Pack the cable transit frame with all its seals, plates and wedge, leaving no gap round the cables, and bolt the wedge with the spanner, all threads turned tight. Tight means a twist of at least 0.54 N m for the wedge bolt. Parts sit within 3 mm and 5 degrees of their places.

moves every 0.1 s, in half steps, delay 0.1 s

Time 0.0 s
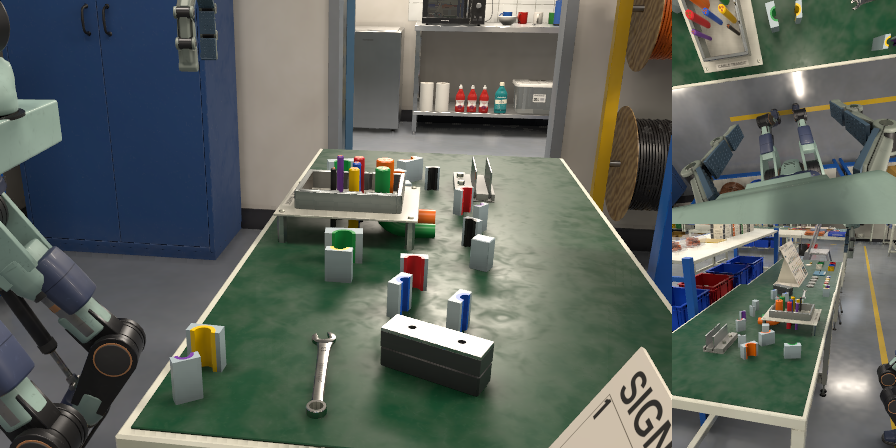C520 R449530505501600500499500400138e369429522

hold
B503501499
B512504497
B524509493
B535513490
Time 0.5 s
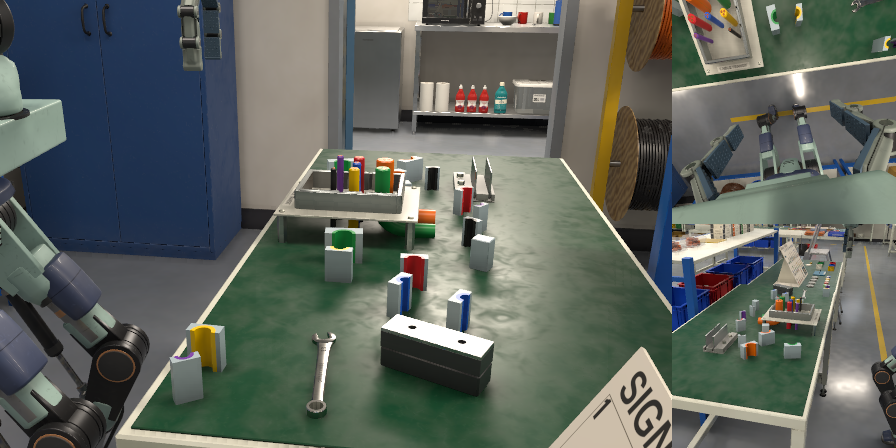C520 R452530506501600500498500400138e370429523

B544516488
B551518486
B557520483
B560520482
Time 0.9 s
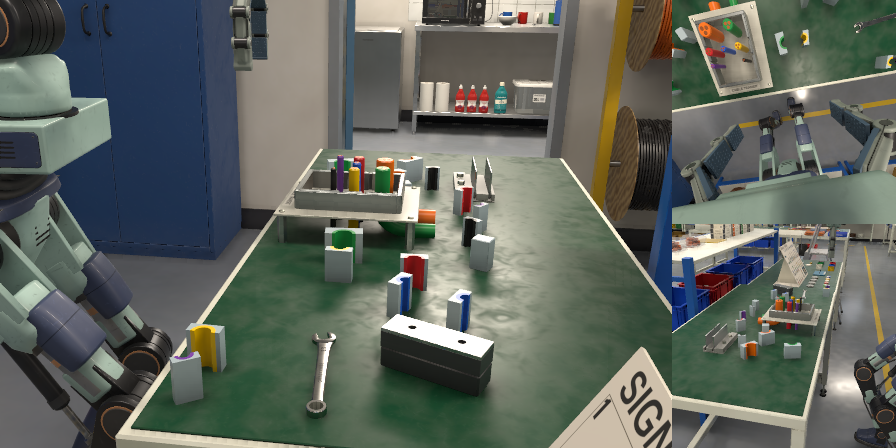C520 R472530508501600500494500400138e389429528

B560520483
B557520484
B552519485
B545516487
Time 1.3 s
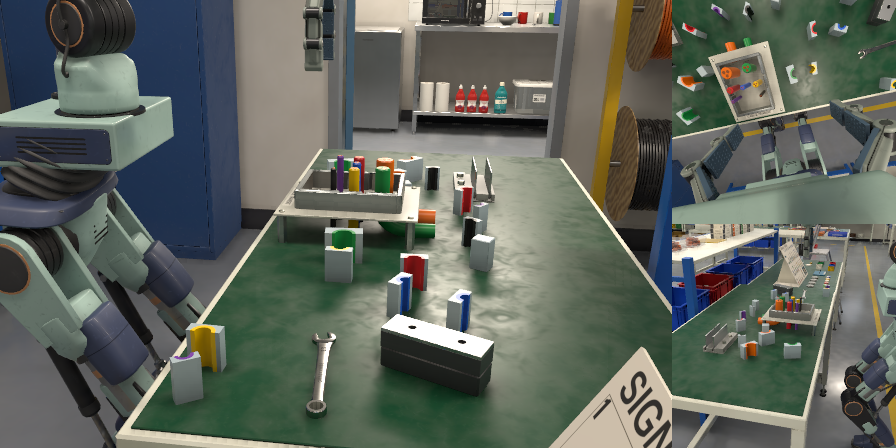C520 R497530510501600500489500401138e415429534

B536512490
B526509493
B513505496
hold
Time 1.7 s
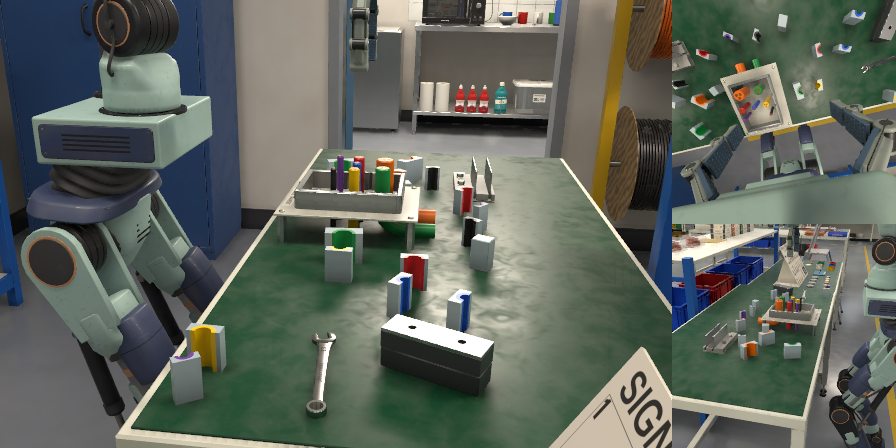C520 R511530511500600500486500401138e432429537

hold
hold
hold
hold
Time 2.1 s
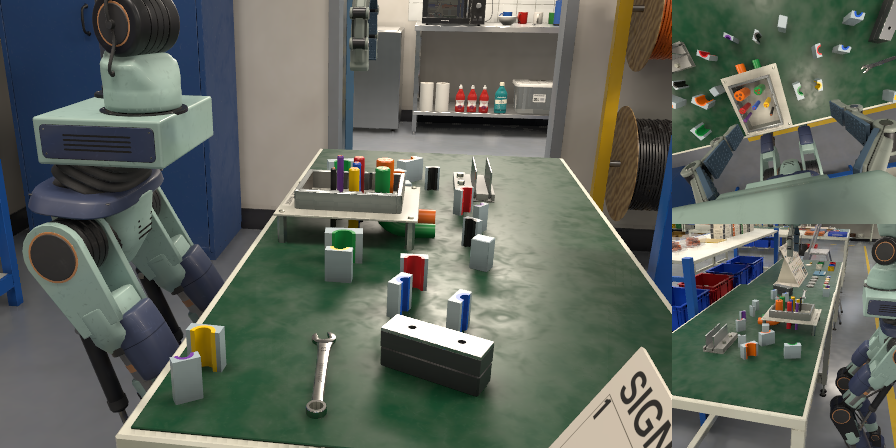C520 R511530511501600500486500401138e433429538

R499488498500496500500
R499480498500490500460
R495502493500468500460
R492534490500446500460
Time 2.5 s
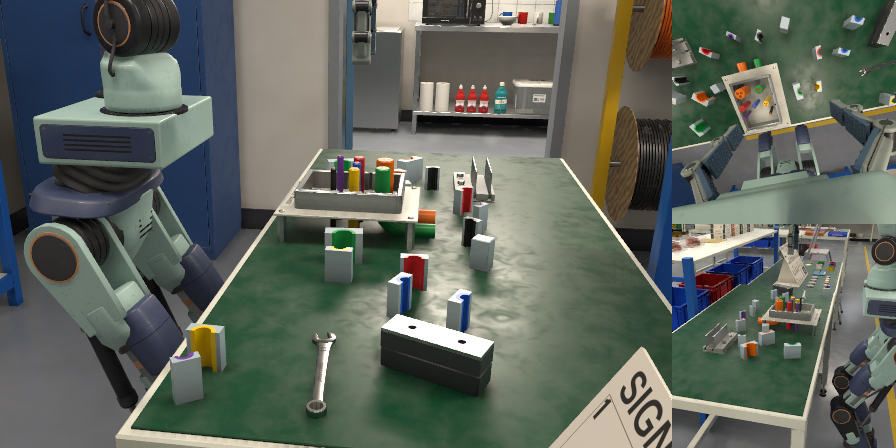C520 R511527510501600500493500400138e432429538

R490556487500434500500
R490564485500428500500
R488564485500426500500
R488566485500426500460
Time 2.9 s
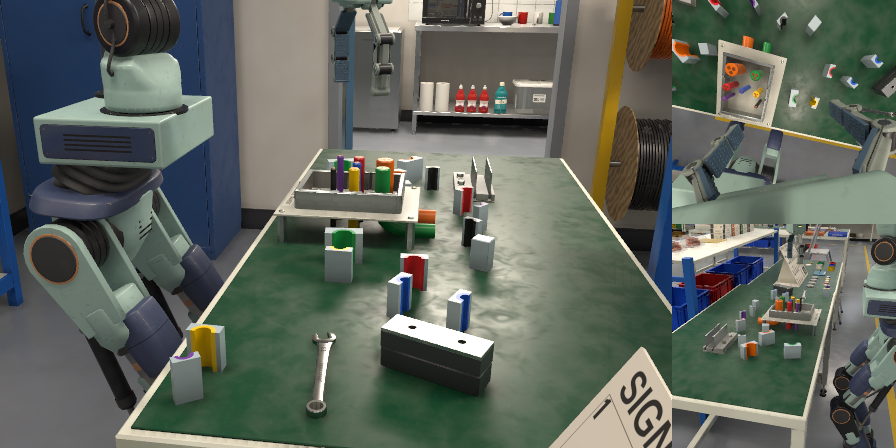C520 R509540507500600500543500410133e435430536

R490566487500426500460
R490566487500426500460
R488564485500426500500
R488566485499426498500
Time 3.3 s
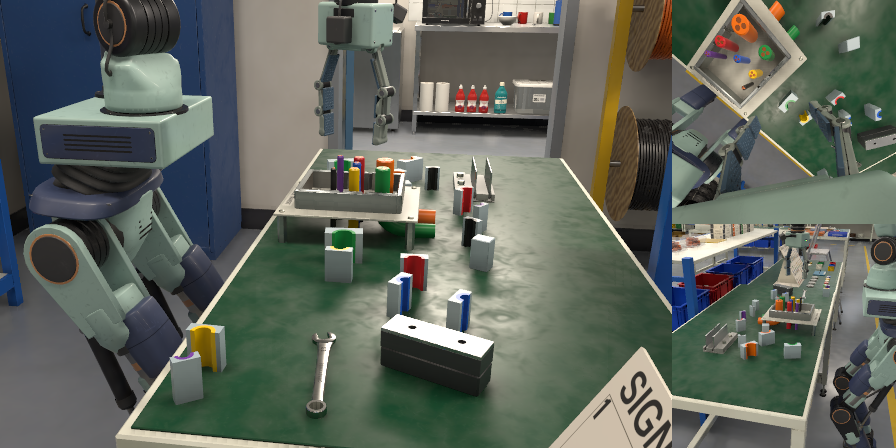C520 R506555504500600500585500447079e440432530

R490576487499432498500
R492586490500440500500
R495584491500462500500
R497572497499484498500
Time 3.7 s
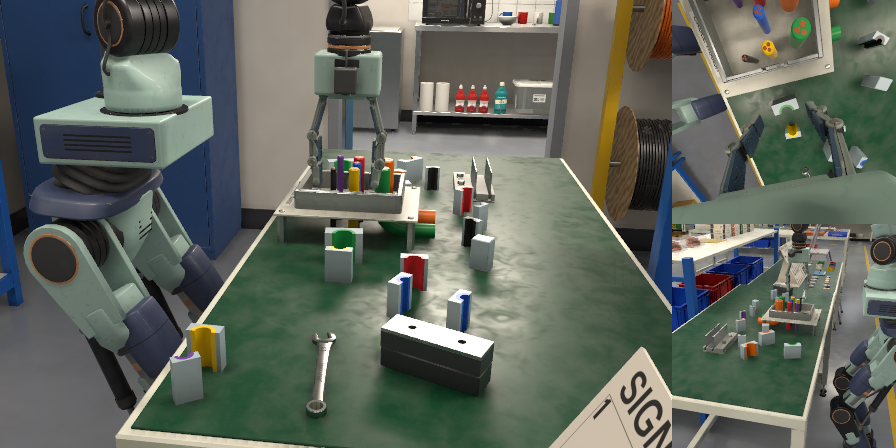C520 R504572501500600500600500492075e448436522

R498550501499494498500
R500528500
R500512500
R500506500
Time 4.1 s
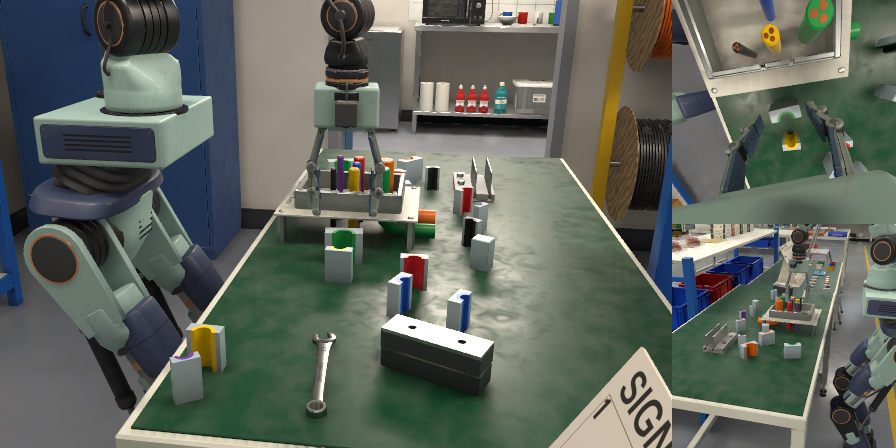C520 R504582501500600500600500497075e454441517

hold
R500502500
hold
hold
hold
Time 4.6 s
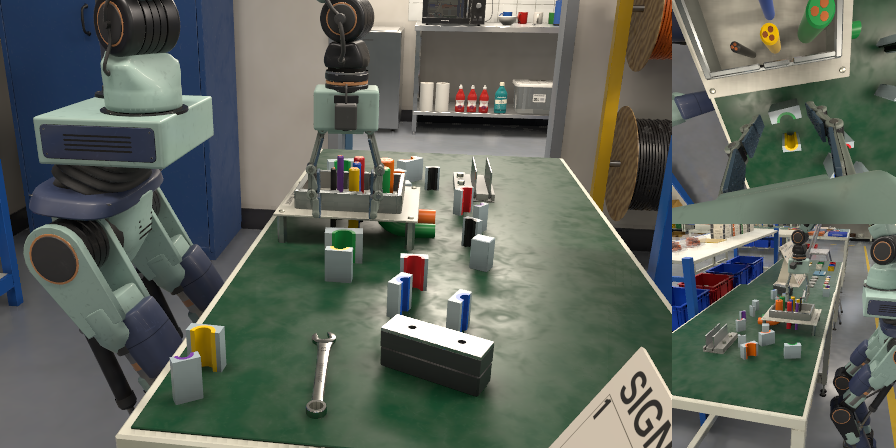C520 R504583501500600500600500497075e455441517

R499514498
R501526497500502500500
R502532499
R500528500
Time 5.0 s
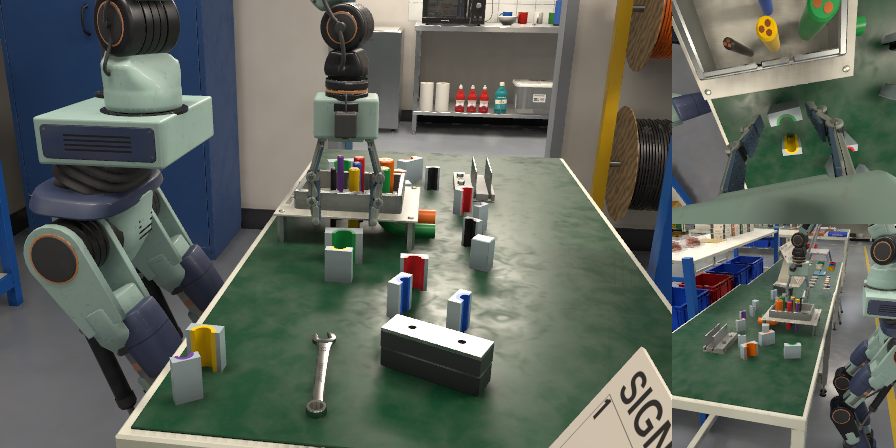C520 R504586501500600500600500496075e457443515

R500520500
R500512500500500500471
hold
hold
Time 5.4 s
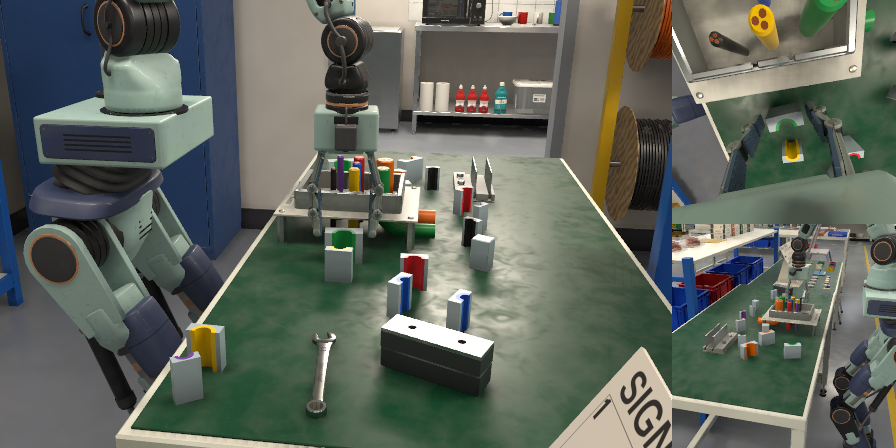C520 R504590501500600500600500496068e460445514

hold
hold
hold
R500498500
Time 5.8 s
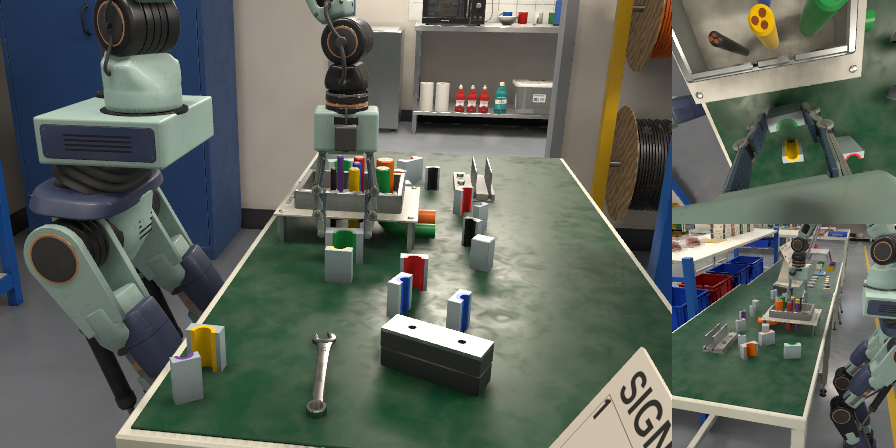C520 R504590501500600500600500496058e460445514

R500486500
R500468500
R499440498
R499416498
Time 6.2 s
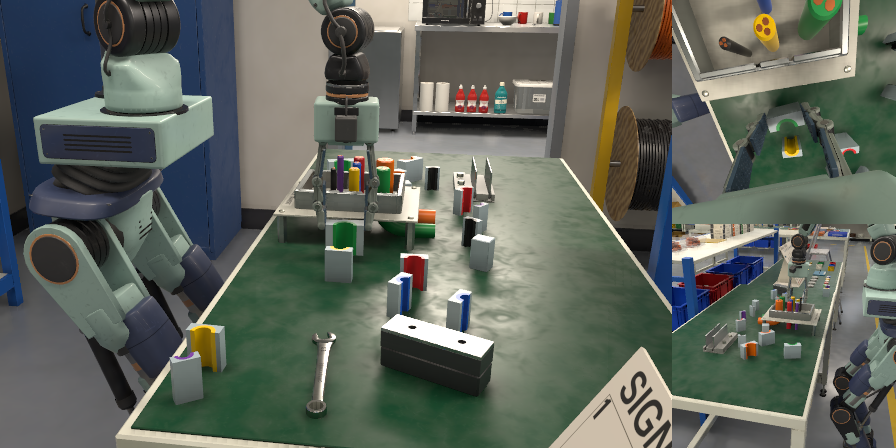C520 R504585501500600500600500496058e458444515

R502400499
R503398503500506500500
R515410516500528500500
R524432529501552502500
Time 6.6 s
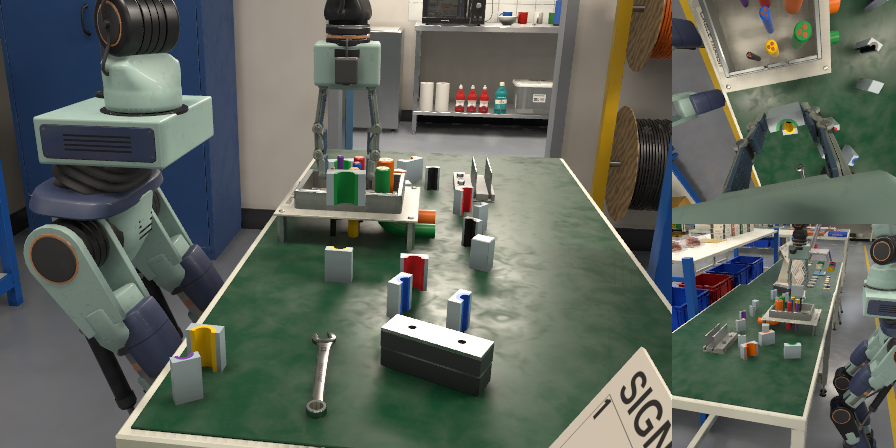C520 R505564501501600500600499491058e445435523

R532462537501566502500
R532484539500574500500
R533494541500576500500
R534494543500576500500
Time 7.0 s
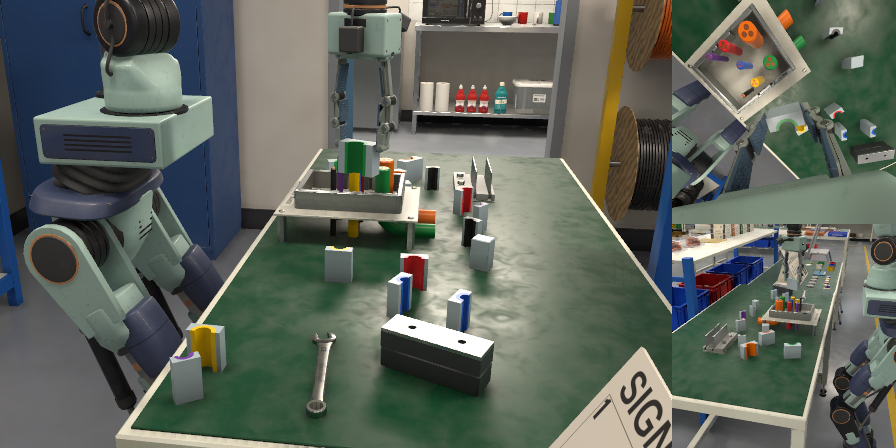C520 R511556509500600500583500444058e444433529

R536494542500576500500
R533494541500576500500
R533494541500576500500
R533494541500574500500
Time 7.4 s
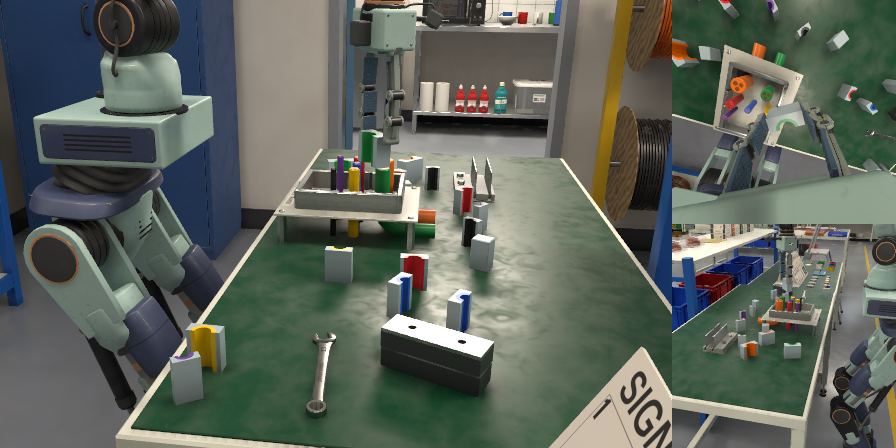C520 R519555519500600500539500408058e448434533

R529498536500568500500
R524502529499556498500
R516508519499536498500
R509512512502518499500
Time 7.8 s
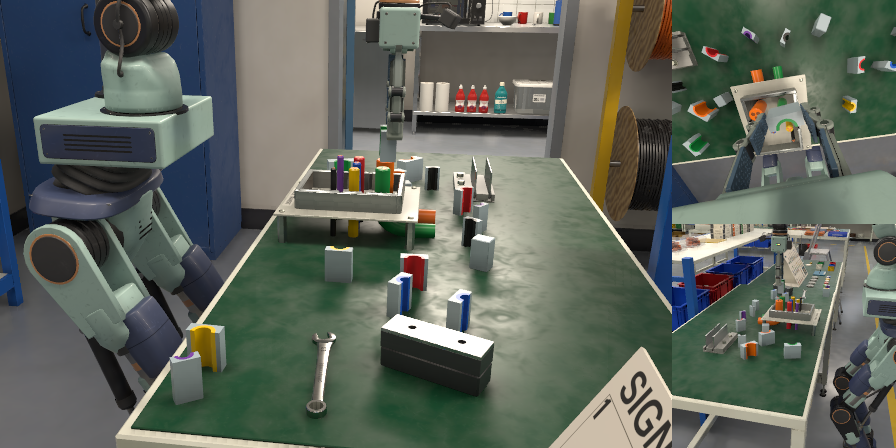C520 R525555526500600500493500400058e452435536

R503510503502508499500
R502504499500504500500
hold
hold
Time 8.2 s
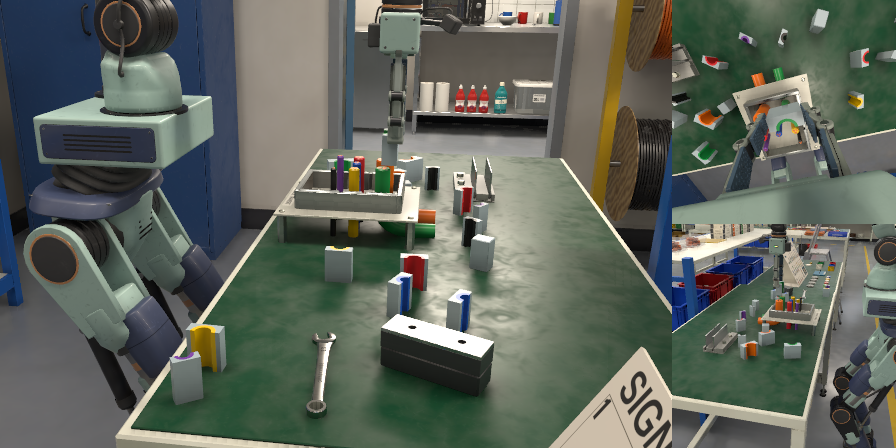C520 R525557527500600500487500401058e454436537

hold
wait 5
R500504500
R502508499499502498500
R502510499
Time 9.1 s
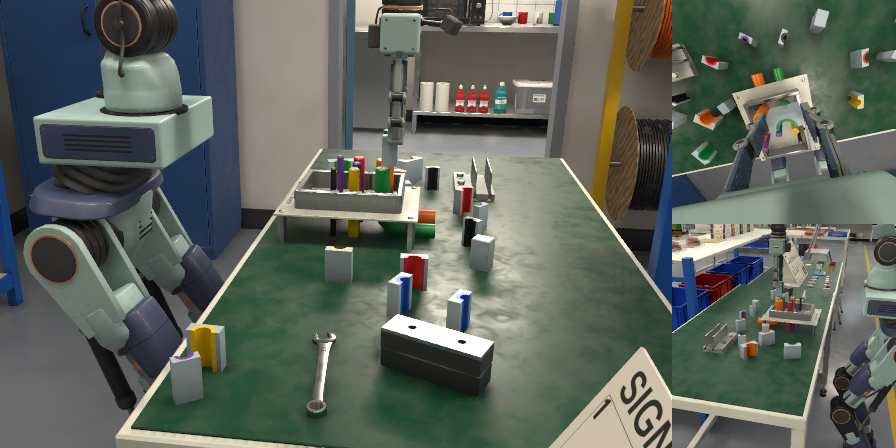C520 R526557527500600500487500401058e454436537

R500510500
R500510500
R501512502
R501516502
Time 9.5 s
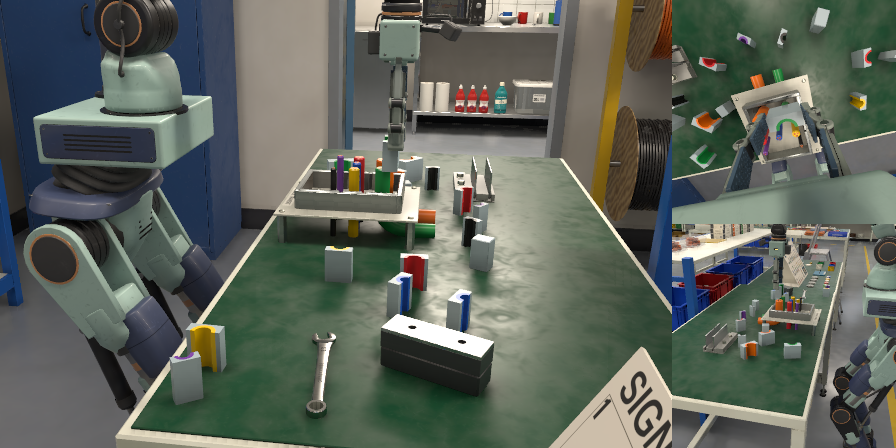C520 R526560527501600500486500401058e455437537

R500522500
R499522498
R500522500
R500520500
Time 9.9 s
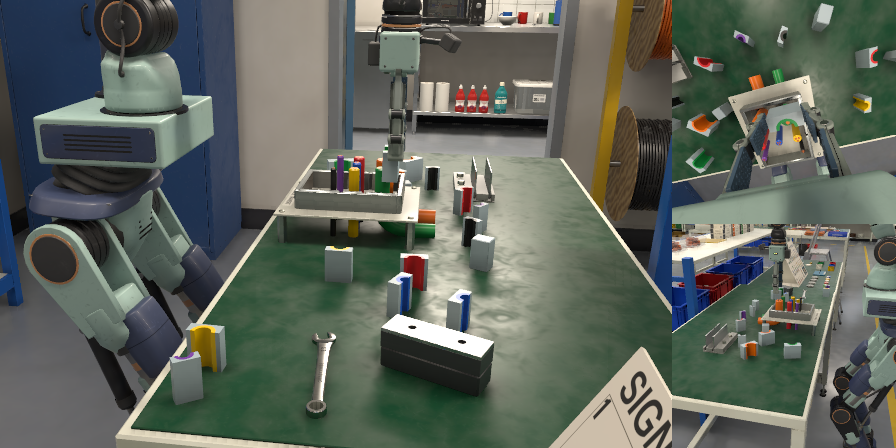C520 R526564527501600500486500401058e458438536

R500522500
R500528500
R500534500
R500536500
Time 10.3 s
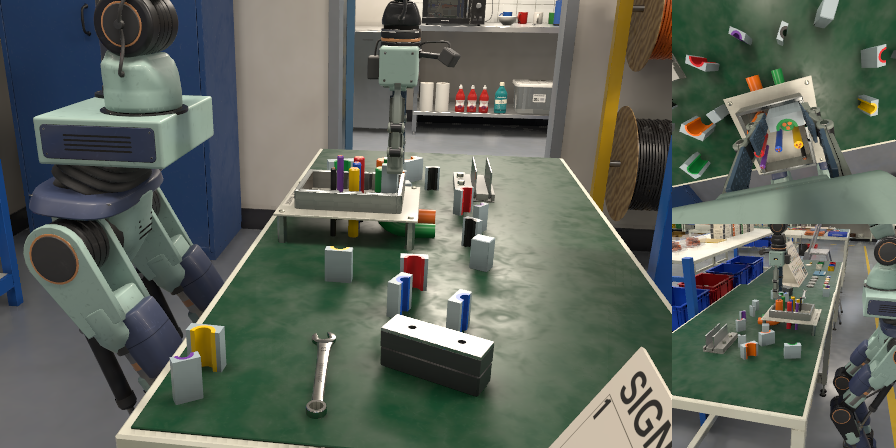C520 R526570527501600500486500401058e461440536

R500536500
R500524500
R500510500
hold
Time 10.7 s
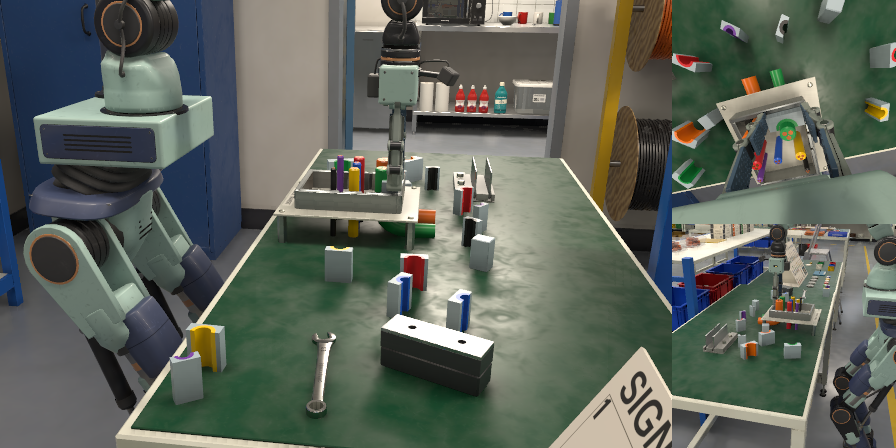C520 R526577527501600500486500401058e465443535

R500500500
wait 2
R500500500500500500510
R500500500500500500504
R500494500
R500482500
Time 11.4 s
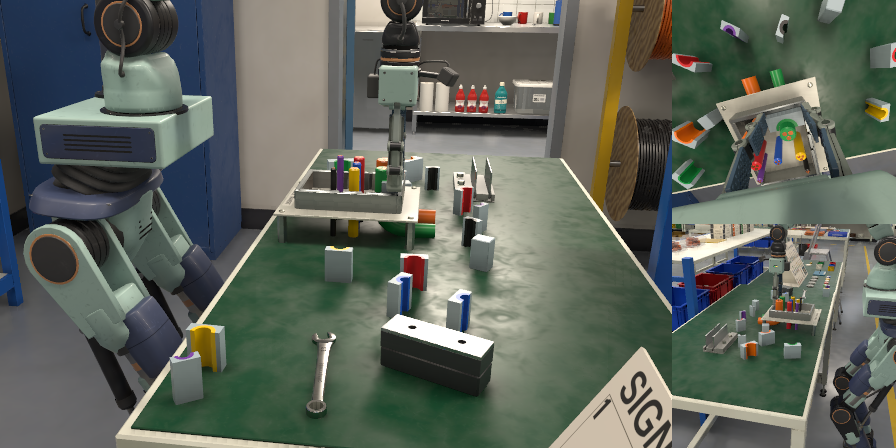C520 R526577527501600500486500401062e466443535

R500458500
R499434503
R495426519500508500500
R488436547500520500500
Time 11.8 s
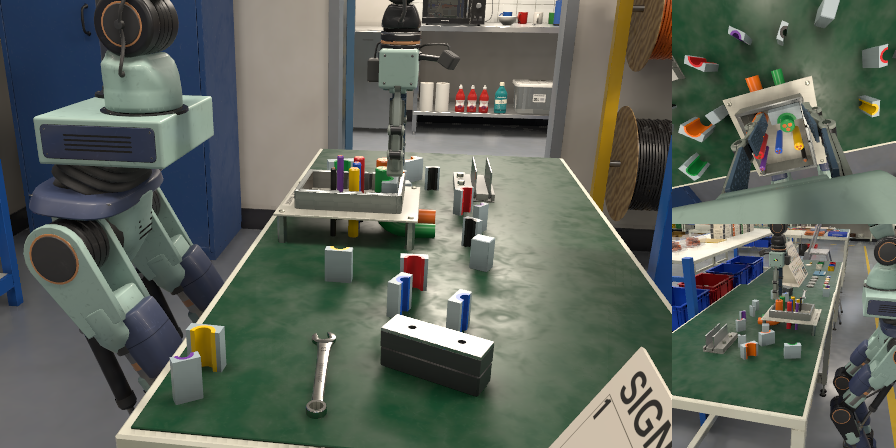C520 R526568527501600500486500401062e460440536

R481462574500530500513
R476494589501536502500
R475514596501540502500
R476520597501540502500
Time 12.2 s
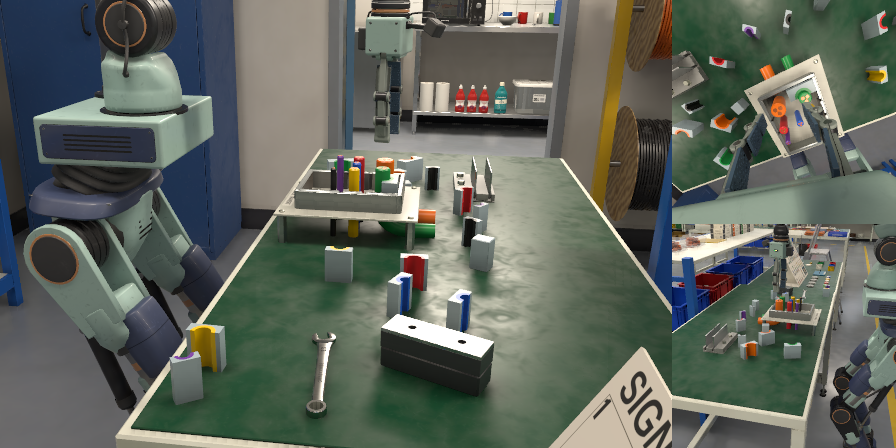C520 R522559542501600500466500406069e452435543

R474518600500540500500
R474518598502540499500
R474518598502540499500
R474518598500540500500
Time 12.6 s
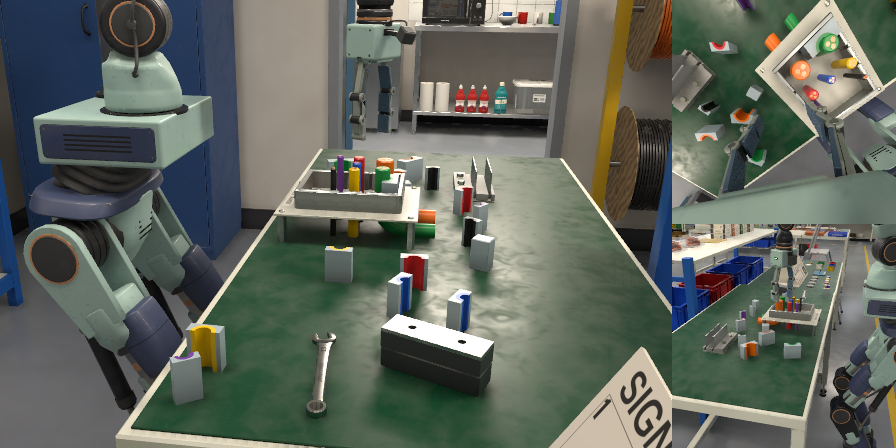C520 R516563563501600499439500421075e452435551

R476518597501540502500
R476518597503542501500
R475518596502542499500
R474518598500540500500
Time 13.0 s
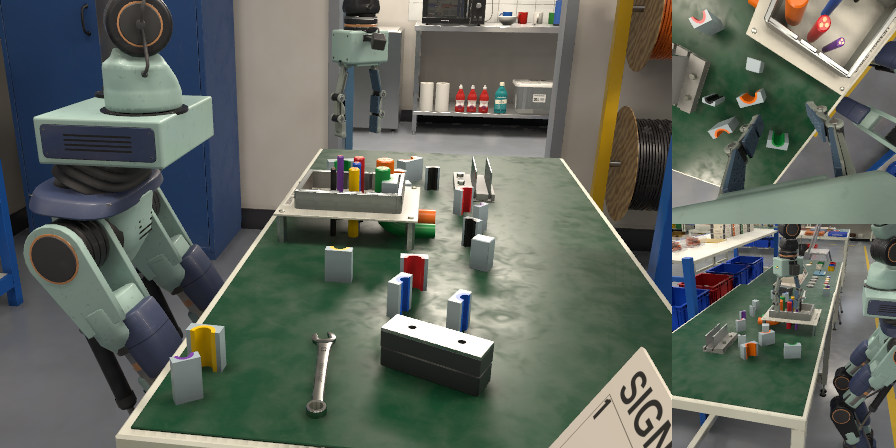C520 R511567585500600500418500443075e453436560

R476520597500538500500
R477526595502538499500
R479534579502534499500
R485548555502524499500
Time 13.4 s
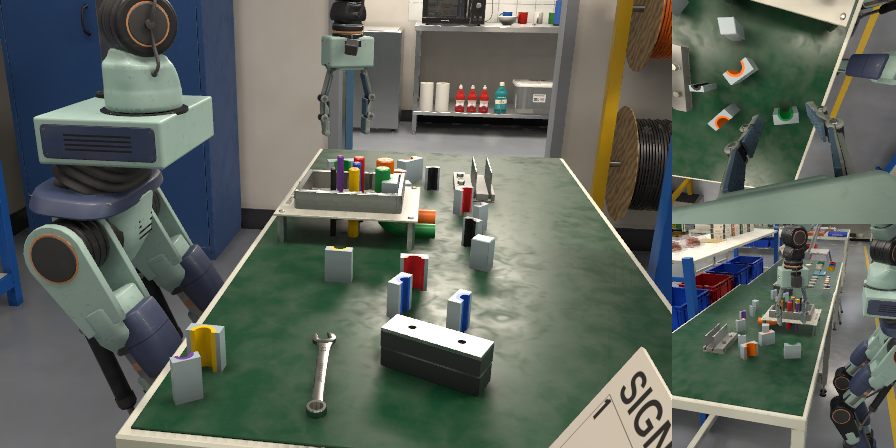C520 R505572606500600499405500470075e454440572

R492548529502512499500
R498534511
R499518503502502499500
hold
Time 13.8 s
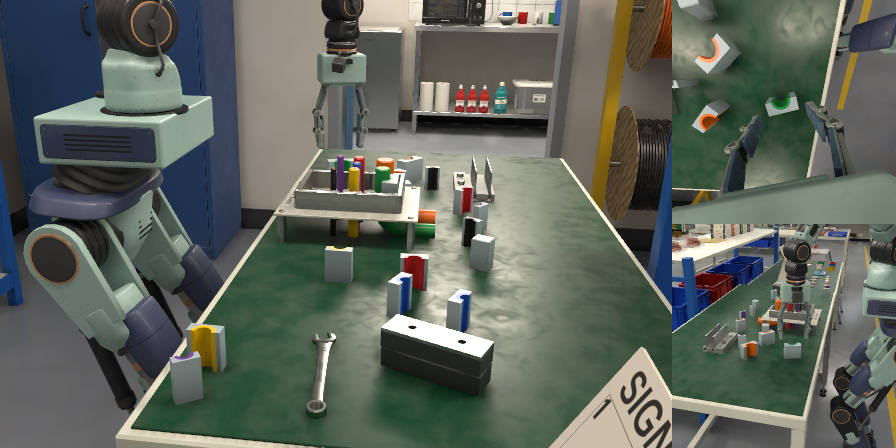C520 R503581615500600500402500481075e457445580

R499502498
R502500499
hold
hold
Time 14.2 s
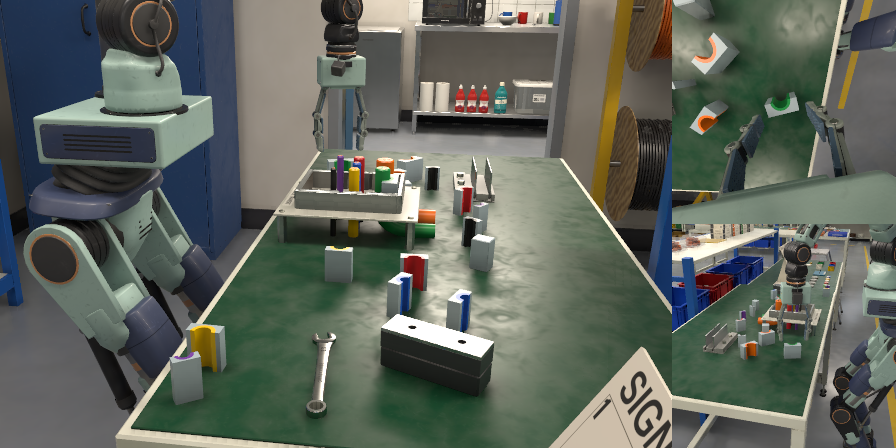C520 R503582614500600500402500482075e457445580

hold
R501514504
R505526507
R504532505
R500528500
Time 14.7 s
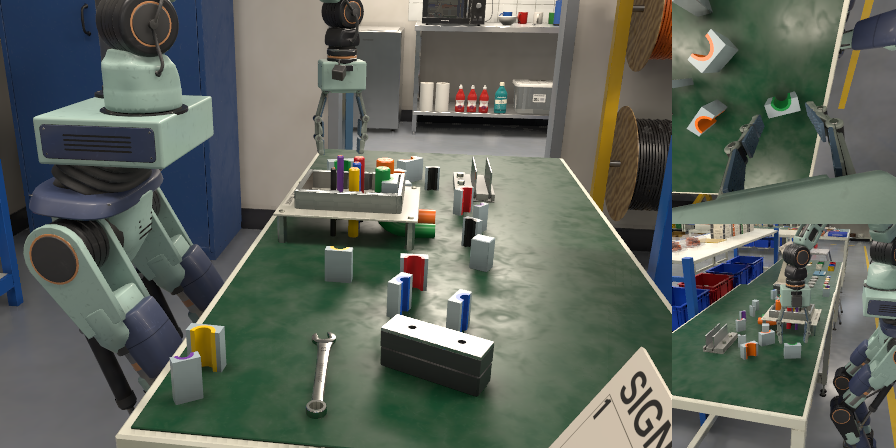C520 R503585615500600500402500482075e459447582

R500520500502500499500
R500512500502500499471e509504496
Re507502495
hold
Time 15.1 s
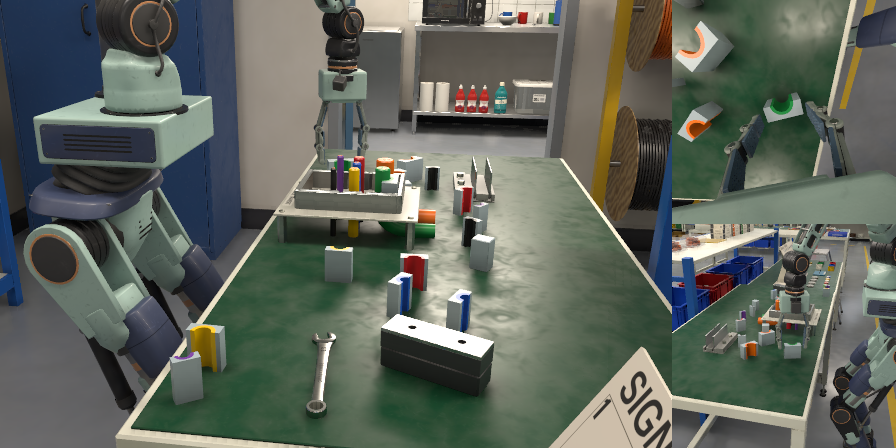C520 R503590615500600501402500482075e462450583

hold
hold
hold
R500498500
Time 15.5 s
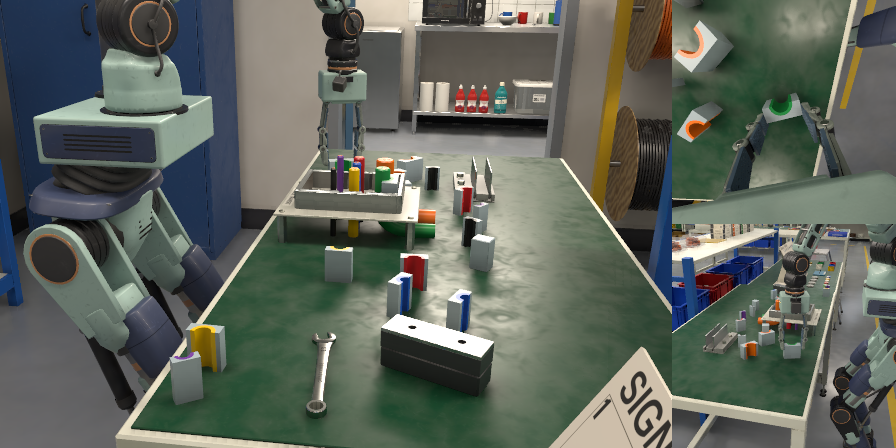C520 R503590615500600501402500482058e462450583

R500486500
R500470500
R500442500
R500418500
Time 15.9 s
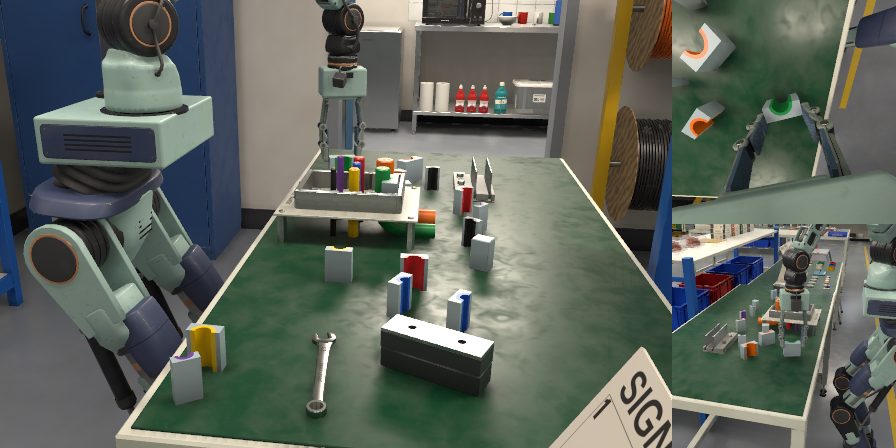C520 R503587615500600501402501482058e460448581

R499404498
R500400494498498501500
R504408473498488501500
R509426445500476500500
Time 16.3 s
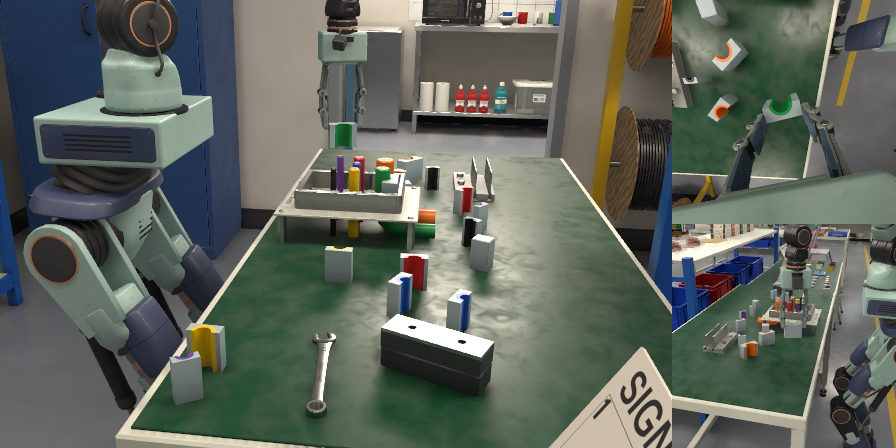C520 R503567615501600501402501481058e450439574

R511458417501466502500
R513484401498460501500
R515496395498456501500
R513496394498456501500
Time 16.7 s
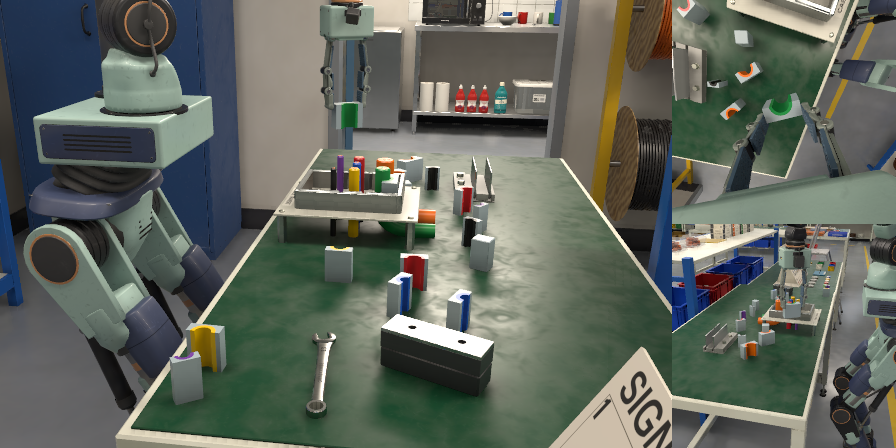C520 R506556598501600501409501458058e444434562

R513498394498456501500
R513498396498456501500
R513498394498456501500
R513496394500456500500
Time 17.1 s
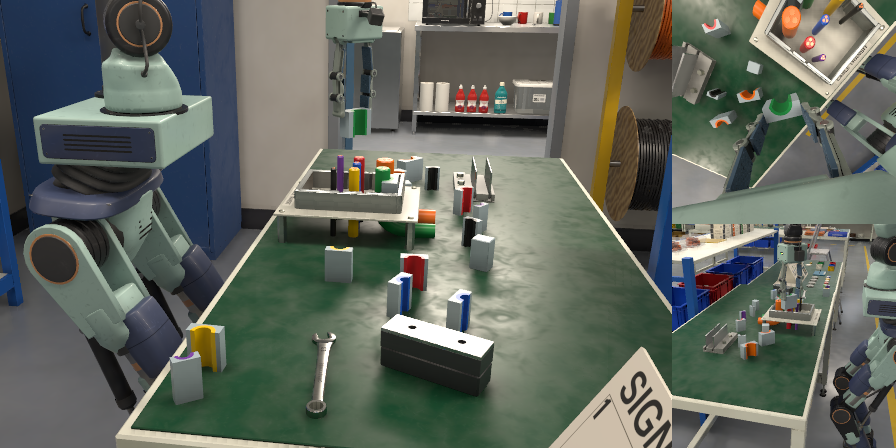C520 R509556575500600501428501430058e442432554

R513496396499456498500
R513498396497456499500
R513498396498456501500
R514498398498458501500
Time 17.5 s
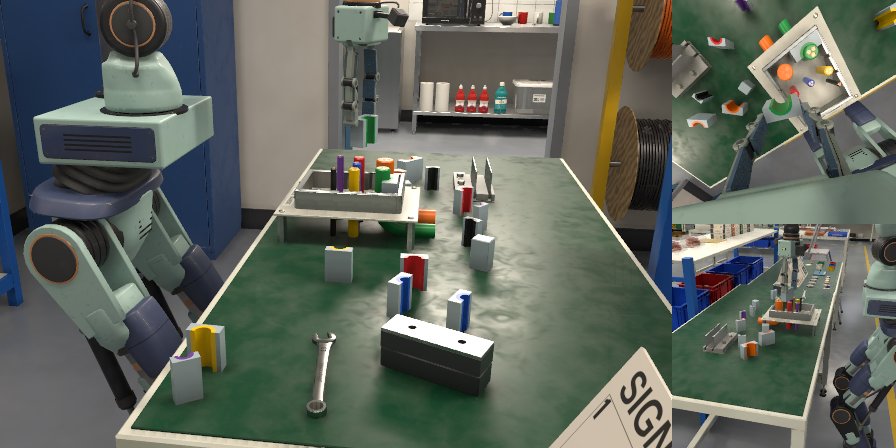C520 R512555551501600501455501411058e442431548

R511502408497462499500
R510506425497468499500
R506512455500480500500
R503516480500490500500
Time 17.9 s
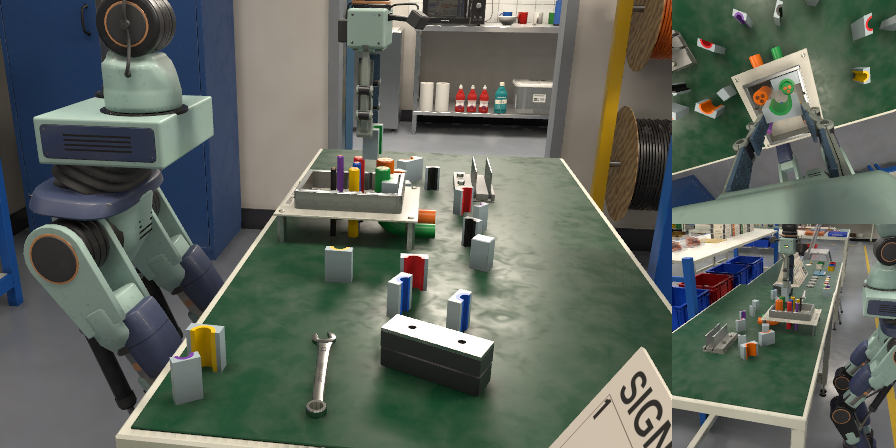C520 R514555531501600500482500402058e445432542

R502510493
R501504497
hold
hold
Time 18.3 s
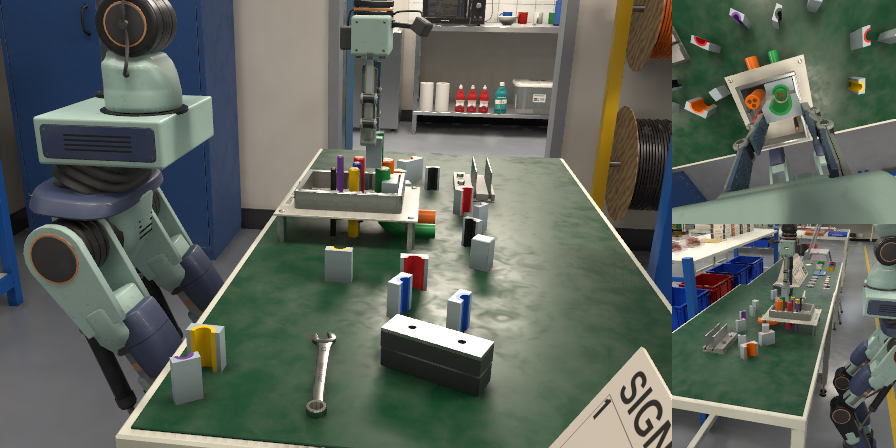C520 R515558528501600500486500401058e447433541

hold
R498508501
R498516501
R500522500
R500524500
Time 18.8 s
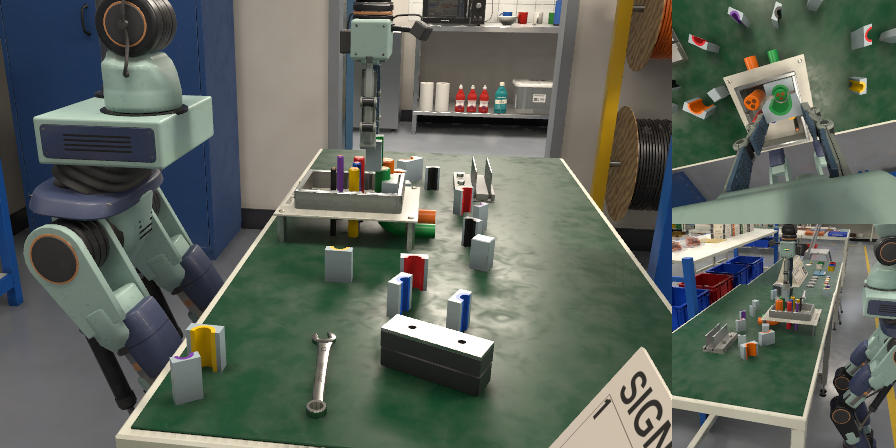C520 R515560528500600500486500401058e448433541

R500522500
R498520501
R500520500
R502522499
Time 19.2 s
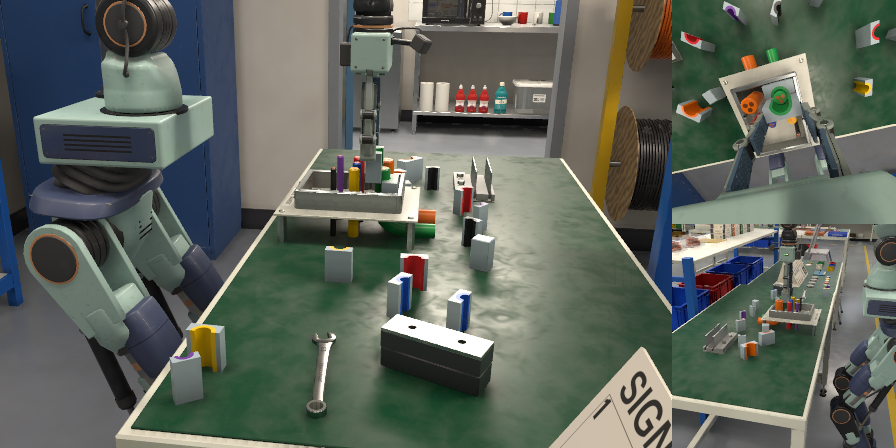C520 R515565528500600500486500401058e452435541

R502528499
R500534500
R500538500
R500536500
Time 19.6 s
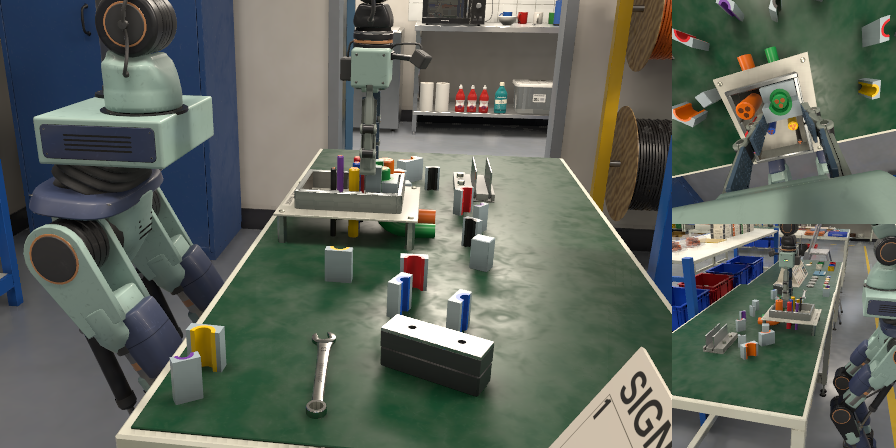C520 R515571528500600500486500401058e456437540

R502522499
R500508500
R500502500
hold
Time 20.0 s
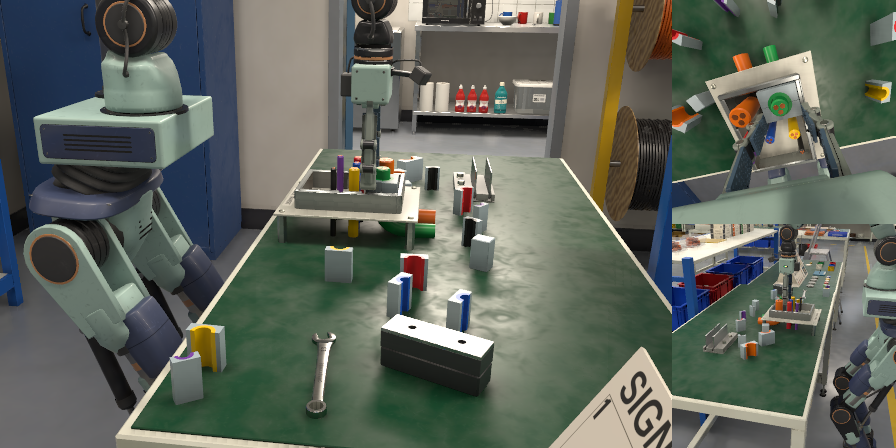C520 R515576528501600500486501401058e460439540

hold
hold
R500500500500500500510
R500500500500500500504
R500498500
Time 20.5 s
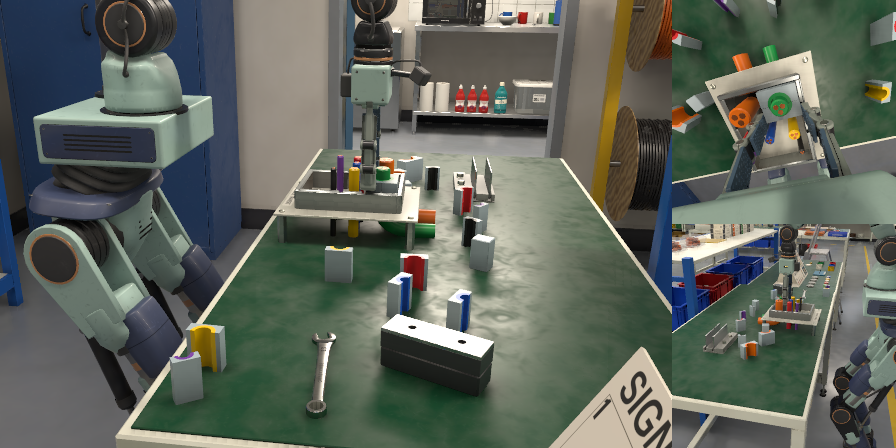C520 R515577528501600500486500401058e460439540

R498488501
R500470500
R501444502
R503424507500502500500
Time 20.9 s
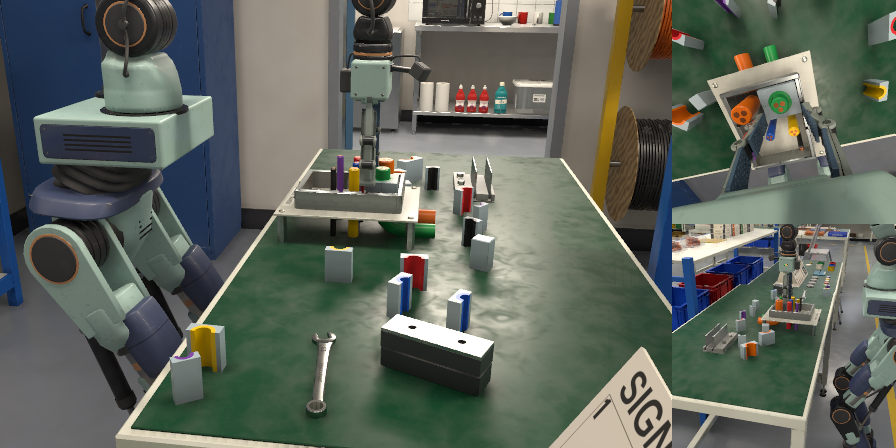C520 R515573528501600500486500401062e458438540

R510428532501508502500
R519446561501514502513
R529478585500518500500
R529506596500520500500
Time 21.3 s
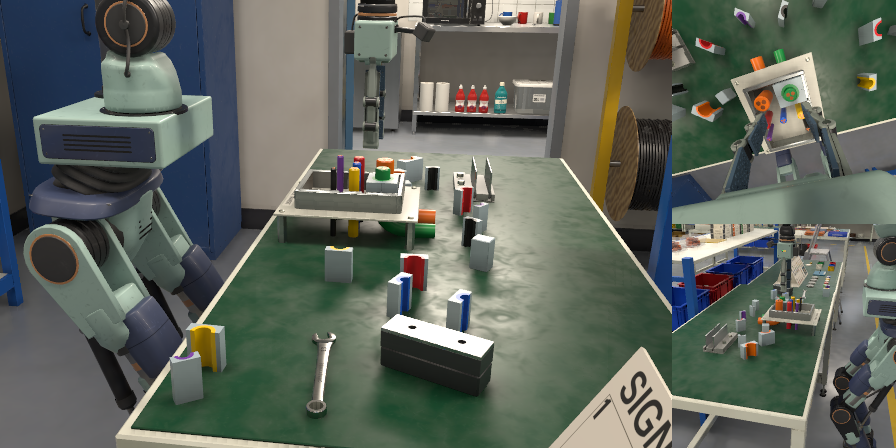C520 R517559535500600501481501402065e449434543

R530520600500522500500
R532522599500522500500
R532520599500520500500
R530518600500520500500
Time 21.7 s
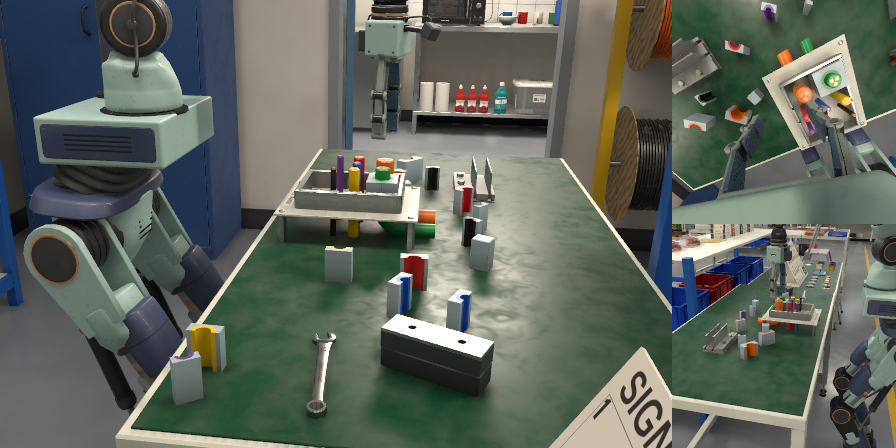C520 R524561557500600500465500406075e455437551

R529518598500522500500
R529520598502522499500
R531520597502522499500
R531518597501522497500
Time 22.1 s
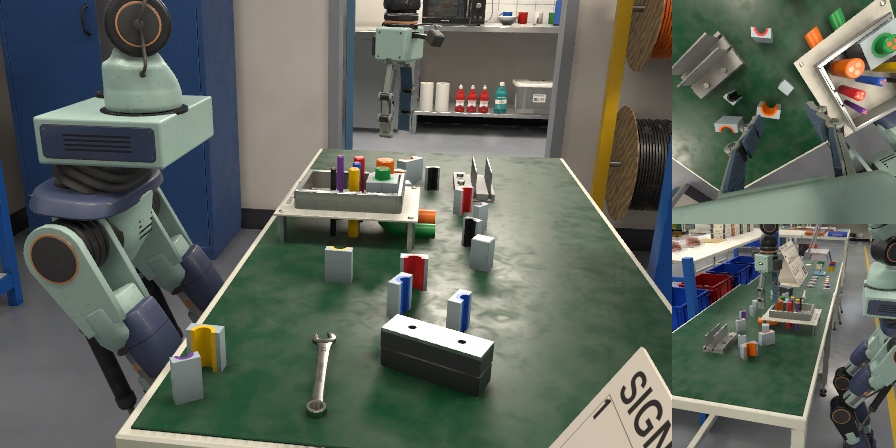C520 R530565579499600500450499413075e463442561

R530520600501520497500
R529520598502520499500
R531524597500522500500
R529530592499520498500
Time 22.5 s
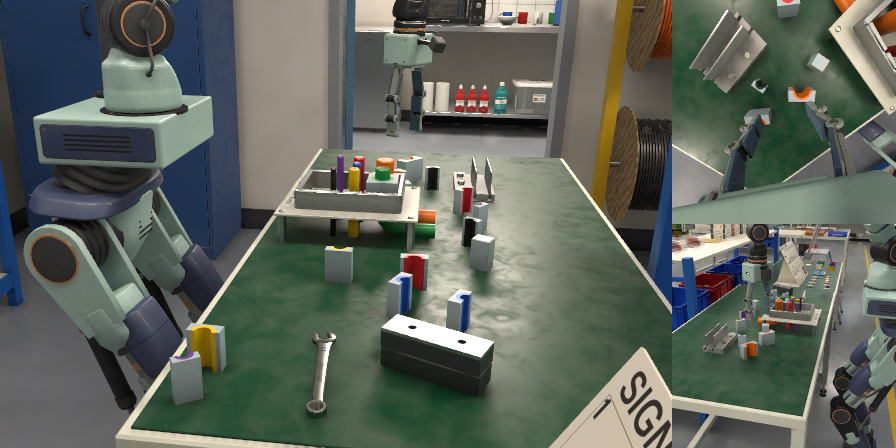C520 R537570601499600500437499422075e470451573

R521542571501514497500
R515550545502510499500
R508540521
R502526506
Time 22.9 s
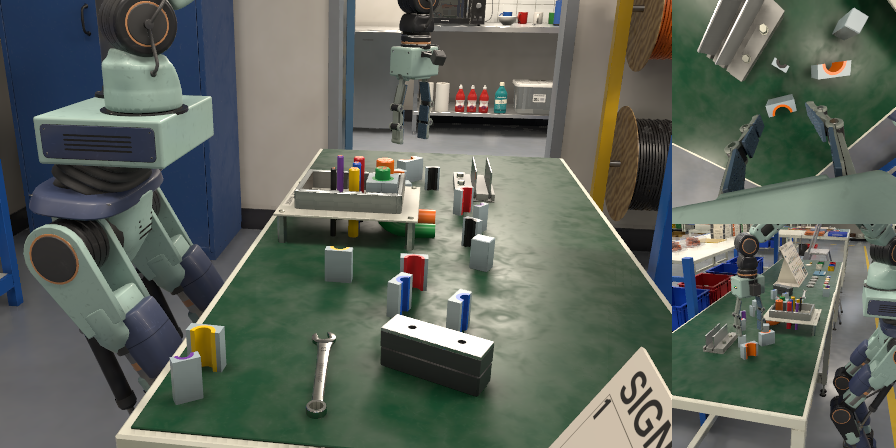C520 R542578616499600499428499431075e476462583

R500512500501500497500
hold
R500502500
R500502500
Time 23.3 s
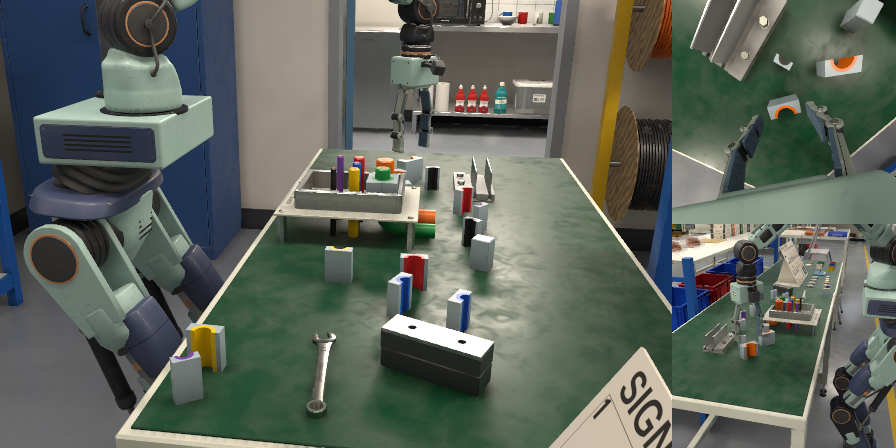C520 R542582617500600500427499431075e477464584

hold
hold
hold
R499510498502500499500
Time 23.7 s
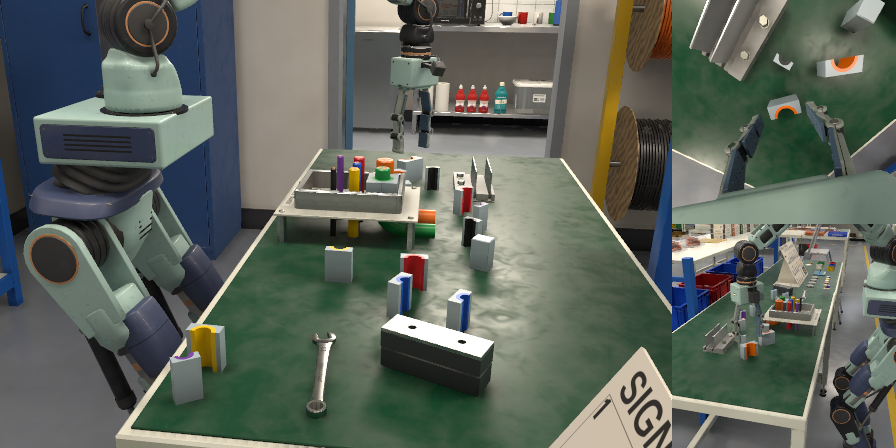C520 R542582617500600500428500431075e477464584

R499522498
R499526498
R500524500
R500518500
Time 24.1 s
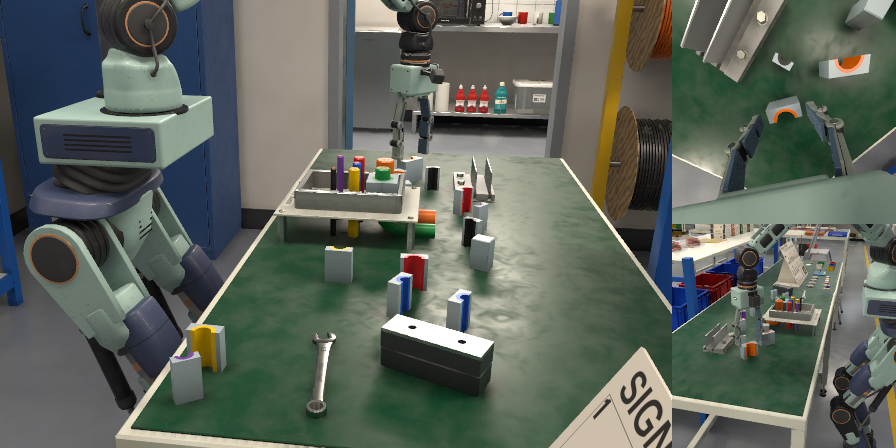C520 R542587617500600500427500431075e478465584

R500510500
hold
hold
R500500500500500500471
hold
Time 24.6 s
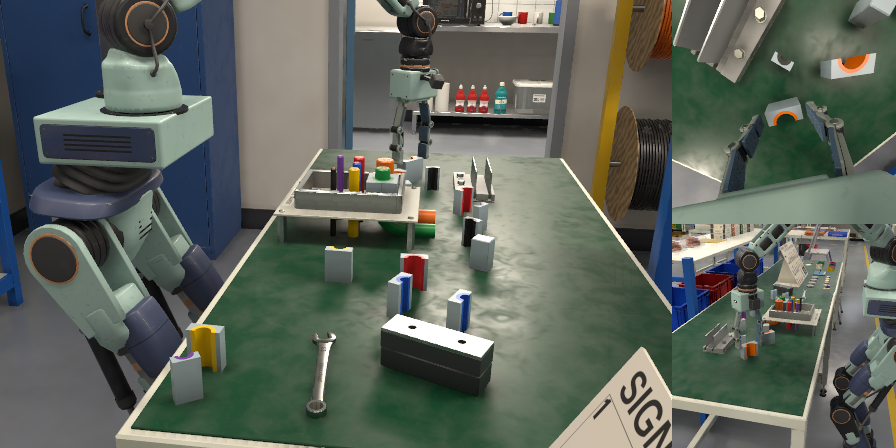C520 R542589617500600500427500431075e479467585

hold
hold
hold
hold
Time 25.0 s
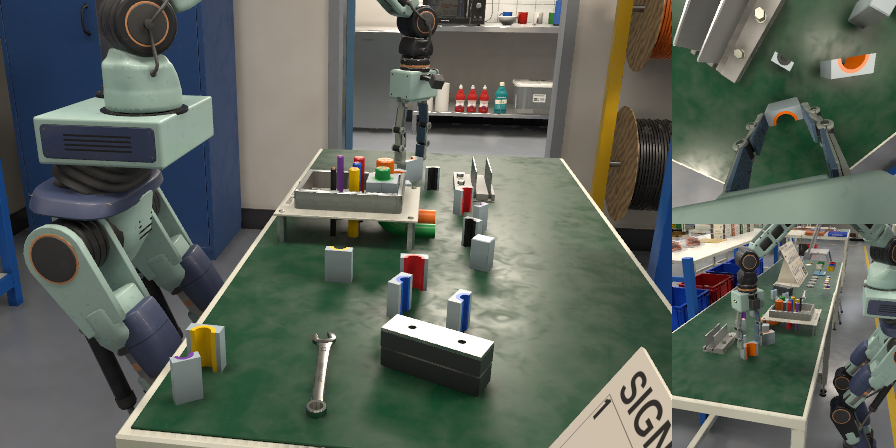C520 R542589617500600500427500431058e479467585

R500498500
R500488500
R499472496
R495450482500496500500
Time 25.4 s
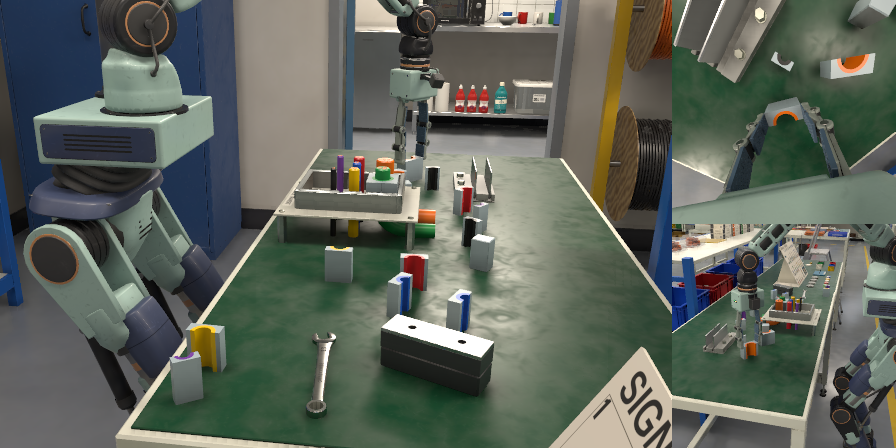C520 R542588617500600500427500431058e479466585

R492436462500490500500
R486440437500484500500
R481454417500478500500
R479462407501476502500
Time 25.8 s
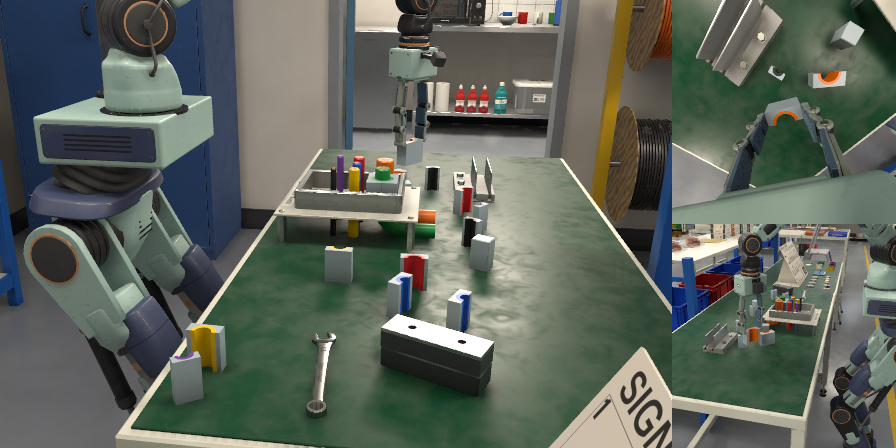C520 R540576609501600501433501426058e474456578

R480464405499476503500
R480464405498476501500
R479464407498476501500
R478464405498476501500
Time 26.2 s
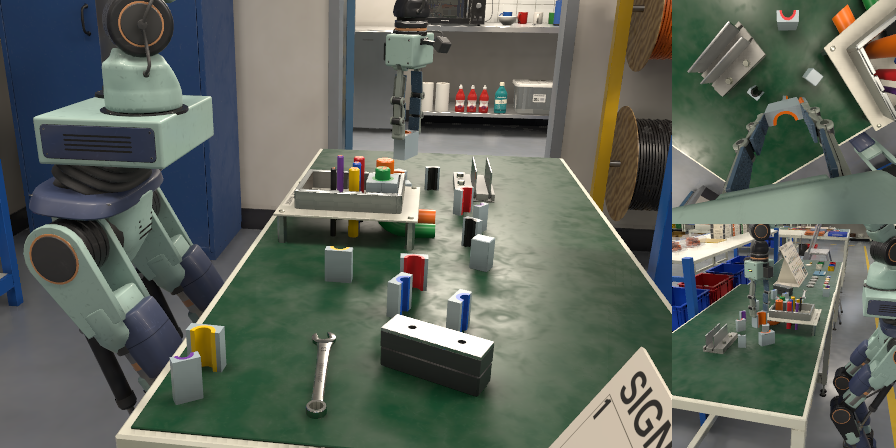C520 R536568588501600501448501415058e468446565

R478466405499476503500
R479466407499476503500
R479466407498474501500
R478464405498474501500
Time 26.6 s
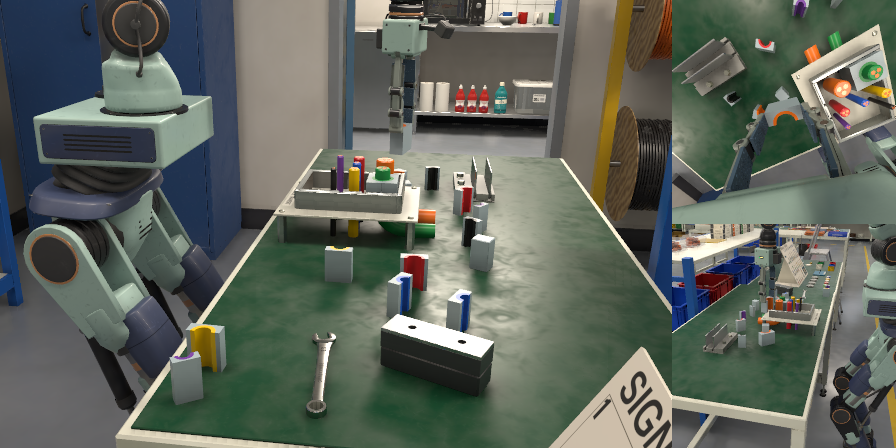C520 R531560567501600501464501407058e460439554

R481468407498476501500
R483484418498480501500
R485498435498484501500
R492510462500490500500
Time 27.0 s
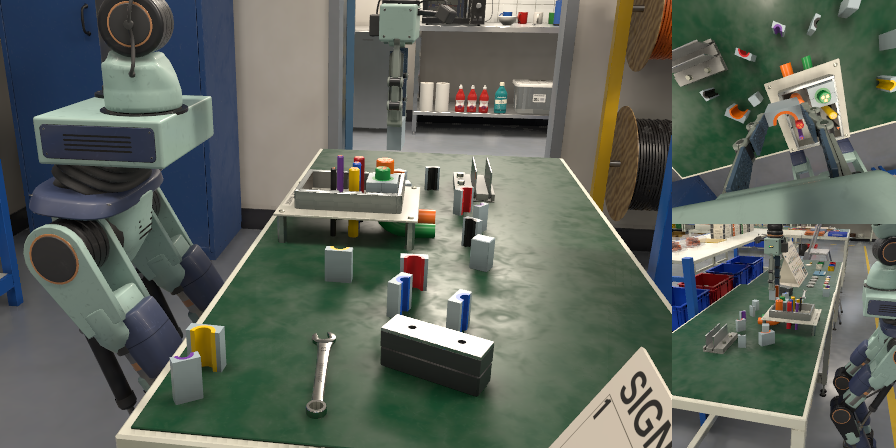C520 R527554547501600500482500402058e453435546

R497516486
R499514498
R500506500498500501500
hold
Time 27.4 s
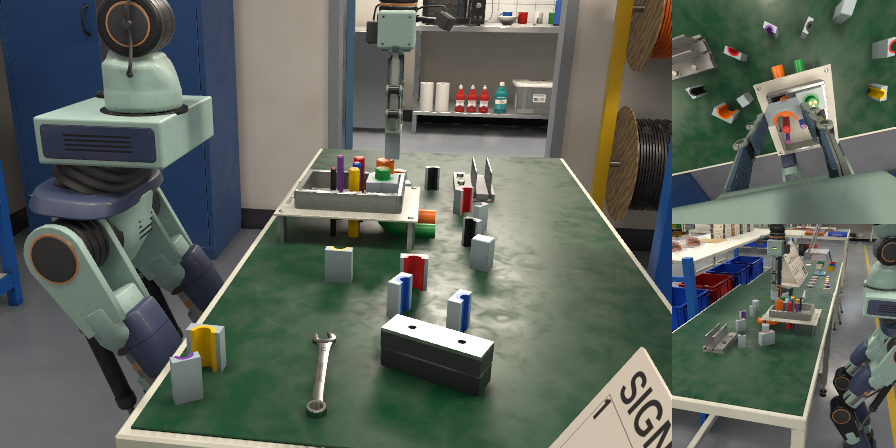C520 R526556542501600500486500401058e454436545

hold
R500508500
R500516500
R501522502
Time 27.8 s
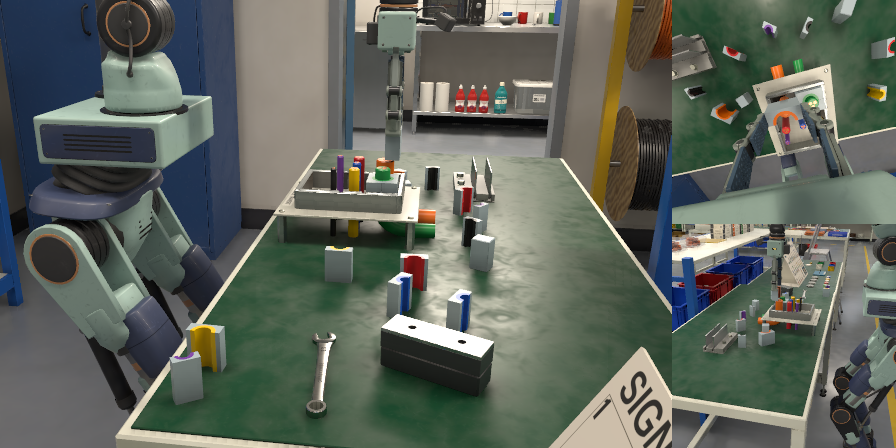C520 R526557542500600500486500401058e454436545

R501524502
R501524502
R501520502
R500520500
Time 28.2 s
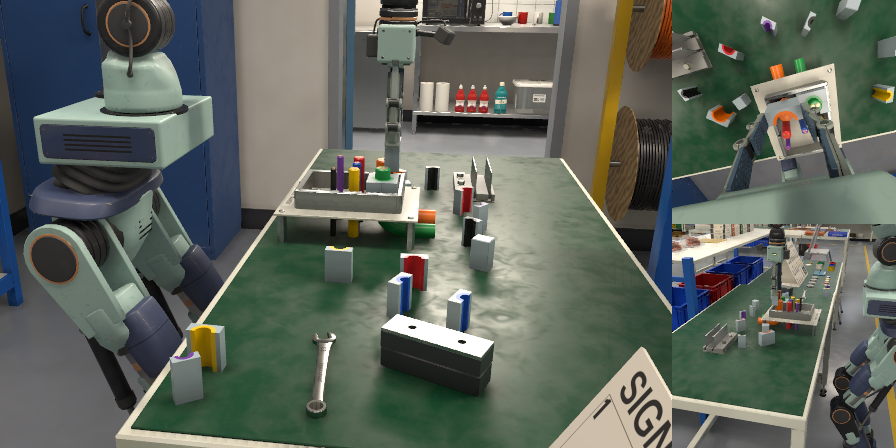C520 R526562542500600500486500401058e457437545

R499522498
R499526498
R499528498
R500528500
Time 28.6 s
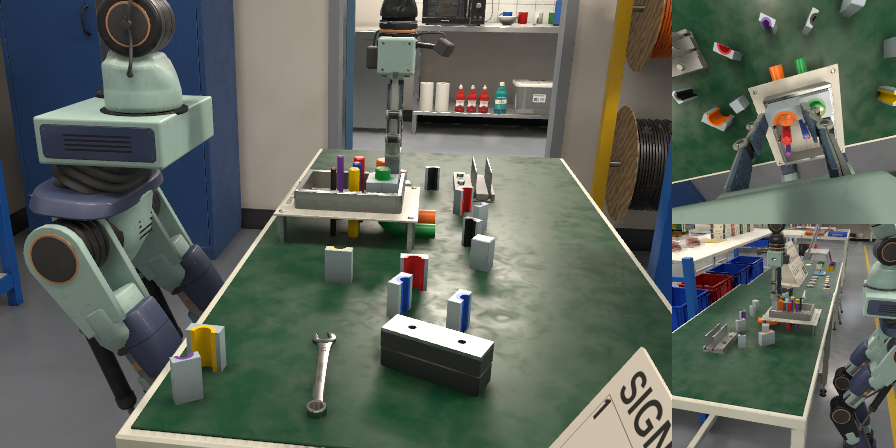C520 R526567542500600500486500401058e460439545

R500526500
R500518500
R500510500
hold
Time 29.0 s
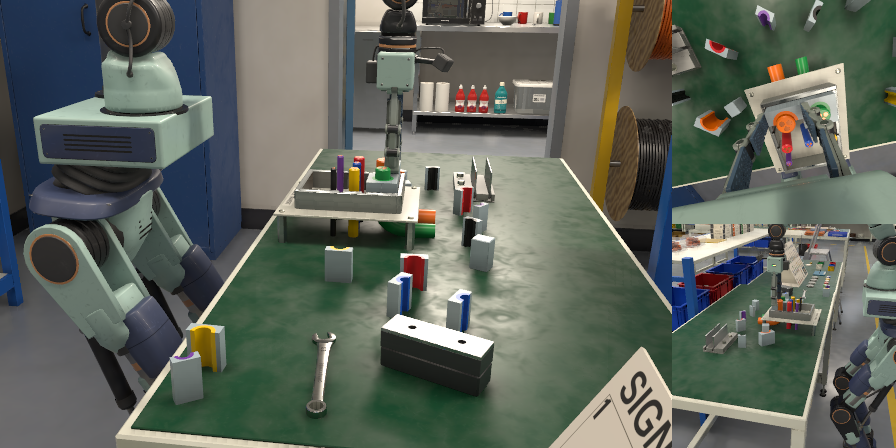C520 R526573542500600500486500401058e464441544

hold
hold
R500500500500500500510
R500500500500500500504
R500492500
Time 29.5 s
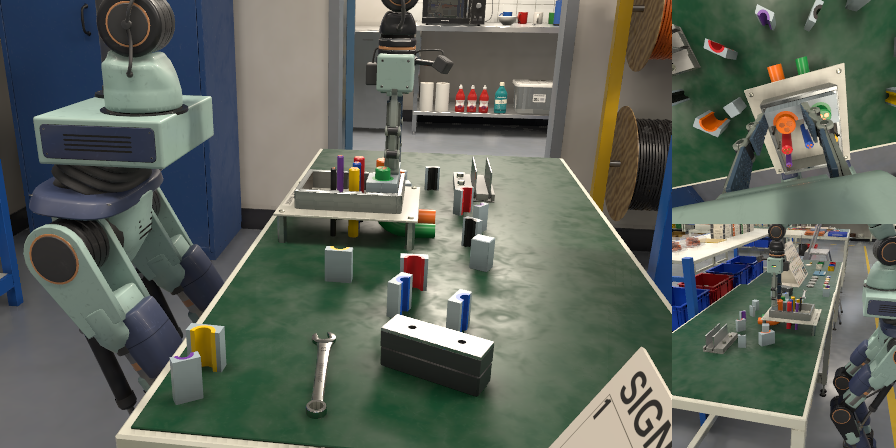C520 R526574542500600500486500401059e464441544

R500480500
R501458504
R502432510500504500500
R502436533500516500513
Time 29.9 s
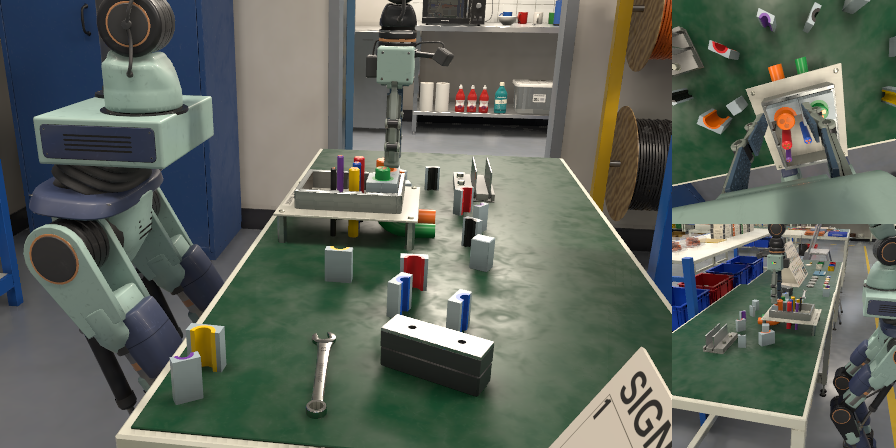C520 R526569542501600500486500401062e461439545

R505466567500534500500
R510498593500544500500
R509518601501548502500
R509528600501550502500
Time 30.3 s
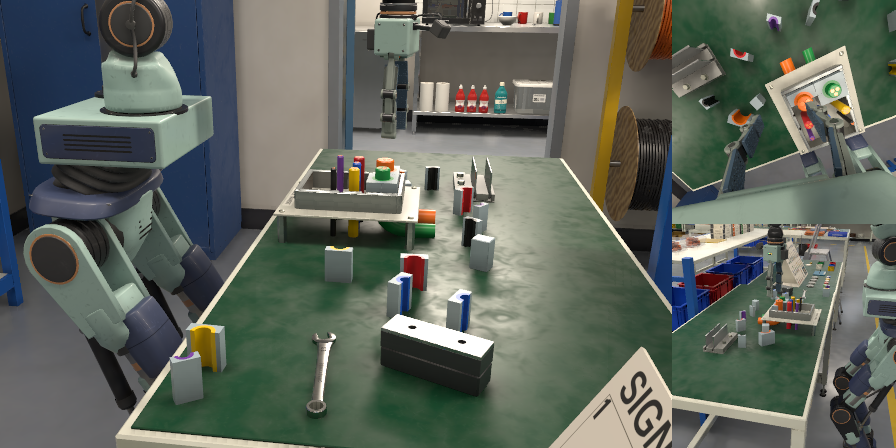C520 R527560556501600500465500406075e457437550

R509532601500550500500
R510536599500548500500
R508542593500546500500
R507552572502536499500
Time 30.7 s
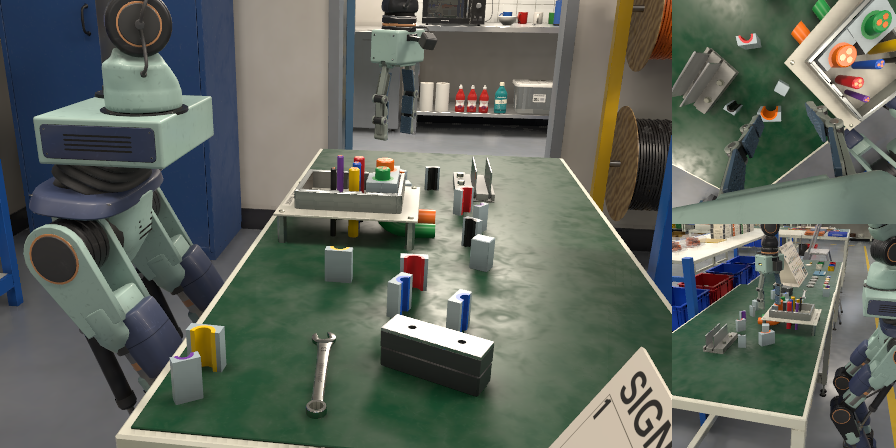C520 R529567578499600500433499426075e463442562

R505562545501522497500
R502558521501510497500
R500538506
R500518500
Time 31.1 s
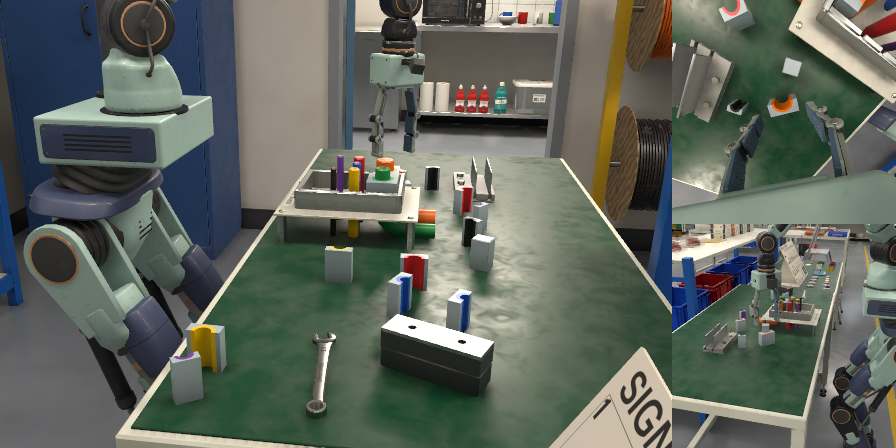C520 R530579589500600499420500440075e469449570

R500506500500500500500
R500504500
hold
R500502500
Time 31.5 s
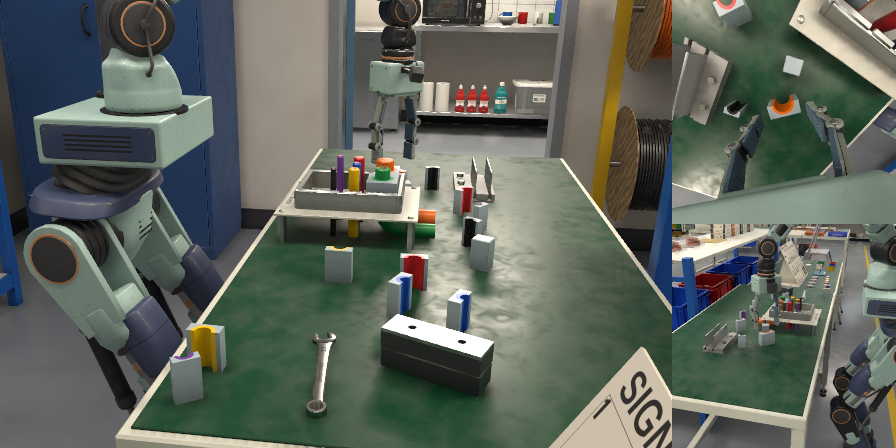C520 R530582589500600500420500440075e471451571

hold
hold
hold
R499510498502500499500
R499522498
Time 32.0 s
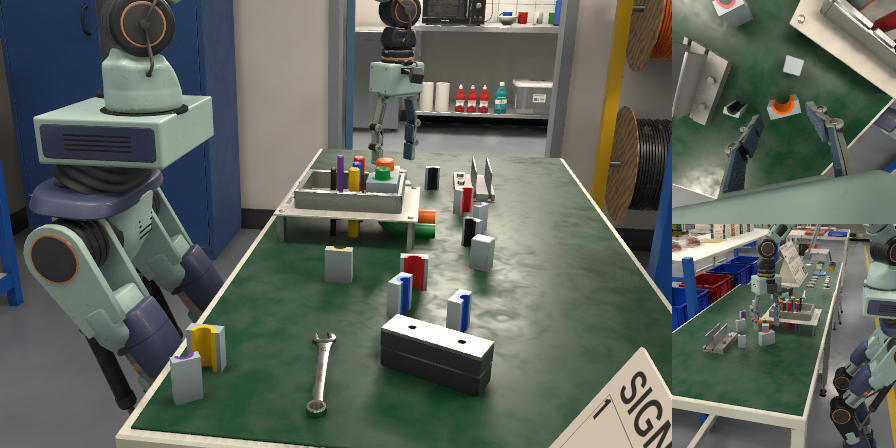C520 R530583589500600500420500440075e471451571

R500528500
R500524500
R500516500
R500510500500500500471
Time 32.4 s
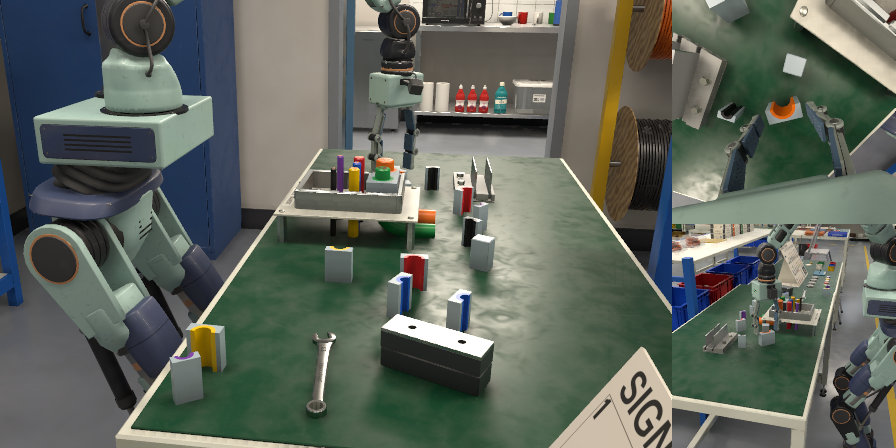C520 R530588589500600500420500440075e473453572

hold
hold
hold
hold
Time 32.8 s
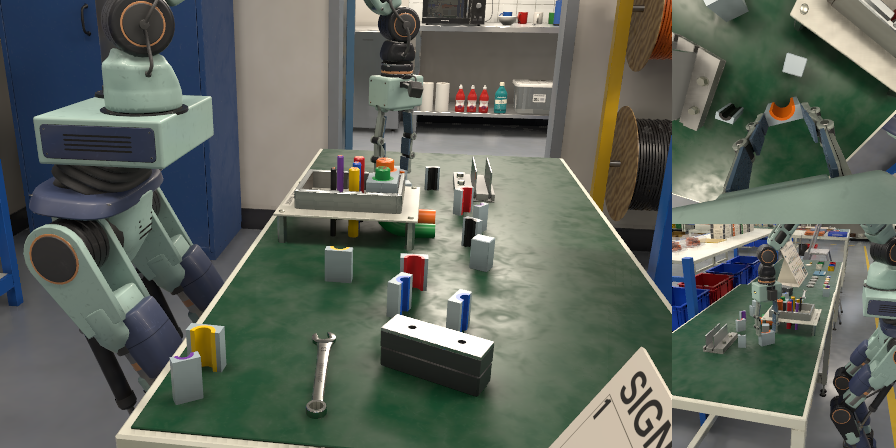C520 R530589589500600500420500440059e474454572

hold
R499496498
R499486498
R499472496
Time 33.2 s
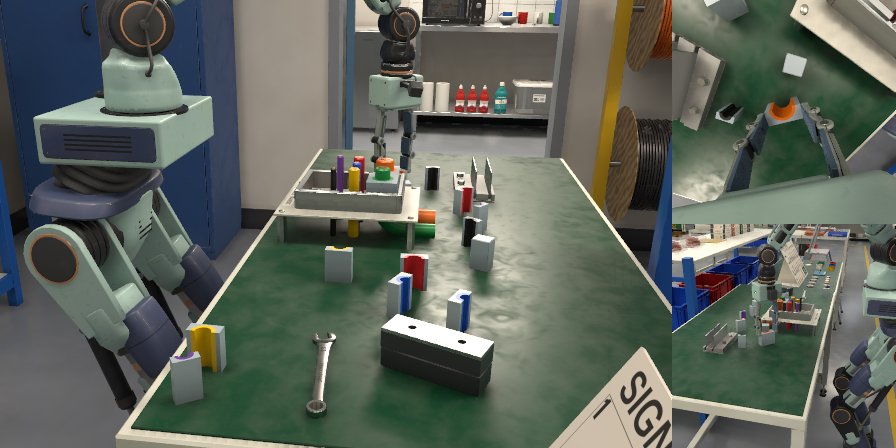C520 R530588589500600500420500440058e474453572

R497448486500494500500
R494428472500486500500
R489424449500474500500
R483432429500464500500
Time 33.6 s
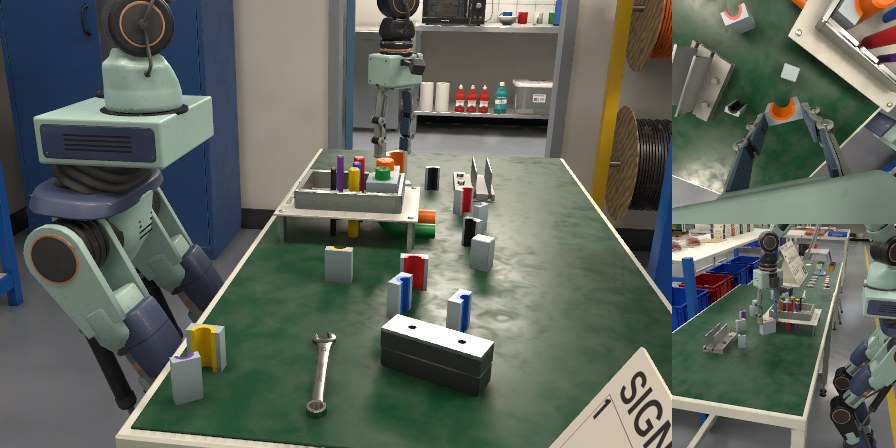C520 R529576585501600501425501434058e468447568

R479438418501460502500
R478440416499458503500
R480442415498458501500
R480444415498458501500
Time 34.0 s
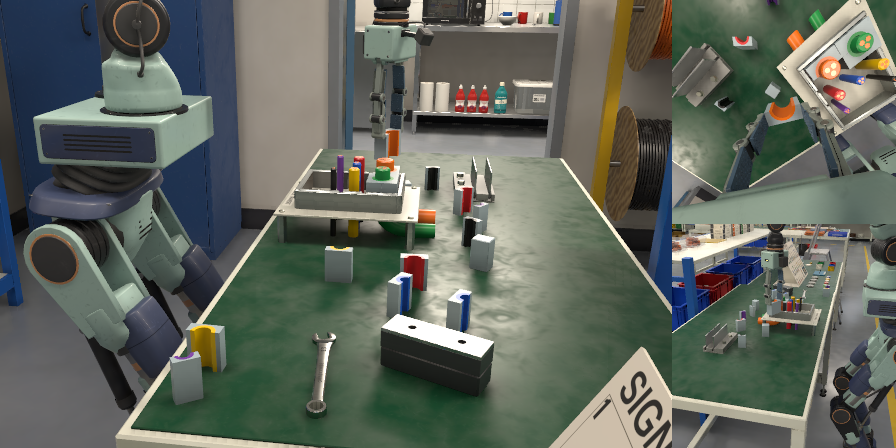C520 R525562566501600501449501414058e458438556

R480444415498458501500
R479450418498460501500
R482482432498466501500
R488518447499474503500
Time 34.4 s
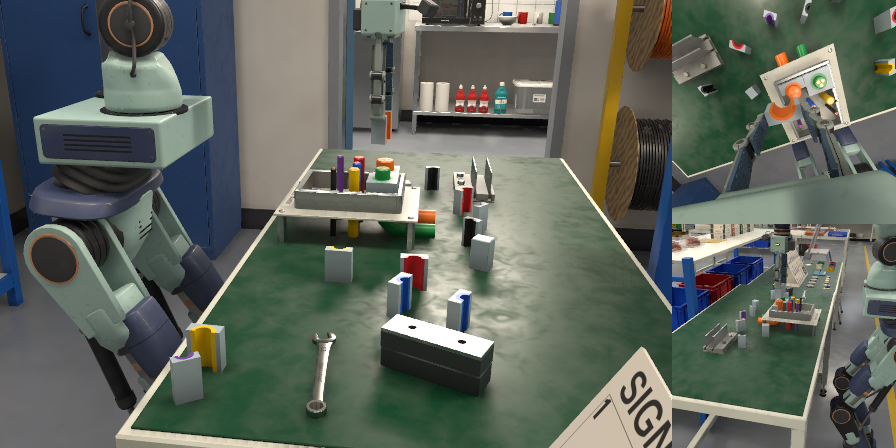C520 R520551548501600500477501403058e447433547

R495530472499486503500
R499524492
R498514501499498498500
R500506500
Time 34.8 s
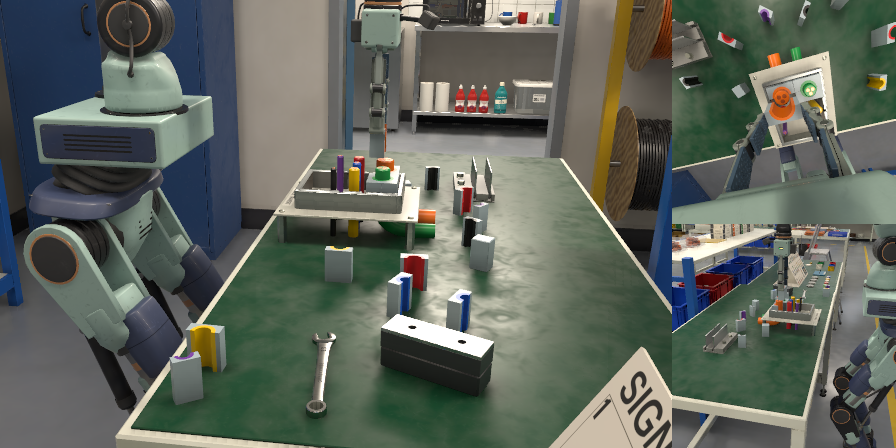C520 R519556543500600500486500401058e449433545

hold
hold
hold
R500506500
R498516501
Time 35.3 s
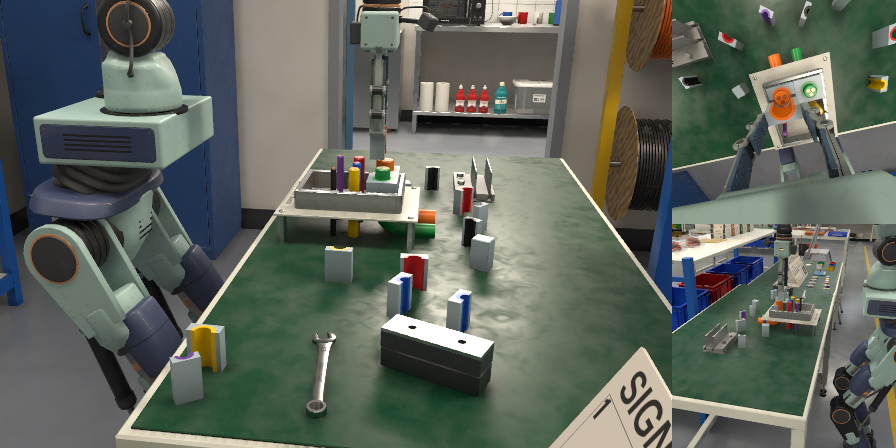C520 R519557543501600500487500401058e449433545

R498522501
R501524502
R501522502
R501520502
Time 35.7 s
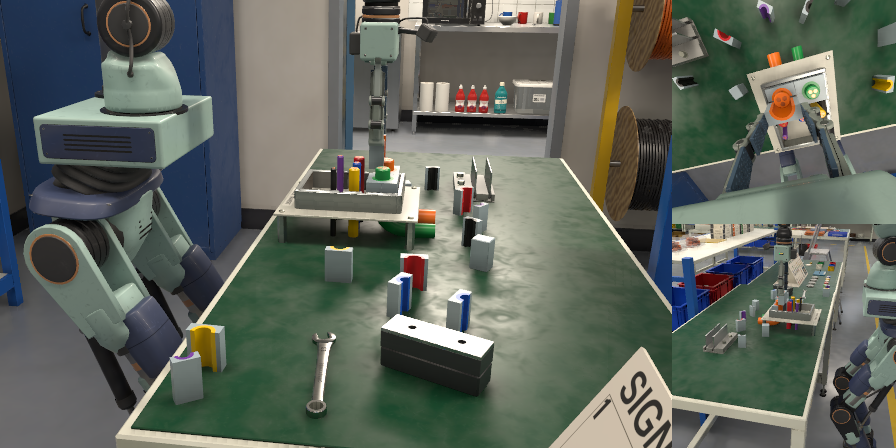C520 R519562543501600500487500401058e451435545

R500520500
R499522498
R501526497
R502528499
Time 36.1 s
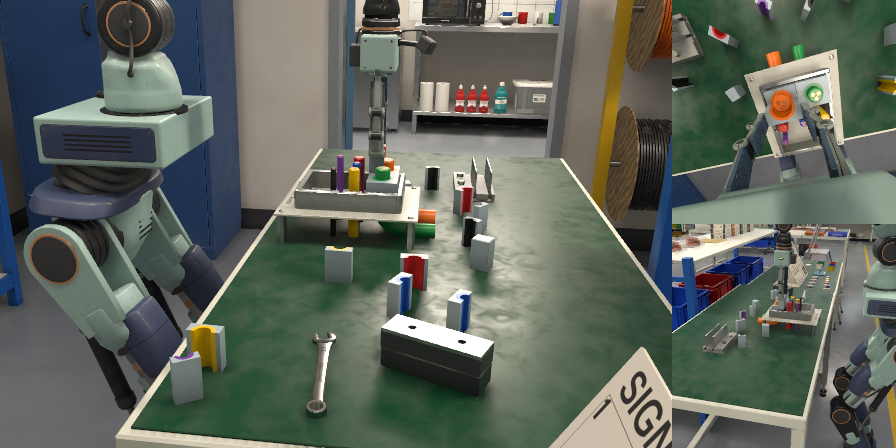C520 R519567543501600500487500401058e454436545

R500530500
R500528500
R500518500
R500508500
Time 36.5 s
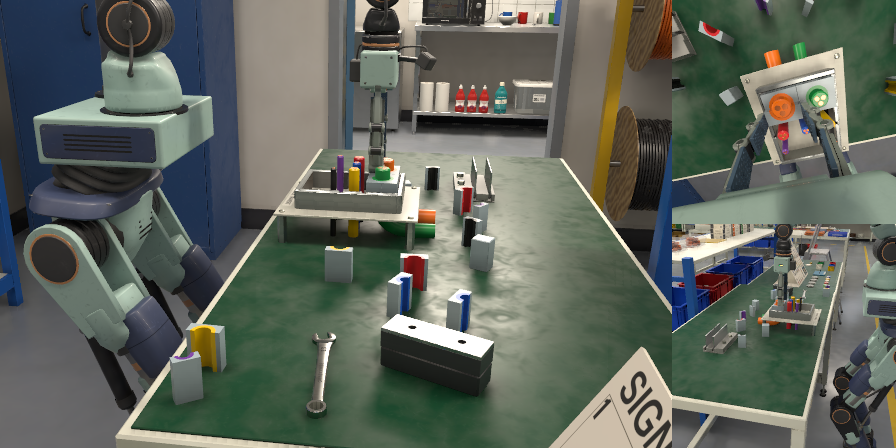C520 R519573543501600500487500401058e459438545

R500502500
hold
hold
R500500500501502502510
R500500500500502500504
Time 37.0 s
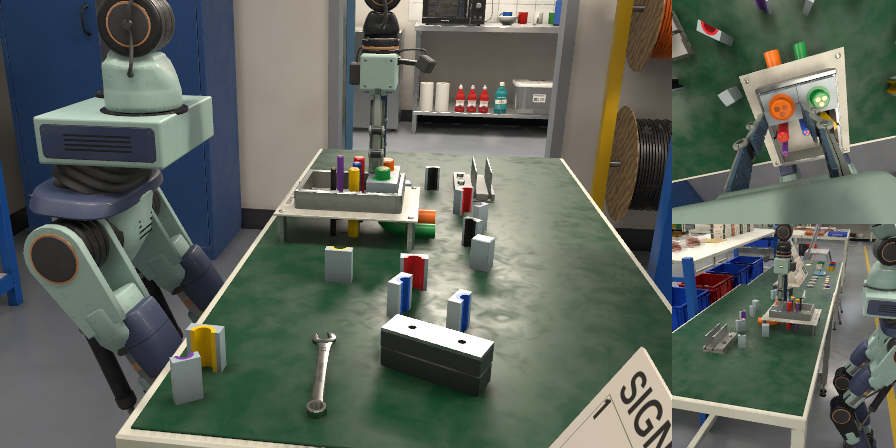C520 R519573543501600500487500401058e460439545

R502498499500500500500
R500486500
R500472500
R503448503
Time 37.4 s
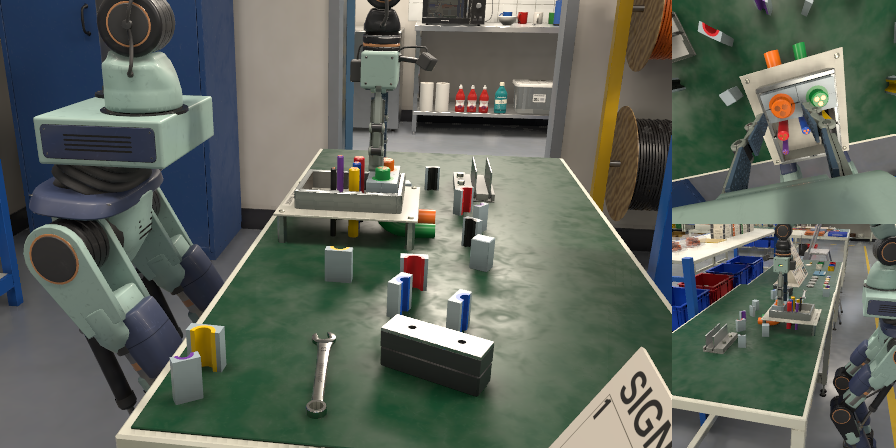C520 R519572543500600500486500401062e459438545

R513432510
R535444534
R558466555498500501540
R569494568498500501540
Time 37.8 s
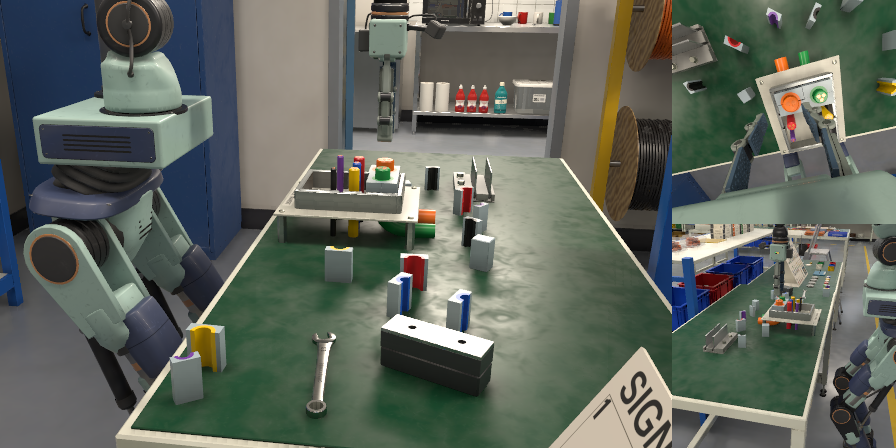C520 R524559548501600500486500401062e454436546

R572510571500500500540
R572518571500500500540
R572518571500500500540
R572518571502500499540
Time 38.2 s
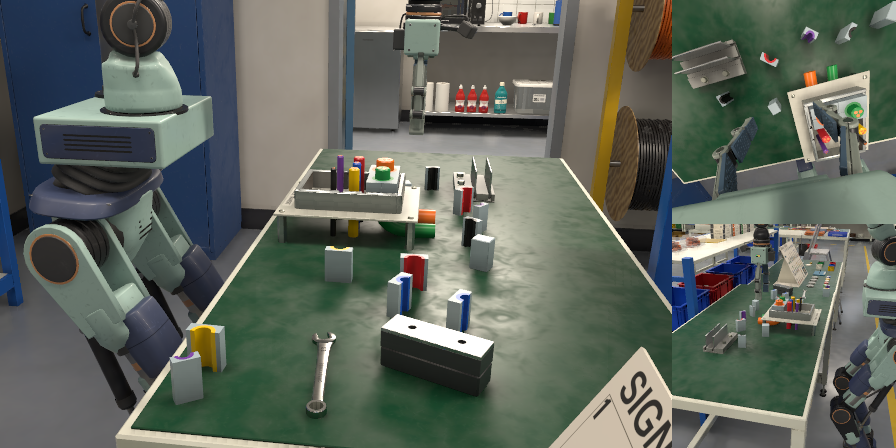C520 R540561563499600499486499401104e466443552

R572518571501500497527
R572518571
R572516569
R574518570
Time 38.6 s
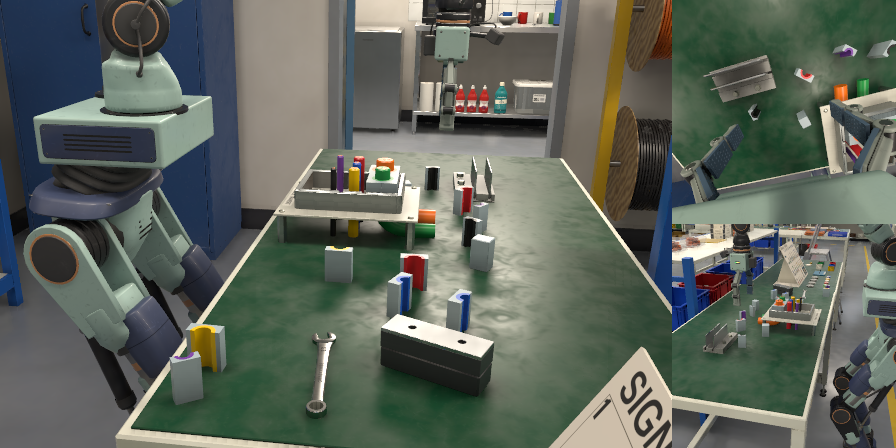C520 R556565579499600499486499401138e478454560

R572522569
R565536563
R554554552
R534564532
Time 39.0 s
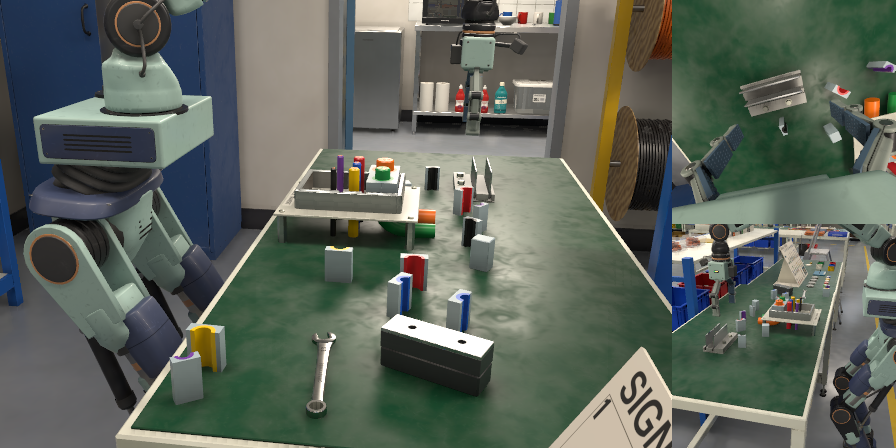C520 R570571593499600499486499401138e490471568

R517564515
R505548502
R502528499502498499500
R500512500
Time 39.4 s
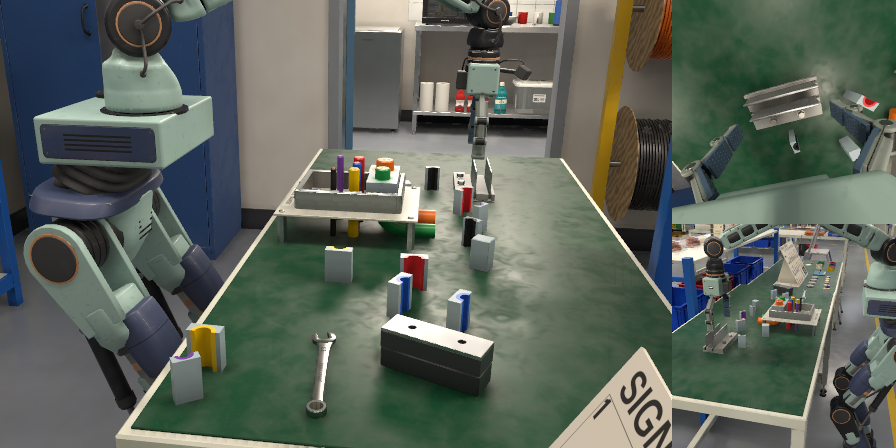C520 R574583597500600500486500401138e495483571

R500504500
hold
hold
hold
R501516497
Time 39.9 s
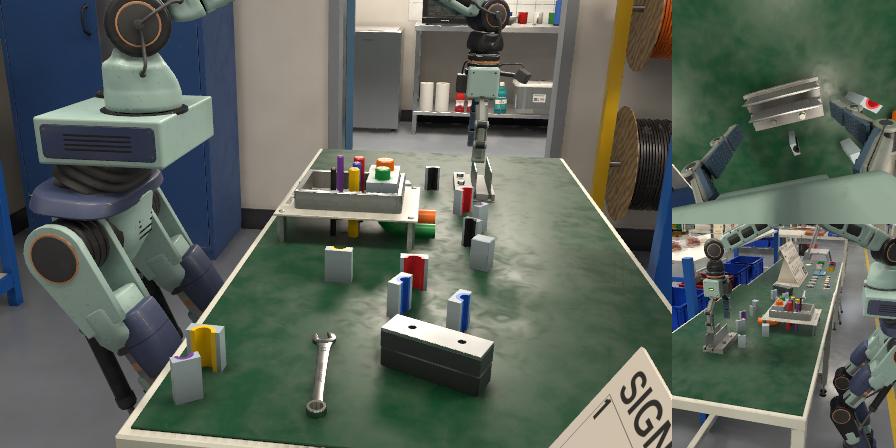C520 R574584597500600500487500401138e496484571

R501532497503500501500
R500540500
R500536500
R498524501
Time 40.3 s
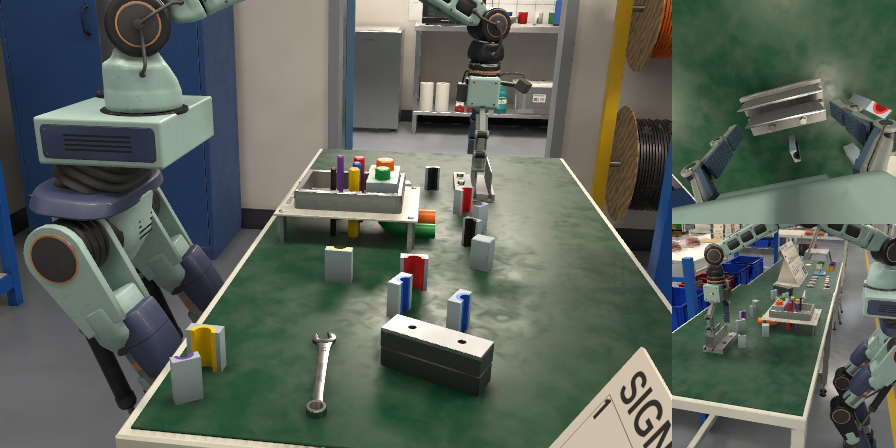C520 R574590596499600501487501401138e497487570

R500512500
R500506500
hold
hold
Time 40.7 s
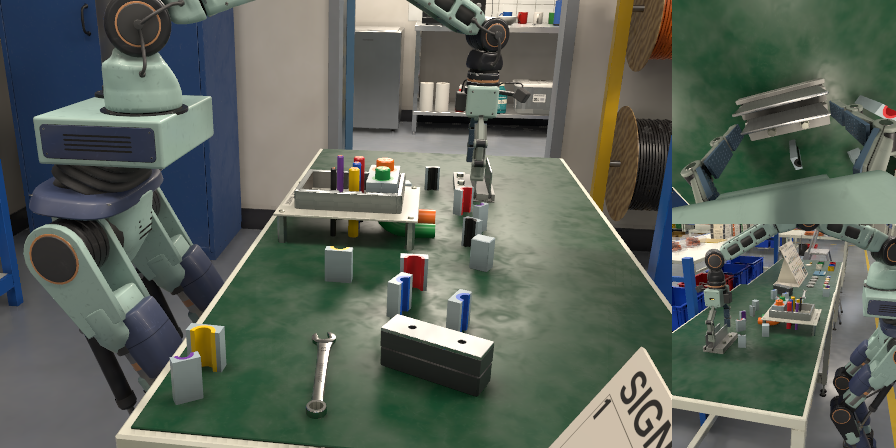C520 R574593596499600501487501401138e498489570

R500498500500500500479
hold
R500500500
hold
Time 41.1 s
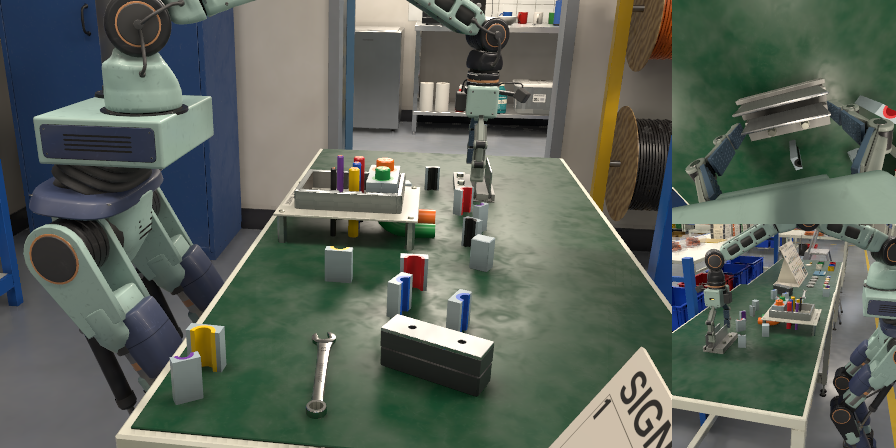C520 R574593596499600501487501401129e498489570

hold
hold
R500500500
R500488500
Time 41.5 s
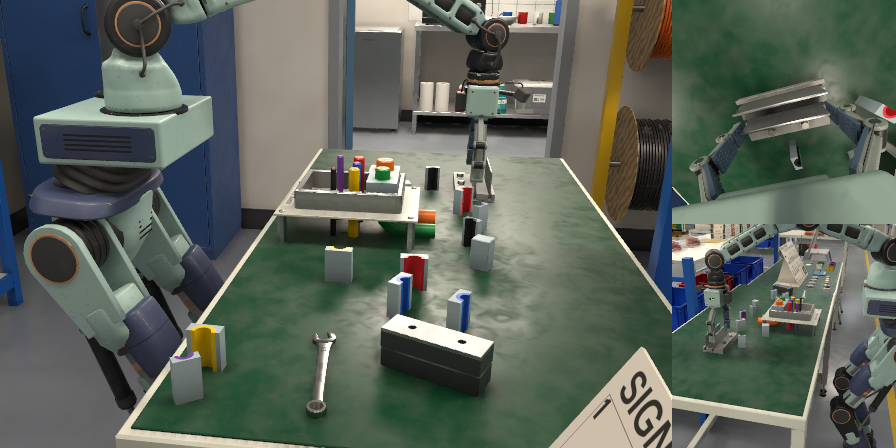C520 R574593596499600501487501401128e498489570

R500470500
R500440500
R500414500
R500398500
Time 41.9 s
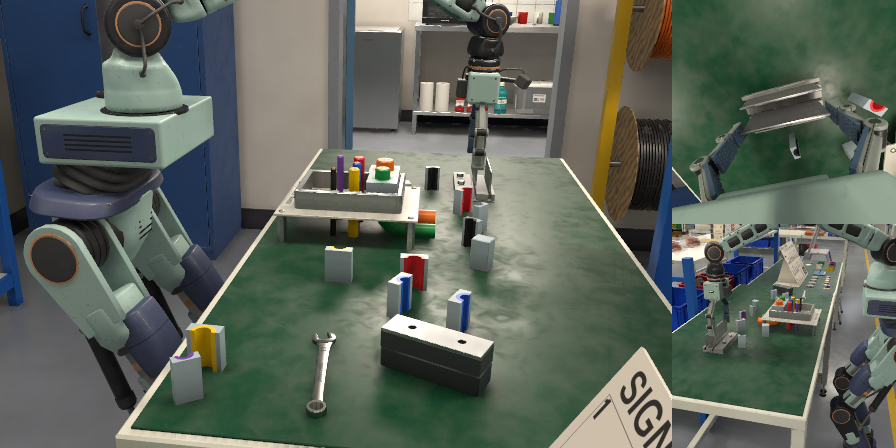C520 R574584596499600501487501401128e496485570

R497396497
R481404479
R461418459
R440448440
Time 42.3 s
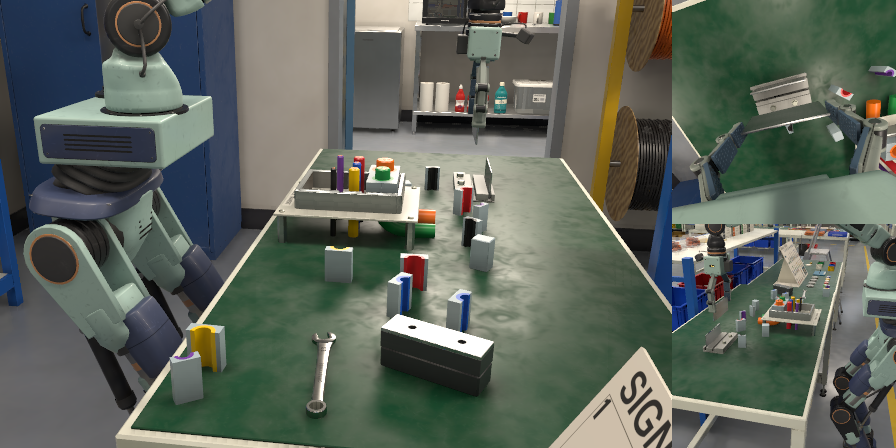C520 R571563593500600501487501401128e491473568

R428476429498502501500
R424492425
R424492425
R423492423
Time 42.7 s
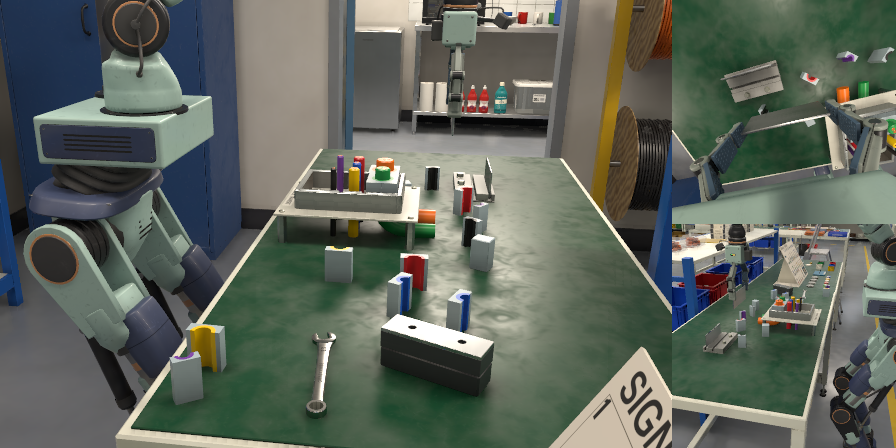C520 R555557578500600501486501401128e479454560

R424492425
R422492425
R422492425
R424492425500500500500
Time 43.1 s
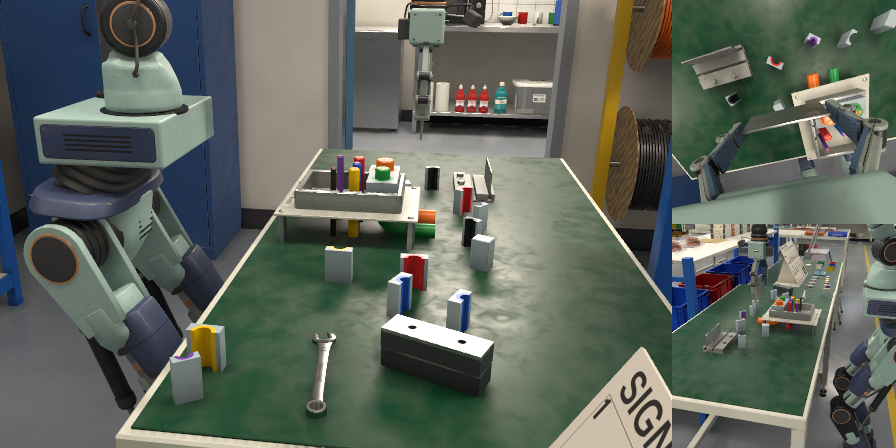C520 R538556561500600501486501401128e465442552

R426492426
R424494425
R427500428
R440518440
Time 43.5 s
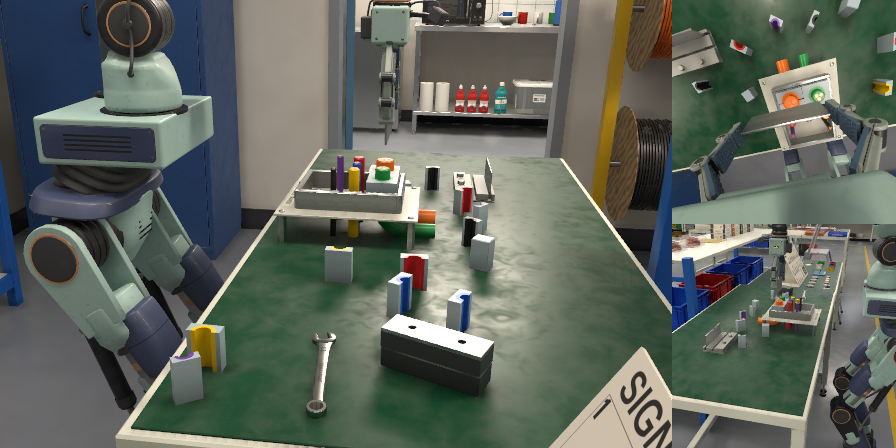C520 R522555544501600501486501401128e451434546

R456534457
R477536479
R493526492498500501500
R499514498
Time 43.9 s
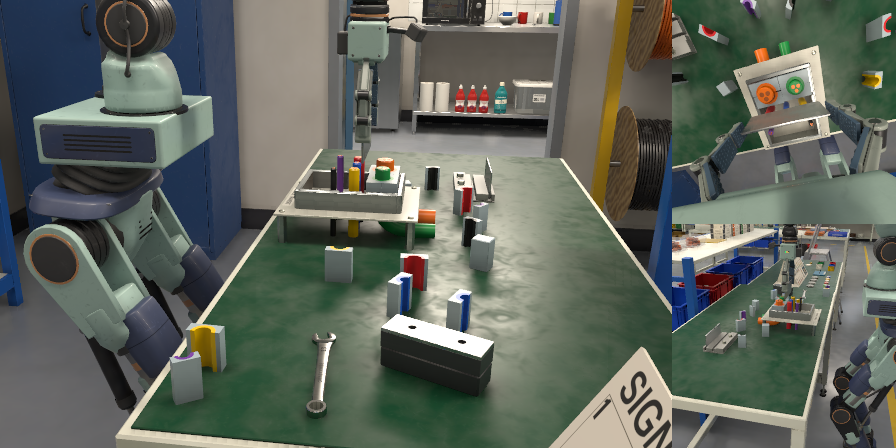C520 R513561536501600501486501401128e447433543

R500506500
hold
hold
hold
R500514500
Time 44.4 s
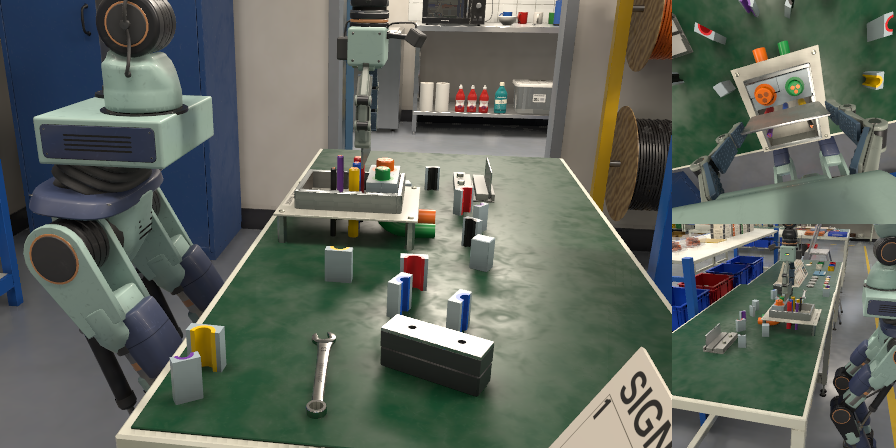C520 R513562536500600500487500401128e449433543

R500530500
R500534500
R500528500
R503522501
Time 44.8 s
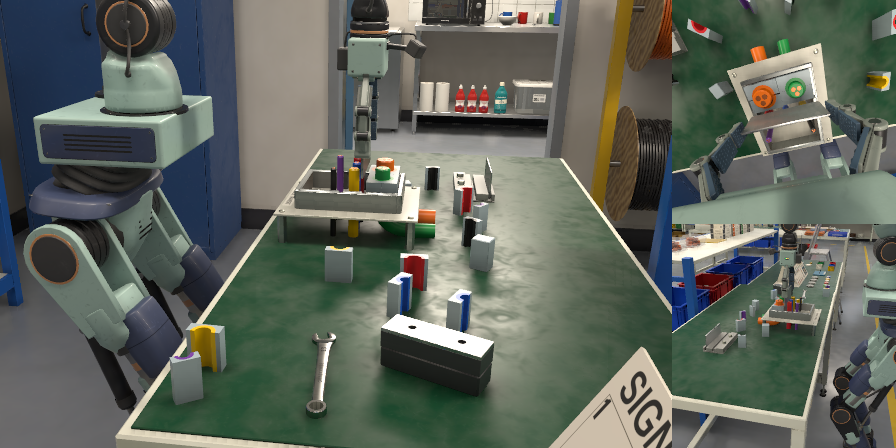C520 R514568536500600500486500401128e452435543

R506520500
R506516500
R502518499
R500522500
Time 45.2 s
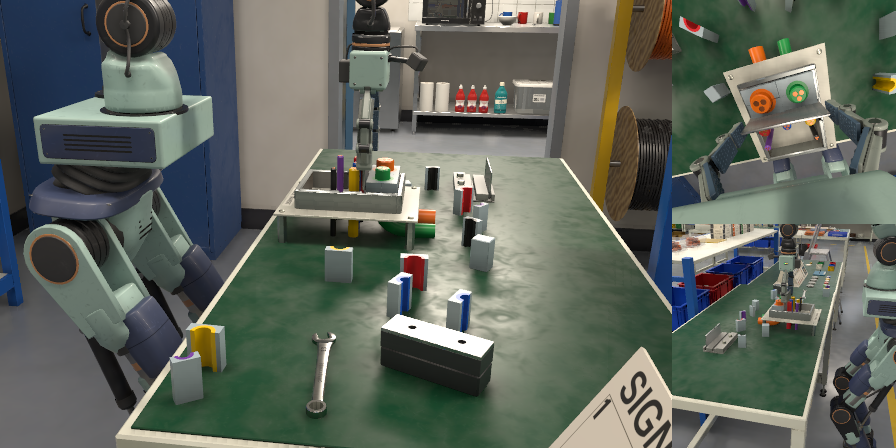C520 R514572536500600500486500401128e456437542

R500526500
R500530500
R500528500
R502518499
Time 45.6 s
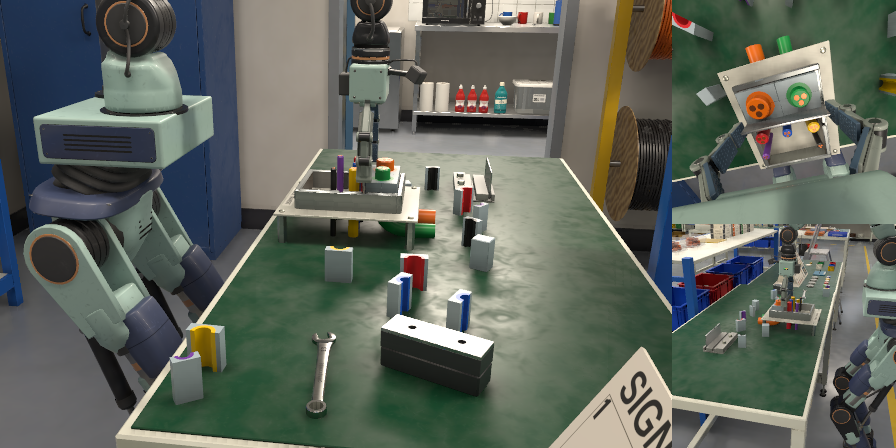C520 R514578536501600500487500401128e460439542

R500508500
hold
hold
hold
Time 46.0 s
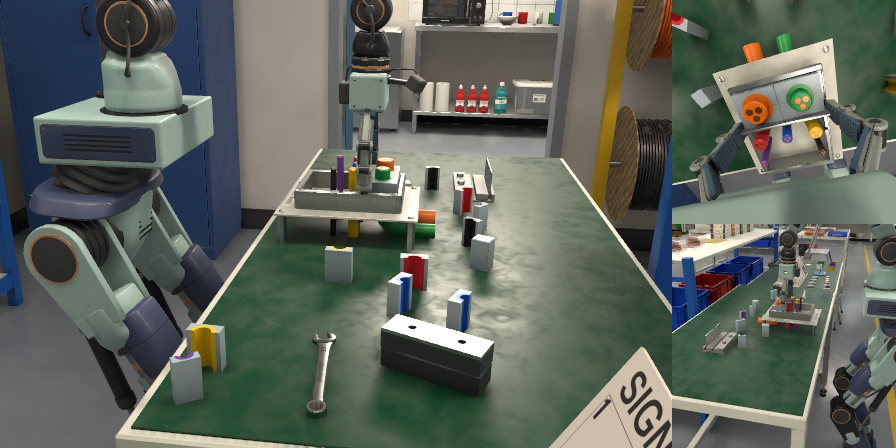C520 R514581536501600500487500401128e462440542

R501500502500500500510
hold
R500500500
hold
R500494500
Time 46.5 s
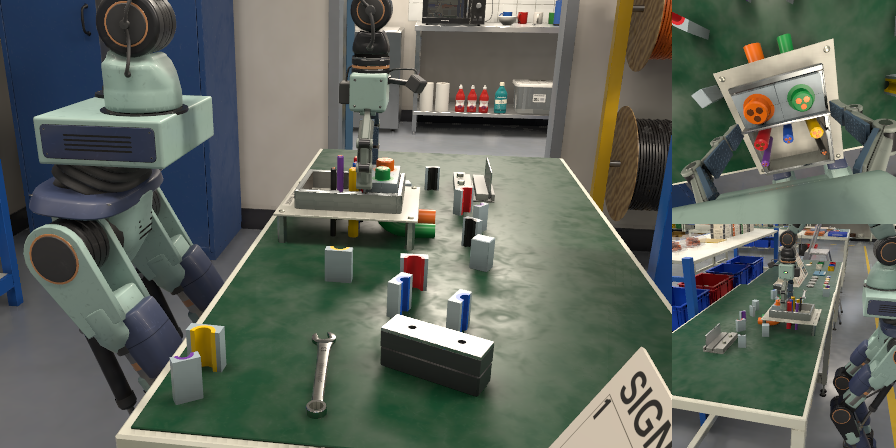C520 R515581536501600500487500401138e462440542

R500482500
R502460499
R502434499
R498418488500508500500
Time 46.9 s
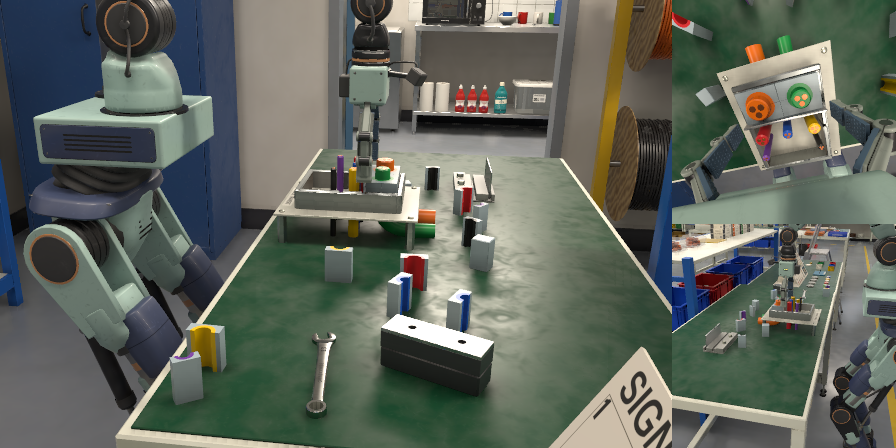C520 R515576536501600500487500401138e459438542

R492418469500522500500
R487446445501542502460
R483486423501560502460
R480516411501568502460
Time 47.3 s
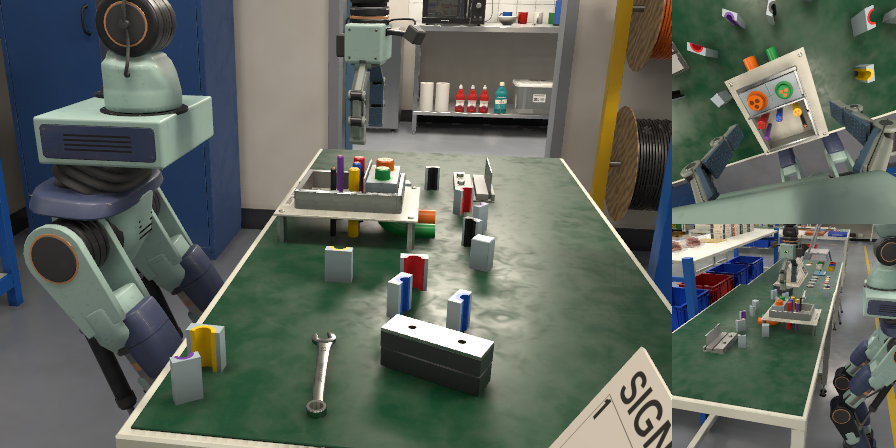C520 R513560530501600500470501405138e447433542

R478524405499572503460
R478522405498572501460
R479522407498570501460
R478524405498572501465
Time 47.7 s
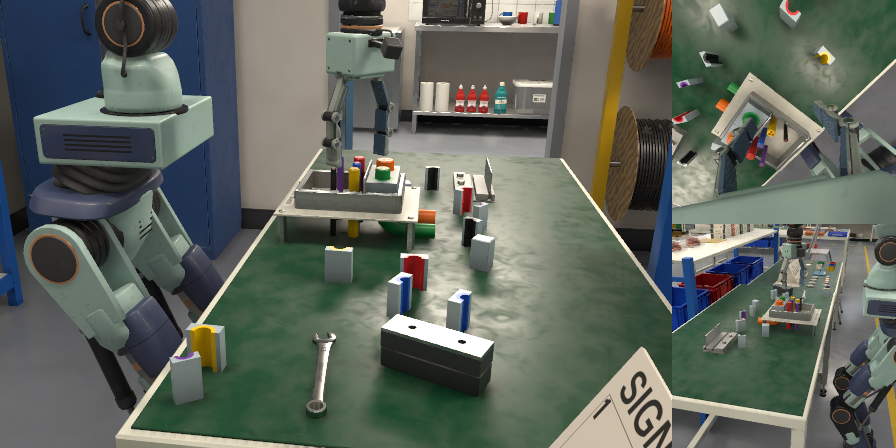C520 R509564510500600501425501434090e451435537

R479524407498572501500
R480524409498570501500
R480528409498570501500
R482538421498558501500
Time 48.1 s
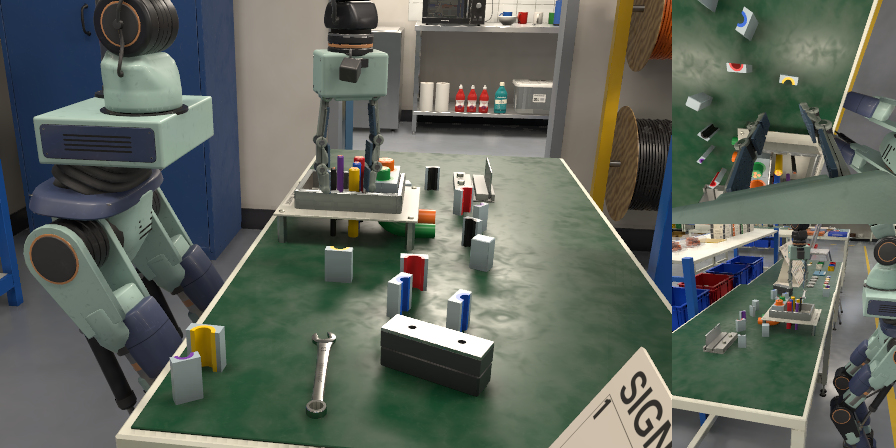C520 R504569489500600501402500482055e457439531

R489550449497538499500
R494550474497520499500
R499534492
R499516498
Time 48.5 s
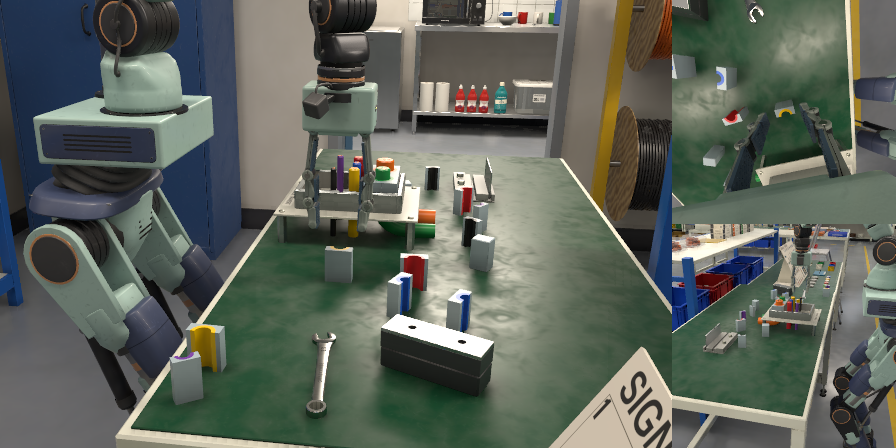C520 R501579476500600500401500515055e465445524

R501506502500500500500
R501504502
hold
R500502500
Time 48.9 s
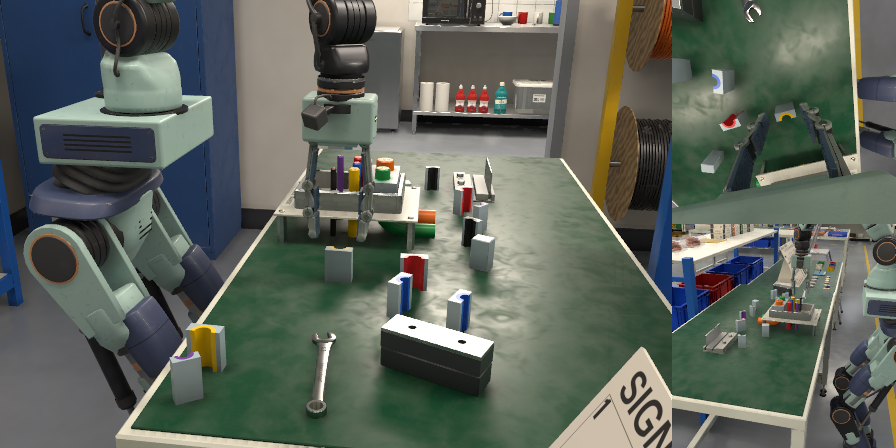C520 R502582476500600500401500515055e467446523

hold
hold
hold
R500512500499500498500
R500522500
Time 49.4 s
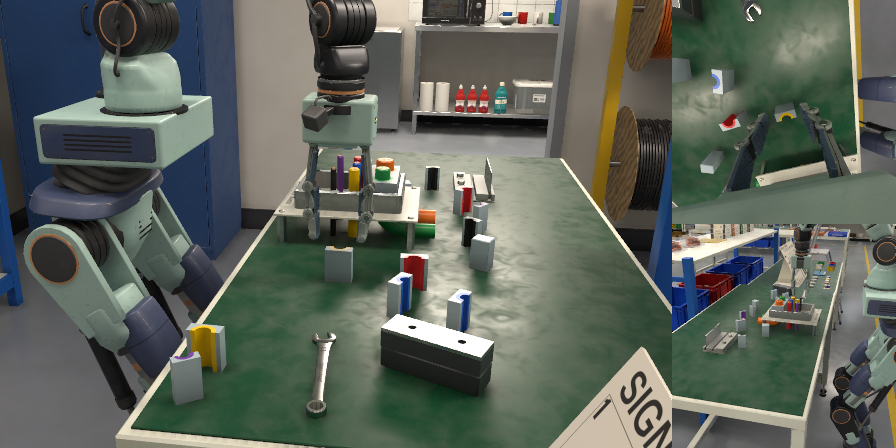C520 R502582476500600500401500515055e467447523

R498528501
R500526500
R500518500
R500510500500500500471
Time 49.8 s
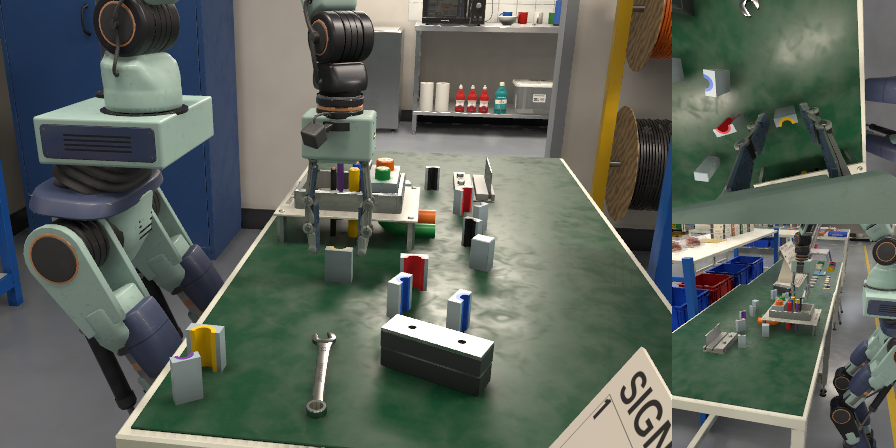C520 R502588476500600500401500515055e469449521

hold
hold
hold
hold
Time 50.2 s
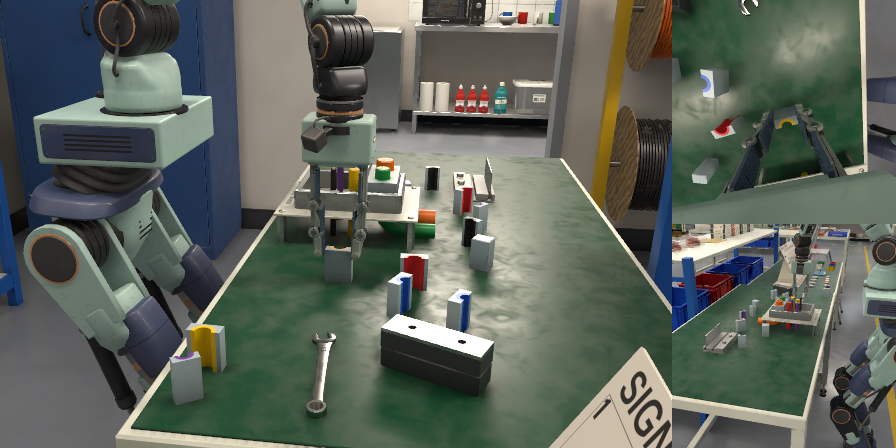C520 R502589476500600500401500515039e470450520

hold
R500498500
R501486502
R502470506500494500500
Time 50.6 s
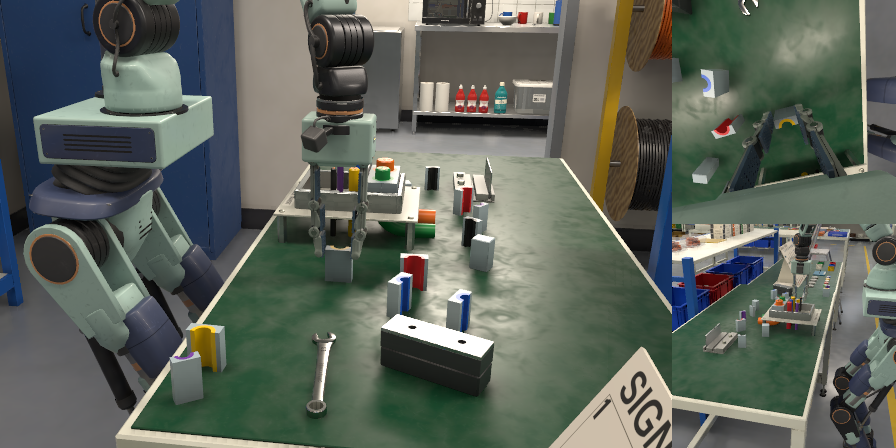C520 R502588476500600500401500515038e470450520

R505450524500478500500
R510438548500458500500
R517436566500440500500
R520444578501428502500
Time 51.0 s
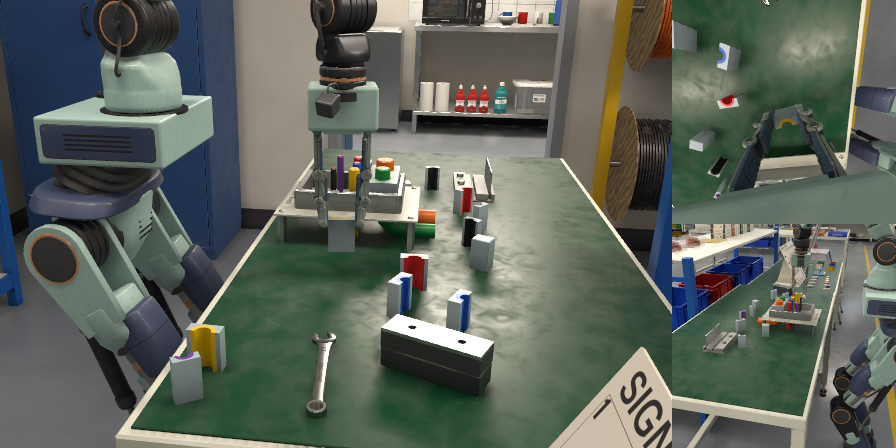C520 R503577484501600499400501492038e463443526

R520450580501424502500
R519448583502424499500
R520446585502424499500
R521448582501424502500
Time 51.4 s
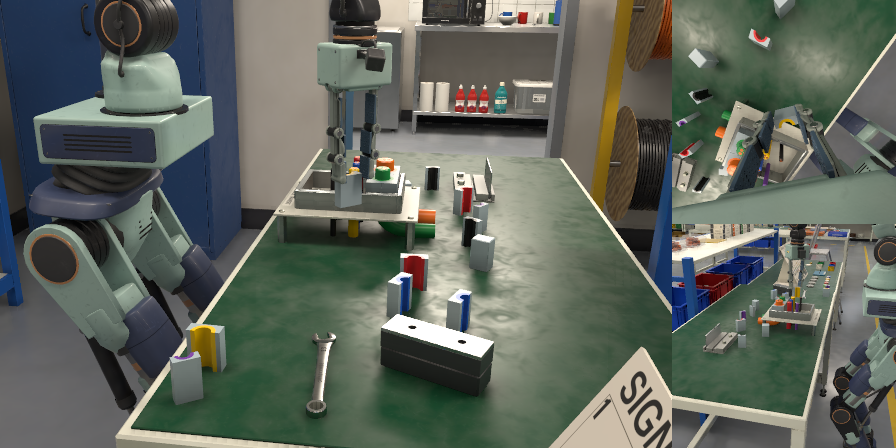C520 R507565502501600500421501439038e453436534

R521450582501424502500
R520452580503426501500
R517468573502434499500
R515490561502446499500
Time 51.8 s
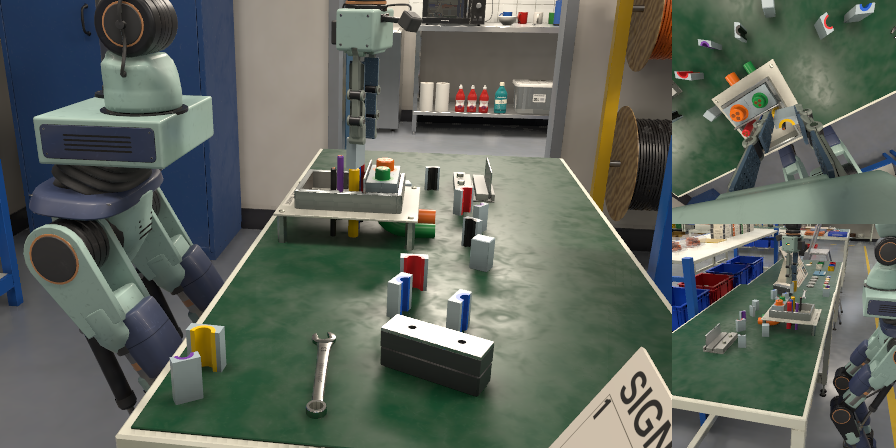C520 R512554520501600500467500406038e444432539

R509510535502468499500
R504518511500488500500
R501514502
R500506500
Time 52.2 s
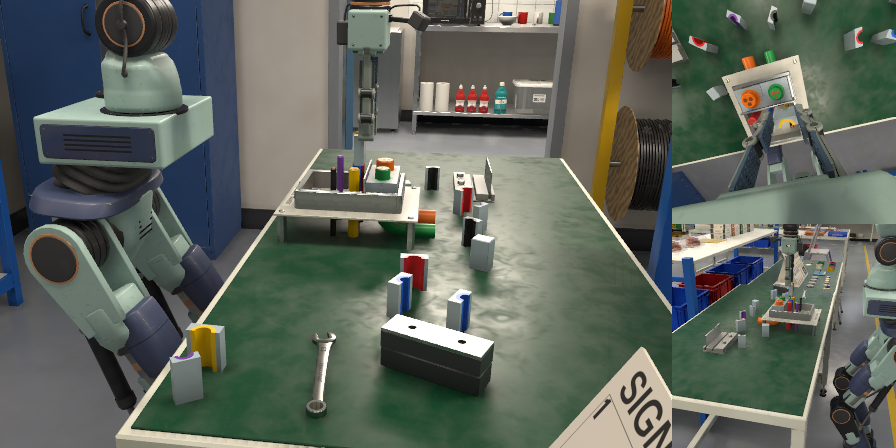C520 R513556526501600500487500401038e445432541

hold
hold
R500508500
R500518500
R500524500
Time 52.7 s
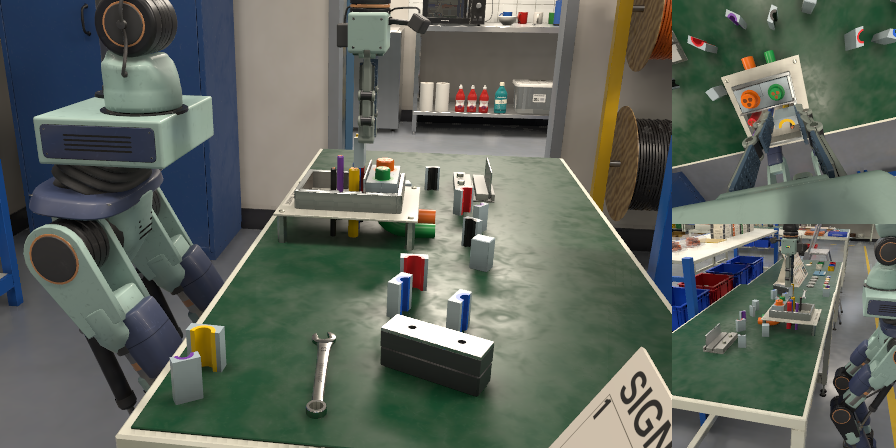C520 R513557526501600500486500401038e446432540

R498524501
R498522501
R500520500
R502520499
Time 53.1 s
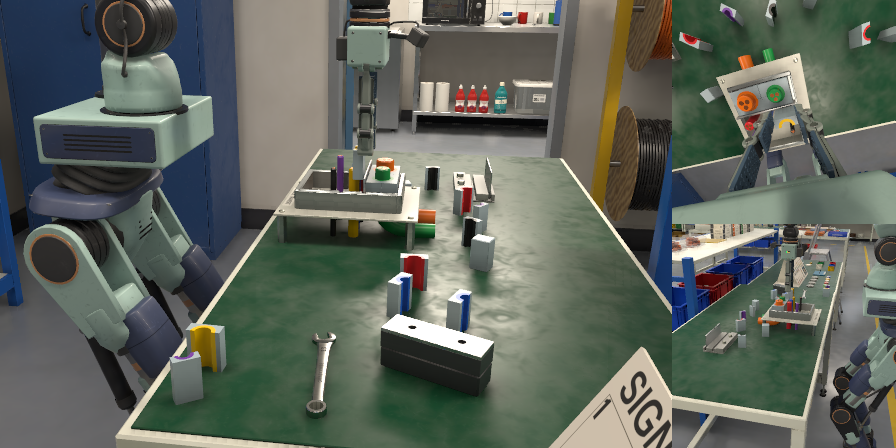C520 R513562526501600500486500401038e449434540

R500522500
R500530500
R500534500
R500526500
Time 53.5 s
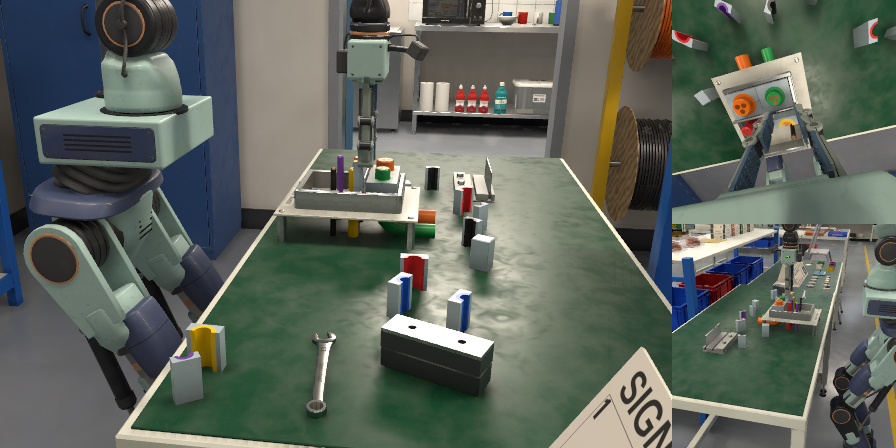C520 R513568526501600500486500401038e453435539

R500512500
hold
hold
hold
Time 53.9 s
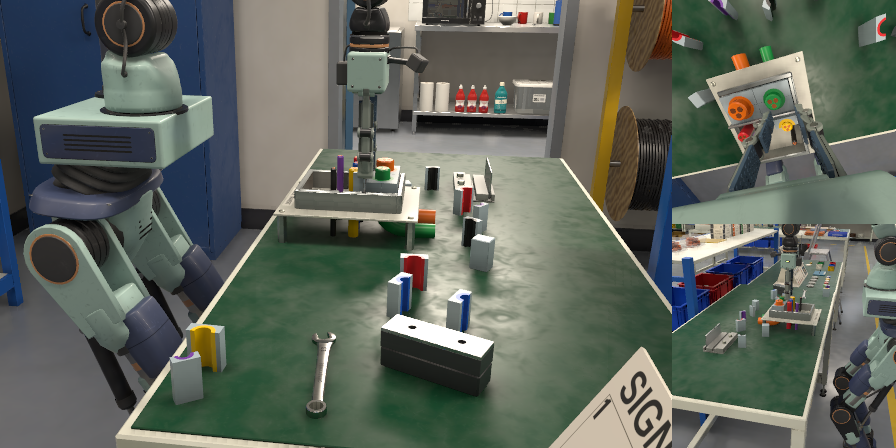C520 R514571526501600500486500401038e455437539

R498500501500500500510
R500500500500500500504
R500500500
hold
R500494500
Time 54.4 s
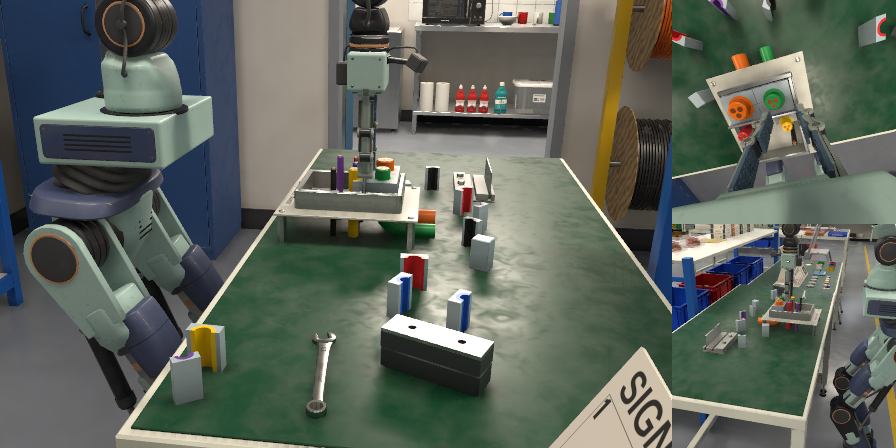C520 R513571526501600500486500401042e455437539

R500482500
R493468488500506500500
R484456465500514500500
R472466440500526500513
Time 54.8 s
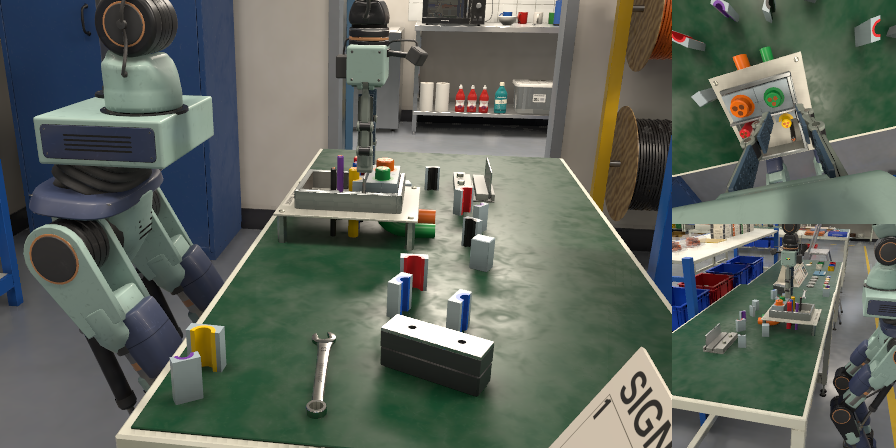C520 R513568525501600500485500401042e452435539

R463490420501536502500
R460510413501538502500
R458516407500540500500
R458514407500540500500
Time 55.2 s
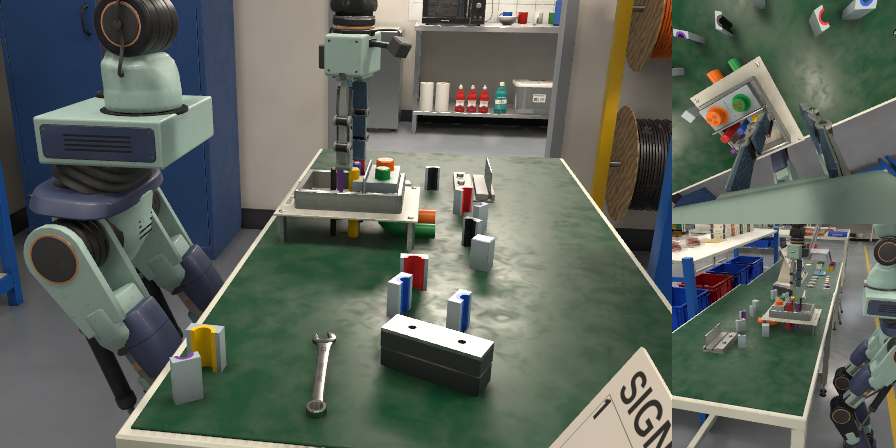C520 R506564509500600500461500408055e448434536

R458514407498540501500
R458516409498540501500
R456516410498542501500
R456514410500542500500
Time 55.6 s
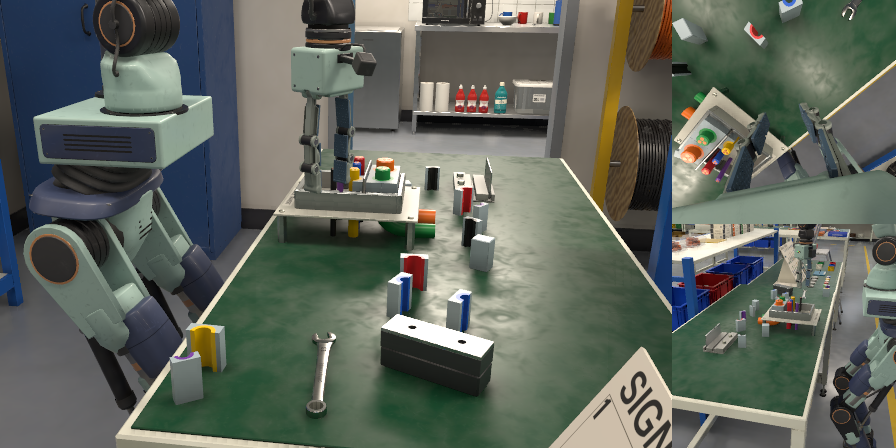C520 R496568489501600500435501424055e449435529

R458514407500540500500
R458516407498540501500
R458516409498540501500
R456514408498540501500
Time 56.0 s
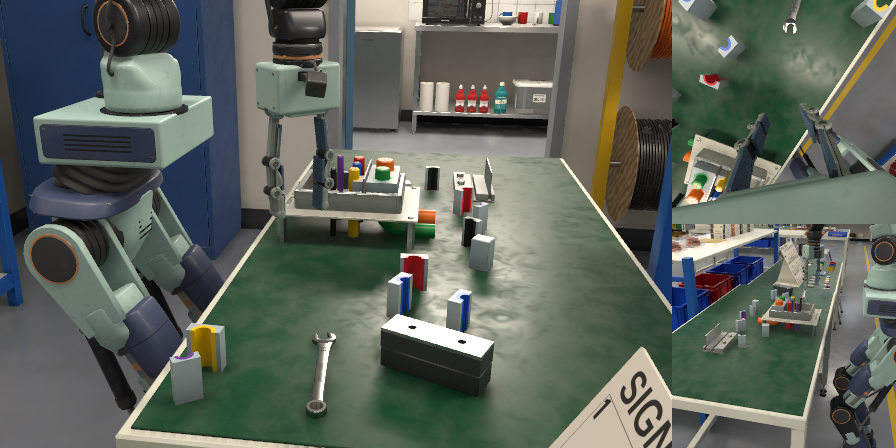C520 R487571468501600501415501448055e452439520

R458514407498540501500
R458516407498542501500
R458516409498540501500
R458514409498540501500
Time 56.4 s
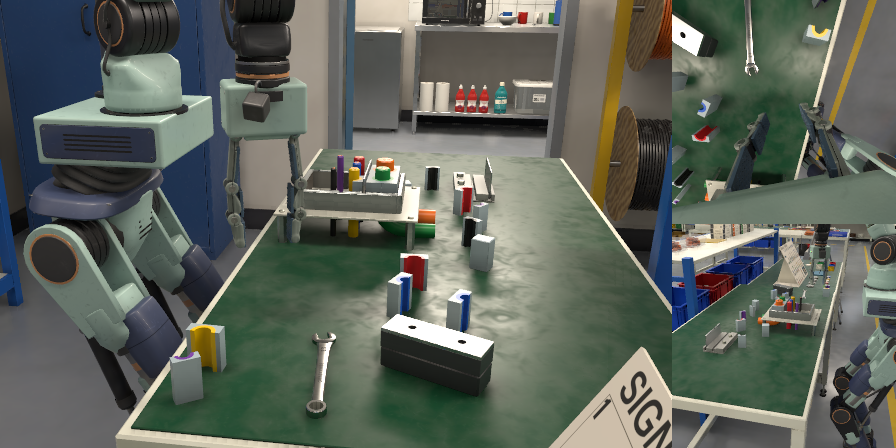C520 R477574448500600500403500477055e455445508

R458514409500540500500
R461518416500536500500
R466520429498532501500
R477520451498522501500
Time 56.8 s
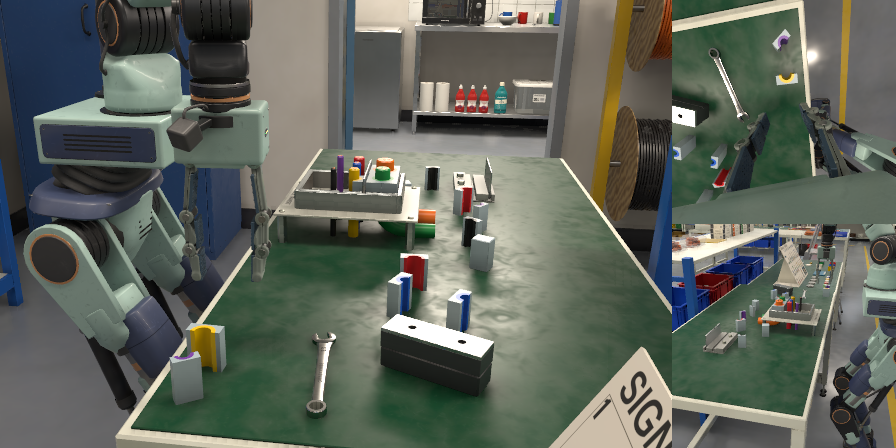C520 R468578428500600501400500506055e457454496

R488520475498512501500
R496514489
R499508498
hold
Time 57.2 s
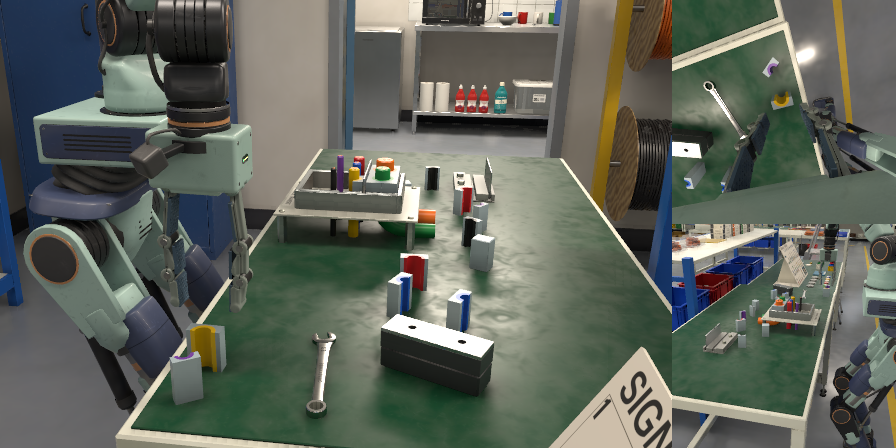C520 R465582421500600501402499518055e457459490

hold
hold
R500512500497500499500
R497526499
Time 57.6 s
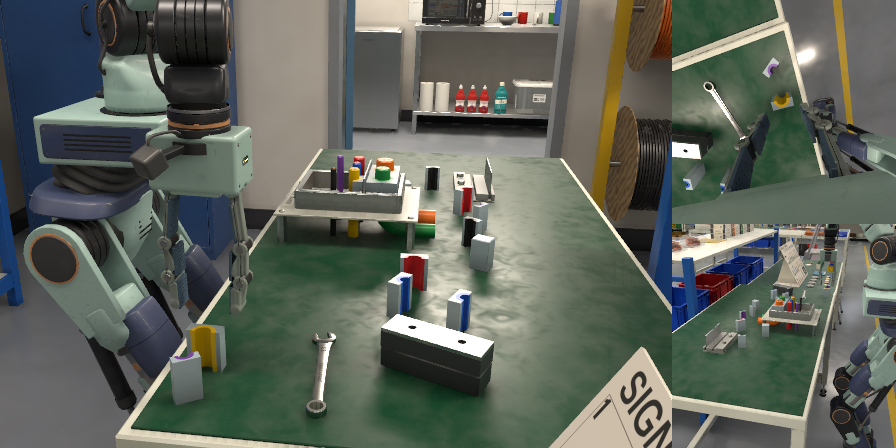C520 R465582421500600500402500518055e457459490

R497534499499500498500e509516490
R499532498e509516490
R500522500
R500510500500500500471
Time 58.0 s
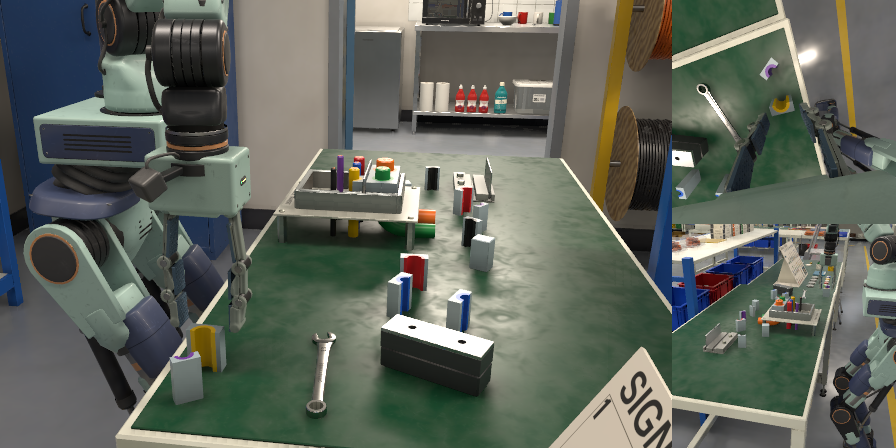C520 R465588421501600499402501518055e459462488

R498504501
hold
R500500500
hold
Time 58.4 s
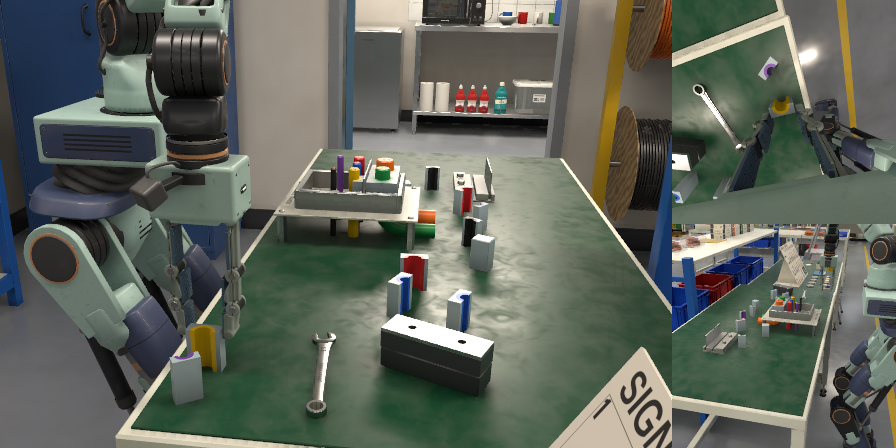C520 R464590421501600499402501518039e459463487

hold
R500498500
R501488502
R502474506500498500500
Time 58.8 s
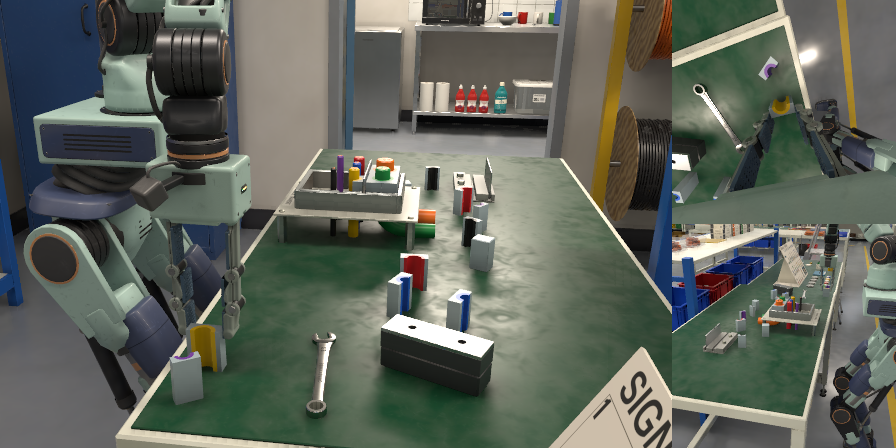C520 R465590421501600499402501518038e459463488

R509460524500488500500
R519450548500478500500
R526456573500470500500
R531468586501464502500
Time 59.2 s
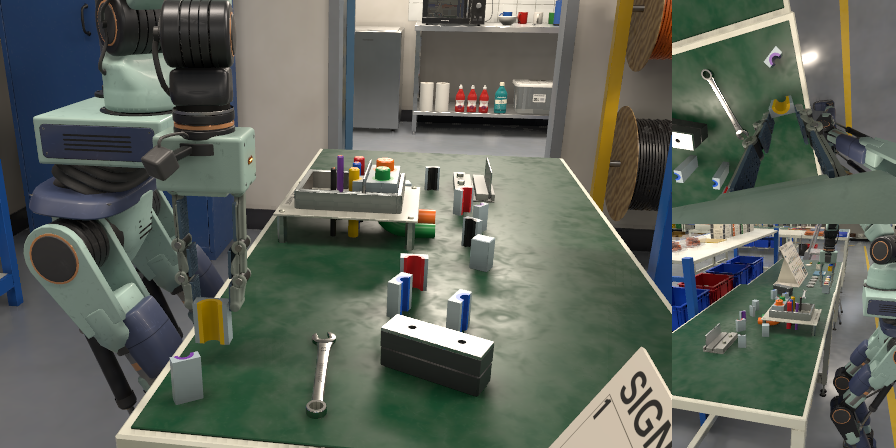C520 R467582426501600499400501509038e457456494

R534474592503460501500
R534474594503458501500
R532474595503458501500
R534474594503460501500
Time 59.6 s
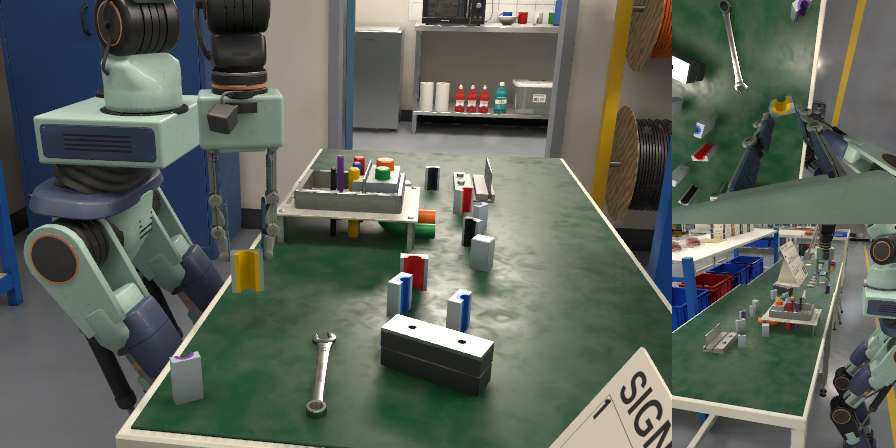C520 R474575446501600499402501480038e455445508

R534474592502460499500
R534474592502460499500
R534474592502460499500
R534474592501460502500
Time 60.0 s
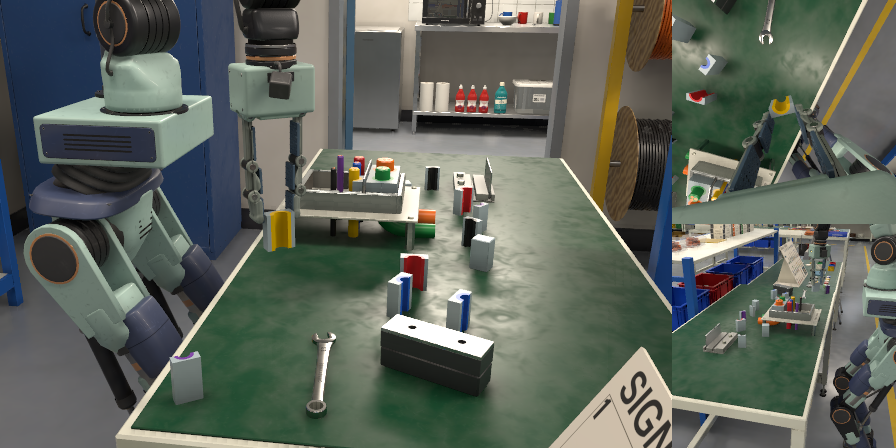C520 R481570467501600499413500450038e449437521

R534474594501460502500
R534474594502460499500
R533474590502460499500
R533474590503460501500
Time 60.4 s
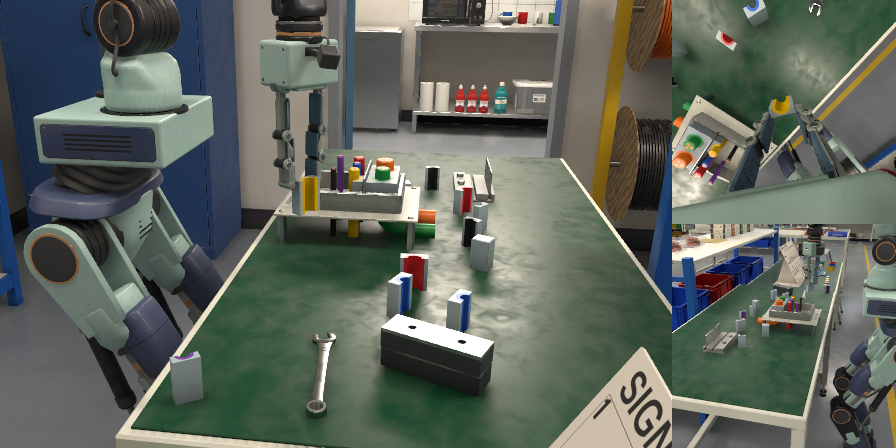C520 R488564488501600499432500426038e443432531

R534474592503460501500
R534474594502460499500
R534474594502460499500
R533478590502460499500
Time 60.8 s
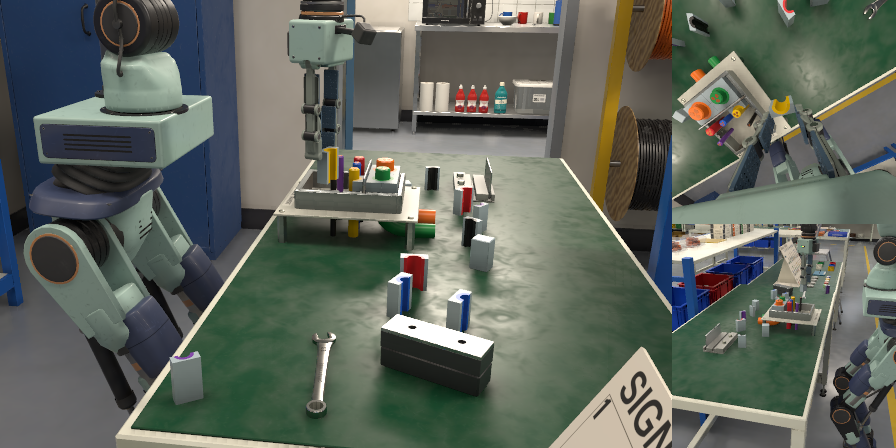C520 R496558508501600499458500409038e437430538

R530488578502466499500
R525500563502472499500
R514512537502482499500
R507516517
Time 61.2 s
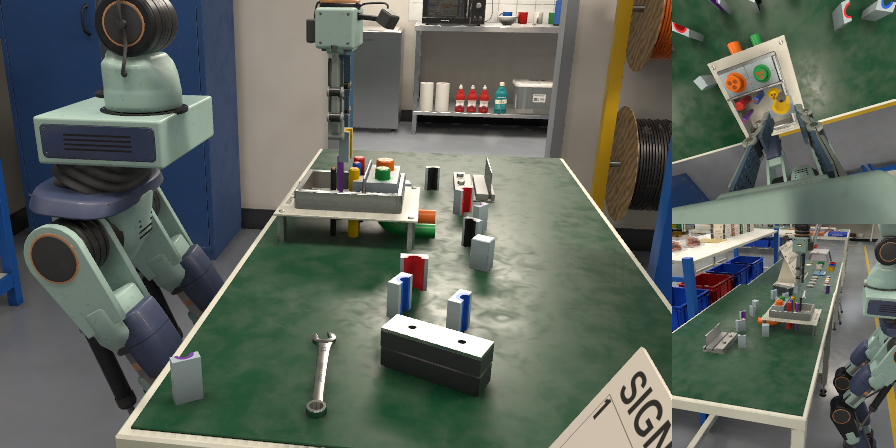C520 R502555525501600500483500401038e436429542

R501512504
R500506500500500500500
hold
hold
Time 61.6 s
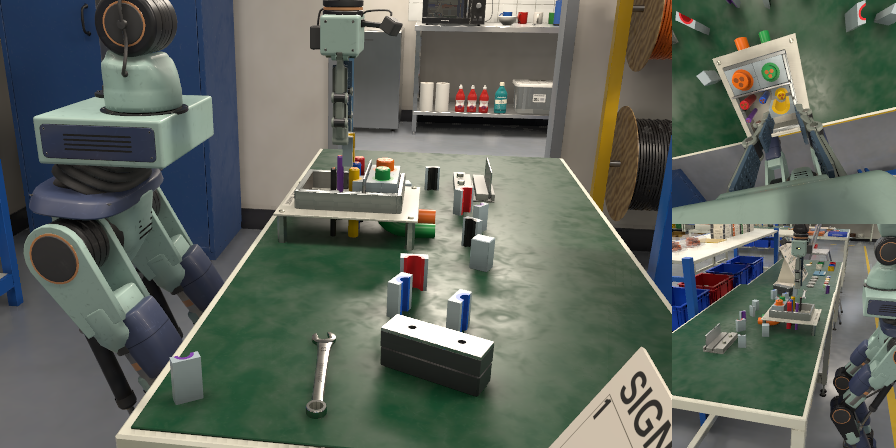C520 R503558528501600500487500401038e438430542

hold
R500508500498500501500
R500518500
R500524500
R500524500
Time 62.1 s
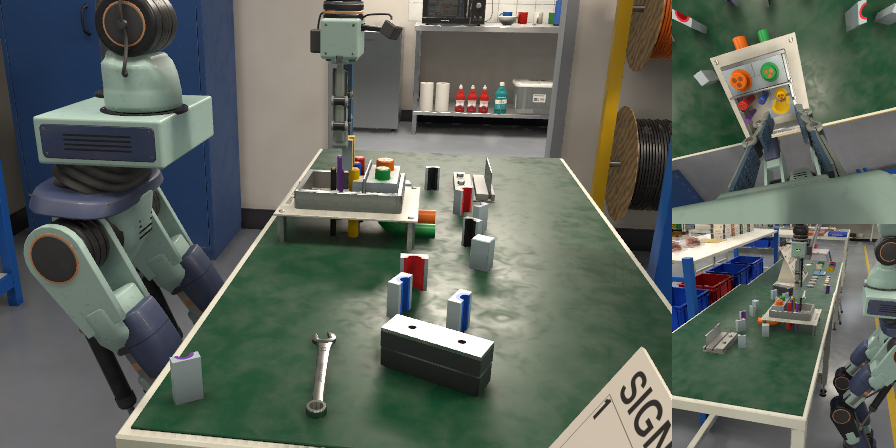C520 R503560528500600499487499401038e439430542

R500522500499500498500
R500520500
R500522500
R500524500
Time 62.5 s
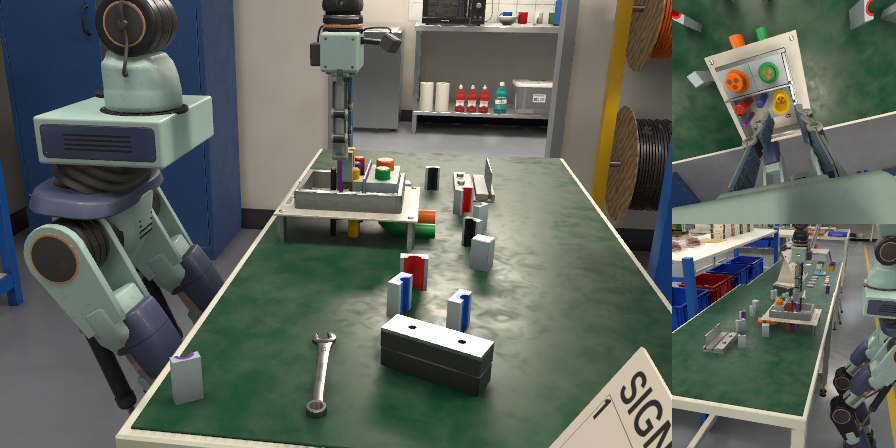C520 R503565528501600499487499401038e443431541

R502528499
R500534500
R503536501
R502534499
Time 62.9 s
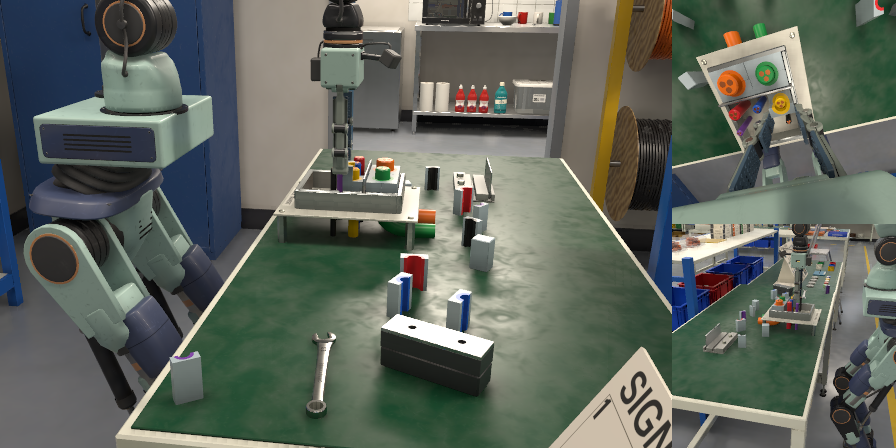C520 R503571528501600499487499401038e448433540

R500522500
R500510500
hold
hold
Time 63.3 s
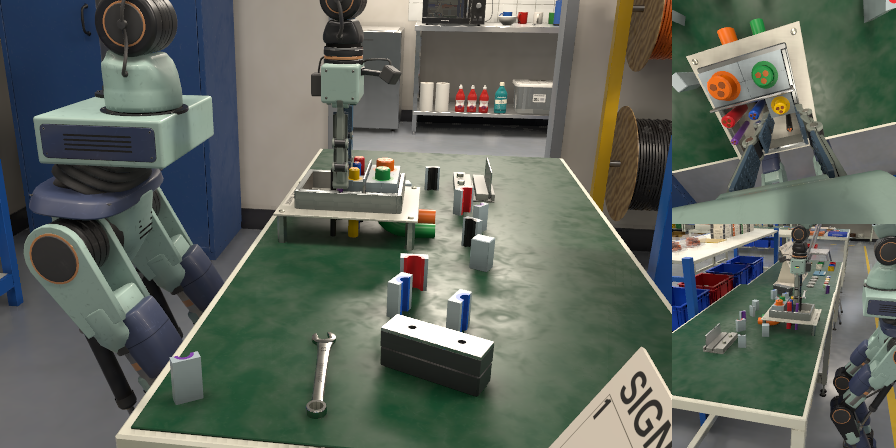C520 R503576528501600499487499401038e453435540

R500500500
hold
R500500500500500500510
R500500500500500500504
R500498500
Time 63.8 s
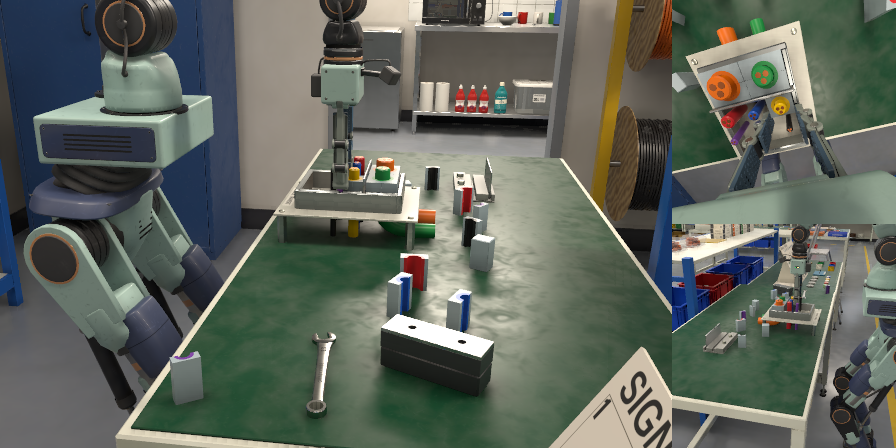C520 R503577528501600499487499401041e453435540

R500488500
R500470500
R500444500
R502426493500494500500
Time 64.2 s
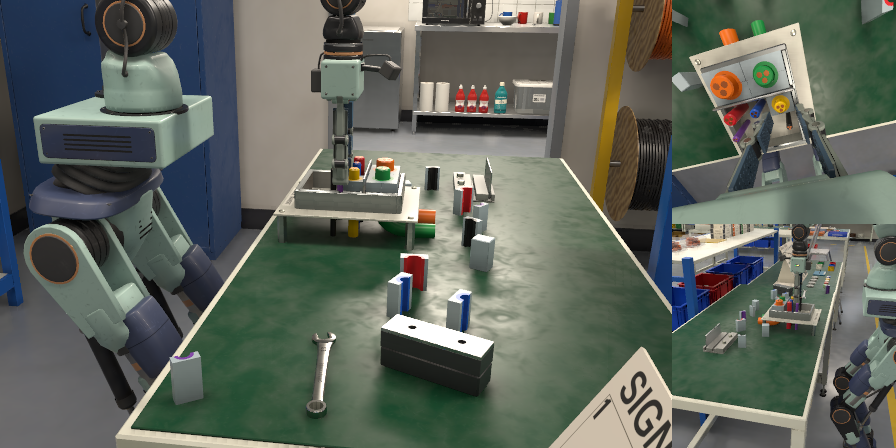C520 R503573528501600499487499401042e450434540

R507432474501472502500
R512452453499448503513
R515484438499434503500
R515510434501430502500
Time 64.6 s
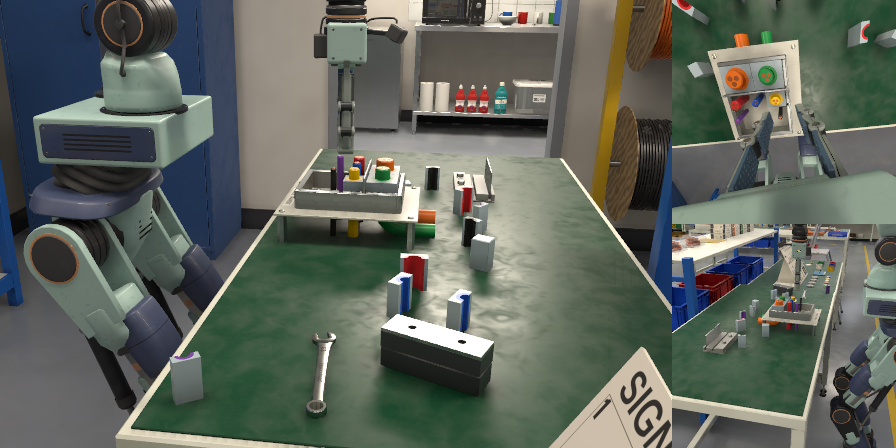C520 R505560522501600499508499400043e441431540

R516522430501426502500
R516522430500426500500
R514520432500426500500
R514520432500426500500
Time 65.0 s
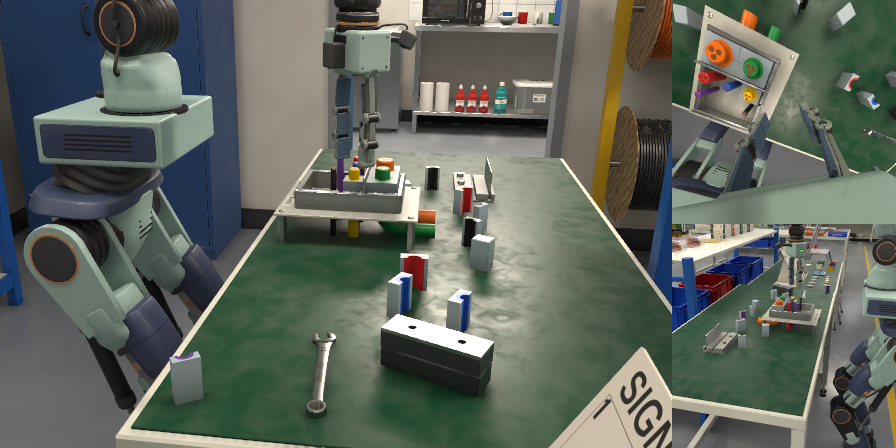C520 R508563507500600500558500419055e448434532

R515522434500426500500
R516520431499426498500
R516520431499428498500
R514520432500426500500
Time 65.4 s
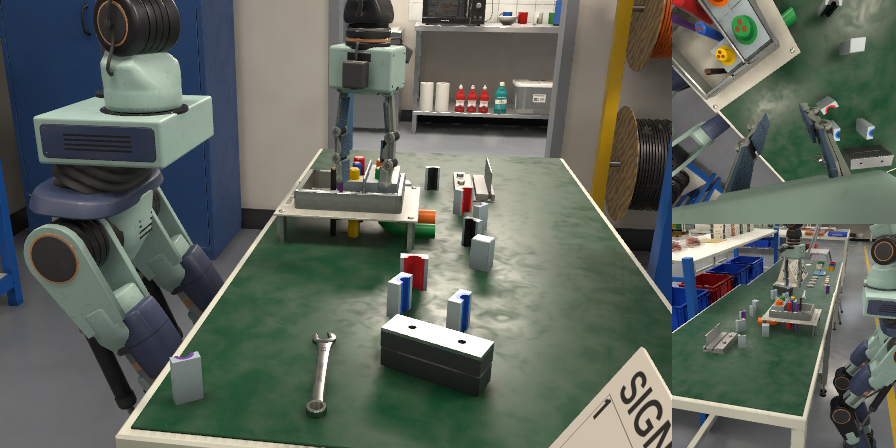C520 R511567492500600500593500462055e453439521

R514520432500426500500
R514520432499428498500
R515520434499428498500
R516520431500426500500
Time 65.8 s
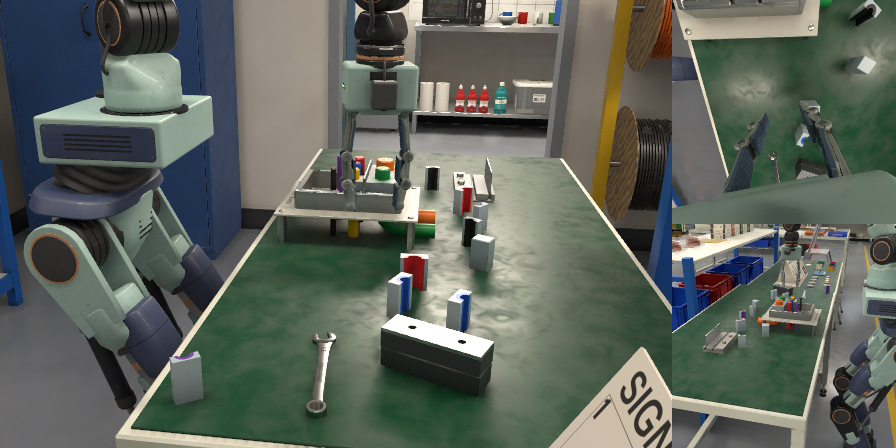C520 R515572477500600500599500517055e456445509

R516520431500426500500
R515522434499428498500
R514524441499436498500
R512524453499446498500e489542444
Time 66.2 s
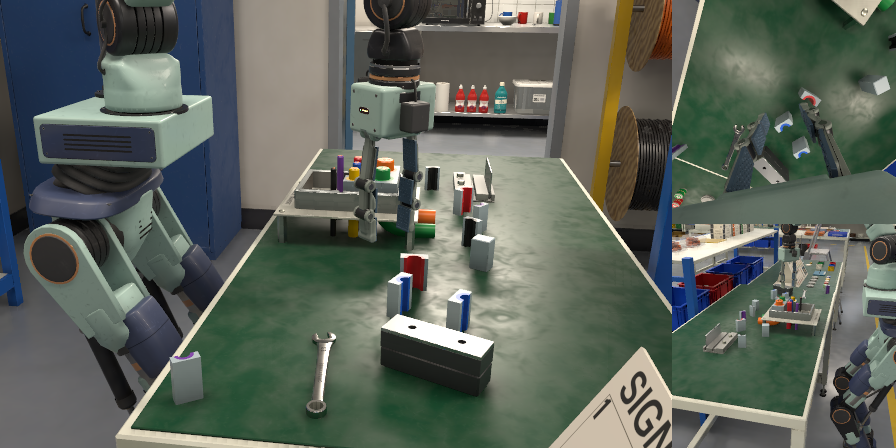C520 R518576462500600500575500566055e457454496

R506522472499468498500e485532455
R501516487499486498500e490520474
R501510497e495510487
R502506499e496506491
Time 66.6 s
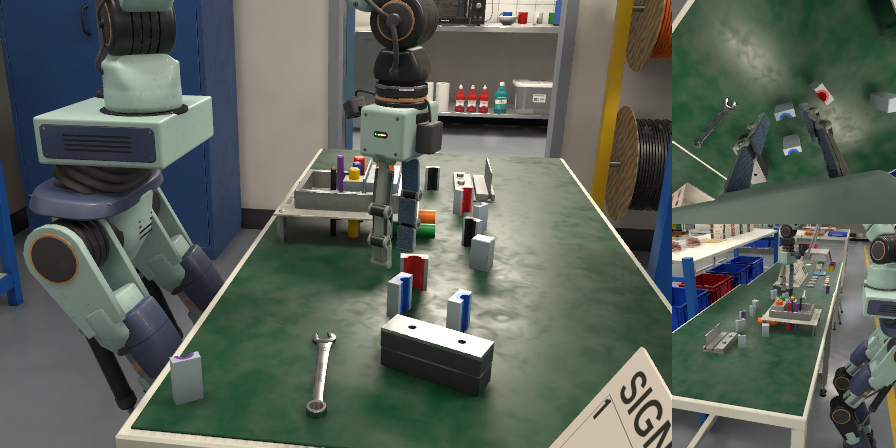C520 R520581455500600500554500584055e455461487

R500502500500500500500e494506490
R500502500e495506491
Re496504495
hold
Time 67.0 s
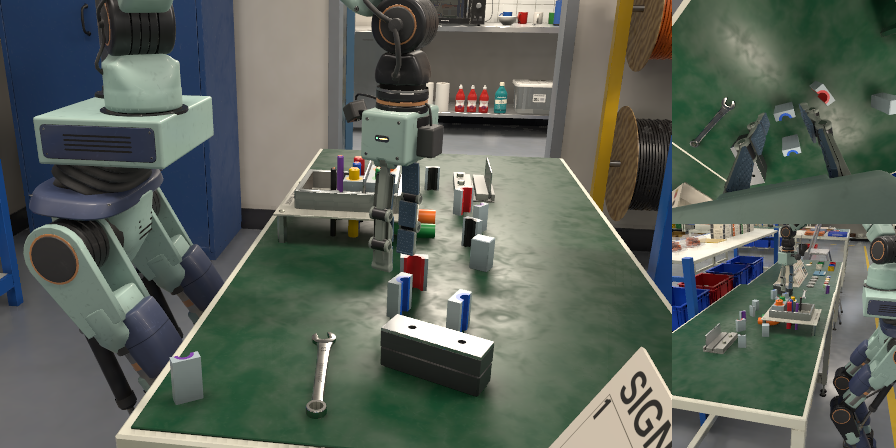C520 R520582455500600500554500584055e454462485

hold
R497512499
R497524499e498512488
R500528500e498516484
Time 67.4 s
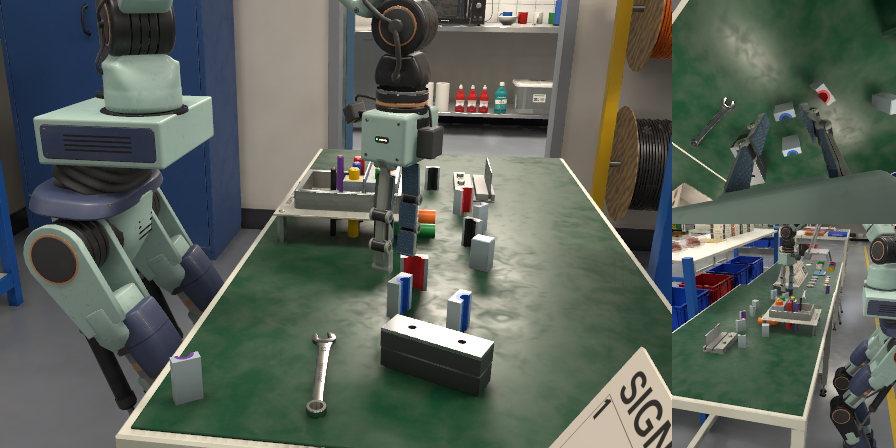C520 R520583455500600500554500584055e454463484

R500524500e499516486
R500518500499500498500e499510492
R500510500499500498471e499504496
hold
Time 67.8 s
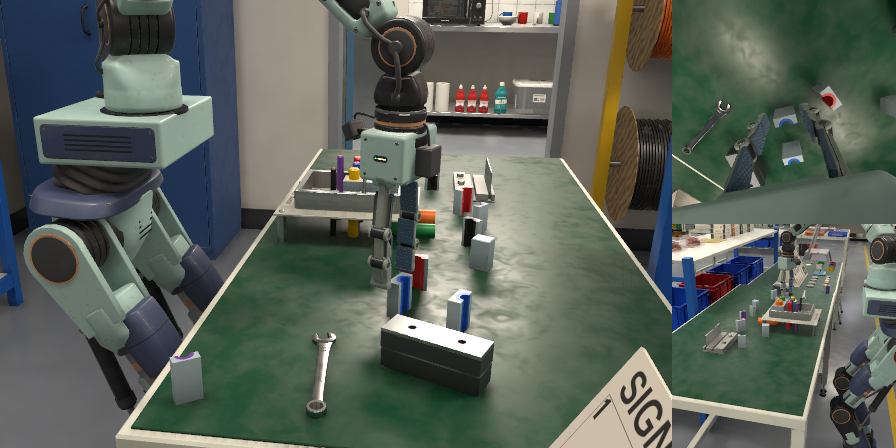C520 R520588455500600500554500584055e454466481

hold
hold
hold
hold
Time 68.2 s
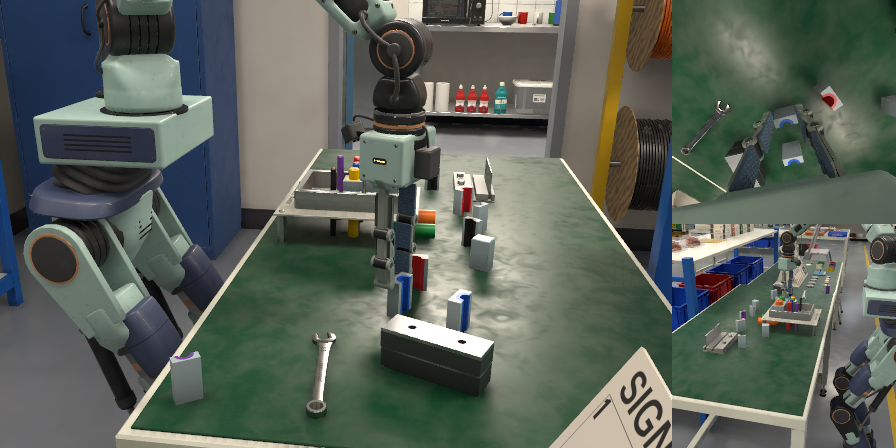C520 R520589455501600500554500584038e453467481

R500498500
R500486500
R499468503500504500500
R498446518500518500500
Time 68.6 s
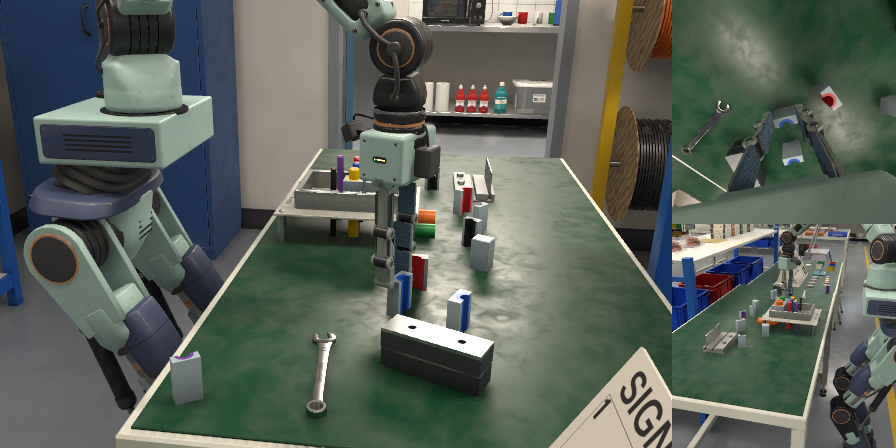C520 R520587455501600500554500584038e453466481

R499430537500536500500
R497440559501554502500
R495460575501570502500
R496472579501576502500
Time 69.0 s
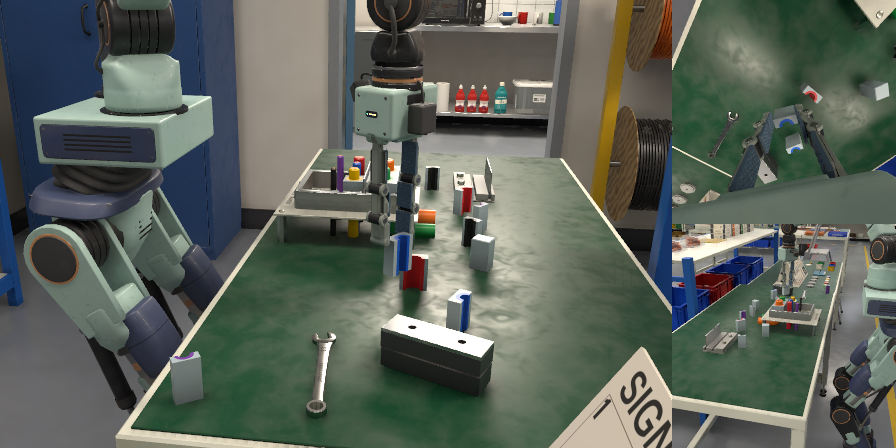C520 R519575462501600500573500568038e451456490

R497472581500576500500
R494472579500576500500
R494472579503578501500
R494472579503578501500
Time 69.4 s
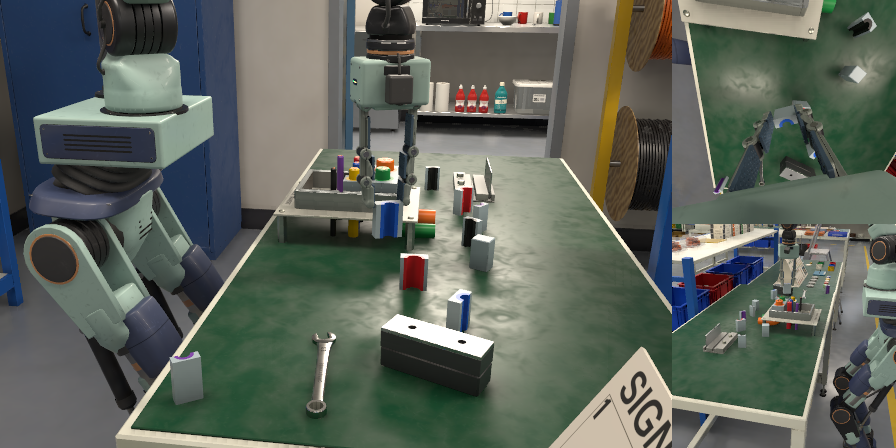C520 R518569480501600499599499516038e452445504

R496472579501576502500
R496472579500576500500
R496472579500576500500
R494472578503576501500
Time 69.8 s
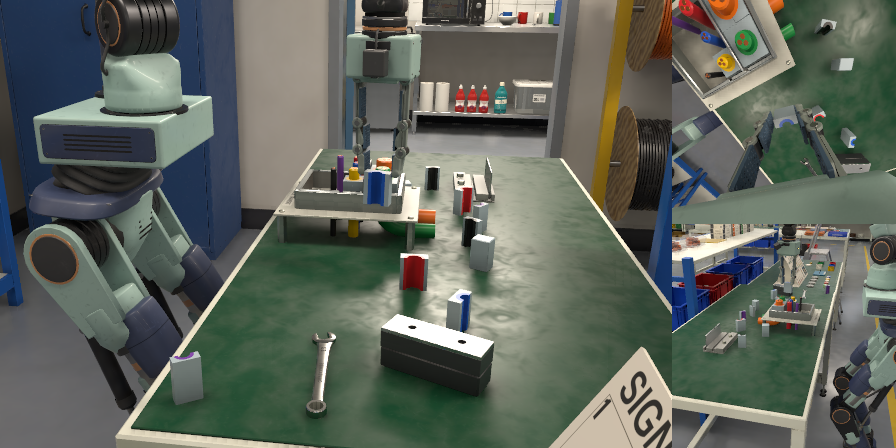C520 R517562498501600499591499459038e450438518

R494472579503576501500
R496472579500576500500
R496472579500578500500
R496472579503578501500
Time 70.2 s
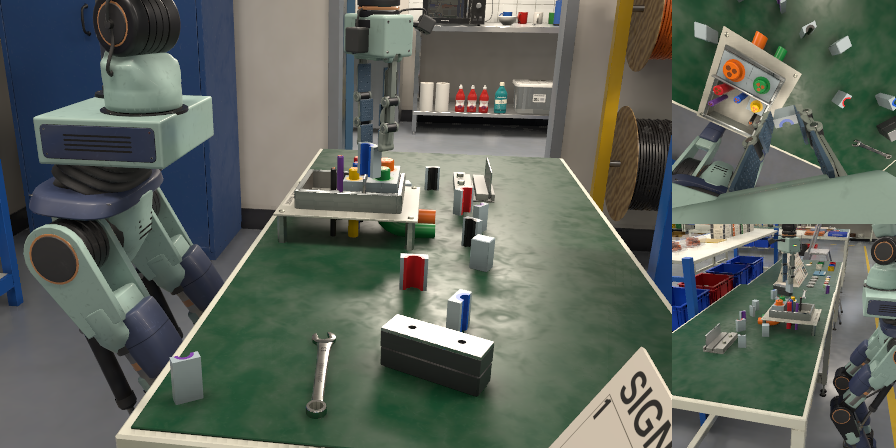C520 R516556515501600499553499415038e446434530

R495476577503576501500
R496494568500566500500
R498514555500552500500
R499522530502530499500
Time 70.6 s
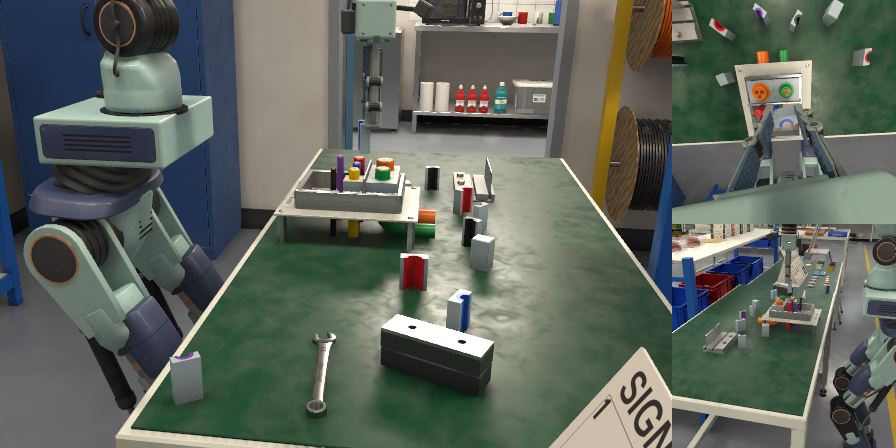C520 R515552532501600499501499400038e443432538

R498522511502512499500
R499514503
R500506500
hold
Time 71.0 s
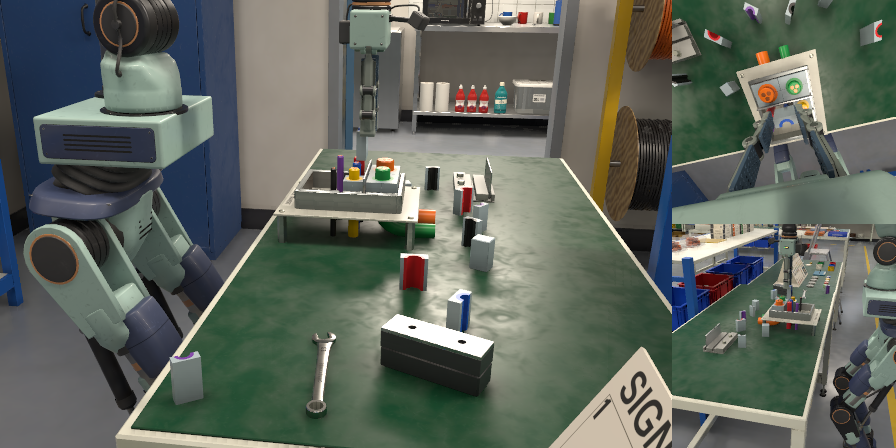C520 R514556536501600500487500401038e445432538

hold
R500510500498500501500
R500518500496500501500
R501522502
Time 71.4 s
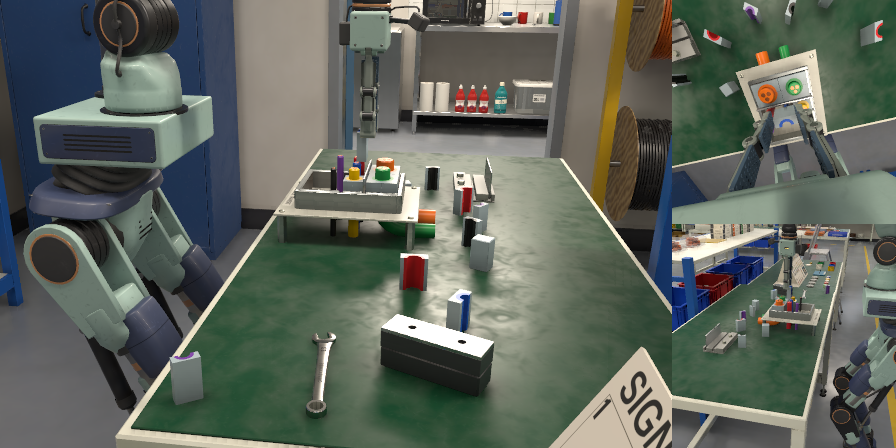C520 R514557536501600500487500401038e445433538

R499524503
R498524501
R500520500
R500520500
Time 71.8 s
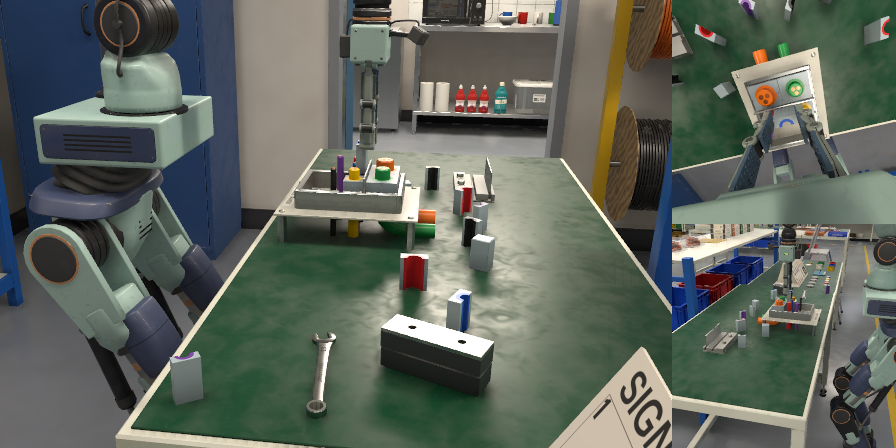C520 R514562536500600498487498401038e449434538

R499524498
R499530498
R500534500
R500524500
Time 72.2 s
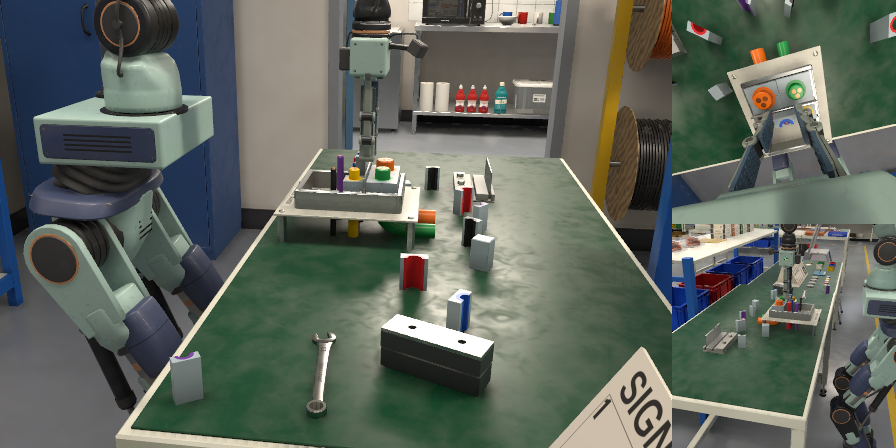C520 R514568536500600499487499401038e453435537

R500510500
R500504500
hold
hold
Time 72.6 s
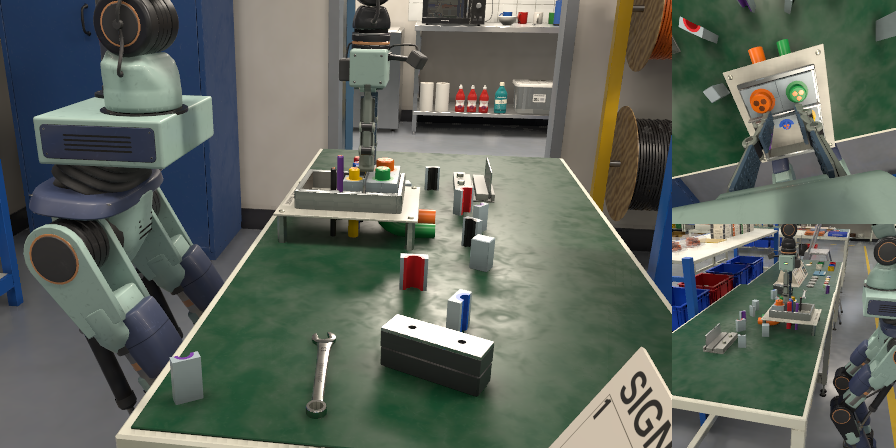C520 R514571536500600498487499401038e455437537

hold
R500498500500500500510
R500500500500500500504
R500500500
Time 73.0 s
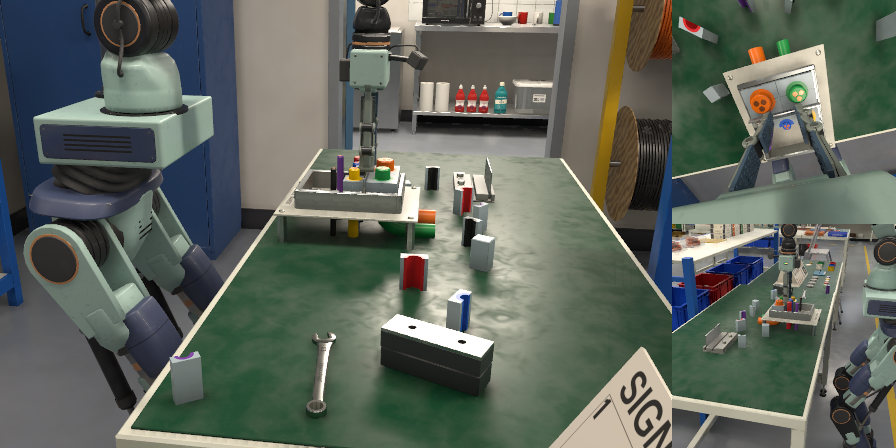C520 R514571536500600499487499401039e455437537

hold
R500492500
R500480500
R503464486500502500500
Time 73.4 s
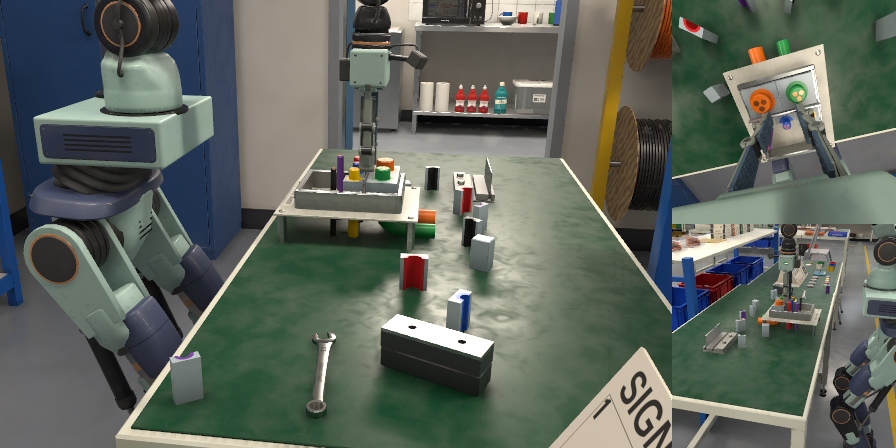C520 R514571536500600499487499401042e455436537

R508452460500506500500
R515462434500508500513
R520490413501510502500
R524512401501512502500
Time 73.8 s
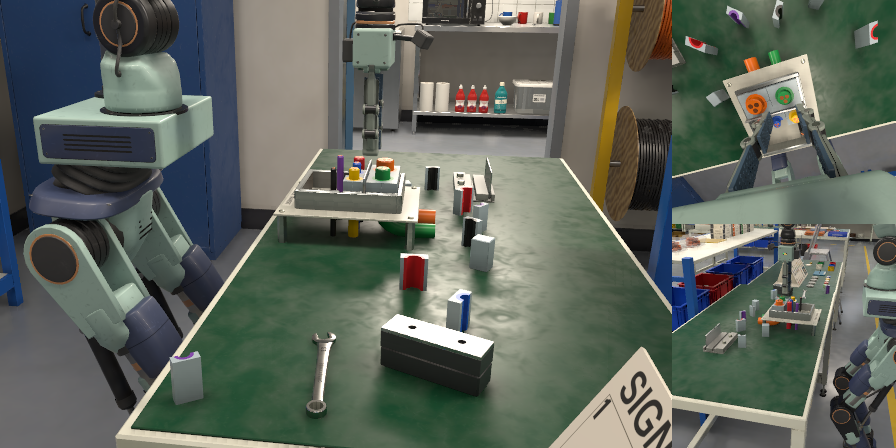C520 R516562528501600498483499401045e450435535

R526522396500514500500e532524449
R525522398499514498500
R522520397499514498500
R523520399500512500500
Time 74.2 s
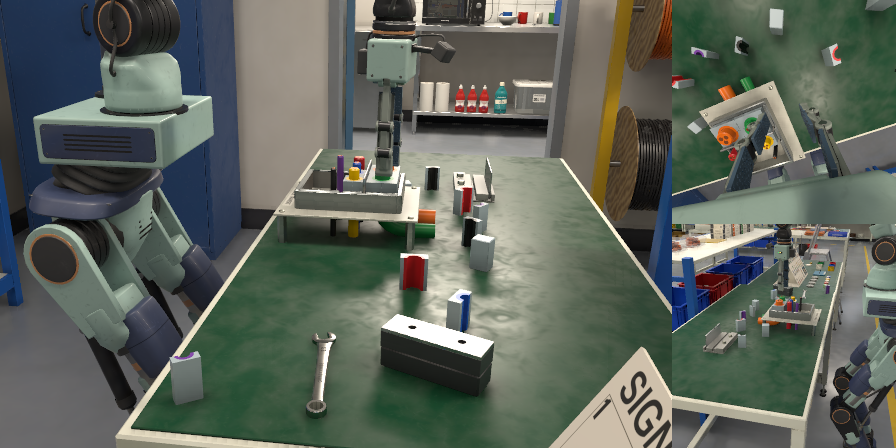C520 R522566506500600499473499404055e457440525

R523520399500512500500
R524522396499514498500
R523520399499514498500
R525520398499512498500
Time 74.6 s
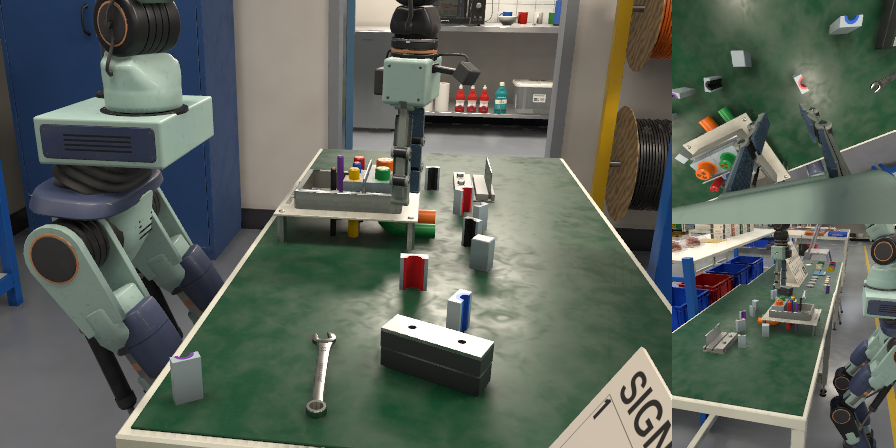C520 R527570483500600500464500407055e464448514

R525522398497512499500
R523522399498514501500
R523520399500514500500
R521522406499512498500
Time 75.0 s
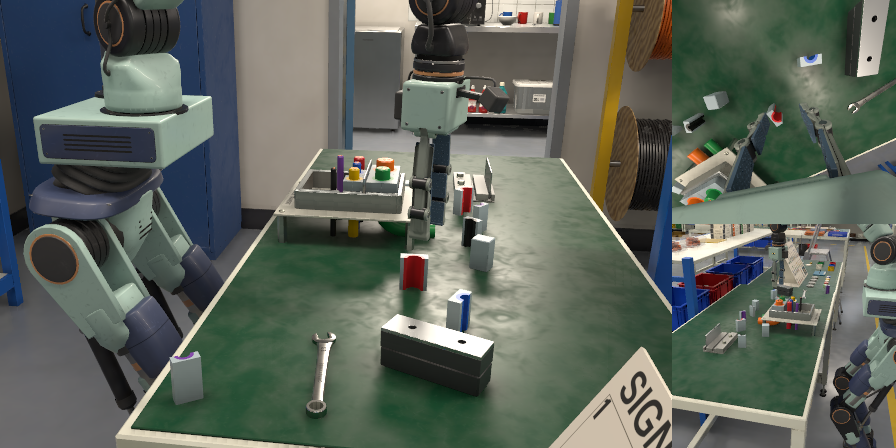C520 R532575461499600500455500411055e470460503

R519526417497510499500
R514524443497506499500
R508520471499504498500
R502512489
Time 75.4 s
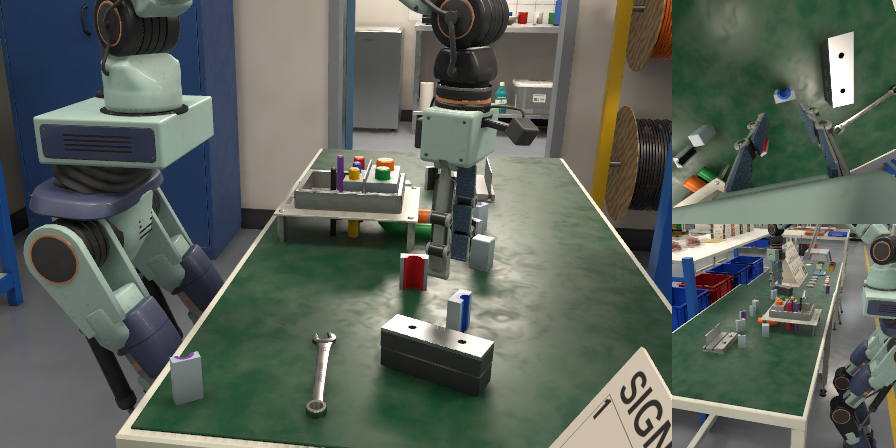C520 R536580443499600501448500414055e475473493

R501506497
R502502499
R500502500
R500502500
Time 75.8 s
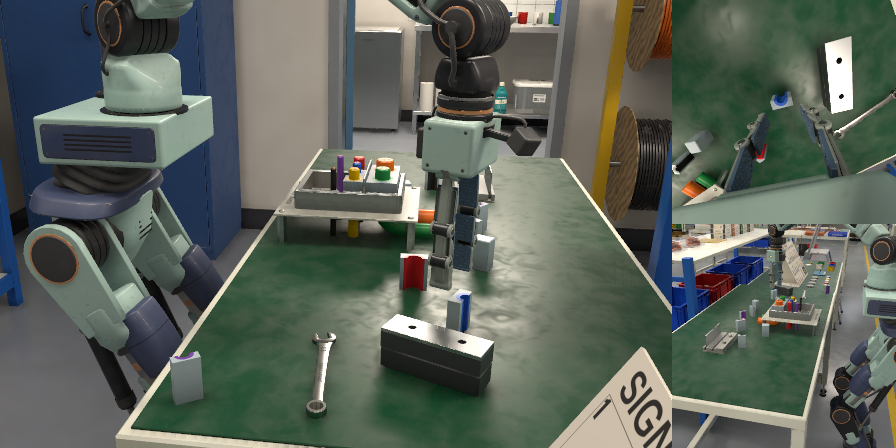C520 R537582442500600500448500415055e475475492

hold
hold
R500512500
R501524502499500498500
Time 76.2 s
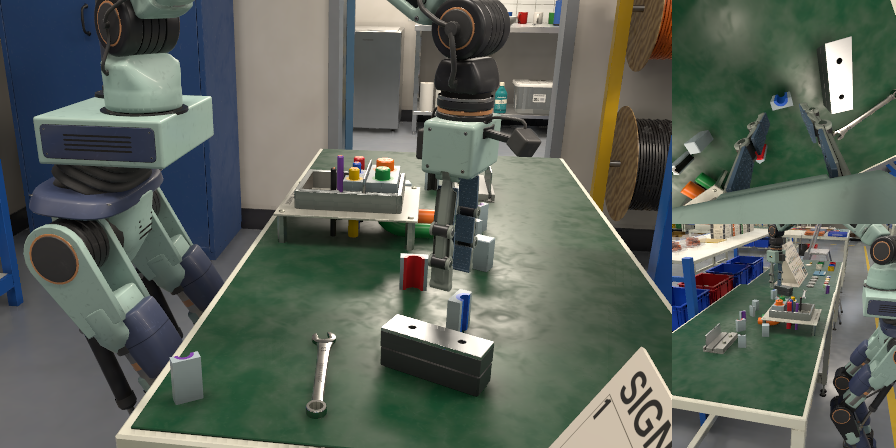C520 R537582442500600500448500415055e475475492

R501528502
R500524500
R500518500
R500510500
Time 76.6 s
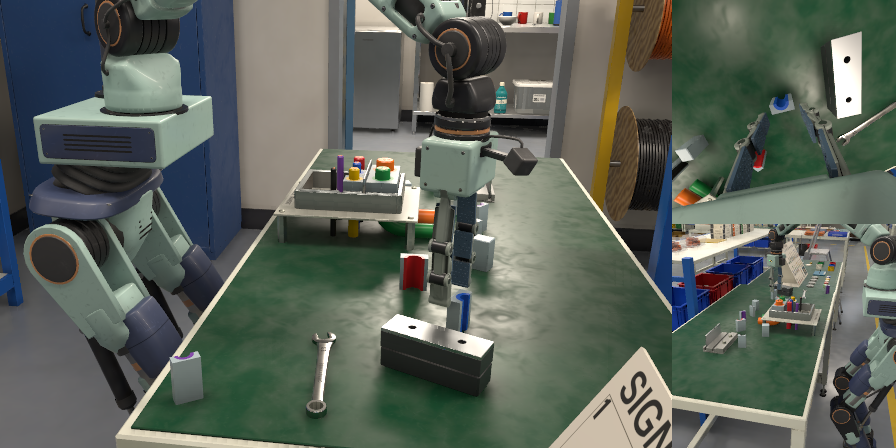C520 R537588442501600500448500415055e476477491

R500504500
hold
R500500500500500500471
hold
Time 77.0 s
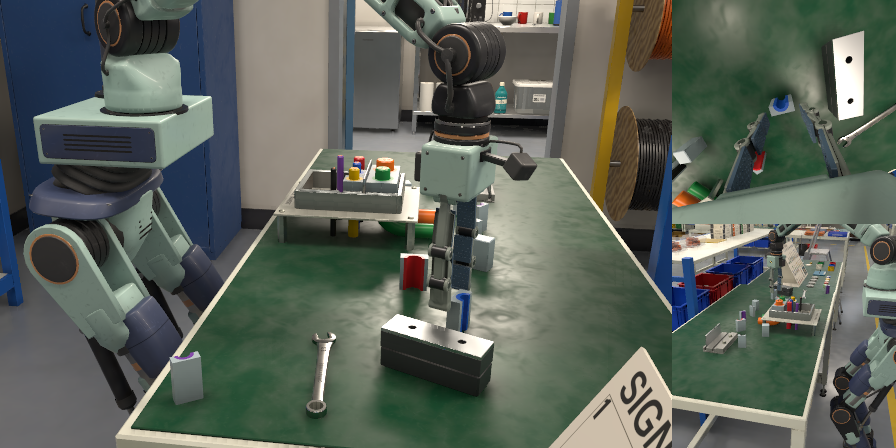C520 R537589442501600500448500415055e476478491

hold
hold
hold
hold
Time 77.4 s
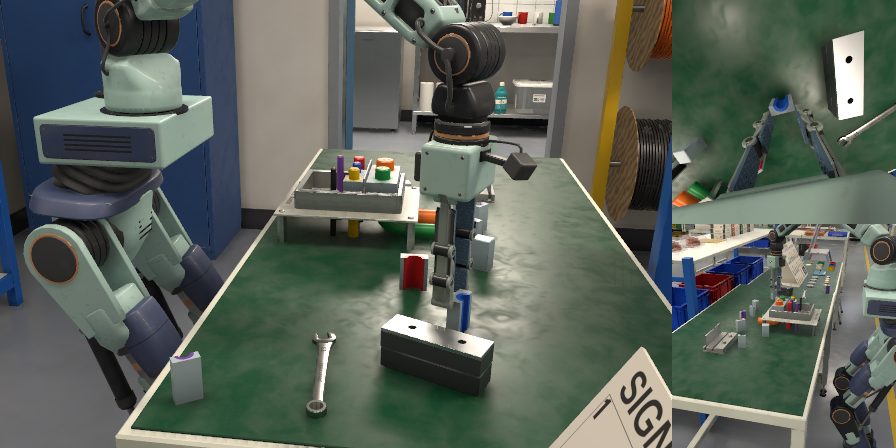C520 R537589442501600500448500415038e476478491

R500498500
R500486500
R498472505
R492456524500498500500
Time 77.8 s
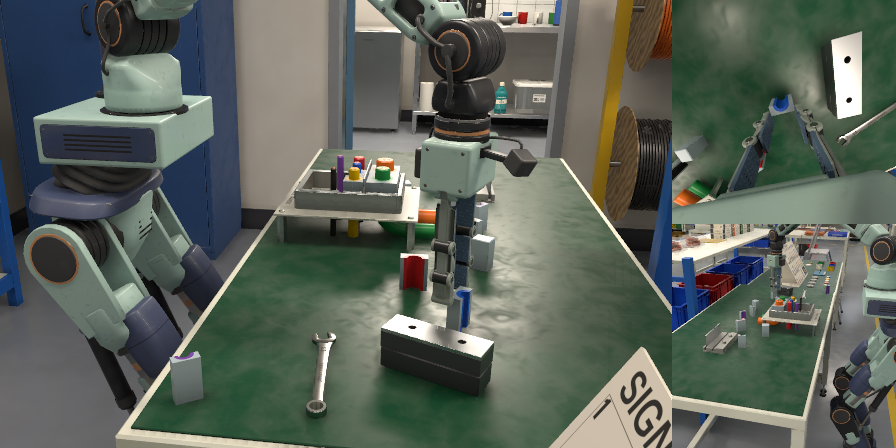C520 R536587442501600500448500415038e476477491

R485446549500494500500
R476448571500490500500
R469460587501488502500
R468468594501488502500
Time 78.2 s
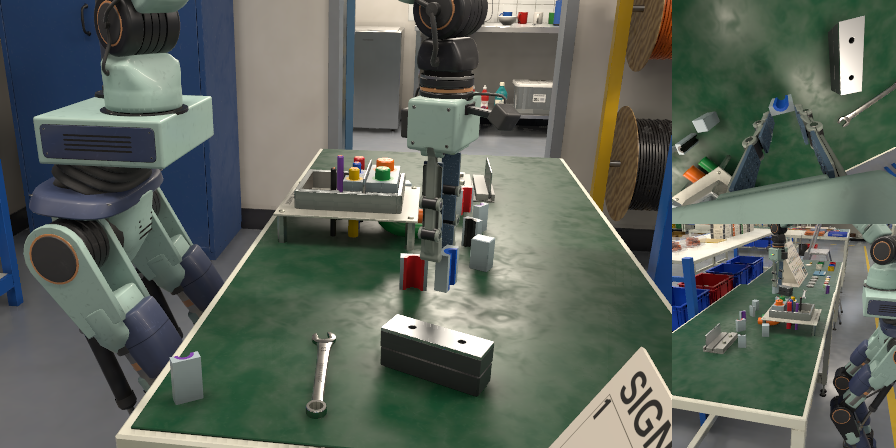C520 R532576454502600499452500412038e471464498

R468468594501488502500
R468466594503488501500
R468468594503488501500
R469468596501488502500
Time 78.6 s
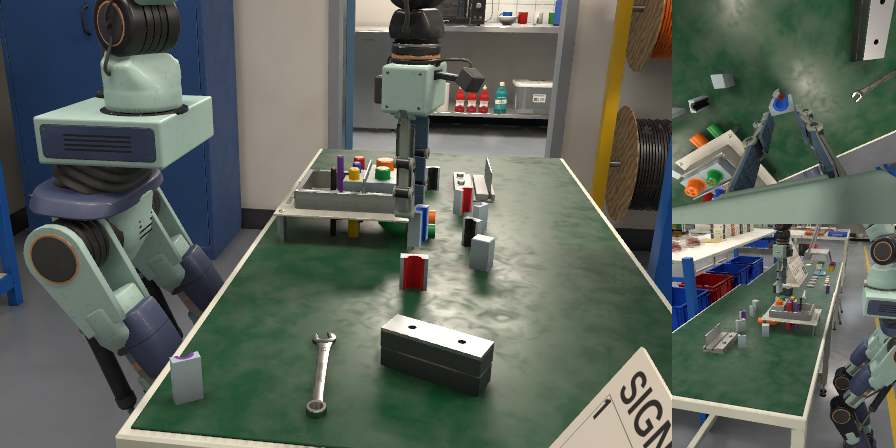C520 R525569475502600499460500408038e464450510

R469468596501488502500
R468468594503490501500
R469468591503490501500
R470468593501488502500
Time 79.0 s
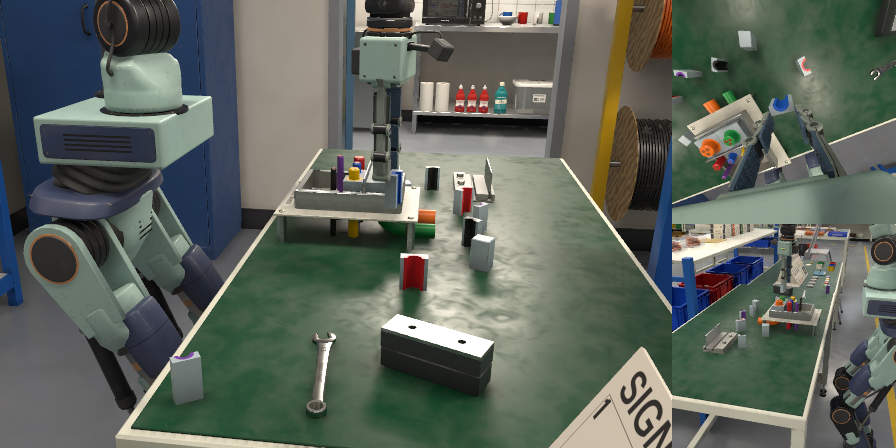C520 R518562496502600500468500405038e455439522

R470468593501488502500
R468468594503488501500
R468468594503488501500
R470470593501488502500
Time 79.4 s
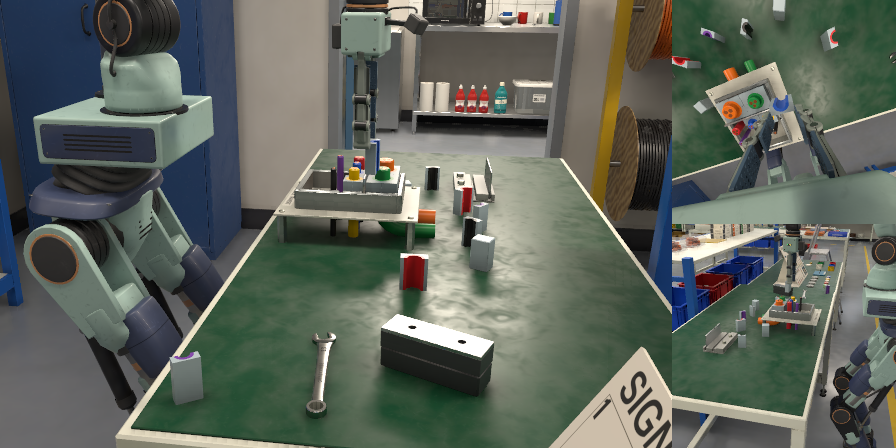C520 R511555517501600500477500403038e444433533

R471476591501488502500
R474496577503490501500
R481516557503492501500
R491524531
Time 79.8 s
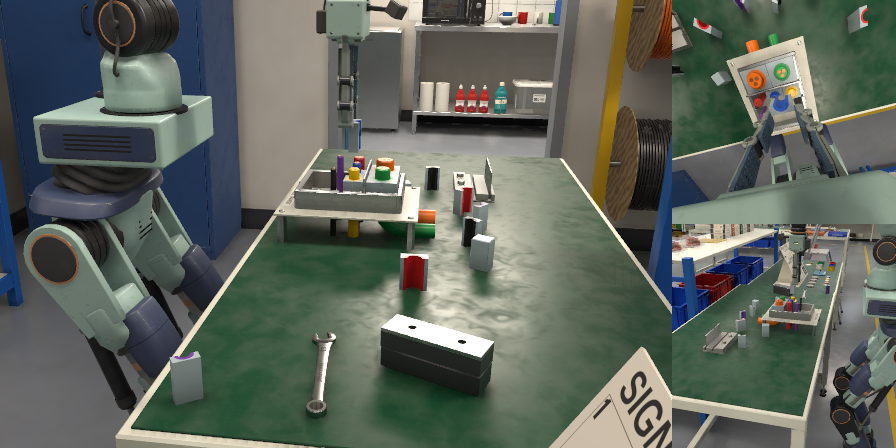C520 R505553535501600500485500401038e435429540

R496522512
R499514503
R500506500
hold
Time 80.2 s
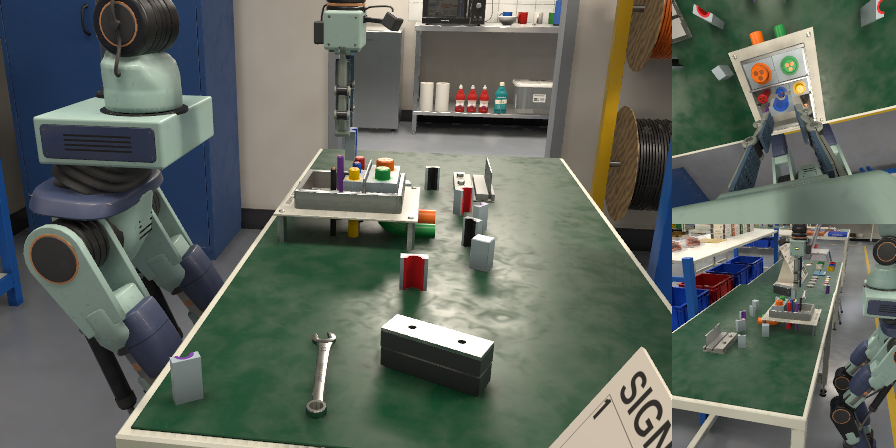C520 R504556538500600500487500401038e437430540

hold
R500510500
R500520500
R500524500
R499522503
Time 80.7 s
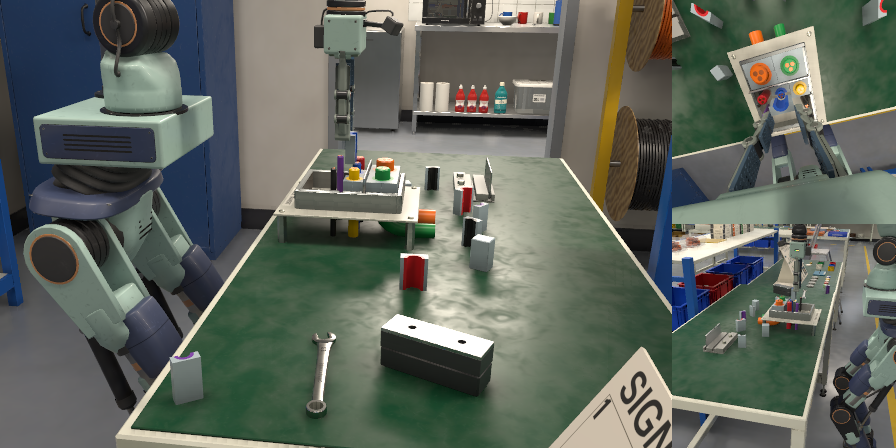C520 R504559538500600500487500401038e438430540

R499522503
R500520500499500498500
R502522499
R501522497
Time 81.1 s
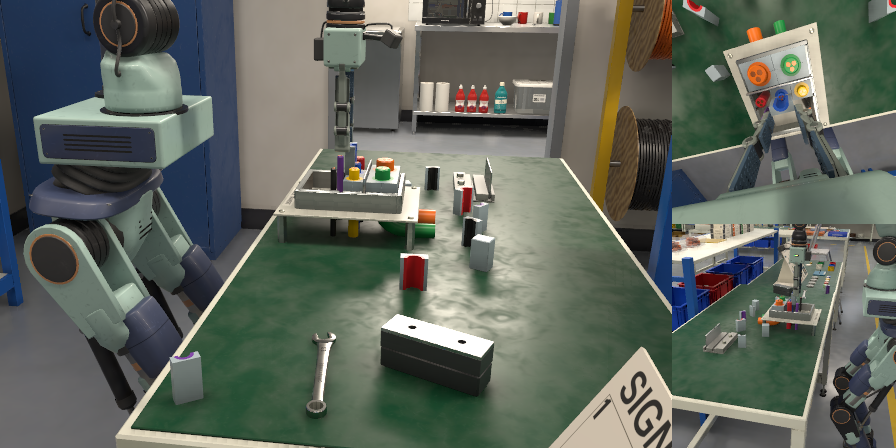C520 R504564538501600500487500401038e442431539

R501524497
R500526500
R500528500
R502526499
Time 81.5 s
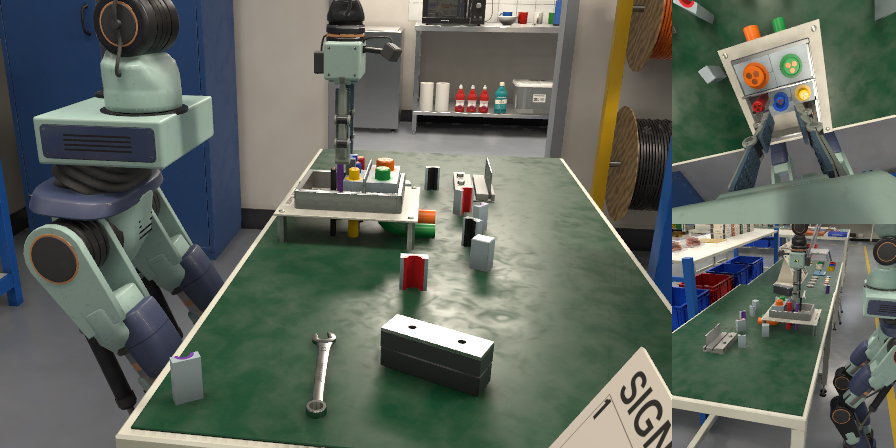C520 R504569538501600500487500401038e446433538

R502518499
R500508500
hold
hold
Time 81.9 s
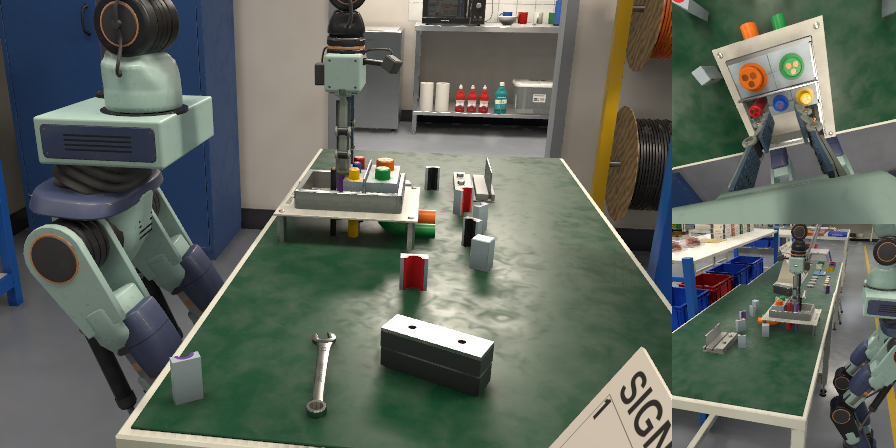C520 R504573537501600500486500401038e450434537

hold
R500500500500500500510
R500500500500500500504
hold
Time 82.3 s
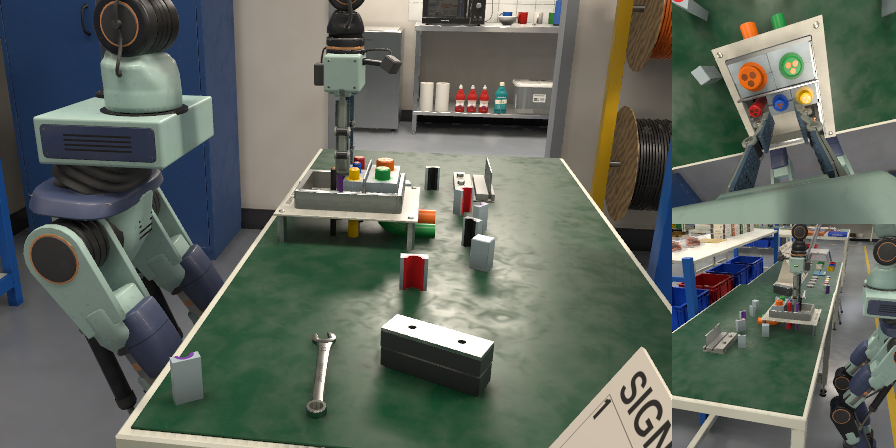C520 R504573537501600500486500401041e450434537

hold
R500494500
R500482500
R501462497500498500500
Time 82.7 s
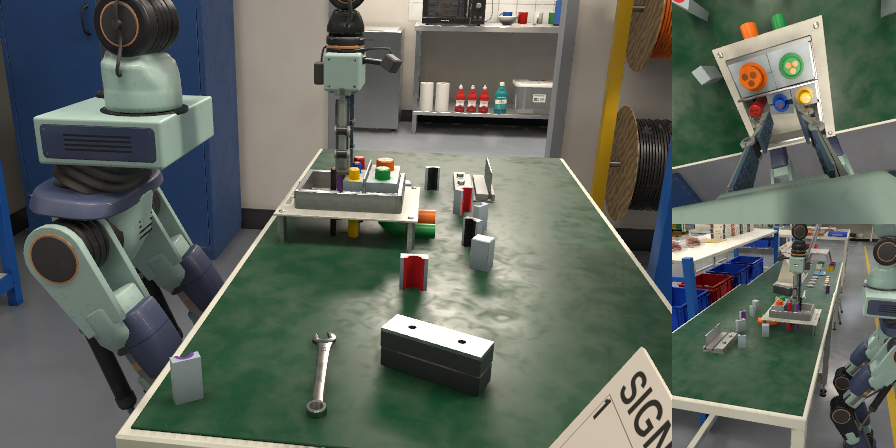C520 R504572537501600500487500401042e449434537

R504438494500494500500
R513438472500480500513
R524460441501456502500
R533486419501440502500
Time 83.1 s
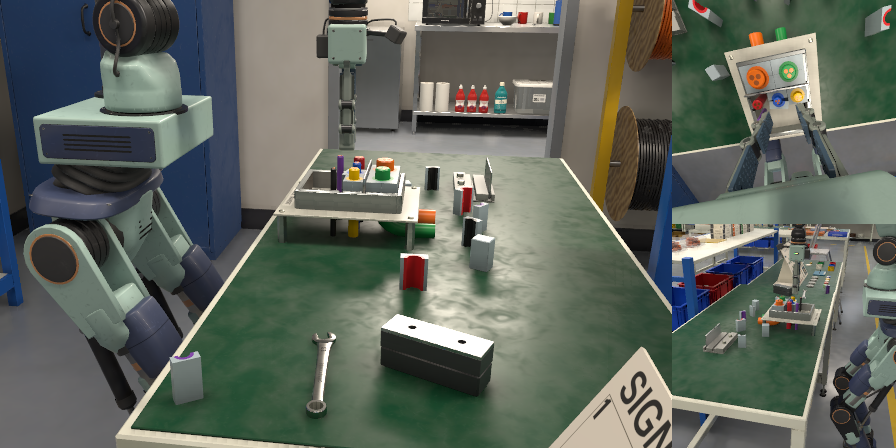C520 R506560533501600500498500400048e441431538

R535508409500434500500e531518447
R537518406500430500500
R537520406500430500500
R537518408497430499500
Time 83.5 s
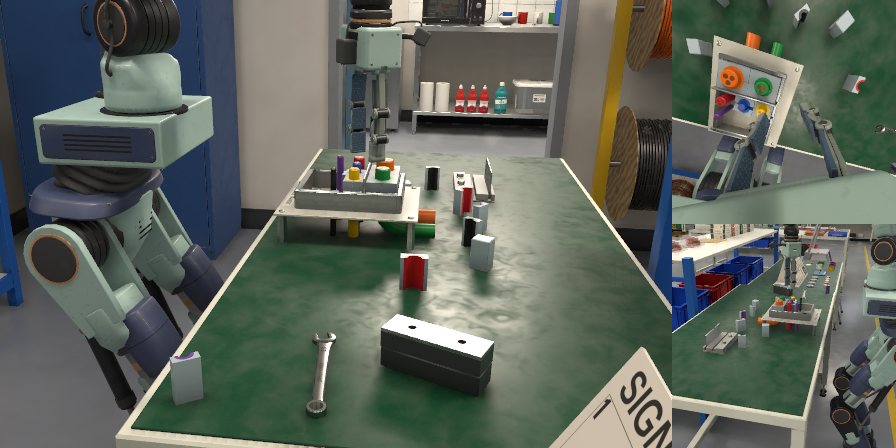C520 R514562513500600501547501412055e447435528

R537518406497430499500
R537518408499430498500
R537520408499430498500
R534524412499432498500
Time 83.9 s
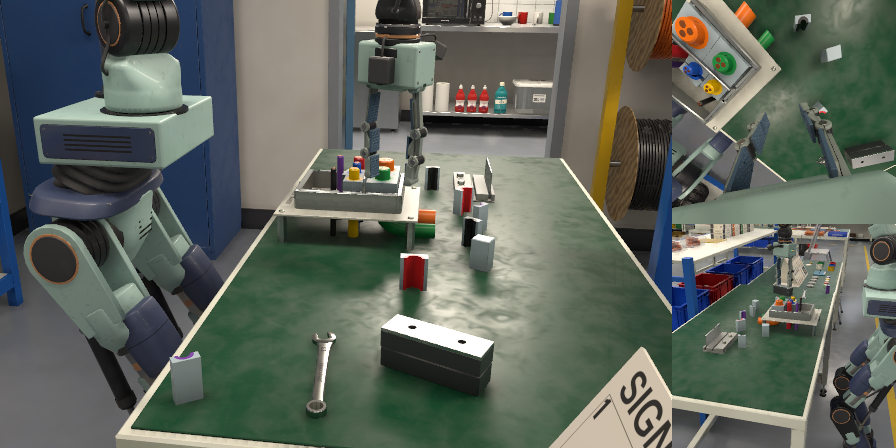C520 R522566493500600501585501448055e454442514

R532534417498438501500
R526548434497452499500
R516558464499472498500
R508552486499486498500
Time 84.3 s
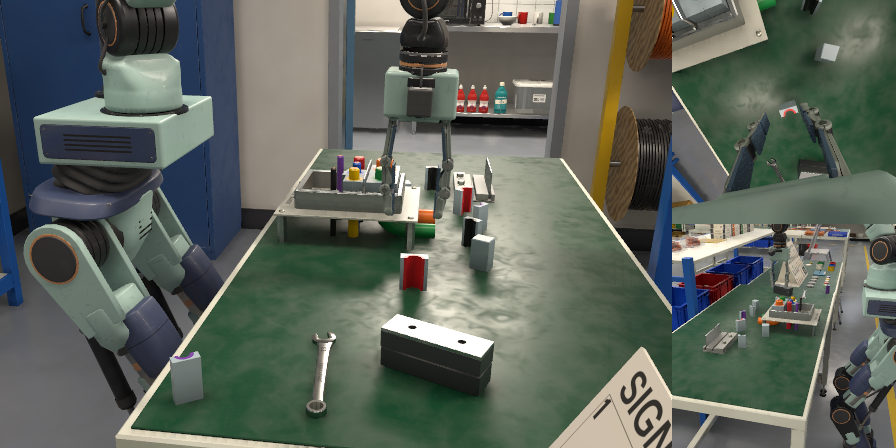C520 R528575476499600501599501487055e460453500

R503534497
R500518500
hold
R499504503
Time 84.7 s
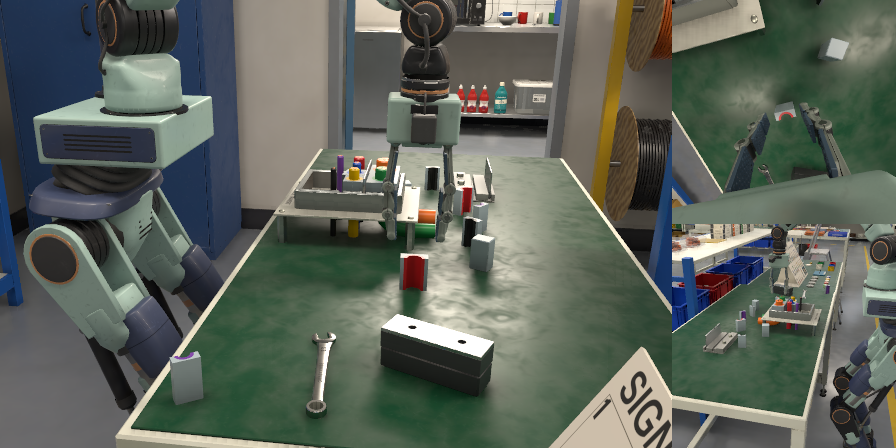C520 R529581475500600500600500490055e463458496

hold
R500502500
hold
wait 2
R500510500
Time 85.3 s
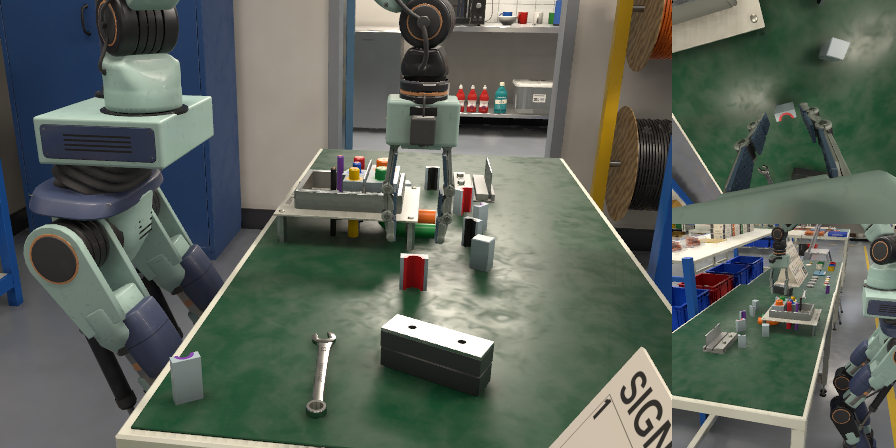C520 R529582475500600500600500490055e463458496

R500522500
R500528500
R500526500
R500518500499500498500
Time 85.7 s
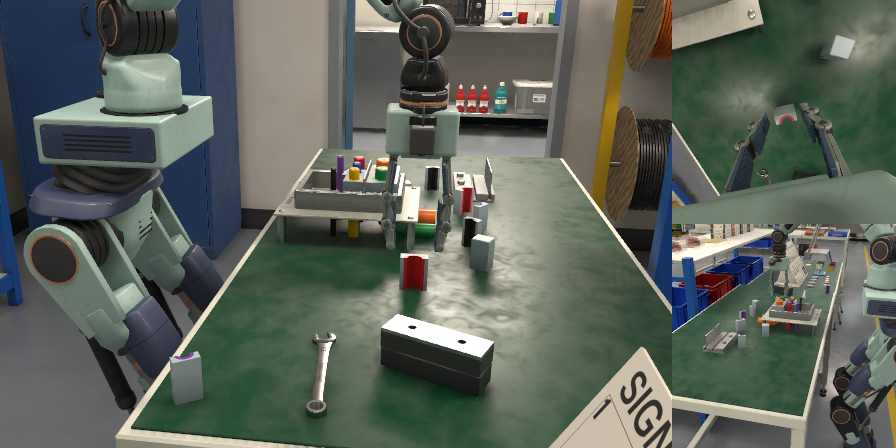C520 R529586475500600500600500490055e464460495

R500510500499500498471
hold
hold
hold
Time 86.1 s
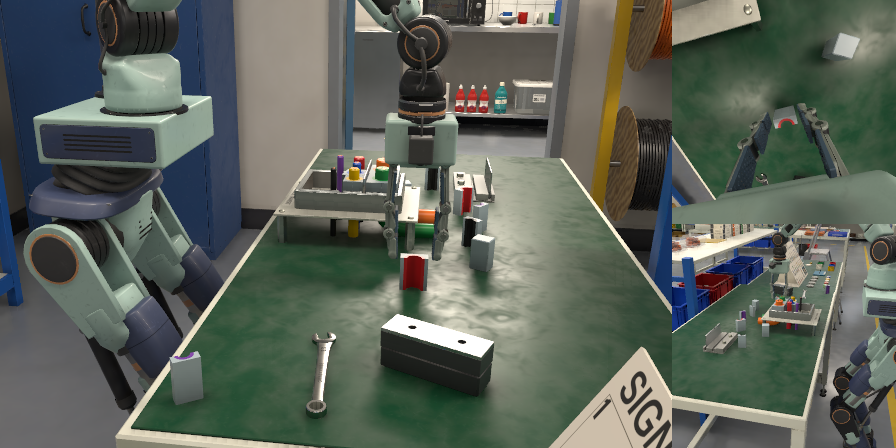C520 R529588475501600500600499490043e465461495

hold
hold
hold
R500488500
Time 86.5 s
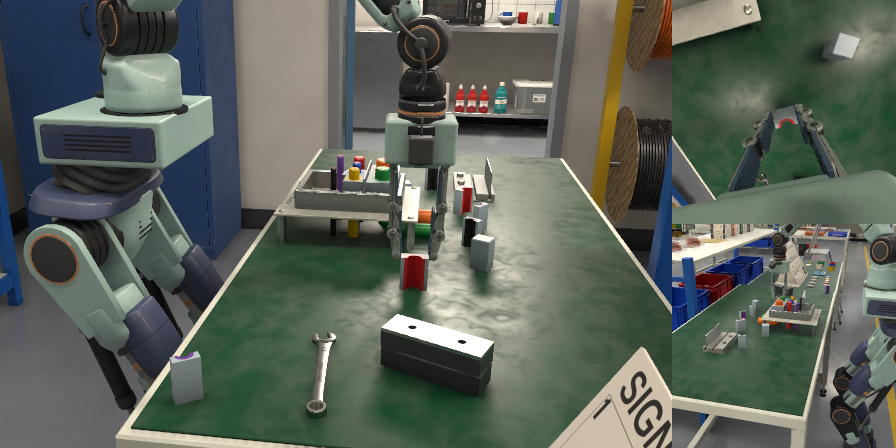C520 R529588475501600500600499490038e465461495

R500472500
R500448500
R500426500
R500408500501502502500
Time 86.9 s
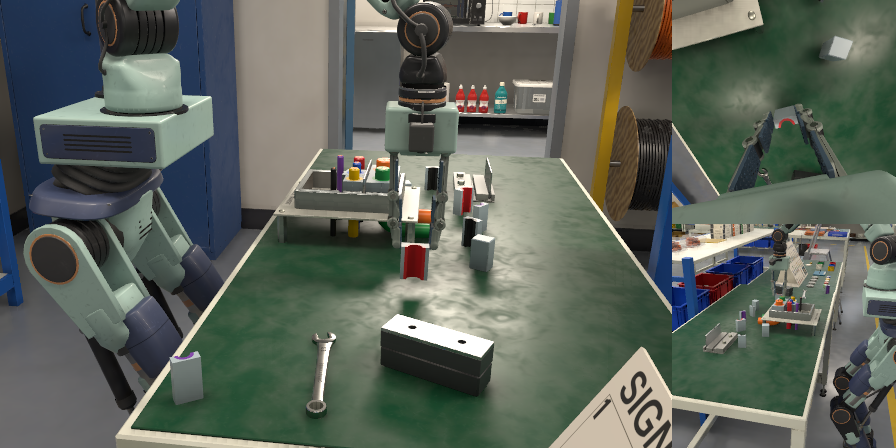C520 R529582475501600500600499490038e463458496

R498404505501506502500
R496412527500518500500
R491428553500534500500
R485458579501550502500
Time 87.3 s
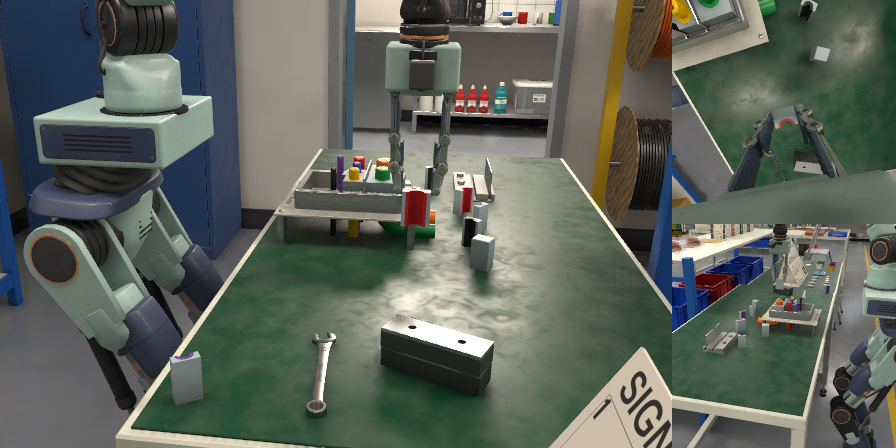C520 R528562478501600500599499483038e456449503

R482484593501560502500
R483494599501564502500
R481494602500566500500
R483494599500566500500
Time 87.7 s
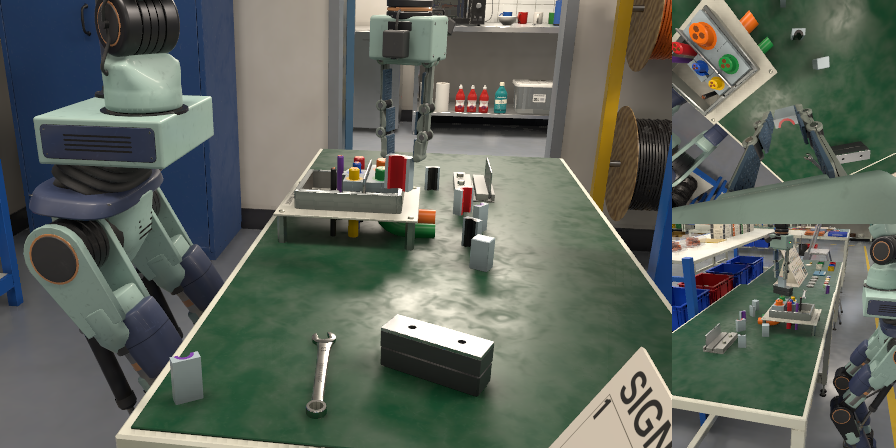C520 R525556497501600500583499444038e452440517

R483494599502566499500
R481494600503566501500
R482494597503564501500
R482494597502566499500
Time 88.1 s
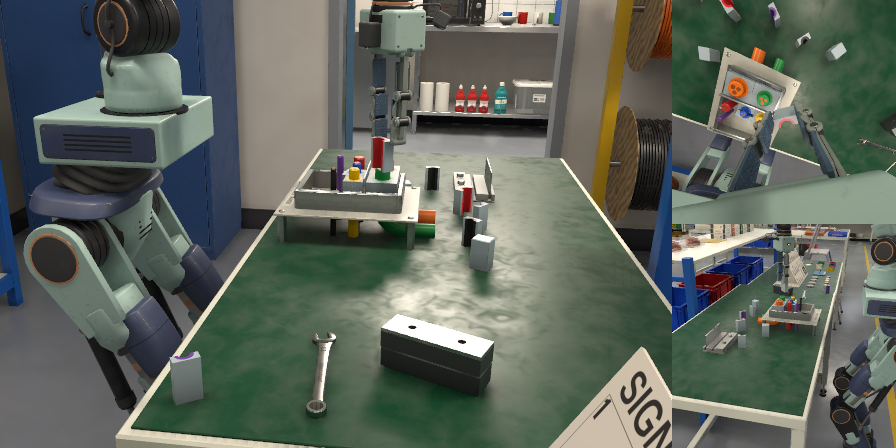C520 R521555519501600499546499411038e449435529

R483494595500564500500
R484498586501556502500
R487504567503544501500
R492510540502528499500
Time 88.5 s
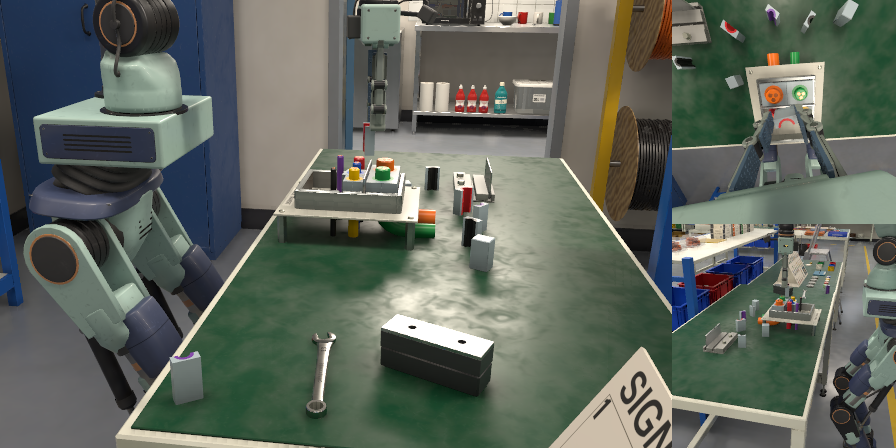C520 R517554540501600499501499400038e446433538

R496512519502514499500
R500510506
R501504502
R501500502500500500500
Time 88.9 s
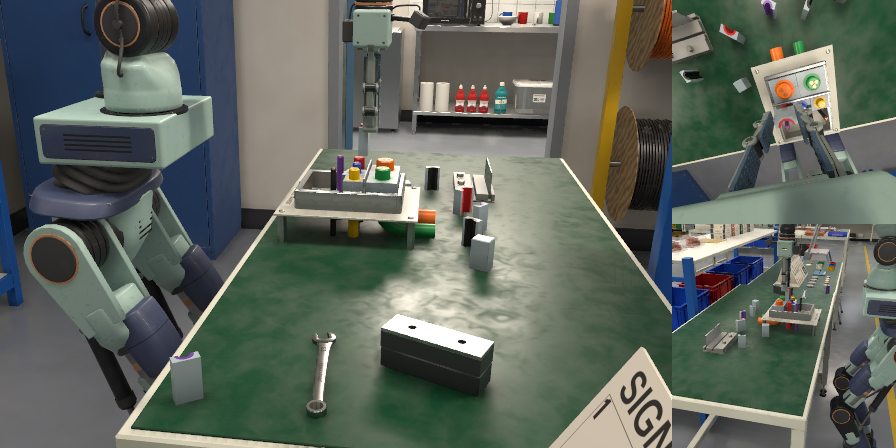C520 R516556546501600500487500401038e446433540

hold
R500500500
hold
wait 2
R500508500498500501500
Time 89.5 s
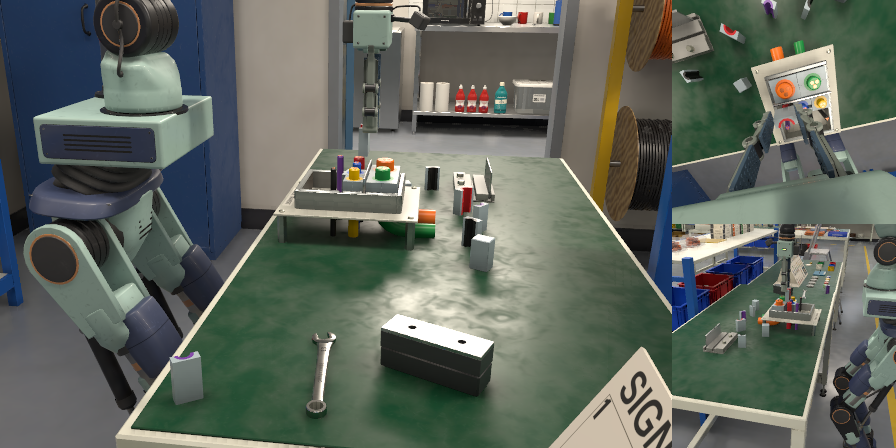C520 R516556546501600500487500401038e446433540

R500518500
R501524502
R501522502
R501520502
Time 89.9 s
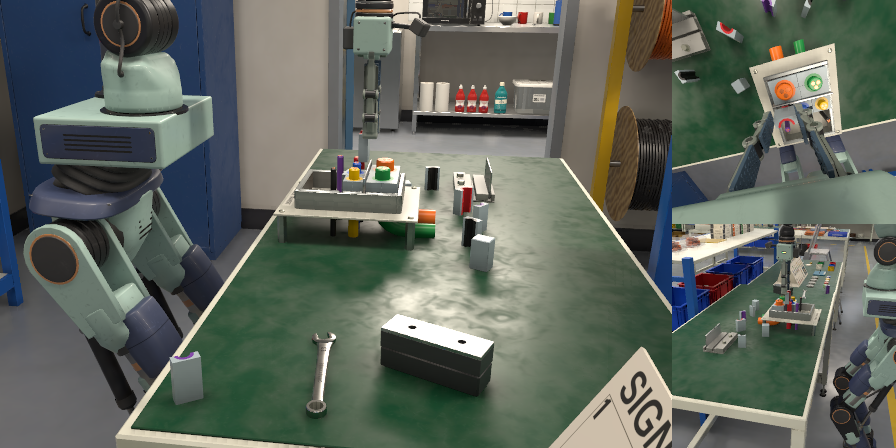C520 R516560546500600499487499401038e449434540

R500522500
R497522499
R499524498
R500530500
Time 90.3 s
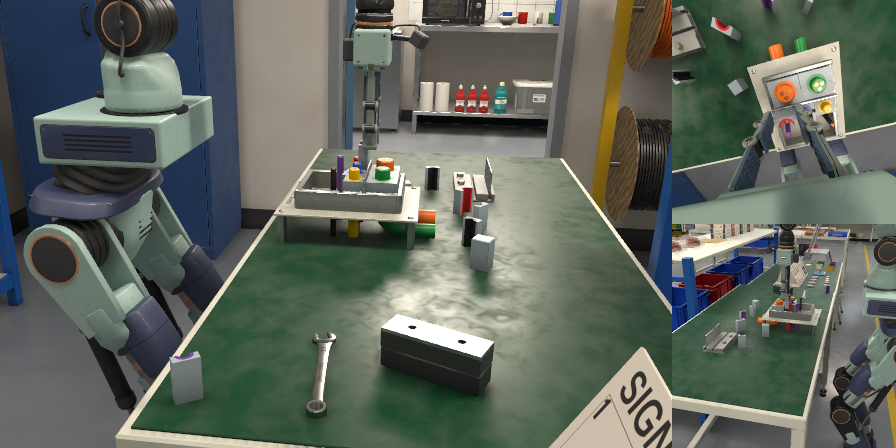C520 R516565546500600499487499401038e452435539

R500534500
R500524500e516508492
R500512500
hold
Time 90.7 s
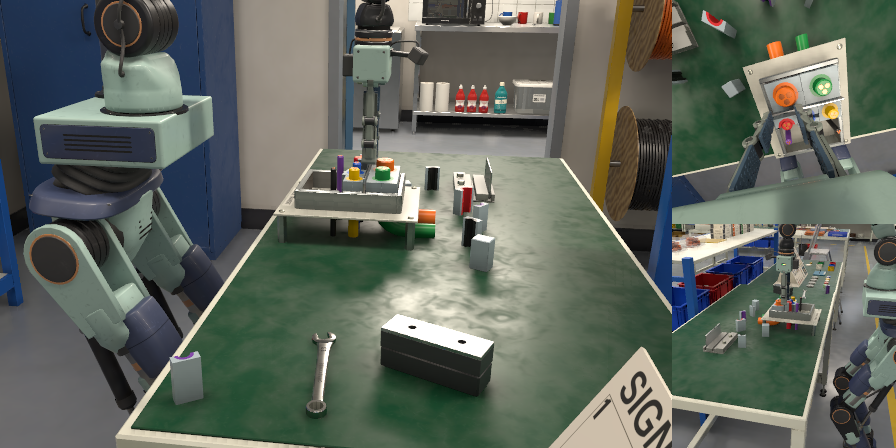C520 R516571546500600499487499401038e456437538

R500500500
hold
hold
R500500500500500500510
R500500500500500500504
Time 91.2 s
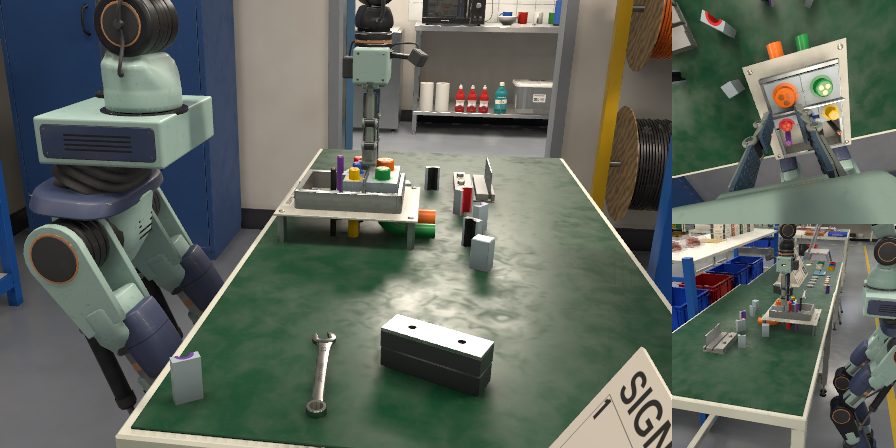C520 R516571546501600499487499401038e456437538

hold
hold
hold
hold
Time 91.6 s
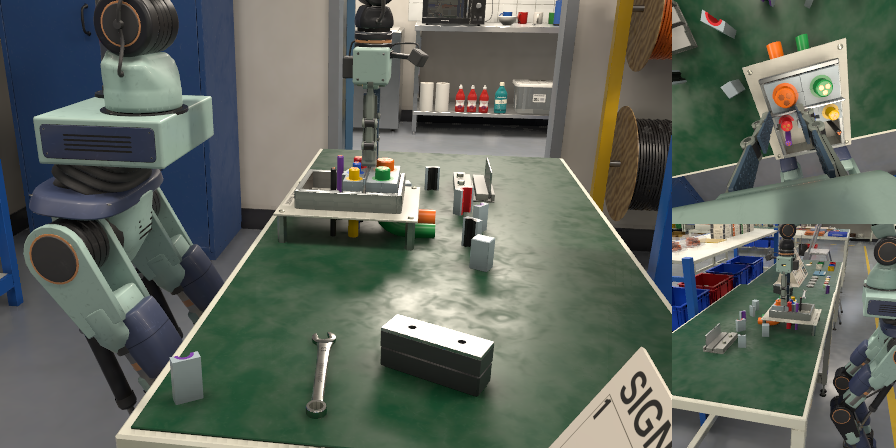C520 R516571546501600499487499401042e456437538

R500494500
R497482499
R479478491502500499473
R450488476
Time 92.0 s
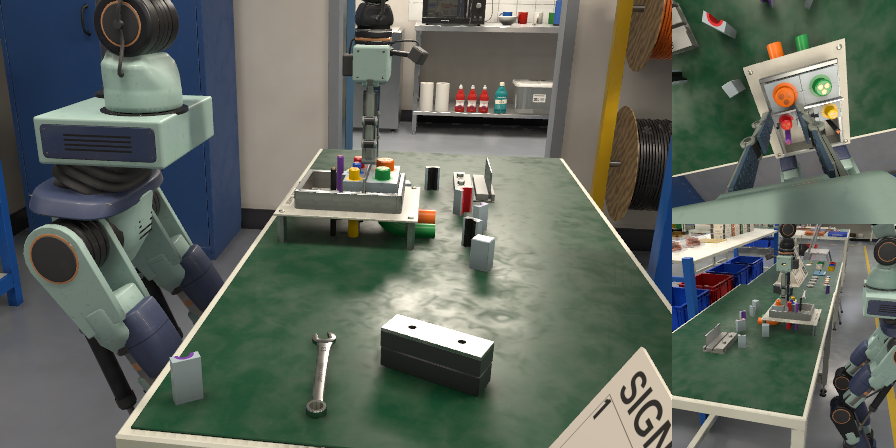C520 R516570546500600499487499401042e455436538

R433498466
R429502465
R448514475
R474532489
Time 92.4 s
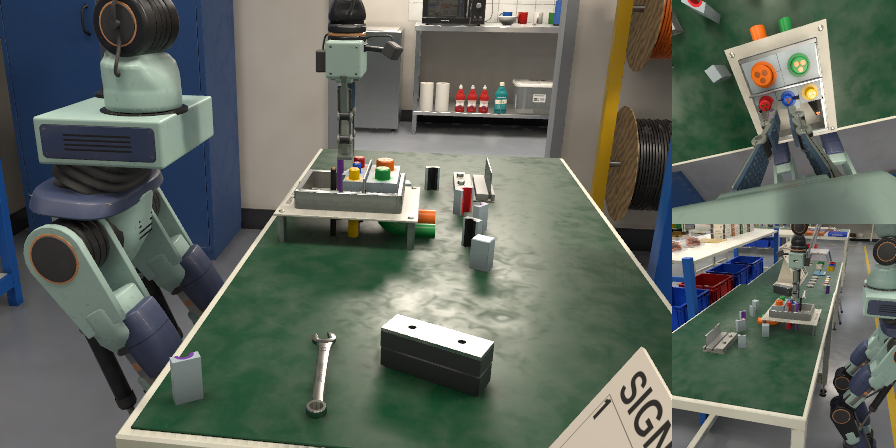C520 R503568540501600500487500401015e444432538

R495546498
R501548502
R503538501
R510522498
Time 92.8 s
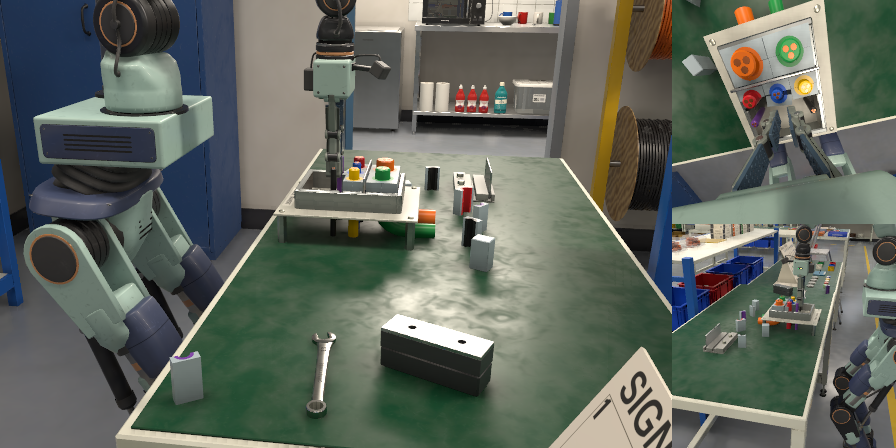C520 R500577538501600500487500401015e450434536

R514508497
R514500497
R506496500
R498492501
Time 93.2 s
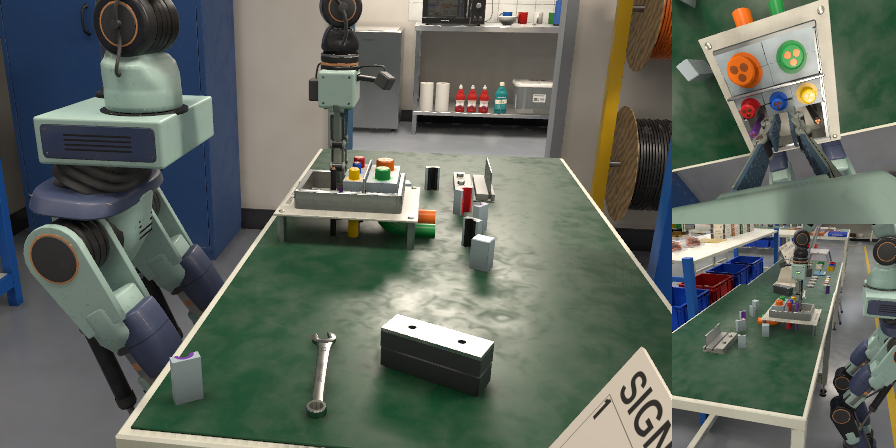C520 R502580538501600500487500401015e454436535

R496480501
R496466501
R498466501
R499474498
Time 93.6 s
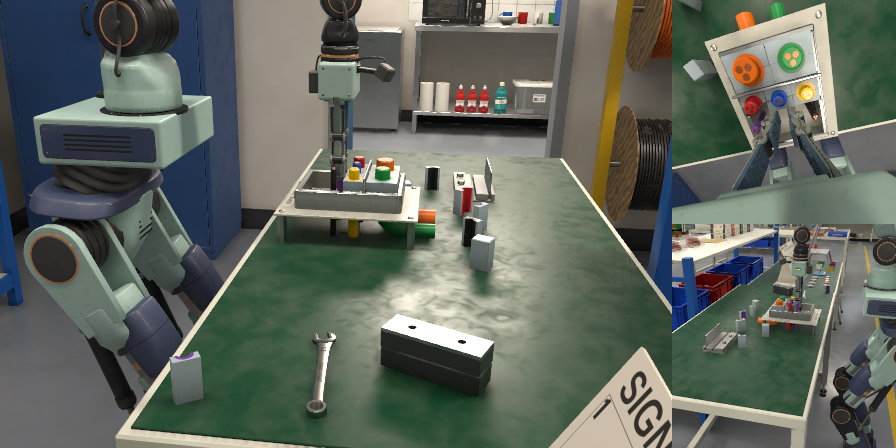C520 R502575538501600500487500401015e450434536

R502486499
hold
R500500500
hold
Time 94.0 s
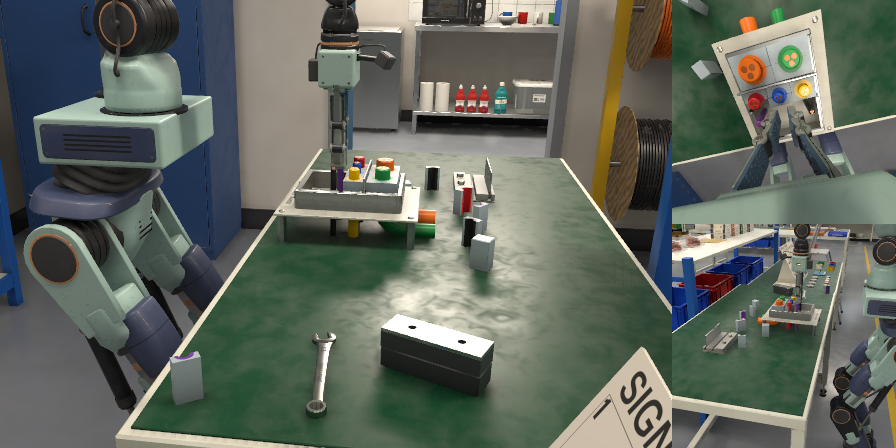C520 R502572538501600500487500401015e447433537

hold
hold
R500488500
R505472502500502500500
R523454510500508500500
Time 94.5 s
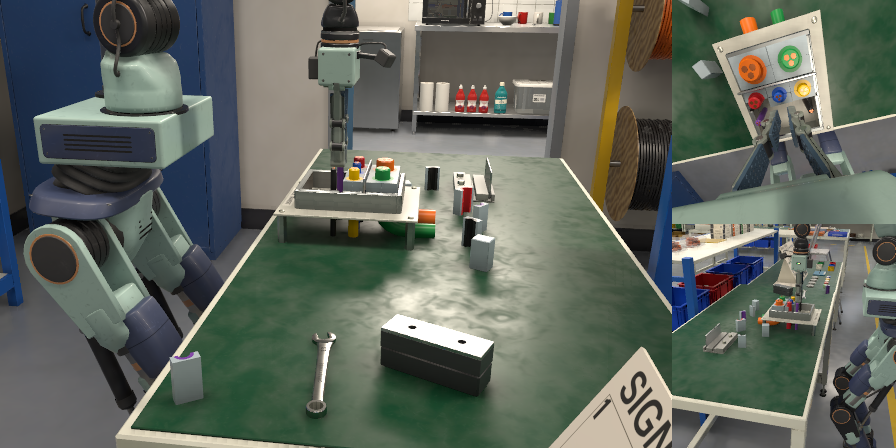C520 R502570538501600500487500401015e446433537

R546448519500516500540
R571468528500524500500
R587496537501530502500
R597510540501532502500
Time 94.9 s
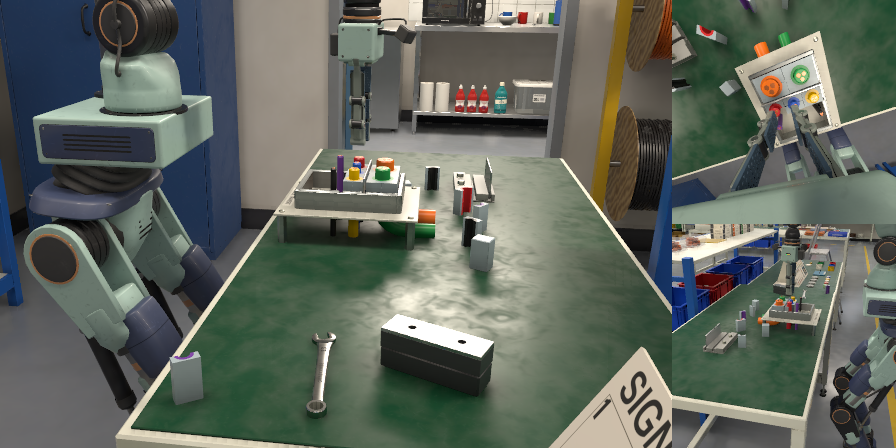C520 R513561543501600500473500404033e446433539

R597512540500532500500
R598510542499534498500
R599512541499534498500
R599512539499532498500e572550515
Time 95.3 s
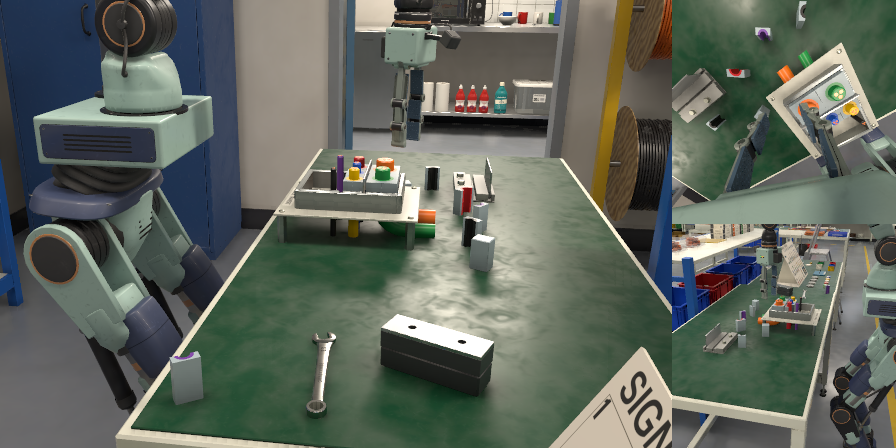C520 R535564552500600500449500414055e463441541

R594514538499532498500
R590528538499530498500
R578546534501526497500
R549560522501516497500
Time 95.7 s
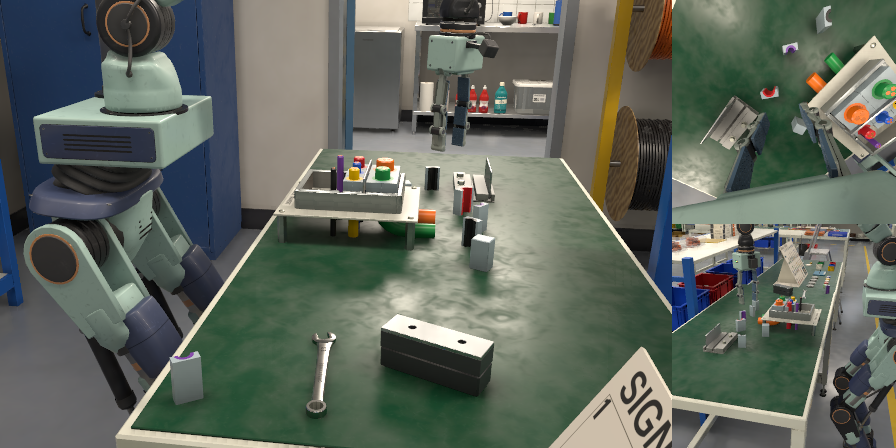C520 R555569561499600500431499428055e479453545

R523566508501508497500
R507550502
R500528500
R497510499
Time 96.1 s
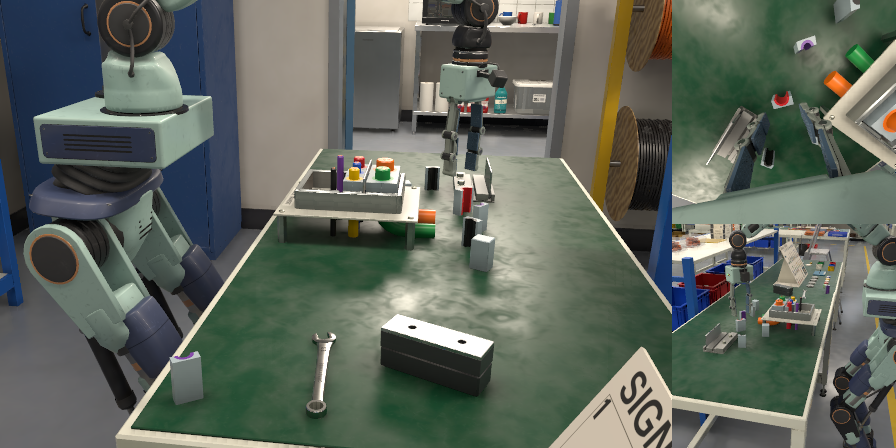C520 R560580563499600500427500432055e488463548

R497506499
hold
R502502499
hold
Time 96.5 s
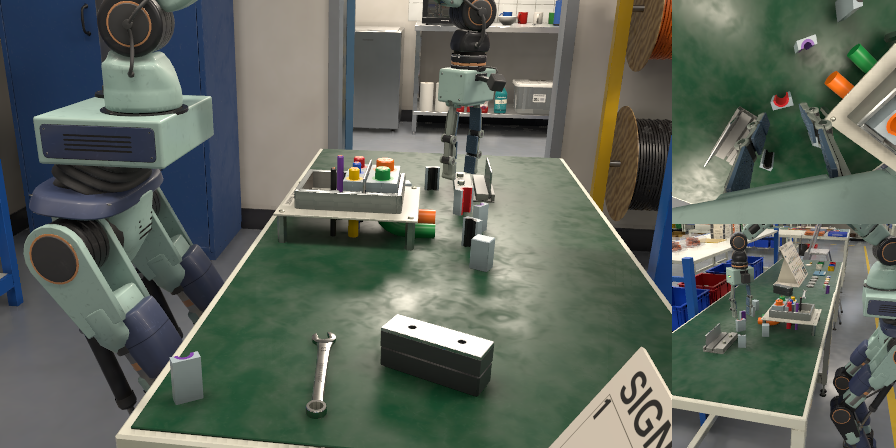C520 R560582562500600500427500432055e488463548

hold
hold
R500512500
R502524499
R502528499
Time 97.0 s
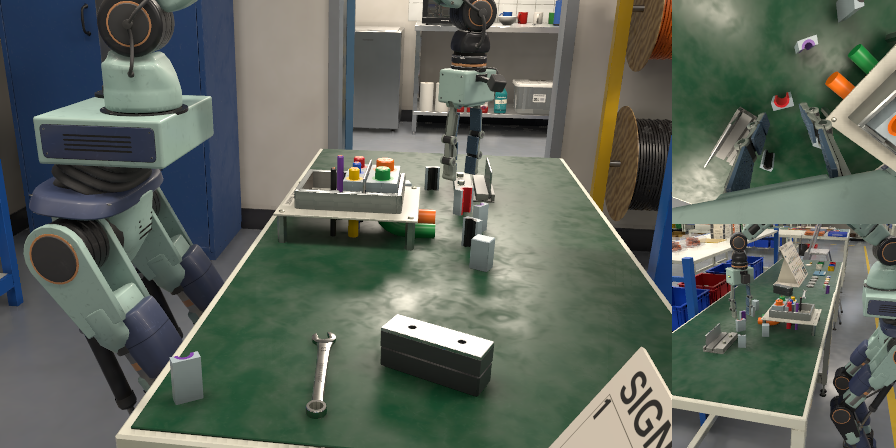C520 R560583562500600500427500432055e489464548

R500524500
R498518501
R500510500
hold
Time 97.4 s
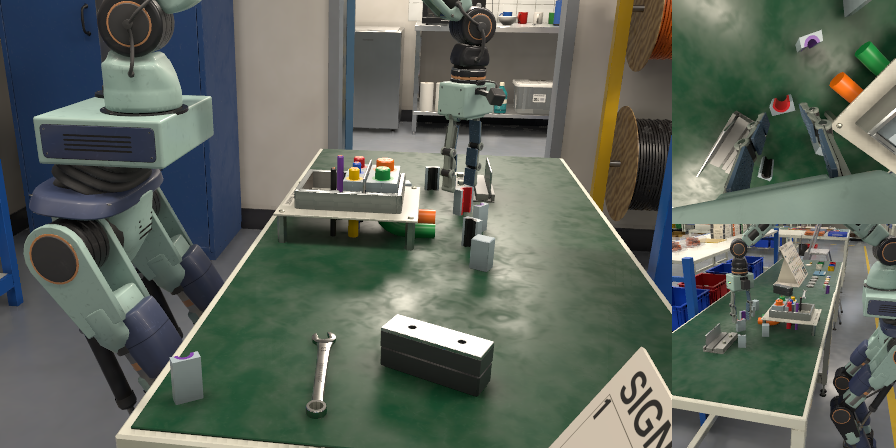C520 R560588562500600500427500432055e490467548

hold
R500500500499500498471
hold
hold
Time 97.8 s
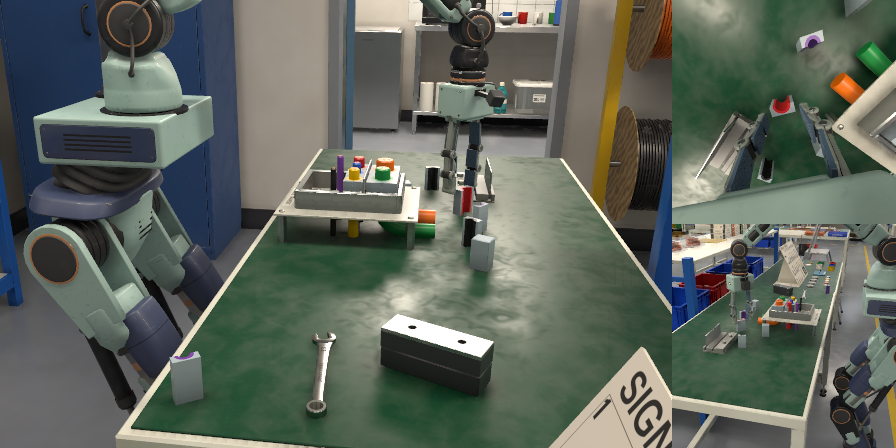C520 R560589562501600500427500432055e490467548

hold
hold
hold
hold
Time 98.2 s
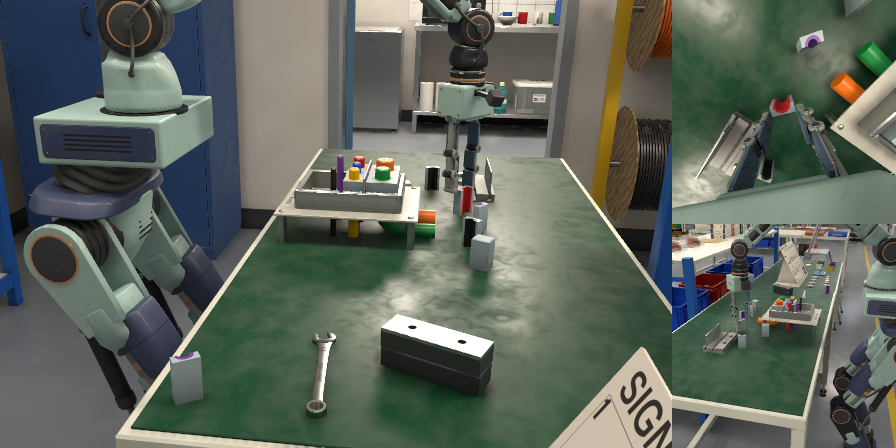C520 R560588562501600500427501432039e490467548

hold
R500498500
R500486500
R500470500
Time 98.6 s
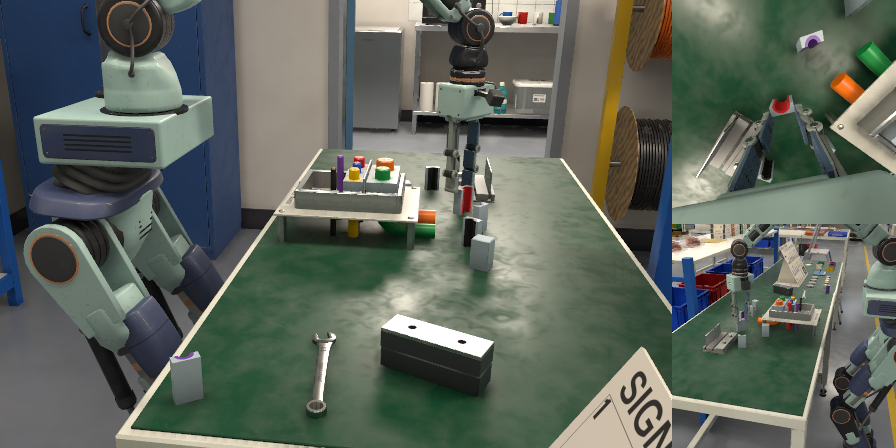C520 R560588562501600500427500432038e490467548

R500442500
R500416500
R497398499501498502500
R488398496501496502500
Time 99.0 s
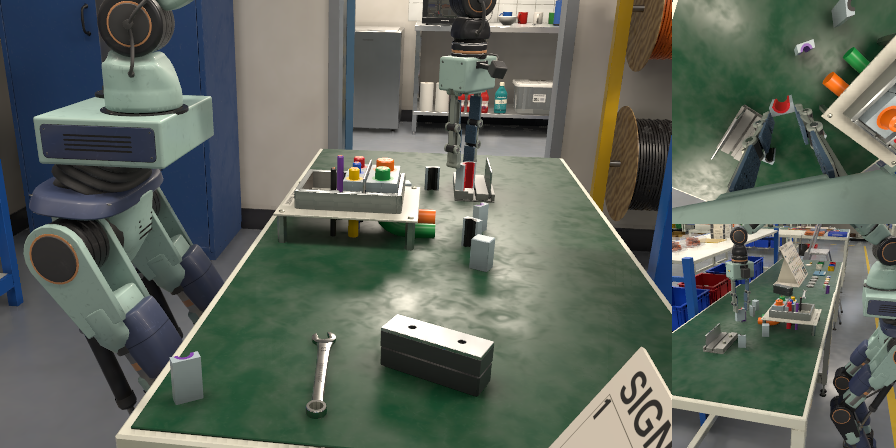C520 R560573562501600500427501432038e486461548

R459416488500486500500
R426440481500474500500
R406464474501466502500
R399484473499464503500
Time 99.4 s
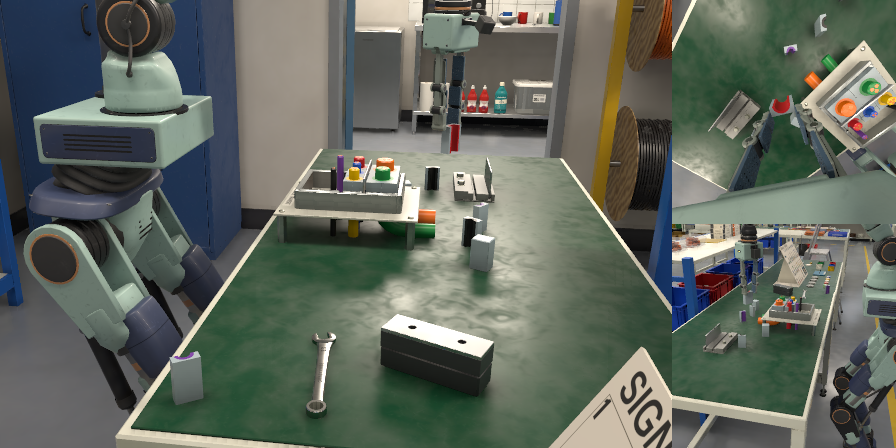C520 R549557559502600500437502422038e473448545

R395494472499462503500
R395492472499462503500
R395492472501462502500
R397494473501464502500
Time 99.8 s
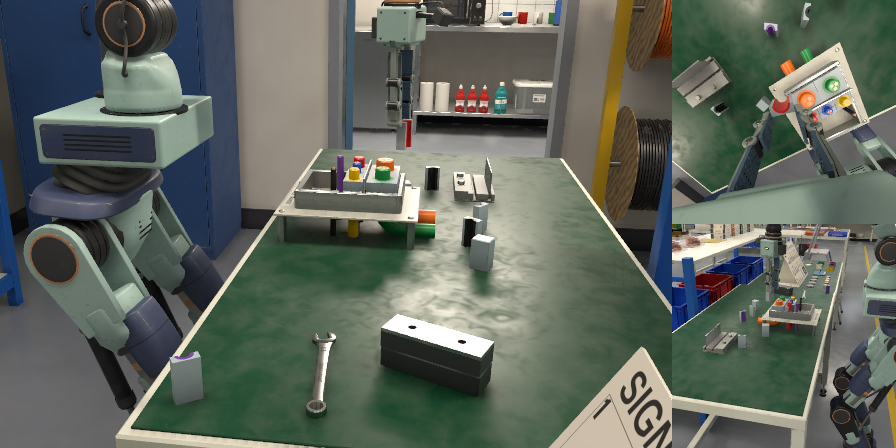C520 R526555553502600500462501408038e456437542

R409496475499468503500
R426502480499474503500
R452510486499482503500
R476512494501490502500
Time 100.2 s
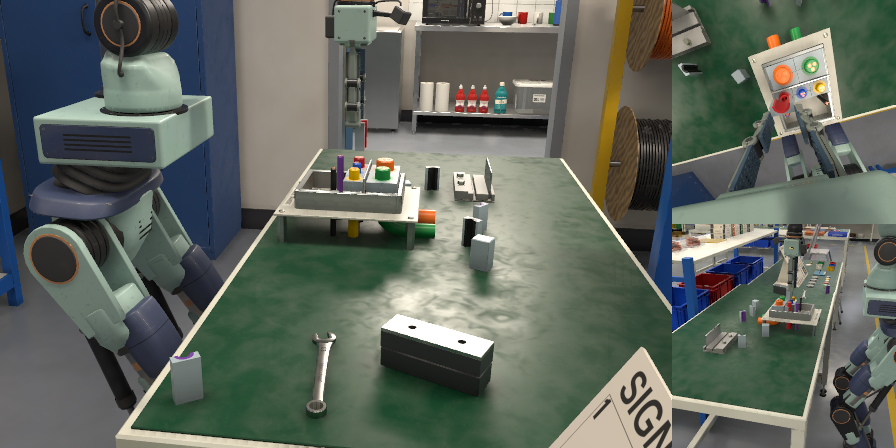C520 R507555548501600500484500401038e439430542

R491508499
R497504499
hold
hold
hold
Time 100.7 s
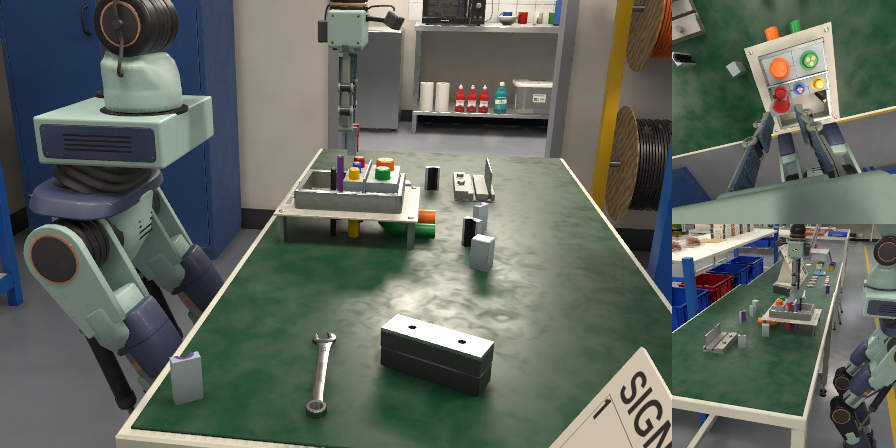C520 R505556547501600500487501401038e438430542

R500508500
R500518500501500497500
R503522501
R501524502502500499500
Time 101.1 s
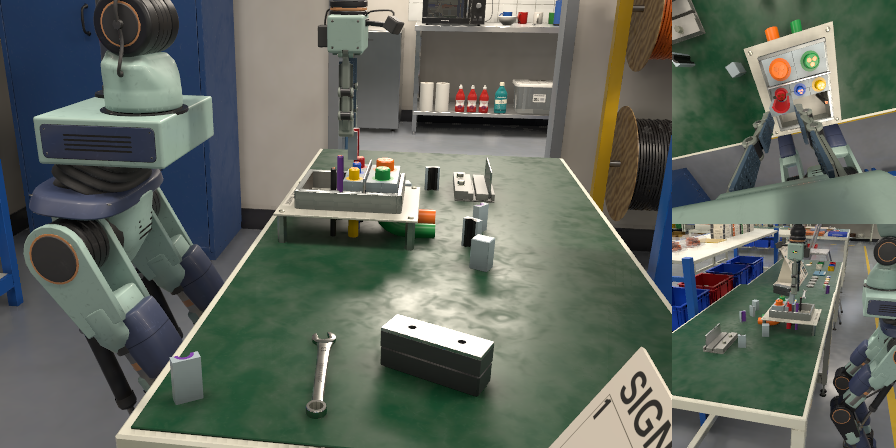C520 R506559547502600501486501401038e439430542

R499522503
R500520500
R500520500
R501524497
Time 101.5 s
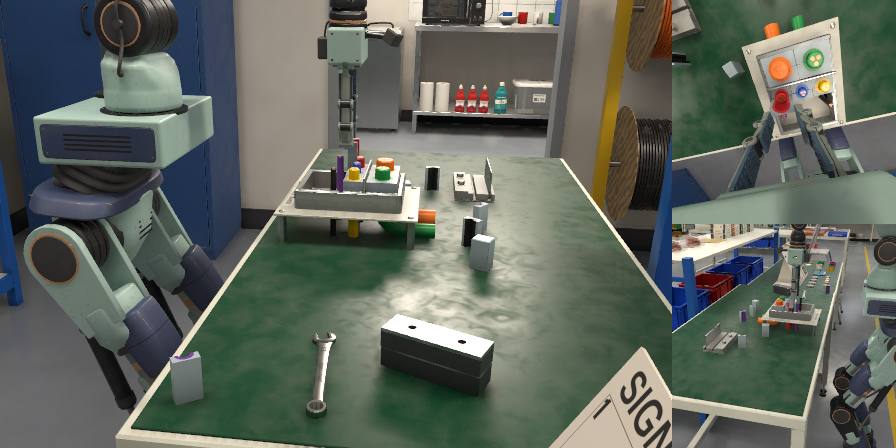C520 R506564548501600502486502401038e443431541

R501526497
R502528499
R500528500
R500528500
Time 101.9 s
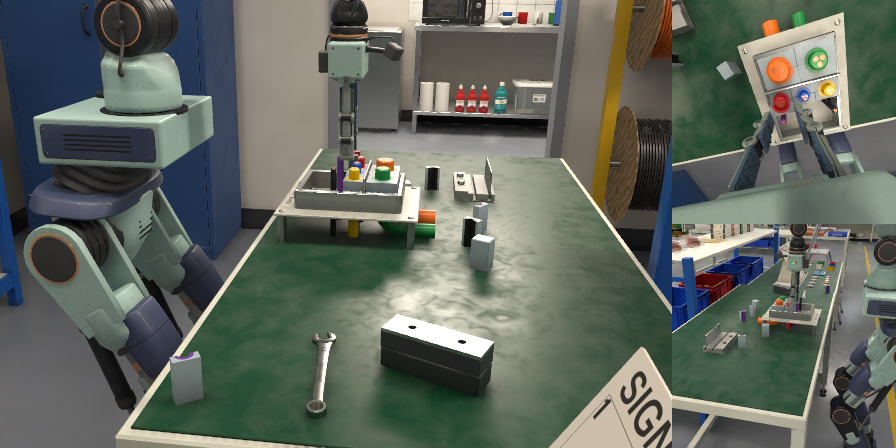C520 R506570547501600502486502401038e447433540

R500518500
R500508500e507504491
R500502500
hold
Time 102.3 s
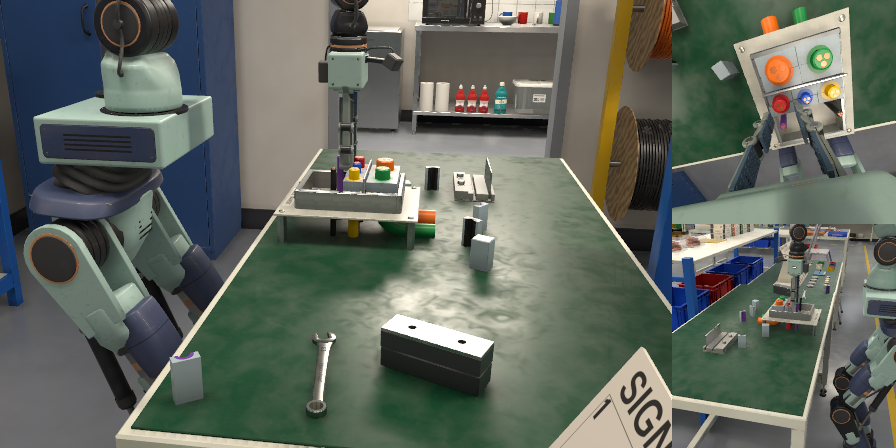C520 R506573547502600501486502401038e451435539

hold
R500500500500500500510
R500500500500500500504
hold
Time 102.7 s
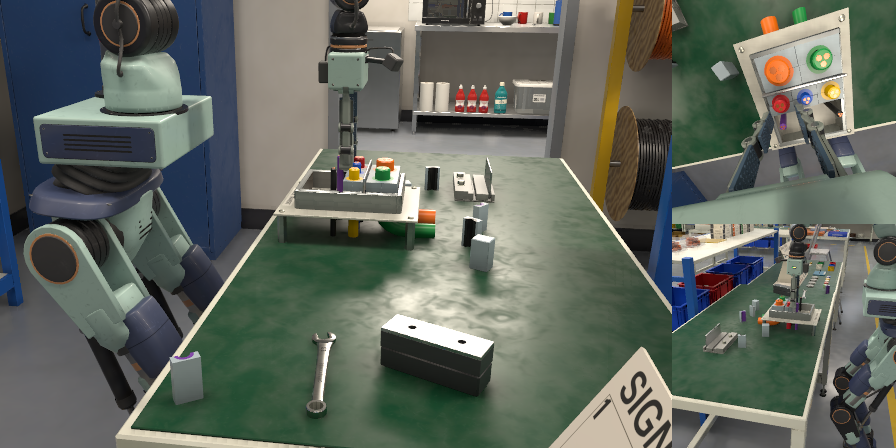C520 R506573547502600502486502401044e451435538

hold
R500498500
R500488500
R500472500
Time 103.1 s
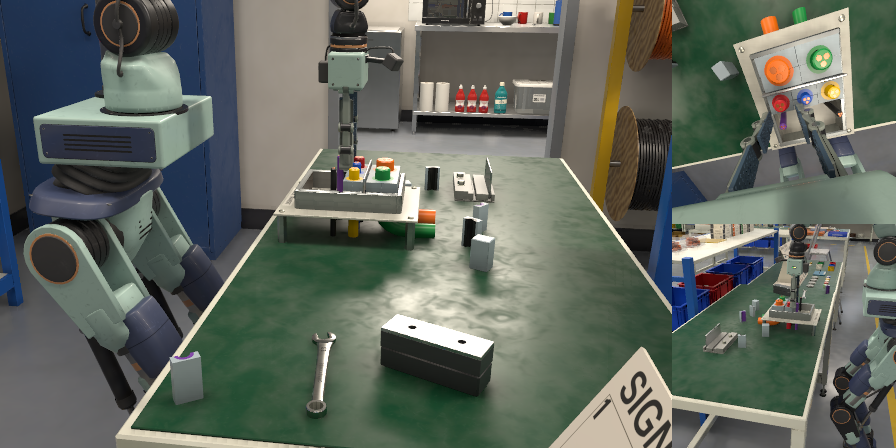C520 R506573547502600502486502401042e451435538

R505446502
R514428508
R540440525
R565464541499500503540
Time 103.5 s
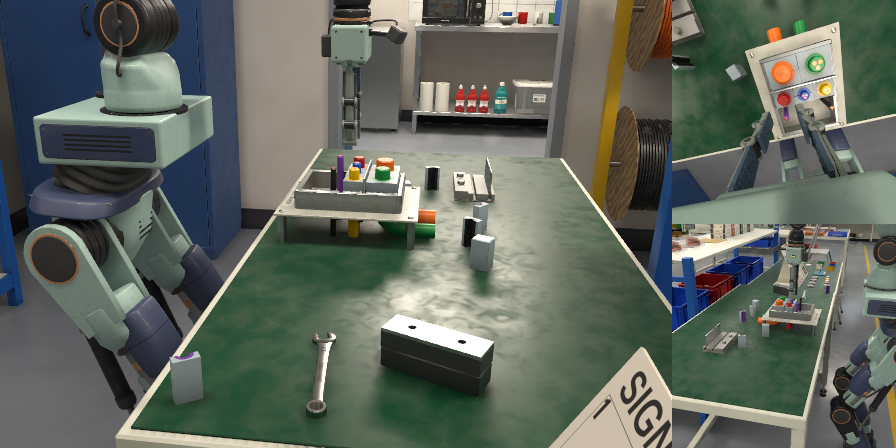C520 R508561549502600501487502401042e443432540

R582490552499500503540
R587508554500500500540
R587516554500500500540
R588518556500500500540
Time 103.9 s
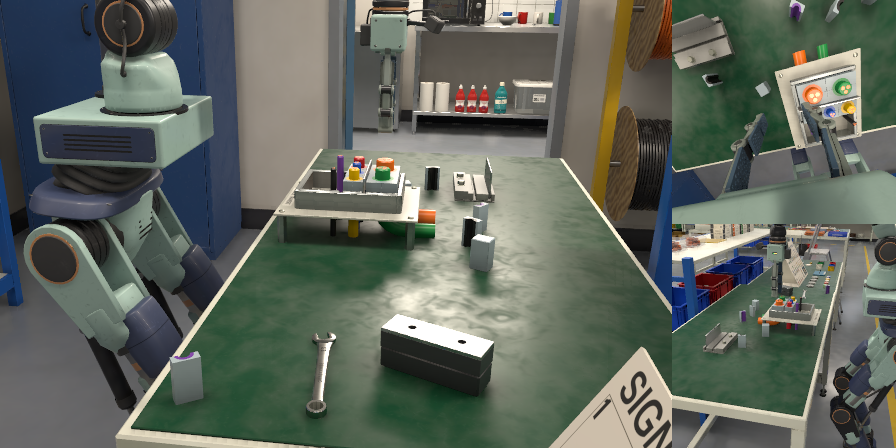C520 R526559560500600501487501401069e455436541

R586518557499500498540
R586516555499500498540
R587516554499500498534
R587516554
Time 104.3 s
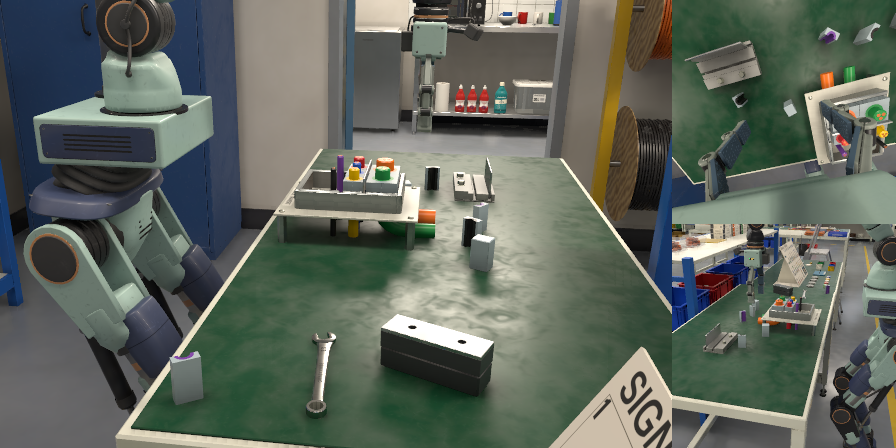C520 R545562572500600500486500401125e472447546

R586516557
R586516555
R587516554
R587518554
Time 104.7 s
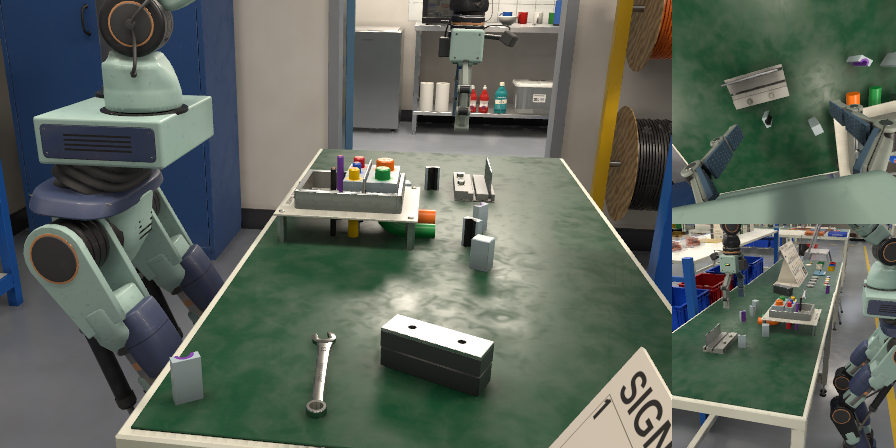C520 R564566584499600500486500401138e487462553

R582534550
R570552543499500498500
R542564526
R520566512
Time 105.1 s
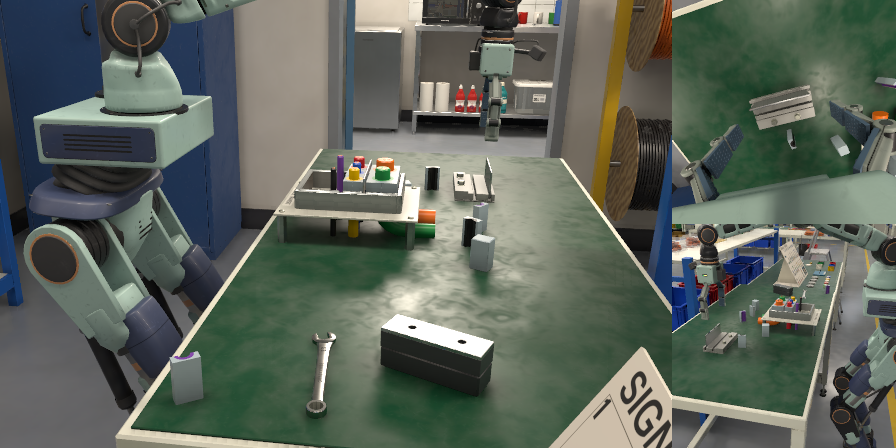C520 R580575595499600499486499401138e499486564

R508546503
R504528500
R502512499
R502504499
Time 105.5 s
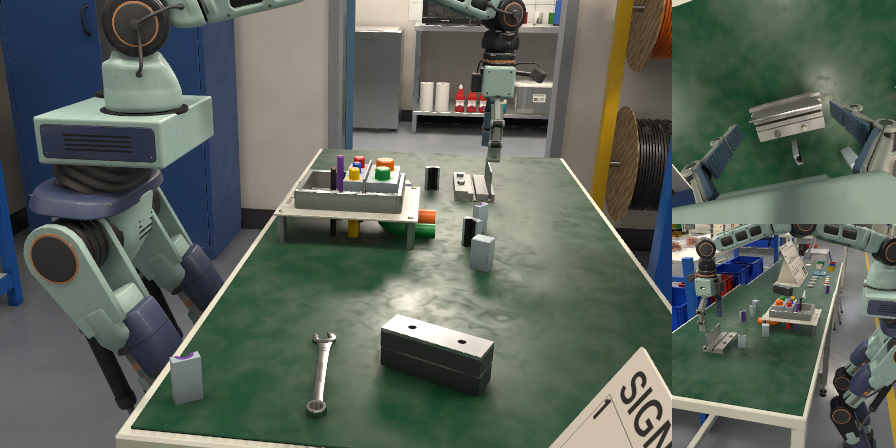C520 R581584595500600499486499401138e501495566

R500500500
hold
hold
R500516500503500501500
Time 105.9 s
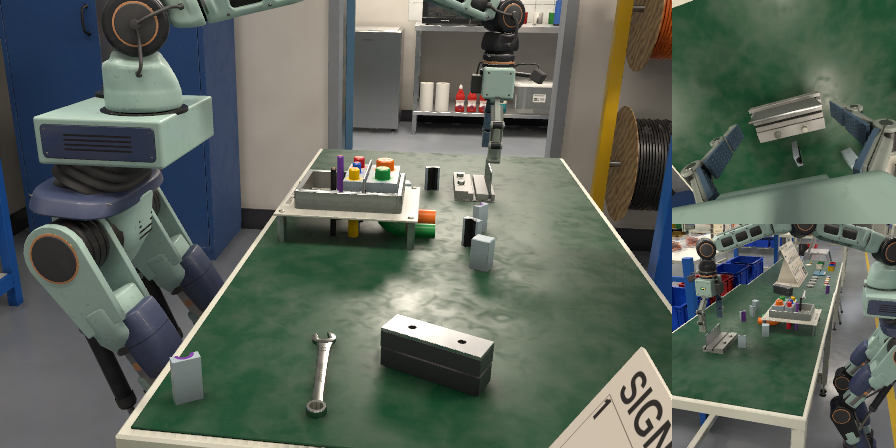C520 R581584595500600500486500401138e501495566

R499532498
R499540498
R498536501
R501524502
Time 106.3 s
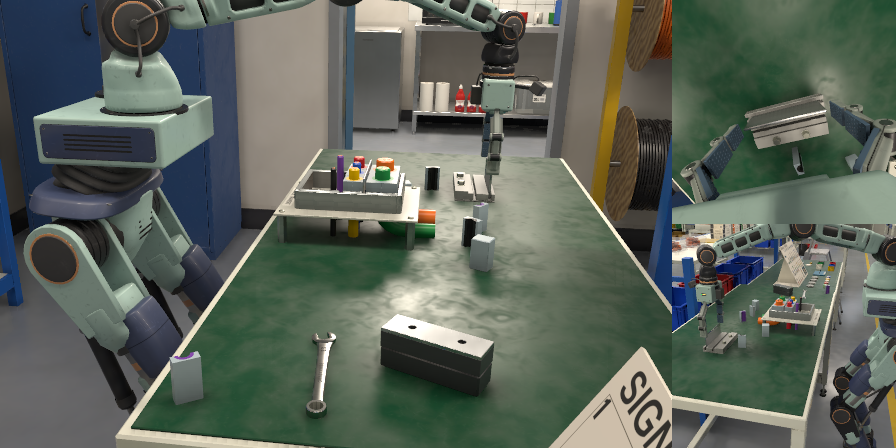C520 R581591595500600501486501401138e502498565

R501514502
hold
hold
hold
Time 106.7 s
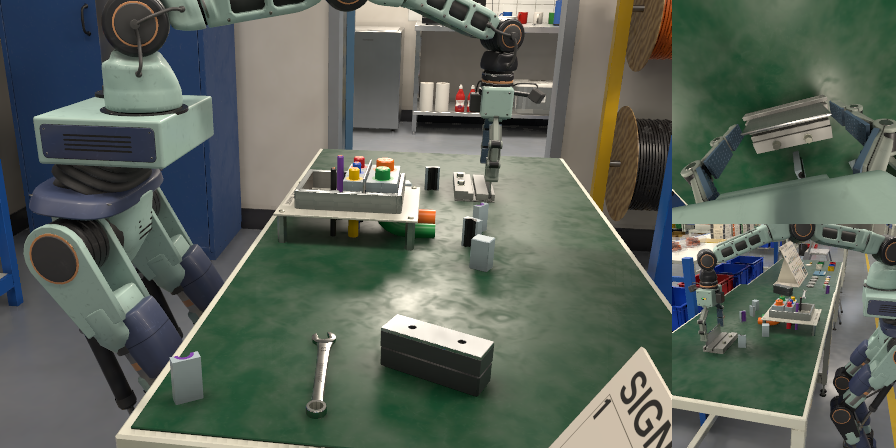C520 R581593595500600501486501401138e502500566

R500500500501500502479
hold
hold
hold
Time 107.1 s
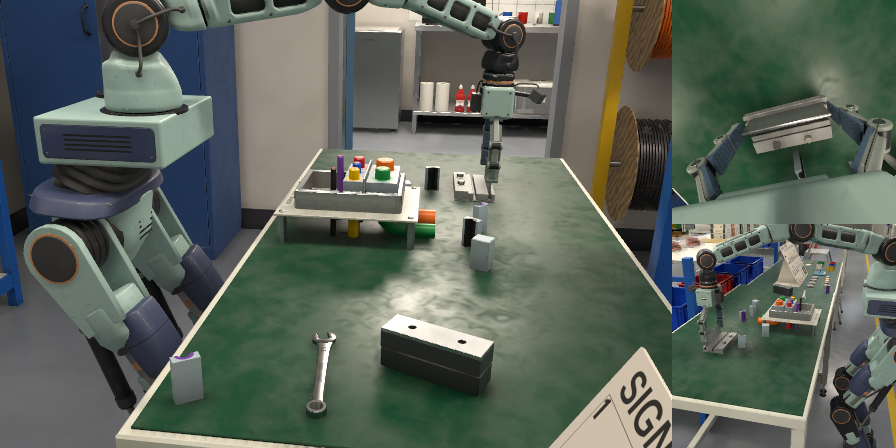C520 R581593595499600501486501401129e502501566

hold
hold
R500492500
R500480500
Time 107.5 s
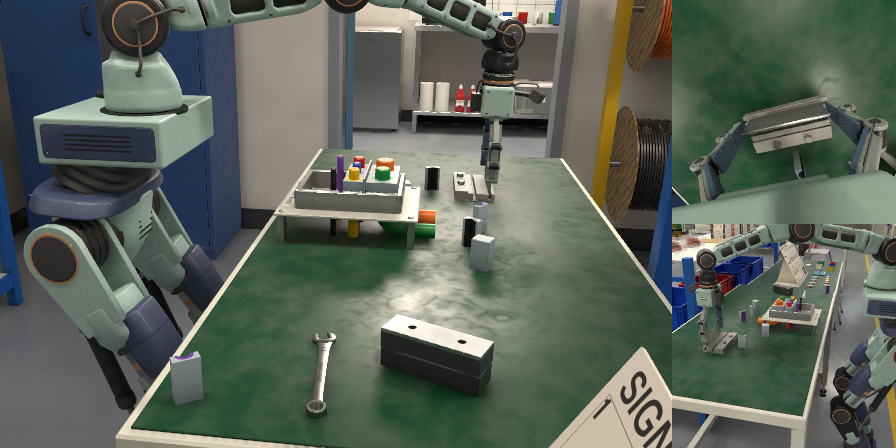C520 R581593595499600501486501401128e502501566

R500454500
R500428500
R499406498
R499396498
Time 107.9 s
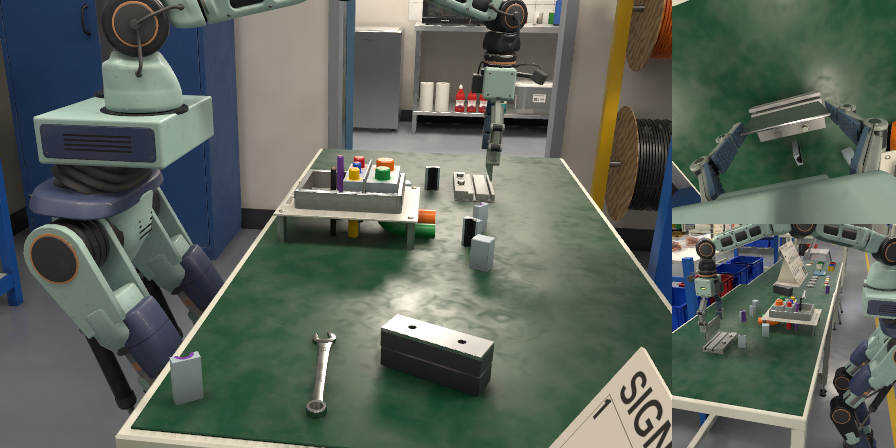C520 R581581595499600501486501401128e501495565

R487400490500500500500
R467412476
R445432459e458392452
R427462445
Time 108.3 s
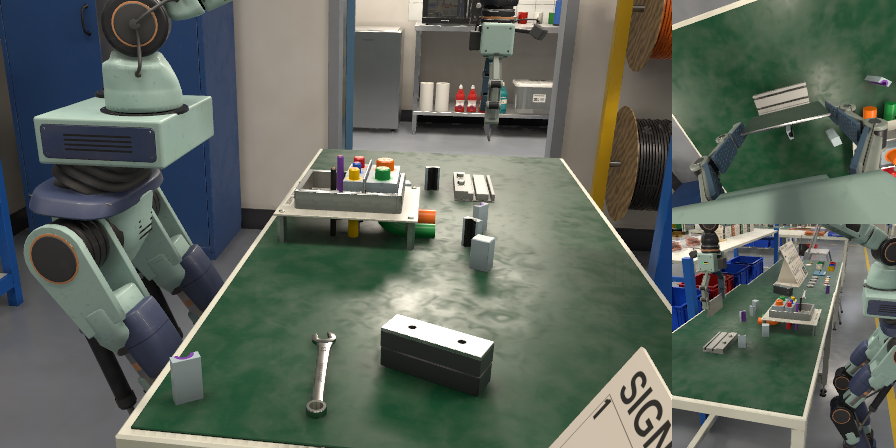C520 R576561592500600501486501401128e496480562

R415486436
R410492434
R410494434
R411494436
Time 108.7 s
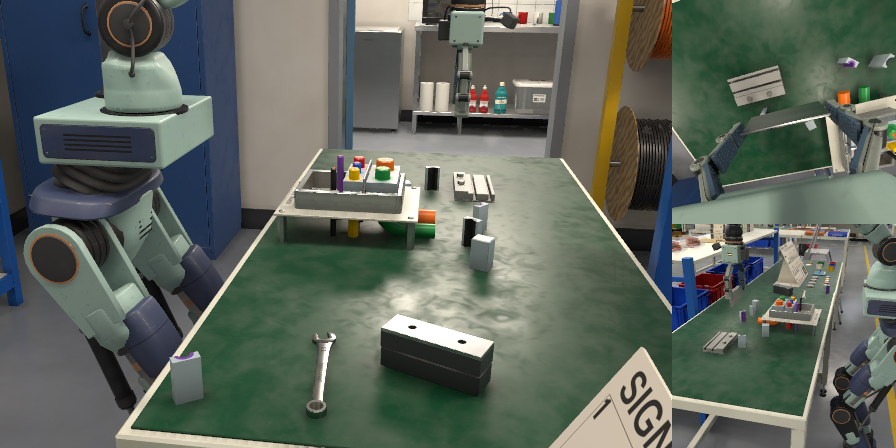C520 R558557578501600501486501401128e483457550

R411494436498500501500
R413494435
R413494435
R413494437
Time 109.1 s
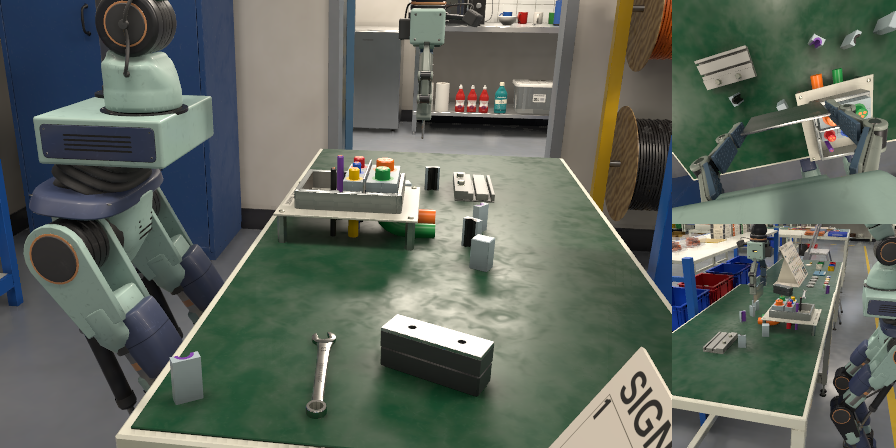C520 R539556563502600501487501401128e467443543

R413492437
R413492437
R413494437
R413496437
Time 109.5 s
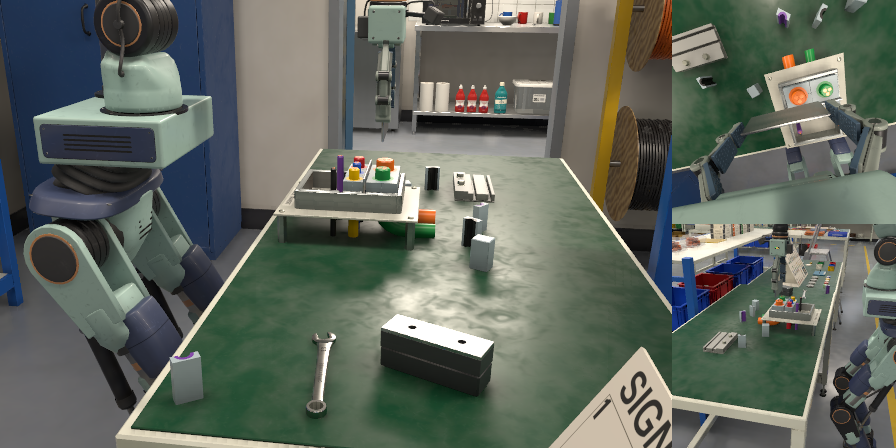C520 R520555549501600501487501401128e450434540

R424510444
R442530456
R464538473
R485532489
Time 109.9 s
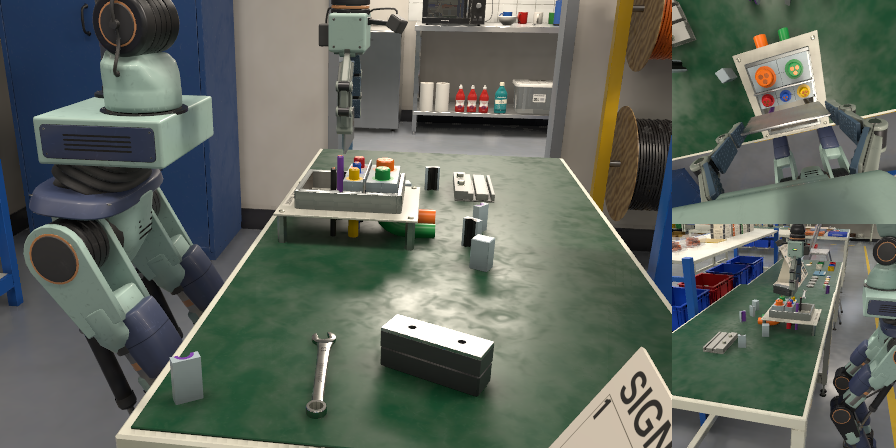C520 R505559538501600501486501401128e439430539

R497520497
R500508500
R500502500
hold
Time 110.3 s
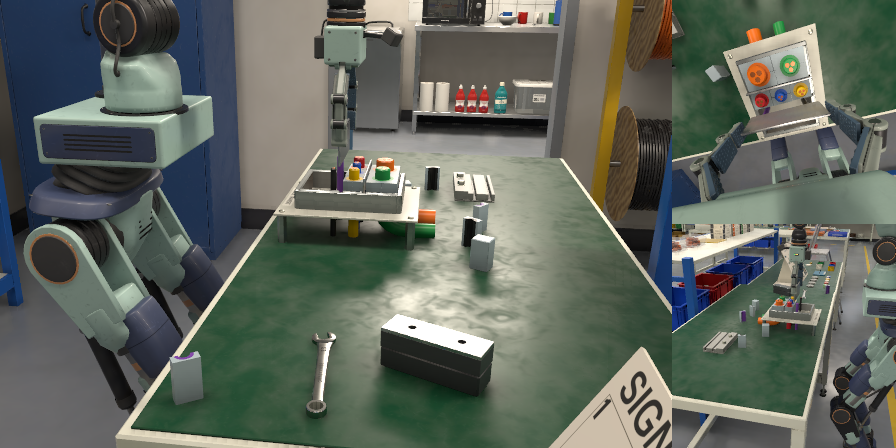C520 R504562537500600500486500401128e441431539

hold
R500518500
R501534502501500502500
R501534502
R500528500
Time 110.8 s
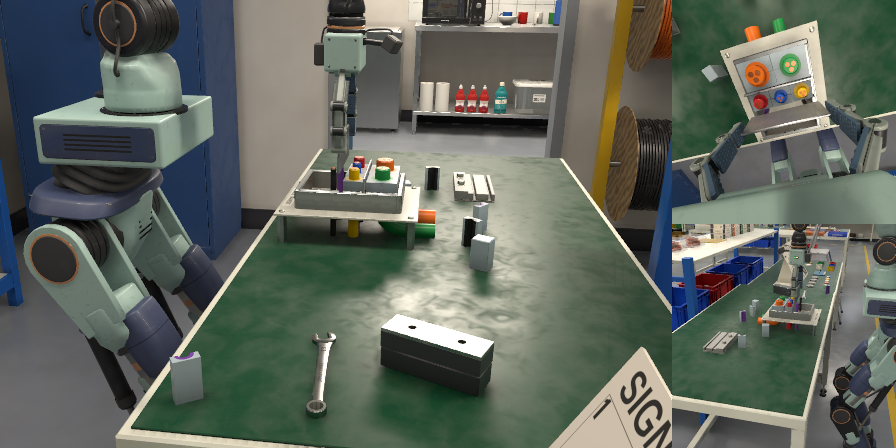C520 R504566538500600500487500401128e444432537

R502522499
R504520499
R504518500
R503518501
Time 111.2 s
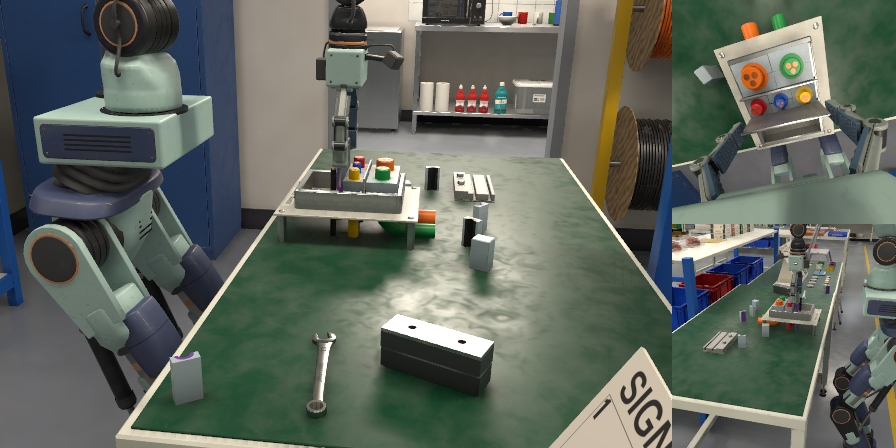C520 R505572537499600501486500401128e449434536

R500520500
R500526500
R500530500
R500528500
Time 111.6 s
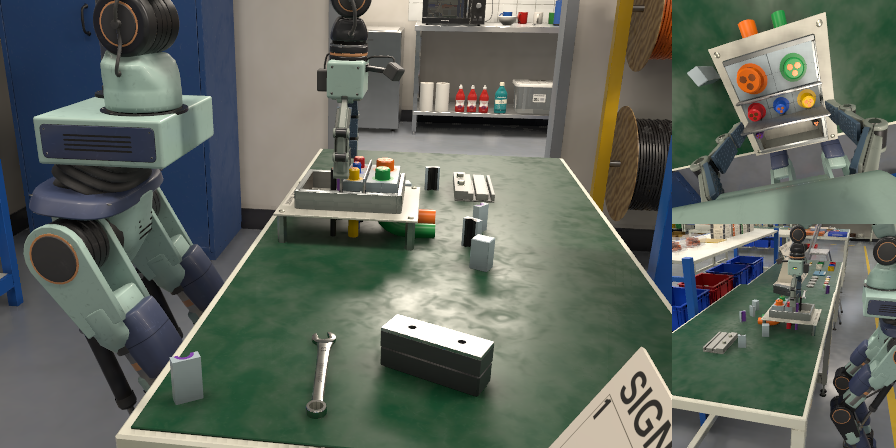C520 R505577538499600501487500401128e453436535

R500518500
R500508500
R500502500
hold
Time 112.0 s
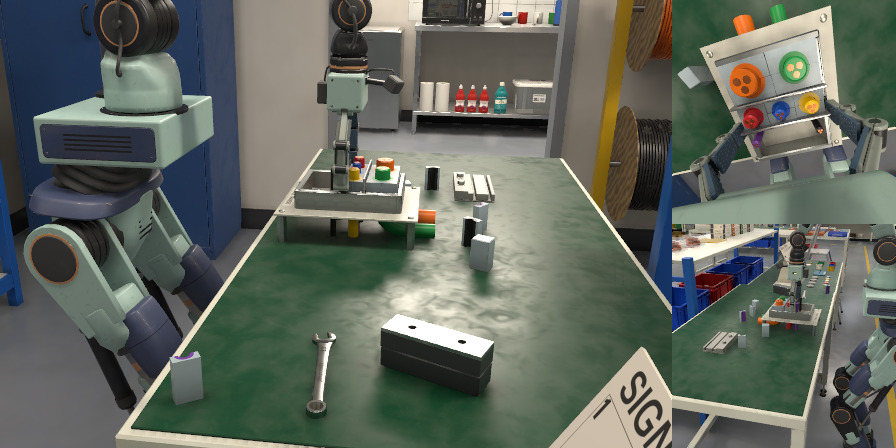C520 R505581537499600501486500401128e457438535

hold
R500500500500500500510
hold
hold
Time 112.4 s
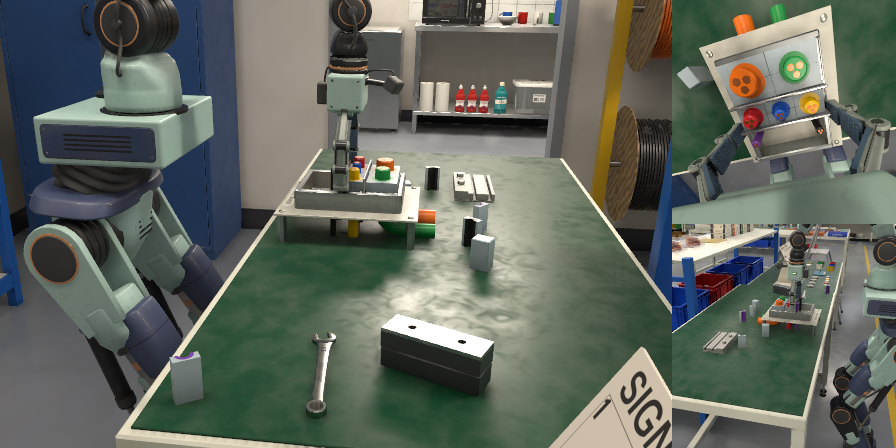C520 R505581537500600500486500401134e457438535

hold
R500492500
R500478500
R500454500
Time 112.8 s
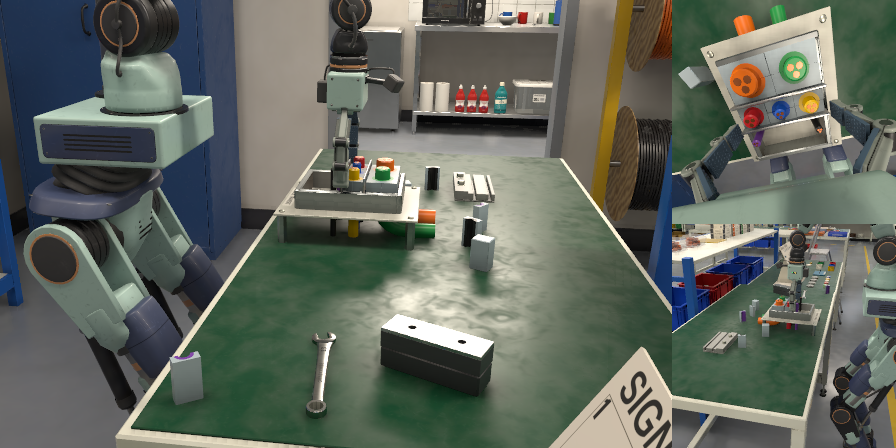C520 R505580537500600500486500401138e457438535

R502426499
R516416492501492502500
R541424480501478502500
R569452467500466500460
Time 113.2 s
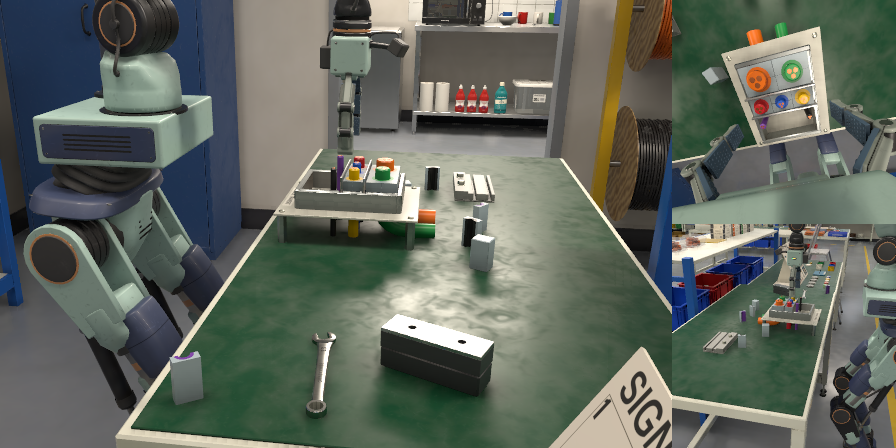C520 R507564536500600501491500400138e446433537

R587488458500454500460
R598514453500448500460e575542450
R602522452500448500460
R601520450499448498460
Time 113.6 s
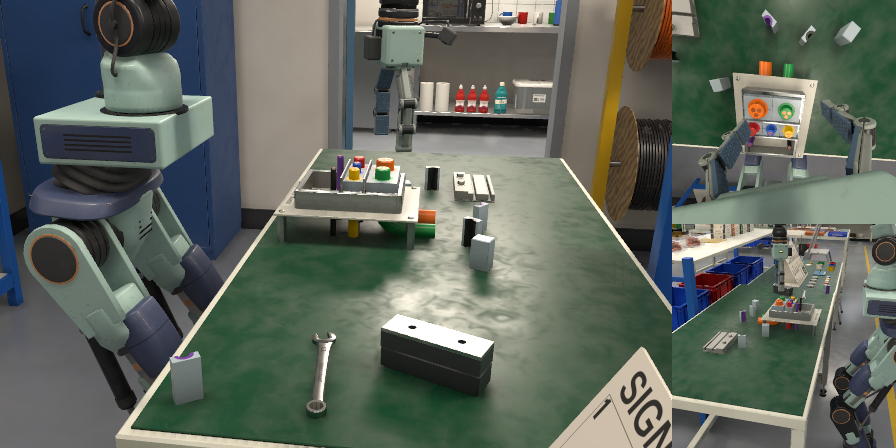C520 R527562527499600500526501403111e455438530

R600518453499448498460
R596526454499450498460
R590536456499452498471
R571550466501462497500
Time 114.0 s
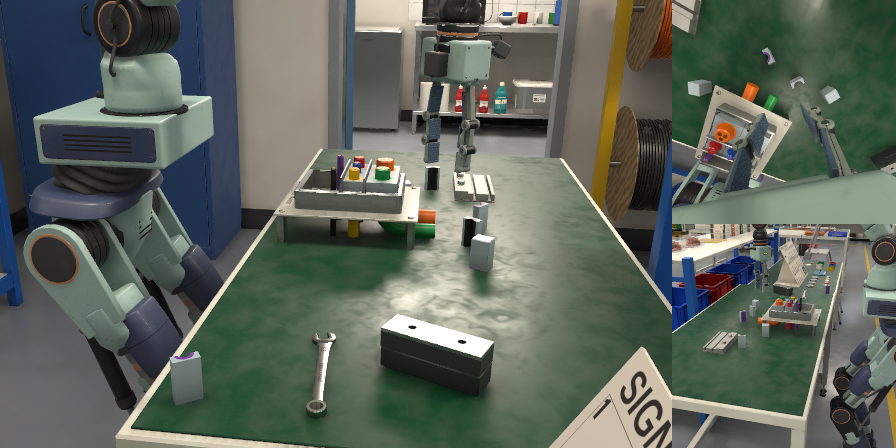C520 R548567517499600500561501420052e471451520

R543568479501478497500
R518564491499490496500
R506544500
R501524502
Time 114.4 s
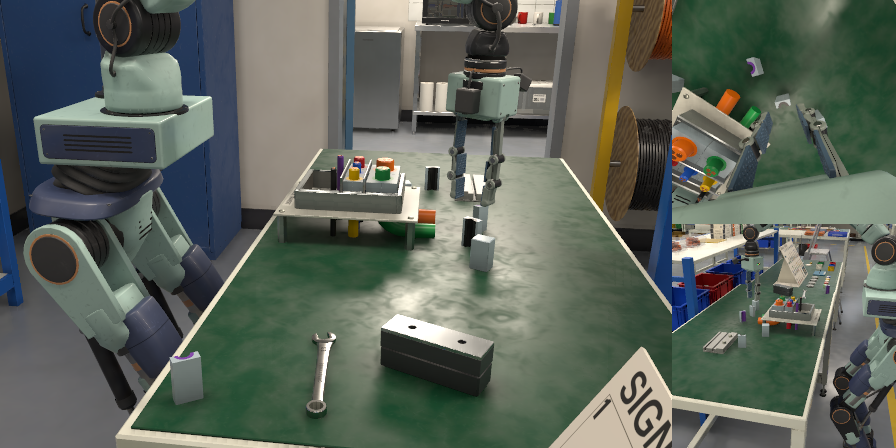C520 R556580513499600500572501431045e481464515

hold
hold
R500500500
hold
hold
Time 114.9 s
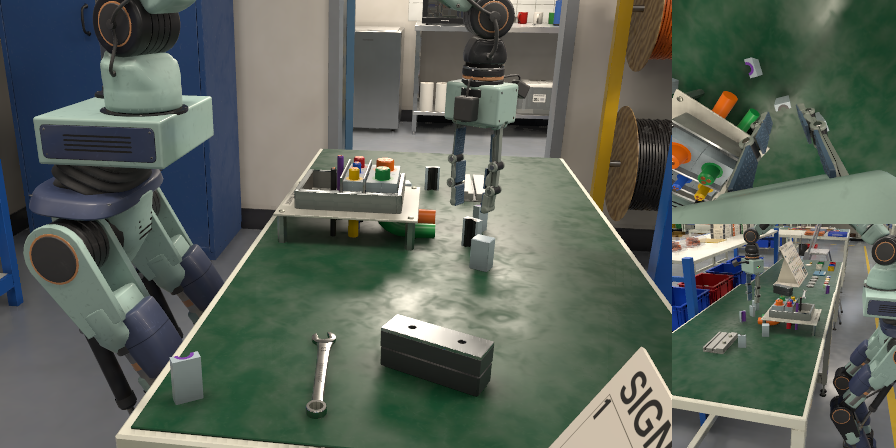C520 R556582513500600500572500431045e482465515

hold
R498516501500502500500
R498530501
R500536500
R500532500
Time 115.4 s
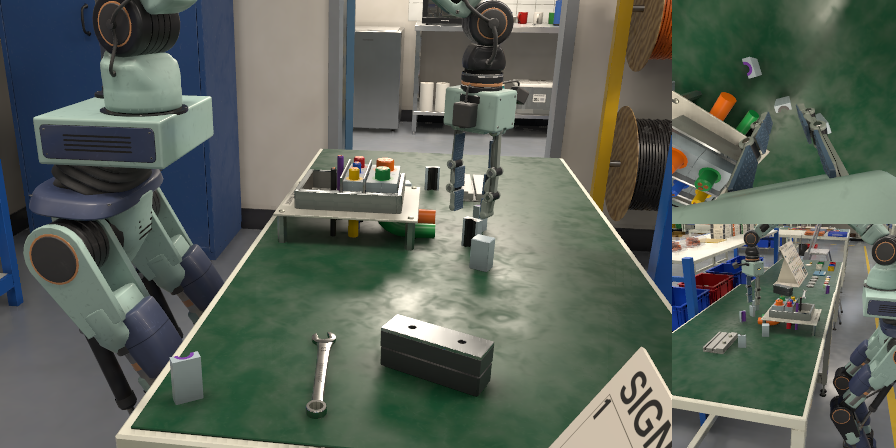C520 R556585513500600500572500430045e483466515

R500524500
R500514500499500498471
hold
hold
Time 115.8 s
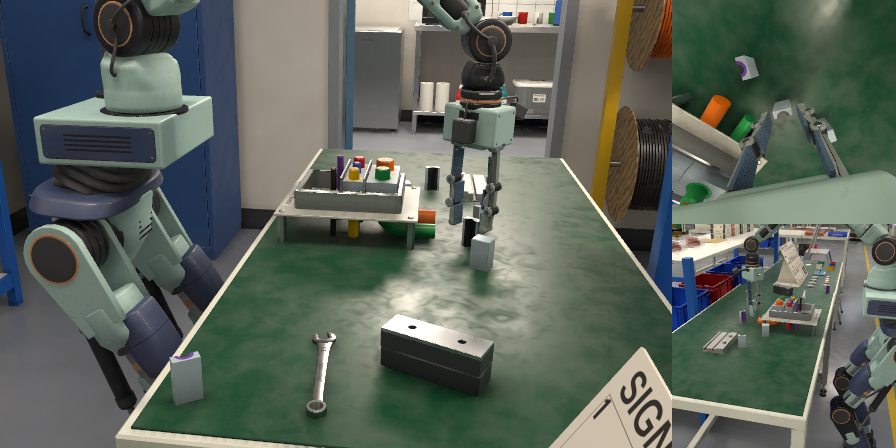C520 R556590513500600500571500430043e485469514

hold
hold
hold
R500498500
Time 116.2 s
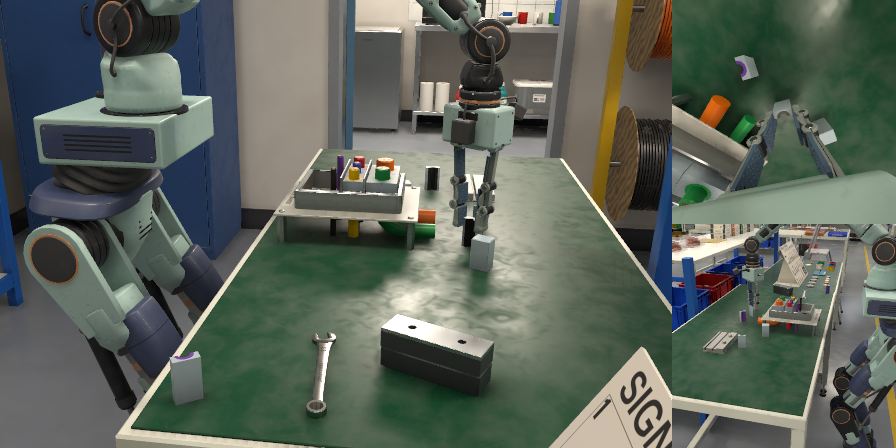C520 R556590513501600500571499430028e485469514

R500488500
R500472500
R500446500
R500422500
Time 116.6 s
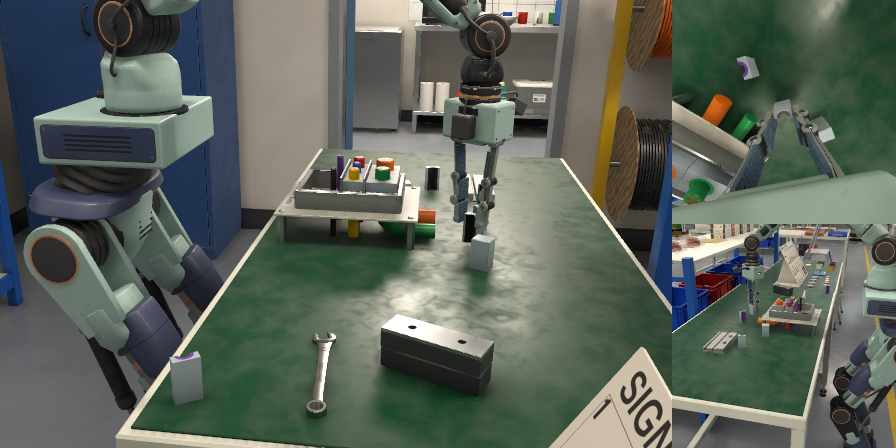C520 R556587513501600500572499430028e484467515

R500404500
R496402500501502502500
R481406505501510502500
R459418510501520502500
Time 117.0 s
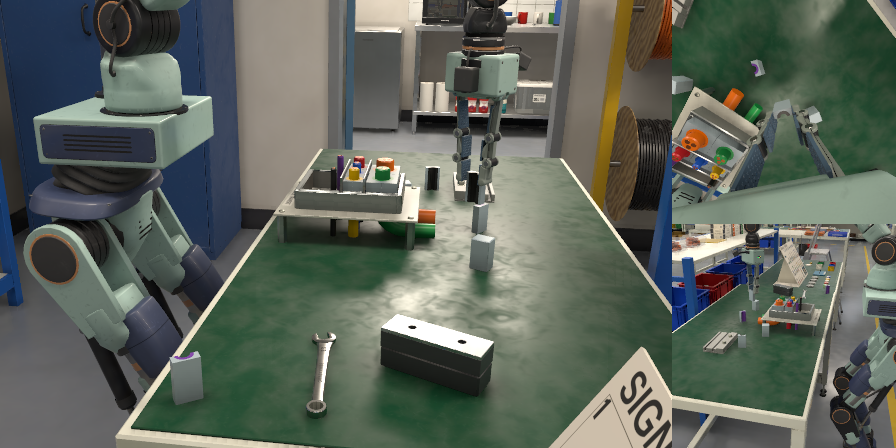C520 R556568513501600500571499430028e477458517

R431446516500532500500
R411476520500542500500
R402492523501546502500
R399496526501546502500
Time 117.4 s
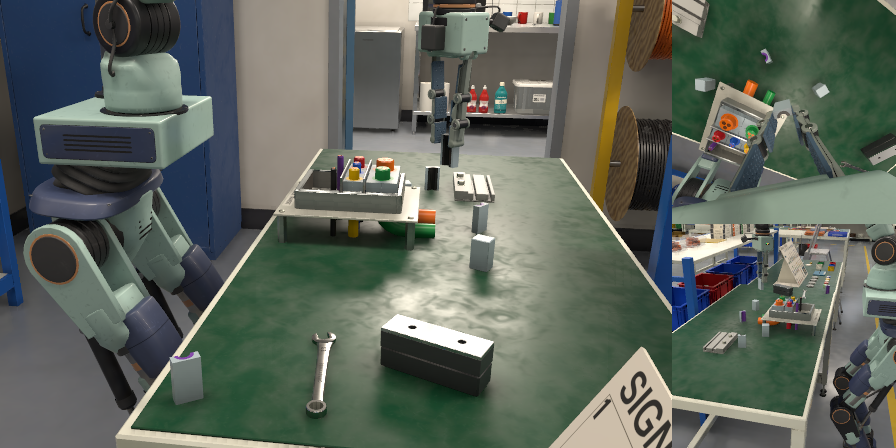C520 R542556516502600499553499415028e464445522

R399496526501546502500
R401494526503546501500
R400496524501548502500
R402498523501546502500
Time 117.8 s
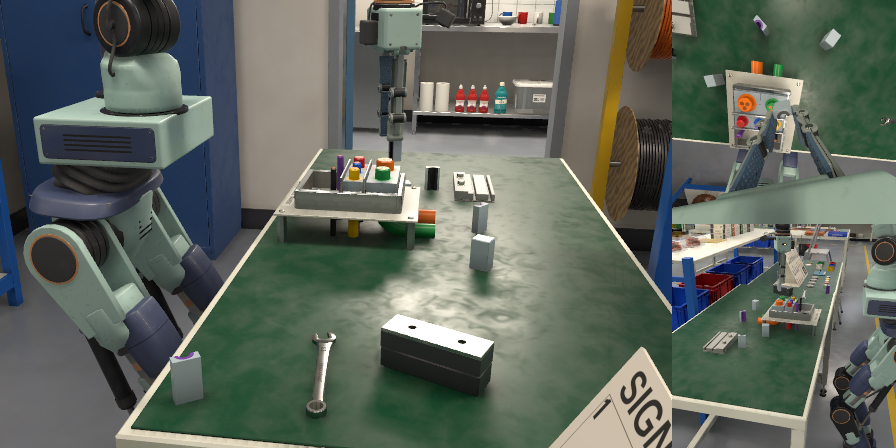C520 R520555522502600500520499402028e447434531

R414504523501540504500
R433512515501530504500
R462518508501518502500
R484518504
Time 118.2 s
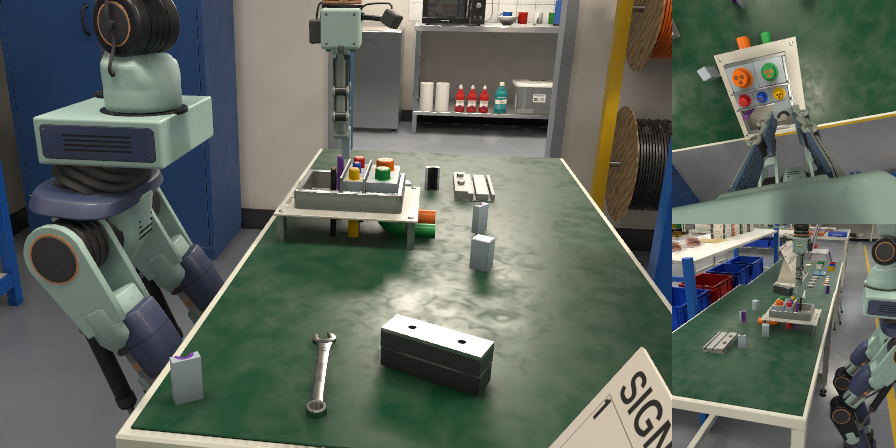C520 R501556526501600500490500400028e434430538

R496512501501502502500
R500506500
hold
hold
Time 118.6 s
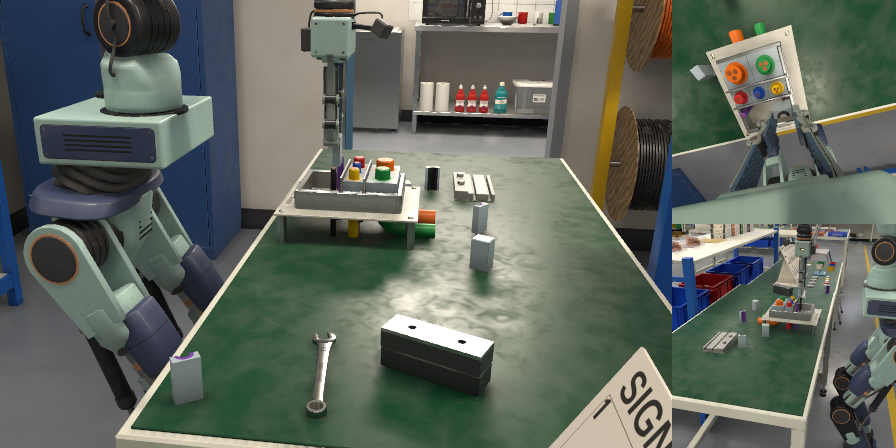C520 R499558527500600500486500401028e435430538

R500508500
R500516500497500499500
R501522502
R499524503
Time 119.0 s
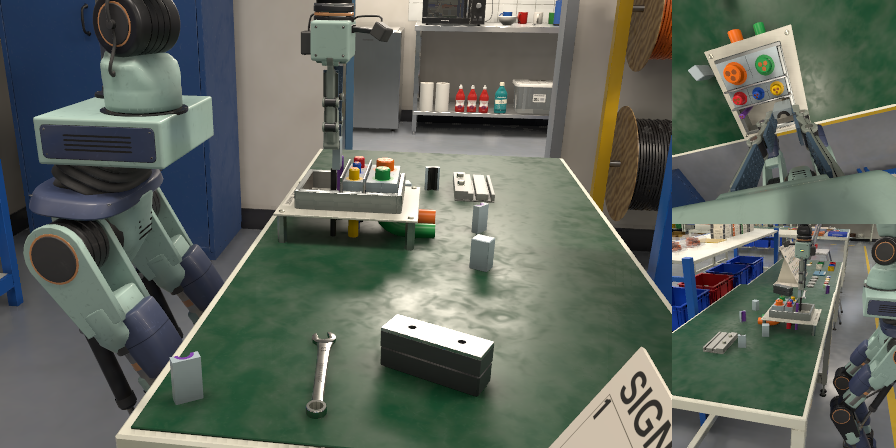C520 R499560527501600500486500401028e436430537

R498522501
R500520500
R500520500
R500524500
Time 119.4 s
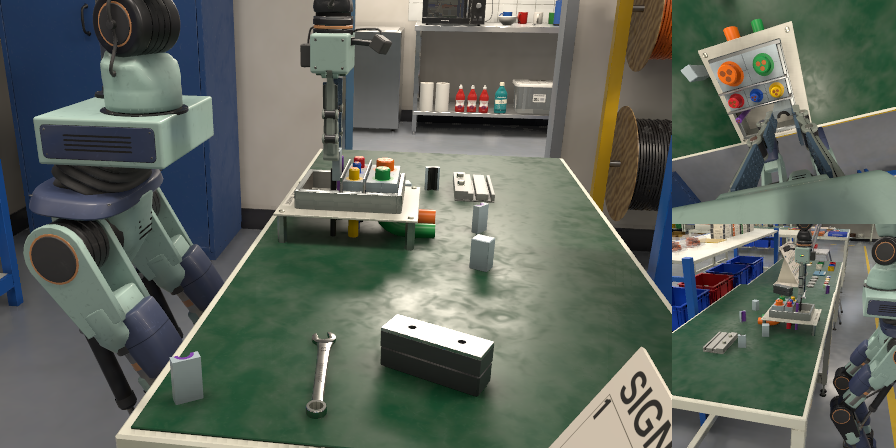C520 R499565527501600499486499401028e439431536

R500530500
R500534500e527510481
R500538500
R500536500
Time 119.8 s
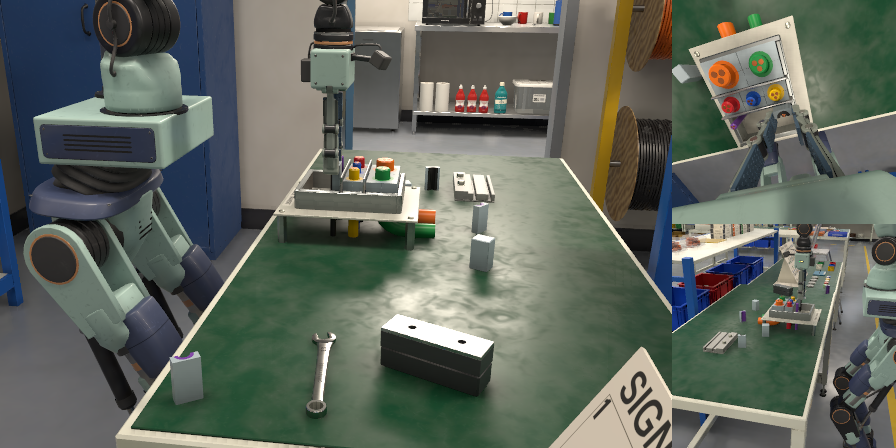C520 R499572527501600499486499401028e445433533

R500524500
R500510500
hold
hold
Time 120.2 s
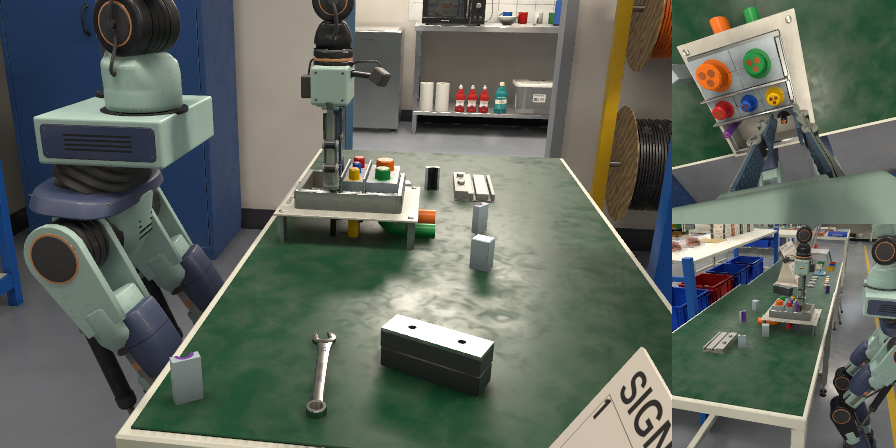C520 R499577527501600499486499401028e449435531

R500500500500500500510
R500500500500500500504
R500498500
R500486500
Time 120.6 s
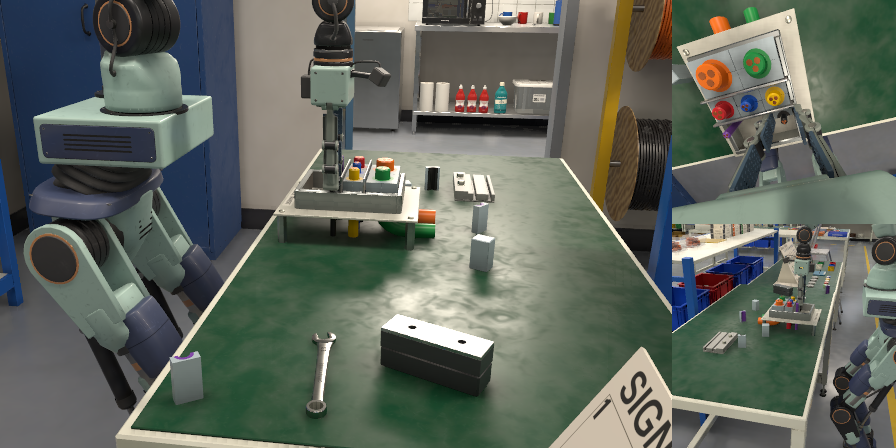C520 R499577527501600499486499401038e449435531

R500472500
R500446500
R504426505500504500500
R519426527500514500500
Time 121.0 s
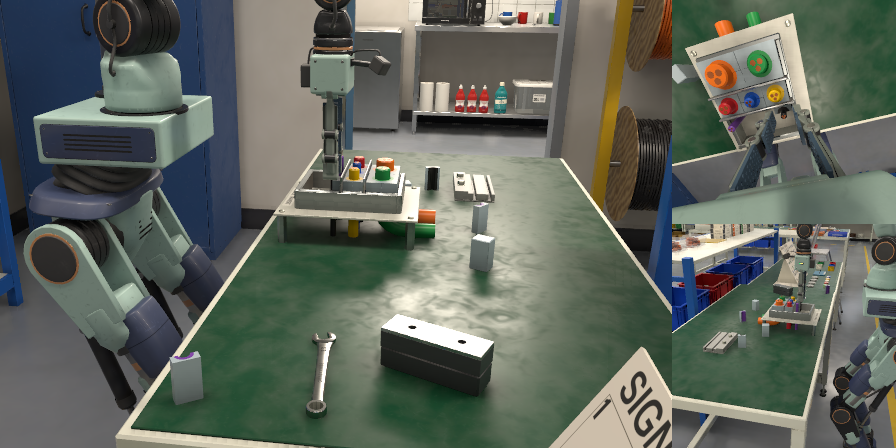C520 R499571527501600499486499401032e443432533

R537442550501528502513
R551476570501538502500
R557506581500544500500
R560518584500546500500
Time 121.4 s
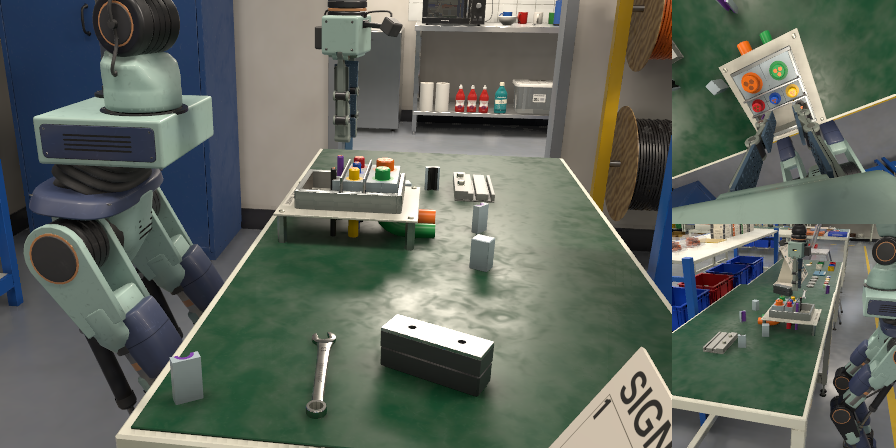C520 R506558537501600499468499405032e440431538

R561518586502548499500
R560518584502546499500
R560518584501546497500
R560518584501546497500
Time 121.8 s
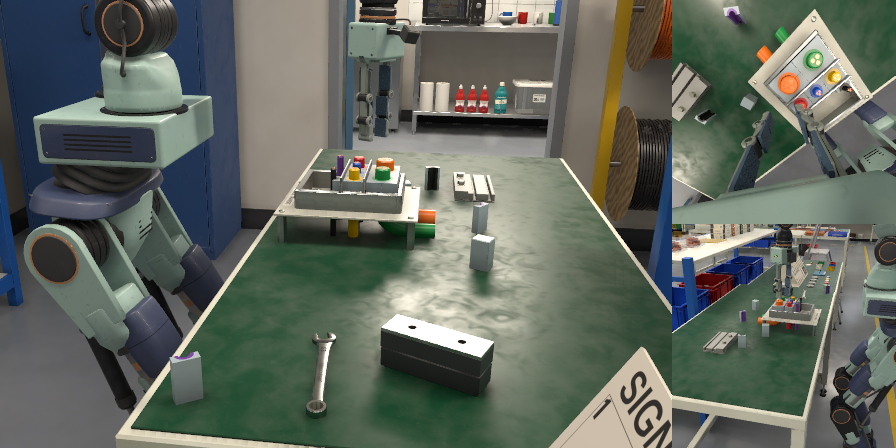C520 R519562555500600499437499422045e454436542

R560518584501548497500
R562520583501548497500
R560520584502546499500
R560518584502546499500e552544544
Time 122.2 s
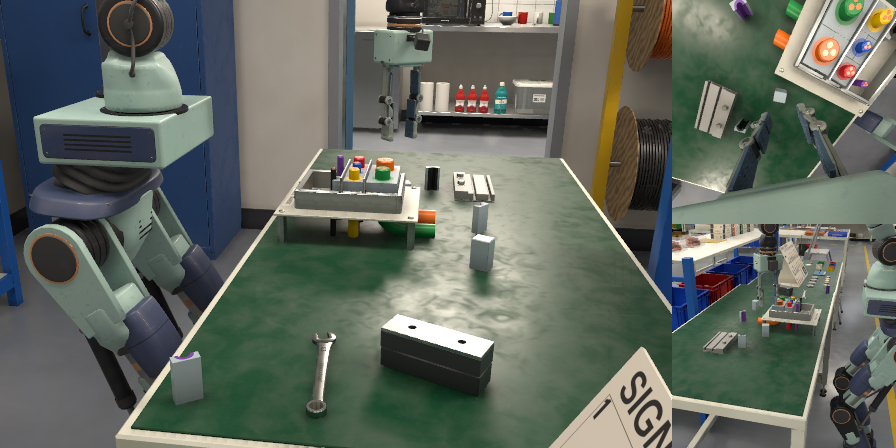C520 R533566574500600499414499449045e467443551

R560518584499546498500e549548548
R557522581499546498500
R556526577501544497500
R544540558501532497500
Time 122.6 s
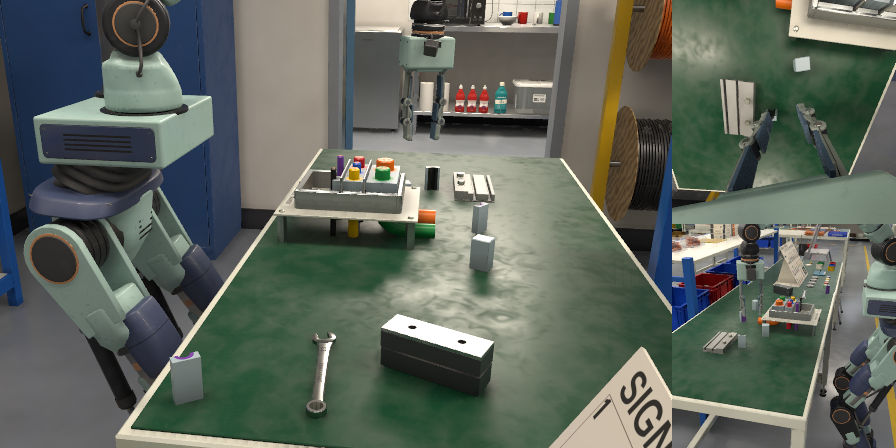C520 R545571592499600499402499482045e478454562

R526550535501520497500
R513542516501510497500
R504526505
R500514500
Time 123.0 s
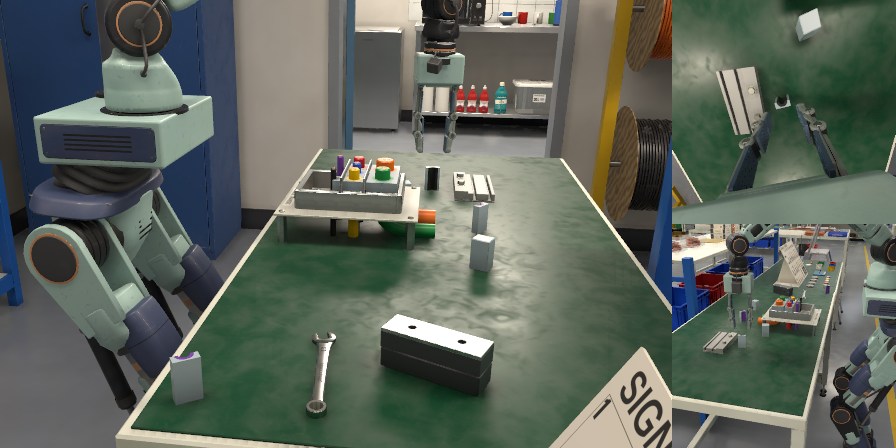C520 R552580601499600500400499499045e485464569

hold
hold
hold
hold
hold
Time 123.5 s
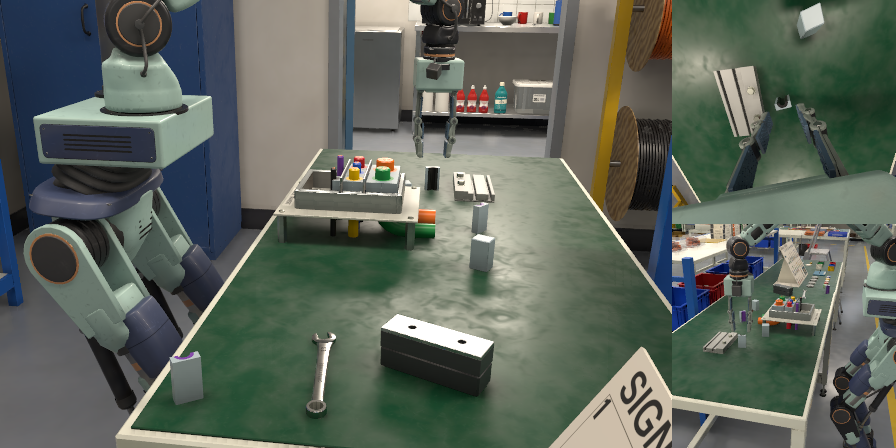C520 R552582601500600500400500499045e485465570

R498500501
hold
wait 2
R497516499
R497530499
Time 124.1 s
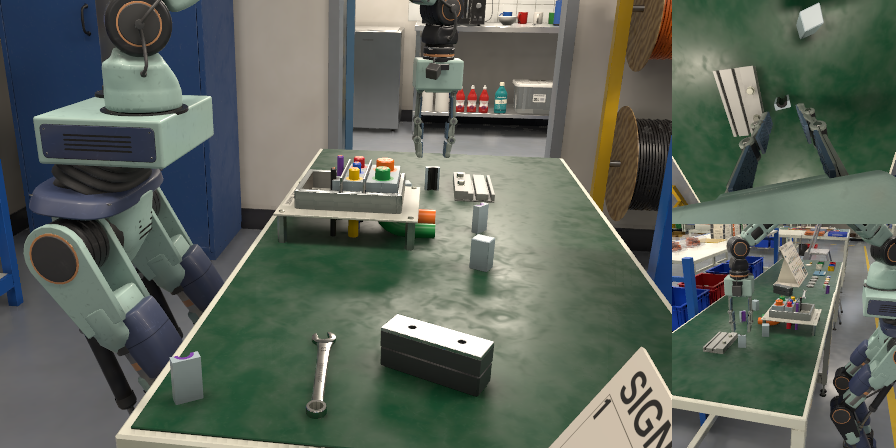C520 R552582602500600500400500499045e485465570

R500536500
R500532500
R500522500
R500514500502500499472
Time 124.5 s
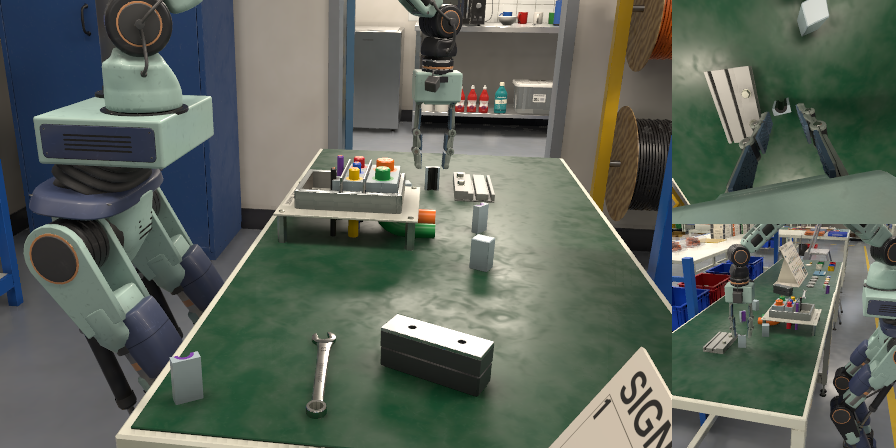C520 R552588601500600500400500499045e487468571

hold
hold
hold
hold
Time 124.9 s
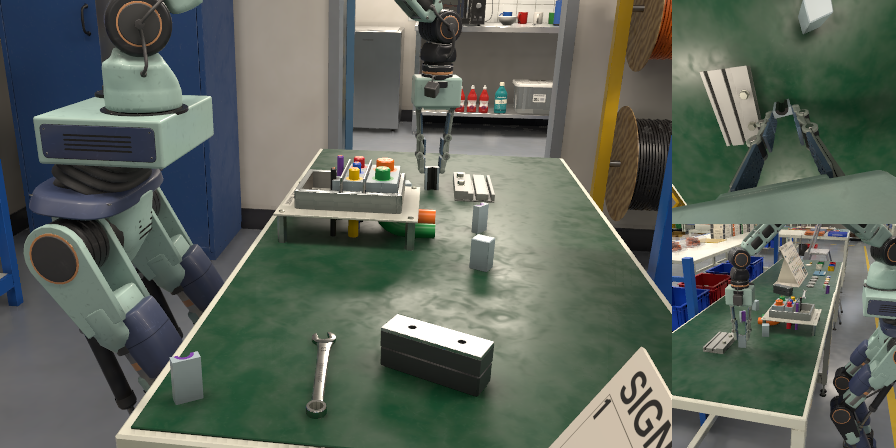C520 R552590601500600501400500499029e488469570

R500500500
R500498500
R500488500
R500472500
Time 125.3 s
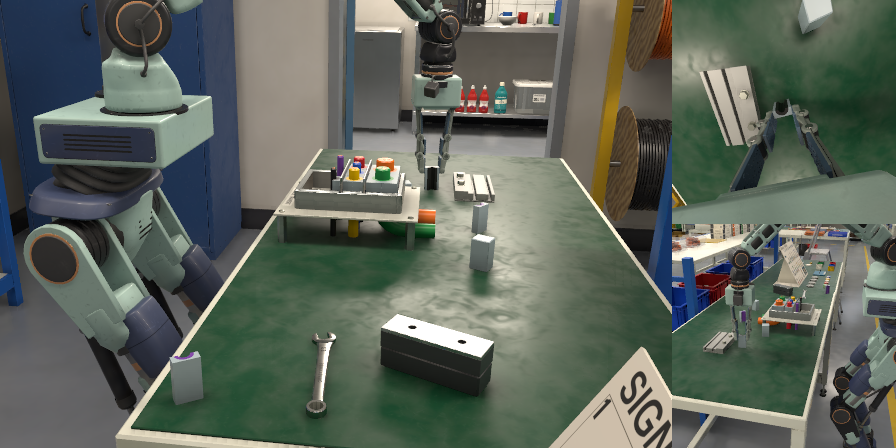C520 R552590601500600501400500499028e487469570

R500446500
R500424500
R500406500
R499400496
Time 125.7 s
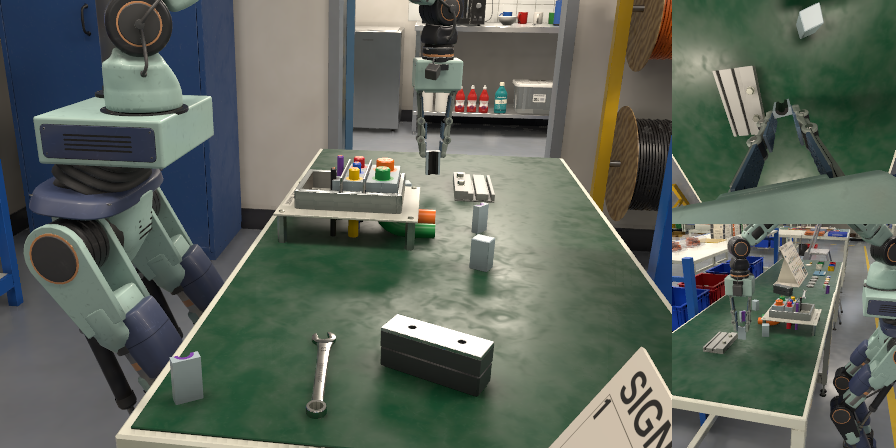C520 R552579601501600501400501499028e484463569

R486408482498490501500
R472422461498480501500
R453452441500468500500e457448450
R443478425501458502500
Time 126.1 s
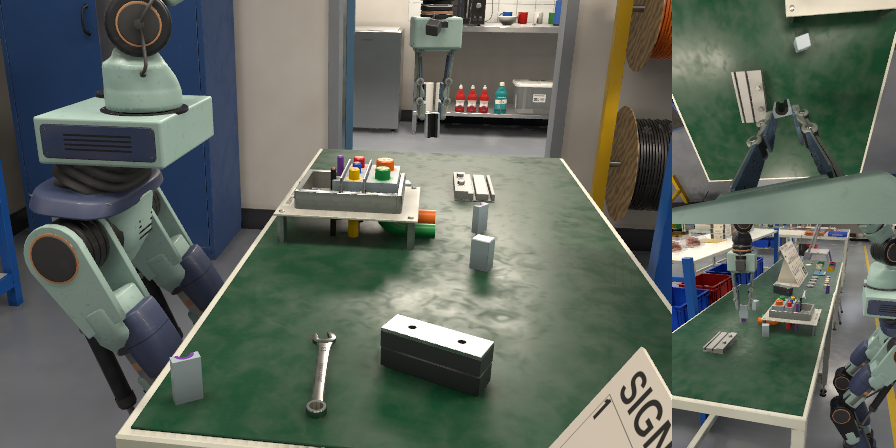C520 R549559597501600500400501492028e475452565

R438492419501456502500
R437496419499456503500
R437496419498454501500
R438496419498454501500
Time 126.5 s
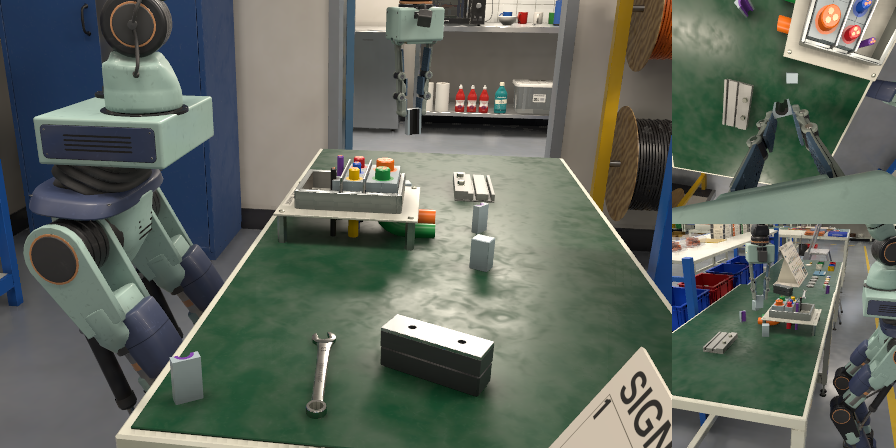C520 R535556580501600501408501460028e464442553

R436496418499454503500
R437496419499454503500
R439496421499456503500
R437496419499454503500
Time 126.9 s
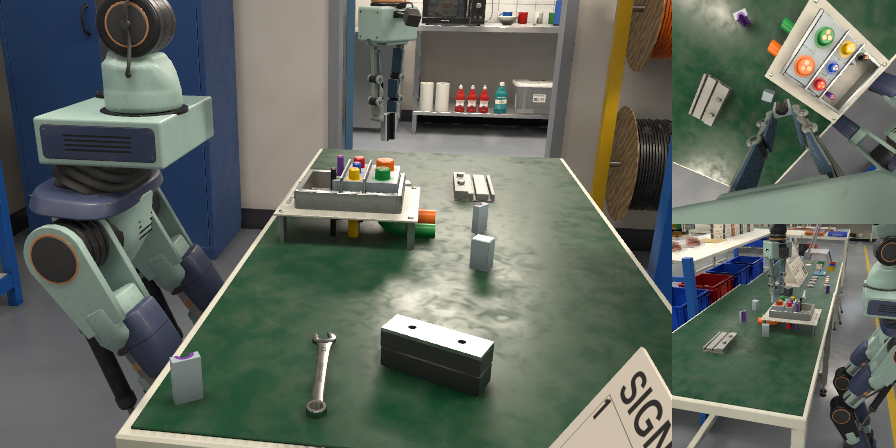C520 R522555562501600500428501431028e451435545

R436496418500454500500
R438496419500454500500
R438496419498454501500
R439498421498456501500
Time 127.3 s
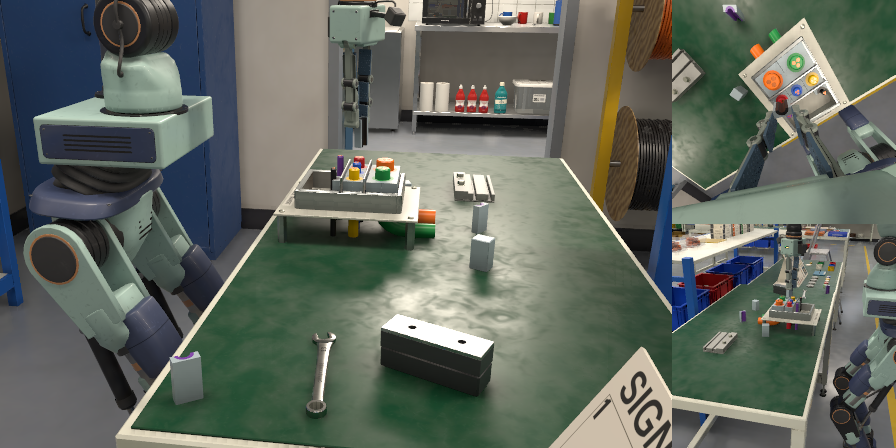C520 R508554544502600501455502411028e438430541

R445506431499462503500
R458514448499468503500
R477518468498480501500
R490518487498492501500
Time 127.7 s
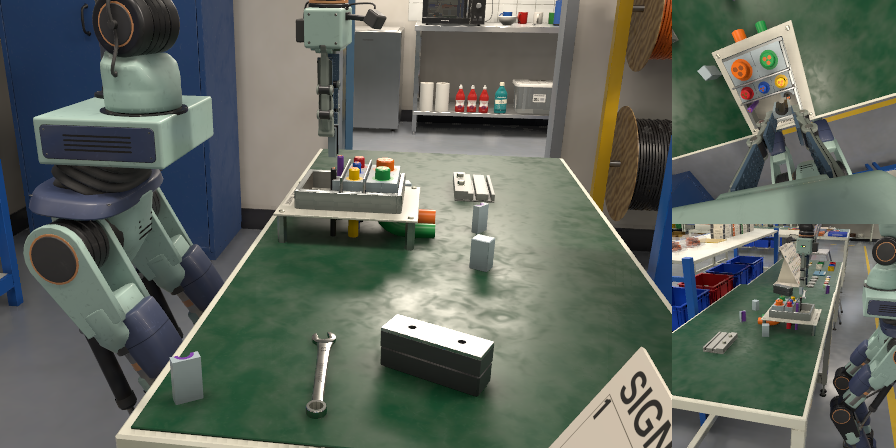C520 R496556529501600501483501401028e430429541

R497512497
R500506500
hold
hold
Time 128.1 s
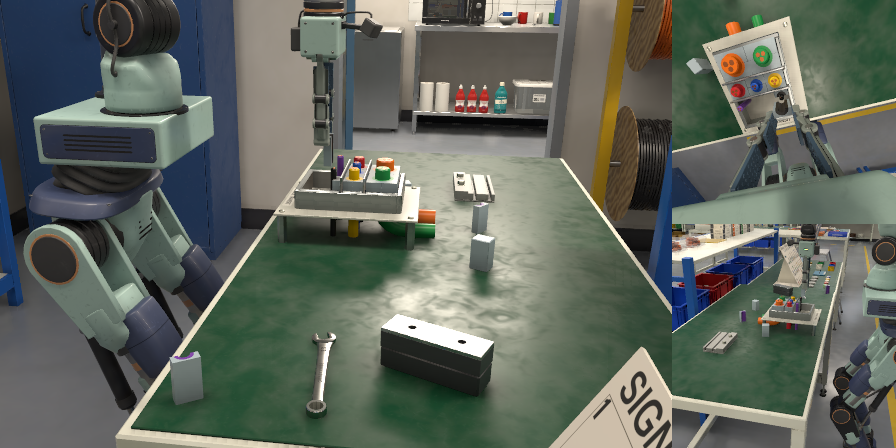C520 R495558527501600500486500401028e432429540

R500508500496500500500
R501516502494500500500
R501522502
R500522500
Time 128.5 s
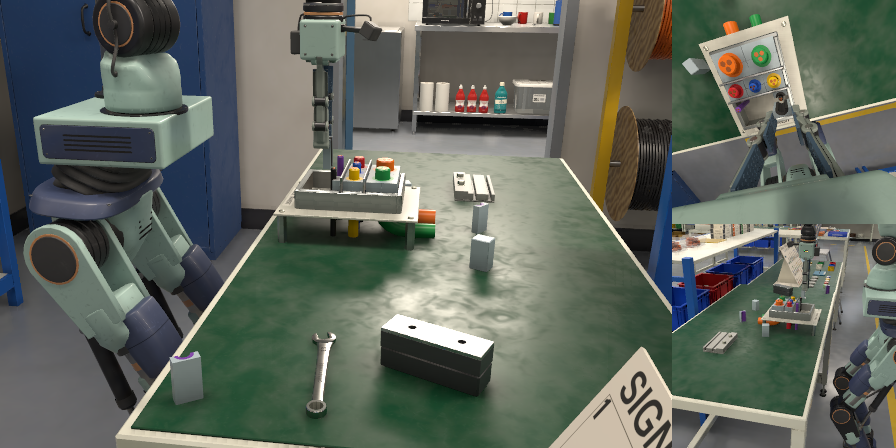C520 R495560527501600498486498401028e433429540

R499522498
R500520500
R500522500500502500500
R500524500
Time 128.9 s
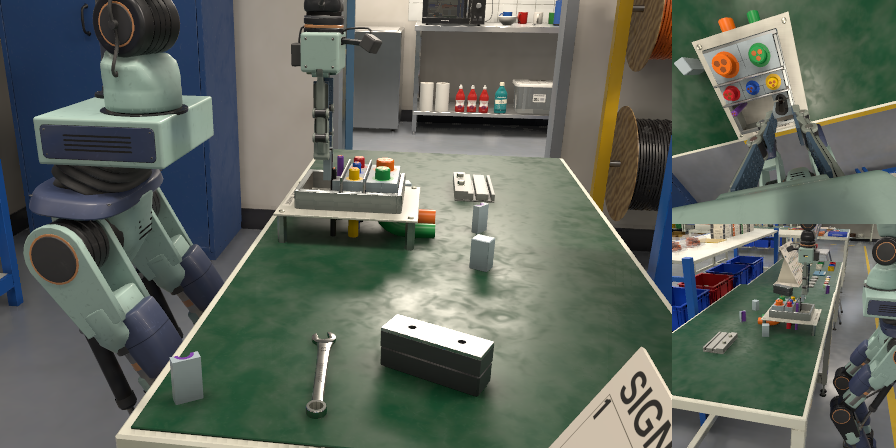C520 R495565527500600497486497401028e437430538

R500528500
R502534499
R503536501
R503536501
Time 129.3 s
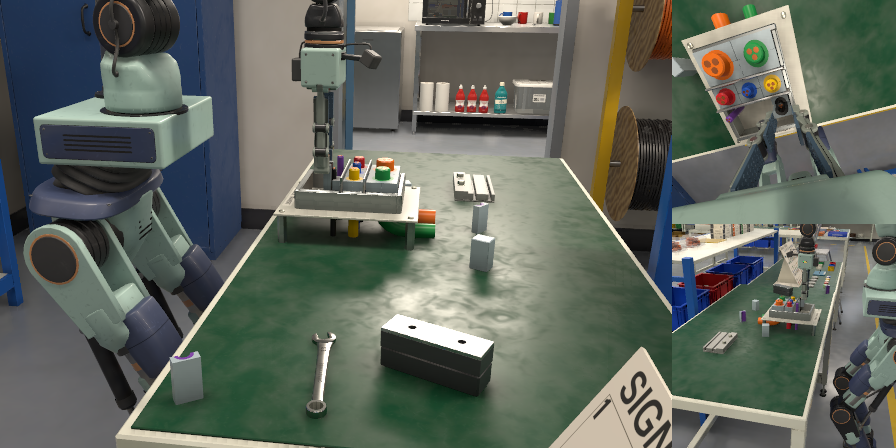C520 R495572527500600497486497401028e442432536

R500524500
R500510500
R500502500
hold
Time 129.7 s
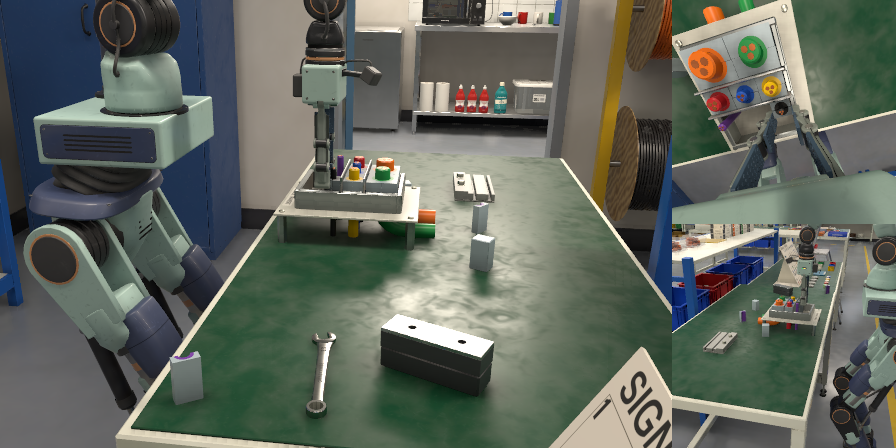C520 R496577527500600497486497401028e447434535

hold
hold
R500500500500500500510
R500500500500500500504
R500492500
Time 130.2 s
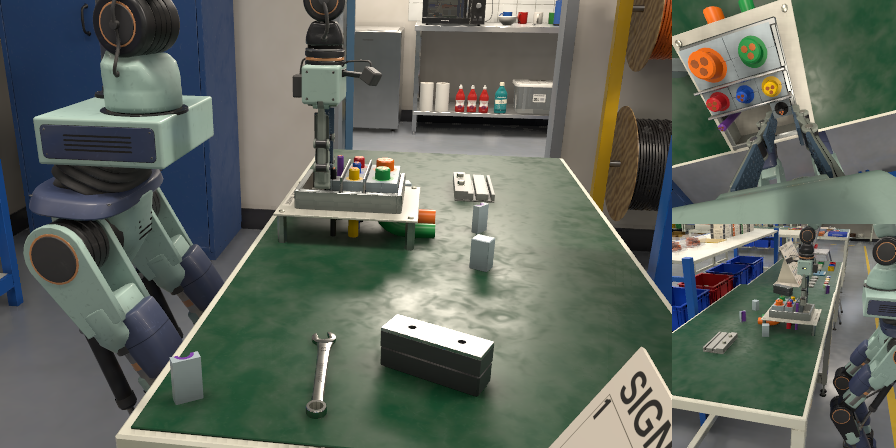C520 R496577527500600497486497401031e448434535

R500480500
R499458498
R499434498
R497420486500502500500
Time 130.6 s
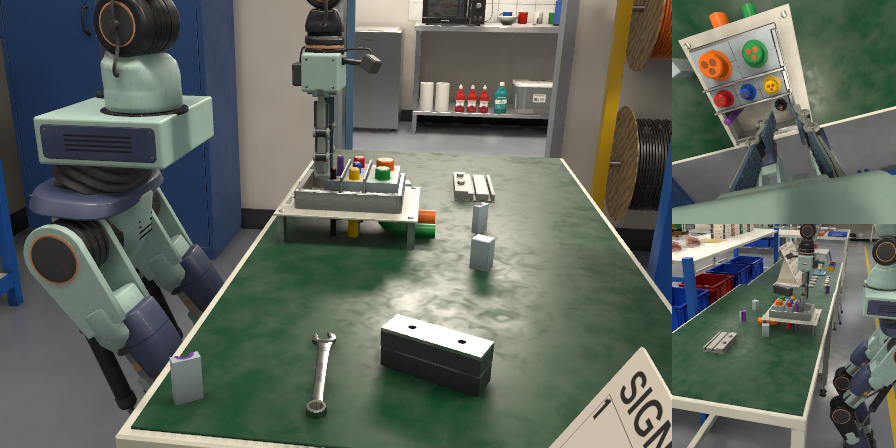C520 R495570527500600497486497401032e443432536

R490424463500508500500
R482448436500514500513
R476484415501520502500
R473512403501522502500
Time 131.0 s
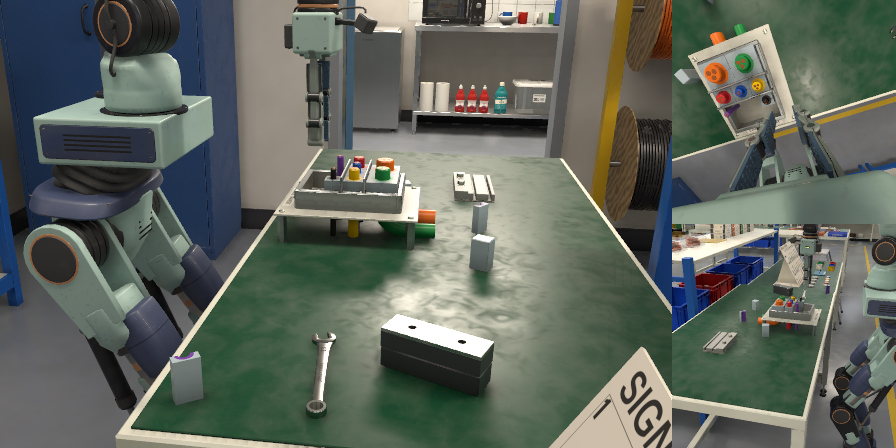C520 R493556517501600497478497402035e430429540

R472520399500522500500
R472520399500522500500
R471520402500522500500
R472520401500522500500
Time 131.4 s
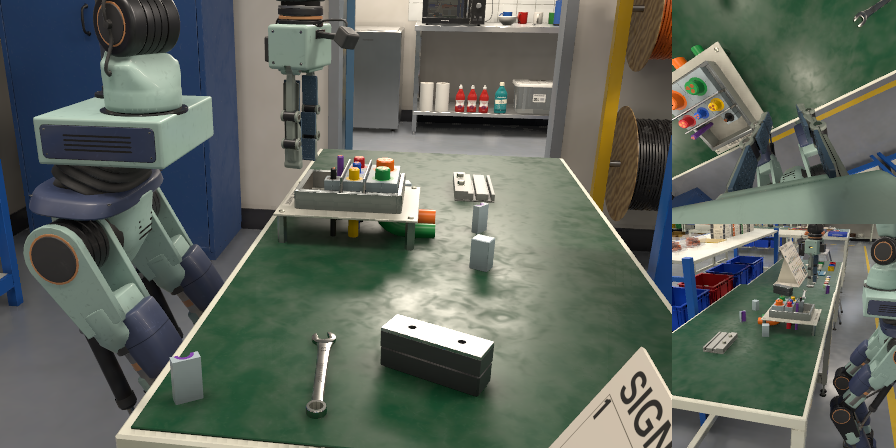C520 R487561495500600499462499407045e433430533

R472518401498522501500
R472518399498522501500
R472520401497522499500
R473520403497522499500e512522442
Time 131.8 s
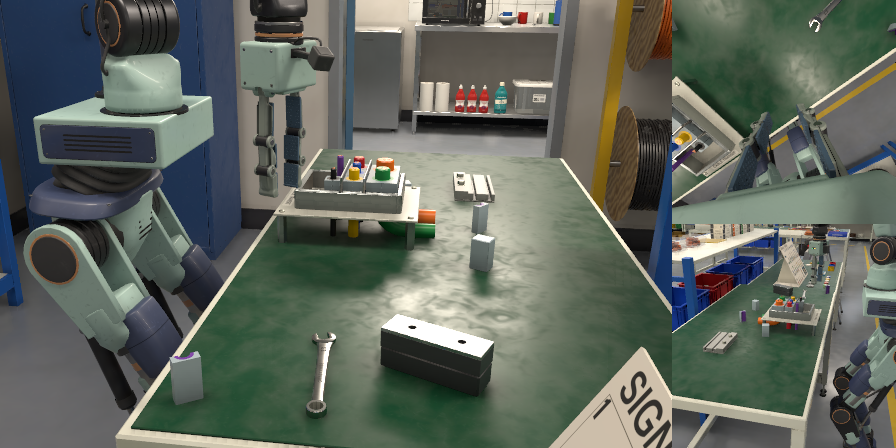C520 R480565473500600499447499415045e439433523

R472518401500522500500e510524438
R471518402500522500500
R472520401498522501500
R473520403498522501500
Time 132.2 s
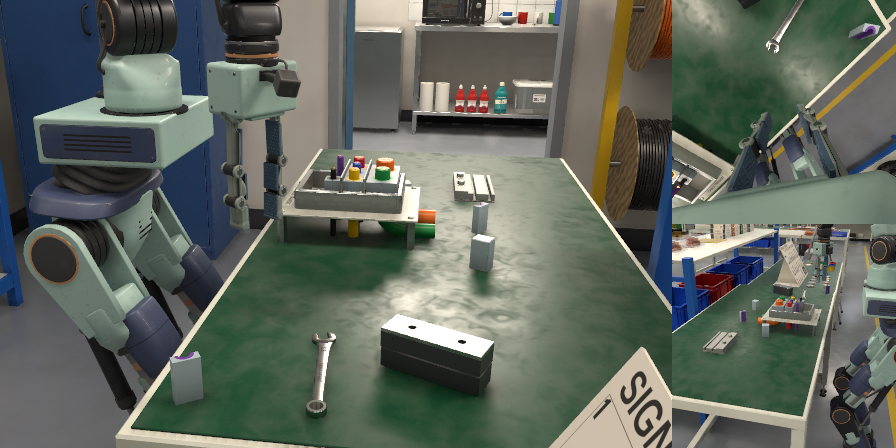C520 R474569452500600500434500425045e442439509

R472520401500522500500
R471520402499522498500
R472518401497522499500
R472518401498522501500
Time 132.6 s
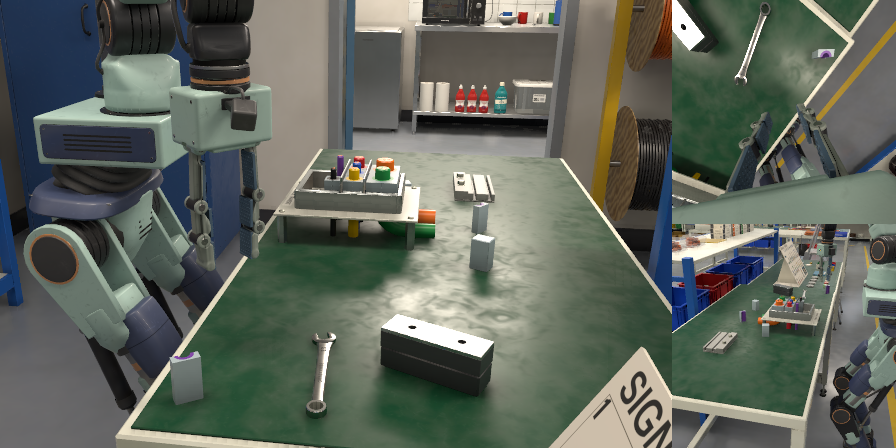C520 R468573430500600500422500438045e444448496

R473520403498522501500
R474522411500520500500
R479524424500518500500
R486524447497512499500
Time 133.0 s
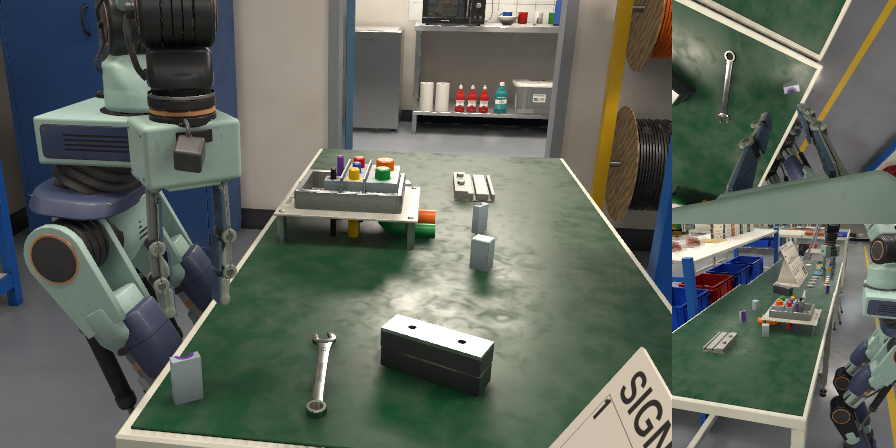C520 R462578409500600501413500451045e444460482

R492520473497506499500
R498514488
hold
R500502500
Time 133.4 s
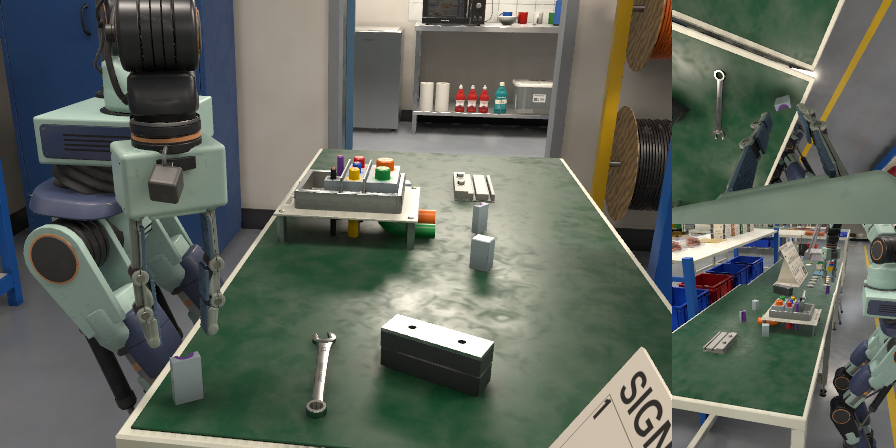C520 R461582403500600501411500455045e444467476

hold
hold
hold
R500514500
R499530503497500499500
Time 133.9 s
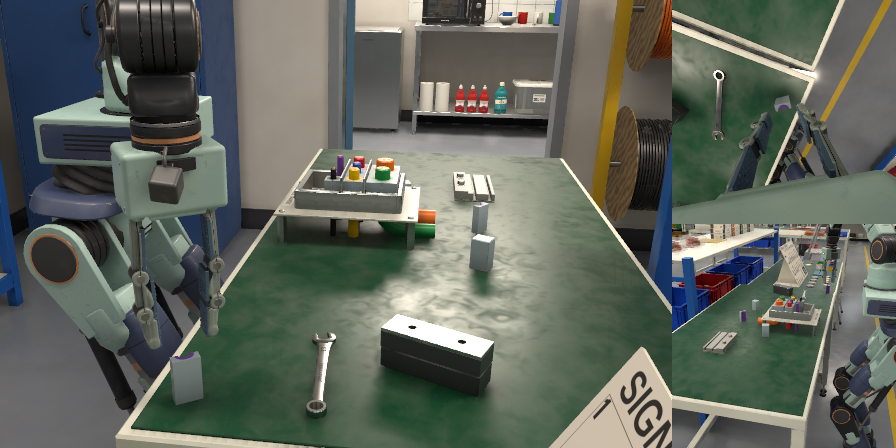C520 R461582403500600500411500455045e444466476

R499536503
R498532501
R500524500
R499512498
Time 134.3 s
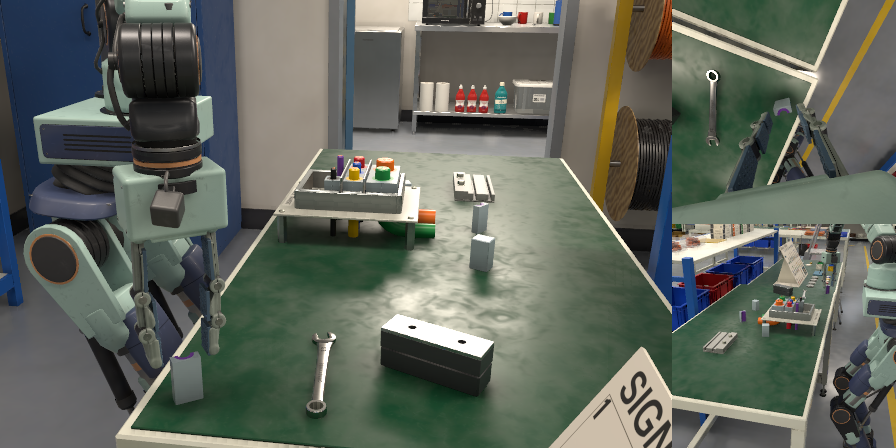C520 R461589404501600499411500455045e445469475

R500504500
hold
hold
R500500500500500500471
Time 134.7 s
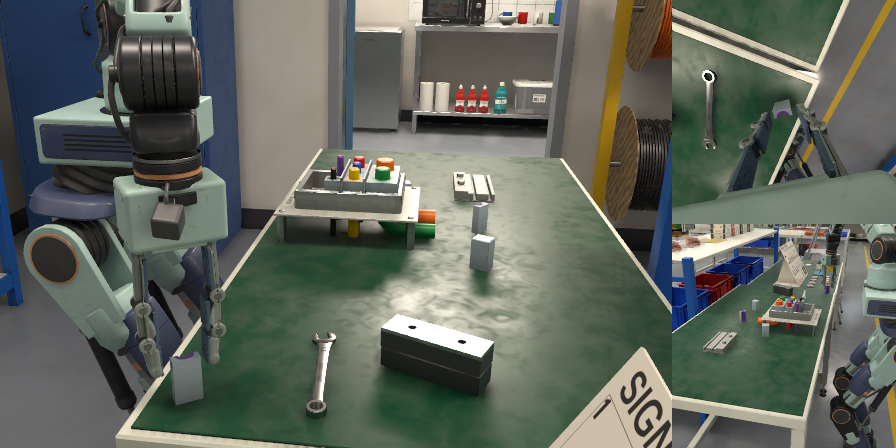C520 R461590404501600499411500455045e445470474

hold
hold
hold
hold
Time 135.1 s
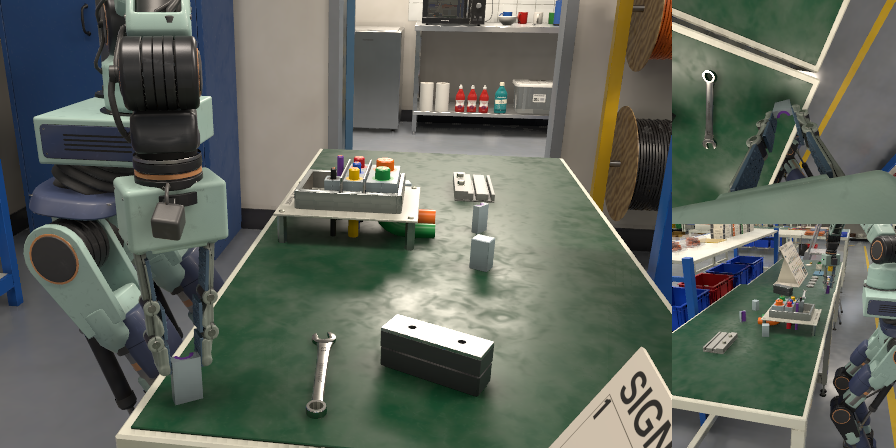C520 R461590404501600499411500455029e445470474

hold
R500496500
R501486502
R502472506
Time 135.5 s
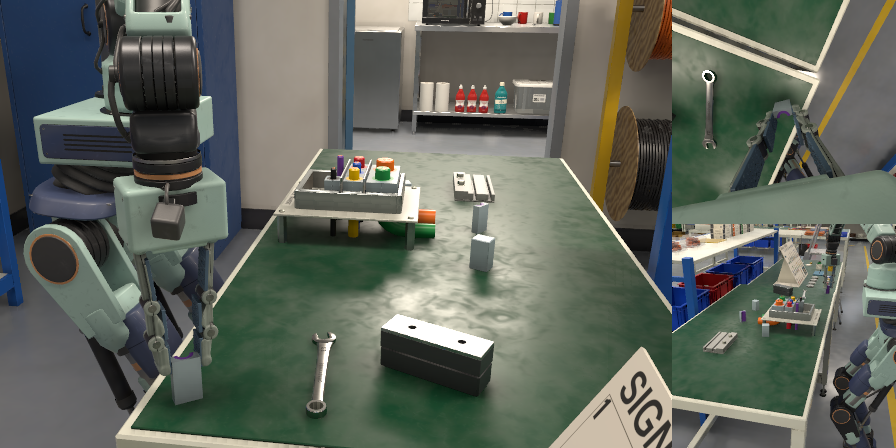C520 R461590404501600499411500455028e445470474

R508456527500496500500
R514448553500490500500
R522456579500484500500
R528470594503482501500
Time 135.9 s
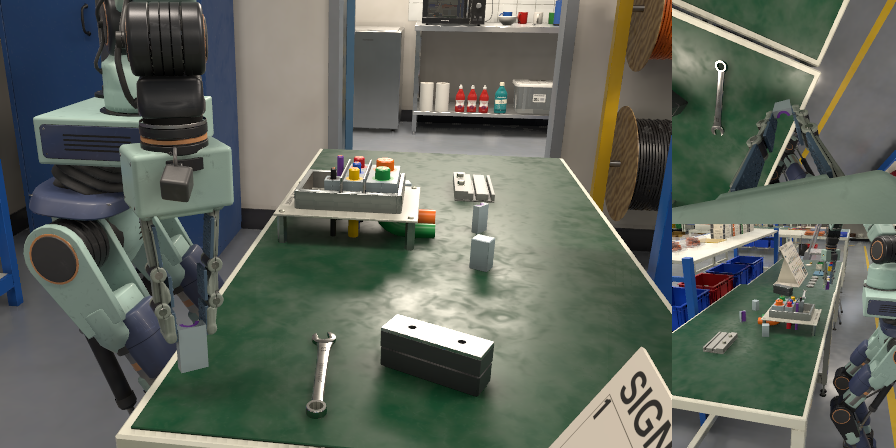C520 R462582410501600498413500452028e444461480

R529476598503482501500
R530476600503480501500
R529476602503480501500
R530476600502480499500
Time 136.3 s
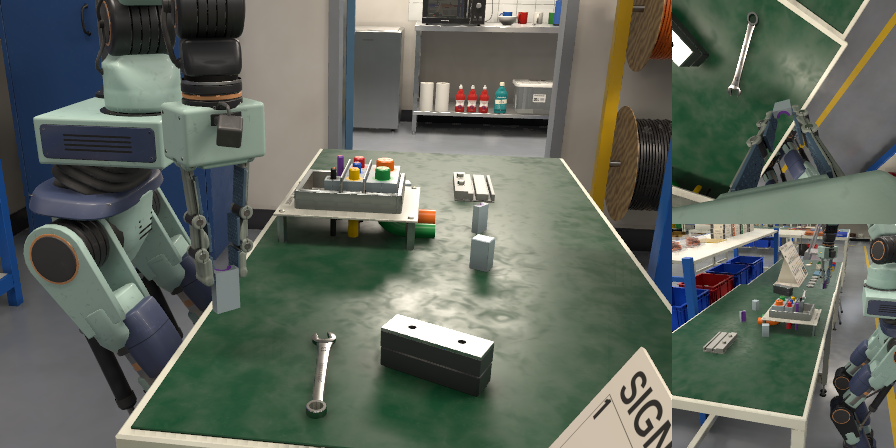C520 R468576431501600499420500440028e445449494

R529478598502482499500
R528478599503482501500
R530476600501480502500
R530476600500480500500
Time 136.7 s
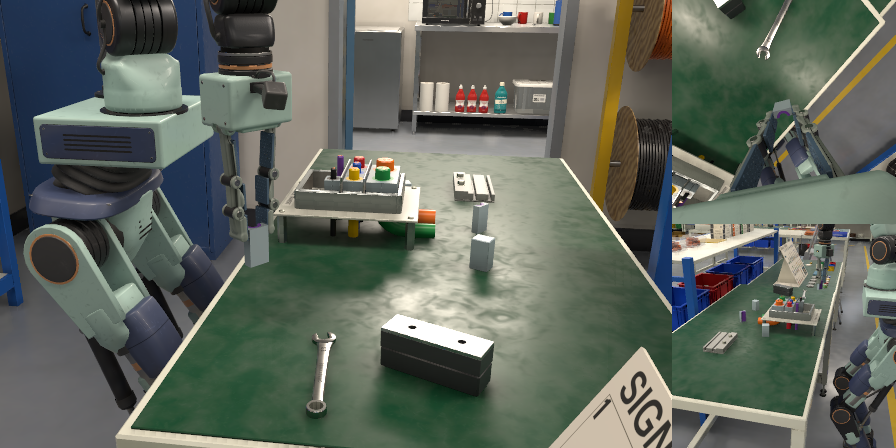C520 R475571453501600499430500429028e443440508

R528476601502480499500
R528476599503482501500
R529478598503482501500
R530478600503480501500
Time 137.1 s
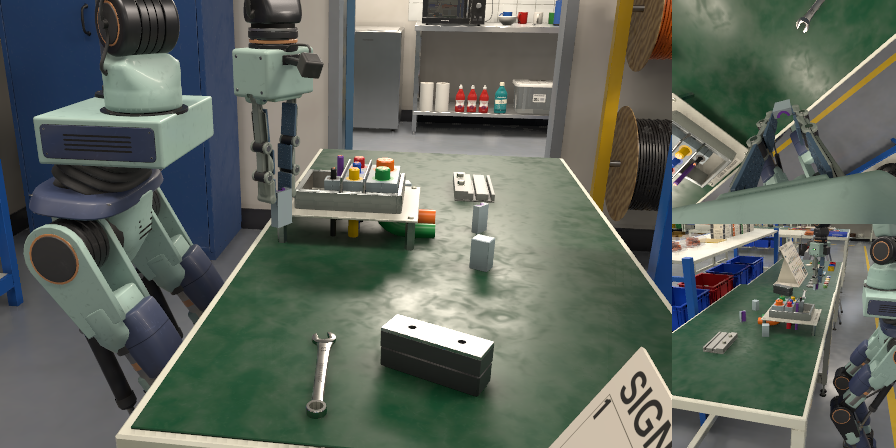C520 R481565475501600499441499419028e439433522

R528476601502480499500
R528476601502482499500
R528478601502482499500
R529478598502480499500
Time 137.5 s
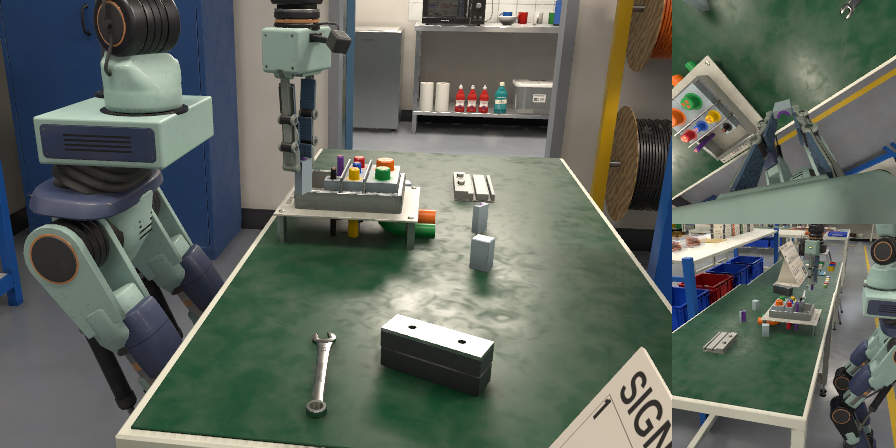C520 R487560497501600499454499411028e434430533

R530476600503480501500
R530476600503482501500
R532478599502482499500
R530478600502480499500
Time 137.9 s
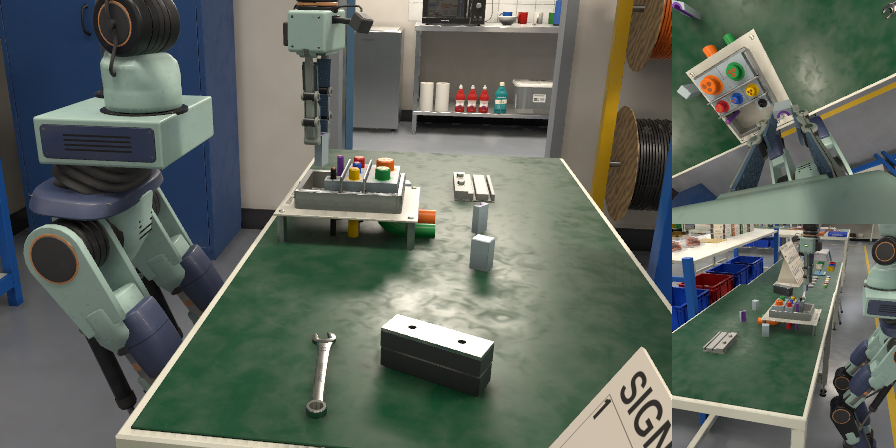C520 R494555519500600499467499406028e429428540

R530478600502480499500
R529486596502482499500
R523510577502486499500
R517534554503488501500
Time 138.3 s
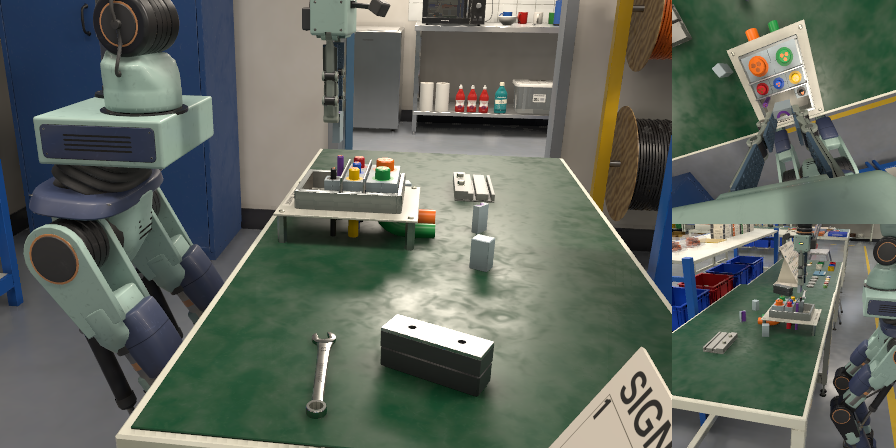C520 R500551541501600499481499402028e429428544

R509538529
R504528509
R501514502
hold
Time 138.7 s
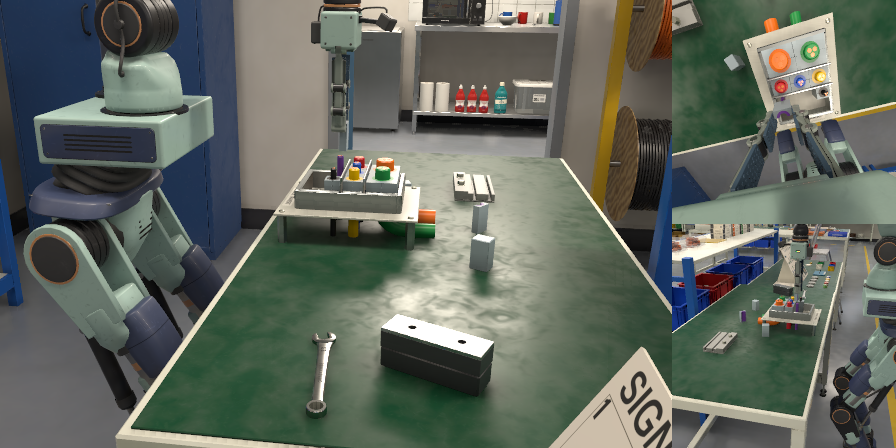C520 R502558549500600500487500401028e436430543

hold
hold
R497508499499500498500
R497518499
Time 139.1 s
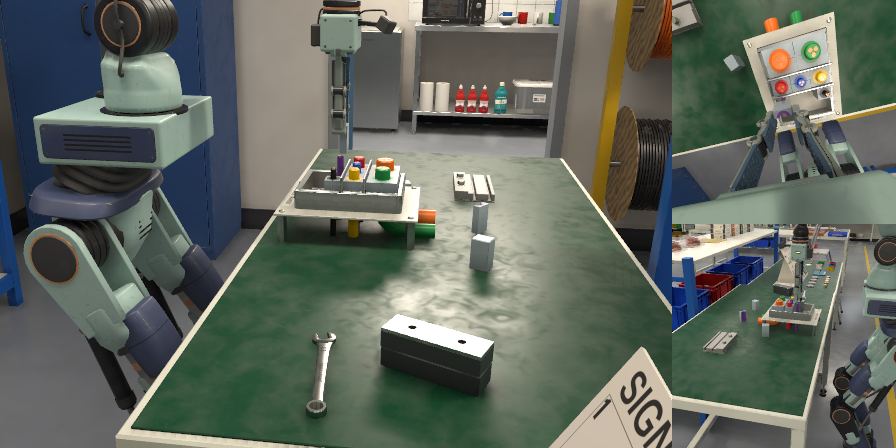C520 R502558549501600500486500401028e437430543

R498522501
R500524500
R500524500
R500522500
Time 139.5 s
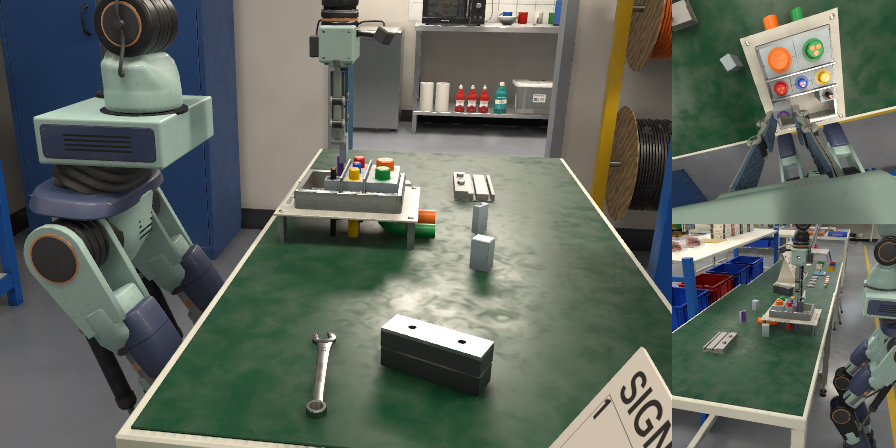C520 R502564549501600500486500401028e440431542

R500520500
R500522500
R500528500
R500534500
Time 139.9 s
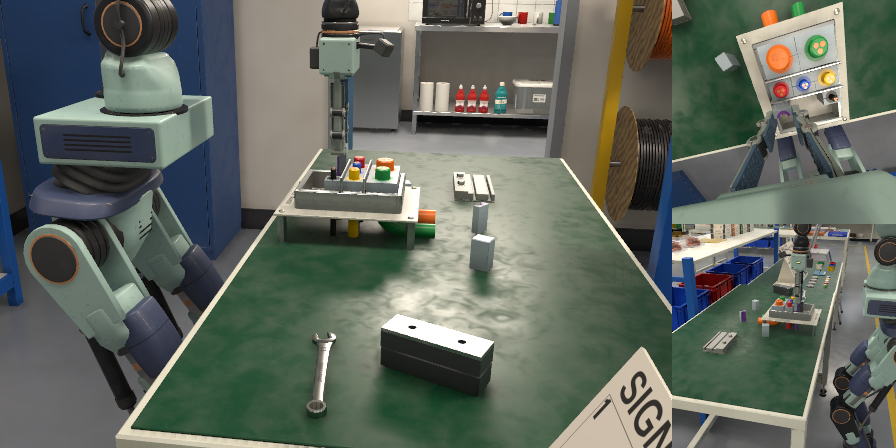C520 R502569549501600500486500401028e444432542

R500538500e532512488
R500536500
R500524500
R500510500
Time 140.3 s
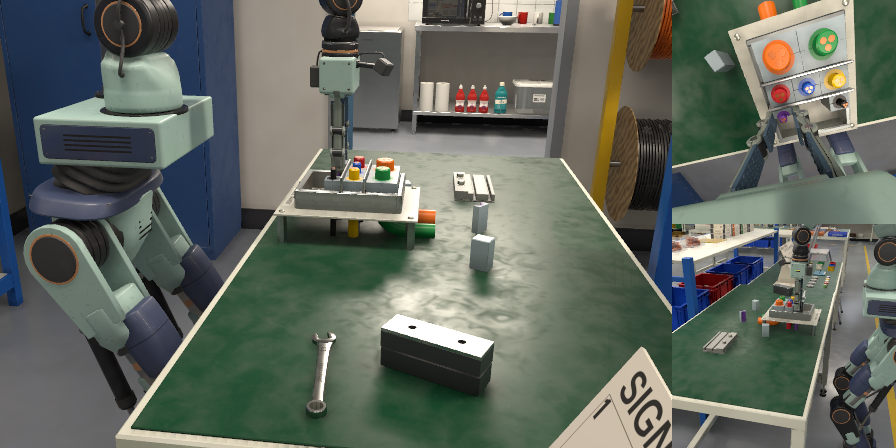C520 R502576549501600500486500401028e451435540

hold
hold
R500500500500500500510
R498500501500500500504
hold
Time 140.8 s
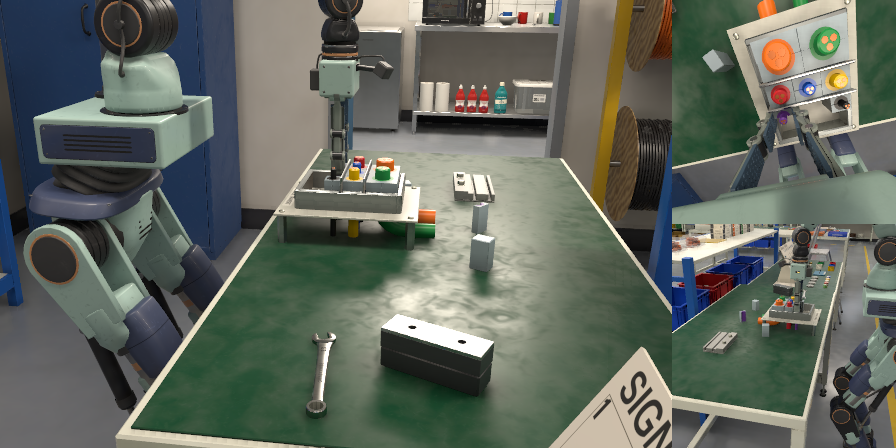C520 R502577549501600500486500401029e452435540

R500500500
R500498500
R500488500
R500472500
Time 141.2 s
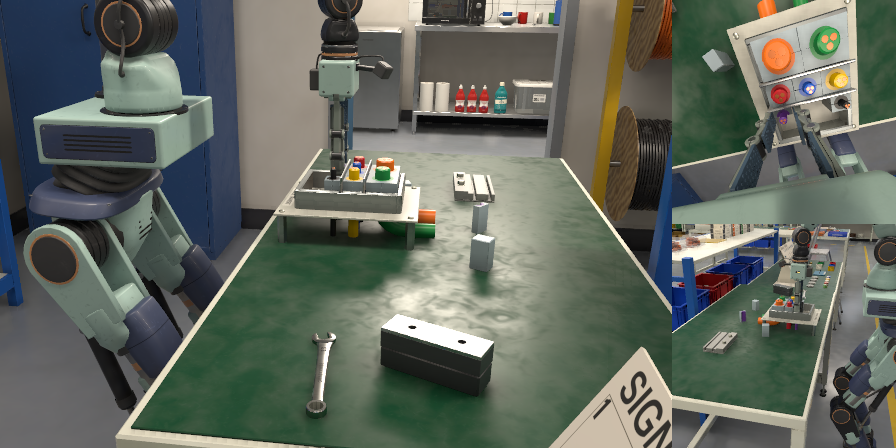C520 R502577549501600500486500401032e452435540

R502446499
R504426499500496500500
R519422495500480500500
R537434490500460500513
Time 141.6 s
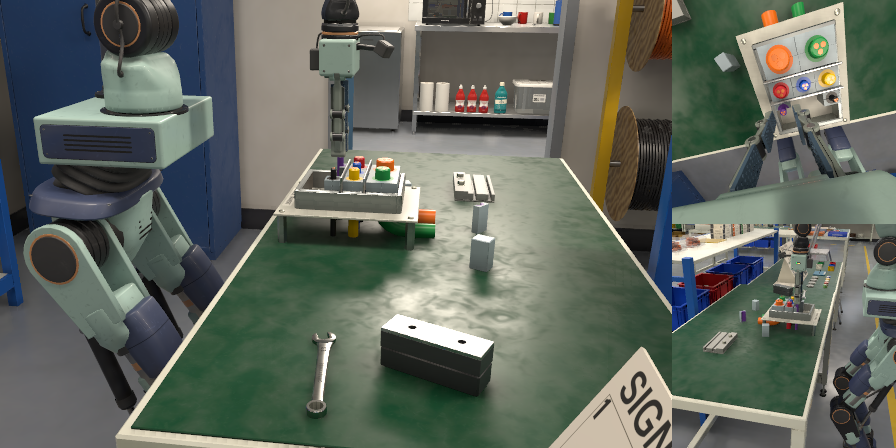C520 R502566549502600500488500401032e442431541

R554470485500444500500
R563502484501432502500
R564518484499428503500
R564518484498428501500
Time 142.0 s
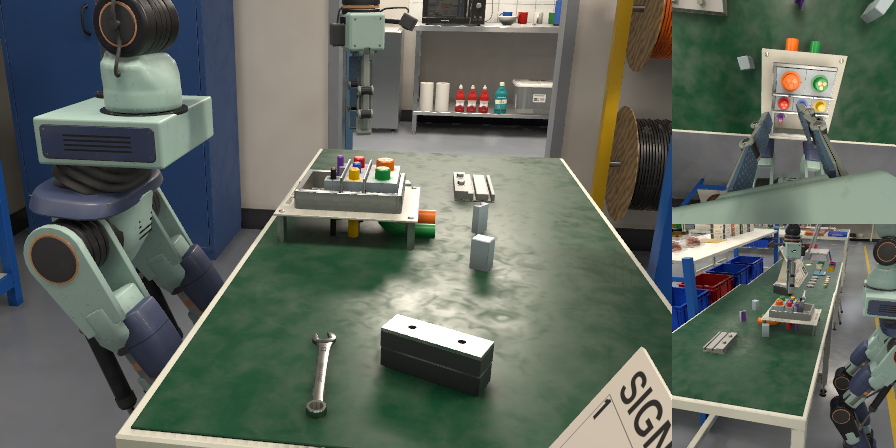C520 R513558546501600500527500404045e445432539

R564518484499428498500
R566518483499428498500
R564518484500428500500
R564516484500428500500
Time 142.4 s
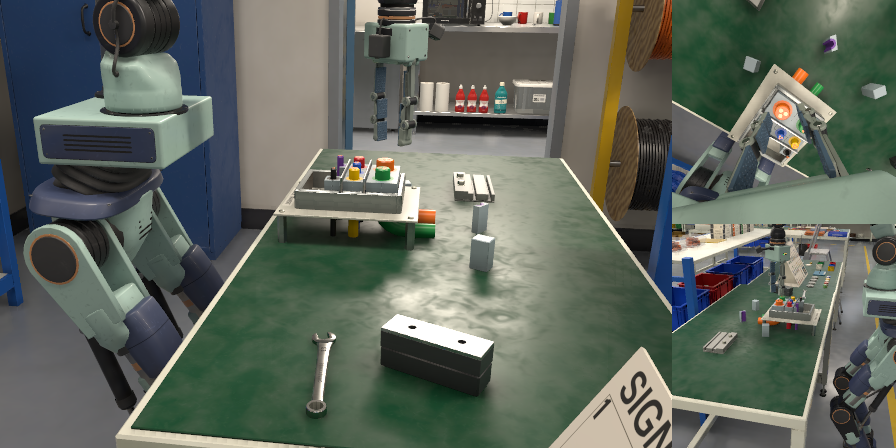C520 R527562543500600500573500432045e458439532

R564516482499428498500
R563516484499428498500
R563518484500428500500
R564518484502430499500
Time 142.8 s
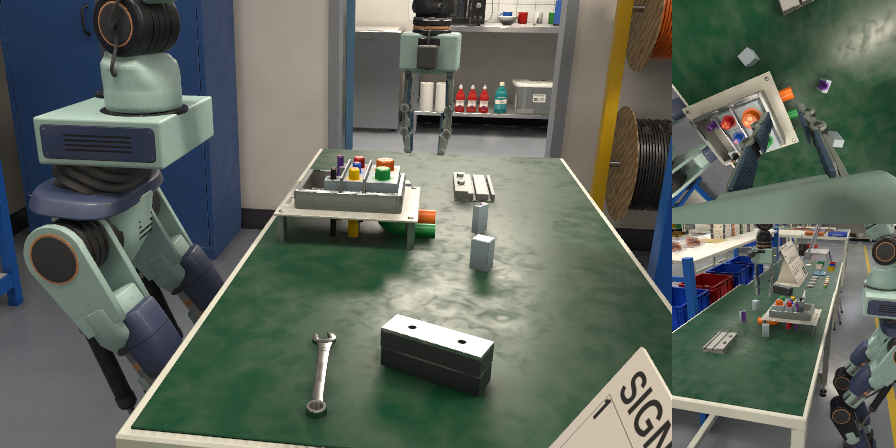C520 R541565539500600500598500481045e469448524

R564518484501428497500
R564516484499428498500
R564520484499428498500
R561526485500432500500
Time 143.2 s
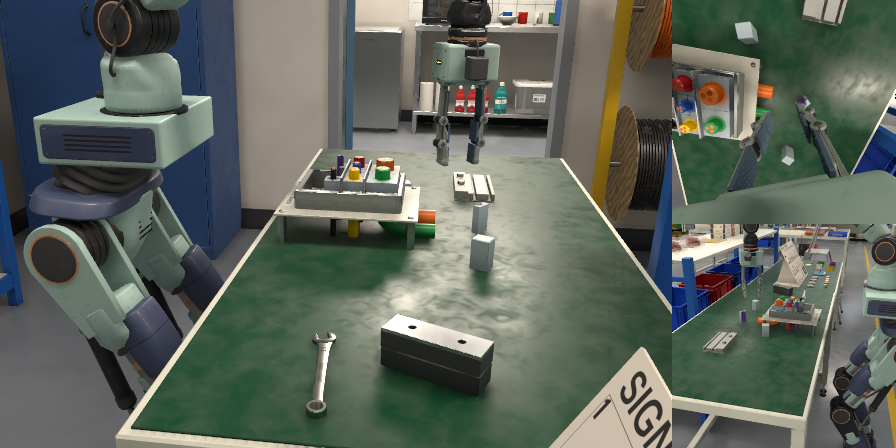C520 R555569535500600500594500535045e479459518

R547540488500448500500
R532552494499464498500
R516546496499482498500
R504528499501494497500
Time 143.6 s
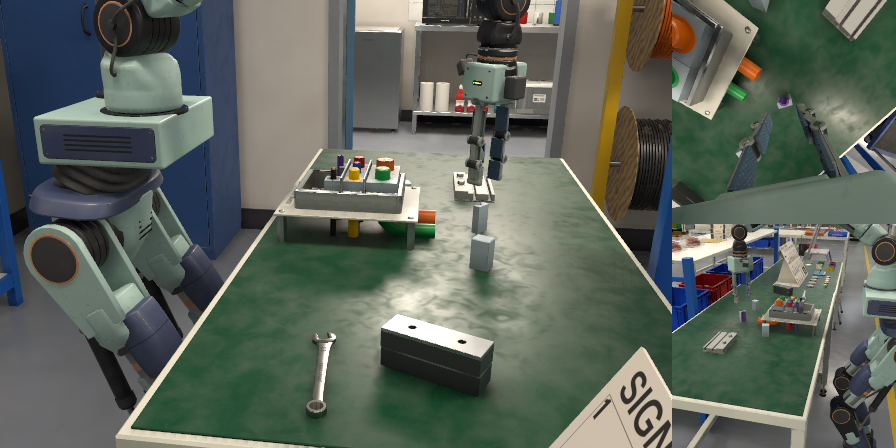C520 R566578533499600500572501569045e488472515

R500512500
R500506500
hold
hold
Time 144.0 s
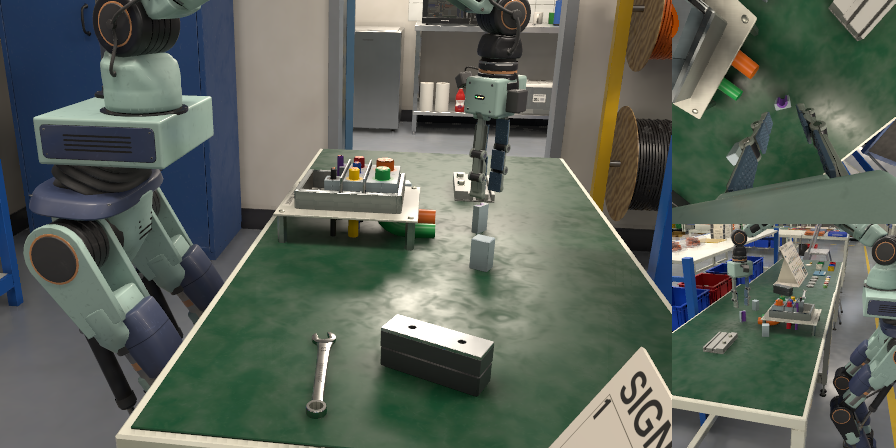C520 R566582532500600500570500571045e489474515

hold
R500514500
R500530500499502498500
R500536500
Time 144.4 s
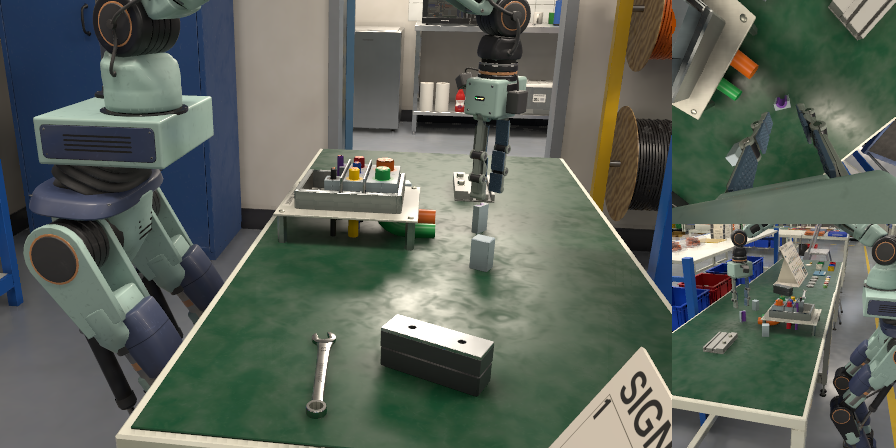C520 R566583532500600500571500571045e489475515

R498532501
R498524501
R500514500500500500472
hold
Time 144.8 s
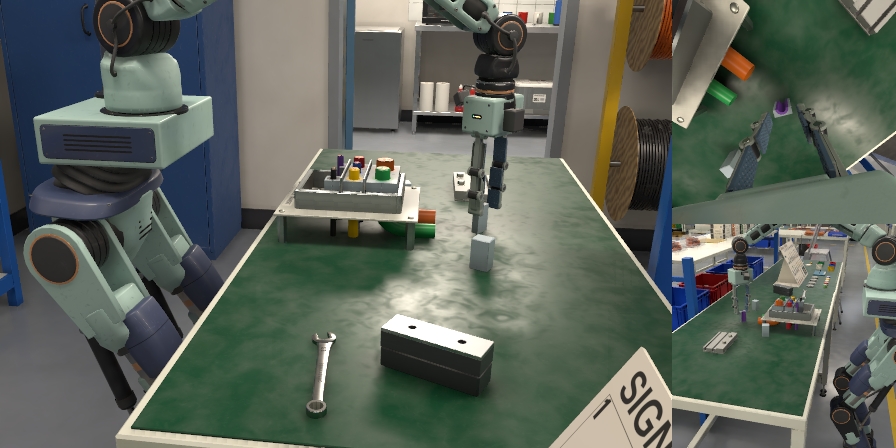C520 R566590532501600500571500570045e491478515

hold
hold
hold
hold
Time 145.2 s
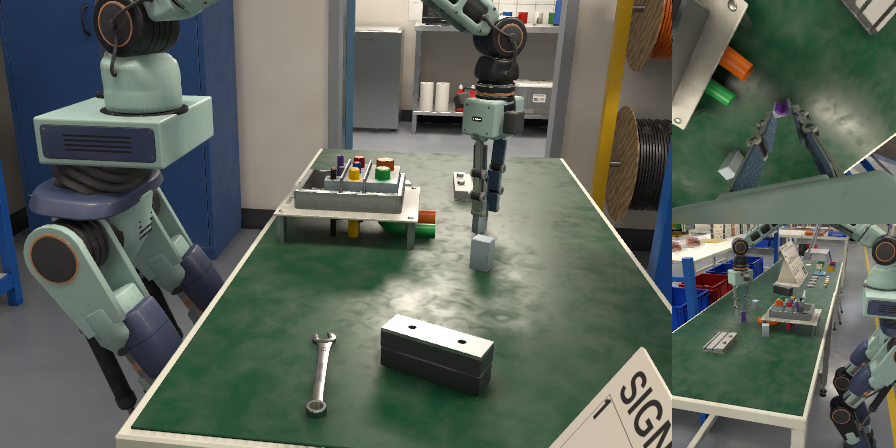C520 R566590532501600500571499570029e491478515

R500498500
R500486500e495496493
R500468500
R500438500
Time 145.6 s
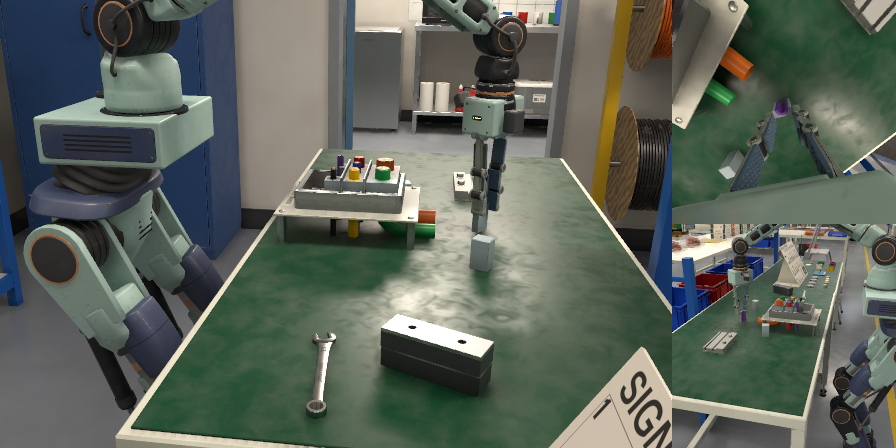C520 R566589532501600500571499570028e491478514

R499414498
R500398500
R496396501501504502500
R479406506501522502500
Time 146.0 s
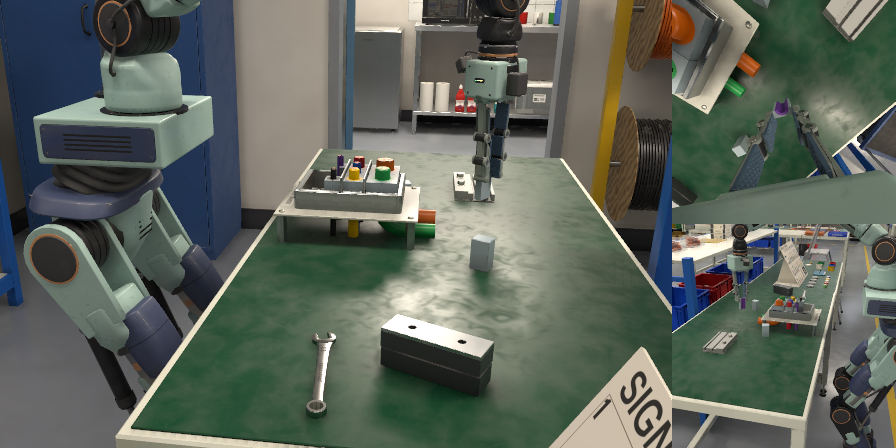C520 R566572532501600500571499570028e486469514

R459422510500542500500
R441454514500560500500
R431484516501572502500
R429500517501576504500
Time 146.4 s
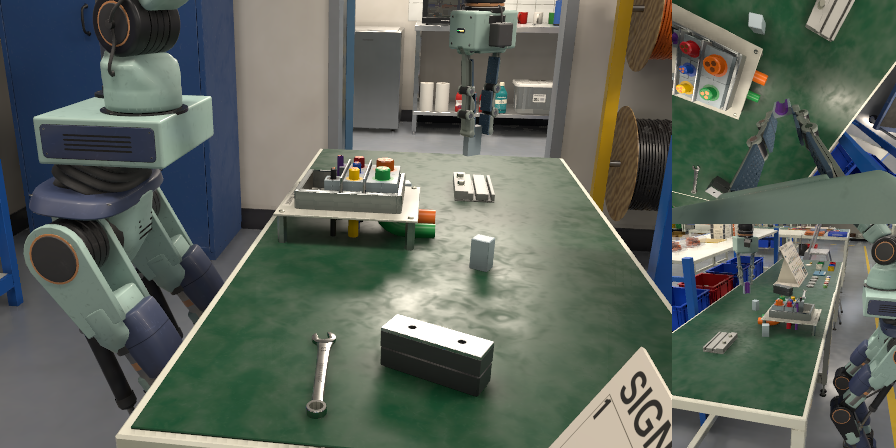C520 R558555534502600500588498547028e476456518

R428500519501576502500
R428498519501576502500
R426498518501576502500
R427498517501576502500
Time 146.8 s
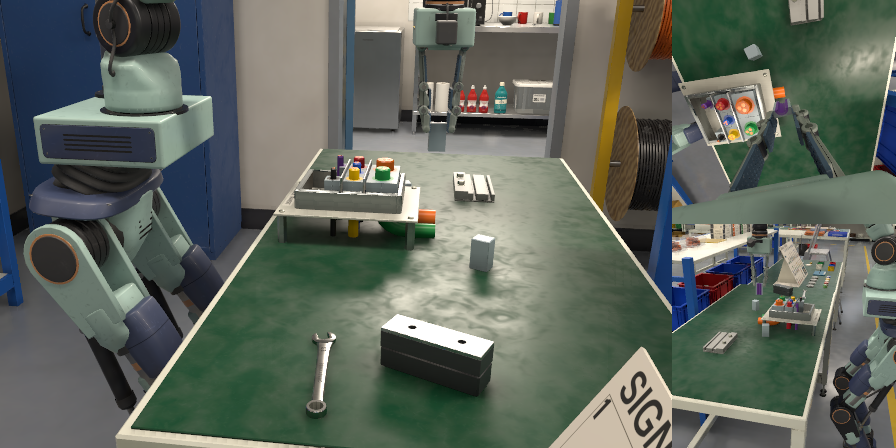C520 R542555538501600500600499490028e465445524

R428498519501578502500
R428496519501576502500
R427498517501576502500
R427498517501576502500
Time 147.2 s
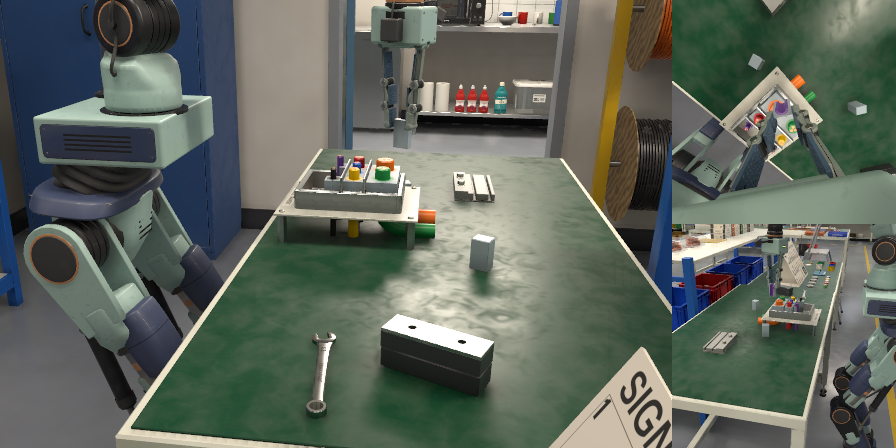C520 R526555542501600500578499437028e453436532

R427498517501578502500
R426498518499578503500
R428500519500576500500
R436504516500568500500
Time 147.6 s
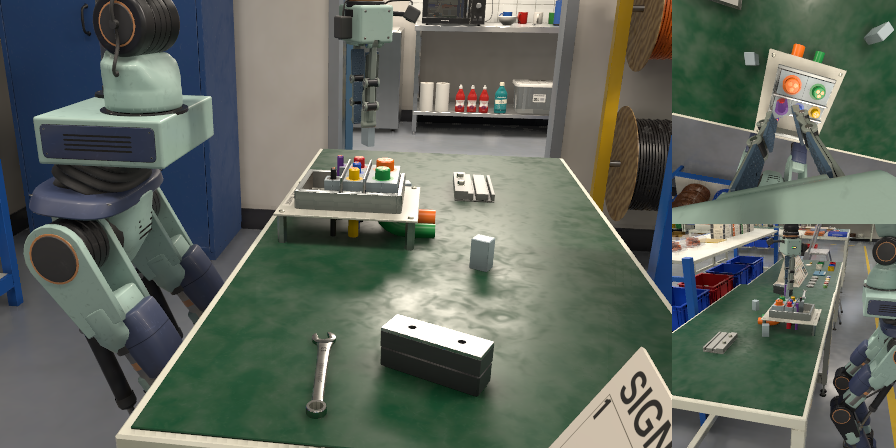C520 R510554546501600500530500405028e440431539

R447510514501556502500
R469516508501536502500
R486518503501516502500
R494514502
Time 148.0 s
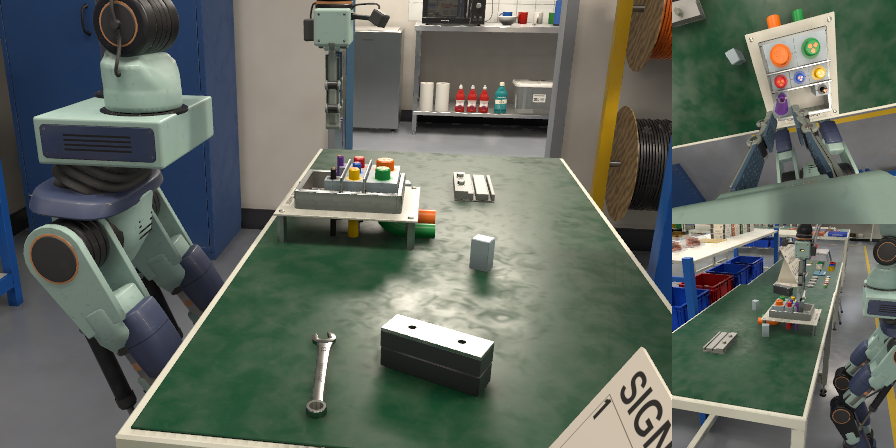C520 R499556549501600500489500401028e432429543

R498506501500502500500
hold
hold
hold
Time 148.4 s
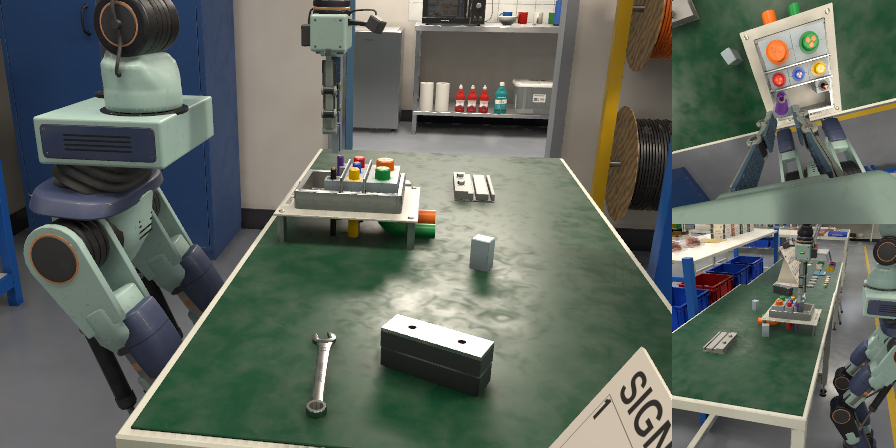C520 R498558550501600500486500401028e433429543

R500508500
R500518500498500501500
R500522500
R501524502
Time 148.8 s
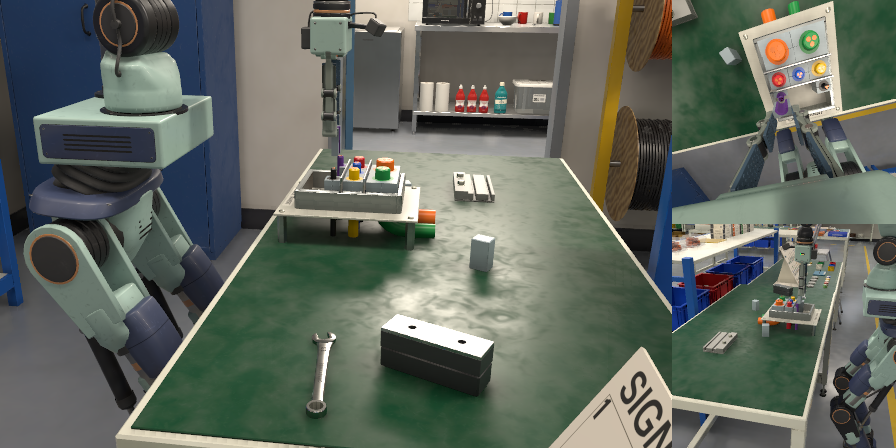C520 R498560550500600499486499401028e435429542

R498524501
R500520500
R500520500
R502522499
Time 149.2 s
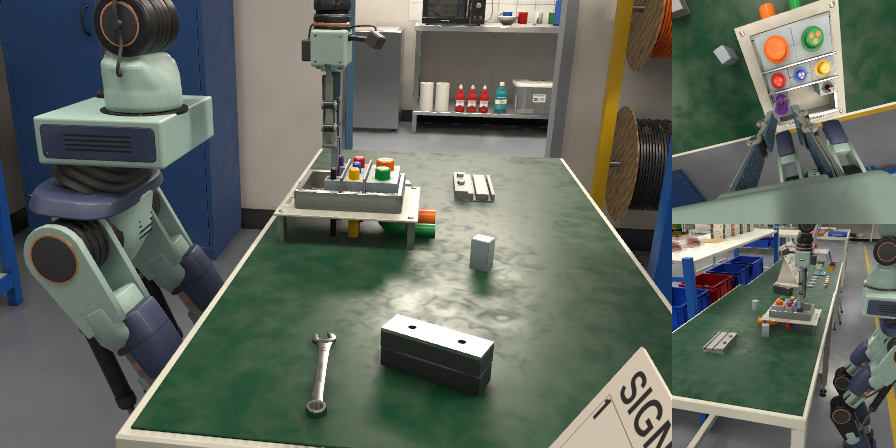C520 R498565550500600499486499401028e439430541

R502528499
R500534500
R501538502e535514486
R501536502
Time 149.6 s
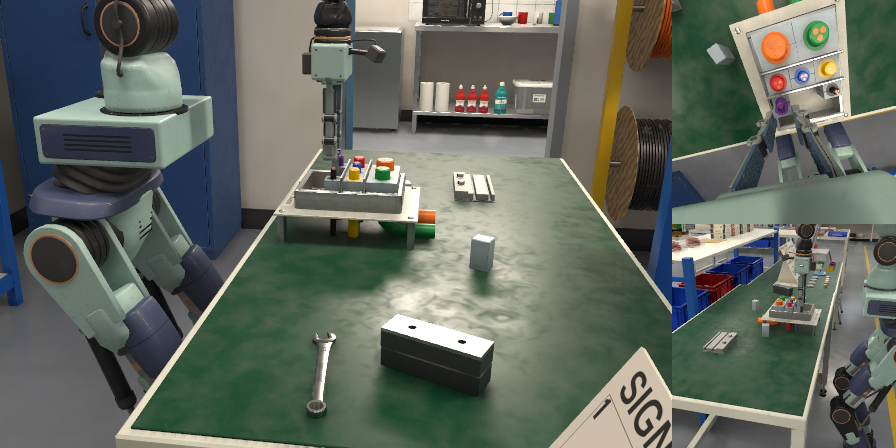C520 R498571550500600499486499401028e445432540

R500524500
R500510500
hold
hold
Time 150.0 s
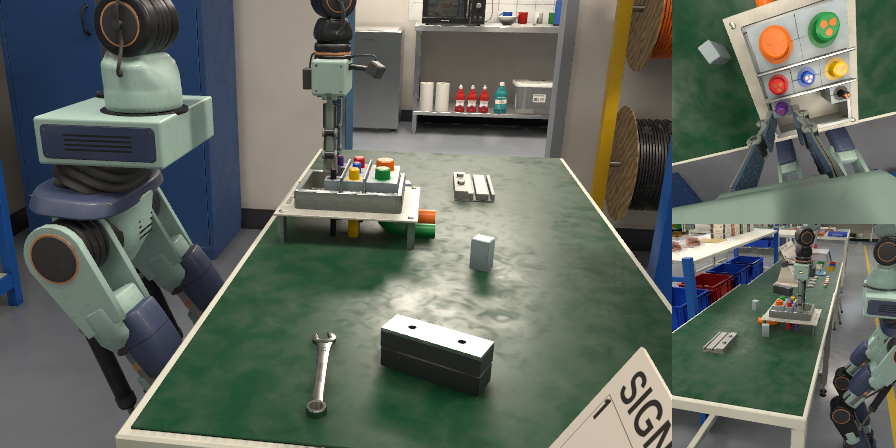C520 R499577550500600499486499401028e450434539

R500500500500500500510
R500500500500500500504
R500498500
R500488500
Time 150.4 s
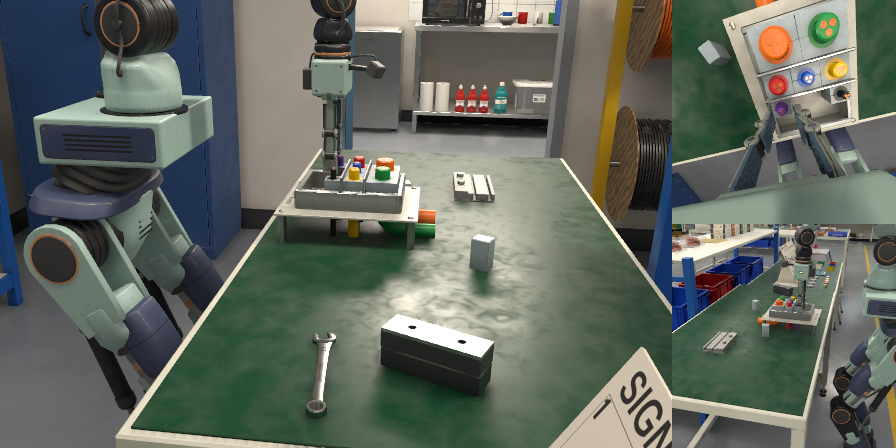C520 R499577550501600499486499401032e450434539

R500474500
R500448500
R503428501500504500500
R517424511500518500500
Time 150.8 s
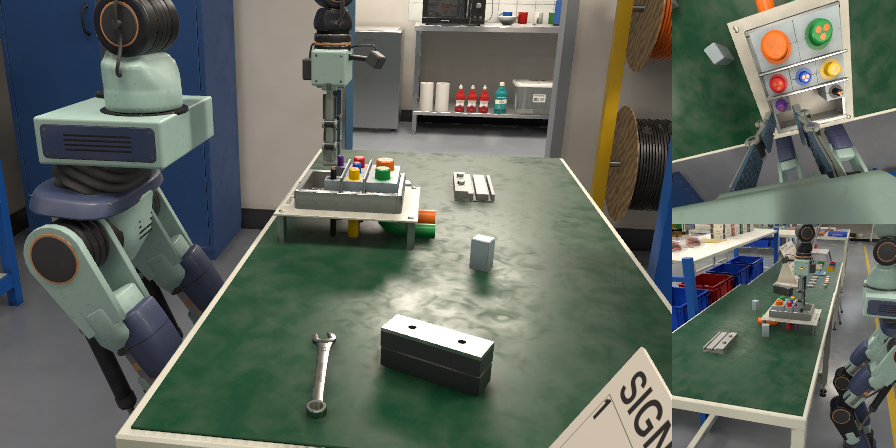C520 R499571550501600499486499401032e445432539

R533438524500534500513
R550476534501552502500
R561512541501566502500
R567532545500570500500
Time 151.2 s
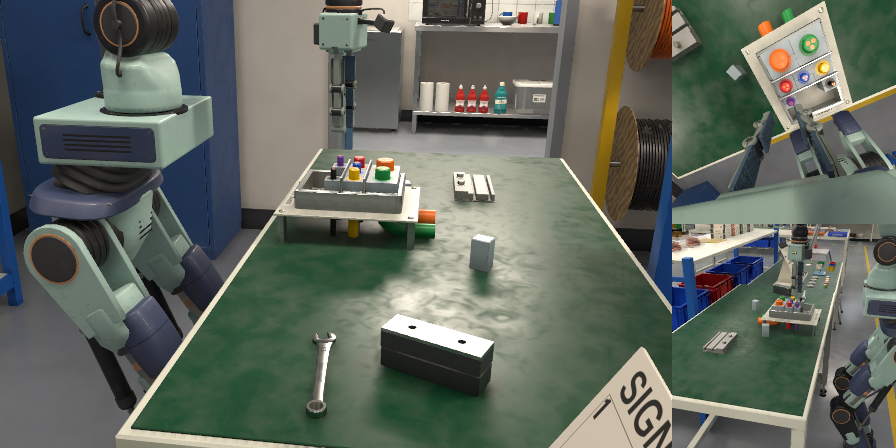C520 R505558554501600499462499407043e440431542

R565534546499570498500
R563534546501570497500
R567534545501570497500
R564536544501570497500
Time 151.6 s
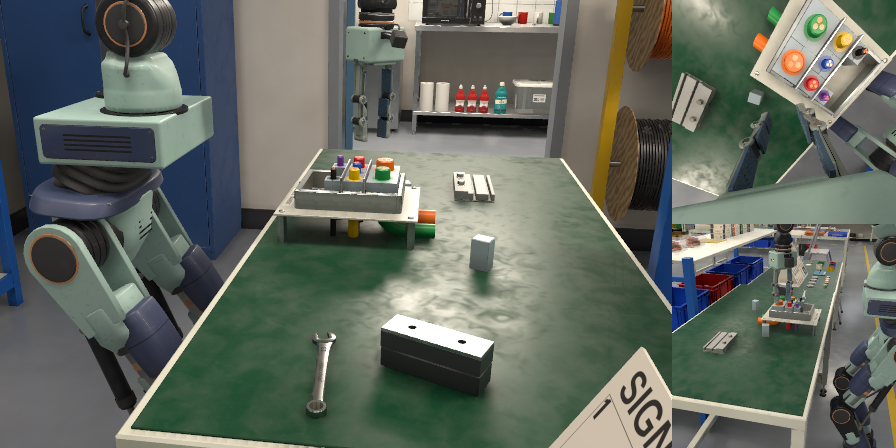C520 R519565564500600499420499440045e457437545

R559542541501566497500
R545552532499548498500
R526556518499528498500
R511544506501514497500
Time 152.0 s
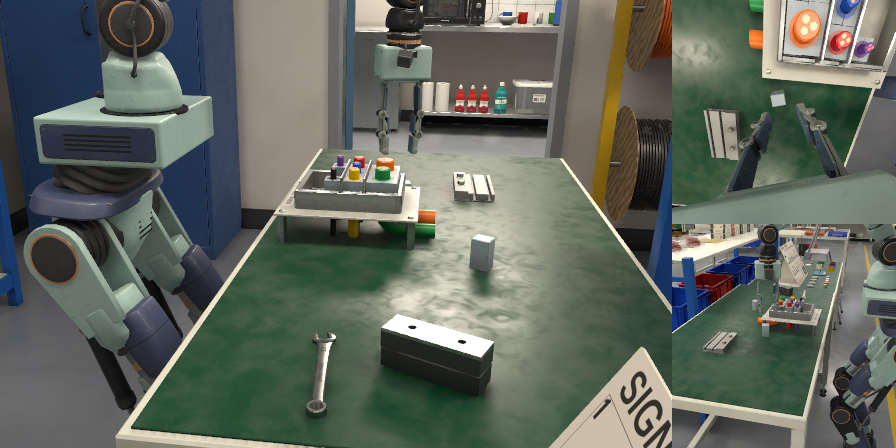C520 R532575573499600499402499482045e470446552

R503526501
R500512500
R500504500
R500500500500500500500
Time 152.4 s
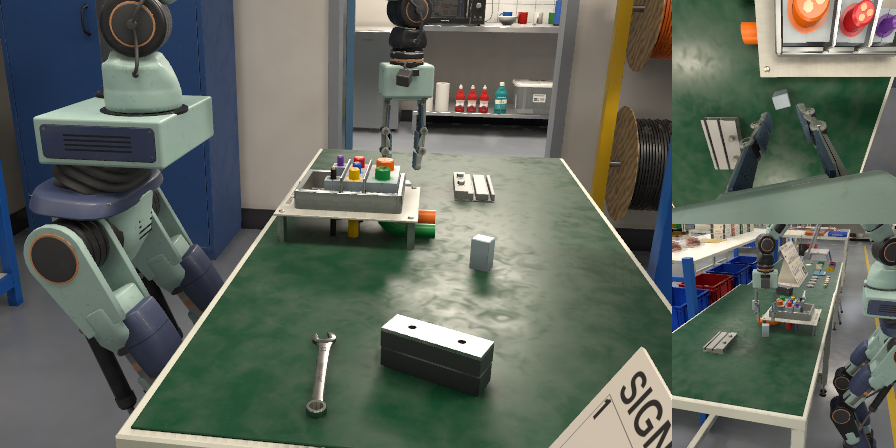C520 R533582574500600500401500488045e475450554

hold
R500500500
hold
R500504500
R500518500
R500534500
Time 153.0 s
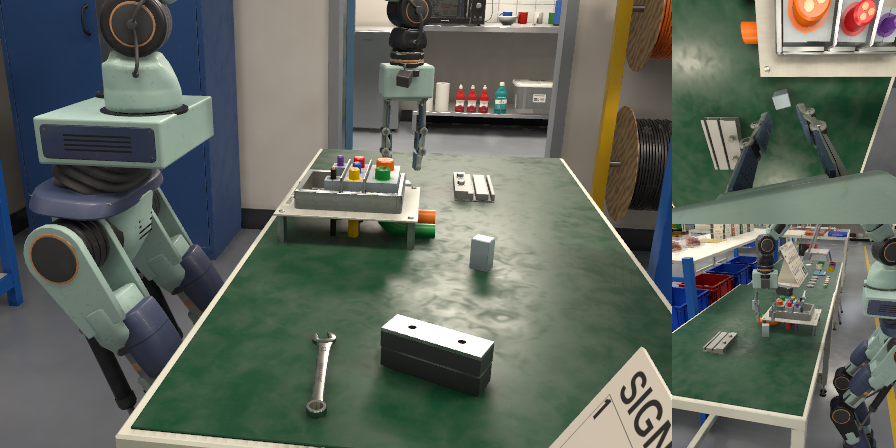C520 R533582574500600500401500488045e475450554

R500540500
R498538501
R500528500
R500516500500500500471e509508495
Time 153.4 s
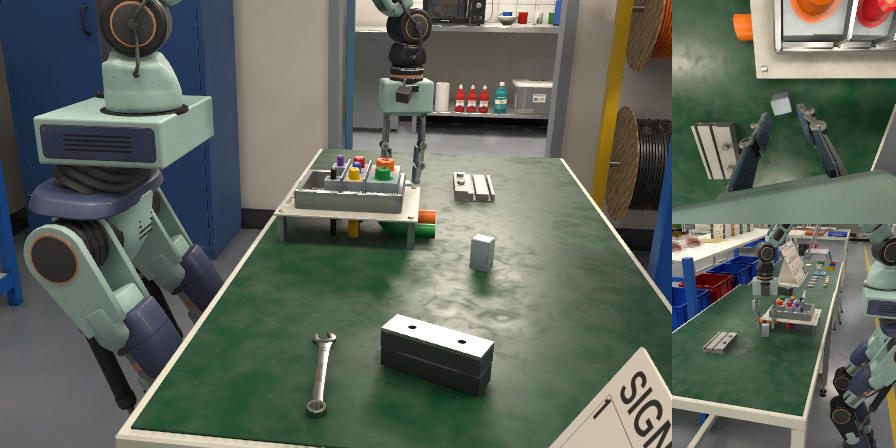C520 R533590574500600500401500488045e479454555

hold
hold
R500500500
hold
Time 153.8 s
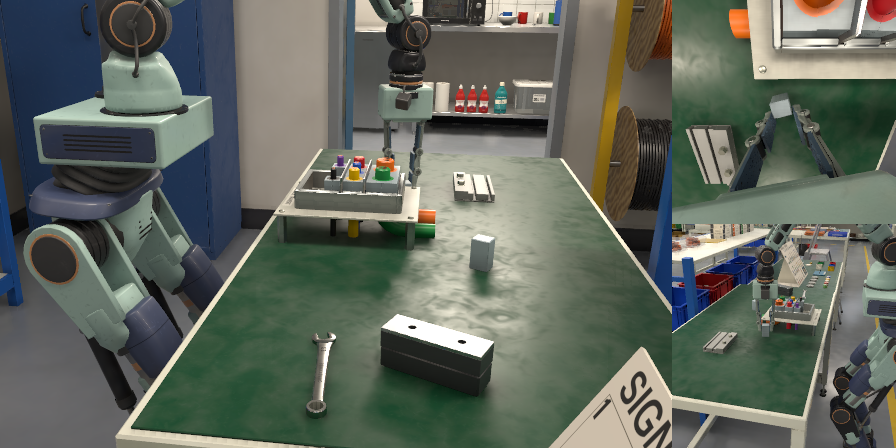C520 R533592574500600500401500488029e480455555

hold
R499498498
R499488498
R500472500
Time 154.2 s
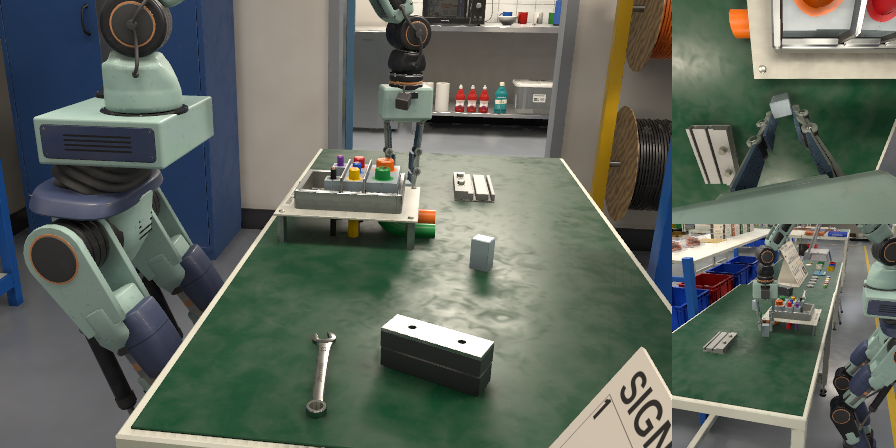C520 R533592574500600500401500488028e480455555

R501446502
R500422500
R500406500
R499400498500500500500
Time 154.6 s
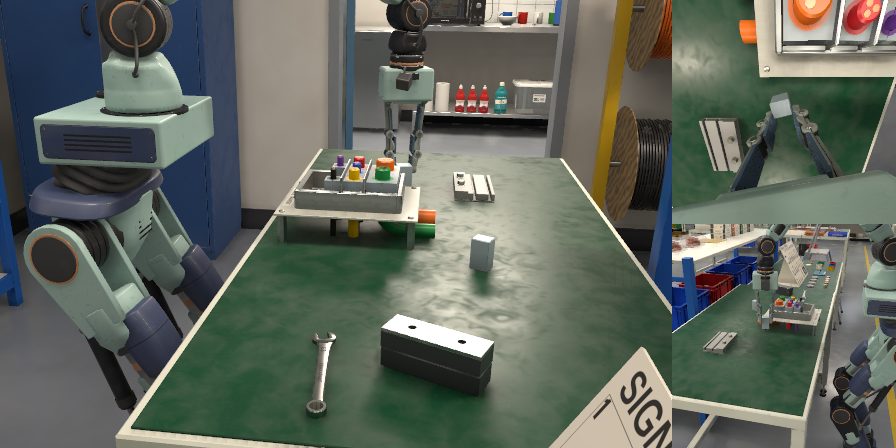C520 R533581574500600500401500488028e474449553

R493400492500494500500
R483408483500482500500
R460438462501460502500
R438470440501442502500
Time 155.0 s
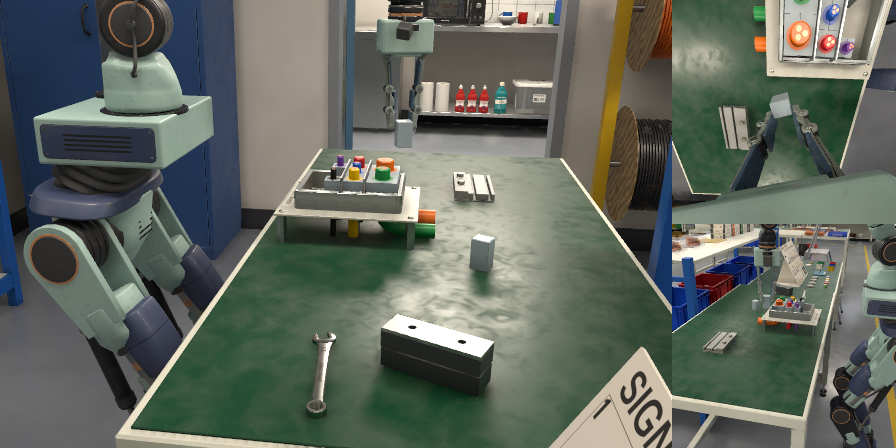C520 R531559572501600500402501482028e461440550

R428490429500434500500
R427496428498430501500
R425500428499428503500
R426500430499428503500
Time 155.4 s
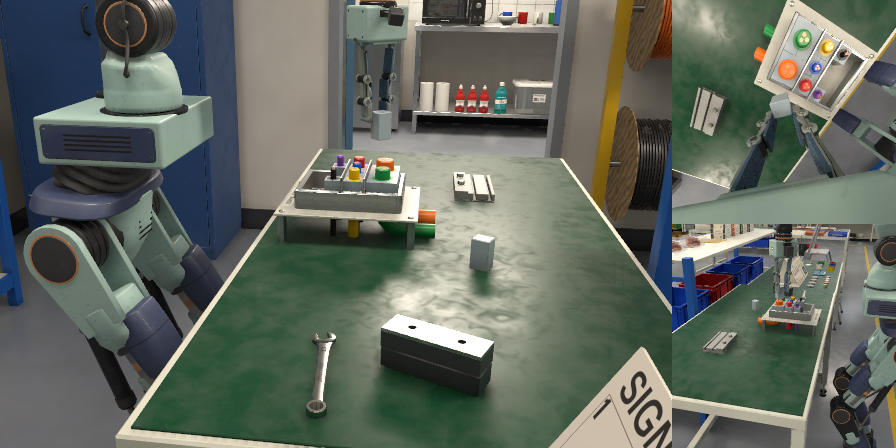C520 R516555557502600500421502438028e446433544

R425500428498430501500
R428502431498432501500
R438510440499440503500
R452518454499452503500
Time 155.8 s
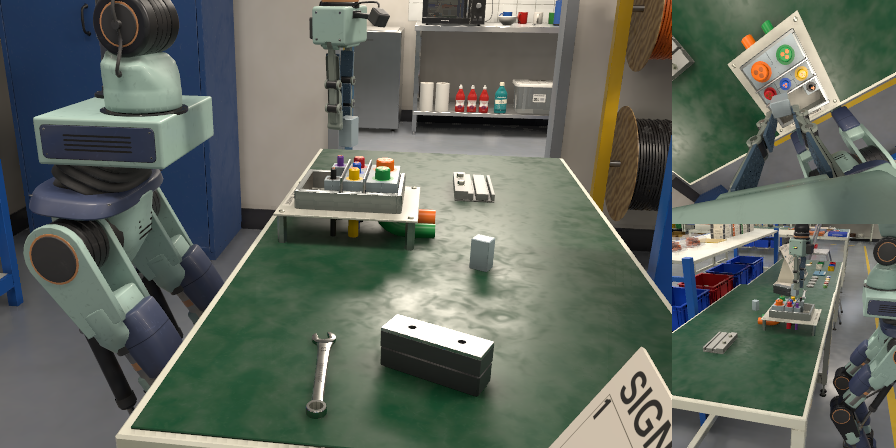C520 R500555542502600500463501407028e432429542

R473522474498472501500
R489520489498488501500
R497512497
R502504499
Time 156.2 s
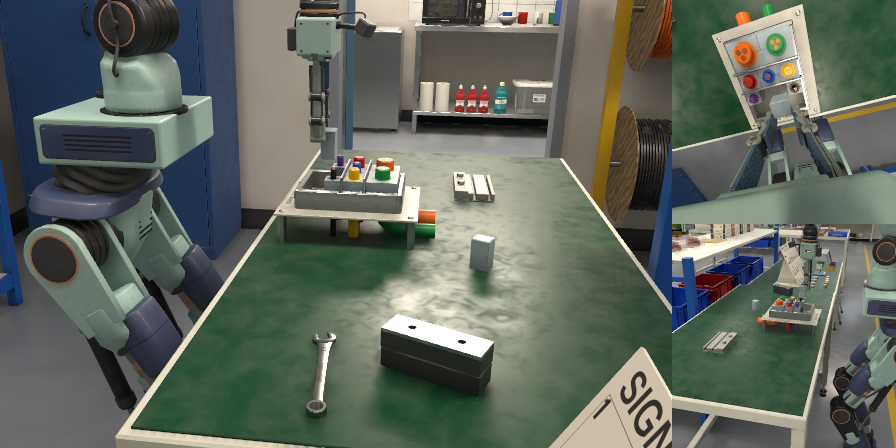C520 R493559535501600500486500401028e430429542

hold
hold
R501512502
R499522503499500498500
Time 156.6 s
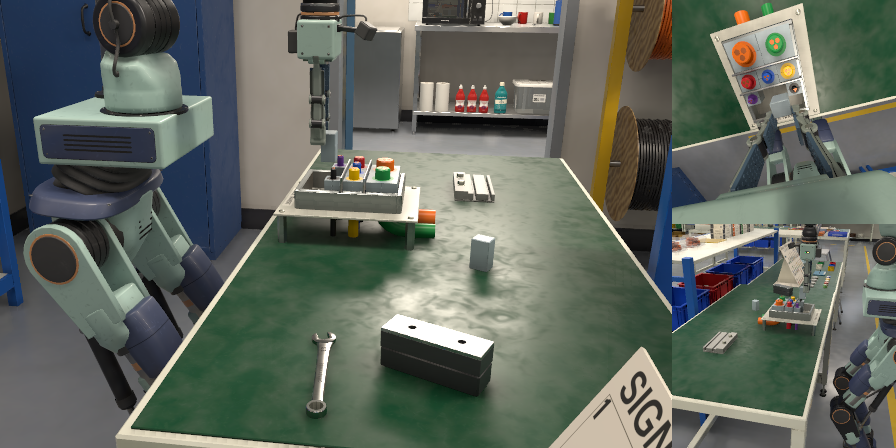C520 R493560535500600500486500401028e431429542

R499524503
R501520502
R500520500
R500520500
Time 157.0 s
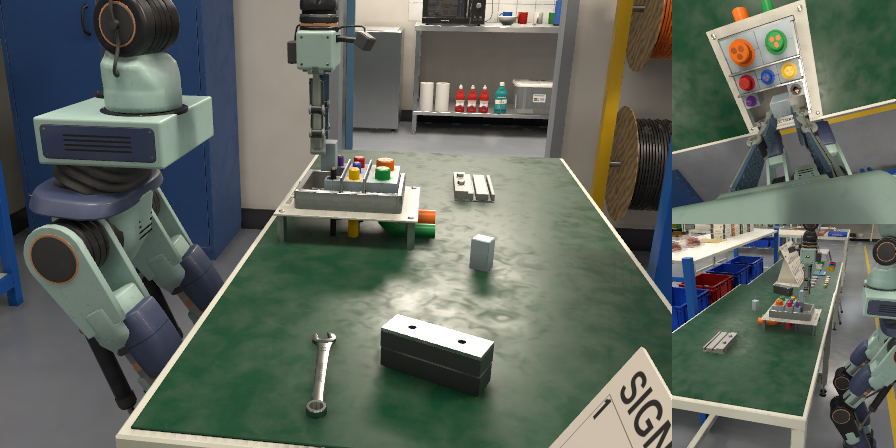C520 R493565536501600499486500401028e434429540

R500522500
R499526498
R501530497
R499532498
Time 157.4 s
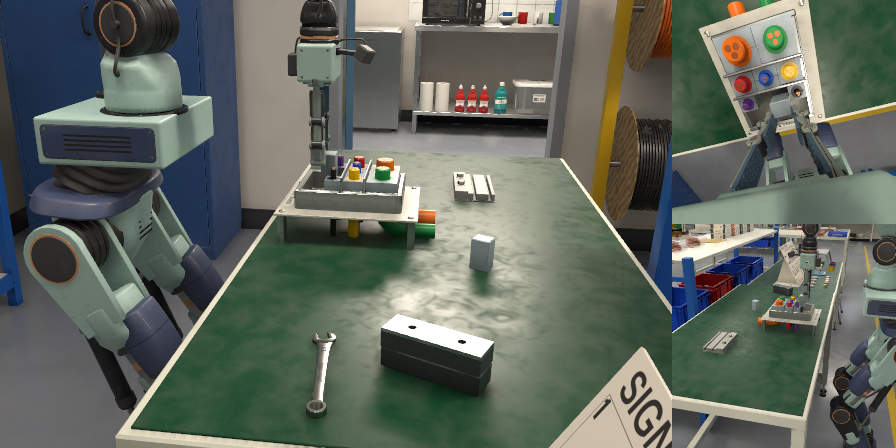C520 R493570535501600499486500401028e439431539

R500532500
R500530500
R500522500
R500510500
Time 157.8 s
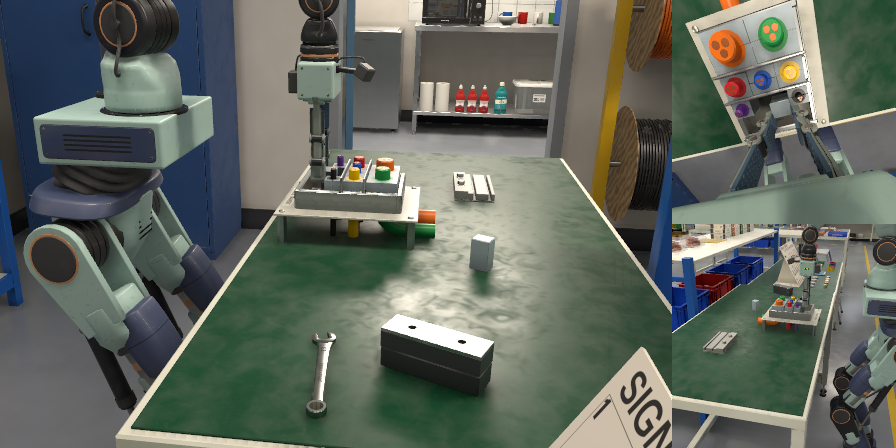C520 R494577535501600500486500401028e446433537

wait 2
R500500500
hold
R500500500500500500510
R500500500500500500504
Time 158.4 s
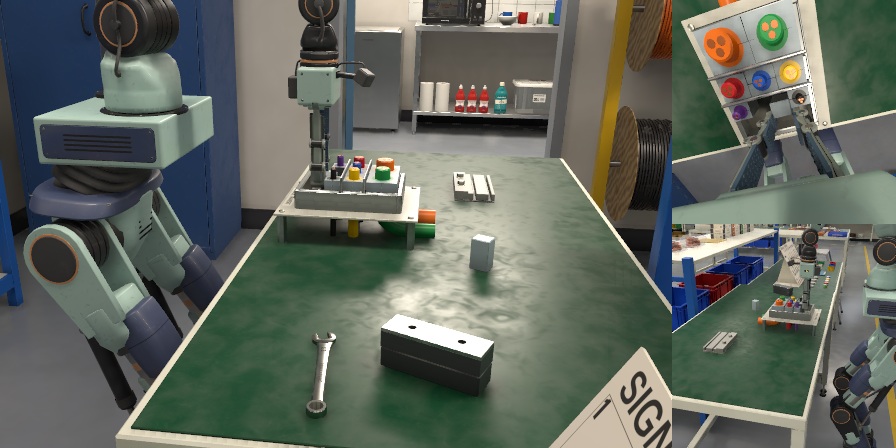C520 R494579535501600499486500401028e447433536

hold
hold
R498500501
R490502502
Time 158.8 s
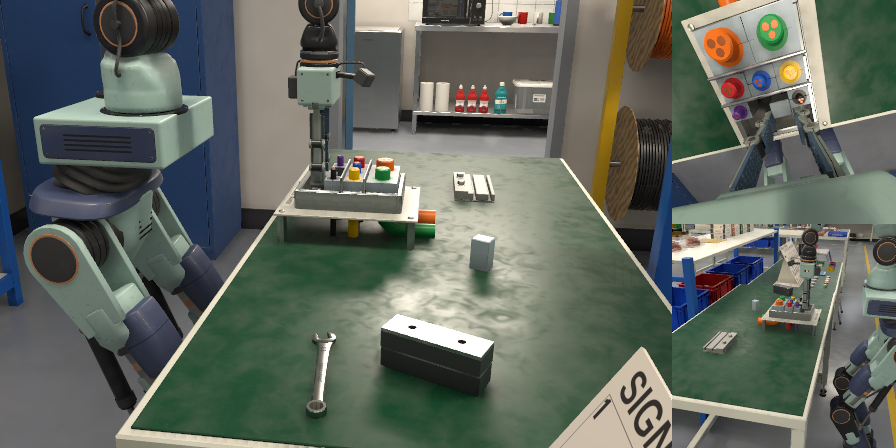C520 R494579535501600499486500401032e447433536

R482506503501500502500
R486510501
R496512500
R500508500
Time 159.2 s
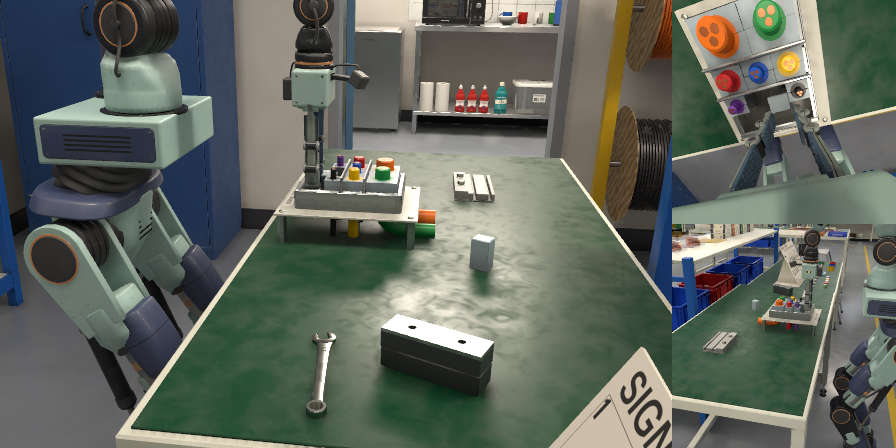C520 R491580535500600500486500401032e447433536

hold
hold
R500500500502500499481
hold
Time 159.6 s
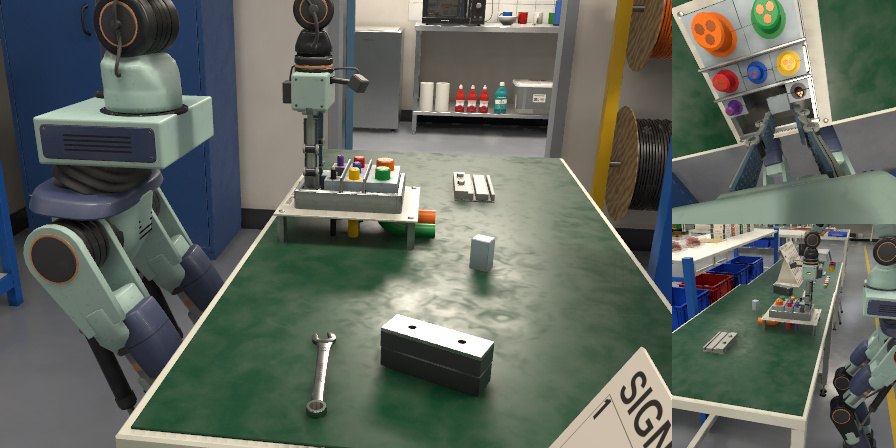C520 R491581535500600500486500401032e448434536

R500500500500500500500
hold
hold
hold
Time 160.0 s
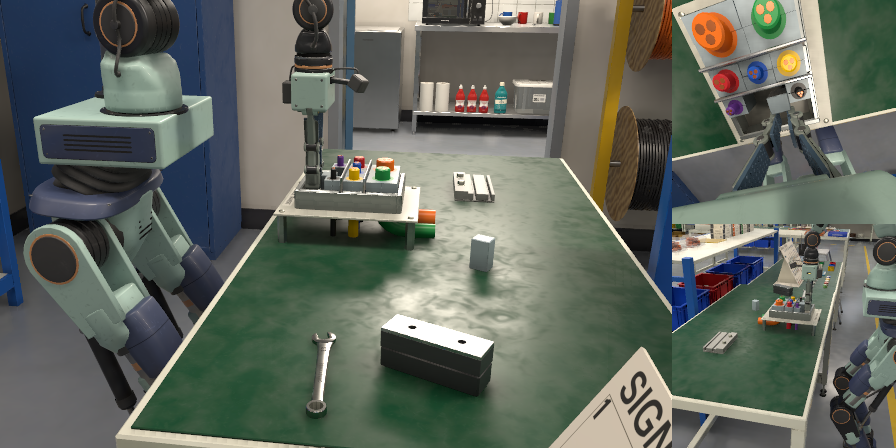C520 R491581536501600500486500401013e448434536

hold
R506500500
R512500498
R512502498
R512500498
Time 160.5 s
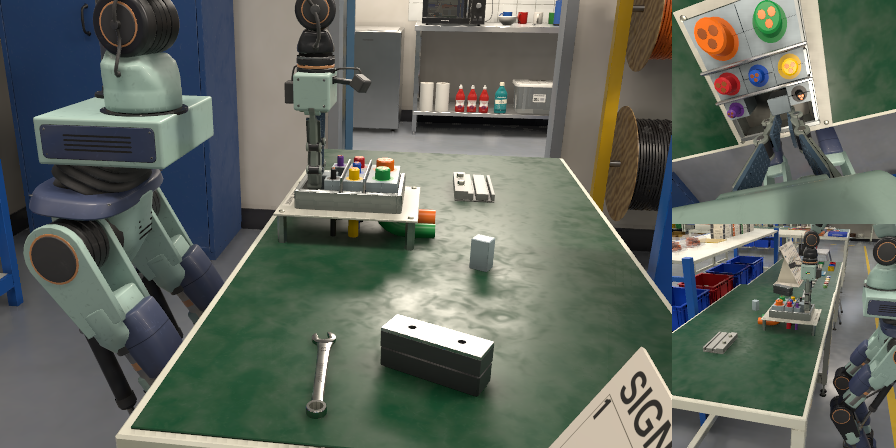C520 R492581535501600500486500401013e449434536

R510500498
R506500500
hold
hold
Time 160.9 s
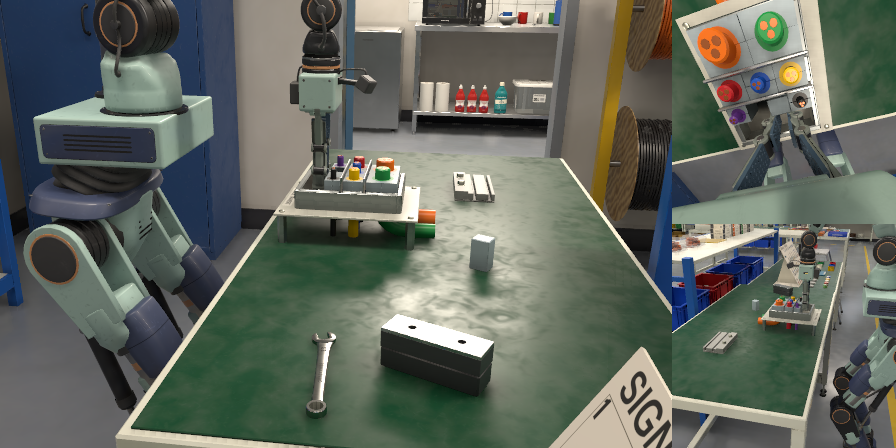C520 R494581535500600500486500401013e450435535

R498498501
R496494501
hold
hold
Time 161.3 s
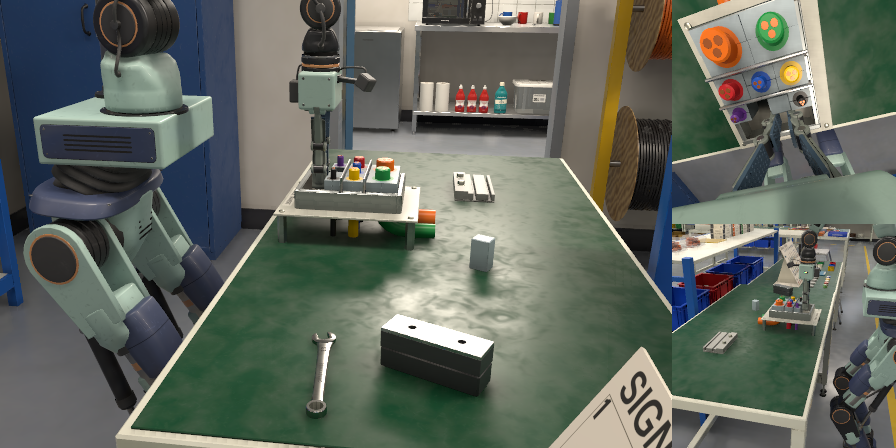C520 R494580535501600500486500401013e449434536

hold
R499488498
R499472498
R500446500
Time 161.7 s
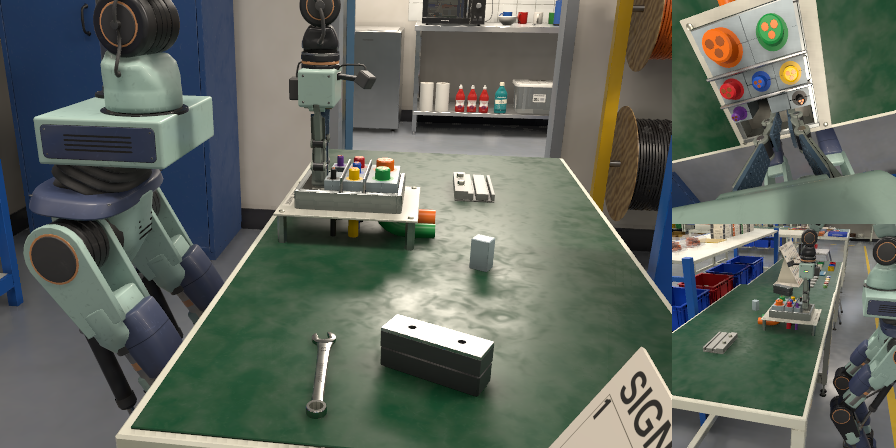C520 R494578535501600500486500401013e448434536

R504426499500498500500
R516420487500490500500
R537428473500482500532
R560464455501470502500
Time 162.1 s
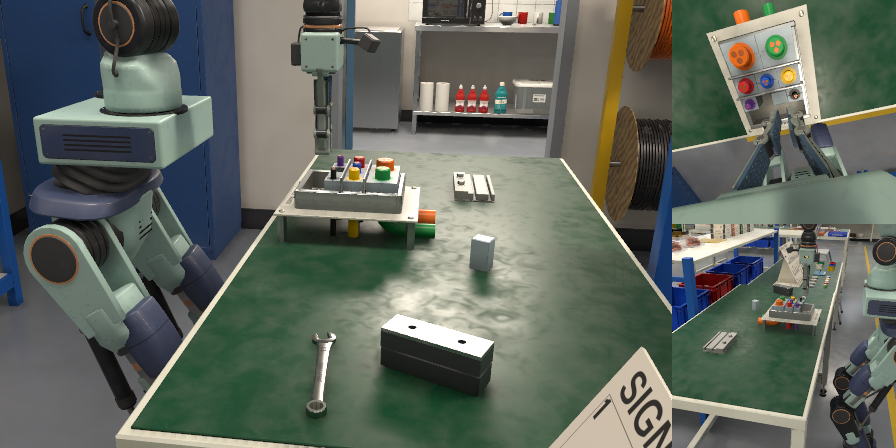C520 R496563533501600500491500400013e436430539

R575502443501462502500
R581522437500458500500e575528445
R579524439499458498500e570534443
R579524439499458498500
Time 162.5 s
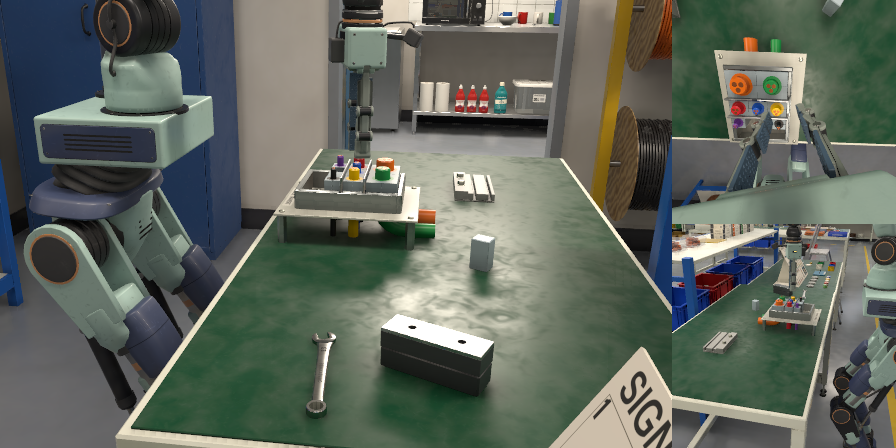C520 R512562521500600501520501402045e445433532

R581526438497458499500
R579524439497460499500
R578524440499458498500
R581524438499458498500
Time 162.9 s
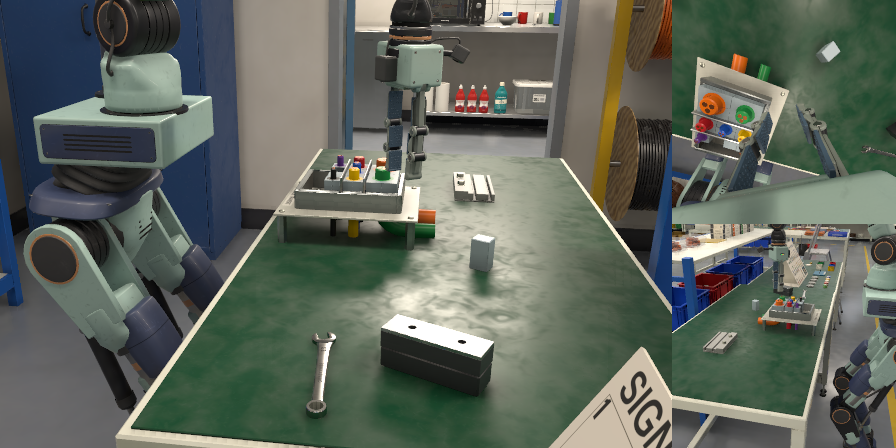C520 R529568508500600500549500413045e460443521

R581526438499458498500
R580526441499458498500
R576528441499462498500
R561534453499470498500
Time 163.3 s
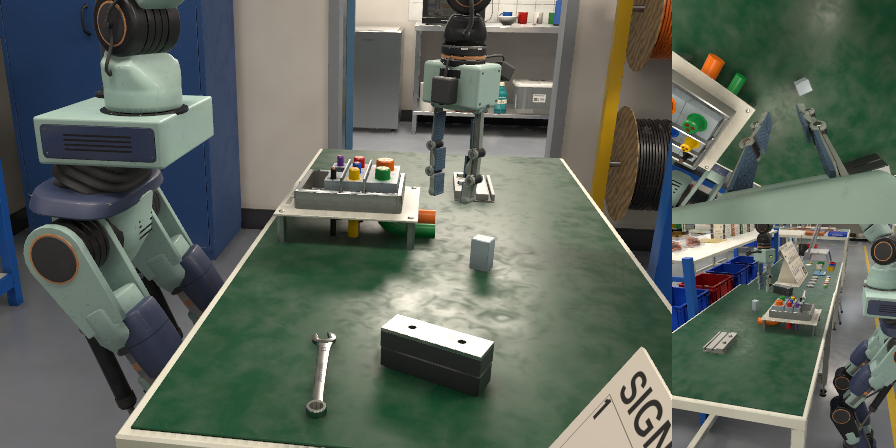C520 R547573495499600501574501433045e472456510

R543540468499478498500
R524534484499486498500
R509524495
R502512499
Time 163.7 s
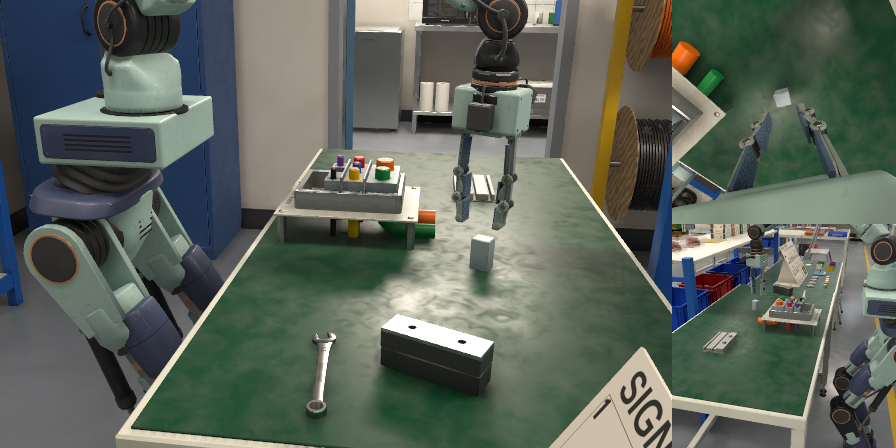C520 R555581488499600501583501445045e480469504

R500506500
hold
R500500500
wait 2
R501518502499500498500
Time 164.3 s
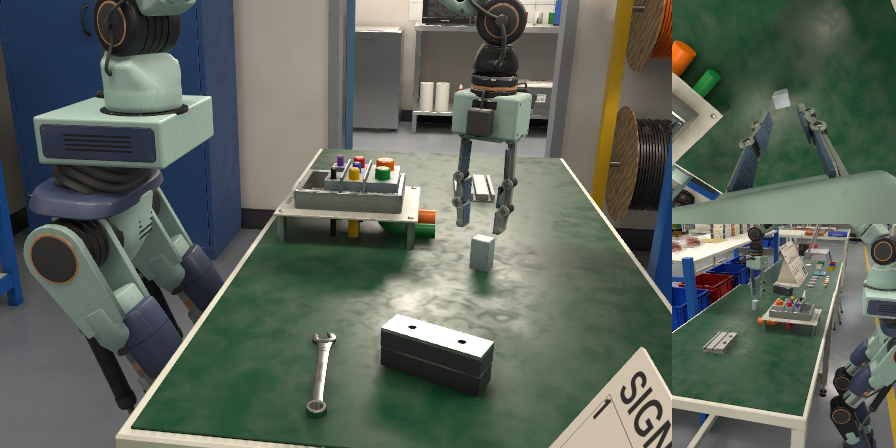C520 R555582488500600500583500444045e480469504

R499536503
R498544501
R500538500
R502526499
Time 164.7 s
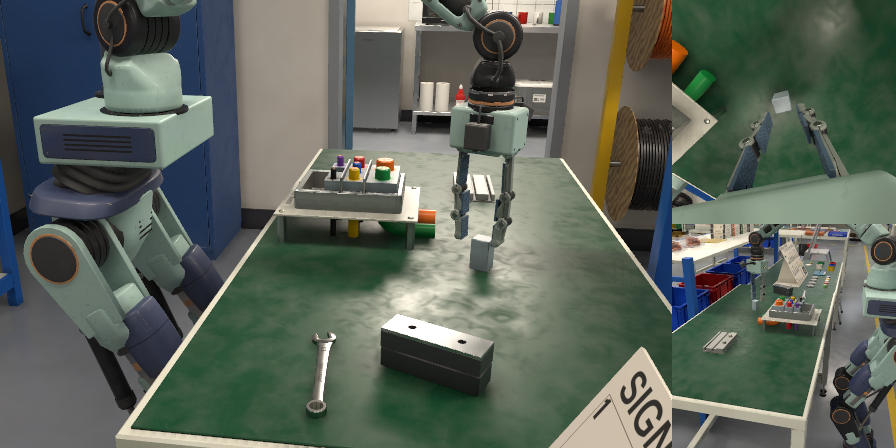C520 R555588488500600500583500444045e481472503

R500514500500502500472
R500504500
hold
R500500500
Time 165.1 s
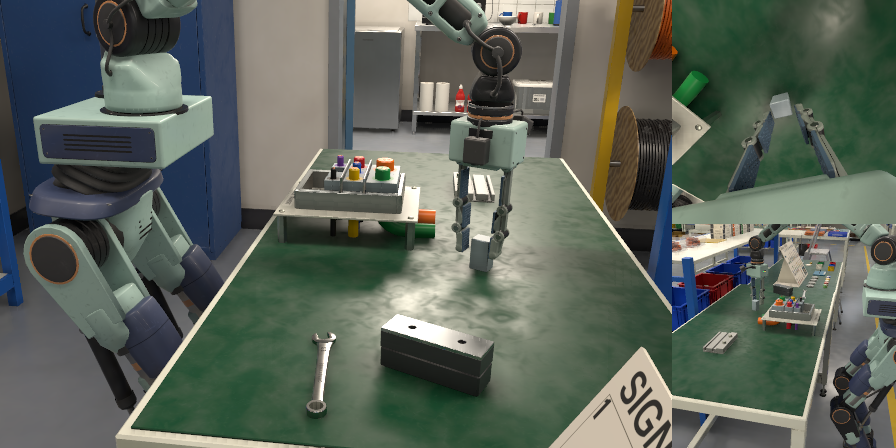C520 R555592488500600500583500444034e483474503

hold
hold
R500498500
R500488500
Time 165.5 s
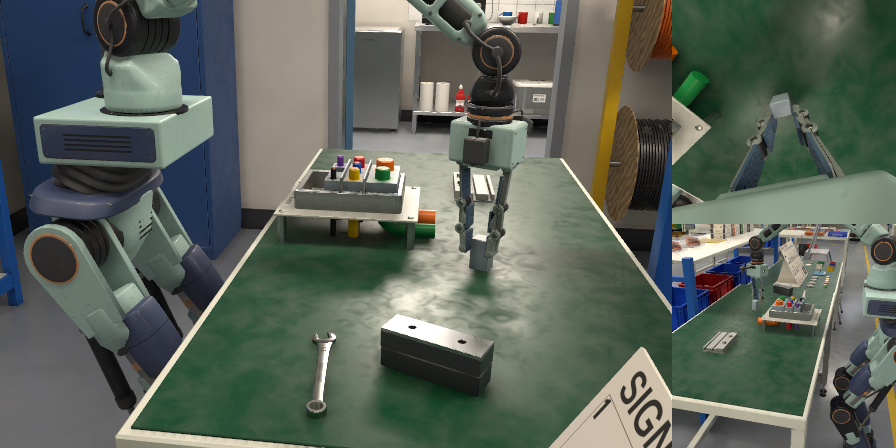C520 R555592488500600500583500444028e483474503

R500470500
R500442500
R500420500
R502406499
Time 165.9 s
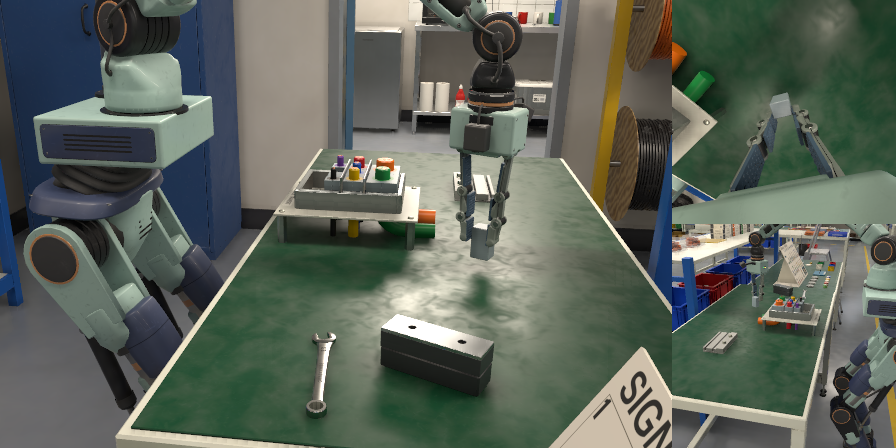C520 R555585488501600500583499444028e481470504

R498400501
R488400509500504500500
R476408522500512500500
R453440544501526502500
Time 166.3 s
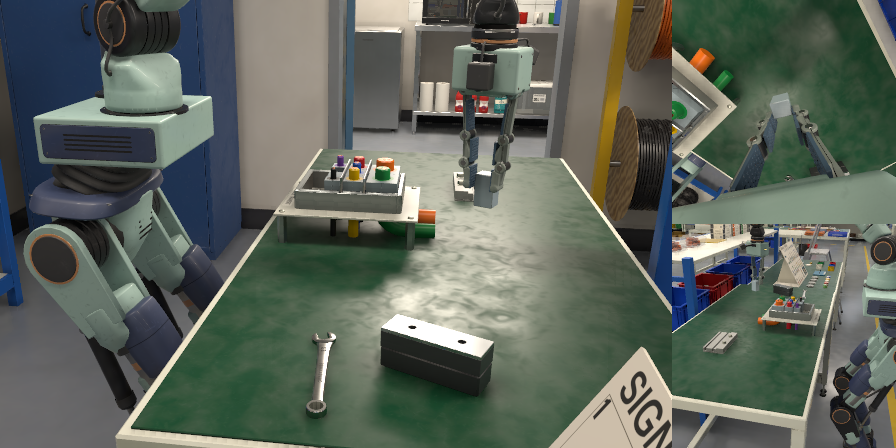C520 R554563489501600500582499443028e474460507

R433472560501536502500
R424490568501540502500
R422496569501542502500
R422500569501542502500
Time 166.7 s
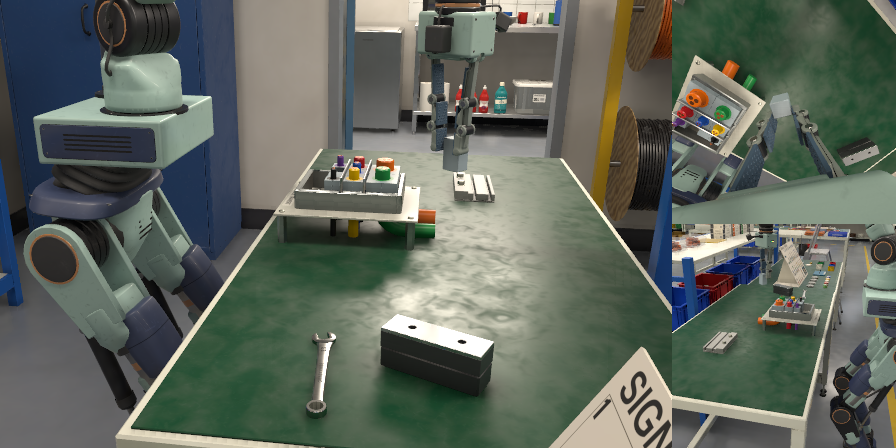C520 R541555501501600500566499425028e463446517

R421500572503540501500
R421498572503540501500
R422498569501542502500
R422500571501542502500
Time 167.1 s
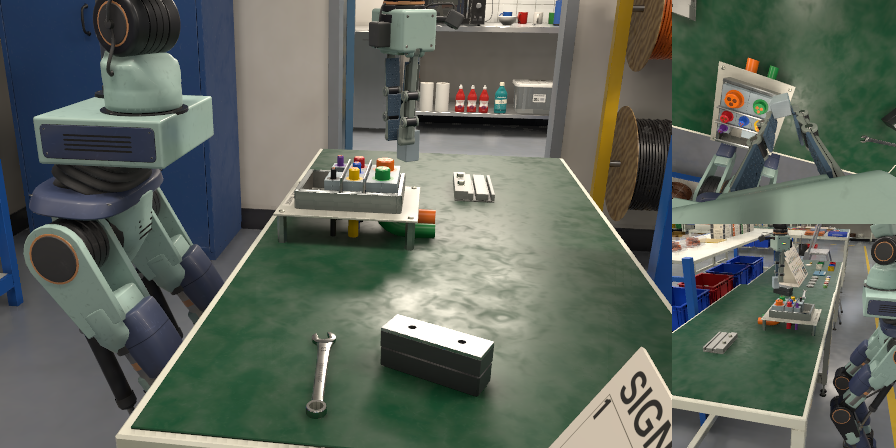C520 R523555516502600500539499408028e450436528

R422500571501542502500
R422498569501540502500
R423500566503540501500
R434510558503534501500
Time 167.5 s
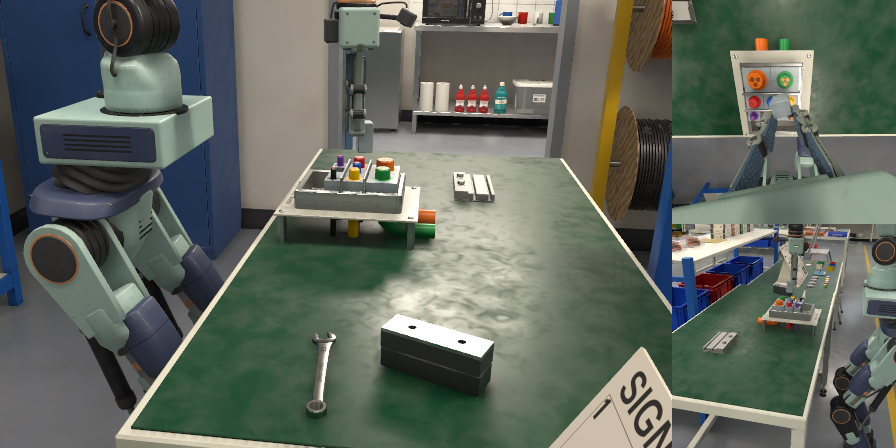C520 R506555532501600499508499400028e437430538

R450518547501528502500
R472522526501516502500
R489520511
R497512503503502501500
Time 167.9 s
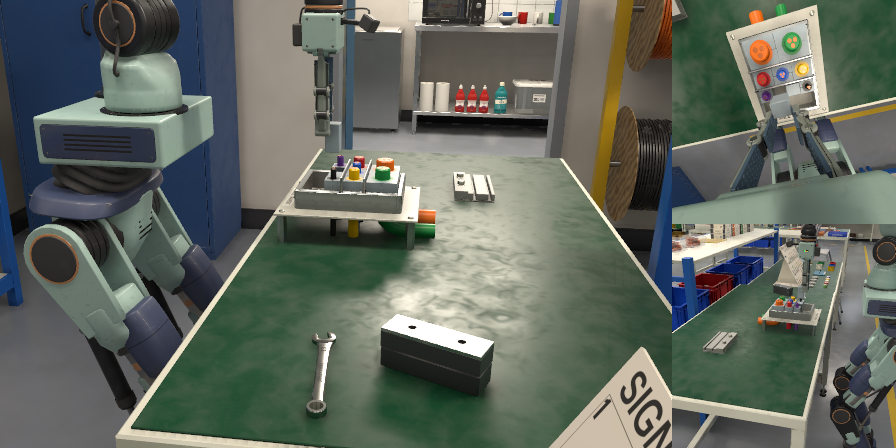C520 R495558542501600499487500401028e430428543

R500506500
hold
R500500500
hold
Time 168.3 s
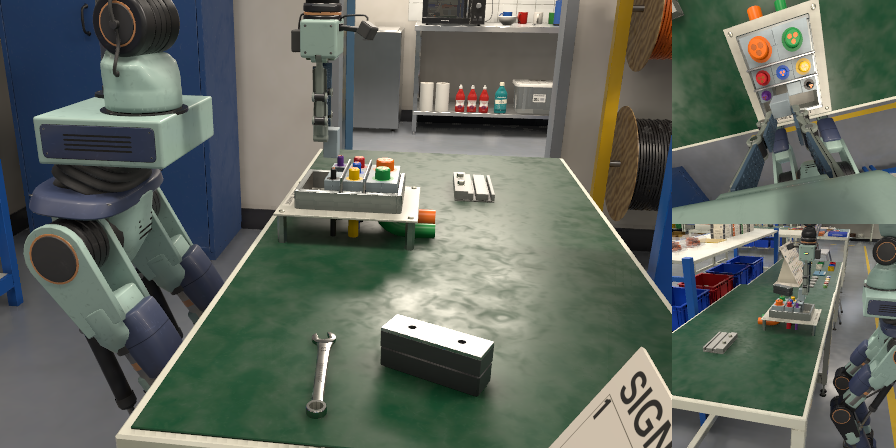C520 R494560542501600501486501401028e431429542

hold
R500512500
R500522500
R502524499
R500522500
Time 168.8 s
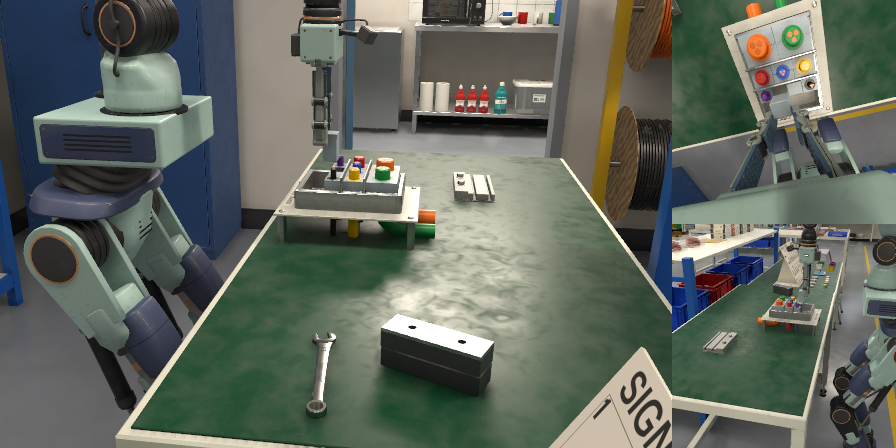C520 R494563543501600501486501401028e434429542

R500520500
R500518500
R500522500
R500528500
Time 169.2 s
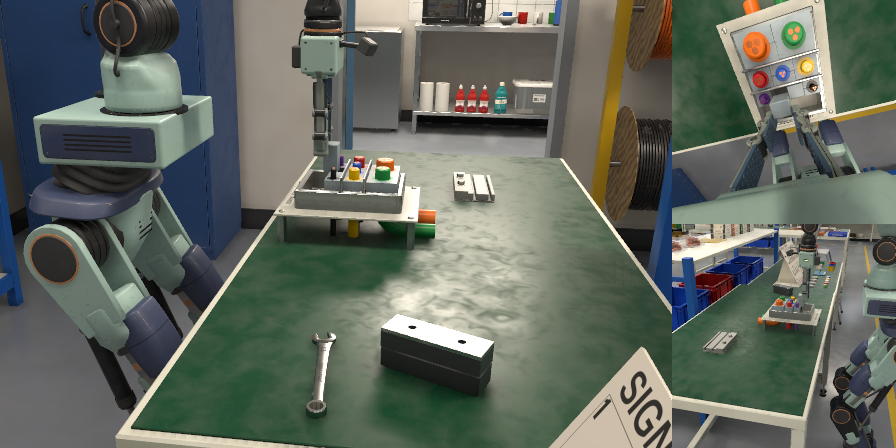C520 R495567542501600501486501401028e438430540

R500530500
R500530500
R500532500e528512485
R500532500e528512485
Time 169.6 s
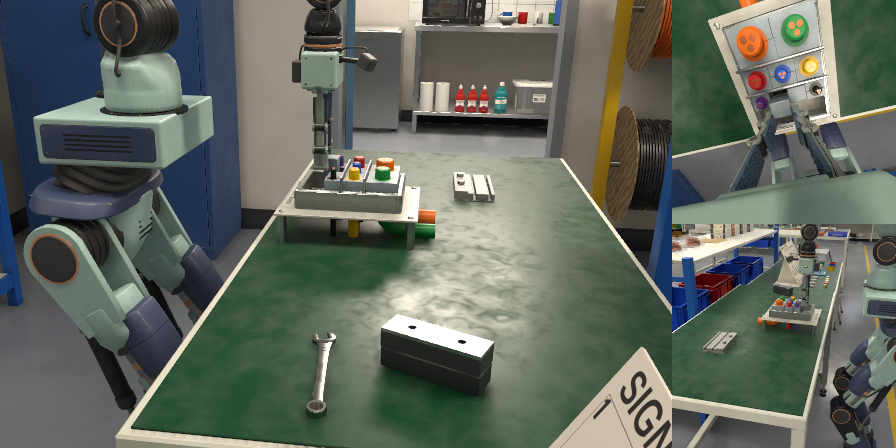C520 R495574542500600501486501401028e444432538

R500520500
R498510501
hold
R500500500
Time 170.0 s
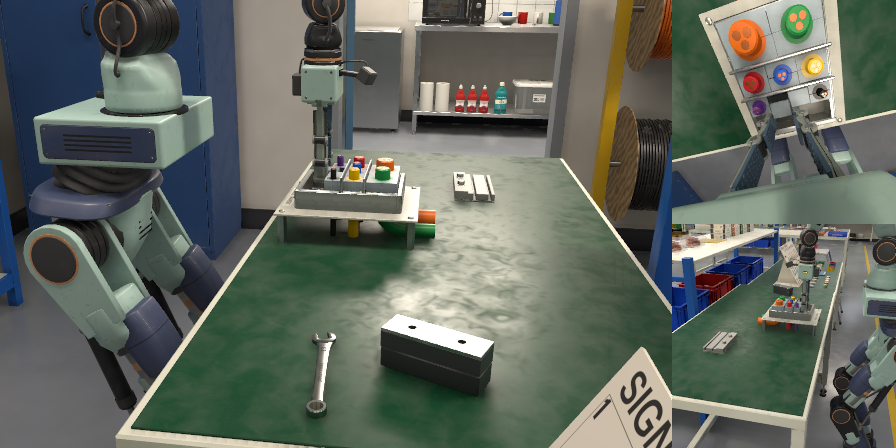C520 R495579542501600500486501401028e448434536

hold
hold
R500500500500500500510
R500500500500500500504
hold
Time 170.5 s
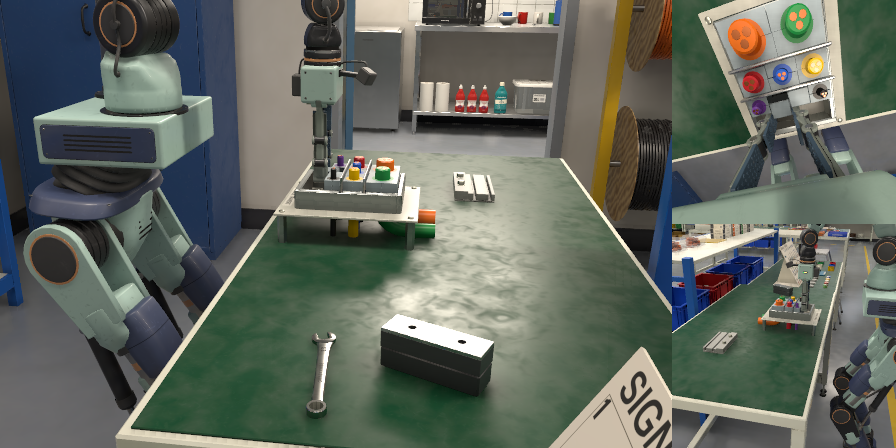C520 R495579542501600500486500401031e448434536

hold
hold
hold
R494502500
R484504502
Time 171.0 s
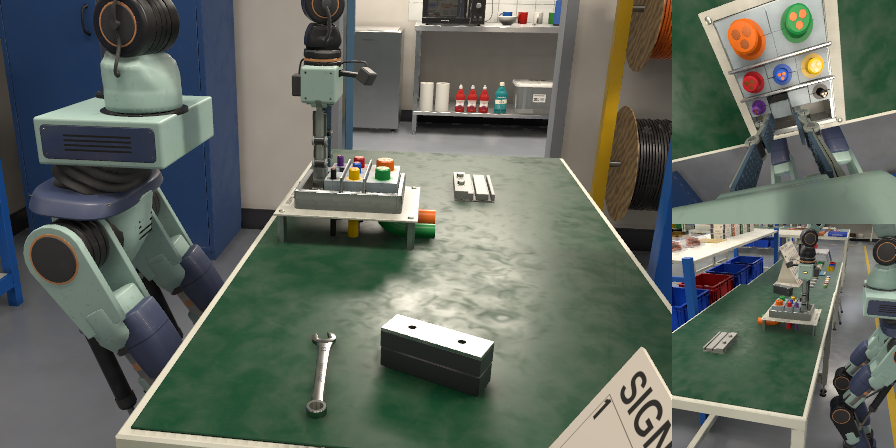C520 R495579542501600500486501401032e448434536

R484506502
R492510501
R498510501
hold
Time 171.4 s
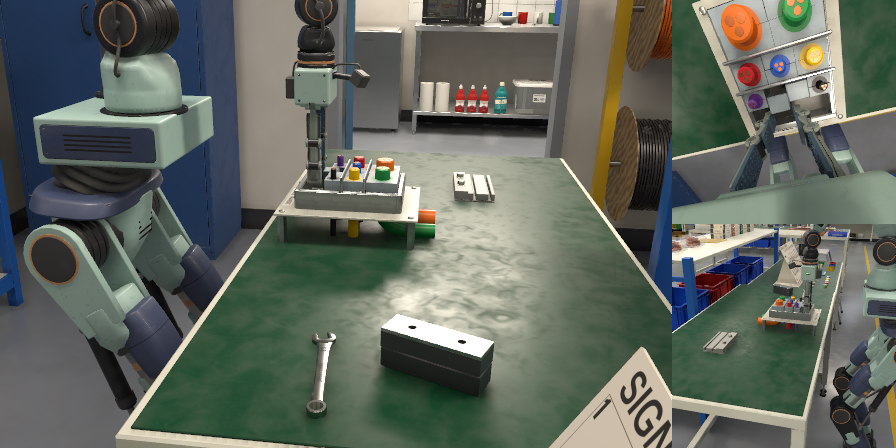C520 R492580543501600500486500401032e448434537

hold
R500500500500500500481
hold
hold
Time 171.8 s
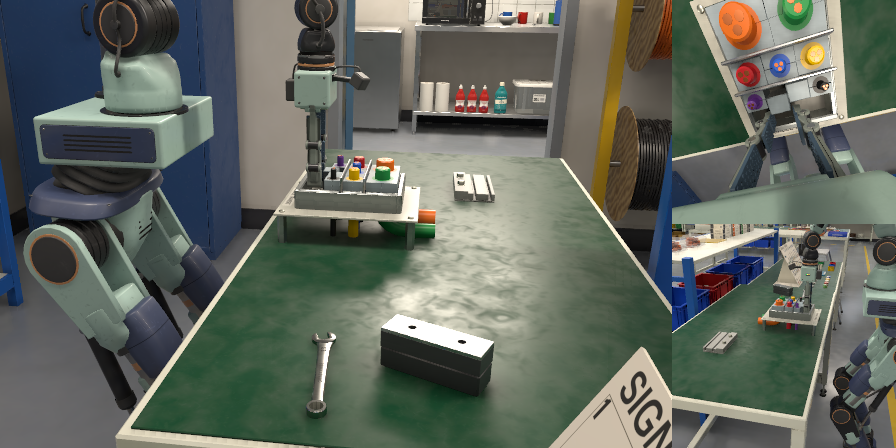C520 R492581543501600500486501401030e449434537

hold
hold
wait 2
R506500500
R513500499
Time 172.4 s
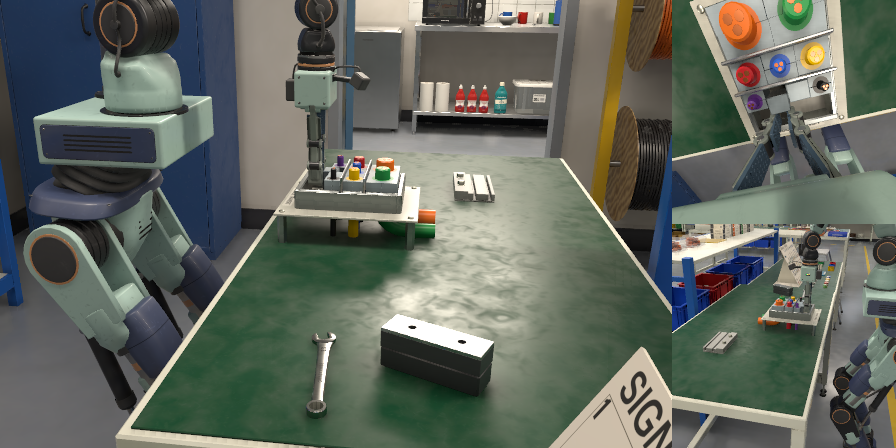C520 R492581543501600500486501401013e449434537

R514500499
R512500498
R510500498
hold
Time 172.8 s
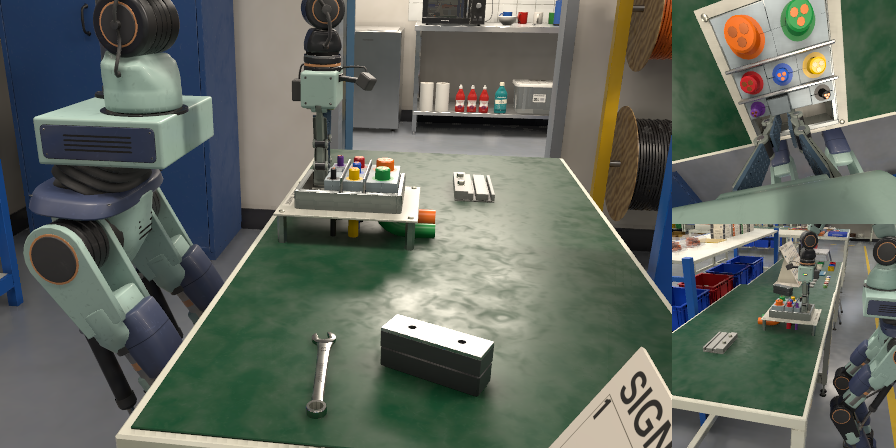C520 R495581542501600500486501401013e451435536

R502500499
hold
R498498501
R496494501
hold
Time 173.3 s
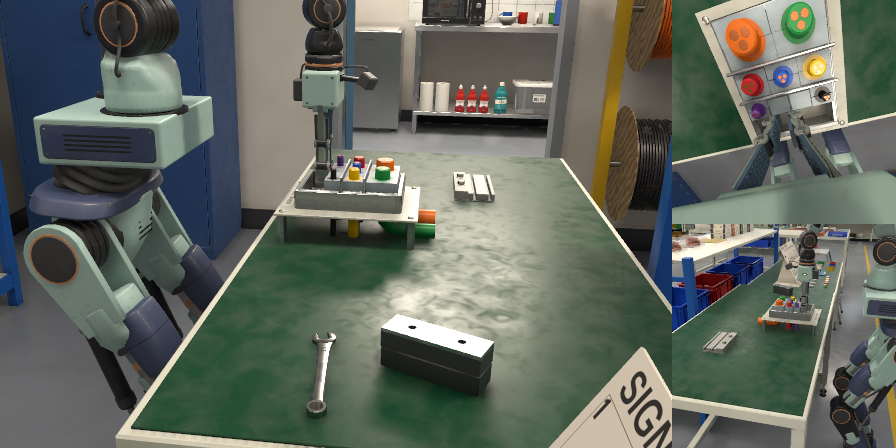C520 R495580542501600500486501401013e451435536

hold
hold
R500486500
R500468500
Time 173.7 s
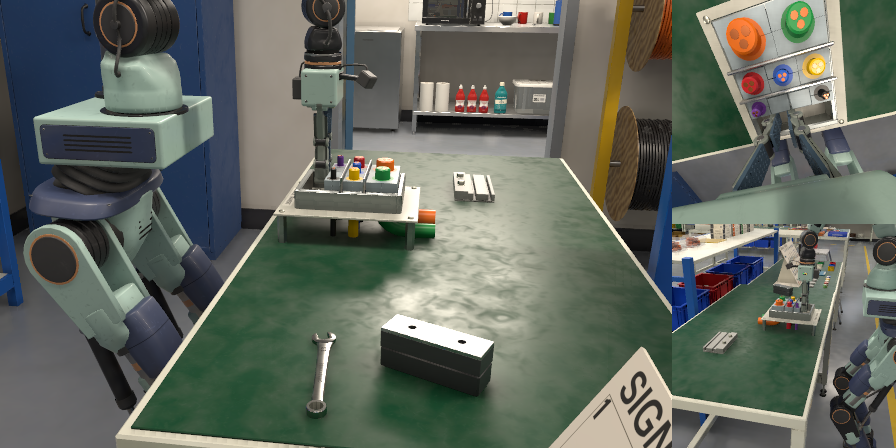C520 R495580543501600500486501401013e450435536

R499440498
R502420493498498501500
R508418471500492500500
R517432444501486502540
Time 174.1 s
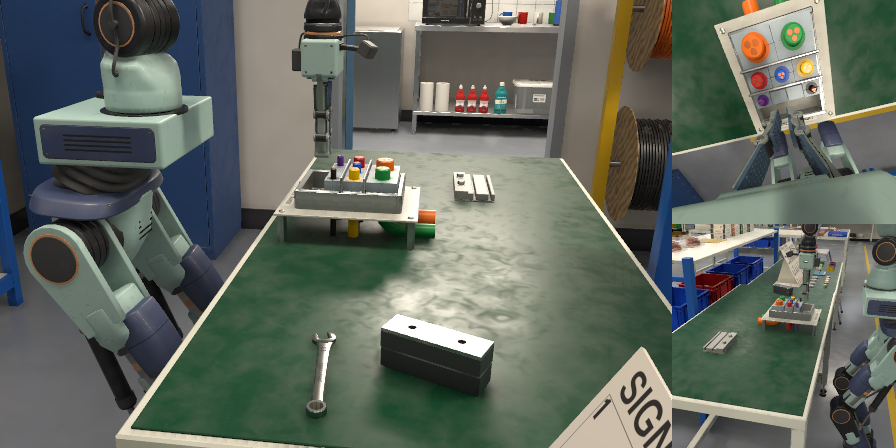C520 R495565541501600500488500401013e438430539

R523468416501478502540
R527500399500474500540
R528518395500474500540
R527518397498474501540
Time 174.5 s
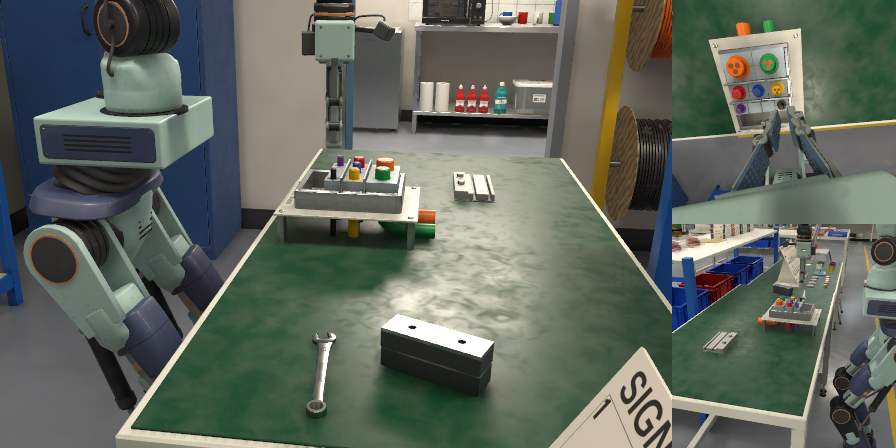C520 R500560522501600501504501400019e436430536

R527518397498472501540
R528518395497472499540
R527518393497474499540
R528516395499474498540
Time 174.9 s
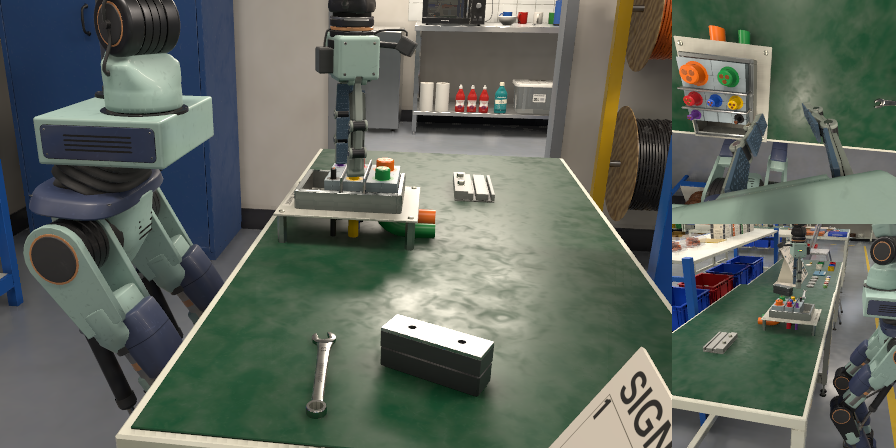C520 R506564499500600501525500403073e444435525

R529516397500472500540
R529518397498472501540
R529518397497474499527
R527516397497474499500
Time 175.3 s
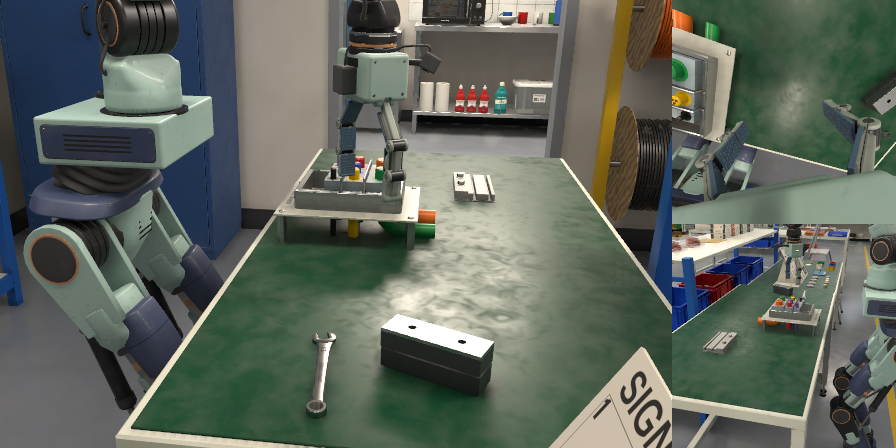C520 R512568476499600501545501411129e451442511

R527516397497474499500
R529518397499474498500
R527518397499474498500
R526518396497474499500
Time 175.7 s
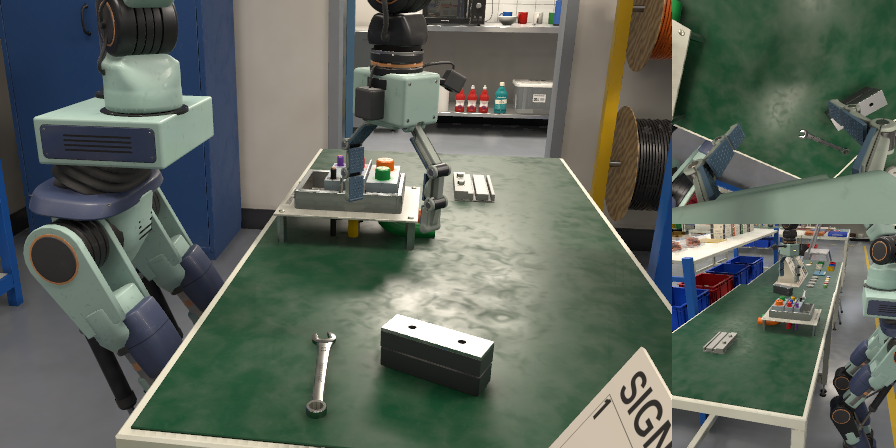C520 R518571454500600501562501421135e456453496

R529518397497474499500
R529518397497474499500
R530520396497472499500
R528524401499474498500
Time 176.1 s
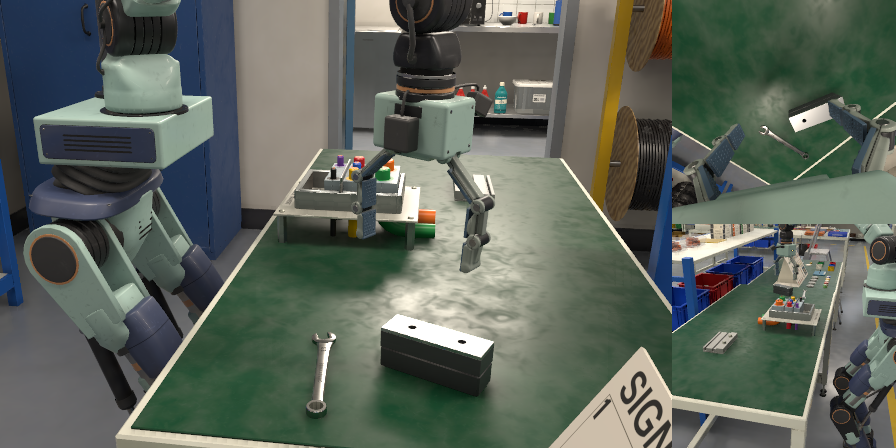C520 R524575431499600501577501436135e461470484

R521540421499480498500
R513552446497488499500
R511544472497494499500
R507528491
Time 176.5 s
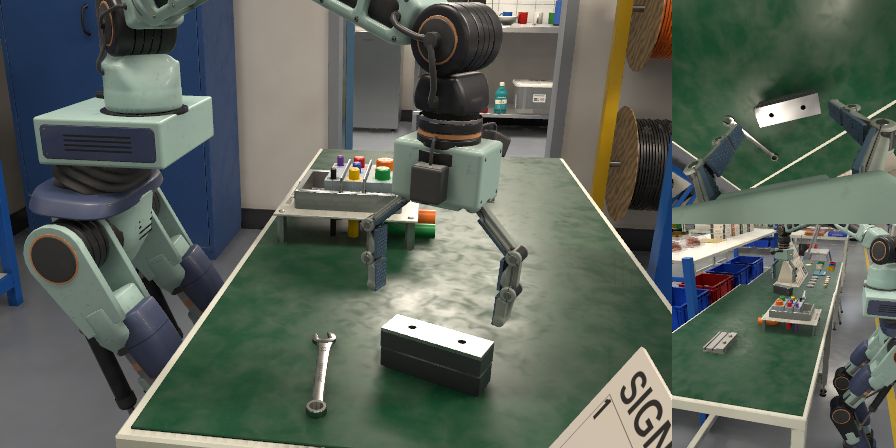C520 R528584416499600501584501446135e467492475

R504512499
R501506502
hold
hold
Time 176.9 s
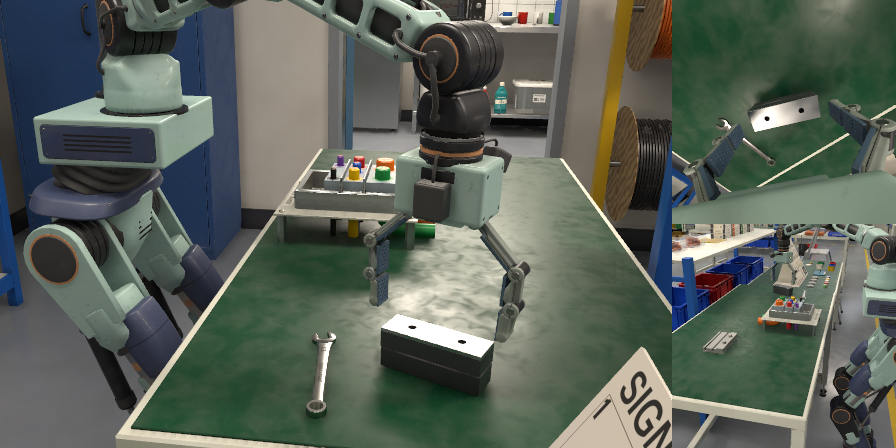C520 R528587415500600501585501447135e468496475

hold
hold
R500512500497500499500
R498522501
R498528501
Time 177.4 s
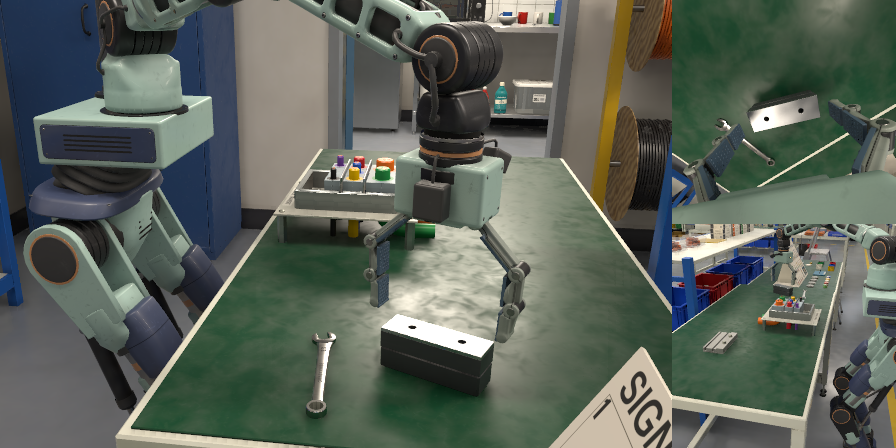C520 R529588415500600500585500447135e468495475

R500526500
R500520500
R500510500
hold
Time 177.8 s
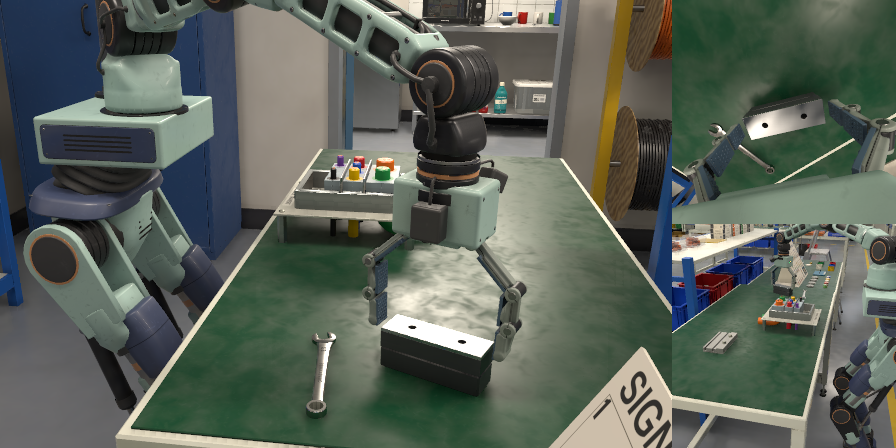C520 R528593415500600499585499447135e468497474

hold
R500500500500500500471
hold
hold
hold
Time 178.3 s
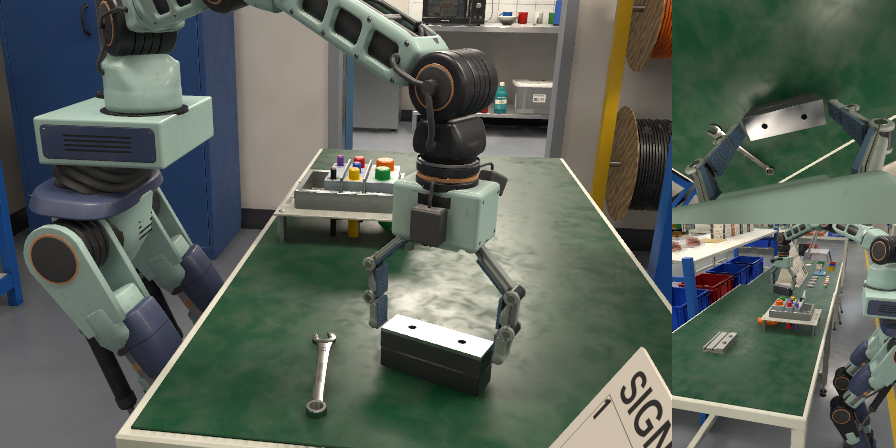C520 R528594415500600499585499447130e468498474

hold
hold
R500498500
R499486503
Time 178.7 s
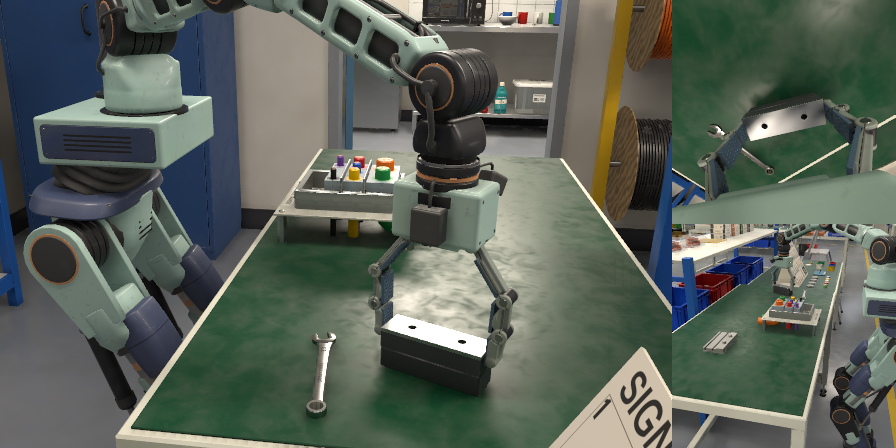C520 R528594415500600499585499447119e468497474

R498470507500502500500
R493448526500508500500
R483434551500514500500
R477442578500520500500
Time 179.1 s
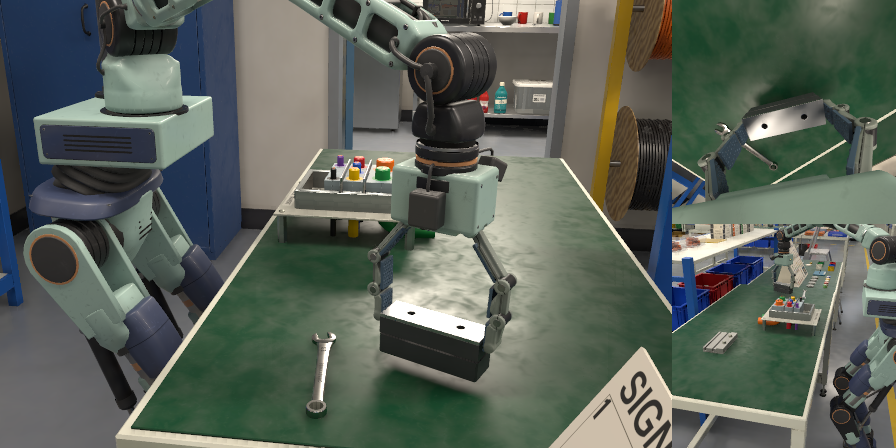C520 R528588418500600499583499444119e467491476

R470458595500526500500e468394540
R469468602503526501500
R470466604503526501500
R470468604503526501500
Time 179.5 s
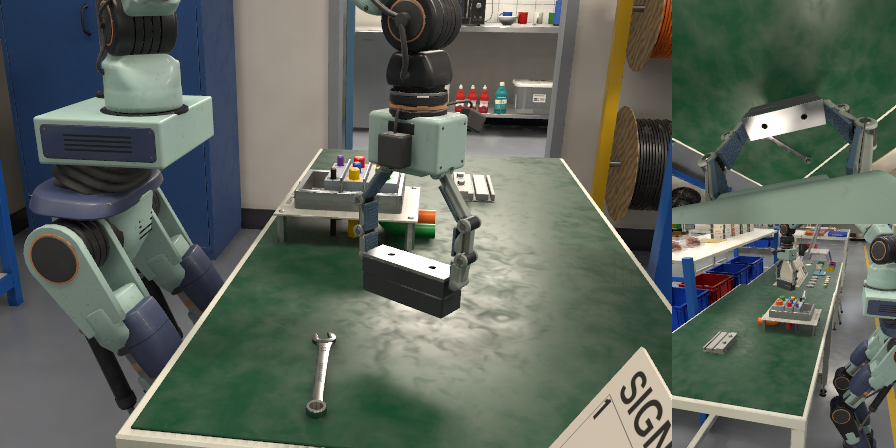C520 R522579437501600498572498431119e460467485

R470468604503526501500
R471468601503526501500
R471468601503528501500
R471468603503528501500
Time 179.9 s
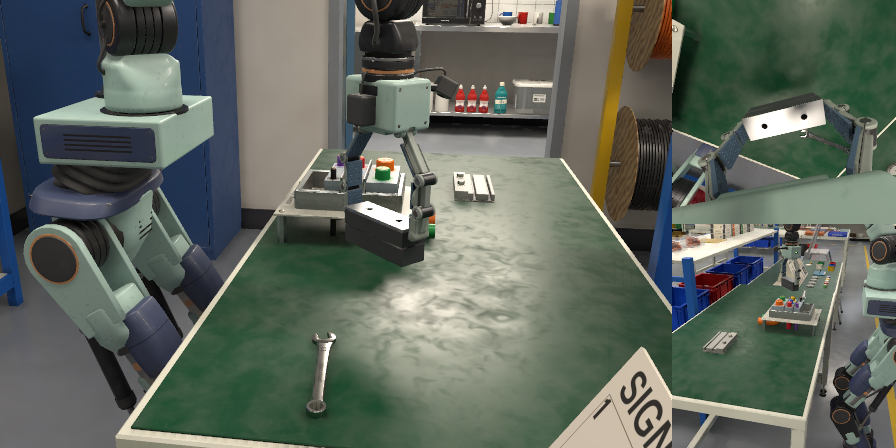C520 R515572460501600499556498417119e454451499

R470468604503526501500
R471468601501526502500
R473468601503526501500
R471468601503526501500
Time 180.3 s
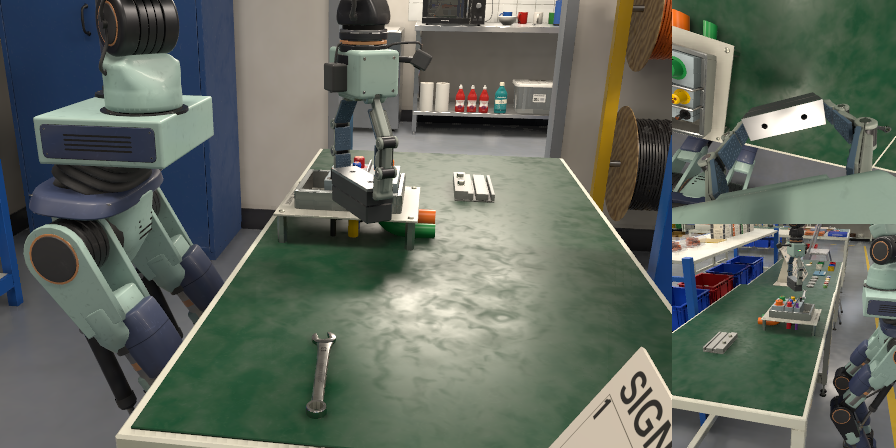C520 R508566482501600499538498407119e448439514

R471468601503526501500
R471468603503526501500
R471468603503526501500
R471468601501526502500
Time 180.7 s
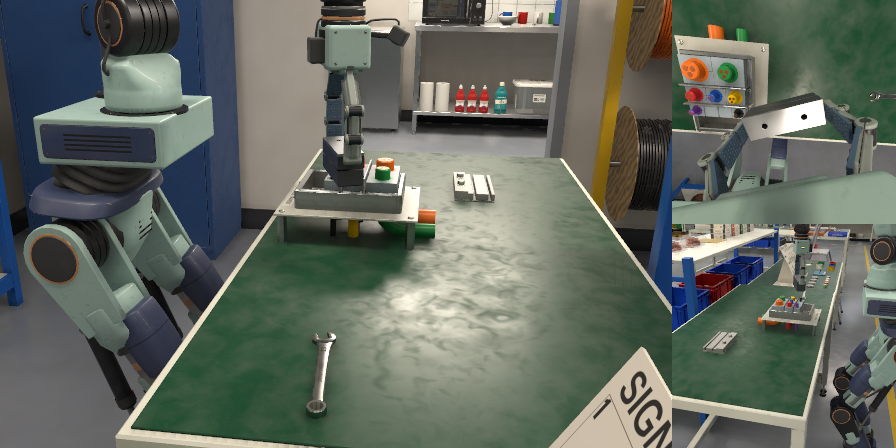C520 R502559504501600499518499402119e439432529

R471470601501526502500
R471474603503526501500
R473482596503524501500
R480512574503520501500
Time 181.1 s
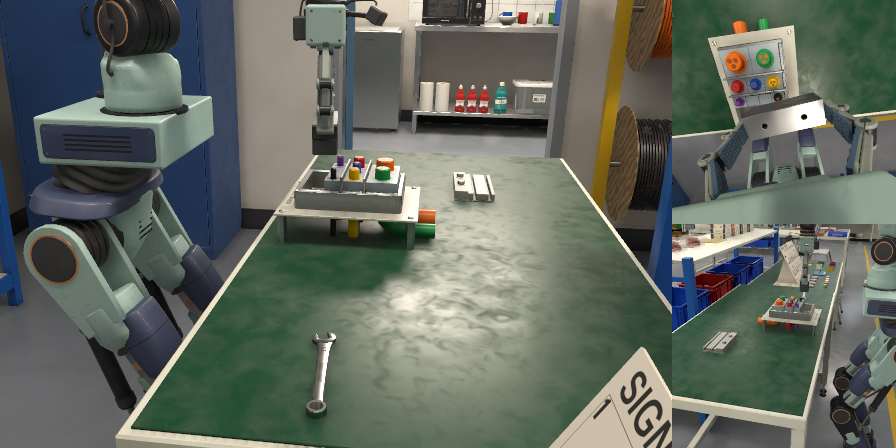C520 R495553527501600499497499400119e428428541

R487540550502512499500
R494542524502506499500
R499528509
R501514502
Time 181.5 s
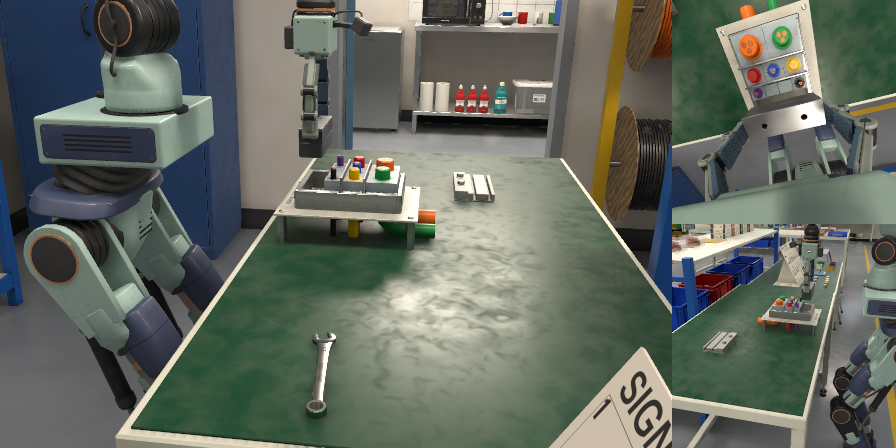C520 R492560539501600500486500401119e428428543

hold
hold
hold
R500516500
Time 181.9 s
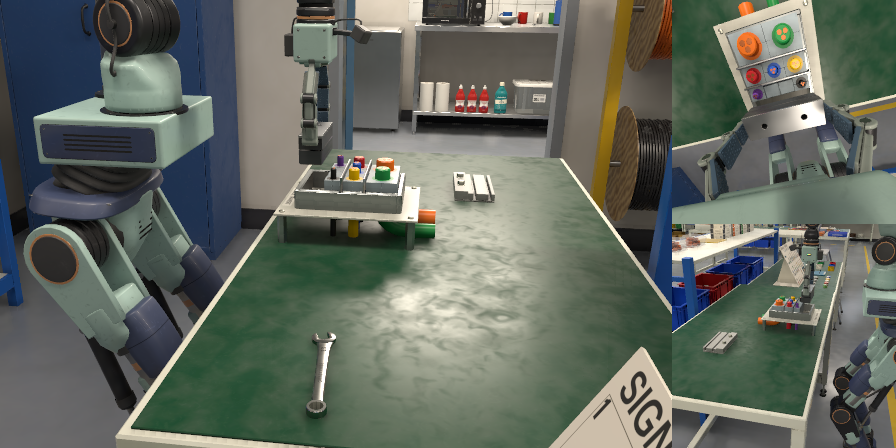C520 R492562539501600500486500401119e430429542

R500532500500498500500
R501534502
R501526502
R502520499
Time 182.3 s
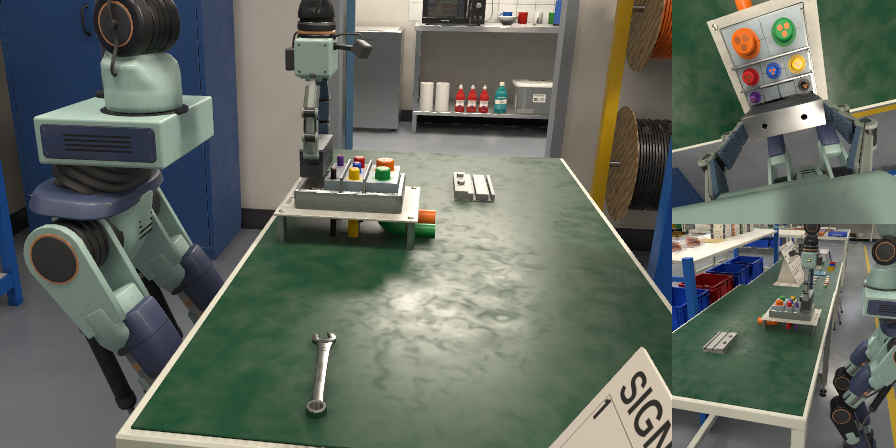C520 R492568539501600500487500401119e436430539

R504516499
R504514499
R502514499
R500520500
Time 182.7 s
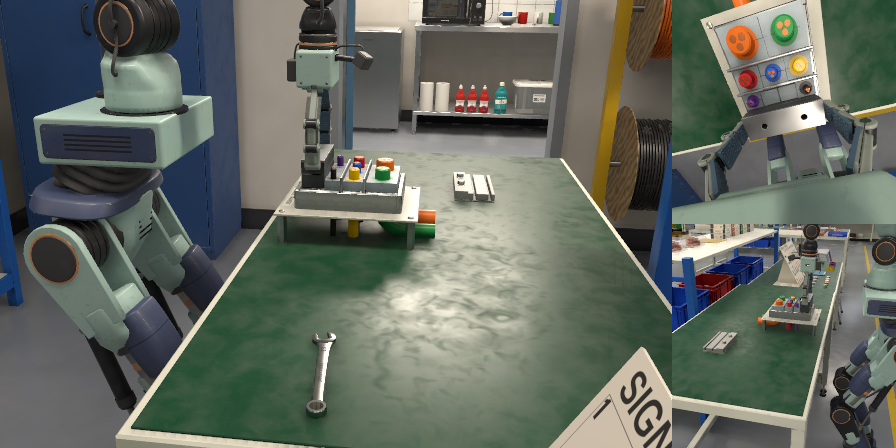C520 R493572539501600500487500401119e441431537

R498526501
R500526500
R500524500
R501516502
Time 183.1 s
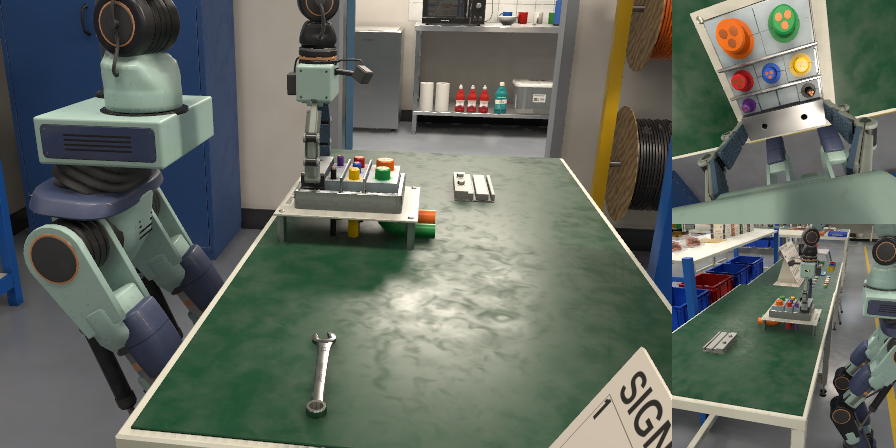C520 R493578539501600500487500401119e446433536

R498508501
hold
R500498500
hold
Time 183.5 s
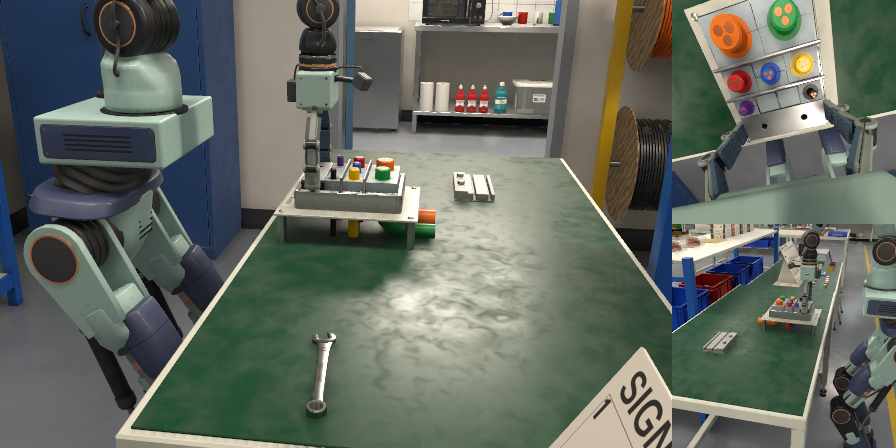C520 R493580539501600500487500401119e449434535

hold
R500500500500500500510
R500500500500500500508
hold
hold
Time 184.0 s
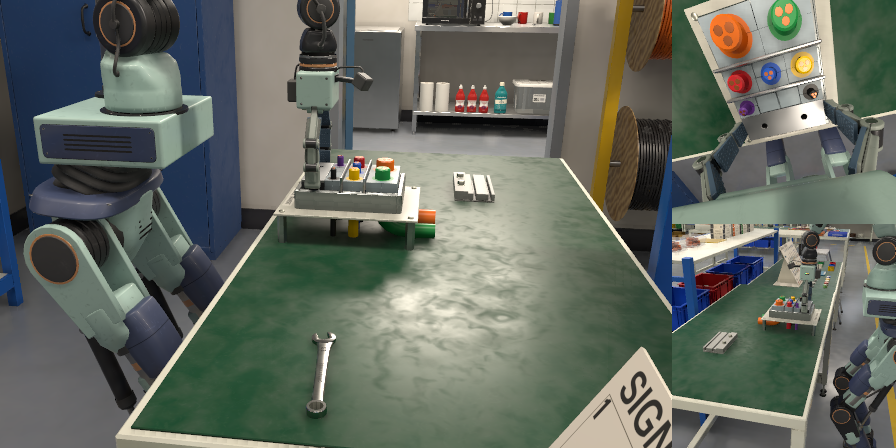C520 R493580539501600500487500401127e449434535

R500494500
R500482500
R500458500
R500432500
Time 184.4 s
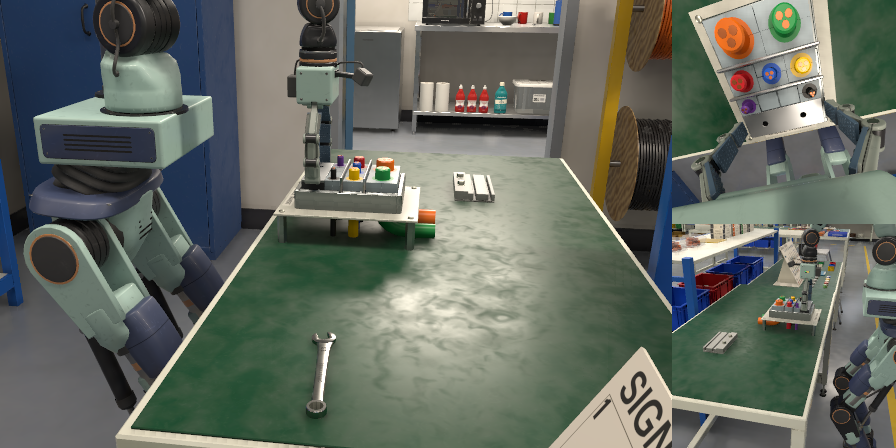C520 R493577539501600500487500401127e447433536

R509420507500496500500
R528422523500490500500
R548446541501484502460
R567484558501478502460
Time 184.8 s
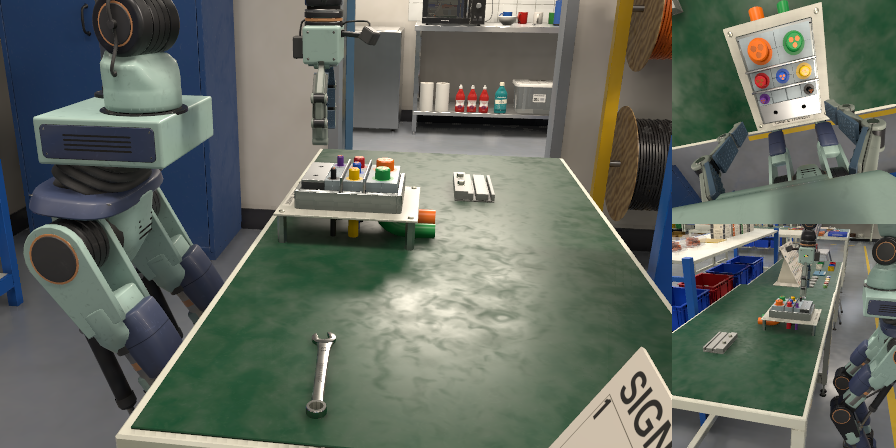C520 R497561542502600500492500400127e434429541

R577512565501476502460e578522480
R580520568500474500460e586530484
R578520568500474500460
R576520569500474500460
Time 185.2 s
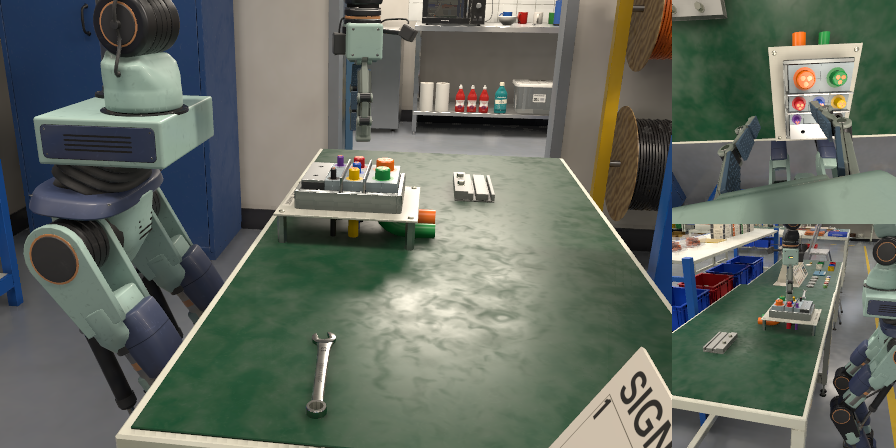C520 R513563556500600500511500401080e448433538

R577520567501474497460
R577520567501474497466
R577520567501474497500
R578522568502474499500
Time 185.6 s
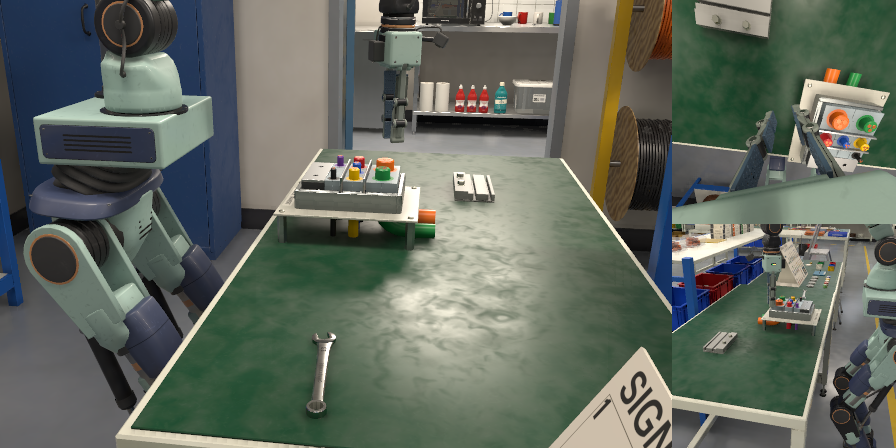C520 R530567571500600500530500405025e465442540

R577520567500474500500
R577520567499474498500
R577520567501474497500
R577520565501476497500
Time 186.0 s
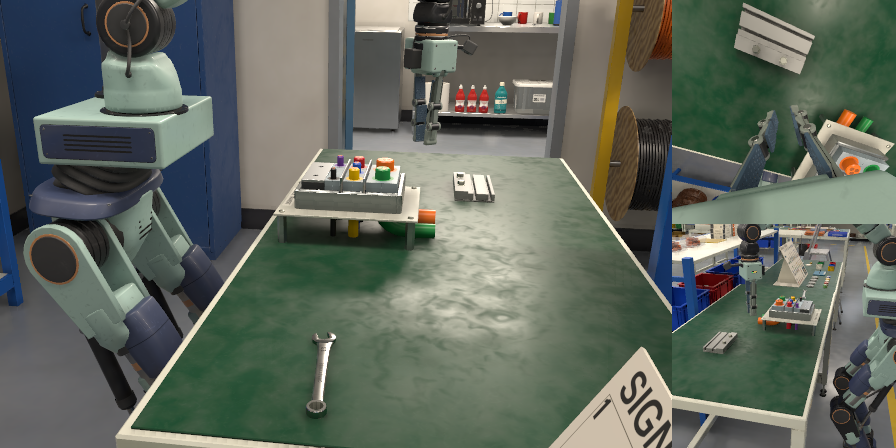C520 R547571586499600499548500412025e481456546

R577522567501476497500
R575528567501474497500
R564538555501478497500
R544550536501486497500
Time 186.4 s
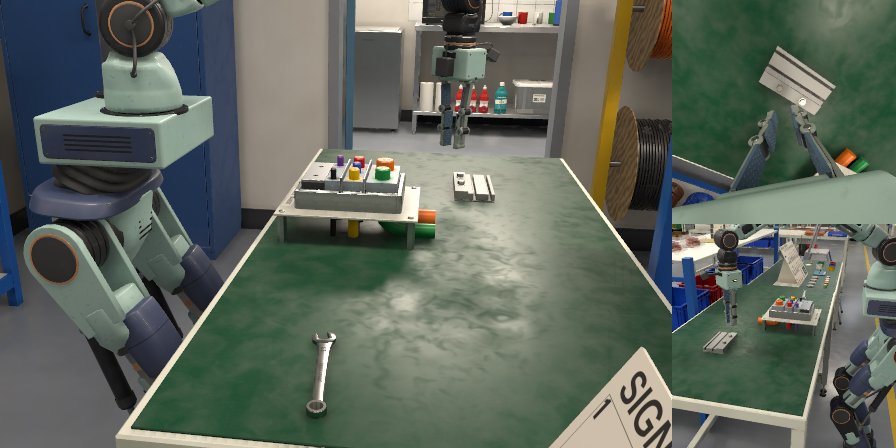C520 R563577601499600500564500423025e494473556

R525548520501492497500
R512532508
R503516501
hold
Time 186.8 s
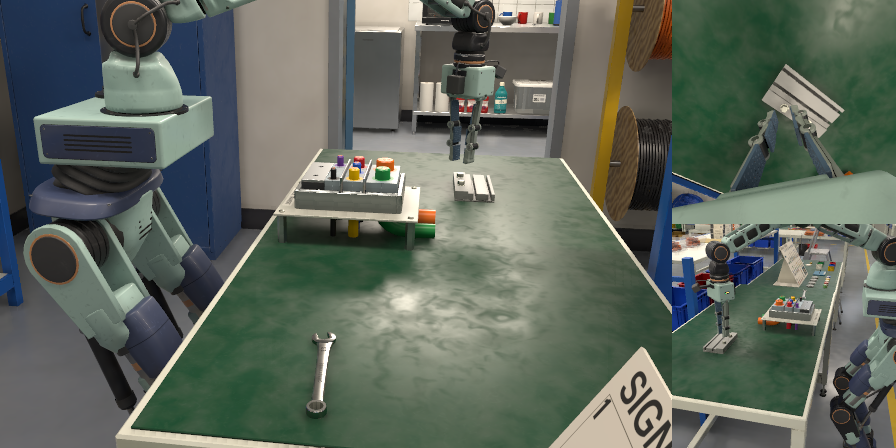C520 R568585605500600500568500427025e498485561

R500504500500500500500
hold
R500502500
hold
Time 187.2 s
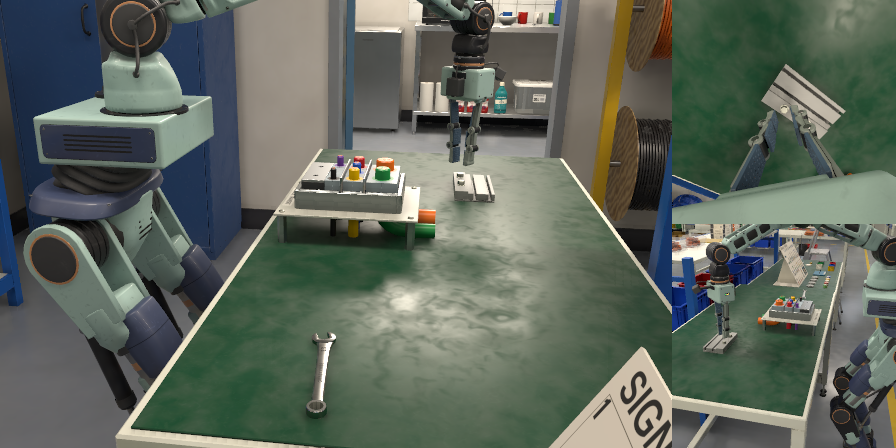C520 R568586605500600500568500427025e499485561

hold
R500512500500504500500
R500524500500506500500
R500530500
R500526500
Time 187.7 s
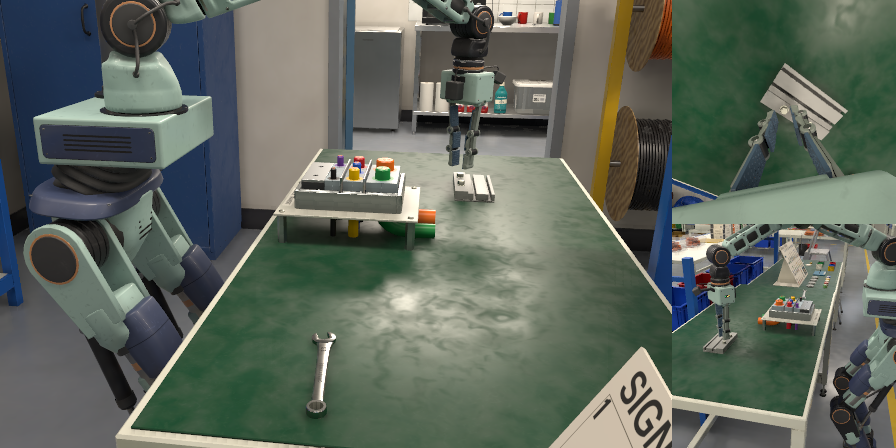C520 R568589605500600500566500425025e499486561

R498518501
R500510500500500500482
hold
R500500500
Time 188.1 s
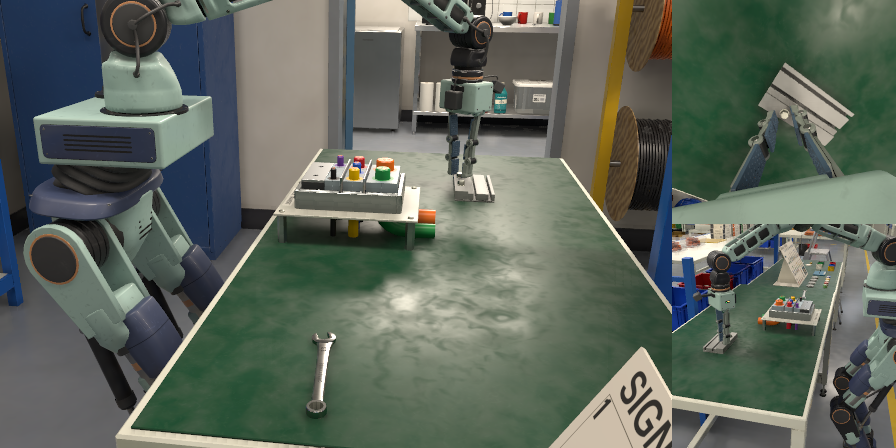C520 R568593605500600500566500425024e500488562

hold
hold
hold
R500498500
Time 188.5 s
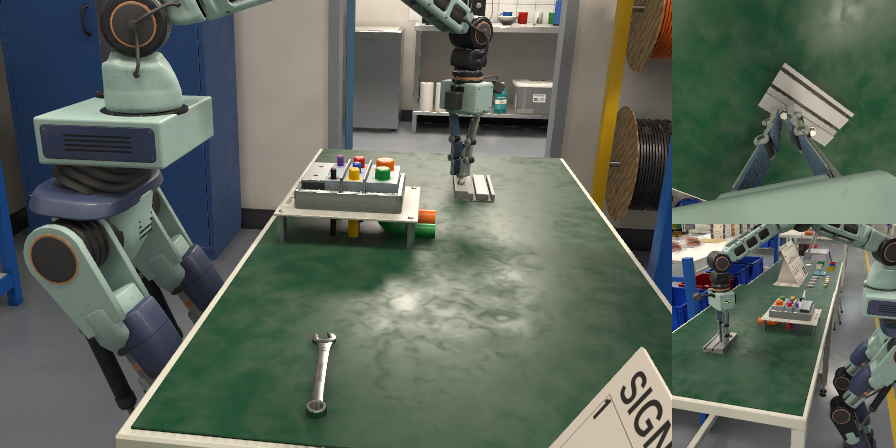C520 R568593605500600500566500425012e500488562

R500486500
R499470498
R490446491500490500500e489464478
R476430482500476500500
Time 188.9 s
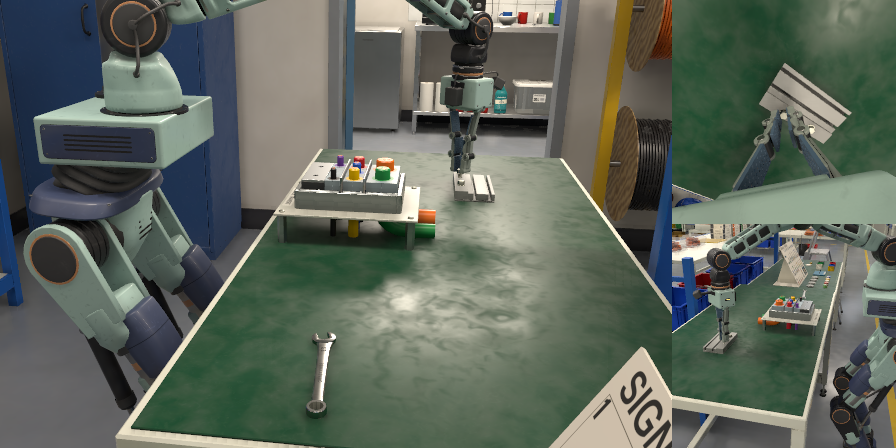C520 R568590604500600500566500425012e499486562

R451438463501454502500
R432460447501434502500
R425472439501426502500
R423472440499424503500
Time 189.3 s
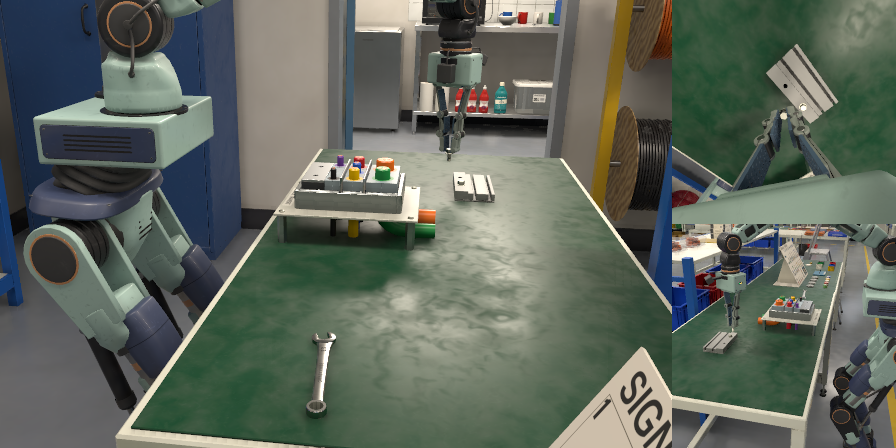C520 R558578597501600500587499450012e493471550

R422474442499424503500
R424474442499426503500
R423474440501426502500e450454432
R423472440501426502500e445460431
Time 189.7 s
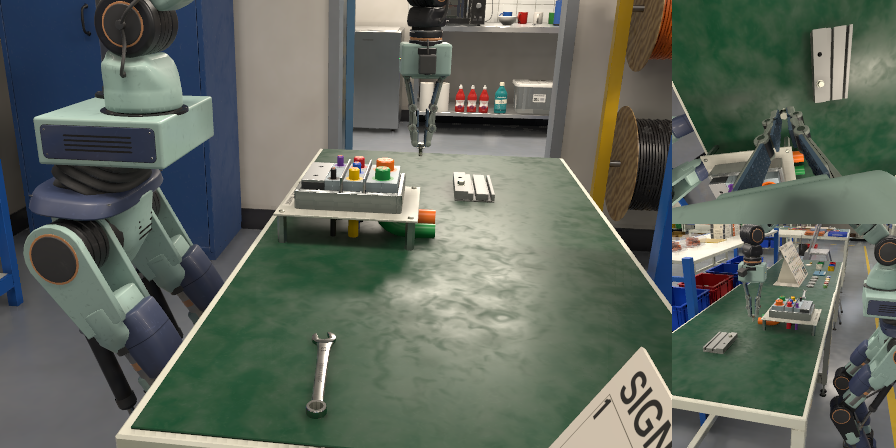C520 R541572584501600500600499506012e482457536

R423474440499424503500
R424474442499424503500
R426474441499424503500
R425472439501424502500
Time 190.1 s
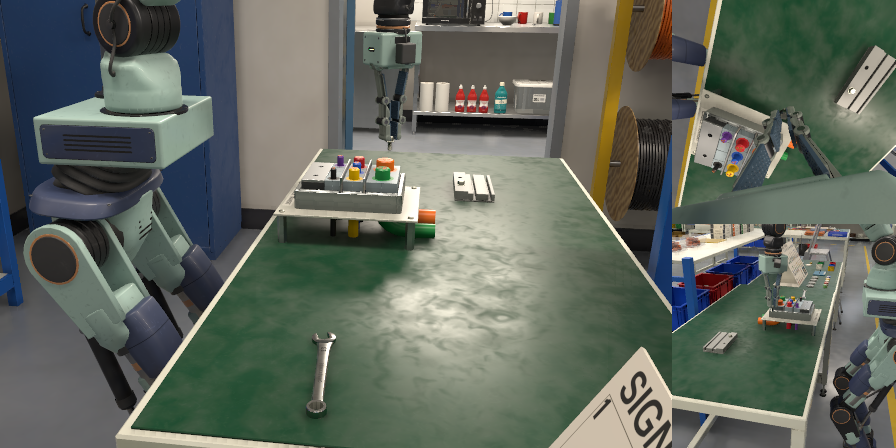C520 R524566571501600500581499559012e468448523

R426472441501426502500
R424474442499426503500e420480448
R424474442499426503500
R428480442501428502500
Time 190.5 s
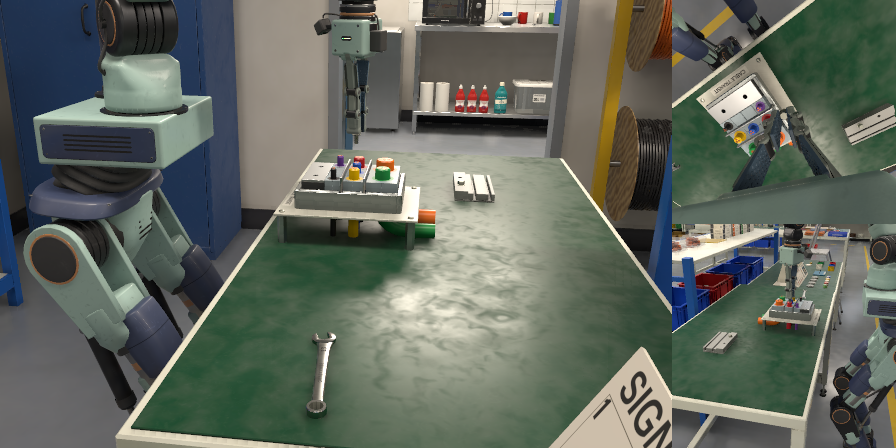C520 R507560557501600500536500593012e450441512

R441508454501440502500
R461536470501460502500
R482538486499478503500
R493528494
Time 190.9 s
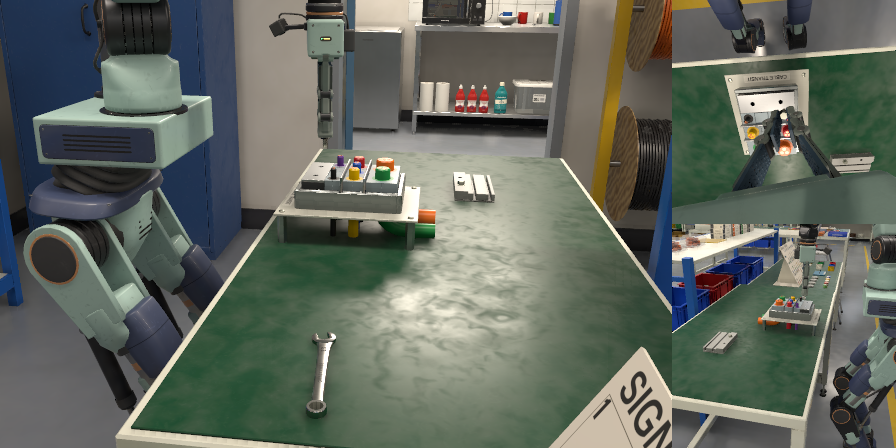C520 R495562547501600500492500600012e438442501

R497516499
hold
hold
hold
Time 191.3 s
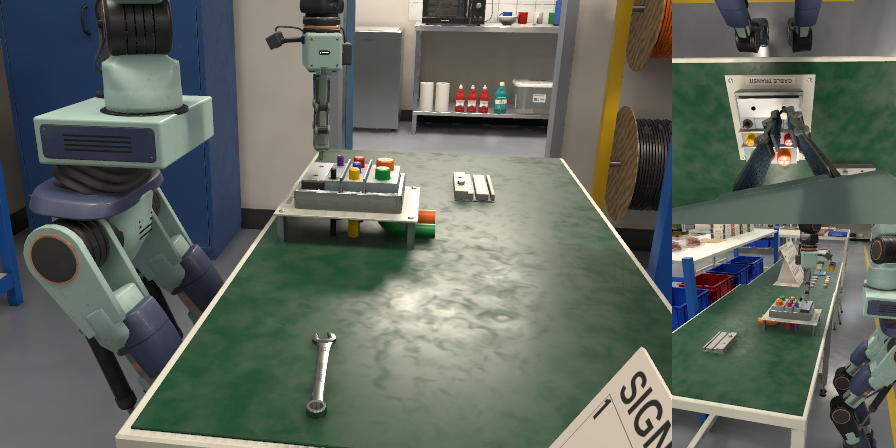C520 R494566546500600499489501599012e441443501

hold
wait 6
R502506499502500499500
R504512499
R502512499
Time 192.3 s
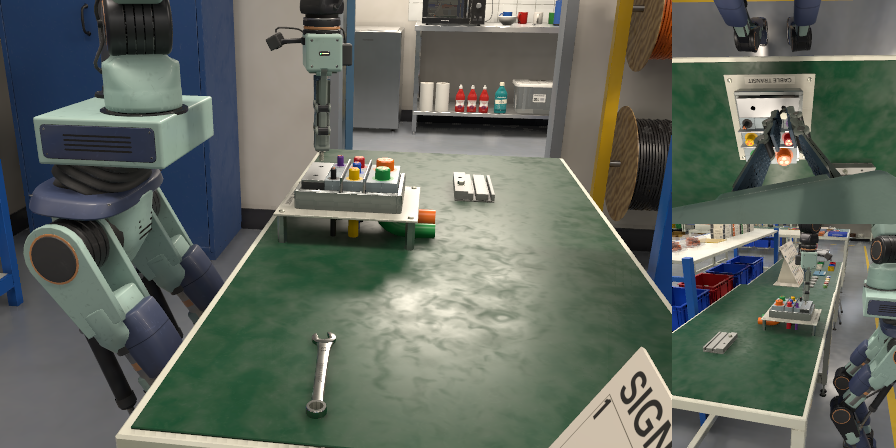C520 R494567546500600500489500599012e441443501

R500508500
R498506501
R498506501
R500506500
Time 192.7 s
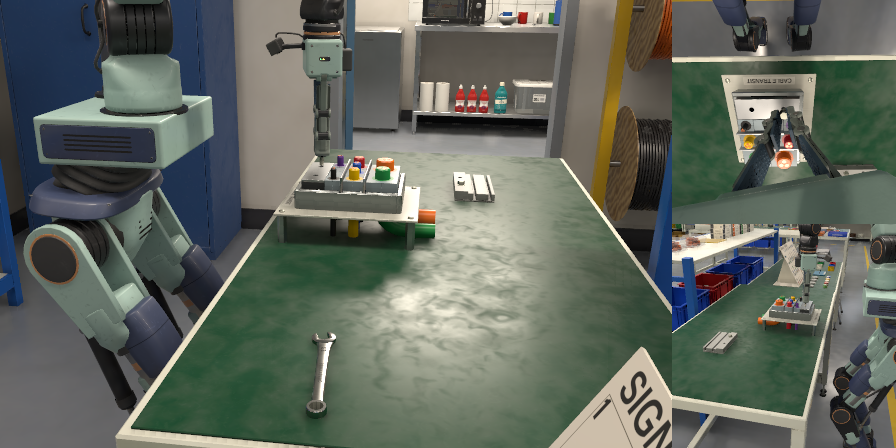C520 R494569546500600500489500599012e442444500

R500506500
R500504500
hold
hold
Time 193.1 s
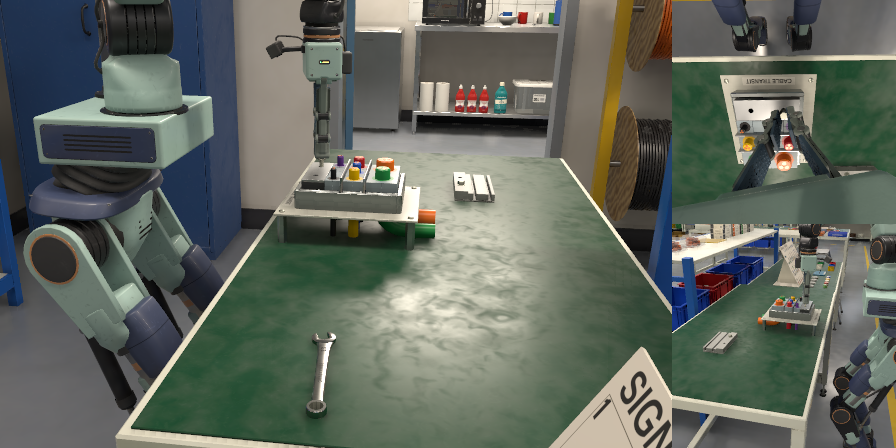C520 R494570546500600500489500599012e443444500

R500506500
R500510500
R500512500
R500510500500508500500
R500506500500544500500
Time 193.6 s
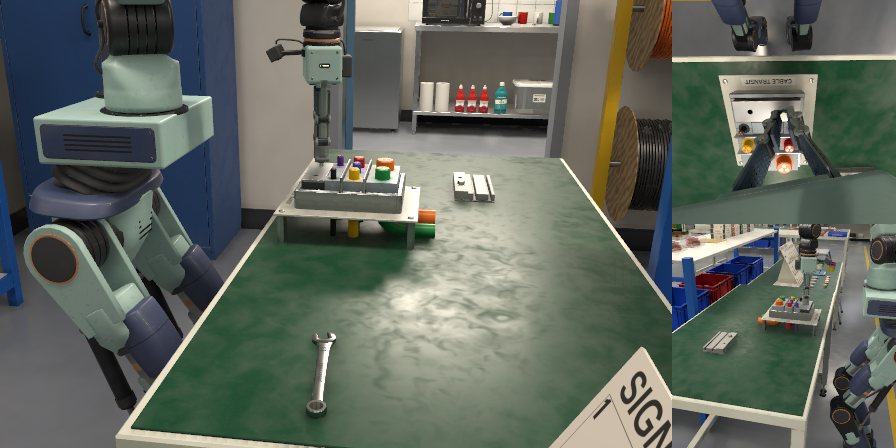C520 R494571546500600500489500599012e445445500

R500502500500582500500
R500500500501598502500
R500500500499602503500
R500500500498604501500
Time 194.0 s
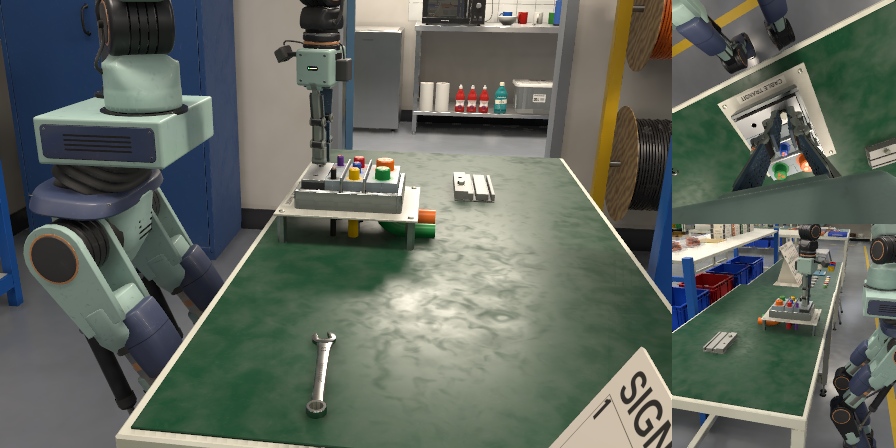C520 R494572546500600501539499592012e444440508

R500500500498604501500
R500500500498602501500
R500500500498600501500
R500500500498602501500
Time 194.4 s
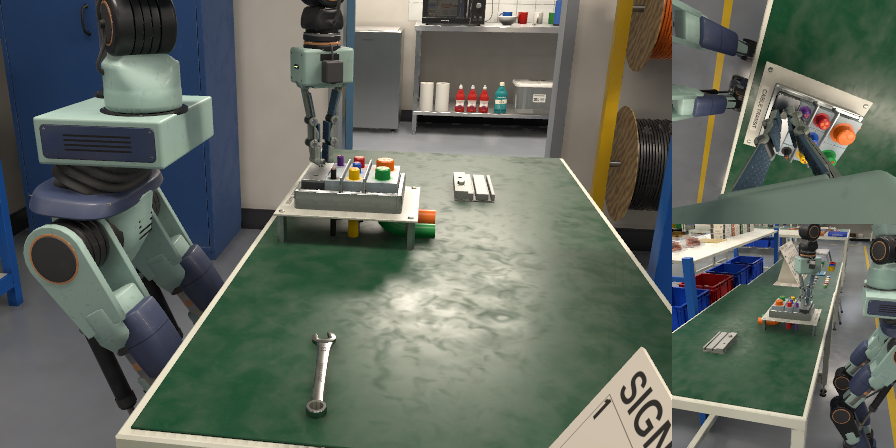C520 R494572546500600501593500537012e443435520

R500500500498602501500
R500500500498602501500
R500500500498604501500
R500500500499602503500
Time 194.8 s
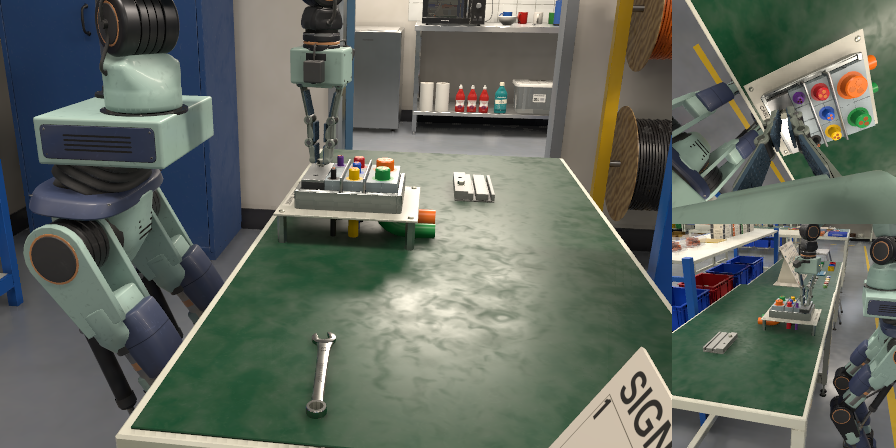C520 R494572546500600500592500461012e443433528

R500500500499602503500
R500500500498602501500
R500500500500604500500
R500500500500602500500e500498511
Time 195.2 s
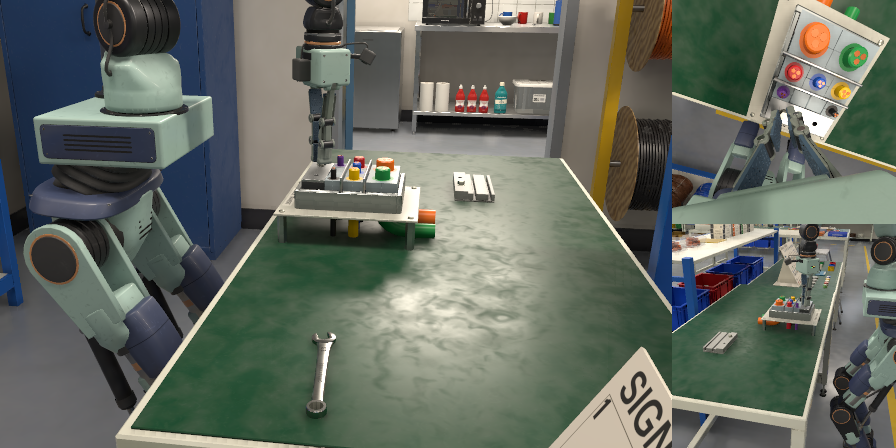C520 R494572547500600500538500407012e443432533

R500500500498602501500
R500500500500604500500
R500500500500604500500
R500500500498602501500
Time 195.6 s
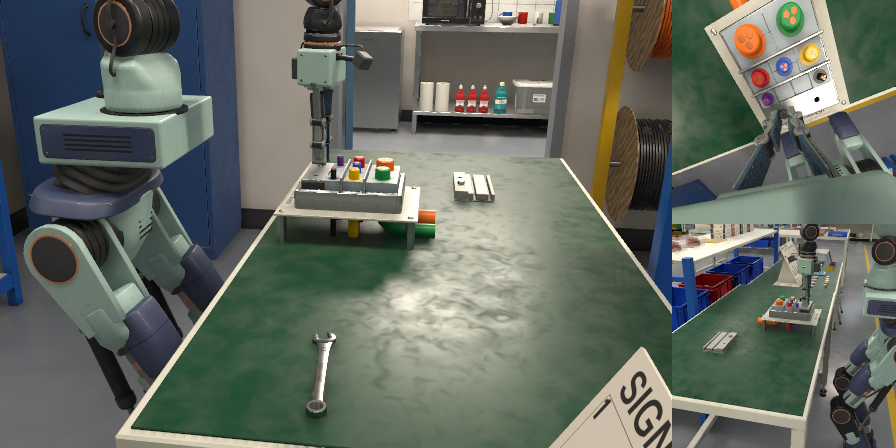C520 R494572547500600500461500408012e443432536

R500500500498602501500
R500500500498602501500
R500500500500604500500
R500500500498602501500
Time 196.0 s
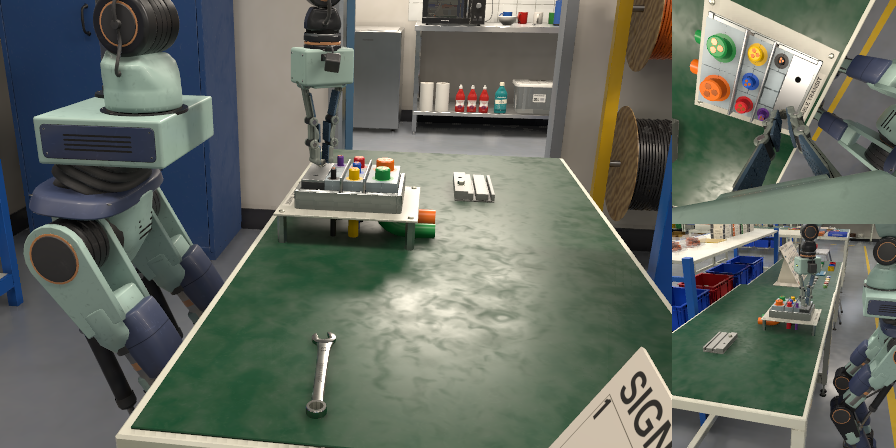C520 R494572547500600500408500462012e443431540

R502500499498604501500
R500500500500604500500
R500500500500604500500
R500500500498602501500e500500504
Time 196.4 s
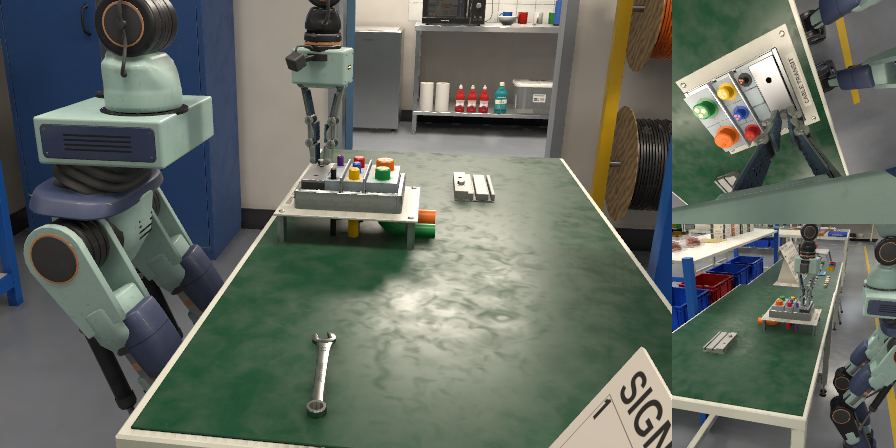C520 R494572547500600501408500538012e443431543

R500500500498600501500
R499500498500592500500
R499500498500582500500
R500500500498564501500
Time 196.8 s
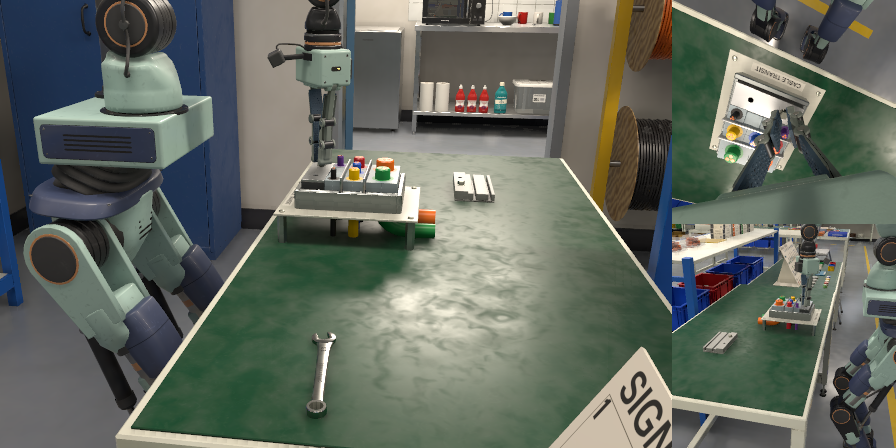C520 R494572547500600501458499591012e443431544

R500500500498532501500
hold
hold
R500500500500500500510
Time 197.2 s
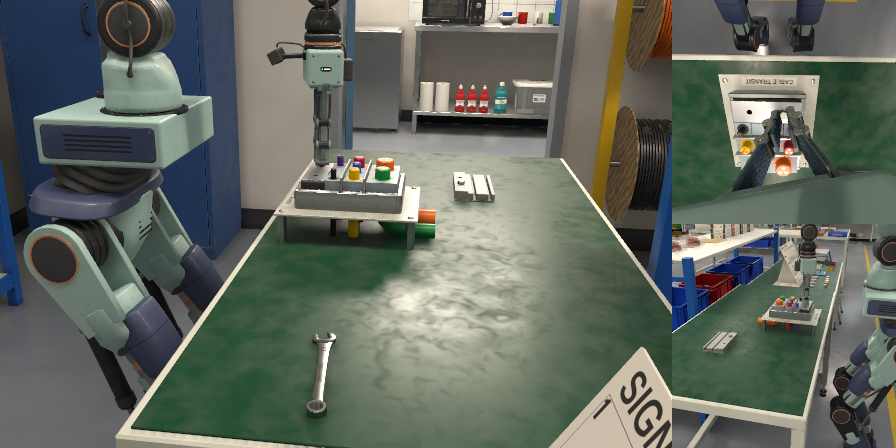C520 R494572547500600500487500599012e443431545

R500500500500500500507
hold
hold
R500500500500496500500
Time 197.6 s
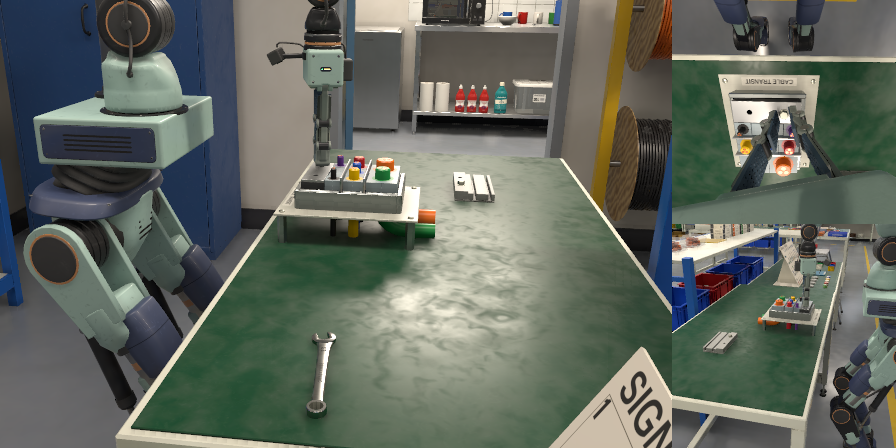C520 R494572547500600500487500599019e443431545

R500500500500462500500
R500498500500420500500
R500498500502400499500
R500500500502396499500
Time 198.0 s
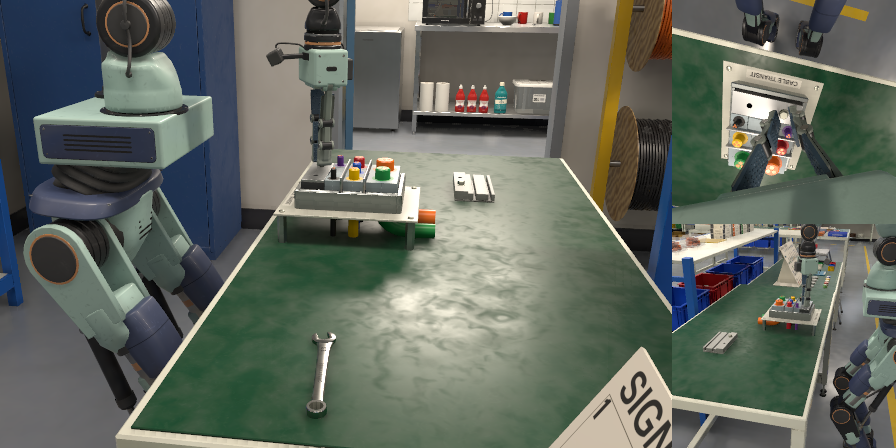C520 R494572547500600500458500591019e443431545

R500500500500396500500
R500500500500398500500
R500500500502396499500
R500500500502396499500
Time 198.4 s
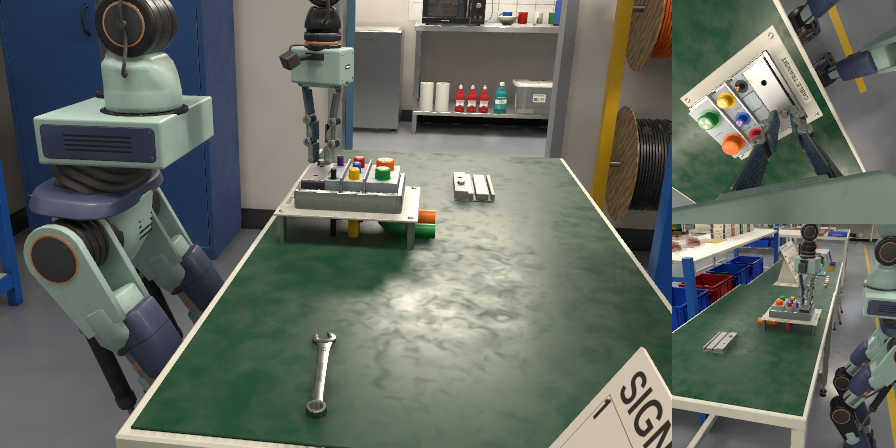C520 R494572547500600500406500534019e442431542

R500500500500398500500
R500500500500396500500
R500500500500398500500
R500500500500398500500
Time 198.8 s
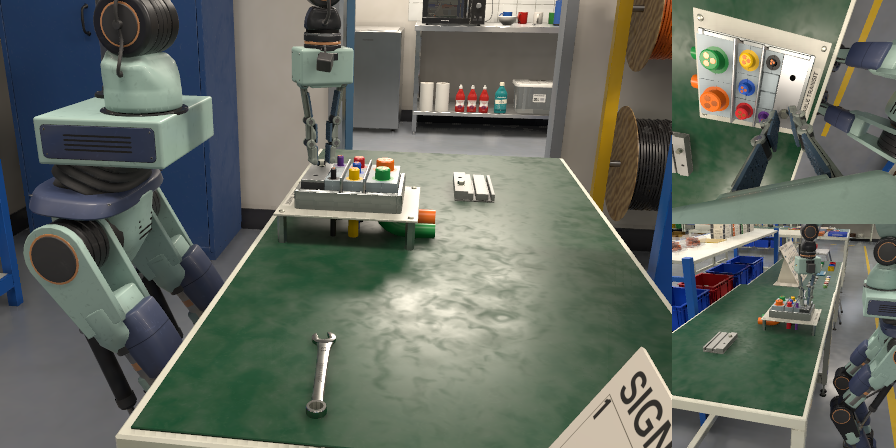C520 R494572547500600500409500458019e442431540

R500500500500396500500
R500500500502396499500
R500500500502396499500
R500500500500396500500
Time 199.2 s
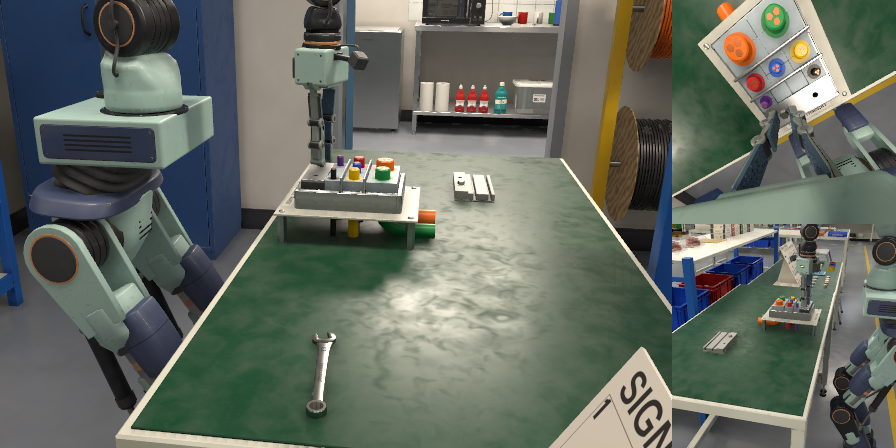C520 R494572547500600500466500406019e442432538

R500500500500396500500
R500500500500398500500
R500500500500396500500
R500500500500396500500
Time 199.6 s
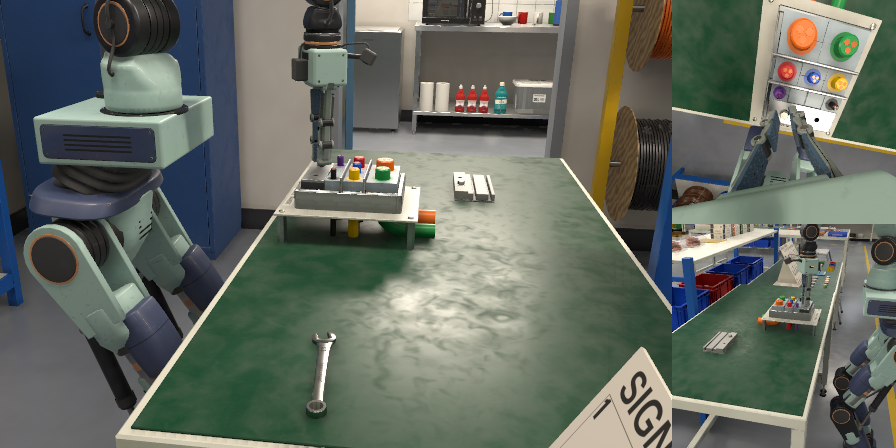C520 R494572546500600500542500409019e442432535

R500500500500396500500e503504473
R500500500502396499500
R500500500502398499500
R500500500500398500500
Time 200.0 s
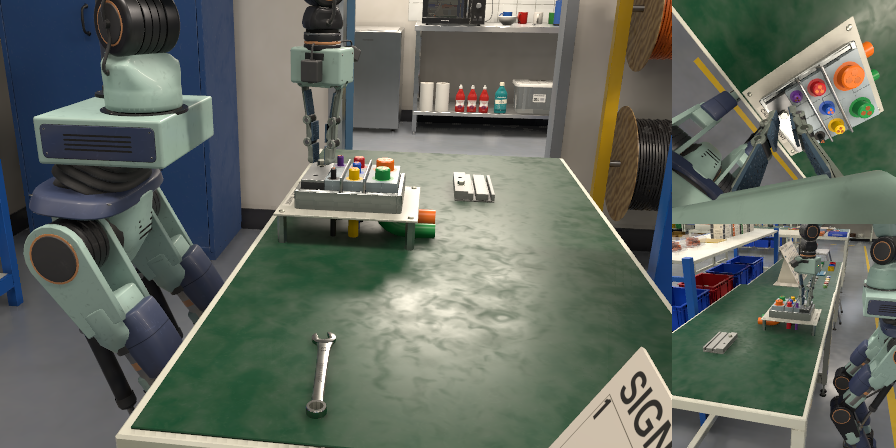C520 R494572547500600500594500466019e443433529

R500500500500396500500
R500500500500398500500
R500500500500398500500
R500500500502398499500
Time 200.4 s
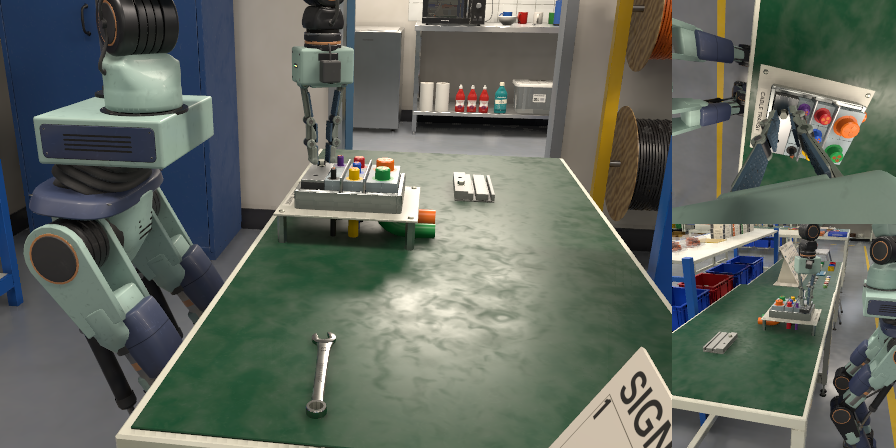C520 R494572546500600500591500542019e443434523

R500500500502396499500
R497500499500396500500e503520447
R500500500500398500500
R500500500502402499500
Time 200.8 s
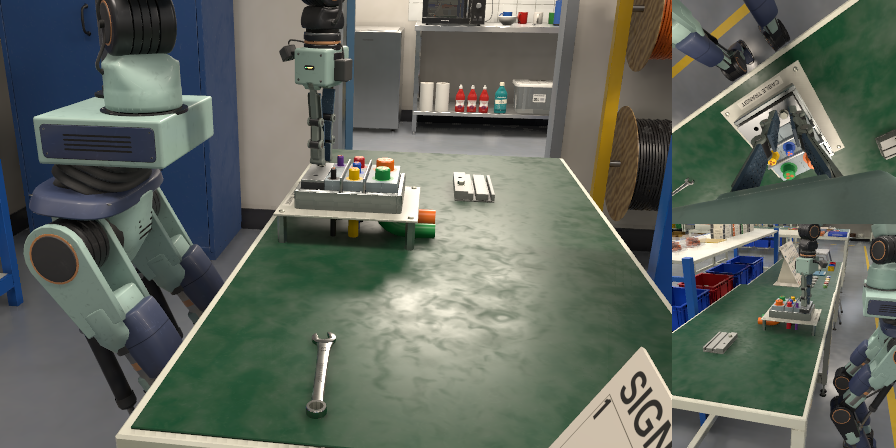C520 R494572546500600500534500594019e444438514

R500500500502436499500
R500500500500476500500
hold
hold
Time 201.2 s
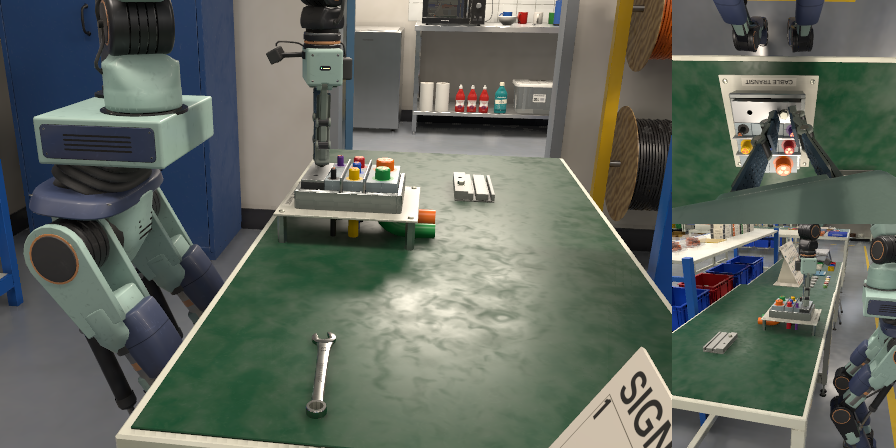C520 R494572546500600500486500599019e445442506

R500500500500502500488
hold
hold
hold
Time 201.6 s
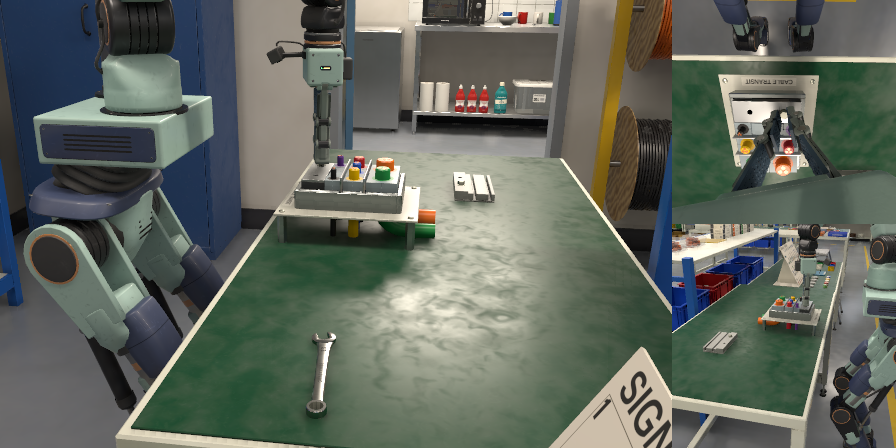C520 R494572546500600500487500599013e445442506

hold
R500500500
R500500500500504500500
R500500500500540500500
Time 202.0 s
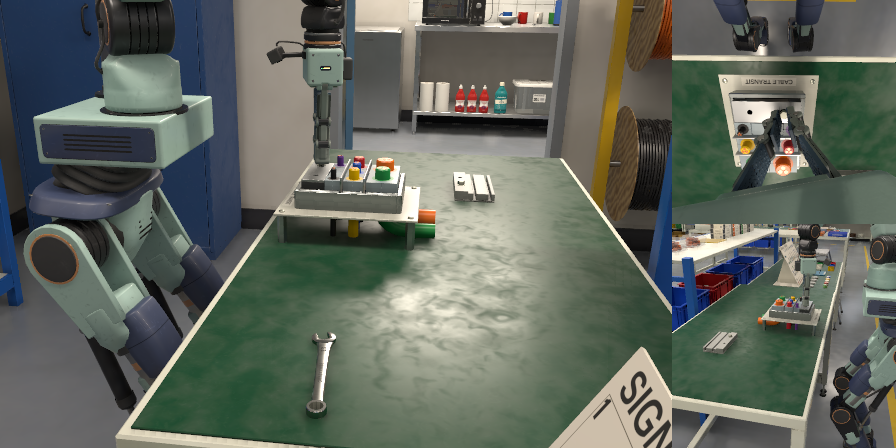C520 R494572546500600500487500599012e445442506

R500500500500580500500
R500502500500600500500
R500502500498606501500
R500502500498606501500
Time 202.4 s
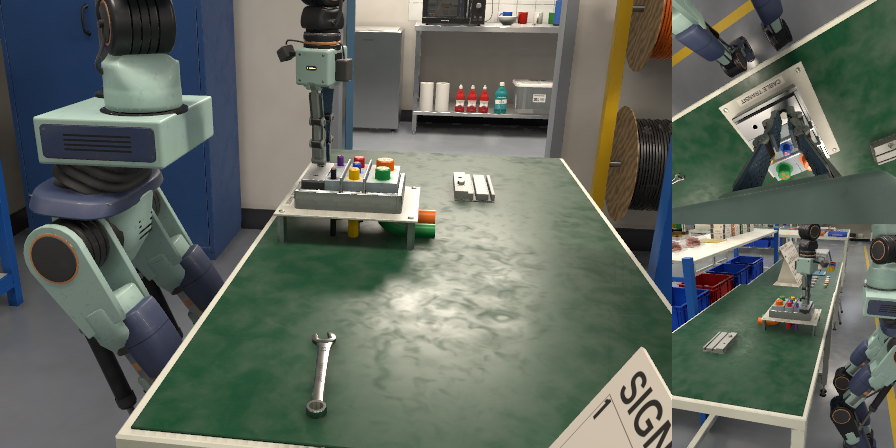C520 R494572546500600501545499589012e444438513

R500502500498604501500
R500502500498604501500
R500502500498604501500
R500502500498604501500
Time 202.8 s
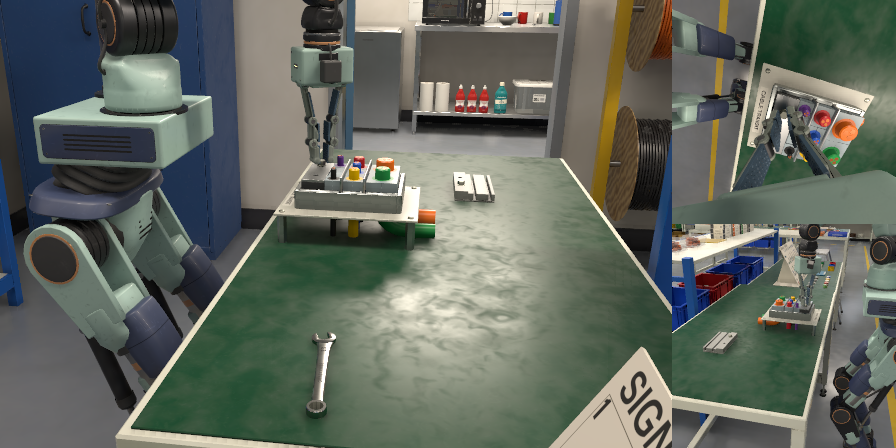C520 R494572546500600501596500530012e443434524

R500502500499604503500
R500502500501604502500
R500502500500604500500
R500502500498604501500
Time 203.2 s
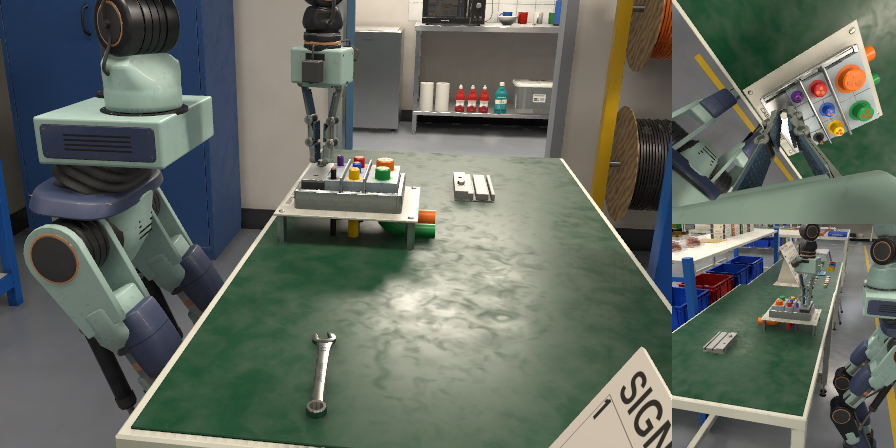C520 R494572546500600501588500452012e443433530

R500502500499604503500
R500502500498602501500
R500502500498604501500
R500502500500606500500
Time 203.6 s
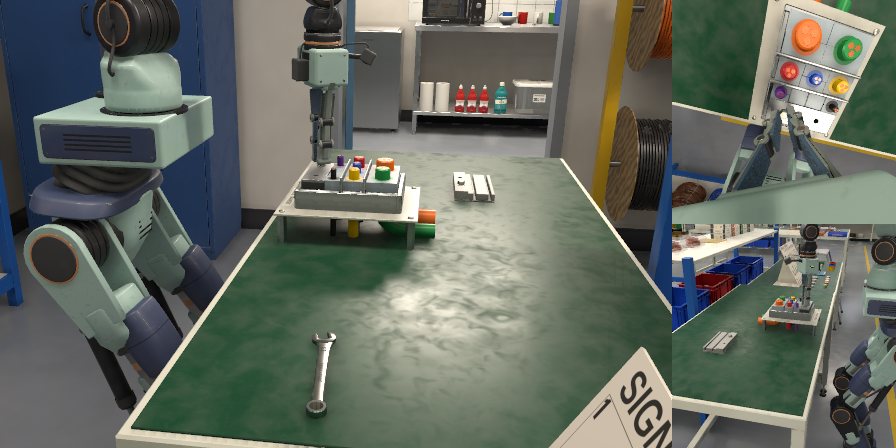C520 R494572547500600500528500404012e443432535

R500502500500604500500
R500502500498602501500
R500502500498604501500e502500506
R500502500500604500500
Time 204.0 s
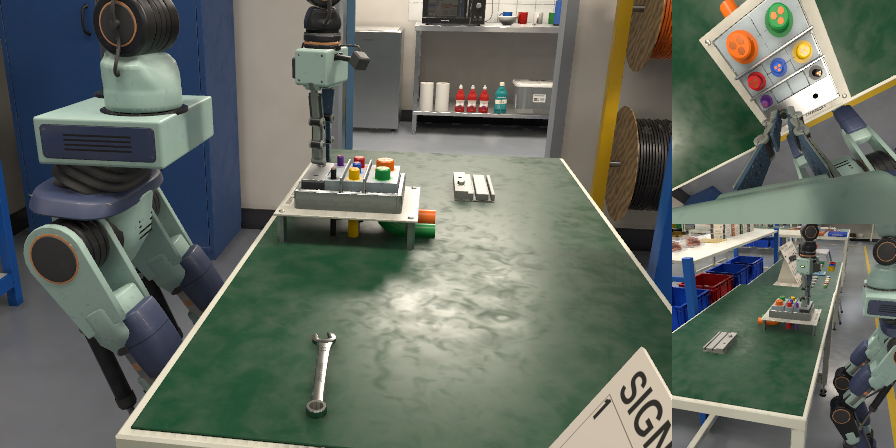C520 R494572547500600500451500413012e443432539

R500502500500604500500
R500502500500604500500
R500502500500604500500
R500502500498604501500
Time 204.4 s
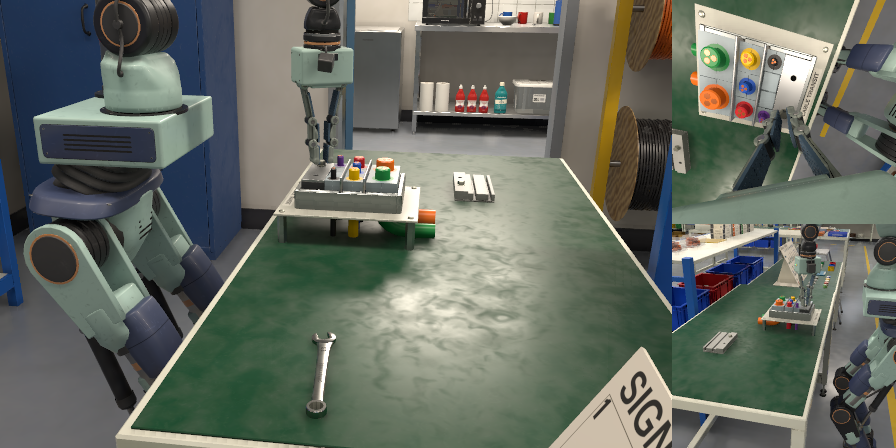C520 R494572547500600501404500474012e442431541

R500502500498604501500
R500502500500604500500
R500502500500604500500
R500502500498604501500
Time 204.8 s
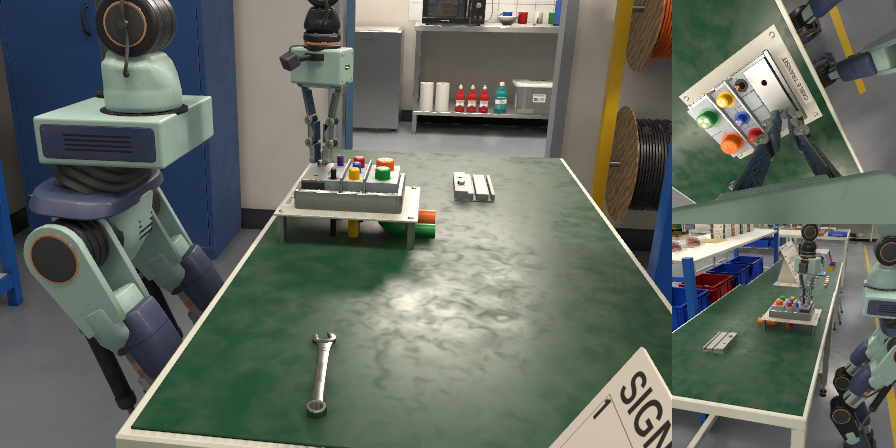C520 R494572547500600500413500550012e442431544

R500502500498602501500
R500502500500578500500
R500502500500548500500
R500502500500534500500
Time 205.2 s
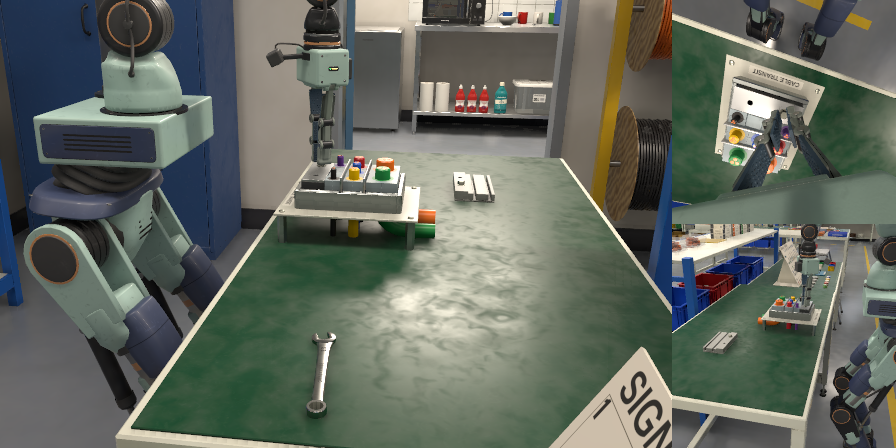C520 R494572547500600500462500592012e443431546

R500502500500530500500
R500502500500530500500
R499502498500532500500
R499502498500528500500
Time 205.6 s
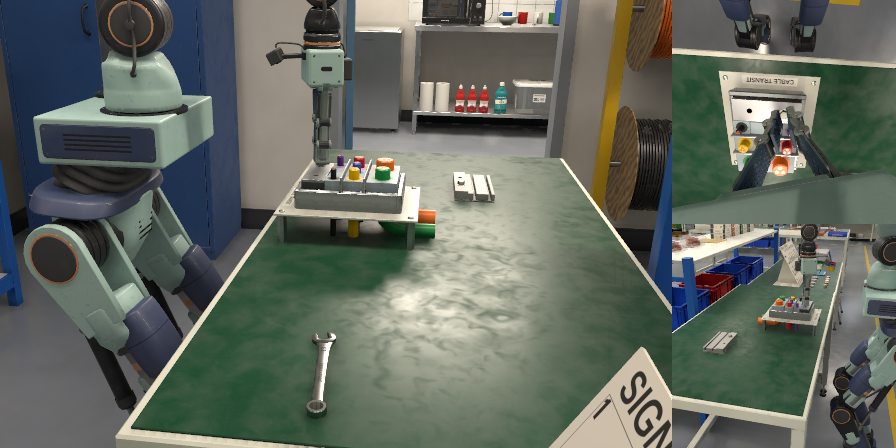C520 R494572547500600501485499599012e442431547

hold
hold
R500502500500500500510
R500502500500500500507
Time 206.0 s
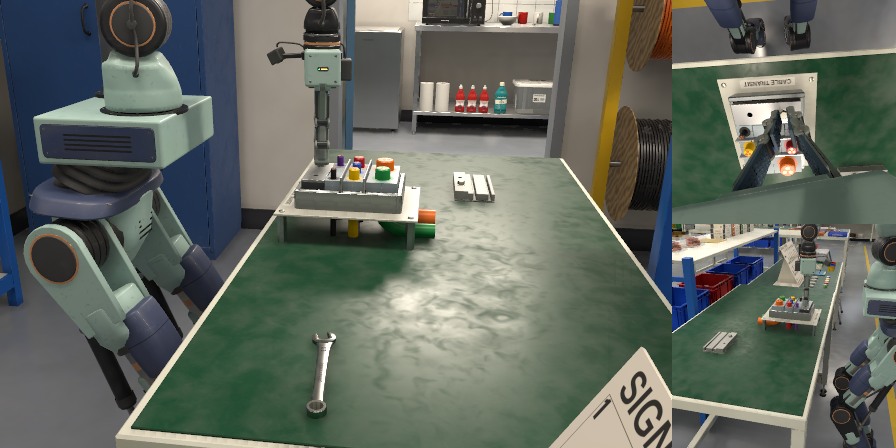C520 R494572547500600501494499600012e442431548

hold
hold
R500500500500496500500e499500509
R500500500500464500500
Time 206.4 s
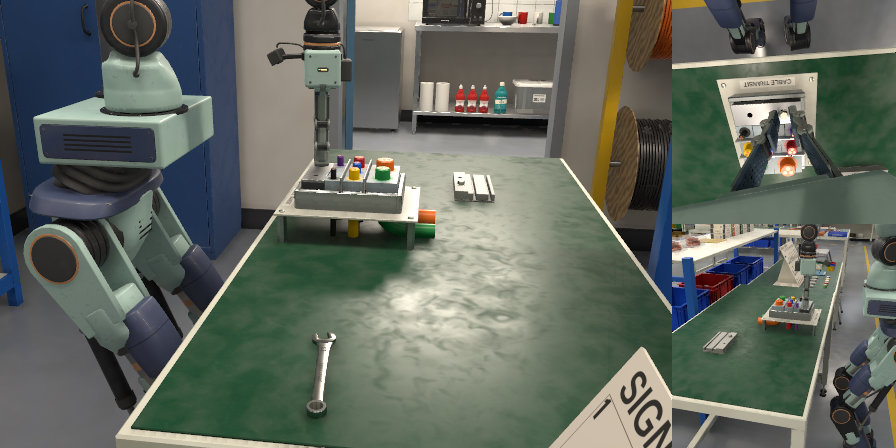C520 R494573547500600501494499600019e443431548

R500500500500424500500
R500498500500402500500
R500498500500396500500
R500500500500396500500
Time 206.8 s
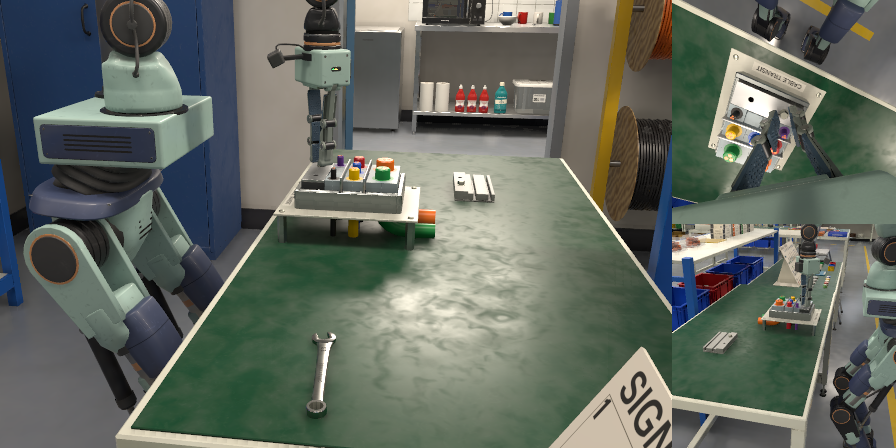C520 R494572547500600500441500580019e443431548

R500502500500398500500
R500500500500398500500
R500500500502396499500
R500500500503398501500
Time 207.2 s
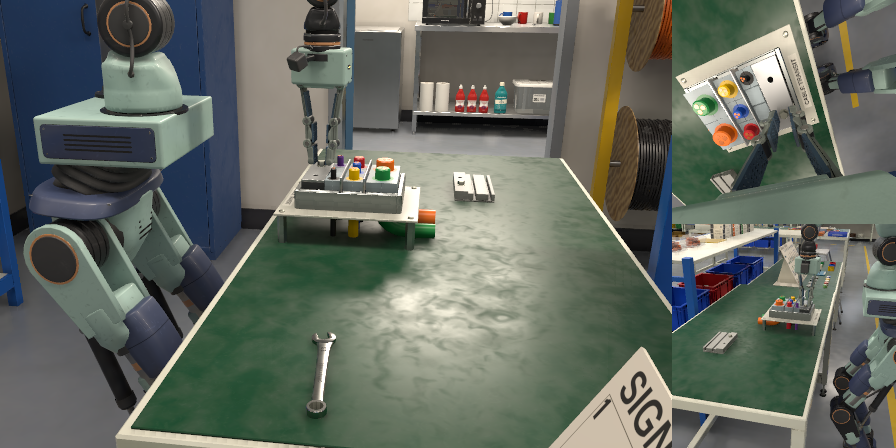C520 R494572547500600500401500515019e443431546

R500500500500398500500
R500500500500396500500
R500500500500396500500
R500500500500398500500
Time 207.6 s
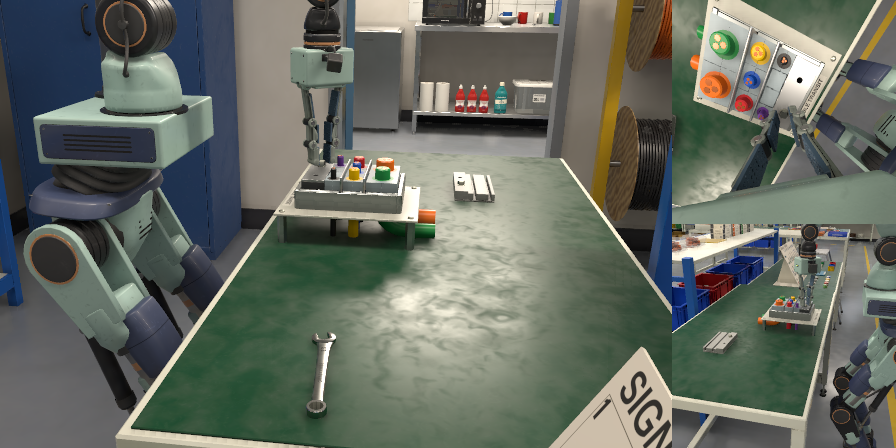C520 R494572547500600500420500440019e443431543

R500500500502398499500
R500500500502396499500
R500500500500396500500
R500500500500396500500
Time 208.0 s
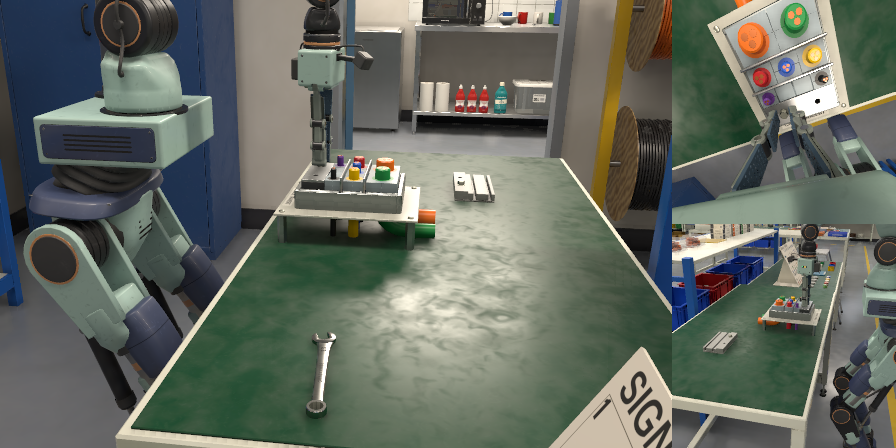C520 R494572547500600501485501401019e443431541

R500500500500398500500
R500500500500396500500
R500500500500396500500
R500500500500396500500e502502478
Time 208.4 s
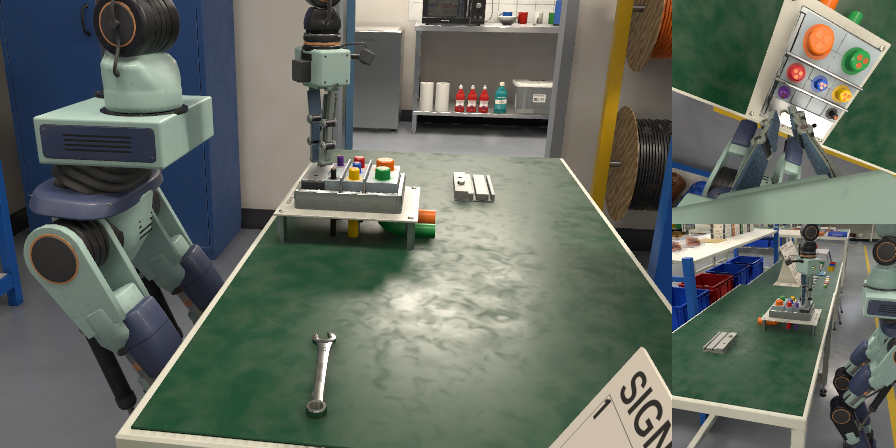C520 R494572547500600500560500420019e443432539

R500500500502398499500
R500500500502398499500
R500500500500398500500
R500500500500398500500
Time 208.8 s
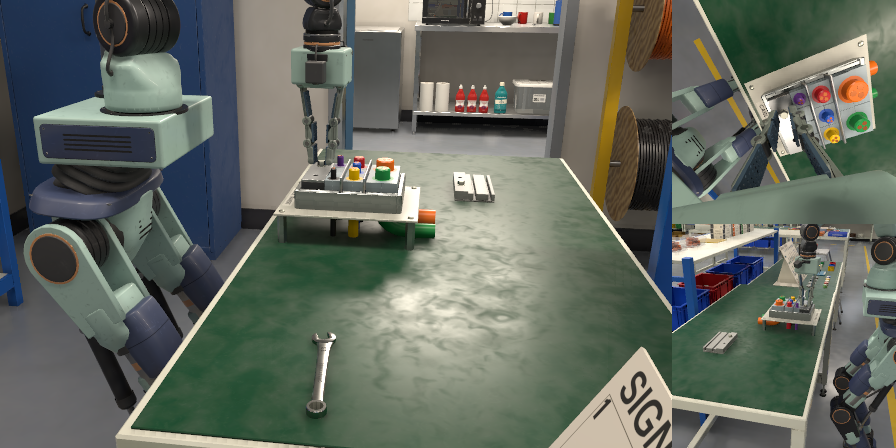C520 R494572547500600500599500486019e443432534

R500500500500398500500
R500500500502396499500
R500500500502396499500
R500500500500398500500
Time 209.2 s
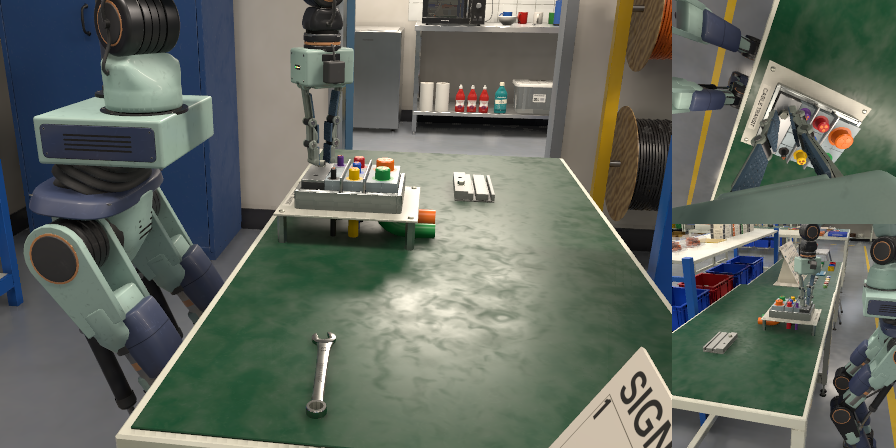C520 R494572546500600501580500559019e443433530

R500500500500396500500
R500500500502398499500
R499500498502400499500
R500500500500432500500
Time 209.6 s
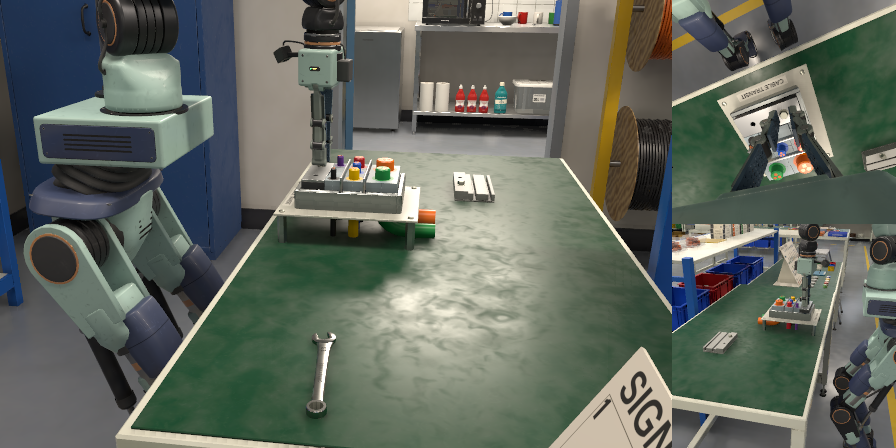C520 R494572546500600501516500599019e443434523

R501500502500472500500
hold
hold
R500500500500502500488
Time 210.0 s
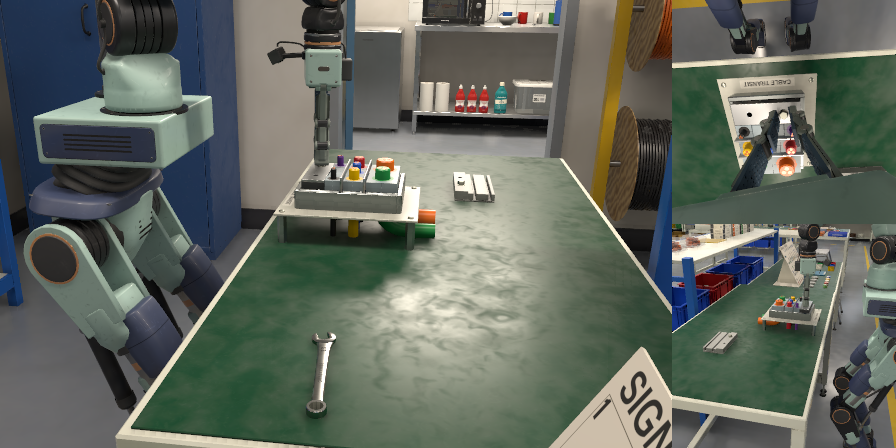C520 R494572547500600500494500600019e444435520

hold
hold
R500500500
hold
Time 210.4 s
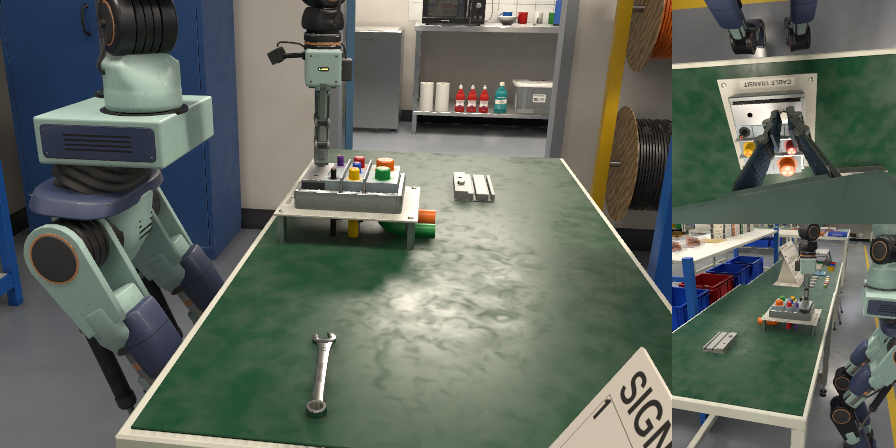C520 R494572546500600500494500600012e444435520

hold
R500500500500502500500
R500500500500536500500
R500500500500578500500
R500502500498600501500
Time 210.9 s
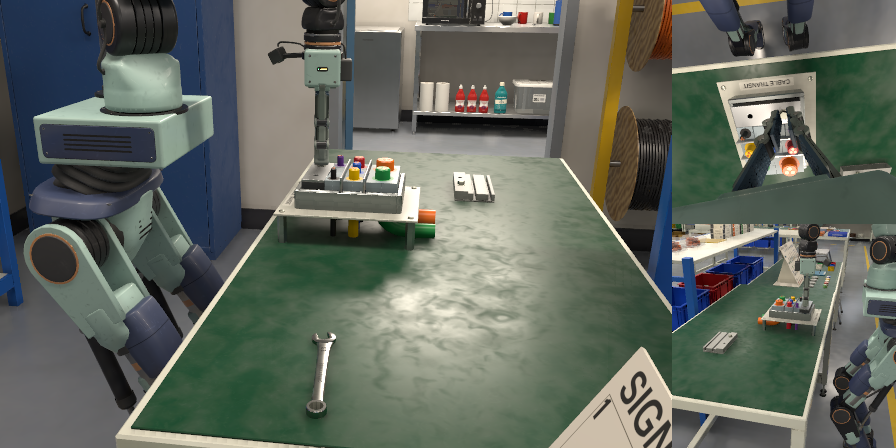C520 R494572546500600501505499600012e444435521

R500502500498602501500
R500502500498602501500
R500500500498604501500
R500502500498604501500
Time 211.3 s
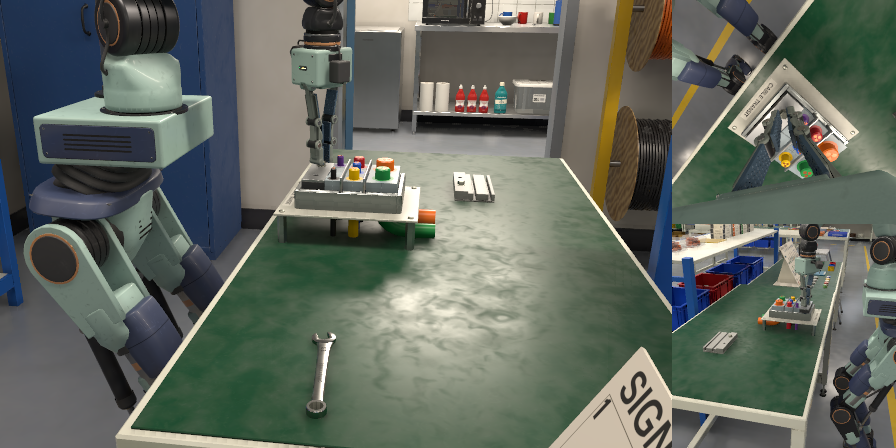C520 R494572547500600501573500568012e443433528

R500502500498606501500
R500502500498606501500
R500502500500604500500
R499502498500602500500
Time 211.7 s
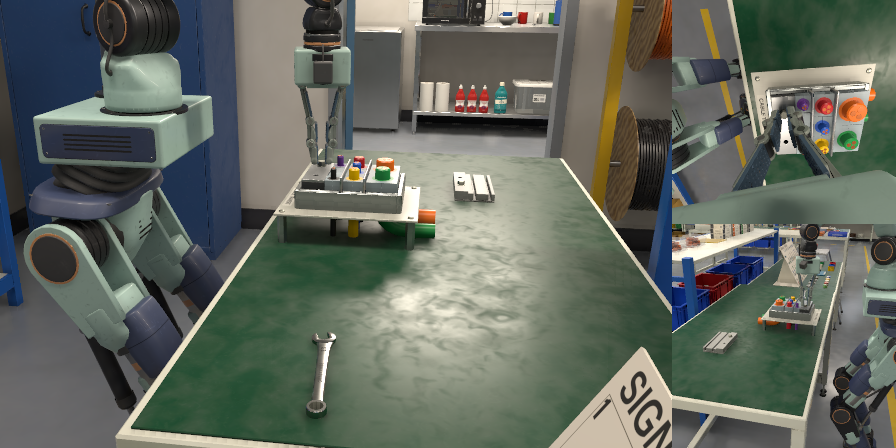C520 R494572547500600500600500495012e443432534

R500502500499604503500
R500502500499604503500
R500502500500602500500
R500502500500602500500
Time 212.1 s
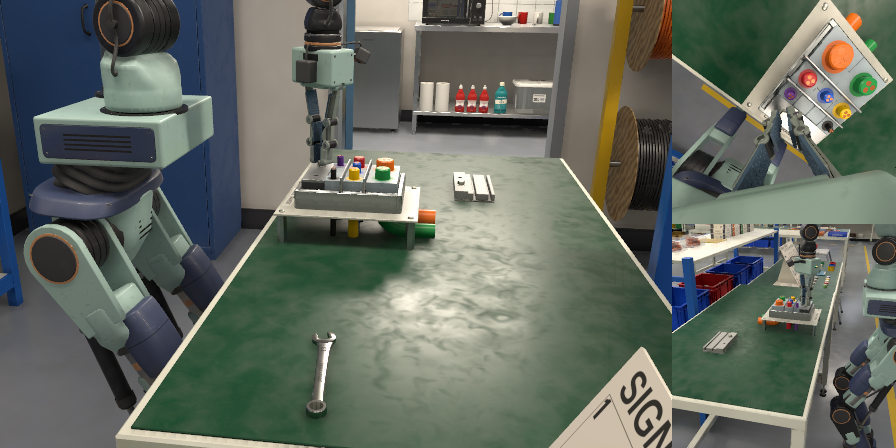C520 R494572547500600500567500426012e443432538

R500502500498604501500
R500502500498604501500
R500502500500604500500
R500502500500604500500
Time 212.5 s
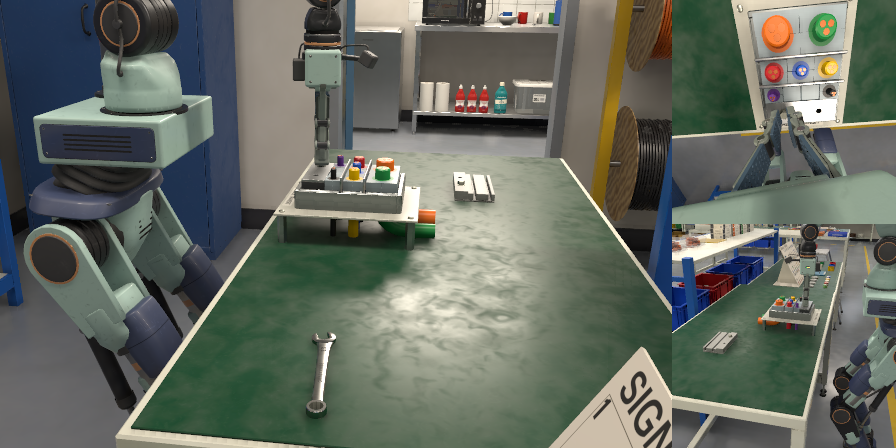C520 R494573547500600500494500400012e443431541

R500502500498604501500
R500502500500604500500
R500502500500602500500
R500502500498604501500
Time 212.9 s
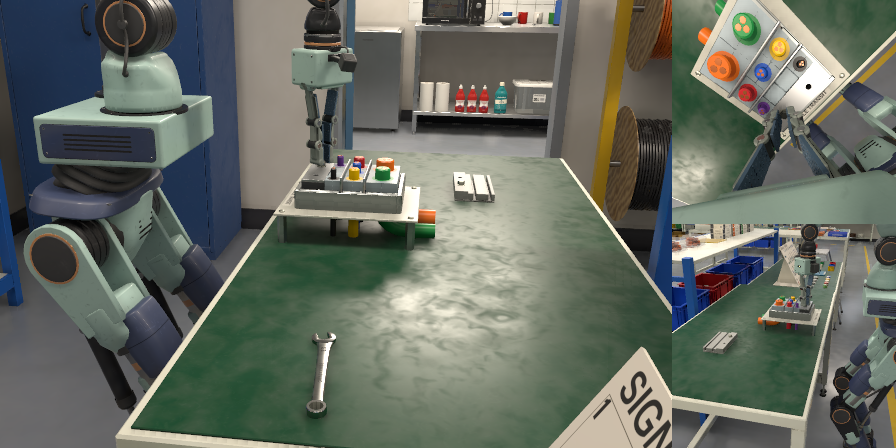C520 R494573547500600500425500434012e443431543

R500502500500604500500e501500504
R500502500500604500500
R500502500500604500500
R500502500498604501500
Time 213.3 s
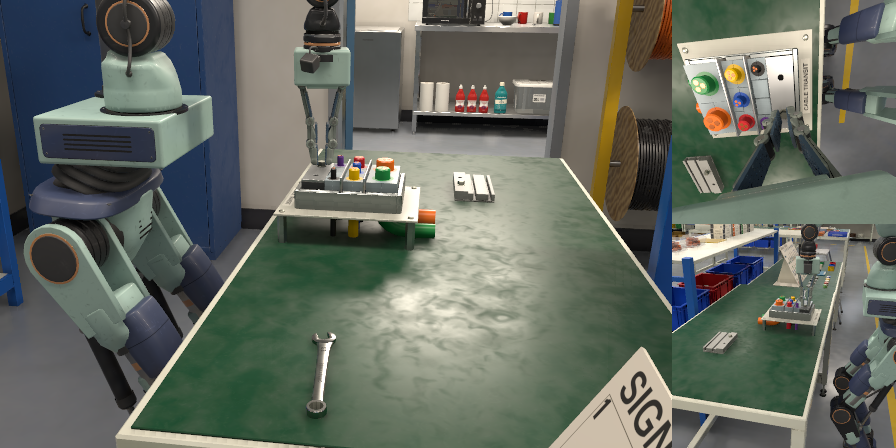C520 R494573547500600500400500507012e443431545

R500502500498604501500
R500502500500604500500
R500502500500602500500
R500502500500568500500
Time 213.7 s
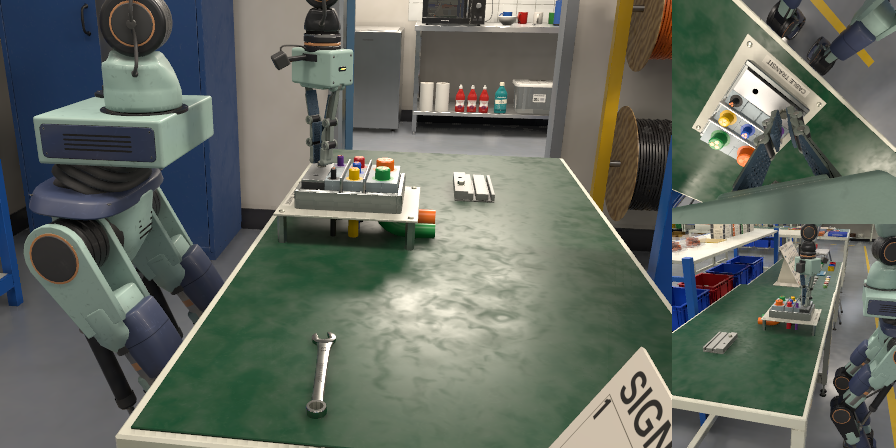C520 R494573547500600501435500576012e443431548

R500502500500528500500
hold
hold
R500500500500500500510
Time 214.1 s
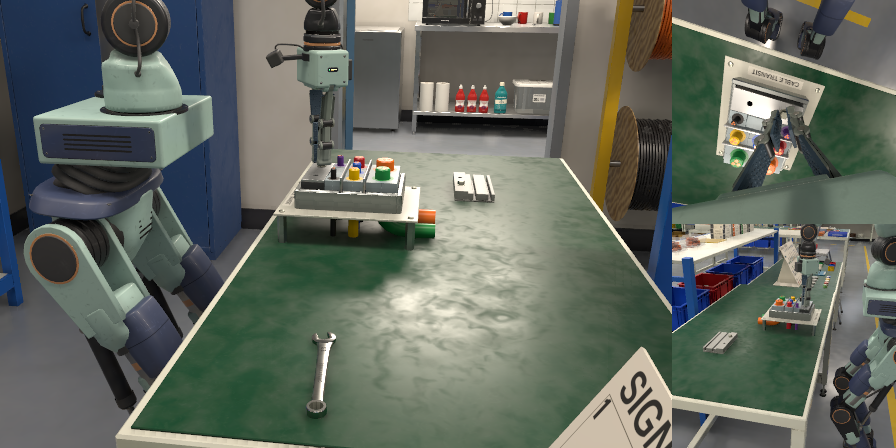C520 R494573547500600501460500592012e443431549

R500500500500500500507
hold
hold
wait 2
R500486500
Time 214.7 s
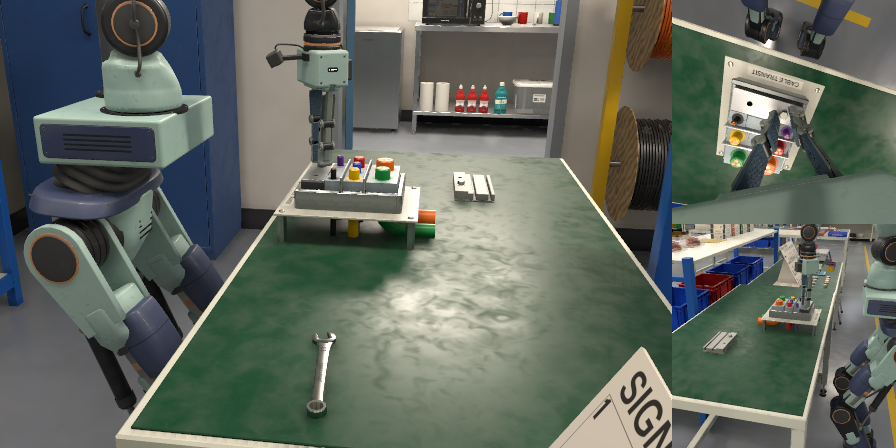C520 R494573547500600501460500592019e443431549

R502468499500498500500
R510446505500484500500
R522436513500468500506
R537462522500448500500
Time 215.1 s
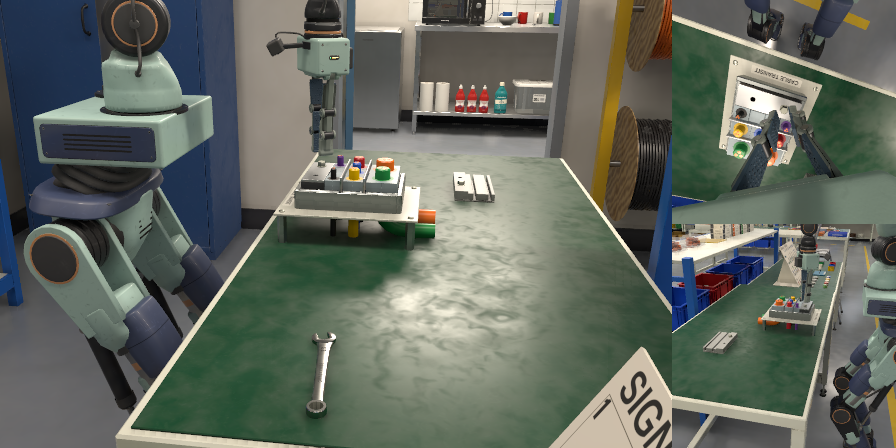C520 R495566547500600501456500590019e437430548

R550496530501430502500
R555516532499422503500
R555520532500422500500
R553518531502422499500
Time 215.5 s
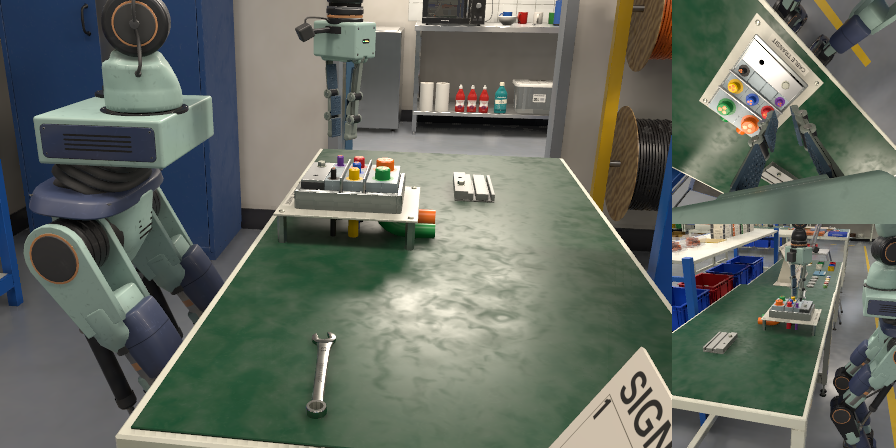C520 R505562553499600500419499559025e442431549

R553518531502422499500
R554518533501422497500
R553518531501424497500
R553518531502424499500e550526491
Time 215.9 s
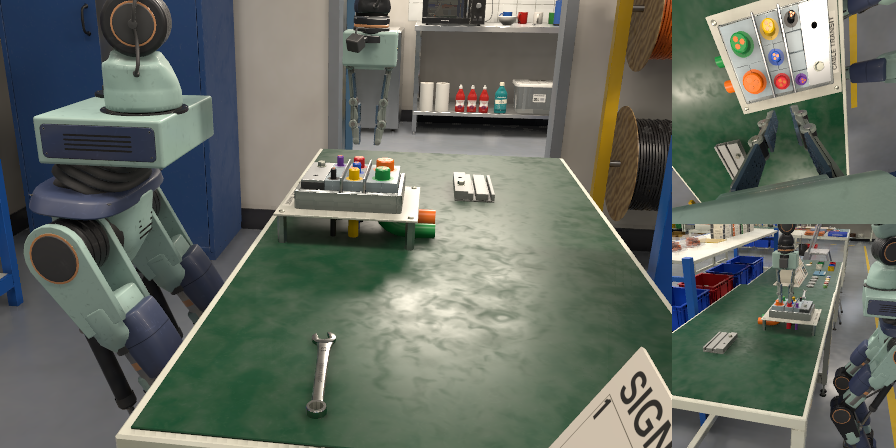C520 R516566560500600500400500504025e454436551

R553518531502422499500e551528489
R553518531502424499500e547530493
R554518533501424497500e547532495
R553518531501424497500
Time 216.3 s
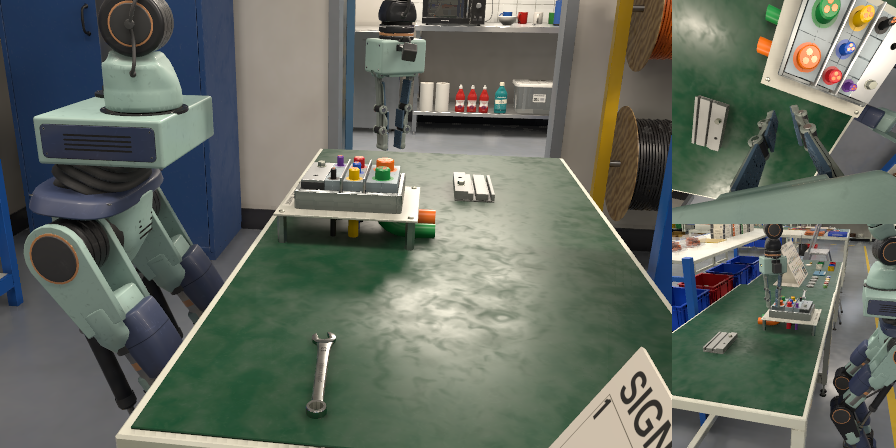C520 R528570567499600500415500448025e465442549

R553518531502422499500
R553518531500422500500
R554518533501424497500
R554518533501424497500
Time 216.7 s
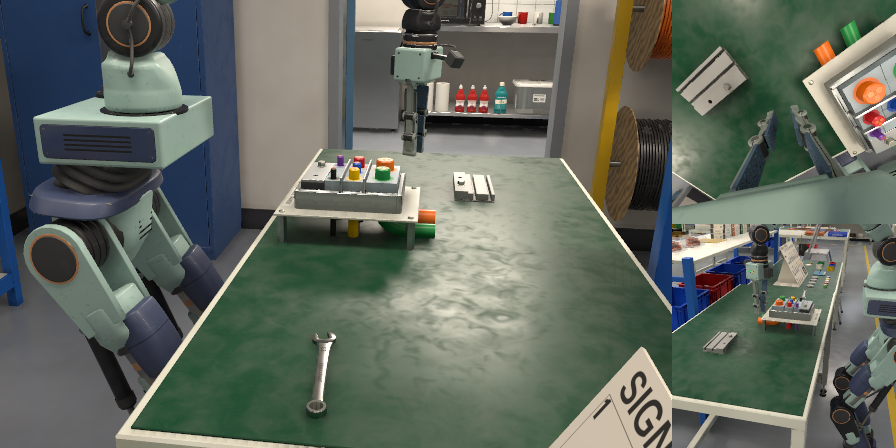C520 R540574574499600500458500409025e476450548

R553518531502424499500
R553518531502422499500
R553518531501422497500
R553518531499424498500
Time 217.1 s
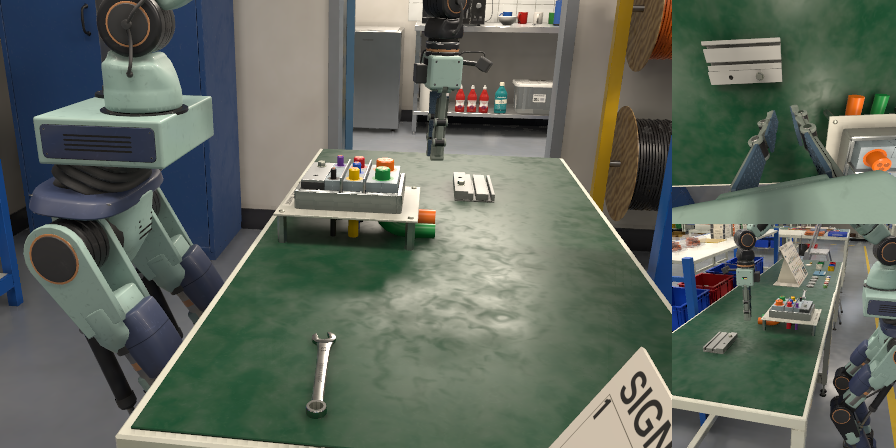C520 R552578581499600501515501401025e486461547

R552520534500424500500
R546522529502432499500
R539522523501442497500
R525520514501462497500
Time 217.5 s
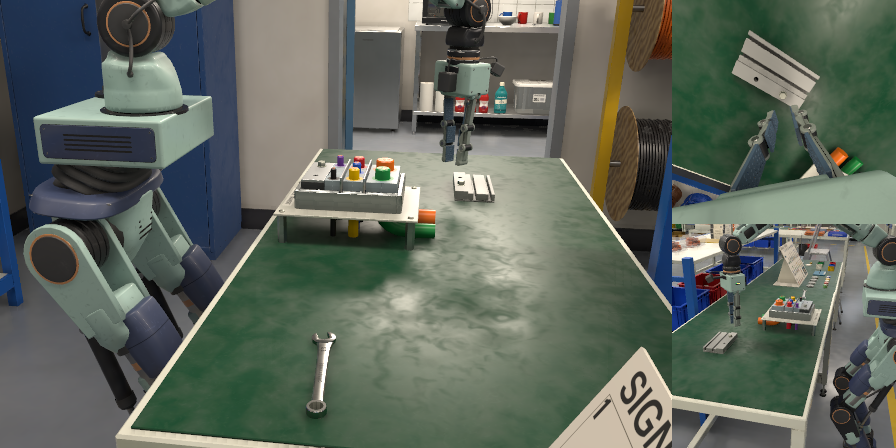C520 R562582588499600500565501424025e495473549

R512518508499482498500
R505512502499494498500
R503506501
R502502499502500499500
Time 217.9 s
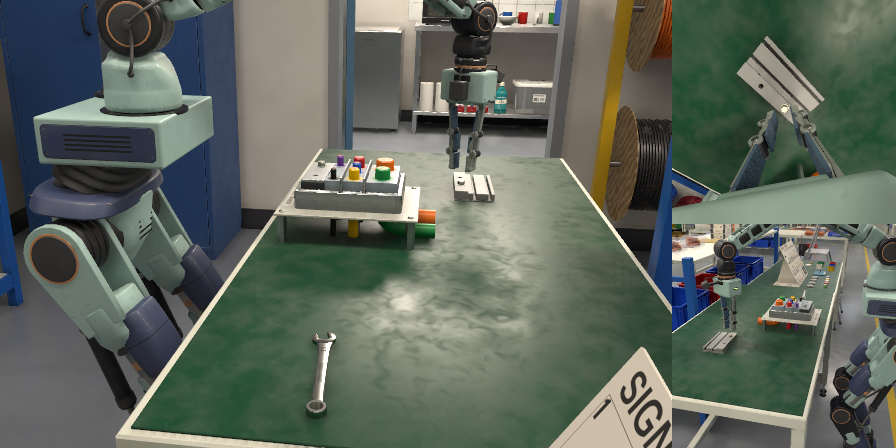C520 R566586590500600500578500438025e497479550

R500502500
R500502500500498500500
hold
hold
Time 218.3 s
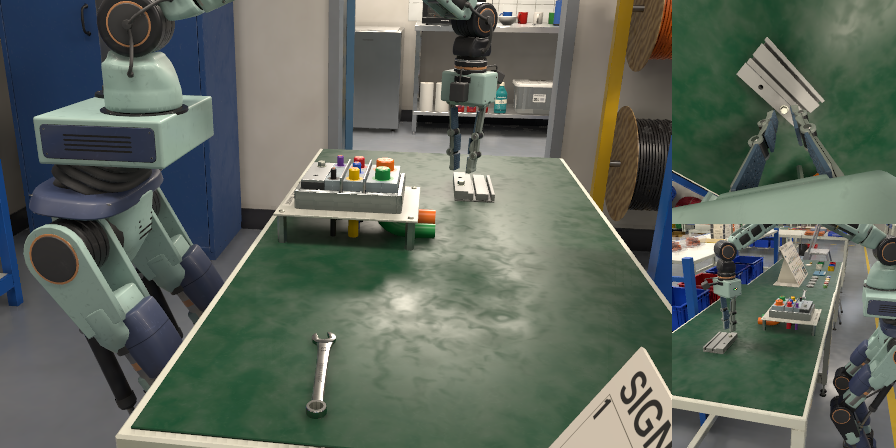C520 R566586590500600500579500438025e497479550

R500512500500502500500
R497524499500504500500
R497528499
R500524500
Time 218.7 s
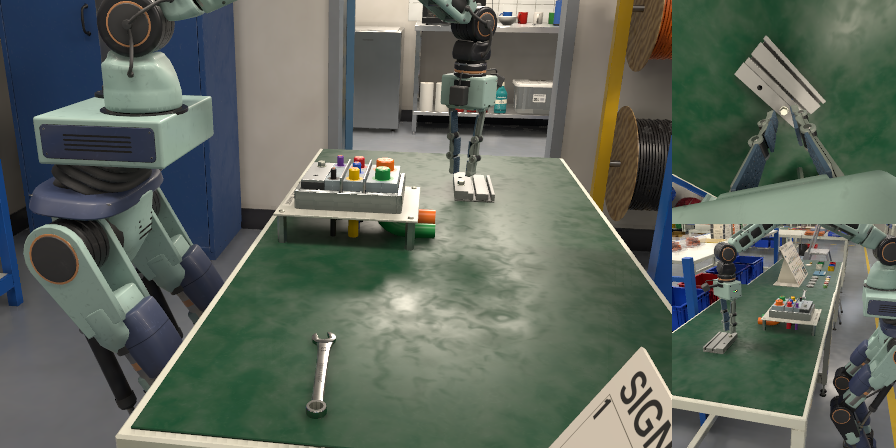C520 R566589590500600500578500438025e498480550

R501518502
R501510502500500500481
R500504500
hold
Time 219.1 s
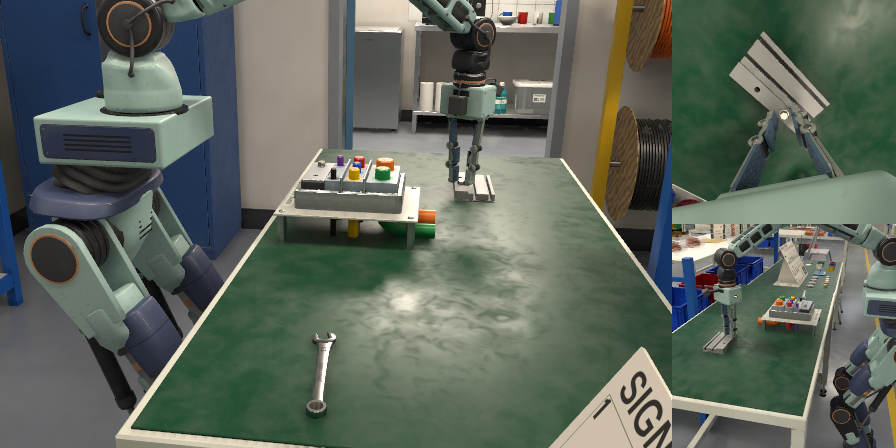C520 R566593590500600500578500437023e499482551

hold
hold
hold
R500498500
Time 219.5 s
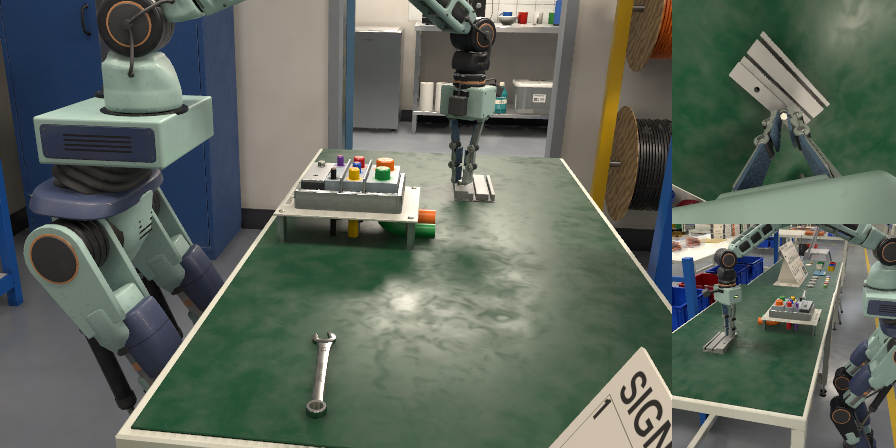C520 R566593590500600500578500437012e499482551

R500488500e499498492
R500472500
R500444500
R500422500
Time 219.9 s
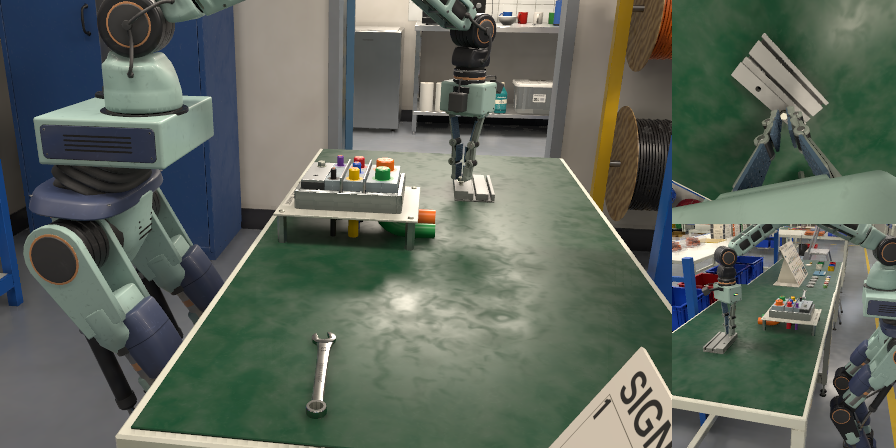C520 R566590590500600500578500437012e498481550

R499406498
R493402494501494502500
R472414479501478502500
R449436462500458500500
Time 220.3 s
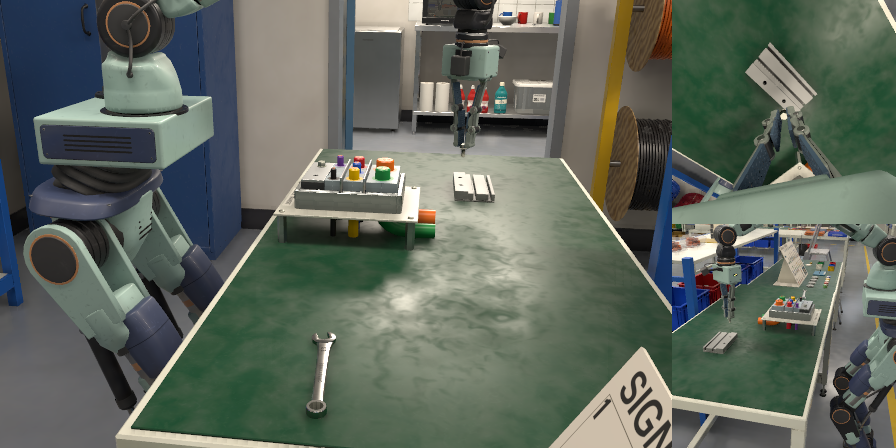C520 R566571589500600501579500439012e493472548

R432462447500444500500
R423484440499436503500
R419494435499430503500
R417494436501430502500e444456434
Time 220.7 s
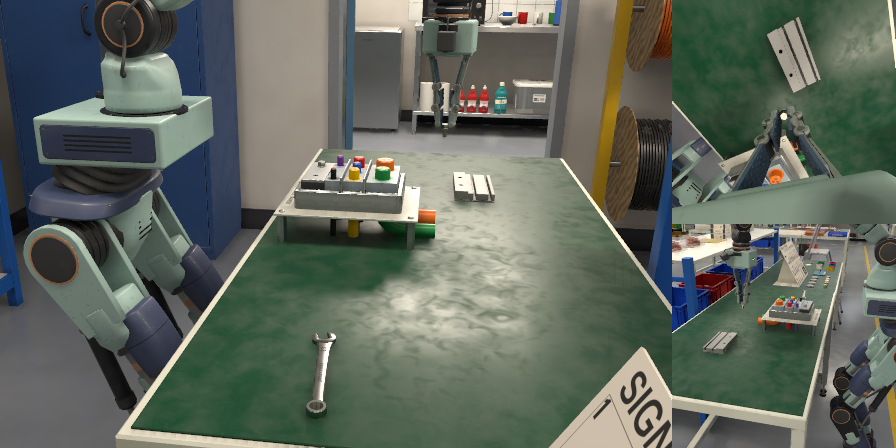C520 R552562578501600500597499474012e482457537

R418494437501432502500e441462437
R420496437501432502500e438464445
R418496437501432502500e434466451
R418494437499430503500e431470456
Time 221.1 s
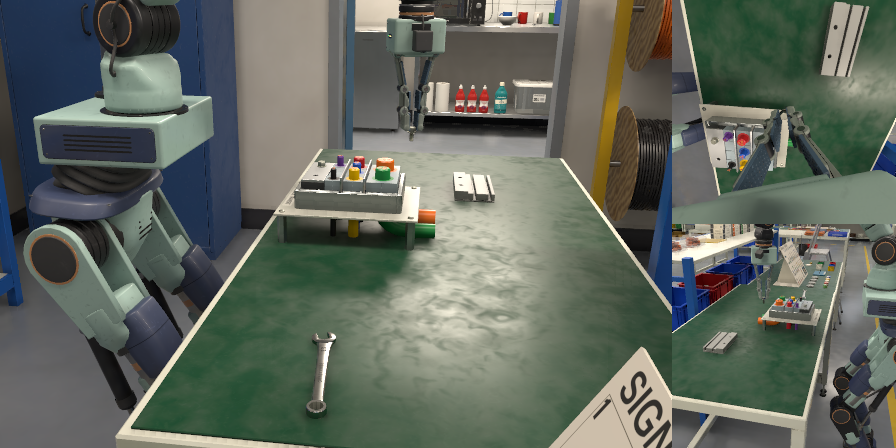C520 R534561564501600501596499526012e468447523

R417494436499430503500e428472457
R420494437501430502500
R420494437501432502500
R420494437500432500500
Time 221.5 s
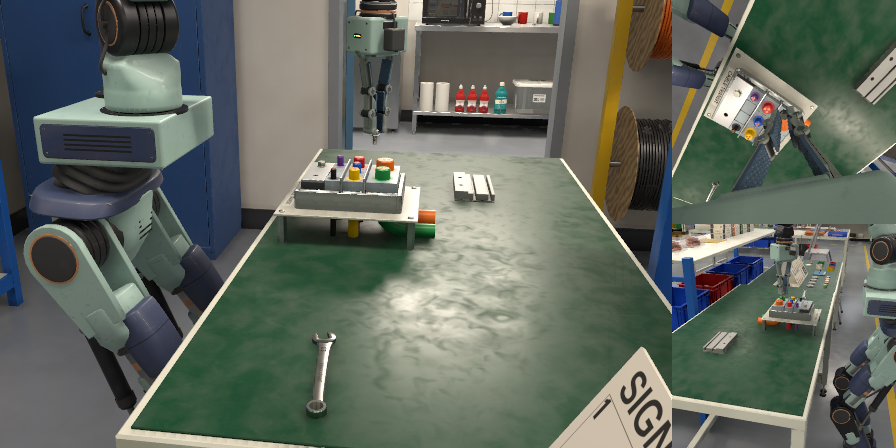C520 R516559550501600500570499572012e452441514

R420494437500432500500
R422500438499434503500
R436518450499446503500
R455532466501462502500
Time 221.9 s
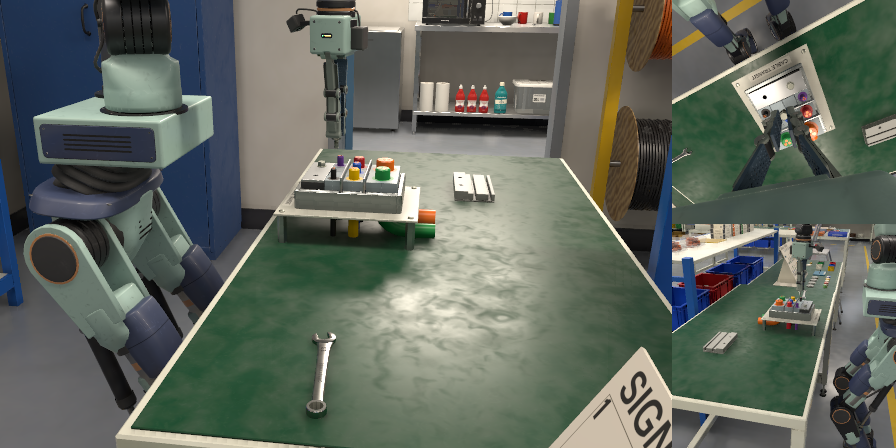C520 R498559536501600500525500597012e432437508

R478534483501480502500
R493526492500492500500
R497514499
hold
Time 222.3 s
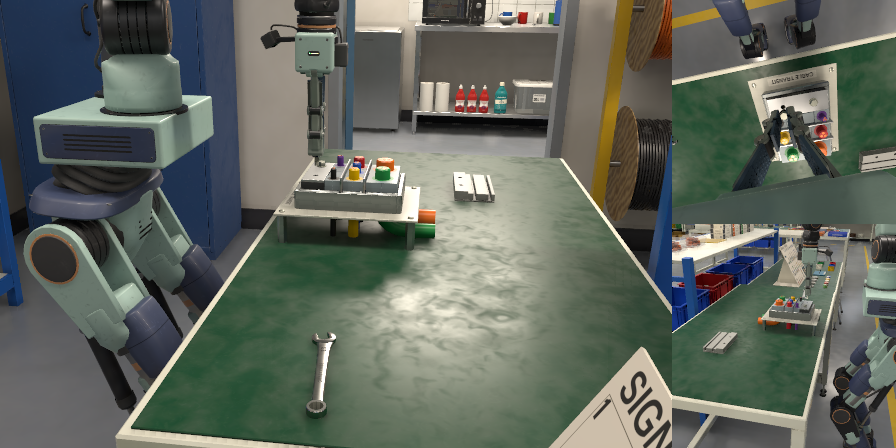C520 R492565532500600501507499600012e430439502

hold
hold
hold
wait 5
R502506499
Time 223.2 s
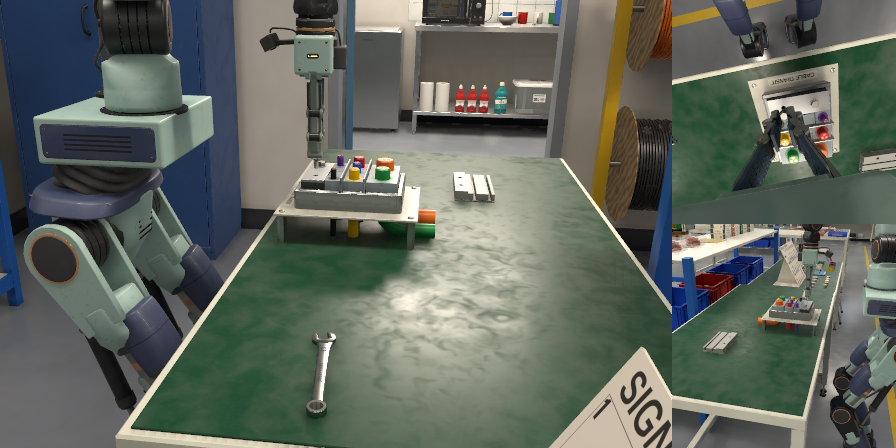C520 R492566532500600501507499600012e431439502

R502514499498500501500
R502514499
R500508500
R498506501
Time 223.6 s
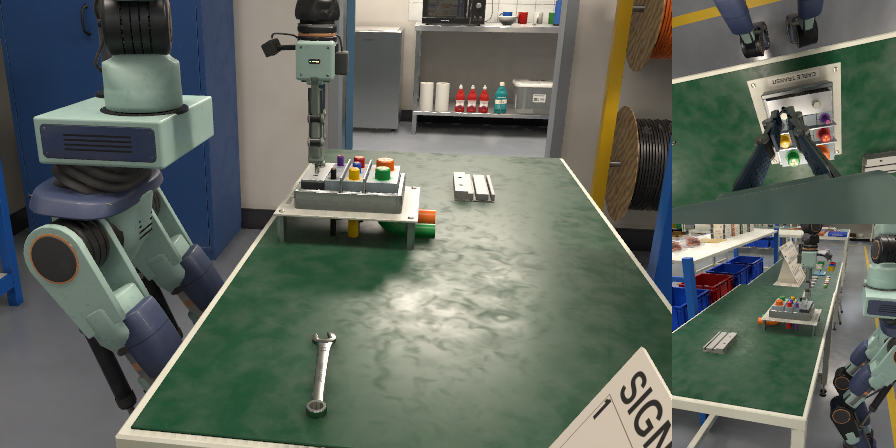C520 R492568531500600500507500600012e433440502

R496506501
R498506501
R500506500
hold
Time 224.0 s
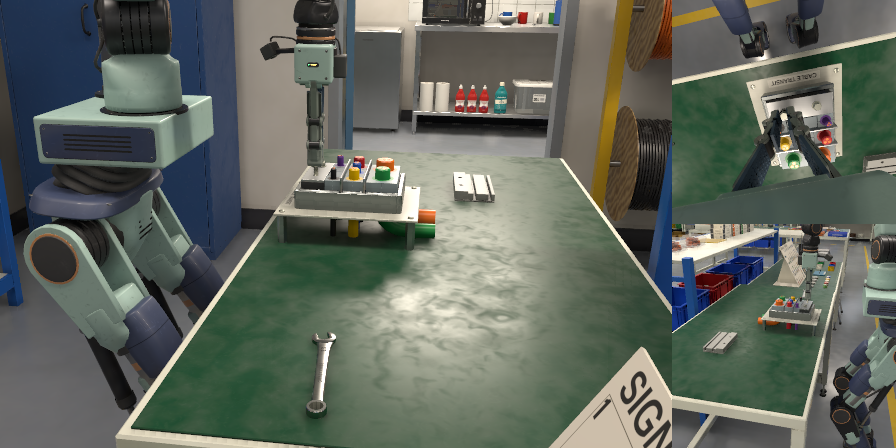C520 R492569532500600500507500600012e434440502

hold
hold
R500506500
R500512500
R500512500
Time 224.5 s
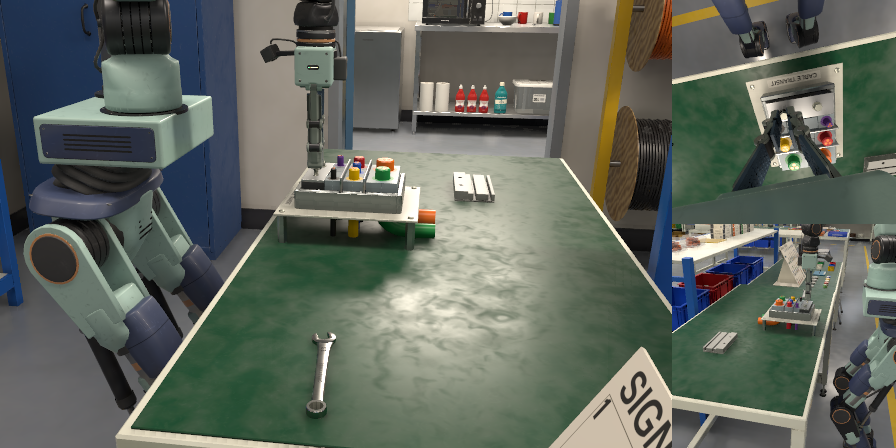C520 R492571532500600500507500600012e435440502

R500508500500508500500
R500504500500546500500
R501502502500584500500
R501502502498602501500
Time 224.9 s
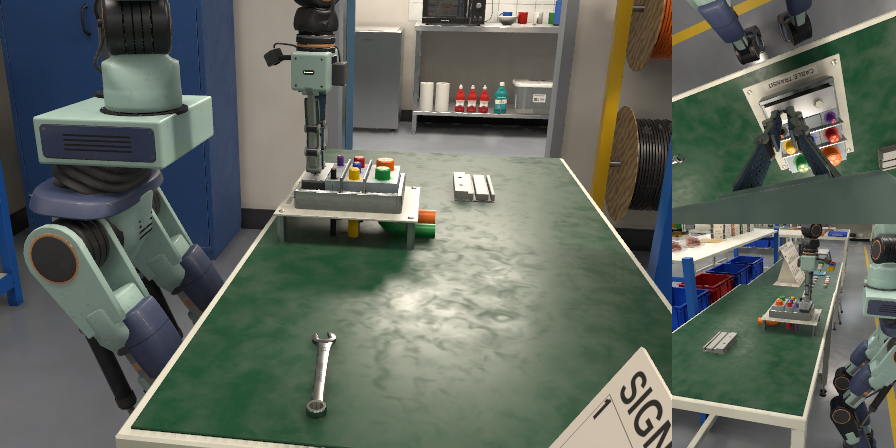C520 R492572531500600500530500595012e436440504

R501502502498604501500
R501502502498604501500
R501502502498604501500
R501502502498606501500
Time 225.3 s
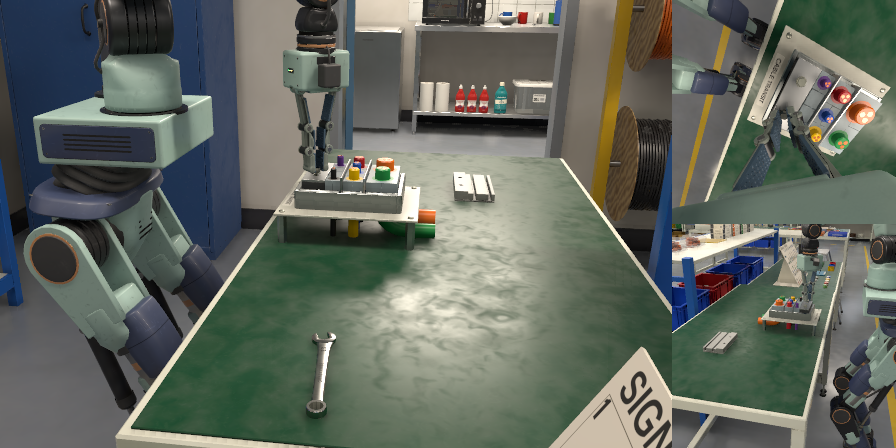C520 R492572532500600500589500546012e438435515

R501502502498604501500
R500502500500604500500
R500502500500604500500
R501502502498604501500
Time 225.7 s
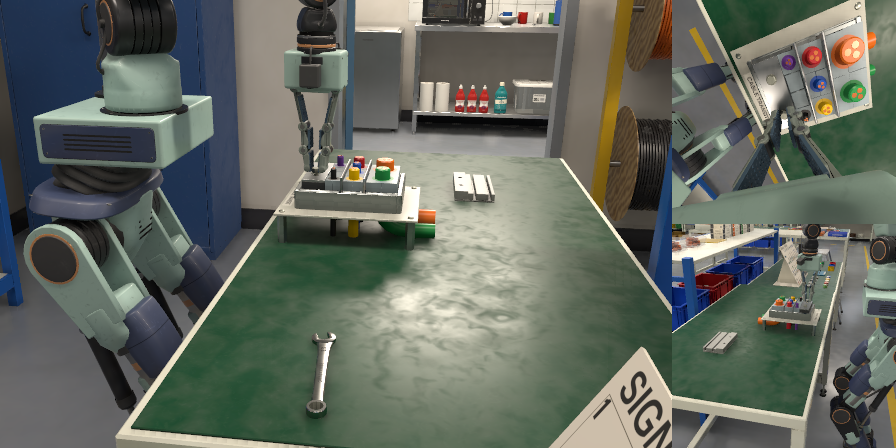C520 R492572532500600500595500469012e439433523

R501502502498604501500
R500502500498604501500e503498514
R500502500500606500500
R500502500500606500500
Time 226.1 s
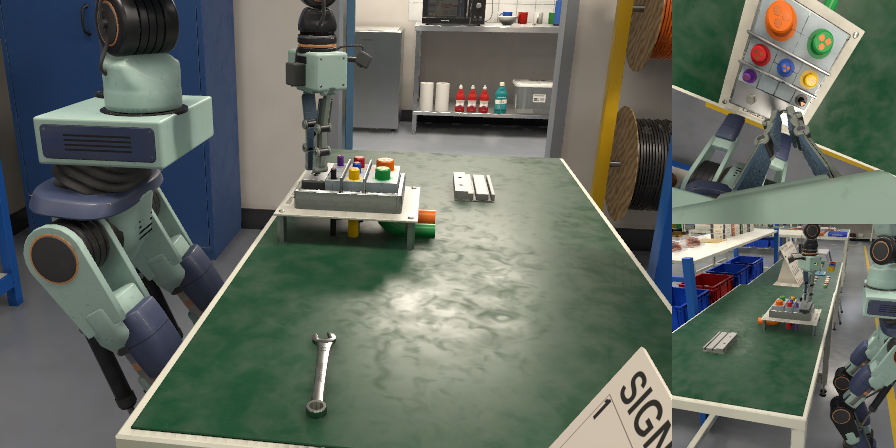C520 R492572532500600500544500410012e440432528

R500502500498602501500
R500502500498604501500
R500502500500604500500
R500502500499604498500
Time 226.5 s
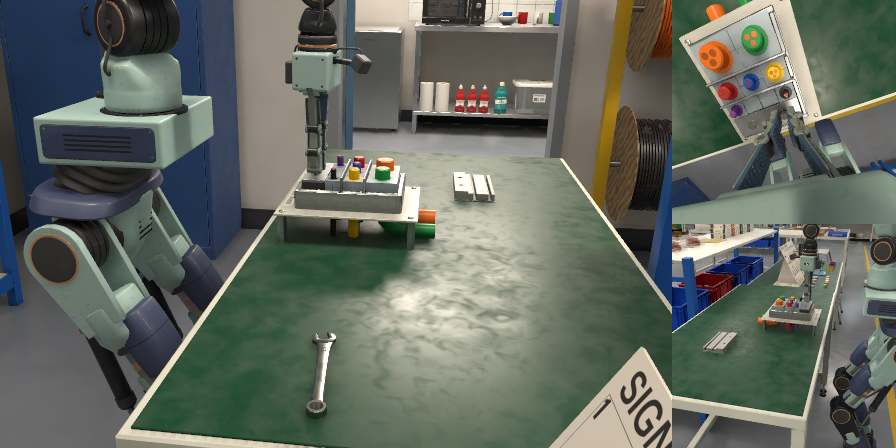C520 R492572532500600500467500406012e440432532

R500502500498606501500
R500502500498604501500
R500502500498604501500
R500502500497604499500
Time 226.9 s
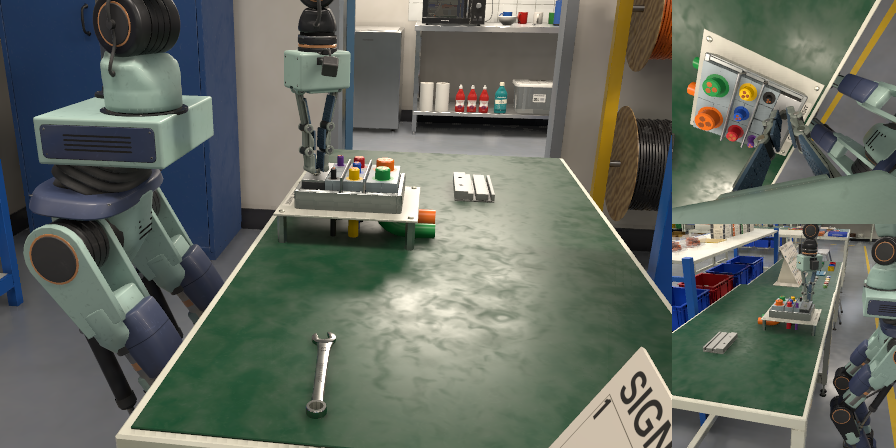C520 R492572531500600500410500457012e441431535

R500502500497604499500
R500502500500604500500
R500502500500604500500e501500504
R500502500498606501500
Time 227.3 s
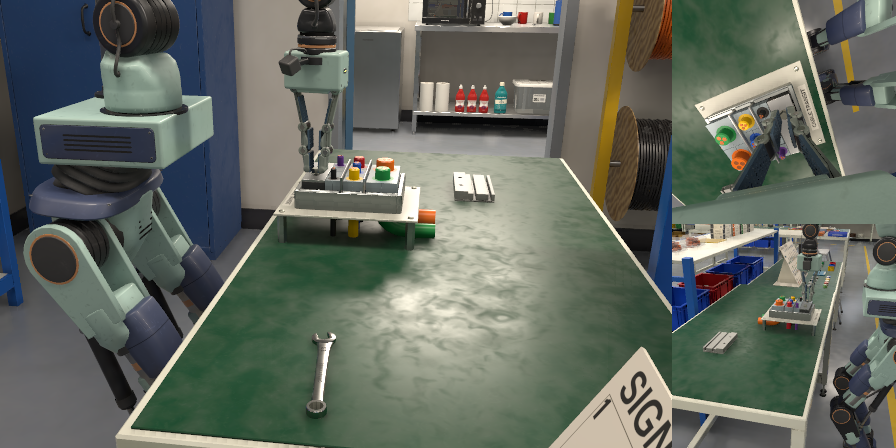C520 R492572531500600500406500535012e441431538

R500502500497604499500
R500502500497604499500
R500502500500600500500
R500502500500574500500
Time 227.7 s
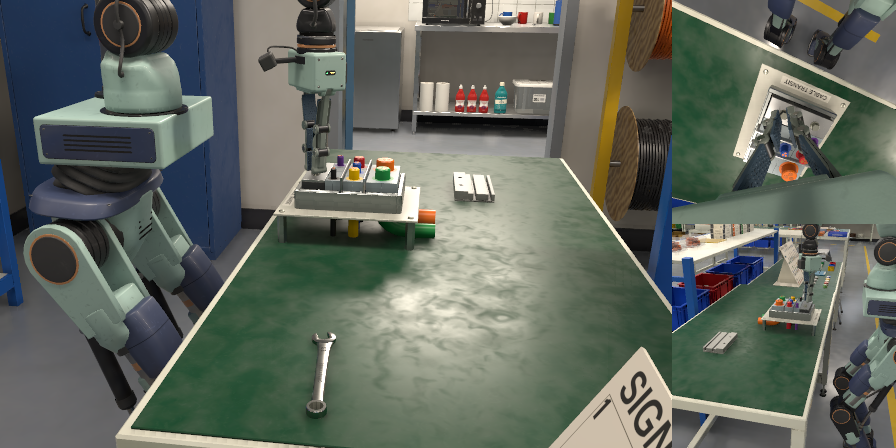C520 R492572532500600500459500591012e441431540

R500502500498546501500
R500502500498534501500
R500502500500530500500
R500502500500530500500
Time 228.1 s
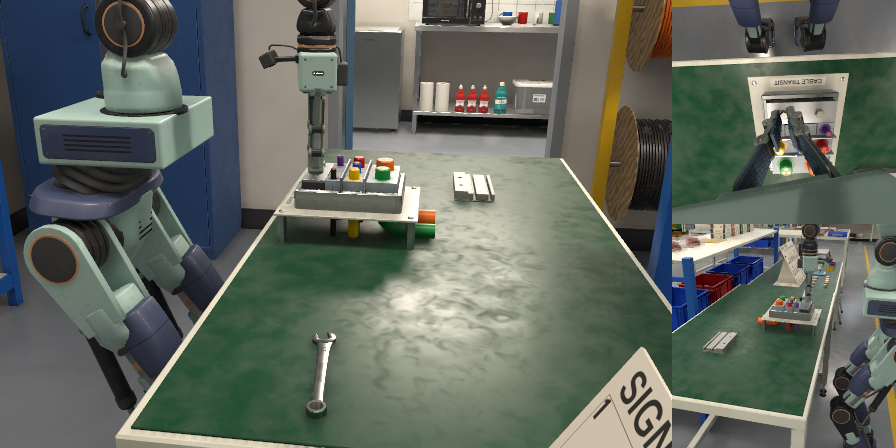C520 R492572532499600500495500600012e442431541

R500502500498532501500e506500521
R500502500498526501500
hold
hold
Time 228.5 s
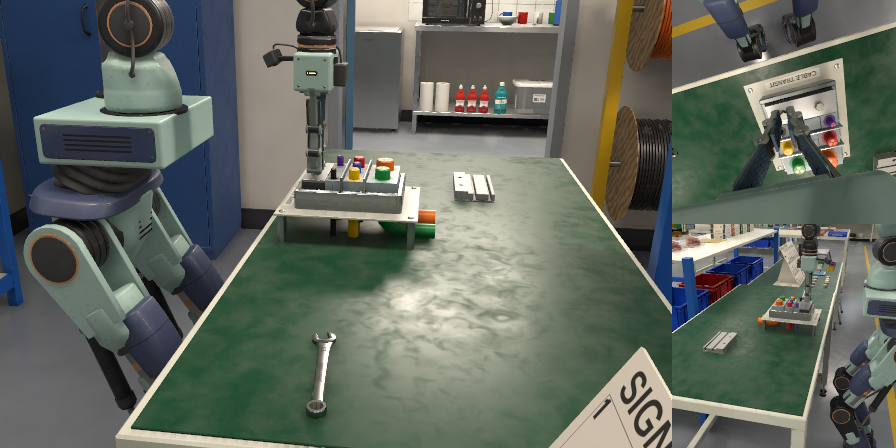C520 R492572532499600500515500599012e442431544

hold
R499502498500500500510
R499502498500500500507
hold
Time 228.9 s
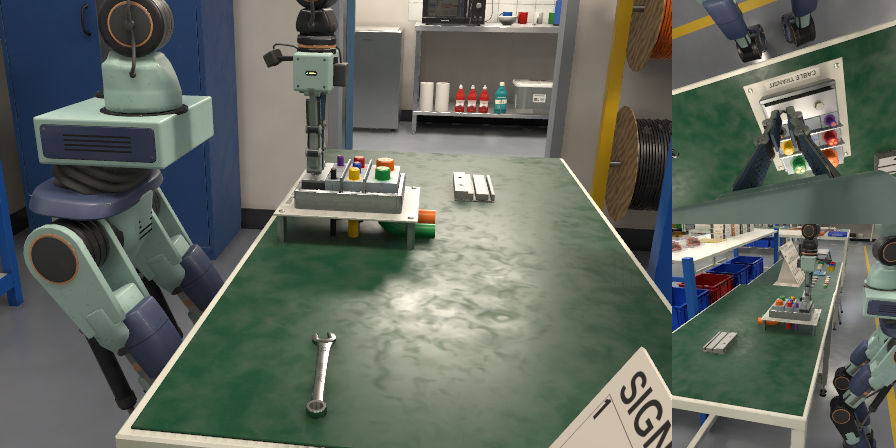C520 R492572532500600500515500599014e442431545

hold
R501498502500480500500
R501498502500438500500
R502498499500406500500
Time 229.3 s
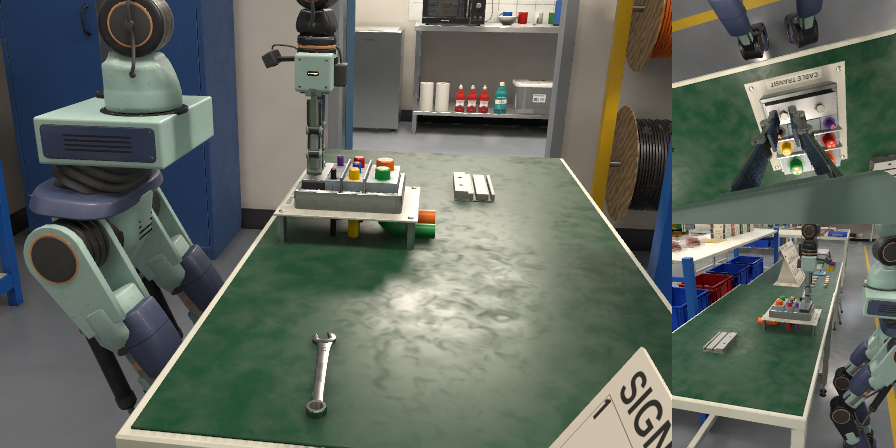C520 R492572532499600500503500600019e443431545

R502500499502398499500
R500500500502396499500
R500500500500396500500
R500500500500398500500
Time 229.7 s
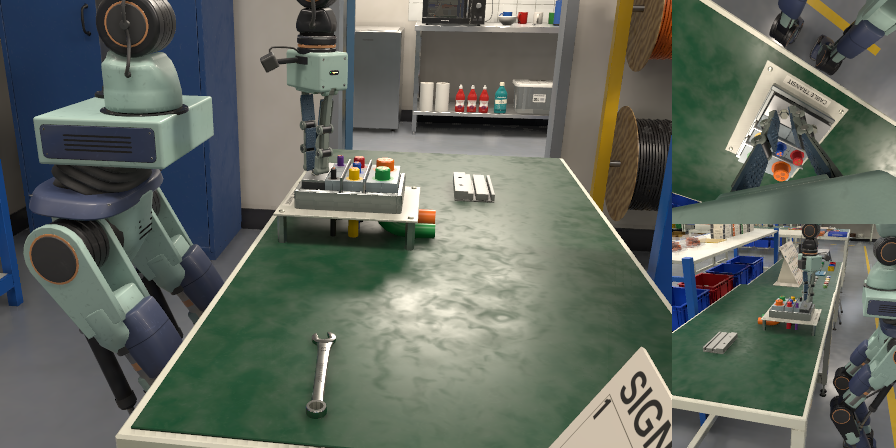C520 R492572532500600500432500573019e442431543

R500500500501398502500
R500500500501396502500
R500500500503396501500
R500500500502398499500
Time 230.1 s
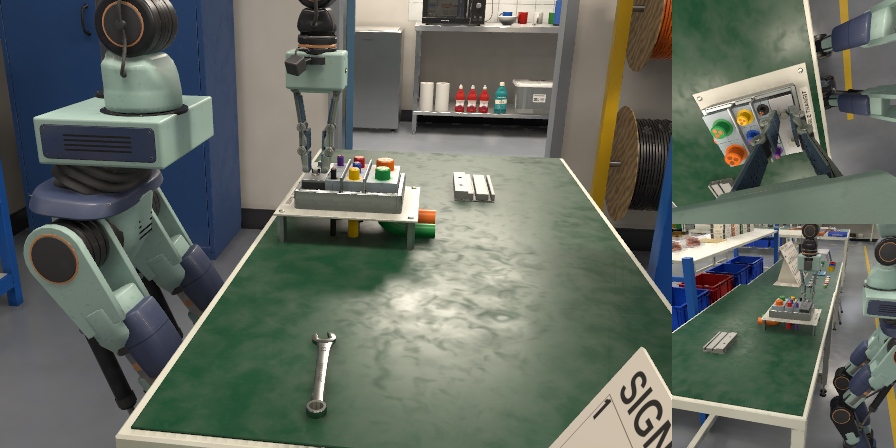C520 R492572532500600499400500504019e442431541

R500500500502398499500
R500500500500396500500
R500500500500396500500
R498500501501398502500
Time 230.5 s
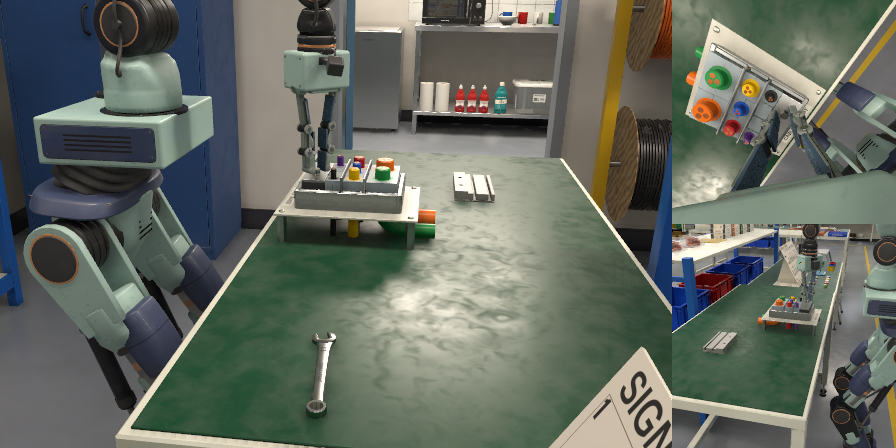C520 R492572532500600500426500432019e441431539

R500500500501396502500
R500500500502396499500
R500500500502398499500
R500500500500396500500
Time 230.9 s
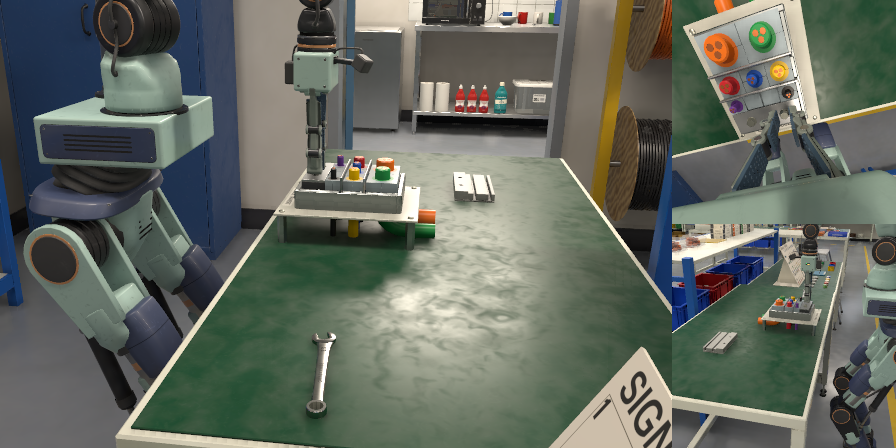C520 R492572532500600500496500400019e441431536

R500502500500396500500
R500500500501396502500
R500500500501398502500
R500500500502398499500
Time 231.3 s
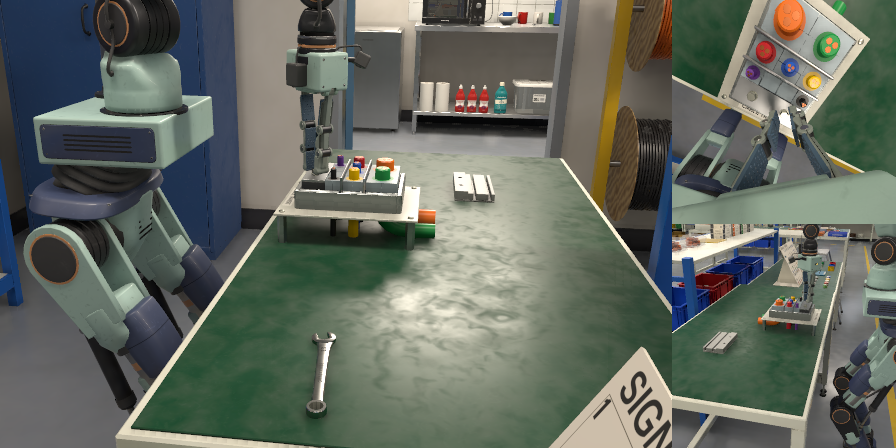C520 R492572532499600500568500426019e441431534

R500500500502396499500
R500500500500396500500
R500500500500398500500
R500500500502396499500
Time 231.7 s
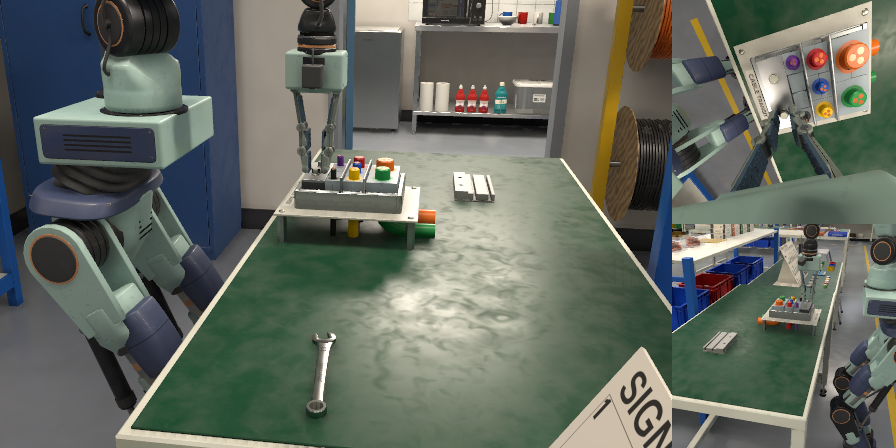C520 R492572532500600500600500496019e440432531

R500500500502398499500
R500500500500396500500
R500500500500396500500
R500500500500398500500
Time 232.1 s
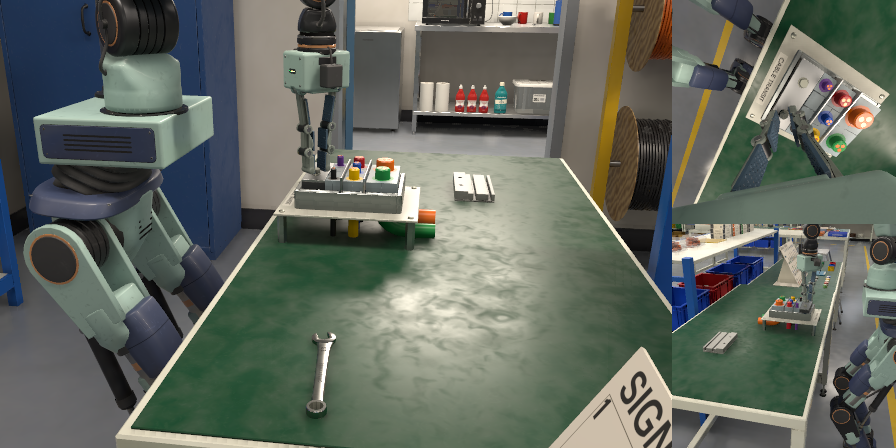C520 R492572532500600500573500568019e439432528

R499500498502398499500
R499500498502416499500
R500500500500458500500
hold
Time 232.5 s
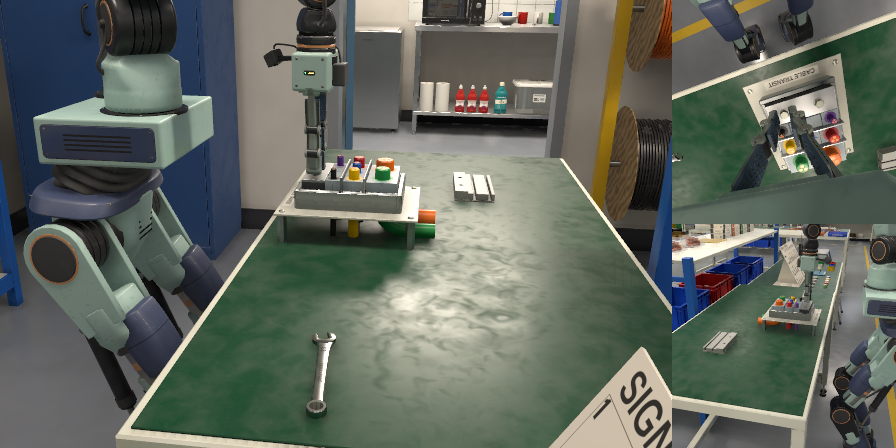C520 R492572531500600500516500599019e438433523

hold
hold
R500500500500500500488
hold
hold
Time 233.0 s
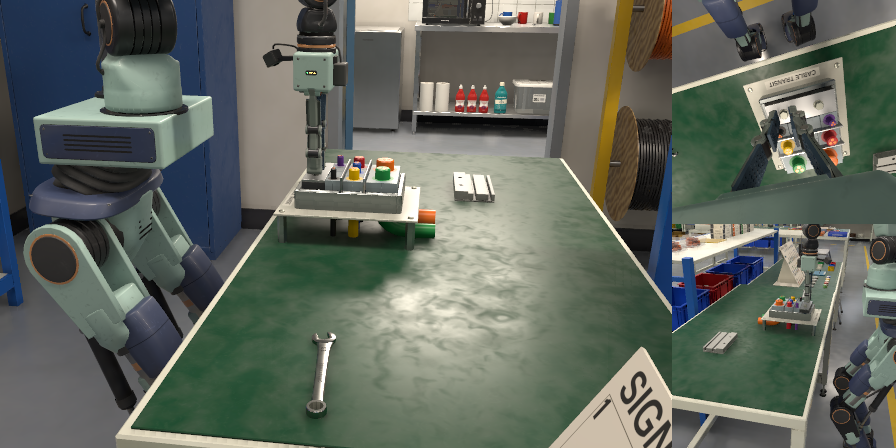C520 R492572532500600500515500599018e439433523

R500500500
hold
hold
R500500500500522500500
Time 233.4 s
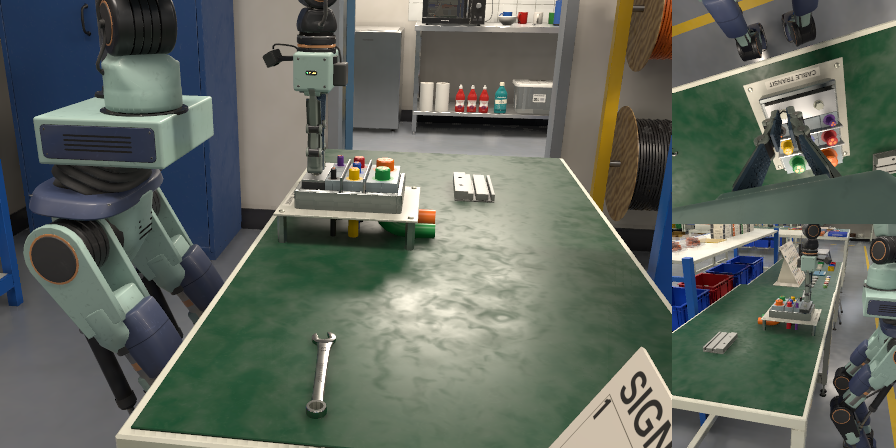C520 R492572532500600500514500599012e439433523

R500500500500566500500
R500500500500598500500
R500500500498606501500
R500500500498608501500
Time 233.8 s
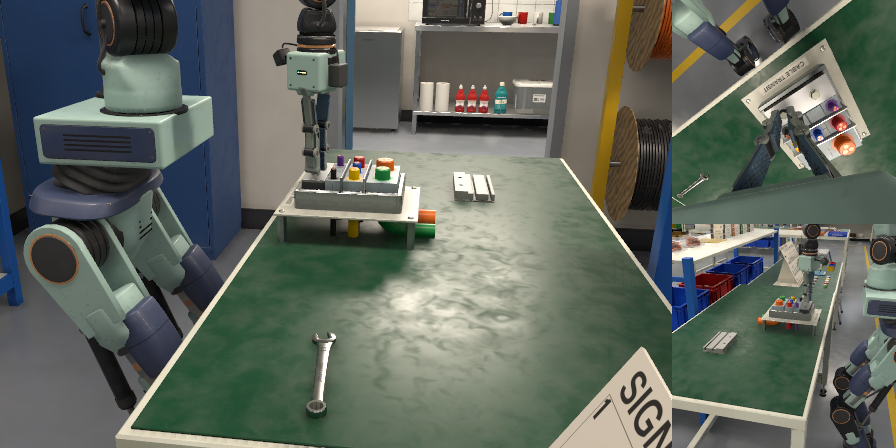C520 R492572532500600500554500584012e439433526

R500500500500610500500
R500500500500610500500
R500500500498610501500
R500500500498610501500
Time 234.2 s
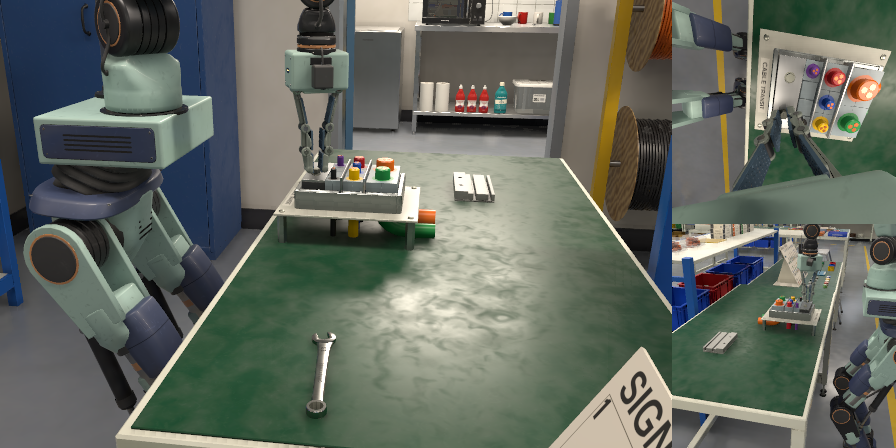C520 R492572532500600500599500516012e440432530

R500500500498608501500
R500500500498608501500
R500500500498610501500
R500500500500610500500
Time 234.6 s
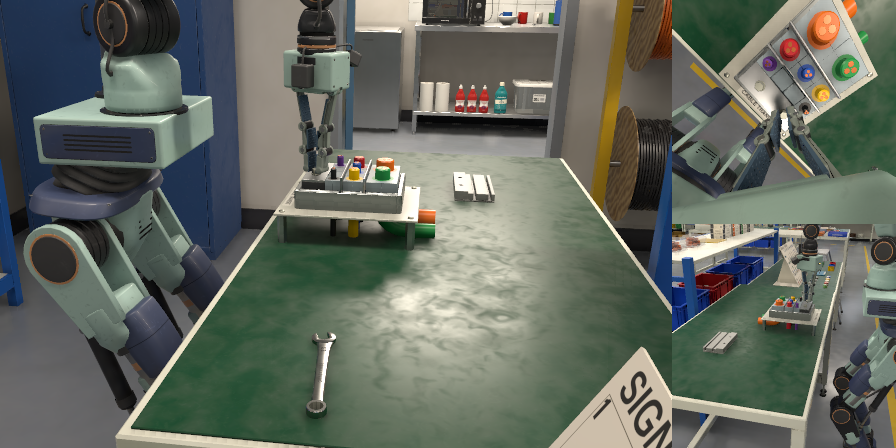C520 R492572532500600500578500438012e440432534

R500500500500610500500
R500500500498608501500
R500500500498610501500
R500500500498610501500
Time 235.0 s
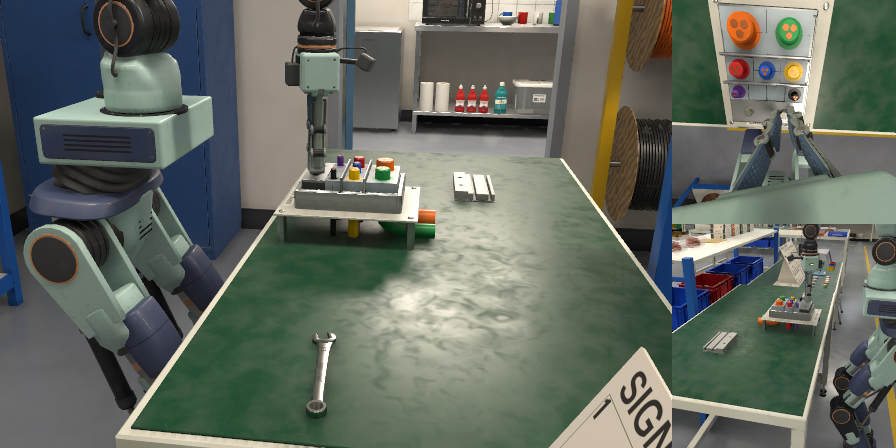C520 R492572532500600500507500400012e441431537

R500500500497610499500
R500500500497610499500
R500500500500610500500
R500500500500610500500
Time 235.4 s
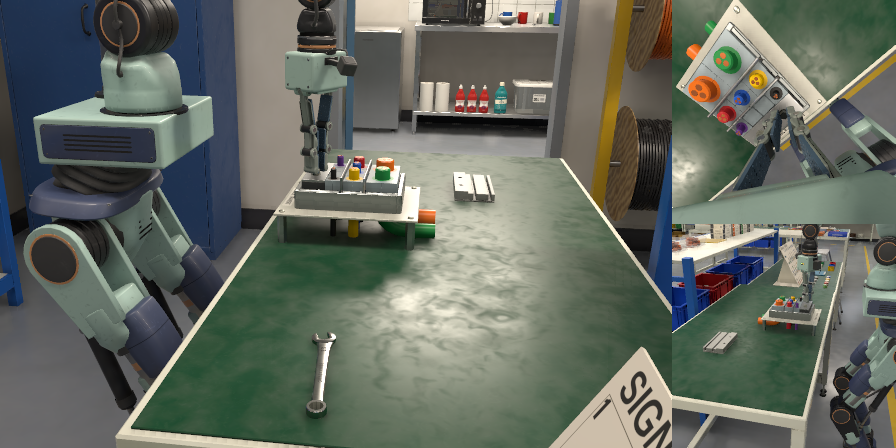C520 R492572532500600500431500427012e442431539

R500500500497608499500
R500500500497608499500e501500504
R500500500500610500500
R500500500500612500500
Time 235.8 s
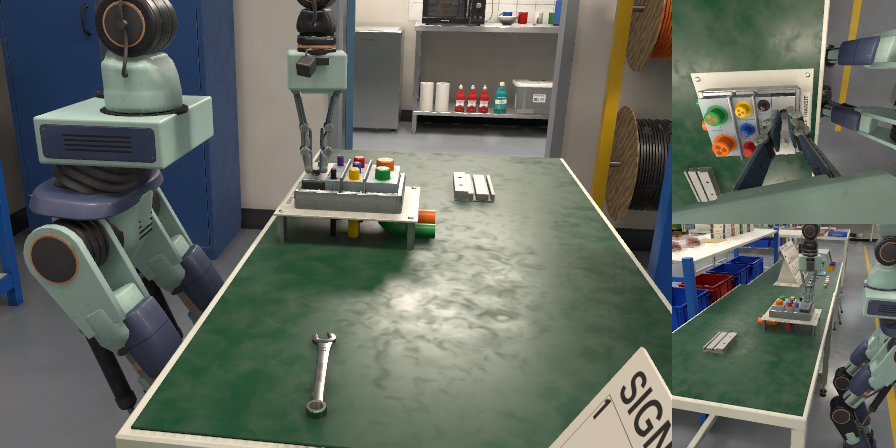C520 R492573532500600500400500502012e442431541

R500500500498610501500
R500500500498610501500
R500500500497610499500
R500500500497610499500
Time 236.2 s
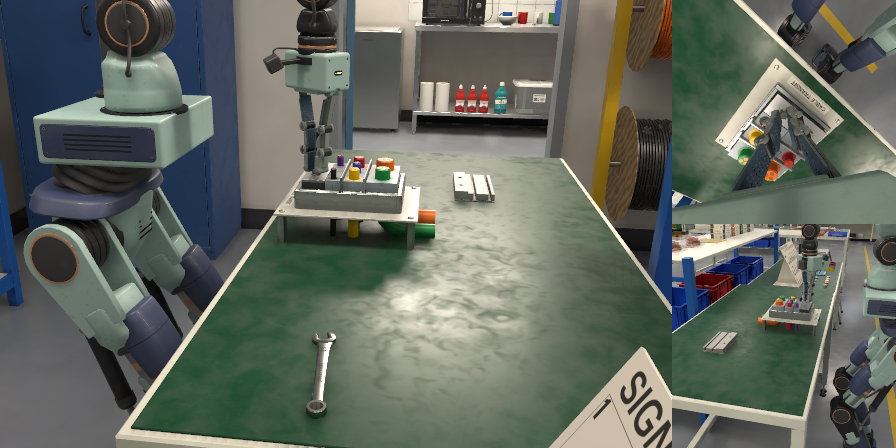C520 R492573532499600500434500575012e443431543

R500500500498610501500
R500500500500594500500
R499500498498564501500e502502521
R499500498498544501500e506504538
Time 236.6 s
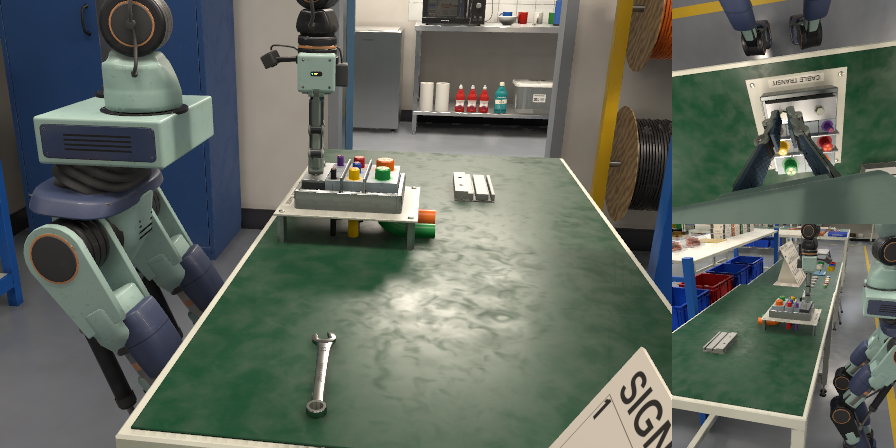C520 R492573532500600500508500600012e443431546

R500500500498536501500e511506550
R500500500498534501500e514508557
R500500500497534499500e512512560
R500500500497530499500e510512554
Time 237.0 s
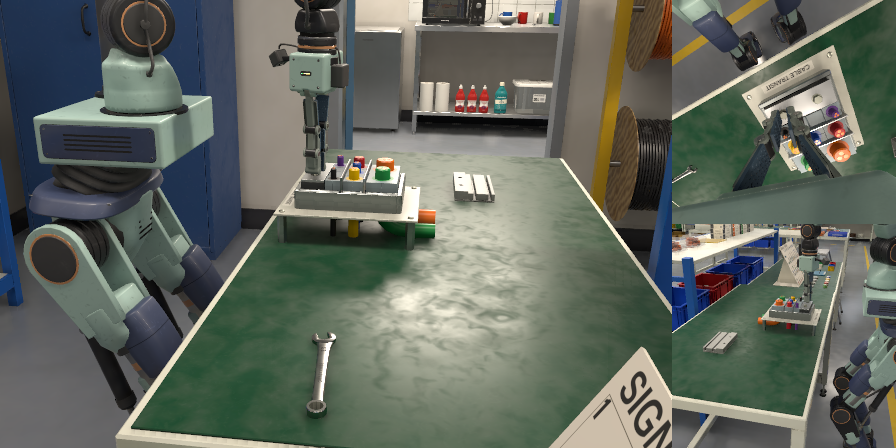C520 R492573532499600500537500593012e445433555

R501500497498518501500
hold
hold
R500500500
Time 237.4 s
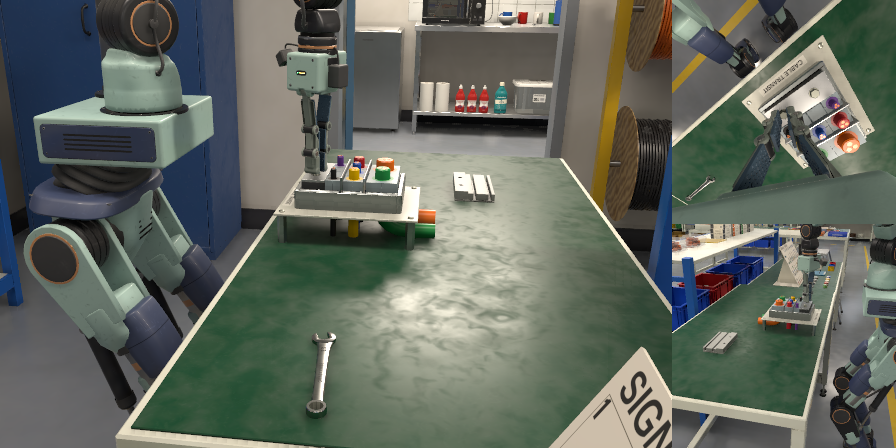C520 R492573532499600500550500586012e447434562

R500500500500500500510
R500500500500500500507
hold
hold
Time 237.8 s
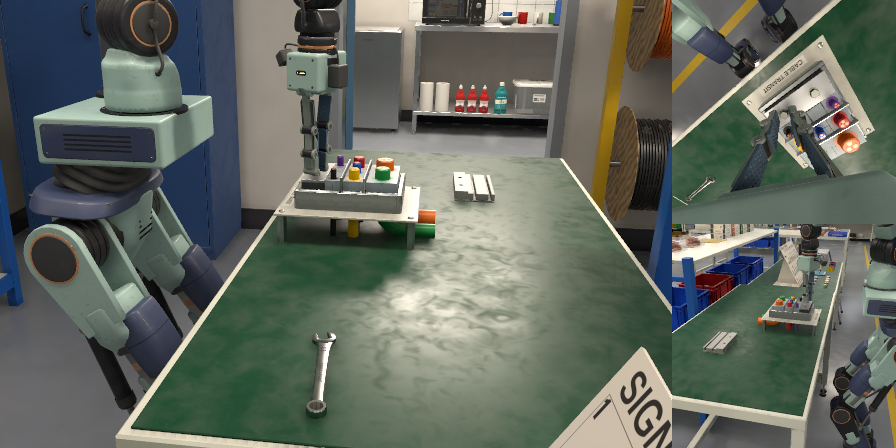C520 R492573532500600500550500586019e447434562

R500500500500486500500e498502507
R500500500500448500500e499500503
R498500501500412500500
R500500500500400500500
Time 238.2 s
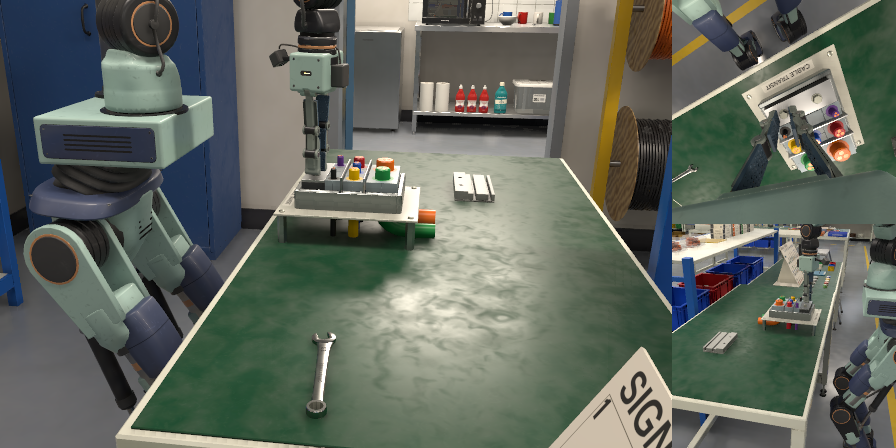C520 R492573532500600500526501597019e446434563

R500500500503396501500
R500500500503396501500
R500500500500398500500
R500500500500398500500
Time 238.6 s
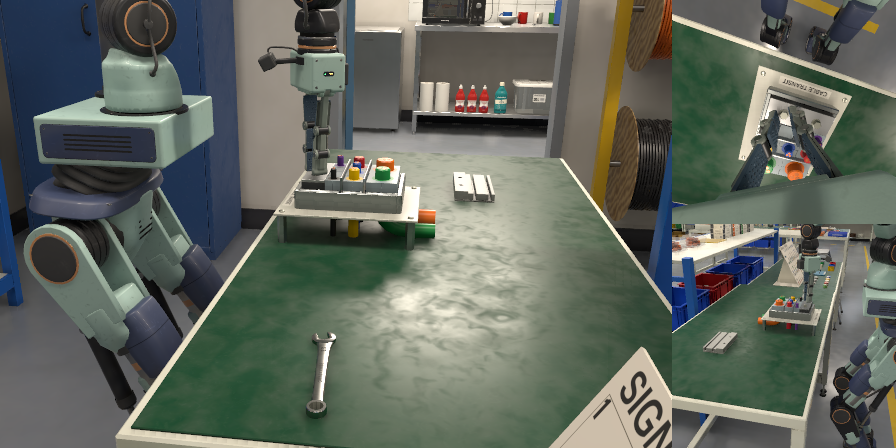C520 R492573532500600500450500587019e445433556

R500500500501396502500
R500500500503398501500
R500500500502398499500
R500500500502396499500
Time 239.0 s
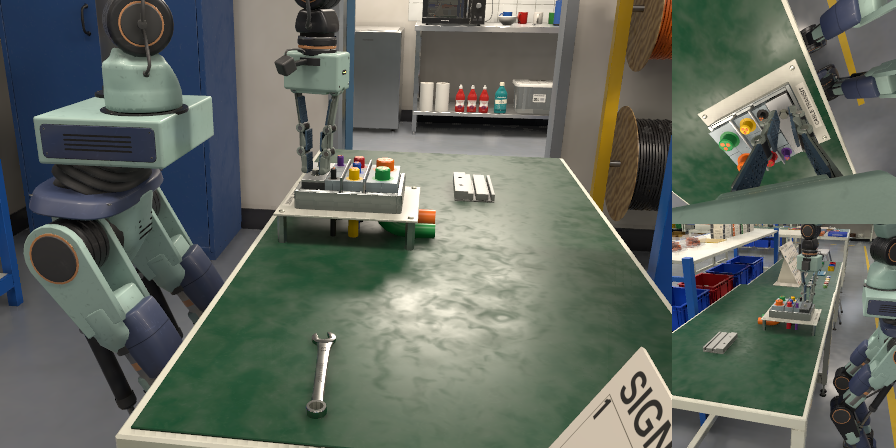C520 R492573532500600500403500526019e444432552

R500500500501396502500
R500500500501396502500
R500500500500398500500
R500500500502396499500
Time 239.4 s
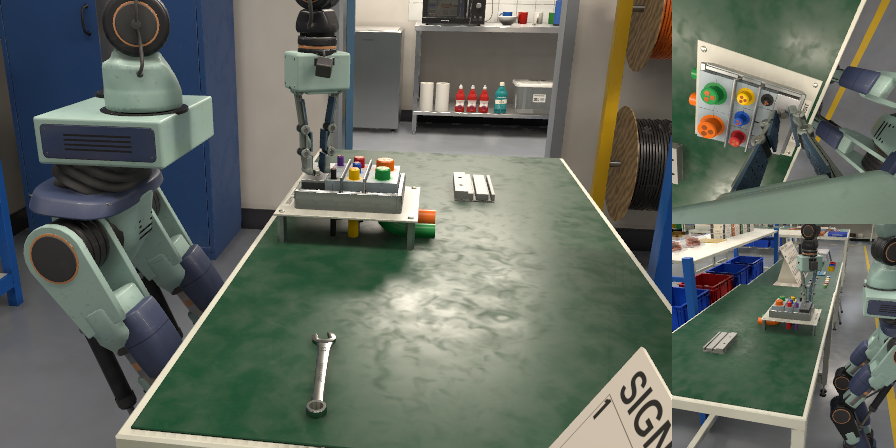C520 R492573532500600499413499450019e444432548

R500500500503396501500
R500500500501398502500
R500500500500398500500
R500500500500398500500
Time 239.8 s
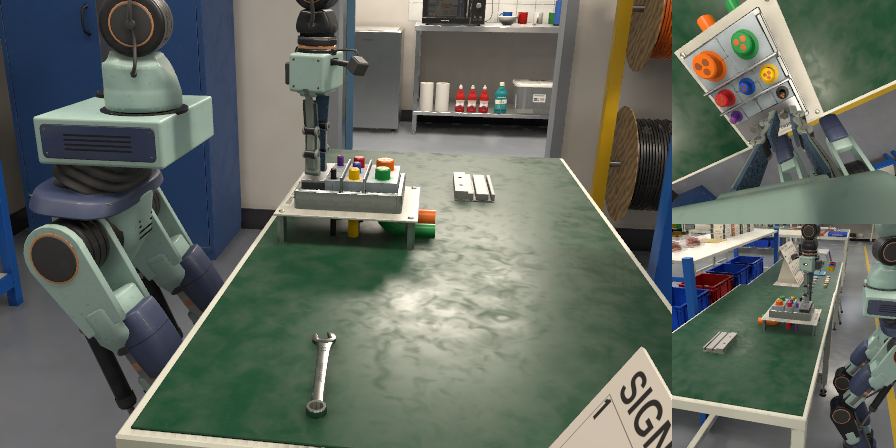C520 R492573532500600500474499403019e443431545

R500500500501396502500
R500500500503396501500
R500500500503396501500
R500500500500398500500
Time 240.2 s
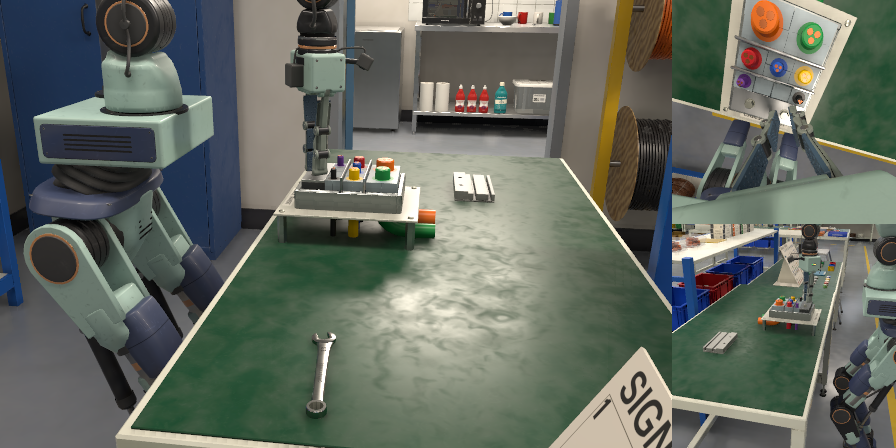C520 R492573532500600500551500414019e443431543

R500500500500398500500
R498500501502398499500
R500500500502398499500
R500500500500396500500
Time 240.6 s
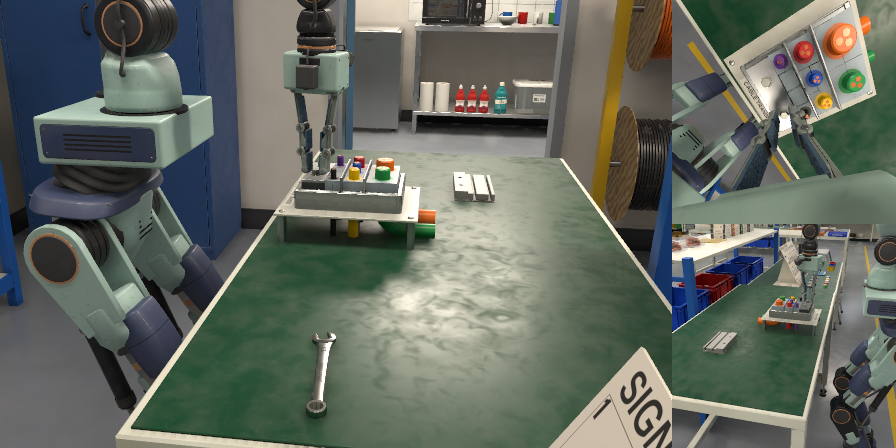C520 R492573532500600500596500474019e442431540

R500500500500396500500
R500500500501396502500
R500500500501398502500
R500500500502396499500
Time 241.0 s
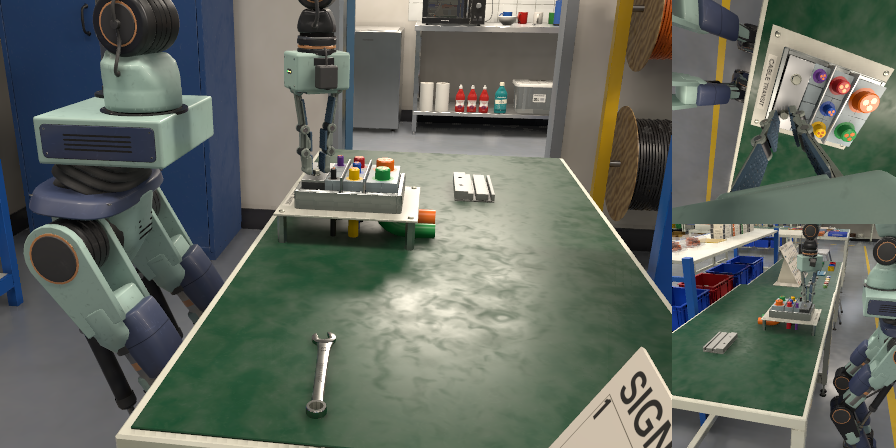C520 R492573532499600499587501550019e442431538

R500500500502410499500
R499500498500448500500
R500500500e500500506
hold
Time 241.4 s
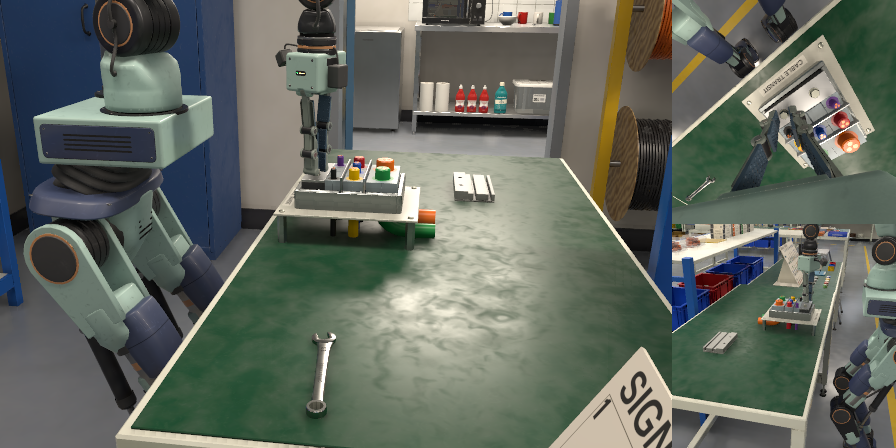C520 R492573531500600500550501587019e441431536

hold
hold
R500500500500500500488
hold
hold
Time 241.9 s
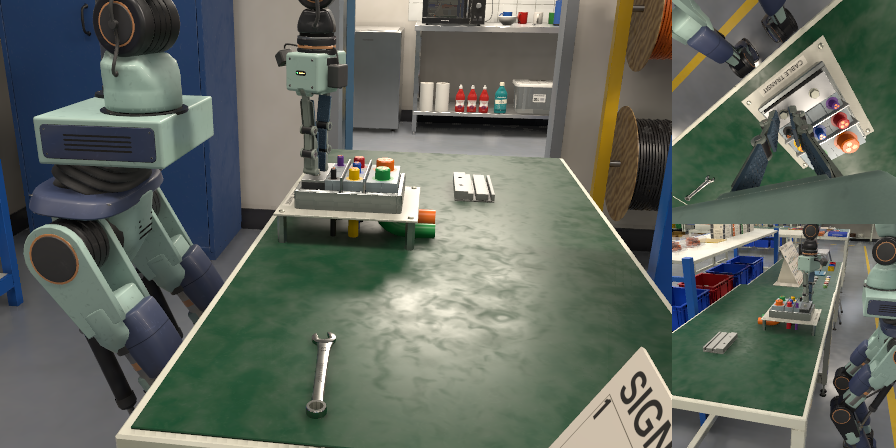C520 R492573532500600500550500587019e441431537

hold
hold
hold
R500500500500514500500
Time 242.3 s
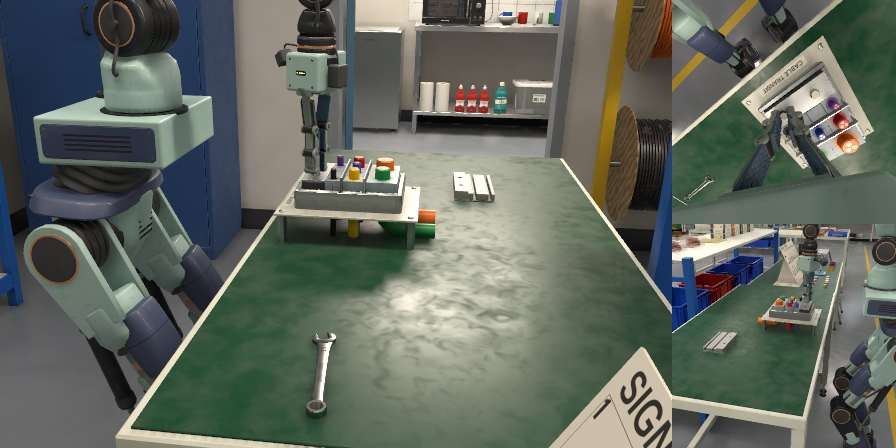C520 R492573532500600500550500587012e441431537

R500500500500552500500
R500500500500588500500
R500500500500602500500
R500500500498604501500
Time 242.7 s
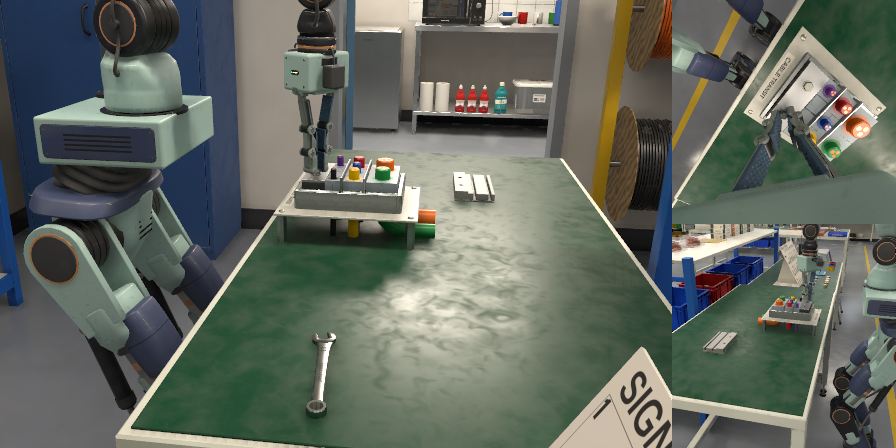C520 R492573532500600500578500563012e441431538

R500500500498604501500
R500500500498602501500
R500500500498604501500
R500500500497606499500
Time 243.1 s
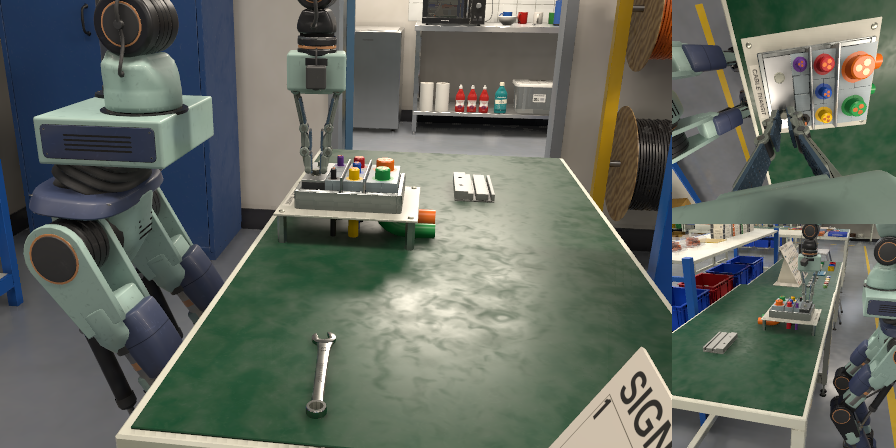C520 R492573532500600500599500490012e442431540

R500500500497604499500
R500500500500604500500
R500500500500604500500
R500500500500604500500
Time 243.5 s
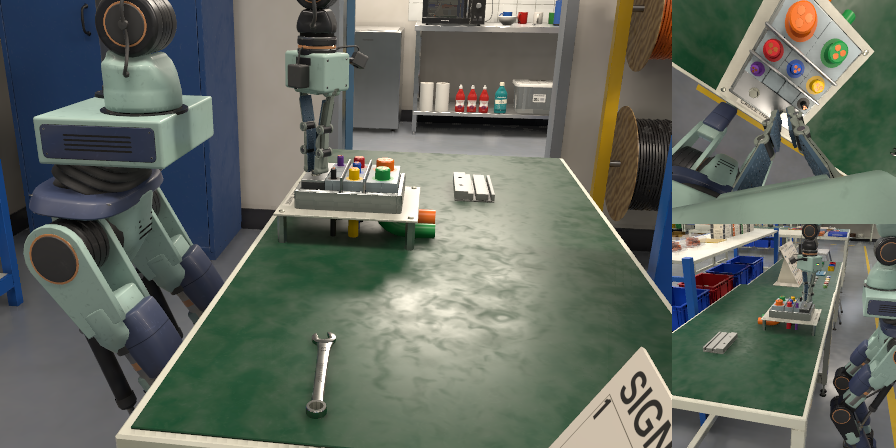C520 R492573532500600500563500422012e442431542

R500500500497604499500
R500500500497604499500
R500500500499604498500
R500500500500604500500
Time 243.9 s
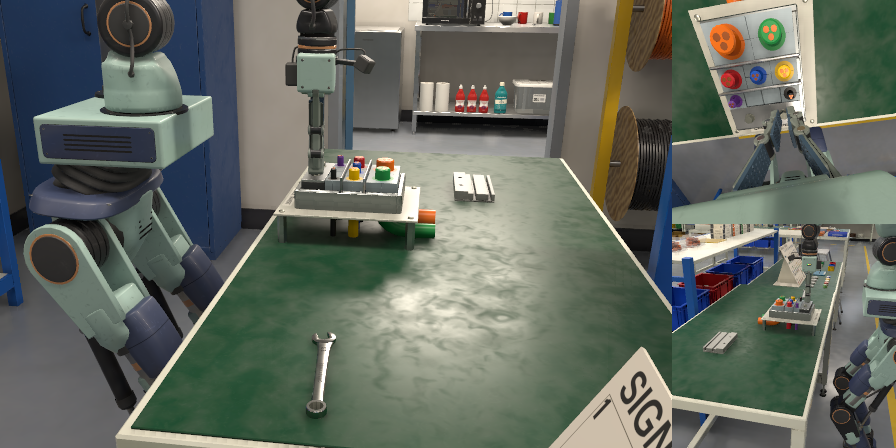C520 R492573532500600500488500401012e443431544

R500500500500604500500
R500500500498604501500
R500500500497604499500
R500500500497604499500
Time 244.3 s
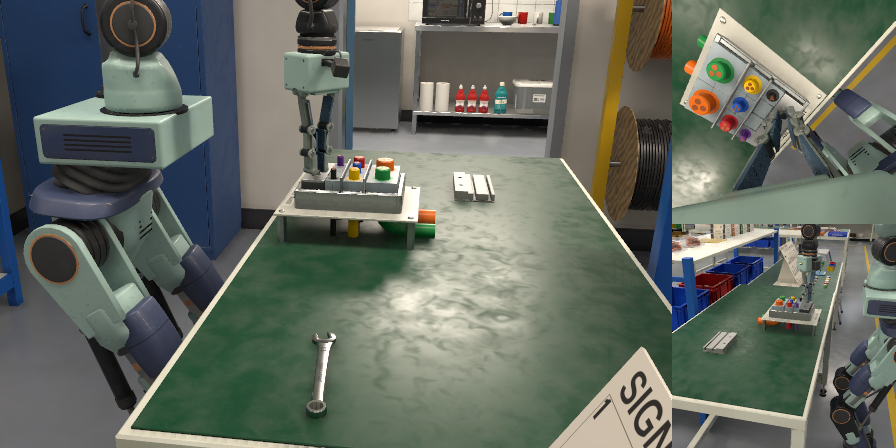C520 R492573532499600500421500438012e443432547

R500500500499606498500
R500500500500604500500
R500500500498604501500
R500500500497604499500e503504525
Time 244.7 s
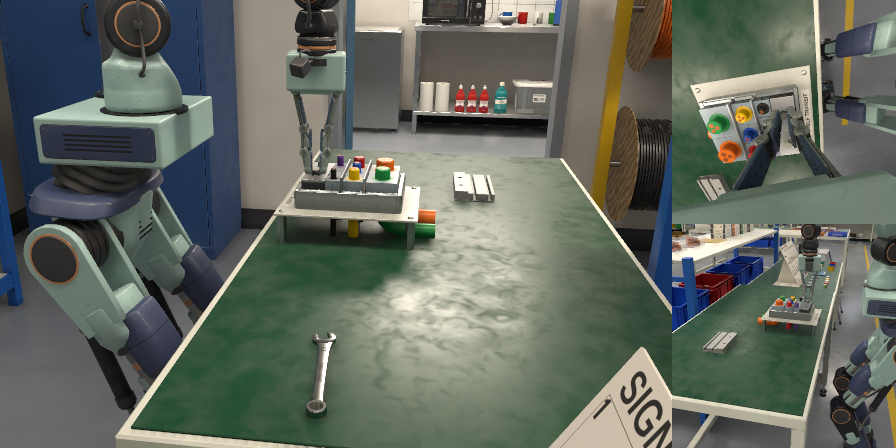C520 R492573532500600500401500513012e444432550

R500500500497604499500
R500500500499602498500
R500500500499604498500
R500500500498592501500
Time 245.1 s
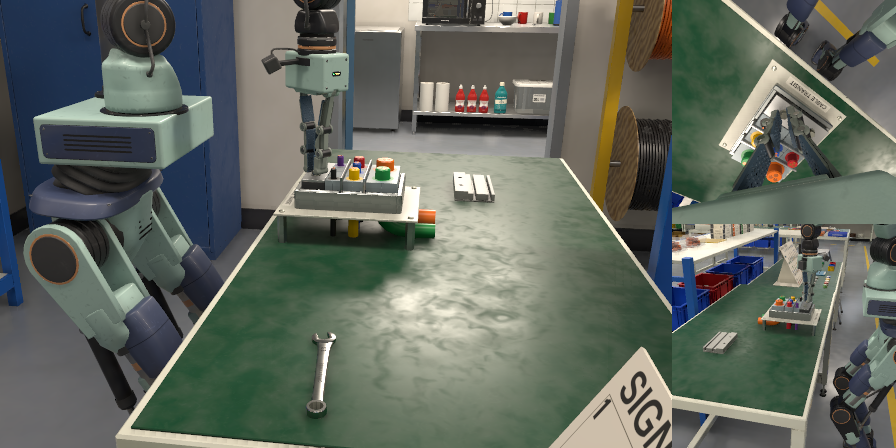C520 R492573532500600500439500579012e445433554

R502500499498552501500
R502500499
hold
hold
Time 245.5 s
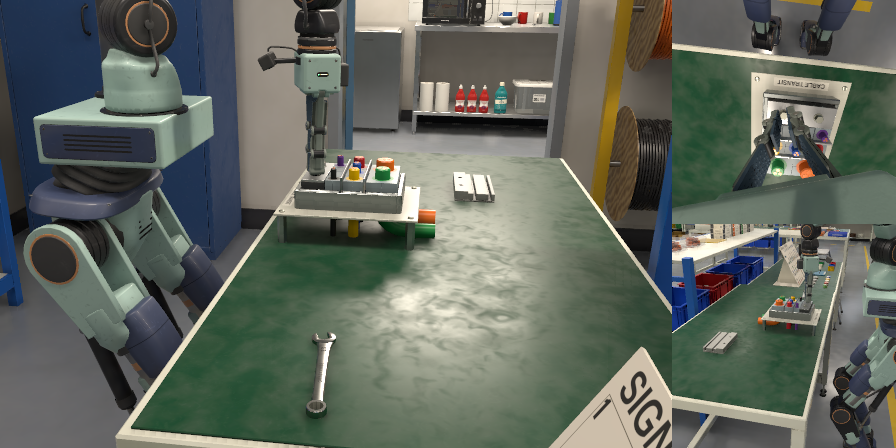C520 R492573532499600500477500597012e445433557

R502500499500500500510
R502500499500500500507
hold
hold
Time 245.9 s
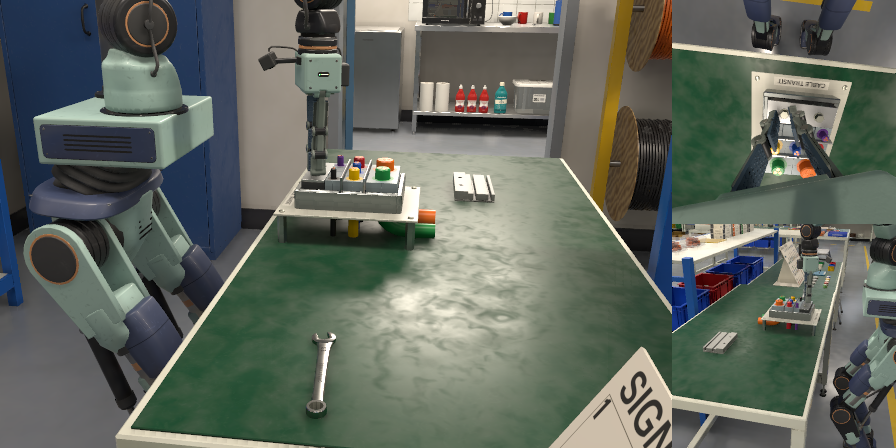C520 R492573532499600500477500597019e446433557

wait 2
R500490500
R500476500
R500462500
R500454500
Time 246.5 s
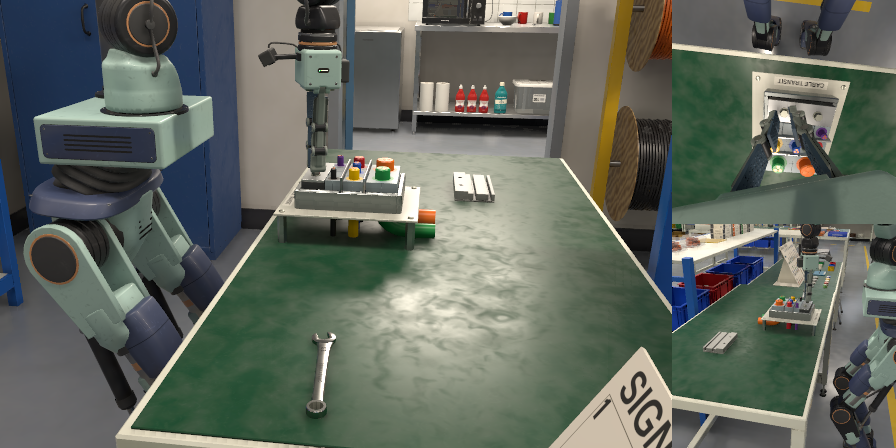C520 R492570532499600500477500597019e443432557

R500460500
R499476498
R499490498
hold
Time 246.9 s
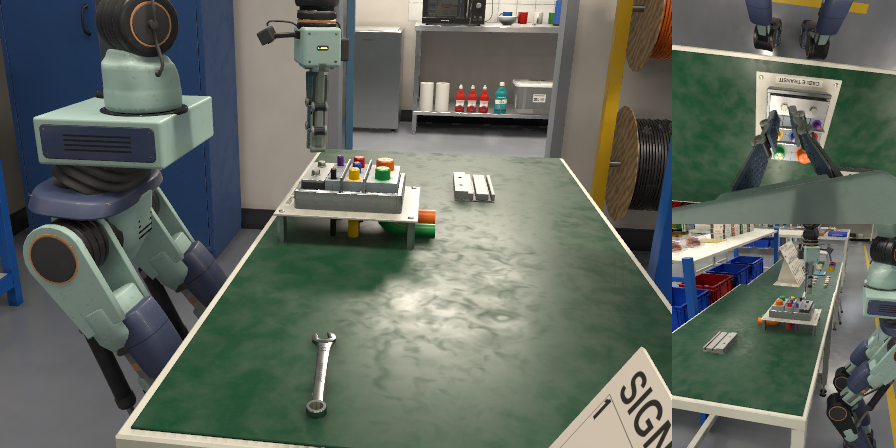C520 R492562532500600500478500597019e435430552

hold
hold
B496502499
B486508495
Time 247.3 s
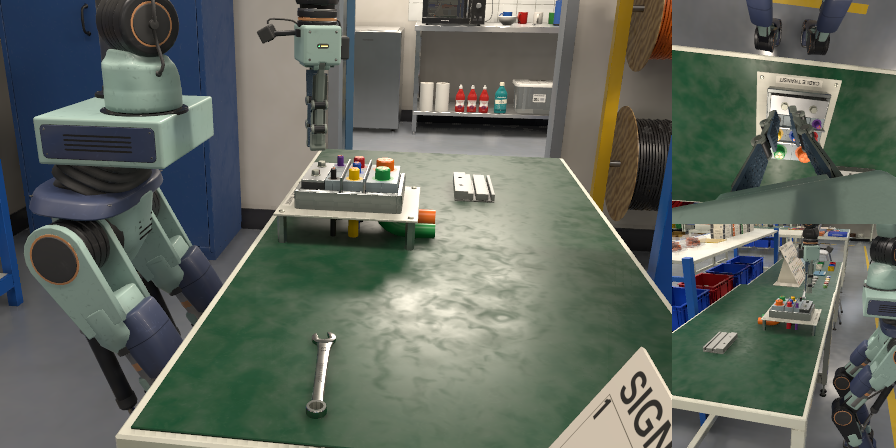C520 R492562532499600500478500597019e434429552

B475514491
B472517489
B479512492
hold
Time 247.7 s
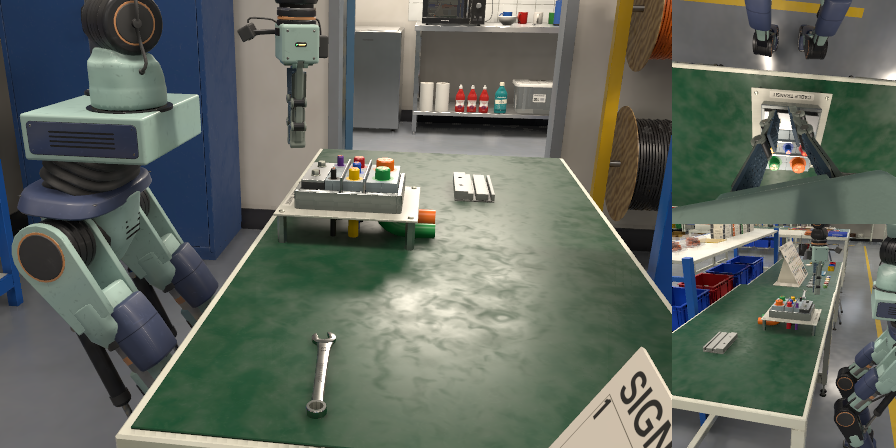C520 R482562537499600500480500598019e427430558

hold
hold
hold
hold
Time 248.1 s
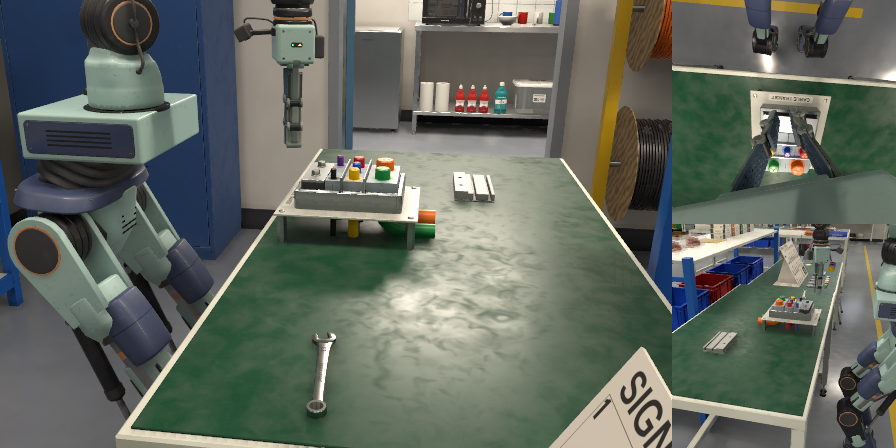C520 R482562537499600500480500598019e424429559

hold
R501488497
R502478489500496500506
R504486460500486500500
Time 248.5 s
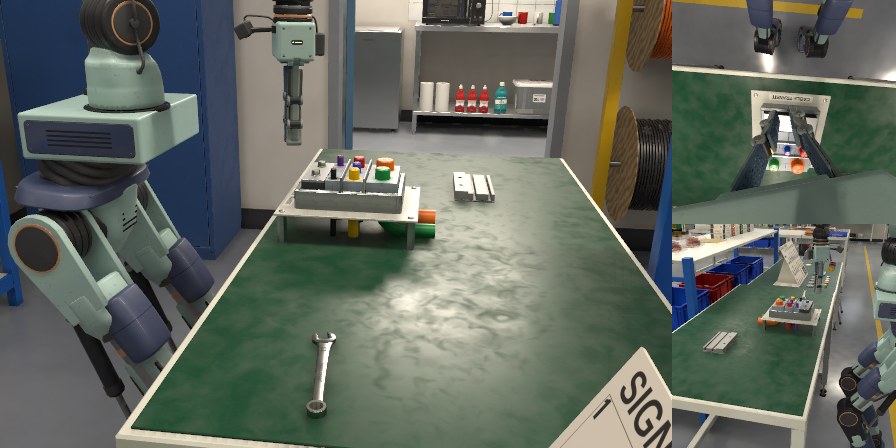C520 R482560536499600500480500598019e424429558

R509502428500478500500
R512518410500472500500
R514526402500468500500
R512528399500468500500
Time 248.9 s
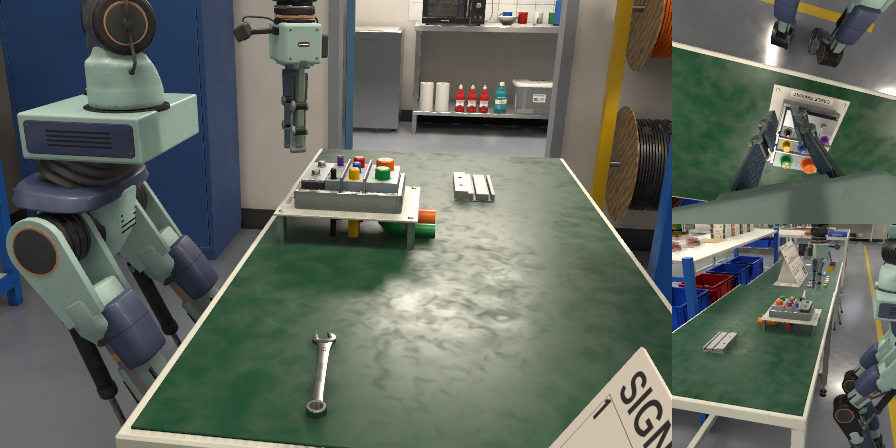C520 R484562520499600500463500593025e430431558

R512528399500468500500
R512528399500466500500
R513526401499466498500
R512526399499468498500
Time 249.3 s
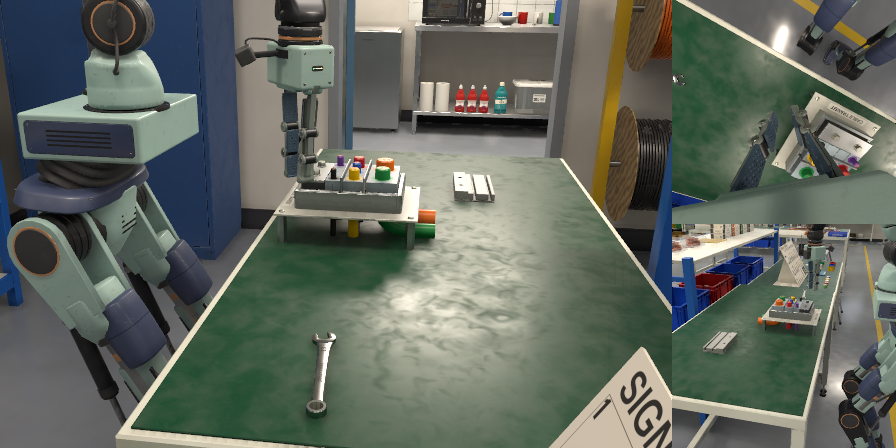C520 R487568498499600501441499581025e447437551

R511526401497468499500
R513528401497466499500
R513528401499468498500
R512528399499468498500
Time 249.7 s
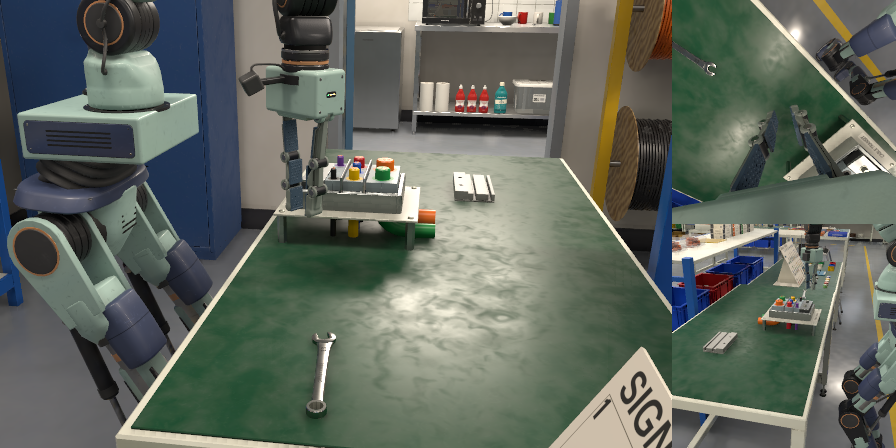C520 R490574476499600500423499564025e458446537

R512526399499468498500
R514526398499468498500
R512528399497468499500
R513528401497468499500
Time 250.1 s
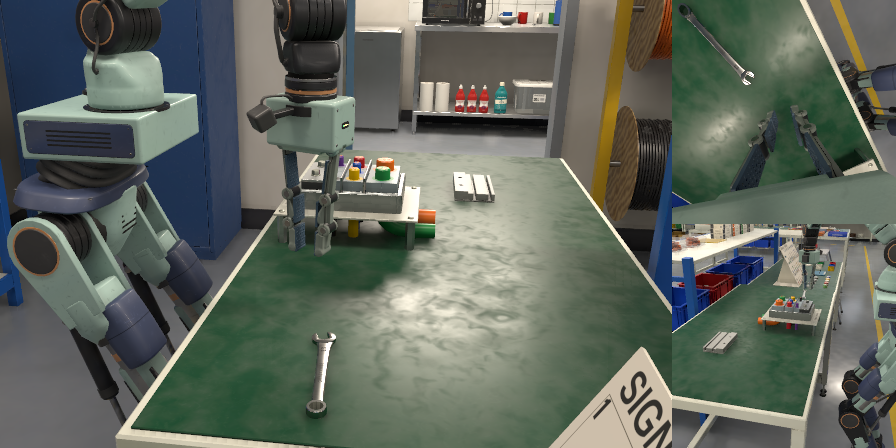C520 R492580453499600500410499543025e464456520

R514526402499468498500
R512528399500466500500
R513528401499468498500
R512530416497474499500
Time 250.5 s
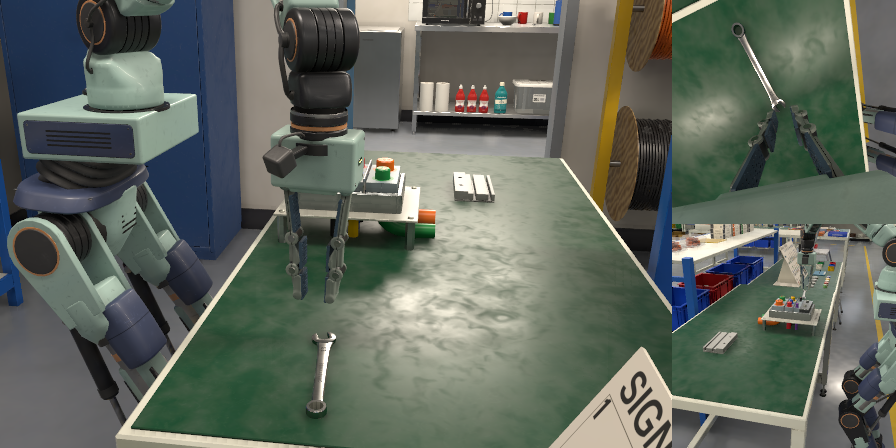C520 R495586431499600501402499519025e465471503

R508528432497478499500
R508524460497486499500
R504518481
R502510495
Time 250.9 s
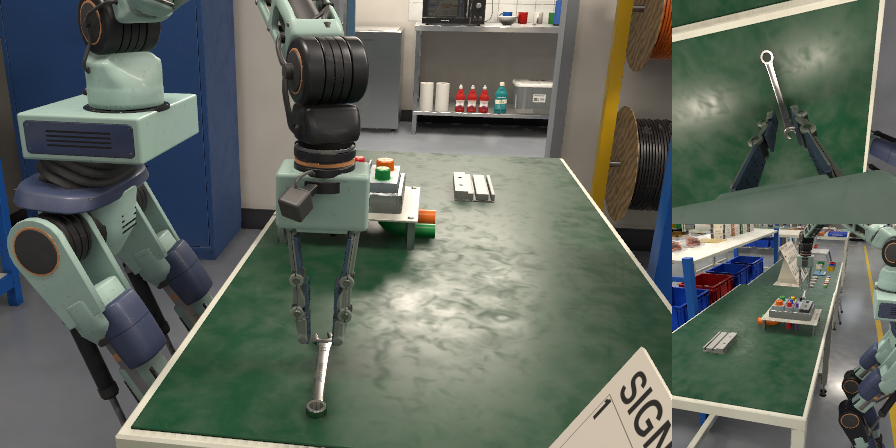C520 R497592419499600500400499506025e464484492

R501504497499500498500
R500502500
R500502500
hold
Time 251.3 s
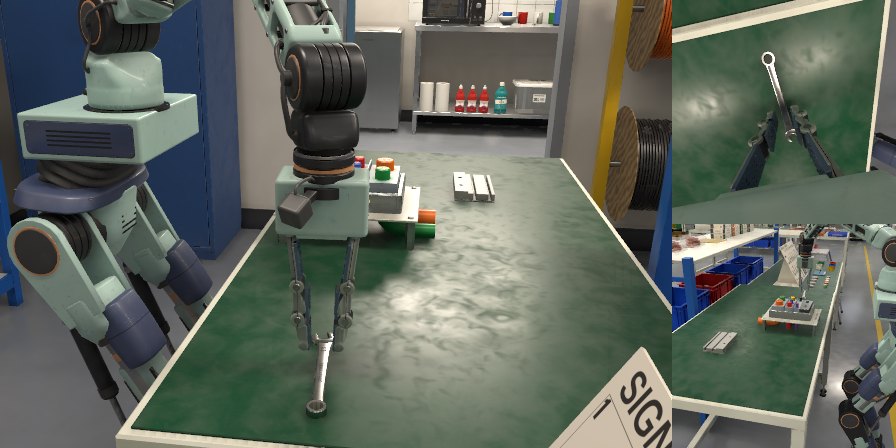C520 R497593419500600500400500506025e464486491

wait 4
R502500499
hold
hold
hold
R501512502500498500500
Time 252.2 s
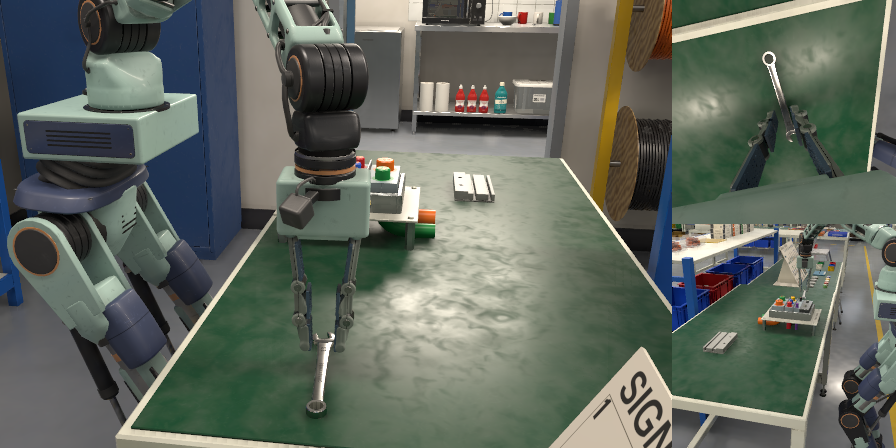C520 R497593419500600500400500506025e464486491

R503524501
R503530501500498500500
R502526499
R500520500
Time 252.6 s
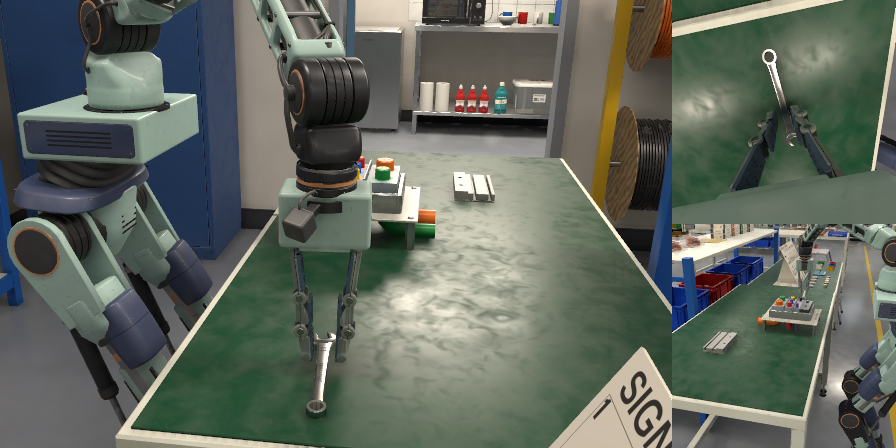C520 R498597419500600500400500504025e464488490

R500512500500500500481
hold
hold
hold
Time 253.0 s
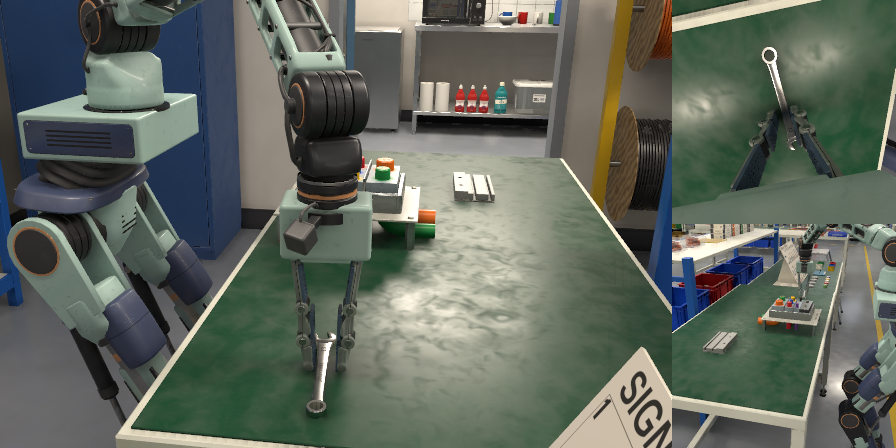C520 R498599419500600500400500504019e464490490

hold
hold
R498500501
R498488501
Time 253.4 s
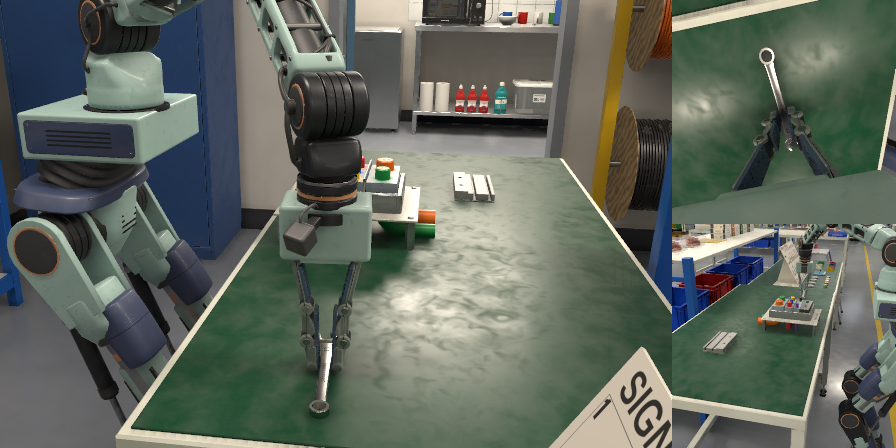C520 R498600419500600500400500505013e464490490

R500470500
R502438499
R500414500
R499398503500498500500
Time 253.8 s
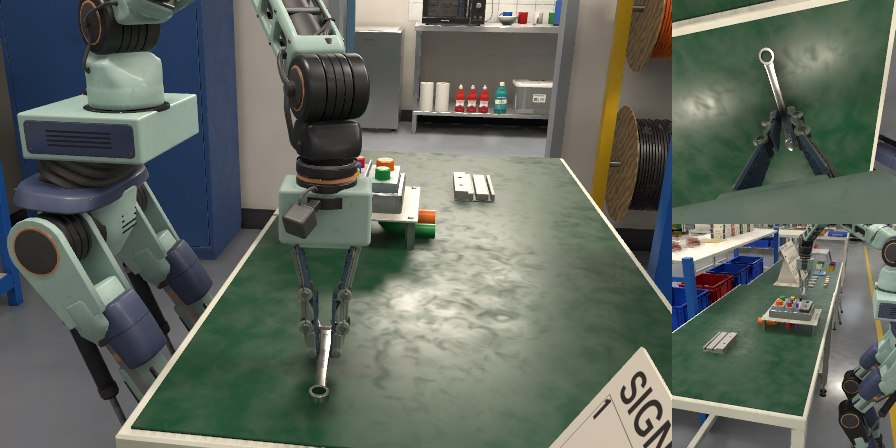C520 R498593419500600500400500504013e464486491

R500400511501490502500
R498418539501468502500
R493444569503446501500
R489468588502434499500
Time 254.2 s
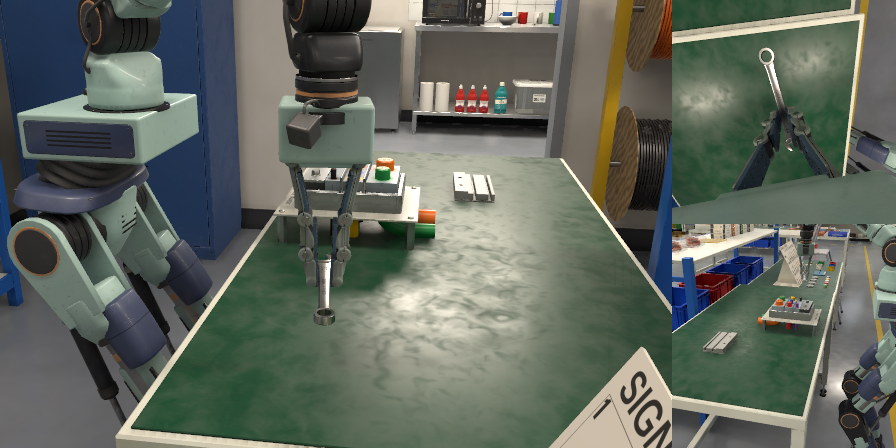C520 R497573423500600499400500493013e461472497

R489486592503428501500
R489494594501426502500e480440553
R490496596501424502500
R488494597503424501500
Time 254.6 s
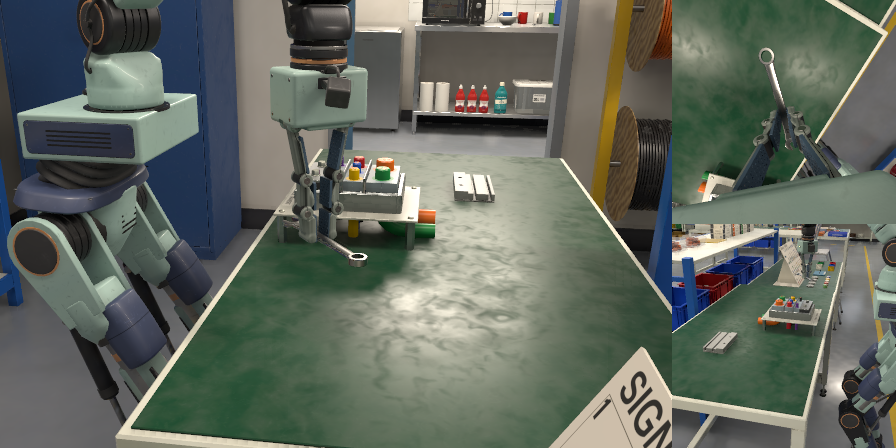C520 R495568442500600499418500443013e455456509

R489494594503426501500
R489494594503426501500
R488494597503424501500
R489494594503426501500
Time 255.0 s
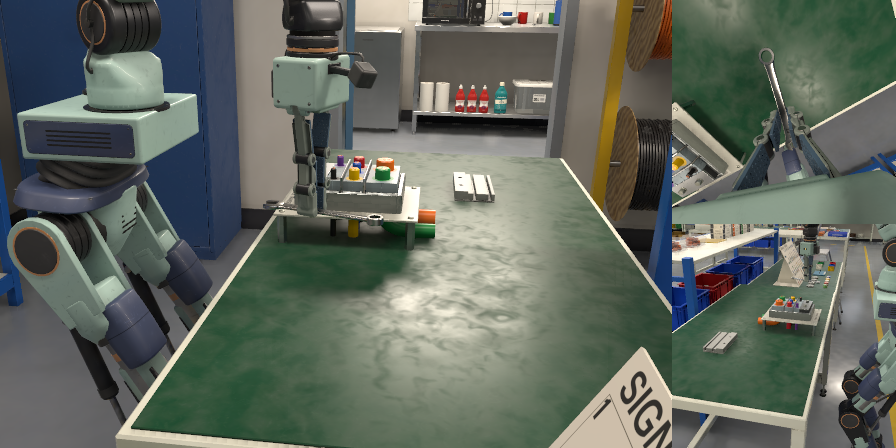C520 R492567464500600499462499407013e448445519

R489494594503426501500
R488496597503426501500
R489496594502426499500
R489494594503426501500
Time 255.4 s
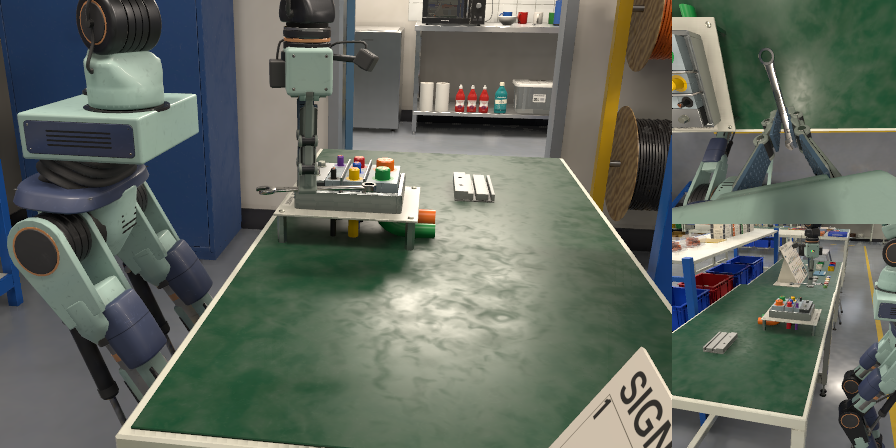C520 R490566485500600499519499402013e440438527

R487494595503426501500
R489494592503426501500
R489494594502426499500
R490494596502424499500
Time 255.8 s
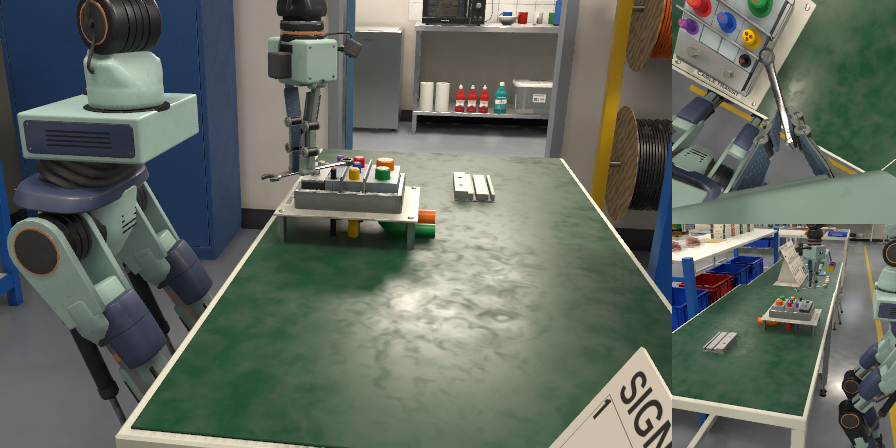C520 R487565506500600499569500427013e433433535

R489494594501426502500
R489496592501426502500
R487496595503424501500
R487494595503426501500
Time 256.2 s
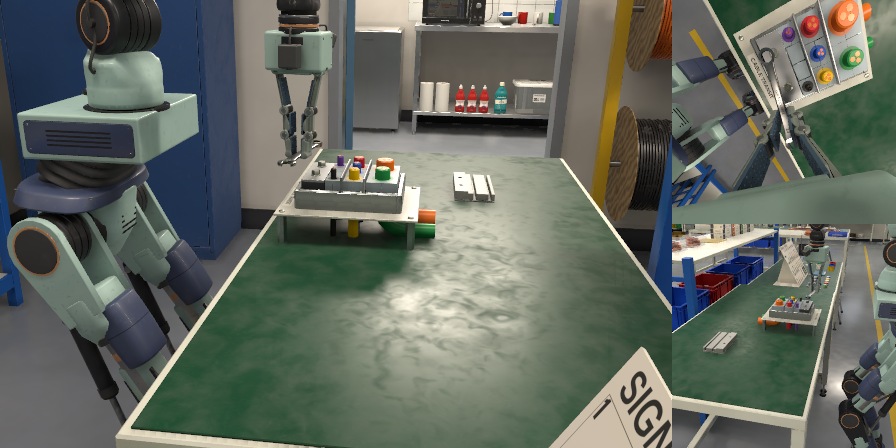C520 R485564527500600499597500477013e427430543

R489494594503428501500
R489496594503426501500
R491500592503428501500
R493518576503440501500
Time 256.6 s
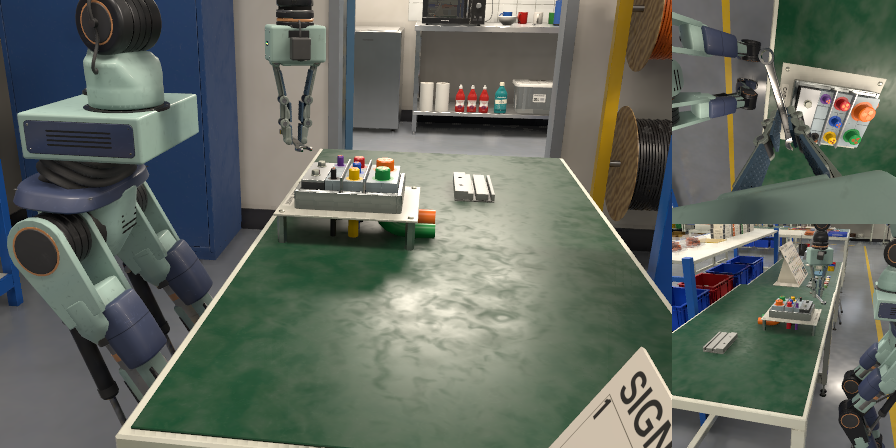C520 R482563548499600499594501534013e422429549

R494536556503456501500
R496538529504476499500
R498528511
R501512502502500499500
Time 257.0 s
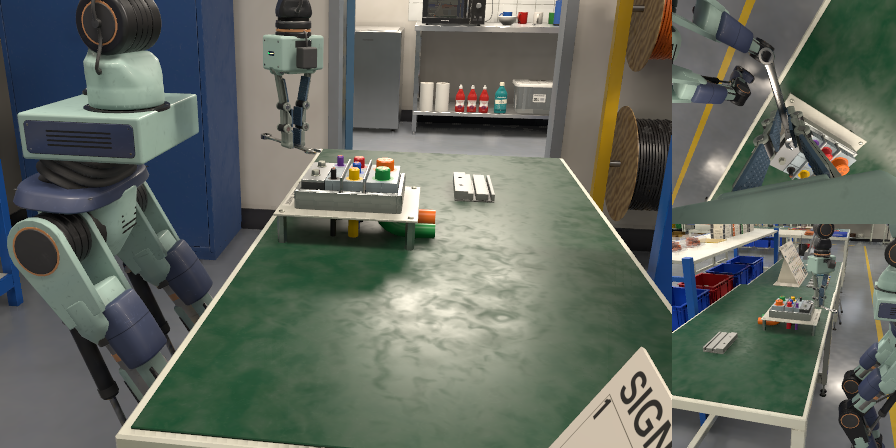C520 R480569560499600499577501564013e428430549

R500504500
hold
hold
hold
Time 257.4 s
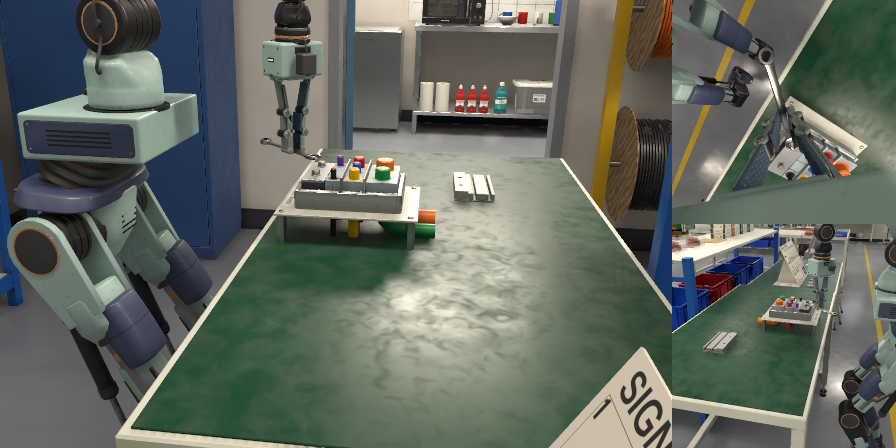C520 R480571561500600500577500564013e430431548

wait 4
R499506498
R501512497497498499500
R505512496497496499500
R507510495
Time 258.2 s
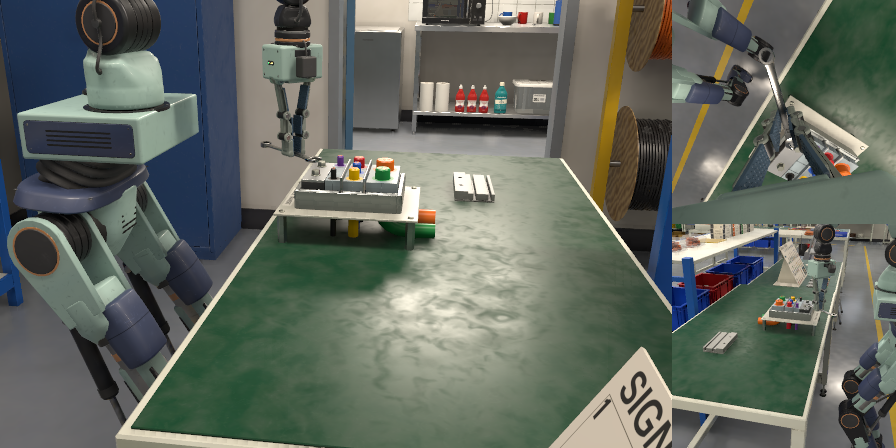C520 R481572560500600499576500565013e431431548

R508506493
R508502493
R507500495
R506498498
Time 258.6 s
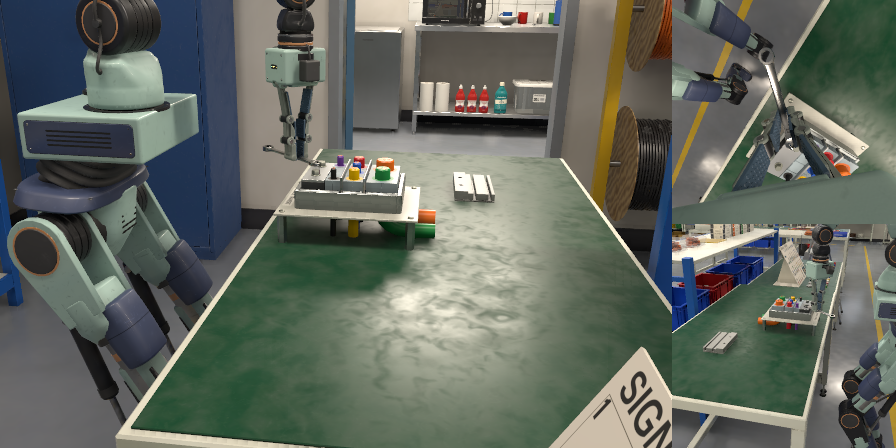C520 R482574559500600499576501565013e433432547

R506498498499502498500
R506500498
R504500499
hold
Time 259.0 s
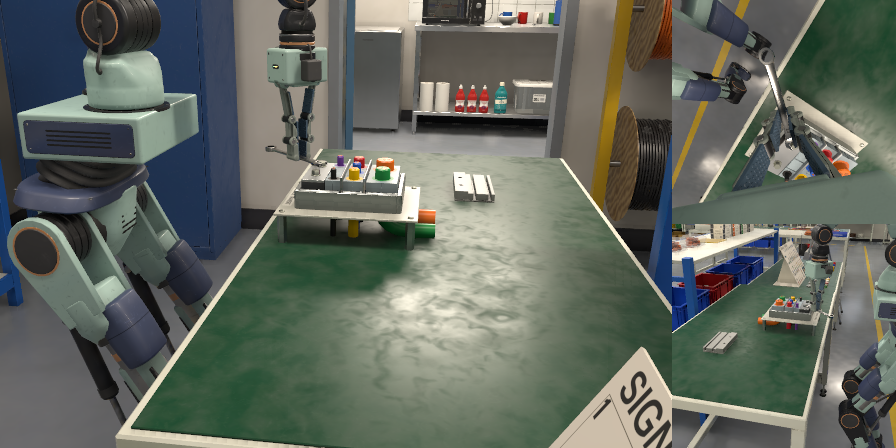C520 R483574558501600499577500564013e433432547

hold
hold
R502500499500502500500
R506500498500506500500
R509500501500510500500
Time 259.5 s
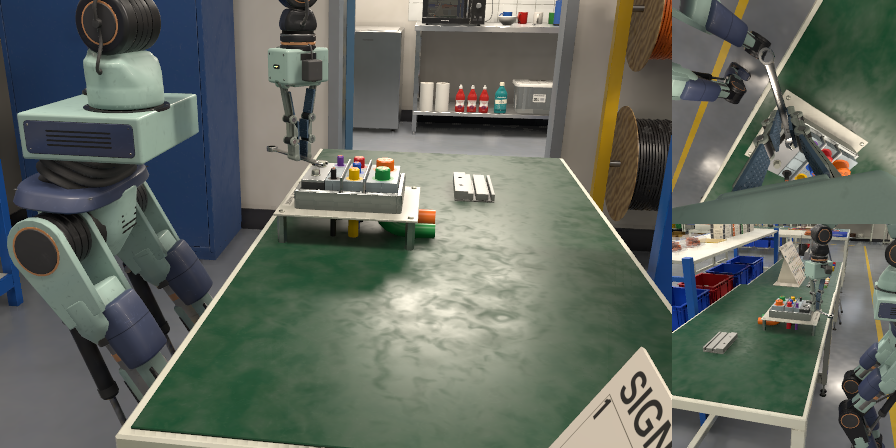C520 R484574558501600499577500563013e434432547

R508500503500516500500
R510500505500520500500
R511500506500522500500
R513500506500526500500
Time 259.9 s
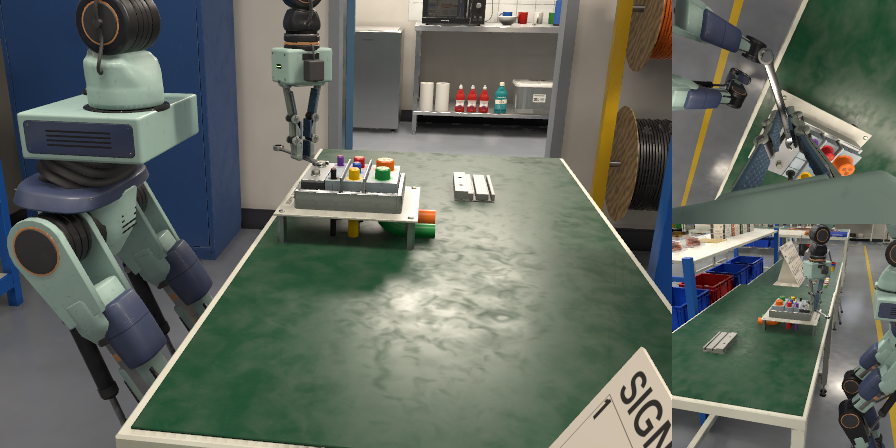C520 R485574559501600499584500554013e435432547

R513500506500524500500
R510500503500516500500
hold
hold
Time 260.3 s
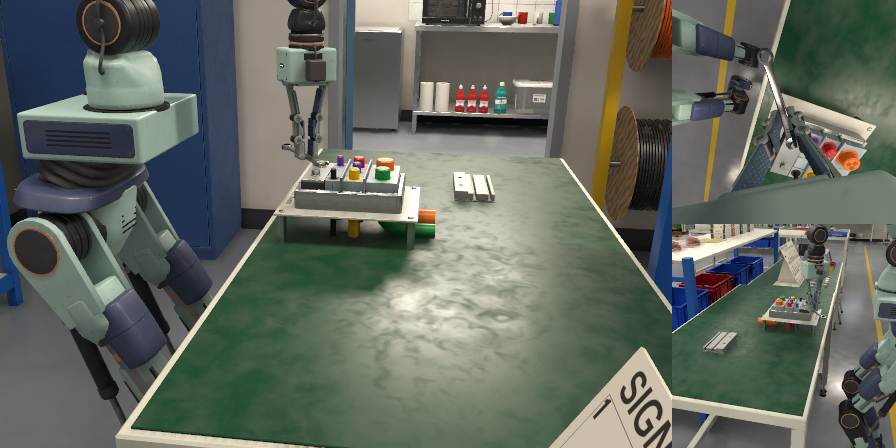C520 R487574560500600498590501544013e437433548

R501500497502496499500
R497500497502490499500
R497500499500490500500
R496500501
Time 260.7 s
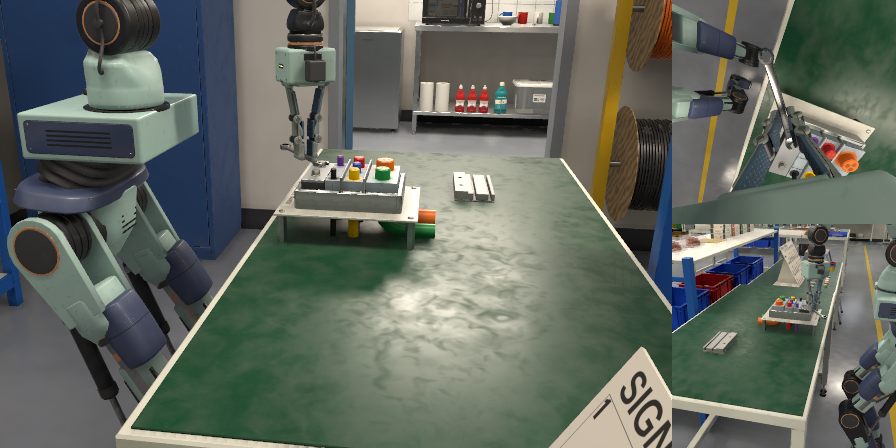C520 R486574560500600499588500548013e436433547

R494498507
R489498511
R486498514
R486496514
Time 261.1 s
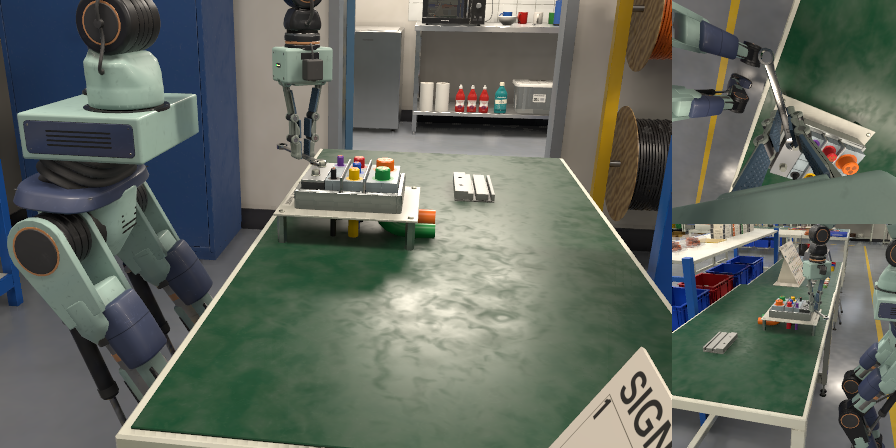C520 R484573561500600499587500549013e435432548

hold
hold
hold
R500486500500502500500
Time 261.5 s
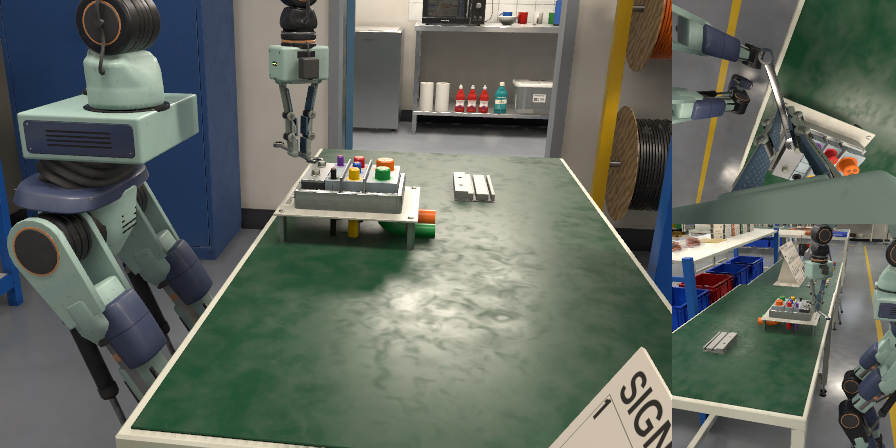C520 R483573563500600499587500549013e434432549

R499470498500506500500
R501454491500522500500
R502450482500544500500
R501466474500560500500
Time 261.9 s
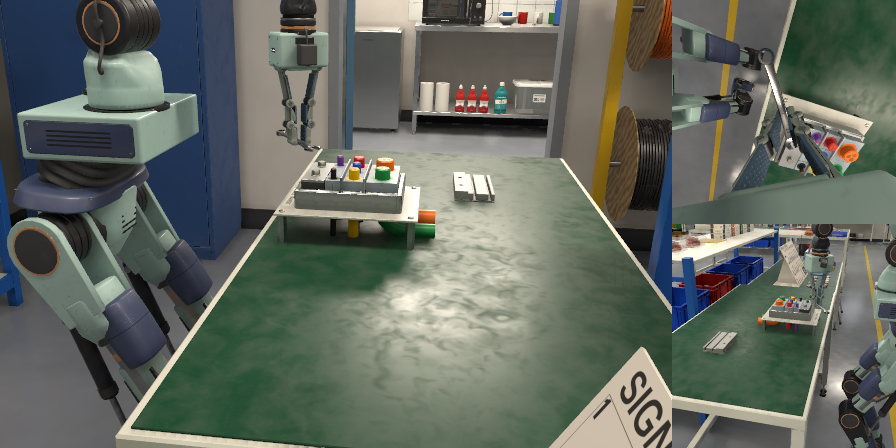C520 R483565561500600499593500538013e428430550

R499490470500570500500
R501500470500574500500
R501502470499574498500
R501500470499576498500
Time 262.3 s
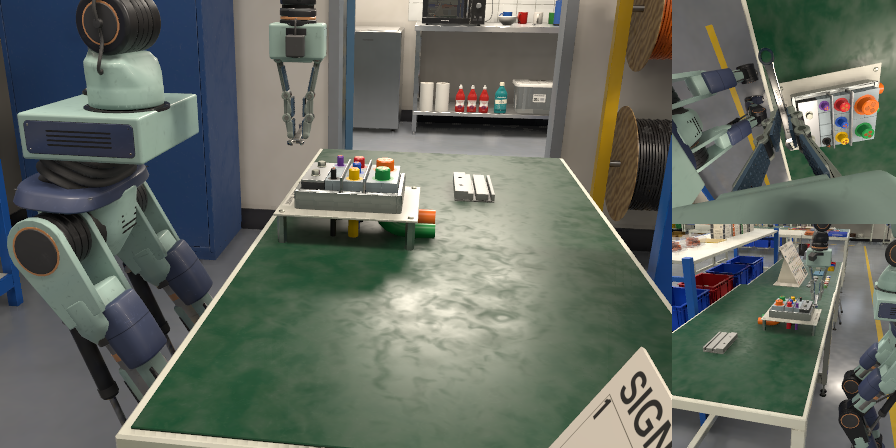C520 R483563555500600499599500486013e423429550

R501500470500576500500
R501500470500576500500
R499502470500574500500
R498502468499576498500
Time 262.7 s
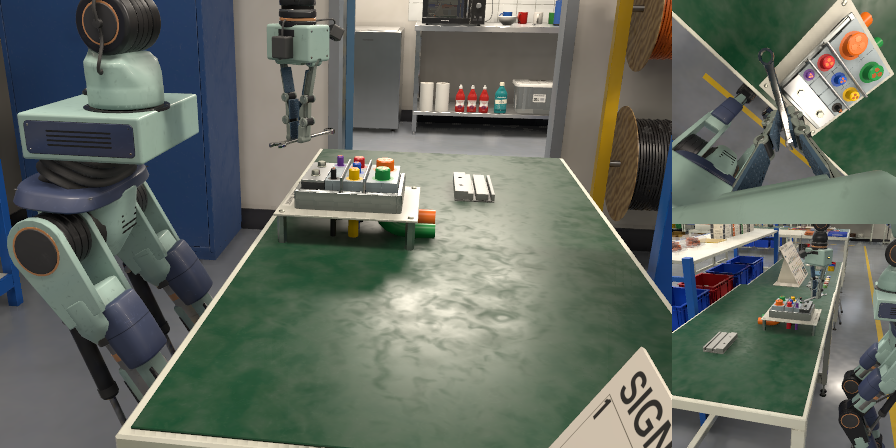C520 R484563548500600500575500434013e423429550

R500500468497576499500
R501500470500574500500
R501500470500574500500
R501502470500574500500
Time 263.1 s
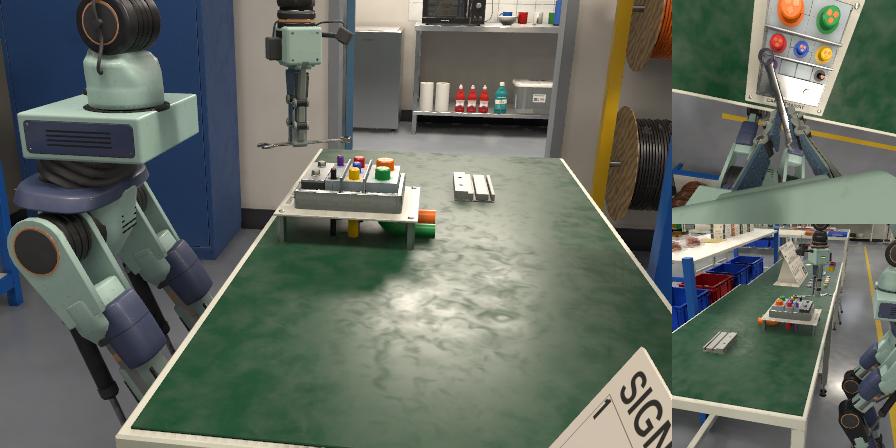C520 R484563541501600500527500404013e424429549

R501500470500576500500
R501500470500576500500
R501500470500576500500
R501500470499574498500
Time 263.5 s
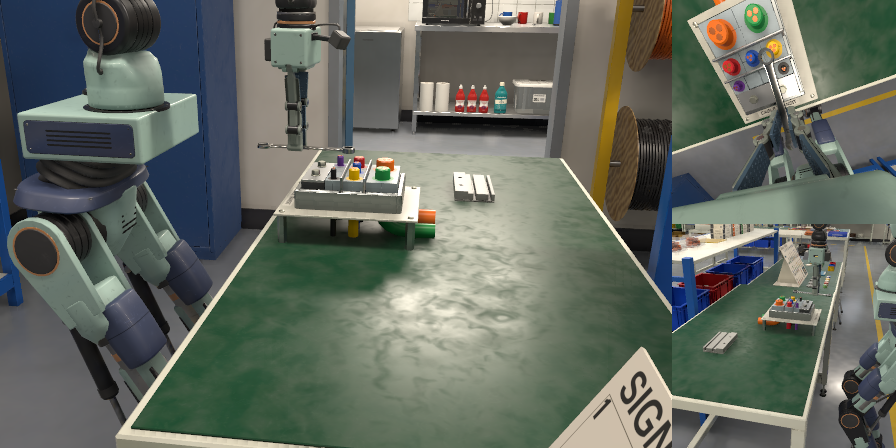C520 R484563534500600500470500405013e425429547

R501500470497574499500
R501500470500576500500
R501502470500576500500
R501502470500574500500
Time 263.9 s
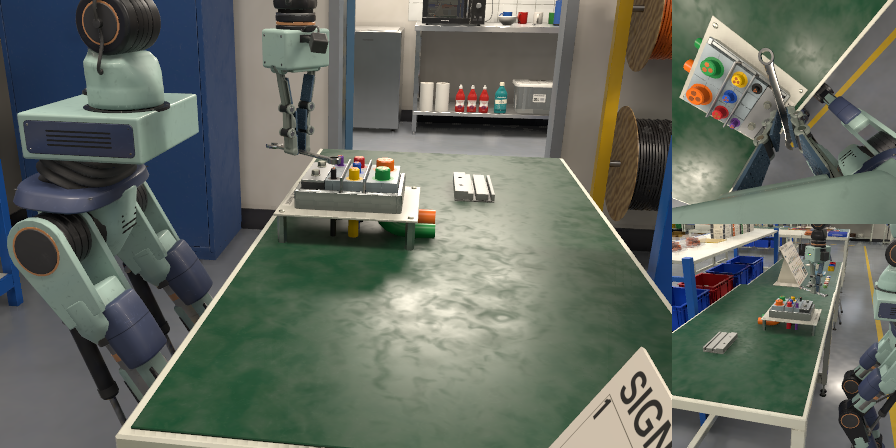C520 R484564528501600500423501437013e426430546

R501500470500574500500
R500500468500576500500
R499500470500576500500
R501500470500576500500
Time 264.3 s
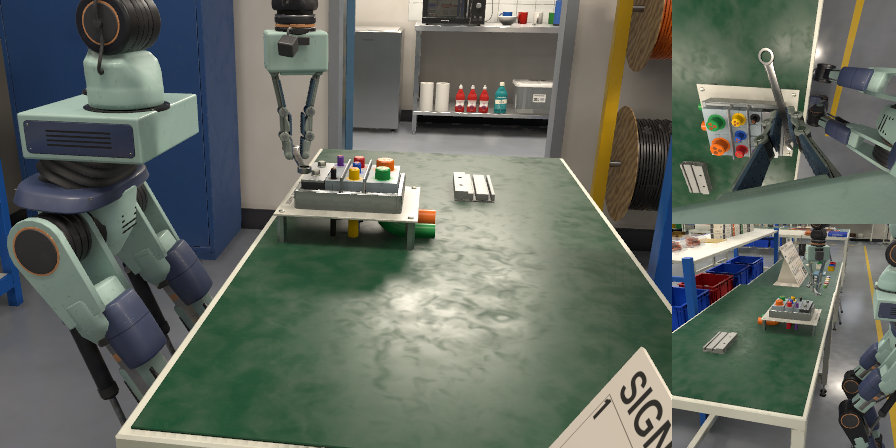C520 R484564521500600501401501489013e428430545

R502504471498572501500
R501516474498564501500
R500528478500552500500
R499530487500530500500
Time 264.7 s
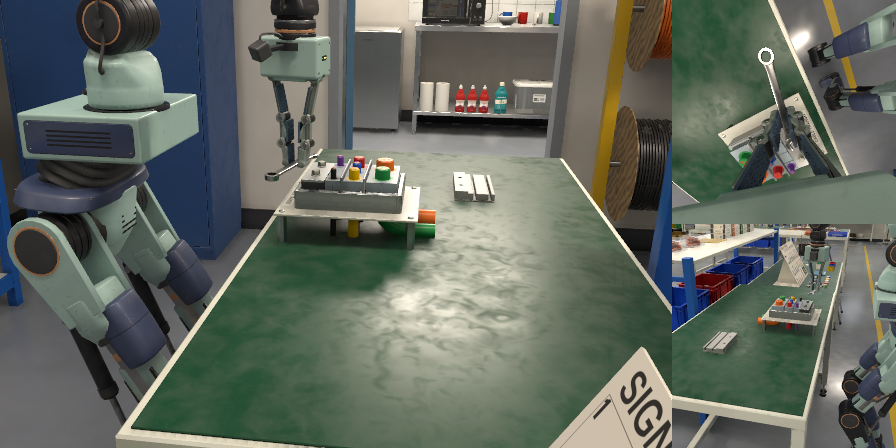C520 R484566515500600500408500540013e432431544

R500524494499512498500
R500514500
hold
hold
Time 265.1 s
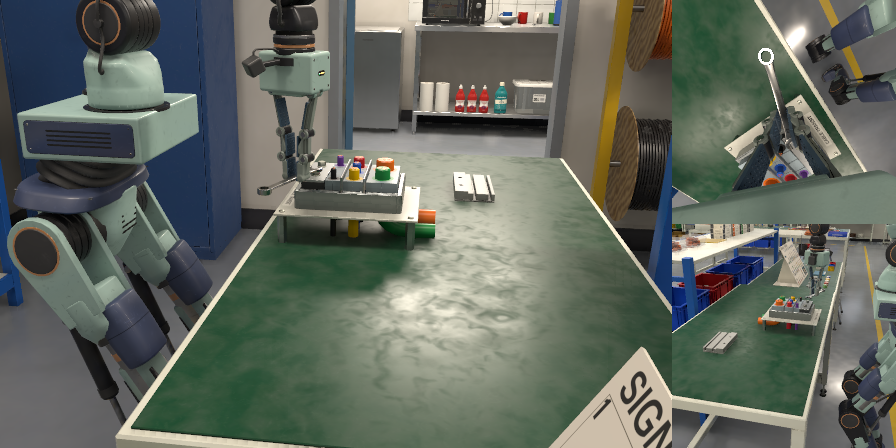C520 R484571513501600500413501549013e436433542

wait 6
R498506501501500502500
R496512501
R498512505
R499510509
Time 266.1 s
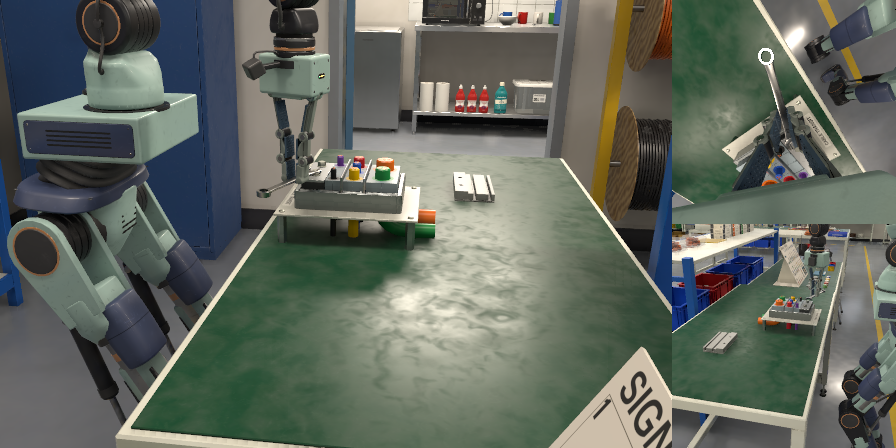C520 R484572514500600501412500548013e437434542

R502506510
R503502507
R501500508501500502500
R501498508
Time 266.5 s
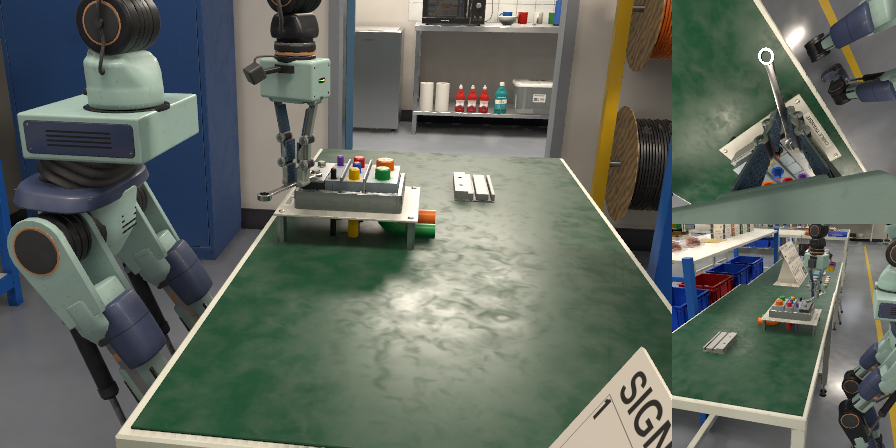C520 R484574515500600501413500549013e438434542

R501500508500502500500
R500500506
hold
hold
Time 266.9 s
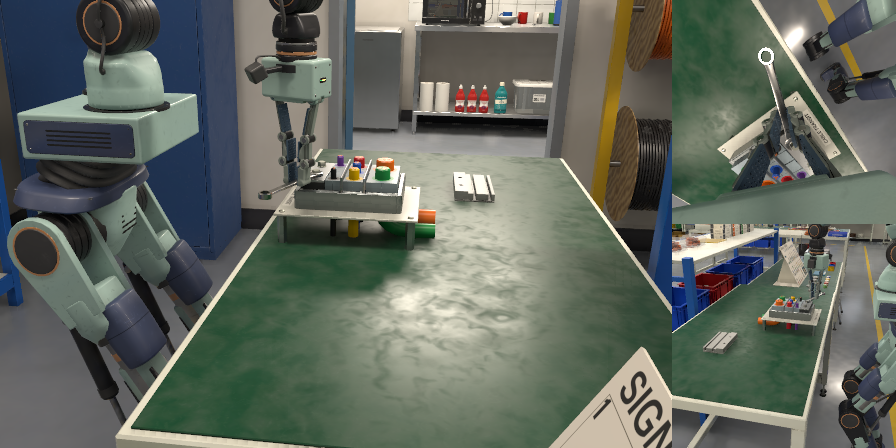C520 R485574517500600501413500550013e438434543

R499498503500502500500
R498498507500506500500
R497500508500510500500
R495500508500514500500
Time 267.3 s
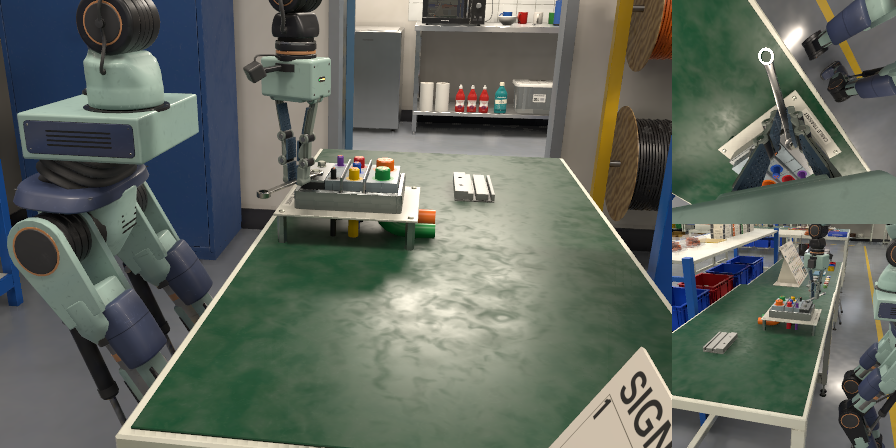C520 R484573518500600500415500552013e438434543

R491500510501520502500
R489500511501524502500
R490500513503526501500
R492500512503524501500
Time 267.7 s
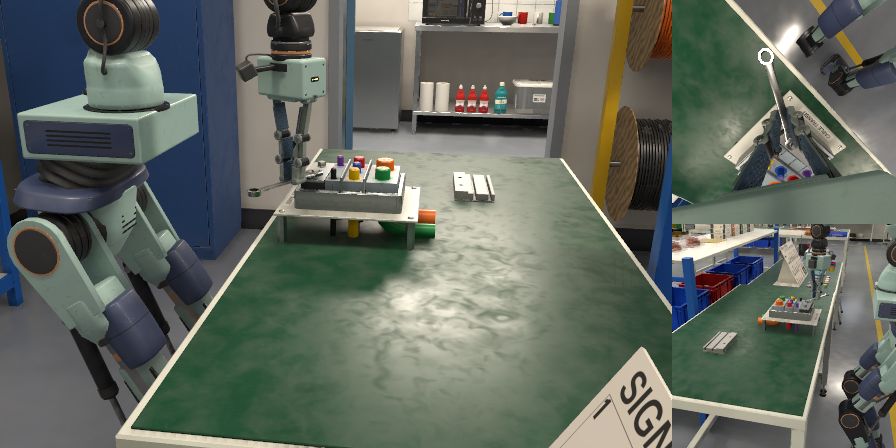C520 R482574519501600500423500564013e437433544

R495500508503516501500
hold
hold
R501500504501496502500
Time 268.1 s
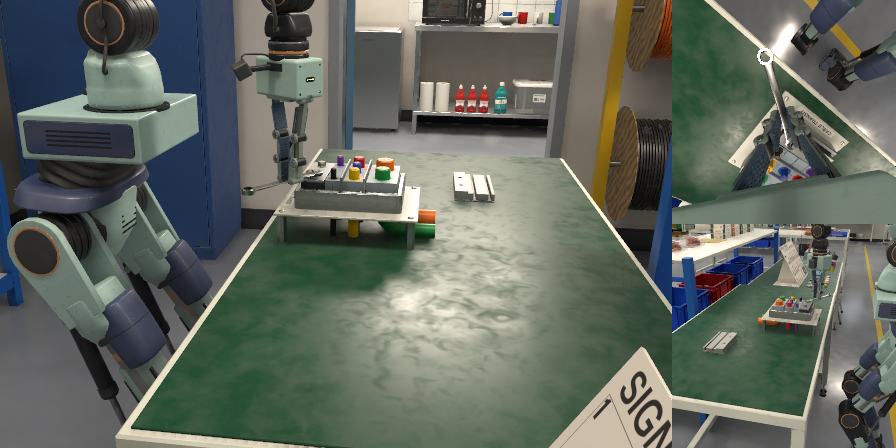C520 R482574519500600500428500569013e436433545

R504500500501490502500
R504500499502492499500
R499500496
R496498491
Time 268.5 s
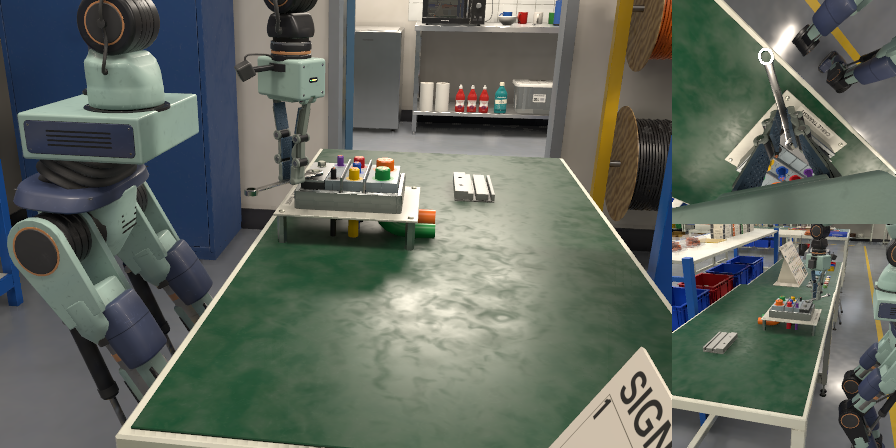C520 R482574519500600501425499566013e437433544

R495498487
R492498484
R492496484
R494496490
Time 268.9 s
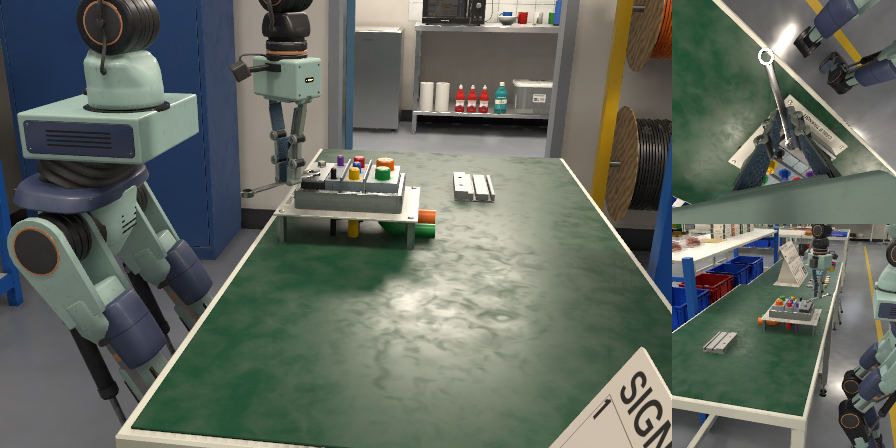C520 R481573516500600501425500566013e436433544

hold
hold
hold
R502488499
R501472497
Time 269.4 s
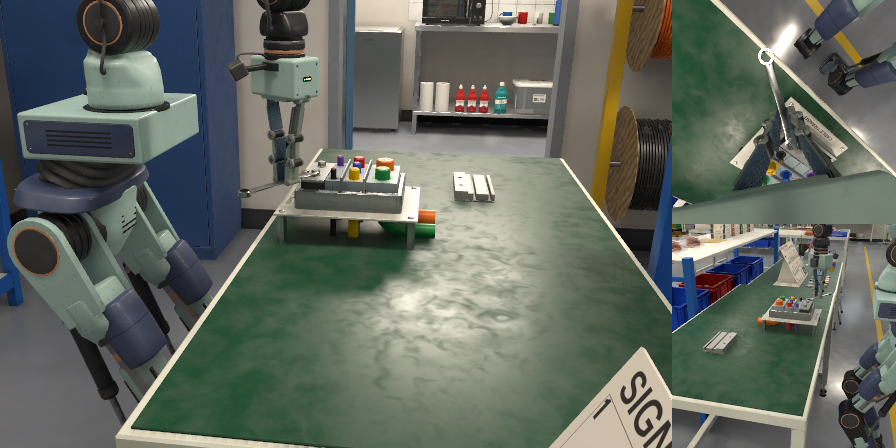C520 R480573515500600501425500566013e436433543

R504452481500496500500
R507444463500492500500
R511472435501488502500
R515506413501484502500
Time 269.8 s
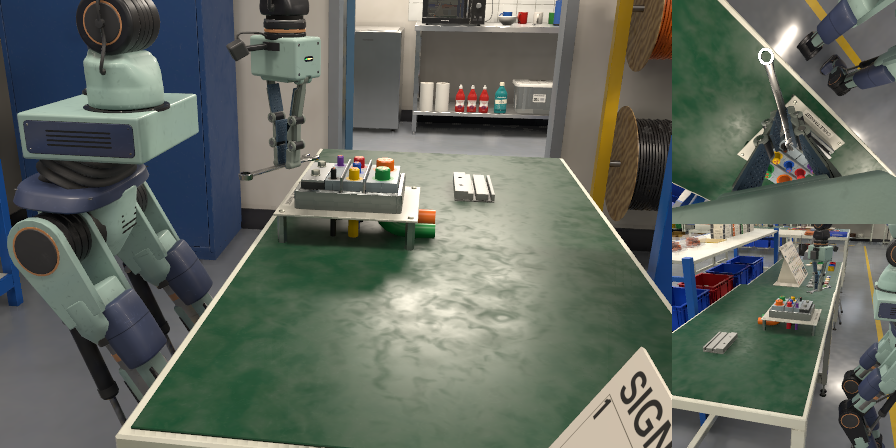C520 R481564511501600501423500563013e430431544

R517526401500482500500
R517532401499480498500
R516532404497480499500e544534438
R516534402497480499500
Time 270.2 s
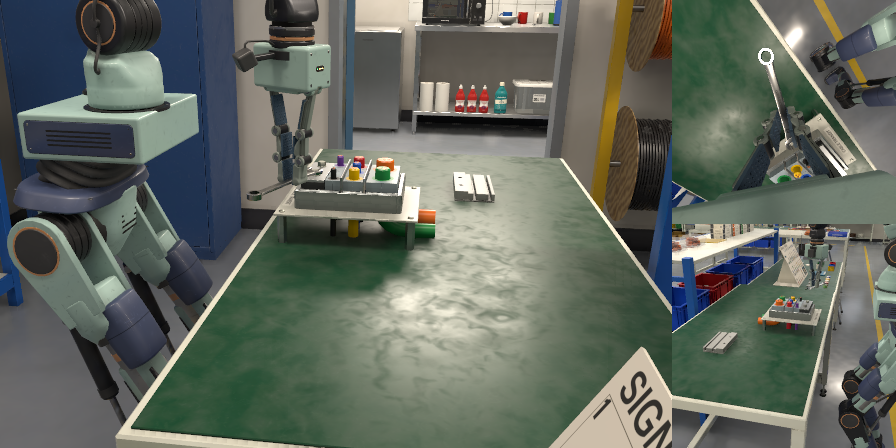C520 R485567491500600502415499552013e441436534

R516532404499482498500
R517532405499482498500
R518532403497480499500
R516532404497480499500
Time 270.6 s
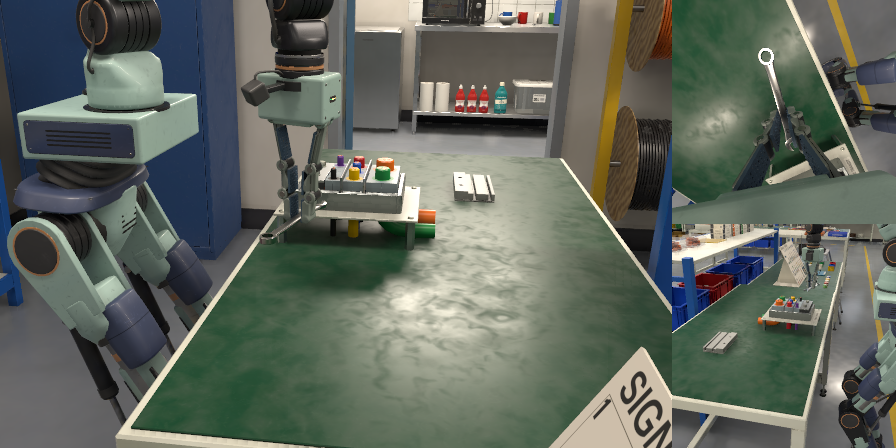C520 R488575469500600502408499539013e449446519

R516532404497482499500
R516532404500482500500
R518532403500482500500
R518532403499482498500
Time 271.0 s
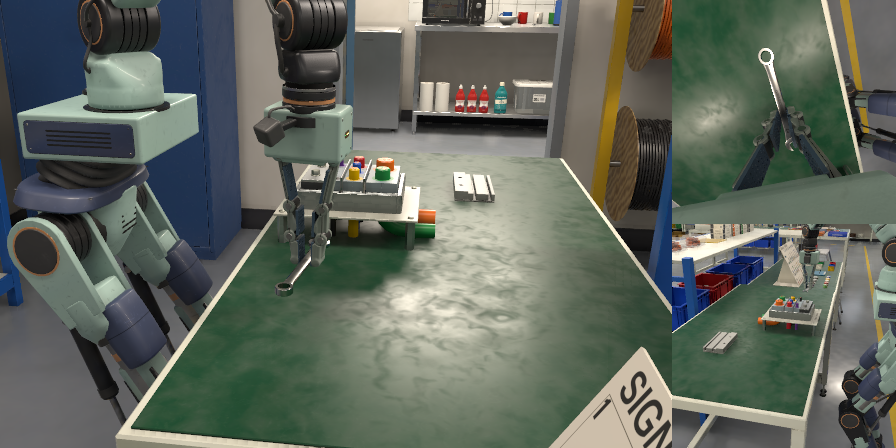C520 R492582448499600502403499525013e454458505

R516532404497480497500
R516534408497482499500
R513538424497486499500
R512542442497488499500
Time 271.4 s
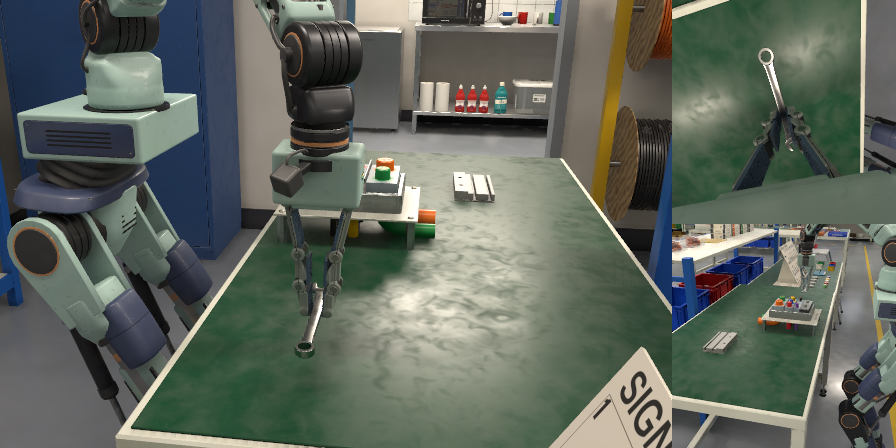C520 R496589427499600502401499511013e456476491

R506534466
R503524486
R501516497499500498500
R502512499
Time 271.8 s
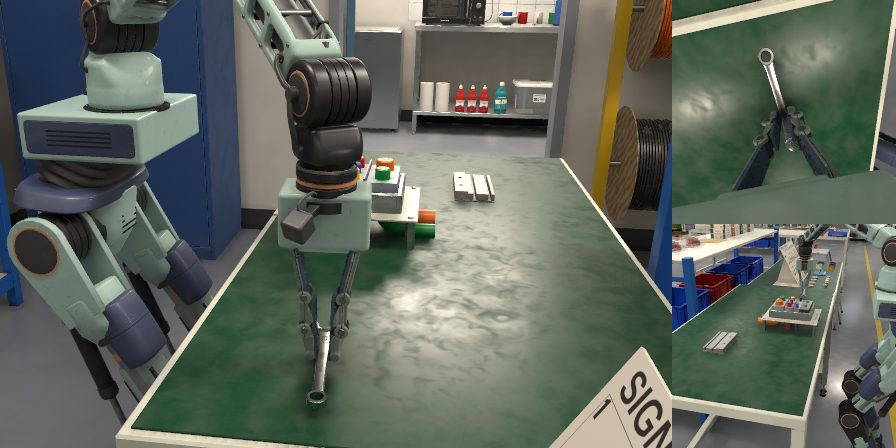C520 R497597419499600501400499506013e457487485

R500510500
R501508502
hold
hold
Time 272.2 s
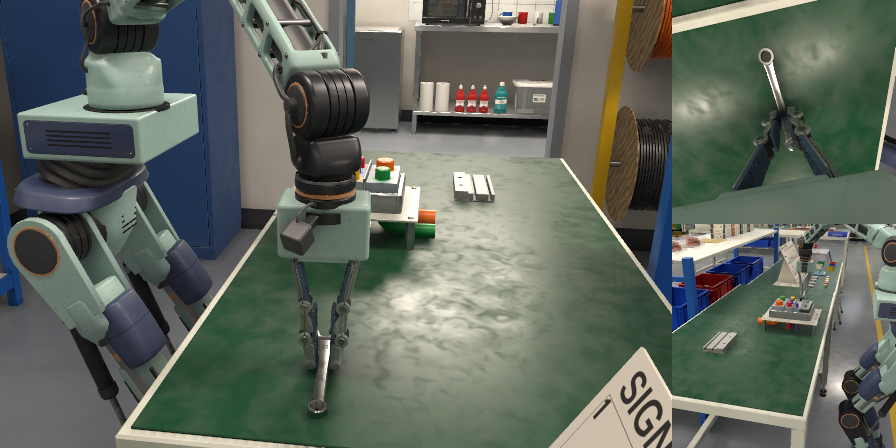C520 R497599419500600501400500506013e457488484

hold
R500500500500500500516
hold
hold
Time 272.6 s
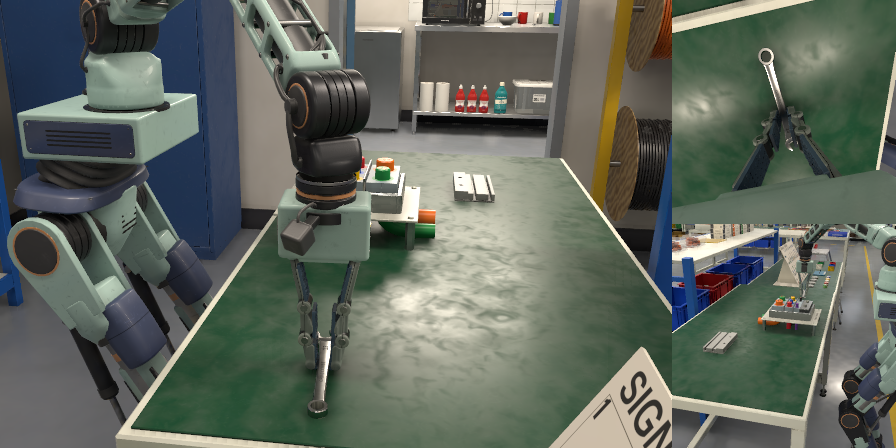C520 R497599419500600501400500506017e457488484

hold
hold
R500490500
R500474500500500500540
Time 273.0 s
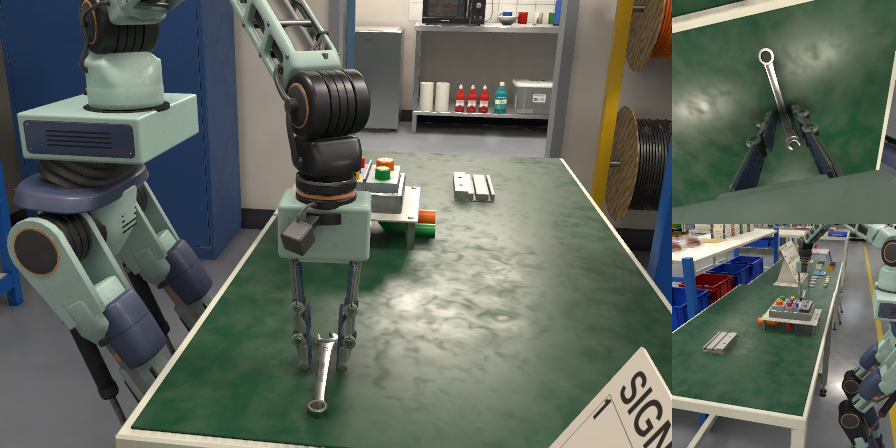C520 R497599419500600501400500506029e457488484

R500448500498500501540
R500426500498500501540
R500412500500500500540
R499406498500500500540
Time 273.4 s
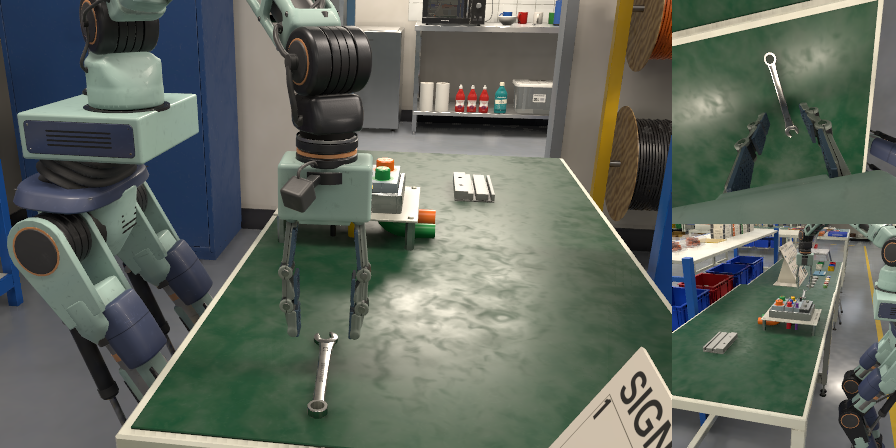C520 R497586419500600500400500506062e456482487

R500416500500500500540
R501432502502500499540
R500454500502500499540
R499472498500500500527
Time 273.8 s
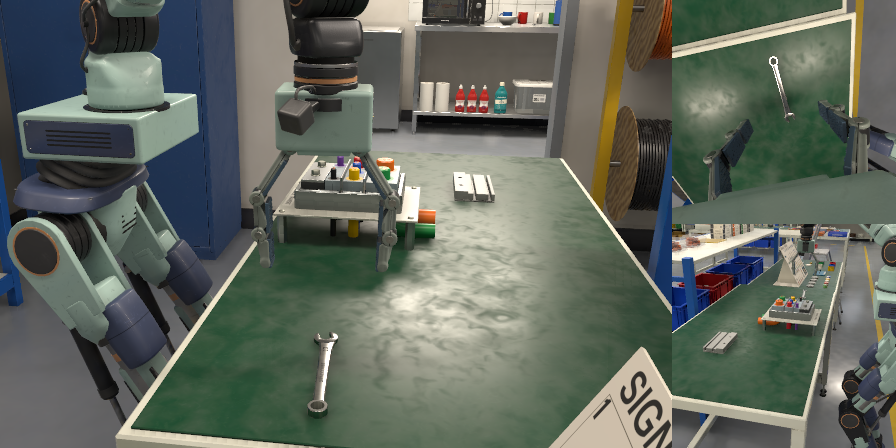C520 R497569419500600500400500506118e454473490

R500488500
hold
hold
hold
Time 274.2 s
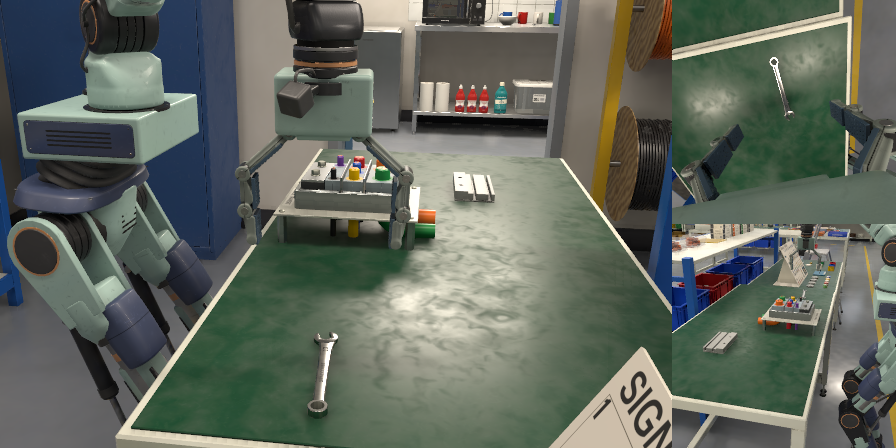C520 R497567419500600500400500506138e453472491

hold
hold
hold
hold
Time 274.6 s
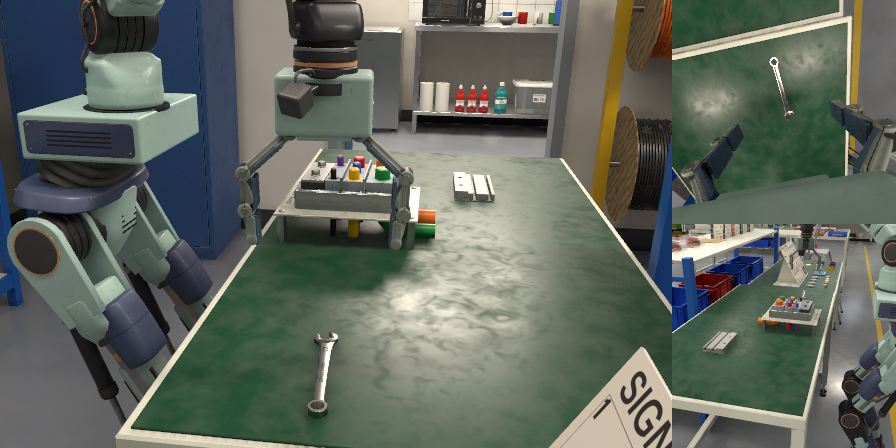C520 R497567419500600500400500506138e453472491

hold
hold
hold
hold
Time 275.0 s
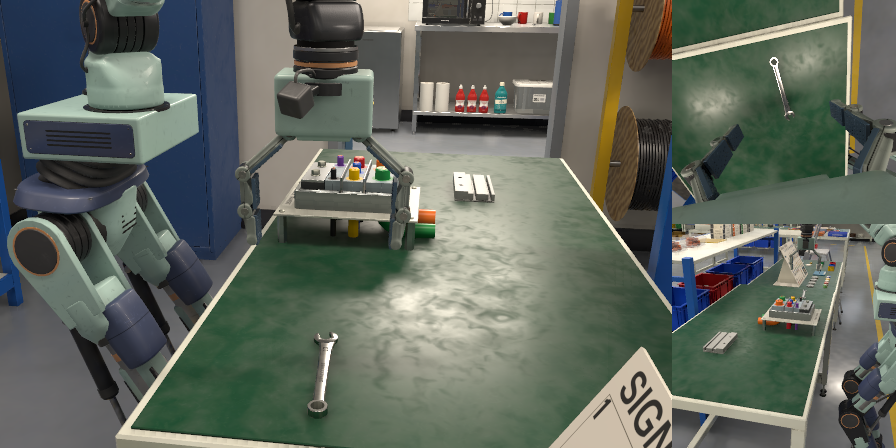C520 R497567419500600500400500506138e453472491

done
